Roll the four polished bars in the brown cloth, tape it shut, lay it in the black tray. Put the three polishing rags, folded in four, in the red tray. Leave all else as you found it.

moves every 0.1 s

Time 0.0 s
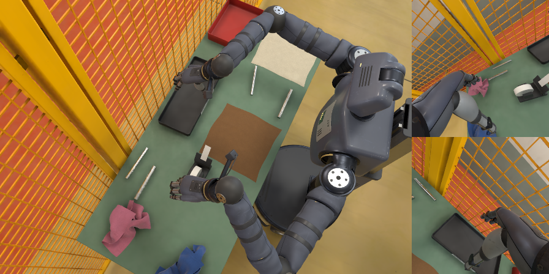C569 R485787402500600500404500529096t515488623i521606624m504606625r487607622l472604602e560755457 L489769305500600500596500472096t515512623i521394624m504394625r487393622l472396602e549768245

Rt500501500i500499500m500499500r500499500 Lt500499500i500501500m500501500r500501500
R503501503t500509501i500491501m500491500r500491500l500493504 L497502501t500491501i500509501m500509500r500509500l500507504
R507503508t500511501i500487501m500488500r500488500l500491505 L493506503t500489501i500513501m500512500r500512500l500509505
R513506514t500515501i500486501m500488500r500488500l501491504 L488510506t500485501i500514501m500512500r500512500l500509504
R517509519t500513500i500488500m500488500r500488500l501490504 L483513509t500487500i500512500m500512500r500512500l501510504
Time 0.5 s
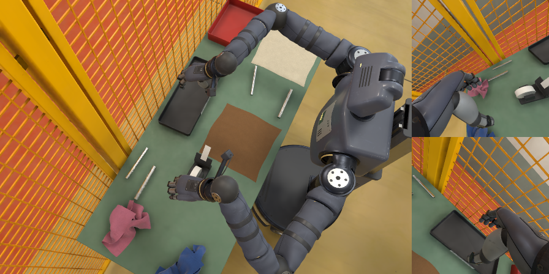C569 R489789406500600500404500529076t515502624i521591626m504594625r488594622l472595607e562756461 L485772306500600500596500472076t515499624i521409626m504406625r488406622l472405607e548769246

R521511523t500513500i500489500m500488500r500488500l500492503 L479516510t500487500i500512500m500512500r500512500l501508503
R524512526t500513500i500489500m500488500r500488500l500487502 L476519511t500487500i500511500m500512500r500512500l500513502
R526512528t500513500i500488500m500488500r500488500l500487500 L474521512t500487500i500512500m500512500r500512500l500513501
R526512528t500511500i500488500m500488500r500488500l500490499 L473522512t500499500i500500499m500504500r500507500l500507499
R526513528t500508500i500494500m500493500r500495500l500492499 L473522512t500490498i500506499m500503499r500506500l500505499
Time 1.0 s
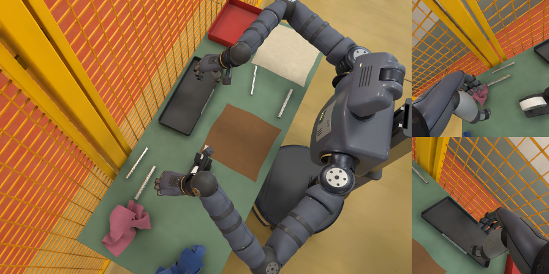C569 R502796421500600500404500529039t515520624i521573626m504575625r488575622l472577609e573760477 L472783312501600500596499472047t515484624i521422625m504422625r488423622l473421609e541773252

R526513528t500502500i500496500m500495500r500495500l500495500 L473522512t500499500i500503500m500504500l500501500
R526512528t500502500m500497500r500497500 L473521512t500497500r500503500l500503500
R526512527t501508498i500493499m500496499 L473521512t500500501m500504501r500502500
R526513527t500501500i500499500m500498500 L473521512t501486498i500507499m500503499
R527514527 L473521511t502472493i500514497m500506498
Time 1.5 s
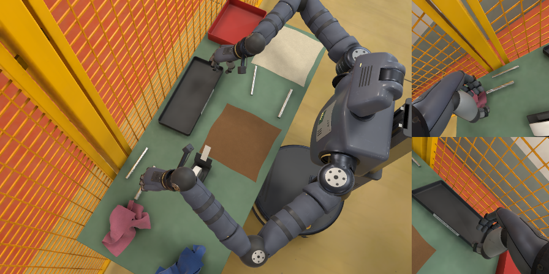C569 R516803436500600500404500529029t515525624i521568625m504570625r488571622l472573609e590765490 L457794319501600500596499471030t516474624i521430625m504427625r488426622l473424609e534778260

R527516524 L474522511t500502500i500499500m500501500
R528518520500498500500 L475524511500501501500t499511502m500499501e490506516
R529521516500497500500 L477527511500503501500e492506514
R530524511500497499500 L481528510500505501500
R529525507500497500500 L486530508500505500500
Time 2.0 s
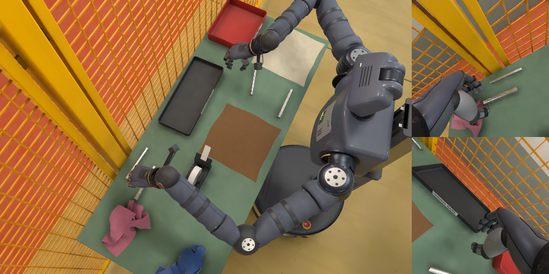C569 R531814444500600500403500525032t515523624i521570626m504570625r488571622l472573609e609770498 L445808325500600500594500466037t515479624i521427625m504427625r488426622l473424609e529782269

R527525505500497500500 L489530506500505500500
R525524504500497500500 L492528505500506501500
R523521504500497500500 L493525504500506501500
R519518504500497500500 L495521504500505500500
R516514503 L496517504500504500500
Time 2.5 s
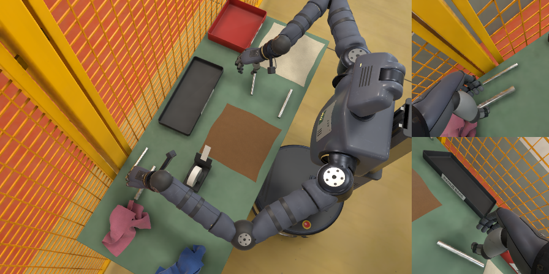C569 R543825447499600500402499520032t515523624i521570626m504570625r488571622l472573609e624773500 L441822327500600500590499457037t515479624i521427625m504427625r488426622l473424609e528787273

R512511502500499499500 L496514502500503500500
R509509502500499499500 L497511502500502500500
R506505501500499500500 L498506501
R503502500 L500502501500501501500
hold
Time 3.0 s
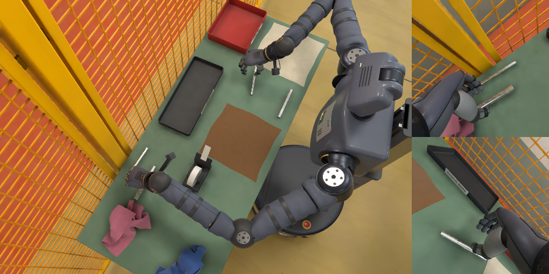C569 R547828447500600500402500518032t515523624i521570626m504570625r488571622l472573609e629774501 L440826328500600500589500455037t515479624i521427625m504427625r488426622l473424609e528789274

L500500499
hold
R502502499 L500504500
R505506498 L499509502
R508510498 L498513503
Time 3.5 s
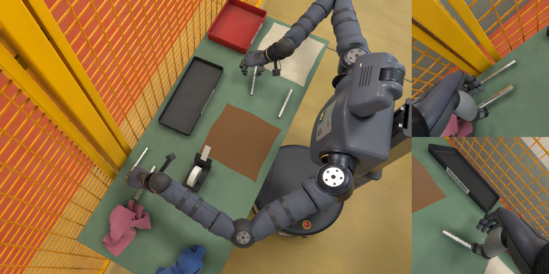C569 R548830447500600500402500518032t515523624i521570626m504570625r488571622l472573609e629774501 L439828328500600500589500454037t515479624i521427625m504427625r488426622l473424609e528790275

R509512498 L498515503
R509513497 L498516502
R507513496 L498516502
R505513498 L499516501
R503513499 L500515500
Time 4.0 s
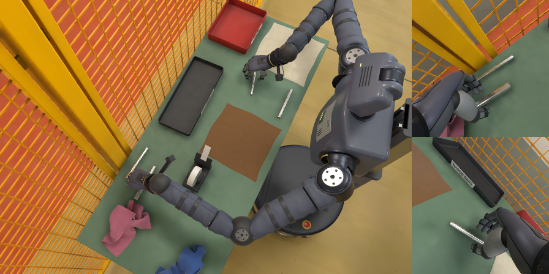C569 R552837446500600500402500518032t515523624i521570626m504570625r488571622l472573609e631776501 L438837329500600500589500455037t515479624i521427625m504427625r488426622l473424609e528793277

R502512500 L500512500
R500509500 L500509500
R500505500 L500506500
hold
hold
Rt500501500i500498500m500499500r500499500l500499500 Lt500498500m500501500r500501500l500501500
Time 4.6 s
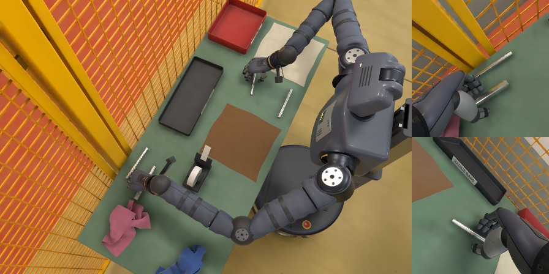C569 R552840446500600500402500518032t515523624i521570626m504570625r488571622l472573609e631777500 L438840329500600500589500455037t515479624i521427625m504427625r488426622l473424609e528795277

Rt500505500i500494500m500495500r500495500l500495500 Lt500494500i500504500m500505500r500505500l500505500
Rm500495500r500495500
Rt500505500i500494500m500495500r500495500l500495500 Lt500495500i500505500m500505500r500505500l500505500
Rt500504500i500494500m500495500r500495500l500495500 Lt500495500i500505500m500505500r500505500l500505500
Rt500504500i500494500m500495500r500495500l500495500 Lt500496500m500505500r500505500l500505500
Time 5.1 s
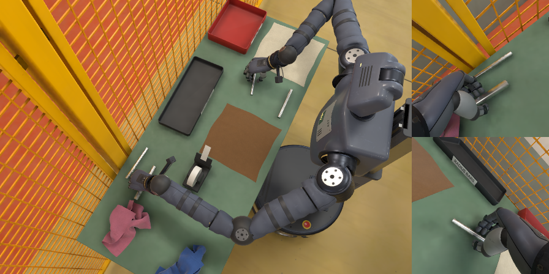C569 R552840446500600500402500518018t515529624i521561626m504563625r488564622l472566609e631777500 L438840329500600500589500455024t515472625i521433625m504434625r488433622l472432609e528795277

Rt500504500i500494500m500495500r500495500l500495500 Lt500495500i500505500m500505500r500505500l500505500
Rt500504500i500494500m500495500r500495500l500495500 Lt500495500i500505500m500505500r500505500l500505500
Rt500505500i500499500m500495500r500495500l500495500 Lt500495500i500505500m500501500r500505500l500505500
Rt500505500i500501499m500495500r500494500l500495500 Lt500495500i500505500r500505500l500505500
Rt499500500m500494500r500494500l500495500 Lt500499499i500501500m500502499r500505500l500505500
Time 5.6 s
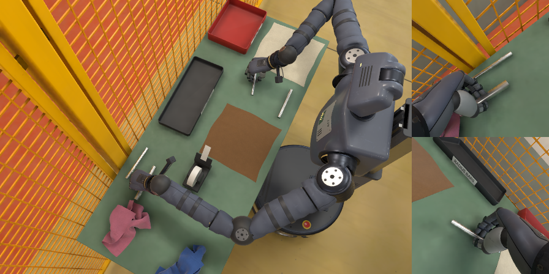C569 R552840446500600500402500518008t515534625i521558625m504557626r488556622l472558609e631777500 L438840329500600500589500455016t515468625i521438626m504437626r487440622l472439609e528795277

Rt500505498i500494499m500498499r500493500l500493500 Lt501491497i500504499m500504499r500502499
Rt501513495i499490498m500497497 Lt502482494i500508497m500506498r500503499
Rt502522492i499487496m500496497r500497499 Lt502476492i499511496m500506498r500503499
Rt502519493i499490496r501496498 Lt502478492
Rt501512496i500492497m500499499 Lt502478492m500506498l500501500
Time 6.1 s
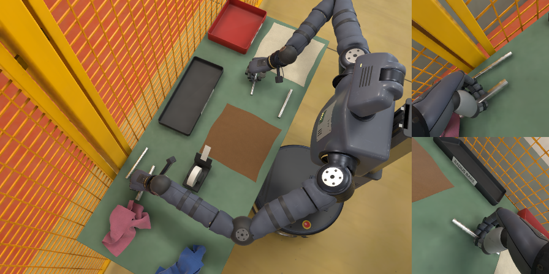C569 R552840446500600500402500518003t515537624i521555625m504554625r488551622l472552609e631777500 L439840329500600500589500454012t516467624i520439625m504439625r487441622l472442609e528795277

Rt500505499i500495499m501500500r500499499 Li500511496r501504499
Lt501479492i500512496
Ri500495498
R500503500
hold
Rt500503499i499497499 L499500500
R500501500t500501500i500499500 L499497500
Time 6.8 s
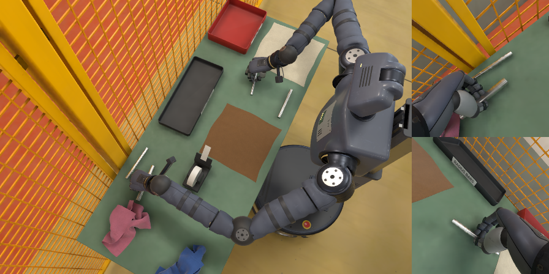C569 R552840445500600500402500518003t515536624i521555625m505555625r487550621l472552609e631777500 L438840329500600500589500455012t516466624i521439625m504440625r488442622l472443609e528795277

R499499500t500499500i500501500m500501500r500501500l500501500 L499494500
R499498500t500497500i500502500m500503500r500503500l500503500 L499491501
R500497500t500496500i500504500m500504500r500504500l500504500 L500490501
R500496500t500495500i500506500m500505500r500506500l500506500 L501490500
R500495501t500494500i500510500m500508500r500512500l500511500 L501489500t499479492m501507497
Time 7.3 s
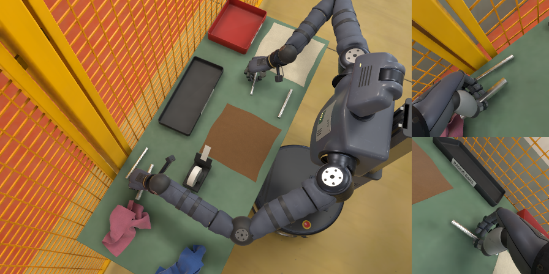C569 R552838445500600500402500518013t515532624i521559625m505559624r487556621l472557609e631777500 L438837329500600500589500455012t516466624i521439626m504440626r488442622l472443609e528794277

R500495500i500508500m500507501l500509500 L500489500
R500495500i500505500m499505501r500509501l500508500 L500490500
R500496500l501505500 L500491500e499493498
R500496501 L500492500
L501495500
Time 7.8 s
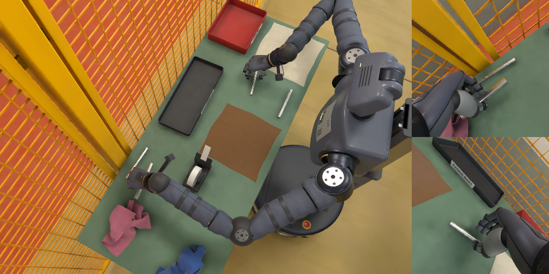C569 R552836446500600500402500518023t515528624i521566625m504565625r487566622l473568609e631776501 L438832329500600500589500455012t516466624i521439625m504440626r488442622l472443609e527791276

R501499500l500501500
hold
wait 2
Rt499495502i499507502m500496497r500499499
Rt500482503i498520503m501484484r501487491l501494498
Rt500469501i496531500m502477465r502475473l505480487 L500498500t498480493
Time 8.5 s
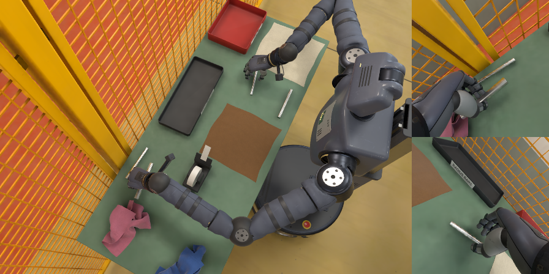C569 R552836446500600500402500518035t515517627i520579628m504554616r488558616l473565608e631776501 L438832329500600500589500455012t516466624i521439625m504440626r488442622l472443609e527791276

Rt501467497i495531496m502482459r502475454l507471469
Rt500476496i496521495m501496469r502488457l505478460
Ri498510497m501500485r501498473l502491468
Rm500500495r500501493l500499483
Rm500500496r500500498
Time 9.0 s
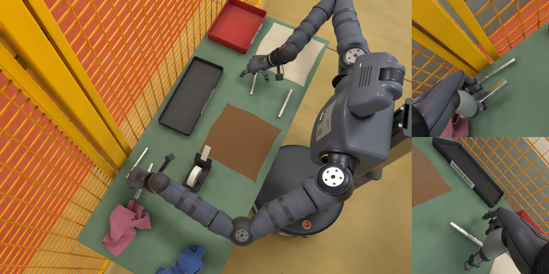C569 R552836446500600500402500518071t515488623i516605624m506543577r490539569l479538564e631776501 L438832329500600500589500455012t515467624i521439625m504440625r488442622l472443609e527791276

Rr500500498
Rr500501497l501500498
Rr500500498
Rr500500499l500500498
hold
Rl500500499
Rl500501499
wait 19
Rt500506502i499488502 L504497506
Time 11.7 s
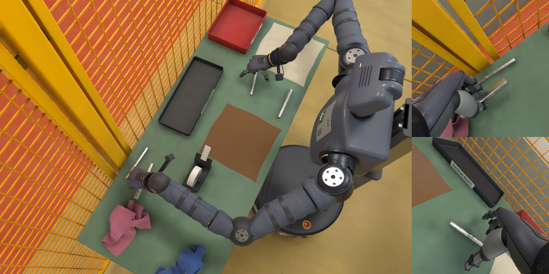C569 R552836446500600500402500518072t515488623i516605624m506544574r490540566l479539560e631776501 L438832329500600500589500455012t515467624i521439625m504440625r488442622l472443609e527791276

Rt500512501i499482497 L509496512
R501501500i500483496 L514494519
Rt500511500i500487487 L517493524
R501501501500501500500t500509495i501488485 L519492529
Rt500511489i501490488 L521492531500500499500
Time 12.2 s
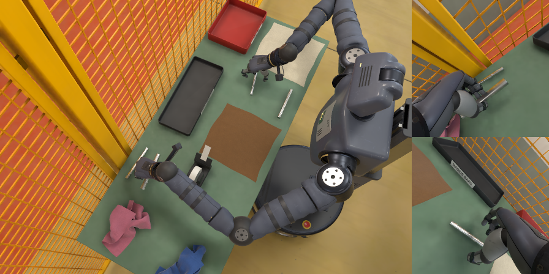C569 R552836446500600500402500519044t515503624i515580613m506544574r490540566l479539560e631776501 L445830340500600500589500455012t515467624i521439625m504440625r488442622l472443609e527792277

Rt501512483i502490495 L522491532
R501501500t501510486i501490499 L523491532
Rt501511492i501495500 L523493532
R501501500500501500500t501510497i501495500 L523494531e496500510
Rt501510499i500499500 L523495531e496500511
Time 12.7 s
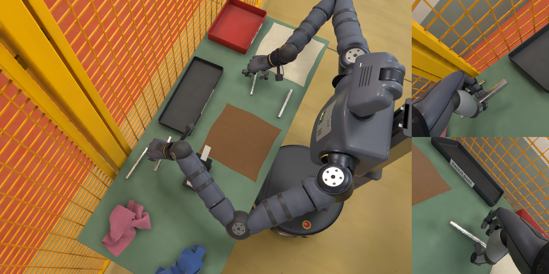C569 R552837446500600500402500520020t517521607i517568608m506544574r490540566l479539560e631776501 L457826357500600500589500455012t515467624i521439625m504440625r488442622l472443609e526793282

Rt500500499i500497499m500500499r500501499l500500499 L523495531e496501513
R500501500t500498500i500498500m500499500r500501500 L524497531e496502514
Rt500501500 L524497532
R501501501m500500501r500500501 L524498532
R501500501500501500500t501504500l501500500 L524498531
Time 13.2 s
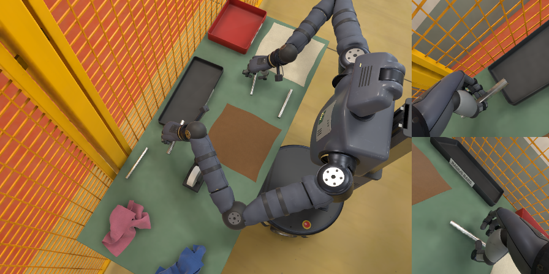C569 R552837446500600500402500520014t517525606i518566608m506543574r490541566l478539559e631776501 L470825374500600500589500455012t515467624i521439625m504440625r488442622l472443609e523794290

Rt500502499i500497499m500501500r500499500 L525499530
Rt500506498i501493497m500500497r500500497l500500498 L527499529
R501501500t500501500i500499500m500500499r500500499l500500501 L530499526
Rt500500501i499502501m500500501r500500501l500500501 L533500521
Rr500500502 L535501514e500504507
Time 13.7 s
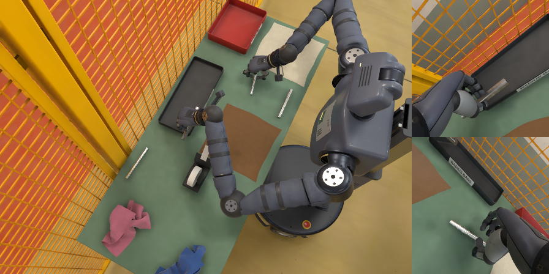C569 R552838446500600500402500521009t517529606i518563607m506543573r490540565l479539559e631776501 L485825388500600500589500455012t515467624i521439625m504440625r488442622l472443609e522797300

Rr500500501 L537502507e501504501
R500500499i500501500 L538503499t500480493r500503498
R500500500500501500500 L538504493
R501501500 L538505489
L537504487
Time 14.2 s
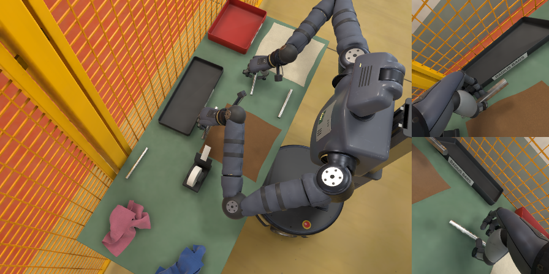C569 R552838446500600500402500522011t517528606i518565608m506543575r490540566l479539560e631776500 L505827388500600500589500455012t515467624i521439625m504440625r488443621l472443609e524801298

L537505487r500501500
L536505486
L536506486e504505491
R500500500 L536506486
R500501500 L534506486
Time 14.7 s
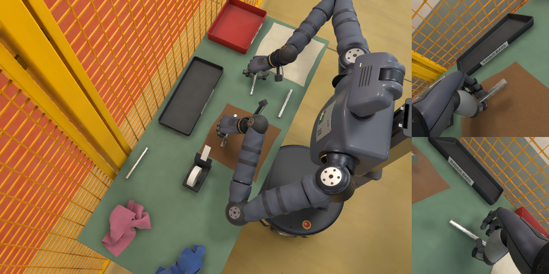C569 R553838446500600500402500522011t517528606i518565608m506543575r490540566l479539560e631776501 L524831380500600500589500455012t515467624i521439625m504440625r487443621l472443609e527805293

L531507486
R501500500 L526509487
L521510489
R500500500500501500500 L514511493
R500500500 L509512496
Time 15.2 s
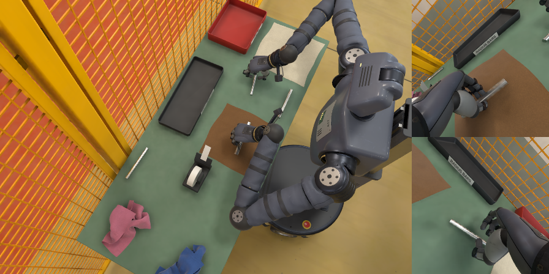C569 R553838446500600500403500522011t517528606i518565608m506543575r490540566l479539560e631777500 L537836374500600500589500455012t515467624i521439625m504440626r487443621l472443609e531810290

L504511498
L501508499
L500504500
hold
hold
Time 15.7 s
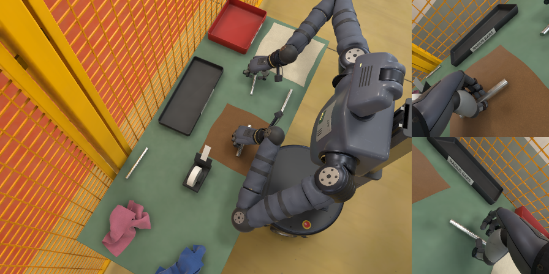C569 R553838446500600500403500523011t517528606i518565608m506543575r490540566l479539560e631777500 L538840374500600500589500455012t515467624i521439625m504440625r487443621l472443609e532812289

R500504500 L500500500t500490497i500506498m500504498r500501500
R500507500 Lt501500500i500500501m500501500r500501500
R500508500 Lt500501500i500498500m500498500r500498500l500498500
R500508500 Lt500502500i500497500m500497500r500497500l500497500
R500508500 Lt500503500i500496500m500495500r500495500l500495500
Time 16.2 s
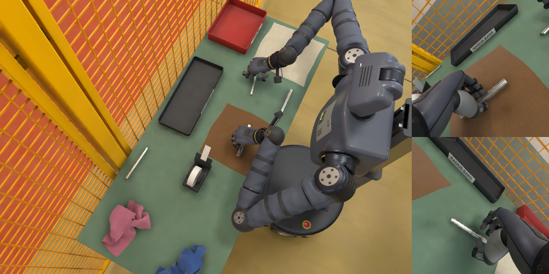C569 R553841446500600500403500523011t517528606i518565608m506543575r490540566l479539560e630778500 L538840374500600500589500455017t515469625i521437626m504438625r487441621l472441609e532812289

R501508500 Lt500506500i500494500m500494500r500491500l499490500
R501507500 Lt500505500i500497500l500491500
R500506500 Lt500503500l500493500
L500500500l501497500
Lt500499500
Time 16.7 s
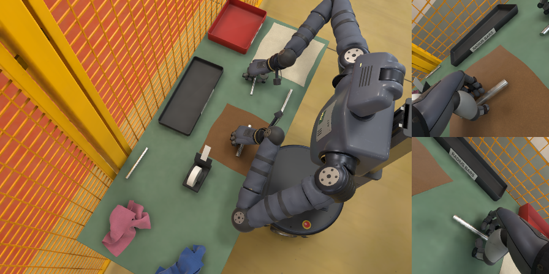C569 R553845446500600500403500523011t517528606i518565608m506543575r490540566l479539560e630779500 L538840374500600500589500455027t515474625i521433626m504433625r487432621l472431609e532812289

hold
hold
R500500500t500505500i500495500 L500493500
L498485501
R500501500i500495500 L491480505
Ri501495500 L483480509e489486508
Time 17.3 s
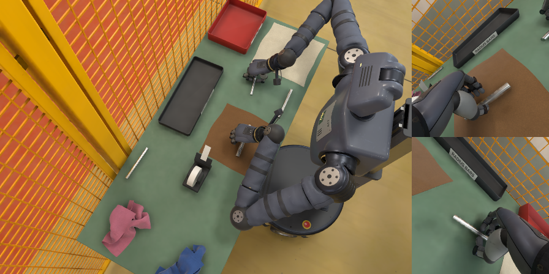C569 R553845446500600500403500523005t517532607i518561608m506543574r490540566l479539560e630779500 L536835375500600500589500455026t515474625i521433626m504433625r487432621l472431609e530810291

Rt500501500i500495500 L473484513e489485507
Rt500502500i500495500 L466488515e491487506
Rt500503500i500499500 L463491515e493489505
Rt500500499i500499499 L462492515
Rt501502498i501497498m500500497r500500498l500500498 L461494514
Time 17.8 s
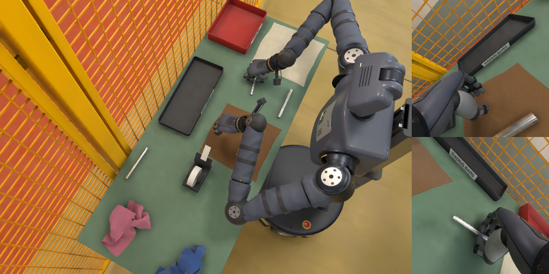C569 R553845446500600500403500523002t517534607i518558608m506543574r490540566l479539560e630779500 L519828382501600499589499455026t515474625i521433626m504433625r487432621l472431609e526803295

Ri501496498r500500497l501500497 L461495512
Rt501503498i501496498m500500497 L461496511
Ri500496499m500500497r500500497l501500497 L460496511
Rt500503499m500500497r500500497 L460496510
Rm500500497l500500498 L460496507e495490506
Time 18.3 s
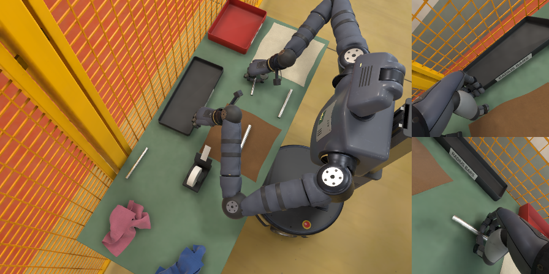C569 R553845446500600500403500523001t518534606i519556608m506544570r490540562l479539556e630779500 L497826388501600499589499455026t515474625i521433626m504433625r487432621l472431609e523799299

Rm500500497r500500497l500500498 L459497501e495488502
L460497495e497492499
Rm500500497r500501498l500501498 L461498488e499495494
L463499482e500495490
L465500477e501495486
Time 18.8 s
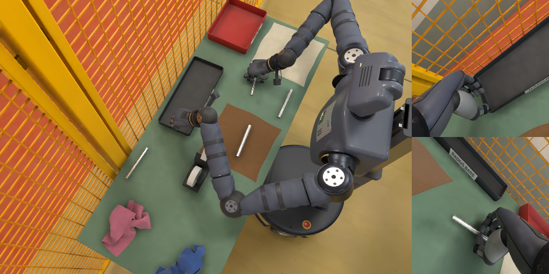C569 R553845446500600500403500523001t518534606i519556608m506544566r491541559l479540553e630779500 L476825385501600499589499455026t515474625i521433626m504433625r487432621l472430609e522795298

Ri501496498m500501499r499501499l500501499 L468501474
L469501473
L469501473
L468500473
L469501473
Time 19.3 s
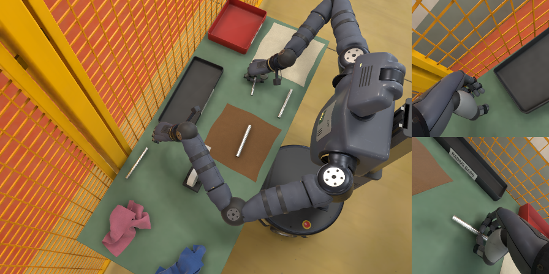C569 R553845446500600500403500523001t518534606i519556608m506545565r490541558l478541552e630779500 L459825370501600500589499455026t515474625i521433626m504433625r487432621l472430609e522793292

L469501473
L469502473
L469503474500501501500
L471505475
L473507479500502500500
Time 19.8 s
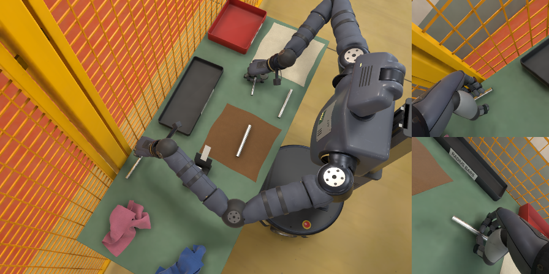C569 R553845446500600500403500523001t518534606i519556608m506545565r490541558l478541552e630779500 L443827356500600500589500454026t515474625i521433626m504433625r487432621l472430609e522791291

L477509482500503500500
L481509486500503501500
L484508489500502501500
L488507492500502500500
L492505494
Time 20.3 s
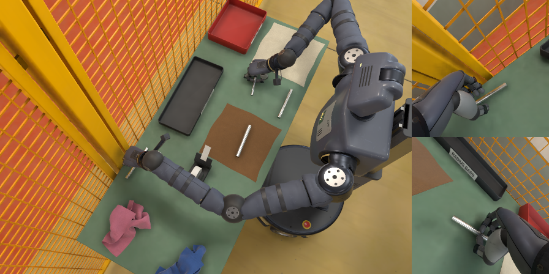C569 R553845446500600500403500523001t518534606i519556608m506545565r490541558l478541552e630779500 L433831349501600500586500449026t515474625i521433626m504433625r487432621l472430609e521790295

L496503496
hold
hold
R500497501 L498503502
R500494500 L496506502
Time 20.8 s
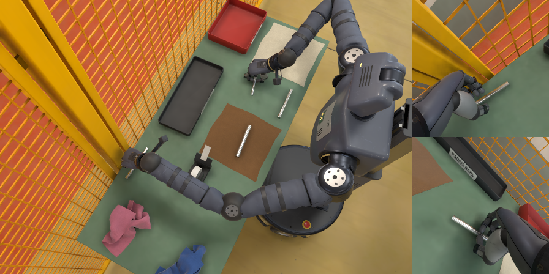C569 R553844447500600500403500523001t518534606i519556608m506545565r490541558l478541552e630779500 L431833348501600500586499449026t515474625i521433626m504433625r487432621l472430609e521790296

R500492500 L496507503
R500492500 L496507503
R501491500 L496508502
R501490500 L497508502
R500491500 L498509501
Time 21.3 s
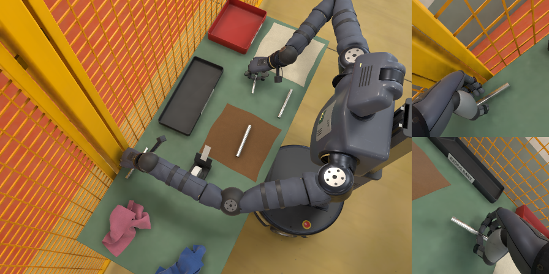C569 R553840447500600500403500523001t518534606i519556608m506545565r490541558l478541552e631777500 L429837350501600500586499449026t515474625i521433626m504433625r487432621l472431609e520791300

R499491499 L499510500
R500492499 L499509500
R500494500 L500507500
L500503500
R500498500
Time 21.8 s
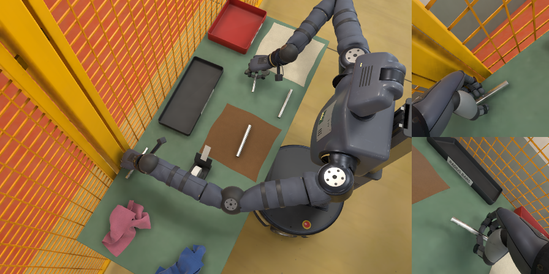C569 R553837447500600500403500523001t518534606i519556608m506545565r490541558l478541552e631776500 L429840349500600500586500449026t515473625i521433626m504433625r487432621l472431609e520792301

hold
hold
Lt500494500i500505500m500504500r500504500l500504500
R500500500 Li500506500m500505500l500505500
Lt500493500i500506500m500505500r500504500l500505500
Lt500493500i500506500m500505500r500504500l500505500
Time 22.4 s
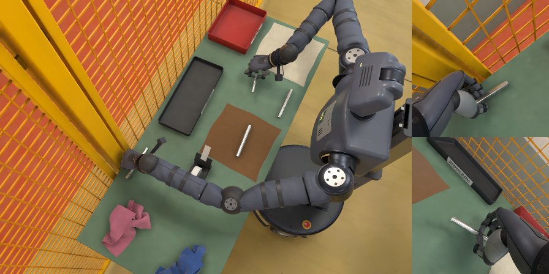C569 R553837447500600500403500523001t518534606i519556608m506545565r490541558l478541552e631776501 L429840350500600500586500449017t515469625i521438626m504437625r487436621l472435609e520792302

Lt500493500i500501500m500505500r500504500l500505500
L500502500t500492499m500505500r500504500l500505500
Lt500497499m500506500r500504500l500505500
Lt501493498i500505499m500502499r500507500l500506500
Lt501488496i500508498m500502498
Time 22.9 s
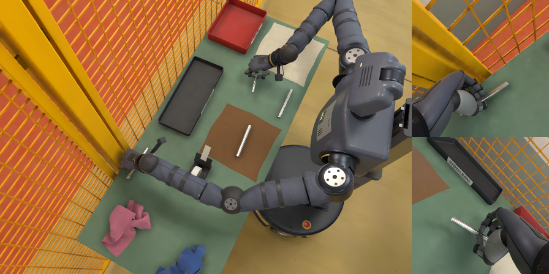C569 R553837447500600500403500523001t518534606i519556608m506545565r490541558l478541552e631776500 L429840350500600500586500449011t515466625i521440626m504442626r487443621l472443609e520792302

Lt502483494i500510497m500502497
Li500508497m500503498r500502499
hold
hold
R499499495 L500497500t501485495
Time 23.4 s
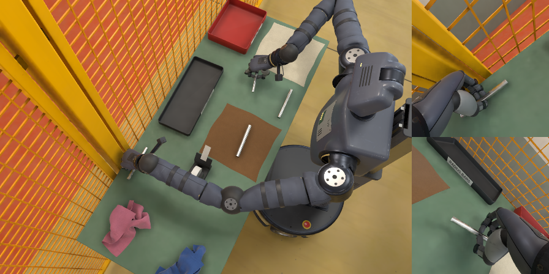C569 R553837447500600500403500523001t518534606i519556608m506545565r490541558l478541552e631776500 L429840350500600500586500449008t515465625i522441626m504442625r487445621l472445609e520792302

R497499489e486501500 L502492500
R496498481e477503499 L505486502e501495489
R496497476 L509482504e500493487
R496498472 L515481507
R494499471 L519486510
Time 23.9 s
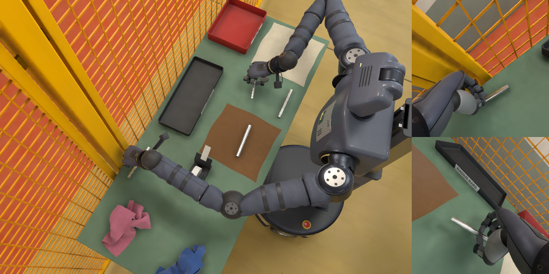C569 R551836436500600500403500523001t518534606i519556608m506545565r490541558l478541552e619779499 L433833352500600500586500449000t515455622i521446624m504444624r487446621l472445609e520790296

R494499470 L520489512t500505502i500499501m500500501r500502501l500502500
R495500470 L521490513t500503503i500501502m500502502r500503501
R497500470500502500500 L522491514i500502501
R499499470500504500500 L522491514t500499501i500505500m500504500
R500499470500505500500 L521492515t500498499i500503499m500501499
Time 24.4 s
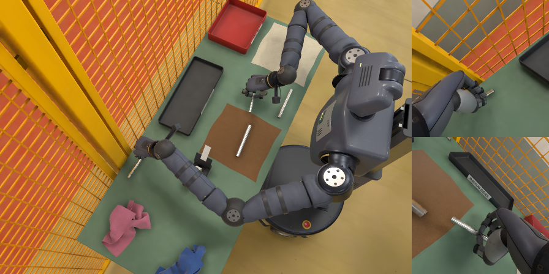C569 R549836421500600500403500525001t518534606i519556608m506545565r490541558l478541552e598786492 L444828359500600500586500449000t515459625i521447626m504446626r487449622l472447609e522791291

R499499475500504500500 L517495513t501492497i499505498m500502499
R499499487 L510498507t501487495i499507497m500503498
Lt501491497i499505498m500502499
Lt501497499i500503499m500500501
Lm500500501
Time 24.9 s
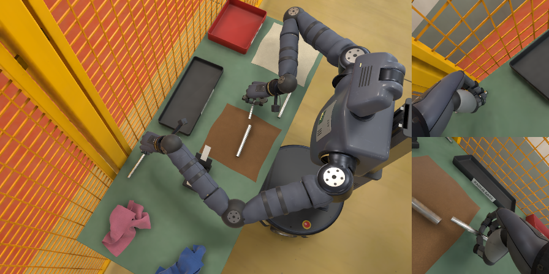C569 R549836414500600500404500529001t518534606i519556608m506545565r490541558l478541552e589789486 L449827362500600500586500449000t514456624i521447625m504448625r487449622l472447609e522791290

Lt501500500i500500501m500501500
Lt500513503i500485504m501507492r501505496l501501499
Lt500529504i498466503m502514473r503515480l506509492
Lt499544501i496457499m502510458r504516459l510518473
Lt501538498i495463495m501501460r502505452l507513459
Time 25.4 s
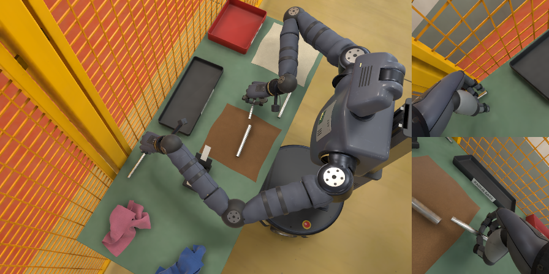C569 R549836414500600500404500529001t518534606i519556608m506545565r490541558l478541552e589789486 L449827362500600500586500449027t515482628i520418629m506462599r490464601l479458599e522791291

Lt500530495i495478495r500497468l501503464
Li497488496l498496478
Lm500499497
Lr500500499l500499497
R500499499 Lt501493501i500502500r500498497l500500497
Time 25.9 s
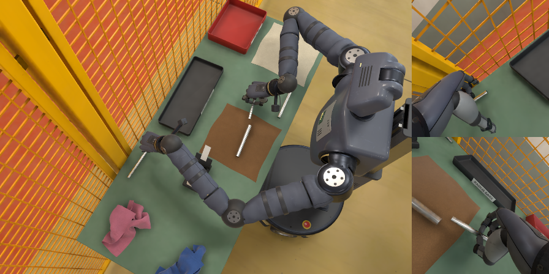C569 R549836414500600500404500529001t518534606i519556608m506545565r490541558l478541552e589789486 L449827362500600500586500449069t515512623i515399625m506457574r490461569l479461562e522791291

R500500493500501500500 L499501498t501485501i500511500l500500498
R500500487500502500500 L497501496t501484498
R499500481500503500500e475501482 L495502494t500487493
R499500477500503500500e470497478 L494503493t500487485i500508489
R499500475500503500500e468493475 L493504492t500489485i501512482
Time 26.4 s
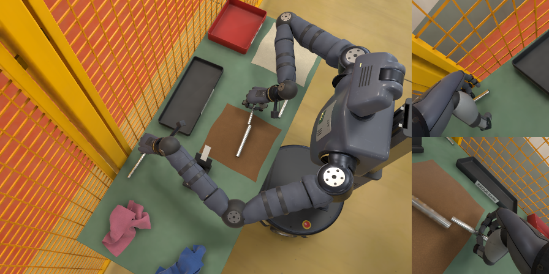C569 R548836407500600500405500532001t518534606i519556608m506545565r490541558l478541552e580790479 L447828360500600500586500449041t516491617i515412624m506457574r490459566l479461560e522791290

R499500475500503500500e469492473 L493504491t501488489i501510484
R499500475500503500500e470490472 L492503491t501488495i501509491
R499500475500503500500e472489471 L492503491t501493498i501510498
R499500476500503500500e475489472 L492503492t500496500i501511500
R499500476500503500500e477489470 L493504492t501496500i501505500
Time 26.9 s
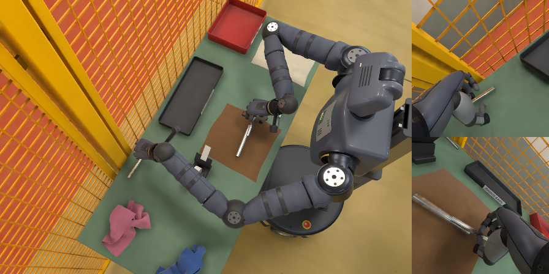C569 R548837393500600500407500538001t518534606i519556608m506545565r490541558l478541552e564785464 L443830355500600500586499449018t517476606i517431608m506457574r490459566l479461560e522791290

R500500476500503500500e479489469 L493504492t500499500
R499500476500503500500e481488469 L492503491t500501499i501502499m500500499r500500499l500500499
R499500475500504500500e482488467 L492503491t500499500i500502500m500500501r499500500l500501500
R499501475500504500500e484488466 L493503492t500499500i500501500
R500501476500503500500e486486469 L493503493t500498499i500502499m500500499r500500499l500500499
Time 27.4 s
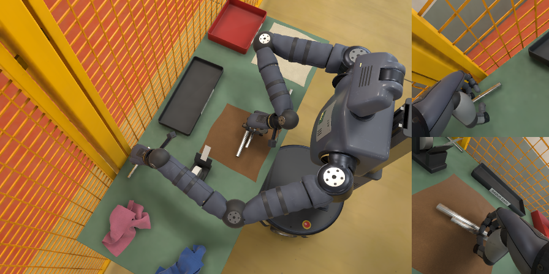C569 R547837380500600500410500544001t518534606i519556608m506545565r490541558l478541552e554778447 L438832351501600500586499449014t517474606i518434608m506457574r490460566l479461560e522791290

R501503477500502500500e490494470 L494502494t500498500i500501500m500499500r500500501l500499500
R503505478 L495502495t500499500i500502500r501500500
R504508480e497516479 L496501496t500497499i500503499m500500498r500500498l501500498
R504511485e501526487 L497502496t501499500i499500500m500500501r500501500l501500500
R503512491e504528493 L497501497i500499500m500500501r500500501
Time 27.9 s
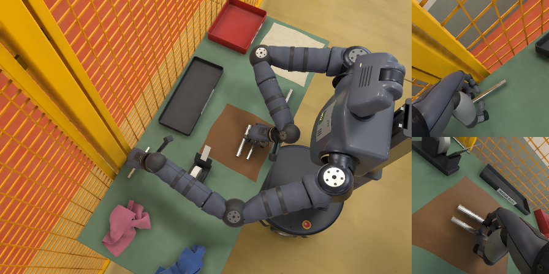C569 R549841369500600500411500546001t518534606i519556608m506545565r490541558l478541552e551783435 L436833348500600500586500449010t517471605i518436607m506457573r490460565l479461558e522791291

R501510497499501500500e504518497 L497501498t500501501
R501507499e502508500 Ll500500501
R500504500 L500500499
hold
Ri500495497r500501499
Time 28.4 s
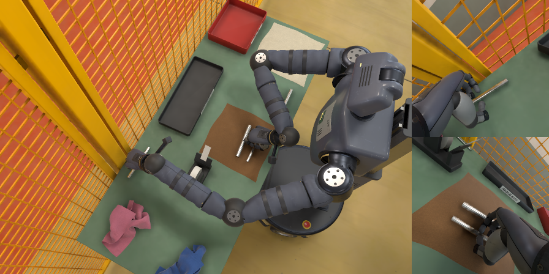C569 R549844368500600499411500546001t518534606i519556608m506545565r490541558l478541552e552788434 L435833347500600500586500449012t517472606i518435607m506456574r490460566l479461560e522791291

hold
Rt500502499i501496497
Rt500501500i500499499 L498503501
Rt500499500i500501500r500499501 L495506503
Rt500498500i500502500 L493508504
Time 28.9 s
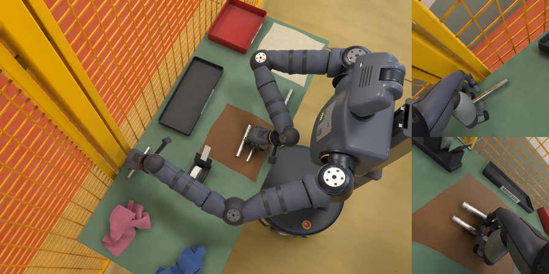C569 R549844368500600499411500546002t518534607i518557608m506545565r490542557l478541552e552788434 L434835348500600500586499449012t517472606i518435607m506456574r490460566l479461560e522791293

Rt500496501i500504500 L493509503
Rt500495500i500505500 L494509503
Rt500498500i499505500m500499503r500500502l500500502 L494509503
R501500500m500499506r500498503l500499504 L496509503
Rm500499507r500498503l500499503 L497510502
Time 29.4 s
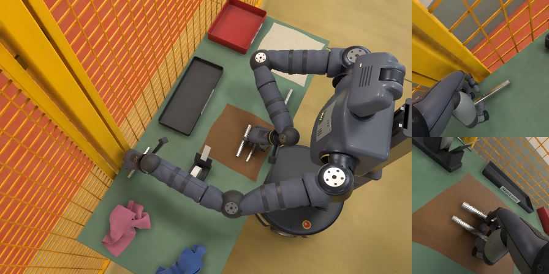C569 R549844368500600499411500546009t518530607i518563608m506544567r490541560l478541554e552788434 L431840349501600500586499449012t517472606i518435607m506456574r490460566l479461560e521792298

Rt500501500m500500506r500498503 L498511501
Rm500500503r500500502l500500502 L499511500
R500500500m500500502r500500502 L500509499
Rr500500502 L500507500
Rm500500501r500500502l500500502
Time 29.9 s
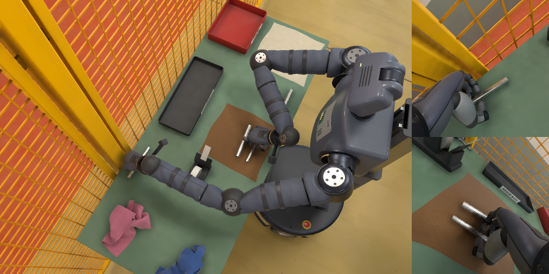C569 R549844368500600499411500546008t518530607i518563608m506543573r490539563l478540557e552788434 L430845349500600500586499449012t517472606i518435607m506456574r490460566l479461560e521794300

hold
Rr500501501
Rr500501502l501499501
Rr500501501 Lt500497500i500503500
R500495500 Lt500495500i500505500
R500489501
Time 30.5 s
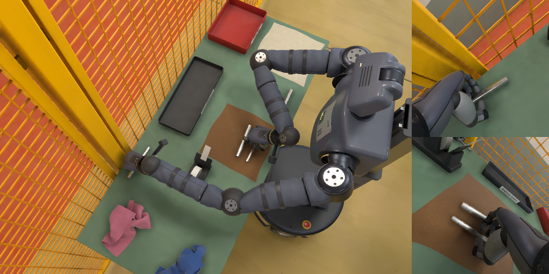C569 R549843369500600500411500546008t518530607i518563608m506543574r490540566l479539559e552787434 L430845349500600500586500449007t517469606i518438608m506456574r490460566l479461560e521794301

R500483506e498485504 Li500505500
R500481512e497473510 Lt500498500i500505500
R499485520e499465515 Li500499500
R499491526e502461520 Lt500501500i500501500
R499494529e505464525 Lt501500498i501503498m500500499r500500499l500500499
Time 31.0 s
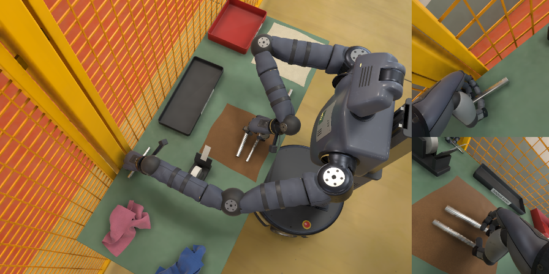C569 R548836378500600499411500546008t518530607i518563608m506543574r490540566l479539559e552773441 L430845349500600500586500449004t517467607i518440608m506456574r490460566l479461560e521794301

R499495530e509476529 Lt501498498i501505498m500500497r500500497l500500497
R498497530
R498498530e514499533 Lt500497499i500504499m500500497r500500497
R498499530501499500500e516502534 Lt500497499m500500497r500500497l501499498
R498499530 Lm500500497l501499498
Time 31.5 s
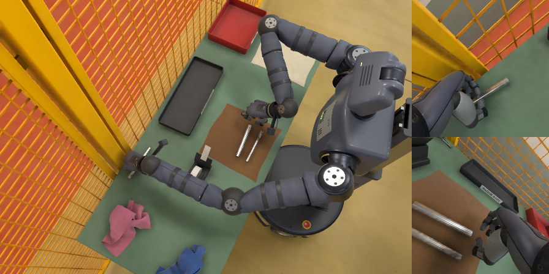C569 R547835394500600500411500546008t518530607i518563608m506543574r490540566l479539559e558767458 L430845349500600500586499449002t518466606i518442608m506456570r491460562l479460556e521793301

R497500530 Lt500497499m500500497r500500497l501499498
R497499530 Lm500500497r499500497l500500498
R497500529
R497499530500499500500 Li501504498m500500497r500499498l500500498
R497499530
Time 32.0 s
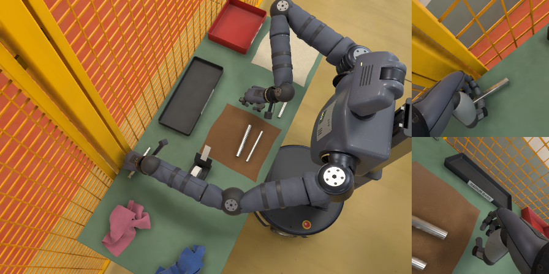C569 R546834410500600500411500545008t518530607i518563608m506543574r490540566l479539559e570763474 L430845349500600500586500449002t518466606i518442608m506456566r490459559l479460553e521793301

R497500530
R497500529 Lm500499499r499499499l500499499
R497499528
R498499525
R498500522
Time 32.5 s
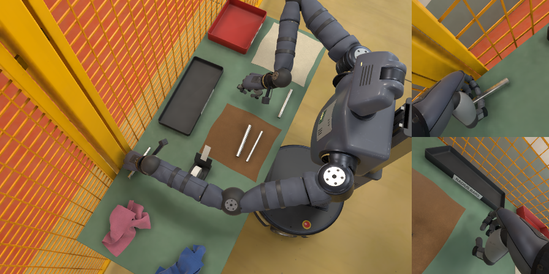C569 R544834424500600500411500545008t518530607i518563608m506543574r490540566l479539559e586761487 L430845349500600500586500449003t518466606i519442608m506455564r490458558l478459552e521793301

R498500517
R499500512500499500500
R499500507
hold
hold
hold
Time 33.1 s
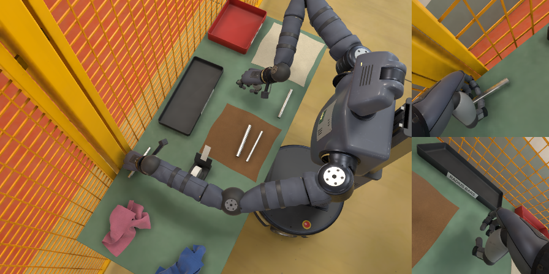C569 R544834429500600500410500544008t518530607i518563608m506543574r490540566l479539559e592761491 L430845349500600500586500449003t518466606i519442608m506455564r490458558l478459552e521793301

L500497500
L500494500
L500491500
L501490500
L501490500
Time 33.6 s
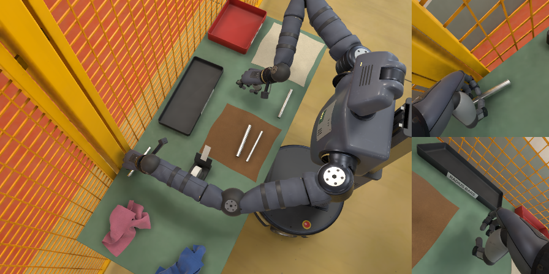C569 R544834429500600500410500544008t518530607i518563608m506543574r490540566l479539559e592761491 L430842349500600500586499449003t518466606i519442608m506455564r490458558l478459552e521792300

L501491499
L500491499
L501491500
L503488501
L507486503
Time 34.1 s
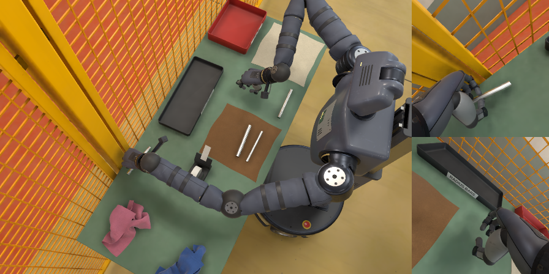C569 R544834429500600500410500544008t518530607i518563608m506543574r490540566l479539559e592761491 L431837349500600500586500449003t518466606i519442608m506455564r490458558l478459552e521791298

L514486508
L520489513
L524491516
L525493517
L526494518
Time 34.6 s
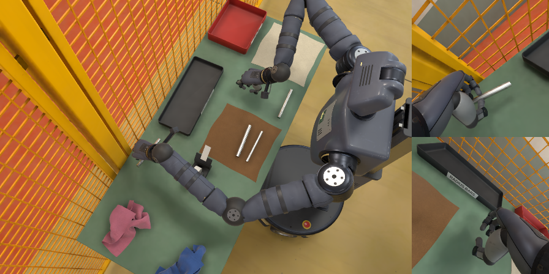C569 R544834429500600500410500544008t518530607i518563608m506543574r490540566l479539559e592761491 L442832357500600500586500449003t518466606i519442608m506455564r490458558l478459552e522792292

L526495519
L525496519
L525496519
L524497520e500501501
L524498521500499500500e500501502
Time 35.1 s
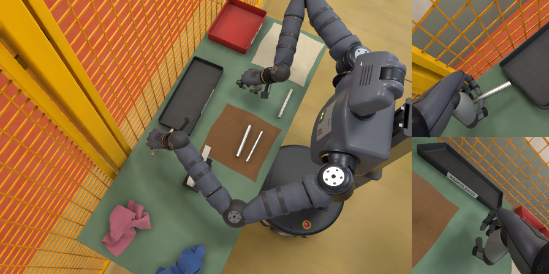C569 R544834429500600500410500544008t518530607i518563608m506543574r490540566l479539559e592761491 L455830368500600500586500450003t518466606i519442608m506455564r490458558l478459552e523794291

L524498521e500502504
L524499521e501504504
L524499520
L524499520500499499500
L524499521
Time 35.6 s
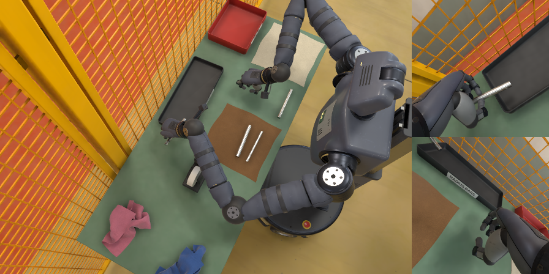C569 R544834429500600500410500544008t518530607i518563608m506543574r490540566l479539559e592761491 L468830379500600500587500451003t518466606i519442608m506455564r490458558l478459552e523796294

L524499521500499500500
L523499519
L522498518
L519499516
L516499514
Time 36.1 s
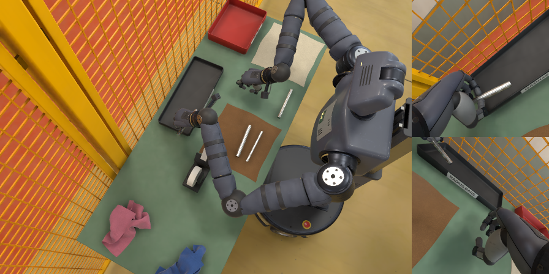C569 R544834429500600500410500544008t518530607i518563608m506543574r490540566l479539559e592761491 L479830388500600500588500452003t518466606i519442608m506455564r490458558l478459552e523798300

L512499510500499500500
L509499507
L505499503
hold
L500499500
hold
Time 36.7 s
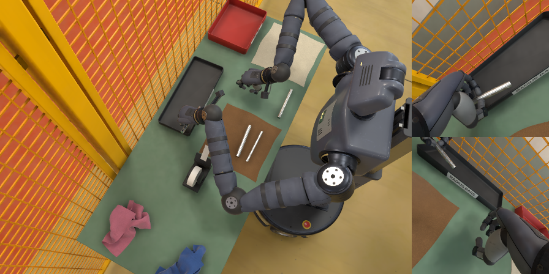C569 R544834429500600500410500544008t518530607i518563608m506543574r490540566l479539559e592761491 L482830391500600500588500452003t518466606i519442608m506455564r490458558l478459552e523799302

B499500500
B492500500
B478500500
R503498499 B463500500
B451500500
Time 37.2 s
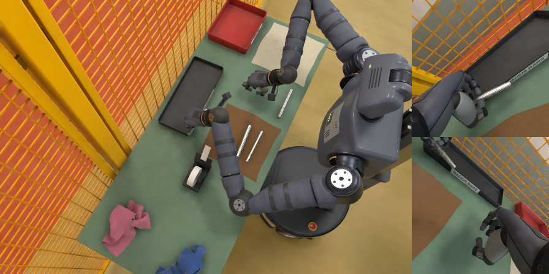C569 R553835426501600500410501544008t518530607i518563608m506543574r490540566l479539559e600761488 L492830388501600500588499452003t518466606i519442608m506455564r490458558l478459552e531799300

B444500500
B442500500
B445500500
B453500500
B464500500
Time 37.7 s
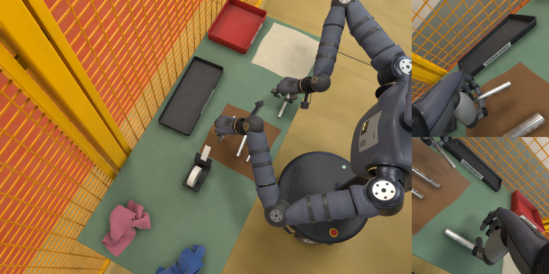C569 R582834418500600500410500544008t518530607i518563608m506543574r490540566l479539559e628761480 L520829380500600500588500452003t518466606i519442608m506455564r490458558l478459552e559799292

B479500500
hold
hold
hold
hold
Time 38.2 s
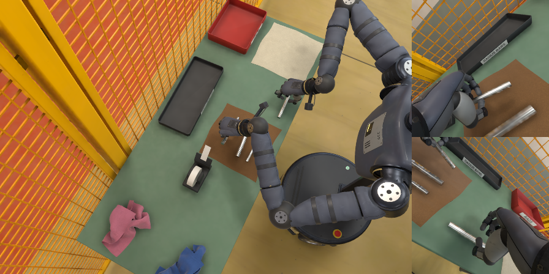C569 R584834417500600500410500544008t518530607i518563608m506543574r490540566l479539559e633761479 L522830379500600500588500453003t518466606i519442608m506455564r490458558l478459552e564799290

hold
hold
hold
hold
R500501500t500496500i500504500 L506501497
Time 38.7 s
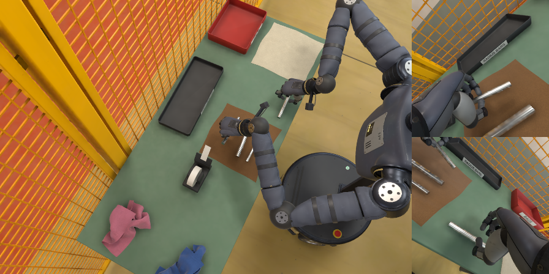C569 R584834417500600500410500544008t518530607i518563608m506543574r490540566l479539559e633761479 L523830379500600500588500452003t518466606i519442608m506455564r490458558l478459552e564799290

R501502500 L513501494
R501504500 L517502492
R500505501m500500501 L518503491
R500506501 L519503491
R501507501 L519503490
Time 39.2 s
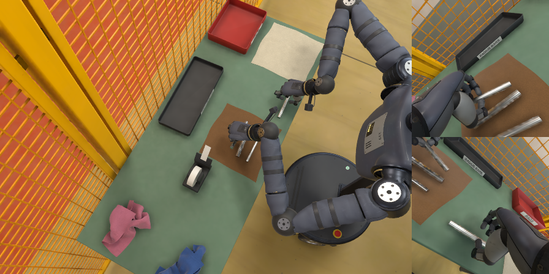C569 R584837417500600500410500544014t518527607i518567608m506543574r490540566l479539559e633762479 L532831374500600500588500452003t518466606i519442608m506455564r490458558l478459552e566802285

R501507500 L519503491
R500507500 L519503491
R500507500 L520503491
R500507501 L519503490
R500506501 L519504490
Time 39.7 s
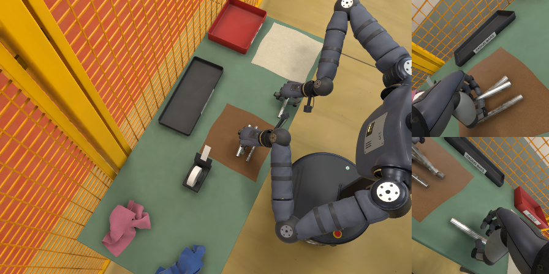C569 R584841417500600500410500544014t518527607i518567608m506543575r490540566l479539559e632764479 L543833369500600500588500453003t518466606i519442608m506455564r490458558l478459552e568804279

R500506500 L519504491e504502490
R500506500 L519504491e503501491
R500505500 L519504491
R501504500 L519505491
R501504500 L518506491
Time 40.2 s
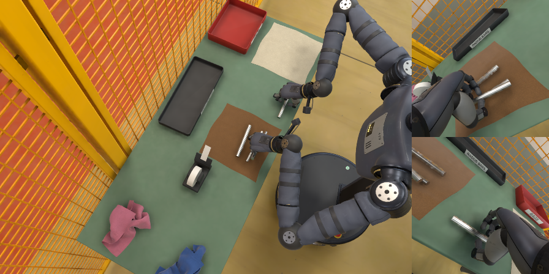C569 R585843418500600500410500544014t518527607i518567608m506543575r490540566l479539559e632766478 L553836365500600500588500453003t518466606i519442608m506455564r490458558l478459552e571806274

R500504500 L517509492
R500503500 L514511493
R500502500 L509513495
R500502500 L504513498
R500502500 L501511500
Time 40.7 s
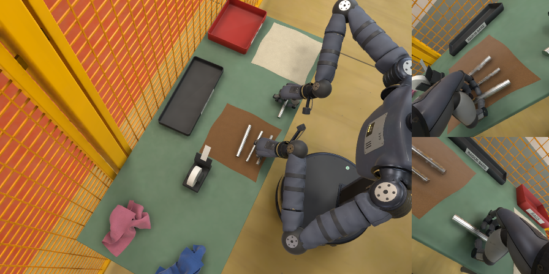C569 R584845418500600500410500544014t518527607i518567608m506543575r490540566l479539559e631767478 L558842362500600500588500452003t518466606i519442608m506455564r490458558l478459552e574810271

R500502500 L500508500
L500504500
Ri499501500
hold
hold
Rt500505500i501496501 L498500501t500496498r500499499
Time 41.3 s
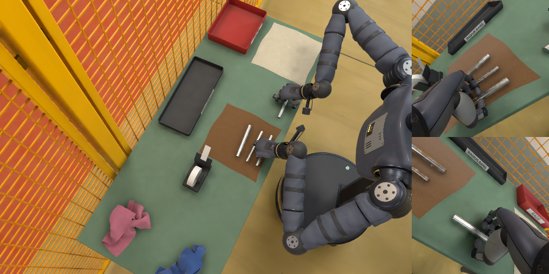C569 R584845417500600500410500544014t518527607i517567607m506543575r490540566l479539559e631768478 L558844362500600500588500452003t518466606i519442608m506455564r490458558l478459552e575811270

L496500502m500500499
Ri501495500 L495499502l500500499
Rt499500500i500495500 L495499503r500499499
Rt500497500i500495500 L495500503
R501500500i500495501 L495500503
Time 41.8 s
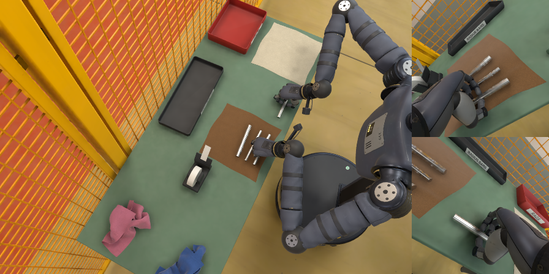C569 R584845418500600500410500544007t517529607i518560608m506543575r490540566l479539559e631768478 L555844363500600500588500452003t518466606i519442608m506455563r490457556l478459551e575811271

Rt500497500i500498500 L495499502
Rt500503499i500499499m500500499 L495499502
Rt500506498i500498498m500500497r500500497l500500498 L495500502
Ri501497498l501500497 L495500503
Rt501505498i501496498m500500497r500500497 L495500503
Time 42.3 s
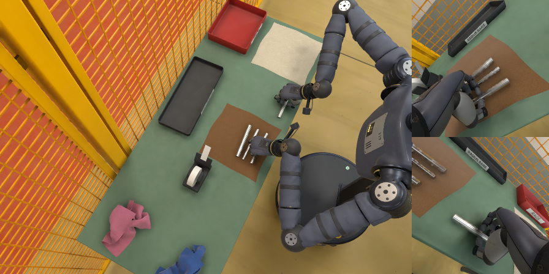C569 R585845418500600500410500544004t518532606i518559607m507543572r490540563l479539557e631768478 L552844365500600500588500452003t518466606i519442608m506455563r490457556l478459551e574810273

Rm500500497r500500497l501501497 L496500502
Ri500495499m500500497r500500497 L496499502
Rt500503499m500500497l500500498 L495500502
Rm500500497r500500497l500500498 L495501503
R500501500 L496501502e498497501
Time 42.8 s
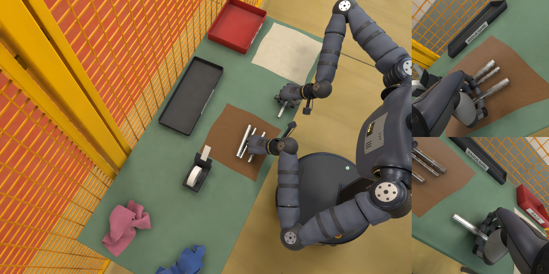C569 R585845417500600500410500544003t518533606i518559608m507543567r490540559l479540554e631768478 L550844366500600500588500452003t518466606i519442608m506455563r490457556l478459551e573810274

Rm500500497r500501497l500501498
L499501500t500495498i501506498m500500499
hold
Ri501495497m500501498r500501499l500501499
hold
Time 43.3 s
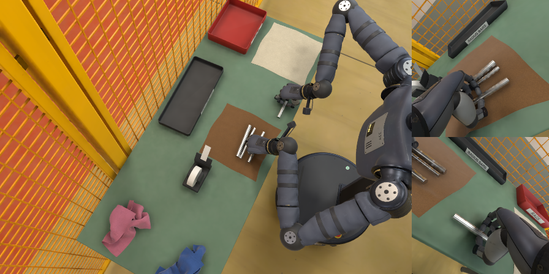C569 R585845417500600500410500544004t518533606i518559608m507544564r490541557l478541552e631768478 L550844366500600500588500453003t518466606i519442609m506455562r490457556l478459551e573809274

R500499500 Lt500497499i500503498m500500503r500501501l500501501
R500496500m500501499r499501499l500500499 Lt500501501i499497499m500501506r500504504l501501503
R500495500 Lt500504500i499494499m500503509r500502508l501502507
R500494500 L500501500t500505500i499493499m500501508r500501507
R500493499 Li499494500m500502504r500500505
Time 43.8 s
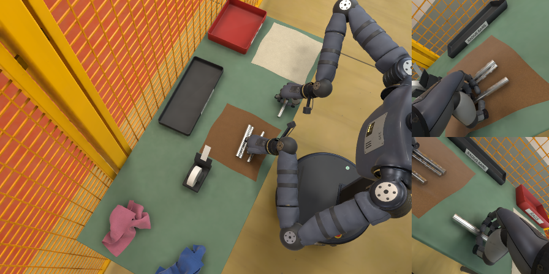C569 R585843418500600500410500544004t518533607i518559608m507545563r490542556l478541551e632767478 L550844366500600500588500452008t518470606i518437607m506457572r490460564l479461558e573809274

R499493499 Lt500501500i499495500m500500502l500500502
R499495500 Lm500499502r500500502l500500502
hold
Li500499501
hold
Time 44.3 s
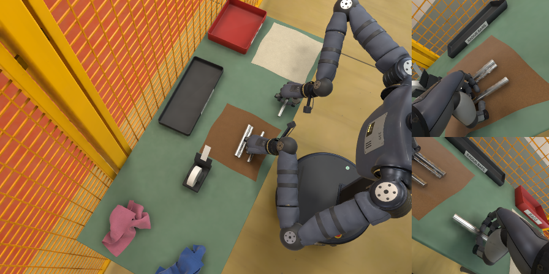C569 R585842417500600500410500544004t518533607i518559608m507545563r490542556l478541551e632766479 L550844366500600500588500452011t518471606i517434608m506457574r490460566l478461560e573809274

R501499500 L500499500i500500501
R501495500 L500495500i500501500
R500491499 L500489500i500501500
R498489495 L500483497i500502500
R496490490 L499481493
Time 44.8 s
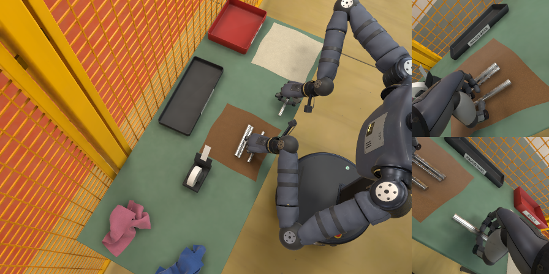C569 R584839416500600500410500544004t518533607i518559608m507545563r490542556l478541551e632764478 L550839365500600500588500452010t518471606i517435608m506457574r490460566l478461560e572808274

R494492485 L496484486
R493496482500501500500 L494488481
R492498481 L494492478
R493499482 L494494478
R493499482e480497485 L494495478
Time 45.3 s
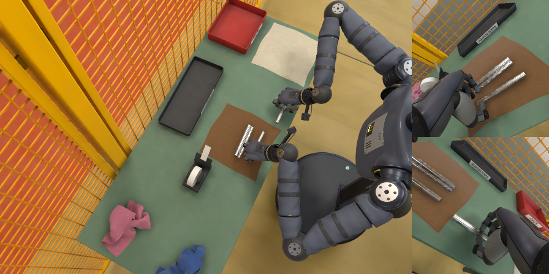C569 R580837407500600500410500545004t518533607i518559608m507545563r490542556l478541551e622764472 L547834355500600500588500452010t518471606i517435608m506457574r490460566l478461560e573804265

R493499482500501500500 L494495477
R493499482 L494496477
R493499482 L494496477e508488478
R493499483 L494496477
R493499483 L494496477
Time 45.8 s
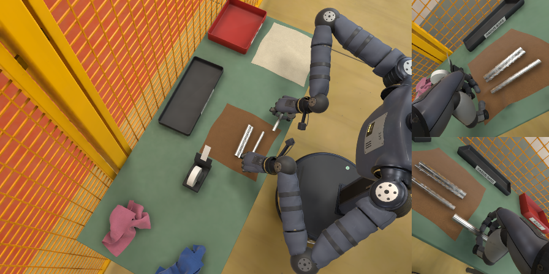C569 R576837398500600500411500545004t518533607i518559608m507545563r490542556l478541551e612764463 L543832343500600500588500452010t518471606i517435608m506457574r490460566l478461560e578798253

R493499482500501500500 L494497477
R493499482 L494498477
R493499482t499502498r500501500 L494498477
R493499483 L494497478
R494499486 L495497480
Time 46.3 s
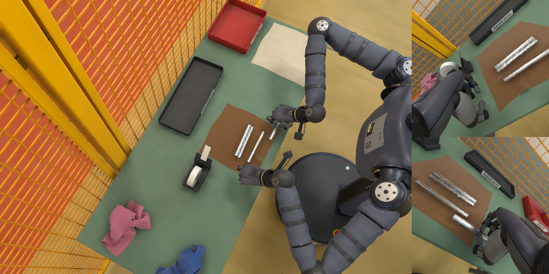C569 R573837388500600500411500546004t518533606i518559608m507545563r490543556l478541551e605766454 L540830331500600500588500452010t518471606i517435608m506457574r490460566l478461560e584793243

R496499488 L496498482
R497499491 L497498486
R497499493500501500500 L497499490
L499499495
R500499499
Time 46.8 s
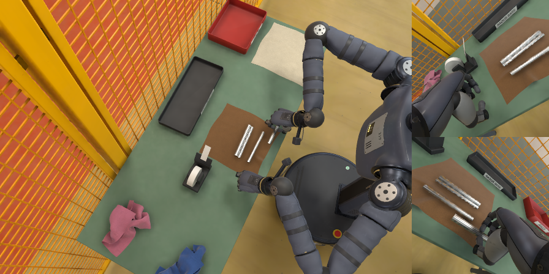C569 R571837384500600500412500547004t518533606i518559608m507545563r490543556l478541551e602766450 L539830325500600500588500452010t518471606i517435608m506457574r490460566l478461560e588789238

hold
hold
L500500500
R499499499
R497499494 L499500496500503500500
R495499489 L497500493500505500500
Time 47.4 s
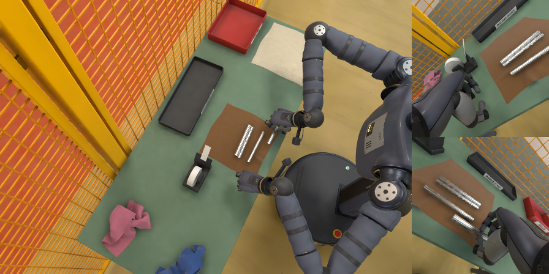C569 R571837384500600500412500547004t518533606i518559608m507545563r490543556l478541551e601766449 L538830325500600500587500451010t518471606i517435608m506457574r490460566l478461560e589789237

R494500485 L496500491500507500500
R492500483 L496500490500507500500
R492499482 L496500490500507500500
R492499483 L496500491500507500500
R492499483 L497499493501506500500
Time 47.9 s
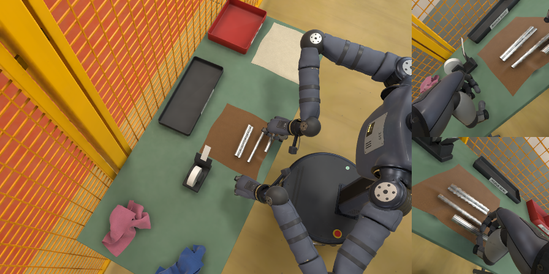C569 R567837375500600500412500547004t518533606i518559608m507545563r490543556l478541551e597767440 L536830320500600500580500440010t518471606i517435608m506457574r490460566l478461560e592786233

R492500483 L498499494501504500500
R493500483 L499499497500502500500
R493500483
R492501484
R493504485
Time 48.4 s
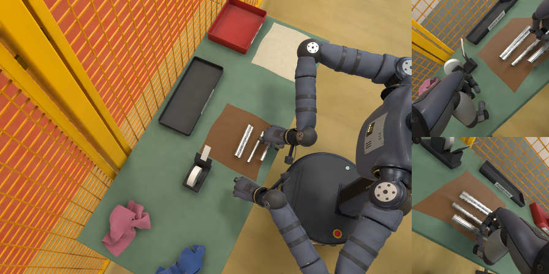C569 R562838366500600500412500547004t518533606i518559608m507545563r490543556l478541551e593769431 L536830318500600500578500437010t518471606i517435608m506457574r490460566l478461560e593785232

R496508489
R498512494
R499511499
R500508500
R498504501
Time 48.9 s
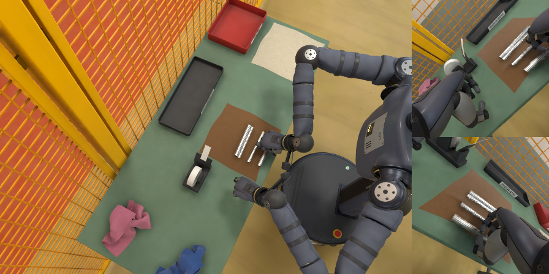C569 R561843363500600500412500547004t518533606i518559608m507545563r490543556l478541551e592772428 L536830318500600500578500437010t518471606i517435608m506457574r490460566l478461560e593785232

R496501502
R495499503
R495499503
R496499503
R496499503
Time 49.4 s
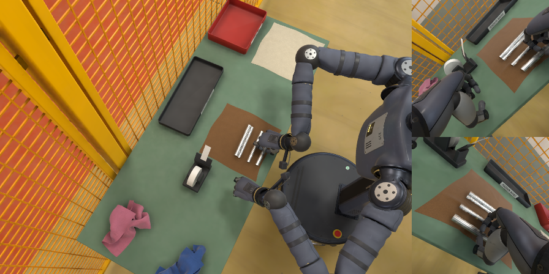C569 R559844364500600500412500547004t518533606i518559608m507545563r490543556l478541551e592772428 L536830318500600500578500437010t518471606i517435608m506457574r490460566l478461560e593785232

R495499503
R495499503
R495499503
R495500503
R495500503
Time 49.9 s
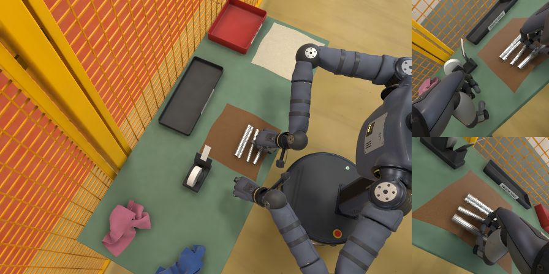C569 R556844365500600500412500547004t518533606i518559608m507545563r490543556l478541551e593771429 L536830318500600500578500437010t518471606i517435608m506457574r490460566l478461560e593785232

R496500503
R496500502
R496501502
hold
hold
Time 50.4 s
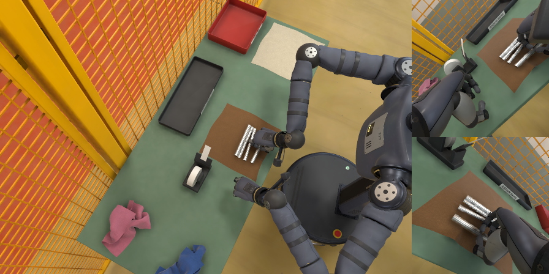C569 R554844366500600500412500547004t518533606i518559608m507545563r490543556l478541551e593772430 L536830318500600500578500437010t518471606i517435608m506457574r490460566l478461560e593785232

hold
R500500500t499502499i501496498
Rt499501500i500499500
Rt500499500i500501500
R501500500t501497500i500502500
Rt501496499i500503499
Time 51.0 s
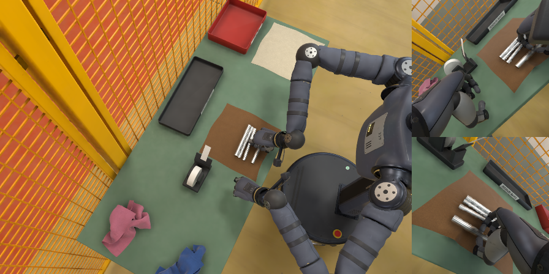C569 R554844366500600500412500547006t517531607i518560608m507545563r490543556l478541551e593772430 L536830318500600500578500437010t518471606i517435608m506457574r490460566l478461560e593785232

Rt500496500i499504499
Rt500498500i499504500
hold
Ri500502501
Ri500502500
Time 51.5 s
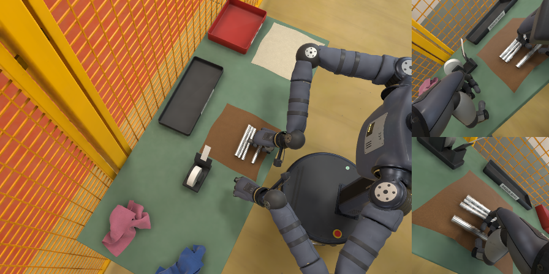C569 R554844366500600500412500547012t518528607i518564608m507545563r490543556l478541551e593772430 L536830318500600500578500437010t518471606i517435608m506457574r490460566l478461560e593785232

hold
hold
R500494500
R500488500
R499484501m500499503r500499502l500499501
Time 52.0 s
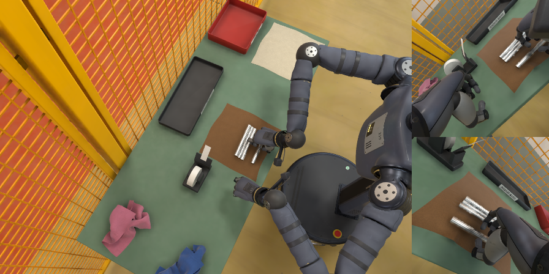C569 R554842366500600500412500547013t518528607i518566607m507545563r490543556l478541551e593770430 L536830318500600500578500437010t518471606i517435608m506457574r490460566l478461560e593785232

R497484501m500499507r500498504l501497503
R492485502m500498507r500499503l501498505
R488488503m500499507r500499506
R486491504m500500505
R485492504r500499505l500501503
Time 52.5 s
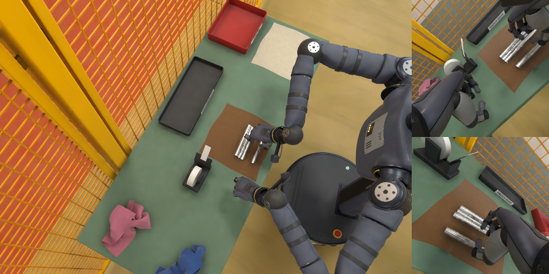C569 R549835367500600500412500547012t518528607i518566607m507543572r490541563l479539556e593766431 L536830318500600500578500437010t518471606i517435608m506457574r490460566l478461560e593785232

R487494504l500500503
R491495503m500500501r500500502l500500502
R495497502r500500501l500500502
Rl501500501
hold
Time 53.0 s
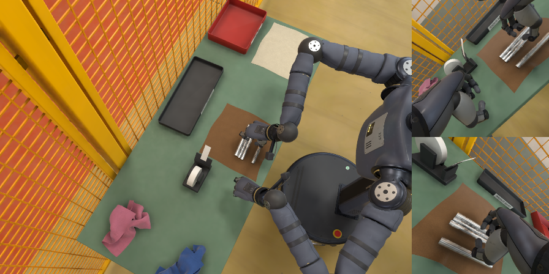C569 R545833369500600500412500547012t518528607i518566607m507543574r490540566l479539559e593765431 L536830318500600500578500437010t518471606i517435608m506457574r490460566l478461560e593785232

hold
Rt500500501i500501502m500500501
Rt500494509i499509511m499501512r500499505l500499501
Rt501480517i500524518m498512533r499501525l501497514
Rt501468516i501532514m497541547r497527550l499509538
Rt499469508i504526506m498555539r497556550l495541547
Rt498479501i504513500m500546518r499558530l492567528
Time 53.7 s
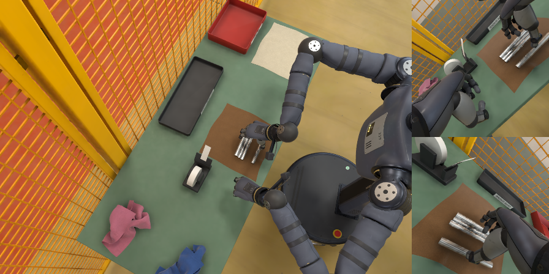C569 R545833369500600500412500547075t519498625i518599626m504577623r488562615l478547597e593765431 L536830318500600500578500437010t518471606i517435608m506457574r490460566l478461560e593785232

Rt497489498i503507499m500525502r500542507l491556506
Rm500513499r500520498l498530493
Rr500510498l500509496
hold
Lt500502503i499497504m500500503
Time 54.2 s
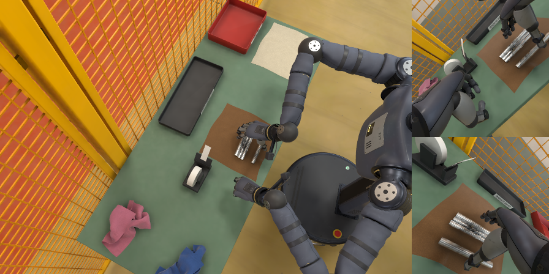C569 R545833369500600500412500547096t516488623i521605624m504606625r488606621l472603603e593765431 L536830318500600500578500437010t518471606i517435608m506457574r490460566l478461560e593785232

Lt500512513i499485514m499496520r500503509l500500502
Lt499527518i501470517m497475543r499494534l501501522
Lt500535514i504465511m497451546r497462554l498480545
Lt500530504i505477503m499442530r498435544l492446543
Lt498516498m500464509r499440521l492440522
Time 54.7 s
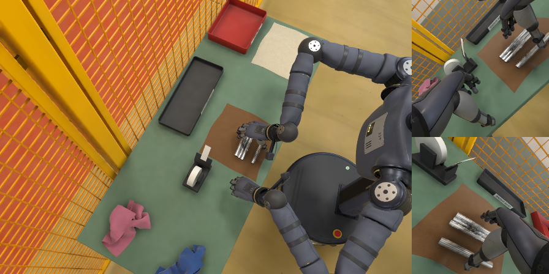C569 R545833369500600500412500547096t516488623i521606624m504606625r488607621l472603603e593765431 L536830318500600500578500437085t517506625i520398625m503414625r488429620l477443605e593785232

Lt498507498i501496499m501480500r500471503l494454499
Lr500488498l500481494
Li500497499
Ll501497498
R500502500 Ll500498499
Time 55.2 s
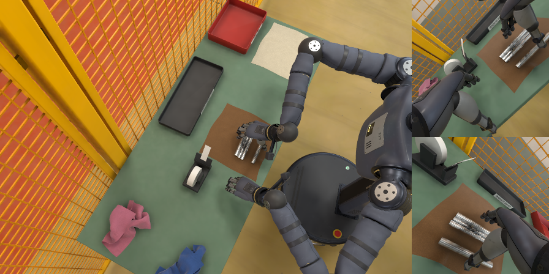C569 R545833369500600500412500547096t516488623i521606624m504606625r488607621l472603603e593765431 L536830318500600500578500437096t515513623i521394624m504394625r488394622l472398603e593785232

R500506500
R501510501
R501511501
R501510501
R500508501
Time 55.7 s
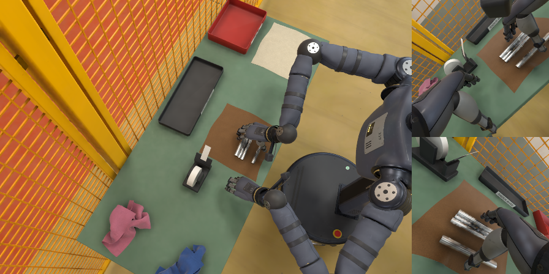C569 R545837369500600500412500547096t516488623i521606624m504606625r488607621l472603603e593767431 L536830318500600500578500437096t515513623i521394624m504394625r488394621l472396602e593785232

R500506501
hold
hold
hold
R499500500t499507501i500489501m500493500r500491500l500494503 Lt500492501i500507501m500508500r500508500l500505503
R498500501t499512501i500484501m500488500r500487500l500490505 Lt500488501i500512501m500512500r500512500l501509505
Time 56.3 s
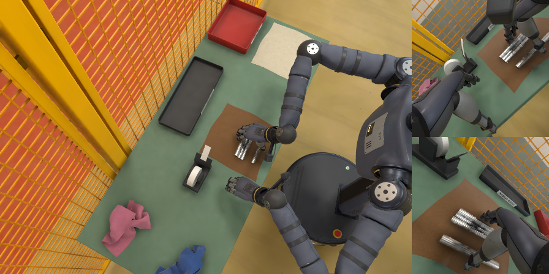C569 R545839369500600500412500547096t515489623i521603625m504605625r488605621l472602604e593768431 L536830318500600500578500437096t515511623i521396625m504395625r488395622l472397603e593785232

R498500501t500514501i500486501m500488500r500487500l500490505 Lt500487501i500513501m500512500r500512500l501509504
R498500501t500513500i500501500m500488500r500487500l500488503 Lt499487500i500512500m500512500r500512500l501509504
R498500501t500498500m500488500r500487500l500490502 Lt500487500i500512500m500512500r500512500l500507503
R498500501m500488500r500494500 Lt500487500i500511500m500512500r500512500l500513502
R498500502t500505500i500496500m500502500r500499500l500504500 Lt500487500i500511500m500512500r500512500l500514501
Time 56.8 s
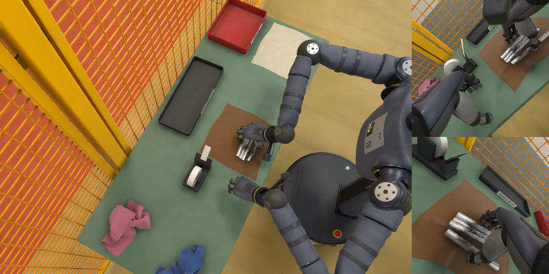C569 R544839370500600500412500547078t515498624i521597625m504586626r488585621l472584610e593768431 L536830318500600500578500437059t515490624i521417625m504416625r488416621l473412609e593785232

Rt500514500i500493500m500504499r500503500 Lt500494500i500507500r500507500l500507500
R498500501t500516500i500493500 Lt500497500i500502500m500501500r500505500l500504499
R497499502t500509500i500496500m500501500r500499500l501500500 Li500503500m500503500r500503500l500502500
Rt501507500i500496500m500497500l500497500 Lt500497500i500504500m500504500r500504500l500504500
R498500502t501506500i500496500m500496500l500497500 Lt500496500
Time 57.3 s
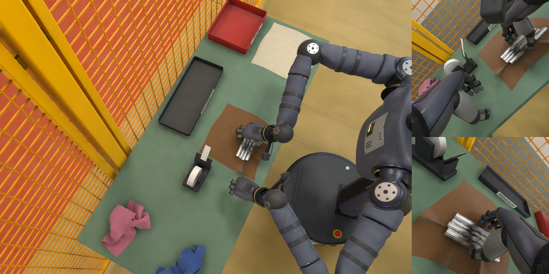C569 R543839370500600500412500547063t515511624i521588625m504590625r488586621l473588610e593768431 L536830318500600500578500437044t515483624i521425626m504424625r488425622l473423609e593785232

R497500501i500496500m500496500r500499500l500497500 Lt500498500i500502500m500501500
R497500502t500506500i500497500m500497500r500499500l500498500 Lt500493499i500504499m500501499
R497500501t500506499i500497500m500497500l500497500 Lt500499500i500501500m500501500
R497500502t500506499i500497500m500497500r500499500 Lt500495500i500503500m500502500
Rt500507499i500497500m500497500r500499500l500498500 Lt500502500i500498500m500500501
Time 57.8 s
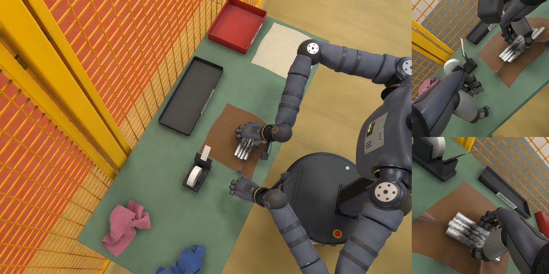C569 R541839371500600500412500547054t515514624i521583625m504584625r488585621l473582610e593768431 L536830318500600500578500437035t515478624i521428625m504427625r488427622l473424609e593785232

Rt500507500i500497500m500497500l500498500
Ri500497500r500499500
Rt500498500i500498500r500497500l500502500
Rt500497500i500498500m500497500
Rt500497500i500498500
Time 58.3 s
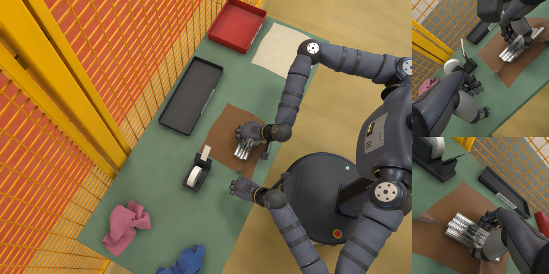C569 R541839371500600500412500547054t515513624i521582626m504582625r488582621l472583610e593768431 L536830318500600500578500437038t515479624i521427625m504427626r488427622l473424609e593785232

Ri500498500
hold
hold
Rt500499500i500500499m500500501r500501500l500501500
Rt500497500i500502500m500502501r500503500l500503500
Ri500503500
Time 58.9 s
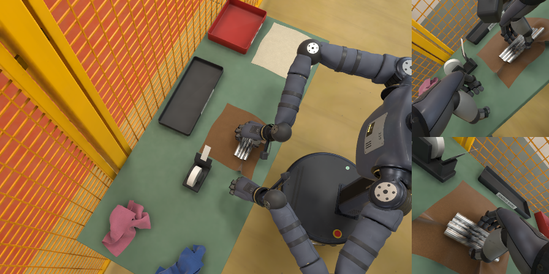C569 R541839371500600500412500547058t515510624i521582625m504582626r488583621l472586610e593768432 L536830318500600500578500437038t515480624i521427625m504427626r488427622l473424609e593785232

Rt500499500m501502500
Rm501502499
Rm500501499
R500500500
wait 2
R500494500 L501500502
R501488501 L502500505500499500500
R505483503 L504500508
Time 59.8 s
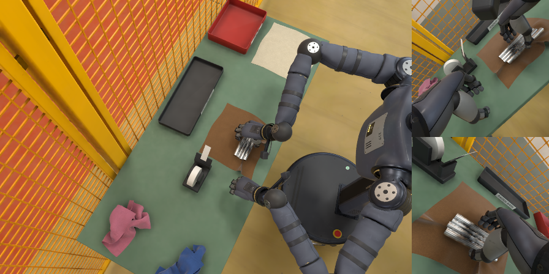C569 R541837371500600500412500547060t515509624i521584625m504584625r488585621l472587610e593767432 L536830319500600500578500438038t515480624i521427625m504427626r488427622l473424609e593785233

R510483505500499500500 L505500510500498500500
R515487509500498500500 L505500512500498500500
R519494512500497500500e508498520 L505500513500498500500
R521497513500497500500 L505499514500498500500
R522499513500497500500 L505499513500497500500
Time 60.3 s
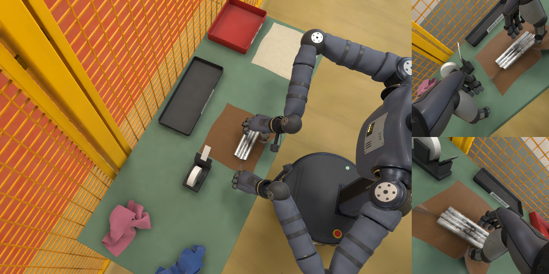C569 R550831376500600500410500544060t515509624i521584625m504584625r488585621l472587610e597764440 L538830325500600500580500440038t515480624i521427625m504427626r488427622l473424609e589788236

R521498512500497500500 L505500513500497500500e492503508
R521498512500497499500 L505500512500498500500
R521498513500497499500 L505500512500498500500
R521498513500497500500 L505500511500498500500
R520498511500497500500 L504500509
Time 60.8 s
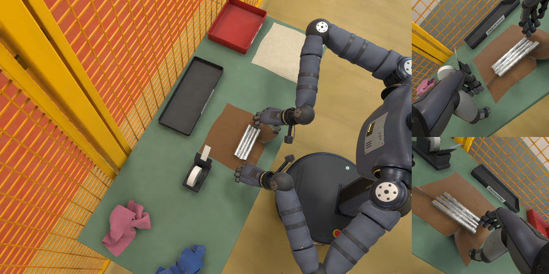C569 R561830383500600500408500539060t515509624i521584625m504584625r488585621l472587610e602762450 L541830332500600500583500444038t515480624i521427625m504427626r488427622l473424609e585791241

R517498509 L503500507500499500500
R513499507500498500500 L502500505
R510499506 L502500504500499500500
hold
hold
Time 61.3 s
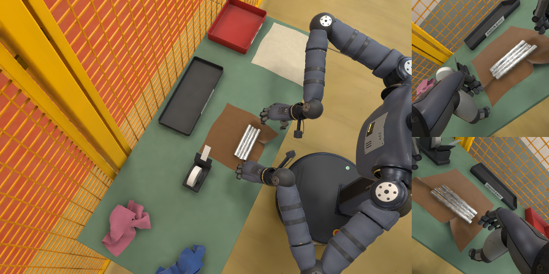C569 R567830387500600500407500536060t515509624i521584625m504584625r488585621l472587610e605761455 L542830334500600500584500445038t515480624i521427625m504427626r488427622l473424609e584792243

R500500500 L500500500
hold
Rt500504500i500496500m500496500r500496500l500497500 Lt500497500i500503500m500504499r500504500l500504500
Rt500512500i500488500m500488500r500488500l500489500 Li500501500m500502499
Rt500512500i500488500m500488500r500488500 Lt500493499i500503500m500503499r500503500
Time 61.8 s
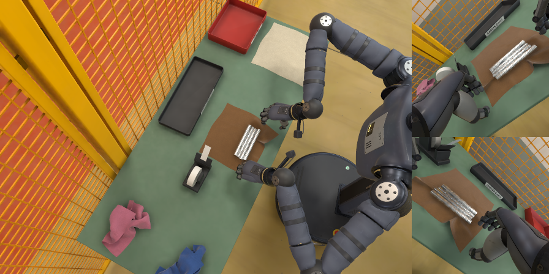C569 R567830387500600500407500536052t515513625i521580625m504580625r488580621l472582610e605761455 L542830335500600500584500445034t515478624i521429625m504429625r488429622l472427609e584792243

Rt500511500i500490500m500489500r500490500l500491499 Lt500501500i500499500m499500500
Rt500503500i500498500m500499500r500495500l500494499 Lt500497500i500502500m500501500
Ri500498500m500498500l500499500 Lt500501501
Rt500500499i500498500l500499500 Lt500498500i500501500
Rt500505499i500496500m500497500 Lt500501500i500501500
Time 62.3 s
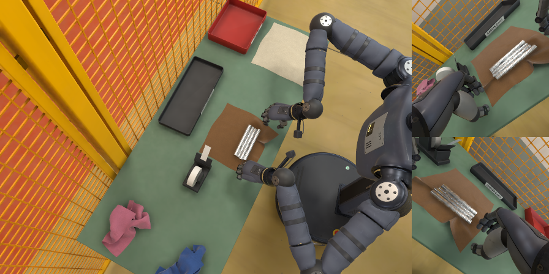C569 R567830387500600500407500536034t515522624i521570625m504571625r488570621l472574609e605761455 L542830335500600500584500445030t515475624i521430625m504430625r488430622l472428609e584792243

Rt500502500i500499500m500499500 Lt500497499
Rt500506499i500497499 Lt500501500i500499500m500499500
R501501500t500499501i500501500 L500501501t500497500i500501500m499500500
R501504497 L500504504t500493499i500503500m500502500
R500507495t500498501 L499507507t501490498i500505499
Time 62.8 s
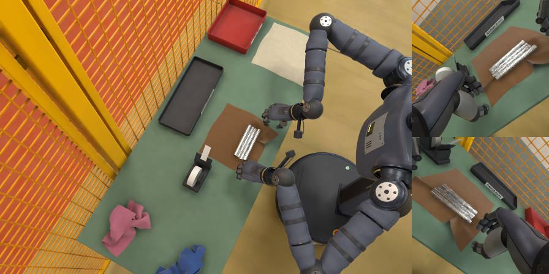C569 R567830386500600500407500536029t515525624i521568625m504570625r488570621l472573609e605761454 L542830335500600500584500445027t515472624i521431625m504430625r488430622l472428609e583793244

R500509494501500501500 L498509508500500501500t500504501i500499501m500500501
R500510494 L498510508
R500511494 L499510507501500501500i500497501
R500511496 L499510506
R501511497 L500512504
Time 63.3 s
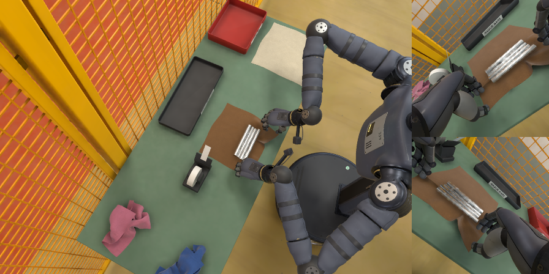C569 R567836383499600501407499536030t515524625i521569625m504570625r488570621l472573609e602765451 L541836339499600501584501445030t515476625i521431626m504430626r488430622l472428609e582797247

R501511499 L500512502
R500510500 L499510500
R500507500 L500507500
R500503500 L500504500
R500501500
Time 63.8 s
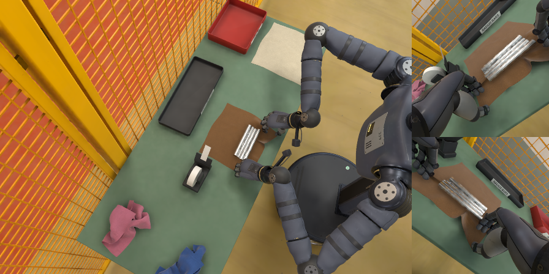C569 R567840383499600501407499536030t515524625i521569625m504570625r488570621l472573609e602768450 L541840340499600501584501445031t515476625i521431626m504431626r488430622l472428609e583799247

hold
hold
Rt500505500i500496500m500496500r500496500l500496500 Lt500495500i500506500m500505500r500504500l500504500
R500501500t500506500i500495500m500495500l500495500 L500501500t500494500m500506500r500505500l500505500
Rt500506500i500495500m500495500r500495500l500495500 Lt500494500i500507500m500506500r500505500l500505500
Rt500505500i500495500m500495500r500495500l500495500 Lt500494500i500507500m500506500r500505500l500505500
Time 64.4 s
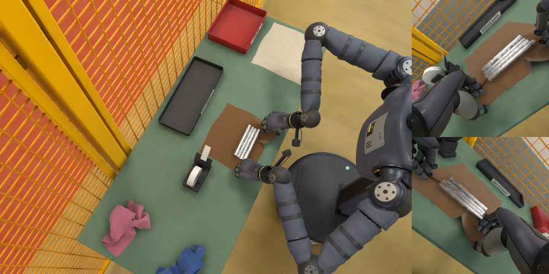C569 R567840383499600501407499536021t515529625i521565625m504565625r488566621l472568609e602768450 L541840340499600501584502445021t515472625i521436626m504436626r488435622l472433609e583799247

Rt500505500i500495500m500495500r500495500l500495500 Li500507500m500506500r500505500l500505500
Rt500505500i500494500m500495500r500495500l500495500 Lt500494499i500507499m500506499r500505500l500506500
Rt500505500i500494500m500495500r500495500l500495500 Lt500494499i500507499m500506499r500505500l500506500
Rt500506500i500494500m500495500r500495500l501495500 Lt500494500i500506500m500506500r500505500l500506500
Rt500506500i500494500m500495500r500495500l501495500 Li500505500m500505500r500505500l500506500
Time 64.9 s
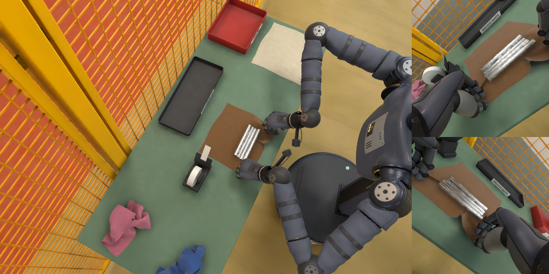C569 R567840383499600501407499536006t515536625i521556626m504558625r488559622l472560609e602768450 L541840340499600501584501445005t515465624i521446626m504444625r488442622l472441609e583799247

Rt500506500i500494500m500495500r500495500l500495500 Lt500496500i500506499m500505500r500505500l500506500
Rt500506500i500494499m500495500r500495500l500495500 Lt500494500i500506499m500506500r500505500l501506500
Rt500507499i500493498m500495499r500495500l500495500 Lt500493500m500506500r500505500l501506500
Rt500507499m500494500r500495500l500495500 Lt499493499r500505500
Rt500503499m500494500r500495500l500495500 L500502500t500491499r500505500
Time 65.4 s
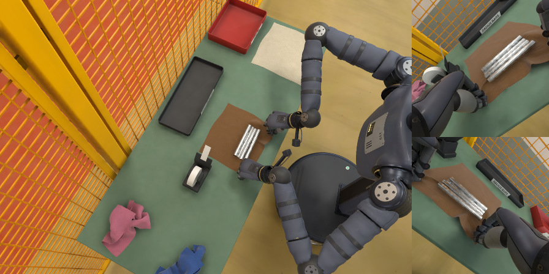C569 R567840383499600501407499536000t515540626i522551626m504552626r488551622l472553609e602768450 L541840340499600501584502445000t515462626i521452625m504451626r488450622l473450610e583799247

Rt500505498i499497499m500499499r500496500 Lt500493498m500502499
Rt501511497i499495499m500498498 Lt501489496i500504498m500503498
Rt502516495i499494498m500497498 Lt501485495i499507498m501505498
Ri499493497 Lm501504498
Rm501496498
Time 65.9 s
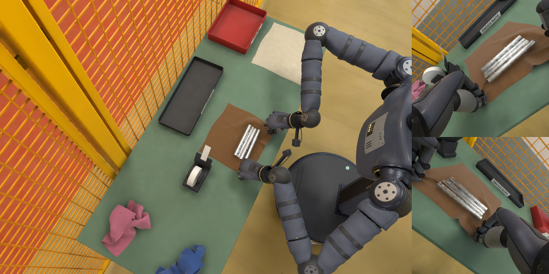C569 R567840383499600501407499536000t514542625i522549625m503552626r488547622l472549609e602768450 L541840340499600501584502445000t515460625i521451625m504452626r488453622l473451610e583799247

Rm501496498
hold
hold
R500499501 L500499499
R500496501 L500497499
R501494501 L500495499
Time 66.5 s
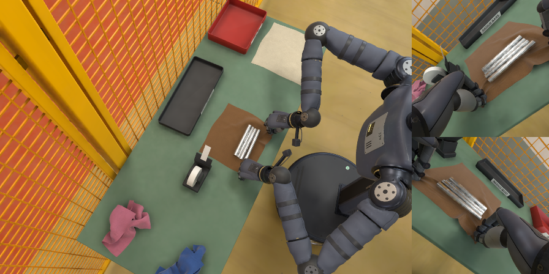C569 R567840383499600501407499536000t515542625i522550625m504552626r488547622l472549609e602767450 L541840339499600501584501445000t514458625i521450625m504453625r488453622l473451610e583799247

R501493501 L500494499
R501493502 L501493499
R501494502 L501493500
R501494501 L500494500
R501494500 L500495500
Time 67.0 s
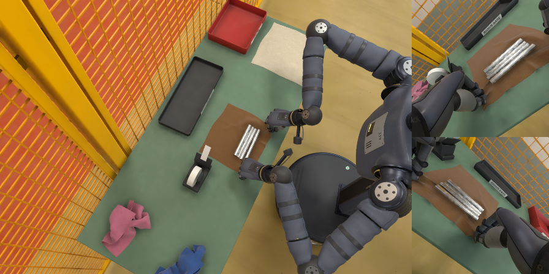C569 R568836384499600501407499536000t515542625i522550625m504552626r488547622l472549609e603765451 L541836339499600501584501445000t514458625i521450625m504453625r488453622l473451610e583797247

L500497499t501499499i501500500m500496500r500496500l500496500
hold
Lt500498499i500501500m500497500
Lt500496499i499503499m500499500
Lt500495499m500501500
hold
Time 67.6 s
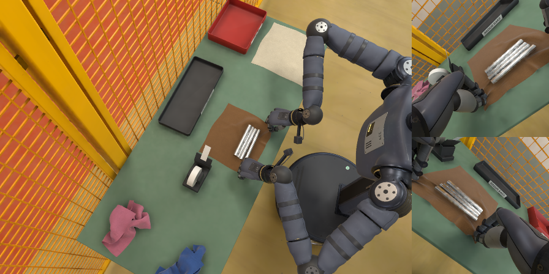C569 R568835384499600501407499536000t515542625i522550625m504552626r488547622l472549609e603765451 L541836339499600501584501445000t514458625i521449626m504450625r488449622l473447610e583797247

hold
Lt501496499
Lt501497499m500500499
Li500502499
hold
Lt501495498i500503499
Lm500501500
Lt501495498
hold
Lt501495499
hold
hold
Lt501496499
Lt500497499i499503499
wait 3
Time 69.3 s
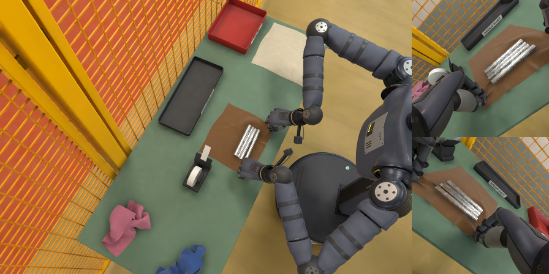C569 R568835384499600501407499536000t515542625i522550625m504552626r488547622l472549609e603765451 L541836339499600501584501445000t514458625i521448626m504450625r488449622l473447610e583797247

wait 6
R499497503 L499497501i500502499
R497494505t502518494i498491497m501494497 L497495502
R496493507t502520493i498490496 L496493503
R495493507 L495493503t501496498i500503499
R495493506t502520492i499488495 L495494503
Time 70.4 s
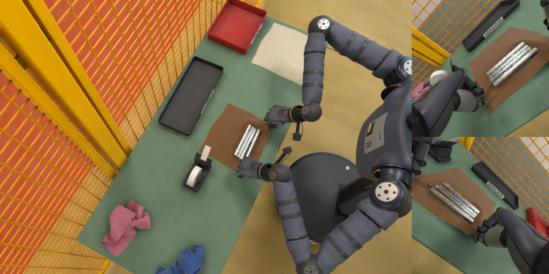C569 R566833386499600501407499536000t514543625i520551626m504553626r488547622l472549609e604763454 L540833340499600501584501445000t514458625i521448626m504450625r488449622l473447610e581796248

R495493506 L494495503
R494495507m500493496 L494496503t501495499
R493496507 L494496504
R492497506 L493497504
R491497506500500501500 L493498504t500496499
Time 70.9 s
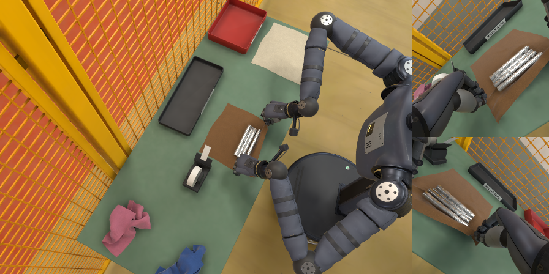C569 R563830390499600501407499536000t514544625i520551626m504553626r488547622l472549609e606761456 L536831342499600501584501445000t515457625i522448626m504450625r488449622l473447610e579796251

R491498506 L493500504
R491499506 L493500504
R491501506 L493501504
R491501506 L492502504
R492502505 L493503504t501497498
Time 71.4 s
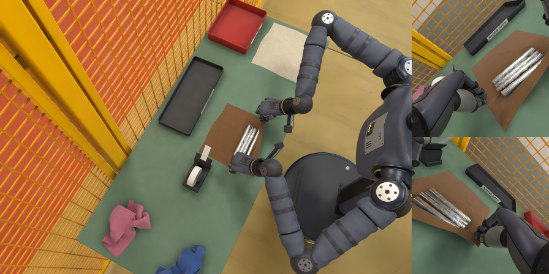C569 R558830393498600501407498536000t514544625i520551626m503553626r488547622l472549609e607761458 L532831344499600501584501445000t514457625i521448626m504450625r488449622l473447610e577797254

R492503505 L493503504
R492505504 L494503503
R492505504 L494503503t500495499
R493504504 L494503503
R494503504 L495503503
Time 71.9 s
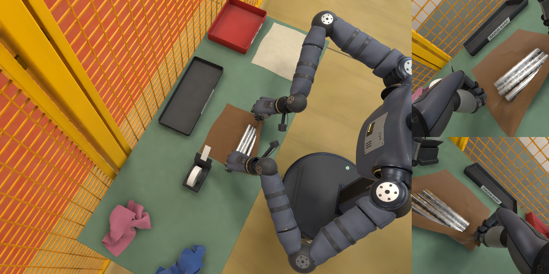C569 R554832395498600501407498536000t514544625i520551626m503553626r488547622l472549609e608762458 L529833346499600501584501445000t514458624i521448626m504450625r488449622l473447610e576798256

R496502503
Lt501496499
Rm501492497
hold
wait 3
Lt500497498
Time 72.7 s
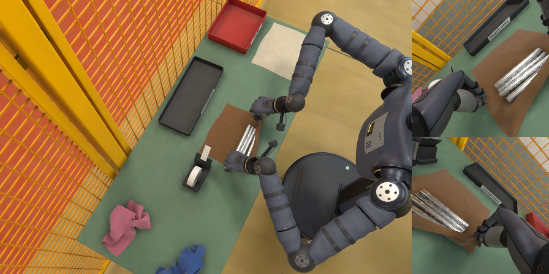C569 R553833395498600501407498536000t514544625i520551626m504553626r488547622l472549609e608762458 L528834346499600501584501445000t514458625i521448626m504450625r488449622l473447610e576798257

hold
Lt500496498
hold
hold
hold
hold
hold
hold
hold
hold
hold
Lt501495499
hold
hold
hold
hold
hold
hold
hold
hold
Lt500496499
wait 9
Lt501497498
Li500502499
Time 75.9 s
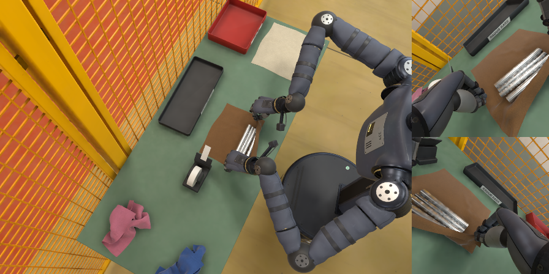C569 R553833395498600501407498536000t514544625i520551626m504553626r488547622l472549609e608762458 L528834346499600501584501445000t514458624i521448626m504450625r488449622l473447610e576798256

Lt501496498
hold
hold
hold
hold
hold
Li499503499
hold
hold
Li500503499
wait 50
R500500499 L506500498i500502500r500499500
L511500496t500503500i500496500m500494500r499494500l499494500
R501500499 L514501495t500513501i501488501m500484502r500490500l499489500e504497491
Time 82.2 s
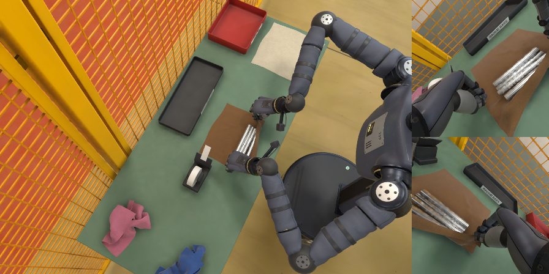C569 R552833395498600501407498536000t514544625i520551626m504553626r488547622l472549609e607762458 L530834345499600501584501445000t515458624i522448626m504449625r487448622l473446610e577798255

R501500499 L515501495t500518501i500483501m500482501r500486500l499484500
R500500499 L515500494i499485500m500486500r501490499l500488500
R500500499 L515500494t500509500i499492499r500490500l501491500
R500500498 L515501494
L515502495t501501500
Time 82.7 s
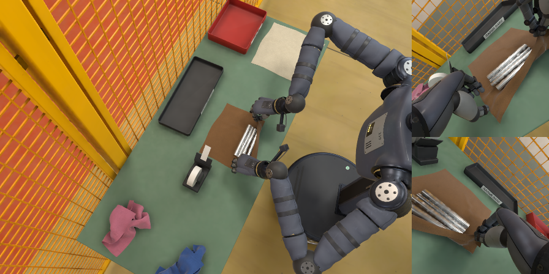C569 R553833394498600501407498536000t514544625i520551626m504553626r488547622l472549609e607763457 L538834342499600501584502445030t515476624i521431626m504431625r488431622l472429610e580797250

R500501499 L515504495
L513506495
L510510496
L506512498
R500500499 L503511499
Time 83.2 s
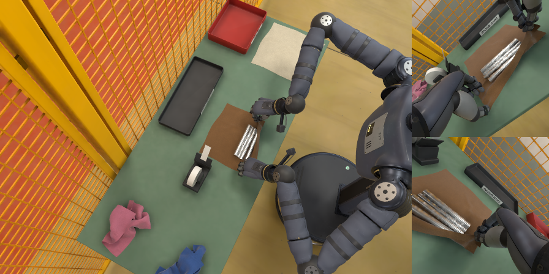C569 R553833394498600501407498536000t514544625i520551626m504553626r488547622l472549609e607763457 L544838340499600501584502445031t515476625i521430626m504430625r487430622l473428610e583798247

L501509500
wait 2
L500501500
hold
Lt500495500i500505500m500504500r500504500l500504500
Lt500494500i500506500m500505500r500505500
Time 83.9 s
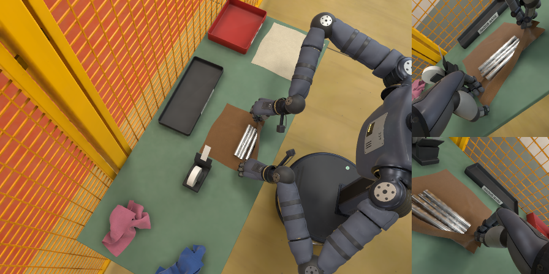C569 R553833394498600501407498536000t514544625i520551626m504553626r488547622l472549609e607763457 L545840340499600501584501445030t515476625i521431626m504431625r487431622l473429610e584799247

Li500506500m500505500r500505500l500505500
Lt500494500i500506500m500505500r500505500l500506500
Lt500495500i500506500m500505500r500505500l500506500
Lt500495500i500506500m500505500r500505500l500506499
Lt500494500i500507500m500505500r500505500l500506499
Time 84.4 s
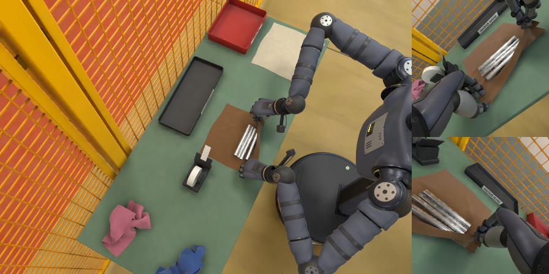C569 R553833394498600501407498536000t514544625i520551626m504553626r488547622l472549609e607763457 L545840340499600501584501445014t515468625i521440626m504439625r487439622l472438609e584799247

Lt500494500i500507500m500505500r500505500l500506500
Lt500494500i500508500m500505500r500505500
Lt500493500i500508499m500505500r500506500l500505500
Lt500493499i499508498m500506500r500506500l500506500
Lt500492499m500506500r500506500l500506500
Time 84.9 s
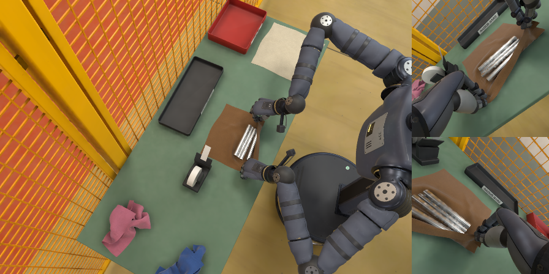C569 R553833394498600501407498536000t514544625i520551626m504553626r488547622l472549609e607763457 L545840340499600501584502445000t515461625i521450626m504447626r487447622l472446609e584799247

Lt500493499m500506500r500506500l501505500
Lt500493499m500505499
R500500500 Lt501490496i500505498m500503498
Lt503473488i498514494m501506496
Lt506460478i497523489m501510494
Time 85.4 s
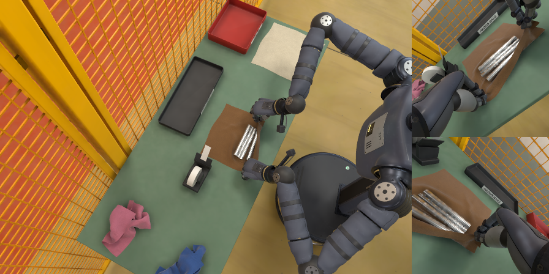C569 R553833394498600501407498536000t514544625i520551626m504553626r488547622l472549609e607763457 L545840340499600501584501445000t514457625i520450625m504452625r487453622l473451609e584799247

Lt507458474i498525486m501512493
hold
Lt507460475m499512493
Li497525487
hold
hold
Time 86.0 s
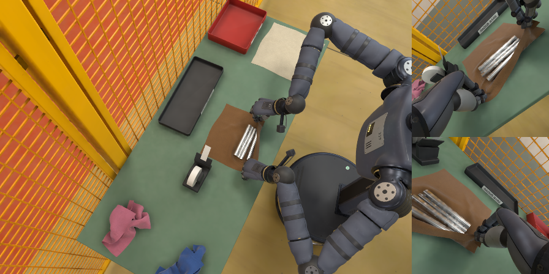C569 R553833394498600501407498536000t514544625i520551626m504553626r488547622l472549609e607763457 L545840340499600501584502445000t514453623i522450626m505451625r487453622l473451609e584799247

L499497500
L499493501
R500499500 L498489501
L498488501
L496489501
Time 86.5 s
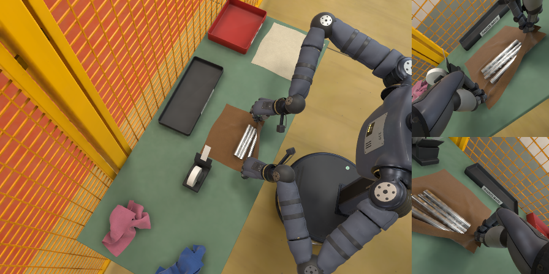C569 R553833394498600501407498536000t514544625i520551626m504553626r488547622l472549609e607763457 L544836340499600501584502445000t514453623i522450626m505451625r487453622l473451609e583798247

R500499501 L495491502
R500499501 L494491503
L493492503t501501500i499502499m499499499r500496500l500498500
R501499500 L493493504i499501499l500496500
L492494504t501498499i499503498
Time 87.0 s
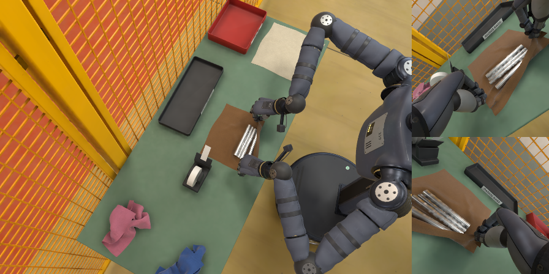C569 R553833394498600501407498536000t514544625i520551626m504553626r488547622l472549609e607763457 L540832342499600501584501445000t514456624i521448626m504450625r487450622l473448609e580797249

R500499501 L491495504t503480491i499512495m500505498
L491496504t503478489i499514494m501506497
R500499500 L490497505t502487495i499509497m500503499
L490499505t501499499i499503499m500501500
R500499500 L490500504t500501500i499502500m499500500
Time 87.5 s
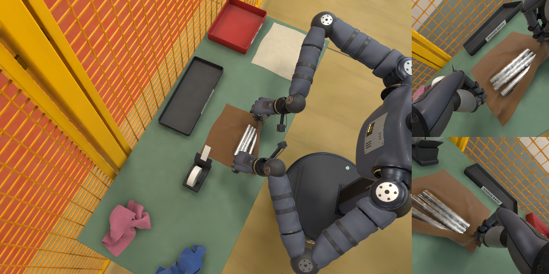C569 R553832394498600501407498536000t514544625i520551626m504553626r488547622l472549609e607762457 L535831344499600501584501445000t514455623i522448626m503450625r487449622l473447609e578797253

L490501504t500501500
L490502505t500499499e496499505
R500499501 L491502505m501500500e496498505
L492502504
L493502504
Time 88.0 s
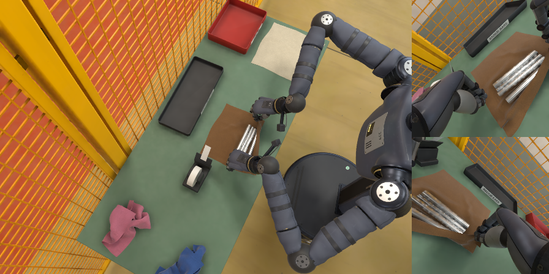C569 R553832394498600501407498536000t514544625i520551626m504553626r488547622l472549609e607762457 L530832346499600501584501445000t514457623i522449626m504450625r487449622l473447609e575797256

R501500500
hold
hold
L505501497
L511502496t500503500i500497500m500496500r500495500l499496500
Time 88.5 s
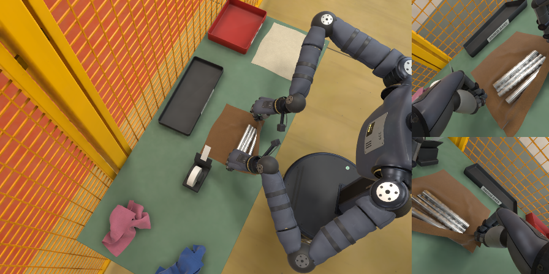C569 R553832394498600501407498536000t514544625i520551626m504553626r488547622l472549609e607762457 L531832346499600501584501445000t514457623i522449626m504450625r487449622l473447609e575797256

L514502495t500513501i500489501m500487502r500489500l499489500
L514502495t500519501i500487500m499483501r500484500l500486500
L514502494i500484500m500486500r500490499l500489500
L515502494i499490499r500492500l501491500
L515503495500500501500t501503500r500496500
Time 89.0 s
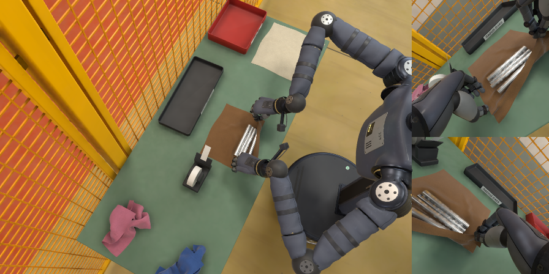C569 R553832394498600501407498536000t514544625i520551626m504553626r488547622l472549609e607762457 L538833343499600501584502445029t514475624i522431626m504432626r487433621l472431609e579797252

L514505495i499499500
L513508496501500501500
L511509497502500502500t501499501i500501500
L508512498
L505513499t500499500
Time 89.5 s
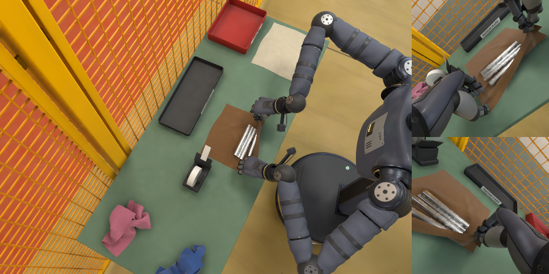C569 R553832394498600501407498536000t514544625i520551626m504553626r488547622l472549609e607762457 L544838341496600503584505445028t515475625i521432626m504432626r487431622l473429609e583799248

L502511499
L500508500
hold
L500503500
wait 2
L499503500t500496501i500506500m500506500r500505500l500505500
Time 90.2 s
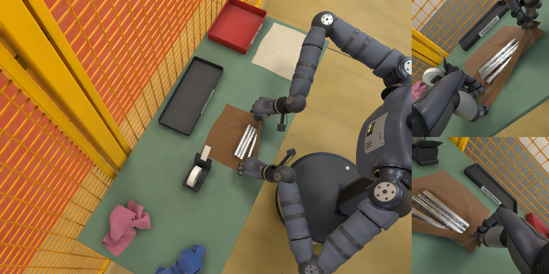C569 R553832394498600501407498536000t514544625i520551626m504553626r488547622l472549609e607762457 L544840341496600503584505445028t515475624i521432626m504432626r487431622l473429609e584800247

L498503501
L497503501i500506500m500506500r500505500l500505500
L496503501t501494500i500506500m500506500r500505500l500505500
L496504501t500493500i500506500m500506500r500505500l500505500
L497504502t500493499i500507499m500506499r500505500l500505500
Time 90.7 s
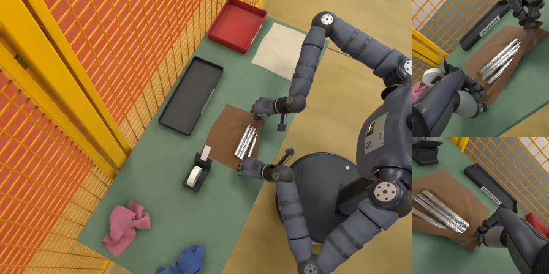C569 R553832394498600501407498536000t514544625i520551626m504553626r488547622l472549609e607762457 L543840342496600503584505445011t515468625i521442626m504442626r487440622l472438609e583800248

L498503502t500493499i500507499m500506499r500506500l500506500
L497503501t500494500i500506500m500506500r500506500l500506500
L497503501r500506500l500506500
L497503501t500496500i500505500m500505500r500506500l500506500
L497503501t500494500i500506499m500506500r500506500l500506500
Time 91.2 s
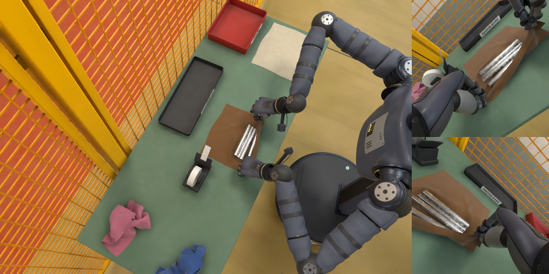C569 R553832394498600501407498536000t514544625i520551626m504553626r488547622l472549609e607762457 L542840343496600503584505445000t514462625i522449626m504449626r487449622l472446610e583801249

L497503501t501493500r500506500l500506500
Lt501494499i499503499m500501499
Lt501489497i499505498m501504498
Lt502485495i499508497m501505497
Lt502484495i499508497
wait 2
L499501500
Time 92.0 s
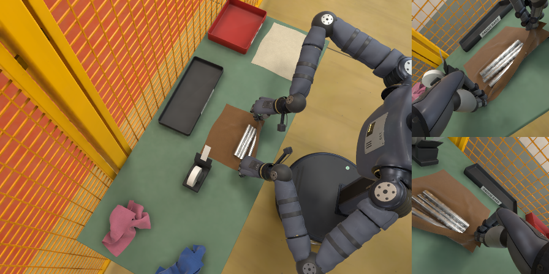C569 R553832394498600501407498536000t514544625i520551626m504553626r488547622l472549609e607762457 L541840343496600503584505445000t514462626i522451625m504451626r487454622l472451610e582801249

L498499500
L498496500
L499493501
L499493501
L498493502
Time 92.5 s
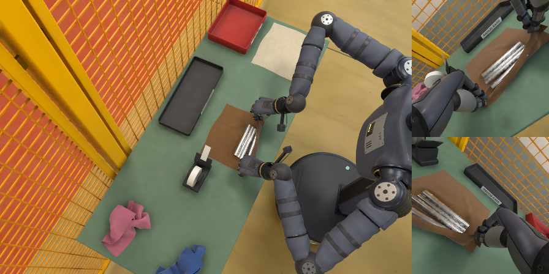C569 R553832394498600501407498536000t514544625i520551626m504553626r488547622l472549609e607762457 L540838343496600503584505445000t514462626i522451625m504451626r487454622l472451610e582800250

L497494502
L496495502
L496496502
L496496503
L496496503
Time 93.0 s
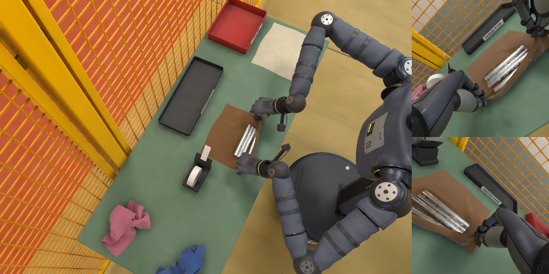C569 R553832394498600501407498536000t514544625i520551626m504553626r488547622l472549609e607762457 L538835344496600503584505445000t514462626i522451625m504451626r487454622l472451610e580799251

L495497503
L495498503
L495499503
L494499503
L494499503e496497503
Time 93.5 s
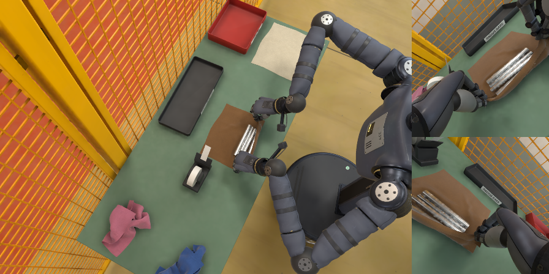C569 R553832394498600501407498536000t514544625i520551626m504553626r488547622l472549609e607762457 L535834346496600503584505445000t514462626i522451625m504451626r487454622l472451610e578800253

L494499503
L495500502
L497500502
hold
hold
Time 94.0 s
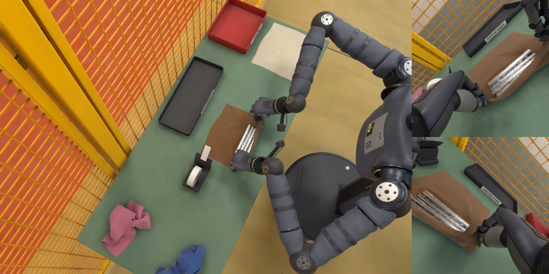C569 R553832394498600501407498536000t514544625i520551626m504553626r488547622l472549609e607762457 L533834347496600503584505445000t514462626i522451625m504451626r487454622l472451610e577799255

hold
R498500502 L498500500
R495500503 L495499500
R494500504 L493499501
R494500504 L492499501
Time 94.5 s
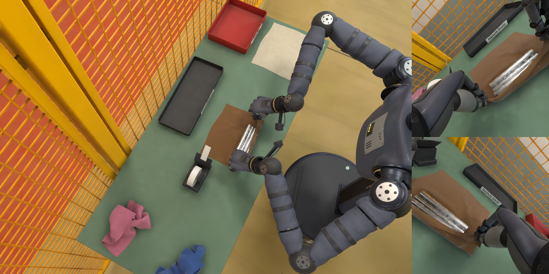C569 R551832396498600501407498536000t514543625i520551626m504553626r488547622l472549609e607762458 L531834347496600503584505445000t514462626i522451625m504451626r487454622l472451610e577799255

R494500504 L493499501
R494501504 L493499502
R495502503 L493500502
R494502503 L494501502
R494502503 L494501503
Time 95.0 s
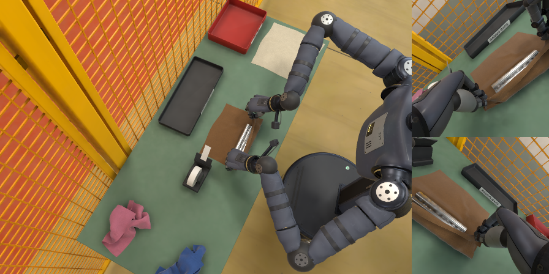C569 R548833397498600501407498536000t514544625i520551626m504553626r488547622l472549609e607762458 L528834348496600503584505445000t514462626i522451625m504451626r487454622l472451610e576799257

R494502502 L494502503
R495502502 L494502503
R495502502 L495501503
L497500502
L499500500500500501500
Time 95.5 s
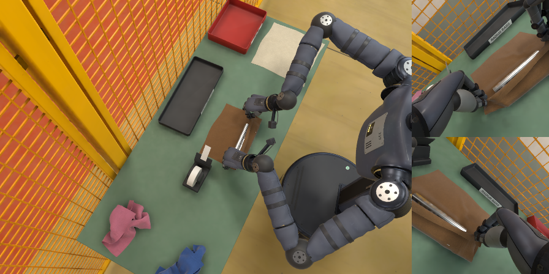C569 R545834398498600501407498536000t514543625i520551626m504553626r488547622l472549609e607763457 L525835350496600503584505445000t514462626i522451625m504451626r487454622l472451610e575799259

hold
R500500500
hold
R498501502 L498501502
R496502503 L495501503
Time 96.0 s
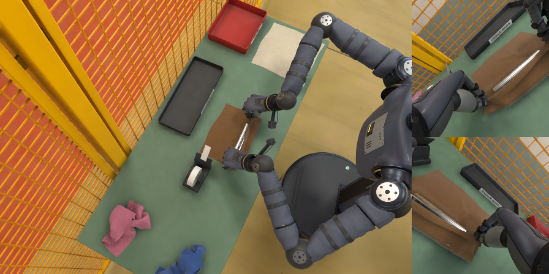C569 R545834398498600501407498536000t514543625i520551626m504553626r488547622l472549609e607763457 L525835350496600503584505445000t514462626i522451625m504451626r487454622l472451610e575800259

R495503504 L494501504
R496504503 L494502504
R496505502 L496503504500498500500
R497505502 L496504503500496500500
R497504502 L497505502500495500500
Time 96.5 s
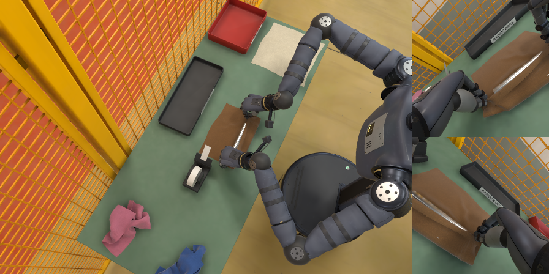C569 R543836400498600501407498536000t514544625i520551626m504553626r488547622l472549609e607764457 L522837351496600503586505449000t514462626i522451625m504451626r487454622l472451610e573801262

R497504502 L498504503500495500500
L499502502
L499501501
R500500500
hold
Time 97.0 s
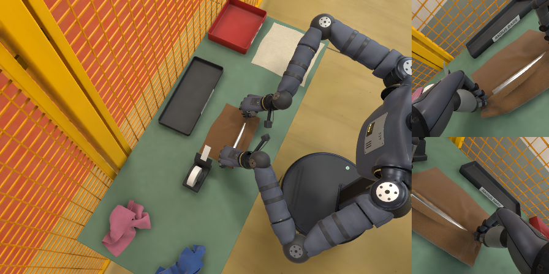C569 R542837400498600501407498536000t514544625i520551626m504553626r488547622l472549609e607765457 L522837352495600503587505452000t514462626i522451625m504451626r487454622l472451610e573802264

hold
Rt503519493i500489496 Lr500499500l500499500
Rt502510496i500496498m500498498r499505500l499505501 Lt502491497i499501499m500499499r500494500l499495500
Rt501494499i501508500m500507499r500510500l499511501 Lt501503498i500490501m500489500r499487500l499485501
Rt501485499i501515500m500513499r499521502l500518501 Lt501510498i500484500m500487500r500486500l500483500
Rt501484499i500514500m501513499r500515500 Lt501512499i500483500m500486500r500485500l501488500
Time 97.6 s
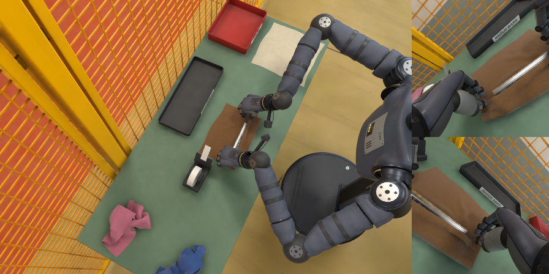C569 R542837400498600501407498536010t515536624i522559626m504561625r487562623l471563610e607765457 L522837352495600503587505452011t515466624i521441626m504440626r487441622l471437610e573802264

Ri500510500m500508500l501507499 Lt500510500i500489499r501491500l501494499
Rt500495500m500502500l501503499 Lt500504500i500496499l501496499
Li499500500
Li500501500
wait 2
R500499500
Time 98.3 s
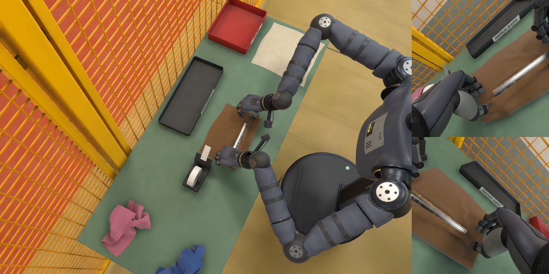C569 R542837400498600501407498536023t515527624i521566626m504566625r487566622l472568609e607765457 L522837352495600503587505452023t515473624i521434625m504434626r488434622l473431609e573802264

R500495500 L501495500
R500490500 L501490500
R501487500 L501487500
R501487500 L502486501
R500488500 L502487501
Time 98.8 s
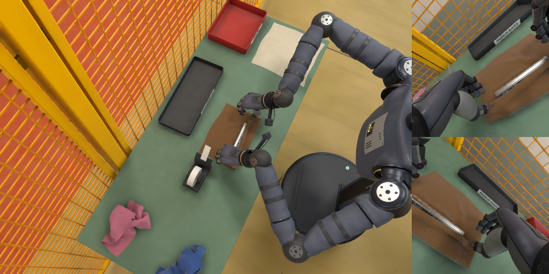C569 R542833400498600501407498536023t515527624i521566626m504566625r487566622l472568609e607763458 L522833352495600503587505452023t515473624i521434625m504434626r488434622l473431609e572800264

R500489500 L501490501
R500493500 L501494500
hold
hold
hold
Rt504502501i500505500m500501500
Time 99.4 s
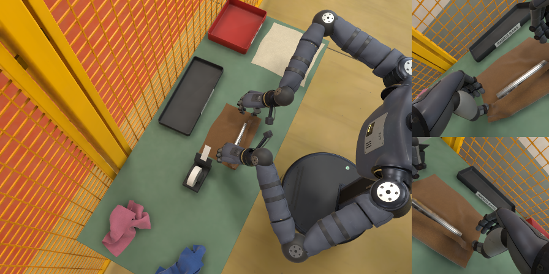C569 R542830400498600501407498536023t515527624i521566626m504566625r487566622l472568609e608761458 L522830352495600503587505452023t515473624i521434625m504434626r488434622l473431609e572799264

Rt527515497i501525500m500512503r500506501l500501500 L500500500
Rt546533485i503551491m500545503r498527503l496511500
Rt547550468i504561480m500564493r497556493l493525496
Rt522557457i504552473m501569477r496566478l490541485
Rt498548461i503528480m501543478r497547478l491539480
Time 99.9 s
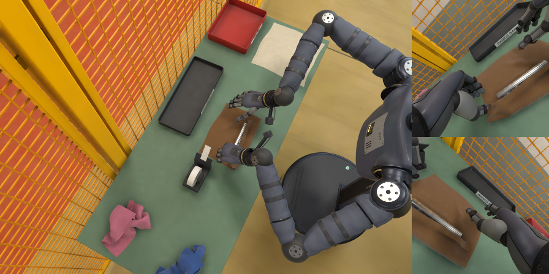C569 R542830400498600501407498536039t569584589i526636605m504639616r483628612l464601602e608761458 L522830352495600503587505452023t515473624i521434625m504434626r488434622l473431609e572799264

Rt487529477i501512489m501520485r499522485l495526484
Rt490512491i501504495m500506493r499509491
Rt493503500m500504495r500505494l499506494
R501500504m500504495l499504495 L501499501502499500500
R502500511500499500500i500501499r500502498 L502498501505498499500
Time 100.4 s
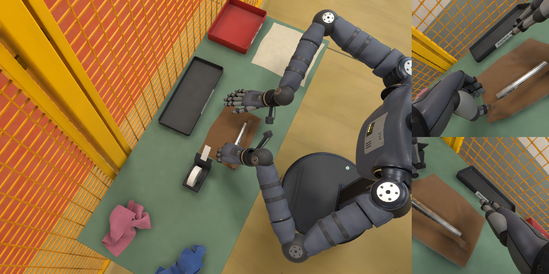C569 R542830401498600501407498536029t555603575i527643597m504652603r482644598l460622586e608761458 L523830353496600505588506453023t515473624i521434625m504434626r488434622l473431609e572799264

R503500519t500501499l500502498 L504497501508497499500
R505499526500499499500 L506496502511496499500e507502489
R506499531499498499500 L508496503514496498500
R506500534 L508496503515495498500
R506500535500498500500t501499500 L508496503515494498500
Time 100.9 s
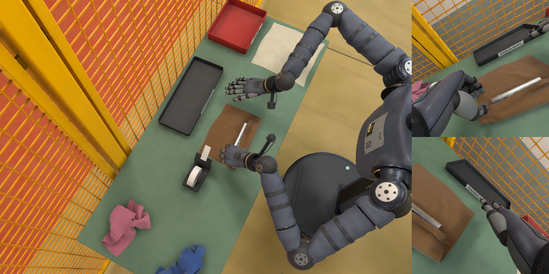C569 R545830416499600500406499533029t556604574i527644597m504653602r482645597l460623585e618761468 L526827355497596527592513462023t515473624i521434625m504434626r488434622l473431609e576801258

R505500534 L508496504515494498500
R505500533500498499500t500500501 L509495504516495499500
R505500532 L509495504516495499500
R505499528500499500500 L509496504515495498500
R504500523500499500500e517497510 L510496506515495498500
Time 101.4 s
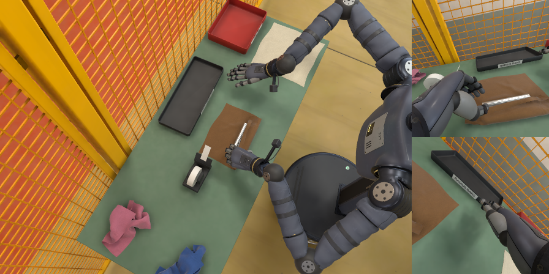C569 R548830433500600500405500530030t556604575i527644597m504653602r482645597l460623585e630761477 L531825358496585553595520476023t515473624i521434625m504434626r488434622l473431609e583807253

R503500518 L510496507516494498500
R502500514500499500500 L509496508516494498500
R502499509 L508497508515495498500
L509497509515495498500
L509498510515494498500
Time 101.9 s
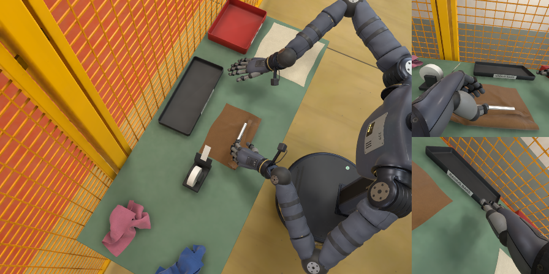C569 R549830438500600500404500529030t556604575i527644597m504653602r482645597l460623585e634760479 L535822363492567574598521492023t515473624i521434625m504434626r488434622l473431609e591816253

L508498511516494499500e518523509
R500500500 L507498512516495499500e519524511
L508498512515495498500e521527515
L508498514515494498500e524529520
L508498516515494498500e526530525
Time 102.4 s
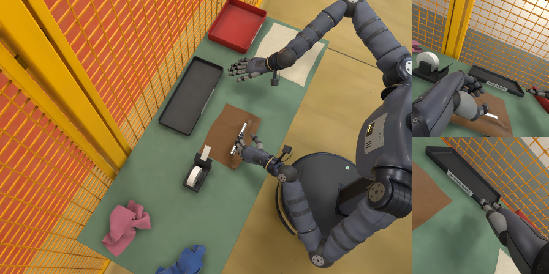C569 R548829438500600500404500529030t556604575i527644597m504653602r482645597l460623585e634760479 L539820371485544589598518508023t515473624i521434625m504434626r488434622l473431609e602830260

R500500500 L509497517516494498500e529530529
L509498517516494498500e532529532
L509498518515495499500
L509498518515495499500
L509497517515495498500
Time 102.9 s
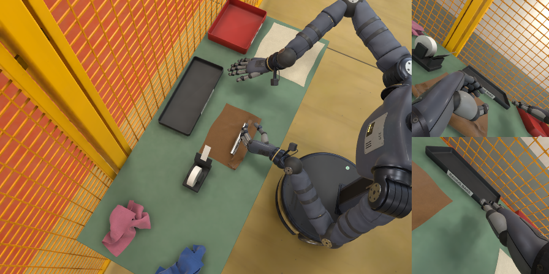C569 R548830438500600500404500529030t556604575i527644597m504653602r482645597l460623585e634760479 L544818381477518596597511522023t515473624i521434625m504434626r488434622l473431609e618844278

L508498515514495498500
L507498514512495499500
L507498512510496499500
L505498510508497499500
L504499507506498499500
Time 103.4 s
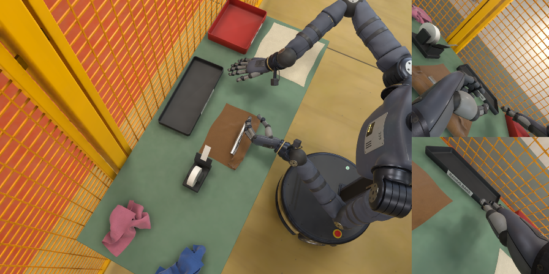C569 R548830438500600500404500529030t556604575i527644597m504653602r482645597l460623585e634760479 L547816387470500595595504530023t515473624i521434625m504434626r488434622l473431609e635849295

L502500504504498500500
L501500502502499500500
hold
hold
hold
Lt504498501i500495501m500499500
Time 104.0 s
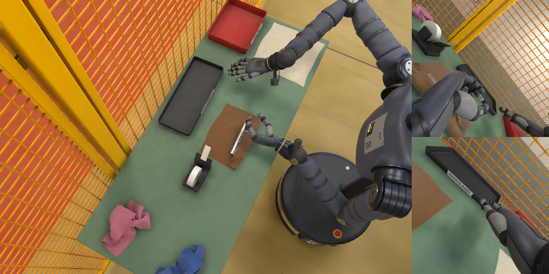C569 R548830438500600500404500529030t556604575i527644597m504653602r482645597l460623585e634760479 L547816388469498595595503531023t515473624i521434625m504434626r488434622l473431609e638850299

Lt528485497i501476501m500488503r499495501
Lt547467485i503448492m500455502r498473502l496490500
Lt546450468i504439480m500436493r496444493l492475497
Lt521442457i504448472m501431476r496433478l489458486
Lt497452461m501458478r497453478l490458478
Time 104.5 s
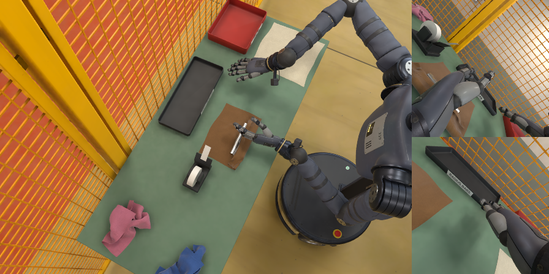C569 R548830438500600500404500529030t556604575i527644597m504653602r482645597l460623585e634760479 L547816388469498595595503531038t570416589i526365605m504361615r483371612l463398602e638850299

Lt486471477m501480485l495472481
Lt493490492i501495495m500491491r499491491
Lt494497499r500494494l500495495
Rt503498501i499498502 Lt497499501
Rt518481511i498490510m500494506r500498503 Lt497499500
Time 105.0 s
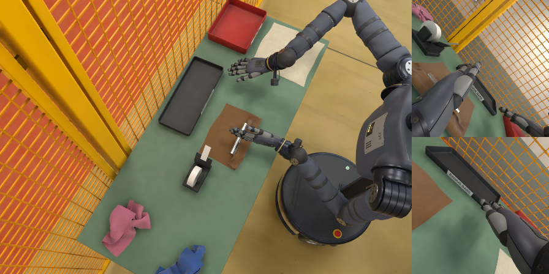C569 R548830438500600500404500529030t557603575i527642598m504653602r482645597l460623585e634760479 L547816388469498595595503531030t556397575i527356597m504347602r482355597l460377585e638850299

Rt521453530i496477520m500482515r502489511l502497504
Rt500424543i495469523m499467520r504475519l505493508
Rt457409540i496477515m499467516r504475517l509486514
Rt442427522i498482509m500471509r503480511l510485513
Rt458459506r502483507
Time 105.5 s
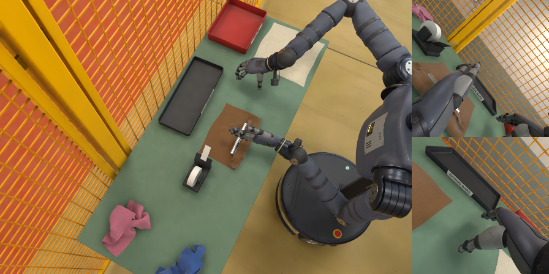C569 R548830438500600500404500529093t530500626i521606624m504611624r487616618l470609599e634760479 L547816388469498595595503531030t556396575i527356597m504347602r482355597l460377585e638850299

Rt480480497r501489504
Rt493491498l501498502
Rt494495498l501499501 Le493500492
Ri500503499 Le482499483
Le474497476
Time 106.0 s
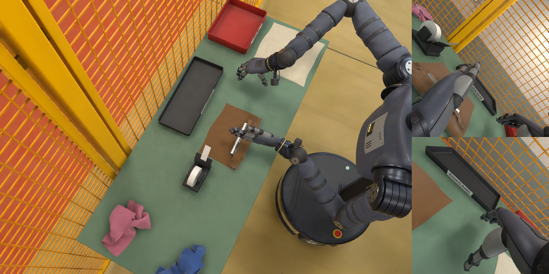C569 R548830438500600500404500529096t516487623i521604625m504607625r488607621l472605602e634760479 L547816388469498595595503531030t556396575i527356597m504347602r482355597l460377585e635849296

Le470495474
Le467492474
Le464490474
Le461486475
Le458482476
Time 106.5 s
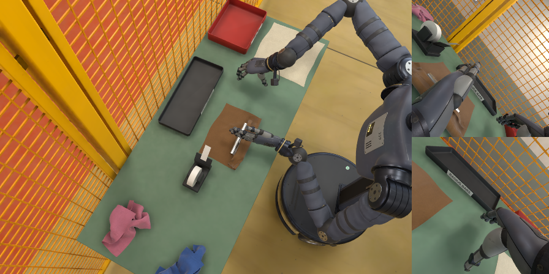C569 R548830438500600500404500529096t515487623i521605624m504607625r488607621l472604602e634760479 L547816388469497595595503531030t556396575i527356597m504347602r482355597l460377585e617845282

L500500500e457479478
Le457476482
Le458473485
Le459470488
Le465473492
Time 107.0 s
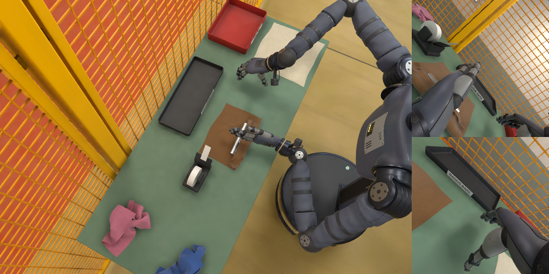C569 R548830438500600500404500529096t515487623i521605624m504607625r488607621l472604602e634760479 L547816388469497595595503531030t556396575i527356597m504347602r482355597l460377585e595832273

hold
L500500500
hold
hold
hold
L501504501
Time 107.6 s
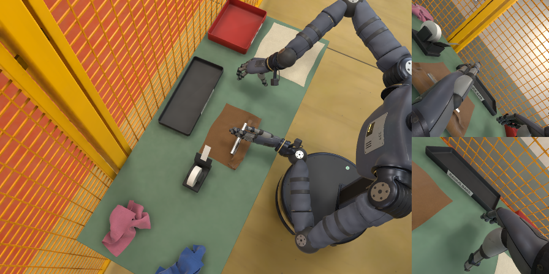C569 R548830438500600500404500529096t515487623i521605624m504607625r488607621l472604602e634760479 L547816388469497595595503531030t556396575i527356597m504347602r482355597l460377585e590828272

L501508501
L501509501e508507502
L501509501e511509502
L501509502e511509502
L501509501e511508502
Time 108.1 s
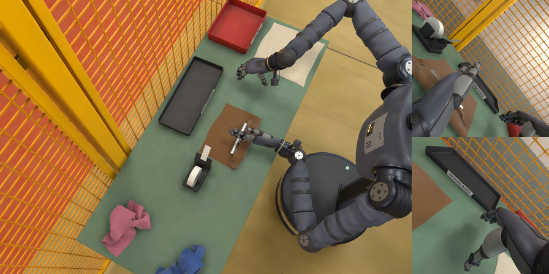C569 R548830438500600500404500529096t515487623i521605624m504607625r488607621l472604602e634760479 L547820389469497595595503531030t556396575i527356597m504347602r482355597l460377585e595831273

L500510500e512509502
L500509500e512509502
L500507500e510507502
L500505500e508505501
L500504500
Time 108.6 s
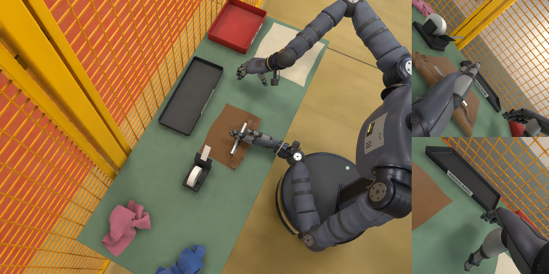C569 R548830438500600500404500529096t515487623i521605624m504607625r488607621l472604602e634760479 L547825389469497595595503531030t556396575i527356597m504347602r482355597l460377585e600835274

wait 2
Ll500499499
hold
Ll500499499
L500501500l500500499e507504501
Le510506502
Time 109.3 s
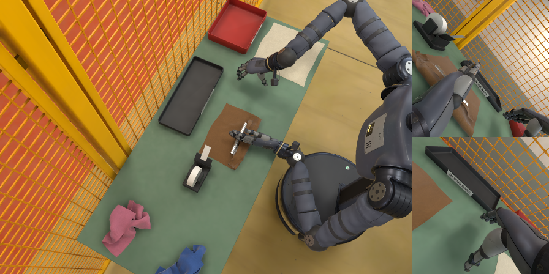C569 R548830438500600500404500529096t515487623i521605624m504607625r488607621l472604602e634760479 L547825389469497595595503531030t556396575i527356597m504347602r482355597l461376585e601836274

L501502500l500501501
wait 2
Ll498499498
Ll498499497
L499500500e504502501
L497500501l498498496e505504503
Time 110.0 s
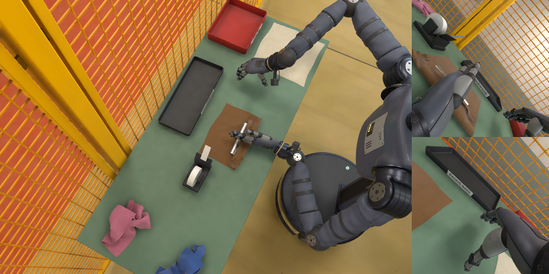C569 R548830438500600500404500529096t515487623i521605624m504607625r488607621l472604602e634760479 L547826389469498595595503531030t556396575i527356597m504347602r482355597l461379588e604837275

L495500503l498498496e505504506
L493501504l498498495e504504507
L492501504l498497495e504504507
L493500503l498497494e504504507
L493500503l497496493e504504507
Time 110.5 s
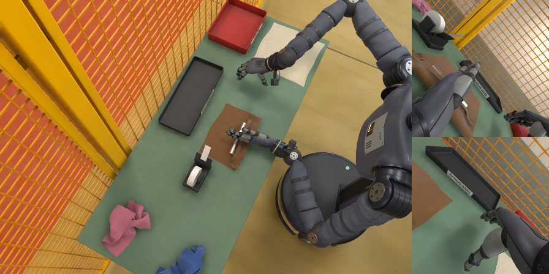C569 R549830438500600500404500529096t515487623i521605624m504607625r488607621l472604602e634760479 L544826390469498595595503531030t556396575i527356597m504347602r482355597l461378586e606840278

L492500504l497496492e503504507
L492501504l497496491e503503508
L493500504l497496491e504503508
L493501503l497497492e504503507
L493501503l498501498e504503507
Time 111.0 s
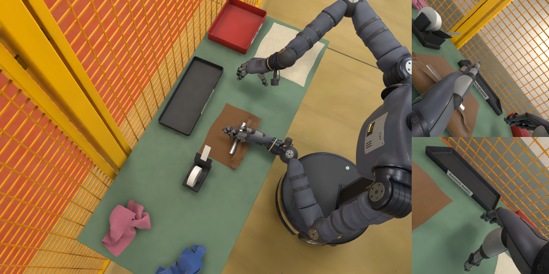C569 R549830438500600500404500529096t515487623i521605624m504607625r488607621l472604602e634760479 L540825393469498595595503531030t556396575i527356597m504347602r482355597l459373577e607841282

L493501502l498500500e504503507
L495501501l499501502e503503505
Ll499501502e501502502
Ll499502503
L500501501l498502503
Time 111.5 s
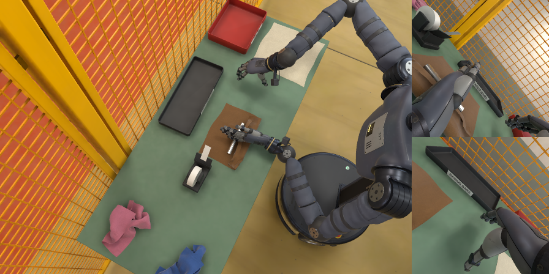C569 R549830438500600500404500529096t515487623i521605624m504607625r488607621l472604602e634760479 L538825393469498595595503531030t556396575i527356597m504347602r482355597l459374579e608842284

Ll498502503
L500500500502501501500l498502503
L500499499502501502500l499502503e511504504
L500498499503500502500l499501503e515506506
L500498499503500503500l500501503e514506507
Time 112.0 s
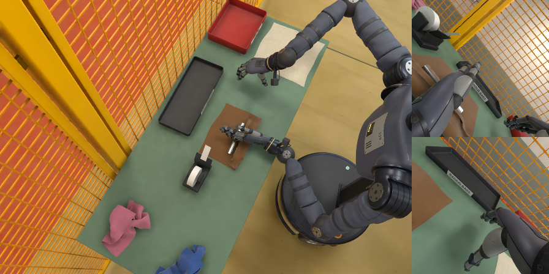C569 R548830438500600500404500529096t515487623i521605624m504607625r488607621l472604602e634760479 L538825393469495595595505531030t556396575i527356597m504347602r482355597l458375583e611843285

L500499499
Ll501502502
Ll501501501
hold
Ll501500500
hold
L499500500
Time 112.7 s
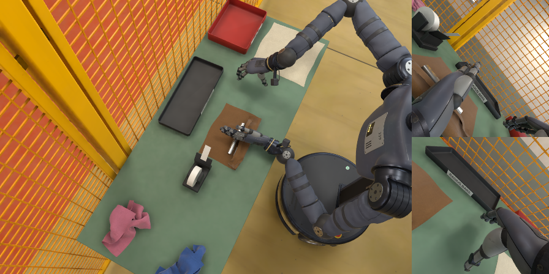C569 R548830438500600500404500529096t515487623i521605624m504607625r488607621l472604602e634760479 L538825393469494595595506531030t556396575i527356597m504347602r482355597l460377585e613844286

L496499502e503502506
L493499503e504503510
L493500503e503502509
L493500503e501501508
L493500503e498500506
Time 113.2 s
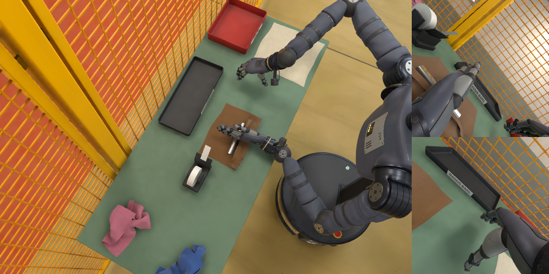C569 R548830438500600500404500529096t515487623i521605624m504607625r488607621l472604602e634760479 L535825394470494595595506531030t556396575i527356597m504347602r482355597l460377585e614845290

L493500503e496499505
L493500503e495499504
L493500503
L493499503
L493499503
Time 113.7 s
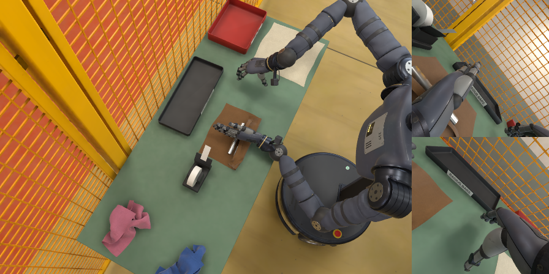C569 R548830438500600500404500529096t515487623i521605624m504607625r488607621l472604602e634760479 L531824396470494595595506531030t556396575i527356597m504347602r482355597l460377585e612845293

L493500503
L493500503
L493500503
L493500503
L493500503
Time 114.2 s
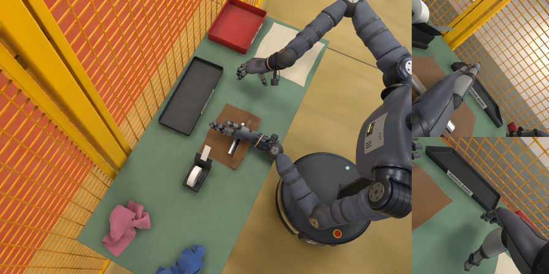C569 R548830438500600500404500529096t515487623i521605624m504607625r488607621l472604602e634760479 L527825397470494595595506531030t556396575i527356597m504347602r482355597l460377585e610844295

L493500503
L493500503
L495500502
L498500501
hold
hold
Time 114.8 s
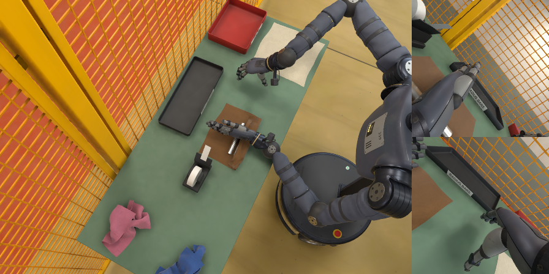C569 R548830438500600500404500529096t515487623i521605624m504607625r488607621l472604602e634760479 L525825399469494595595506531030t556396575i527356597m504347602r482355597l460377585e608843298

L504495498500500499500
L508491496499500498500
L513494493
L516498491
L518500490e518506492
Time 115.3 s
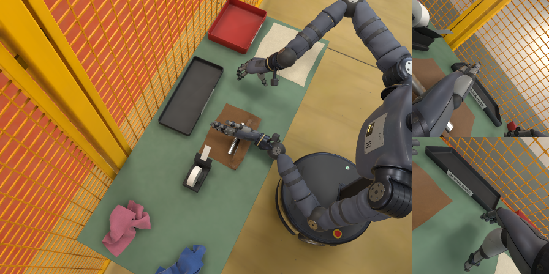C569 R548830438500600500404500529096t515487623i521605624m504607625r488607621l472604602e634760479 L530822396469495595595505531030t556396575i527356597m504347602r482355597l460377585e609843292

L518500490
L517500491
L515500491e517505494
L513500493e518505497
L510499495e515504499
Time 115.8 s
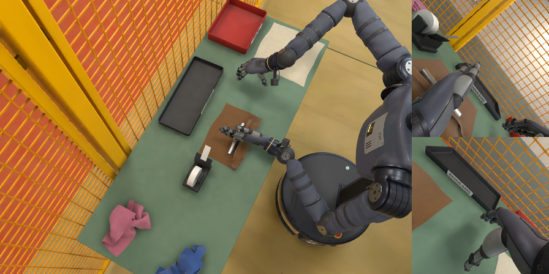C569 R548830438500600500404500529096t515487623i521605624m504607625r488607621l472604602e634760479 L538822391469495595595505531030t556396575i527356597m504347602r482355597l460377585e618846289

L505499497e508502500
Le503501500
hold
hold
Lt503502501i499502502
Lt519519511i498510510m500506506r500502502
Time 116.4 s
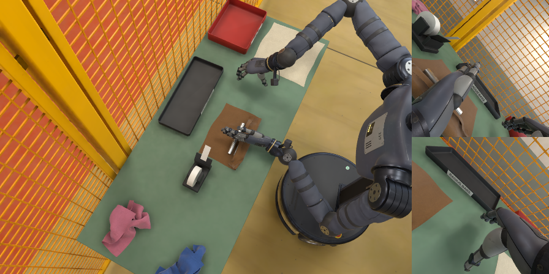C569 R548830438500600500404500529096t515487623i521605624m504607625r488607621l472604602e634760479 L539822391469495595595505531030t556397575i527357597m504347602r482355597l460377585e620847289

Lt521547530i496520518m500521516r502511510l502503504
Lt500576544i495527521m500530519r503519516l505506507
Lt457591540i496526517m500539516r504525517l508512512
Lt441573523r503527515l509513512
Lt457540506i499511505r502520509l506510509
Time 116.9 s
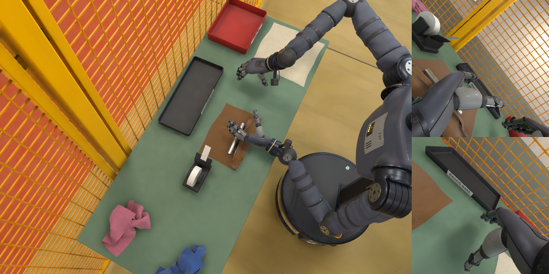C569 R548830438500600500404500529096t515487623i521605624m504607625r488607621l472604602e634760479 L539822391469495595595505531089t539493626i521389622m504389624r486382617l468388596e620847289

Lt481520497m500505501l503505504
Lt491508497l502504503
Lt494505498
L500502500
L500504500
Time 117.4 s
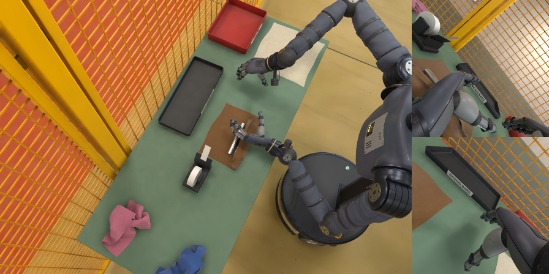C569 R548830438500600500404500529096t515487623i521605624m504607625r488607621l472604602e634760479 L539823391469495595595505531096t515512623i521394624m504394625r487393621l472395602e620847289

L500504500
L500504500
L500505499
L500505499
L501504500
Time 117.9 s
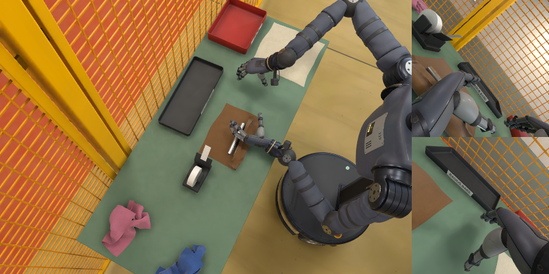C569 R548830438500600500404500529096t515487623i521605624m504607625r488607621l472604602e634760479 L539825390469495595595505531096t515512623i521394624m504394625r487393621l472395602e623847290

L501504500
hold
hold
L499503500
hold
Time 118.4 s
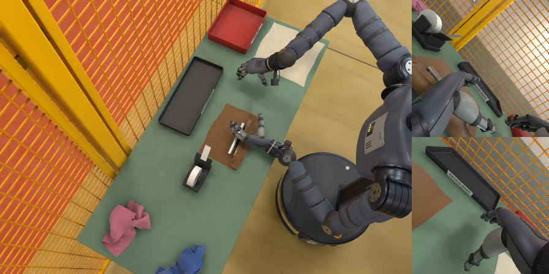C569 R549830438500600500404500529096t515487623i521605624m504607625r488607621l472604602e634760479 L540825391470496595595506531096t515512623i521394624m504394625r487393621l472395602e622847290

hold
hold
hold
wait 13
R499501500
Re498496499 L500503500e511496506
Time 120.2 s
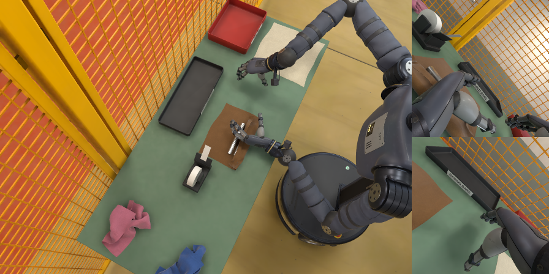C569 R548830438500600500404500529096t515487623i521605624m504607625r488607621l472604602e634760479 L540825391470496595595506531096t515512623i521394624m504394625r487393621l472395602e622847290

Re497492499 Le517491510
Re497491499 Le522488514
Re496491499 Le525487517
Re496490498 Le527486520
Re497491498 Le528486523
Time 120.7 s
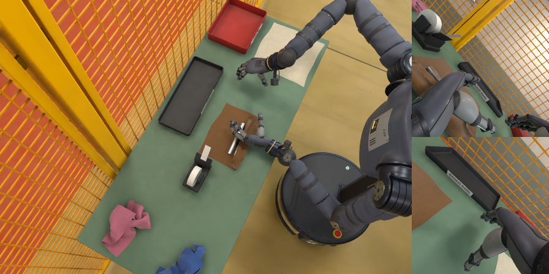C569 R548830438500600500404500529096t515487623i521605624m504607625r488607621l472604602e633755479 L540825391470496595595506531096t515512623i521394624m504394625r487393621l472395602e630840294

Re497493499 Le528487526
R500500500e498494499 L500502499e527489527
Le522493523
Le516497517
Le511500512
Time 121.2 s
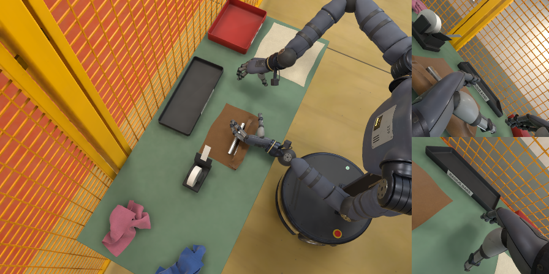C569 R549830438500600500404500529096t515487623i521605624m504607625r488607621l472604602e632753478 L540826391470497595595506530096t515512623i521394624m504394625r487393621l472395602e637836301

Le510500511
Le510500512
Le511500513
Le511500513
Le512499514
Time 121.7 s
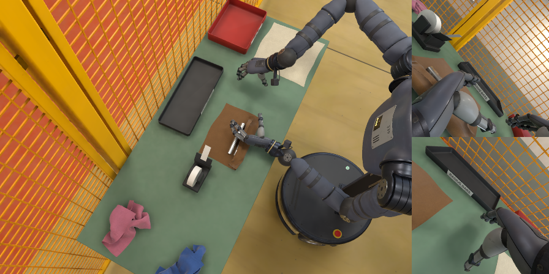C569 R549830438500600500404500529096t515487623i521605624m504607625r488607621l472604602e632753478 L540826391470497595595506531096t515512623i521394624m504394625r487393621l472395602e637836300

Le512499514
Le512500514
Le512500514
Le513500515
Le514499516
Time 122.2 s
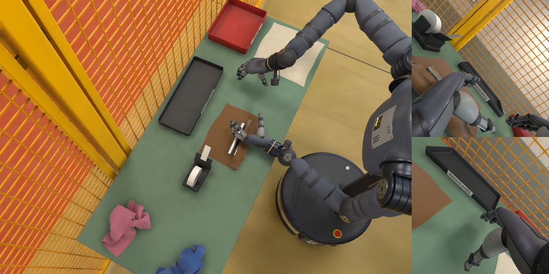C569 R549830438500600500404500529096t515487623i521605624m504607625r488607621l472604602e632753478 L540826391470498595595506530096t515512623i521394624m504394625r487393621l472395602e636836300

Le513499515
Le513500515
Le513500515
Le513500516
Le514499516
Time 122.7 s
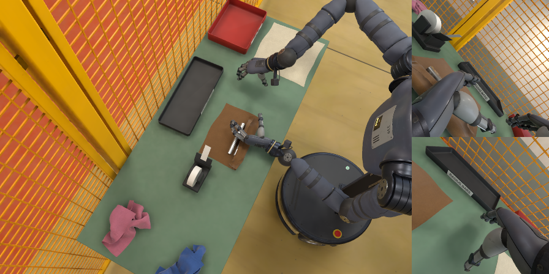C569 R549830438500600500404500529096t515487623i521605624m504607625r488607621l472604602e632753478 L540826391470498595595506530096t515512623i521394624m504394625r487393621l472395602e636836300

Le514499516
Le514500516
Le514500516
Le514500516
Le514499517
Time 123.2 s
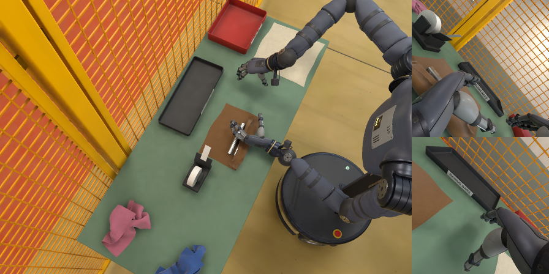C569 R549830438500600500404500529096t515487623i521605624m504607625r488607621l472604602e632753478 L540826391470498595595506530096t515512623i521394624m504394625r487393621l472395602e636836300

Le514500517
Le514500516
Le514500516
Le514499516
Le514499517
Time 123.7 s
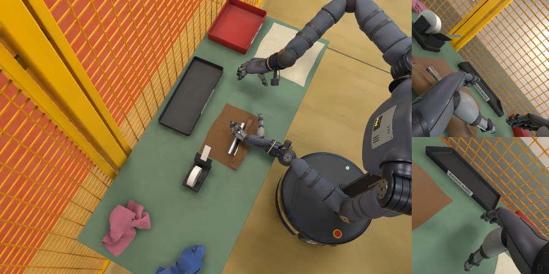C569 R549829438500600500404500529096t515487623i521605624m504607625r488607621l472604602e632753478 L540826391470498595595506531096t515512623i521394624m504394625r487393621l472395602e636836300

Le514499516
L498501501e512500516
L495501502e508500516
L493501503e506500517
L492500503e507499518
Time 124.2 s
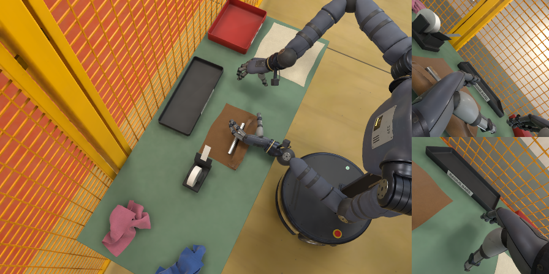C569 R549830438500600500404500529096t515487623i521605624m504607625r488607621l472604602e632753478 L538826391470498595595507530096t515512623i521394624m504394625r487393621l472395602e634836300

L493500503e506499517
L492499503e507500519
L491499503e508500520
L491498503e511501523
L492496503e516501526
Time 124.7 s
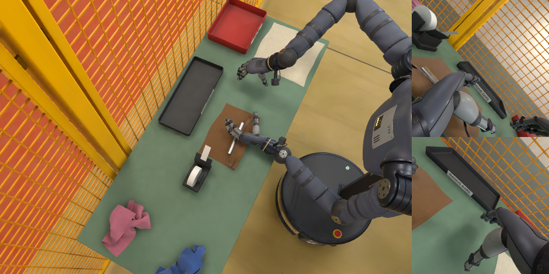C569 R549829438499600500404500529096t515487623i521605624m504607625r488607621l472604602e632753478 L535827394469501595595508531096t515512623i521394624m504394625r487393621l473395602e627835298

L492495502e518502527
L489492501e524502534
R495503501500500499500 L487490500l499501500e527502537
L489489501e529502539
L492489501l498500500e533503541
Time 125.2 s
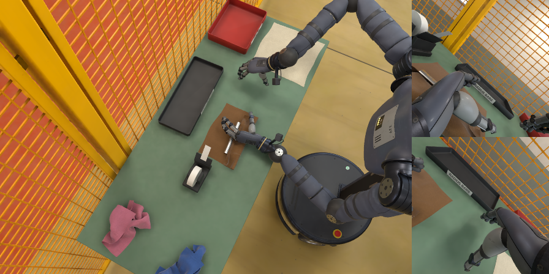C569 R550829439499600500404499529096t515487623i521605624m504607625r488607621l472604602e632753478 L530830395469509594594517530096t515512623i521394624m504394625r487393621l474396602e621833299

R495502499 L496488504l497499500e538504547
R493504500 L493505500500500499500t500496501i500504501m500504500r500503500l497503502e500500500
L498508500r500504500l497505503
L508499505513502493500l498504502
Lr500502500l500501501
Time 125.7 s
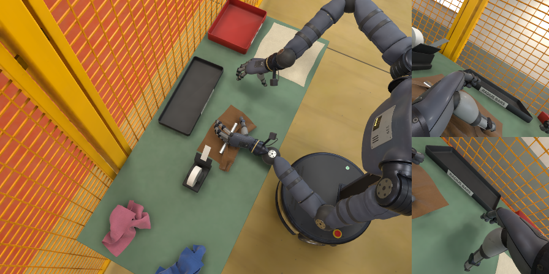C569 R548830438500600500404500529096t515487623i521605624m504607625r488607621l472604602e631753478 L523832392465522591591529529096t515509624i521398625m504397625r487397622l471399604e611830293

Ll501500500
R499502503 L510496513
R497503502 L506496511
hold
Ll501501500
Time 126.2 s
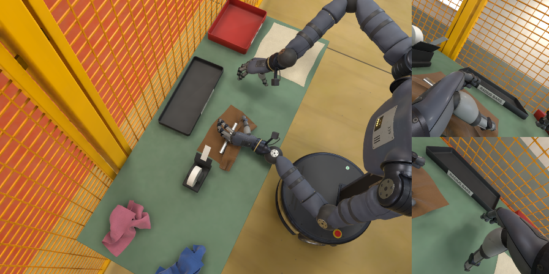C569 R549829438500600500404500529096t515487623i521605624m504607625r488607621l472604602e632753478 L526832393466521591592527528096t515508624i521398625m504398625r487397622l472399604e613831293

hold
Ll501501501
R497502501 L503492507
L503488507
L503483507
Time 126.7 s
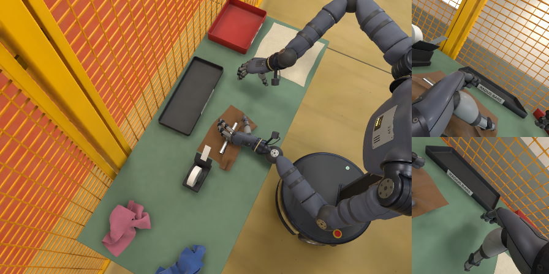C569 R549830439500600500404500529096t515487623i521605624m504607625r488607621l472604602e632753479 L526832394467521592593525527096t515508624i521398625m504398625r487397622l473400605e612831293

R498501500 L501479504l500499499
L501479502l499498499
L501482500
L500486499
L500488500
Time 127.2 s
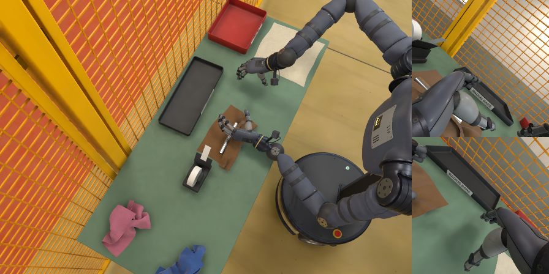C569 R548830439500600500404500529096t515487623i521605624m504607625r488607621l472604602e632753478 L527823395468510594594516530096t515508624i521398625m504398625r487397622l472398604e613831294

L500491500
L501492500
hold
hold
hold
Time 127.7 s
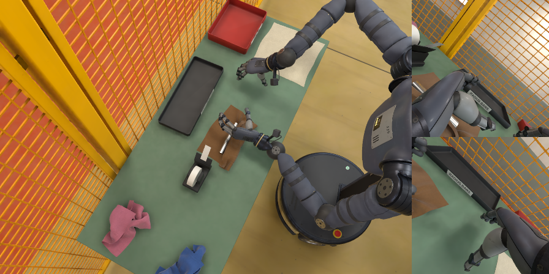C569 R548830438500600500404500529096t515487623i521605624m504607625r488607621l472604602e632753478 L527820395468509594594516530096t515508624i521398625m504398625r487397622l472398604e611830293

L499498497497501500500t500493501i500505500m500504500r500504500l500501500
L499496494494503501500t500486501i500513500m500512500r500512500l500507503
R500500499 L499494491491504501500t500486500i500512500m500512500r500512500l500506503
L500494489488505501500t500489500i500512500m500512500r500512500l500506503
L500493488486506501500t500489500i500512500m500512500r500512500l501511503
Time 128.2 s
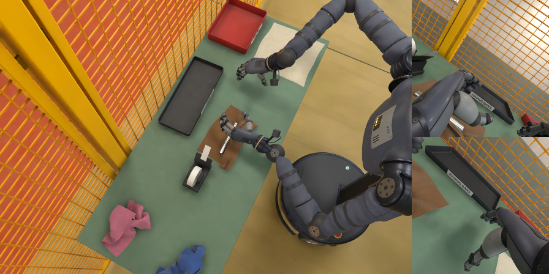C569 R548830438500600500404500529096t515487623i521605624m504607625r488607621l472604602e632753478 L527818391473521594595521523068t515494624i521412625m505410625r488410622l472404607e601824283

L500493487486506501500t500486500i500512500m499512500r500512500l501518503
L500493487486506501500t500488500i500512500m499512500r500512500l500517502
L500493488485506501500t500490500i500512500m500512500r500512500l500513500
L500492487485506500500t500491500i500511500m500512500r500512500l500510500e470461476
L500492486486506500500t500492500i500505500m500505500r500505500l500504500e474460478
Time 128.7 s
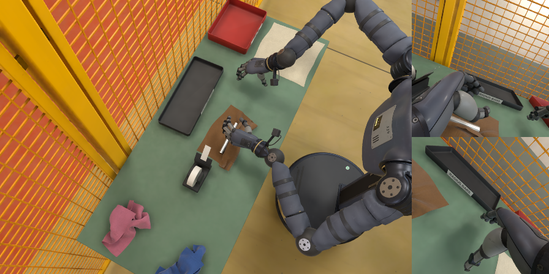C569 R548830438500600500404500529096t515487623i521605624m504607625r488607621l472604602e632753478 L527815384482545588596526506033t515478625i521431625m504429625r487429622l472427609e585807268

L500494485486506501500t500497500i500503500m500505500r500505500l500505500
L500495485485506501500m500501500r500502500
L500495485485507501500t500496498i500504499m500503499
L500495485486507501500t500499500i500501500m500501500
L499497485486506501500t500495499i500502500m500501500
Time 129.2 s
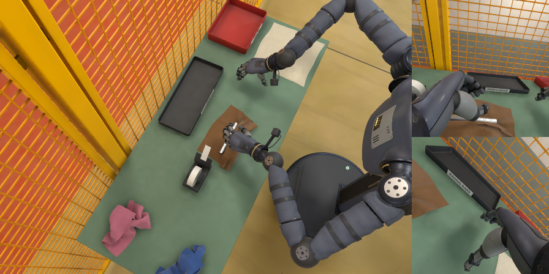C569 R548830438500600500404500529096t515487623i521605624m504607625r488607621l472604602e632753478 L528813376491566574596527488022t515472624i521435625m504434625r488433622l472432609e576788259

L499498484485506501500t500493499i500503500m500502500
L499499484485506501500t500501500i500499500m500501500
L499500484486506500500t500503501
L499502484486506500500m500499500
L499503483486506501500e496476495
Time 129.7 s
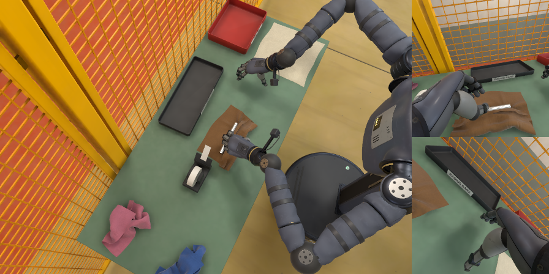C569 R548830438500600500404500529096t515487623i521605624m504607625r488607621l472604602e632753478 L527814366497584555593522471022t515472624i521434625m504435625r488433622l472432609e573774255

L499504483486506501500e496477497
L498504481485506501500
L498505480485506501500
L499506480486506501500
L499506480486506501500
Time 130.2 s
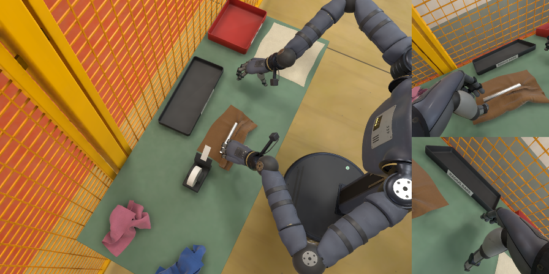C569 R548830438500600500404500529096t515487623i521605624m504607625r488607621l472604602e632753478 L527817355500595531589515456023t515472625i521434625m504434625r488433622l472432609e572764253

L499506480485506501500
L499505481486506501500
L499505483488505500500
L499505485490504500500
L499504488491503501500
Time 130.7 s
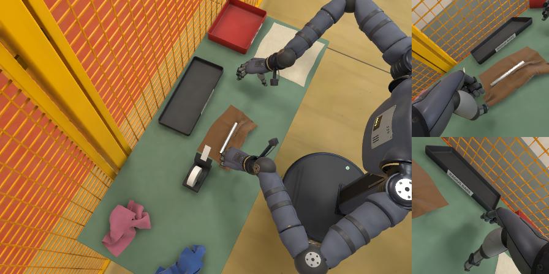C569 R548830438500600500404500529096t515487623i521605624m504607625r488607621l472604602e632753478 L526820345501600508584504445023t515472625i521434625m504434625r488433622l472432609e572759252

L499503491493503501500
L500502494495502500500
L500501497497501500500
L500500499
hold
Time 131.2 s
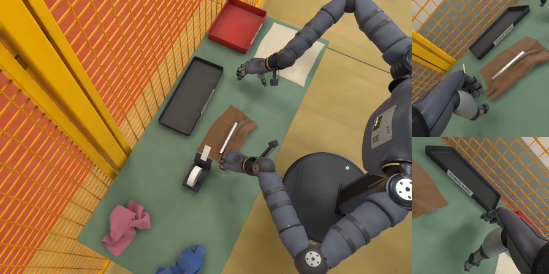C569 R548830438500600500404500529096t515487623i521605624m504607625r488607621l472604602e632753478 L526821342500600500582500443023t515472625i521434625m504434625r488433622l472432609e571758252

hold
Rt500513502i500492501m500491500r500491500l500494503
Rt500516502i500488501m500488500r500487500l500491505
Ri500489500m500488500r500488500
Rm500488500r500488500l500494503
Rt500505500i500493499m500488500r500487500l501492503
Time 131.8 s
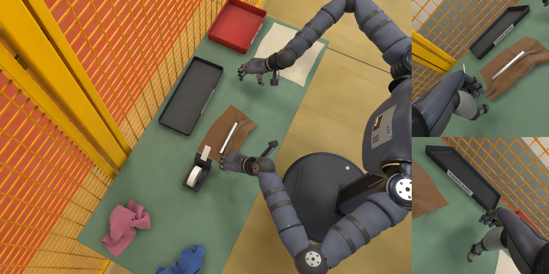C569 R548830438500600500404500529074t515503626i521592625m504593625r488593621l472595607e632753478 L526821342500600500582500443023t515472625i521434625m504434625r488433622l472432609e571758252

Rt500501498i500488500m500488500r500488500l501490502
Rt499500498i500487500m500488500r500488500l500489501
Rt500508499i500488500m500488500r500489500l500488500
Rt500511500i500495500m500495500r500495500l500490500
Rt500511500i500495500m500495500r500496500l500495500
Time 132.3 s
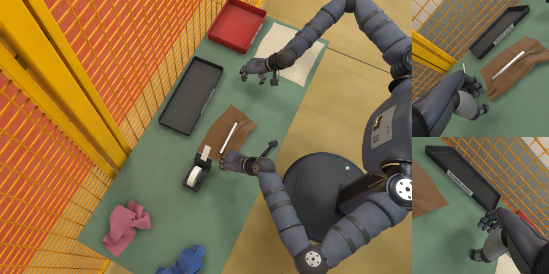C569 R548830438500600500404500529049t515511624i521576625m504575625r488575621l473578609e632753478 L526821342500600500582500443023t515472625i521434625m504434625r488433622l472432609e571758252

Rt500501500i500499500m500499500l500497500
Rt500509499i500493499m500495499
Rt500503500i500498500m500499500
Rt500505500
Rt500509499i500496500m500498500
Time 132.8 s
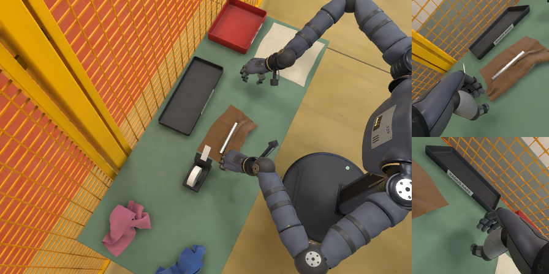C569 R548830438500600500404500529038t515519624i521572625m504572625r488573621l473575609e632753478 L526821342500600500582500443023t515472625i521434625m504434625r488433622l472432609e571758252

Rt502523494i500488497m500494498
Rt499500500i500501500m500501500
Rt499493502
R500500497t499487503
R498500490500501500500
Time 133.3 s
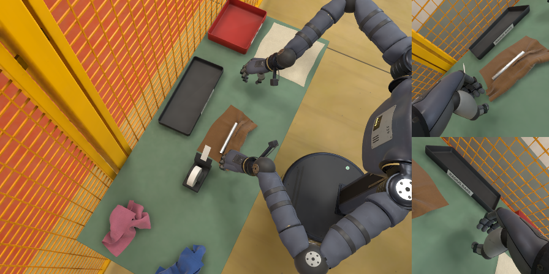C569 R548830438500600500404500529034t515523624i521572625m504572625r488573621l473575609e631753478 L526821342500600500582500443023t515472625i521434625m504434625r488433622l472432609e571758252

R496501483
R495501479500501501500
R494501477500502501500
R494501476500502500500
R495502477501502500500
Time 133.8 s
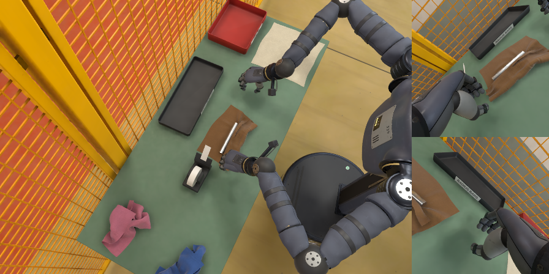C569 R546830427499600500405500532036t515521624i521572625m504573625r488573621l473575609e624754473 L526821342500600500582500443023t515472625i521434625m504434625r488433622l472432609e571758252

R495502477
R495502476500502501500
R494501476
R495501477500502500500
R495502477500502500500
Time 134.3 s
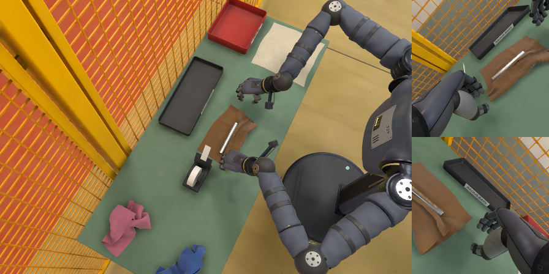C569 R543831415499600501406499535036t515521624i521572625m504573625r488573621l473575609e615756466 L526821342500600500582500443023t515472625i521434625m504434625r488433622l472432609e571758252

R495502477500502501500
R494501477
R494501477500502500500
R495502476500502500500
R496505478
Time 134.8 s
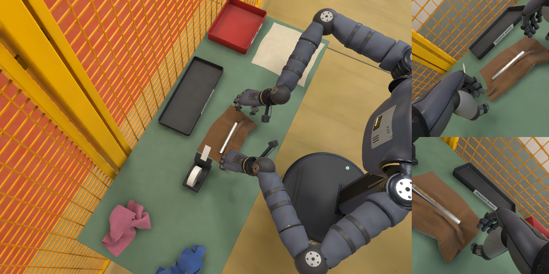C569 R540832402498600501408498538036t515521624i521572625m504573625r488573621l473575609e607759457 L526821342500600500582500443023t515472625i521434625m504434625r488433622l472432609e571758252

R497510482500501501500
R499515487
R500516494
R501514498
R500510500
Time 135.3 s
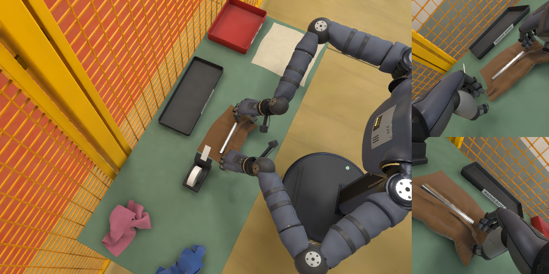C569 R539839396498600501408497539036t515521624i521572625m504573625r488573621l473575609e603764451 L526821342500600500582500443023t515472625i521434625m504434625r488433622l472432609e571758252

R500506500
hold
hold
hold
R502503503
R503503507
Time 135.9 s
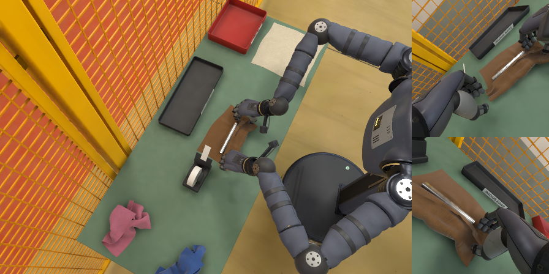C569 R539840396497600501408497539036t515521624i521572625m504573625r488573621l473575609e604764451 L526821341500600500582500443023t515472625i521434625m504434625r488433622l472432609e571758252

R504503509
R505503510
R505503510
R505503510t498499500
R504503511t497499500
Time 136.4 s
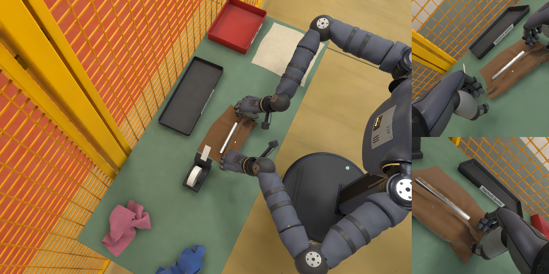C569 R541840400497600500408497539035t517522624i521572625m504573625r488573621l473575609e606764455 L526821341500600500582500443023t515472625i521434625m504434625r488433622l472432609e572758252

R505503512 L500500501
R505503512t496498500
R505503511t495498500
R505503511t495498501
R505503511t495498501
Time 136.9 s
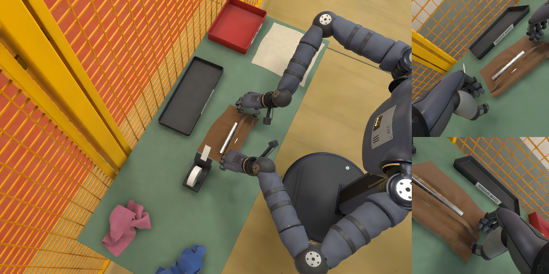C569 R543840405497600500408497539035t517522624i521572625m504573625r488573621l473575609e609763459 L526821342500600500582500443023t515472625i521434625m504434625r488433622l472432609e571759252

R505503511t494497501
R505504511
R505504511t494497500e504496505
R505504510e504496505 L500500500
Re503500503
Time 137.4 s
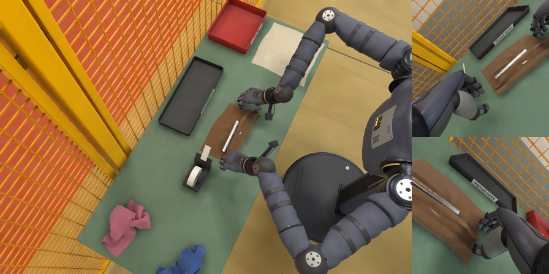C569 R545840409497600500408497539036t516521625i521572625m504573625r488573621l473575609e611761462 L526821341500600500582500443023t515472625i521434625m504434625r488433622l472432609e571758252

R502504504t494497499
hold
hold
Rt496498500
hold
R502502502t500503500i500496500m500496500r500495500l500495500 L500500504t500502500i500498500m500498500r500498500l500498500
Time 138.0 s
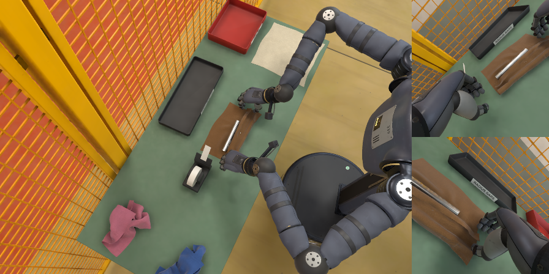C569 R545840410497600500408497539037t514520624i521572625m504573625r488573621l473575609e612761462 L526821341500600500582500443023t515472625i521434625m504434625r488433622l472432609e572758252

R501499502t501504500 L499501510500498500500
R500494502m500496500 L499503517500497500500
R499490501t501504500i500498500m500499500r500496500l500496500 L500504521501496501500e489501519
R497488500500499500500t502520495i500490498m500495499r500495500l500495500 L500504522501496501500e489502520
R494490500500498500500t504533487i500482494m500491497 L500503522500496501500
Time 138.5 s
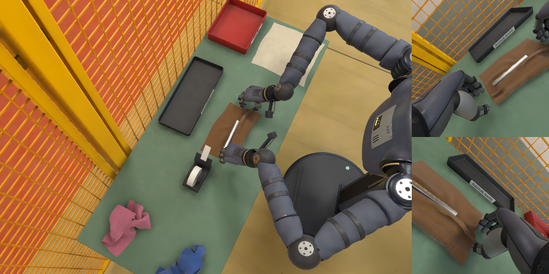C569 R544837410498600501408498539024t515528623i521566625m504568625r488566621l472568609e612759463 L526823350500600501585501447027t515474625i521432625m504432625r488432622l472430609e567759259

R491493501500496500500t500497501i500502500m499500500r500502500l500502500 L500504522500496501500
R489497501500494500500m500503501l500504500 L499504522501495501500
R488499502500492500500 L498505522501496501500
R488499501500492500500m500502501 L494506520500497501500
R487499501500492500500 L489506517500498500500
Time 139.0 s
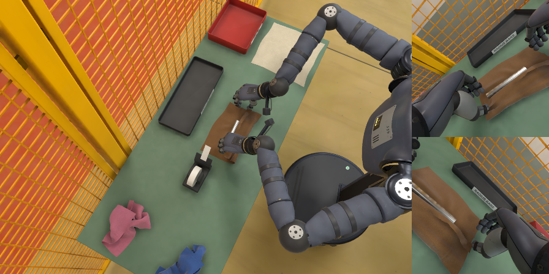C569 R539835411498600500404498528026t515526624i521568625m504567625r488568621l472570609e612758463 L524825362498600501589502454027t515474625i521432625m504432625r488432622l472430609e562763271

R486499501500493500500 L485507514
R486500502500493500500 L483508512
R487500502500492500500 L482508511e496503516
R488500501500492501500 L482507510e496501516
R490500501500492501500 L482507510e497502515
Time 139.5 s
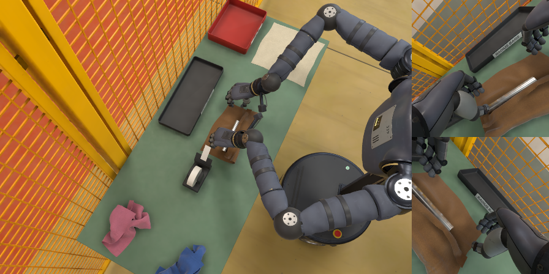C569 R531835412498600500401498514027t515526624i521568625m504568625r488568621l472570609e611757461 L515829368499600501589502454027t515474625i521432625m504432625r488432622l472430609e560765280

R491502501500494500500 L482508510e497504517
R492505501500497500500 L482508511e498504516
R493508501 L483509510
R496509501 L485512508500499501500
R499509500 L489515506
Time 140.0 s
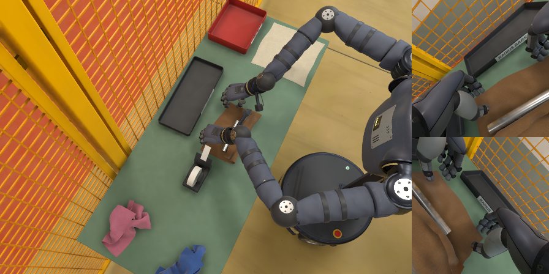C569 R527838412498600500400498508027t515526624i521568625m504568625r488568621l472570609e609759460 L506834373498600501589502455027t515474625i521432625m504432625r488432622l472430609e559767289

R500508500 L495516503
R501506500 L498515501
R501504499 L500511500
R500503499 L500507500
R500503500
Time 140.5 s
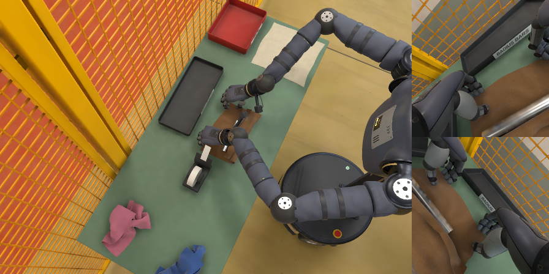C569 R527840412497600500400497509027t515526624i521568625m504568625r488568621l472570609e609760459 L504840374498600501589503455027t515474625i521432625m504432625r488432622l472430609e559771291

L500503500
hold
hold
R501503500t501505500i500497500m500495500r500495500l500495500 L501503499t501494500i500505500m500505500r500505500l500505500
R502503500 L502503499
R503503500t501505500i500496500m500495500r500495500l500495500 L502503498i500505500m500505500r500505500l500505500
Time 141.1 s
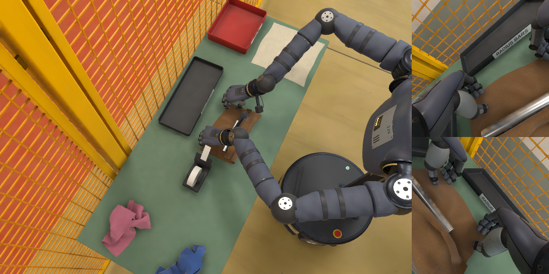C569 R528840412497600500400497508020t515530624i521565625m504563625r488564622l472566609e609760459 L505840374498600501589503455019t515470624i521436625m504436625r488436622l472434609e559771291

R503503500t500504500i500496500m500495500r500495500l500495500 L502503498t500495500i500505500m500505500r500505500l500505500
R502503500t500503500m500495500r500495500l500495500 Lt500496500i500505500m500505500r500505500l500505500
R502503500t500503501i500496501m500495500r500495500l500495500 L502503499t500496500i500505500m500505500r500505500l500505500
R502502501t501503501i500496501m500495500r500495500l501495500 L502503498t500495500i500505500m500505500r500505500l500506500
R503503501t501503500i500495500m500495500r500495500l501495500 L502503498t500495500i500505500m500505500r500505500l500506500
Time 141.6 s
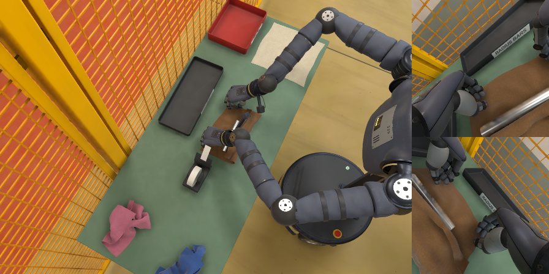C569 R530840412497600500400497509007t515536625i521560626m504556626r488557622l472559609e610760460 L506840373498600501589503455006t515464625i521443626m504443625r487443622l472442609e559771290

R503503501t501505500i500493500m500495500r500495500l500495500 L502503498t500495500i500505500m500505500r500505500l501506500
R503503500t500505500i500493500m500494500r500495500l500495500 L502503498t500495500i500506500m500505500r500505500l501506500
R502502500i500494500m500494500r500495500l500495500 L502503498t500495500i500506500m500505500r500505500l501506500
R502503501t500504500i500492498m500494499r500495500l500495500 Lt500494500i500506499m500505500r500506500
Rt500505500r500495500l500496500 L501503499t500494500m500505500
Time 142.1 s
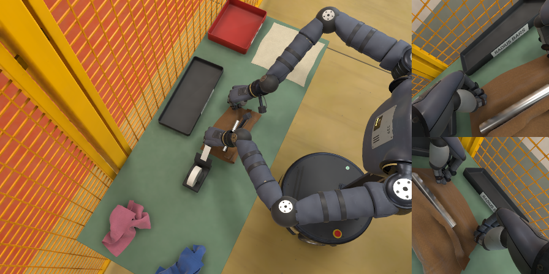C569 R531840412497600500400497508000t515541625i521551626m504548626r488549622l472551609e610760461 L507840373498600502589503455000t515459625i521449626m504450626r487451622l473450609e560771289

Rt500505500r500497500 Lt500494500i500505499
Rt500505500i500496499m500498500 Lt501494498m500502499
R500503501t501504498i500497499 Lt501488496i499510497m501504498
Rt501510496i499492497m501496498 Lt501485495i499510496m501505498
Rt501514495i499490496
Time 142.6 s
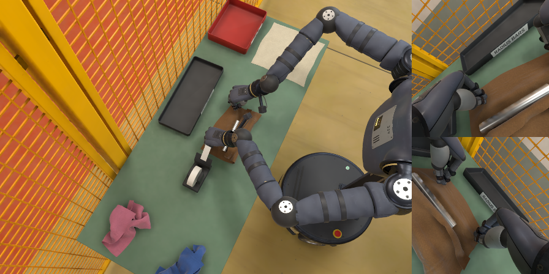C569 R531840412497600500400497508000t514542625i521549625m504547625r488547622l472549609e610760461 L508840373498600502589503455000t514457625i522450626m504453626r487453622l473451609e560771289

L499503499m500504498
R500502501 L499502499
R501499501 L500499499
R501496500 L500496498
R500493500 L501493499
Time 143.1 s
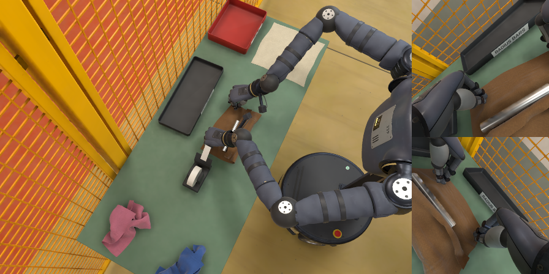C569 R531839412497600500400497509000t514542625i522548625m504547625r488547622l472549609e611760461 L507839372498600501589502455000t515456625i523449626m504453626r487453622l473451609e560771288

R500491499 L502491499e499492497
R501491500 L502491499
R501492500 L501492500
R501493500 L501492500t500501499i498500499m500497499r500496500l500497500
R500494500 L500493499
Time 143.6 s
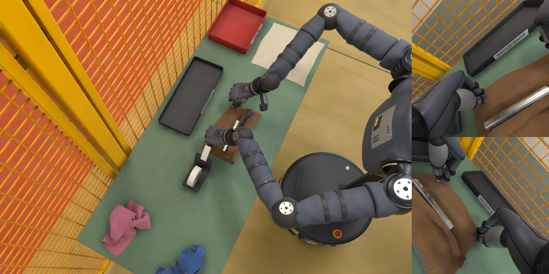C569 R531835412497600500400497509000t514542625i522548625m504547625r488547622l472549609e611757462 L508835372498600501589503455000t515457625i522448626m504451625r487451622l473449609e559768287

R500496500 Lr500497500
L501499500t501496499i500504499m501500500
Lt501494498i500505499l500499500
hold
Rt501501499i499502500m500504500r500504500l500504500 Lt501496499i499504499
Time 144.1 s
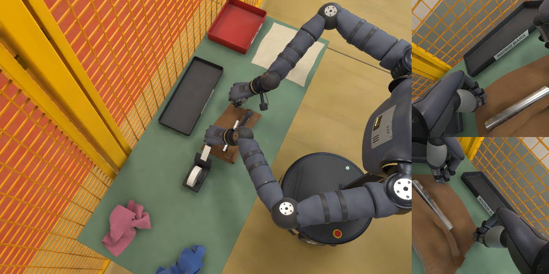C569 R531834412497600500400497509000t514542625i522548625m504547625r488547622l472549609e611757462 L508834372498600501589503455000t515457624i522448626m504450625r487449622l473447609e559768287

hold
hold
Lt501497499i500503499
Rt501504499m500499500
Lt500497499i500502499
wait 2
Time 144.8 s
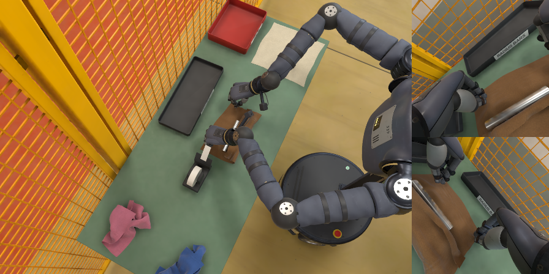C569 R531834412497600500400497509000t514540625i521549625m504550625r488551622l472553609e611757462 L508834372498600501589503455000t515458625i521448626m504450625r487449622l473447609e559768287

Lt500496498i500503499
hold
hold
Lt500496499
Lt501495499i499503499
Rt501503499
Lt500496499
hold
hold
Li500503499
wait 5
Ri501502501
hold
hold
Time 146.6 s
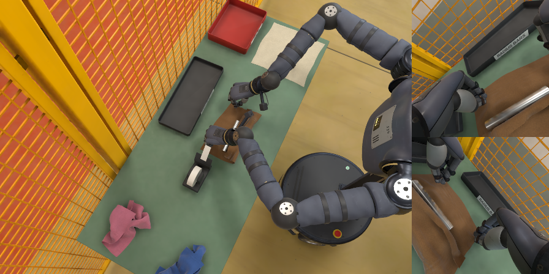C569 R531834412497600500400497509000t514540625i522550626m504550625r488551622l472553609e611757462 L508834372498600501589503455000t514457624i522448626m504450625r487449622l473447609e559768287

Rt501504499
Ri499499499
Rt500504499
hold
Rt501503499i500501500
hold
hold
Rt501504499
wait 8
Ri501502500
hold
Rt500503499
hold
hold
hold
Rt501503499
hold
hold
Ri500502500
Rt501504499
hold
hold
hold
hold
hold
hold
Rt500502499i500503500m500501500r500501500l500501500 Lt500498499i500501500m500499500r500499500l499499500
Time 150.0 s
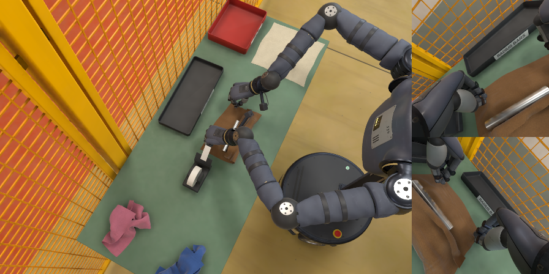C569 R531834412497600500400497509000t513540625i521549625m504550625r488551622l472553609e611757462 L508834372498600501589503455000t514457624i522448626m504450625r487449622l473447609e559768287

Rt500495500i501508501m499507500r500507500l499507500 Lt500505499i500495500m499493500r500493500l499494500
Rt500488500i501518502m499514500r500515501l500510500 Lt500514500i501487500m500489500r500485501l499487500
Rt501485499i501518500m500513499r500512500l500512500 Lt500517500i500489499m500485500r500488500l499486500
Rt501489500i500515499m500512500r500509499l501511500 Li499488499m500488500r500491499l501489500
Rr500506499l501508500 Li499493500r500494499l501494500
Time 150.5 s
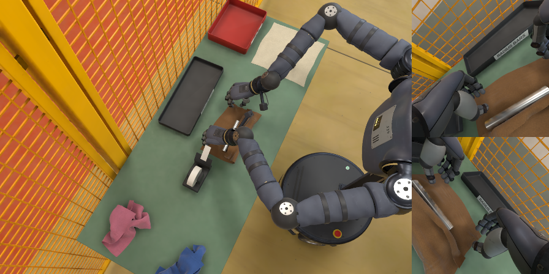C569 R531834412497600500400497509026t514526624i522567626m504566625r488565621l472568609e611757462 L508834372498600501589503455024t514474624i521435625m504434625r487435621l472432609e559768287

Ri499503500r500504500 L500500500t501502500i499496500r500496500
hold
Rt501501500i499499500
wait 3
R499501499500501499500 L498501501500500499500
R497504498500502496500 L495503502499500497500
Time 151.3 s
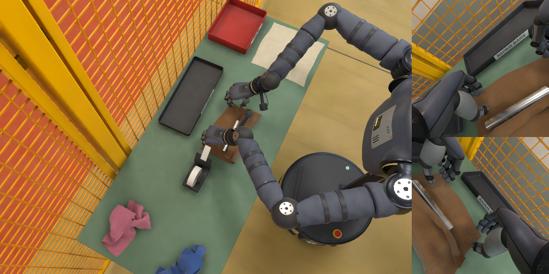C569 R531835412498600500400498509027t515526625i521568626m504568625r488568622l473570609e611757462 L508835372498600501589502455027t515475624i521432625m504432625r487432622l472430609e559768287

R495506498499502495500 L493504504498500496500
R495507498499502496500 L492505504498500496500
R497508499500501497500 L494507503498500497500
R499508499 L497508502
R500507500 L499508501
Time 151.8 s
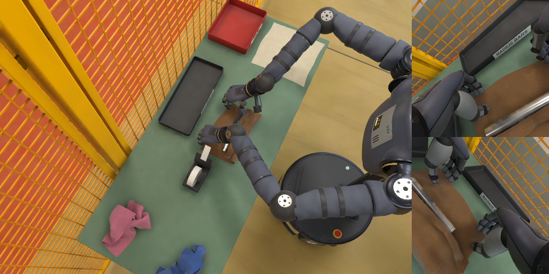C569 R530839411505600499401505512027t515526625i521568626m504568625r488568622l473570609e608758458 L505838374504600498589495455027t515475624i521432625m504432625r487432622l472430609e559769293

R500506500 L500508500
R500505500 L500507500
hold
hold
hold
R501502500t500504500i500496500m500497500r500496500l500497500 L501502499t500496500i500503500m500503500r500504500l500504500
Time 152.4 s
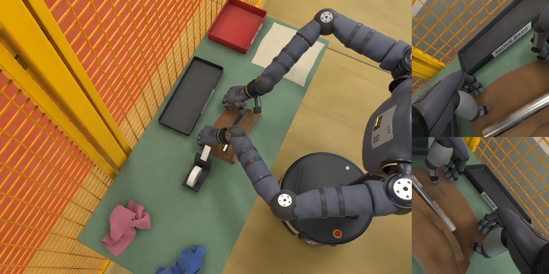C569 R530840411504600500401504512027t515526625i521568626m504568625r488568622l473570609e608759458 L505840374504600498589496455027t515475624i521433625m504433625r487432622l472430609e559770293

R502502500t500506500i500494500m500495500r500495500l500495500 L502502499t500495500i500504500m500504500r500505500l500505500
R503502500i500494500r500495500 L503502498t500495500i500504500m500505500r500505500l500506500
R504502500t500505500i500494500m500495500r500495500l500495500 L503501498t500496500i500504500m500504500r500505500l500506500
R504502500t500505500i500494500m500495500r500495500l500495500 L503501498t500496500i500504500m500504500r500505500l500506500
R504502500t500505500i500493500m500495500r500495500l500494500 L503501498t500496500i500504500m500504500r500505500l500506500
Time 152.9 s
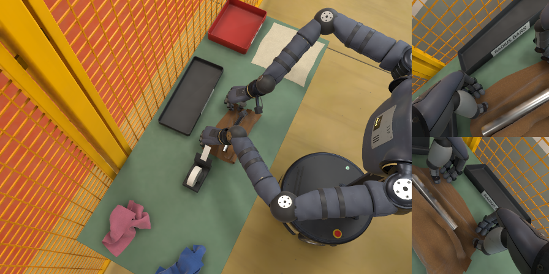C569 R531840411504600499401504512012t515533625i521560626m504561625r488561622l472563609e608759459 L506840373504600498589496455015t515468624i521438625m504439625r487439622l472439610e559770292

R504502500t500505500i500493500m500495500r500494500l500494500 Lt500496500i500504500m500505500r500506500l500506500
Rt500505500i500493499m500495500r500494500l500494500 L502501498t499496500i500504500m500505500r500505500l500506500
R503502501t500505500i500492499m500495500r500494500l500494500 L503501498t499496500i500504500m500505500r500506500l500506500
R504502501t500505500i500493499m500495500r500494500l500494500 Lt500496500i500504500m500505500r500506500l501506500
R504501500t500506500i500494499m500495500r500494500l500494500 L502501499t500496500i500504500m500505500r500506500l501505500
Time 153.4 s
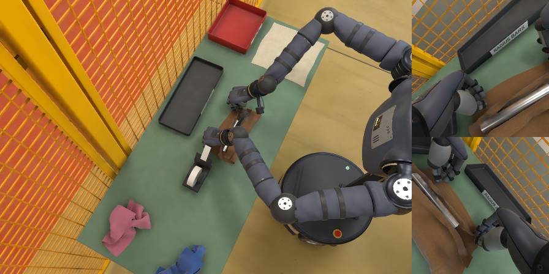C569 R532840410504600499401504511000t515538625i521552626m504554626r487552622l472554610e609759459 L508840373504600498589496455002t515462624i521445625m504446625r487447622l472448610e559770291

R503501500t500508499m500494500r500495500l500495500 L502501499t500495500i500504500m500505500r500506500
Rt500503499i500497499m500494500 Lt500495500i500504500m500505500
R501502501t500507498i499495499m500498499 Lt500495500i500504500m500505500
R501502501t500512496i499492497m501498498 Lt500494500i500505500
Rt501517495i499491497m501498498 Lm500501500
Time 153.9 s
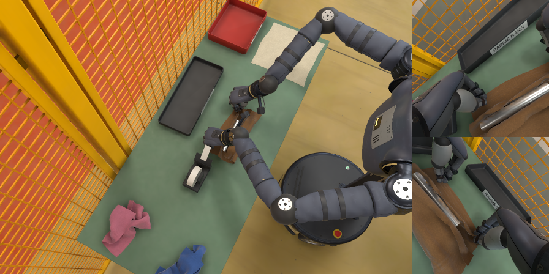C569 R533840410504600500401504511000t515538626i522551626m504551626r487547622l472549610e609759460 L508840372504600498589496455000t515459626i521449626m504452626r487453622l473451610e559770290

Lt501492498m500502499
Lt501486495i499508497m500504498
Rm500496498 Lt501485495r500499500
Ri498491497 Lt501494498i499500500m500496500r499493501l499495500
L500501500t501510500i500484502m499483501r499484501l498482501
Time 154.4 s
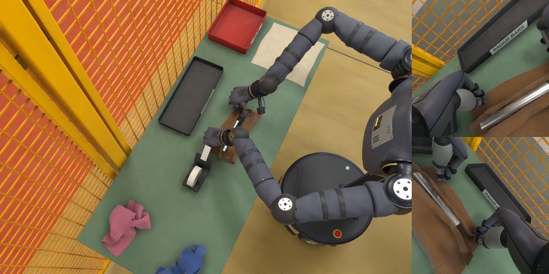C569 R533840410504600500401504511000t516539626i522551626m504551626r487547622l472549610e609759460 L508840372504600498589496455000t514458626i521450625m503452625r487452622l473450610e559770290

Lt501520499i500477500m500479500r499476500l499475500
Li501477499m501479500r500482500l500482500
Lt500515499i500479498m502484499r502492499
Li499485498r501494499l501495499
Lt500504500m500493500l501496499
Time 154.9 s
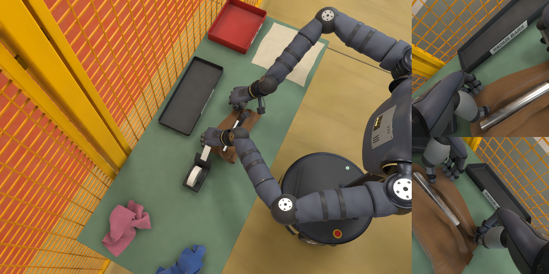C569 R533840410504600500401504511000t515539626i522551626m504551626r487547622l472549610e609759460 L508840372504600498589496455039t515478624i521423624m505427624r488430622l472427610e559770290

hold
Li500503501
Li500506502
Lt500494499i500501502m500498501r500501500l500501500
Lt500490499i500502501m500500501
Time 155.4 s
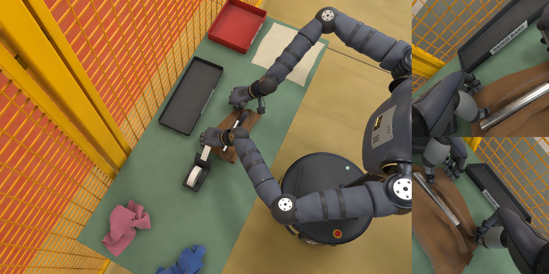C569 R533840410504600500401504512000t515539626i522551626m504551626r487547622l472549610e609759460 L508840372504600498589496455042t515480624i521422625m504424625r487426622l472424609e559770290

L500502500500500500500t501488498i500502500m500502500
Li500503500m500503500r500501500l500501500
Lt500496499m500503500r500502500l500502500
L500502500500500500500t499500500
Lt499502501r500502500l500502500
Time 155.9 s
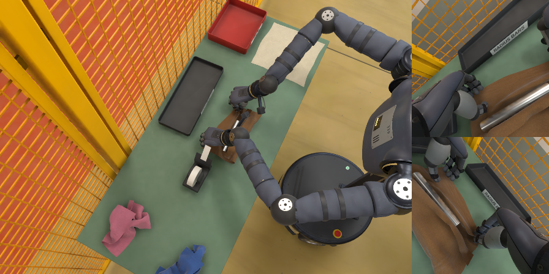C569 R533840410504600500401504512000t515539626i522551626m504551626r487547622l472549610e609759460 L508840372503600499589497455028t515469623i521424625m504427625r487428621l472426609e559770290

Lt500503501i500501500r500502500l500502500
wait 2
L501502500500501501500t500497500i500502500m500501500r500501500l500501500
L502502499501501502500t500493499i500504500m500502500e500498496
Lm500503500
L501502499t500494498i500505499r500501500l500502500
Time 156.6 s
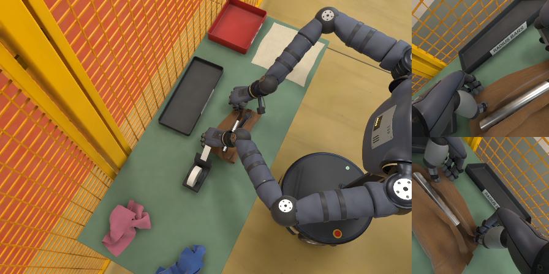C569 R533840410504600500401504512000t515539626i522551626m504551626r487547622l472549610e609759460 L508840372501600500589499454023t515466623i521426625m504429625r487431621l472428609e559770289

Lt500496499i500505499m500503500r500502500
L501501499l500502500
L501501499r500502500
L501501500t500498500i500502500m500501500r500502500l501502500
L501501500t499504503i500502501m500503501r500505500l501505500
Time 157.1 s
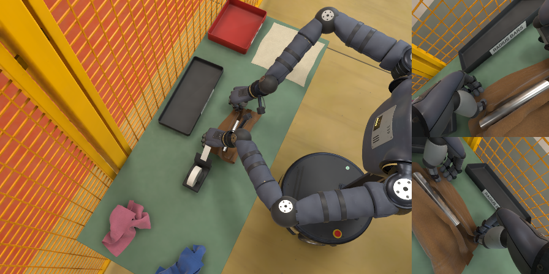C569 R533840410504600500401504512000t515539626i522551626m504551626r487547622l472549610e609759460 L509841372501600500589499454015t516462622i521431624m504433624r487433621l472431609e559770288

L501501500t499504502l500505500
L501501499t500502502i501503501m500503501r500505500l500505500
Lt500497500i501505500m500505500r500505500l500505500
Li500506500r500505500l500505500
Lt500496500i500506500m500505500r500505500l500505500
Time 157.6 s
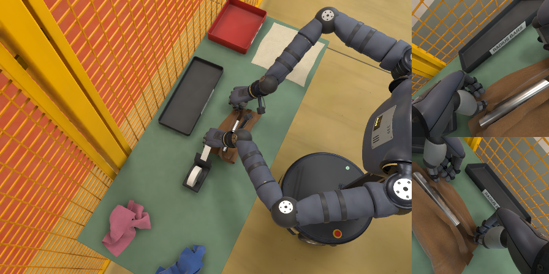C569 R533840410504600500401504512000t515539626i522551626m504551626r487547622l472549610e609759460 L509840372501600500589499454011t515463624i521435626m504439625r487441621l472439609e559770288

R500500500 L500500500t500497500i500506500m500505500r500505500l500505500
Lt500496500i500507499m500505500r500505500l500505500
Lt500496500i500507500m500505500r500505500l500505500
Lt500495500i500506500m500505500r500505500l500505500
Lt500495500i500505500m500505500r500505500l500505500
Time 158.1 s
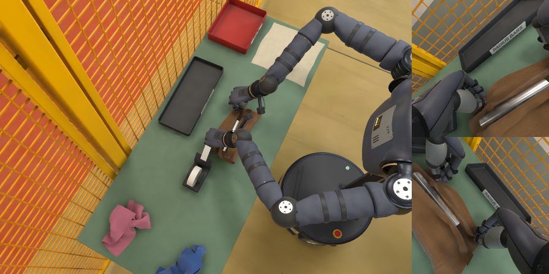C569 R533840410504600500401505512000t515539626i522551626m504551626r487547622l472549610e609759460 L509840372501600500589499454000t515458625i521444626m504446625r487448622l472447609e559770288

Li500507499m500505500r500505500l501505500
Lt500496500i500507499m500505500
Lm500505499
Lt500495498m500503499
Lt501489496i499507497m500504498
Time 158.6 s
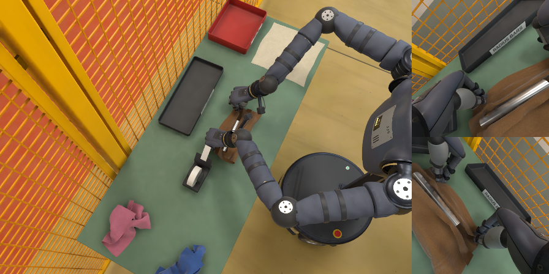C569 R533840410504600500401504512000t515539626i522551626m504551626r487547622l472549610e609759460 L509840372501600500589499454000t515457626i522448626m504451626r487453622l473451609e559770288

Lt501485495i498509497m500505498
hold
Lm500504498
hold
R500499500 L500499500
R500496500 L502495500500500501500
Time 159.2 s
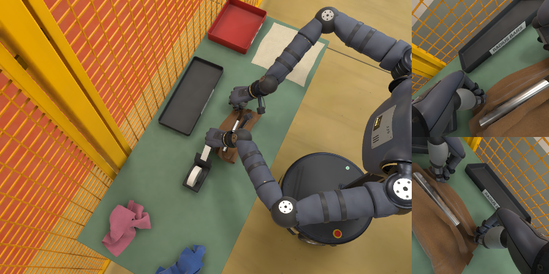C569 R533840410504600500401504512000t515539626i522551626m504551626r487547622l472549610e609759460 L509840372501600500589499454000t514456625i521448626m504451626r487453622l473451609e559770288

R501493499500500501500 L503491499
R502491498500500502500 L505488498501500502500
R503490497500500503500 L507488497502499503500m501504498
R503491497501500503500 L508489497502499503500
R503492498501500503500 L507490497501500502500
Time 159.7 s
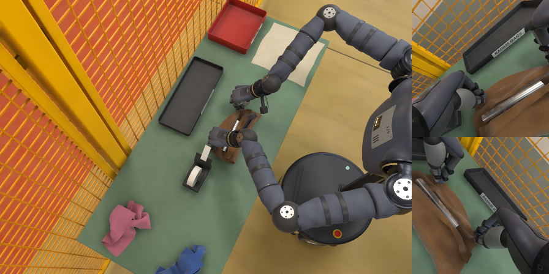C569 R534836409501600500401501512000t515539626i522551626m504551626r487547622l472549610e610757461 L512835371497600502589504455000t514456625i521448626m504451626r487453622l473451609e560768284

R503494499500500502500 L505492497500500502500
R502496499 L504494498t501499499i500502499m500498499r500496500l500498500
R501498499500500501500 Lt501501499i500501499l500496500
hold
Lt501497499i500503499m500501500
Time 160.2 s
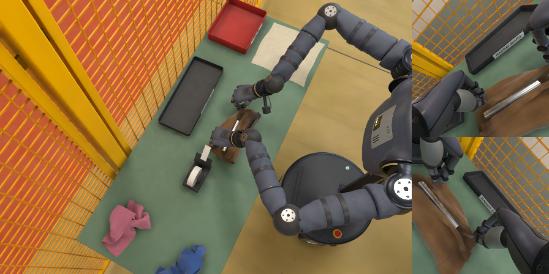C569 R535834409498600500401498512000t515539626i522551626m504551626r487547622l472549610e611757462 L514832370495600502589505455000t514458625i521448626m504449625r487450622l473448609e560767282

Lt501495498i500504499
L499501501t501496499i500503499m500501500r500499500l499498500
L497503502500500499500t501504500i500496500m500493500r500493501l499493501
L495506503t501514500i500491499m500486500r500486501l499487501
L494507504499500498500t501518500i500483501m500482500r500482500l501484500
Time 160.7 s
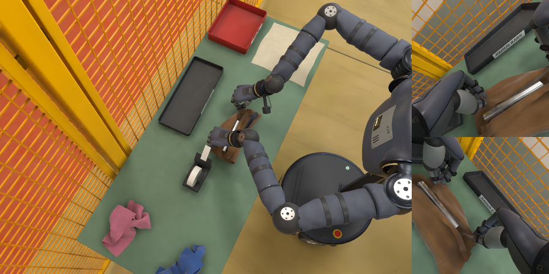C569 R535834409498600500401498512000t515539626i522551626m504551626r487547622l472549610e611757462 L512834371496600502589504455008t515464625i521443625m504441625r487440623l472438610e560768283

L494507504t500515500i500485500m500486500r500488499l501490499
L496508503r500493499l501493499
L499509502500501499500l500496500
L499510500
L500510500t500501500l500498500
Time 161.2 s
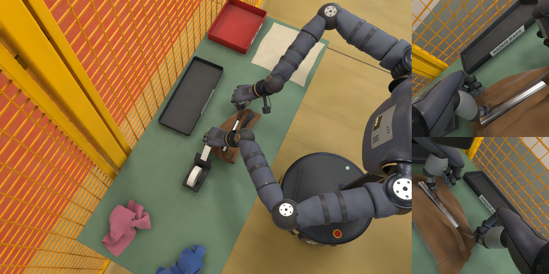C569 R535834409498600500401498512000t515539626i522551626m504551626r487547622l472549610e611757462 L510839372499600501589502454031t515476625i521430626m504430625r487430621l473428610e560770286

L500509500e500501502
L500506500
L500503500
hold
Lt500501500
hold
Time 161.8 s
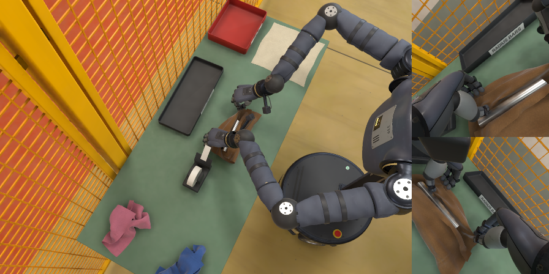C569 R535834409498600500401498512000t515539626i522551626m504551626r487547622l472549610e611757462 L510840372499600501589502454031t515476624i521430626m504430625r487430621l473427609e560770287

Lt500496500i500505500m500505500r500505500l500505500
L501503499
L502503498i500506500m500505500r500505500l500505500
L502503498t500495500i500506500m500505500r500505500l500505500
L502503498t500496500i500506500m500505500r500505500l500505500
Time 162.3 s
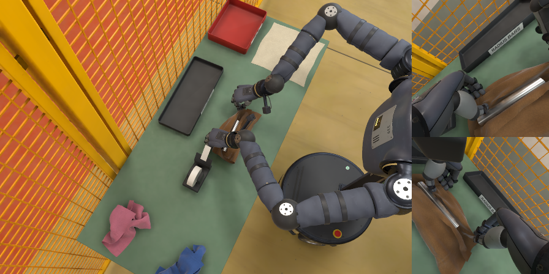C569 R535834409498600500401498512000t515539626i522551626m504551626r487547622l472549610e611757462 L511840372499600501589502454020t515472624i521438626m504437625r487437622l472434609e560770286

L502503498t500496500i500506500m500505500r500505500l500505500
L502503498t500495500i500506500m500505500r500505500l500505500
L502503498t500495500i500506500m500505500r500505500l500505500
L502503498t500495500i500506500m500505500r500505500l500505500
L502503498t500495500i500506500m500505500r500505500l500506500
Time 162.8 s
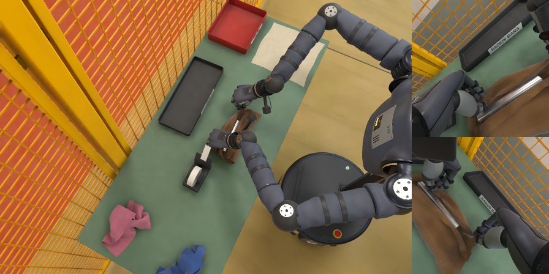C569 R535834409498600500401498512000t515539626i522551626m504551626r487547622l472549610e611757462 L512840371498600501589502454006t515466625i521446626m504444625r487444622l472442609e560770285

Lt500494500i500507499m500505500r500505500l500506500
L501503499t500494500i500507498m500505500r500505500l500506500
Lt500493500m500505500r500505500l501506500
Lm500506500r500505500
Lt501489497i499506498m500503499
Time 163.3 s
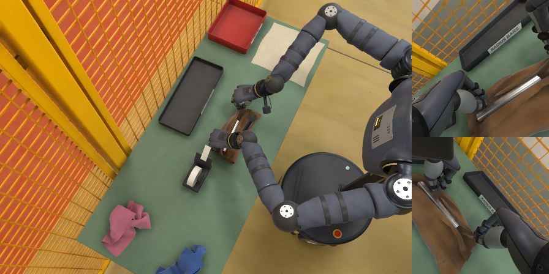C569 R535834409498600500401498512000t515539626i522551626m504551626r487547622l472549610e611757462 L513840371498600501589502454000t515463626i522450626m504451626r487452622l473451610e560770285

Lt502480493i498511496m501504497
Lt503473489i497515494m501506496
hold
hold
Li495512495
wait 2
R501500499 L501500499
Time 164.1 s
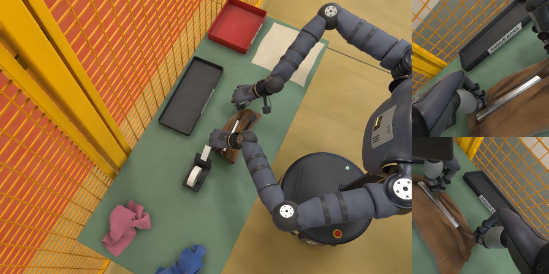C569 R535834409498600500401498512000t515539626i522551626m504551626r487547622l472549610e611757462 L513840371498600501589502454000t515462625i524452625m504451625r487453622l473451609e560770285

R502499499500500501500 L502496498
R503499499 L503493498
R504499498500500501500 L505491498
R505499498500500502500 L506492497500499502500
R505499498 L506493497501499502500
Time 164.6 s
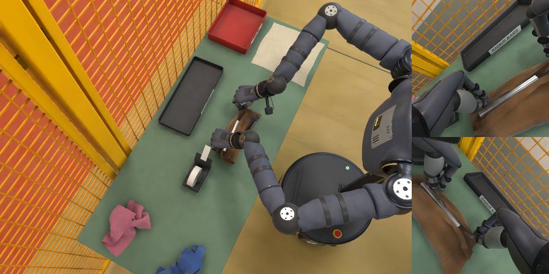C569 R536834408496600500401496512000t515539626i522551626m504551626r487547622l472549610e612757463 L515837370497600501589503455000t514461625i524452625m504451625r487453622l473451609e560769282

R504500498500500501500 L507494497501500502500
R504500498501500502500 L507494497501500502500
R504500498 L507494497501500502500
R503499499500500501500 L506495497501500502500
L504497498
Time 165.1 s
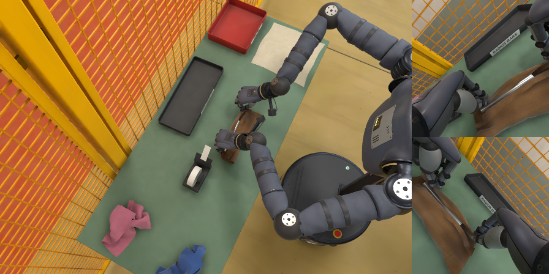C569 R538833407493600501401493512000t515539626i522551626m504551626r487547622l472549610e613758464 L518834368493600503589507455000t514461625i524452625m504451625r487453622l473451609e561769279

hold
hold
hold
hold
R504500498 L504500498
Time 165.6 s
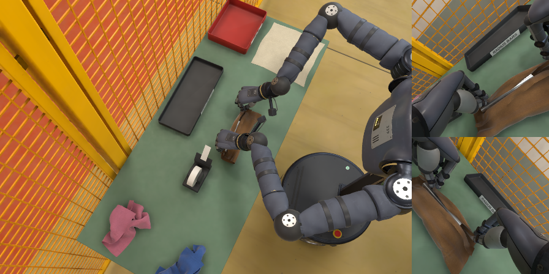C569 R538833407493600501401493512000t515539626i522551626m504551626r487547622l472549610e613758464 L518834368493600503589507455000t514461625i524452625m504451625r487453622l473451609e561769278

R507501497500500501500 L507500496
R508501496 L508500495501500501500
R508501496500500501500 L508500496
R508501496501500501500 L508501496
R508501497501500501500 L507501496500500501500e501498495
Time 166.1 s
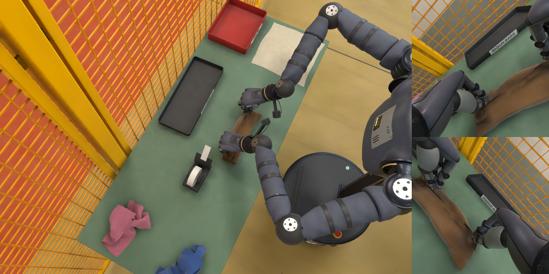C569 R542834405492600501401492512000t515539626i522551626m504551626r487547622l472549610e614759464 L522834366492600504589509455000t514461625i524452625m504451625r487453622l473451609e562769275

R508501496500500501500 L508500496
R508501497 L508499496
R508501497500500501500 L508500496501500501500
R507500497 L506501496
R505500498 L504500497
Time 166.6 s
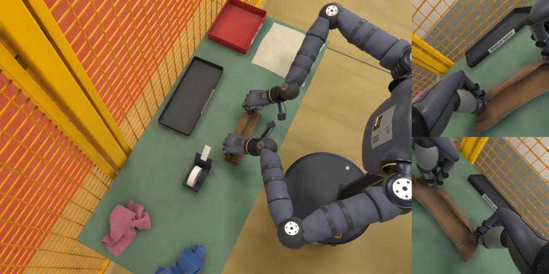C569 R546834403490599501401490512000t515539626i522551626m504551626r487547622l472549610e614760465 L526834364490599505589511455000t514461625i524452625m504451625r487453622l473451609e563770272

hold
R500500500
hold
hold
R499500500 L499500501t503475490
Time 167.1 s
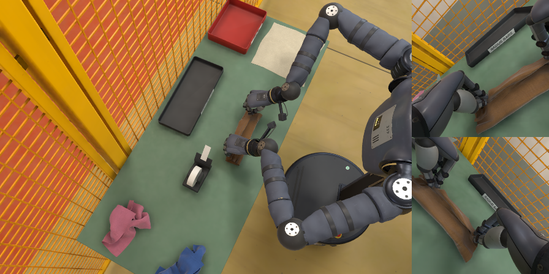C569 R546834403490599501401490512000t515539626i522551626m504551626r487547622l472549610e614760465 L526834364490599505589511455000t514461625i524452625m504451625r487453622l473451609e563770272

R498499501500500499500t500509497i499497499m500501499r500505500l499504500 L498500501499500499500t502484493i497506497m500501498r500495500l499495500
R498499501500500498500t500497499i500508501m500509500r499515501l499511501 L498500501499500498500t501500498i498493501m500490500r499485501l497487501
R498499501500500498500t500489499i499515500m500513500r500517500l500517500 L498499501499500498500t501511499i498483501m500484500r500484501l499483501
R498500501500500498500t500487498i500517499m500514500r501511499l501514500 L498499501t501514500i499482501m500484500r501490499l500487500
R498500501499500498500t500489499i500514499r501508499l501508499 L498499501499500499500i498485499r501491499
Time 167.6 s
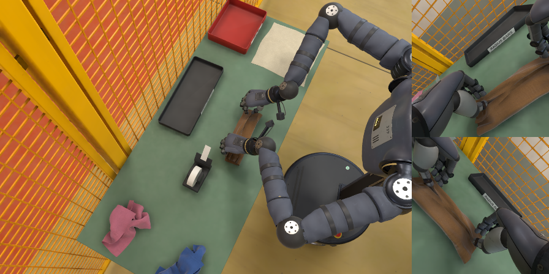C569 R545834404493600501401493512016t515531625i521562626m504563625r487563622l472564610e614759465 L525834364493600503589508455015t515468624i522438626m504437625r487438622l471435610e563769273

R498500501t500495500i500505499m500504500l501505499 L498500501499500498500i499494499m500496500l501495499
R498499501500500499500t500499500 L498500501t500501500
R499500501 Li500501500
hold
R500500500
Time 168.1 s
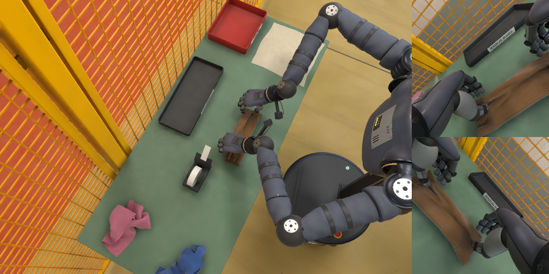C569 R544834404495600501401494512025t515527624i521567625m504567625r488567622l473569609e614759464 L524834364495600503589506455025t515473624i521433625m504433625r488432621l472431609e562768274

hold
R500499500500500499500 L500499500500500499500
R499494501500500498500 L500495501499500498500
R498489501499500497500 L498490502498500497500
R495488502499501495500 L496488503497500496500
R493489504499501493500 L494489505497500494500
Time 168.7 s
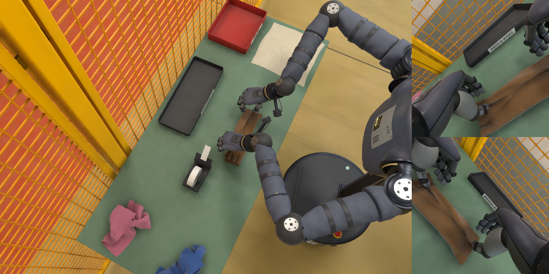C569 R544831405499600500401499512025t515527624i521567625m504567625r488567622l473569609e613756464 L524831365499600500589501455025t515473624i521433625m504433625r488432621l472431609e561766276

R490491505499502490500 L492492507496500491500
R488493506498504488500 L490493508495500490500e494487519
R486494506498504488500 L490494509494500489500
R486494506498504489500 L489494508495500490500
R489495505498503491500 L491495507496500492500
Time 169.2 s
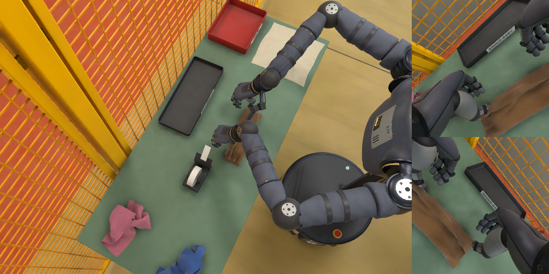C569 R538827408519598496404520518025t515527624i521567625m504567625r488567622l473569609e609751459 L519827369517598491588481456025t515473624i521433625m504433625r488432621l472431609e558761286

R492496504499502493500 L493496505497500494500
R496497502 L497498503
L499499501499500499500
hold
hold
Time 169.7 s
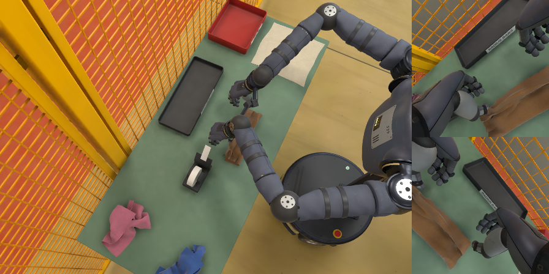C569 R536826408525597495405526519025t515527624i521567625m504567625r488567622l473569609e607751457 L518826370523597488586474456025t515473624i521433625m504433625r488432621l472430609e558760291

R499504503497502498500t500496500i500504500m500504500r500504500l500504500 L501494499501500501500
R497507505493503497500 L501488498
R495510502491503496500 L501483497501500502500
R493511497492503495500 L502481496501500502500
R491510491495504492500 L503481494501500502500
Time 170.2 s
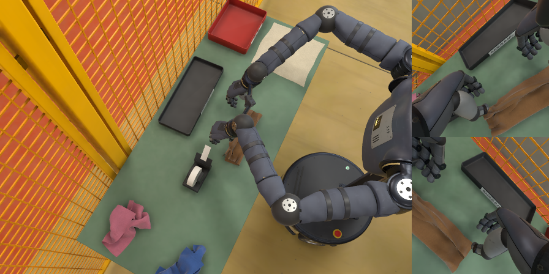C569 R534829409531594483408534520033t515523624i521571625m504571625r488571622l472573609e606756457 L518820369520597490587477456025t515473624i521433625m504433625r488432621l472430609e558758287

R490508487498504490500 L504484491501501503500
R489507484499503491500 L506489487503505505500
R490506484500503492500 L508493486505509506500e506497471
R491505485500503492500 L510497485505511506500e508497468
R491505485500502493500 L511499484505511507500
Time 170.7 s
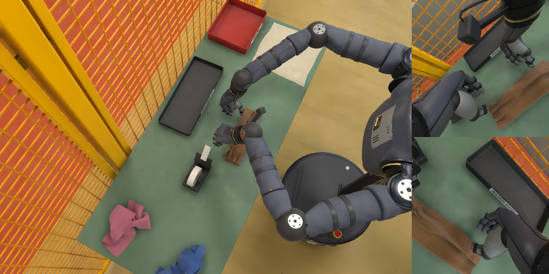C569 R529833401545587479417549525033t515523624i521571625m504571625r488571622l472573609e598760442 L521814363510599494583488446025t515473624i521433625m504433625r488432621l472430609e560755275

R491505486500502494500 L510500484504510506500
R493504488500502495500 L509501485504508505500
R495504490500501496500 L508501488503507504500
R496503493500501497500 L506501491502505503500
L503501496501503502500
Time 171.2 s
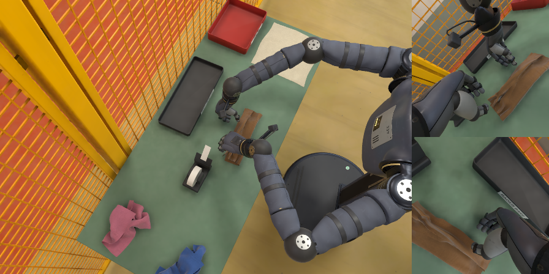C569 R526835395552582477422557527033t515523624i521571625m504571625r488571622l472573609e593763429 L525815356500600500575500434025t515473624i521433625m504433625r488432621l472430609e565757263

R499500499500500499500
hold
hold
R505501503500501500500
R509502505500501499500
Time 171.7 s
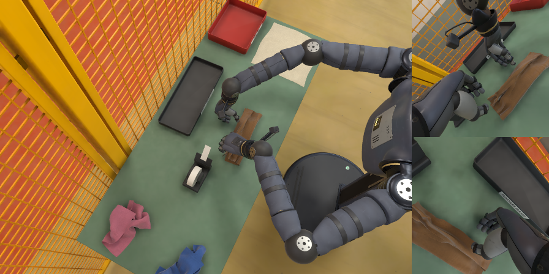C569 R526835395553582477423558527033t515523624i521571625m504571625r488571622l472573609e593764429 L525815356500600500574500433025t515473624i521433625m504433625r488432621l472430609e565757262

R511502507500501498500
R511502507500501498500
R511502507501501498500
R511502505501501498500
R511501505500501498500
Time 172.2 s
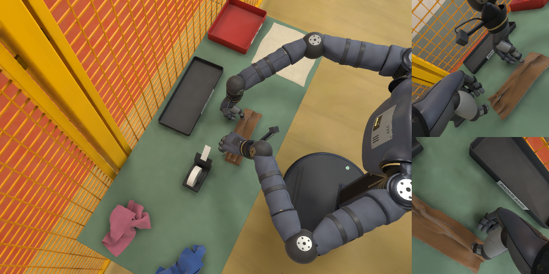C569 R532836398555580477425560529033t515523624i521571625m504571625r488571622l472573609e595763436 L525815356500600500574500433025t515473624i521433625m504433625r488432621l472430609e565757262

R511501505500501497500
R511501502500501498500
R511501498
R510500497
R508500497e503495506
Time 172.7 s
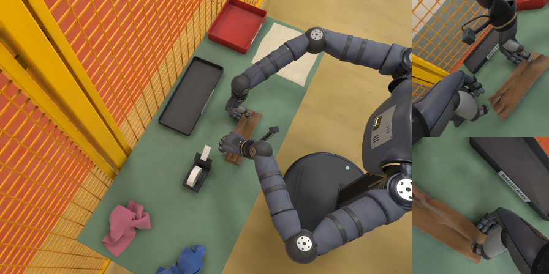C569 R538837398557579476427562530033t515523624i521571625m504571625r488571622l472573609e597763441 L525815356500600500574500433025t515473624i521433625m504433625r488432621l472430609e565757262

R505500499
hold
hold
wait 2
R501500499
R503500499
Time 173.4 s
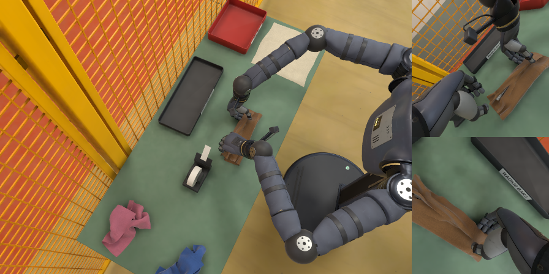C569 R539837398557579476427562530033t515523624i521571625m504571625r488571622l472573609e598761442 L525815356500600500574500433025t515473624i521433625m504433625r488432621l472430609e565757262

R504500499
R503499499
R502497499
R502496499
R501496500
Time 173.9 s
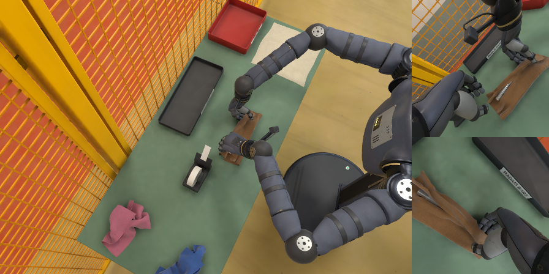C569 R541836397557579476427562530033t515523624i521571625m504571625r488571622l472573609e598761443 L525815356500600500574500433025t515473624i521433625m504433625r488432621l472430609e565757262

R501496500
R501496500
R501496500
hold
hold
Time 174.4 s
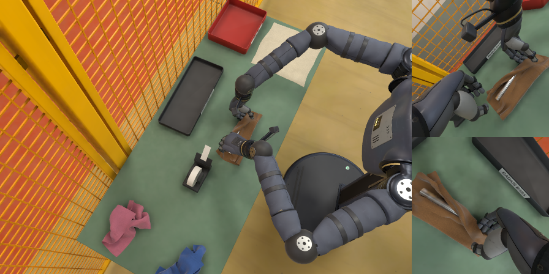C569 R541834397557579476427562530033t515523624i521571625m504571625r488571622l472573609e598760443 L525815356500600500574500433025t515473624i521433625m504433625r488432621l472430609e565757262

hold
R500501499503500505500t500505500i500495500m500495500r500495500l500495500
R501501499505500511500
R501501499505500513500t500505500i500495500m500495500r500495500l500495500
R501501499505500513500t500504500i500495500m500495500r500495500l500495500 L501499500
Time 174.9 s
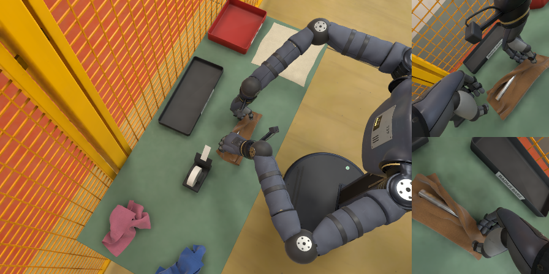C569 R541835397547586480420551533024t515528624i521566625m504566625r488567622l472568609e600757447 L525815356500600500574500433025t515473624i521433625m504433625r488432621l472430609e565757262

R501501500506500513500t500504500i500495500m500495500r500495500l500495500
R501501499505500512500t500504500i500495500m500495500r500495500l500495500
R500501500503500508500t500504500i500494500m500494500r500495500l500495500
R498501501t500504500i500494500m500494500r500495500l500496500
R498501501t500504500i500494500m500494500r500495500l500495500
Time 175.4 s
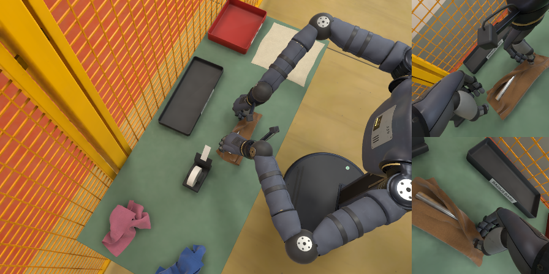C569 R540836398531594487413534536010t515533624i521558626m504558626r488559622l472561609e601755449 L526815356500600500574500433025t515473624i521433625m504433625r488432621l472430609e565757262

R498502501t500504500i500494500m500494500r500495500l500495500
R498501500t500504500i500494500m500494500r500495500l500495500
R498501500t500504500i500494499m500494499r500495500l501495500
Rt500504500i500493498m500494499r500495500l501495500
R499500501t500505500r500495500l500495500
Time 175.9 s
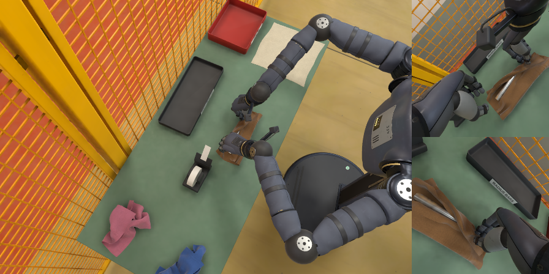C569 R539837398532594487413534536000t515538625i521551626m504550625r488551622l473553609e601755449 L526815356500600500574500433025t515473624i521433625m504433625r488432621l472430609e565757262

Rt500506500m500497500r500495500l500496500
Rt500507500l500497500
Rt501510496i499495498m501497498
Rt502519493i499490496m501494497
Rt503525489i498485494m501492496
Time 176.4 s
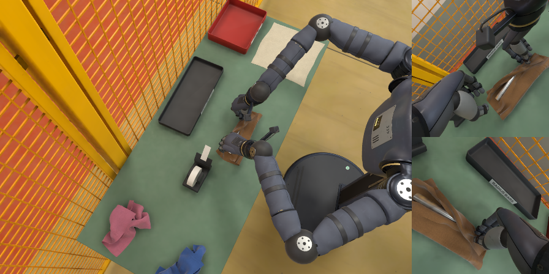C569 R539837398531594487413534536000t515539625i521551626m504548626r488547622l472549609e601755449 L526815356500600500574500433025t515473624i521433625m504433625r488432621l472430609e565757262

hold
hold
hold
hold
R501496500500497504500
R501492500500494508500
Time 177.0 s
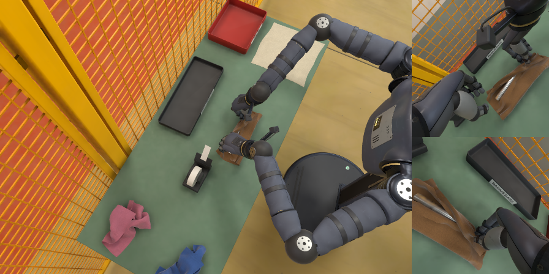C569 R539836398530595487412532535000t514540625i521550626m504547626r488547622l472549609e601755449 L525815356500600500574500433025t515473624i521433625m504433625r488432621l472430609e565757262

R501489500501492511500
R502489500501492511500
R501489500499492511500
R502489500498491511500
R503489501497491510500
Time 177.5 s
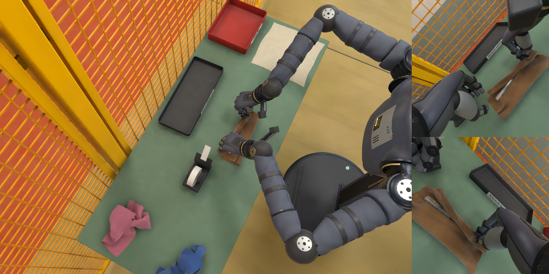C569 R539830398512599490403514520000t514540625i521550626m504547626r488547622l472549609e606752457 L526815356500600500574500433025t515473624i521433625m504433625r488432621l472430609e565757262

R503489501497492510500
R502490501497493509500
R502492500498494507500
R501496500499496504500
hold
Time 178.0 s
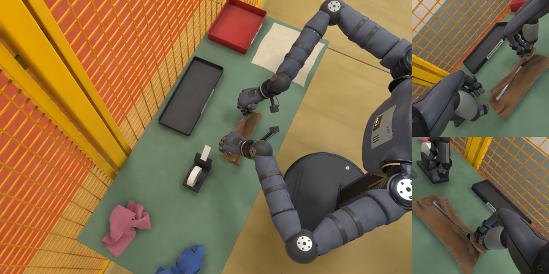C569 R540826398499599487400500508000t514540625i521550625m504547626r488547622l472549609e612752463 L526815356500600500574500433025t515473624i521433625m504433625r488432621l472430609e565757262

hold
hold
hold
L499501507498499498500t500504500i500496500m500496500r500496500l500496500
L496503514496498495500
R500500501 L494505520495497494500
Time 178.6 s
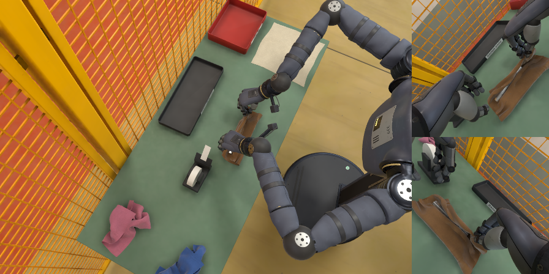C569 R540826398499599487400500508000t514540625i521550625m504547626r488547622l472549609e612752463 L525815358503600497575496434031t515476624i521431625m504430625r488430621l472428609e563757266

L493506522494497493500
L493508521493497492500
L492510519493497492500
L491512517492497490500
L490514515492498489500
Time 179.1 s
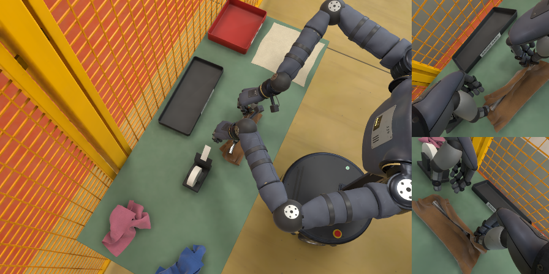C569 R540826398499599487400500508000t514540625i521550625m504547626r488547622l472549609e612752463 L521820368519597485576476440033t515477624i521429625m504429625r488428621l472427609e558757286

L489515515491498489500
L488516514491497489500
L489515513492497490500
L490513511493498492500
L492510509495499494500
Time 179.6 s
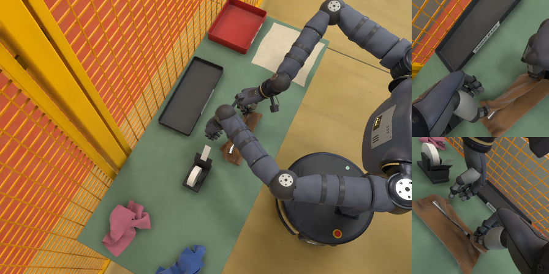C569 R539826398499599486400500508000t514540625i521550625m504547626r488547622l472549609e612752463 L516828375539588472571452449033t515477624i521429625m504429625r488428621l472427609e558762309

L494507506496499495500
L497505502
hold
hold
hold
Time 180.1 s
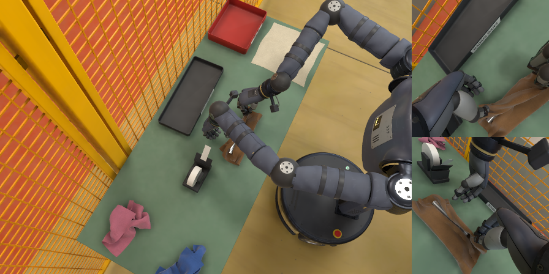C569 R539826398499599486400500508000t514540625i521550625m504547626r488547622l472549609e612752463 L515830377543585469569447451033t515477624i521429625m504429625r488428621l472427609e560764317

L500499500
hold
hold
L500499500
hold
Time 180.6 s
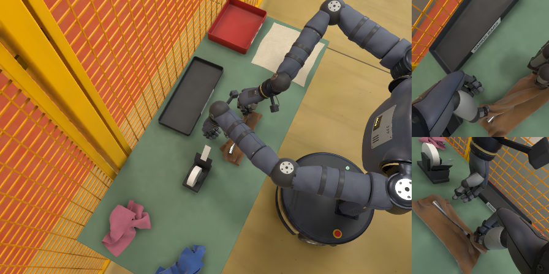C569 R539826398499599486400500508000t514540625i521550625m504547626r488547622l472549609e612752463 L515830377543585469569447451033t515477624i521429625m504429625r488428621l472427609e560763317

hold
hold
L501504499498505498500t500495500i500504500m500505500r500505500l500505500
L501508498497511497500
L501511498496514496500t500495500i500504500m500505500r500505500l500505500
L500510497496515496500t500496500i500504500m500504500r500504500l500504500
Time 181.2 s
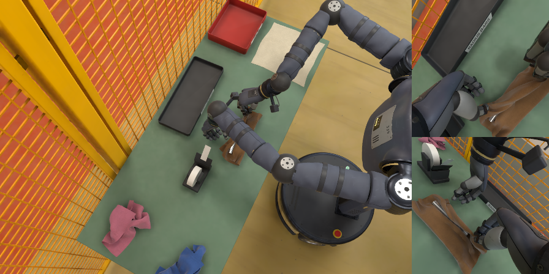C569 R539826398499599486400500508000t514540625i521550625m504547626r488547622l472549609e612752463 L515832376542582461561443445024t515473624i521433625m504434625r488433621l472431609e562765323

L500510497496515496500i500501500m500501500
L500509497496514496500t501491498i500504499m500502499
L502507496497510497500t500498500i500501500m500501500
L504506495498506499500t501492497i500505499m500503499
L504506492t500501500i500499500m500499500
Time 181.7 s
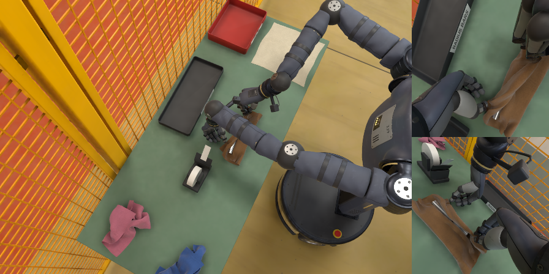C569 R540826399499599486400500508000t514540625i521550625m504547626r488547622l472549609e612752463 L516837373537577448544436437014t515466623i521437625m504437625r488436621l472434609e566768332

L505505490t500504501i500499501m500500501
L506502490i500498501m500499501
L506501491e492496478
L506501492
L505500493
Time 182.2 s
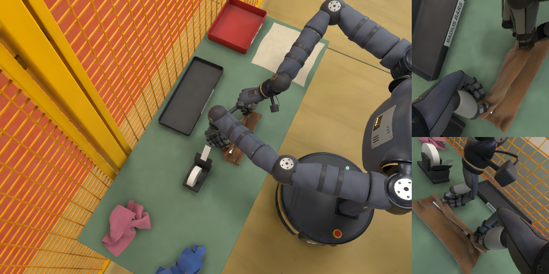C569 R540826398499599486400500508000t514540625i521550625m504547626r488547622l472549609e612752463 L518838369536577447544436437018t515470624i521436625m504437625r488436621l472434609e561767320

L503500496
L501500498m500498501
hold
hold
L501501499t500496500i500504500m500504500r500504500l501505500
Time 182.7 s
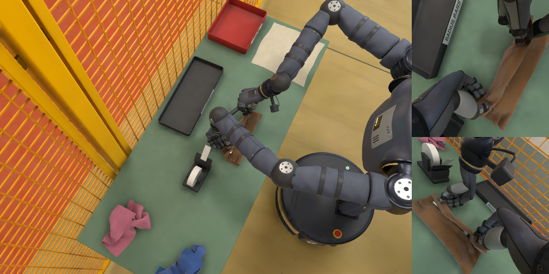C569 R540826398499599486400500508000t514540625i521550625m504547626r488547622l472549609e612752463 L519838368536577448544436437019t515470624i521436625m504437625r488436621l472434609e561767318

Lt500495500i500505500m500505500r500505500l501506500
L501501498i500505500m500505500r500505500l500506500
L501500498t500496500i500505500m500505500r500505500l500506500
L501500498t500496500i500505500m500505500r500505500l500505500
L501500499t500496500i500505500m500506500r500505500l500506500
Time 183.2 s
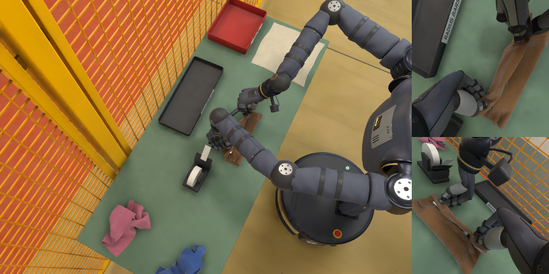C569 R539826398499599486400500508000t514540625i521550625m504547626r488547622l472549609e612752463 L520838367537577447544436437005t515464624i521443626m504444626r488443622l472443610e560767316

Lt500496500i500506500m500506500r500505500l500506500
Lt500496500i500506500m500506500r500505500l500506500
Lt500495500i500506499m500506500r500505500
Lt500494500i500506498r500505500
L501500500m500503499r500504500
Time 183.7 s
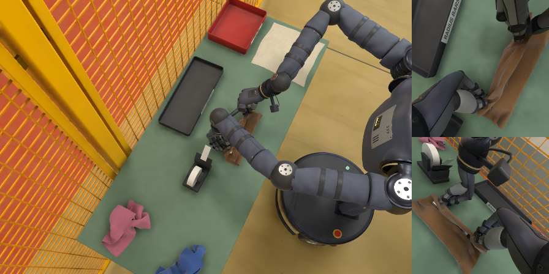C569 R539826398499599486400500508000t514540625i521550625m504547626r488547622l472549609e612752463 L520838367537577447544436437000t515462626i521449626m504451627r487451622l472450610e560767316

Lt501488496i499507497m500504497l500501500
Lt502479492i498511496m500506497
Lt503472488i498515494m501507496
hold
hold
L500500499
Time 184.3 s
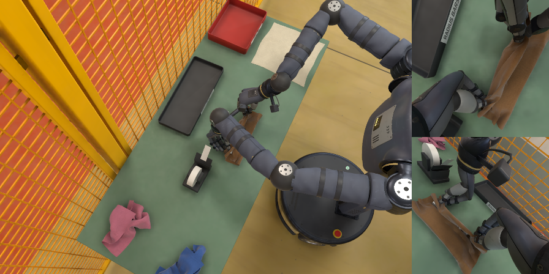C569 R539826398499599486400500508000t514540625i521550625m504547626r488547622l472549609e612752463 L520838367537577447544436437000t514462626i519450625m504453626r487453622l472451610e560767316

hold
L500501499
hold
hold
hold
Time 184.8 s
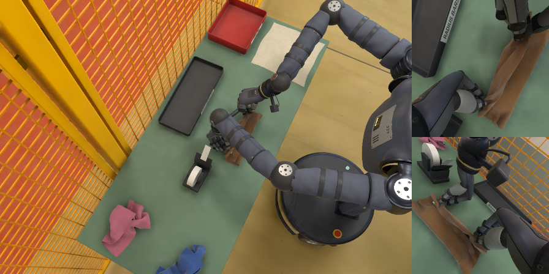C569 R539826398499599486400500508000t514540625i521550625m504547626r488547622l472549609e612752463 L520839366537577447544436437000t514462626i519450625m504453626r487453622l472451610e560768316

L500495497504498503500
L501489493509495506500
L501486490510493508500
L502487490510494508500
L503490492510495508500
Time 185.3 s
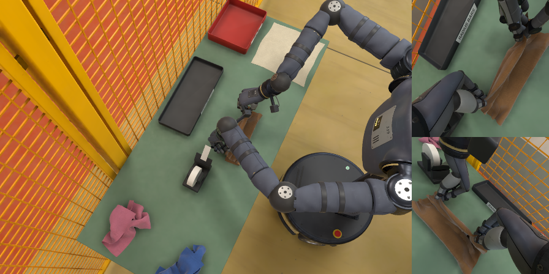C569 R539826398499599486400500508000t514540625i521550625m504547626r488547622l472549609e612752463 L520834363530588463557452433000t514462626i519450625m504453626r487453622l472451610e558765299

L503491493510494508500
L503492492510494509500
L504492491510495510500
L505492491510495511500e506495466
L505492491510495510500
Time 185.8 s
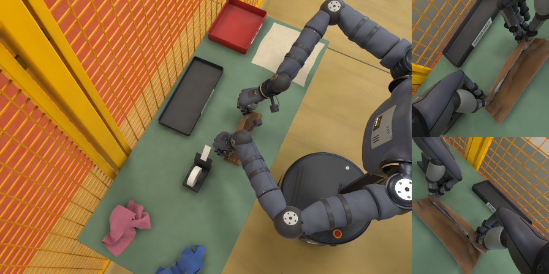C569 R539826398499599486400500508000t514540625i521550625m504547626r488547622l472549609e612752463 L522830360516597483570477433000t514462626i519450625m504453625r487453622l472451610e560763279

L505492491510495510500
L505493490510495510500
L504493491509495509500
L503494492508496508500
L501497494
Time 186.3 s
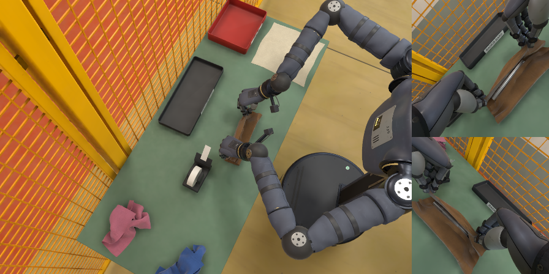C569 R539826398499599486400500508000t514540625i521550626m504547626r488547622l472549609e612752463 L524826357500600500577500437000t514462626i519449626m504453625r487453622l472451610e565763265

L500499497501499502500
hold
L498501498
hold
hold
R504501501502501503500 L502502497502499503500
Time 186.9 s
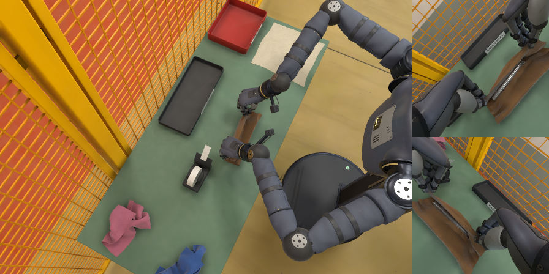C569 R539826398499599486400500508000t514540625i521550626m504547626r488547622l472549609e612752463 L524826357499600501578501437000t514462626i519449626m504453625r487453622l472451610e565764264

R509502501504503506500 L507503496505499507500
R513503500505504507500 L510504495507499509500
R514503498505504507500 L511505495508498510500
R512505498505503507500 L510507494508498511500
R511507498504503506500 L509508494508499511500
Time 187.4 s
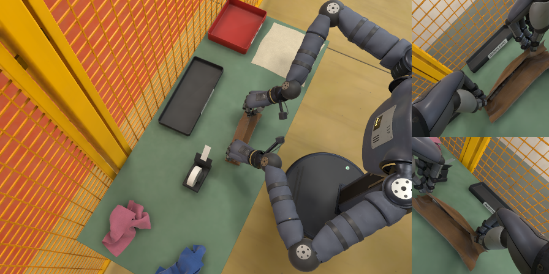C569 R544827397487599494402488513000t514540625i521550625m504547626r488547622l472549609e612755464 L529828356483598514577522440000t514462626i519449626m504453625r487453622l472451610e571771256

R511508498504504506500 L509509494508499511500t503473489e514516486
R511508498505504506500e495508494 L509509495507498511500e514518488
R510508497505504506500 L508510495507498510500
R508508497504504507500 L506511495507499510500
R508510496503504506500e490500489 L505511495506499509500
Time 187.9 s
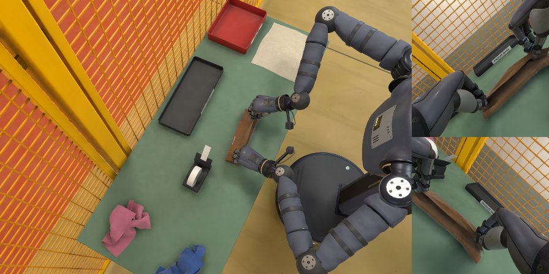C569 R549832396475597503405475519000t514540625i521550625m504547626r488547622l472549609e610761461 L533832354465590527572544446000t515462626i519449626m505453625r487453622l472451610e579781250

R507509497503503506500e482481480 L505511496506498508500
R504505499503502504500e485479484 L503508497504499506500
Re493489492
hold
R501500502500500500500
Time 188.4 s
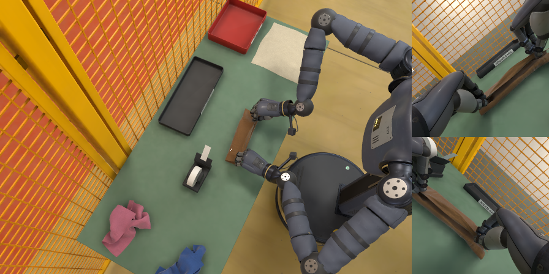C569 R550834395470595507407469521000t514540625i521550625m504547625r488546622l472549609e605755454 L534834354457585532568553450000t515462626i519449626m505453625r487453622l472451610e583786248

hold
hold
hold
hold
hold
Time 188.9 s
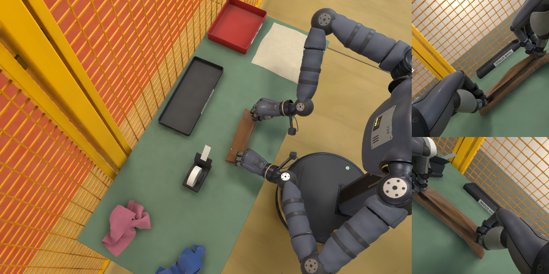C569 R550834395470595507407469521000t514540625i521550626m504547625r488546622l472549609e605755454 L534834354457585532568553450000t515462626i519449626m505453625r487453622l472451610e583786248

R502500499499501498500 L499501499
R504501498499502495500
R504501497499502494500 L500502498
R504500497498502494500 L500503499
R505500498498502494500 L501502499
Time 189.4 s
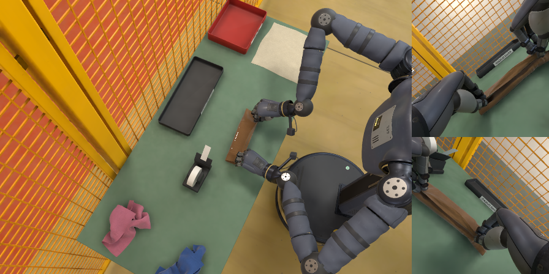C569 R552835394477597506406477524000t514540625i521550626m504547625r488546622l472549609e604754454 L534835353457585532568553450000t515462626i519449626m505453625r487453622l472451610e583787248

R505501498498502494500 L501501500
R505502497499502494500 L501501500
R504501497499502495500 L501501500
R503500498499502497500
hold
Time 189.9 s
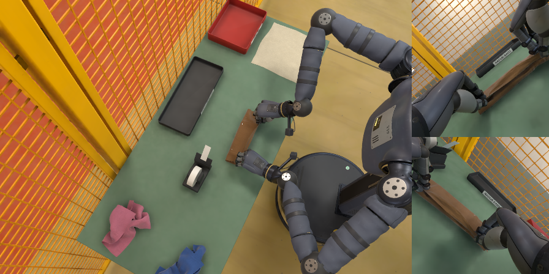C569 R555835393486599504405486528000t514540625i521550626m504547625r488546622l472549609e604753453 L535835353457585531569553450000t515462626i519449626m505453625r487453622l472451610e583787248

hold
hold
R501500500 L501500499
R502500500t502518493i500491497m500498498r499504500l499503501 Lt502479492i501511496m500502498r500497500l500497500
R503500499t501503497i500503499m500509499r499511500l499508501 L502500499t501494497i502497500m499491500r500492500l499491501
R504500499t501490499i500511500m500514500r500514500l500518500 L502500499t500507498i502493499m499485500r499483500l499485500
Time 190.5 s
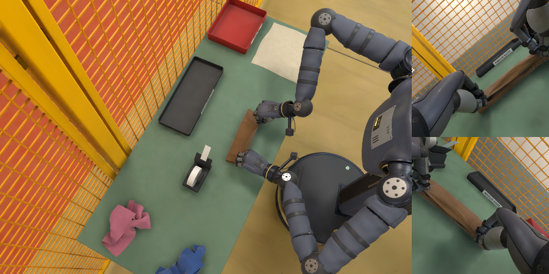C569 R555835393487599504405486529000t515541625i522551626m504549625r487550622l472552610e604753453 L535835353457585531568553450000t515462625i520449626m504451625r487450622l472448610e583787248

R504500499t500487500i499510499m500518501r500516501 L502500499t500511499i501487499m500487500r500486500l500485500
R503500499t500485501i500515499m500513501r501509500 L502499499t500513499i501483499m500488500l501489499
R502500499t500493500i500508500m500506500r500506500l501505500 L502499499t500507500i500489500r501494500l501494499
R502500499t500498500 L502499499t500502500
Rt500501500l500501500 L501493499499500498500i500501500
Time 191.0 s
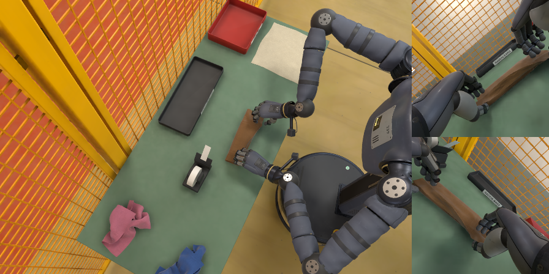C569 R557835392487599504405486529024t515527624i521567625m504566625r487566622l473568610e604754453 L536835353457585531568553450024t515473624i521433625m504434625r488434622l472432609e584787247

R501500500i500499500 L499486497497500496500
L496482493495501494500
L495483489494502493500
L493484485493504492500
L492484483493505492500e497466491
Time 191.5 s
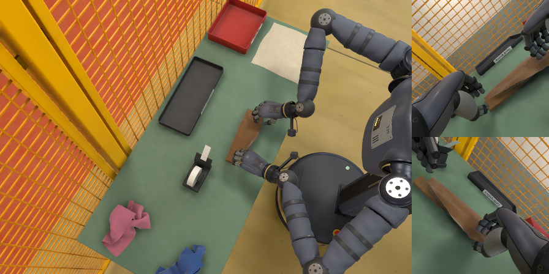C569 R557835392487599504405486529023t515528624i521566625m504566625r487566622l472568609e604754453 L535827348468591524572540444024t515473624i521434625m504434625r488433622l472432609e582776244

L491485484494504492500e498469492
L492487485495504493500
L494491488496503494500
L495493492497502496500
L498496496
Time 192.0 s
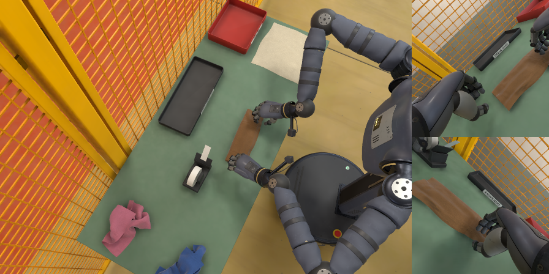C569 R557835392487599504405486529023t515528624i521566625m504566625r487566622l472568609e604754453 L531821341480596518572527436024t515473624i521434625m504434625r488433622l472432609e581764241

hold
hold
hold
R497495495500501499500t500503500i500498500m500497500r500497500l500497500
R494492489499502497500t500505500i500496500m500495500r500494500l500495500
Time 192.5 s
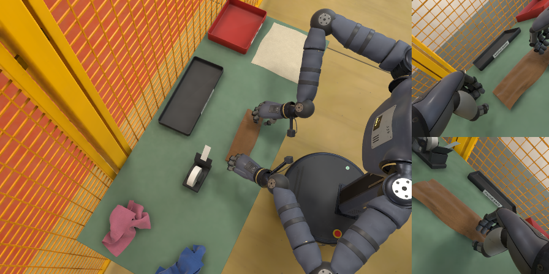C569 R556834391488599504405487530021t515529624i521565625m504565625r487565622l472567609e603753452 L531821340480596518572527436024t515473624i521434625m504434625r488433622l472432609e582764240

R490491483499503497500t500505500i500496500m500495500l500494500
R488494478499504497500t500504500i500496500m500496500
R486497476499504497500t500505499
R487499475499503497500t500501500i500498500
R487500475499503498500t501506498i500497499m500498499
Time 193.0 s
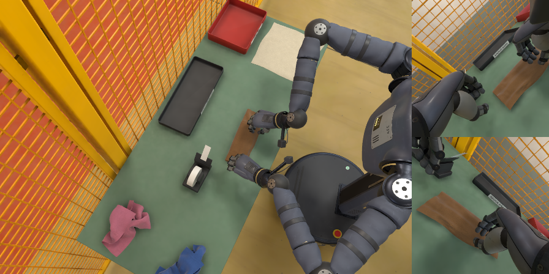C569 R550832379494600503407493536010t515535624i521560625m504560625r487560622l472562609e597753442 L531821340480596518572527436024t515473624i521434625m504434625r488433622l472432609e582764240

R488501477499503498500t500499500i500499500m500499500
R490505483499502499500m500501500
R494509488m500501500
R497510493
R498508497
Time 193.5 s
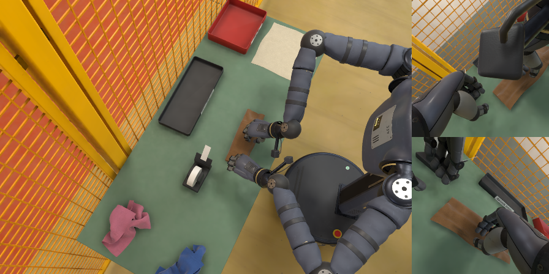C569 R546836372495600502408495538010t515534624i521559625m504560625r487560622l472562609e594757433 L531821340480596518572527436024t515473624i521434625m504434625r488433622l472432609e582764240

hold
hold
R500500500
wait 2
R500501500
R500502500
R500502500
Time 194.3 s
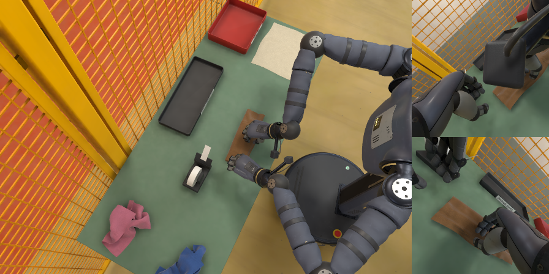C569 R546837372495600502408495538010t515534624i521559625m504560625r487560622l472562609e594758432 L531821340480596518572527436024t515473624i521434625m504434625r488433622l472432609e582764240

hold
R497500501
R494500503
R492500504
R492500505i500502501
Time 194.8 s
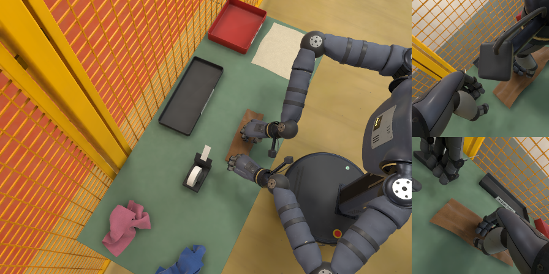C569 R543837373495600502408495538009t515534624i521558625m504559625r487560622l472562609e594758432 L531821340480596518572527436024t515473624i521434625m504434625r488433622l472432609e582764240

R492501504
R492501504i500502501m500500501
R492501503i500501500
R492500504
R493500504
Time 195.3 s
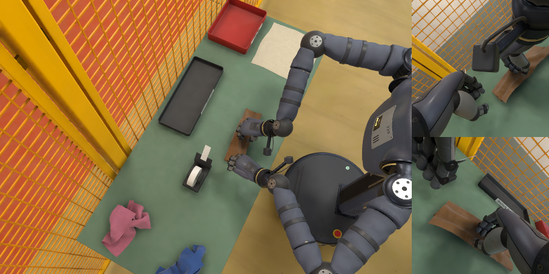C569 R539837374495600502408495538012t515533624i521560626m504559626r487560622l472562609e594758433 L531821340480596518572527436024t515473624i521434625m504434625r488433622l472432609e582764240

R492500504i500499500
R492501504
R493502504
R495502503
Rt500503501
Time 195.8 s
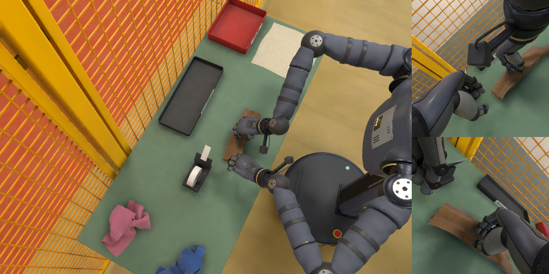C569 R536837376495600502408495538013t515531625i521559626m504559626r487560622l472562609e594758433 L531821340480596518572527436024t515473624i521434625m504434625r488433622l472432609e582764240

Rt500504500
Rt500505500
Rt501505499
R498503502t501506499
R496503503
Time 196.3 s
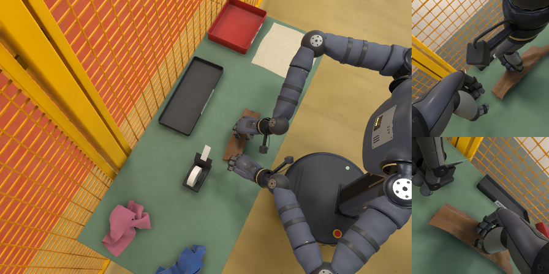C569 R536836376495600502408495538012t515532625i521559626m504559626r487560622l472562609e594758433 L531821340480596518572527436024t515473624i521434625m504434625r488433622l472432609e582764240

R493503504t501506498
R491504505t501506498
R491504505
R492502504t500499500
R492500503t500497501i500501500m500501500
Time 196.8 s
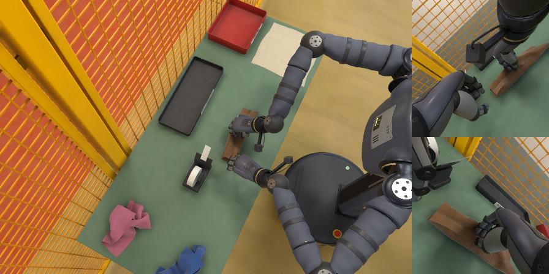C569 R531837378495600502408495538006t515537624i521559625m504558625r487560622l472562609e594758433 L531821340480596518572527436024t515473624i521434625m504434625r488433622l472432609e582764240

R492500504t500496501
R492500504
R491501505t500498500m500502500
R491502504i500503501
R492501504
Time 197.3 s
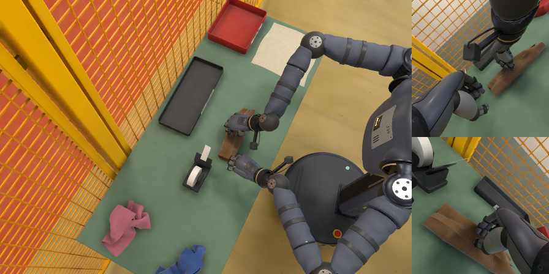C569 R527837380495600502408495538009t515534624i521557625m504559624r487560622l472562609e594758432 L531821340480596518572527436024t515473624i521434625m504434625r488433622l472432609e582764240

R495501503i501504501m500502501
R496501503i501505501
Ri501505501m500502501
Rt500501500i500505501
hold
Ri500505501
hold
R500501500t500496500i500509501m500505501r500504500l500504500
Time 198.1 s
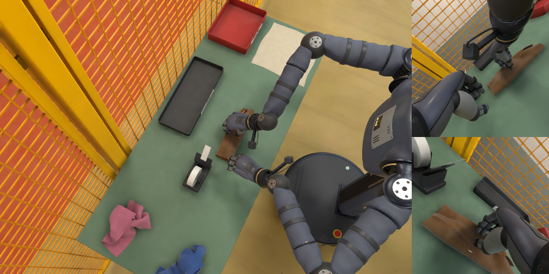C569 R526837380495600502408495538011t515534624i521559625m504560625r487560622l472562609e594758432 L531821340480596518572527436024t515473624i521434625m504434625r488433622l472432609e582764240

R500496500t500493500i500513501m499509501r500507500l500508500
R500489500500499500500t500493500i500514501m499510501
R500481501501497501500m500506500
R501476501501496502500i500498500m500500499
R501476501501492503500i500494500m501497499
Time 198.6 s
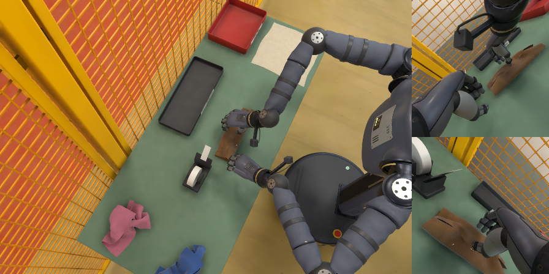C569 R526830381493600503406493535029t515527624i521573626m504570626r487567622l472569609e594754434 L531821340480596518572527436024t515473624i521434625m504434625r488433622l472432609e582764240

R501480501501489504500
R501481501501487505500
R501481502501487505500
R501482502501488504500
R501485502500490503500
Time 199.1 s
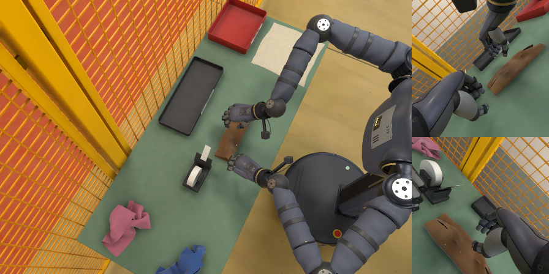C569 R526819381485599502402485513025t515527624i521567626m504567625r487567622l472570609e598747442 L531821340480596518572527436024t515473624i521434625m504434625r488433622l472432609e582764240

R501491501500494502500
R500497500
hold
hold
hold
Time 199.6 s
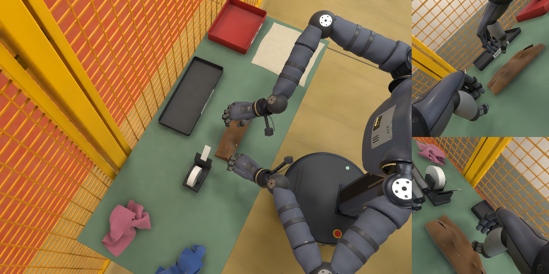C569 R526817382483599502402483508025t515527624i521567626m504567625r487567622l472570609e599745444 L531821340480596518572527436024t515473624i521434625m504434625r488433622l472432609e582764240

R501500500499501500500
R501502500497503499500
R502504500494506497500e500500500
R503506500491509495500e500500500
R504507499488512493500e499499498
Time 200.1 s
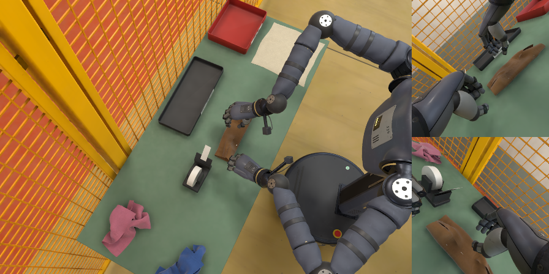C569 R527819381487599495402488517025t515527624i521567626m504567625r487567622l472570609e599746444 L531821340480596518572527436024t515473624i521434625m504434625r488433622l472432609e582764240

R504509498485516491500e499500498
R505509497482520490500e499500498
R506510497479524489500e500501500
R506510496477527487500e500501500
R505509495475531486500e499503499
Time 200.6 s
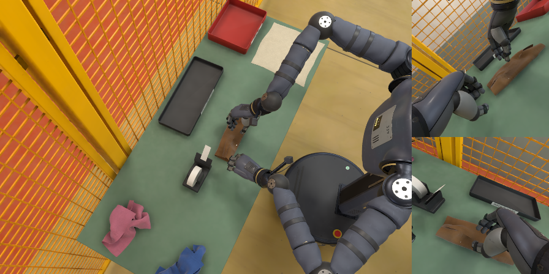C569 R530824378498593463417519552025t515527624i521567626m504567625r487567622l472570609e598746443 L531821340480596518572527436024t515473624i521434625m504434625r488433622l472432609e582764240

R504508494474535485500e499500498
R503507493474538483500e499502498
R501504493473541481500e499502498
R500502492472544480500e499501498
R499501493473547479500e499501498
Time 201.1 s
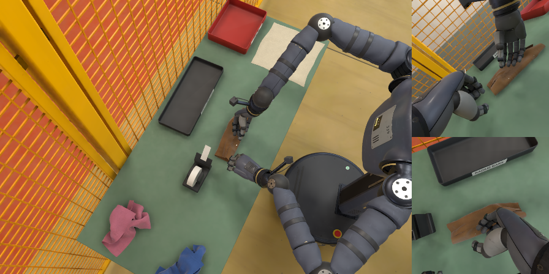C569 R531826373482567428480569570025t515527624i521567626m504567625r487567622l472570609e598747442 L531821340480596518572527436024t515473624i521434625m504434625r488433622l472432609e582764240

R497499493473549477500e498502497
R495497494473550475500e499502498
R494495494473550473500e499504499
R493494495473550471500e499504499
R492493495474550470500e499502498
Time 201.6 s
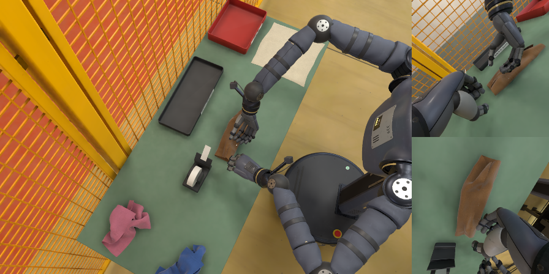C569 R526823370442550436560579507025t515527624i521567626m504567625r487567622l472570609e597748441 L531821340480596518572527436024t515473624i521434625m504434625r488433622l472432609e582764240

R491491495475549469500e499502498
R489488494474547468500e499502498
R488487495474544467500e500504499
R488486496474541467500e500503499
R488484496475539468500e501503501
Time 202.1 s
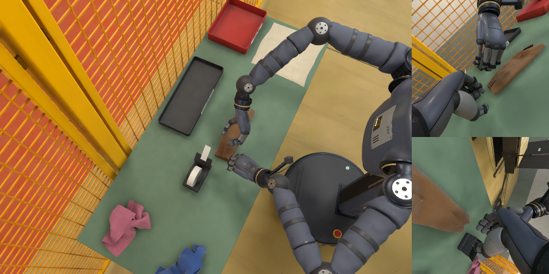C569 R520818369435567465561520424025t515527624i521567626m504567625r487567622l472570609e597749440 L531821340480596518572527436024t515473624i521434625m504434625r488433622l472432609e582764240

R487483496475536469500e499502499
R486483497476532471500e499504499
R485482498477529473500e499503499
R486482499477525475500e500502500 Le500500500
R486483501479522477500e500501499
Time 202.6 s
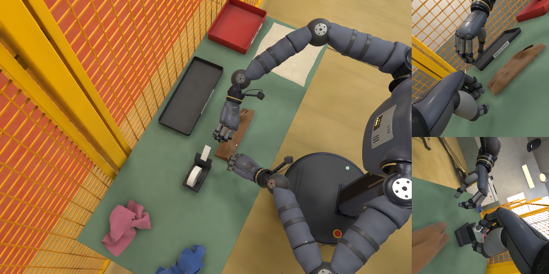C569 R513809367457583464504462408025t515527624i521567626m504567625r487567622l472570609e596750440 L531821340480596518572527436024t515473624i521434625m504434625r488433622l472432609e582763241

R487485502481519480500e500501499
R488485502484516484500e500502501
R490488502486512487500e500502501 Le500500500
R492490502489509489500
R495494501492507492500
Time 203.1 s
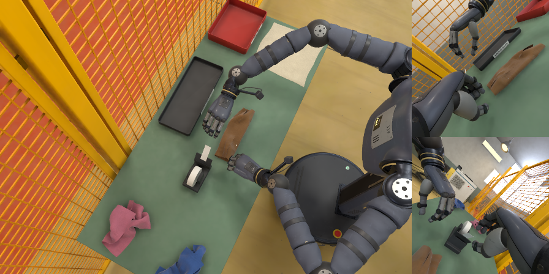C569 R508802368471582451466443426025t515527624i521567626m504567625r487567622l472570609e596751439 L531821340480596518572527436024t515473624i521434625m504434625r488433622l472432609e582764240

R497495501496504496500
hold
hold
hold
R498505496498500501500
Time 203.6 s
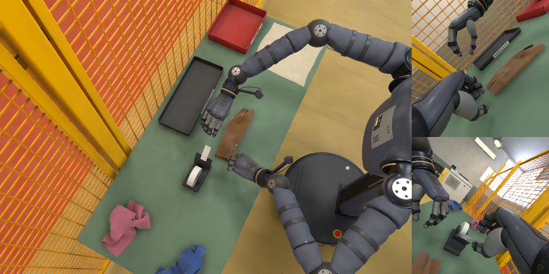C569 R507801368472581449461441429025t515527624i521567626m504567625r487567622l472570609e596751439 L531821340480596518572527436024t515473624i521434625m504434625r488433622l472432609e582764240

R495510491497499502500
R493514488496498502500
R492515486496498502500
R493517486496498502500
R494516486497499502500
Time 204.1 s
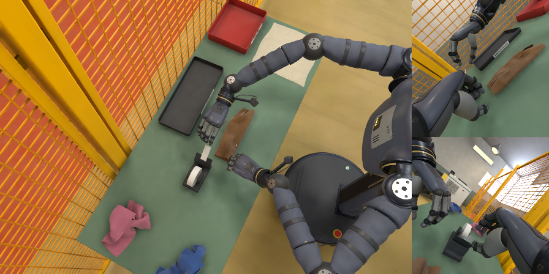C569 R503808361471576442465436432025t515527624i521567626m504567625r487567622l472570609e593762431 L531821340480596518572527436024t515473624i521434625m504434625r488433622l472432609e582764240

R494515488
R495513490
R496510492
R497507494
hold
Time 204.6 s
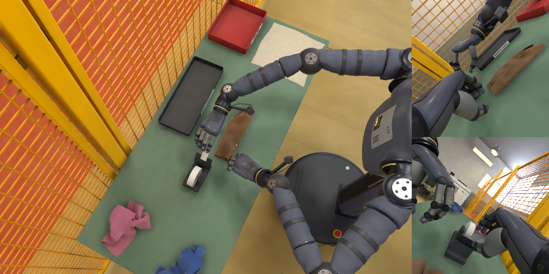C569 R501814356470575441466434433025t515527624i521567626m504567625r487567622l472570609e592769421 L531821340480596518572527436024t515473624i521434625m504434625r488433622l472432609e582764240

hold
hold
hold
Rt500504500i500495500m500496500r500495500l500495500
Rt500505500i500494500m500495500r500494500
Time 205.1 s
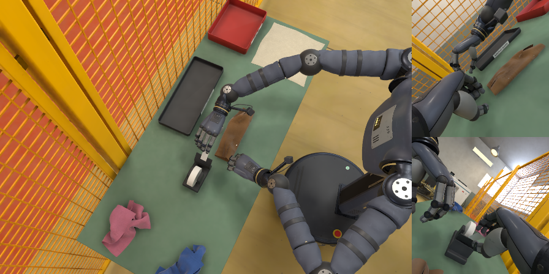C569 R501814356470575441466434433024t515527624i521566626m504566625r487566622l472569609e592769421 L531821340480596518572527436024t515473624i521434625m504434625r488433622l472432609e582764240

Ri500494500r500494500l501494500
Rt500504500i500493500m500495500r500494500l501494500
Rt500504500i500494500m500495500r500494500l500494500
Rt500504500i500493499m500495500r500494500l500494500
Rt500504500i500493499m500495500r500494499l500494500
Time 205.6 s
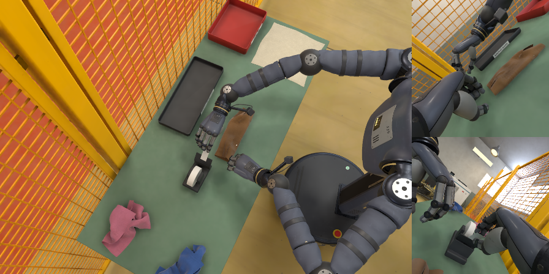C569 R501814356470575442466434433008t515534624i521556626m504558625r487556622l472559609e592769421 L531821340480596518572527436024t515473624i521434625m504434625r488433622l472432609e582764240

Rt500504500i500494500m500495500r500494499l500494500
Rt500505500m500495500
Rt500505500i500497500m500495500r500497500l500497500
Rt500505500i500495499m500495500r500496500l500495500
Rt500506500m500495500
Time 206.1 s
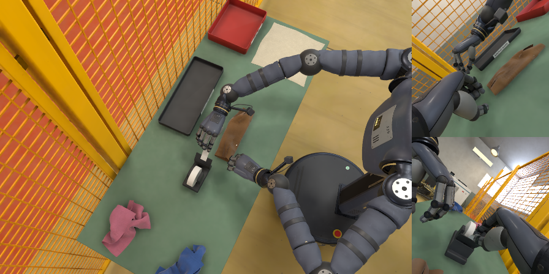C569 R501814356470575442466434433000t515538625i521552626m504551626r487550621l472552610e592769421 L531821340480596518572527436024t515473624i521434625m504434625r488433622l472432609e582764240

Rt500508499m500495499
Rt500509497i499495498m500498498
Rt501516495i499492497m500496498
Rt502523491i498488495m500495497
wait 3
R498498496503502498500
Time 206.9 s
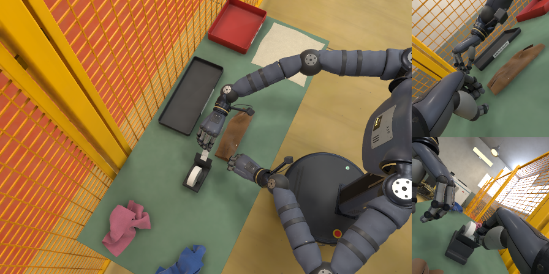C569 R501814356470575441466434433000t513539626i520548625m504548625r487547621l472549610e592769421 L531821340480596518572527436024t515473624i521434625m504434625r488433622l472432609e582764240

R496496493506504497500
R496495490507504496500e497488497
R496496490507505496500e498488497
R496497490507507495500e498486497
R496497490508508495500e497485495
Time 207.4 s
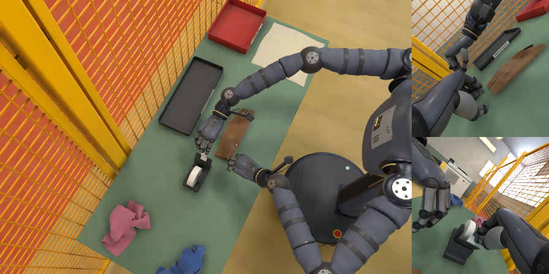C569 R499813352471584454455446429000t513539625i520548625m504548625r487547621l472549610e591762420 L531821340480596518572527436024t515473624i521434625m504434625r488433622l472432609e582764240

R496498490508509495500e497483492
R496498490508510495500e497481489
R496498490507509495500
R496495490505508496500
R497493492504507497500
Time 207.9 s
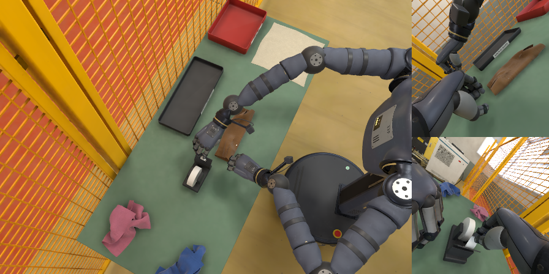C569 R497812347473591469439459432000t513540625i520548625m504548625r487547621l472549610e589753413 L531821340480596518572527436024t515473624i521434625m504434625r488433622l472432609e582764241

R498492495503506498500
R499491497502505499500
R500490497500504499500e502489499
R500489498500504500500e501490501
R500490499500504500500e501490501
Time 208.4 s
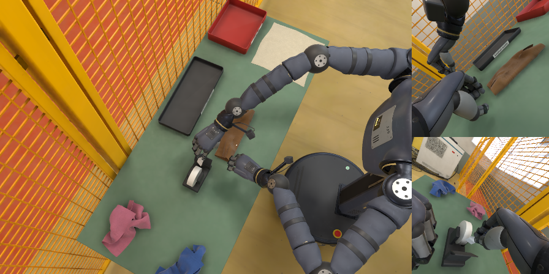C569 R496807345473593474432463436000t513540625i520548625m504548625r487547621l472549610e590746410 L531821340480596518572527436024t515473624i521434625m504434625r488433622l472432609e582764241

R500490499500503500500
R501493498500502500500
R500495499
R500498499500501500500
hold
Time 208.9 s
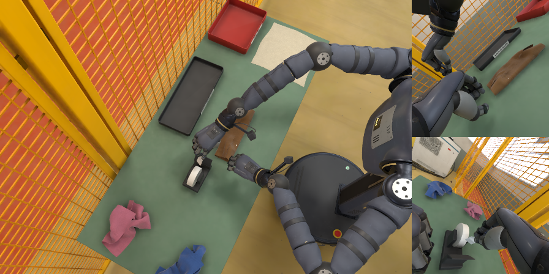C569 R496804345472593475430463439000t513540625i520548625m504548625r487547621l472549610e590742409 L531821340480596518572527436024t515473624i521434625m504434625r488433622l472432609e582764240

hold
R505500505499502502500 Lt500496500i500503500m500503500r500504500l500504500
R509500511497504504500 Li500504500m500504500r500505500l500505500
R514499517496506506500 Lt500496500i500504500r500505500
R518500521495508508500 Lt500496500i500505500m500504500r500505500l500505500
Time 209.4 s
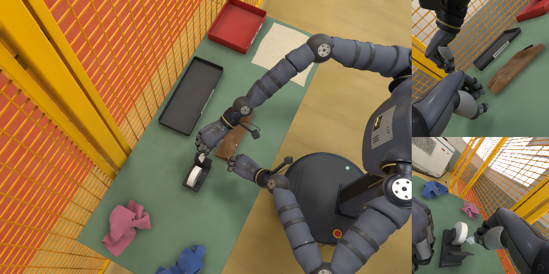C569 R499804349465590474429457444000t513540625i520548625m504548625r487547621l472549610e591739417 L531821340480596518572527436016t515469624i521438625m504437625r488438622l472436609e582764240

R521500523494509509500e509496539 Li500504500m500504500r500505500l500504500
R523501523493509509500e510504540 Lt500497500i500505500m500504500r500505500l500505500
R523502522493509509500e511517542 Lt500496500i500505500m500504500r500505500l501505500
R523505522494510508500e512528541 L500500500499501500500i500505500m500504500r500505500l501505500
R519507518497512507500e509524527 L499499501499503500500t500496500i500505500m500504500r500505500l500505500
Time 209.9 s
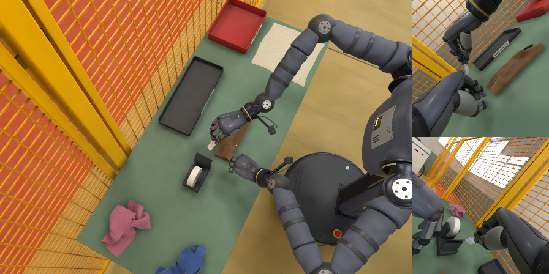C569 R510804361446580472429440463000t513540625i520548625m504548625r487547621l472549610e597744439 L531821340480596517571526435005t515464624i521445625m504443625r488445622l473444609e582764240

R515507513499514505500e504517512 L497496502500506500500t500496500i500505500m500504500
R514507509499514504500e501509503 L495493501500510499500t500496500m500504500l500502500
R514508508499514505500 L494492501500513499500t500496500m500504500
R514509509500514505500 L493492504500515500500t500499499i500502499m501500500
R514509510500515504500e499520499 L492492507500515500500t500491497i499506498m500502499e492481507
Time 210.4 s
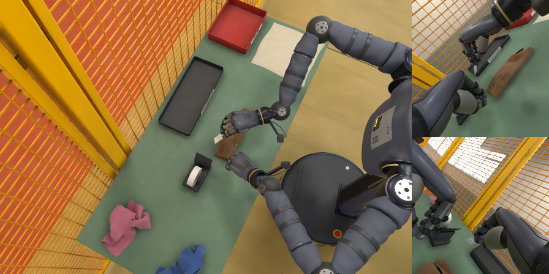C569 R517808367434573486429432483000t513540625i520548625m504548625r487547621l472549610e598751443 L529818341485597520558526423000t515460624i521448626m504449625r488449622l472447609e580759241

R515510510499515504500e501528500 L492494509500515500500t501484494i499510496m500503498e488481510
R515510510499515505500e501528499 L491497510500515500500t502483494m500504498e487486512
R514510509500514505500e501529496 L492500510500515500500t501494498i499505498m500501500e489496513
R512509507500514505500e501531493 L492501511500516500500t501499500i499503499m500500501e491506513
R510508506500515505500e500528490 L493503512501516500500e491515514
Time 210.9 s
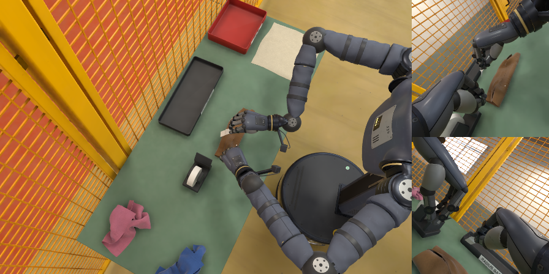C569 R525813373426567504433426502000t513540625i520548625m504548625r487547621l472549610e598766442 L524817347491597524534525410000t514457624i521448626m504449625r488449622l472447609e574754248

R510508506499514504500e499522487 L494505513501516500500t501499499i500503499
R512510508500512503500e500517490 L493505514500516500500t501498499
R513514510500510503500 L493505516500515501500
R511515511500508503500e505522496 L493505516500514501500
R508514508501508502500e507525497 L494505514500513500500
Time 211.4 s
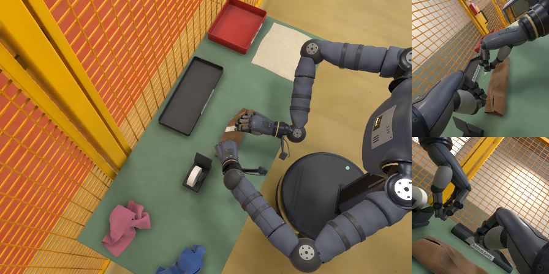C569 R531819378425563519439422516000t513540625i520548625m504548625r487547621l472549610e599777437 L521819354498597526508526404000t514459624i521449626m504449625r488449622l472447609e568763258

R505511506501507501500e507523497 L494504511500511500500
R504508503500505501500e506517497 L495503509500509500500
R502504502e503509498 L496502507500507500500
L498502505500505500500
L500501503500503500500
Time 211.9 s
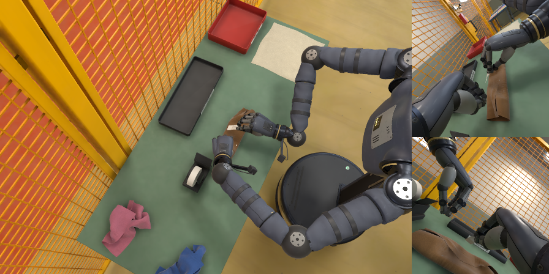C569 R532822380425562525442421520000t513540625i520548625m504548625r487547621l472549610e602785436 L518821359502597526492526404000t514459624i521449626m504449625r488449622l472447609e565767267

Lt501497499
hold
hold
R500503500 L501502506
R500506500 L502504512498500500500
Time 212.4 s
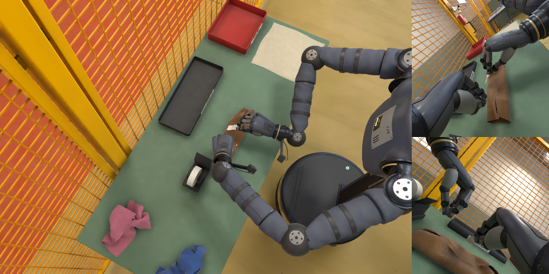C569 R532823380426562525442421520000t513540625i520548625m504548625r487547621l472549610e602785436 L519822361502597526492526404000t514458624i521449626m504449625r488449622l472447609e564767268

R500508500 L503505516497501500500
R500508500 L503505517498501501500
R500509500 L503506517498501501500
R501509500 L503506516498501500500
R502509499 L503505517498501500500
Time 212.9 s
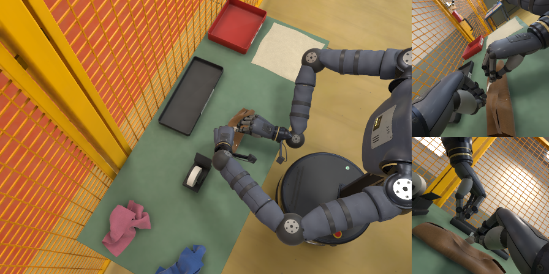C569 R532828380425562525442421520000t513540625i520548625m504548625r487547621l472549610e603787435 L520825369502598521489522403000t514458624i521449626m504449625r488449622l472447609e562768275

R502509499 L504506517497501500500e495498517
R502509499 L503506517497501501500e495496517
R503508499e504509498 L504506517497501501500e496497516
R503507499e506511500 L504507516e497500514
R503506500e506510500 L504509514498500500500
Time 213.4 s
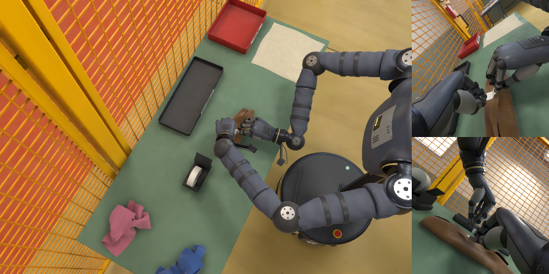C569 R534832379426562525442421520000t513540625i520548625m504548625r487547621l472549610e604792434 L522828378502599517488517402000t514458624i521449626m504449625r488449622l472447609e559767284

R503506500e504508499 L505510512
R503505499 L505510511498500501500
R502503499 L503509508
R502502499 L502505507
hold
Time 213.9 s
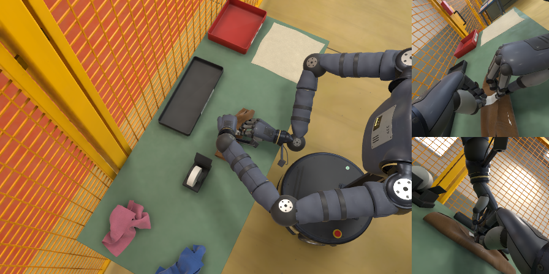C569 R535834379426562525442421520000t513540625i520548625m504548625r487547621l472549610e606794434 L524833383502599514488514402000t514458624i521449626m504449625r488449622l472447609e559769289

L501500501
R500500500 Li500503499
hold
L500500500
L500503500i499503499
L500507500
L500508500
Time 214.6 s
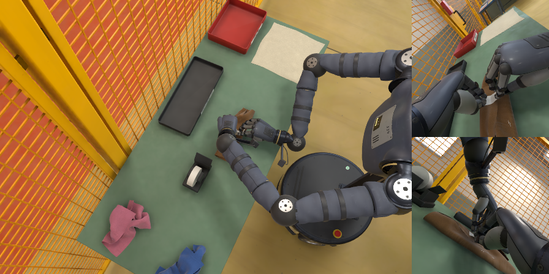C569 R535834379425562525442421520000t513540625i520548625m504548625r487547621l472549610e606794434 L524834383501599514488514402000t514458624i521449626m504449625r488449622l472447609e559769289

L500508500
L500508500
L500507500t501493498i500506498m500501499r500505500l500504500
Lt502486495i499511496m500503498
Lt503480492i499514494m501505497
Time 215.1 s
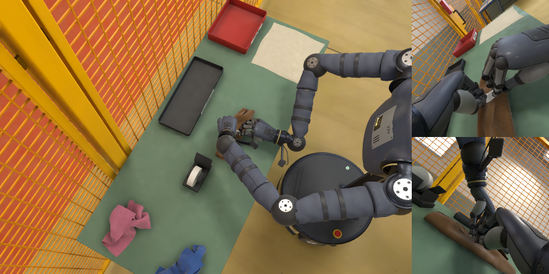C569 R535834379425562525442421520000t513540625i520548625m504548625r487547621l472549610e606794434 L524836383501599515488515402000t515457623i521449626m504450625r488452622l472450609e559771290

hold
hold
Li496512495
hold
hold
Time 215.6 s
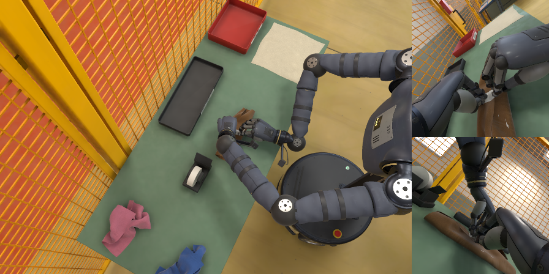C569 R535834379425562525442421520000t513540625i520548625m504548625r487547621l472549610e606794434 L524837383501599515488515402000t514453622i522449626m505451624r488453622l472451609e559771290

Lt503485493
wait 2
R500501500 L500501500
R501503499 L500497500
R503504499 L501493500
R504503499 L502491499
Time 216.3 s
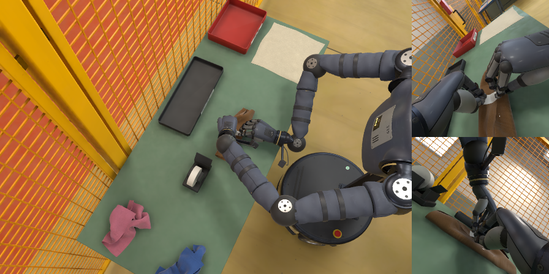C569 R536835379426562525442421520000t513540625i520548625m504548625r487547621l472549610e606795434 L524835383501599514488514402000t514453622i521448626m505451624r488453622l472451609e559771289

R504502499 L505493498500501500500
R504501499e504506500 L507497497500503500500
R504502498e506508500 L508500496500504500500
R504502498e506509500 L509500496500504499500i499513494r500496500l500497500
R504502499e505507500 L509500496500504499500l500496500
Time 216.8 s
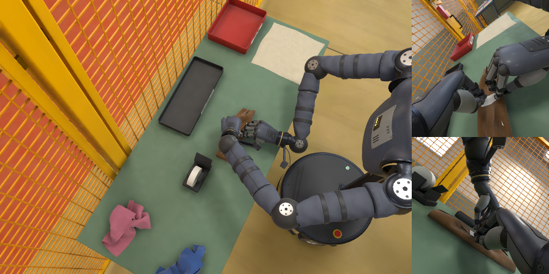C569 R538836378426562525442421520000t513540625i520548625m504548625r487547621l472549610e608798434 L528834381503599514483515403000t514453622i521448626m505451624r488452622l472450609e559770287

R504502499 L508501496500504500500t502491496i499510496m500501499
R503501499 L508501497500503500500t501500500i499504499m499499501
R503501499 L507500497500503500500t500503500i500503499m499498501
L504500498t500503500i500503499m499498501
hold
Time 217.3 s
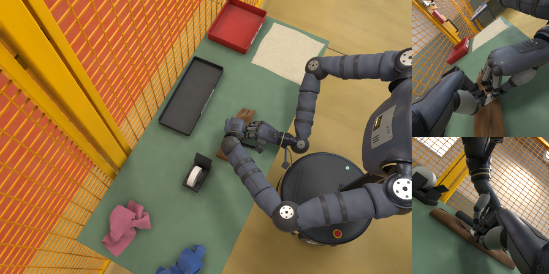C569 R539837378425562525442421520000t513540625i520548625m504548625r487547621l472549610e609799434 L531834380503599514478515404000t513458623i522451625m504449625r488450622l472447609e560770285

hold
hold
L501502500499501500500
L502505500t501499499
L502506501499501500500m500501499
L502506501499502500500
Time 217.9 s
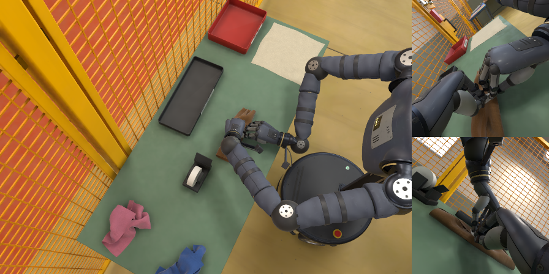C569 R539837378425562525442421520000t513540625i520548625m504548625r487547621l472549610e609799434 L532836380503599513476513404000t513459622i521452625m503449625r488450622l472447609e560771286

L501506500t502498500i500501500m501501500r500504500l500502500
L501506500499501501500t503490497i500504498m501502499l500504500e499499503
L501505500t504483494i499509496m501504498
L501504499t504481493i498510496m500505498
Li498510496m500505498
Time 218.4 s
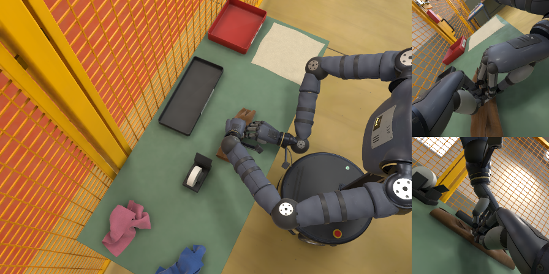C569 R539837378426562525442421520000t513540625i520548625m504548625r487547621l472549610e609799434 L532837380503599512475512404000t513455622i522452625m504449625r488453622l472451609e560771287

hold
Li498511495
Rt504520492i500490496m501496498l500501500 Lt504484493
R500499500t503511496i500498499m500502499r500505501l499505500
R500498500t502499498i500508501m500508500r500508500l500508500
R500497500t501493499i500512501m500508499r500513501l501510500 Lt505484494
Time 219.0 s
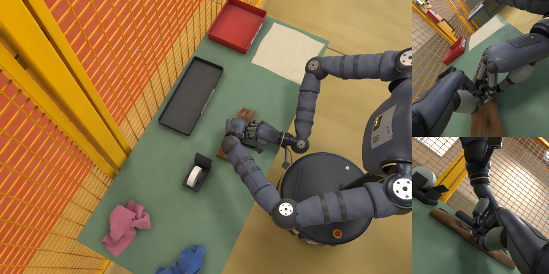C569 R539837378426562525441421520000t514539624i521549625m504550624r487553621l472554609e609799434 L532837380503599512475512404000t513454622i523452625m503449625r488454622l472451609e560771287

Rt502493499i500514501m500511501r500511500l500510500
Rt501493500i500515500m500515503r500507500l501506500
R500499499t501495500i500506499m500516504l500504500
R502499498i500501500m500516504 Lm501506497
R504498498t500498500i500498500m500515504e505506500 L502503500500501500500
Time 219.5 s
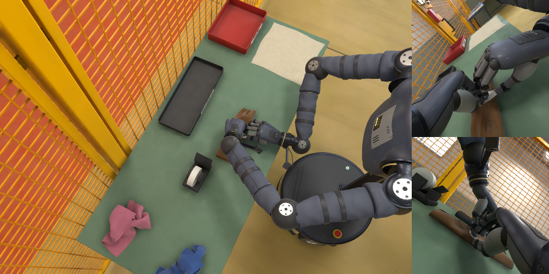C569 R540836377425562525442421520016t516530624i521563626m504560624r487562622l472563609e609799434 L531837380503599512475513404000t513453622i523452625m504448625r488454622l472451609e560771287

R506498497m500513503e507508501
R507498498t500500501m500510503e507508501
R507498498t500502500m500506502e506507501
R507499498m500501501e507508500
R507498498m500494500e507508500
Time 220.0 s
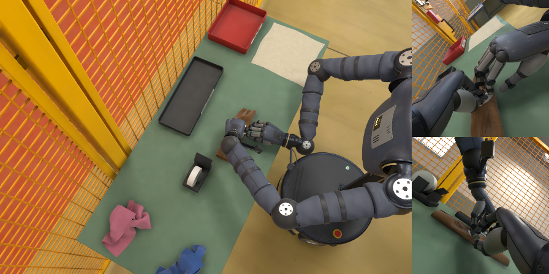C569 R544835376426562525442421520019t516531624i521561626m504570627r487562622l472563609e613803434 L532837380503599512474513404000t513453622i523452625m504448625r488454621l472451609e560771287

R507497498m500491498e506507500
R507498498e507508500
R505498498e506507500
hold
Rm500499500
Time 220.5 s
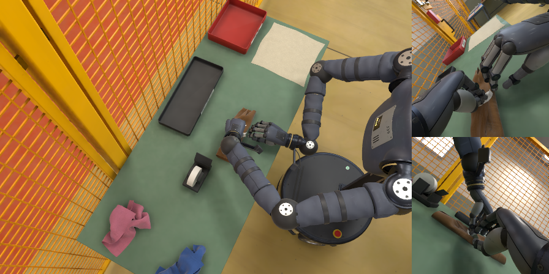C569 R546834375426562525442421520015t516532624i521561626m504562625r487562622l472563609e616807435 L532837380503599512474513404000t513453622i523452625m504448625r488454621l472451609e560771287

hold
hold
R504497504500500498500t499493500i500507500m500508500r500508500l500508500
R508494508499500495500t499484500i500516500m500515500r501511500l499515500
R512491512497500493500t500477500i500523500m500522500r501517501l500523500
R515489514497500492500t500474500i500526500m500525500r500522501l499524498
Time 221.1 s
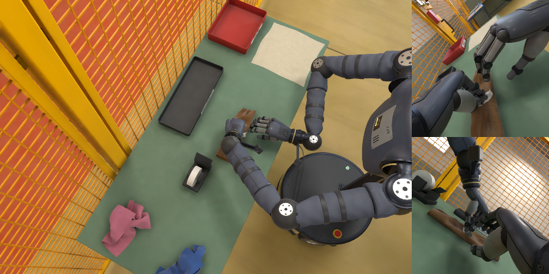C569 R550831379430568524436427522050t515514624i521580626m504579626r488576622l471583610e617806439 L532837380503599512474513404000t513453622i523452625m504448625r488454621l472451609e560771287

R515488518497500491500t500473500i500527500m500524501r500529500l500523494 L502501499500501504500
R513488520497500491500t500478499i500519499m500523500r500524500l501515494e507489523 L503499499500502509500
R510490519496501490500t500486498r500517499l501511494e505488521 L504497499501502511500
R508491518496501488500i500505499m500508499r500508499l500507496 L504496499501502511500t504485493
R507490519496501487500 L504496498501501507500
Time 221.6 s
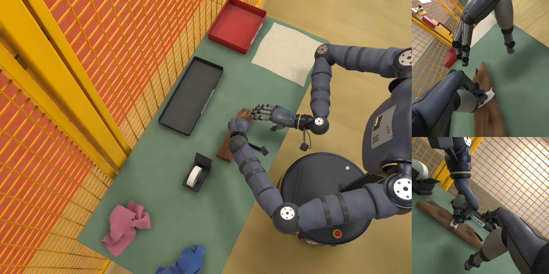C569 R557826388445582519423442527096t515488623i521605625m504606626r488606622l472602604e621801450 L533836380487598514470509405000t513453622i523452625m504448625r488454622l472451609e560768283

R506489521495501487500 L504498498
R506489523495501487500 L504500498500500501500
R506489524496501488500 L504500498
R506490522496501489500 L504501498
R506492519496501490500e507486516 L504502498
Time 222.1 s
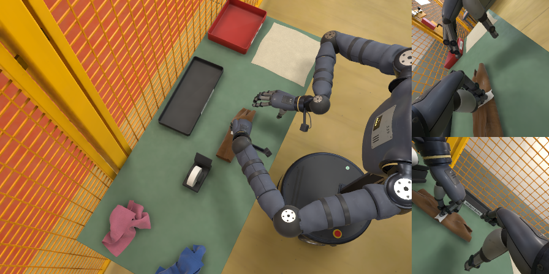C569 R561821400465593512413463532096t515487623i521605624m504606625r488606622l472602603e626794461 L535836379486598514469509405000t513452622i523452625m504448625r488454622l472451609e560767281

R505493516497501491500 L503503498
R504493513498501493500 L501504499
R503495510498501495500
R502497508499500496500
R501498504
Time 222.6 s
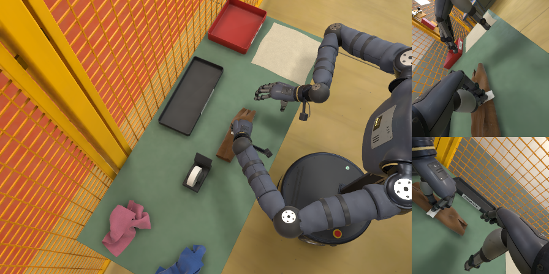C569 R563818406476597509410474534096t515487623i521605624m504606625r488606622l472602603e629790467 L535837378486598514469509405000t513452622i523452625m504448625r488454622l472451609e560767280

R500499501500500499500
hold
hold
L500502500
hold
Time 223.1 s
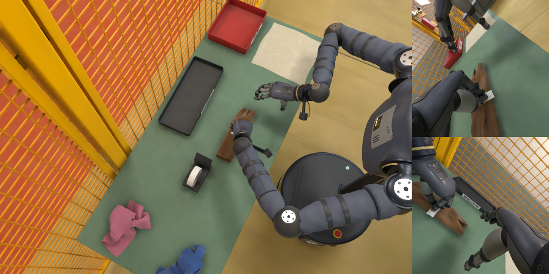C569 R563818406476597509410474534096t515487623i521605624m504606625r488606622l472602603e629789467 L535837378486598514469509405000t513452622i523452625m504448625r488454622l472451609e560767280

hold
hold
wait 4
L498503501
L496503502
L494503502
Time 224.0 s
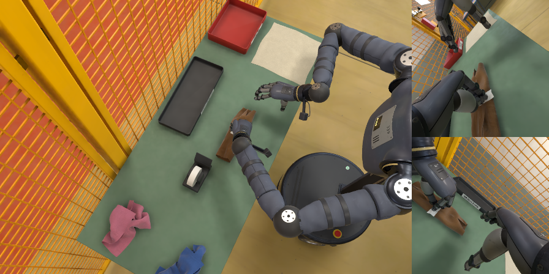C569 R563818406476597509410474534096t515487623i521605624m504606625r488606622l472602603e629789467 L534837379486598514469509405000t513452622i523452625m504448625r488454622l472451609e560768281

L493503503
L492504503
L492504503
L492504503
L492504503
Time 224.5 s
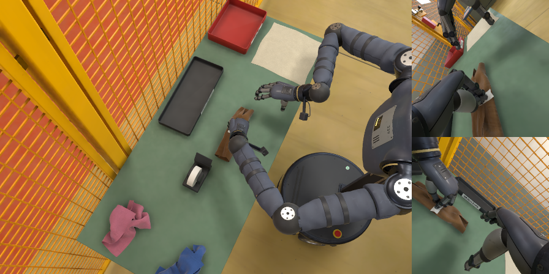C569 R563818406476597509410474534096t515487623i521605624m504606625r488606622l472602603e629789467 L532837380486598514469509405000t513452622i523452625m504448625r488454622l472451609e560769283

L494501502e499497504
L497498500
L500496499
L503495499
L505496498
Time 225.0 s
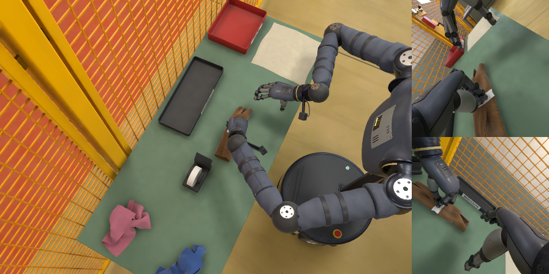C569 R563818406476597509410474534096t515487623i521605624m504606625r488606622l472602603e629789467 L531836380486598514469509405000t513452622i523452625m504448626r488454622l472451609e560767284

L506498497
L506502497t504487494i497508496r500495500l500497500
L504504498t503494497i498504498m500504498l500496500
L502506499t502502500i499500500m500501499
L501506500t502502500i500503499r500503500l500501500
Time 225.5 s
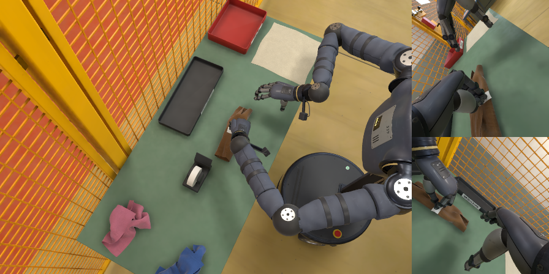C569 R563818406476597509410474534096t515487623i521605624m504606625r488606622l472602603e629789467 L533837379486598514469509405000t512454622i522450625m503448626r488449622l472448609e560767282

Lt503494498i499507497m501504498l500503500
Lt504485494i498512495m501506497
Lt505483493i498512495m501507497
hold
Lt504487495i497510496m500506498
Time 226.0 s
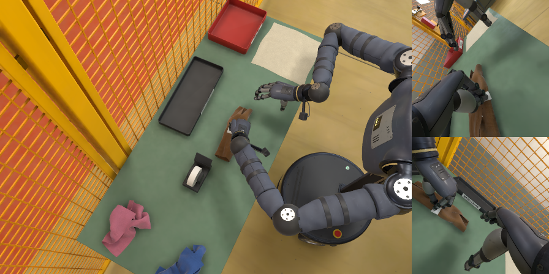C569 R563818406476597509410474534096t515487623i521605624m504606625r488606622l472602603e629789467 L533837379486598514469509405000t514452622i524453624m504448625r488453622l472451609e560768282

Lt504486494i496509496m500506497
Lt503492498i497506498m500505498
Lt504494498i498506498
Lt504493497
Lt504491497i498507497
Lt504496499i499505498m501504498
L500501500t504495499m501505498
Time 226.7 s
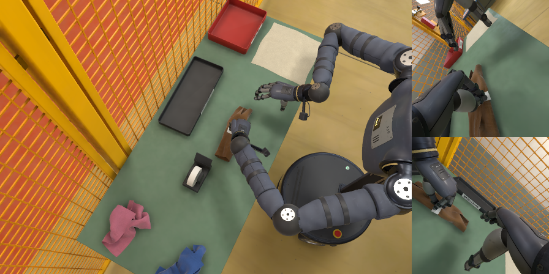C569 R563818406476597509410474534096t515487623i521605624m504606625r488606622l472602603e629789467 L533837379486598514469509405000t512451622i521453625m503448626r488453622l472451609e560768282

L499502500t504493497i499507497
Lt504491496i499508496m501506497
L499503501t505489495i498509496m501507497
Lt505487495i498510496
Lt505485493i498510495m501508496
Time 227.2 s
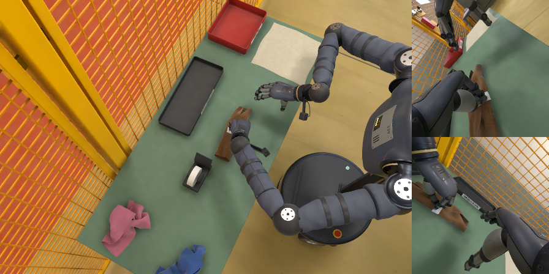C569 R563818406476597509410474534096t515487623i521605624m504606625r488606622l472602603e629789467 L533837379486598514469509405000t512451622i520454624m503448626r488453622l472451609e560768282

hold
L499503500
Lm502508496
hold
L500502500
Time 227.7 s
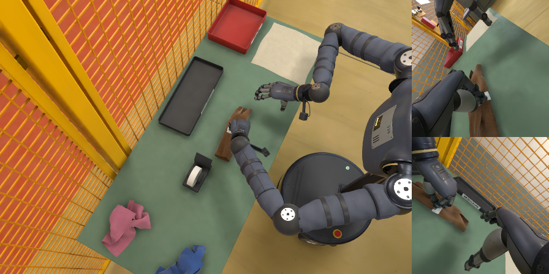C569 R563818406476597509410474534096t515487623i521605624m504606625r488606622l472602603e629789467 L533837379486598514469509405000t512451622i521455624m503448626r488453622l472451609e560768282

L500496499
L501489497
L501480494
L501476489500499500500e501484486
L499480487501495498500e502483484
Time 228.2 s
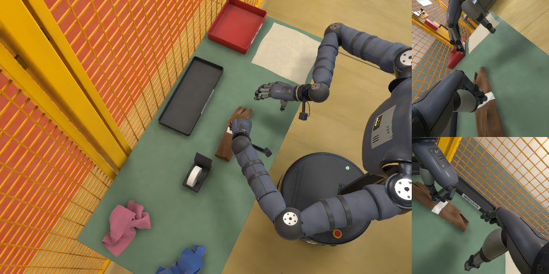C569 R563818406476597509410474534096t515487623i521605624m504606625r488606622l472602603e629789467 L533829376486598514471509405000t512451622i521455624m504448626r488453622l472451609e560764278

L498487486501490497500t504497500i499500500m501504498r500496500l500499500e503488484
L497490483501487496500i499499500l500496500e505488480
L496489480501486496500t504497500
L496488478501485495500t504502501i500498501m500504498
L496487477501485495500t503505501i501496501m500502499
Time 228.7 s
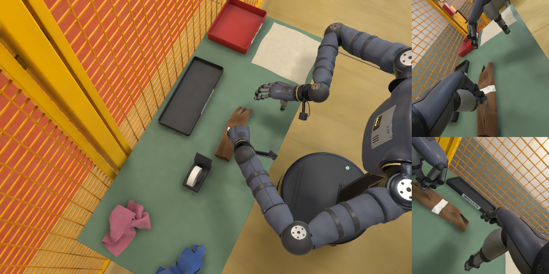C569 R563818406476597509410474534096t515487623i521605624m504606625r488606622l472602603e629789467 L532823366490599513496512401000t511452623i521453624m504447627r488449622l472447609e563757268

L496488476501486496500t502505501i502496502
L496488477501486496500t502505501m500502499
L496488478501485496500t502504501
L496488479502485496500t501503500i501497501
L497490479501486496500t501502500i501498501m500502499e510487484
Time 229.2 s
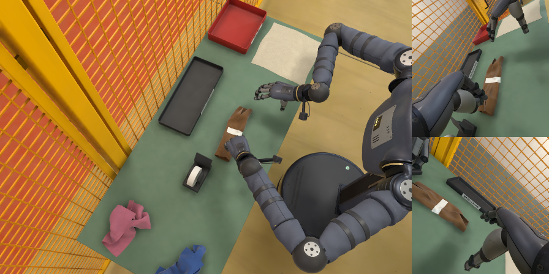C569 R563818406476597509410474534096t515487623i521605624m504606625r488606622l472602603e629789467 L530817354494599514524515404000t512453621i522453625m503447627r488449622l472447609e569750256

L497491480500486496500e509485487
L496492480500485498500t501503500i501497501
L496493480499485499500i501497501
L496493480499485499500
L496493481499485499500t500502501i502496502
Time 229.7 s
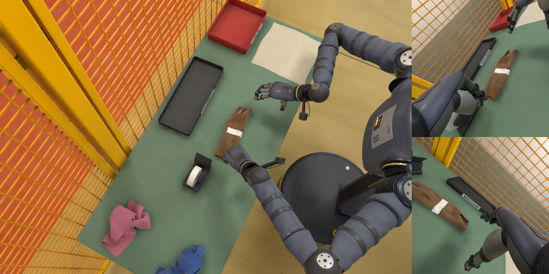C569 R563818406476597509410474534096t515487623i521605624m504606625r488606622l472602603e629789467 L528813343494599511549513414000t512454621i522454624m503448626r488449622l472447609e574744249

L497495482498485499500
L497496484498486499500
L497496486499488499500
L497496487499489499500
L498496489499490499500
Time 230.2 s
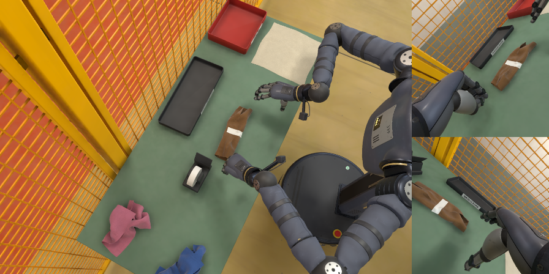C569 R563818406476597509410474534096t515487623i521605624m504606625r488606622l472602603e629789467 L526811335493600507568510428000t513454621i524449626m503448626r488449622l472447609e578744243

L498497491499492500500e504497496
L499498494499494500500
L500499496499496499500i499501500
L500499498
hold
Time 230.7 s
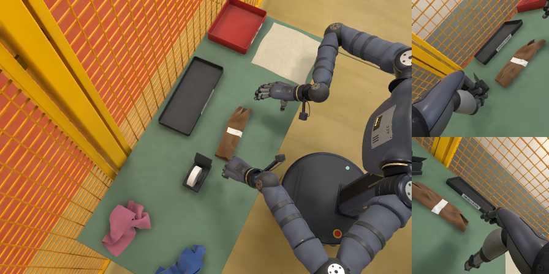C569 R563818406476597509410474534096t515487623i521605624m504606625r488606622l472602603e629789467 L525810332494600506574509433000t512455622i524449626m503448626r488449622l472447609e580743242

Lt499501500
hold
B501500499
B509500493
B523500481
R498502502 L497502502500500500500i499501499 B539499468
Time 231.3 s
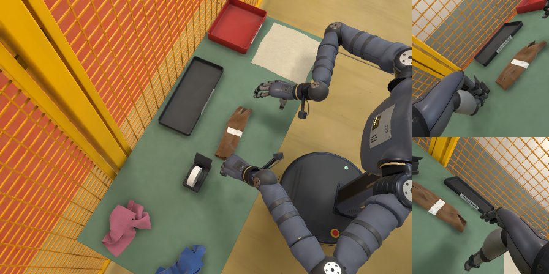C569 R562817409475596510411473536096t515487623i521605624m504606625r488606622l472602603e627789469 L522809336493600506572509432000t512455621i524450626m503448626r488449622l472447609e573743246

B550498459
B555498456
Li500501500 B553498458
L503498500 B545498463
L504497498 B533499473
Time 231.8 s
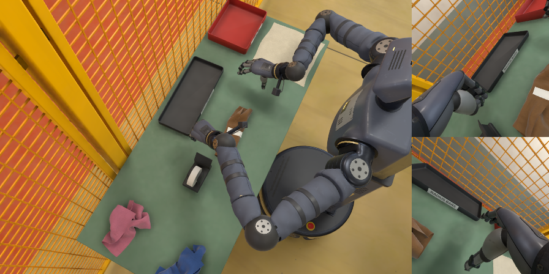C569 R546819436478597513417475550096t515487623i521605624m504606625r488606622l472602603e622789484 L495810370495600507561508421000t512455621i523450626m503448626r488449622l472447609e534743272

B517500488
R502498497
L503498496i499502499
Lm500501499
L500500500
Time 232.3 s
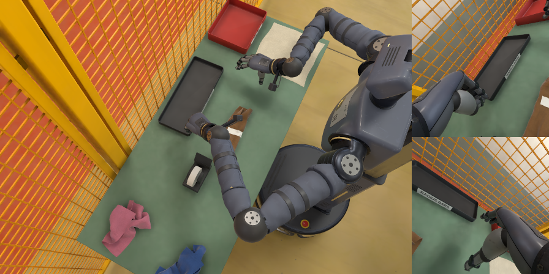C569 R544818439478597514418474551096t515487623i521605624m504606625r488606622l472602603e621789486 L493809374494600507559509420000t512455621i523451625m503448626r488449622l472447609e528743276

hold
hold
hold
hold
hold
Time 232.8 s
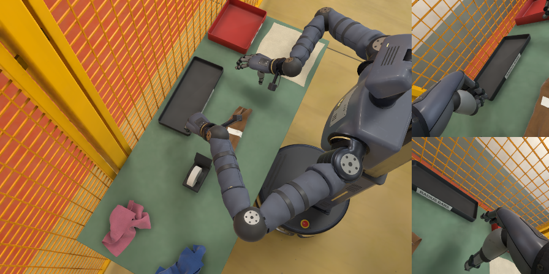C569 R544818439478597514418474551096t515487623i521605624m504606625r488606622l472602603e621789486 L493810374495600507559509420000t512455621i523450625m503448626r488449622l472447609e528743276

L503501502500498500500i500502500
L508503503500497500500t499507503i500495502m499494502r499493502l499494502
L512503503499495499500t498528505i502478504m498475504r498473504l497476503
L514503503499494499500t498544503i501462503m498460502r499461502l499462499
L515504504500493500500t501544499i501459499m501463498r501462498l501464495
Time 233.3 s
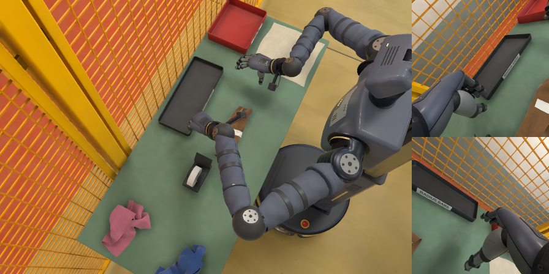C569 R544818439478597514418474551096t515487623i521605624m504606625r488606622l472602603e621789486 L497811375495600506565508424035t510478626i524431629m501426630r486426626l469425612e528744277

L516505505500493500500i498473497m503478497
L516504505499493499500t502513498i497485496m503488497r501487497l502489495
L516504504499493499500t502504500
L516504504499493499500t502500500
L516504504499493499500
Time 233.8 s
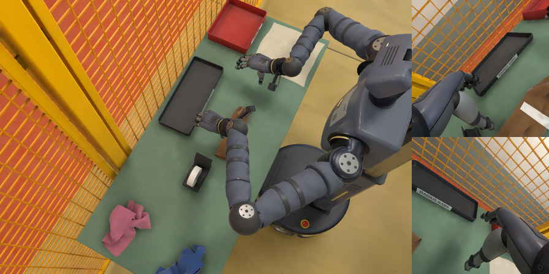C569 R544818439478597514418474551096t515487623i521605624m504606625r488606622l472602603e621789486 L506813378495600504574506433091t513507624i522401625m504401626r488400622l473404606e525746281

L516504504499493499500t501499500
L516505504500494499500
L516505504500493499500
L515505504499492499500t501500500e493500518
L515505504499492499500e493499519
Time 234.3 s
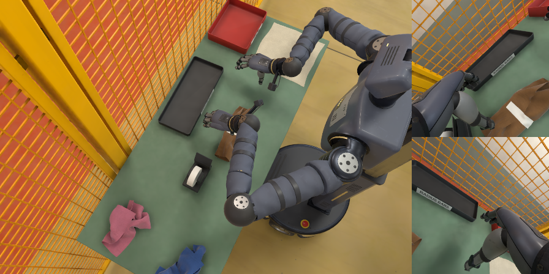C569 R544818439478597514418474551096t515487623i521605624m504606625r488606622l472602603e621789486 L514816380497600503583504444090t514506624i521401625m504401626r488400622l473404606e522747287

L514505504499492499500
L514507503499493499500
L514508503499495500500
L513510502500497500500
L512511502500497500500
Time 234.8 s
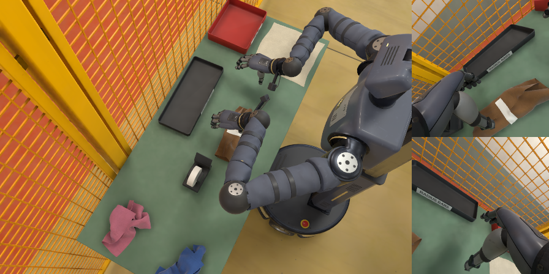C569 R544818439478597514418474551096t515487623i521605624m504606625r488606622l472602603e621789486 L521820382497600502588503453090t515506624i521401625m504401626r488400622l473404606e519749296

L511513501499496499500
L510514501499496499500
L508515500500496499500
L506515501500497500500
L505516500500498500500e498508508
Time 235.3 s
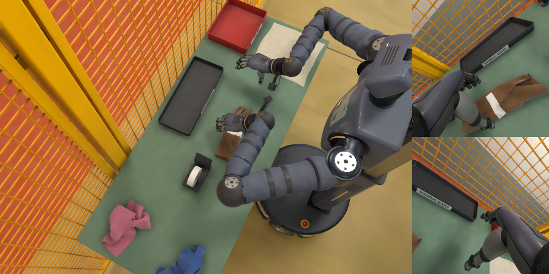C569 R544818439478597514418474551096t515487623i521605624m504606625r488606622l472602603e621789486 L526827382498600501592502460090t515506624i521401625m504401626r488400622l473404606e517755301

L503516500e499507507
L501516500
L500516500
L501515500
L500513500
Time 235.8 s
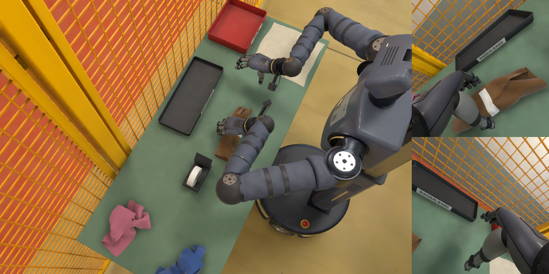C569 R544818439478597514418474551096t515487623i521605624m504606625r488606622l472602603e620790486 L527836382498600501592502460090t515506624i521401625m504401626r488400622l473404606e517759304

L500511500
L500509500
L500507500
L500505500
hold
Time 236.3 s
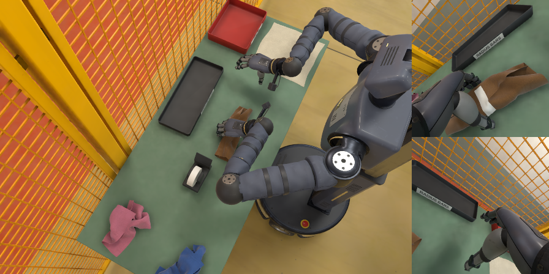C569 R544818439478597514418474551096t515487623i521605624m504606625r488606622l472602603e621790486 L527840382498600501592502460090t515506624i521401625m504401626r488400622l473404606e517763304

hold
hold
Lt500493500i500506500m500504499r500505500l500505502
L500500500
Lt500494500i500506500m500505500r500505500l500506502
L500501500t500493500i500506500m500506500r500505500l500505501
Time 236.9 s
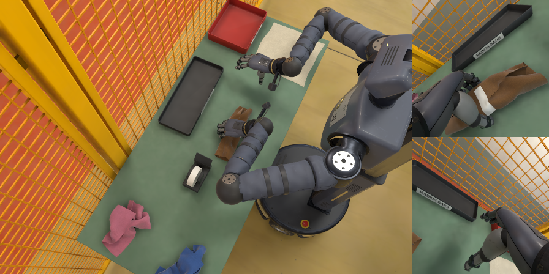C569 R544818439478597514418474551096t515487623i521605624m504606625r488606622l472602603e621790486 L527841382498600501592502460078t515500624i521408625m504405625r488405622l473412610e517763304

Lt500493500i500506500m500506500r500505500l499503500
Lt500493500i500506500m500505500r500505500l499500499
Lt500493500i500506500m500505500r500505500l499498499
Lt500493500i500506500m500505500r500505500l499497498
Lt500493500i500506500m500505500r500505500l499497498
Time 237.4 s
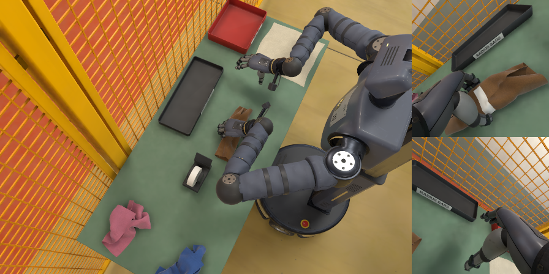C569 R544818439478597514418474551096t515487623i521605624m504606625r488606622l472602603e621790486 L527841382498600501592502460065t515494624i521415625m504414625r488413621l473418611e517763304

Lt500493500m500505500r500505500l499492498
Lt500493500i500505500m500505500r500505500
Lt500493501i500505500m500505500r500505500
Li500505500m500505500r500505500
Li500505500m500505500r500505500
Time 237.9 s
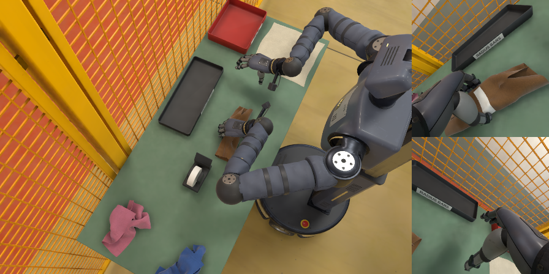C569 R544818439478597514418474551096t515487623i521605624m504606625r488606622l472602603e621790486 L527840382498600501592502460059t515492624i522418625m504418625r488420622l472410609e517762304

Lt500499500m500505500r500505500
Li499505500m500505500r500505500
Lt500499500i499500500m500505500r500505500
Lt500499500m500506500r500505500
Li500499500r500505500
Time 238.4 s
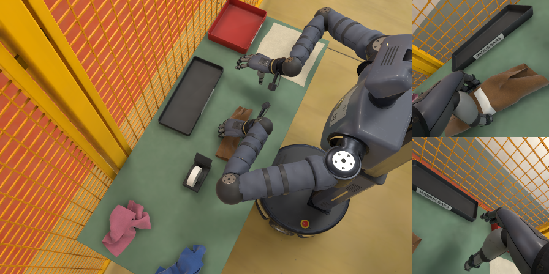C569 R544819439478597514418474551096t515487623i521605624m504606625r488606622l472602603e621790486 L527840382498600501592502460060t515495624i521420625m504422626r488423622l472410609e517762304

Lm500506499r500506500
Lm500506499r500506499
Lm500507499r500506499
Lt500497500r500506499
Lm500501499r500501500
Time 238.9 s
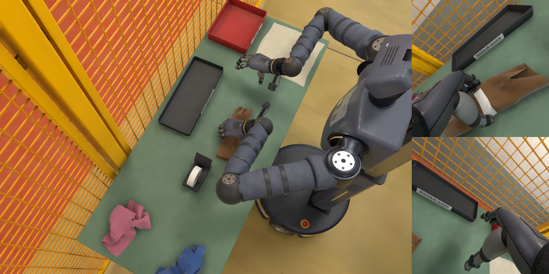C569 R544819439478597514418474551096t515487623i521605624m504606625r488606622l472602603e621790486 L527840382498600501592502460061t516497624i521419625m504424626r487426622l472410609e517763304

Lt500487501i500505500m500503499r500502499
Lt500478499i500509499m500505498r500503499
L501501499t501472498i500512498m500508498l500501500
Lt501473497i500511498r501504499
Lt501473497m501509498
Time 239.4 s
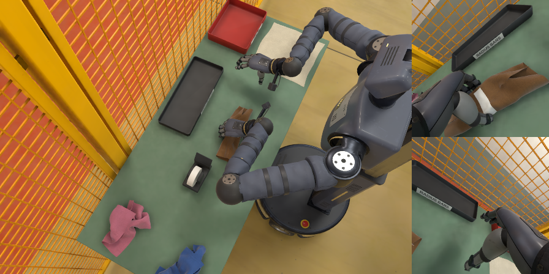C569 R544818439478597514418474551096t515487623i521605624m504606625r488606622l472602603e621790486 L527840382498600501592502460057t516495624i521422625m504423626r488425622l472411609e517762304

Ll500502500
Lr500503499
hold
Lm500510498l500502500
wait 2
Lr500502500l500501500
Ll500501500
hold
Ll500501500
Ll500501500
Ll500501500
Ll500501500
Ll500501500
Ll500501500
Li499512498l500501500
Ll500501500
Ll500501500
Ll500501500
Ll500501500
Ll500501500
Ll500501500
Ll500501500
Ll500501500
Ll500501500
L500500500l500501500
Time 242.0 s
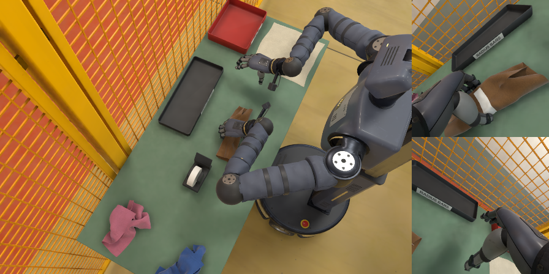C569 R544818439478597514418474551096t515487623i521605624m504606625r488606622l472602603e621790486 L527840382498600501592502460057t516494624i521422625m504423626r487425621l472421609e517762304

Ll500501500
L500499500t500473497l500501500
L500498500l500502500
L500498500
L500498500r500503500
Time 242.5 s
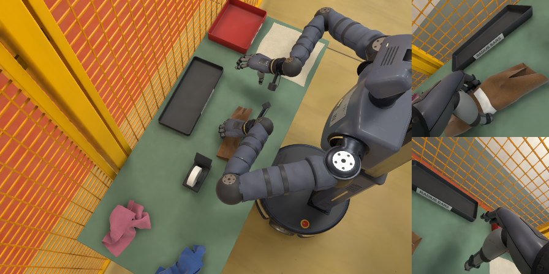C569 R544818439478597514418474551096t515487623i521605624m504606625r488606622l472602603e621790486 L527840382498600501592502460057t516494624i521422625m503423626r487425621l472423609e517762304

L500498500l500502500
L500498500
L500498500r500503500
Lt501473497i500512499m501510498l500502500e499495502
L500501500t501475497r500503500
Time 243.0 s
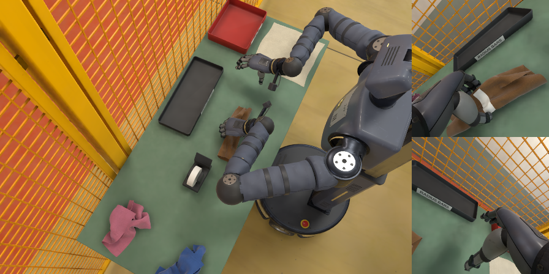C569 R544818439478597514418474551096t515487623i521605624m504606625r488606622l472602603e621789486 L527838382498600501592502460051t515491624i520424625m504425625r487428621l472425609e517761304

L499502499t501481498i500509499
L499502499t500488499i500506499m500506499
L499502500t500492500i500504500m500505500
L499501500
L500500500t500491500i500504500
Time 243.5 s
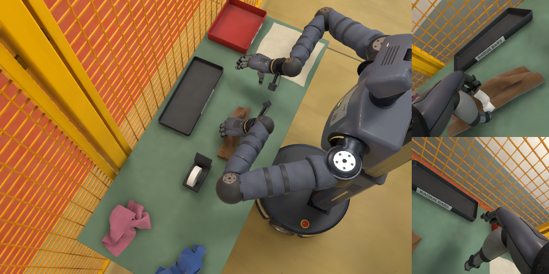C569 R544819439478597514418474551096t515487623i521605624m504606625r488606622l472602603e621789486 L527837382498600501592502460049t515490624i521425625m504427626r487430621l472426609e517760304

L500499499m500505499
L500499500r500501500
L500498500t500490499i500505499
L500498500m500506498
L500497500
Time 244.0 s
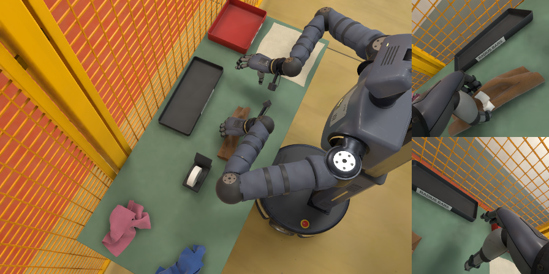C569 R544818439478597514418474551096t515487623i521605624m504606625r488606622l472602603e621789486 L527836382498600501592502460045t515488624i521427625m504428626r487430621l472426609e517759304

L500497500m500505499
L500497500t500491500
Lt500492500i500504500m500504500r500501500
Lt500493500i500505500m500505500l500501500
Lt500498500i500501500m500502500r500503500l500504500
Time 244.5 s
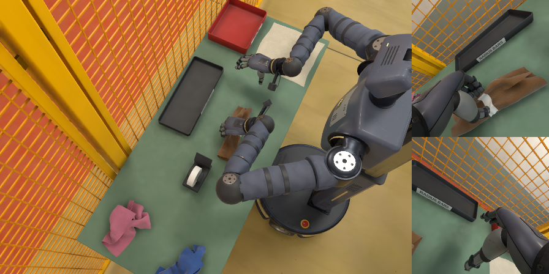C569 R544818439478597514418474551096t515487623i521605624m504606625r488606622l472602603e621789486 L527835382498600501592502460030t515478624i521432625m504434625r487431621l472426609e517759304

L500500500t500496500i500503500m500505500r500505500l500505500
Lt500496500m500505500l501505500
Li500503501r500505500l501505500
Lt500495500i500503501m500505500r500505500l500505500
Lt500495500i500504500m500506500r500505500l500505500
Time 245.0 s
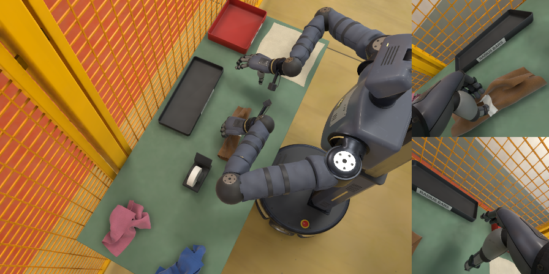C569 R544818439478597514418474551096t515487623i521605624m504606625r488606622l472602603e621789486 L527835382498600501592502460023t515474624i521435626m504439626r487438621l473434609e517759304

Lt500495500i500506500r500505500l500505500
Lt500494500i500506500m500507499r500505500l500505500
Lt500495500i500505500m500507499r500505500l500505500
Lt500495500i500506500r500505500l500505500
Lt500495500i500506500m500506500r500505500l500505500
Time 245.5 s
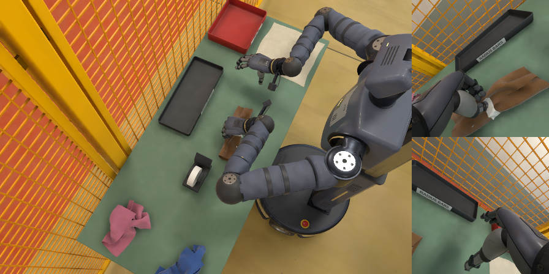C569 R544818439478597514418474551096t515487623i521605624m504606625r488606622l472602603e621789486 L527835382498600501592502460007t515467624i521443626m504447626r487446622l472441609e517759304

Lt500495500i500506500m500506500r500505500l500505500
Lt500495500i500507499r500505500l500505500
Lt500494500i500507499r500504500l500505500
Lt500493499i500506498l501505500
Lt500492499
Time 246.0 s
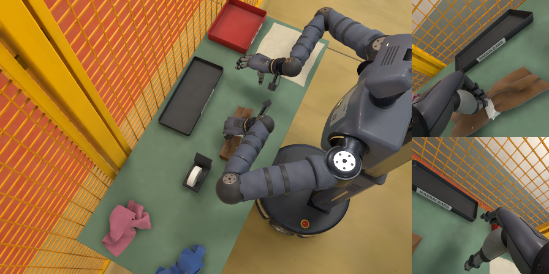C569 R544818439478597514418474551096t515487623i521605624m504606625r488606622l472602603e621789486 L527835382498600501592502460000t515464626i521449626m503451627r487452622l472449609e517759304

Lt500490497i500505498m501504498
Lt501481494i499509497m501506497l500501500
Lt502473489i498513495m501508496
Lt503471488i498514494m501508495
Lt503472488
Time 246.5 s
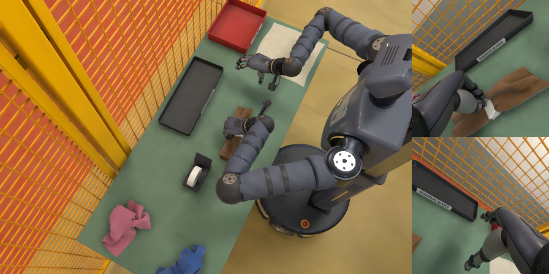C569 R544819439478597514418474551096t515487623i521605624m504606625r488606622l472602603e621789486 L527835382498600501592502460000t513463625i517449626m504452626r487453622l472451609e517759304

hold
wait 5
R501500500499499499500t500507502i500497501m500498500r500498500l500497502
R501500499497497498500t500510502i500495501m500490500r500490500l500495503 Lt504483493i503508497m500499498r499493502l498493502
R502501499496496498500t500509501i500495501r500494500 Lt502509500i504487502m499477502r498474503l496476503
R502501499496496498500m500495500r500496500 Lt502531500i503467501m500461500r499460501l499463500
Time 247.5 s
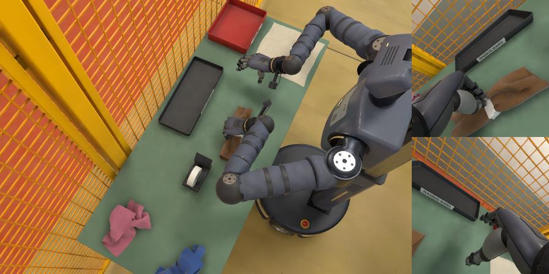C569 R544819439480597510416478549087t515496625i521598627m504598625r488599622l472598606e622789487 L527835382498600501592502460000t514461624i520447626m504447626r486444624l470443612e517759304

R502502499495495497500m500498500r500497500 Lt501539500i501464500r499465498l502465497
R502502498495495497500m500499500 L500499500t500530499i500475498m501481498r502480497
R502502498495495497500i500504498 L500495500t500513499i500486498m500490499r502491498l502490497
R502501498495495497500i500504498 L500491500m500494499
R502501498495495497500t500502501i500508498 L500488498
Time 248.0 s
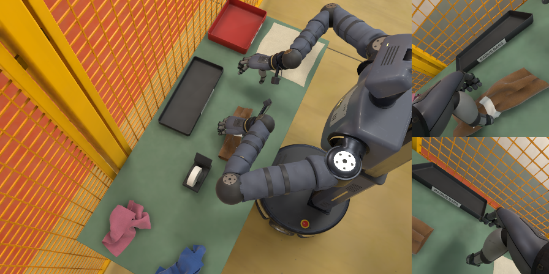C569 R546820438485599500411487543084t515497624i521595627m504596625r488596622l472596606e626787489 L527833382498600501592502460074t515498625i521409626m504410626r487409622l472407608e517758303

R502502498495495497500t500509501i500505499m500498500 L499486495i500499500
R501503497495495497500t500501500i500505498m500499500 L497489490501501500500
R501503496495495497500t500498500i500499500 L497493486
R500503494495495497500i500497499m500501500 L497497483501501499500
R500503493495496497500i500496500 L496498483501502499500
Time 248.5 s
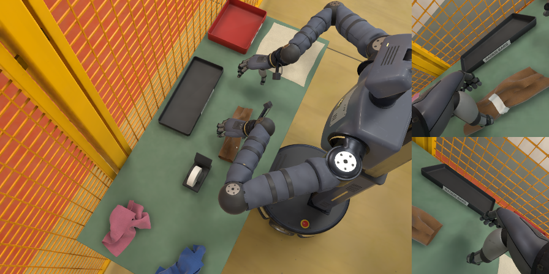C569 R546821435491599489406495535084t515498625i521599626m504595625r488596622l472596606e629786491 L526829377499600502591502459075t515498625i521408626m504408625r487408622l472407608e519755294

R499504490496497498500 L496498483e508495475
R498506485i500499500 L496498483501501500500e509495476
R497508482 L496499483501501499500e510495475
R496508481 L496498483501502499500
R496507481 L497498483
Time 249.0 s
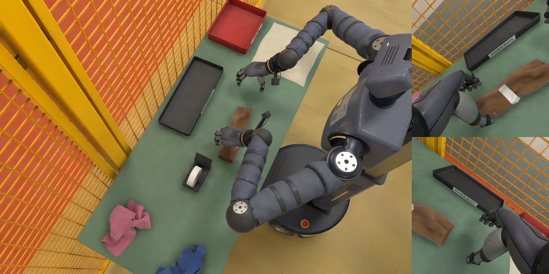C569 R545825427493599486406498533083t515498625i521596626m504596625r488596622l472596606e624789488 L524828368500600504590502456075t515498625i521408626m504408625r487408622l472407608e525753281

R496507481 L497499485501501500500
R496507482 L497499487501501500500
R495507482e485506490 L498499489
R495508481 L498499492
R495507481 L499499494500501499500
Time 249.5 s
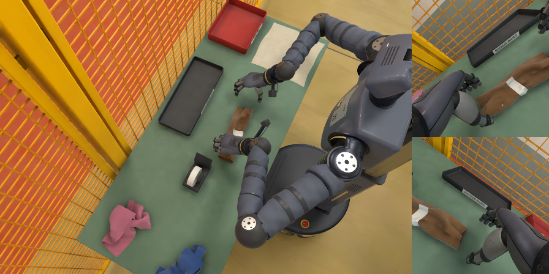C569 R543828417493599486406498533083t515498625i521596626m504596625r488596622l472596606e616794482 L522827361500600505589502455075t515498625i521408626m504408625r487408622l472407608e530753272

R495507482 L499500496
R495507483
R496506484 L500500500
R496505487
R497504490
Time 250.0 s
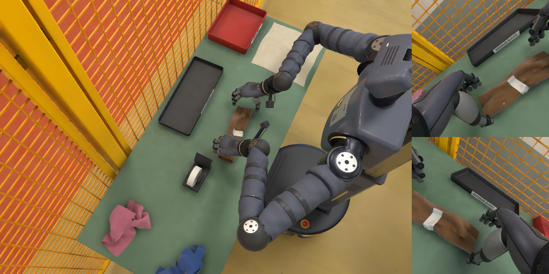C569 R540832408493599486406498533083t515498625i521596626m504596625r488596622l472596606e611798475 L522827360501600505589501454075t515498625i521408626m504408625r487408622l472407608e531753270

R498503492
hold
hold
hold
R500505500
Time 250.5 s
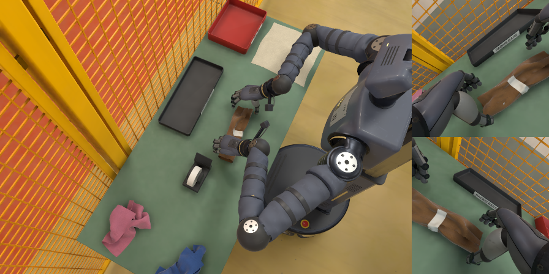C569 R540833406493599486406498533083t515498625i521596626m504596625r488596622l472596606e609799473 L522827360501600505589502454075t515498625i521408626m504408625r487408622l472407608e531753270

R500511500
R500514500
R500513499e502502500
R500512499
R500510500
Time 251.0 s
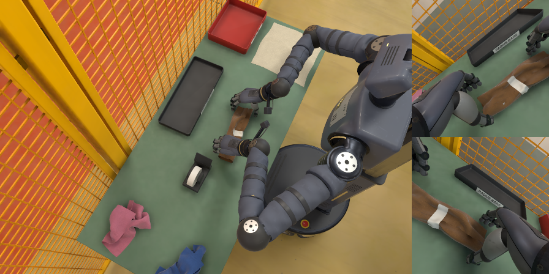C569 R540839406493599486406498533083t515498625i521596626m504596625r488596622l472596606e611801473 L522827360501600505589501454075t515498625i521408626m504408625r487408622l472407608e531753270

R501506500
hold
hold
hold
Rt500503500i500496500m500495500r500496500l500495502
hold
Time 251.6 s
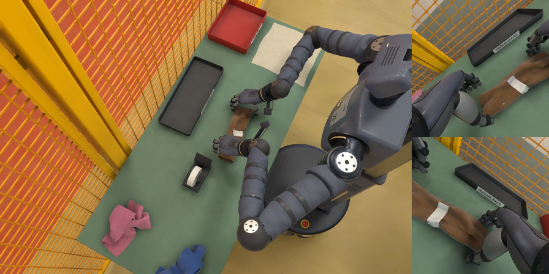C569 R540840406493599486406498533082t515498625i521595626m504596625r488595622l473595607e611801473 L522827360501600505589502454075t515498625i521408626m504408625r487408622l472407608e531753270

Ri500496500r500496500l500495502
R500501500t500503500i500496500m500495501r500496500l500495501
Ri500496500m500495501r500496500l500496500
Rt500503500i500496500r500495500l500496500
Rt500503500i500496500m500495500r500495500l500496500
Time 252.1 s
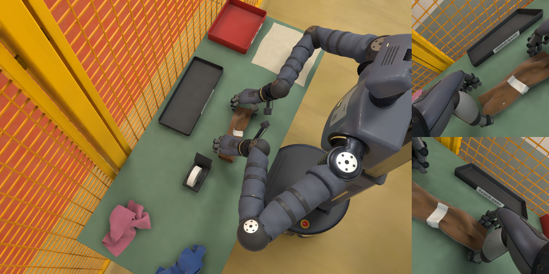C569 R539840406493599486406497533073t515502625i521588626m504592626r488589622l473586609e611801473 L522827360501600505589502454075t515498625i521408626m504408625r487408622l472407608e531753270

Ri500496500r500495500l500495500
Rt500503500i500496500m500495500r500495500l500495500
Ri500496500m500495500r500495500l500496500
Rt500503500i500496500r500495500l500495500
Rt500503500i500495500m499495500r500495500l500495500
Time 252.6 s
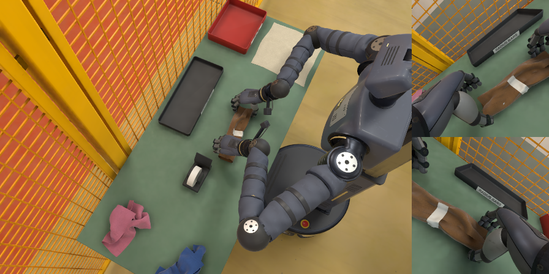C569 R539840406493599486406498533064t515505625i521582626m505587625r488581622l473579609e611801473 L522827360501600505589502454075t515498625i521408626m504408625r487408622l472407608e531753270

Rt500503500i500495500m499495500r500495500l500496500
Rt500503500i500495500r500495500l500495500
Rt500504500i500495500m500495500r499495500l500495500
Ri500495500m500495500r499495500
Rt500504500i500494500r500495500l500495500
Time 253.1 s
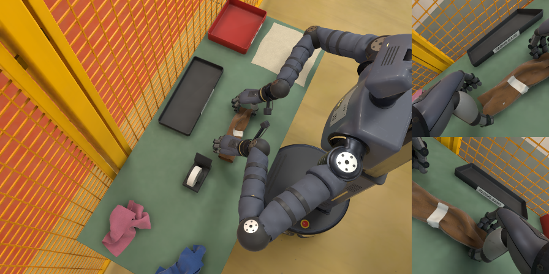C569 R539840406493599486406498533054t515509625i521575626m504582625r487573622l473571609e611801473 L522827360501600505589502454075t515498625i521408626m504408625r487408622l472407608e531753270

Rt500504500i500494500m500495501r500494500l500495500
Rt500505500i500494500r500495500l500495500
Rt500506500i500494500m500495500r500495500l500495500
Rt500506500i500494500m500494500r500494500l500495500
Rt500506500i500494500m500494500r500494500l500495500
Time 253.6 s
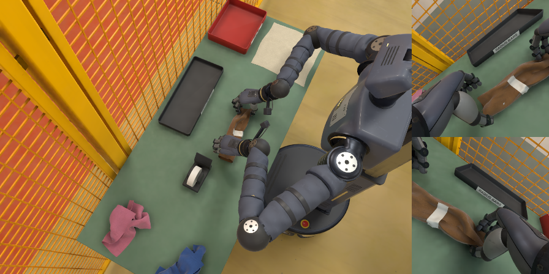C569 R539840406493599486406498533041t515516625i521566626m504577625r487565622l472564609e611801473 L522827360501600505589502454075t515498625i521408626m504408625r487408622l472407608e531753270

Rt500507500i500494500m500495500r500494500l500495500
Rt500507500i500494500m500495500r500494500l500495500
Rt500507500i500493500m500495500r500494500l500495500
Rt500507499i500493499m500495500r500494500l500495500
Rt500507499i500493499m500495500r500494500l500495500
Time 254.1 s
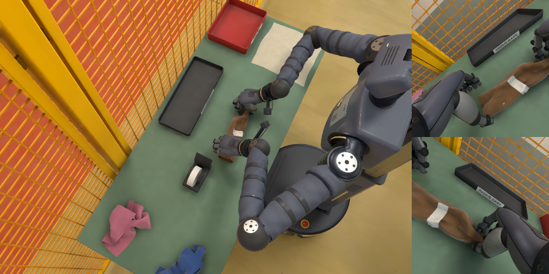C569 R539840406493599486406498533023t515525625i521557626m504570625r487556622l472556609e611801473 L522827360501600505589502454075t515498625i521408626m504408625r487408622l472407608e531753270

Rt500507499i500493499m500495500r500494500l500494500
Rm500496500r500494500l500494500
Rt499504500i500495499m500496500r500495500
Rt499504500i500495499m500496500
Rt500505500m500496500
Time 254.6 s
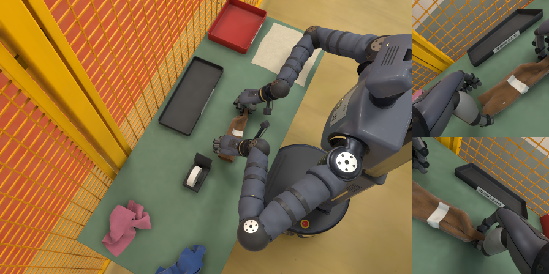C569 R539840406493599486406498533011t515532624i521551625m504564625r487547622l472549609e611801473 L522827360501600505589502454075t515498625i521408626m504408625r487408622l472407608e531753270

Rt500506500m500496500
Rt500507500m500496501
Rt500508500m500496501
Rt500503499i500498499m500496500
Rm500495500
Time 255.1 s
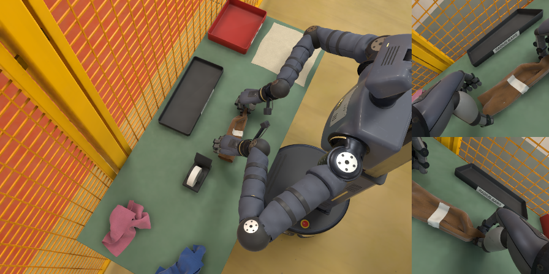C569 R539840406493599486406498533005t515535626i521551626m504559625r487547622l472548609e611801473 L522827360501600505589502454075t515498625i521408626m504408625r487408622l472407608e531753270

Rm500495500
Ri500499499m500495500
Rm500495500
Rm500495500
Ri499500500m500495500
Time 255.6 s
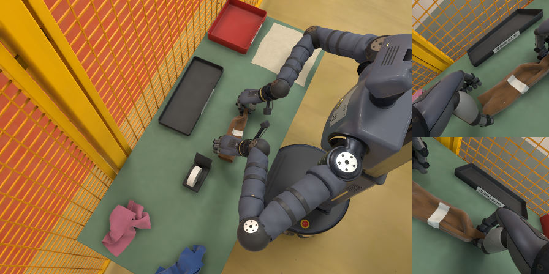C569 R539840406493599486406498533003t515534625i522551625m504552625r487547622l472548609e611801473 L522827360501600505589502454075t515498625i521408626m504408625r487408622l472407608e531753270

Rm500495500
Rt500510497i499497499m500499499
Rt502527490i499487495m500495497
Rt505540480i498479490m501492494
Rt505541477i498476488m501490494
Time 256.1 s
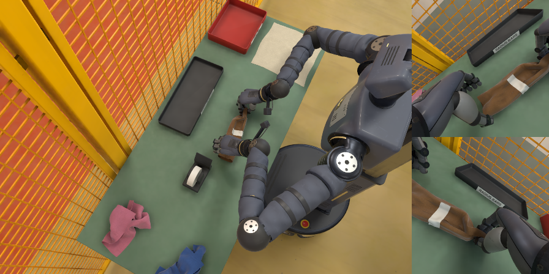C569 R539840406493599486406498533000t516539624i522553626m504549625r487547622l472548609e611801473 L522827360501600505589502454075t515498625i521408626m504408625r487408622l472407608e531753270

Rt505539477m501490494
Rt505539477m500489494
Ri497474487
hold
hold
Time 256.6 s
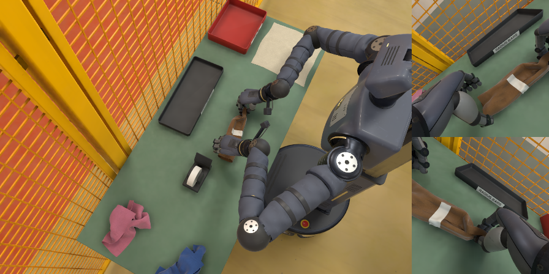C569 R540840406493599486406498533000t516540624i522554626m505550625r487547622l472548609e611801473 L522827360501600505589502454075t515498625i521408626m504408625r487408622l472407608e531753270

hold
hold
R501499502
R502497504
R502497506
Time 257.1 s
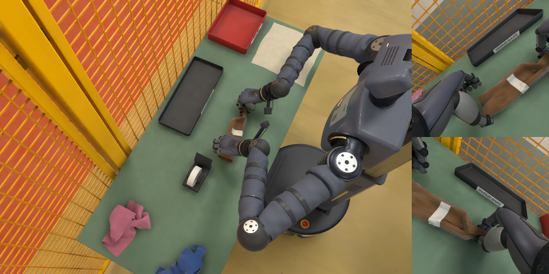C569 R540840407493599486406498533000t517540624i522554626m505550625r487547622l472548609e612801473 L522827360501600505589501454075t515498625i521408626m504408625r487408622l472407608e531753270

R502498507t503533483i497477489m499490495
R503499507t502525488i497481492m499492496
R503499507t502528486i497479491m500492496
R503500508t503532483i497476489m502492496
R503500508t502527487i495479491m502493497
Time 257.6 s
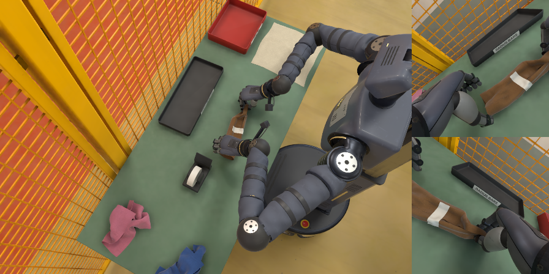C569 R541839410493599486406498533000t516542623i523555627m504548624r487547622l472548609e614800476 L522827360501600505589501454075t515498625i521408626m504408625r487408622l472407608e531753270

R504499507t503531484i496476489m501492496
R503499506t503530484
R502500504t503531484
Rt503530484
Rt502523490i498479492m502494497
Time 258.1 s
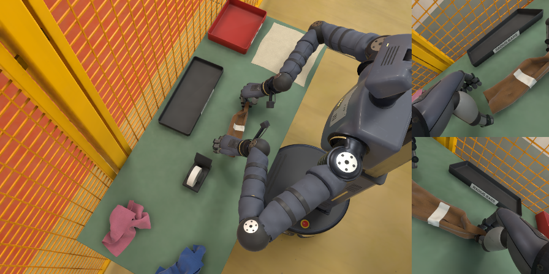C569 R542839412493599486406498533000t516542623i521556627m502547625r487547622l472548609e616799477 L522827360501600505589502454075t515498625i521408626m504408625r487408622l472407608e531753270

Rt502519492i498481493m502495498
Rt501518493i499482493m502496498 L501501501
L501505503501499500500
Rm501495497 L501509505501498500500
L502512506500498500500
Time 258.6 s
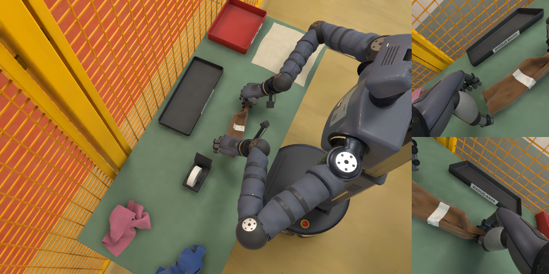C569 R542839413493599486406498533000t516541624i525554627m503548625r487547622l472548609e616799477 L522829361501600506590502456075t515498625i521408626m504408625r487408622l472407608e530754272

Rt501520492 L502513506500498500500
L501513505
L501513503500499500500
L501514501e496504508
L500514500
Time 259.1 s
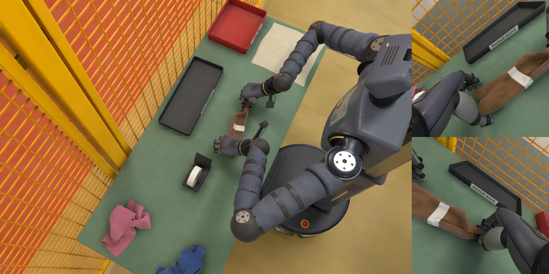C569 R542839412493599486406498533000t516541624i525554627m503547625r487547622l472548609e616799477 L523836363501600506591502458075t515498625i521408626m504408625r487408622l472407608e527758277

L500512501
L501510501
L500505500
hold
Lm500501500
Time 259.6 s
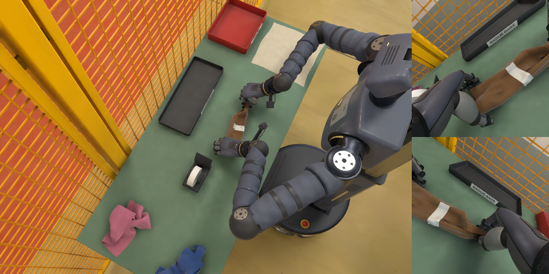C569 R542839412493599486406498533000t516541624i525554627m503547625r487547622l472548609e616799477 L523840363501600506591502458076t515499625i521408626m504408625r487408622l472407608e526759278

Lt500491500i500505500m500503500
Lt500480500i500510501m500506500r500505500l501504501
Lt502465496i500518499m500510499r500506500l501505501
Lt503457490i500523497m500514498r500508500l500507501
Lt503462486i500525494m500518497r500511500l500510500
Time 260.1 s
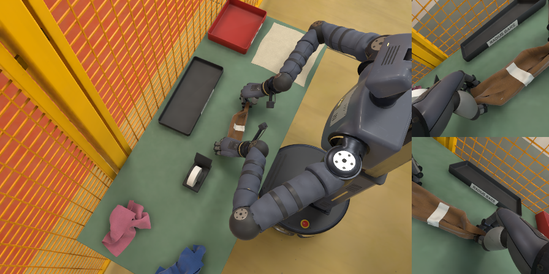C569 R542839412493599486406498533000t516541624i525554627m503547625r487547622l472548609e616799477 L523841363501600506591502458021t517461620i521428624m504421624r487415622l473414609e527759278

Lt502473487i500523494m500520497r500517500l500516500
Lt502482492i499521494m500516498r500516500l500516500
Li499516496m500512499r500514500l500513500
Lt501495499i499514497r500510500l500509500
Lt501500502i500512498m500503501r500508500l500507500
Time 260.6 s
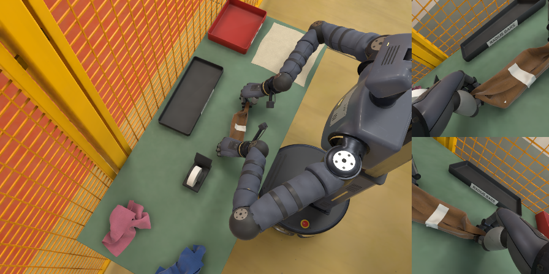C569 R542839413493599486406498533000t516541624i525554627m503547625r487547622l472548609e616799477 L523840363501600506591502458000t516450616i521437624m504442622r487437622l472434609e527759278

Lt500505504i500508499m500500502r500506500l500506500
Lt501502502i500509498m500501501r500505500l500505500
Lt501497499i499510497m500503500r500504500l500504500
Lt502492497i499511496m500504499r500503500l500503500
Lt501496499i499508498m500502500r500502500l500502500
Li500509498m500501500r500502500l500502500
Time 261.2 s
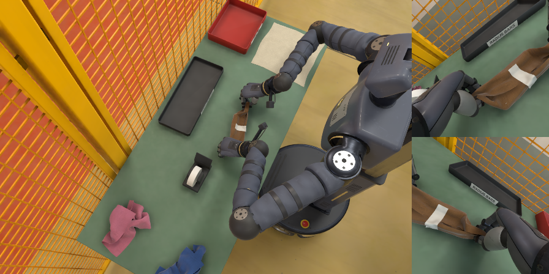C569 R542839413493599486406498533000t516541624i525554627m503547625r487547622l472548609e616799477 L523840363501600506591502458000t515454620i520440625m504444623r487444622l472442609e527759278

Lt502492497i500511497m500503500l500502500
Lt503488495i500514495m501504499r500502500
Lt503483492i499516494m501505498l500502500
Lt504479489i499519492m501506497r500502500
Lt504476486i498521491m500508497
Lt505473484i498523490m500509496l500501500
Lr500501500
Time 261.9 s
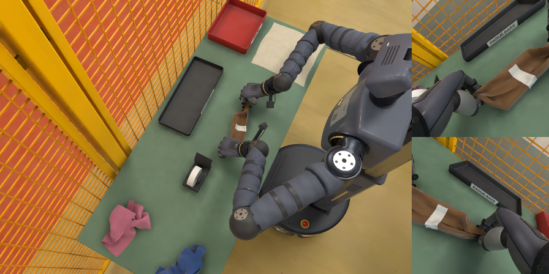C569 R542839413493599486406498533000t516541624i525554627m503547625r487547622l472548609e616799477 L523840363501600506591502458000t514453620i518441625m504446624r487447622l472445609e527759278

Li500524490m501509496r500502500l500502500
Lt507473484m501510496
Li501525489
Lr500501499l501501500
Li498526489m501510495r500501500l501501500
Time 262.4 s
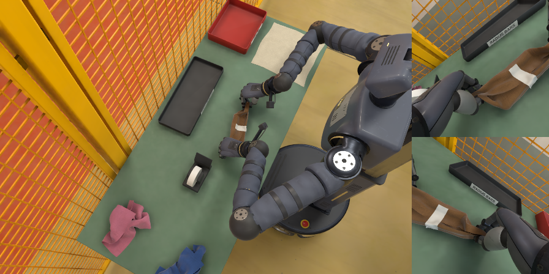C569 R542839412493599486406498533000t516541624i525554627m503547625r487547622l472548609e616799477 L523840363501600506591502458000t516451620i524441626m504448624r487449622l472447609e527759278

Lt504473484r500501500l500502500
Lr500501500
Lt505472483i497527488m501509496r500502500
L500501500l500501500
R500499500 L500500500
R500497500 L500498501m500510494
R500497500 L500497501t504471482i496528487r500501500l500501500
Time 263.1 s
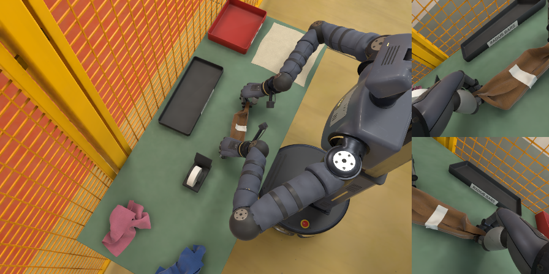C569 R542838412493599486406498533000t516541624i525554627m503547625r487547622l472548609e616799477 L523840363501600506591502458000t516451620i523441627m505448625r487451622l472449609e527759278

R500497500 L500496501t504473483i496527488m500510495
R500497499 L500496501t503479489i497523491m501507497
R500496499 L500496501t502486494i498519493m501505498
R500496500 L500495501t502490496i499517494m501504498
R500497500 L500495501t502489496l501501500
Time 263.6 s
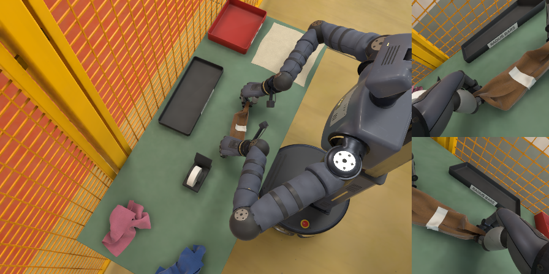C569 R542837412493599486406498533000t516541624i525554627m503547625r487547622l472548609e616798477 L523838364501600506591502458000t516452621i521440627m504449625r487452622l472450609e527758278

R500497500 L500496501t501488494i499519493r500501500
R500497499 L500496501t501487494m500505497
R500497499 L500496501t501486494i499520493
R500497500 L501496501t501485493m500506497
R500496500 L501496500
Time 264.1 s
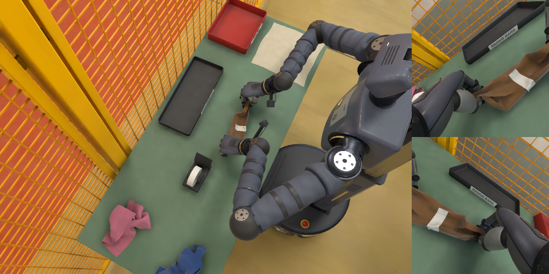C569 R542836412493599486406498533000t516541624i525554627m503547625r487547622l472548609e615798477 L523836364501600506591502458000t517453622i524441627m504449625r487453622l473451609e527758278

R500496500 L500496500t501483492i496520492
R500497499 L500496501t501482491m501506497
R500497499 L500496501t502478488i496523490m501507496
R500498500 Lt503475486i497525489m501508496
Lt504471482i497527487m500509495
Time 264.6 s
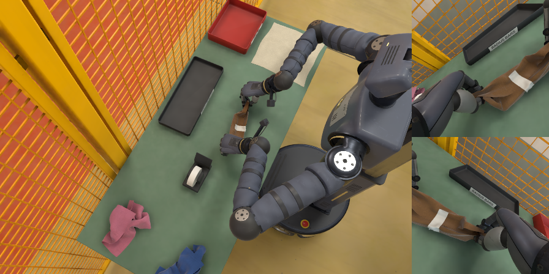C569 R542834412493599486406498533000t516541624i525554627m503547625r487547622l472548609e614798477 L523835364501600506591502458000t516452622i522441627m504450624r487453622l473451609e527757278

Lt505469480i497529486m500510495
Lt505469480
Lt505469480i497530486
hold
R500498500 L500498500
R500496500 L500496500
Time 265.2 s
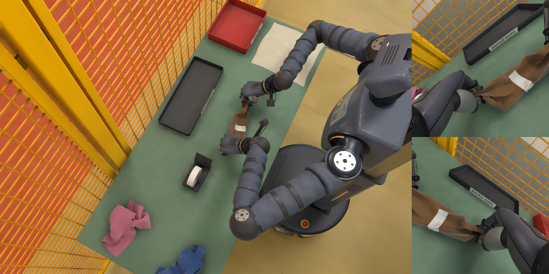C569 R542834412493599486406498533000t516541624i525554627m503547625r487547622l472548609e614798477 L523834364501600506591502458000t516451621i522441627m503455623r487453622l473451609e527757278

R500495500t501521491i495483493 L501494500
R501494500t502525488i494480492m502493496 L501494500
R501494500t503529485i494478490m502492495 L500494500
R500494500t503533482i493476489m502490495 L500494500
R500494500t504537479i494474487m500489494 L500493500
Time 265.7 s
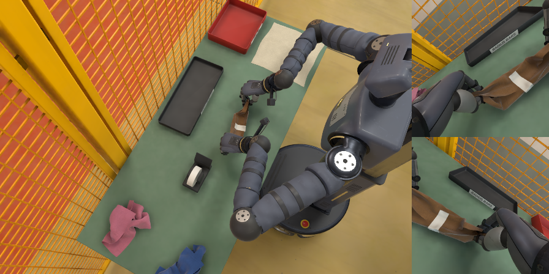C569 R542831411493599486406498533000t515542624i522554627m503547625r487547622l472548609e614797477 L523832365501600506591502458000t516451621i522441627m503455623r487453622l473451609e527756277

R501494500t505540476i495470485m501488493 L501493500
R501494500 L501493500
R501494500m501487493e496495502 L500494500
R501493500 L500494500e499493502
R501494500 L500494500e500495502
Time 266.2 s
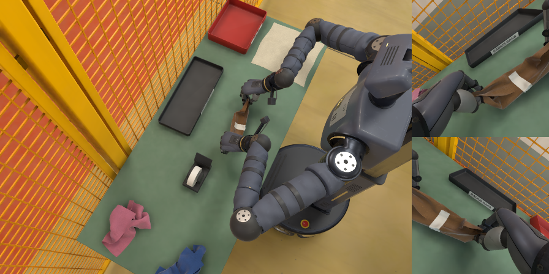C569 R542829411493599486406498533000t516542624i523555627m504548626r487547622l472548609e612796478 L523829365501600506591502458000t516451621i522441627m503455623r487453622l473451609e527754277

R500494500 L501493500e500496501
R500494500 L501494500e500498499
R501495500 L501495500
R501497500
hold
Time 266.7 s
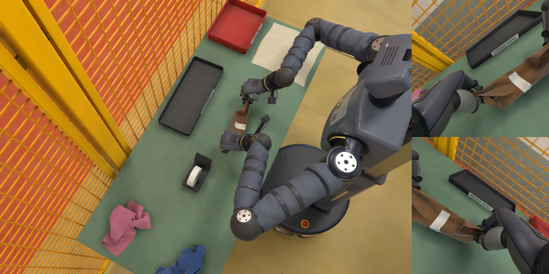C569 R542828411493599486406498533000t516542624i523555627m503548626r487547622l472548609e611795478 L523828365501600506591502458000t516451621i522441627m503455623r487453622l473451609e527753277

hold
hold
L500498499
hold
hold
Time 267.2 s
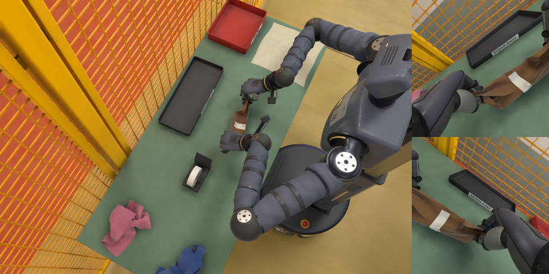C569 R542828411493599486406498533000t516542624i523555627m503548626r487547622l472548609e611795478 L523828365501600506591502458000t516451621i522441627m503455623r487453622l473451609e527753277

hold
hold
hold
hold
R498495503 L498495503
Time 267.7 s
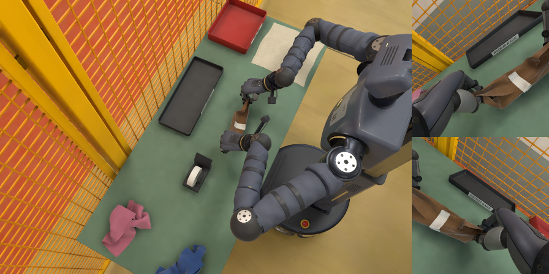C569 R542828411493599486406498533000t516542624i523555627m503548626r487547622l472548609e611795478 L523827365501600506591502458000t516451621i522441627m503455623r487453622l473451609e527753277

R495492507 L494492507
R492489511 L490488510
R490488513 L488487512
R488487514500501500500 L486487514
R486488515 L485489514500501501500
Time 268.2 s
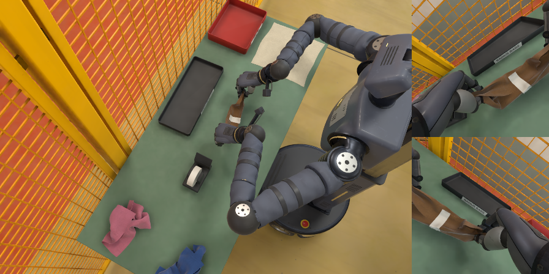C569 R536822417493599486406498534000t516542624i523555627m503548626r487547622l472548609e611792479 L517822371501600506590502457000t516451621i522441627m503455623r487453622l473451609e525750281

R485491515 L484492514
R485493515500501500500 L484493515500501500500e494491513
R485495515 L483494515500501500500
R484496515500501501500 L483495514
R484497515 L483497514500501500500
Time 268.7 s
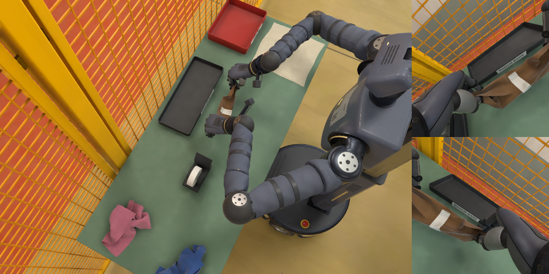C569 R527820425493599486406498535000t516542624i523555627m503548626r487547622l472548609e610788481 L508820379501600505590502456000t516451621i522441627m503455623r487453622l473451609e522748288

R484496515500501500500 L482497514
R484495515 L482496514
R484495515 L482496514500501501500
R484496515500501501500e495493502 L483496514e496496514
R484497515 L482497514e496497514
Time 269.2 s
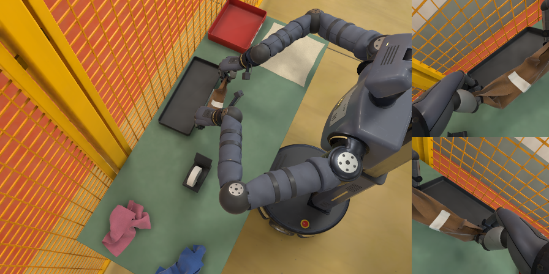C569 R518819432493599486407498536000t516542624i523555627m503548626r487547622l472548609e608786481 L498819387501600505589502454000t516451621i522441627m503455623r487453622l473451609e519747295

R484497514501501500500 L482497514500501500500e497496512
R483497514501501500500 L481497513
R483498514500502500500 L481498512500501500500
R482497513 L481498513
R483499513500501501500 L481499512501501501500
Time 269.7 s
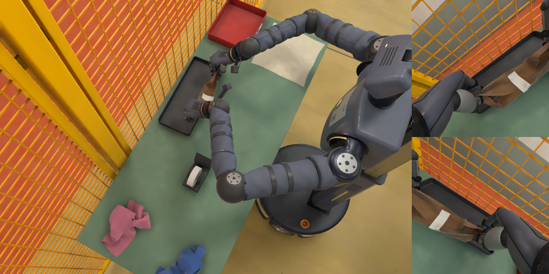C569 R509819439493599486408499538000t516542624i523555627m503548626r487547622l472548609e604784479 L488819395501600505588501453000t516451621i522441627m503455623r487453622l473451609e518746302

R483499513500501501500 L481499512501501501500
R483499513e492493496 L481499512500501500500e496499515
R483498513500501500500 L481499513500501500500e497499518
R483500514501502500500 L481499513e498500516
R484503513 L482501512500501501500
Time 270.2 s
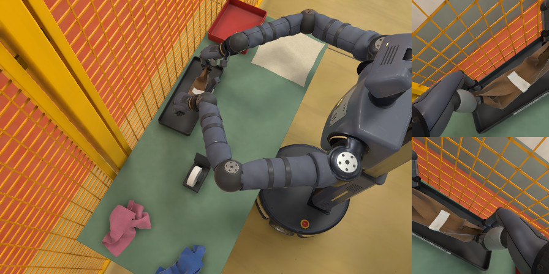C569 R499820446493599486408499540000t516542624i523555627m503548626r487547622l472548609e600782477 L478820402502600505587501451000t516451621i522440627m503455623r487453622l473451609e516747310

R486508511500501501500 L483506510
R489512509 L486511508
R494517505 L491517505
R498519503 L496519503
R500518501 L498519500
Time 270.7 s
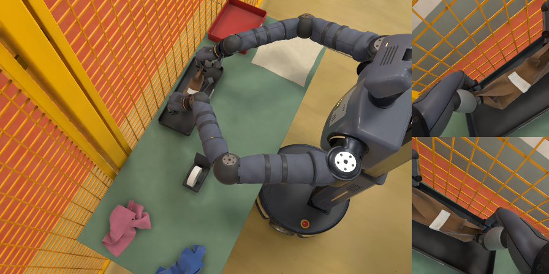C569 R495829450492599486409499541000t516542624i523555627m503548626r487547622l472548609e598784474 L473828405501600505587501450000t516451621i522440627m503455623r487453622l473451609e515752317

R500515501 L499516499
R501512501 L500512499e500505503
R501508500 L501509500e500502504
R500504500 L500505500
Rt504534482i496473488m502489494
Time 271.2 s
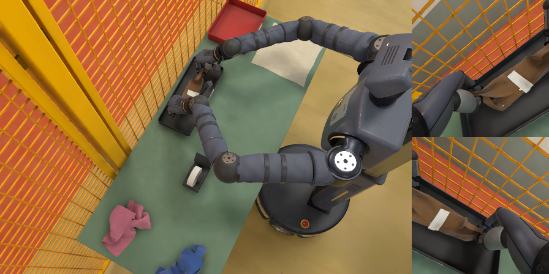C569 R495833450492599486409498541000t516542624i523555627m503548626r487547622l472548609e598787472 L472833405501600505587502451000t516451621i522441627m503455623r487453622l473451609e515755319

R501501499t503527487i496477490m501491495
Rt502519492i497481493m501494497
hold
Rt502520492
Rm502494497
R500501500 L500501499
R501503501 L500503499
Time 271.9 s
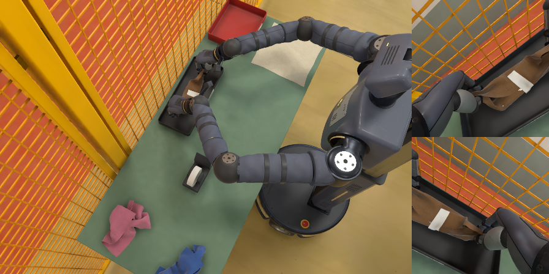C569 R495834450492599486409498541000t516542624i523555627m503547626r487547622l472548609e598787472 L472834405501600505587502450000t516451621i522441627m503455623r487453622l473451609e515755319

R501504501 L500504498
R501504502 L500504498
R501504501 L499505498
R501504501 L499505498
R501504502 L500506498
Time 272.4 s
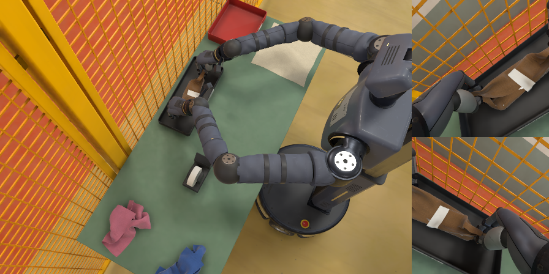C569 R495836451492599486409498541000t516542624i523555627m503547626r487547622l472548609e599788472 L472835405500600506587502450000t516451621i522441627m503455623r487453622l473451609e516756319

R501505502 L500507497
L500508497
hold
hold
hold
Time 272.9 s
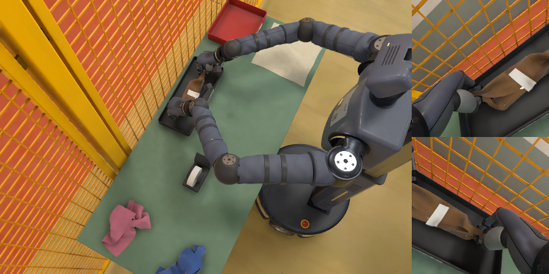C569 R496837451492599486409498541000t516542624i523555627m503547626r487547622l472548609e599788472 L471835405500600506587503450000t516451621i522440627m503455623r487453622l473451609e516757318

Ri496482493l500501500
Rt501510495i497490496m501502498r499507501l498507501 Lt503481489i498520491m501498499r499493501l498493501
Rt500490500i499509500m500516501r499517501l497518502 Lt500508501i499496499m500482503r498476503l497481502
Rt499474500i501521499m500530500r499527500l500530500 Lt499532504i500480500m499469504r498467501l498471501
Rt499470500i500525498m501526500r500525499 L501507498t500537505i500484499m499469503r501478499l500477500
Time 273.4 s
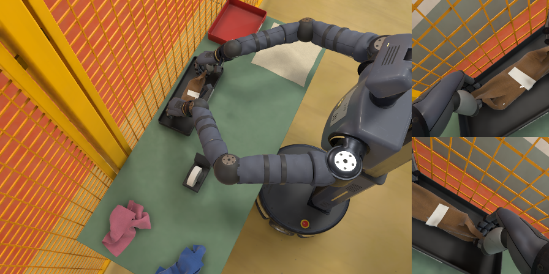C569 R496837451492599486409498541025t515528624i521568627m503568626r486567623l470571611e599788472 L472837404501600505587502451020t515466624i521430627m502433626r485427624l470429611e516757318

Rt500478500m501514499r501516499 Lt499533502i499481498m502482500
R500500500t500491500i500508499m501508499r501509499l502507499 Lt500514499i499493498m502491499r502495498l502492498
Ri500502500 Lt500504499i500497499m501497500
Rm500504500 Li500501500
hold
hold
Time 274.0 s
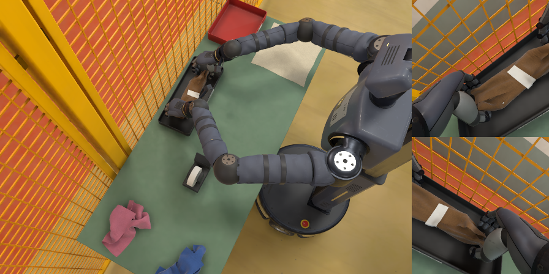C569 R495837451492599486409498541053t515513624i521581625m504580625r487581622l473582609e599788472 L472838404501600505587502451053t515487624i521419625m504420625r488419621l472417609e516758318

Lt500499500
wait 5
R501497502 L499497497
R503494505 L498494495
R503492506 L497492494
R503491504 L498492495
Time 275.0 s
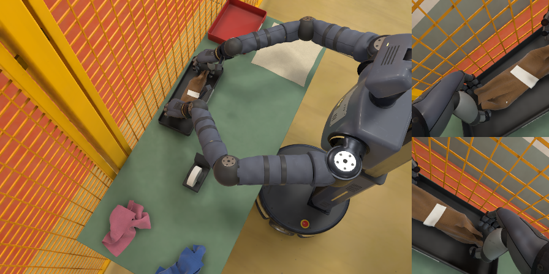C569 R496835453492599486409498541053t515513624i521581625m504580625r487581622l473582609e600788473 L471835402501600505587502451052t515487624i521420625m504420625r488419621l472417609e516756317

R503491503 L500491497
R502490502 L500491498
R502490501 L500490498
R502490501 L500490498
R502491500 L501490498
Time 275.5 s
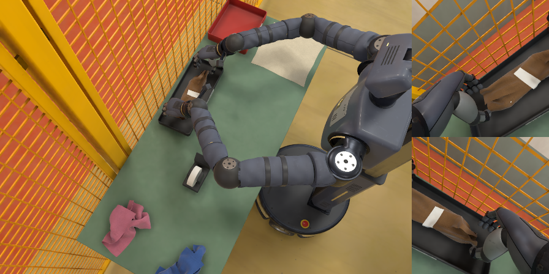C569 R497830454492599486409498541053t515513624i521581625m504580625r487581622l473582609e601786475 L470831401501600505587502451052t515487624i521420625m504420625r488419621l472417609e516754314

R501491500 L501490499
R501491501 L501491499
R501491501e500499501 L500492499e500492498
R501494500e500495503 L500495499
hold
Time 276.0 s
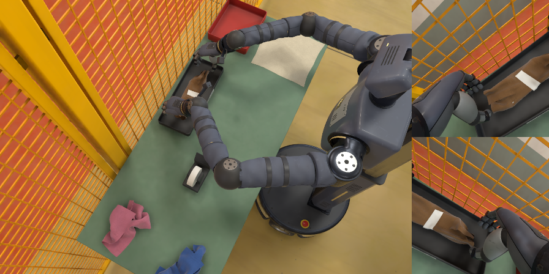C569 R498826454492599486409498541053t515513624i521581625m504580625r487581622l473582609e601784476 L471826400501600505587502450052t515487624i521420625m504420625r488419621l472417609e516751313

hold
hold
hold
R505497501t500504500i500497500m500497500r500497500l500498500 L506496501t500497500i500503500m500504500r500503500l500504500
R511492502t500506500i500495500m500495500r500495500l500496500 L512492503t500495500i500505500m500505500r500505500l500505500
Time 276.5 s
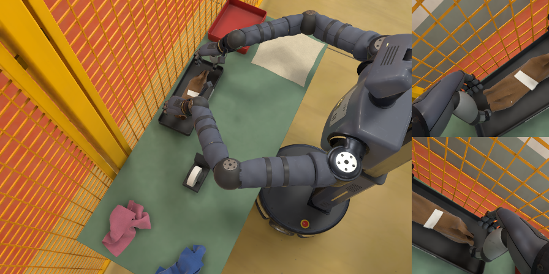C569 R499825454492599486409498541050t515515624i521579625m504579625r487579622l473581609e602784477 L472825401501600505587502451049t515485624i521421625m504422626r488421622l472419609e516751313

R517488504i500495500 L520488505m500505500l500506500
R521486506t500505500i500495500m500495500r500495500l500496500 L526487507t500496500i500505500m500505500r500505500l500506500
R527486510500499500500t500504500i500495500m500495500r500496500l500496500 L533489511t500496500i500505500m500504500r500505500
R532489514501498499500i500498500m500499500l500496500 L540493516500499500500
R536493518503495498500t501517496i499491498m500496499 L546498520499497500500t500497500i500501500r500502500e499497519
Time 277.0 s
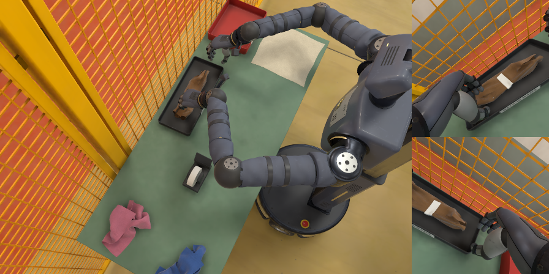C569 R513819459492599488408498539036t515521624i521572625m504573625r487573622l472575609e612782485 L489820406500600505588502452036t515479624i521428625m504428625r488428622l472426609e516748314

R539496521505491498500t500505499i500497500m500499500 L548501522499496500500t501485498i500507499m500505499e500496528
R541498523505490498500t501514497i500492499m500494499e540490521 L549503523499496500500t500497500i500502500m500502500
R542499524505491498500t499492502i500504501m500500501 L549503522499496500500t500488498i500507499m500504499
R542497524505492498500 L548501522499496500500t499507501i500497500m500498500
R543499524504492498500 L548503521498496500500
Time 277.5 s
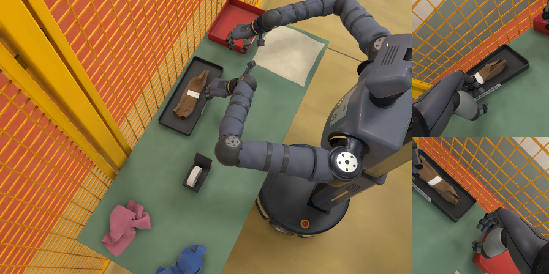C569 R535818472497600497403498523031t515525624i521571625m504570626r487573622l472574609e634777496 L515821418499600503591502459026t515472624i521432625m504431625r488428621l472426609e516748330

R541500524504492498500 L548502522499496500500i500495501e508503541
R540502524503493498500m500501500 L548502522499497500500e511502542
R537505523502496499500 L546502521499497500500m500499500e513503541
R534506522 L542502520499497500500
R530506520 L538501518499497500500
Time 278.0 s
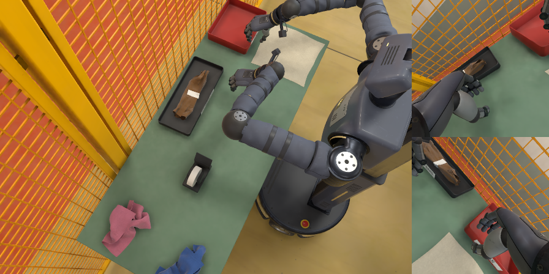C569 R555820485498600501401498515034t515522624i521572625m504572626r487573622l472574609e657771499 L539822430499600502593502464035t515478624i521428626m504428625r488428621l472426609e522750352

R526507518 L534502515499497500500
R523507516 L530502513
R520506513 L526501512500498500500e512511520
R517505511 L522501510500498500500e510518515
R514503509 L518501508e509520512
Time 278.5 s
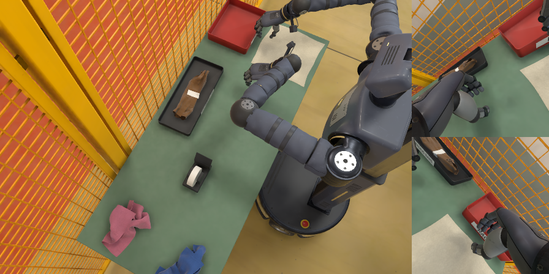C569 R566823492498600500401498515034t515522624i521572625m504572626r487573622l472574609e669765498 L553823436499600501595501468035t515478624i521428626m504428625r488428621l472426609e529756365

R511503507 L513501506500499500500e507518508
R508503505 L509501504e506512507
L505500502e503506503
R501500501
hold
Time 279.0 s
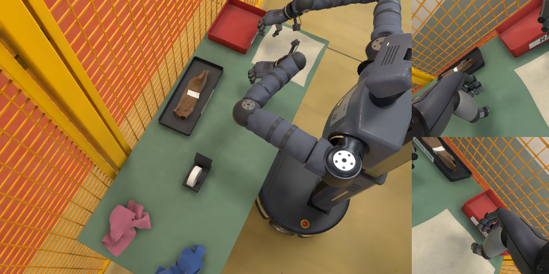C569 R569824494499600500401499515034t515522624i521572625m504572626r487573622l472574609e673763497 L557823438499600501595501469035t515478624i521428626m504428625r488428621l472426609e532761368

hold
B500500499
B500500490
B500500473
R502499501 L501500501 B500500455
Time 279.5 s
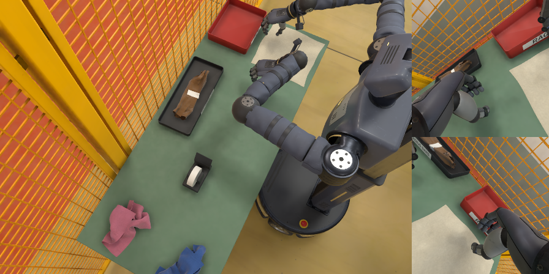C569 R575823497499600501402499520034t515522624i521572625m504572626r487573622l472574609e677763496 L560823442499600501593501464035t515478624i521428626m504428625r488428621l472426609e532761371

B500500442
L503499501 B500500436
R501500500 B500500438
B500500448
B500500463
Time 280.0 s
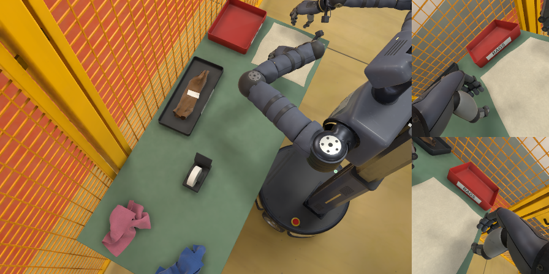C569 R607823508499600501409498541034t515522624i521572625m504572626r487573622l472574609e706763485 L581823457499600501584501445035t515478624i521428626m504428625r488428621l472426609e537761394

R498500499 B501500481
L498500500
R497500499 L497501500
hold
hold
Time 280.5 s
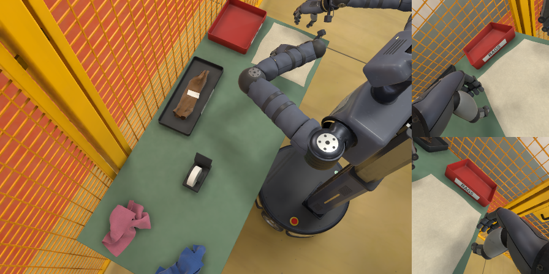C569 R609823509499600501409499542034t515522624i521572625m504572626r487573622l472574609e710763483 L581823458499600501583501444035t515478624i521428626m504428625r488428621l472426609e538761398

L501499499
hold
hold
R499506500 L499506500e501511499
R499513500 L499513500e500522496
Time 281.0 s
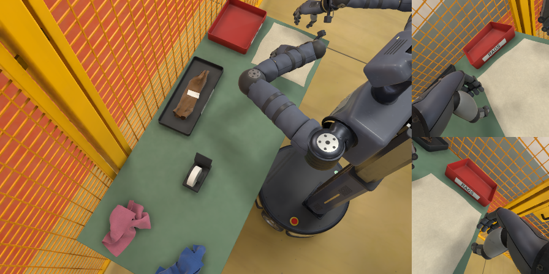C569 R609825509499600501409499542034t515522624i521572625m504572626r487573622l472574609e709764483 L582825458499600501583501444035t515478624i521428626m504428625r488428621l472426609e538763397

R499519500 L499519499e501528495
R499521500 L499521499e502529494
R499522500 L499522500e503529493
R499521499 L499522500e503528492
R500519500 L499519499e504527492
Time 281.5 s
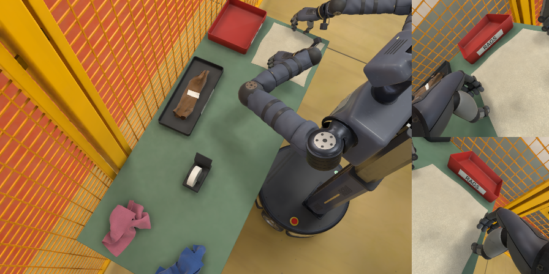C569 R608836509499600501409499542034t515522624i521572625m504572626r487573622l472574609e707767484 L581836458499600501583501444035t515478624i521428626m504428625r488428621l472426609e539778394

R500516500 L499516499500500500500e504524492
R499512499 L499512500e504518494
R499508500 L499508500e503513496
L500504500e502507498
R501503500
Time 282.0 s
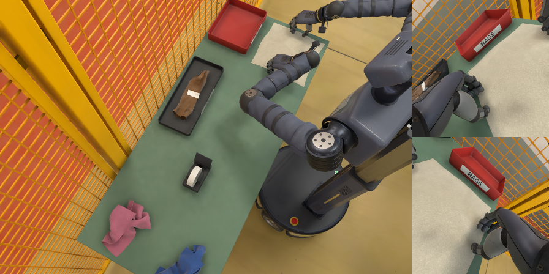C569 R608840509499600501409498542034t514522624i521572625m504572626r487573622l472574609e706769484 L581840458499600501583501444034t515477624i521428626m504428625r488428621l472426609e540787391

Rt501500500
hold
Rt501504500i500496500m500495500r500496500l500497500 Lt500497501i500505500m500504501r500504500l501505500
Rt501505500i500495500r500495500l500496500 Lt500496500m500504500r500505500
Rm500494500r500495500l500496500 Li500506500m500505500r500505500l500505500
Rt500505500i500495500m500494500r500495500l500495500 Lt501494500i500506500m500506500r500505500l500505500
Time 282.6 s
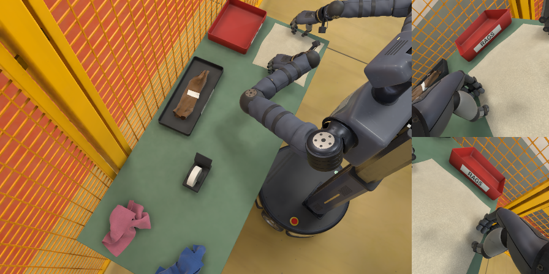C569 R608840509499600501409499542026t515526624i521567625m504566626r487568622l472570609e706769484 L581840458499600501583501444027t514475624i521433626m504433625r488433622l472431609e541787391

Rt500504500i500495500m500494500r500495500l500495500 Li500506500r500505500l500505500
Rt500504500i500495500m500494500r500495500l500495500 Li500506500m500505500r500505500l500505500
Rt500505500i500495500m500494500r500495500l500494500 Lt500495500i500506500m500506500r500505500l500505500
Ri500495500m500494500r500495500l500494500 Lt500494500i500507500m500506500r500505500l500505500
Rt500505500i500495500m500494500r500495500l500494500 Lt500494500i500507500m500506500r500505500l500505500
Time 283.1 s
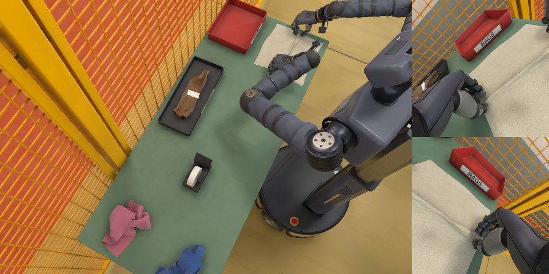C569 R608840509499600501409498542012t515531624i521559626m504557626r487560622l472562610e706769484 L581840458499600501583501444014t515470625i521441626m504441626r488441622l472439609e541787391

Rt500505500i500495500m500494500r500495500l500494500 Lt500493499i500508499m500506499r500505500l500505500
Rt500505500i500494500m500494500r500495500l500494500 Lt500493500i500509499m500506500r500505500l500505500
R500503501t500505500i500494500m500494500r500495500l501494500 Lt500493499i500509498m500505500r500505500l500505500
Rt500506500i500494500m500494500r500495500l501494500 L499503500t501494500i500507498m500505500r500505500l500505500
Rt500506500i500494499r500495500l500494500 Lt501493500m500506500r500505500l500505500
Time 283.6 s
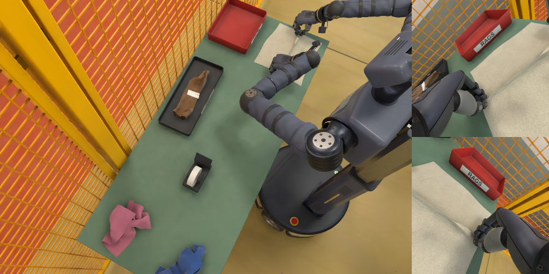C569 R608840509499600501409498542000t515535625i521552626m504549626r487552622l472553610e706769484 L581840458499600501583501444000t514464625i521450625m504450625r488448622l472447609e541787391

Rt500508499i500494498r500494500 Lt501495499i500503499m500501499r500505500l501505500
Rt501512497i500494498m500496498 Lt502486495i499507497m500503498
Rt502520493i499490496m500494497 Lt502479491i498511495m501505497
Rt503527489i499487494m500492495 Lt503478491i498513495m501506498
hold
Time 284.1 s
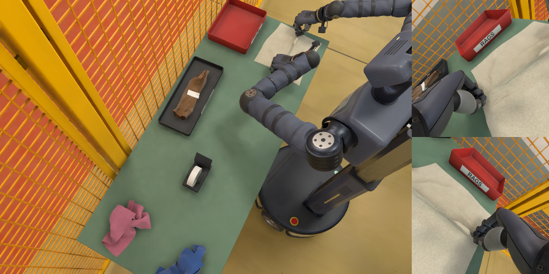C569 R608840509499600501409498542000t515541624i524548625m503546625r487547622l472549610e706769484 L581840458499600501583501444000t513458623i520451625m504453625r488453622l473451609e541787391

Rm501493496
Rt503517492i495491496 Lt504481492
hold
hold
Ri497490496
hold
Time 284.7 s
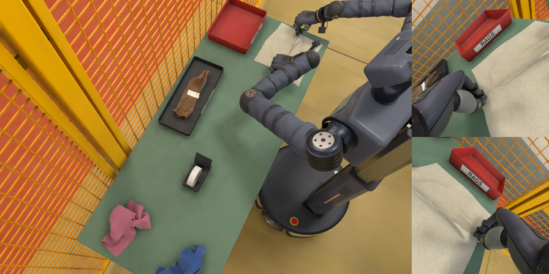C569 R608840509499600501409498542000t514549621i522548625m503546624r487547622l472549610e706769484 L581840458499600501583501444000t514457624i521451625m505453625r488453622l473451609e541787391

Rt504512494i498489495
hold
hold
Ri496491496
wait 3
Rt504512495
Ri498489495
hold
hold
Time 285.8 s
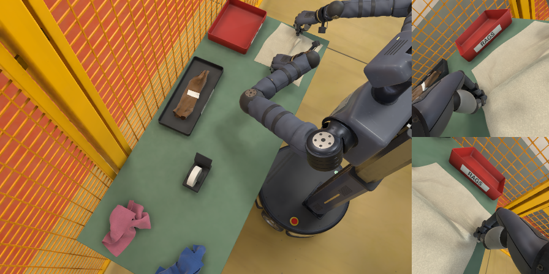C569 R608840509499600501409498542000t513550621i521547625m503546625r487547622l472549610e706769484 L581840458499600501583501444000t514457624i521451625m504453625r488453622l473451609e541787391

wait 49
R500499500 L499499500
R500496500 L500496500e501505498
R499493500 L500494501m500505497e502507497
R500492500 L500493500e502506498
R500492499 L500492500
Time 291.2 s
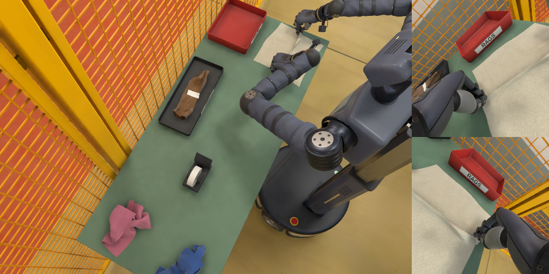C569 R608838509499600501409499542000t513550621i521548625m503546625r487547622l472549610e707769484 L581838458499600501583501444000t513457623i521451625m504453625r488453622l473451609e541789390

R500492499 L500493500
R499493499 L501493501
R499494499 L500494501
Rt502494502i500501500m501503500r500504500l501504500 L500496500t503486495i499507497m501501499r500496500l500496500
R500498500t501491502i501503501m501504500
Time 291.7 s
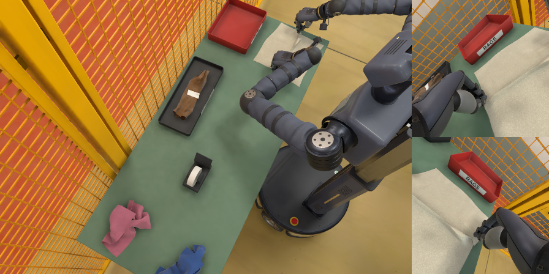C569 R608835508499600501409499542000t513550621i521548625m503547625r487548622l472550610e707768484 L581835458499600501583501444000t513457623i521451625m504452625r488452622l473451609e541788391

Lt503492497i500505498m500500499r500497500
Rt500494501i501500500m500502501 Lt501499499i501502499m499499499
Rt499494501i501500500 Lt501500499i501501499m499499500
hold
R500500499t498490501i501504501m499506502r500503500l499503500 L500500500t501502500i500498500m500497501r500497500l499497500
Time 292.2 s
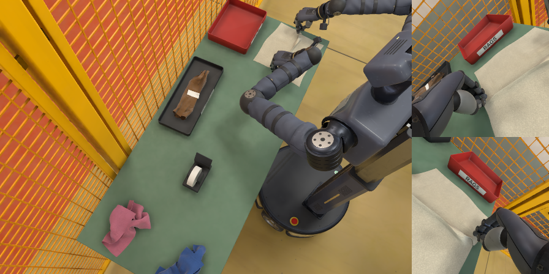C569 R608835509499600501409499542000t514549620i524549625m504547624r487551622l473553610e707768484 L581835458499600501583501444000t514458623i522449625m503450625r488449622l473447609e541788391

R501501498500499500500t497479503i501515504m498515503r500509500l497513501 L500500501500501500500t501513501i501488502m499487501r500491500l498489501
R501501497t497468502i502523503m497528504r500520501l499522500 L500501503500503500500t501523501i502475502m499474502r500480501l498480501
R501501496500499500500t498470502i500526501m500522501r500522500l501521500 L500501504500504500500t500524501i500479500m501481500r500478500l500479500
R501501496t501482501i500514499m501514499r501516500l502514499 L500501504500504500500t500516500i498484499m501485499
R502501496500499499500t502493501i498509498m502507498r501509499l501507499 L500501503500504500500t500507500r500491499l502491499
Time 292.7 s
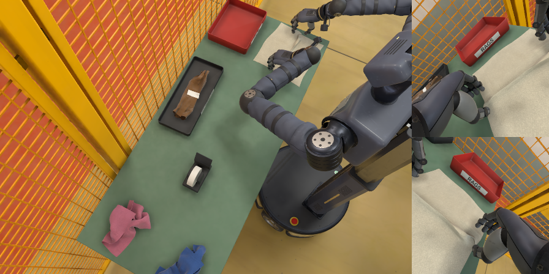C569 R608835507499600501409499541043t512517622i525576628m502573627r487574622l472577610e708767483 L581835460499600501580501440041t515482624i522426626m504427626r488426622l471425610e541787391

R502500496i498503499 L500501503500504500500t500501500i499497499
R501500496500499500500i498502499r500502500 L500500503500504500500r500498500
R501501497 L500500503500504500500
R501501497500499500500t501501501 L500500502500503500500
Ri499499500 L500500502500502500500
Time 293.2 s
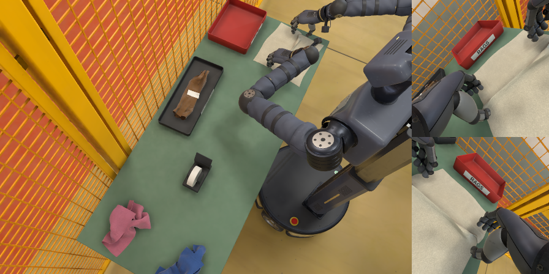C569 R609836505499600501408499539048t514515623i522578626m503577626r488578622l472580609e708767483 L581836461499600500575501434046t515483624i521423625m504423625r488423622l473421609e540787390

R500500498t501501501i499499499m501500500 L500500502500502500500
R500501498i499499499 L500502501
R500504499 L500504500
R500505499 L500505500
R500505500 L500505500
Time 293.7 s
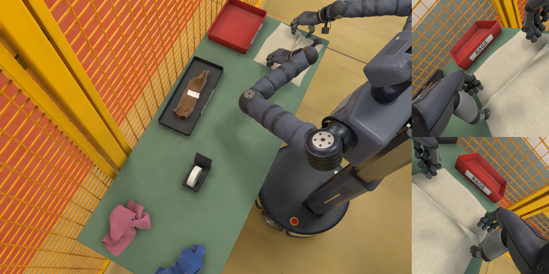C569 R609837505499600501408499539046t514516624i521577625m504577626r488578622l472580609e708767483 L581837462499600500574501433046t515483624i521423625m504423625r488423622l473421609e540787390

R500505500 L500505500
R500506500 L500506499
R500506500 L500506499
R500506500 L500505500
R500505499 L500505500
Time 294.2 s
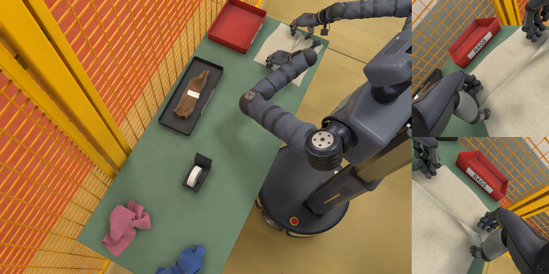C569 R609840505499600501408499539046t514516624i521577625m504577626r488578622l472580609e708769483 L581840462499600500574501433046t515483624i521423625m504423625r488423622l473421609e540789390

R500504499 L500504500
L500504499t501500500
R500504500t502500500
Lt501501500
Lm501500500
Rt502499500i500501500m500501499r500501500l500501500 Lt501502500i500499500m501499500r500499500l500499500
Rt503490500i500509500m500511499r500510500l500510500 Lt501512500i500491500m501489500r500490500l500490500
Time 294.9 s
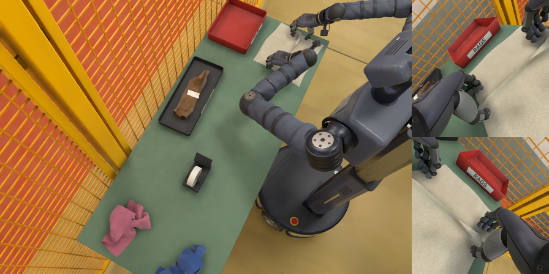C569 R609840505499600501408499539046t514516624i521577625m504577625r488578622l472580609e708769483 L581840462499600501574501433045t515483624i521423625m504423625r488422622l473420609e541789390

Rt503483500i500513500m499517499r500514500l500513499 Lt501518500i500488500m500484500r500487500l500488499
Rt503481500m500512500 Lt501519500m500483500
Rt502484500 Lt501515499m500488500
Rt501490499m500499501 L500503500500500500500t501511499m500492500
Lm500495500
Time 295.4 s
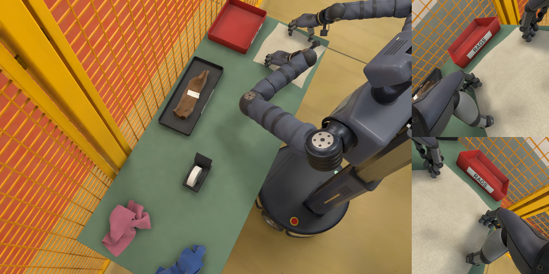C569 R609840505500600501408499539078t516498624i521590625m504590625r488591622l472592608e707769483 L581840462499600501574501433077t515501624i521411625m505407625r488410622l473409608e541789390

Rt499500500i500498500r500496500l500498501 L500503500t500499500i500502500m500498500r500503500l500503501
Rt499512501i500494500m500498500r500493500l500494501 Lt500482501i499508500m500505500r500505500l500505501
Rt499521501i499491500m500496500 Lt501467500i499515500m500509501
Rt500522501i499491500m500495500 Lt502458496i499519499m500513500r500503500
Rt500515500i500494500m500495500r500496500l500497500 Lt502470496m500511500r500506500l500504500
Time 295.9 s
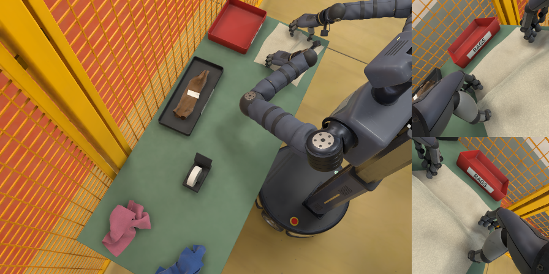C569 R610840504500600501408499539061t515509625i521582625m504587625r488585622l472586609e708769483 L581840462500600501574501433044t516478624i520425625m505413625r488414622l473414609e541789390

Rt500494499i500509500m500504500r500506500l500506499 Lt501487496i500510498m500512499r500513500l500512500
Rt500489499l501505499 Lt499499500i500507499m500512500r500516500l500515500
Rt500487499 Lt499505502i501504500m500509500r500513500l500512499
Rt500489500l500502499 Lt499506502l500507500
Rl500501500 Lt499506502m499502501r500505500l500505500
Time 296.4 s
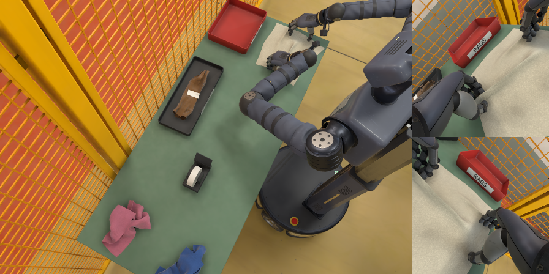C569 R609840505499600501408499539073t515502624i521590625m504590625r488591622l473591608e707769483 L581841462499600501574502433020t516467622i521436624m505428624r488432622l473430609e541789390

Rt501495500 Lt499505501i500500501r500504500l500504500
Rm500502501 Lt499505501i500499501
Rt501498500l500501500 Lm500501501r500502500l500502500
Rt501499500
Rt501500500 Lt500503501r500501500
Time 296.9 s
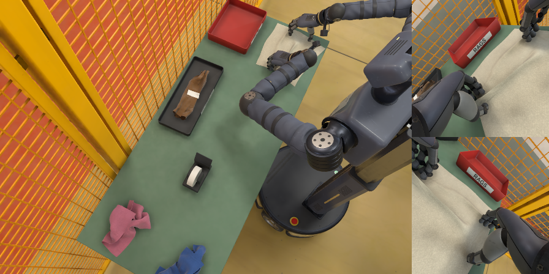C569 R609840505499600501408499539075t515500624i521591625m504590625r488591622l473592608e708769483 L581840462499600501574502433025t515472623i521436625m504430625r488436622l472435609e541789390

Rt501500500m500503500
Rt501501500
Lr500501500l500501500
Rt501502500
hold
Rt501502500
Rt500506500i500495500m500496500r500496500l500495501 Lt500498500i500502500m500502500
Rm500495500l500495501 Lt501491498i500506499m500504499
Rt500507500i500495500r500496500l500496500 Lt501483496i500509498m500506499
Rt500507500i500495500m500495500r500495500l499500499 Lt501483495i500509498m500506499r500501500l500501500
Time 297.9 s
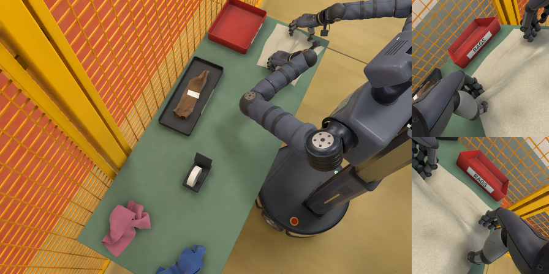C569 R609840505499600501408499539068t515504624i521586625m504587625r488587622l474584611e708769483 L581841462499600501574501433013t516465622i521441624m504433624r488438622l472436609e541789390

Ri500495500m500495500l499502499 Lt501487496i499507498m500505499r500502500l500502500
Rt500507500i500495500m500495500r500495500l499503498 Lt501492497i499506498m500504499r500504500l500504500
Rt500507500i500495500m500495500r500495500 Li499507498m500503500
Ri500495500m500495500r500495500l499504498 Lt501492497m500503500r500503500
Rt501506500i500495500m500495500r500495500l499508498 Li500508498m500503500l500502500
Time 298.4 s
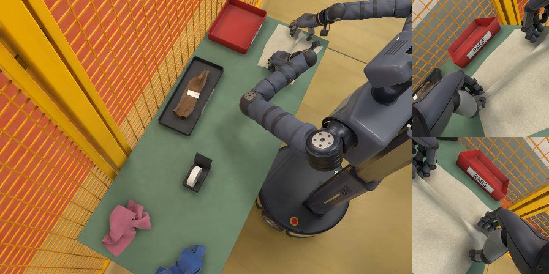C569 R609840505500600501408499539056t514509624i521579625m504580625r488580622l474582611e708769483 L581841462499600501574501433002t516458620i520443624m504438624r488442622l472440609e541789390

Rt501506500i500495500m500495500r500495500 Lt501491497m500503500r500502500
Rt501506500i500495500m500496500r500495500 Li500509498m500503500l500502500
Rt500506501i500495500m500496500r500495500 Lt501490496i500509497m500503499r500502500l500502500
Rt500506501i500495500m500496500r500494500 Lt501489496i500510497m500504499r500502500l500502500
Ri500495500m500496500r500494500 Lr500502500l500502500
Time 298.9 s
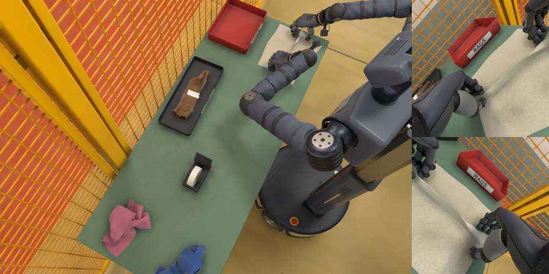C569 R609840504500600501408499539044t515513624i521572625m504574625r488572622l472590609e708769483 L581841462499600501574501433001t516458621i521444625m504441624r488444622l472442609e541789390

Ri500495500m500496500r500494500
Rt501505500i500495500m500496500r500494500 Lt501488495i499510496r500502500l500501500
Rt501506500i500495500m500496500r500494500 Li499511496m501503499l500501500
Ri500495500m500496500r500494500
Rt500506500i500495500m500496500r500494500
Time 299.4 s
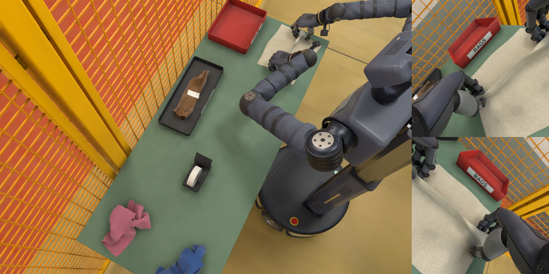C569 R609840504500600501408500539035t515516625i521564625m504568625r488563622l472590609e708769483 L581840462499600501574502433000t516458621i522444625m504442624r488447622l472444609e541789390

Rt500507500i500495500m500496500r500494500 Lt501487495
Ri500495500m500496501r500494500
Rt501507500i500495500m500496501r500494500 Lm500503499l501501500
Rt501508500i500494500m500495500r500494499
Ri500494500m500494500r500494499 Lm500504499r500501500
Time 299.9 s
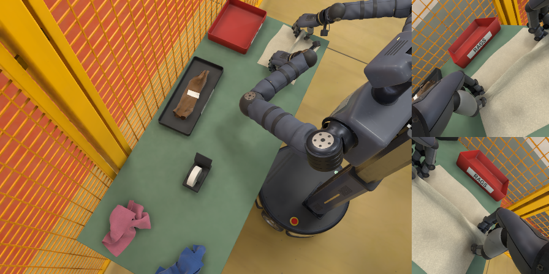C569 R609840504500600501408499539023t514521625i521557626m504561626r488554622l472590609e708769483 L581840462499600501574502433000t516458622i522444625m504442624r488447622l473445609e540789390

Rt501508500i500494500m500494500r500494500
Rt501508499i500494499m500495499
Rt501508499i500493498m500494499r500497500 Li499512496
Rt500507500m500494500
Rt500506500 Lt501486495
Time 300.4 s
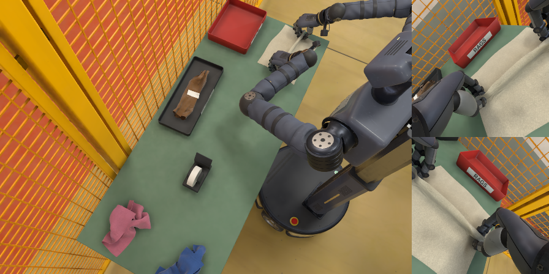C569 R609840504500600501408499539005t515530624i521548625m504552625r488547622l472590609e708769483 L581840462499600501574502433000t516458622i522445625m504443624r488448622l473445609e540789389

Rt500505500m500495500 Ll500501500
Rt500507500i500499500m500495500 Lm500504498r500501500
Rt501505500 Lt501485494i498512495
Rt501511497i500497499m500498498 Lm500505498l500501500
Rt502520493i499491496m500494497
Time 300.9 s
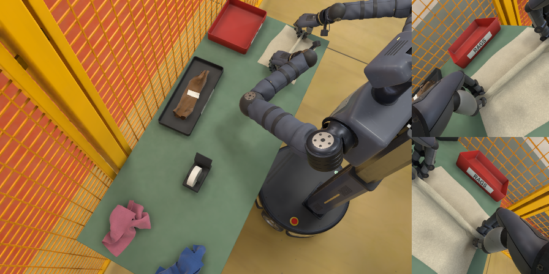C569 R609840504499600501408499539000t515533625i521548625m504549626r488547622l472590609e708769483 L581840462499600501574502433000t516458622i521444625m504443624r488449622l473447609e540789390

Rt503527490i498488495m500492496l500499500
hold
Rm501493496 Li499513495
Ri502487495l500499500
Rl500498501
L499503500
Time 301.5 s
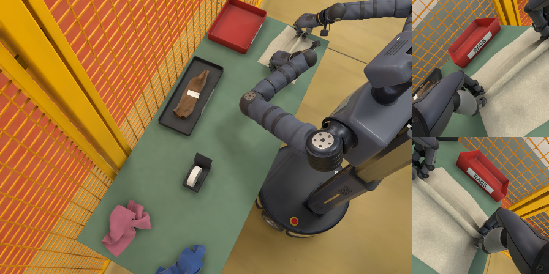C569 R609840504499600501408499539000t513534625i517549625m503547626r488547622l472588609e708769483 L581840462499600501574502433000t516458622i522444625m504443625r488449622l473447609e540789390

hold
Rl500501500 L500502500
Rl500502499
L499501500
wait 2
L500501501
hold
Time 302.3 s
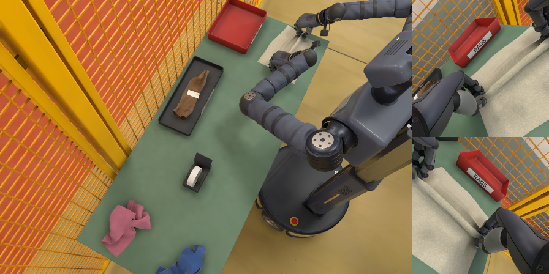C569 R609840504499600501408499539000t513534625i517549625m503547626r488547621l472586610e708769483 L581840462499600501574501433000t516458622i522444626m504443625r488449622l473447609e540789390

hold
hold
hold
hold
hold
R500504501
R500503501
hold
R501502501
hold
R500501501
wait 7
R500497500 L500496500
R501491499499499499500 L500491499499500499500e497493501
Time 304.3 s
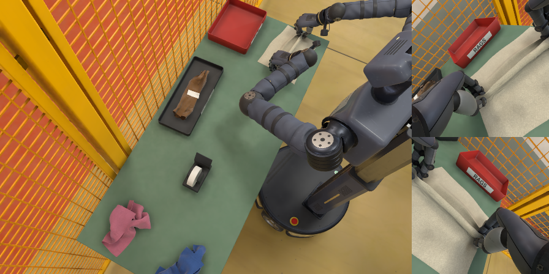C569 R609840505499600501408499539000t513534625i517549625m503547626r488547621l472587610e708769483 L581840462499600501574501433000t516458622i522444626m504443624r488449622l473447609e540789390

R501484498499499498500 L500485498499500498500e495489502
R501480497499500498500 L501480497499500497500r500501500e495491501
R501479495498501498500 L502479496498500498500
R502479494498500498500 L503479495498500498500
R503480494498500497500 L504480494498500497500
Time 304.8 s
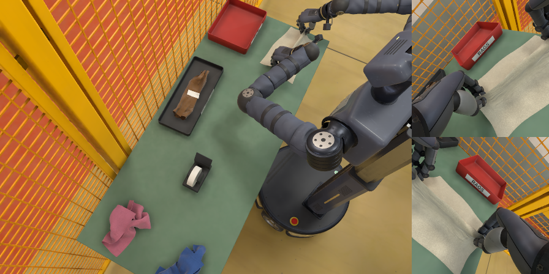C569 R610830503503600498408503539000t513534625i517549625m503547626r488547621l472587610e709765483 L582830460503600498574496433000t516458622i522444626m504443624r488450622l473447609e538784390

R504481493497500496500 L504481493497500496500
R504481492497500495500 L503481492497500496500
R504481491497500495500 L504481491497500496500e496491501
R504482491497500496500 L504482491497500496500e494487501
R505482491497500496500 L505483491497500496500e493482502
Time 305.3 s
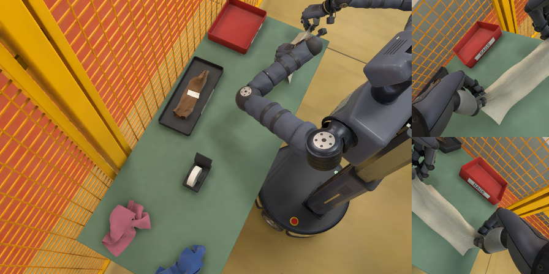C569 R613820498511599493409513539000t513534625i517549625m503547626r488547621l472587610e709762483 L585820456511599493574487433000t516458622i522444626m504443624r488450622l473447609e536780391

R505483492498500496500 L504483492497500496500e492478502
R504485492498500497500 L504485493498500496500e493478502
R502488494498500497500 L503488494498500497500e495481502
R502491496 L503491495e496486501
R501495498499500499500 L502495498499500499500e499494501
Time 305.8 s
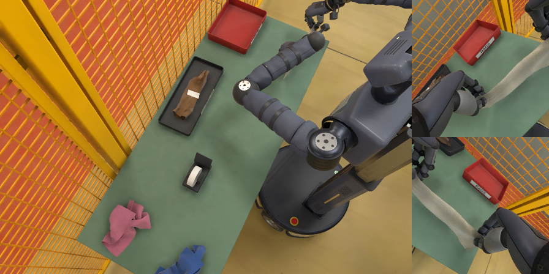C569 R615813495516598490410519538000t513535625i517549625m503548626r488547621l472587610e709761483 L587813452516598489573481434000t516458622i522444626m504443624r488450622l473447609e533770392

Le499498500
L500500500
hold
hold
R500500499
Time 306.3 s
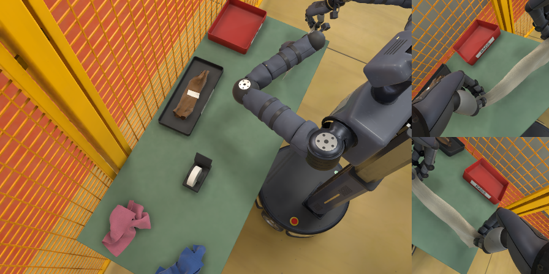C569 R615812495516598489410519538000t513535625i517549625m503548626r488547622l472587610e709761483 L587812452517598489573480434000t516458622i522444626m504443624r488450622l473447609e533769392

hold
hold
hold
hold
hold
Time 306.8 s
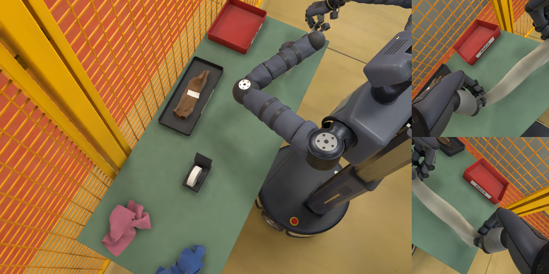C569 R615812494516598489410519538000t513535625i517549625m503548626r488547622l472588610e709761483 L587812452517598489573480434000t516458622i522444626m504443624r488450622l473447609e533769392

hold
hold
hold
hold
hold
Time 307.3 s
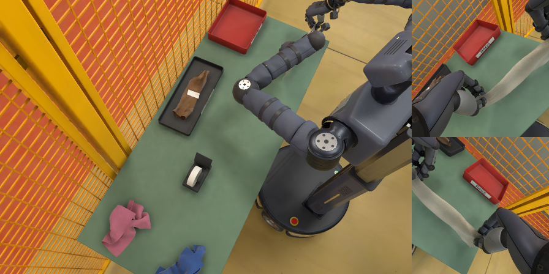C569 R615812494516598489410519538000t513535625i517549625m503548626r488547622l472588610e709761483 L587812452517598489573480434000t516458622i522444626m504443624r488450622l473447609e533769392

hold
R498505501499500499500 L498505501500500499500
R495510502 L496510502499500499500
R494513503499499498500 L493513502499500498500
R493513504499500498500 L493513503499500498500
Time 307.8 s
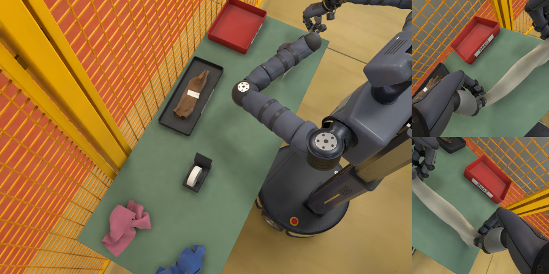C569 R613816495519597488410522537000t513535625i517549625m503548626r488547622l472588610e707763485 L585816453519597488572478434000t516458622i522445626m504443624r488450622l473447609e532771391

R493513503499500498500 L493513504499500498500
R493513504499500498500 L493513504499500498500
R492513504499500498500 L492513504499500498500
R491512505499500498500 L490512505498500498500
R490511505498500497500 L490511506498500497500
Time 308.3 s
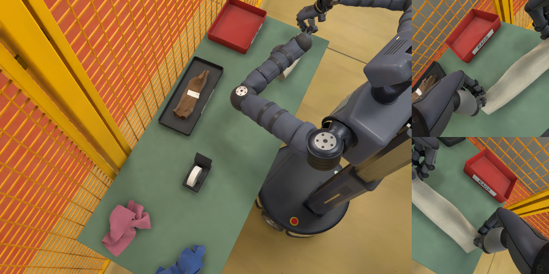C569 R609823498522596485411526537000t513535625i517549625m503548626r488547622l472588610e701767487 L581823455522596485571473435000t516458622i522445626m504443624r488450622l473447609e531775388

R490511505498500497500 L490511506499500497500
R490510506499500498500 L490511505499500497500
R490510506499500498500 L490510505498500498500
R490510505498500497500e484503505 L490510506498500498500
R490511505498500497500e484505504 L490510506499500497500
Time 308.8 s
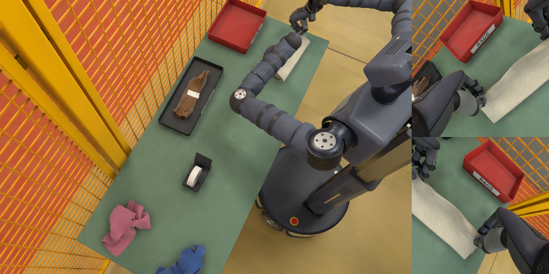C569 R604829501527594482412532536000t513535625i517549625m503548626r488547622l472588610e692771489 L576829458527595482570468436000t516458622i522445626m504443624r488450622l473447609e531777386

R489510507499500498500e484507503 L489510506499500497500
R489510506499500497500e484507503 L489510506498500497500
R489509506499500498500 L489509506
R489509506499500498500 L489509506499500498500
R489508507499500498500 L489508507
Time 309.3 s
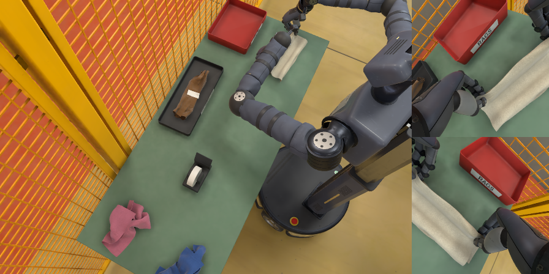C569 R598834504532593480414537535000t513535625i517549625m503548626r488547622l472588610e683775491 L570834461532593479568463437000t516458622i522445625m504444624r488450622l473447609e530779385

R489507507499500498500 L489508507499499498500
R488506507499500499500 L489507507
R489506507499500499500 L489506506499500499500
R491505506499500499500 L491504505499500499500
R493504504499500499500 L493503504499500499500
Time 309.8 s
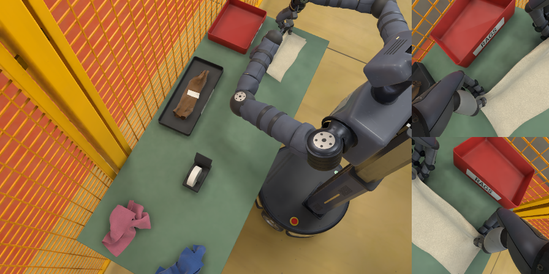C569 R593837507534591477415540534000t513535625i517549625m503548626r488547622l472588610e675777492 L565837465534591478567460438000t516458622i522445625m504444624r488450622l473447609e531780386

R496502502500500499500 L496502502
hold
hold
hold
Rt504522492i503489495m501496497r499502500l501500500 Lt501487495i499510496m500503499r500498500l499499500
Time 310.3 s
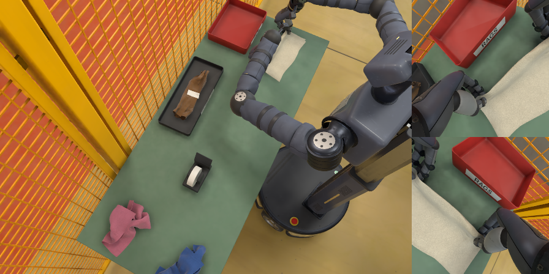C569 R592837508534591478415540534000t513535625i517549625m503548626r488547622l472588610e673778492 L564838465534591477567459438000t516458622i522445625m504444624r488450622l473447609e532781386

Rt503509496i503500499m501506499r499512502l500496501 Lt500499499i499501499m500497500r499491501l499493500
Rt501495499i502515501m500517500r498518501l502486500 Lt499512502i499490500m500490501r500487500l498487500
Rt500489500i500518501m501514500r499517501l502485499 Lt499517502i499487500m500488501r500484500l500484500
Rt500485501i500520500m500515500r500509499l501490499 Lt499518502i500487500m500490501l502491500
Rt500491501i500509500r500505499 Lt499509501i500493500m500496500r500493500l501493500
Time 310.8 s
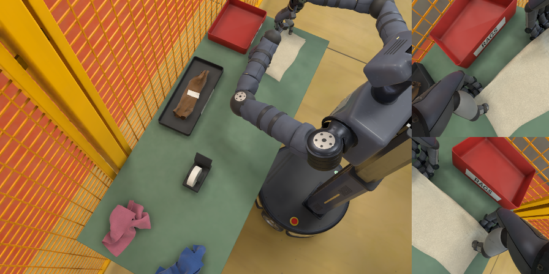C569 R592838508534591477415540534027t515525624i521569626m504566625r487565622l473573609e673778492 L564838465534591477567459438028t515474624i521432625m504431626r487432622l472431609e531781386

Rt500497500r501505499l500498500 Lt500503500i500498500l501497500
Ri500499500r501504500l500499500
R499499500t500501500 L499499501
R498497501 L498498502
R496496502500500501500 L497496502
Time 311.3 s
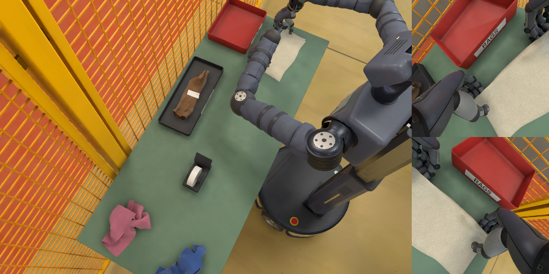C569 R592837508534591477415540534030t515525625i521569626m504569625r488569622l473572610e673778492 L563837466534591477567459438029t515475624i521431625m504431625r487431622l473429609e532780386

R496496503501500502500 L496496502501500502500e498494501
R496496503502500503500 L495496503502500503500e497493500
R496495503503500504500 L496496503503500503500
R496495502503500504500 L497495502503500503500
R497494502502500503500 L497494501502500504500
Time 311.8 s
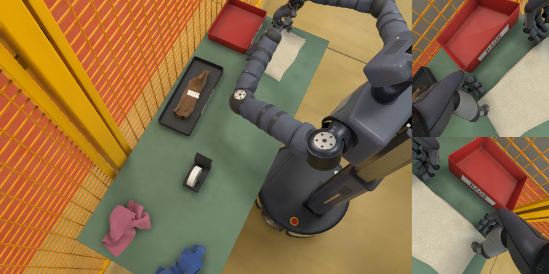C569 R589835510529594481413534535030t515525625i521569626m504569625r488569622l473572610e674777492 L561835467529594481569465437029t515475624i521431625m504431625r487431622l473429609e531778386

R498494501502500503500 L497494501502500504500
R499494501503500504500 L498494501503500504500
R499494500503500504500 L499494500503500504500
R500493500502500504500 L499493500502500504500
R500493500502500504500 L499493500502500503500
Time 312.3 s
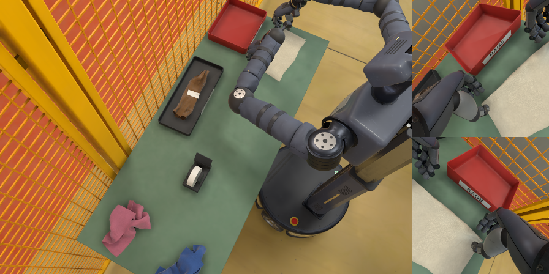C569 R588831510522596485411526537030t515525625i521569626m504569625r488569622l473572610e677776492 L560831468522596485571473435029t515475624i521431625m504431625r487431622l473429609e530776386

R500493500502500503500 L500493500502500503500
R499495500502500502500 L500495500502500503500
hold
R500499500
hold
hold
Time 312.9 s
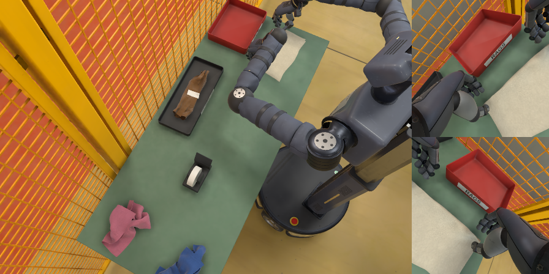C569 R588830511520597487410523537030t515525625i521569626m504569625r488569622l473572610e679776492 L560830468519597487572477435029t515475624i521431625m504431625r487431622l473429609e529775386

R501498498500498501500t500492500i500508500m500508500r500508500l500508500 L499497496500500501500
R501496496501495502500t500483500i500516500m500516500r500513500l500516500 L499494492501500502500
R502494494502491502500t500483500i500516500m500516500r500513500l500513500 L498491489502500502500
R502492491502488502500r500511500 L497489487502500503500
R502490488502486503500l500503499 L496487484502500504500
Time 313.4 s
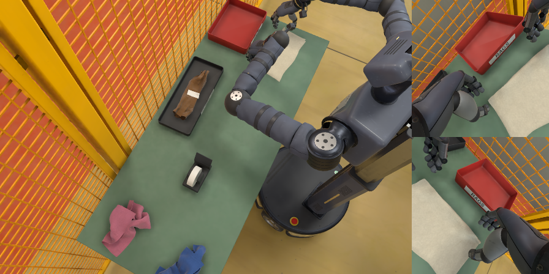C569 R589827508518598493405519524063t515508625i521586626m504586625r488585622l473586610e681775491 L559826463515598490573482434029t515475624i521431625m504431625r487431622l473429609e526774383

R502489487503484503500 L495485481502500505500
R501490484502482504500 L494485477502500505500
R500493483502482504500e506495500 L492485474502500504500e484490481
R500496485501482503500 L489487472502500504500
R499498487499482503500 L488489471502499504500
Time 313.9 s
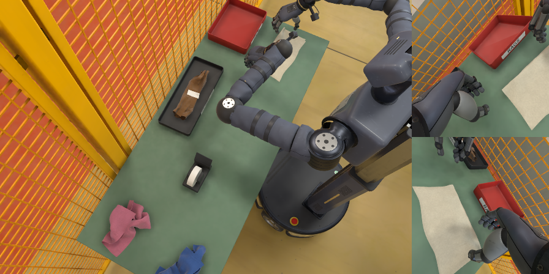C569 R589823500512599501401512492065t515507625i521586626m504587625r488587622l472589609e685773491 L554818450507600495574491434029t515475624i521431625m504431625r487431622l473429609e519769374

R499500488498482502500 L487493471501498503500
R498500489498482502500 L486495471501498502500
R498500488498482503500 L486496471501498501500
R498501487499482503500 L485496471501498501500e488494472
R498501487499482502500 L486495472
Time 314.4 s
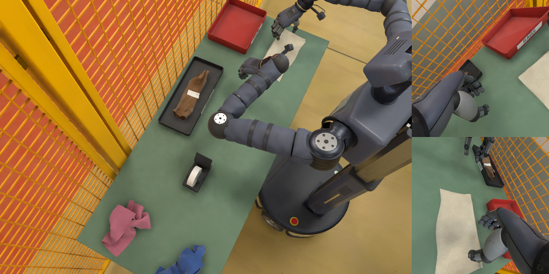C569 R588823494507600502409507460065t515507625i521586626m504587625r488587622l473589609e683775491 L546815435503600498577496436029t515475624i521431625m504431625r487431622l473429609e512768360

R497502486499481502500 L487495473501499501500
R497502485498481502500 L487496474501498501500
R498502486498482502500 L488497476500498501500
R498501487499483503500 L489497479500499501500
R498501488499485502500 L491497482500499501500
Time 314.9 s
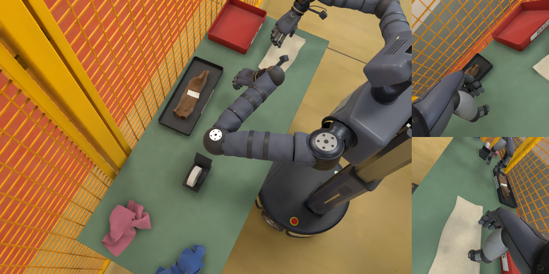C569 R586824486502600501427502432065t515507625i521586626m504587625r488587622l473589609e678778491 L540813422502600499579498438029t515475624i521431625m504431625r487431622l473429609e508766345

R498501489499487502500 L492497484501499501500
R498501490499488502500 L492498485501499501500
R499501492499489501500 L494498487
R499500493499491501500 L495499489
R499500495500494501500 L496499492500499500500
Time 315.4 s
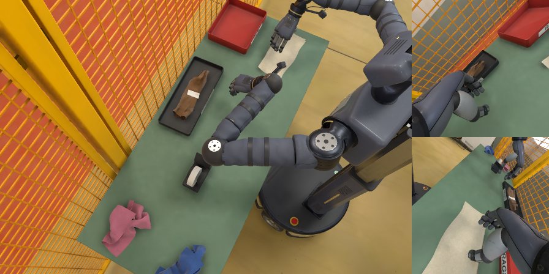C569 R585825482499600499442499419065t515507625i521586626m504587625r488587622l473589609e674779491 L536812415501600500579500439029t515475624i521431625m504431625r487431622l473429609e507766336

R499501497500496500500 L497499494e500495495
R500501498 L499499497
R500500499500499500500
hold
hold
R501506500 L500500500500500501500
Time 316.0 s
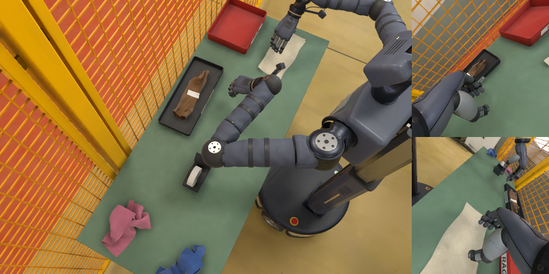C569 R585825481499600500444499417065t515507625i521586626m504587625r488587622l473589609e673780491 L536812414501600500580500440029t515475624i521431625m504431625r487431622l473429609e506764334

R501512500
R501517500500501500500
R501519500e500503499
R501520500
R501519501
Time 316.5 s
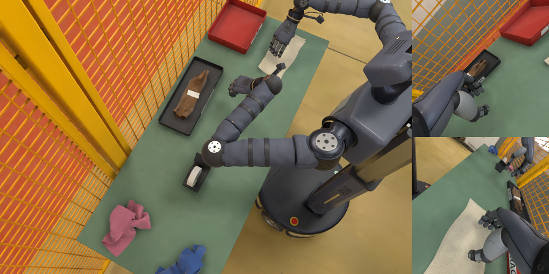C569 R586833481499600500444499417065t515507625i521586626m504587625r488587622l472589609e674782490 L536812414500600500580500440029t515475624i521431625m504431625r487431622l473429609e506764334

R501518500500501500500
R501515500
R501511500
R501507500
R500504500
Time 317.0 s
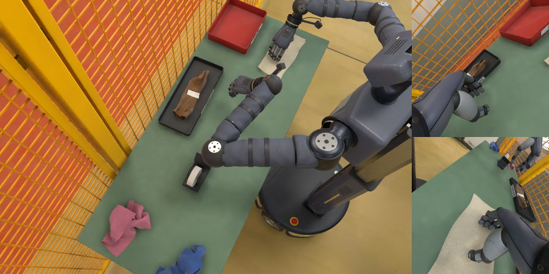C569 R586840481499600500443499418065t515507625i521586626m504587625r488587622l472589609e674785489 L536812414500600500580500440029t515475624i521431625m504431625r487431622l473429609e506764334

hold
Rt500501500
hold
Rt500505500i500497500m500496500r500496500l500495500
Ri500496500m500495500l500494500
Rr500495500l500495500
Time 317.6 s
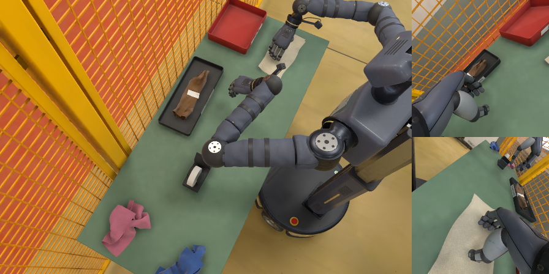C569 R586840481499600500443499418061t515508624i521584626m504583625r488583622l473583609e674785489 L536812414500600500580500440029t515475624i521431625m504431625r487431622l473429609e506764334

Rt500505500i500496500m500495500r500495500l500495500
Rt500505500i500495500m500495500r500495500l500494500
Rt500505500m500495500r500495500
Rt500505500i500495500m500495500r500495500l500495500
Rt500505500i500495500m500495500r500494500l500494500
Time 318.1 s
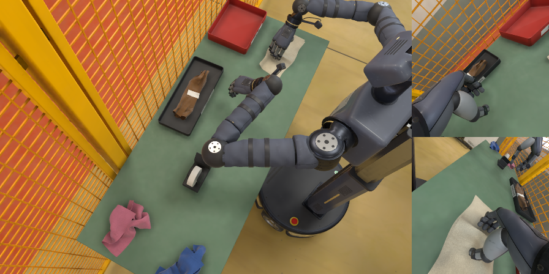C569 R586840481499600500443499418051t515511624i521578626m504577625r488576622l472576609e674785489 L536812414500600500580500440029t515475624i521431625m504431625r487431622l473429609e506764334

Rt500505500i500495500m500495500r500494500
Rt500505500i500494500m500495500r500494500l500495500
Rt500506500i500494500m500495500r500494500l500495500
Ri500494500m500495500r500494500l500495500
Rt500506500i500494500m500495500r500494500l500495500
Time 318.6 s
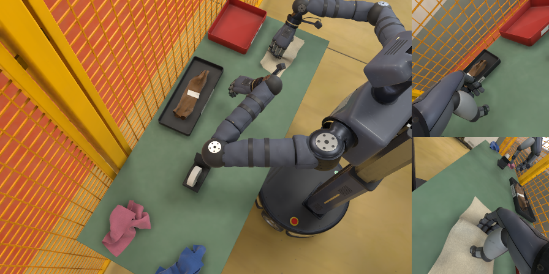C569 R586840481499600500443499418039t515516624i521571626m504569625r488567622l472568609e674785489 L536812414500600500580500440029t515475624i521431625m504431625r487431622l473429609e506764334

Rt500506500i500494500m500495500r500494500l500495500
Rt500506500i500494500m500495500r500494500l500495500
Rt500506500i500494500m500495500r500494500l500495500
Rt500506500i500494500m500495500r500494499l500495500
Rt500507500i500493500m500495500r500494499l500495500
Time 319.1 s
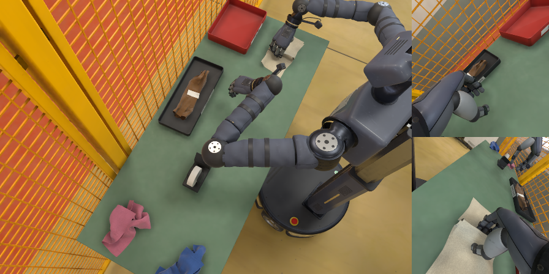C569 R586840481499600500443499418025t514522625i520562626m504562625r488557622l472560609e674785489 L536812414500600500580500440029t515475624i521431625m504431625r487431622l473429609e506764334

Rt500507500i501493500m500495500r500494500l500495500
Rt501507500i501493500m500495500l500495500
Rt501507499i500493499m500495500r500495500l501495500
Rt501508500i500493499m500495500r500494500l501495500
Rt500507500i500493499m500495500l500495500
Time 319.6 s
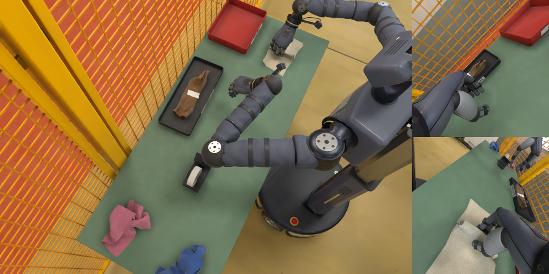C569 R586840481499600500443499418008t515530625i521552626m504554625r488549622l473552609e674785489 L536812414500600500580500440029t515475624i521431625m504431625r487431622l473429609e506764334

Rt500506500m500495500l500496500
Rt500508499i500495499m500495500
Rt500504499m500495500
Rt501510497i499496498m500499499
Rt502519495i498491497m501497498
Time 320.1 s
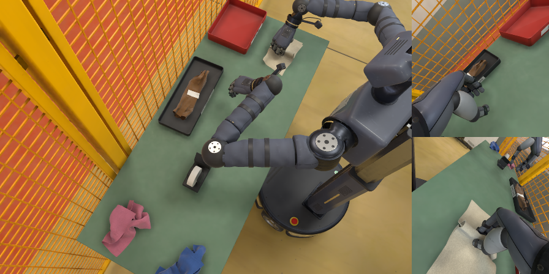C569 R586840481499600500443499418002t514532625i521548625m504550625r488547622l472549609e674785489 L536812414500600500580500440029t515475624i521431625m504431625r487431622l473429609e506764334

Rt503527491i498488495m501495497
Rt503528490
Ri499487494
hold
hold
hold
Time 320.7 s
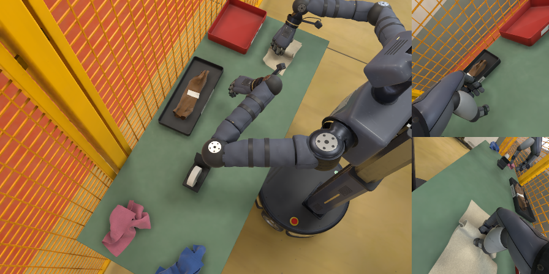C569 R586840481499600500443499418001t513534625i517550625m504550625r488547622l472549609e674785489 L536812414500600500580500440029t515475624i521431625m504431625r487431622l473429609e506764334

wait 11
R501503500
hold
R501502500
hold
hold
R501501500
hold
hold
hold
hold
hold
R500496500
R500490500
R500482500
R500476500
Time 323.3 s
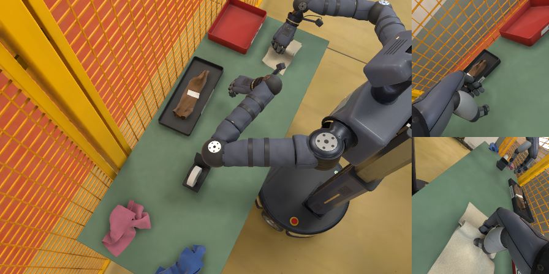C569 R586836481499600500443499418001t513534625i517550625m504550626r488547622l472549609e674783490 L536812414500600500580500440029t515475624i521431625m504431625r487431622l473429609e506764334

R499473501
R498474501500501500500
R497474502500504500500
R496474503500506499500
R495474504500508499500
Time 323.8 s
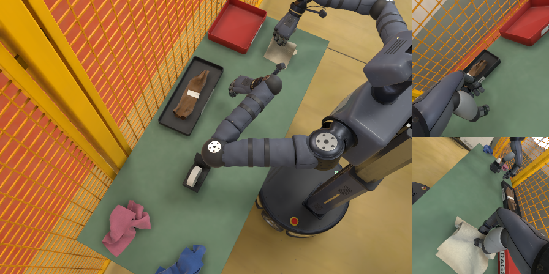C569 R585822482500600500439500421001t513534625i517550625m504550626r488547622l472549609e674779491 L536812414500600500580500440029t515475624i521431625m504431625r487431622l473429609e506764334

R494474505500509500500e500487504
R493476506500509500500
R492478507500509500500
R491482507500511500500
R491485507500512500500
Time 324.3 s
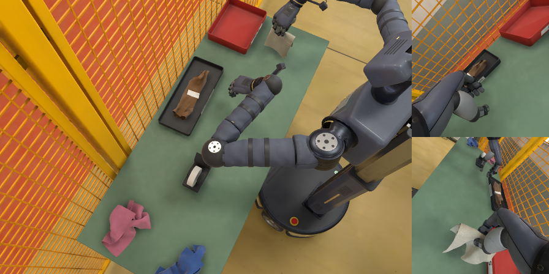C569 R581810485500600500426500433001t513534625i517550625m504550626r488547622l472549609e673773493 L536812414500600500580500440029t515475624i521431625m504431625r487431622l473429609e506764334

R491487507500512500500
R490487508501512500500
R489487509501512500500t505525491
R490488508500511500500
R491489507500510501500
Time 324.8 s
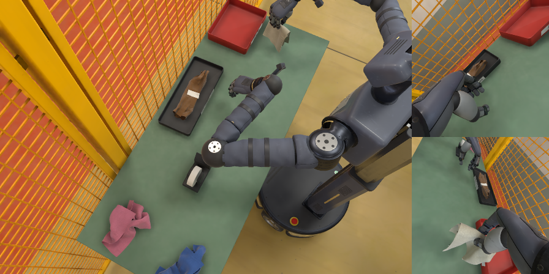C569 R576803490500600500413500451001t513534625i517550625m504551626r488547622l472549609e671771494 L536812414500600500580500440029t515475624i521431625m504431625r487431622l473429609e506764334

R492491506500509501500
R494493504500507500500
R496495503500505500500
hold
hold
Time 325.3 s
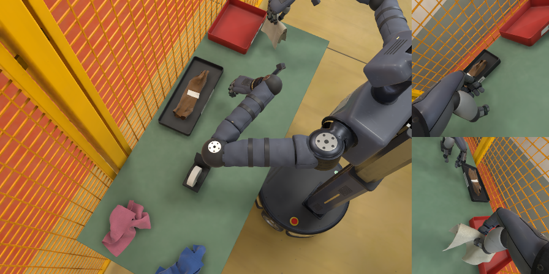C569 R573800492500600500408500461001t512534625i517550625m504551626r488547622l472549609e670769494 L536812414500600500580500440029t515475624i521431625m504431625r487431622l473429609e506764334

R500500500
hold
hold
hold
hold
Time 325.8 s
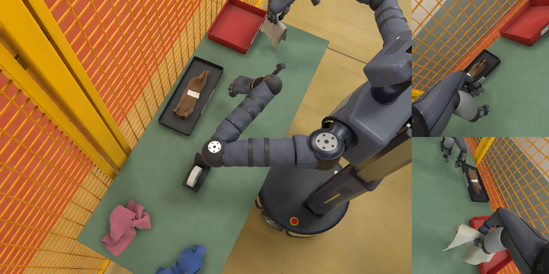C569 R573800492500600500408500461001t512534625i517550625m504551626r488547622l472549609e670769494 L536812414500600500580500440029t515475624i521431625m504431625r487431622l473429609e506764334

hold
hold
hold
hold
R499501500500505500500
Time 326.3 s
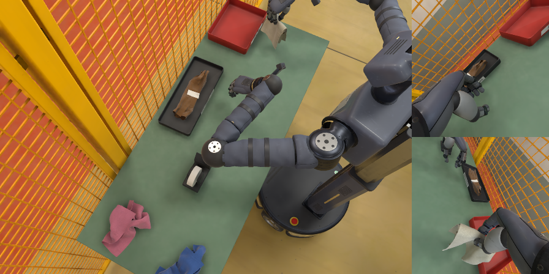C569 R573800492500600500408500461001t512534625i517550625m504551626r488547622l472549609e670769494 L536812414500600500580500440029t515475624i521431625m504431625r487431622l473429609e506764334

R497503501500510500500
R496505502500513500500
R495505502500514500500
R495505501500515500500
R495505501501515500500
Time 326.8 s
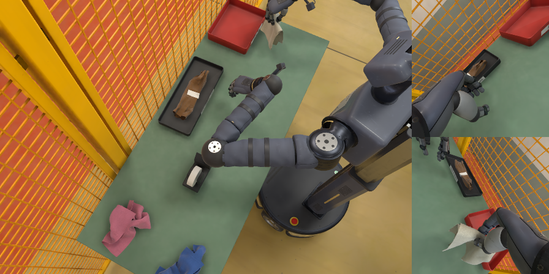C569 R570802493500600500402500483001t512534625i517550625m504551626r488547622l472549609e671770494 L536812414500600500580500440029t515475624i521431625m504431625r487431622l473429609e506764334

R494505502501515500500e500497501
R494506502500515500500
R494506502500516500500
R493506502500516500500
R493506503500515500500
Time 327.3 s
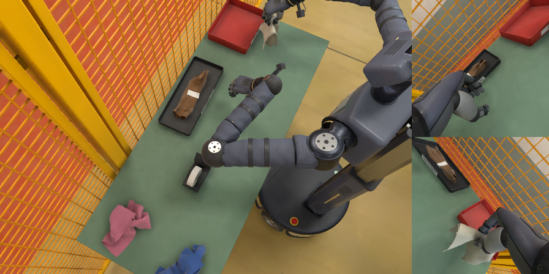C569 R567805494500600500401500512001t512534625i517550625m504551626r488547622l472549609e670770494 L536812414500600500580500440029t515475624i521431625m504431625r487431622l473429609e506765334

R492506503500515500500
R491506504500514500500
R489506505500512500500
R486507507500510499500
R483507508500507499500
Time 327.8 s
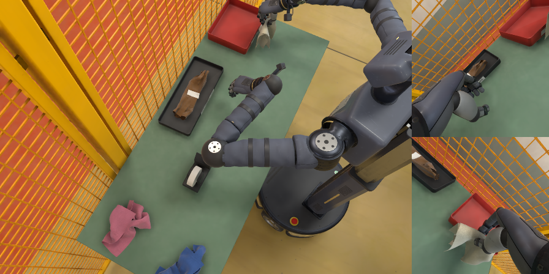C569 R562809496501600500406501535001t512535625i517550625m504551626r488547622l472549609e664772494 L536812414500600500580500440029t515475624i521431625m504431625r487431622l473429609e506765334

R481507509500505499500
R481507509500504499500
R482507509500504499500
R482507510500504499500
R482507510500504499500
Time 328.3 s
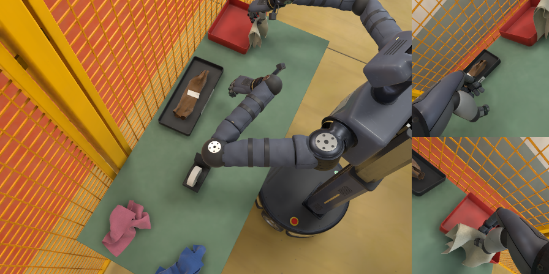C569 R552813501503600499409503542001t512535625i517550625m504551626r488547622l472549609e652773492 L536812414500600500580500440029t515475624i521431625m504431625r487431622l473429609e506765334

R481507509500503499500
R481507509500502499500
R482508509
R482508509500500499500
R482509509499500499500
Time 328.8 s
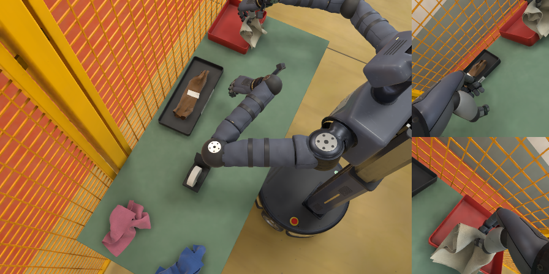C569 R542817506505600498411505545001t512535625i517550625m504551626r488547622l472549609e641774489 L536812414500600500580500440029t515475624i521431625m504431625r487431622l473429609e506765334

R482508509499500499500e479497492
R483509509500500499500e478496492
R483509509500500499500
R483511509499500499500
R484513508
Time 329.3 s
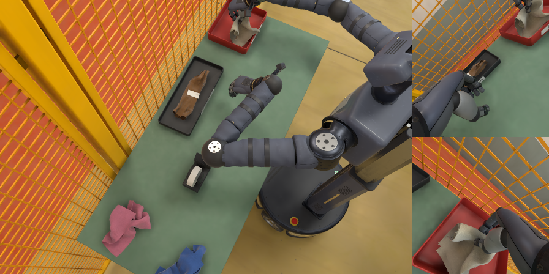C569 R532822511508600496411509545001t512534625i517550625m504551626r488547622l472549609e628773484 L536812414500600500580500440029t515475624i521431625m504431625r487431622l473429609e506764334

R486515507500500499500
R489517506
R490518505500500499500
R492518504
R493516503500501499500
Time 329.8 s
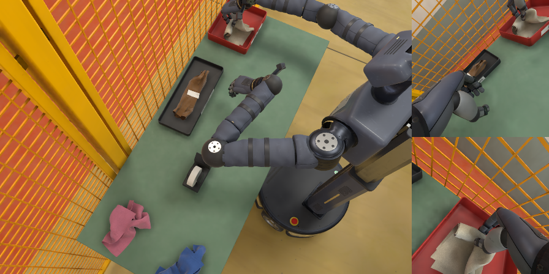C569 R526831514510599495411511544001t512534625i517550625m504551626r488547622l472549609e617774476 L536812414500600500580500440029t515475624i521431625m504431625r487431622l473429609e506764334

R495513503500501499500
R497509502500500499500
R499504501
R500501500
hold
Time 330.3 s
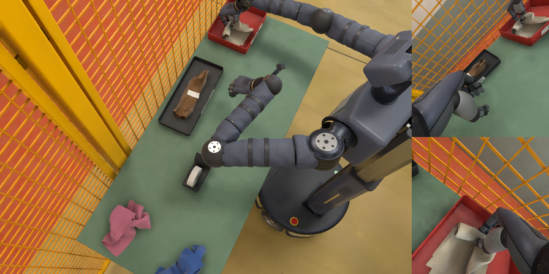C569 R525835515511599495411512545001t512534625i517550625m504551626r488547622l472549609e611774471 L536812414500600500580500440029t515475624i521431625m504431625r487431622l473429609e506764334

hold
Rt505522492i502488495m500495497r500501500l500502500
Rt504510496i503500499m500505499r499508500l498509501
Rt503495499i502514500m500515500r499521502l499516501
Rt503490500i502518501m500514500r500516500l500519500
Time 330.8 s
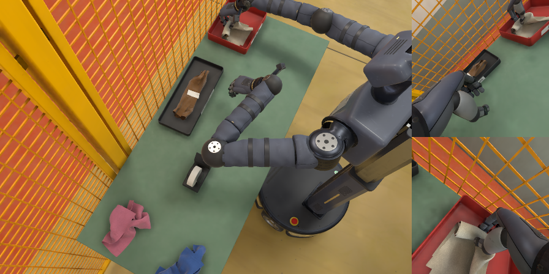C569 R525835515511599495411512545008t514535623i520556625m504560625r487560623l471560610e611774471 L536812414500600500580500440029t515475624i521431625m504431625r487431622l473429609e506764334

Rt502486501i502519500m500514500r501509499
R500500500t500492501i501510500m500507500r501506498
Ri500503500m500503500l501503499
Ri500499500r500504500
hold
hold
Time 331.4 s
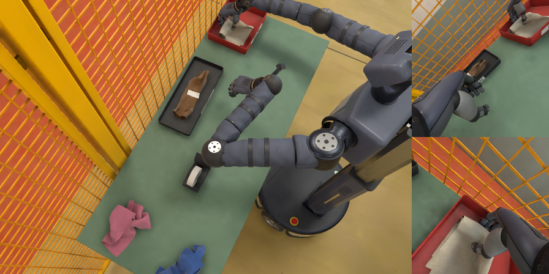C569 R525836515511599495411512545030t515524625i521569625m504569626r488569621l473571609e611774471 L536812414500600500580500440029t515475624i521431625m504431625r487431622l473429609e506764334

R500498500
R500495500
R500491500500500501500
R500490500501500502500
R501490501
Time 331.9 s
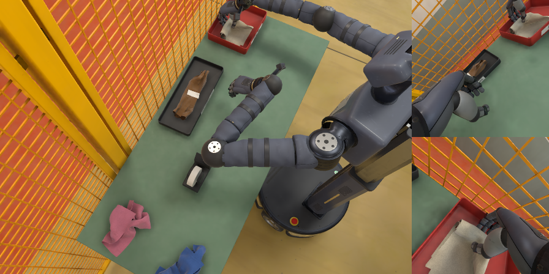C569 R525832515509599496411510545030t515524625i521569625m504569626r488569622l473571609e613773473 L536812414500600500580500440029t515475624i521431625m504431625r487431622l473429609e506764334

R501490501500500501500
R501489501500500502500
R502490500501500502500
R503490500501500502500
R504490501501500502500
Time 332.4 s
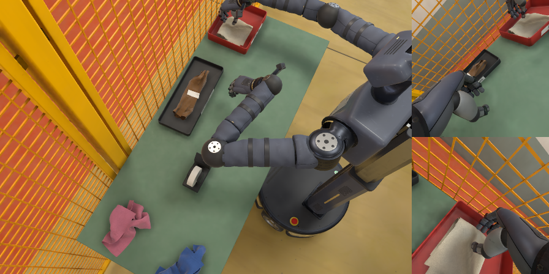C569 R525826515506600497411507545030t515524625i521569625m504569626r488569622l473571609e618773477 L536812414500600500580500440029t515475624i521431625m504431625r487431622l473429609e506764334

R504490501501500502500
R504491501501500502500
R505491501
R505490500501500501500
R504490501501500502500e510495508
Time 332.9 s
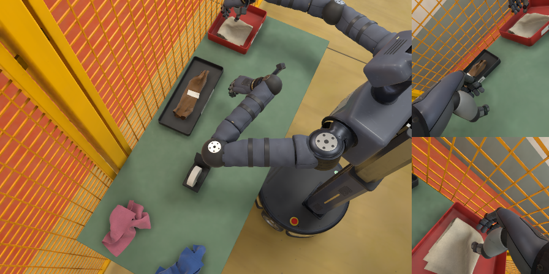C569 R528821516503600499411503545030t515524625i521569625m504569626r488569622l473571609e624773481 L536812414500600500580500440029t515475624i521431625m504431625r487431622l473429609e506764334

R504490501501500502500
R504491501
R503491500500500502500
R502493500
hold
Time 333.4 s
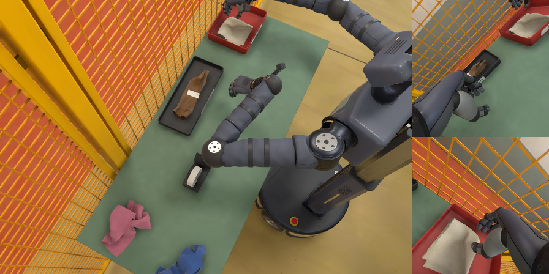C569 R529817516500600500411500545030t515524625i521569625m504569626r488569622l473571609e628771484 L536812414500600500580500440029t515475624i521431625m504431625r487431622l473429609e506764334

R500499500
hold
hold
R502499498t500493500i500507500m500508500r500508500l500508500 L496499494500499500500t500506500i500494500m500494500r500494500l500493500
R504497496499500501500t500492500i500509500m500509500r500509500 L491498488499498500500
R506496495498500502500l500507500 L487498482499497501500
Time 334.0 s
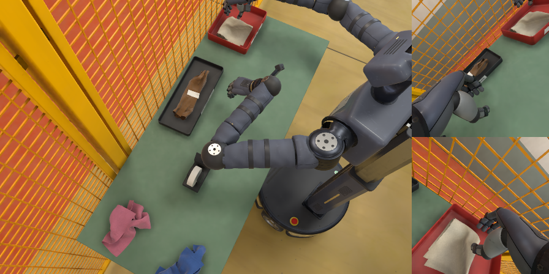C569 R530817516500600499411500545040t515520625i521574625m504575626r488575622l473577609e629771484 L534812411500600499581500441037t515479624i521427625m504427625r487426622l473424610e506764331

R507495494497500503500i500503500l500503500 L483497477499497502500m500498500
R509495492496500503500 L478496471498496502500
R510494491495500503500 L473496466498495503500
R512493489495500504500 L471496461498494503500e509488452
R513491487494500505500 L469495458498494503500
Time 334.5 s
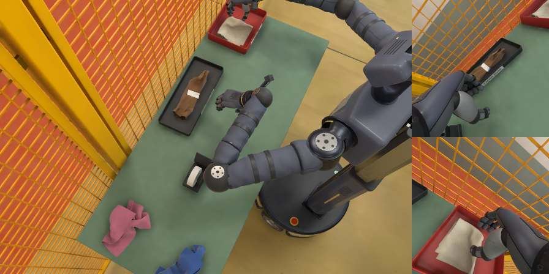C569 R534814511494599492411498545046t515516625i521578625m504578626r488578622l472580609e638773488 L521810395496600496585502448041t515481624i521425625m504425625r487425622l473422609e509760311

R516490484493500505500 L468494458498494503500
R518491480493501505500 L468495459498493503500
R517492479493501505500 L468495459497493503500
R515494479492500505500 L468495458497494503500
R511496482491500505500 L468495458498494503500
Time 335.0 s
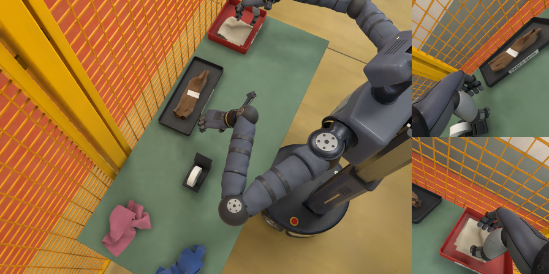C569 R542809501484597480412495547046t515516625i521578625m504578626r488578622l473580609e651777491 L504807372491599491591504458041t515481624i521425625m504425625r487425622l473422609e520755285

R509498484491500505500 L468496458498493503500
R508499485492500505500 L467496459498493503500
R508500485492500505500 L466497460498494504500
R508501483491500505500 L465500462498495504500
R508501481492500505500 L463504464498497505500e518498483
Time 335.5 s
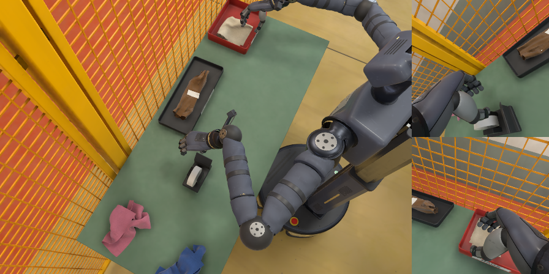C569 R547808491475590465412494548046t515516625i521578625m504578626r488578622l473580609e659781490 L486806350487598487594509468041t515481624i521425625m504425625r487425622l473422609e534751270

R508501481492500504500e515503500 L461508467499499505500
R508501481492500504500e514504499 L459511469500500505500
R507500483493501504500e513506498 L459513470500500505500
R507501483493500504500e512507497 L459513471499500506500
R507501485494500504500 L459514471499500506500
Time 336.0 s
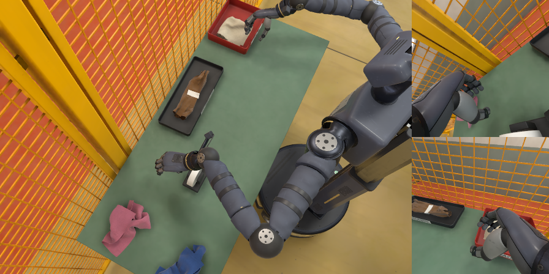C569 R550808481468583454413494549046t515516625i521578625m504578626r488578622l473580609e667784490 L464811333478596485594517469041t515481624i521425625m504425625r487425622l473422609e540750266

R506501486494500503500 L459513471500500505500
R505501487495500503500 L461512472500500505500
R505500488495500503500 L464512474500501505500
R505501489495500502500 L467511478500501505500
R505500490496500502500 L471509480499500504500
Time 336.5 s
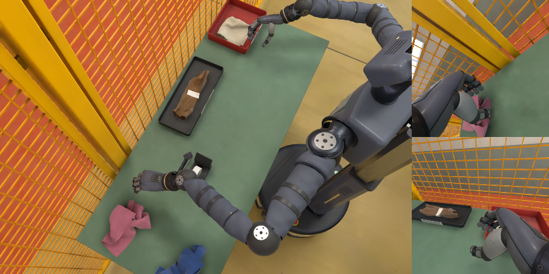C569 R553809474464576446414494550046t515516625i521578625m504578626r488578622l473580609e672787488 L444818319470594485591524468041t515481624i521425625m504425625r487425622l473422609e537750267

R504500491497500502500 L474507482499500504500
R503500492497500502500 L477506484500500503500
R503500493497500502500 L481506486500500503500
R503501495497500501500 L485505489
R502501496498500501500 L489503492500500502500
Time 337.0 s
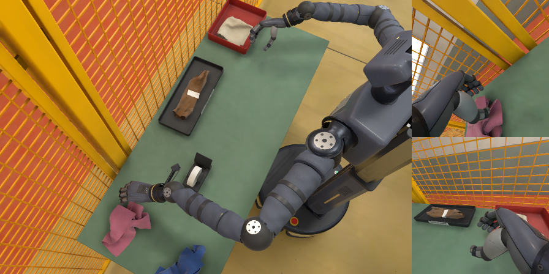C569 R555809470461572442414494550046t515516625i521578625m504578626r488578622l473580609e675788487 L432822310465592484590528467041t515481624i521425625m504425625r487425622l473422609e533752271

R501500496499500501500 L492502495
R501500498 L496501497
L498500499
hold
hold
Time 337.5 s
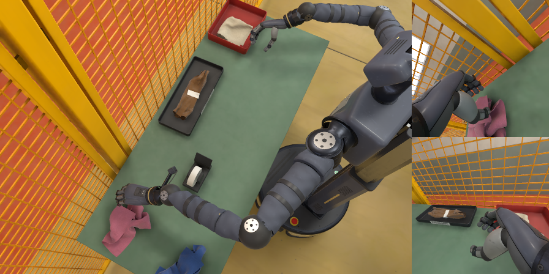C569 R555809469460571442414494551046t515516625i521578625m504578626r488578622l473580609e675788487 L429822309464592484590530467041t515481624i521425625m504425625r487425622l473422609e532752272

L498505499
L496511498
L495515498
L494516498
L494516498
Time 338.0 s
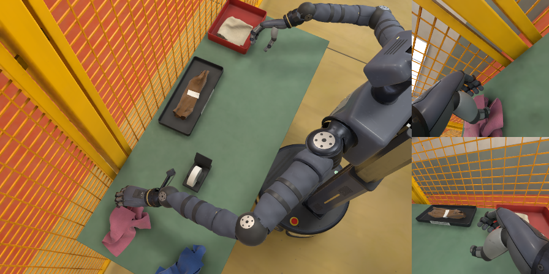C569 R555809469461571442414494551046t515516625i521578625m504578626r488578622l473580609e675788487 L427828308464592484590529468041t515481624i521425625m504425625r487425622l473422609e529754274

L495515498
L497515499
L498515499
L498512500
L499509499
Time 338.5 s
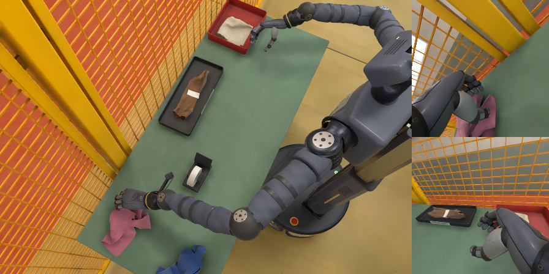C569 R555809469461571442414494551046t515516625i521578625m504578626r488578622l473580609e675788487 L425836307464592484590530468041t515481624i521425625m504425625r487425622l473422609e526756278

hold
L500501500
hold
hold
Lt500496500i500504500m500504500r500505500l500503500
Lt500495500i500505500m500505500r500506500l500504500
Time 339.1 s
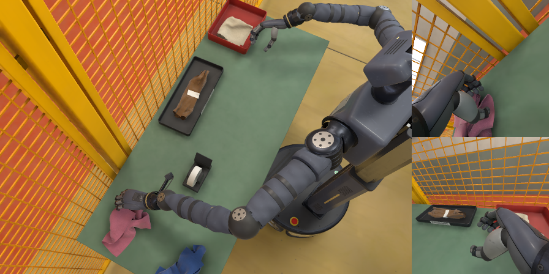C569 R555809469461571442414494551046t515516625i521578625m504578626r488578622l473580609e675788487 L425837307464592484590530468038t515479624i521427625m504427625r487427622l473423609e526757278

Li500505500m500505500
Lt500496500i500505500m500505500r500506500l500504500
Lt500497500i500505500m500505500r500506500l500504500
Lt500497500i500505500m500505500r500506500l500504500
Lt500496500i500505500m500505500r500506500l500505500
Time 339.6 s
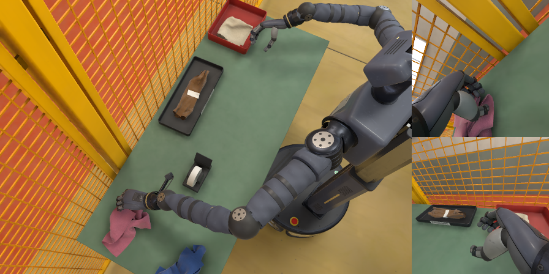C569 R555809469461571442414494551046t515516625i521578625m504578626r488578622l473580609e675788487 L425837307464592484590530468024t515474624i521435625m504435625r487436622l473430609e526757278

Lt500496500i500505500m500505500r500506500l500505500
Lt500496500i500505500m500505500r500506500l500505500
Lt500496500i500505500m500505500r500506500l500505500
Lt500496500i500505500m500505500r500506500l500506500
Lt500496500i500505500m500505500r500506500l500506500
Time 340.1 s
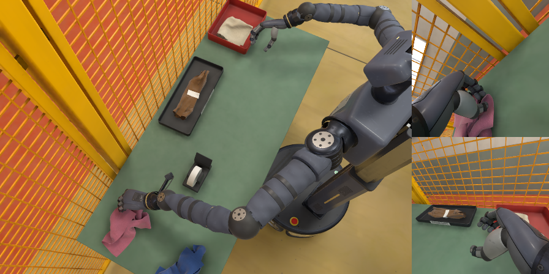C569 R555809469461571442414494551046t515516625i521578625m504578626r488578622l473580609e675788487 L425837307464592484590530468011t515468624i521442626m504442625r487445622l472438610e526757278

Lt500496500i500506500m500505500r500506499l500506500
Lt500496500i500506500m500505500r500506499l500506500
Lt499495500i500506500m500505500r500505500l500506500
Lt499495500i500506499m500506500l500506500
Lt500495500i500506499m500506500l500506500
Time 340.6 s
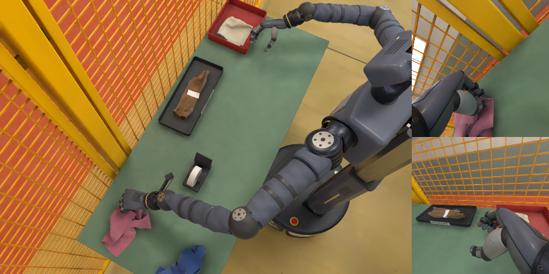C569 R555809469461571442414494551046t515516625i521578625m504578626r488578622l473580609e675788487 L425837307464592484590530468000t515463625i521449626m504450626r487452622l472447610e526757278

Lt500494500
Lt500493500
Lt501492498m500503499
Lt502484494i499509497m501506497
Lt503476490i498513495m501508496
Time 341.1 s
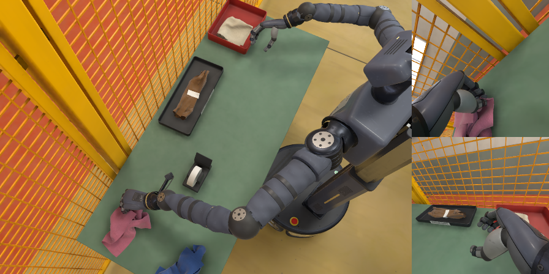C569 R555809469461571442414494551046t515516625i521578625m504578626r488578622l473580609e675788487 L425837307464592484590530468000t515461625i522450625m504452627r487453622l472450610e526757278

Lt503475489i498514494m501508495
hold
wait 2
L500501500
hold
L500501500
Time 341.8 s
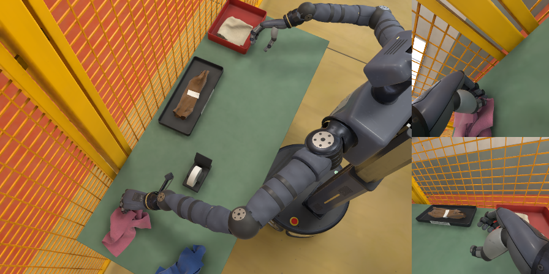C569 R555809469461571442414494551046t515516625i521578625m504578626r488578622l473580609e675788487 L425837307464592484590530468000t514460625i522451625m503452626r487453622l472450610e526757279

hold
L499501501
hold
hold
L500501500
hold
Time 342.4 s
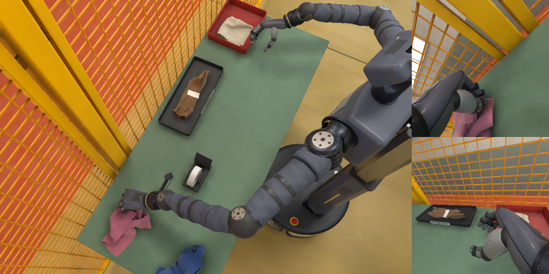C569 R555809469461571442414494551046t515516625i521578625m504578626r488578622l473580609e675788487 L425838308464592484590530468000t514460625i522451625m503452626r487453622l472450610e525757279

hold
hold
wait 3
L500495501
L501489502
L502481503
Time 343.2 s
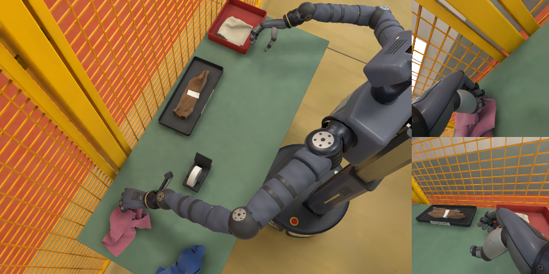C569 R555809469461571442414494551046t515516625i521578625m504578626r488578622l473580609e675788487 L425835308464592484590529467000t514460625i522451625m503452626r487453622l472450610e526757278

L503474504
L503469504
L503466503501500499500
L503465502502500498500
L502464501503500497500
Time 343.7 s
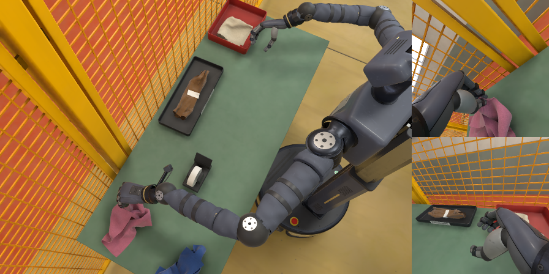C569 R555809469461571442414494551046t515516625i521578625m504578626r488578622l473580609e675788487 L427818310466593486590529468000t514460625i522451625m503452626r487453622l472450610e531753273

L502464499504500497500e509498491
L503465500504500498500e509499491
L503465500503499498500e508499492
L503464499503499497500e505499494
L503465500503500497500
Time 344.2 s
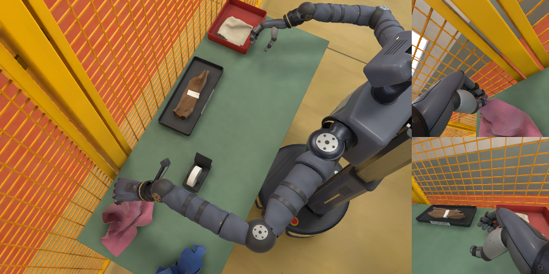C569 R555809469461571442414494551046t515516625i521578625m504578626r488578622l473580609e675789487 L428799310470595492592526471000t514460625i522451625m503452626r487453622l472450610e535752269

L503465502503500498500
L504465503503501500500
L505465504503501501500
L505465504504501501500
L505466505504502501500
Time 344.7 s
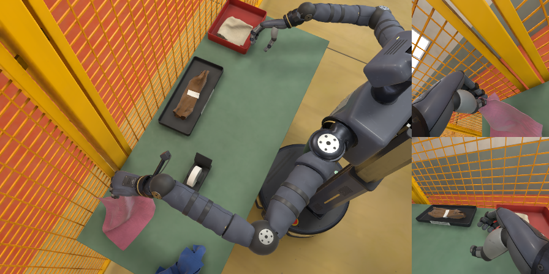C569 R555809469461571442414494551046t515516625i521578625m504578626r488578622l473580609e675789487 L430780312470595499591528471000t514460625i522451625m503452626r487453622l472450610e537751268

L505466505503502502500
L505466506503501502500
L505465506503501501500
L505465506503502501500
L505466505503502501500
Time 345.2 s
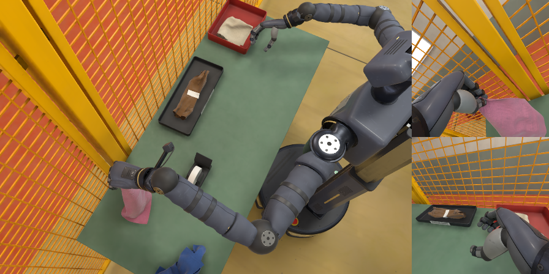C569 R555809469461571442414494551046t515516625i521578625m504578626r488578622l473580609e675789487 L433762315468594505590532470000t514460625i522451625m503452626r487453622l472450610e536751268

L505466505504501502500
L505467505503501502500
L505469505503501501500
L504473504502501501500
L503478503502501501500
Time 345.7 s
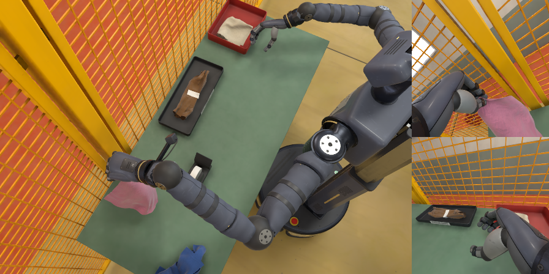C569 R555809469461571442414494551046t515516625i521578625m504578626r488578622l473580609e675789487 L435746318465593510588536470000t514460625i522451625m503452626r487453622l472450610e533751271

L502482502502501501500
L502486502
hold
L501498501
hold
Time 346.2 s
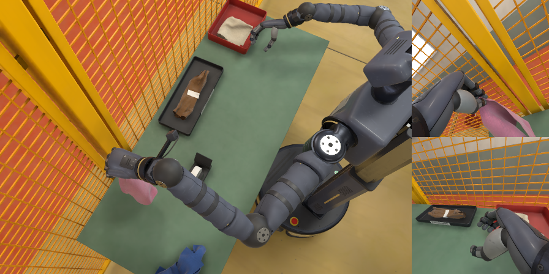C569 R555809469461571442414494551046t515516625i521578625m504578626r488578622l473580609e675789487 L436741319465593512588537470000t514460625i522451625m503452626r487453622l472450610e531750272

hold
hold
hold
hold
hold
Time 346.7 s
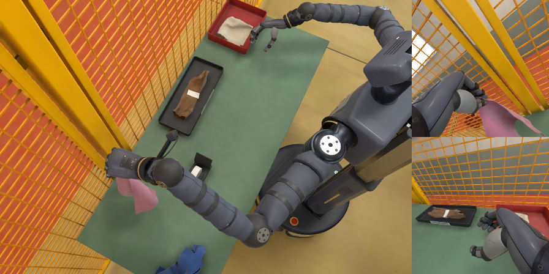C569 R555809469461571442414494551046t515516625i521578625m504578626r488578622l473580609e675789487 L436741319465593512588537470000t514460625i522451625m503452626r487453622l472450610e531750272

hold
hold
hold
hold
hold
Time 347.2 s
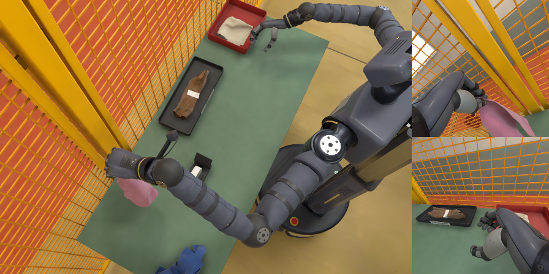C569 R555809469461571442414494551046t515516625i521578625m504578626r488578622l473580609e675789487 L436741319465593512588537470000t514460625i522451625m503452626r487453622l472450610e531750272

hold
hold
hold
hold
hold
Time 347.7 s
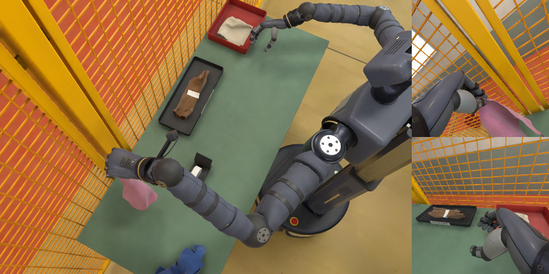C569 R555809469461571442414494551046t515516625i521578625m504578626r488578622l473580609e675789487 L436741319465593512588537470000t514460625i522451625m503452626r487453622l472450610e531750272

hold
hold
hold
hold
hold
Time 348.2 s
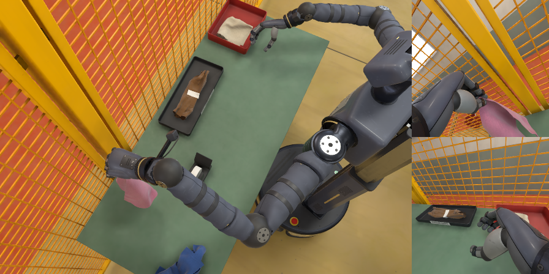C569 R555809469461571442414494551046t515516625i521578625m504578626r488578622l473580609e675789487 L436741319465593512588537470000t514460625i522451625m503452626r487453622l472450610e531750272

hold
hold
hold
hold
hold
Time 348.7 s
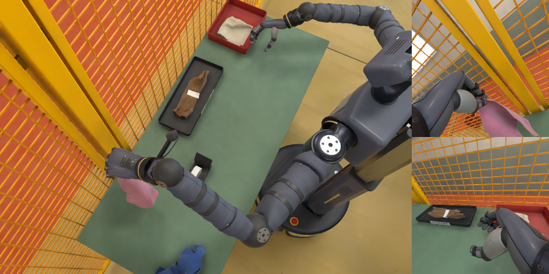C569 R555809469461571442414494551046t515516625i521578625m504578626r488578622l473580609e675789487 L436741319465593512588537470000t514460625i522451625m503452626r487453622l472450610e531750272

hold
hold
hold
hold
hold
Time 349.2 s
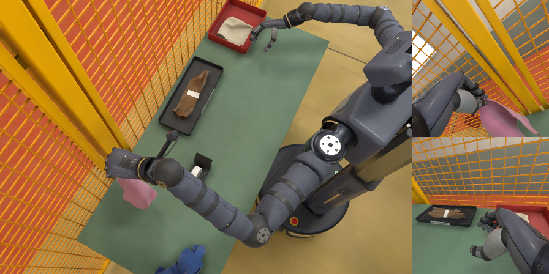C569 R555809469461571442414494551046t515516625i521578625m504578626r488578622l473580609e675789487 L436741319465593512588537470000t514460625i522451625m503452626r487453622l472450610e531750272

hold
hold
hold
hold
hold
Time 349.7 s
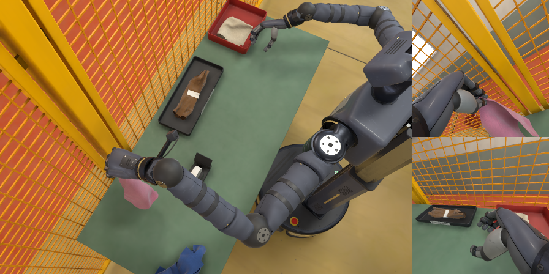C569 R555809469461571442414494551046t515516625i521578625m504578626r488578622l473580609e675789487 L436741319465593512588537470000t514460625i522451625m503452626r487453622l472450610e531750272

hold
hold
hold
hold
hold
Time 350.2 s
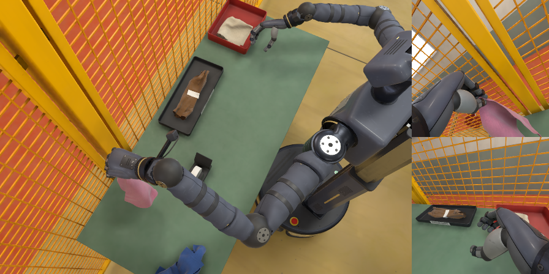C569 R555809469461571442414494551046t515516625i521578625m504578626r488578622l473580609e675789487 L436741319465593512588537470000t514460625i522451625m503452626r487453622l472450610e531750272

hold
hold
hold
hold
hold
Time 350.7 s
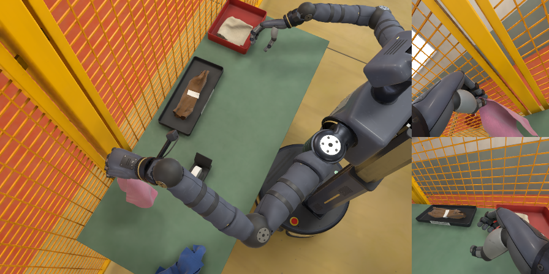C569 R555809469461571442414494551046t515516625i521578625m504578626r488578622l473580609e675789487 L436741319465593512588537470000t514460625i522451625m503452626r487453622l472450610e531750272

hold
L503499505500501500500
L506499511
L509499516500501501500
L511499519501501501500
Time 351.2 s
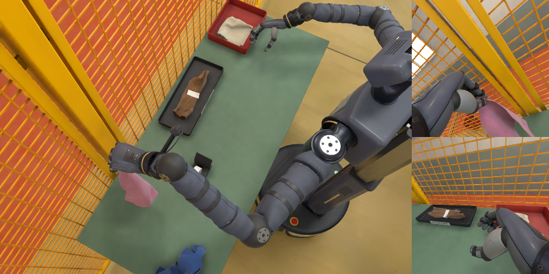C569 R555809469461571442414494551046t515516625i521578625m504578626r488578622l473580609e675789487 L439741324464592512587538469000t514460625i522451625m503452626r487453622l472450610e532750272

L513499524501502500500
L515500528500503500500
L517500532500503501500
L519499535501503501500
L521498538501503501500
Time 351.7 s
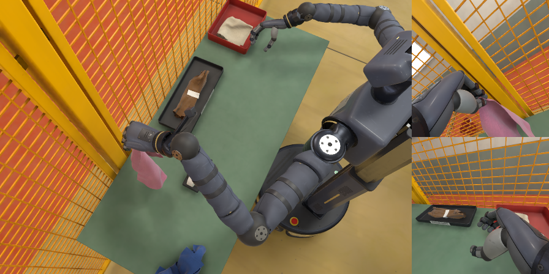C569 R555809469461571442414494551046t515516625i521578625m504578626r488578622l473580609e675789487 L447741340464592515585539465000t514460625i522451625m503452626r487453622l472450610e530750273

L522499540500503501500
L523499541500503501500
L523499541501503501500
L523499540501503501500
L524499539501504500500e488497516
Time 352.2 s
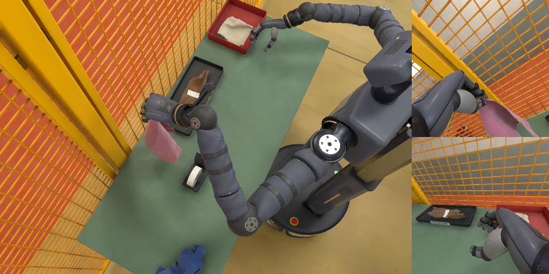C569 R555809469461571442414494551046t515516625i521578625m504578626r488578622l473580609e675789487 L459740362463591518582542461000t514460625i522451625m503452626r487453622l472450610e525750280

L527500538500504500500e489496516
L529500537500503501500e488495517
L531500535501502501500e489496516
L533501533501502501500
L535502531500502500500
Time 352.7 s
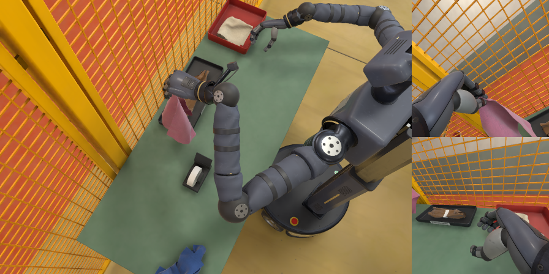C569 R555809469461571442414494551046t515516625i521578625m504578626r488578622l473580609e675789487 L476740381462590521579543457000t514460625i522451625m503452626r487453622l472450610e518747289

L536502529500502500500
L536502529500503501500
L536502530
L536502530501502500500
L535502529501502500500e489491530
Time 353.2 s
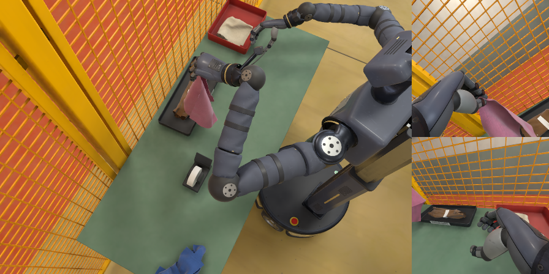C569 R555809469461571442414494551046t515516625i521578625m504578626r488578622l473580609e675789487 L495742397462590523577544455000t514460625i522451625m503452626r487453622l472450610e511745303

L533502527500503501500
L532503525500503501500
L530505524
L528506522500502500500
L526507520500502500500
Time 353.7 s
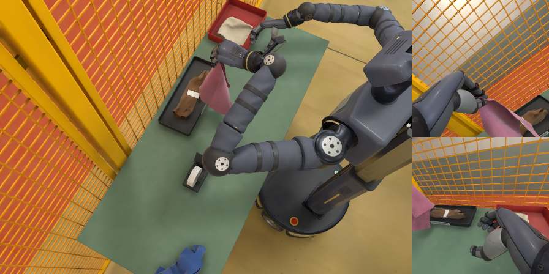C569 R555809469461571442414494551046t515516625i521578625m504578626r488578622l473580609e675788487 L511744410462589525575545452000t514460625i522451625m503452626r487453622l472450610e507741321

L524507518
L521507515500502500500e500494523
L519507513
L517507512
L515506511500501499500e501493515
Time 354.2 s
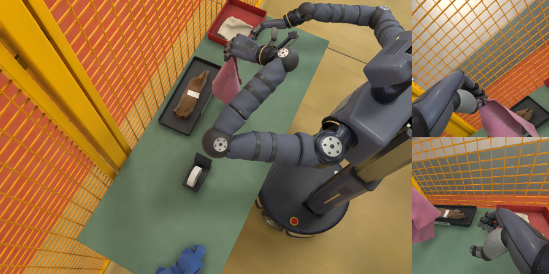C569 R555809469461571442414494551046t515516625i521578625m504578626r488578622l473580609e675789487 L521748418462589525574545450000t514460625i522451625m503452626r487453622l472450610e507739334

L512505509e502490510
L510504507500501500500e502491508
L509503505e502492506
L507502504500501500500e503492505
Le501496501
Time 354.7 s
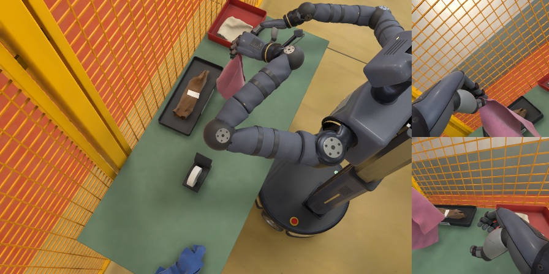C569 R555809469461571442414494551046t515516625i521578625m504578626r488578622l473580609e675789487 L526750421463589526573545449000t514460625i522451625m503452626r487453622l472450610e508734338

L501500501
hold
hold
hold
hold
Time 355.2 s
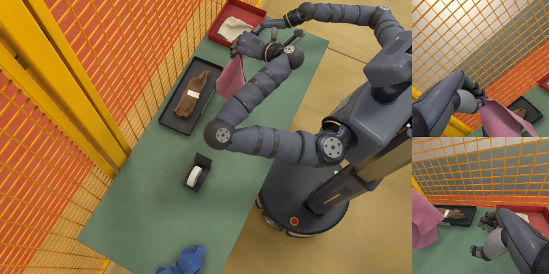C569 R555809469461571442414494551046t515516625i521578625m504578626r488578622l473580609e675789487 L526750421463589526573545449000t514460625i522451625m503452626r487453622l472450610e508734338

hold
hold
hold
hold
hold
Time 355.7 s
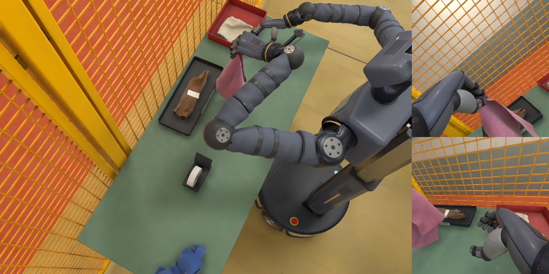C569 R555809469461571442414494551046t515516625i521578625m504578626r488578622l473580609e675789487 L526750421463589526573545449000t514460625i522451625m503452626r487453622l472450610e508734338

hold
hold
hold
hold
hold
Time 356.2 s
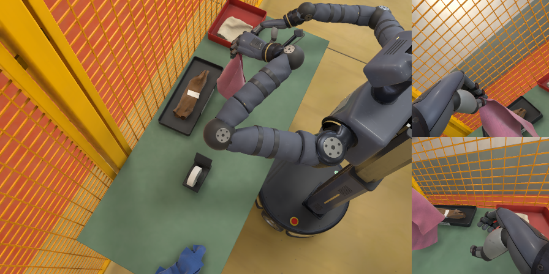C569 R555809469461571442414494551046t515516625i521578625m504578626r488578622l473580609e675789487 L526750421463589526573545449000t514460625i522451625m503452626r487453622l472450610e508734338

hold
hold
hold
hold
hold
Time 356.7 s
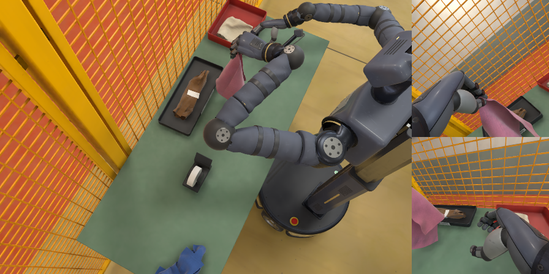C569 R555809469461571442414494551046t515516625i521578625m504578626r488578622l473580609e675789487 L526750421463589526573545449000t514460625i522451625m503452626r487453622l472450610e508734338

hold
hold
hold
hold
hold
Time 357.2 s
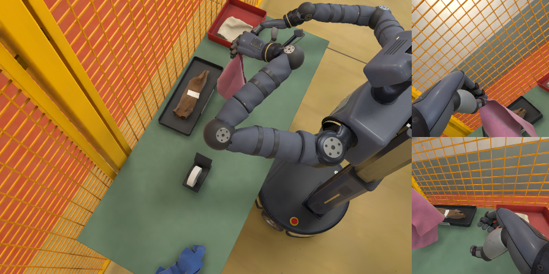C569 R555809469461571442414494551046t515516625i521578625m504578626r488578622l473580609e675789487 L526750421463589526573545449000t514460625i522451625m503452626r487453622l472450610e508734338

hold
hold
hold
hold
hold
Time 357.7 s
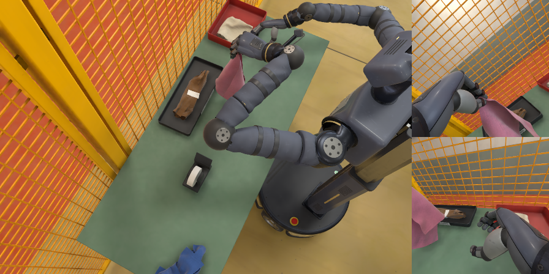C569 R555809469461571442414494551046t515516625i521578625m504578626r488578622l473580609e675789487 L526750421463589526573545449000t514460625i522451625m503452626r487453622l472450610e508734338

hold
hold
hold
hold
hold
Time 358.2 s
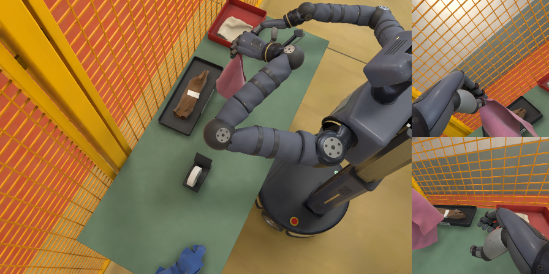C569 R555809469461571442414494551046t515516625i521578625m504578626r488578622l473580609e675789487 L526750421463589526573545449000t514460625i522451625m503452626r487453622l472450610e508734338

hold
hold
hold
hold
hold
R501500496499503501500t500502500i500498500m500497500r500497500l500498500
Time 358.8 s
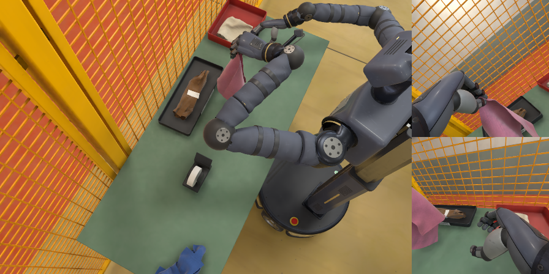C569 R555809469460571442414494551046t515516625i521577625m504578626r488578622l472580609e675789487 L526750421463589526573545449000t514460625i522451625m503452626r487453622l472450610e508734338

R502499492497506502500t501507499i500497499m500498499
R504499487496509503500t500502500i500498500m500498500
R504499484495511505500
R504498481494513506500
R505498479494514506500t500499500
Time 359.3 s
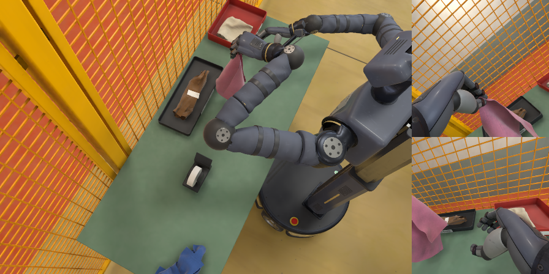C569 R557808461444562445426493567042t515519625i521575625m504576626r488576622l472578609e680795483 L526750421463589526573545449000t514460625i522451625m503452626r487453622l472450610e508734338

R505498479494514506500
R504498479494514506500
R504498479493515506500e500534471
R504499479493515506500e498534467
R504499479494515506500
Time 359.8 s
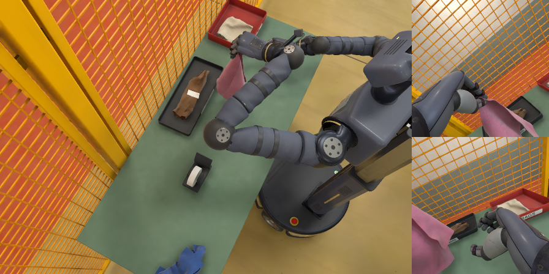C569 R558806450424549456448495585042t515519625i521575625m504576626r488576622l472578609e681812469 L526750421463589526573545449000t514460625i522451625m503452626r487453622l472450610e508734338

R503499480494515506500
R502499481494515506500
R500500481494515506500
R494501476496514506500
R488501471497512506500e479523444
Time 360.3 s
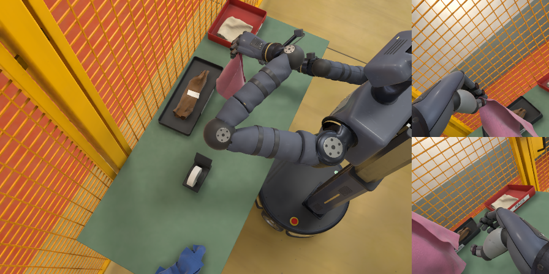C569 R557806439410536474472500596042t515519625i521575625m504576626r488576622l472578609e676829442 L526750421463589526573545449000t514460625i522451625m503452626r487453622l472450610e508734338

R483502470498511506500e477516453
R481503474499510505500e477509468
R483502479500509504500e479505475
R486502483500507504500
R489502486500505503500
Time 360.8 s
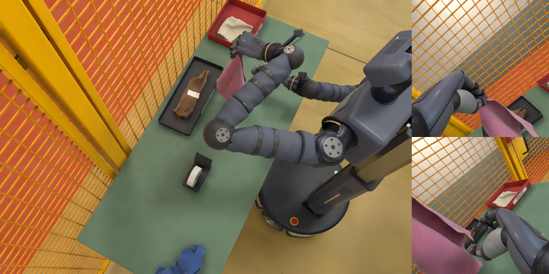C569 R548807428405528489488500599042t515519625i521575625m504576626r488576622l472578609e666835423 L526750421463589526573545449000t514460625i522451625m503452626r487453622l472450610e508734338

R492502489500504502500
R496500495
hold
R500500501
hold
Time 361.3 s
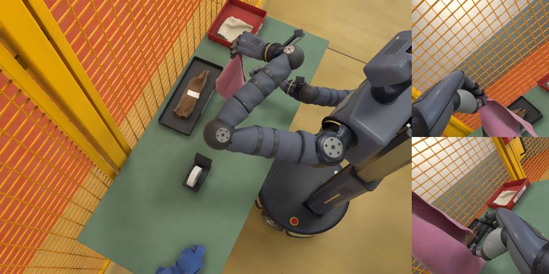C569 R547807426404527492491500600042t515519625i521575625m504576626r488576622l472578609e663835418 L526750421463589526573545449000t514460625i522451625m503452626r487453622l472450610e508734338

hold
hold
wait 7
L500500500
hold
Rt500502500i500498500m500498500r500498500l500497500
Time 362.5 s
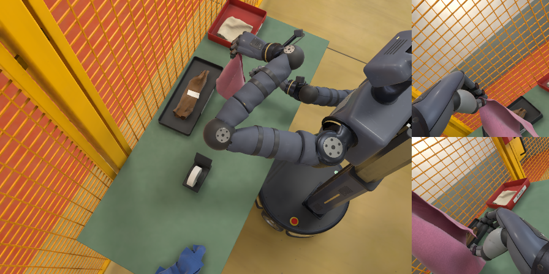C569 R547807426404527492491500600042t515519625i521575625m504576626r488576622l472578609e663835419 L526750421463589526573545449000t514460625i522451625m503452626r487453622l472450610e508734338

R497500501t500506499i500497499m500498499
R493501503t500502500i500498500m500498500l500498500
R490501504
R488502505
R488502506t500499500
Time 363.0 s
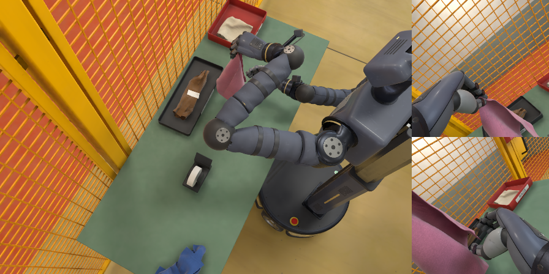C569 R543807427404527491491500600037t515521624i521573625m504573625r488574622l472576609e660835419 L526750421463589526573545449000t514460625i522451625m503452626r487453622l472450610e508734338

R489502506e490499505
R493500503e493499505
R497500501
hold
hold
hold
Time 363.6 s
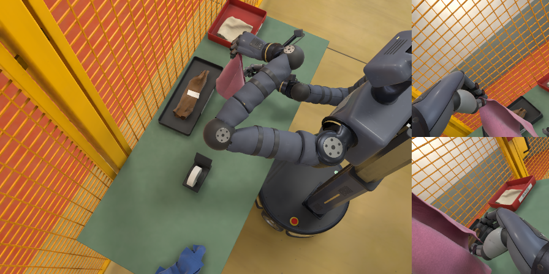C569 R539808429404527492491500600037t515521624i521573625m504573626r488574622l472576609e657834421 L526750421463589526573545449000t514460625i522451625m503452626r487453622l472450610e508734338

R495501502t500505500i500495500m500495500r500495500l500494500
R491501504
R491501504i500495500m500494500r500495500
R493501504t500504500i500495500m500494500r500495500l500495500
R496501502t500504500i500495500m500494500r500495500l500495500
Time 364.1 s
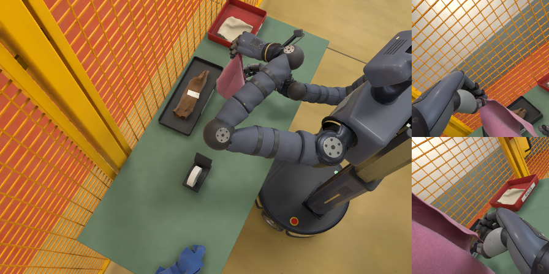C569 R536809431404527491491500600026t515526624i521567625m504567626r488568622l472569609e654834421 L526750421463589526573545449000t514460625i522451625m503452626r487453622l472450610e508734338

Rt500504500i500495500m500494500r500495500l500495500
Rt500504500i500495500m500494500r500495500l500495500
Rt500504500i500495500m500494500r500495500l500495500
Rt500504500i500494500m500494500r500495500l500495500
Rt500504500i500494500m500494500r500495500l500495500
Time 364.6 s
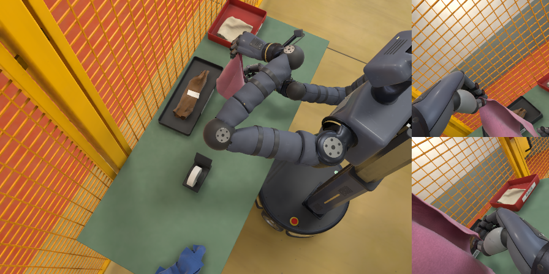C569 R535809431404527492491500600012t515532624i521559626m504557626r488560622l472561609e654834421 L526750421463589526573545449000t514460625i522451625m503452626r487453622l472450610e508734338

Rt500505500i500494500m500494500r500495500l501495500
Rt500505500i500494500m500495500r500495500l501495500
Rt500505500i500495500r500495500l500495500
Rt500505500i500494499m500494499r500495500l500495500
Rt500505500i500494498r500495500l500495500
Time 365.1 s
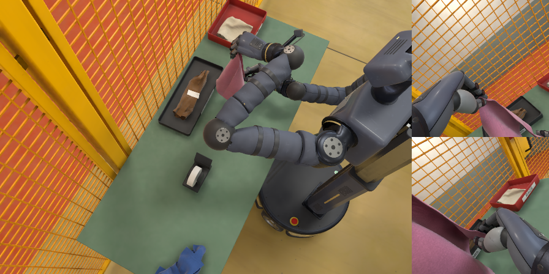C569 R535809431404527492491500600000t515537625i521552626m504550626r488552622l472553609e654834421 L526750421463589526573545449000t514460625i522451625m503452626r487453622l472450610e508734338

Rt500506499r500495500l500496500
Rm500498499
Rt501515495i498491497m500496498
Rt502523491i498487495m500494496
Rt503525490i498486494m501493496
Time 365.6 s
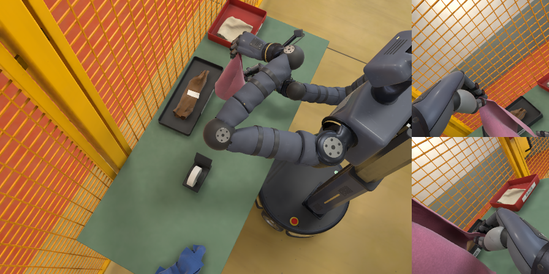C569 R535809431404527492491500600000t514538625i521551626m504549626r488547622l472549609e654834421 L526750421463589526573545449000t514460625i522451625m503452626r487453622l472450610e508734338

Ri498485494m501493496
hold
hold
hold
Rt505524490
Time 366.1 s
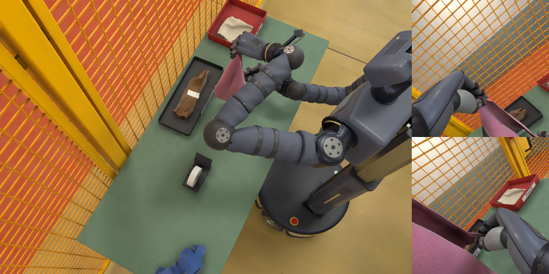C569 R535809431404527492491500600000t512539625i517551626m504548626r488547622l472549609e654834421 L526750421463589526573545449000t514460625i522451625m503452626r487453622l472450610e508734338

hold
hold
hold
hold
hold
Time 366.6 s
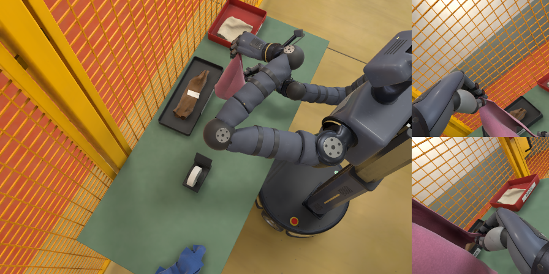C569 R535809431404527492491500600000t512539625i517551626m504548626r488547622l472549609e654834421 L526750421463589526573545449000t514460625i522451625m503452626r487453622l472450610e508734338

hold
hold
hold
hold
hold
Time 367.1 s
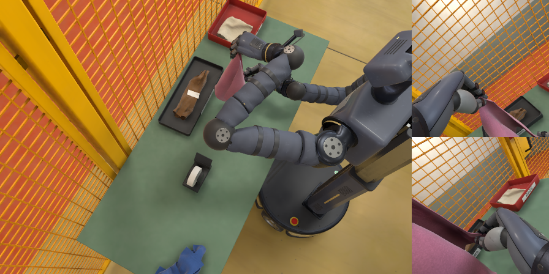C569 R535809431404527492491500600000t512539625i517551626m504548626r488547622l472549609e654834421 L526750421463589526573545449000t514460625i522451625m503452626r487453622l472450610e508734338

hold
hold
hold
hold
hold
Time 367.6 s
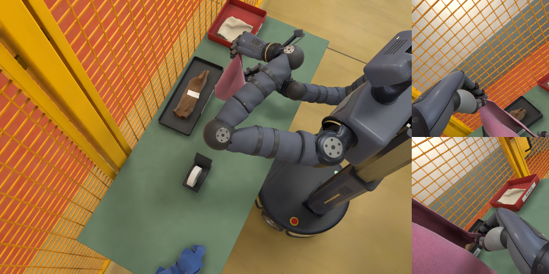C569 R535809431404527492491500600000t512539625i517551626m504548626r488547622l472549609e654834421 L526750421463589526573545449000t514460625i522451625m503452626r487453622l472450610e508734338

hold
hold
hold
R501499502
R502497504501499499500 L501500501
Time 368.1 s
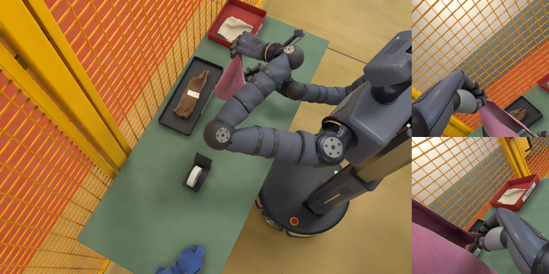C569 R536809431404527492491500600000t512539625i517551626m504548626r488547622l472549609e654834421 L526750421463589526573545449000t514460625i522451625m503452626r487453622l472450610e508734338

R503496506
R504497507502498498500 L501500502
R504497507502498498500 L501500502501500499500
R505496508502498497500 L502499501
R505496510503498497500e502498517 L502499501501501499500
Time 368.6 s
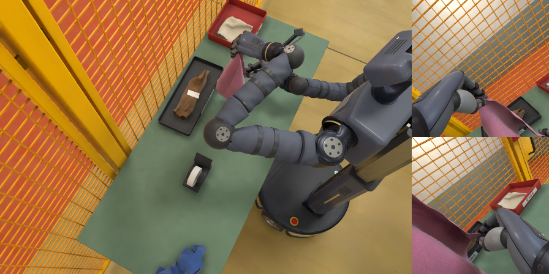C569 R538807434405531489488497599000t512539625i517551626m504548626r488547622l472549609e655833426 L527750422464589527574545449000t514460625i522451625m503452626r487453622l472450610e508734339

R506494512504497497500e503496522 L502500502
R507494514504497496500e503494529 L502500503
R508493515504497495500e503492531 L503500504500500499500
R509492517505496494500 L503500504501500498500
R510490519506495494500 L503500503501501498500
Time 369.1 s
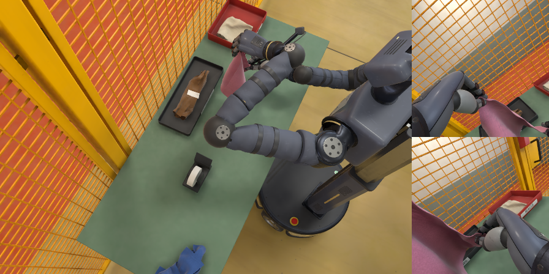C569 R542804442409539487482490598000t512539625i517551626m504548626r488547622l472549609e657830441 L528750424466590528574544449000t514460625i522451625m503452626r487453622l472450610e508734340

R510489520506495493500 L504500503501501499500
R511487521507494493500 L504500504501501499500
R511486522508494492500 L504501505502501498500
R512485524508494492500e508478539 L504501506
R512484524508493491500 L505502506501501498500
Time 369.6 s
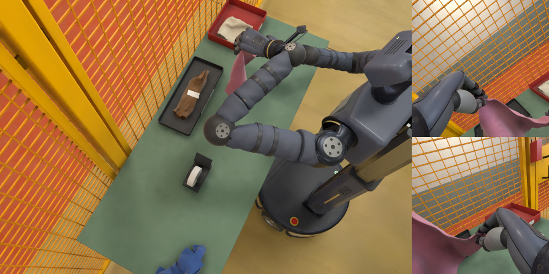C569 R548797453417553484469481593000t512539625i517551626m504548626r488547622l472549609e660822458 L530750426469590531574543449000t514460625i522451625m503452626r487453622l472450610e508735342

R513483526509493491500 L505503505501501497500
R512481525509492490500 L505503505502501497500
R512481524509492490500 L505503506502500498500
R511481523510492490500 L505505506502500498500
R511481523510492490500 L505507506501501497500
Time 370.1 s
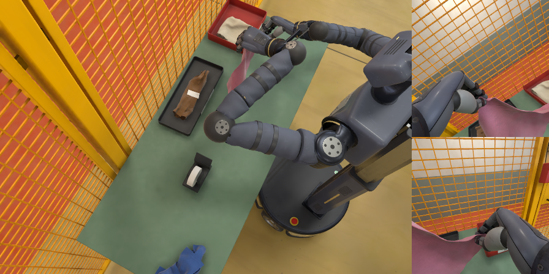C569 R554789466430570483452472583000t512539625i517551626m504549626r488547622l472549609e665806476 L533752429473590534576541449000t514460625i522451625m503452626r487453622l472450610e508736345

R510481522509492490500 L505507506501501497500
R509482520509493490500 L505507505502501498500
R508483518509493490500 L505509505502501498500
R508484516509493490500e504471516 L505510505502501498500
R507485514509493491500 L505510506501501498500
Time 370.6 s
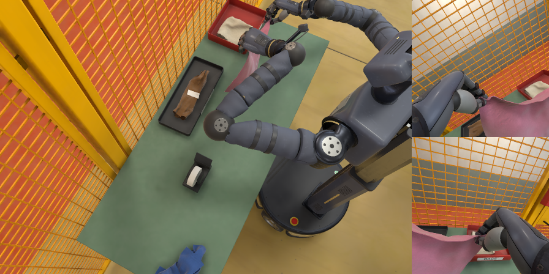C569 R560780477446584488436469571000t512539625i517551626m504549626r488547622l472549609e667790487 L536757433478590537577539449000t514460625i522451625m503452626r487453622l472450610e508740347

R506486513509493492500 L505510505501501498500
R505488511508494492500 L504511505501501498500e500504502
R505490510507494492500 L503512504502501498500
R504492508506494493500 L503511504
R503493508506495494500 L503511503501500498500
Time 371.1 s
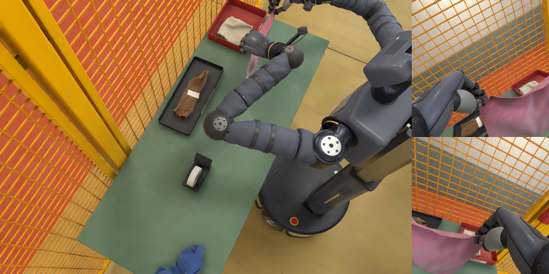C569 R563774483460592495424470558000t512539625i517551626m504549626r488547622l472549609e667781491 L538763435481590539577538449000t514460625i522451625m503452626r487453622l472450610e508743349

R502494506506496495500 L503510503
R502495505505497495500 L503509503501501499500
R502496504504497496500 L503509503501501499500
R501496503503497496500 L502508502
R501497503503497497500 L501507502
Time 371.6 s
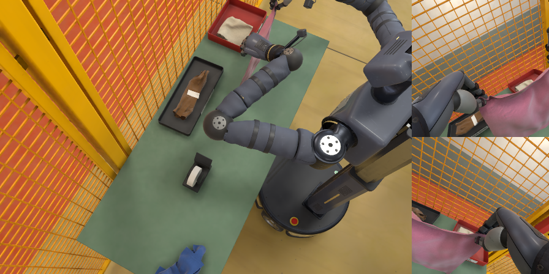C569 R564772486469595501418472550000t512538625i517551626m504549626r488547622l472549609e665776492 L539768437484590540577537449000t514459624i522451625m503452626r487453622l472450610e508746350

R501498503503498497500 L501506501500500499500
R501499502502498498500 L501505501
R501499501502498498500 L501504501
R501499502502499498500 L501504501501500500500
R501499502 L501503501
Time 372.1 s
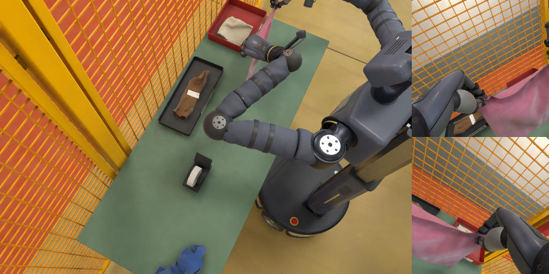C569 R565771488473596504415474546000t512538625i517551626m504549626r488547622l472549609e665775493 L540770438485590541578537449000t514459624i522451625m503452626r487453622l472450610e508748351

R500499501501499499500 L501502500
hold
R500500500500500500500
hold
hold
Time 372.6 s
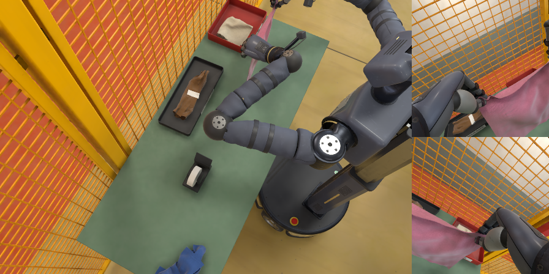C569 R565771488473596504415474546000t512538625i517551626m504549626r488547622l472549609e665774493 L540771438485590541578537449000t514459624i522451625m503452626r487453622l472450610e508748351

hold
hold
hold
hold
hold
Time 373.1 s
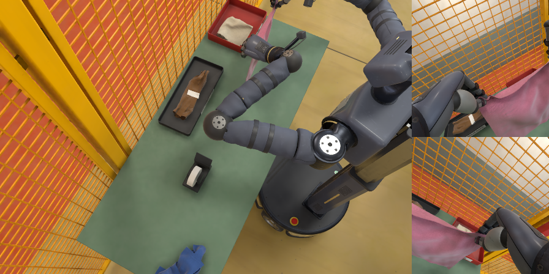C569 R565771488473596504415474546000t512538625i517551626m504549626r488547622l472549609e665774493 L540771438485590541578537449000t514459624i522451625m503452626r487453622l472450610e508748351

hold
R501505500500500499500 L500505499499501498500
R503511499499500498500 L501511499498501497500
R505515498499500498500 L504516497497501496500
R508517497499499498500 L507518496496502496500e499505498
R512516495498499497500 L511516494497502496500
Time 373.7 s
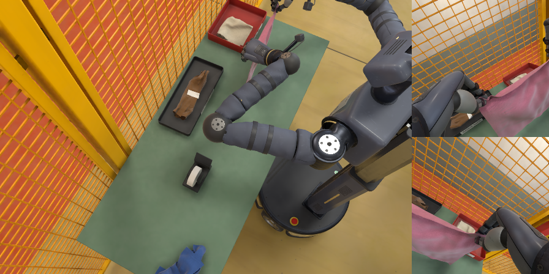C569 R567777488476597503414477546000t512538625i517551626m504549626r488547622l472549609e668776492 L542777437490592537578530446000t514459624i522451625m503452626r487453622l472450610e507751350

R515514493498500497500 L514513492497501496500
R515512492499500497500 L515512492497500497500
R515513492499500497500 L515512492498501498500
R514513493498500497500 L515514493497501497500
R514514493498499496500 L514515493496501495500
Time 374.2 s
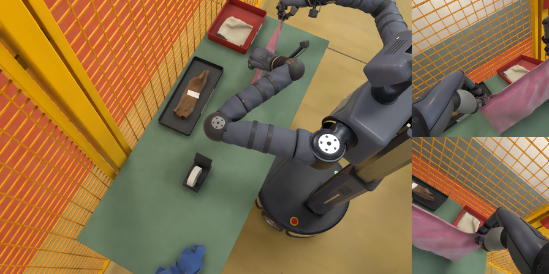C569 R575784484481598500413483546000t512539625i517551626m504549626r488547622l472549609e675778491 L550784433496594533579523443000t514459624i522451625m503452626r487453622l472450610e508754353

R513514493498499495500 L513514493496502495500
R513515493497500495500 L512514493496502495500
R513515493497500495500 L513515493496502495500e501505502
R513515493498499495500 L513515494496502495500
R513515493498499495500 L513515494496502495500
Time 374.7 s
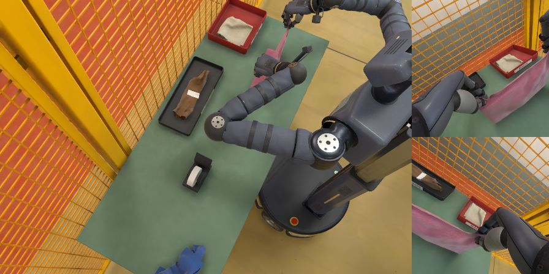C569 R583792480490599496411493546000t512539625i517551626m504549626r488547622l472549609e681779490 L557792429506596526579511439000t514459624i522451625m503452626r487453622l472450610e509758354

R513516493497500495500 L513516493496501495500
R513516494497500495500 L513515493496501495500
R513515493498499496500 L513515493496501495500
R513515493498499496500 L512515494496502496500
R513515493498500495500 L513515494496502496500
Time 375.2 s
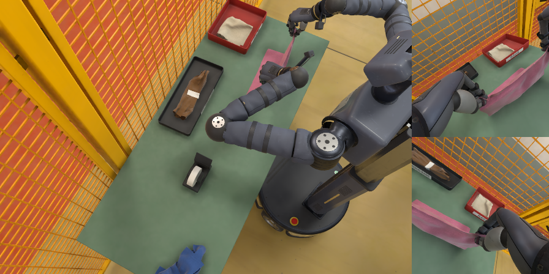C569 R590801476498600492411502545000t512539625i517551626m504549626r488547622l472549609e687779489 L564801425515597519578500437000t514459624i522451625m503452626r487453622l472450610e510764355

R512515493497500495500 L513515493496502495500
R512515494497499495500 L512515493496501495500
R512514494498499496500 L511514494496501495500e502506502
R511513494498499496500 L511513495497501496500
R509510495498500497500 L509510496498501497500
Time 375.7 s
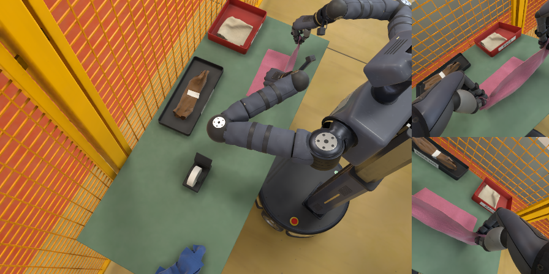C569 R597808472506599487411511544000t512539625i517551626m504549626r488547622l472549609e691780487 L571809422524596512576489436000t514459624i522451625m503452626r487453622l472450610e511768357

R507507497499500498500 L507507496498501498500
R503503498
R501501499 L501501499
hold
hold
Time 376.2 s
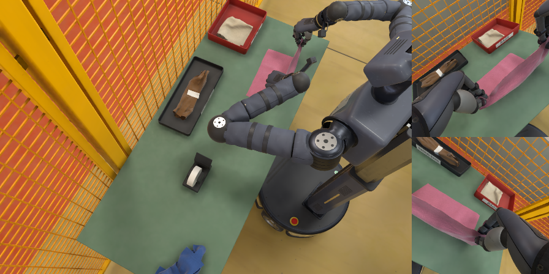C569 R599810471508599486411513544000t512539625i517551626m504549626r488547622l472549609e693780487 L573810421526596510575487435000t514459624i522451625m503452626r487453622l472450610e511770357

hold
hold
hold
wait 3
R495502502499500498500 L495502501499500499500
R490504504499499497500 L490504503497499498500
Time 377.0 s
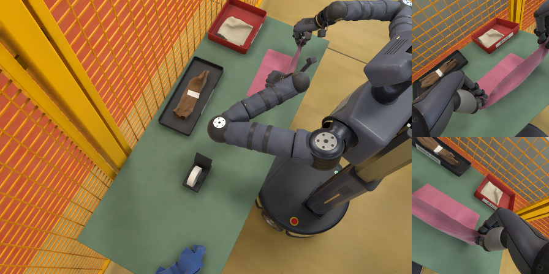C569 R598811472509599486411514544000t512539625i517551626m504549626r488547622l472549609e691780487 L572811421526596509575486435000t514459624i522451625m503452626r487453622l472450610e511770356

R486506506498498496500 L486506504496499498500
R485507507498499497500 L485507505496499498500
R485508507499499497500 L485509505496499498500
R486510506499499497500 L486510505497499498500
R487511506499499497500 L487511505497499498500t503478491
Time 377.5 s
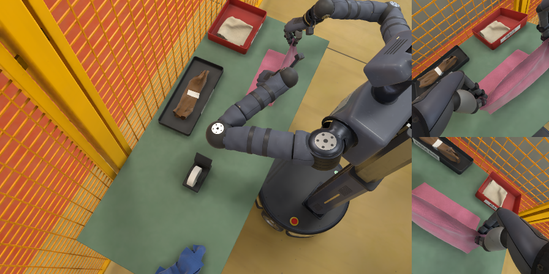C569 R591815475516597483411521541000t512539625i517551626m504549626r488547622l472549609e681784488 L565815423530595503575479438000t514459624i522451625m503452626r487453622l472450610e510771351

R487512506499499497500 L487512505497498498500
R487512506500499497500 L488512505498498499500
R488512506500499497500 L488512504498499499500
R488512506500499497500 L488512504498499498500
R488512506499500498500 L488512505498498498500
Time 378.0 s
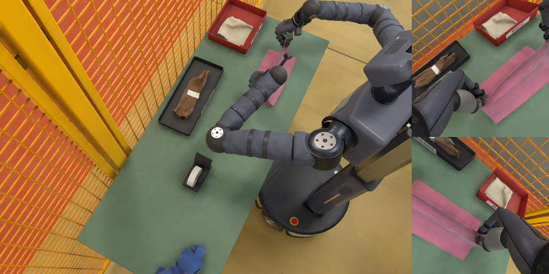C569 R584821478522596482412527539000t512539625i517551626m504549626r488547622l472549609e673787488 L558821426533594500576473441000t514458624i523450625m503452626r487453622l472450610e510773349

R488512506499500498500 L488512505497498499500
R488513505499499497500 L488513505497499499500e500500500
R489513505500499497500 L489513505498499499500
R489513505 L489513504498499499500
R490514505500500499500 L490514504498498499500
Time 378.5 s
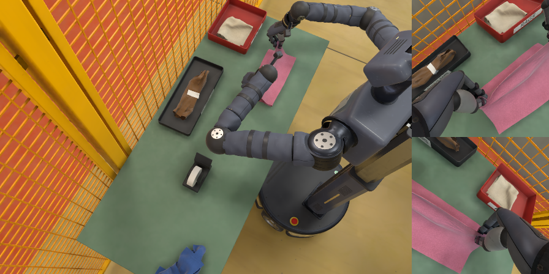C569 R578828481526595481413531538000t512539625i517551626m504549626r488547622l472549609e665790487 L552828428535594496577469444000t514458624i523450626m503452626r487453622l472450610e510774348

R491515505500500498500 L491515504
R491514504 L492514504498499500500
R492512504501500499500 L492512503498499500500
R494510503e494500500 L494510502498499500500
R496507502500500499500 L496507501
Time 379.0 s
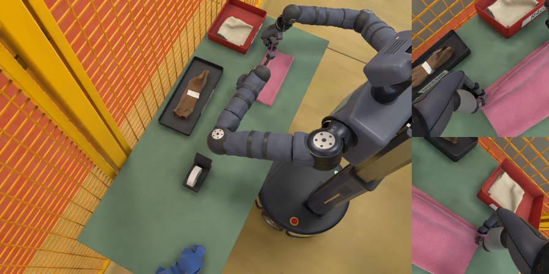C569 R573835483529594481414534538000t512539625i517551626m504549626r488547622l472549609e660792486 L548835430536593494578466447000t515458624i523450626m503452626r487453622l472450610e511777349

hold
hold
hold
Rt505521492i503486495m501495497r500502500l500501500 L500500500t503482492i497511495m502505496r500498500l500499500
Rt504507497i503498499m500505499r499508500l498508501 Lt501496497i498499499m501495499r500492500l499493500
Rt502492499i502512500m500515499r499518500l499517501 Lt501512500i499486501m500484501r499482500l499482500
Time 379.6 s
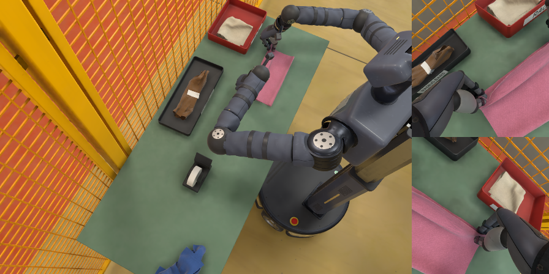C569 R573836483529594481414534538000t514538625i521551626m504550626r487549622l472551609e660792486 L548836431536593494578466447000t514458624i521449626m504450626r487451622l472449610e511777349

Rt501486499i500518500m500521501r500523502l500519500 Lt501518501i500483501m500482500r500480500l500480500
R500500500t501484500i500519499m500515500r501515500 Lt501520501i500482499m501482499l501486500
Rt500490501i500511499r501506499l502507499 Lt500511501i500491499m501492499l501493499
Rt500497500l501503500 Lt500503500i500497499
Ri500499500 Li500501500m500501500
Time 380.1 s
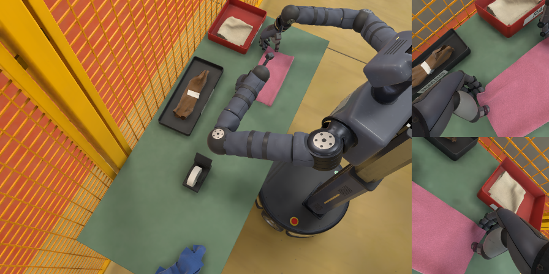C569 R573836483529594481414534538031t515524624i521570625m504569625r488569621l472571609e660792486 L548836431536593494578466447031t515476624i521430625m504430625r487431622l472429609e511777349

R499499500t500501500l500501500 L499499500
R497498502 L496498500
R496496503 L495496501
R496495503 L495495502
R496494503 L495494502
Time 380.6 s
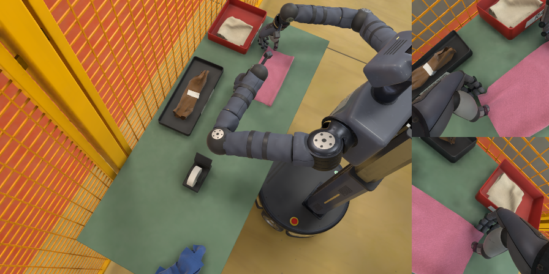C569 R571835484529594481414534538029t515525624i521569625m504569625r488569621l472571609e658791486 L546835431536593494578466447030t515476624i521431625m504431625r487431622l472429609e511776349

R497494503 L495494501
R498493502501500501500 L496494500500500501500
R499493501502499503500 L498493500500499503500
R500492501503498505500 L499492500501499505500
R501492500503499505500 L500492501501500506500
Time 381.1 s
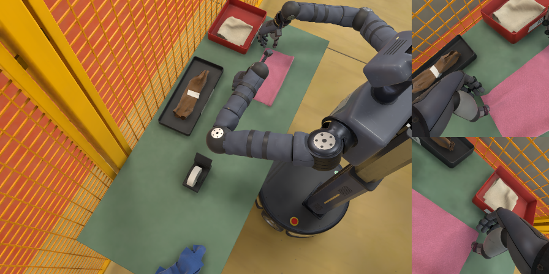C569 R570831486525596485412529538029t515525624i521569625m504569625r488569621l472571609e659790487 L544831431531595495580471448030t515476624i521431625m504431625r487431622l472429609e510775349

R501492499503499504500 L501492500500500505500
R501493499503499504500 L501492500500499505500e499492506
R500495500502499504500 L500494500500499504500
R500497500 L500497500
hold
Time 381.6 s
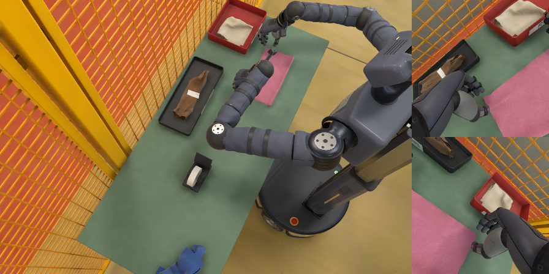C569 R570828485519597488410522537029t515525624i521569625m504569625r488569621l472571609e662790487 L544828431525597495582476449030t515476624i521431625m504431625r487431622l472429609e510772351

hold
R500499499500498500500t500496500i500505500m500504500r500505500l500504500 L497496495500500501500t500504500i500495500m500496500r500495500l501495500
R500498498501497500500t500487500i500513500m500512500r500513500l500512500 L494491490t500506500i500494500m500494500r500494500l501494500
R501497496501495501500t500483500i500517500m500517500r500517500l500517500 L491485485499500502500
R501496495501494501500 L489481481498500503500
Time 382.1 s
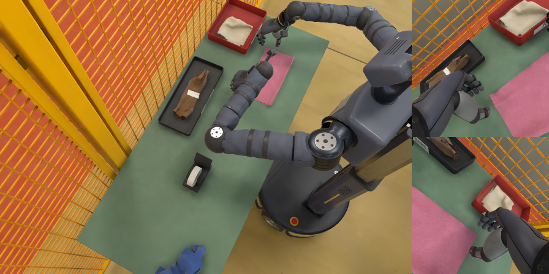C569 R570827484519598490408521532056t515512625i521583626m504583625r488583622l472586610e662790487 L541824427523597494583477449041t515481624i521425625m504425625r487425622l473423609e509770348

R501496494501492501500 L485477475498500505500
R501495493501491502500 L482474470498500505500
R501494491501489502500 L480475463498500504500
R502492490501488502500 L478479458498500503500e496481453
R502492488501487502500 L477486454
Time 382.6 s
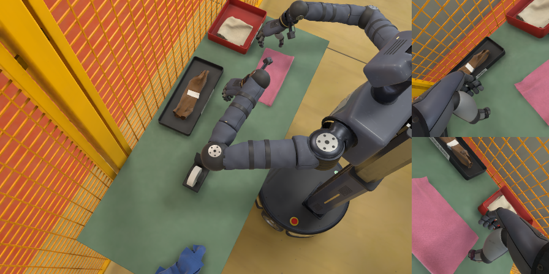C569 R571824480517598496403518515064t515507624i521586625m504587625r488587621l472589609e664789488 L530812408516598491584482450041t515481624i521425625m504425625r487425622l473423609e506761330

R501493487501486502500 L476491452499501499500
R501495486502486503500 L476494451498501498500
R501496485501486503500 L476494451
R501498487500486502500 L477494451499500498500
R501499490499486502500 L477494451
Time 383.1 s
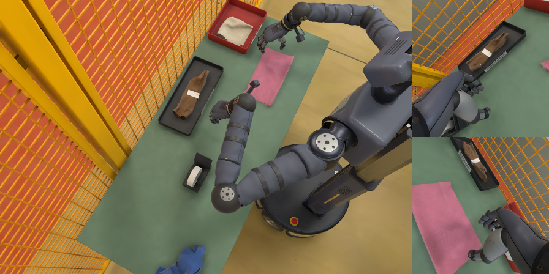C569 R571822473513599502402513489064t515507624i521586625m504587625r488587621l472589609e665788488 L518808381519598489583479449041t515481624i521425625m504425625r487425622l473423609e514757297

R500499491499486502500 L477494451499500499500
R500500492499486501500 L477494451499501499500
R500500491499486501500 L477494452499501498500
R500501491499487502500 L476495452498500498500
R500501491499486502500 L476495451
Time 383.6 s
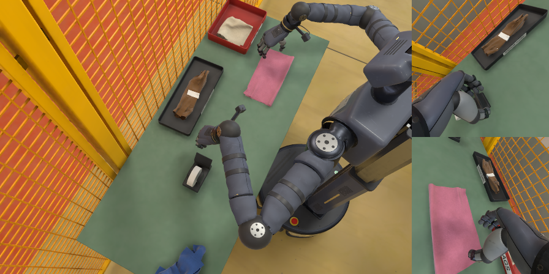C569 R571822469509600503407510464064t515507624i521586625m504587625r488587621l472589609e665789488 L505805355521597487582475449041t515481624i521425625m504425625r487425622l473423609e532752271

R500501491498486502500 L477496450499500499500e536496470
R500501489498486502500 L480498450499501498500
R500502488499486502500 L482502450499501498500
R500502488499486501500 L484506448498501498500
R500502489499486501500 L486507448498501498500
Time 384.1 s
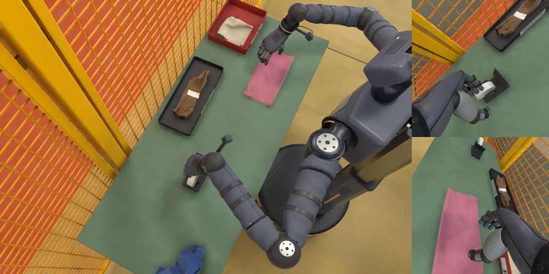C569 R571823463506600502420506440064t515507624i521586625m504587625r488587621l472589609e663790487 L496806328524596485581471448041t515481624i521425625m504425625r487425622l473423609e551749259

R499501490499487502500 L486508448498501498500e525499488
R500502489499487502500 L486508448498501498500e519501492
R500502489499487501500 L486508448498502498500e517499493
R499501490499488501500 L486508449e513500495
R499501492499489501500 L487508451498501498500
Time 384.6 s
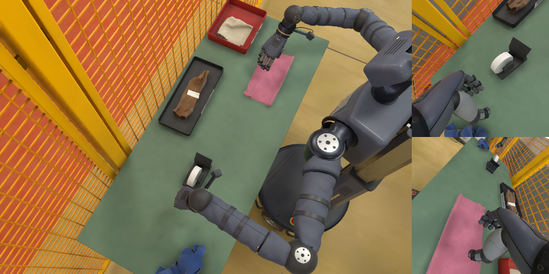C569 R570824457502600502436503423064t515507624i521586625m504587625r488587621l472589609e659791486 L488810300527595482579467447041t515481624i521425625m504425625r487425622l473423609e561749254

R500502492499490501500 L488507454498501498500
R500502493499491501500 L489507459
R500501494499492501500 L490506463499501499500
R500500494499493501500 L491505467499501499500
R500500495499494501500 L493504472499501499500
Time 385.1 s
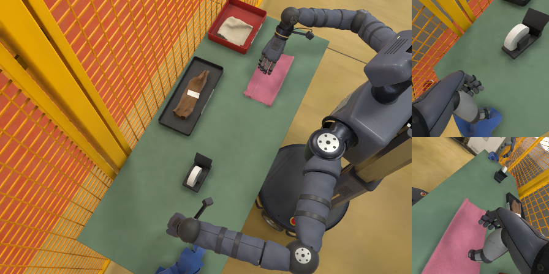C569 R570824453500600500449500414064t515507624i521586625m504587625r488587621l472589609e656792485 L483813279530593480577464447041t515481624i521425625m504425625r487425622l473423609e562749254

R500501496500495501500 L494503477499501499500
R500501497500496500500 L495503481
R500500497500496500500 L496502485499500500500e496504501
R500500498 L497501489e499504500
L498500494499500500500
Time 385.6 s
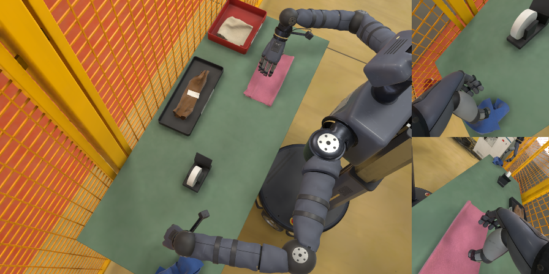C569 R570825452500600500454500411064t515507624i521586625m504587625r488587621l472589609e655792485 L481815270530593479576463447041t515481624i521425625m504425625r487425622l473423609e560750255

L500500498
R501501500500499500500
hold
hold
R500505500
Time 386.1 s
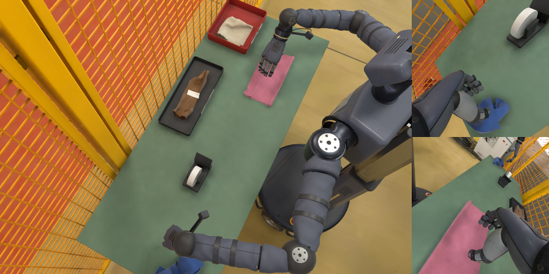C569 R570825452499600500455500411064t515507624i521586625m504587625r488587621l472589609e655792485 L481815270531593478576462447041t515481624i521425625m504425625r487425622l473423609e560750255

R500512500
R500517500
R500519500
R500520499500499500500
R500520499
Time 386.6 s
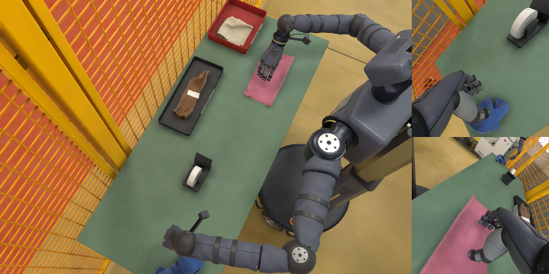C569 R570834452500600500456500410064t515507624i521586625m504587625r488587621l472589609e656795483 L481815270531593478576462447041t515481624i521425625m504425625r487425622l473423609e560750255

R500518500
R500515500
R500511500
R501508500
hold
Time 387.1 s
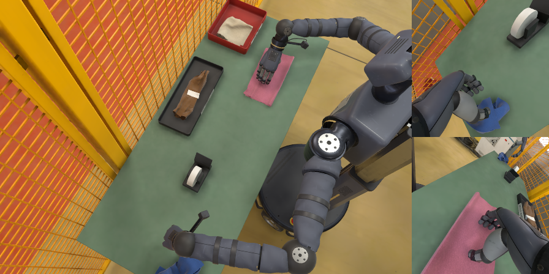C569 R570840452499600500456500410064t515507624i521586625m504587625r488587621l472589609e656798481 L481815270531593478576462447041t515481624i521425625m504425625r487425622l473423609e560750255

hold
hold
Rt500505500i500496500m500496500r500496500l500497500
Rt500506500i500495500m500495500r500495500l500496500
Rr500495500
Rt500505500i500495500m500495500r500495500l500496500
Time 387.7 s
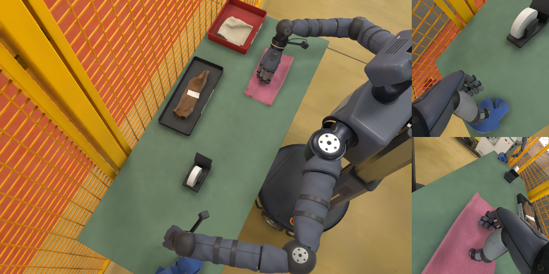C569 R570840452499600500456500410057t515510624i521582625m504582625r488582621l472585609e656798481 L481815270531593478576463447041t515481624i521425625m504425625r487425622l473423609e560750255

Rt500505500i500495500m500495500r500495500l500496500
Ri500495500r500495500l500496500
Rt500505500i500495500m500495500r500495500l500496500
Ri500495500m500496500r500495500l500496500
Rt500505500i500495500m500496500r500495500l500496500
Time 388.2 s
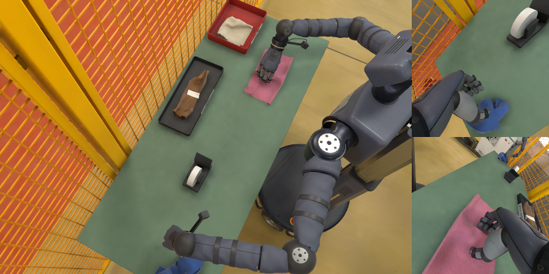C569 R570840452499600500456500410047t515514624i521576625m504576625r488574621l472578609e656798481 L481815270531593478576463447041t515481624i521425625m504425625r487425622l473423609e560750255

Rt500505500i500495500m500496500r500495500l500496500
Rt500505500i500495500m500496500r500495500l500496500
Rt500505500i500495500m500496500r500495500l500496500
Rt501505500i500495500m500496500r500495500l500495500
Rt501505500i500495500m500496500r500495500l500495500
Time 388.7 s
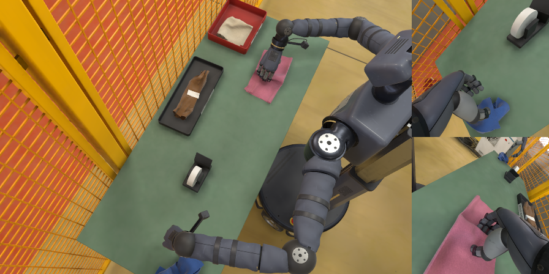C569 R570840452499600500456500410036t515518624i521570625m504570625r488567621l472572609e656798481 L481815270531593478576463447041t515481624i521425625m504425625r487425622l473423609e560750255

Rt500505500i500495500m500496500r500495500l500495500
Rt500506500i500495500m500496501r500495500l500495500
Rt500506500i500495500m500496501r500495500l501494500
Rt500506500i500495500m500496500r500495500l501494500
Rt500506500i500494500m500494500r500495500l500494500
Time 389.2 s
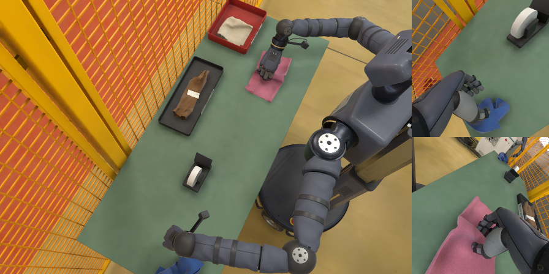C569 R570840452499600500456500410024t515524625i520563626m504563625r488559621l473563609e656797481 L481815270531593478576463447041t515481624i521425625m504425625r487425622l473423609e560750255

Rt500506500i500494500m500495500r500495500l500494500
Rt501507500i501494500m500495500r500495500l500494500
Rt501507500i501494500m500495500r500495500l500494500
Rt501507500i500494500m500495500r500495500l500494500
Rt500508500i500494500m500495500r500495500l500494500
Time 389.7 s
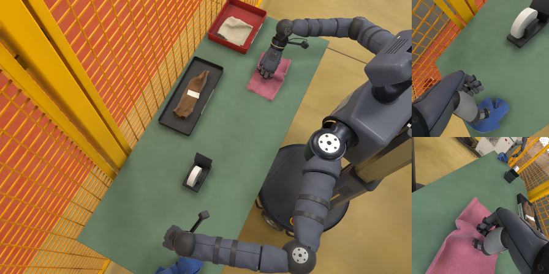C569 R570840452499600500456500410009t515531625i521555626m504556626r488551622l472554610e656797481 L481815270531593478576463447041t515481624i521425625m504425625r487425622l473423609e560750255

Rt500508499i500493499m500495500r500495500l500494500
Rt500505499i500492498m500494500
Rt500504499m500494500
Ri499496499m500494499
Rt501514497i499493498m500498498
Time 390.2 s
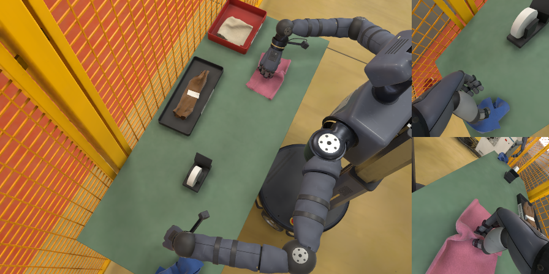C569 R570840451499600500456500410004t515531626i521551626m504550626r488547622l472549610e656797481 L481815270531593478576463447041t515481624i521425625m504425625r487425622l473423609e560750255

Rt502523493i498489496m500496497
Rt503529490i498486494m501494496
hold
Ri500485494
hold
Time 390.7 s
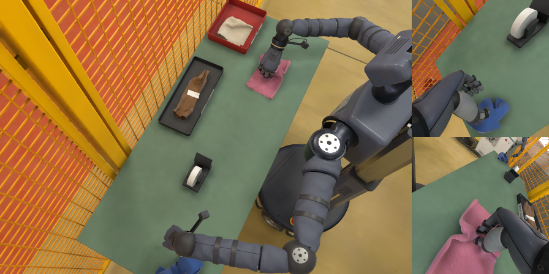C569 R570840452499600500456500410000t515537625i524550626m504551626r488547622l472549610e656797481 L481815270531593478576463447041t515481624i521425625m504425625r487425622l473423609e560750255

hold
Ri494489495
hold
hold
Ri494488495
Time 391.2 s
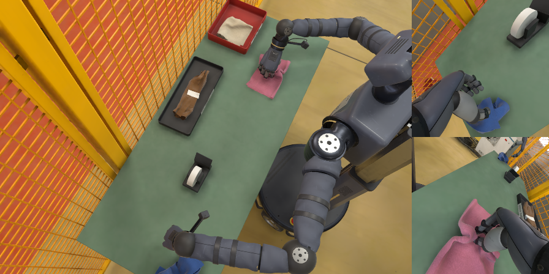C569 R570840452499600500456500410000t515538625i525549625m504552626r488547622l472549610e656797481 L481815270531593478576463447041t515481624i521425625m504425625r487425622l473423609e560750255

hold
Rm500492496
Ri497487494
hold
Ri499486494
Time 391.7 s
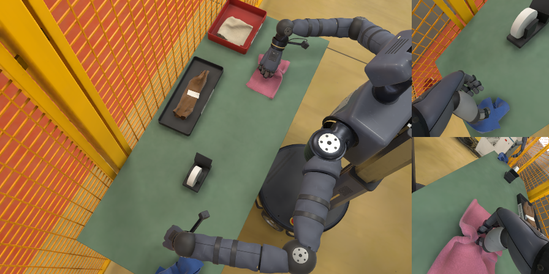C569 R570840452499600500456500410000t511538624i518551625m503552626r488547622l472549610e656797481 L481815270531593478576463447041t515481624i521425625m504425625r487425622l473423609e560750255

hold
Rt506523491
R500503500
R500502500
hold
R500501501
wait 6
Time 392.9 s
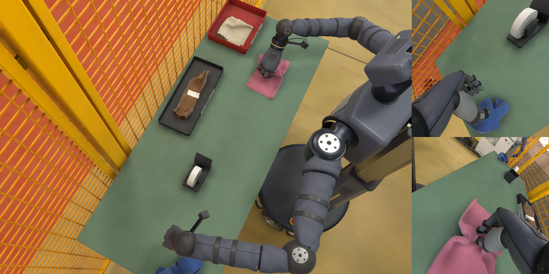C569 R570840452499600500456500410000t513538625i521550626m503552626r488547622l472549610e656797481 L481815270531593478576462447041t515481624i521425625m504425625r487425622l473423609e560750255

R501495500
R501488501
R500480502
R500474502
R500471504
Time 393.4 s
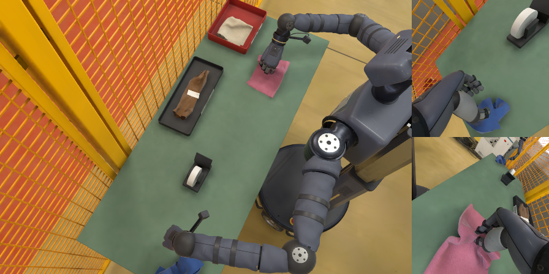C569 R570831452499600500456500410000t513538625i521550626m503552626r488547622l472549610e655795483 L481815270531593478576462447041t515481624i521425625m504425625r487425622l473423609e560750255

R501471506500502500500
R501471509499506500500
R502472512500511500500
R502474514500512500500
R502475516500512500500
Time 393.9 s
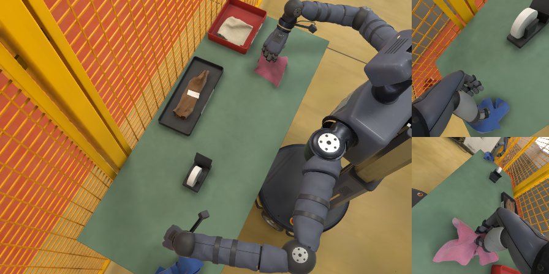C569 R571816458499600500443500418000t513538625i521550626m503552626r488547622l472549610e657789486 L481815270531593478576462447041t515481624i521425625m504425625r487425622l473423609e560750255

R502477519500512499500
R502479521500512499500
R502484520500512500500
R502488518500513500500e511490505
R502491518500514500500
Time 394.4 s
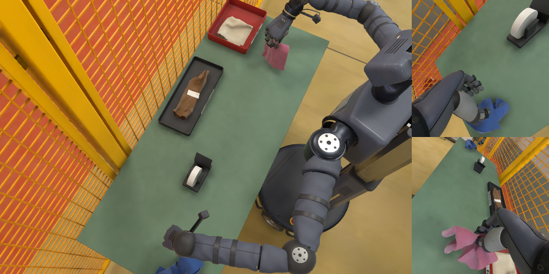C569 R572807469500600500425500434000t513538625i521550626m503552626r488547622l472549610e662783489 L481815270531593478576462447041t515481624i521425625m504425625r487425622l473423609e560750255

R501492520500514500500
R501493522500514500500
R501493523500514500500
R502493522501514500500
R502493521501513500500
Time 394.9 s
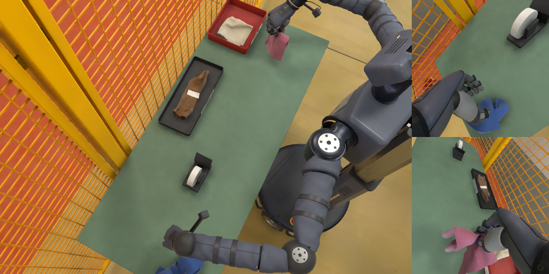C569 R573803480500600500411500455000t513538625i521550626m503552626r488547622l472549610e667780491 L481815270531593478576462447041t515481624i521425625m504425625r487425622l473423609e560750255

R501494518500512500500
R501495516500510500500
R501497512500507500500
R500498509501505500500
hold
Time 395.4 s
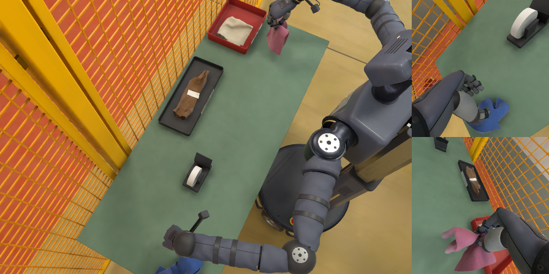C569 R573801487500600501405500469000t513538625i521550626m503552626r488547622l472549610e669779491 L481815270531593478576462447041t515481624i521425625m504425625r487425622l473423609e560750255

R500499501500501500500
hold
hold
hold
hold
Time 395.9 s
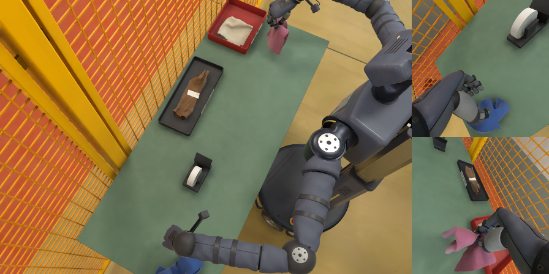C569 R573801487500600500405500469000t513538625i521550626m503552626r488547622l472549610e669779491 L481815270531593478576462447041t515481624i521425625m504425625r487425622l473423609e560750255

hold
hold
hold
hold
hold
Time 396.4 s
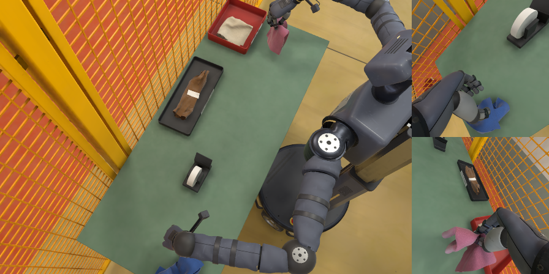C569 R573801487500600500405500469000t513538625i521550626m503552626r488547622l472549610e669779491 L481815270531593478576462447041t515481624i521425625m504425625r487425622l473423609e560750255

hold
hold
hold
hold
hold
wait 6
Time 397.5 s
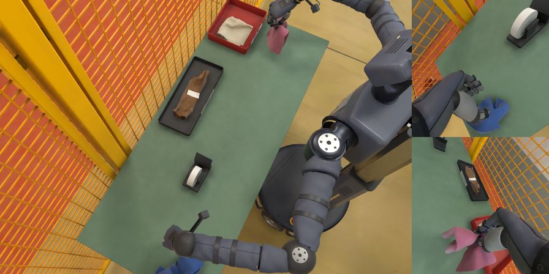C569 R573801487500600500405500469000t513538625i521550626m503552626r488547622l472549610e669779491 L481815270531593478576462447041t515481624i521425625m504425625r487425622l473423609e560750255

R501502505500505500500
R501504511500510500500
R502505515500514500500
R502505517500515500500
R502505517500516501500
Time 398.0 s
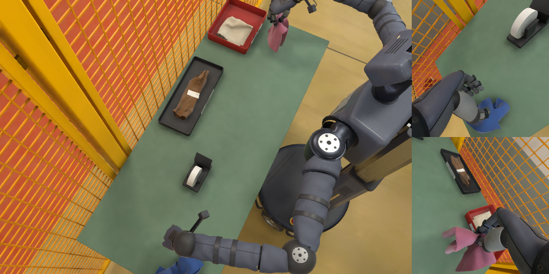C569 R573803494500600500401500489000t513538625i521551626m503552626r488547622l472549610e672779491 L481815270531593478576462447041t515481624i521425625m504425625r487425622l473423609e560750255

R502505517500516501500
R502506517500516500500
R501506517500516500500
R501506517500516500500
R500506517501515500500
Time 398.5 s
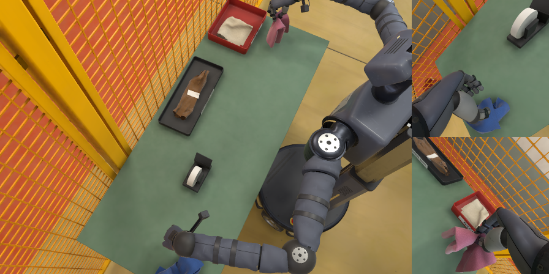C569 R574806503500600500402500519000t513538625i521551626m503552626r488547622l472549610e674780491 L481815270531593478576462447041t515481624i521425625m504425625r487425622l473423609e560750255

R497506517501514500500
R493507515500513500500
R488507514500509500500
R485507514500506500500
R483507513500504500500
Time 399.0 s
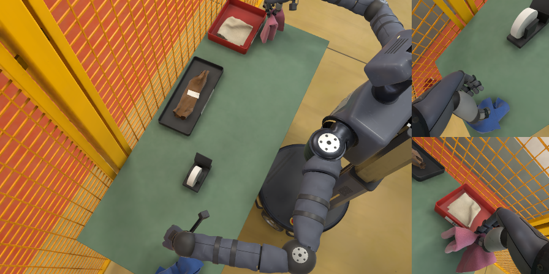C569 R569810511500600500407500537000t513538625i521551626m503552626r488547622l472549610e669781490 L481815270531593478576462447041t515481624i521425625m504425625r487425622l473423609e560750255

R482508512501504500500
R482508511501504500500
R482507511500504500500
R481507511500504500500
R481507511500504500500
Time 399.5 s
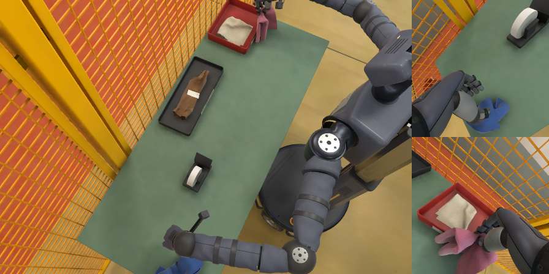C569 R559814517500600500410500543000t513538625i521551626m503552626r488547622l472549610e658782489 L481815270531593478576462447041t515481624i521425625m504425625r487425622l473423609e560750255

R481507510501503500500
R481507510
R482508510e480496498
R482508511
R481507511
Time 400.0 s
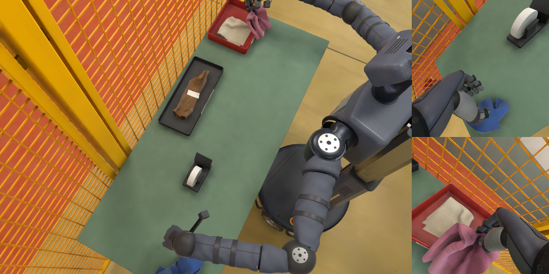C569 R548818523501600500411500545000t513538625i521551626m503552626r488547622l472549610e647781488 L481815270531593478576462447041t515481624i521425625m504425625r487425622l473423609e560750255

R480508509
R481508509
R482509509
R482510509
R483512509
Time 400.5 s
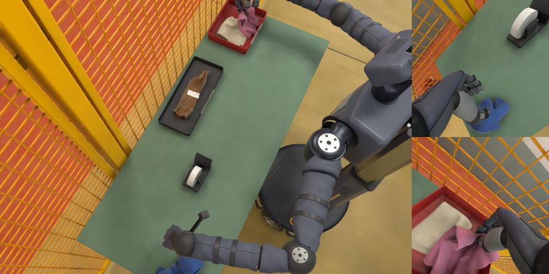C569 R538824527500600500411500545000t513538625i521551626m503551626r488547622l472549610e633779484 L481815270531593478576462447041t515481624i521425625m504425625r487425622l473423609e560750255

R486515508
R488517507
R490517505
R492517503500501500500
R495513503
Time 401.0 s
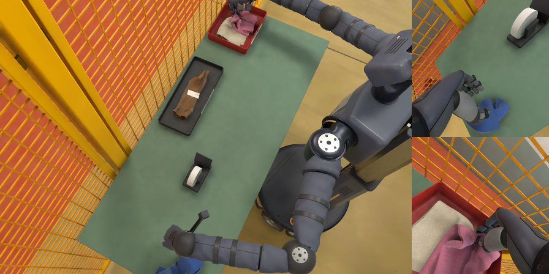C569 R533833530501600500411501545000t513538625i521551626m503552626r488547622l472549610e621778478 L481815270531593478576462447041t515481624i521425625m504425625r487425622l473423609e560750255

R497509502
R499505501
hold
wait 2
Rt504520492i499488495m501495497r500502500l500502500
Rt503507497i500501500m501504499r499508500l498509501
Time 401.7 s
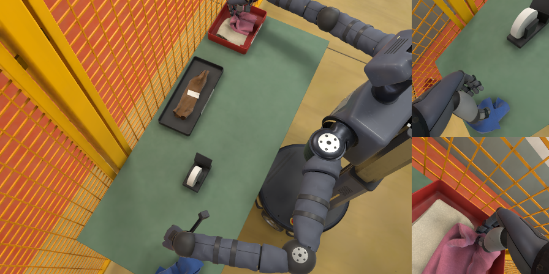C569 R532834531501600500411500545000t513538624i521551626m503552626r488547622l472549610e619777476 L481815270531593478576462447041t515481624i521425625m504425625r487425622l473423609e560750255

Rt502491500i500514500m501513500r499518501l499519500
Rt501485500i500518499m500517500r500520500l500520500
Rt501482501i500516499m500515500
Rt500490500m500508499r501508499l501507499
Rt500497500i500503500m500502500r500503500l501503499
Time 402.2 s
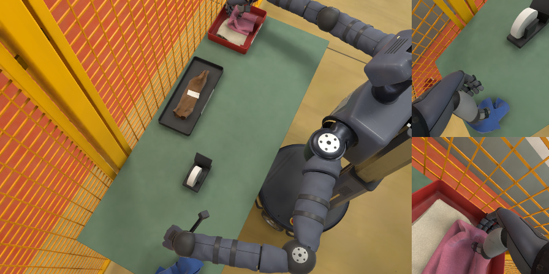C569 R532834531501600500411500545032t515523624i521570625m504570625r488569622l472571610e619777476 L481815270531593478576462447041t515481624i521425625m504425625r487425622l473423609e560750255

hold
hold
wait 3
R500498500
R499495501500500501500
R499492501
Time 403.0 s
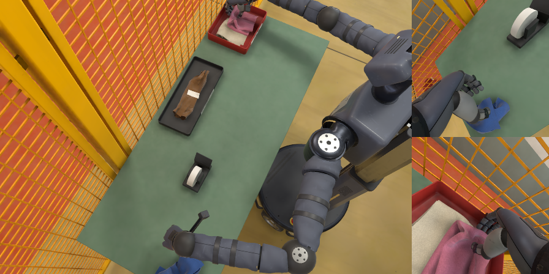C569 R532833531500600500411500545032t515523624i521570625m504570626r487570622l472572609e619777476 L481815270531593478576462447041t515481624i521425625m504425625r487425622l473423609e560750255

R499491501
R499490500
R500490500501500501500
R501490500
R502491500
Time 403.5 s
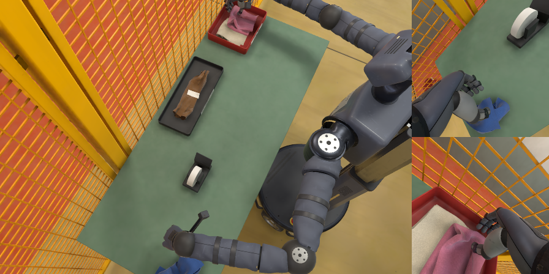C569 R532828531499600501411498545032t515523624i521570625m504570626r487570622l472572609e621776478 L481815270531593478576462447041t515481624i521425625m504425625r487425622l473423609e560750255

R501490499500500501500
R502490499
R503491499500500501500
R503491499
R503491499
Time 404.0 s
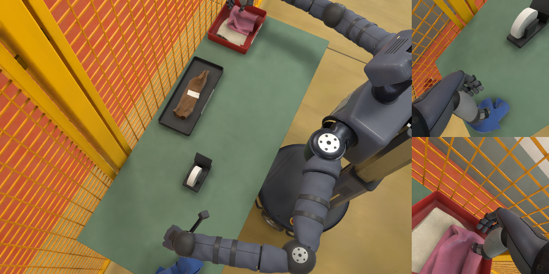C569 R533823530497600502411497545032t515523624i521570625m504570626r487570622l472572609e625777480 L481815270531593478576462447041t515481624i521425625m504425625r487425622l473423609e560750255

R502490499500500501500
R502490499501500501500
R503491499
R502491498500500501500
R502491499
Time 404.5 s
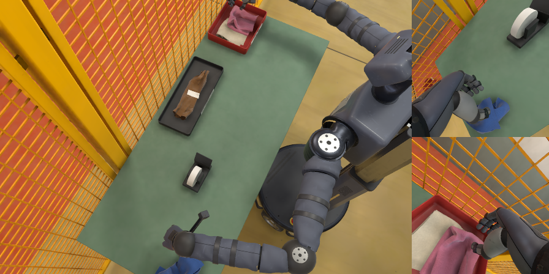C569 R534818530496600503411495545032t515523624i521570625m504570626r487570622l472572609e628777482 L481815270531593478576462447041t515481624i521425625m504425625r487425622l473423609e560750255

R502494499
R501497500
R500499500
hold
hold
R499503497t500494500i500506500m500506500r500506500l500506500
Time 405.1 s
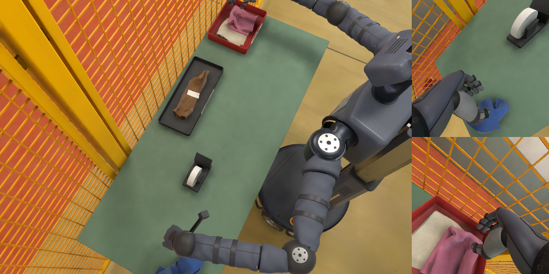C569 R534817530496600502411495545032t515523624i521570625m504570626r487570622l472572609e629776483 L481815270531593478576462447041t515481624i521425625m504425625r487425622l473423609e560750255

R497507493
R496509491e502503499
R496510490
R497510491
R496511490
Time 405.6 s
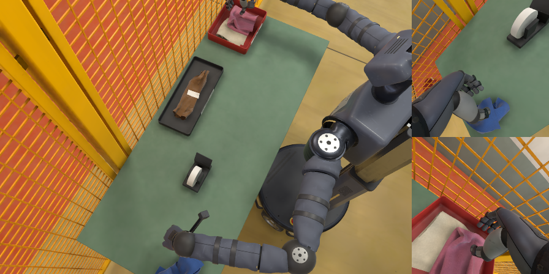C569 R532821525496600502411495545043t515518624i521576625m504576626r487576622l472578609e629779482 L481815270531593478576462447041t515481624i521425625m504425625r487425622l473423609e560750255

R496510491
R497511491
R498512493
R498513495
R499513497
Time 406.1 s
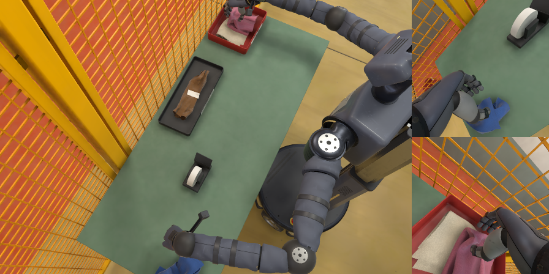C569 R531827521496600502411495545043t515518624i521576625m504576626r487576622l472578609e629782480 L481815270531593478576462447041t515481624i521425625m504425625r487425622l473423609e560750255

R499513498
R500511499
R500508499
hold
R500501500
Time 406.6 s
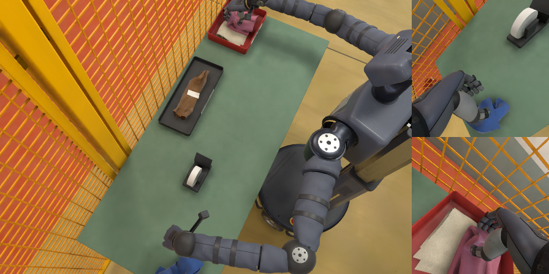C569 R530832520496600502411495545043t515518624i521576625m504576626r487576622l472578609e628784479 L481815270531593478576462447041t515481624i521425625m504425625r487425622l473423609e560750255

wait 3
Rt500506500i500495500m500494500r500495500l500494500
hold
Ri500495500m500494500r500495500l500494500
Rt500504500i500495500m500494500r500495500l500494500
Rt500504500i500495500m500494500r500495500l500495500
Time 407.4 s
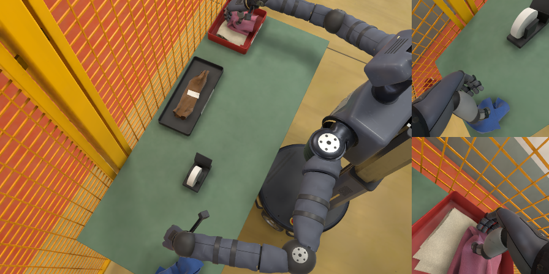C569 R530832520496600502411495545031t515523624i521570625m504569626r487570622l472571609e628784479 L481815270531593478576462447041t515481624i521425625m504425625r487425622l473423609e560750255

Rt500504500i500495500m500494500r500495500l500495500
Rt500504500i500495500m500494499r500495500l501495500
Rt500504500i500495500m500494499r500495500l501495500
Rt500505500i500495500m500494500r500495500l500495500
Rt500505500i500495500m500495500r500494500l500496500
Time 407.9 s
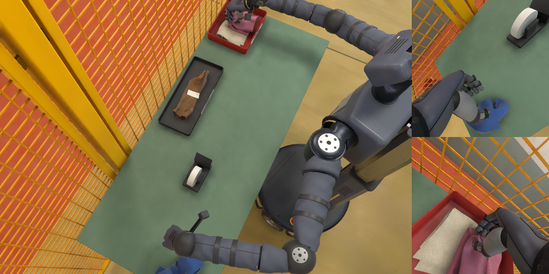C569 R530832520496600502411495545017t515529624i521562625m504559625r487562622l473563609e628784479 L481815270531593478576462447041t515481624i521425625m504425625r487425622l473423609e560750255

Rt500505500i500495500m500495500r500494500l500496500
Rt500505500i500495500m500494500r500494500l500495500
Rt500505500i500494500m500495500r500494500
Rt500506500i500494500m500494500r500494500l500495500
Rt500507499i500493499m500493499r500494500l500495500
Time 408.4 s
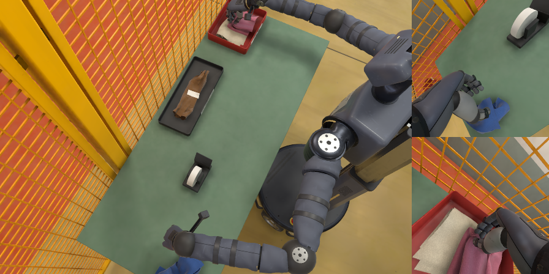C569 R530832520496600502411495545005t515534625i521556626m504553626r487553622l472556609e628784479 L481815270531593478576462447041t515481624i521425625m504425625r487425622l473423609e560750255

Rt500508499i500492499m500493499r500494500l500495500
Rt500508499i500493498l500495500
Rt500505499i499494498l501496500
Rt500509497m501496498
Rt501516494i498491497m501494497
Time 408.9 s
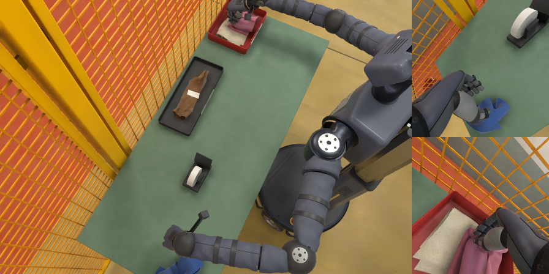C569 R530832520496600502411495545000t515537625i521552626m503549626r487547622l473549609e628784479 L481815270531593478576462447041t515481624i521425625m504425625r487425622l473423609e560750255

Rt502521492i499488496m501493496
hold
hold
Rt501521492
hold
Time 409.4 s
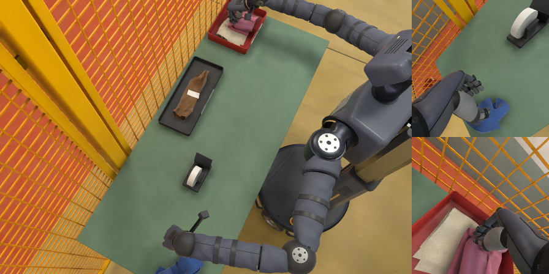C569 R530832520496600502411495545000t516538625i523551626m504547626r487547622l473549609e628784479 L481815270531593478576462447041t515481624i521425625m504425625r487425622l473423609e560750255

hold
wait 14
R497500499
R493500499
R491499498
R491499498
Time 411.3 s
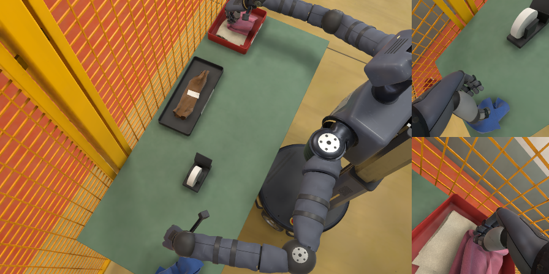C569 R528832520496600502411495545000t516538625i523551626m504547626r487547622l473549609e626783478 L481815270531593478576462447041t515481624i521425625m504425625r487425622l473423609e560750255

R492500498
R492500498
R491501498
R491502499
R491503499500500499500
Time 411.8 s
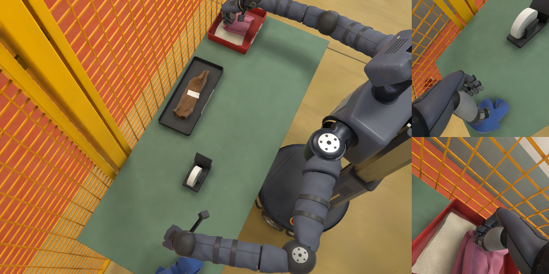C569 R523833519496600502411495545000t516538625i523551626m504547626r487547622l473549609e620781475 L481815270531593478576462447041t515481624i521425625m504425625r487425622l473423609e560750255

R492503500
R493503500
R494503500
hold
hold
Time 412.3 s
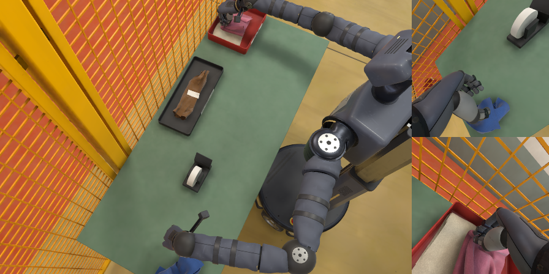C569 R520834519497600502411496545000t516538625i523551626m504547626r487547622l473549609e614778471 L481815270531593478576462447041t515481624i521425625m504425625r487425622l473423609e560750255

hold
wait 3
Rt500513495i498495498m501500499r500504500l499504501
Rt499500498i499506499m500511500r500514501l498511501
Rt499490499i499512500m500515500r500516500l499519501
Rt499488500i499513499m500514500r501511500l500512500
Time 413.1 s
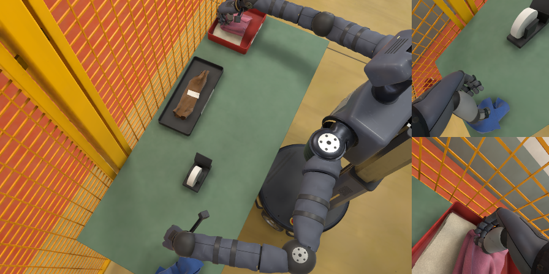C569 R520834519497600502411496545009t515535624i522559626m504558625r487561622l471563610e614778471 L481815270531593478576462447041t515481624i521425625m504425625r487425622l473423609e560750255

Rt500489501i499511500m500511500r500508499l501506499
Ri499505500l501503499
Rt500499500i500501500m500505500
hold
hold
R500499500l500501500
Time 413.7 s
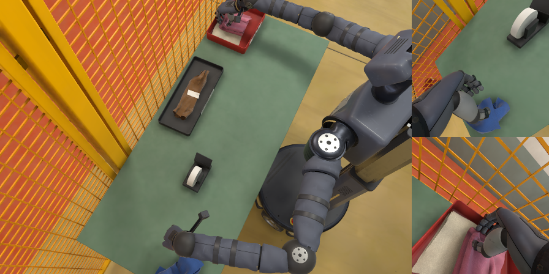C569 R520834519497600502411496545024t515528624i521566625m504567625r487566621l472568609e614778471 L481815270531593478576462447041t515481624i521425625m504425625r487425622l473423609e560750255

R500496500m500501501
R501492500m500499500
R502489500
R503488500
R503487500m500499500
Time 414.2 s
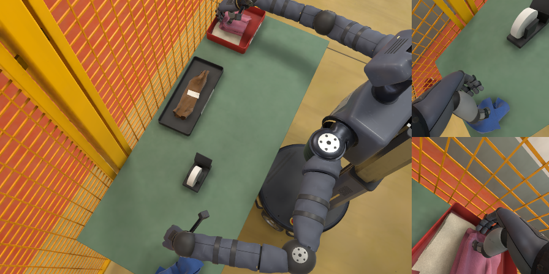C569 R521830519497600503411496545023t515528624i521566625m504566625r487566621l472568609e616778473 L481815270531593478576462447041t515481624i521425625m504425625r487425622l473423609e560750255

R505488501
R507489501
R509491502
R509491502
R510491502
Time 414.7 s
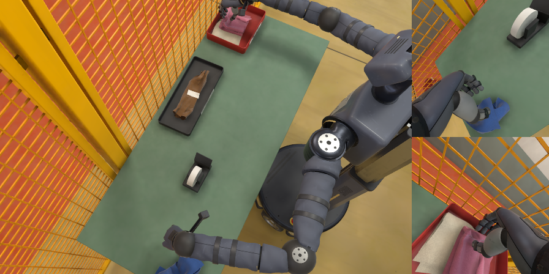C569 R524824520497600502411496546023t515528624i521566625m504566625r487566621l472568609e621778477 L481815270531593478576462447041t515481624i521425625m504425625r487425622l473423609e560750255

R509491501
R509491502
R509491502
R510491502e512497508
R509491502500500501500
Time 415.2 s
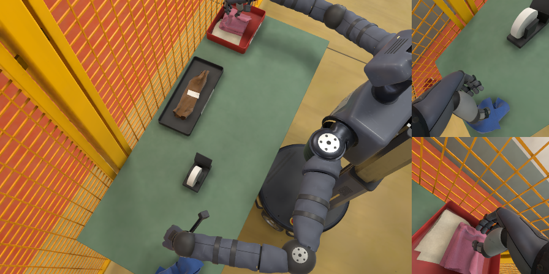C569 R529820520497600503411496545023t515528624i521566625m504566625r487566621l472568609e627778481 L481815270531593478576462447041t515481624i521425625m504425625r487425622l473423609e560750255

R509490502
R508492501
R507494501
R504496501
hold
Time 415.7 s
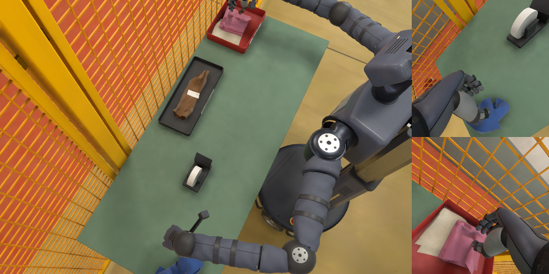C569 R533816521496600503411495546023t515528624i521566625m504566625r487566621l472568609e632778483 L481815270531593478576462447041t515481624i521425625m504425625r487425622l473423609e560750255

hold
hold
R501499498499500501500t500496500i500504500m500505500r500505500l500504500 L501500499500498501500
R503498495498500501500t500488500i500512500m500512500r500512500l500512500 L502500498501495502500
R505497492497500501500 L504500497501492503500
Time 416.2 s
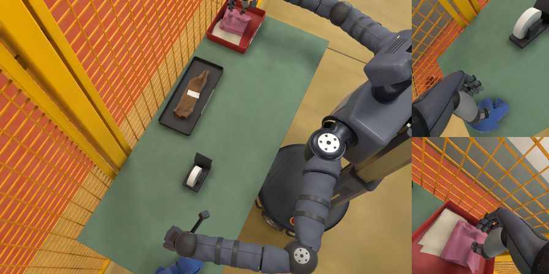C569 R534815520495600501411495546037t515521624i521573626m504573625r487574622l472576610e633779484 L481815270530593481579464450041t515481624i521425625m504425625r487425622l473423609e562750254

R506495490496500502500 L505499497501489504500
R507494488495500503500 L506499495501487506500
R508494487495500503500 L507499495501486507500
R509493485494500503500 L507500495501485507500
R510492482493499503500 L507500495501484506500
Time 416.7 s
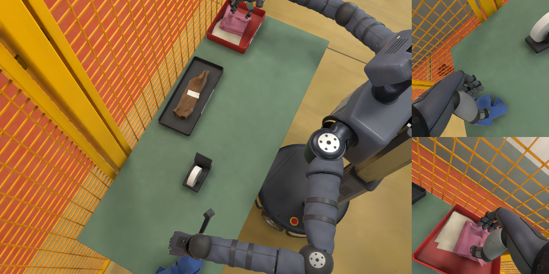C569 R537812512489599491411495546047t515516624i521578625m504578625r487578622l472580609e639781485 L484815268523597489593475472041t515481624i521425625m504425625r487425622l473423609e571749252

R510492480493499503500 L507500494501484506500
R511492480493500504500 L507500494501484507500
R511494480492500504500 L507499495501484507500e521502497
R510495480492500504500 L508499495501484507500e518503498
R509498480492500504500 L507500495501485507500e517499499
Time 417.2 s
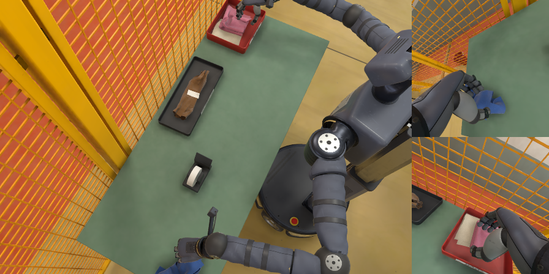C569 R543808501482596478412494546047t515516624i521578625m504578625r487578622l472580609e648785486 L488815265513599496599487500041t515481624i521425625m504425625r487425622l473423609e581748250

R508499481491500504500e515508500 L507501494501485507500e517499499
R509501481491500505500e516507499 L507501494501484507500e516503499
R509500480491500505500 L507501495501484507500e517505499
R510502478491501505500 L508503494500485507500
R509500478491501505500 L509503493499487509500
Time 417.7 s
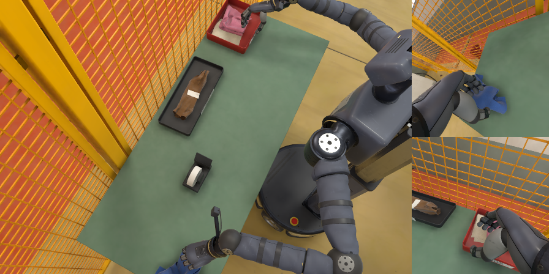C569 R547808489474589463413494548047t515516624i521578625m504578625r487578622l472580609e656790485 L491816262500600499596500528041t515481624i521425625m504425625r487425622l473423609e590750250

R509502479492500505500 L510505492497491512500
R508501480492500505500e509506498 L511507491495494514500e529514503
R508501482492500504500e514509496 L512509491494495515500e521492502
R508501483493500504500 L513510491494496516500e510472502
R507502484494500504500 L512511492494497515500e504470501
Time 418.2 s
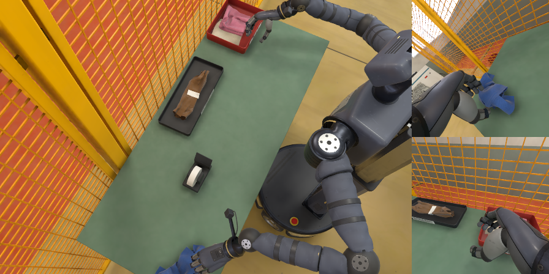C569 R551808479467581452413494549047t515516624i521578625m504578625r487578622l472580609e664796483 L497820257474596488589528536041t515481624i521425625m504425625r487425622l473423609e601749251

R506502485494500503500 L511511493494497515500e499483501
R506501487494500503500 L508510493495497515500e500496500
R505500487495500503500 L507509494495498514500e500506500
R504500489496500503500 L505510496495501512500e501513500
R504501490496500502500 L504512498496503510500e501515500
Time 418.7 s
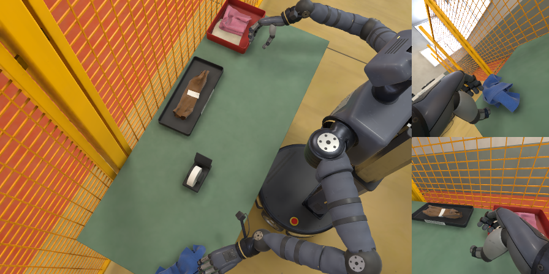C569 R554809472462574445414494550047t515516624i521578625m504578625r487578622l472580609e670799481 L500825254452585479578552534042t515481624i521425625m504425625r487425622l473423609e602748251

R504501492496500502500 L502511498497503508500e502514499
R503501493497500501500 L501509499497503507500e500512499
R502500495498500501500e501503499 L501507500498503505500e499508500
R502501496e503503498 L500505501499502504500e499505500
R501500498499500501500e503500499
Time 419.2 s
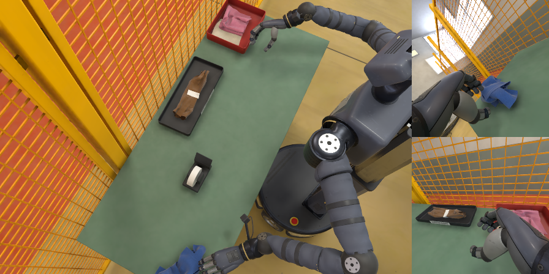C569 R555809469461571442414494551047t515516624i521578625m504578625r487578622l472580609e672801480 L500829254443579478574561528042t515481624i521425625m504425625r487425622l473423609e602753251

Re501500500 L500501500
R500500500
hold
hold
L496501500e493499499
L492503499e486498498
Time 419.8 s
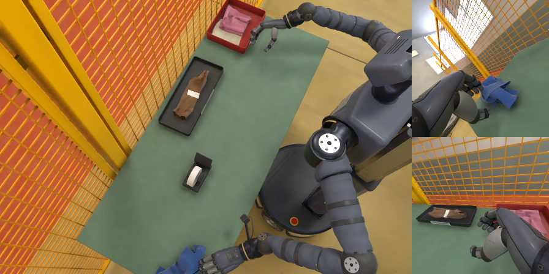C569 R555809468460571441414494551047t515516624i521578625m504578625r487578622l472580609e672801480 L499829253443579478574561529042t515481624i521425625m504425625r487425622l473423609e601753251

L489503498499500500500e481495497
L489503498e481495497
L489501498e483497499
L490500497e486495499
L491499496e486493499
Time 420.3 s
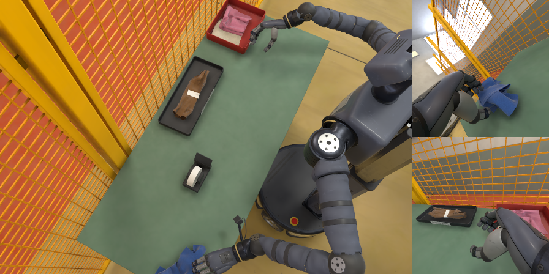C569 R555809468460571441414494551047t515516624i521578625m504578625r487578622l472580609e672801480 L494830252443579478574562528042t515481624i521425625m504425625r487425622l473423609e592751250

Re500500500 L492499497e486494500
L495500498e491496500
L498500500
hold
hold
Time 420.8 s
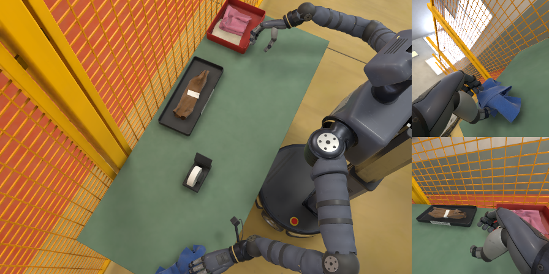C569 R555809468461571441414494551047t515516624i521578625m504578625r487578622l472580609e672801480 L491830251443579478574562528042t515481624i521425625m504425625r487425622l473423609e588749250

Lt500495500i500504500m500504500r500505500l500505500
Lt500494500i500505500m500505500r500506500l500506500
Li500505500
Lt500495500i500505500m500505500r500506500l500505500
Lt500496500i500505500m500505500r500506500l500505500
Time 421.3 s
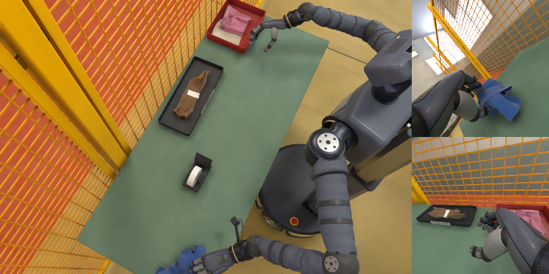C569 R555809468461571441414494551047t515516624i521578625m504578625r487578622l472580609e672801480 L491830251443579478574562528030t515475624i521431625m504430625r487431622l473429609e588749250

Lt500496500i500505500r500506500l500505500
Lt500496500i500505500m500505500r500506500l500505500
Lt500496500i500505500m500505500r500506500l500504500
Lt500496500i500505500m500505500r500506500l500504500
Lt500496500i500505500m500505500r500506500l500504500
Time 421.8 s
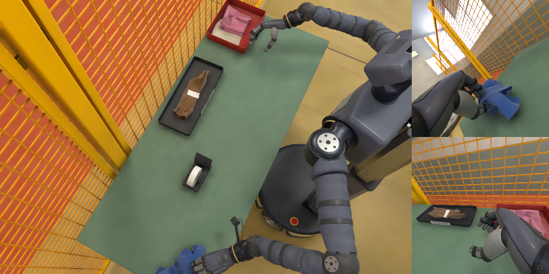C569 R555809468461571441414494551047t515516624i521578625m504578625r487578622l472580609e672801480 L491830251443579478574562528016t516470624i521439625m504438625r487441622l473436609e588749250

Lt499495500i500505500m500505500r500506500l500504500
Lt499495500i500505500m500505500r500506500l500504500
Lt500495500i500506500m500505500r500506499l500504500
Lt500495500i500506500m500505500r500506499l500504500
Lt500495500i500506500m500505500r500505500l500505500
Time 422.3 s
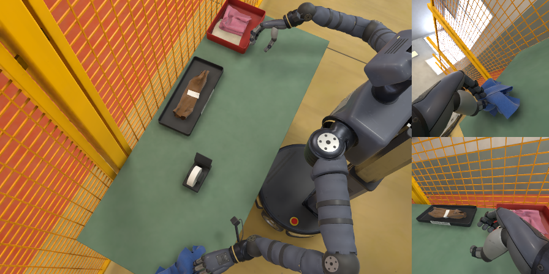C569 R555809468461571441414494551047t515516624i521578625m504578625r487578622l472580609e672801480 L491830251443579478574562528002t515463625i521446626m504445625r487450621l472443609e588749250

Lt500495500i500506499m500505500l500505500
Lt500494500i500506499m500505500l500505500
Lt500492499m500506499l500505500
Lt501491497i499506498m500502498
Lt502482494i498510496m500505497
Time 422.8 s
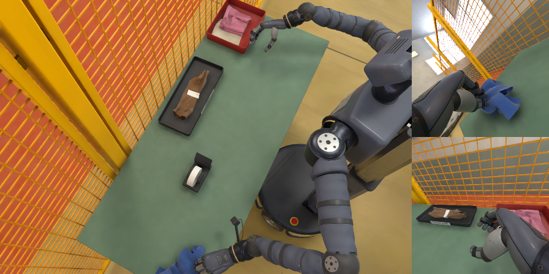C569 R555809468461571441414494551047t515516624i521578625m504578625r487578622l472580609e672801480 L491830251443579478574562528000t514462626i522449626m504449626r487453622l472450609e588749250

Lt503475490i498515494m500507496
Lt504473489i498515494
Lt504474489
hold
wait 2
L500499500
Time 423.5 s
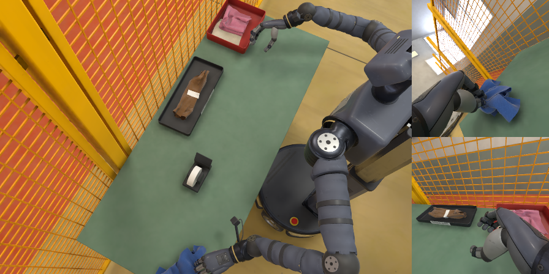C569 R555809468461571441414494551047t515516624i521578625m504578625r487578622l472580609e672801480 L491830251443579478574562528000t512459625i521451625m503449626r487453622l472451609e588749250

hold
hold
hold
hold
L500499500
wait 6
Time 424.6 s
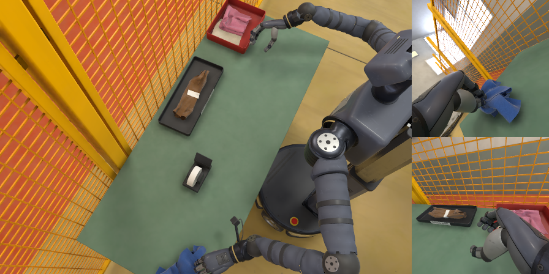C569 R555809468461571441414494551047t515516624i521578625m504578625r487578622l472580609e672801480 L491830251443579478574562528000t512459625i521451625m503449626r487453622l472451609e588749250

L499498501501499498500
L497495502502498495500
L494492504504497493500
L493489506505496491500
L491487508505495488500
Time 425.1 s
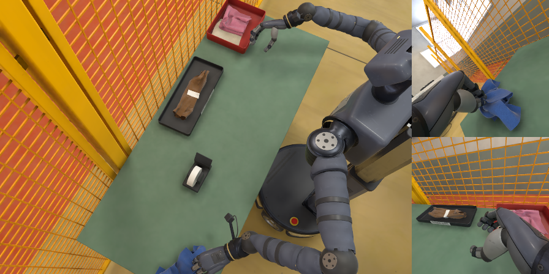C569 R555809468460571441414494551047t515516624i521578625m504578625r487578622l472580609e672801480 L489826253454586480579550536000t512458625i521450625m503449626r487453622l472451609e584742250

L490486509506495487500
L489485510506495487500i499514494
L488483511506494487500
L487481512507494486500
L486480513507495487500m502508496
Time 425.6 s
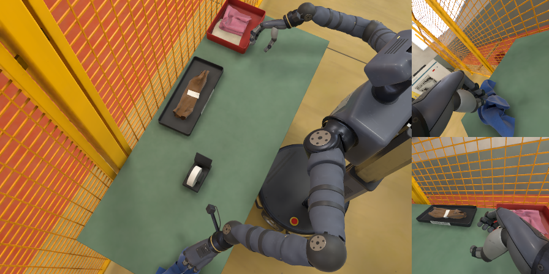C569 R555809468460571441414494551047t515516624i521578625m504578625r487578622l472580609e672801479 L484818259478597488584525548000t513458624i523451625m503448626r487453622l472451609e571723257

L484477516505501491500
L483474517503506494500
L484472517502507496500
L484472517502507497500
L483473517501506497500
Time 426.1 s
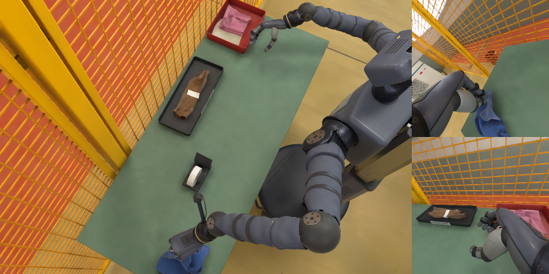C569 R555809468460571441414494551047t515516624i521578625m504578625r487578622l472580609e672801480 L475804269487599494590514540000t513458624i523451625m504448626r487453622l472451609e563708267

L483473518501506497500
L483472518502506498500e484469534
L484472517502506498500e483468541
L485471516501506499500e486471541
L486470517501507501500e492477534
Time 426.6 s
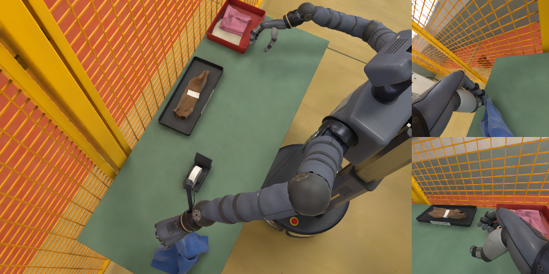C569 R555809468461571441414494551047t515516624i521578625m504578625r487578622l472580609e672801479 L466789278490599497595510530000t513457624i523451625m504448627r487453622l472451609e555692285

L487469516500509503500e504486515
L489469514500510505500e517500489
L490469513501510505500e524512470
L490469513500510505500e523520463
L490470514500510505500e518525464
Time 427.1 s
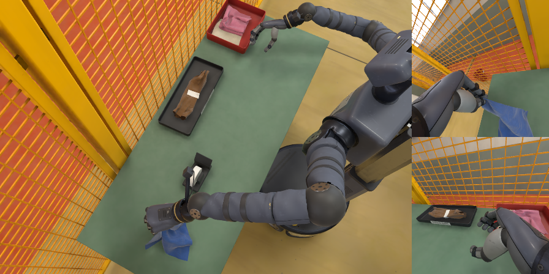C569 R555809468460571441414494550047t515516624i521578625m504578625r487578622l472580609e672801480 L460772286482598499598518512000t513457624i523451625m504448627r487453622l472451609e563693280

L489469514500509505500e512522472
L489469514500509504500
L489469514499509504500
L490469514499509505500
L490469514500509505500
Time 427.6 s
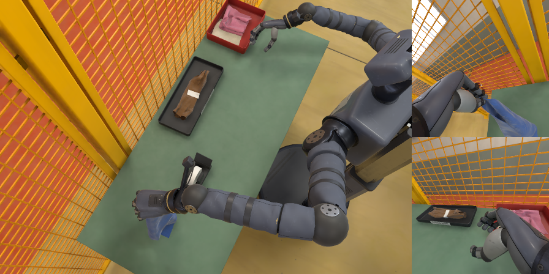C569 R555809468460571441414494551047t515516624i521578625m504578625r487578622l472580609e672801479 L454756294474596502596526496000t513457624i523452625m504448627r487453622l472451609e566702270

L490470514500509505500
L490472513500509504500
L491475511500507504500
L493479509500506503500
L495484508500505503500
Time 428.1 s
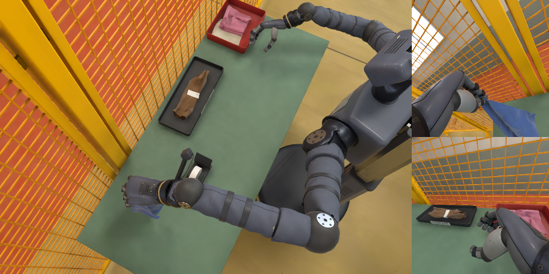C569 R555809468461571441414494551047t515516624i521578625m504578625r487578622l472580609e672801479 L449742300468595506593532483000t513457624i523452625m504448627r487453622l472451609e563708267

L496488506500504502500
L498493503
hold
L500499500
hold
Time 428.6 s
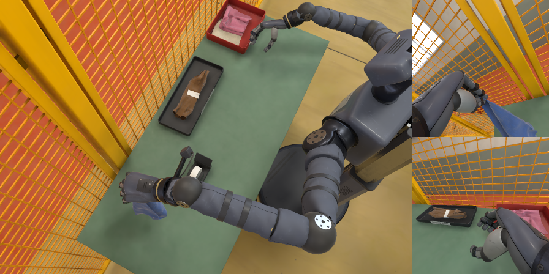C569 R555809468461571441414494551047t515516624i521578625m504578625r487578622l472580609e672801479 L448740301467594507592534480000t512457624i523452625m504448627r487453622l472451609e561710266

hold
hold
hold
hold
hold
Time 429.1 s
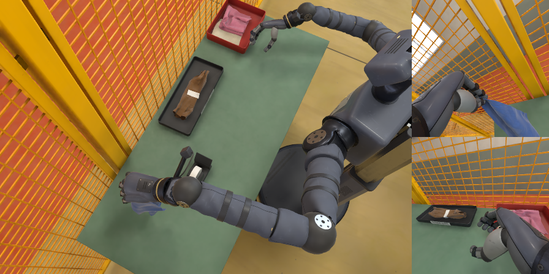C569 R555809468461571441414494551047t515516624i521578625m504578625r487578622l472580609e672801479 L448740301467594507592534480000t512457624i523452625m504448627r487453622l472451609e561710266

hold
hold
hold
hold
hold
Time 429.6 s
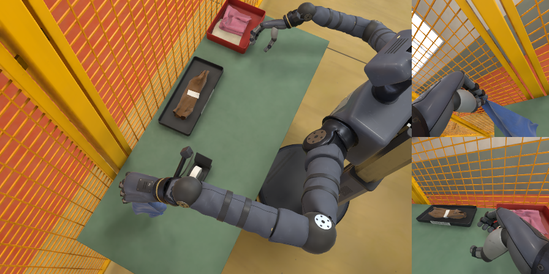C569 R555809468461571441414494551047t515516624i521578625m504578625r487578622l472580609e672801479 L448740301467594507592534480000t512457624i523452625m504448627r487453622l472451609e561710266

hold
hold
hold
hold
hold
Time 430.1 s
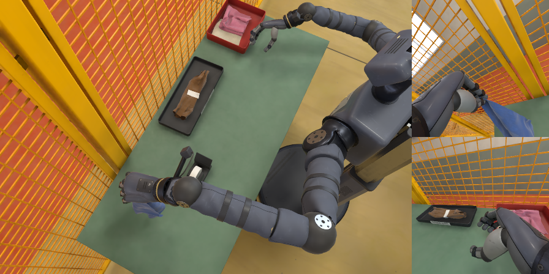C569 R555809468461571441414494551047t515516624i521578625m504578625r487578622l472580609e672801479 L448740301467594507592534480000t512457624i523452625m504448627r487453622l472451609e561710266

hold
hold
hold
hold
hold
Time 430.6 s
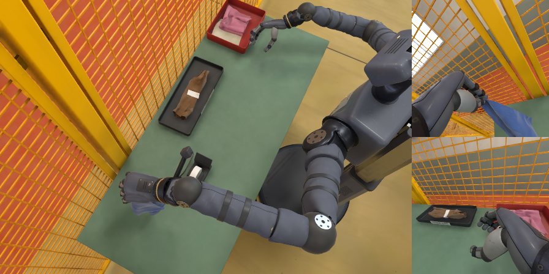C569 R555809468461571441414494551047t515516624i521578625m504578625r487578622l472580609e672801479 L448740301467594507592534480000t512457624i523452625m504448627r487453622l472451609e561710266

hold
hold
hold
hold
hold
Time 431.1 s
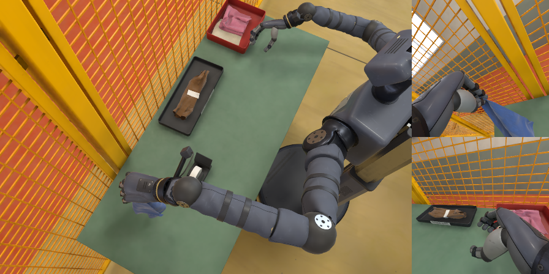C569 R555809468461571441414494551047t515516624i521578625m504578625r487578622l472580609e672801479 L448740301467594507592534480000t512457624i523452625m504448627r487453622l472451609e561710266

hold
hold
hold
hold
hold
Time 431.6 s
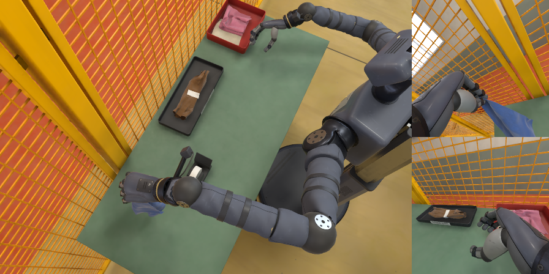C569 R555809468461571441414494551047t515516624i521578625m504578625r487578622l472580609e672801479 L448740301467594507592534480000t512457624i523452625m504448627r487453622l472451609e561710266

hold
hold
hold
hold
hold
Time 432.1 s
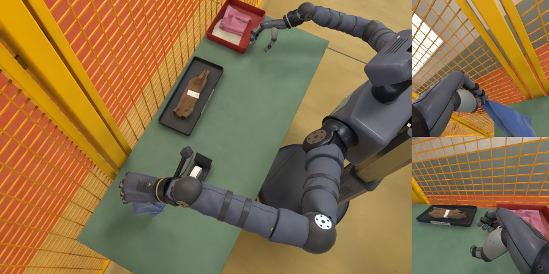C569 R555809468461571441414494551047t515516624i521578625m504578625r487578622l472580609e672801479 L448740301467594507592534480000t512457624i523452625m504448627r487453622l472451609e561710266

hold
hold
hold
hold
hold
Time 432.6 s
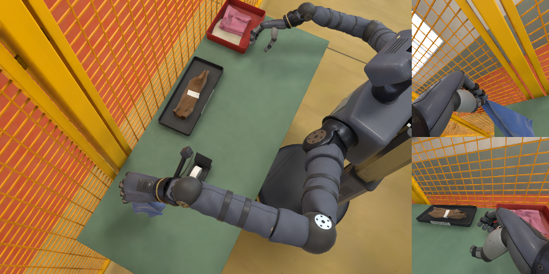C569 R555809468461571441414494551047t515516624i521578625m504578625r487578622l472580609e672801479 L448740301467594507592534480000t512457624i523452625m504448627r487453622l472451609e561710266

hold
hold
hold
hold
hold
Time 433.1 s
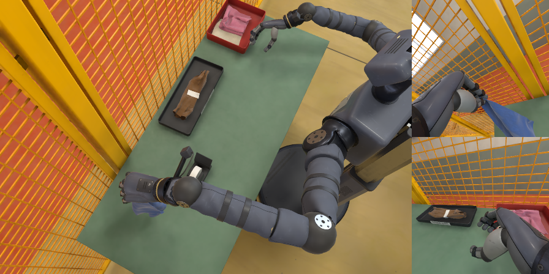C569 R555809468461571441414494551047t515516624i521578625m504578625r487578622l472580609e672801479 L448740301467594507592534480000t512457624i523452625m504448627r487453622l472451609e561710266

hold
hold
hold
hold
hold
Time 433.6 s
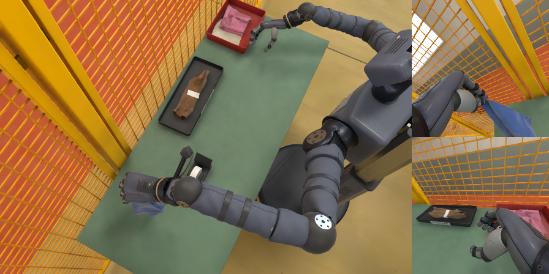C569 R555809468461571441414494551047t515516624i521578625m504578625r487578622l472580609e672801479 L448740301467594507592534480000t512457624i523452625m504448627r487453622l472451609e561710266

hold
hold
hold
hold
hold
hold
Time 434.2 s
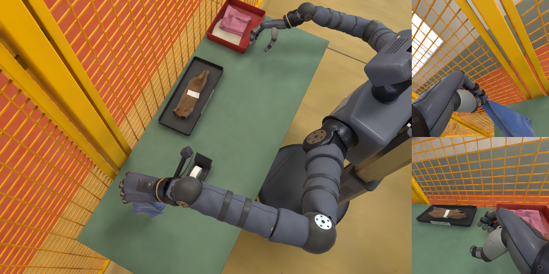C569 R555809468461571441414494551047t515516624i521578625m504578625r487578622l472580609e672801479 L448740301467594507592534480000t512457624i523452625m504448627r487453622l472451609e561710266

hold
hold
hold
hold
Re499504502 L501500505500501501500e500505501
L503500512
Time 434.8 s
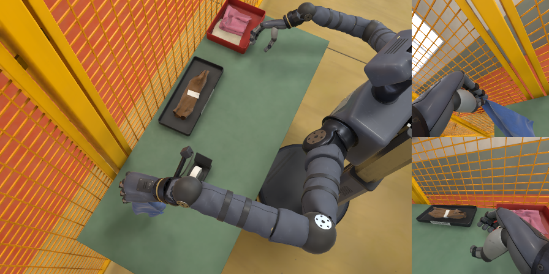C569 R555809468460571441414494550047t515516624i521578625m504578625r487578622l472580609e672801480 L448740302467594507592534480000t512457624i523452625m504448627r487453622l472451609e561710266

L505500518500502500500
L505499522501503501500
L506500526501503501500
L508500530500503501500
L509500535500504501500
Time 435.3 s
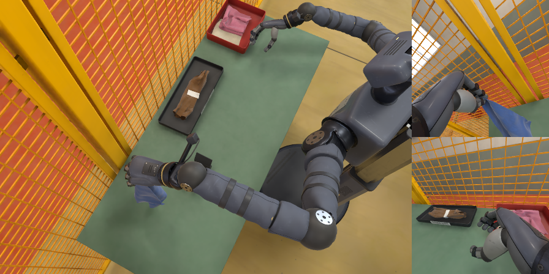C569 R555809468461571441414494551047t515516624i521578625m504578625r487578622l472580609e672802480 L451740314466593509590536476000t512457624i523452625m504448627r487453622l472451609e561708269

L510500539501504501500e499485512
L510500542501505501500e497485513
L511500544501505502500e492494508
L511500545501505502500e490497507
L510500544501505501500e490494511
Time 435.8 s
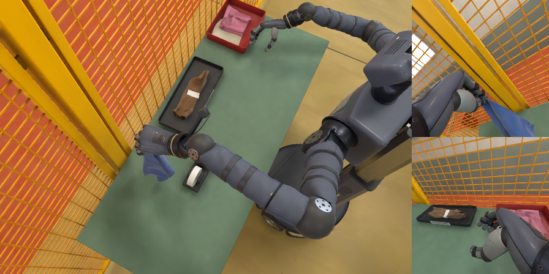C569 R555809469460571441414494551047t515516624i521578625m504578625r487578622l472580609e672801480 L456740337464592513587538469000t512457624i523452625m504447627r487453622l472451609e559702274

L510500544501505501500e486499509
L511500545501505502500e485500509
L513500544501505502500
L515500543501506502500i497512495
L519500542501506502500e486500510
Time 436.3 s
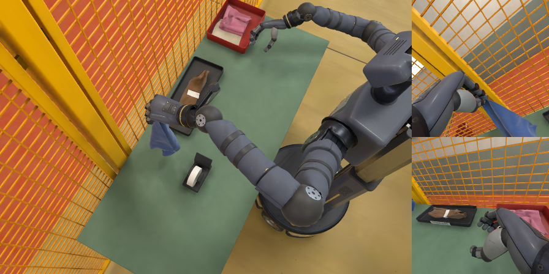C569 R555809468461571441414494551047t515516624i521578625m504578625r487578622l472580609e672801480 L462740361463591517583541461000t512457624i524453625m504447627r487453622l472451609e552699281

L522501541501505501500e487501509
L525501538501503501500i494509496e492494513
L528502536500502501500e492495513
L532501534501502501500e490499510
L534501531501502500500i497511495e493497511
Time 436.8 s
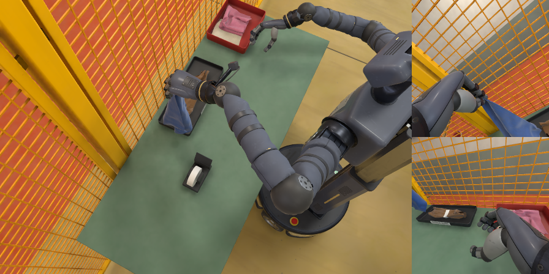C569 R555809469461571441414494551047t515516624i521578625m504578625r487578622l472580609e672802480 L476741381462590520579543457000t511457624i522452625m504447627r487453622l472451609e546698287

L535502529501502500500e491497512
L535503529500502501500e491496514
L535502529500503501500t505478491i494509496e489497516
L535502529500503500500i494509496e488498518
L534503528501503500500e489496520
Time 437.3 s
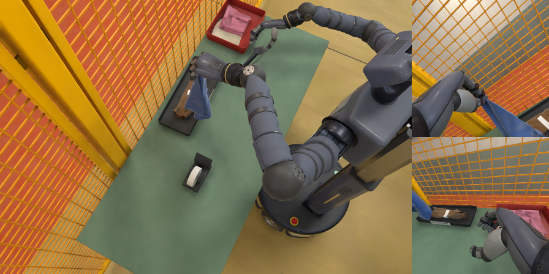C569 R555809468461571441414494551047t515516624i521578625m504578625r487578622l472580609e672801480 L495742397462590522577544454000t511456624i521452625m504447627r487453622l472451609e541696295

L533504526501503501500i498512495e491495523
L531504524e489497523
L529504522500502500500e486501524
L526505521e485503523
L524506519500502499500e486503524
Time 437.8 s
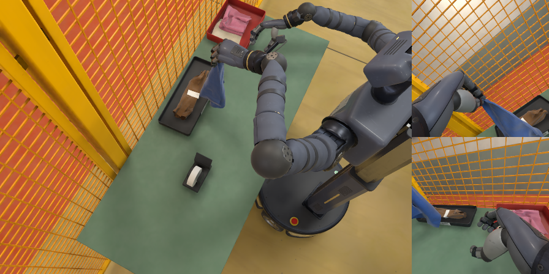C569 R555809468460571441414494551047t515516624i521578625m504578625r487578622l472580609e672802480 L511744410462589524575545452000t508456624i517451625m504445628r487453622l472451609e535695308

L522507516e488503522
L520506514500502500500e490503521
L518506513e490504520
L516505512e491504519
L513504510501501500500e493503516
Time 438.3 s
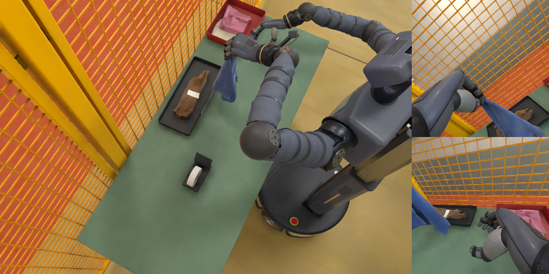C569 R555809468461571441414494551047t515516624i521578625m504578625r487578622l472580609e672802480 L522747418462589525574545450000t508456624i517451625m504445628r487453622l472451609e530696320

L511504508500502500500e495502513
L509503506e496503511
L507503505e496503509
L504501503e497502505
hold
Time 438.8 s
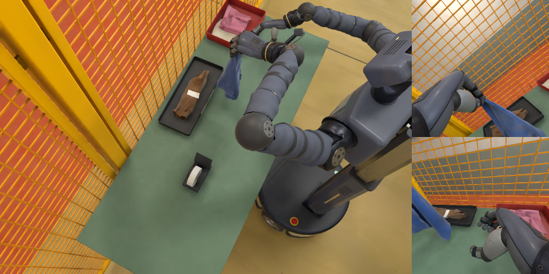C569 R555809468461571441414494551047t515516624i521578625m504578625r487578622l472580609e672801480 L526749421463589526573545449000t508456624i517451625m504445628r487453622l472451609e527698325

hold
hold
hold
hold
hold
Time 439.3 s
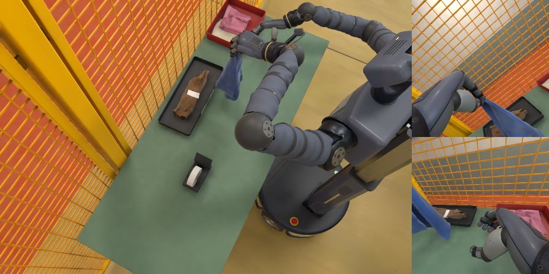C569 R555809468461571441414494551047t515516624i521578625m504578625r487578622l472580609e672801480 L526749421463589526573545449000t508456624i517451625m504445628r487453622l472451609e527698325

hold
hold
hold
hold
hold
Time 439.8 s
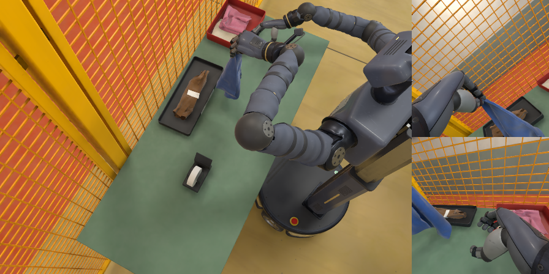C569 R555809468461571441414494551047t515516624i521578625m504578625r487578622l472580609e672801480 L526748421463589526573545449000t508456624i517451625m504445628r487453622l472451609e527698325

hold
hold
hold
hold
hold
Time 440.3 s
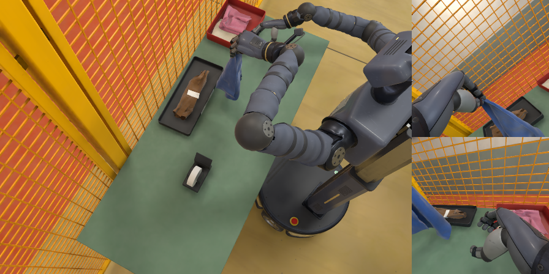C569 R555809468461571441414494551047t515516624i521578625m504578625r487578622l472580609e672801480 L526748421463589526573545449000t508456624i517451625m504445628r487453622l472451609e527698325

hold
hold
hold
hold
hold
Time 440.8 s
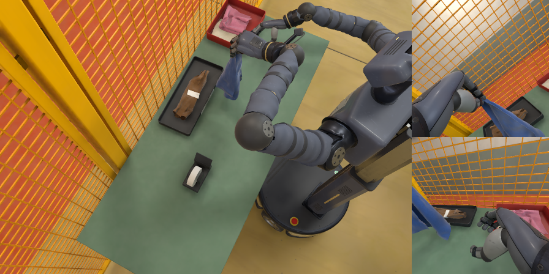C569 R555809468461571441414494551047t515516624i521578625m504578625r487578622l472580609e672801480 L526749421463589526573545449000t508456624i517451625m504445628r487453622l472451609e527698325

hold
hold
hold
hold
hold
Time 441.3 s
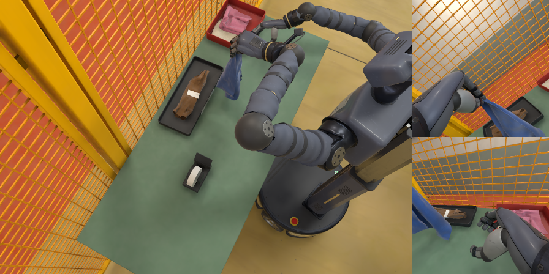C569 R555809468461571441414494551047t515516624i521578625m504578625r487578622l472580609e672801480 L526749421463589526573545449000t508456624i517451625m504445628r487453622l472451609e527698325

hold
hold
hold
hold
hold
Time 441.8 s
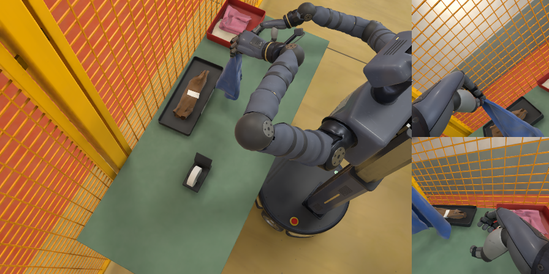C569 R555809468461571441414494551047t515516624i521578625m504578625r487578622l472580609e672801480 L526749421463589526573545449000t508456624i517451625m504445628r487453622l472451609e527698325

hold
hold
hold
R497499494498500501500t500504500i500496500m500497500r500497500l500497500
R494499488495499502500t500506500i500495500m500495500r500495500l500495500
R490499481491498503500i500495500
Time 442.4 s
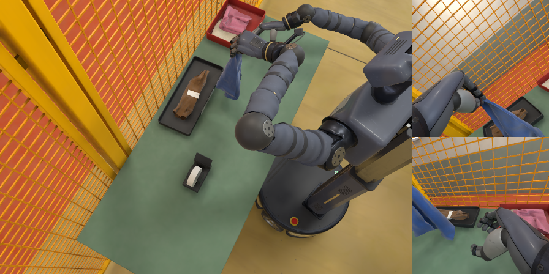C569 R553808465460567437414495550039t515520624i521574625m504574625r487575622l472577609e671803479 L526748421463589526573545449000t508456624i517451625m504445628r487453622l472451609e527698325

R488498476489498504500t500504500i500495500m500495500r500495500l500495500
R486498473488498505500t500504500i500495500m500495500r500495500l500495500
R486498472488498506500t500502500i500498500m500499500
R485498471487499506500t501516496i499491498m500496499
R485498471487499505500t500504499i500497499m500499499
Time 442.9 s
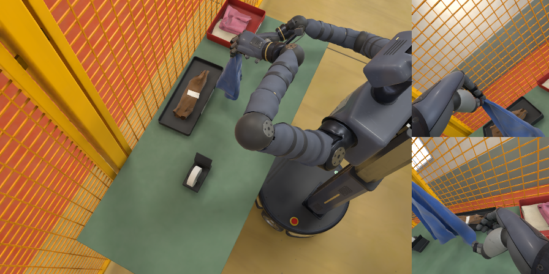C569 R546807450457546423412498548023t515530623i521566625m504569625r487569622l472571609e665810473 L526748421463589526573545449000t508456624i517451625m504445628r487453622l472451609e527698325

R486499473488498505500t501514497i500492498m500495499
R488499476489498505500t499493502i500504501m500501501
R490499479491498504500m500501501
R491498483493499503500
R493499487494499502500
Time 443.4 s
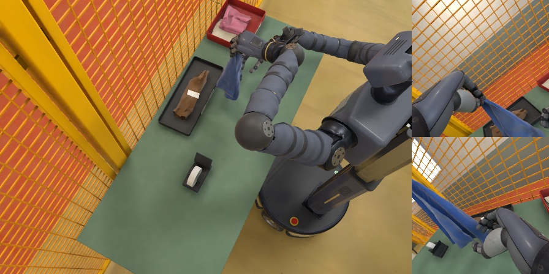C569 R540805438456529415411500545028t514526624i521568625m504569625r487569622l472571609e659817466 L526749421463589526573545449000t508456624i517451625m504445628r487453622l472451609e527698325

R495500490495500502500
hold
hold
R500499500
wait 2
R498502496500503499500
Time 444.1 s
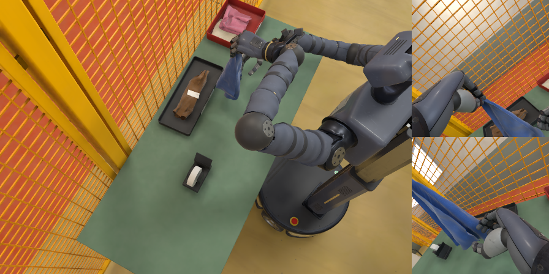C569 R539805436456526414411500545028t514525624i521568625m504569625r487569622l472571609e658818464 L526749421463589526573545449000t508456624i517451625m504445628r487453622l472451609e527698325

R497503492500507500500
R496504488500509500500
R495503487500509500500
R494503488500508500500
R494503488500507500500
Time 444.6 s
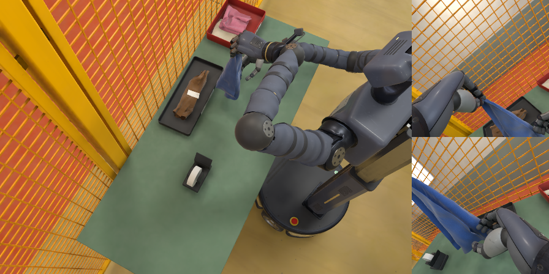C569 R536807431444526421418500558028t514525624i521568625m504569625r487569622l472571609e658823456 L526748421463589526573545449000t508456624i517451625m504445628r487453622l472451609e527698325

R495503488500506500500
R496503489500505500500
R496502491500505500500
R497501493500504500500
R498501495
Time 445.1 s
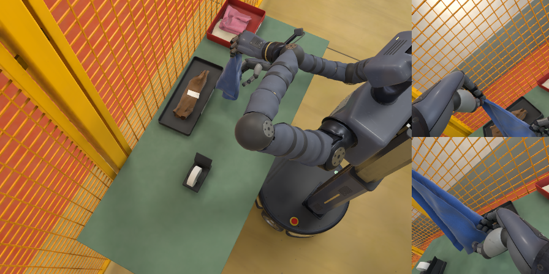C569 R533808426437526427424500565028t514525624i521568625m504569625r487569622l472571609e656829445 L526748421463589526573545449000t508456624i517451625m504445628r487453622l472451609e527698325

L500500500
R500500500
hold
hold
hold
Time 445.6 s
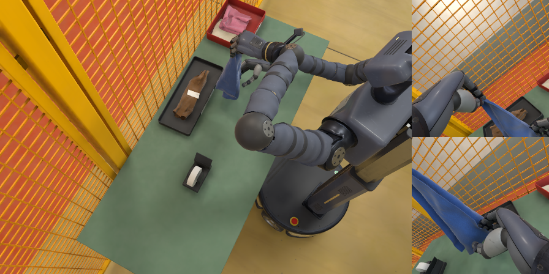C569 R533808425437526427424500565028t514525624i521568625m504569625r487569622l472571609e656829444 L526749421463589526573545449000t508456624i517451625m504445628r487453622l472451609e527698325

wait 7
Rt501503500i500497500m500497500r500497500l500496500
Rt501505500i500496500m500495500r500495500l500495500
Ri500495500r500495500l500495500
Rt500504500i500495500m500495500r500495500l501494500
Rt500503500i500495500m500495500r500495500l501494500
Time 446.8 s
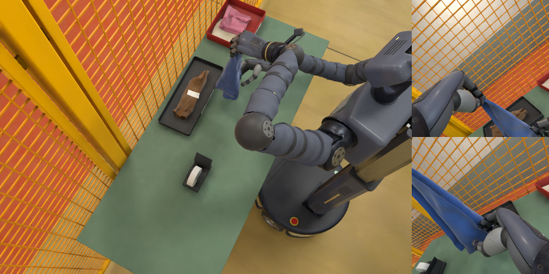C569 R533808425437526427424500565018t515530624i521563625m504564625r487564622l472565609e656829444 L526749421463589526573545449000t508456624i517451625m504445628r487453622l472451609e527698325

Rt500503500i500495500m500495500r500495500l500494500
Rt500504500i500495500m500495500r500495500l500495500
Rt500504500i500495500m500495500r500495500l500495500
Rt500504500i500495500m500495500r500495500l500494500
Rt500504500i500495500m500495500r500495500l500494500
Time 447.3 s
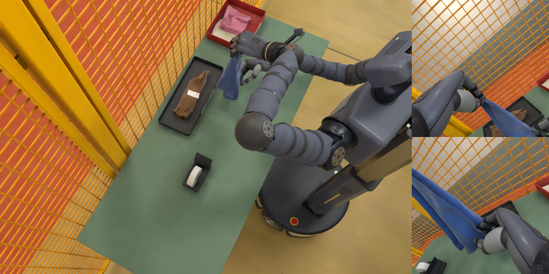C569 R533808425437526427424500565006t515535624i521556626m504556625r487556622l472556609e656829444 L526749421463589526573545449000t508456624i517451625m504445628r487453622l472451609e527698325

Rt500504500i500495500m500495500r500495500l500494500
Rt500504500i500494500m500495500r500495500l500495500
Rt500505500i500494499m500495500r500494500
Rt500506500m500495500
Ri500497499m500498499
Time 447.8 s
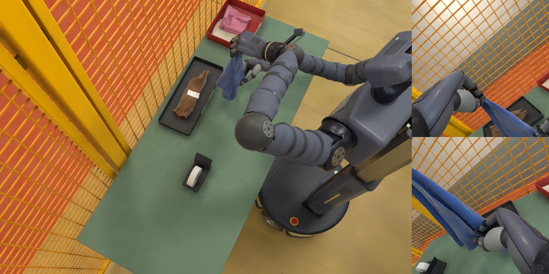C569 R533808425437526427424500565000t515537626i521551626m504550626r487548622l472549610e656829444 L526749421463589526573545449000t508456624i517451625m504445628r487453622l472451609e527698325

Rt500512496i499492497m501496498
Rt501521492i499487495m501494496
Rt502527489i498484494m501492496
Rt502527489
hold
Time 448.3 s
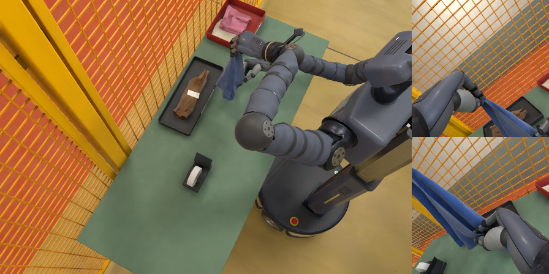C569 R533808425437526427424500565000t515539625i525547625m504550626r487547622l472549609e656829444 L526749421463589526573545449000t508456624i517451625m504445628r487453622l472451609e527698325

Ri494489495
hold
hold
Ri498486494
hold
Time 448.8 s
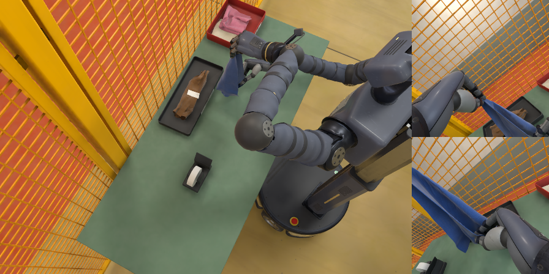C569 R533808425437526427424500565000t513540625i520550625m504549626r487547622l472549609e656829444 L526749421463589526573545449000t508456624i517451625m504445628r487453622l472451609e527698325

hold
hold
hold
hold
hold
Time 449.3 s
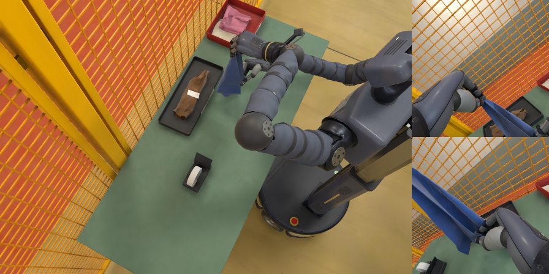C569 R533808425437526427424500565000t513540625i520550625m504549626r487547622l472549609e656829444 L526749421463589526573545449000t508456624i517451625m504445628r487453622l472451609e527698325

hold
hold
hold
hold
hold
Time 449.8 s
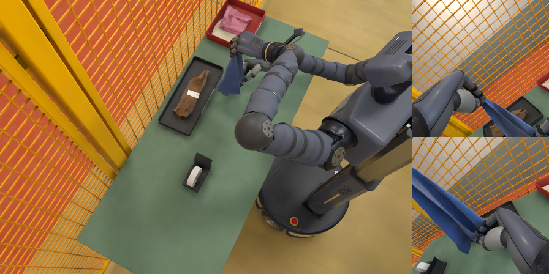C569 R533808425437526427424500565000t513540625i520550625m504549626r487547622l472549609e656829444 L526749421463589526573545449000t508456624i517451625m504445628r487453622l472451609e527698325

hold
hold
hold
hold
R501499502501500500500
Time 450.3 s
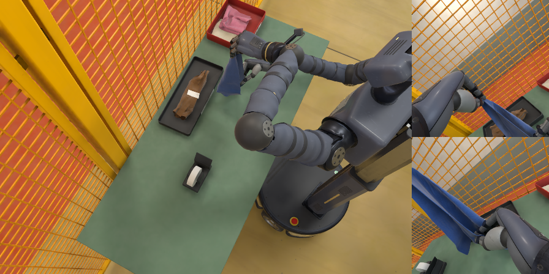C569 R533808425437526427424500565000t513540625i520550625m504549626r487547622l472549609e656829444 L526749421463589526573545449000t508456624i517451625m504445628r487453622l472451609e527698325

R503498504502500500500 L501499501
R504497506502500499500 L501499501501500499500
R504497507502500499500 L501500501
R504497508503500499500 L501500501
R504497509504500499500 L502500501
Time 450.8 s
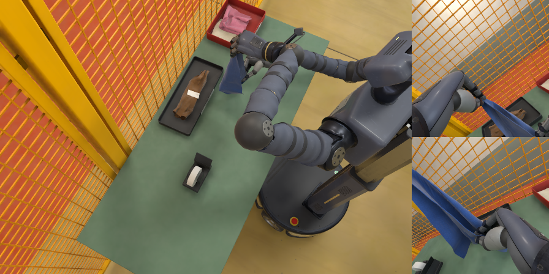C569 R535807429437531428424498565000t513540625i520550625m504549626r487547622l472549609e657828447 L526749422464589527573545449000t508456624i517451625m504445628r487453622l472451609e527698325

R506496510504500498500 L502499502500501499500
R507496512504500498500e505493516 L502499502e495506502
R508495514505500498500 L502500502501500499500e492508503
R508494516506499497500 L502500503501500499500e493507504
R509493517506499497500 L503500504501501499500
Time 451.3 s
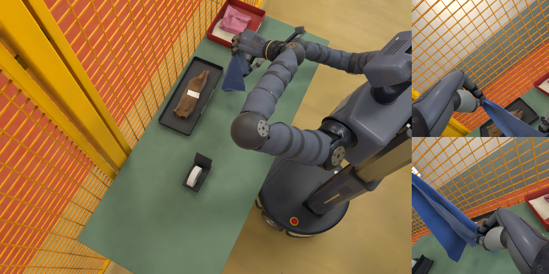C569 R539805436439540431424496565000t513540625i520550625m504549626r487547622l472549609e659824456 L527749423466590528574544449000t508456624i517451625m504445628r487453622l472451609e525700327

R511491519507500497500 L503500504501501498500
R512490521508500496500 L504500504
R513488523509500496500 L504500504501501498500
R513487524510499496500 L504501504501501498500
R513486525511499496500 L504502504502500498500
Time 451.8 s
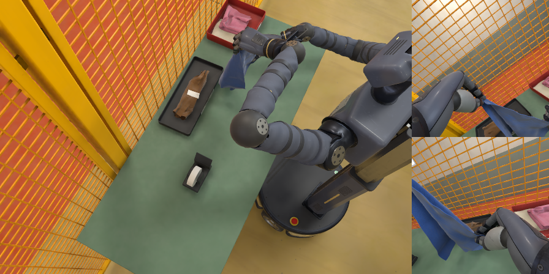C569 R546799449443555439423490563000t513540625i520550625m504549626r487547622l472549609e662816467 L529749426469590530574543449000t508456624i517451625m504445628r487453622l472451609e525700328

R513485526511500495500 L505503505502500498500
R514484526511500495500 L505503505501501498500
R514482526512499495500 L505503506501501498500
R514481526512499494500 L505503506502501497500
R513480526512500494500 L505504506502501497500
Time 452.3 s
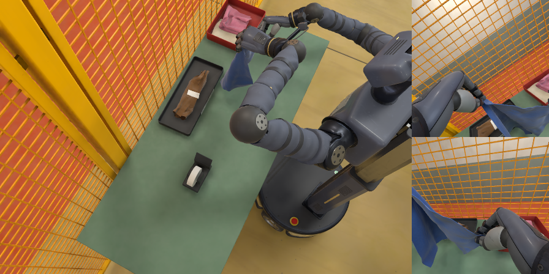C569 R553791463450572452421485560000t512540625i520550625m504549626r487547622l472549609e665804478 L532751429473591533576541449000t508457624i517451625m504445628r487453622l472451609e524700331

R512480524513500494500 L505506505502501498500
R512481522513500494500 L505507505502501498500
R511482521512499494500 L505508506501501498500
R510482520512499495500 L505509506501501497500
R509483518512500495500 L505510506502501497500
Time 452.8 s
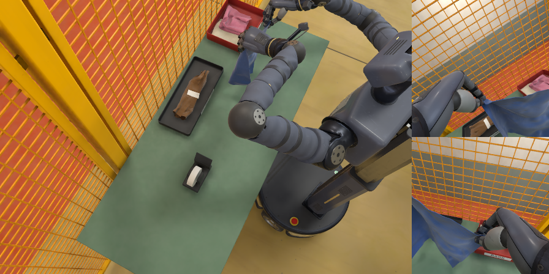C569 R559781476458586470419479555000t512540625i520550625m504549626r487547622l472549609e666792486 L535755432478591536577539449000t508457624i518451625m504445628r487453622l472451609e524701334

R508484516511500495500 L504510505502501498500i502513495
R507485514510500495500 L504510504501501498500
R506487512510500496500 L504511504501501498500
R505488510510499496500 L504512504e495508509
R504490509509499496500 L504511504501500499500e494510509
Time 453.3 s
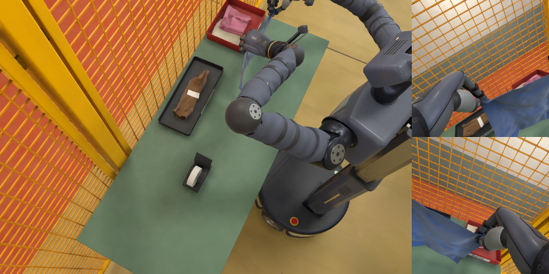C569 R563774483465593487417476550000t512540625i520550625m504549626r487547622l472549609e665783490 L537761435481590538577538448000t509457624i521452625m504445628r487453622l472451609e522704338

R503491508508500496500 L503511504502500498500e493510508
R503493506507500497500 L502510503e493510506
R503494505506500497500 L502509502501501499500e494511506
R502495504505500497500 L503509502e494511505
R502495503505500498500 L502508502501500499500e494510505
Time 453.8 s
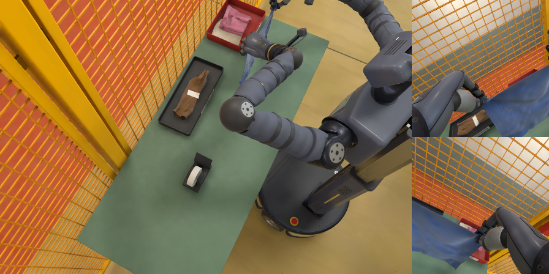C569 R565771487471596498416475548000t512540625i520550625m504549626r487547622l472549609e663779492 L539766436483590540577537449000t509457624i521452625m504445628r487453622l472451609e519710342

R501497503504500499500 L501507502e495509505
R501497503503500499500 L501506502500500499500e496507504
R501498502503500499500 L502505501500501499500e497507503
R501498502503500499500 L501504500e497506501
R502499502502500499500 L500504500e498505502
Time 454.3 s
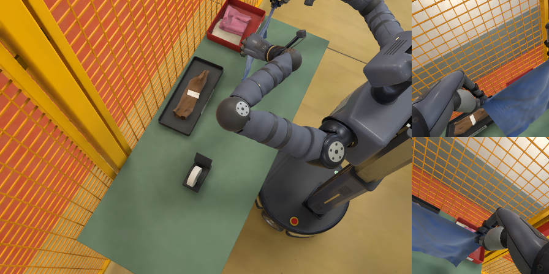C569 R565770488472596503415474546000t512540625i520550625m504549626r487547622l472549609e663777492 L539769437485590541578536448000t509457624i521452625m504445628r487453622l472451609e517714344

R502499502502500499500 L500504500e498505503
hold
hold
hold
hold
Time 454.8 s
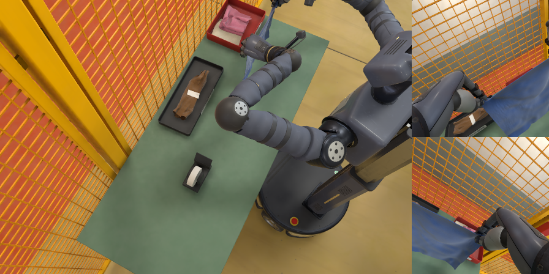C569 R566770488473596505415474546000t512540625i520550625m504549626r487547622l472549609e663777492 L540770437485590541578536448000t509457624i521452625m504445628r487453622l472451609e516715345

hold
R500499501 L500500500
hold
hold
hold
hold
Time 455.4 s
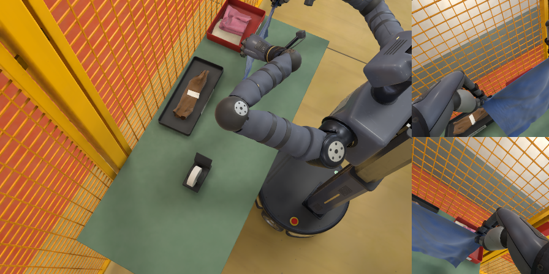C569 R565770489473596505415474546000t512540625i520550625m504549626r487547622l472549609e663776492 L540770438485590541578536448000t509457624i521452625m504445628r487453622l472451609e516715345

R496500496 L496499495500500499500
R492500492 L492500491
R488500488500500499500 L487500487499500499500
R485500486 L484501485
R484501485 L483501484499501499500e498502473
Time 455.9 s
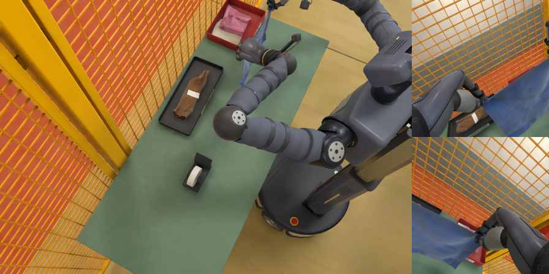C569 R561770484474596505415475546000t512540625i520550625m504549626r487547622l472549609e657776492 L535770433486591540578535448000t509457624i521452625m504445628r487453622l472451609e514716337

R485501485499500500500 L484501485499501498500e501498472
R485501485 L485500485
R485500486500500499500 L485500485498500499500
R485501486500499499500 L484501484498500499500
R484501485 L483501484499500498500
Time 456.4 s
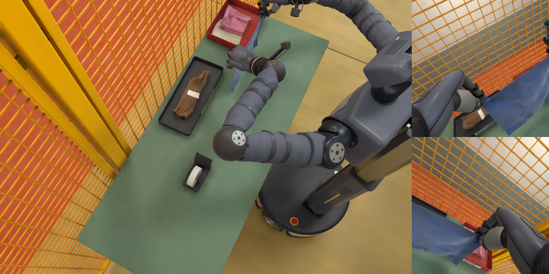C569 R553771476475597504414476546000t512540625i520550625m504549626r487547622l472549609e646776490 L527771425489592538578531447000t509457624i521452625m504445628r487453622l472451609e514718323

R485501485 L484500485499501498500e503505475
R485501486500500499500 L484500485e505501475
R486501486 L485500485498500499500
R486501485499500499500 L485502485498500498500
R487505486 L486505485498501497500
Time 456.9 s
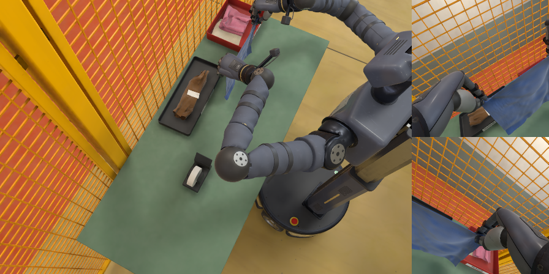C569 R545771468476597503414478546000t512540625i520550625m504549626r487547622l472549609e636775487 L519771417493593536579527445000t509457624i521452625m504445628r487453622l472451609e515721310

R490509487499500499500 L488508486497501497500
R499514490 L496512489496501496500
R507516494499500498500 L505516493496502495500
R513516496499500497500 L512516495495502494500
R515515495498500497500 L514515494494502494500
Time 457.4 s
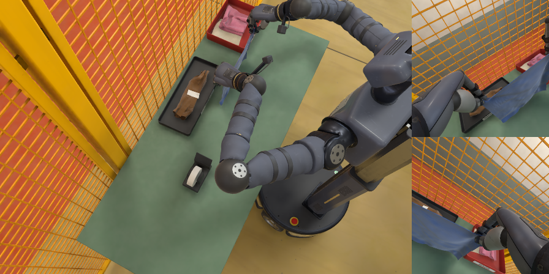C569 R544778463479598502413481546000t512540625i520550625m504549626r487547622l472549609e635779485 L518778412502595530579517441000t509457624i521452625m504445628r487453622l472451609e516725305

R516514493498499497500 L514514493494502494500
R516514493498499497500 L514513492495502495500
R515514493498500496500e511505503 L514513492495502494500
R515514494497500495500 L514514493495502494500
R514515495497499494500 L514515493495502493500
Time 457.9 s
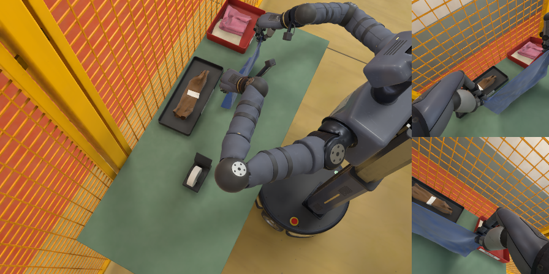C569 R552786459485599498412488546000t512540625i520550625m504550626r487547622l472549609e640782486 L526785408513597521578503438000t509456624i521452625m504445628r487453622l472451609e515725305

R514516495497499493500 L513516493494502493500
R514516494497499494500 L513516493494502494500
R514515494497499494500 L513516494495502495500
R514515495497500494500 L514516494496502495500
R514515495497500495500 L513515493495502495500
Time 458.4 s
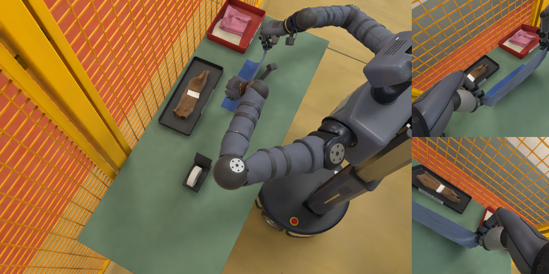C569 R559794455496600493411500545000t513540625i520550625m504550626r487547622l472549609e643785485 L533794404524596512575489435000t509456624i521452625m504445628r487453622l472451609e514725307

R514516494497499495500 L513516493495502495500
R515516494497499494500 L514516493495502495500e499496507
R514516495498499494500 L514516493496502495500e500496508
R514515495498500495500 L513515493496501495500e499498507
R514515494497500495500 L513516493495501495500e497501508
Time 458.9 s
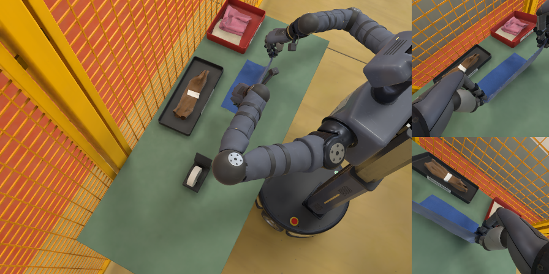C569 R567802451505599488411510544000t513540625i520550625m504550626r487547622l472549609e647789485 L541802400534594504572477434000t509456624i521452625m504445628r487453622l472451609e514725311

R514515494497499495500 L513516493495502495500e498498510
R513515495497499495500 L513515493495502495500e500493511
R513514496498500495500 L512514494496502496500e499495509
R511511497498500496500 L509511495497501497500e499499508
R508508497 L507508496497501497500
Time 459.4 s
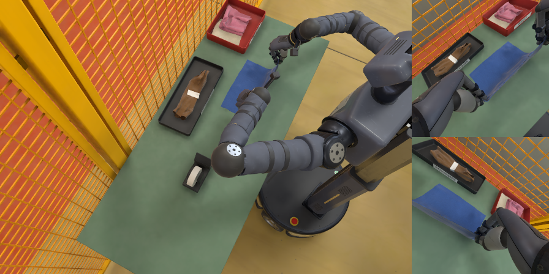C569 R573809448513598484412519543000t513540625i520550625m504550626r487547622l472549609e650792484 L547809397541591497568467434000t509456624i521452625m504445628r487453622l472451609e513723315

R504504499499499498500 L504505497
hold
hold
L500500499
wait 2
R498501503 L496501502
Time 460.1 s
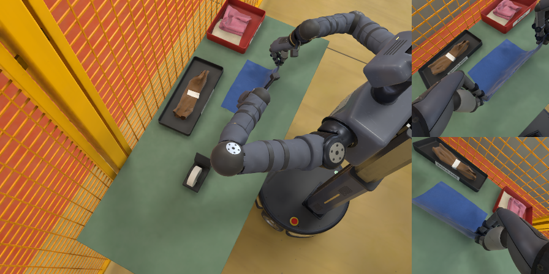C569 R574810448515597483412521542000t513540625i520550625m504550626r487547622l472549609e650792484 L548810397543590495567465435000t509456624i521452625m504445628r487453622l472451609e513724316

R493503506500500499500 L491503505
R489505509501500498500 L488505507
R487505511 L486506509e501492511
R486505511501500498500 L485506510e502490513
R487505512 L485505510
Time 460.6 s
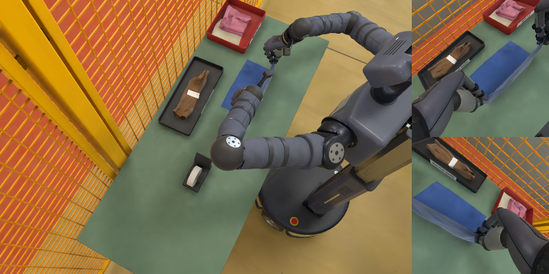C569 R568812452518597484413523543000t513540625i520550625m504550626r487547622l472549609e647792483 L542812401543590495567465435000t509456624i521452625m504445628r487453622l472451609e513721320

R487506511500500498500 L485506509
R487507510500500498500 L485507508
R487508510501500498500 L485509508
R488510511 L486510509
R489511510501500499500 L487511508
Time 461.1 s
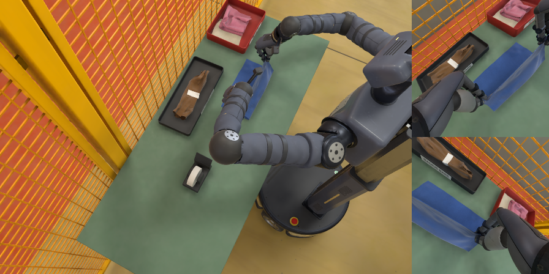C569 R561816456521597485413526543000t513540625i520550625m504550626r487547622l472549609e642791482 L534816406543590495567465434000t509456624i521452625m504445628r487453622l472451609e512723325

R490512510 L488511508500500501500
R491512510501500499500 L488512507
R491513509 L489513506
R491514508 L489515506
R492515508501500499500 L490515506500500501500
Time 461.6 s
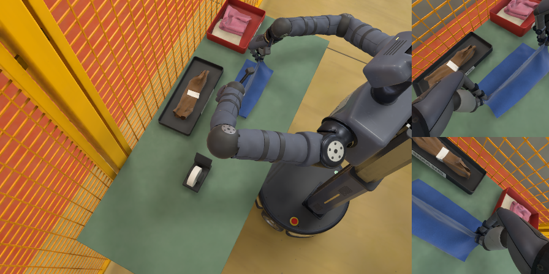C569 R555823460523596486414526543000t513540625i520550625m504550626r487547622l472549609e640793481 L528822410542590495567465434000t509456624i521452625m504445628r487453622l472451609e510726330

R493515508 L490515506
R493515508 L490515505
R493515508 L490516505
R493515508 L491516505500500501500
R494514509501500499500 L491516505
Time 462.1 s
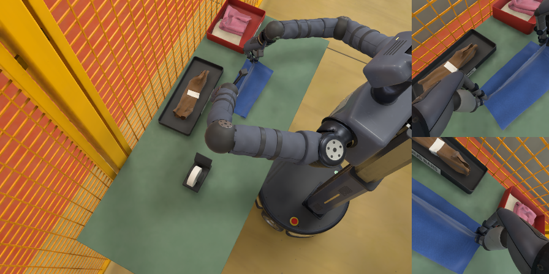C569 R551831464524596487414527543000t513540625i520550625m504550626r487547622l472549609e638794479 L523830413542591496567466434000t509456624i521452625m504445628r487453622l472451609e509730335

R494514508 L491515505e500502515
R494512507 L492513504e502497517
R496510506 L493510503500500501500e502497514
R499506505 L496506501e502498510
Le501499505
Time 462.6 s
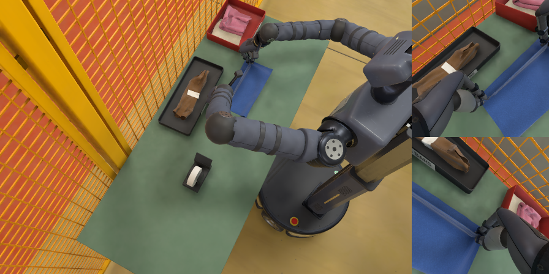C569 R548836466525596488414528543000t513540625i520550625m504550626r487547622l472549609e636795477 L519836416541591497568467434000t509456624i521452625m504445628r487453622l472451609e509730341

hold
hold
hold
Rt504518493i500490496m500495497r500503500l500503500 Lt507484494i499508497m500509495r500497500l500497501
Rt503503498i501503500m500506499r500508500l499511501 L500501499t506500498i500495500m499498497r500492500l499490501
Rt502488499i501515501m500516499r499518500l499517500 Lt506515500i500483501m500489497r499483500l499483501
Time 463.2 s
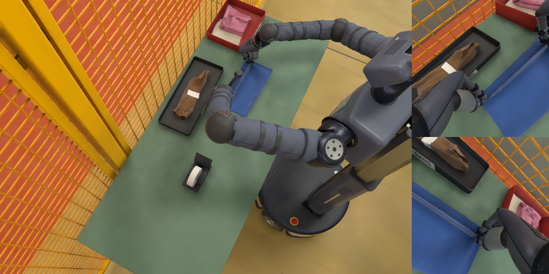C569 R548836466524596488414527543000t513539625i521550625m504551626r487550622l472553610e636795477 L519836416541591497568467434000t509456623i521451625m504444628r487450622l472447610e509730342

Rt502485500i500519501r499521501l500517500 Lt506519501i500480501m500487499r500481500l500483500
Rt501484500i500519499m500514500r501514500l501511499 Lt506520501i500480498m500488499r501487500l501489499
Rt500492500i500509498m500507500r501507499l501507499 Lt501510501i500490499m500495500r501492500l501493499
Rt500498500i500502499m500503500r501502499 Lt500503500i500497499m500499499
Rr500501500 Lt499499500
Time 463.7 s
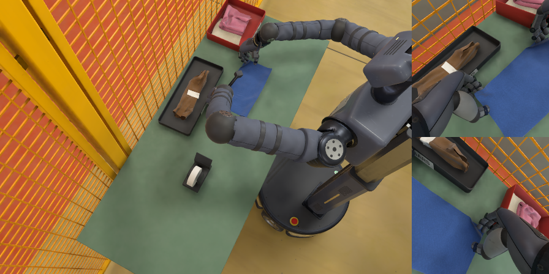C569 R548836467525596488414527543030t515524624i521569625m504569625r488570621l472571609e636795477 L519836416541591496568467434031t515477624i521430625m504431625r488431622l472429609e509730342

R500500500 Li500501500
L500500500
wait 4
R499498500 L499498500
R499494500 L498495501
R498492501 L498492501
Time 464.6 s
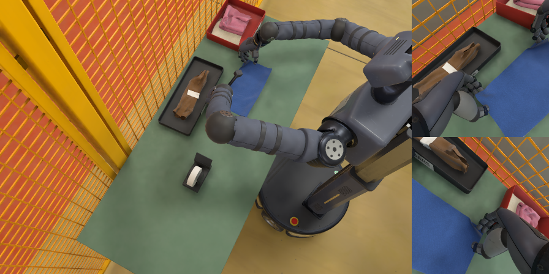C569 R548835467524596488414527543029t515524624i521569625m504569625r487570622l472572609e636795477 L518835416541591496568467434030t515476624i521431625m504431625r488430622l472429609e509730341

R498491501 L498491501
R498491500 L497491501
R498491500501500501500 L497492501501500501500
R497492500 L497492501
R498492501 L497492501
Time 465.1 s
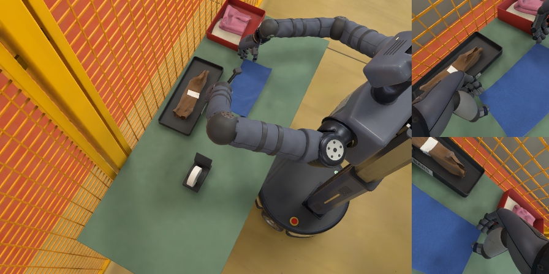C569 R547830467524596489414526544029t515524624i521569625m504569625r487570622l472572609e634793478 L517830416540592497568468434030t515476624i521431625m504431625r488430622l472429609e510727340

R498492501 L497492501
R498493500 L498493501
R499495500 L499495501
hold
L500500500500499500500
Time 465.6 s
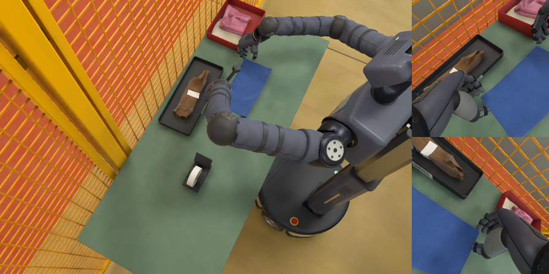C569 R546828467524596489414526544029t515524624i521569625m504569625r487570622l472572609e633792478 L516828417540592497568468434030t515476624i521431625m504431625r488430622l472429609e510726339

hold
hold
R500499497500497501500t500499500i500502500m500502500r500501500l500501500e502497503 L499496494500499502500
R499498495500493502500t500490500i500510500m500510500r500510500l500510500 L498491488501498503500
R499497492501490502500t500483500i500517500m500517500r500517500l501515501 L498485481501497504500
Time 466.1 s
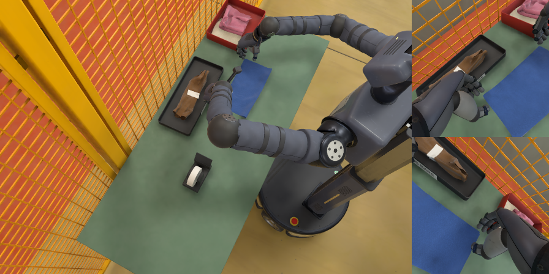C569 R546827466523597490411525538040t515520625i521574625m504574625r487575622l472577609e634791479 L515826414537593499571470436030t515476624i521431625m504431625r488430622l472429609e511724336

R500496489500487502500i500515500m500515500r500514500 L497482475500496505500
R500496488500485503500r500509500 L496479471500495507500
R500496488500485503500t500496500r500503500l500503499 L496477468501495507500
R500496488500485503500 L496476467501495507500
R499495487500485503500 L496476467500494507500
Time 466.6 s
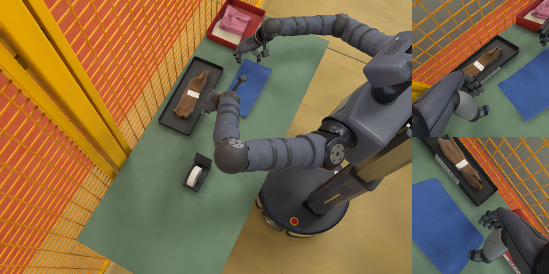C569 R545825460520598497403520512065t515507625i521586625m504586625r487587622l473588609e635791480 L513814397525597503580481443030t515476624i521431625m504431625r488430622l472429609e515719316

R499496488500485503500 L498476467500494507500
R499497488500485503500 L499475468501495507500
R500497488501484503500 L499475469501496507500
R500498488501484503500 L500477470500496507500
R499499488500485503500 L500479472500496506500
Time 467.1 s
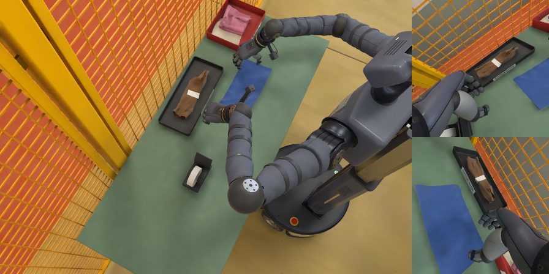C569 R545824454514599503402515484065t515507625i521586625m504586625r487587622l472589609e635791480 L512801381512599507586493450030t515476624i521431625m504431625r488430622l472429609e524722291

R499500489499485503500 L500482476500496505500e515523465
R499501489499484503500 L500485481499497504500e512521472
R499502491499485502500 L500488484499498504500e511515480
R499503491498485502500 L500490488500498503500e511506485
R500503491498485502500 L500493491e509500490
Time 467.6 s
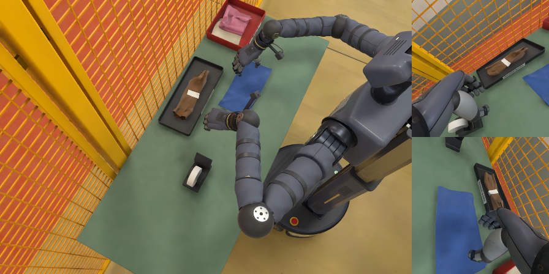C569 R544825448509600504410510457065t515507625i521586625m504586625r487587622l472589609e635792479 L511794372505600509589500454030t515476624i521431625m504431625r488430622l472429609e531732277

R500503490498484502500 L500496494e506498495
R499504490498484502500
R499505491498485502500
R499506491498485502500
R500506491499485502500
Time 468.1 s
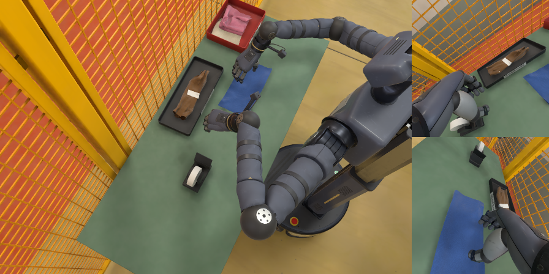C569 R543827443504600502426505432065t515507625i521586625m504586625r487587622l472589609e633793477 L511794371505600508589499454030t515476624i521431625m504431625r488430622l472429609e532731276

R500506492499484502500 L500500500500500501500
R500505493498484502500
R499505493498485502500
R499506494498485502500
R500507494499486502500
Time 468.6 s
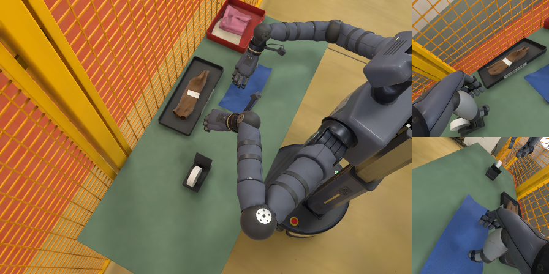C569 R543831439500600500449500414065t515507625i521586625m504586625r487587622l472589609e630794475 L511794371504600508589500455030t515476624i521431625m504431625r488430622l472429609e532731276

R500513493499491501500
R500519493
R500520496
R499517499
R500513500
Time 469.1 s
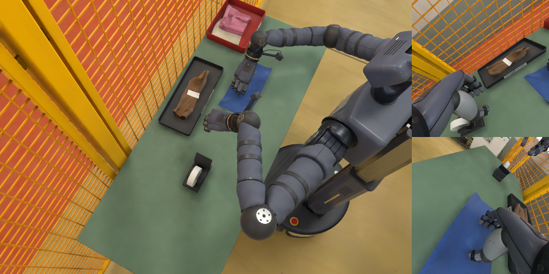C569 R543839437499600499453499412065t515507625i521586625m504586625r487587622l472589609e629798472 L511794371504600508589500454030t515476624i521431625m504431625r488430622l472429609e532731276

R500508500
R500504500
hold
Rt500501500
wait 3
Rt500505500i500495500m500495500r500495500l500494500
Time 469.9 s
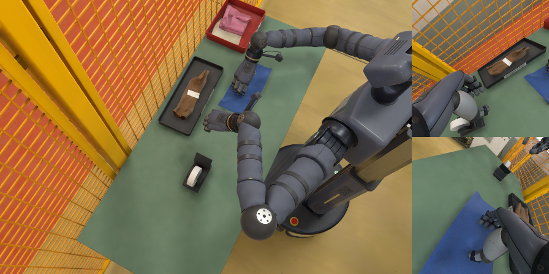C569 R543840437499600500453499412065t515506624i521586625m504586625r487587622l472589609e629798471 L511794371504600508589500454030t515476624i521431625m504431625r488430622l472429609e532731276

hold
Ri500495500r500495500l500495500
Rt500505500i500495500m500495500r500495500l500495500
Rt500505500i500495500m500495500r500495500l500494500
R501503500t500505500i500495500r500495500l500494500
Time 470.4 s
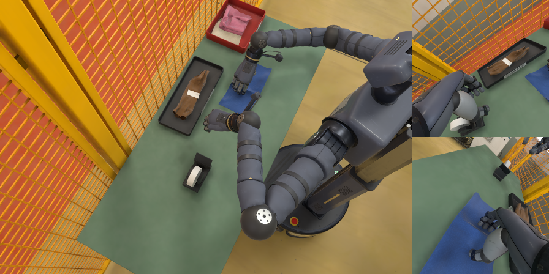C569 R543840437499600500453499412055t515509624i521579625m504579625r487579622l472579609e629798471 L511794371504600508589500454030t515476624i521431625m504431625r488430622l472429609e532731276

Rt500505500i500495500m500495500r500495500l500495500
Rt500505500i500495500m500495500r500495500l500494500
Rt501505500i500495500r500494500l500494500
Rt501506500i500495500m500496500r500494500l500495500
Rt501506500i500495500m500496500r500494500l500495500
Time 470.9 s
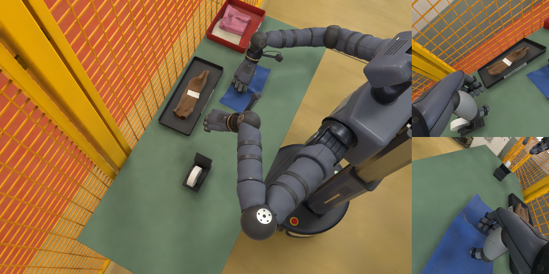C569 R543840437499600500453499412045t515513624i521573625m504573625r487571622l472571609e629798471 L511794371504600508589500454030t515476624i521431625m504431625r488430622l472429609e532731276

Rt500506500i500495500m500496500r500494500l500495500
Rt500506500i500495500m500496500r500494500l500495500
Rt500506500i500494500m500496500r500494500l500495500
Rt500506500i500494500m500496500r500494500l500495500
Rt501506500i500494500m500496500r500494500l500495500
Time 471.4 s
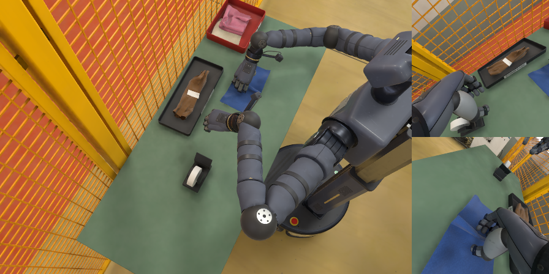C569 R543840437499600500453499412032t514519624i521566626m504567625r487562622l472563609e629798471 L511794371504600508589500454030t515476624i521431625m504431625r488430622l472429609e532731276

Rt501506500i500494500m500496501r500494500l500495500
Rt500507500i500494500m500496501r500494500l500495500
Rt500507500i500493500m500496501r500494500l501495500
Rt500507500i500493500m500495500r500494499l501495500
Rt500507500i500493499m500495500r500494499l500495500
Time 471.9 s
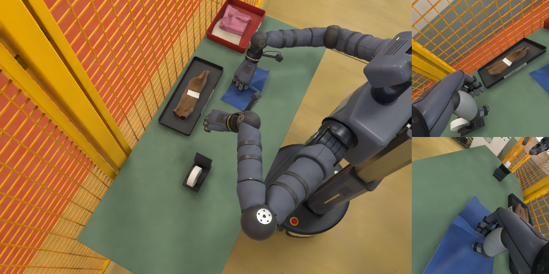C569 R543840437499600500453499412018t515526625i521558626m504560625r487553622l473555609e629798471 L511794371504600508589500454030t515476624i521431625m504431625r488430622l472429609e532731276

Rt500508500i500492499m500495500r500494500l500495500 L500500501
Rt500508499i500493499m500495500l500495500
Rt500508499i500494499m500495500
Ri500494498m500495500
Rt501504499m500495500
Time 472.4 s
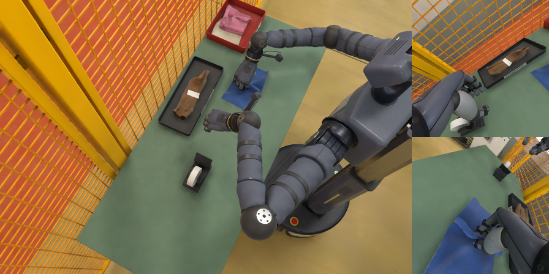C569 R543840437499600500453499412005t514532625i521551626m504552625r487547622l472549609e629798471 L511793371504600508589500454030t515476624i521431625m504431625r488430622l472429609e532732276

Ri500496499m500495500
Rt501505499i499500500m500499500
Rt501513497i499496499m500499499
Rt502522494i499492497m500497498
Rt503527490i499489495m500495497
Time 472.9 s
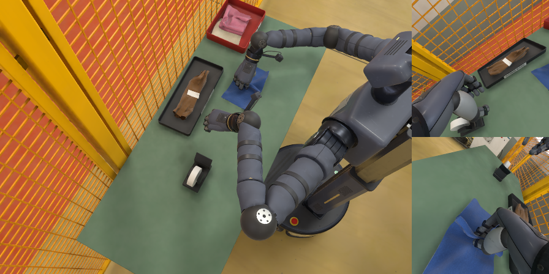C569 R543840437499600499453499412002t515533625i521549625m504550625r487547622l472549609e629798471 L511793371504600508589500454030t515476624i521431625m504431625r488430622l472429609e532732276

hold
Rt503526491i498488495
Rm501494497
hold
Rm501493497
Rt503525490i499487494
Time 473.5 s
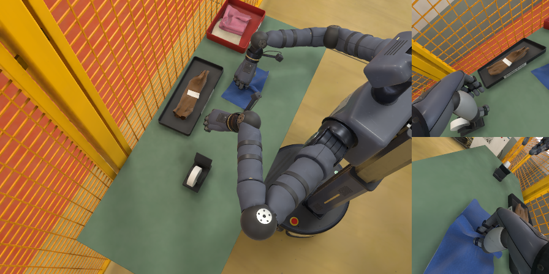C569 R543840437499600499453499412000t515535625i521550625m503551625r487547622l472549609e629798471 L511793371504600508589500454030t515476624i521431625m504431625r488430622l472429609e532732276

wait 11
R501503501
hold
R500502501
hold
hold
R501502501
hold
hold
hold
hold
R500497501
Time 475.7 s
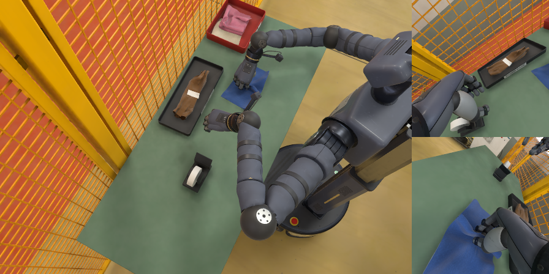C569 R543840437499600499453499412000t516536625i524550626m503551626r487547622l472549609e629798471 L511793371504600508589500454030t515476624i521431625m504431625r488430622l472429609e532732276

R500492501
R500487501
R501484501e499491506
R501483500
R500484500
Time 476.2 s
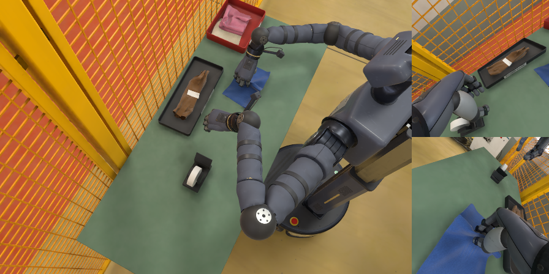C569 R543833437499600500453499412000t516536625i524550626m503551626r487547622l472549609e628795473 L511794371504600508589500454030t515476624i521431625m504431625r488430622l472429609e532732276

R500484500
R500484500
R500485500
R500487500
R500492500
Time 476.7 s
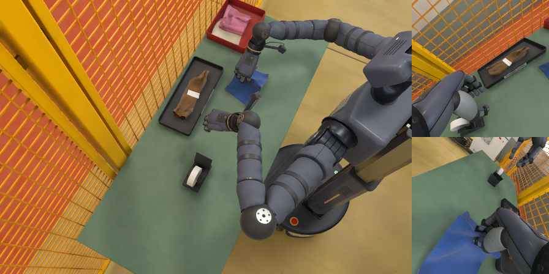C569 R543825437499600500453499412000t516536625i524550626m503551626r487547622l472549609e627792475 L511794371504600508589500454030t515476624i521431625m504431625r488430622l472429609e532732276

hold
hold
hold
R501495500
R501488501500501500500
R501482502500502500500
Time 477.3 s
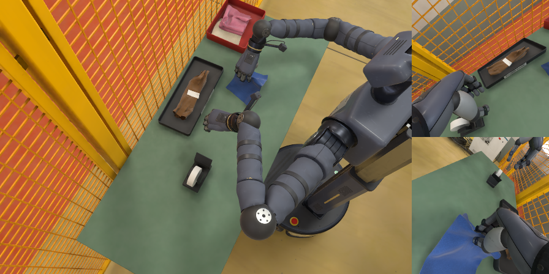C569 R543822437499600500453499412000t516536625i524550626m503551626r487547622l472549609e627791475 L511794371504600508589500454030t515476624i521431625m504431625r488430622l472429609e532732276

R501479502500503500500
R501476503500503500500
R502474504500503500500
R503474507501503500500
R505477511500503500500
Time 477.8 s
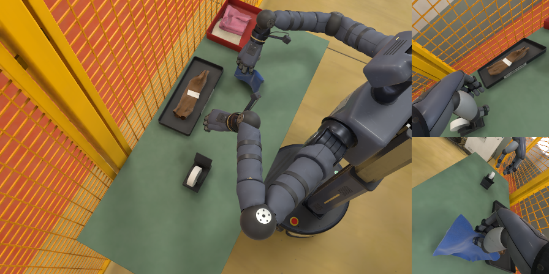C569 R544810439499600500448500415000t516536625i524550626m503551626r487547622l472549609e627786478 L511794371504600508589500454030t515476624i521431625m504431625r488430622l472429609e532732276

R507482515500504499500
R508488516500506499500
R507493514500510500500
R506496511500513500500
R505498509500514500500
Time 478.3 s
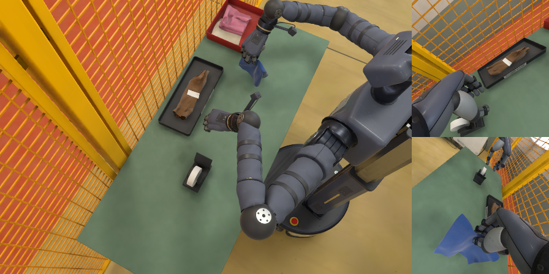C569 R547804447500600500436500423000t516536625i524550626m503551626r487547622l472549609e632783482 L511794371504600508589500454030t515476624i521431625m504431625r488430622l472429609e532732276

R505499509500514500500
R506500511500514500500e517498508
R507500514500515500500e517498508
R508499516500515500500
R509500517500514500500
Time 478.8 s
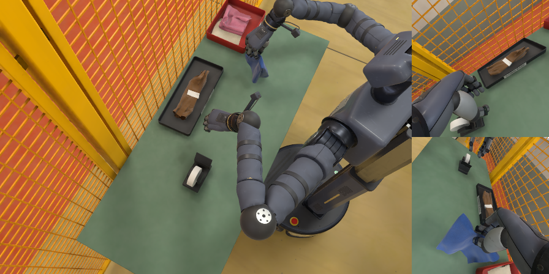C569 R550803453500600500418500443000t516536625i524550626m503551626r487547622l472549609e641783486 L511794371504600508589500454030t515476624i521431625m504431625r488430622l472429609e532732276

R509500518500514500500
R509500518500514500500
R509499518500515500500
R509500518500515500500
R509500518500514500500
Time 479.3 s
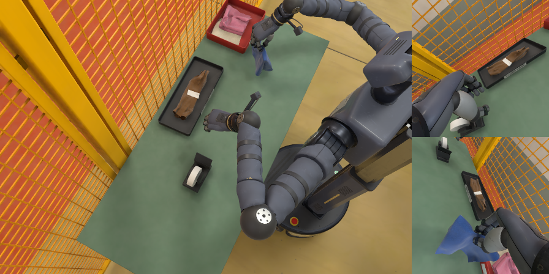C569 R555803463500600500405500468000t516536625i524550626m503551626r487547622l472549609e650783488 L511794371504600508589500454030t515476624i521431625m504431625r488430622l472429609e532732276

R509500518501514500500
R509499518501514500500
R509500518500514500500
R509500518500515500500
R510500518500515500500
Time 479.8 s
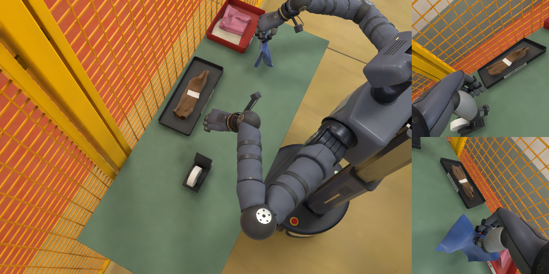C569 R560803473500600500400500494000t516536625i524550626m503551626r487547622l472549609e657783490 L511794371504600508589500454030t515476624i521431625m504431625r488430622l472429609e532732276

R510499518500514500500
R509500518500514500500
R509500518500515499500
R509500518500514499500
R508499517500513500500
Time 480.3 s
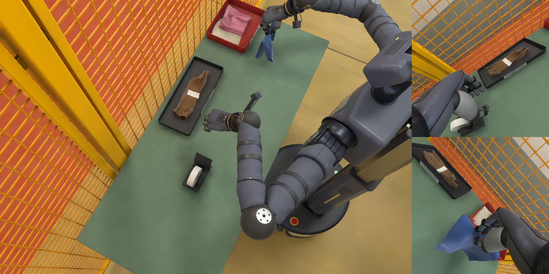C569 R565803482500600500402500520000t516536625i524550626m503551626r487547622l472549609e663782490 L511794371504600508589500454030t515476624i521431625m504431625r488430622l472429609e532732276

R508500516501513500500
R507500514501511500500
R506500512500510500500
R505500510500508500500
R505500509500507500500
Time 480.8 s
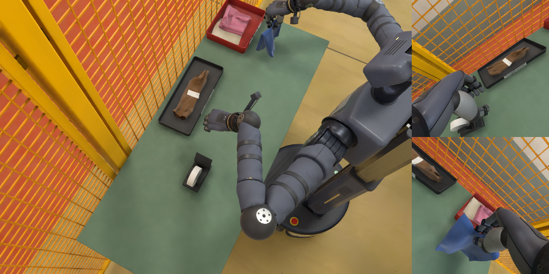C569 R568803490500600500408500539000t516536625i524550626m503551626r487547622l472549609e666782491 L511794371504600508589500454030t515476624i521431625m504431625r488430622l472429609e532732276

R504500507500506500500
R503499505500504500500
R501499503500502500500
hold
R500500500
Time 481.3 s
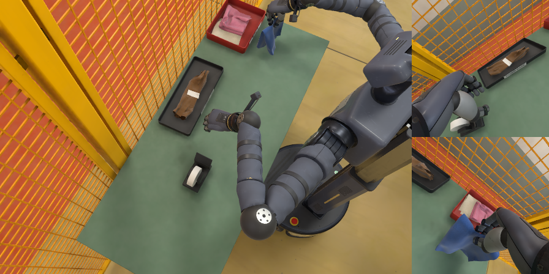C569 R570803492500600500411500545000t516536625i524550626m503551626r487547622l472549609e667782491 L511794371504600508589500454030t515476624i521431625m504431625r488430622l472429609e532732276

hold
hold
hold
hold
hold
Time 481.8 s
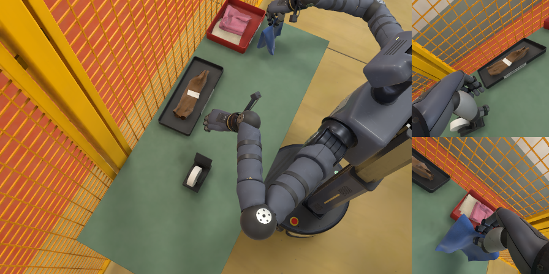C569 R570803492500600500411500545000t516536625i524550626m503551626r487547622l472549609e667782491 L511794371504600508589500454030t515476624i521431625m504431625r488430622l472429609e532732276

hold
hold
R497502501
R494505503
R491509504
R489510505
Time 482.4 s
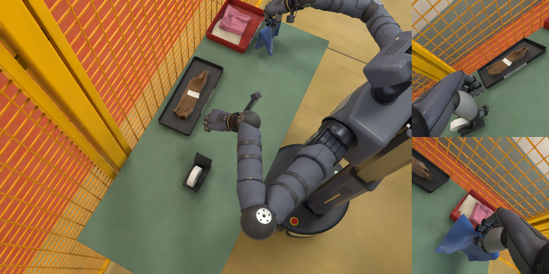C569 R567806493500600500411500545000t516536625i524550626m503551626r487547622l472549609e665783490 L511794371504600508589500454030t515476624i521431625m504431625r488430622l472429609e532732276

R487510507
R486508508
R485507508
R485507507
R485507507
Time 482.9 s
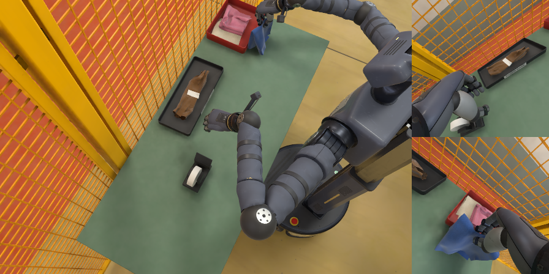C569 R559810497500600500411500545000t516536625i524550626m503551626r487547622l472549609e659785489 L511794371504600508589500454030t515476624i521431625m504431625r488430622l472429609e532732276

R485506507e488498499
R485506508
R485506508
R486507508
R485506507
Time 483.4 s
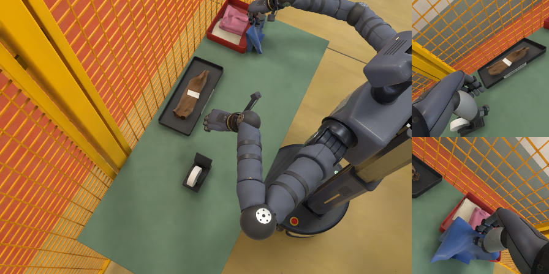C569 R551814502500600500411500545000t516536625i524550625m503551626r487547622l472549609e652784488 L511794371504600508589500454030t515476624i521431625m504431625r488430622l472429609e532731276

R485506507
R485506507
R485506508
R485506508
R485505508
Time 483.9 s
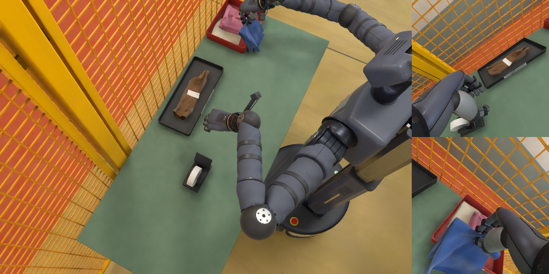C569 R543817506500600500411500545000t516536625i524550626m503551626r487547622l472549609e643784486 L511794371504600508589500454030t515476624i521431625m504431625r488430622l472429609e532731276

R485505508
R485506507
R485506507
R485506508
R485506508
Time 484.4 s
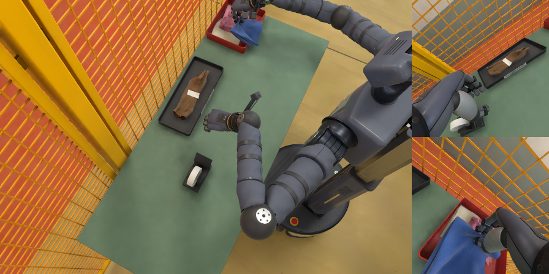C569 R534820510500600500411500545000t516536625i524550626m503551626r487547622l472549609e635783483 L511794371504600508589500454030t515476624i521431625m504431625r488430622l472429609e532731276

R486507507
R486508507
R486509507501500501500
R487509507
R488510506501500502500
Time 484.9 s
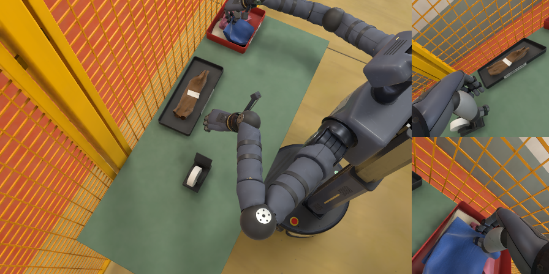C569 R527825514499600501411499545000t516536625i524550626m503551626r487547622l472549609e626782479 L511794371504600508589500454030t515476624i521431625m504431625r488430622l472429609e532731276

R489509506
R490509505501500502500
R492507504502500502500
R494506503502501502500
R496504502
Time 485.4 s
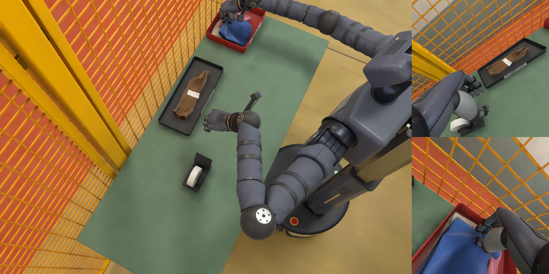C569 R522829516496600503411495546000t516536625i524550626m503551626r487547622l472549609e621782476 L511794371504600508589500454030t515476624i521431625m504431625r488430622l472429609e532731276

R498502502500500501500
hold
hold
hold
Rt501521492i496489496m501494497r500502500l500502500
Rt500509497i497499499m501503499r500508500l499507501
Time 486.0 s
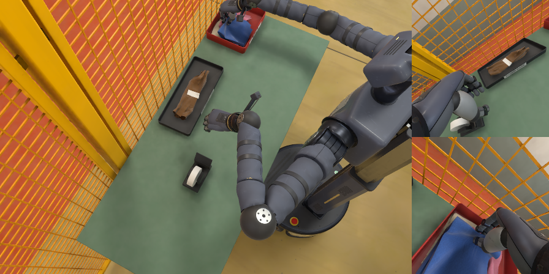C569 R522829516495600503411495545000t516536625i523550626m503551626r487548622l472550609e620782475 L511794371504600508589500454030t515476624i521431625m504431625r488430622l472429609e532731276

Rt499495499i498512500m501513500r499518500l499517501
Rt499490500i500517500m501513500r500515500l500519500
Rt500487500i498520500m500514499r501508499
Rt500492501i499510500m500507500r501507500l501507499
Rt500497500i499502500r500505500
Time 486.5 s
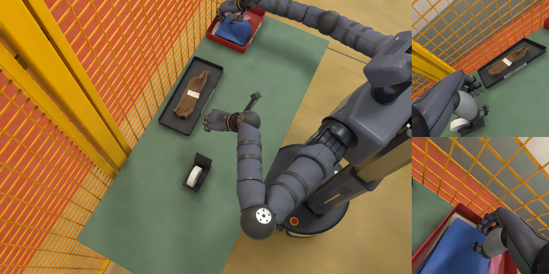C569 R522829516495600503411495545029t515525625i521570626m504568625r488566622l472570609e620782475 L511794371504600508589500454030t515476624i521431625m504431625r488430622l472429609e532731276

hold
hold
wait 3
R499498500
R498495501
R497490501501500501500
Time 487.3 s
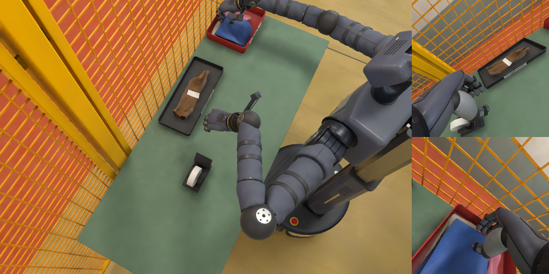C569 R521828517495600503411495545028t515526624i521568626m504568626r487568622l472570609e620781475 L511794371504600508589500454030t515476624i521431625m504431625r488430622l472429609e532731276

R496487501501500502500
R497485502501500502500
R498484501501500502500
R500484500
R501484500500500501500
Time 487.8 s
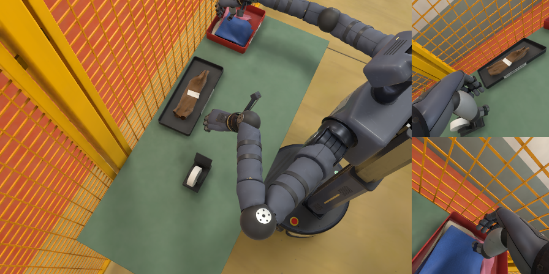C569 R520820517492600504411491545028t515526624i521568626m504568626r487568622l472570609e620779477 L511794371504600508589500454030t515476624i521431625m504431625r488430622l472429609e532731276

R502484500
R502485499501500501500
R502487499
R502489499e504494505
R501491499
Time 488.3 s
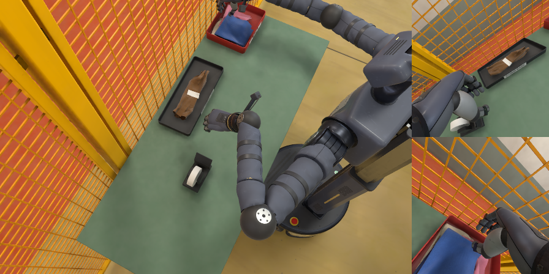C569 R521813517491599505411490545028t515526624i521568626m504568626r487568622l472570609e622777479 L511794371504600508589500454030t515476624i521431625m504431625r488430622l472429609e532732276

hold
hold
hold
R505497497t500492500i500508500m500507500r500508500l500508500 Lt500509500i500491500m500491500r500491500l500491500
R511494493t500484500i500516500m500516500r500513500l500516500 Lt500517500i500483500m500482500r500483500l500482500
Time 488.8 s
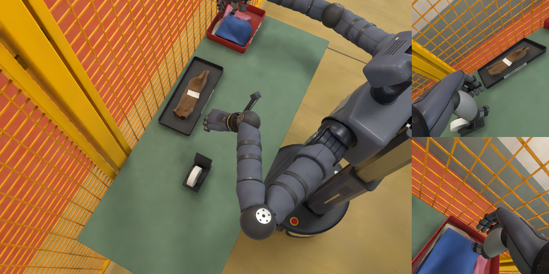C569 R522812516491599505411490545035t515522624i521572626m504572626r487572622l472574609e624777480 L511794371504600508589500454038t515479624i521426625m504427625r488426622l472424610e532732276

R517490489t500477500i500523500m500522500r500519500l500519499 Lt500525500i500476500m500477500r500482501l499477498
R520488486499500499500t500474500i500526500m500525500r500525500l500520496 Lt500526500i500477501m500473500r500474499l500478494
R523486484t500477498i500519499m500524499r500525500l500517494 Lt500522499i500479499m500478500r500481499l501485493
R523486483499500498500t500484498i500511498m500516499 Lr500487499
R524487483i500506498r500509499l500507497 Lr500493500
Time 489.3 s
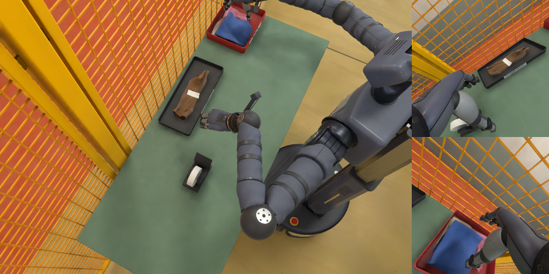C569 R534805508493600505411491545096t515489623i521599626m504605625r487605622l472601604e635779485 L511794371504600508589500454096t515511623i521396625m504394625r487397622l473399604e532732276

R525487483 Lr500496500
R526488483498500499500l500502499 Lt500501500
R525490483
R525492482497499498500l500502499
R526492482e520497506
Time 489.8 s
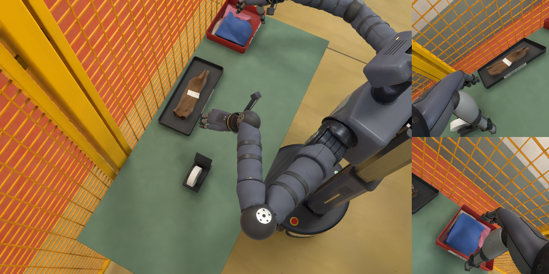C569 R547799498494600502411494545096t515487623i521604625m504606625r487607622l472604602e646780489 L511794371504600508589500454096t515513623i521396625m504393625r487393622l473398604e532732276

R526493482498500498500
R527494482497500498500
R526494482
R526494483498500499500
R524494484498500499500
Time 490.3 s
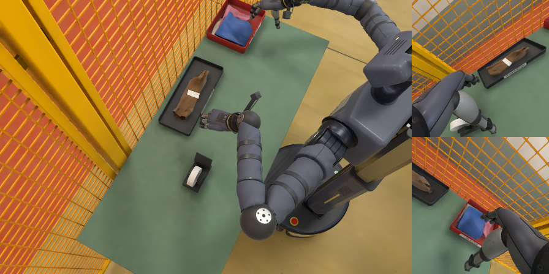C569 R562796489496600499411497546096t515487623i521604625m504606625r487607622l472605602e658780491 L511794371504600508589500454096t515513623i521396625m504393625r487393622l473398604e532731276

R522494485498500499500
R518495487498500499500
R515496489498500499500
R512497492
R509498494499500499500
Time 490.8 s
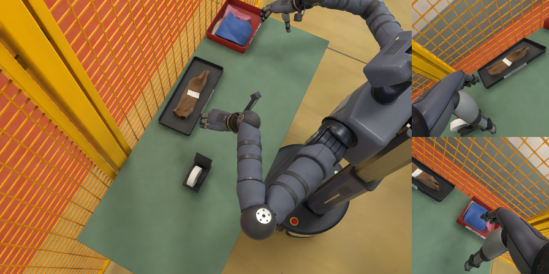C569 R570794483497600496411499546096t515487623i521604625m504606625r487607622l472605602e664779491 L511794371504600508589500454096t515513623i521396625m504393625r487393622l473398604e532731276

hold
hold
R500500500
hold
hold
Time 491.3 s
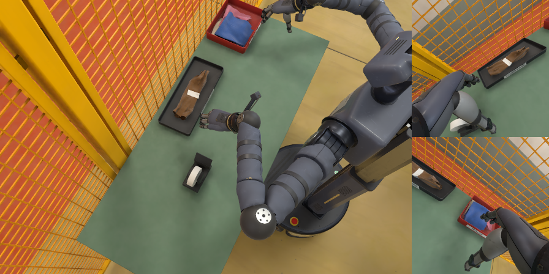C569 R571794482498600496411500546096t515487623i521604625m504606625r487607622l472605602e665779491 L511794371504600508589500454096t515513623i521396625m504393625r487393622l473398604e532731276

hold
hold
hold
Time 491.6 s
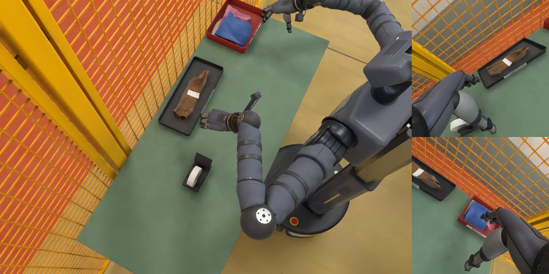C569 R571794482498600496411500546096t515487623i521604625m504606625r487607622l472605602e665779491 L511794371504600508589500454096t515513623i521396625m504393625r487393622l473398604e532731276

hold
hold
hold
hold
hold
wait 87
done
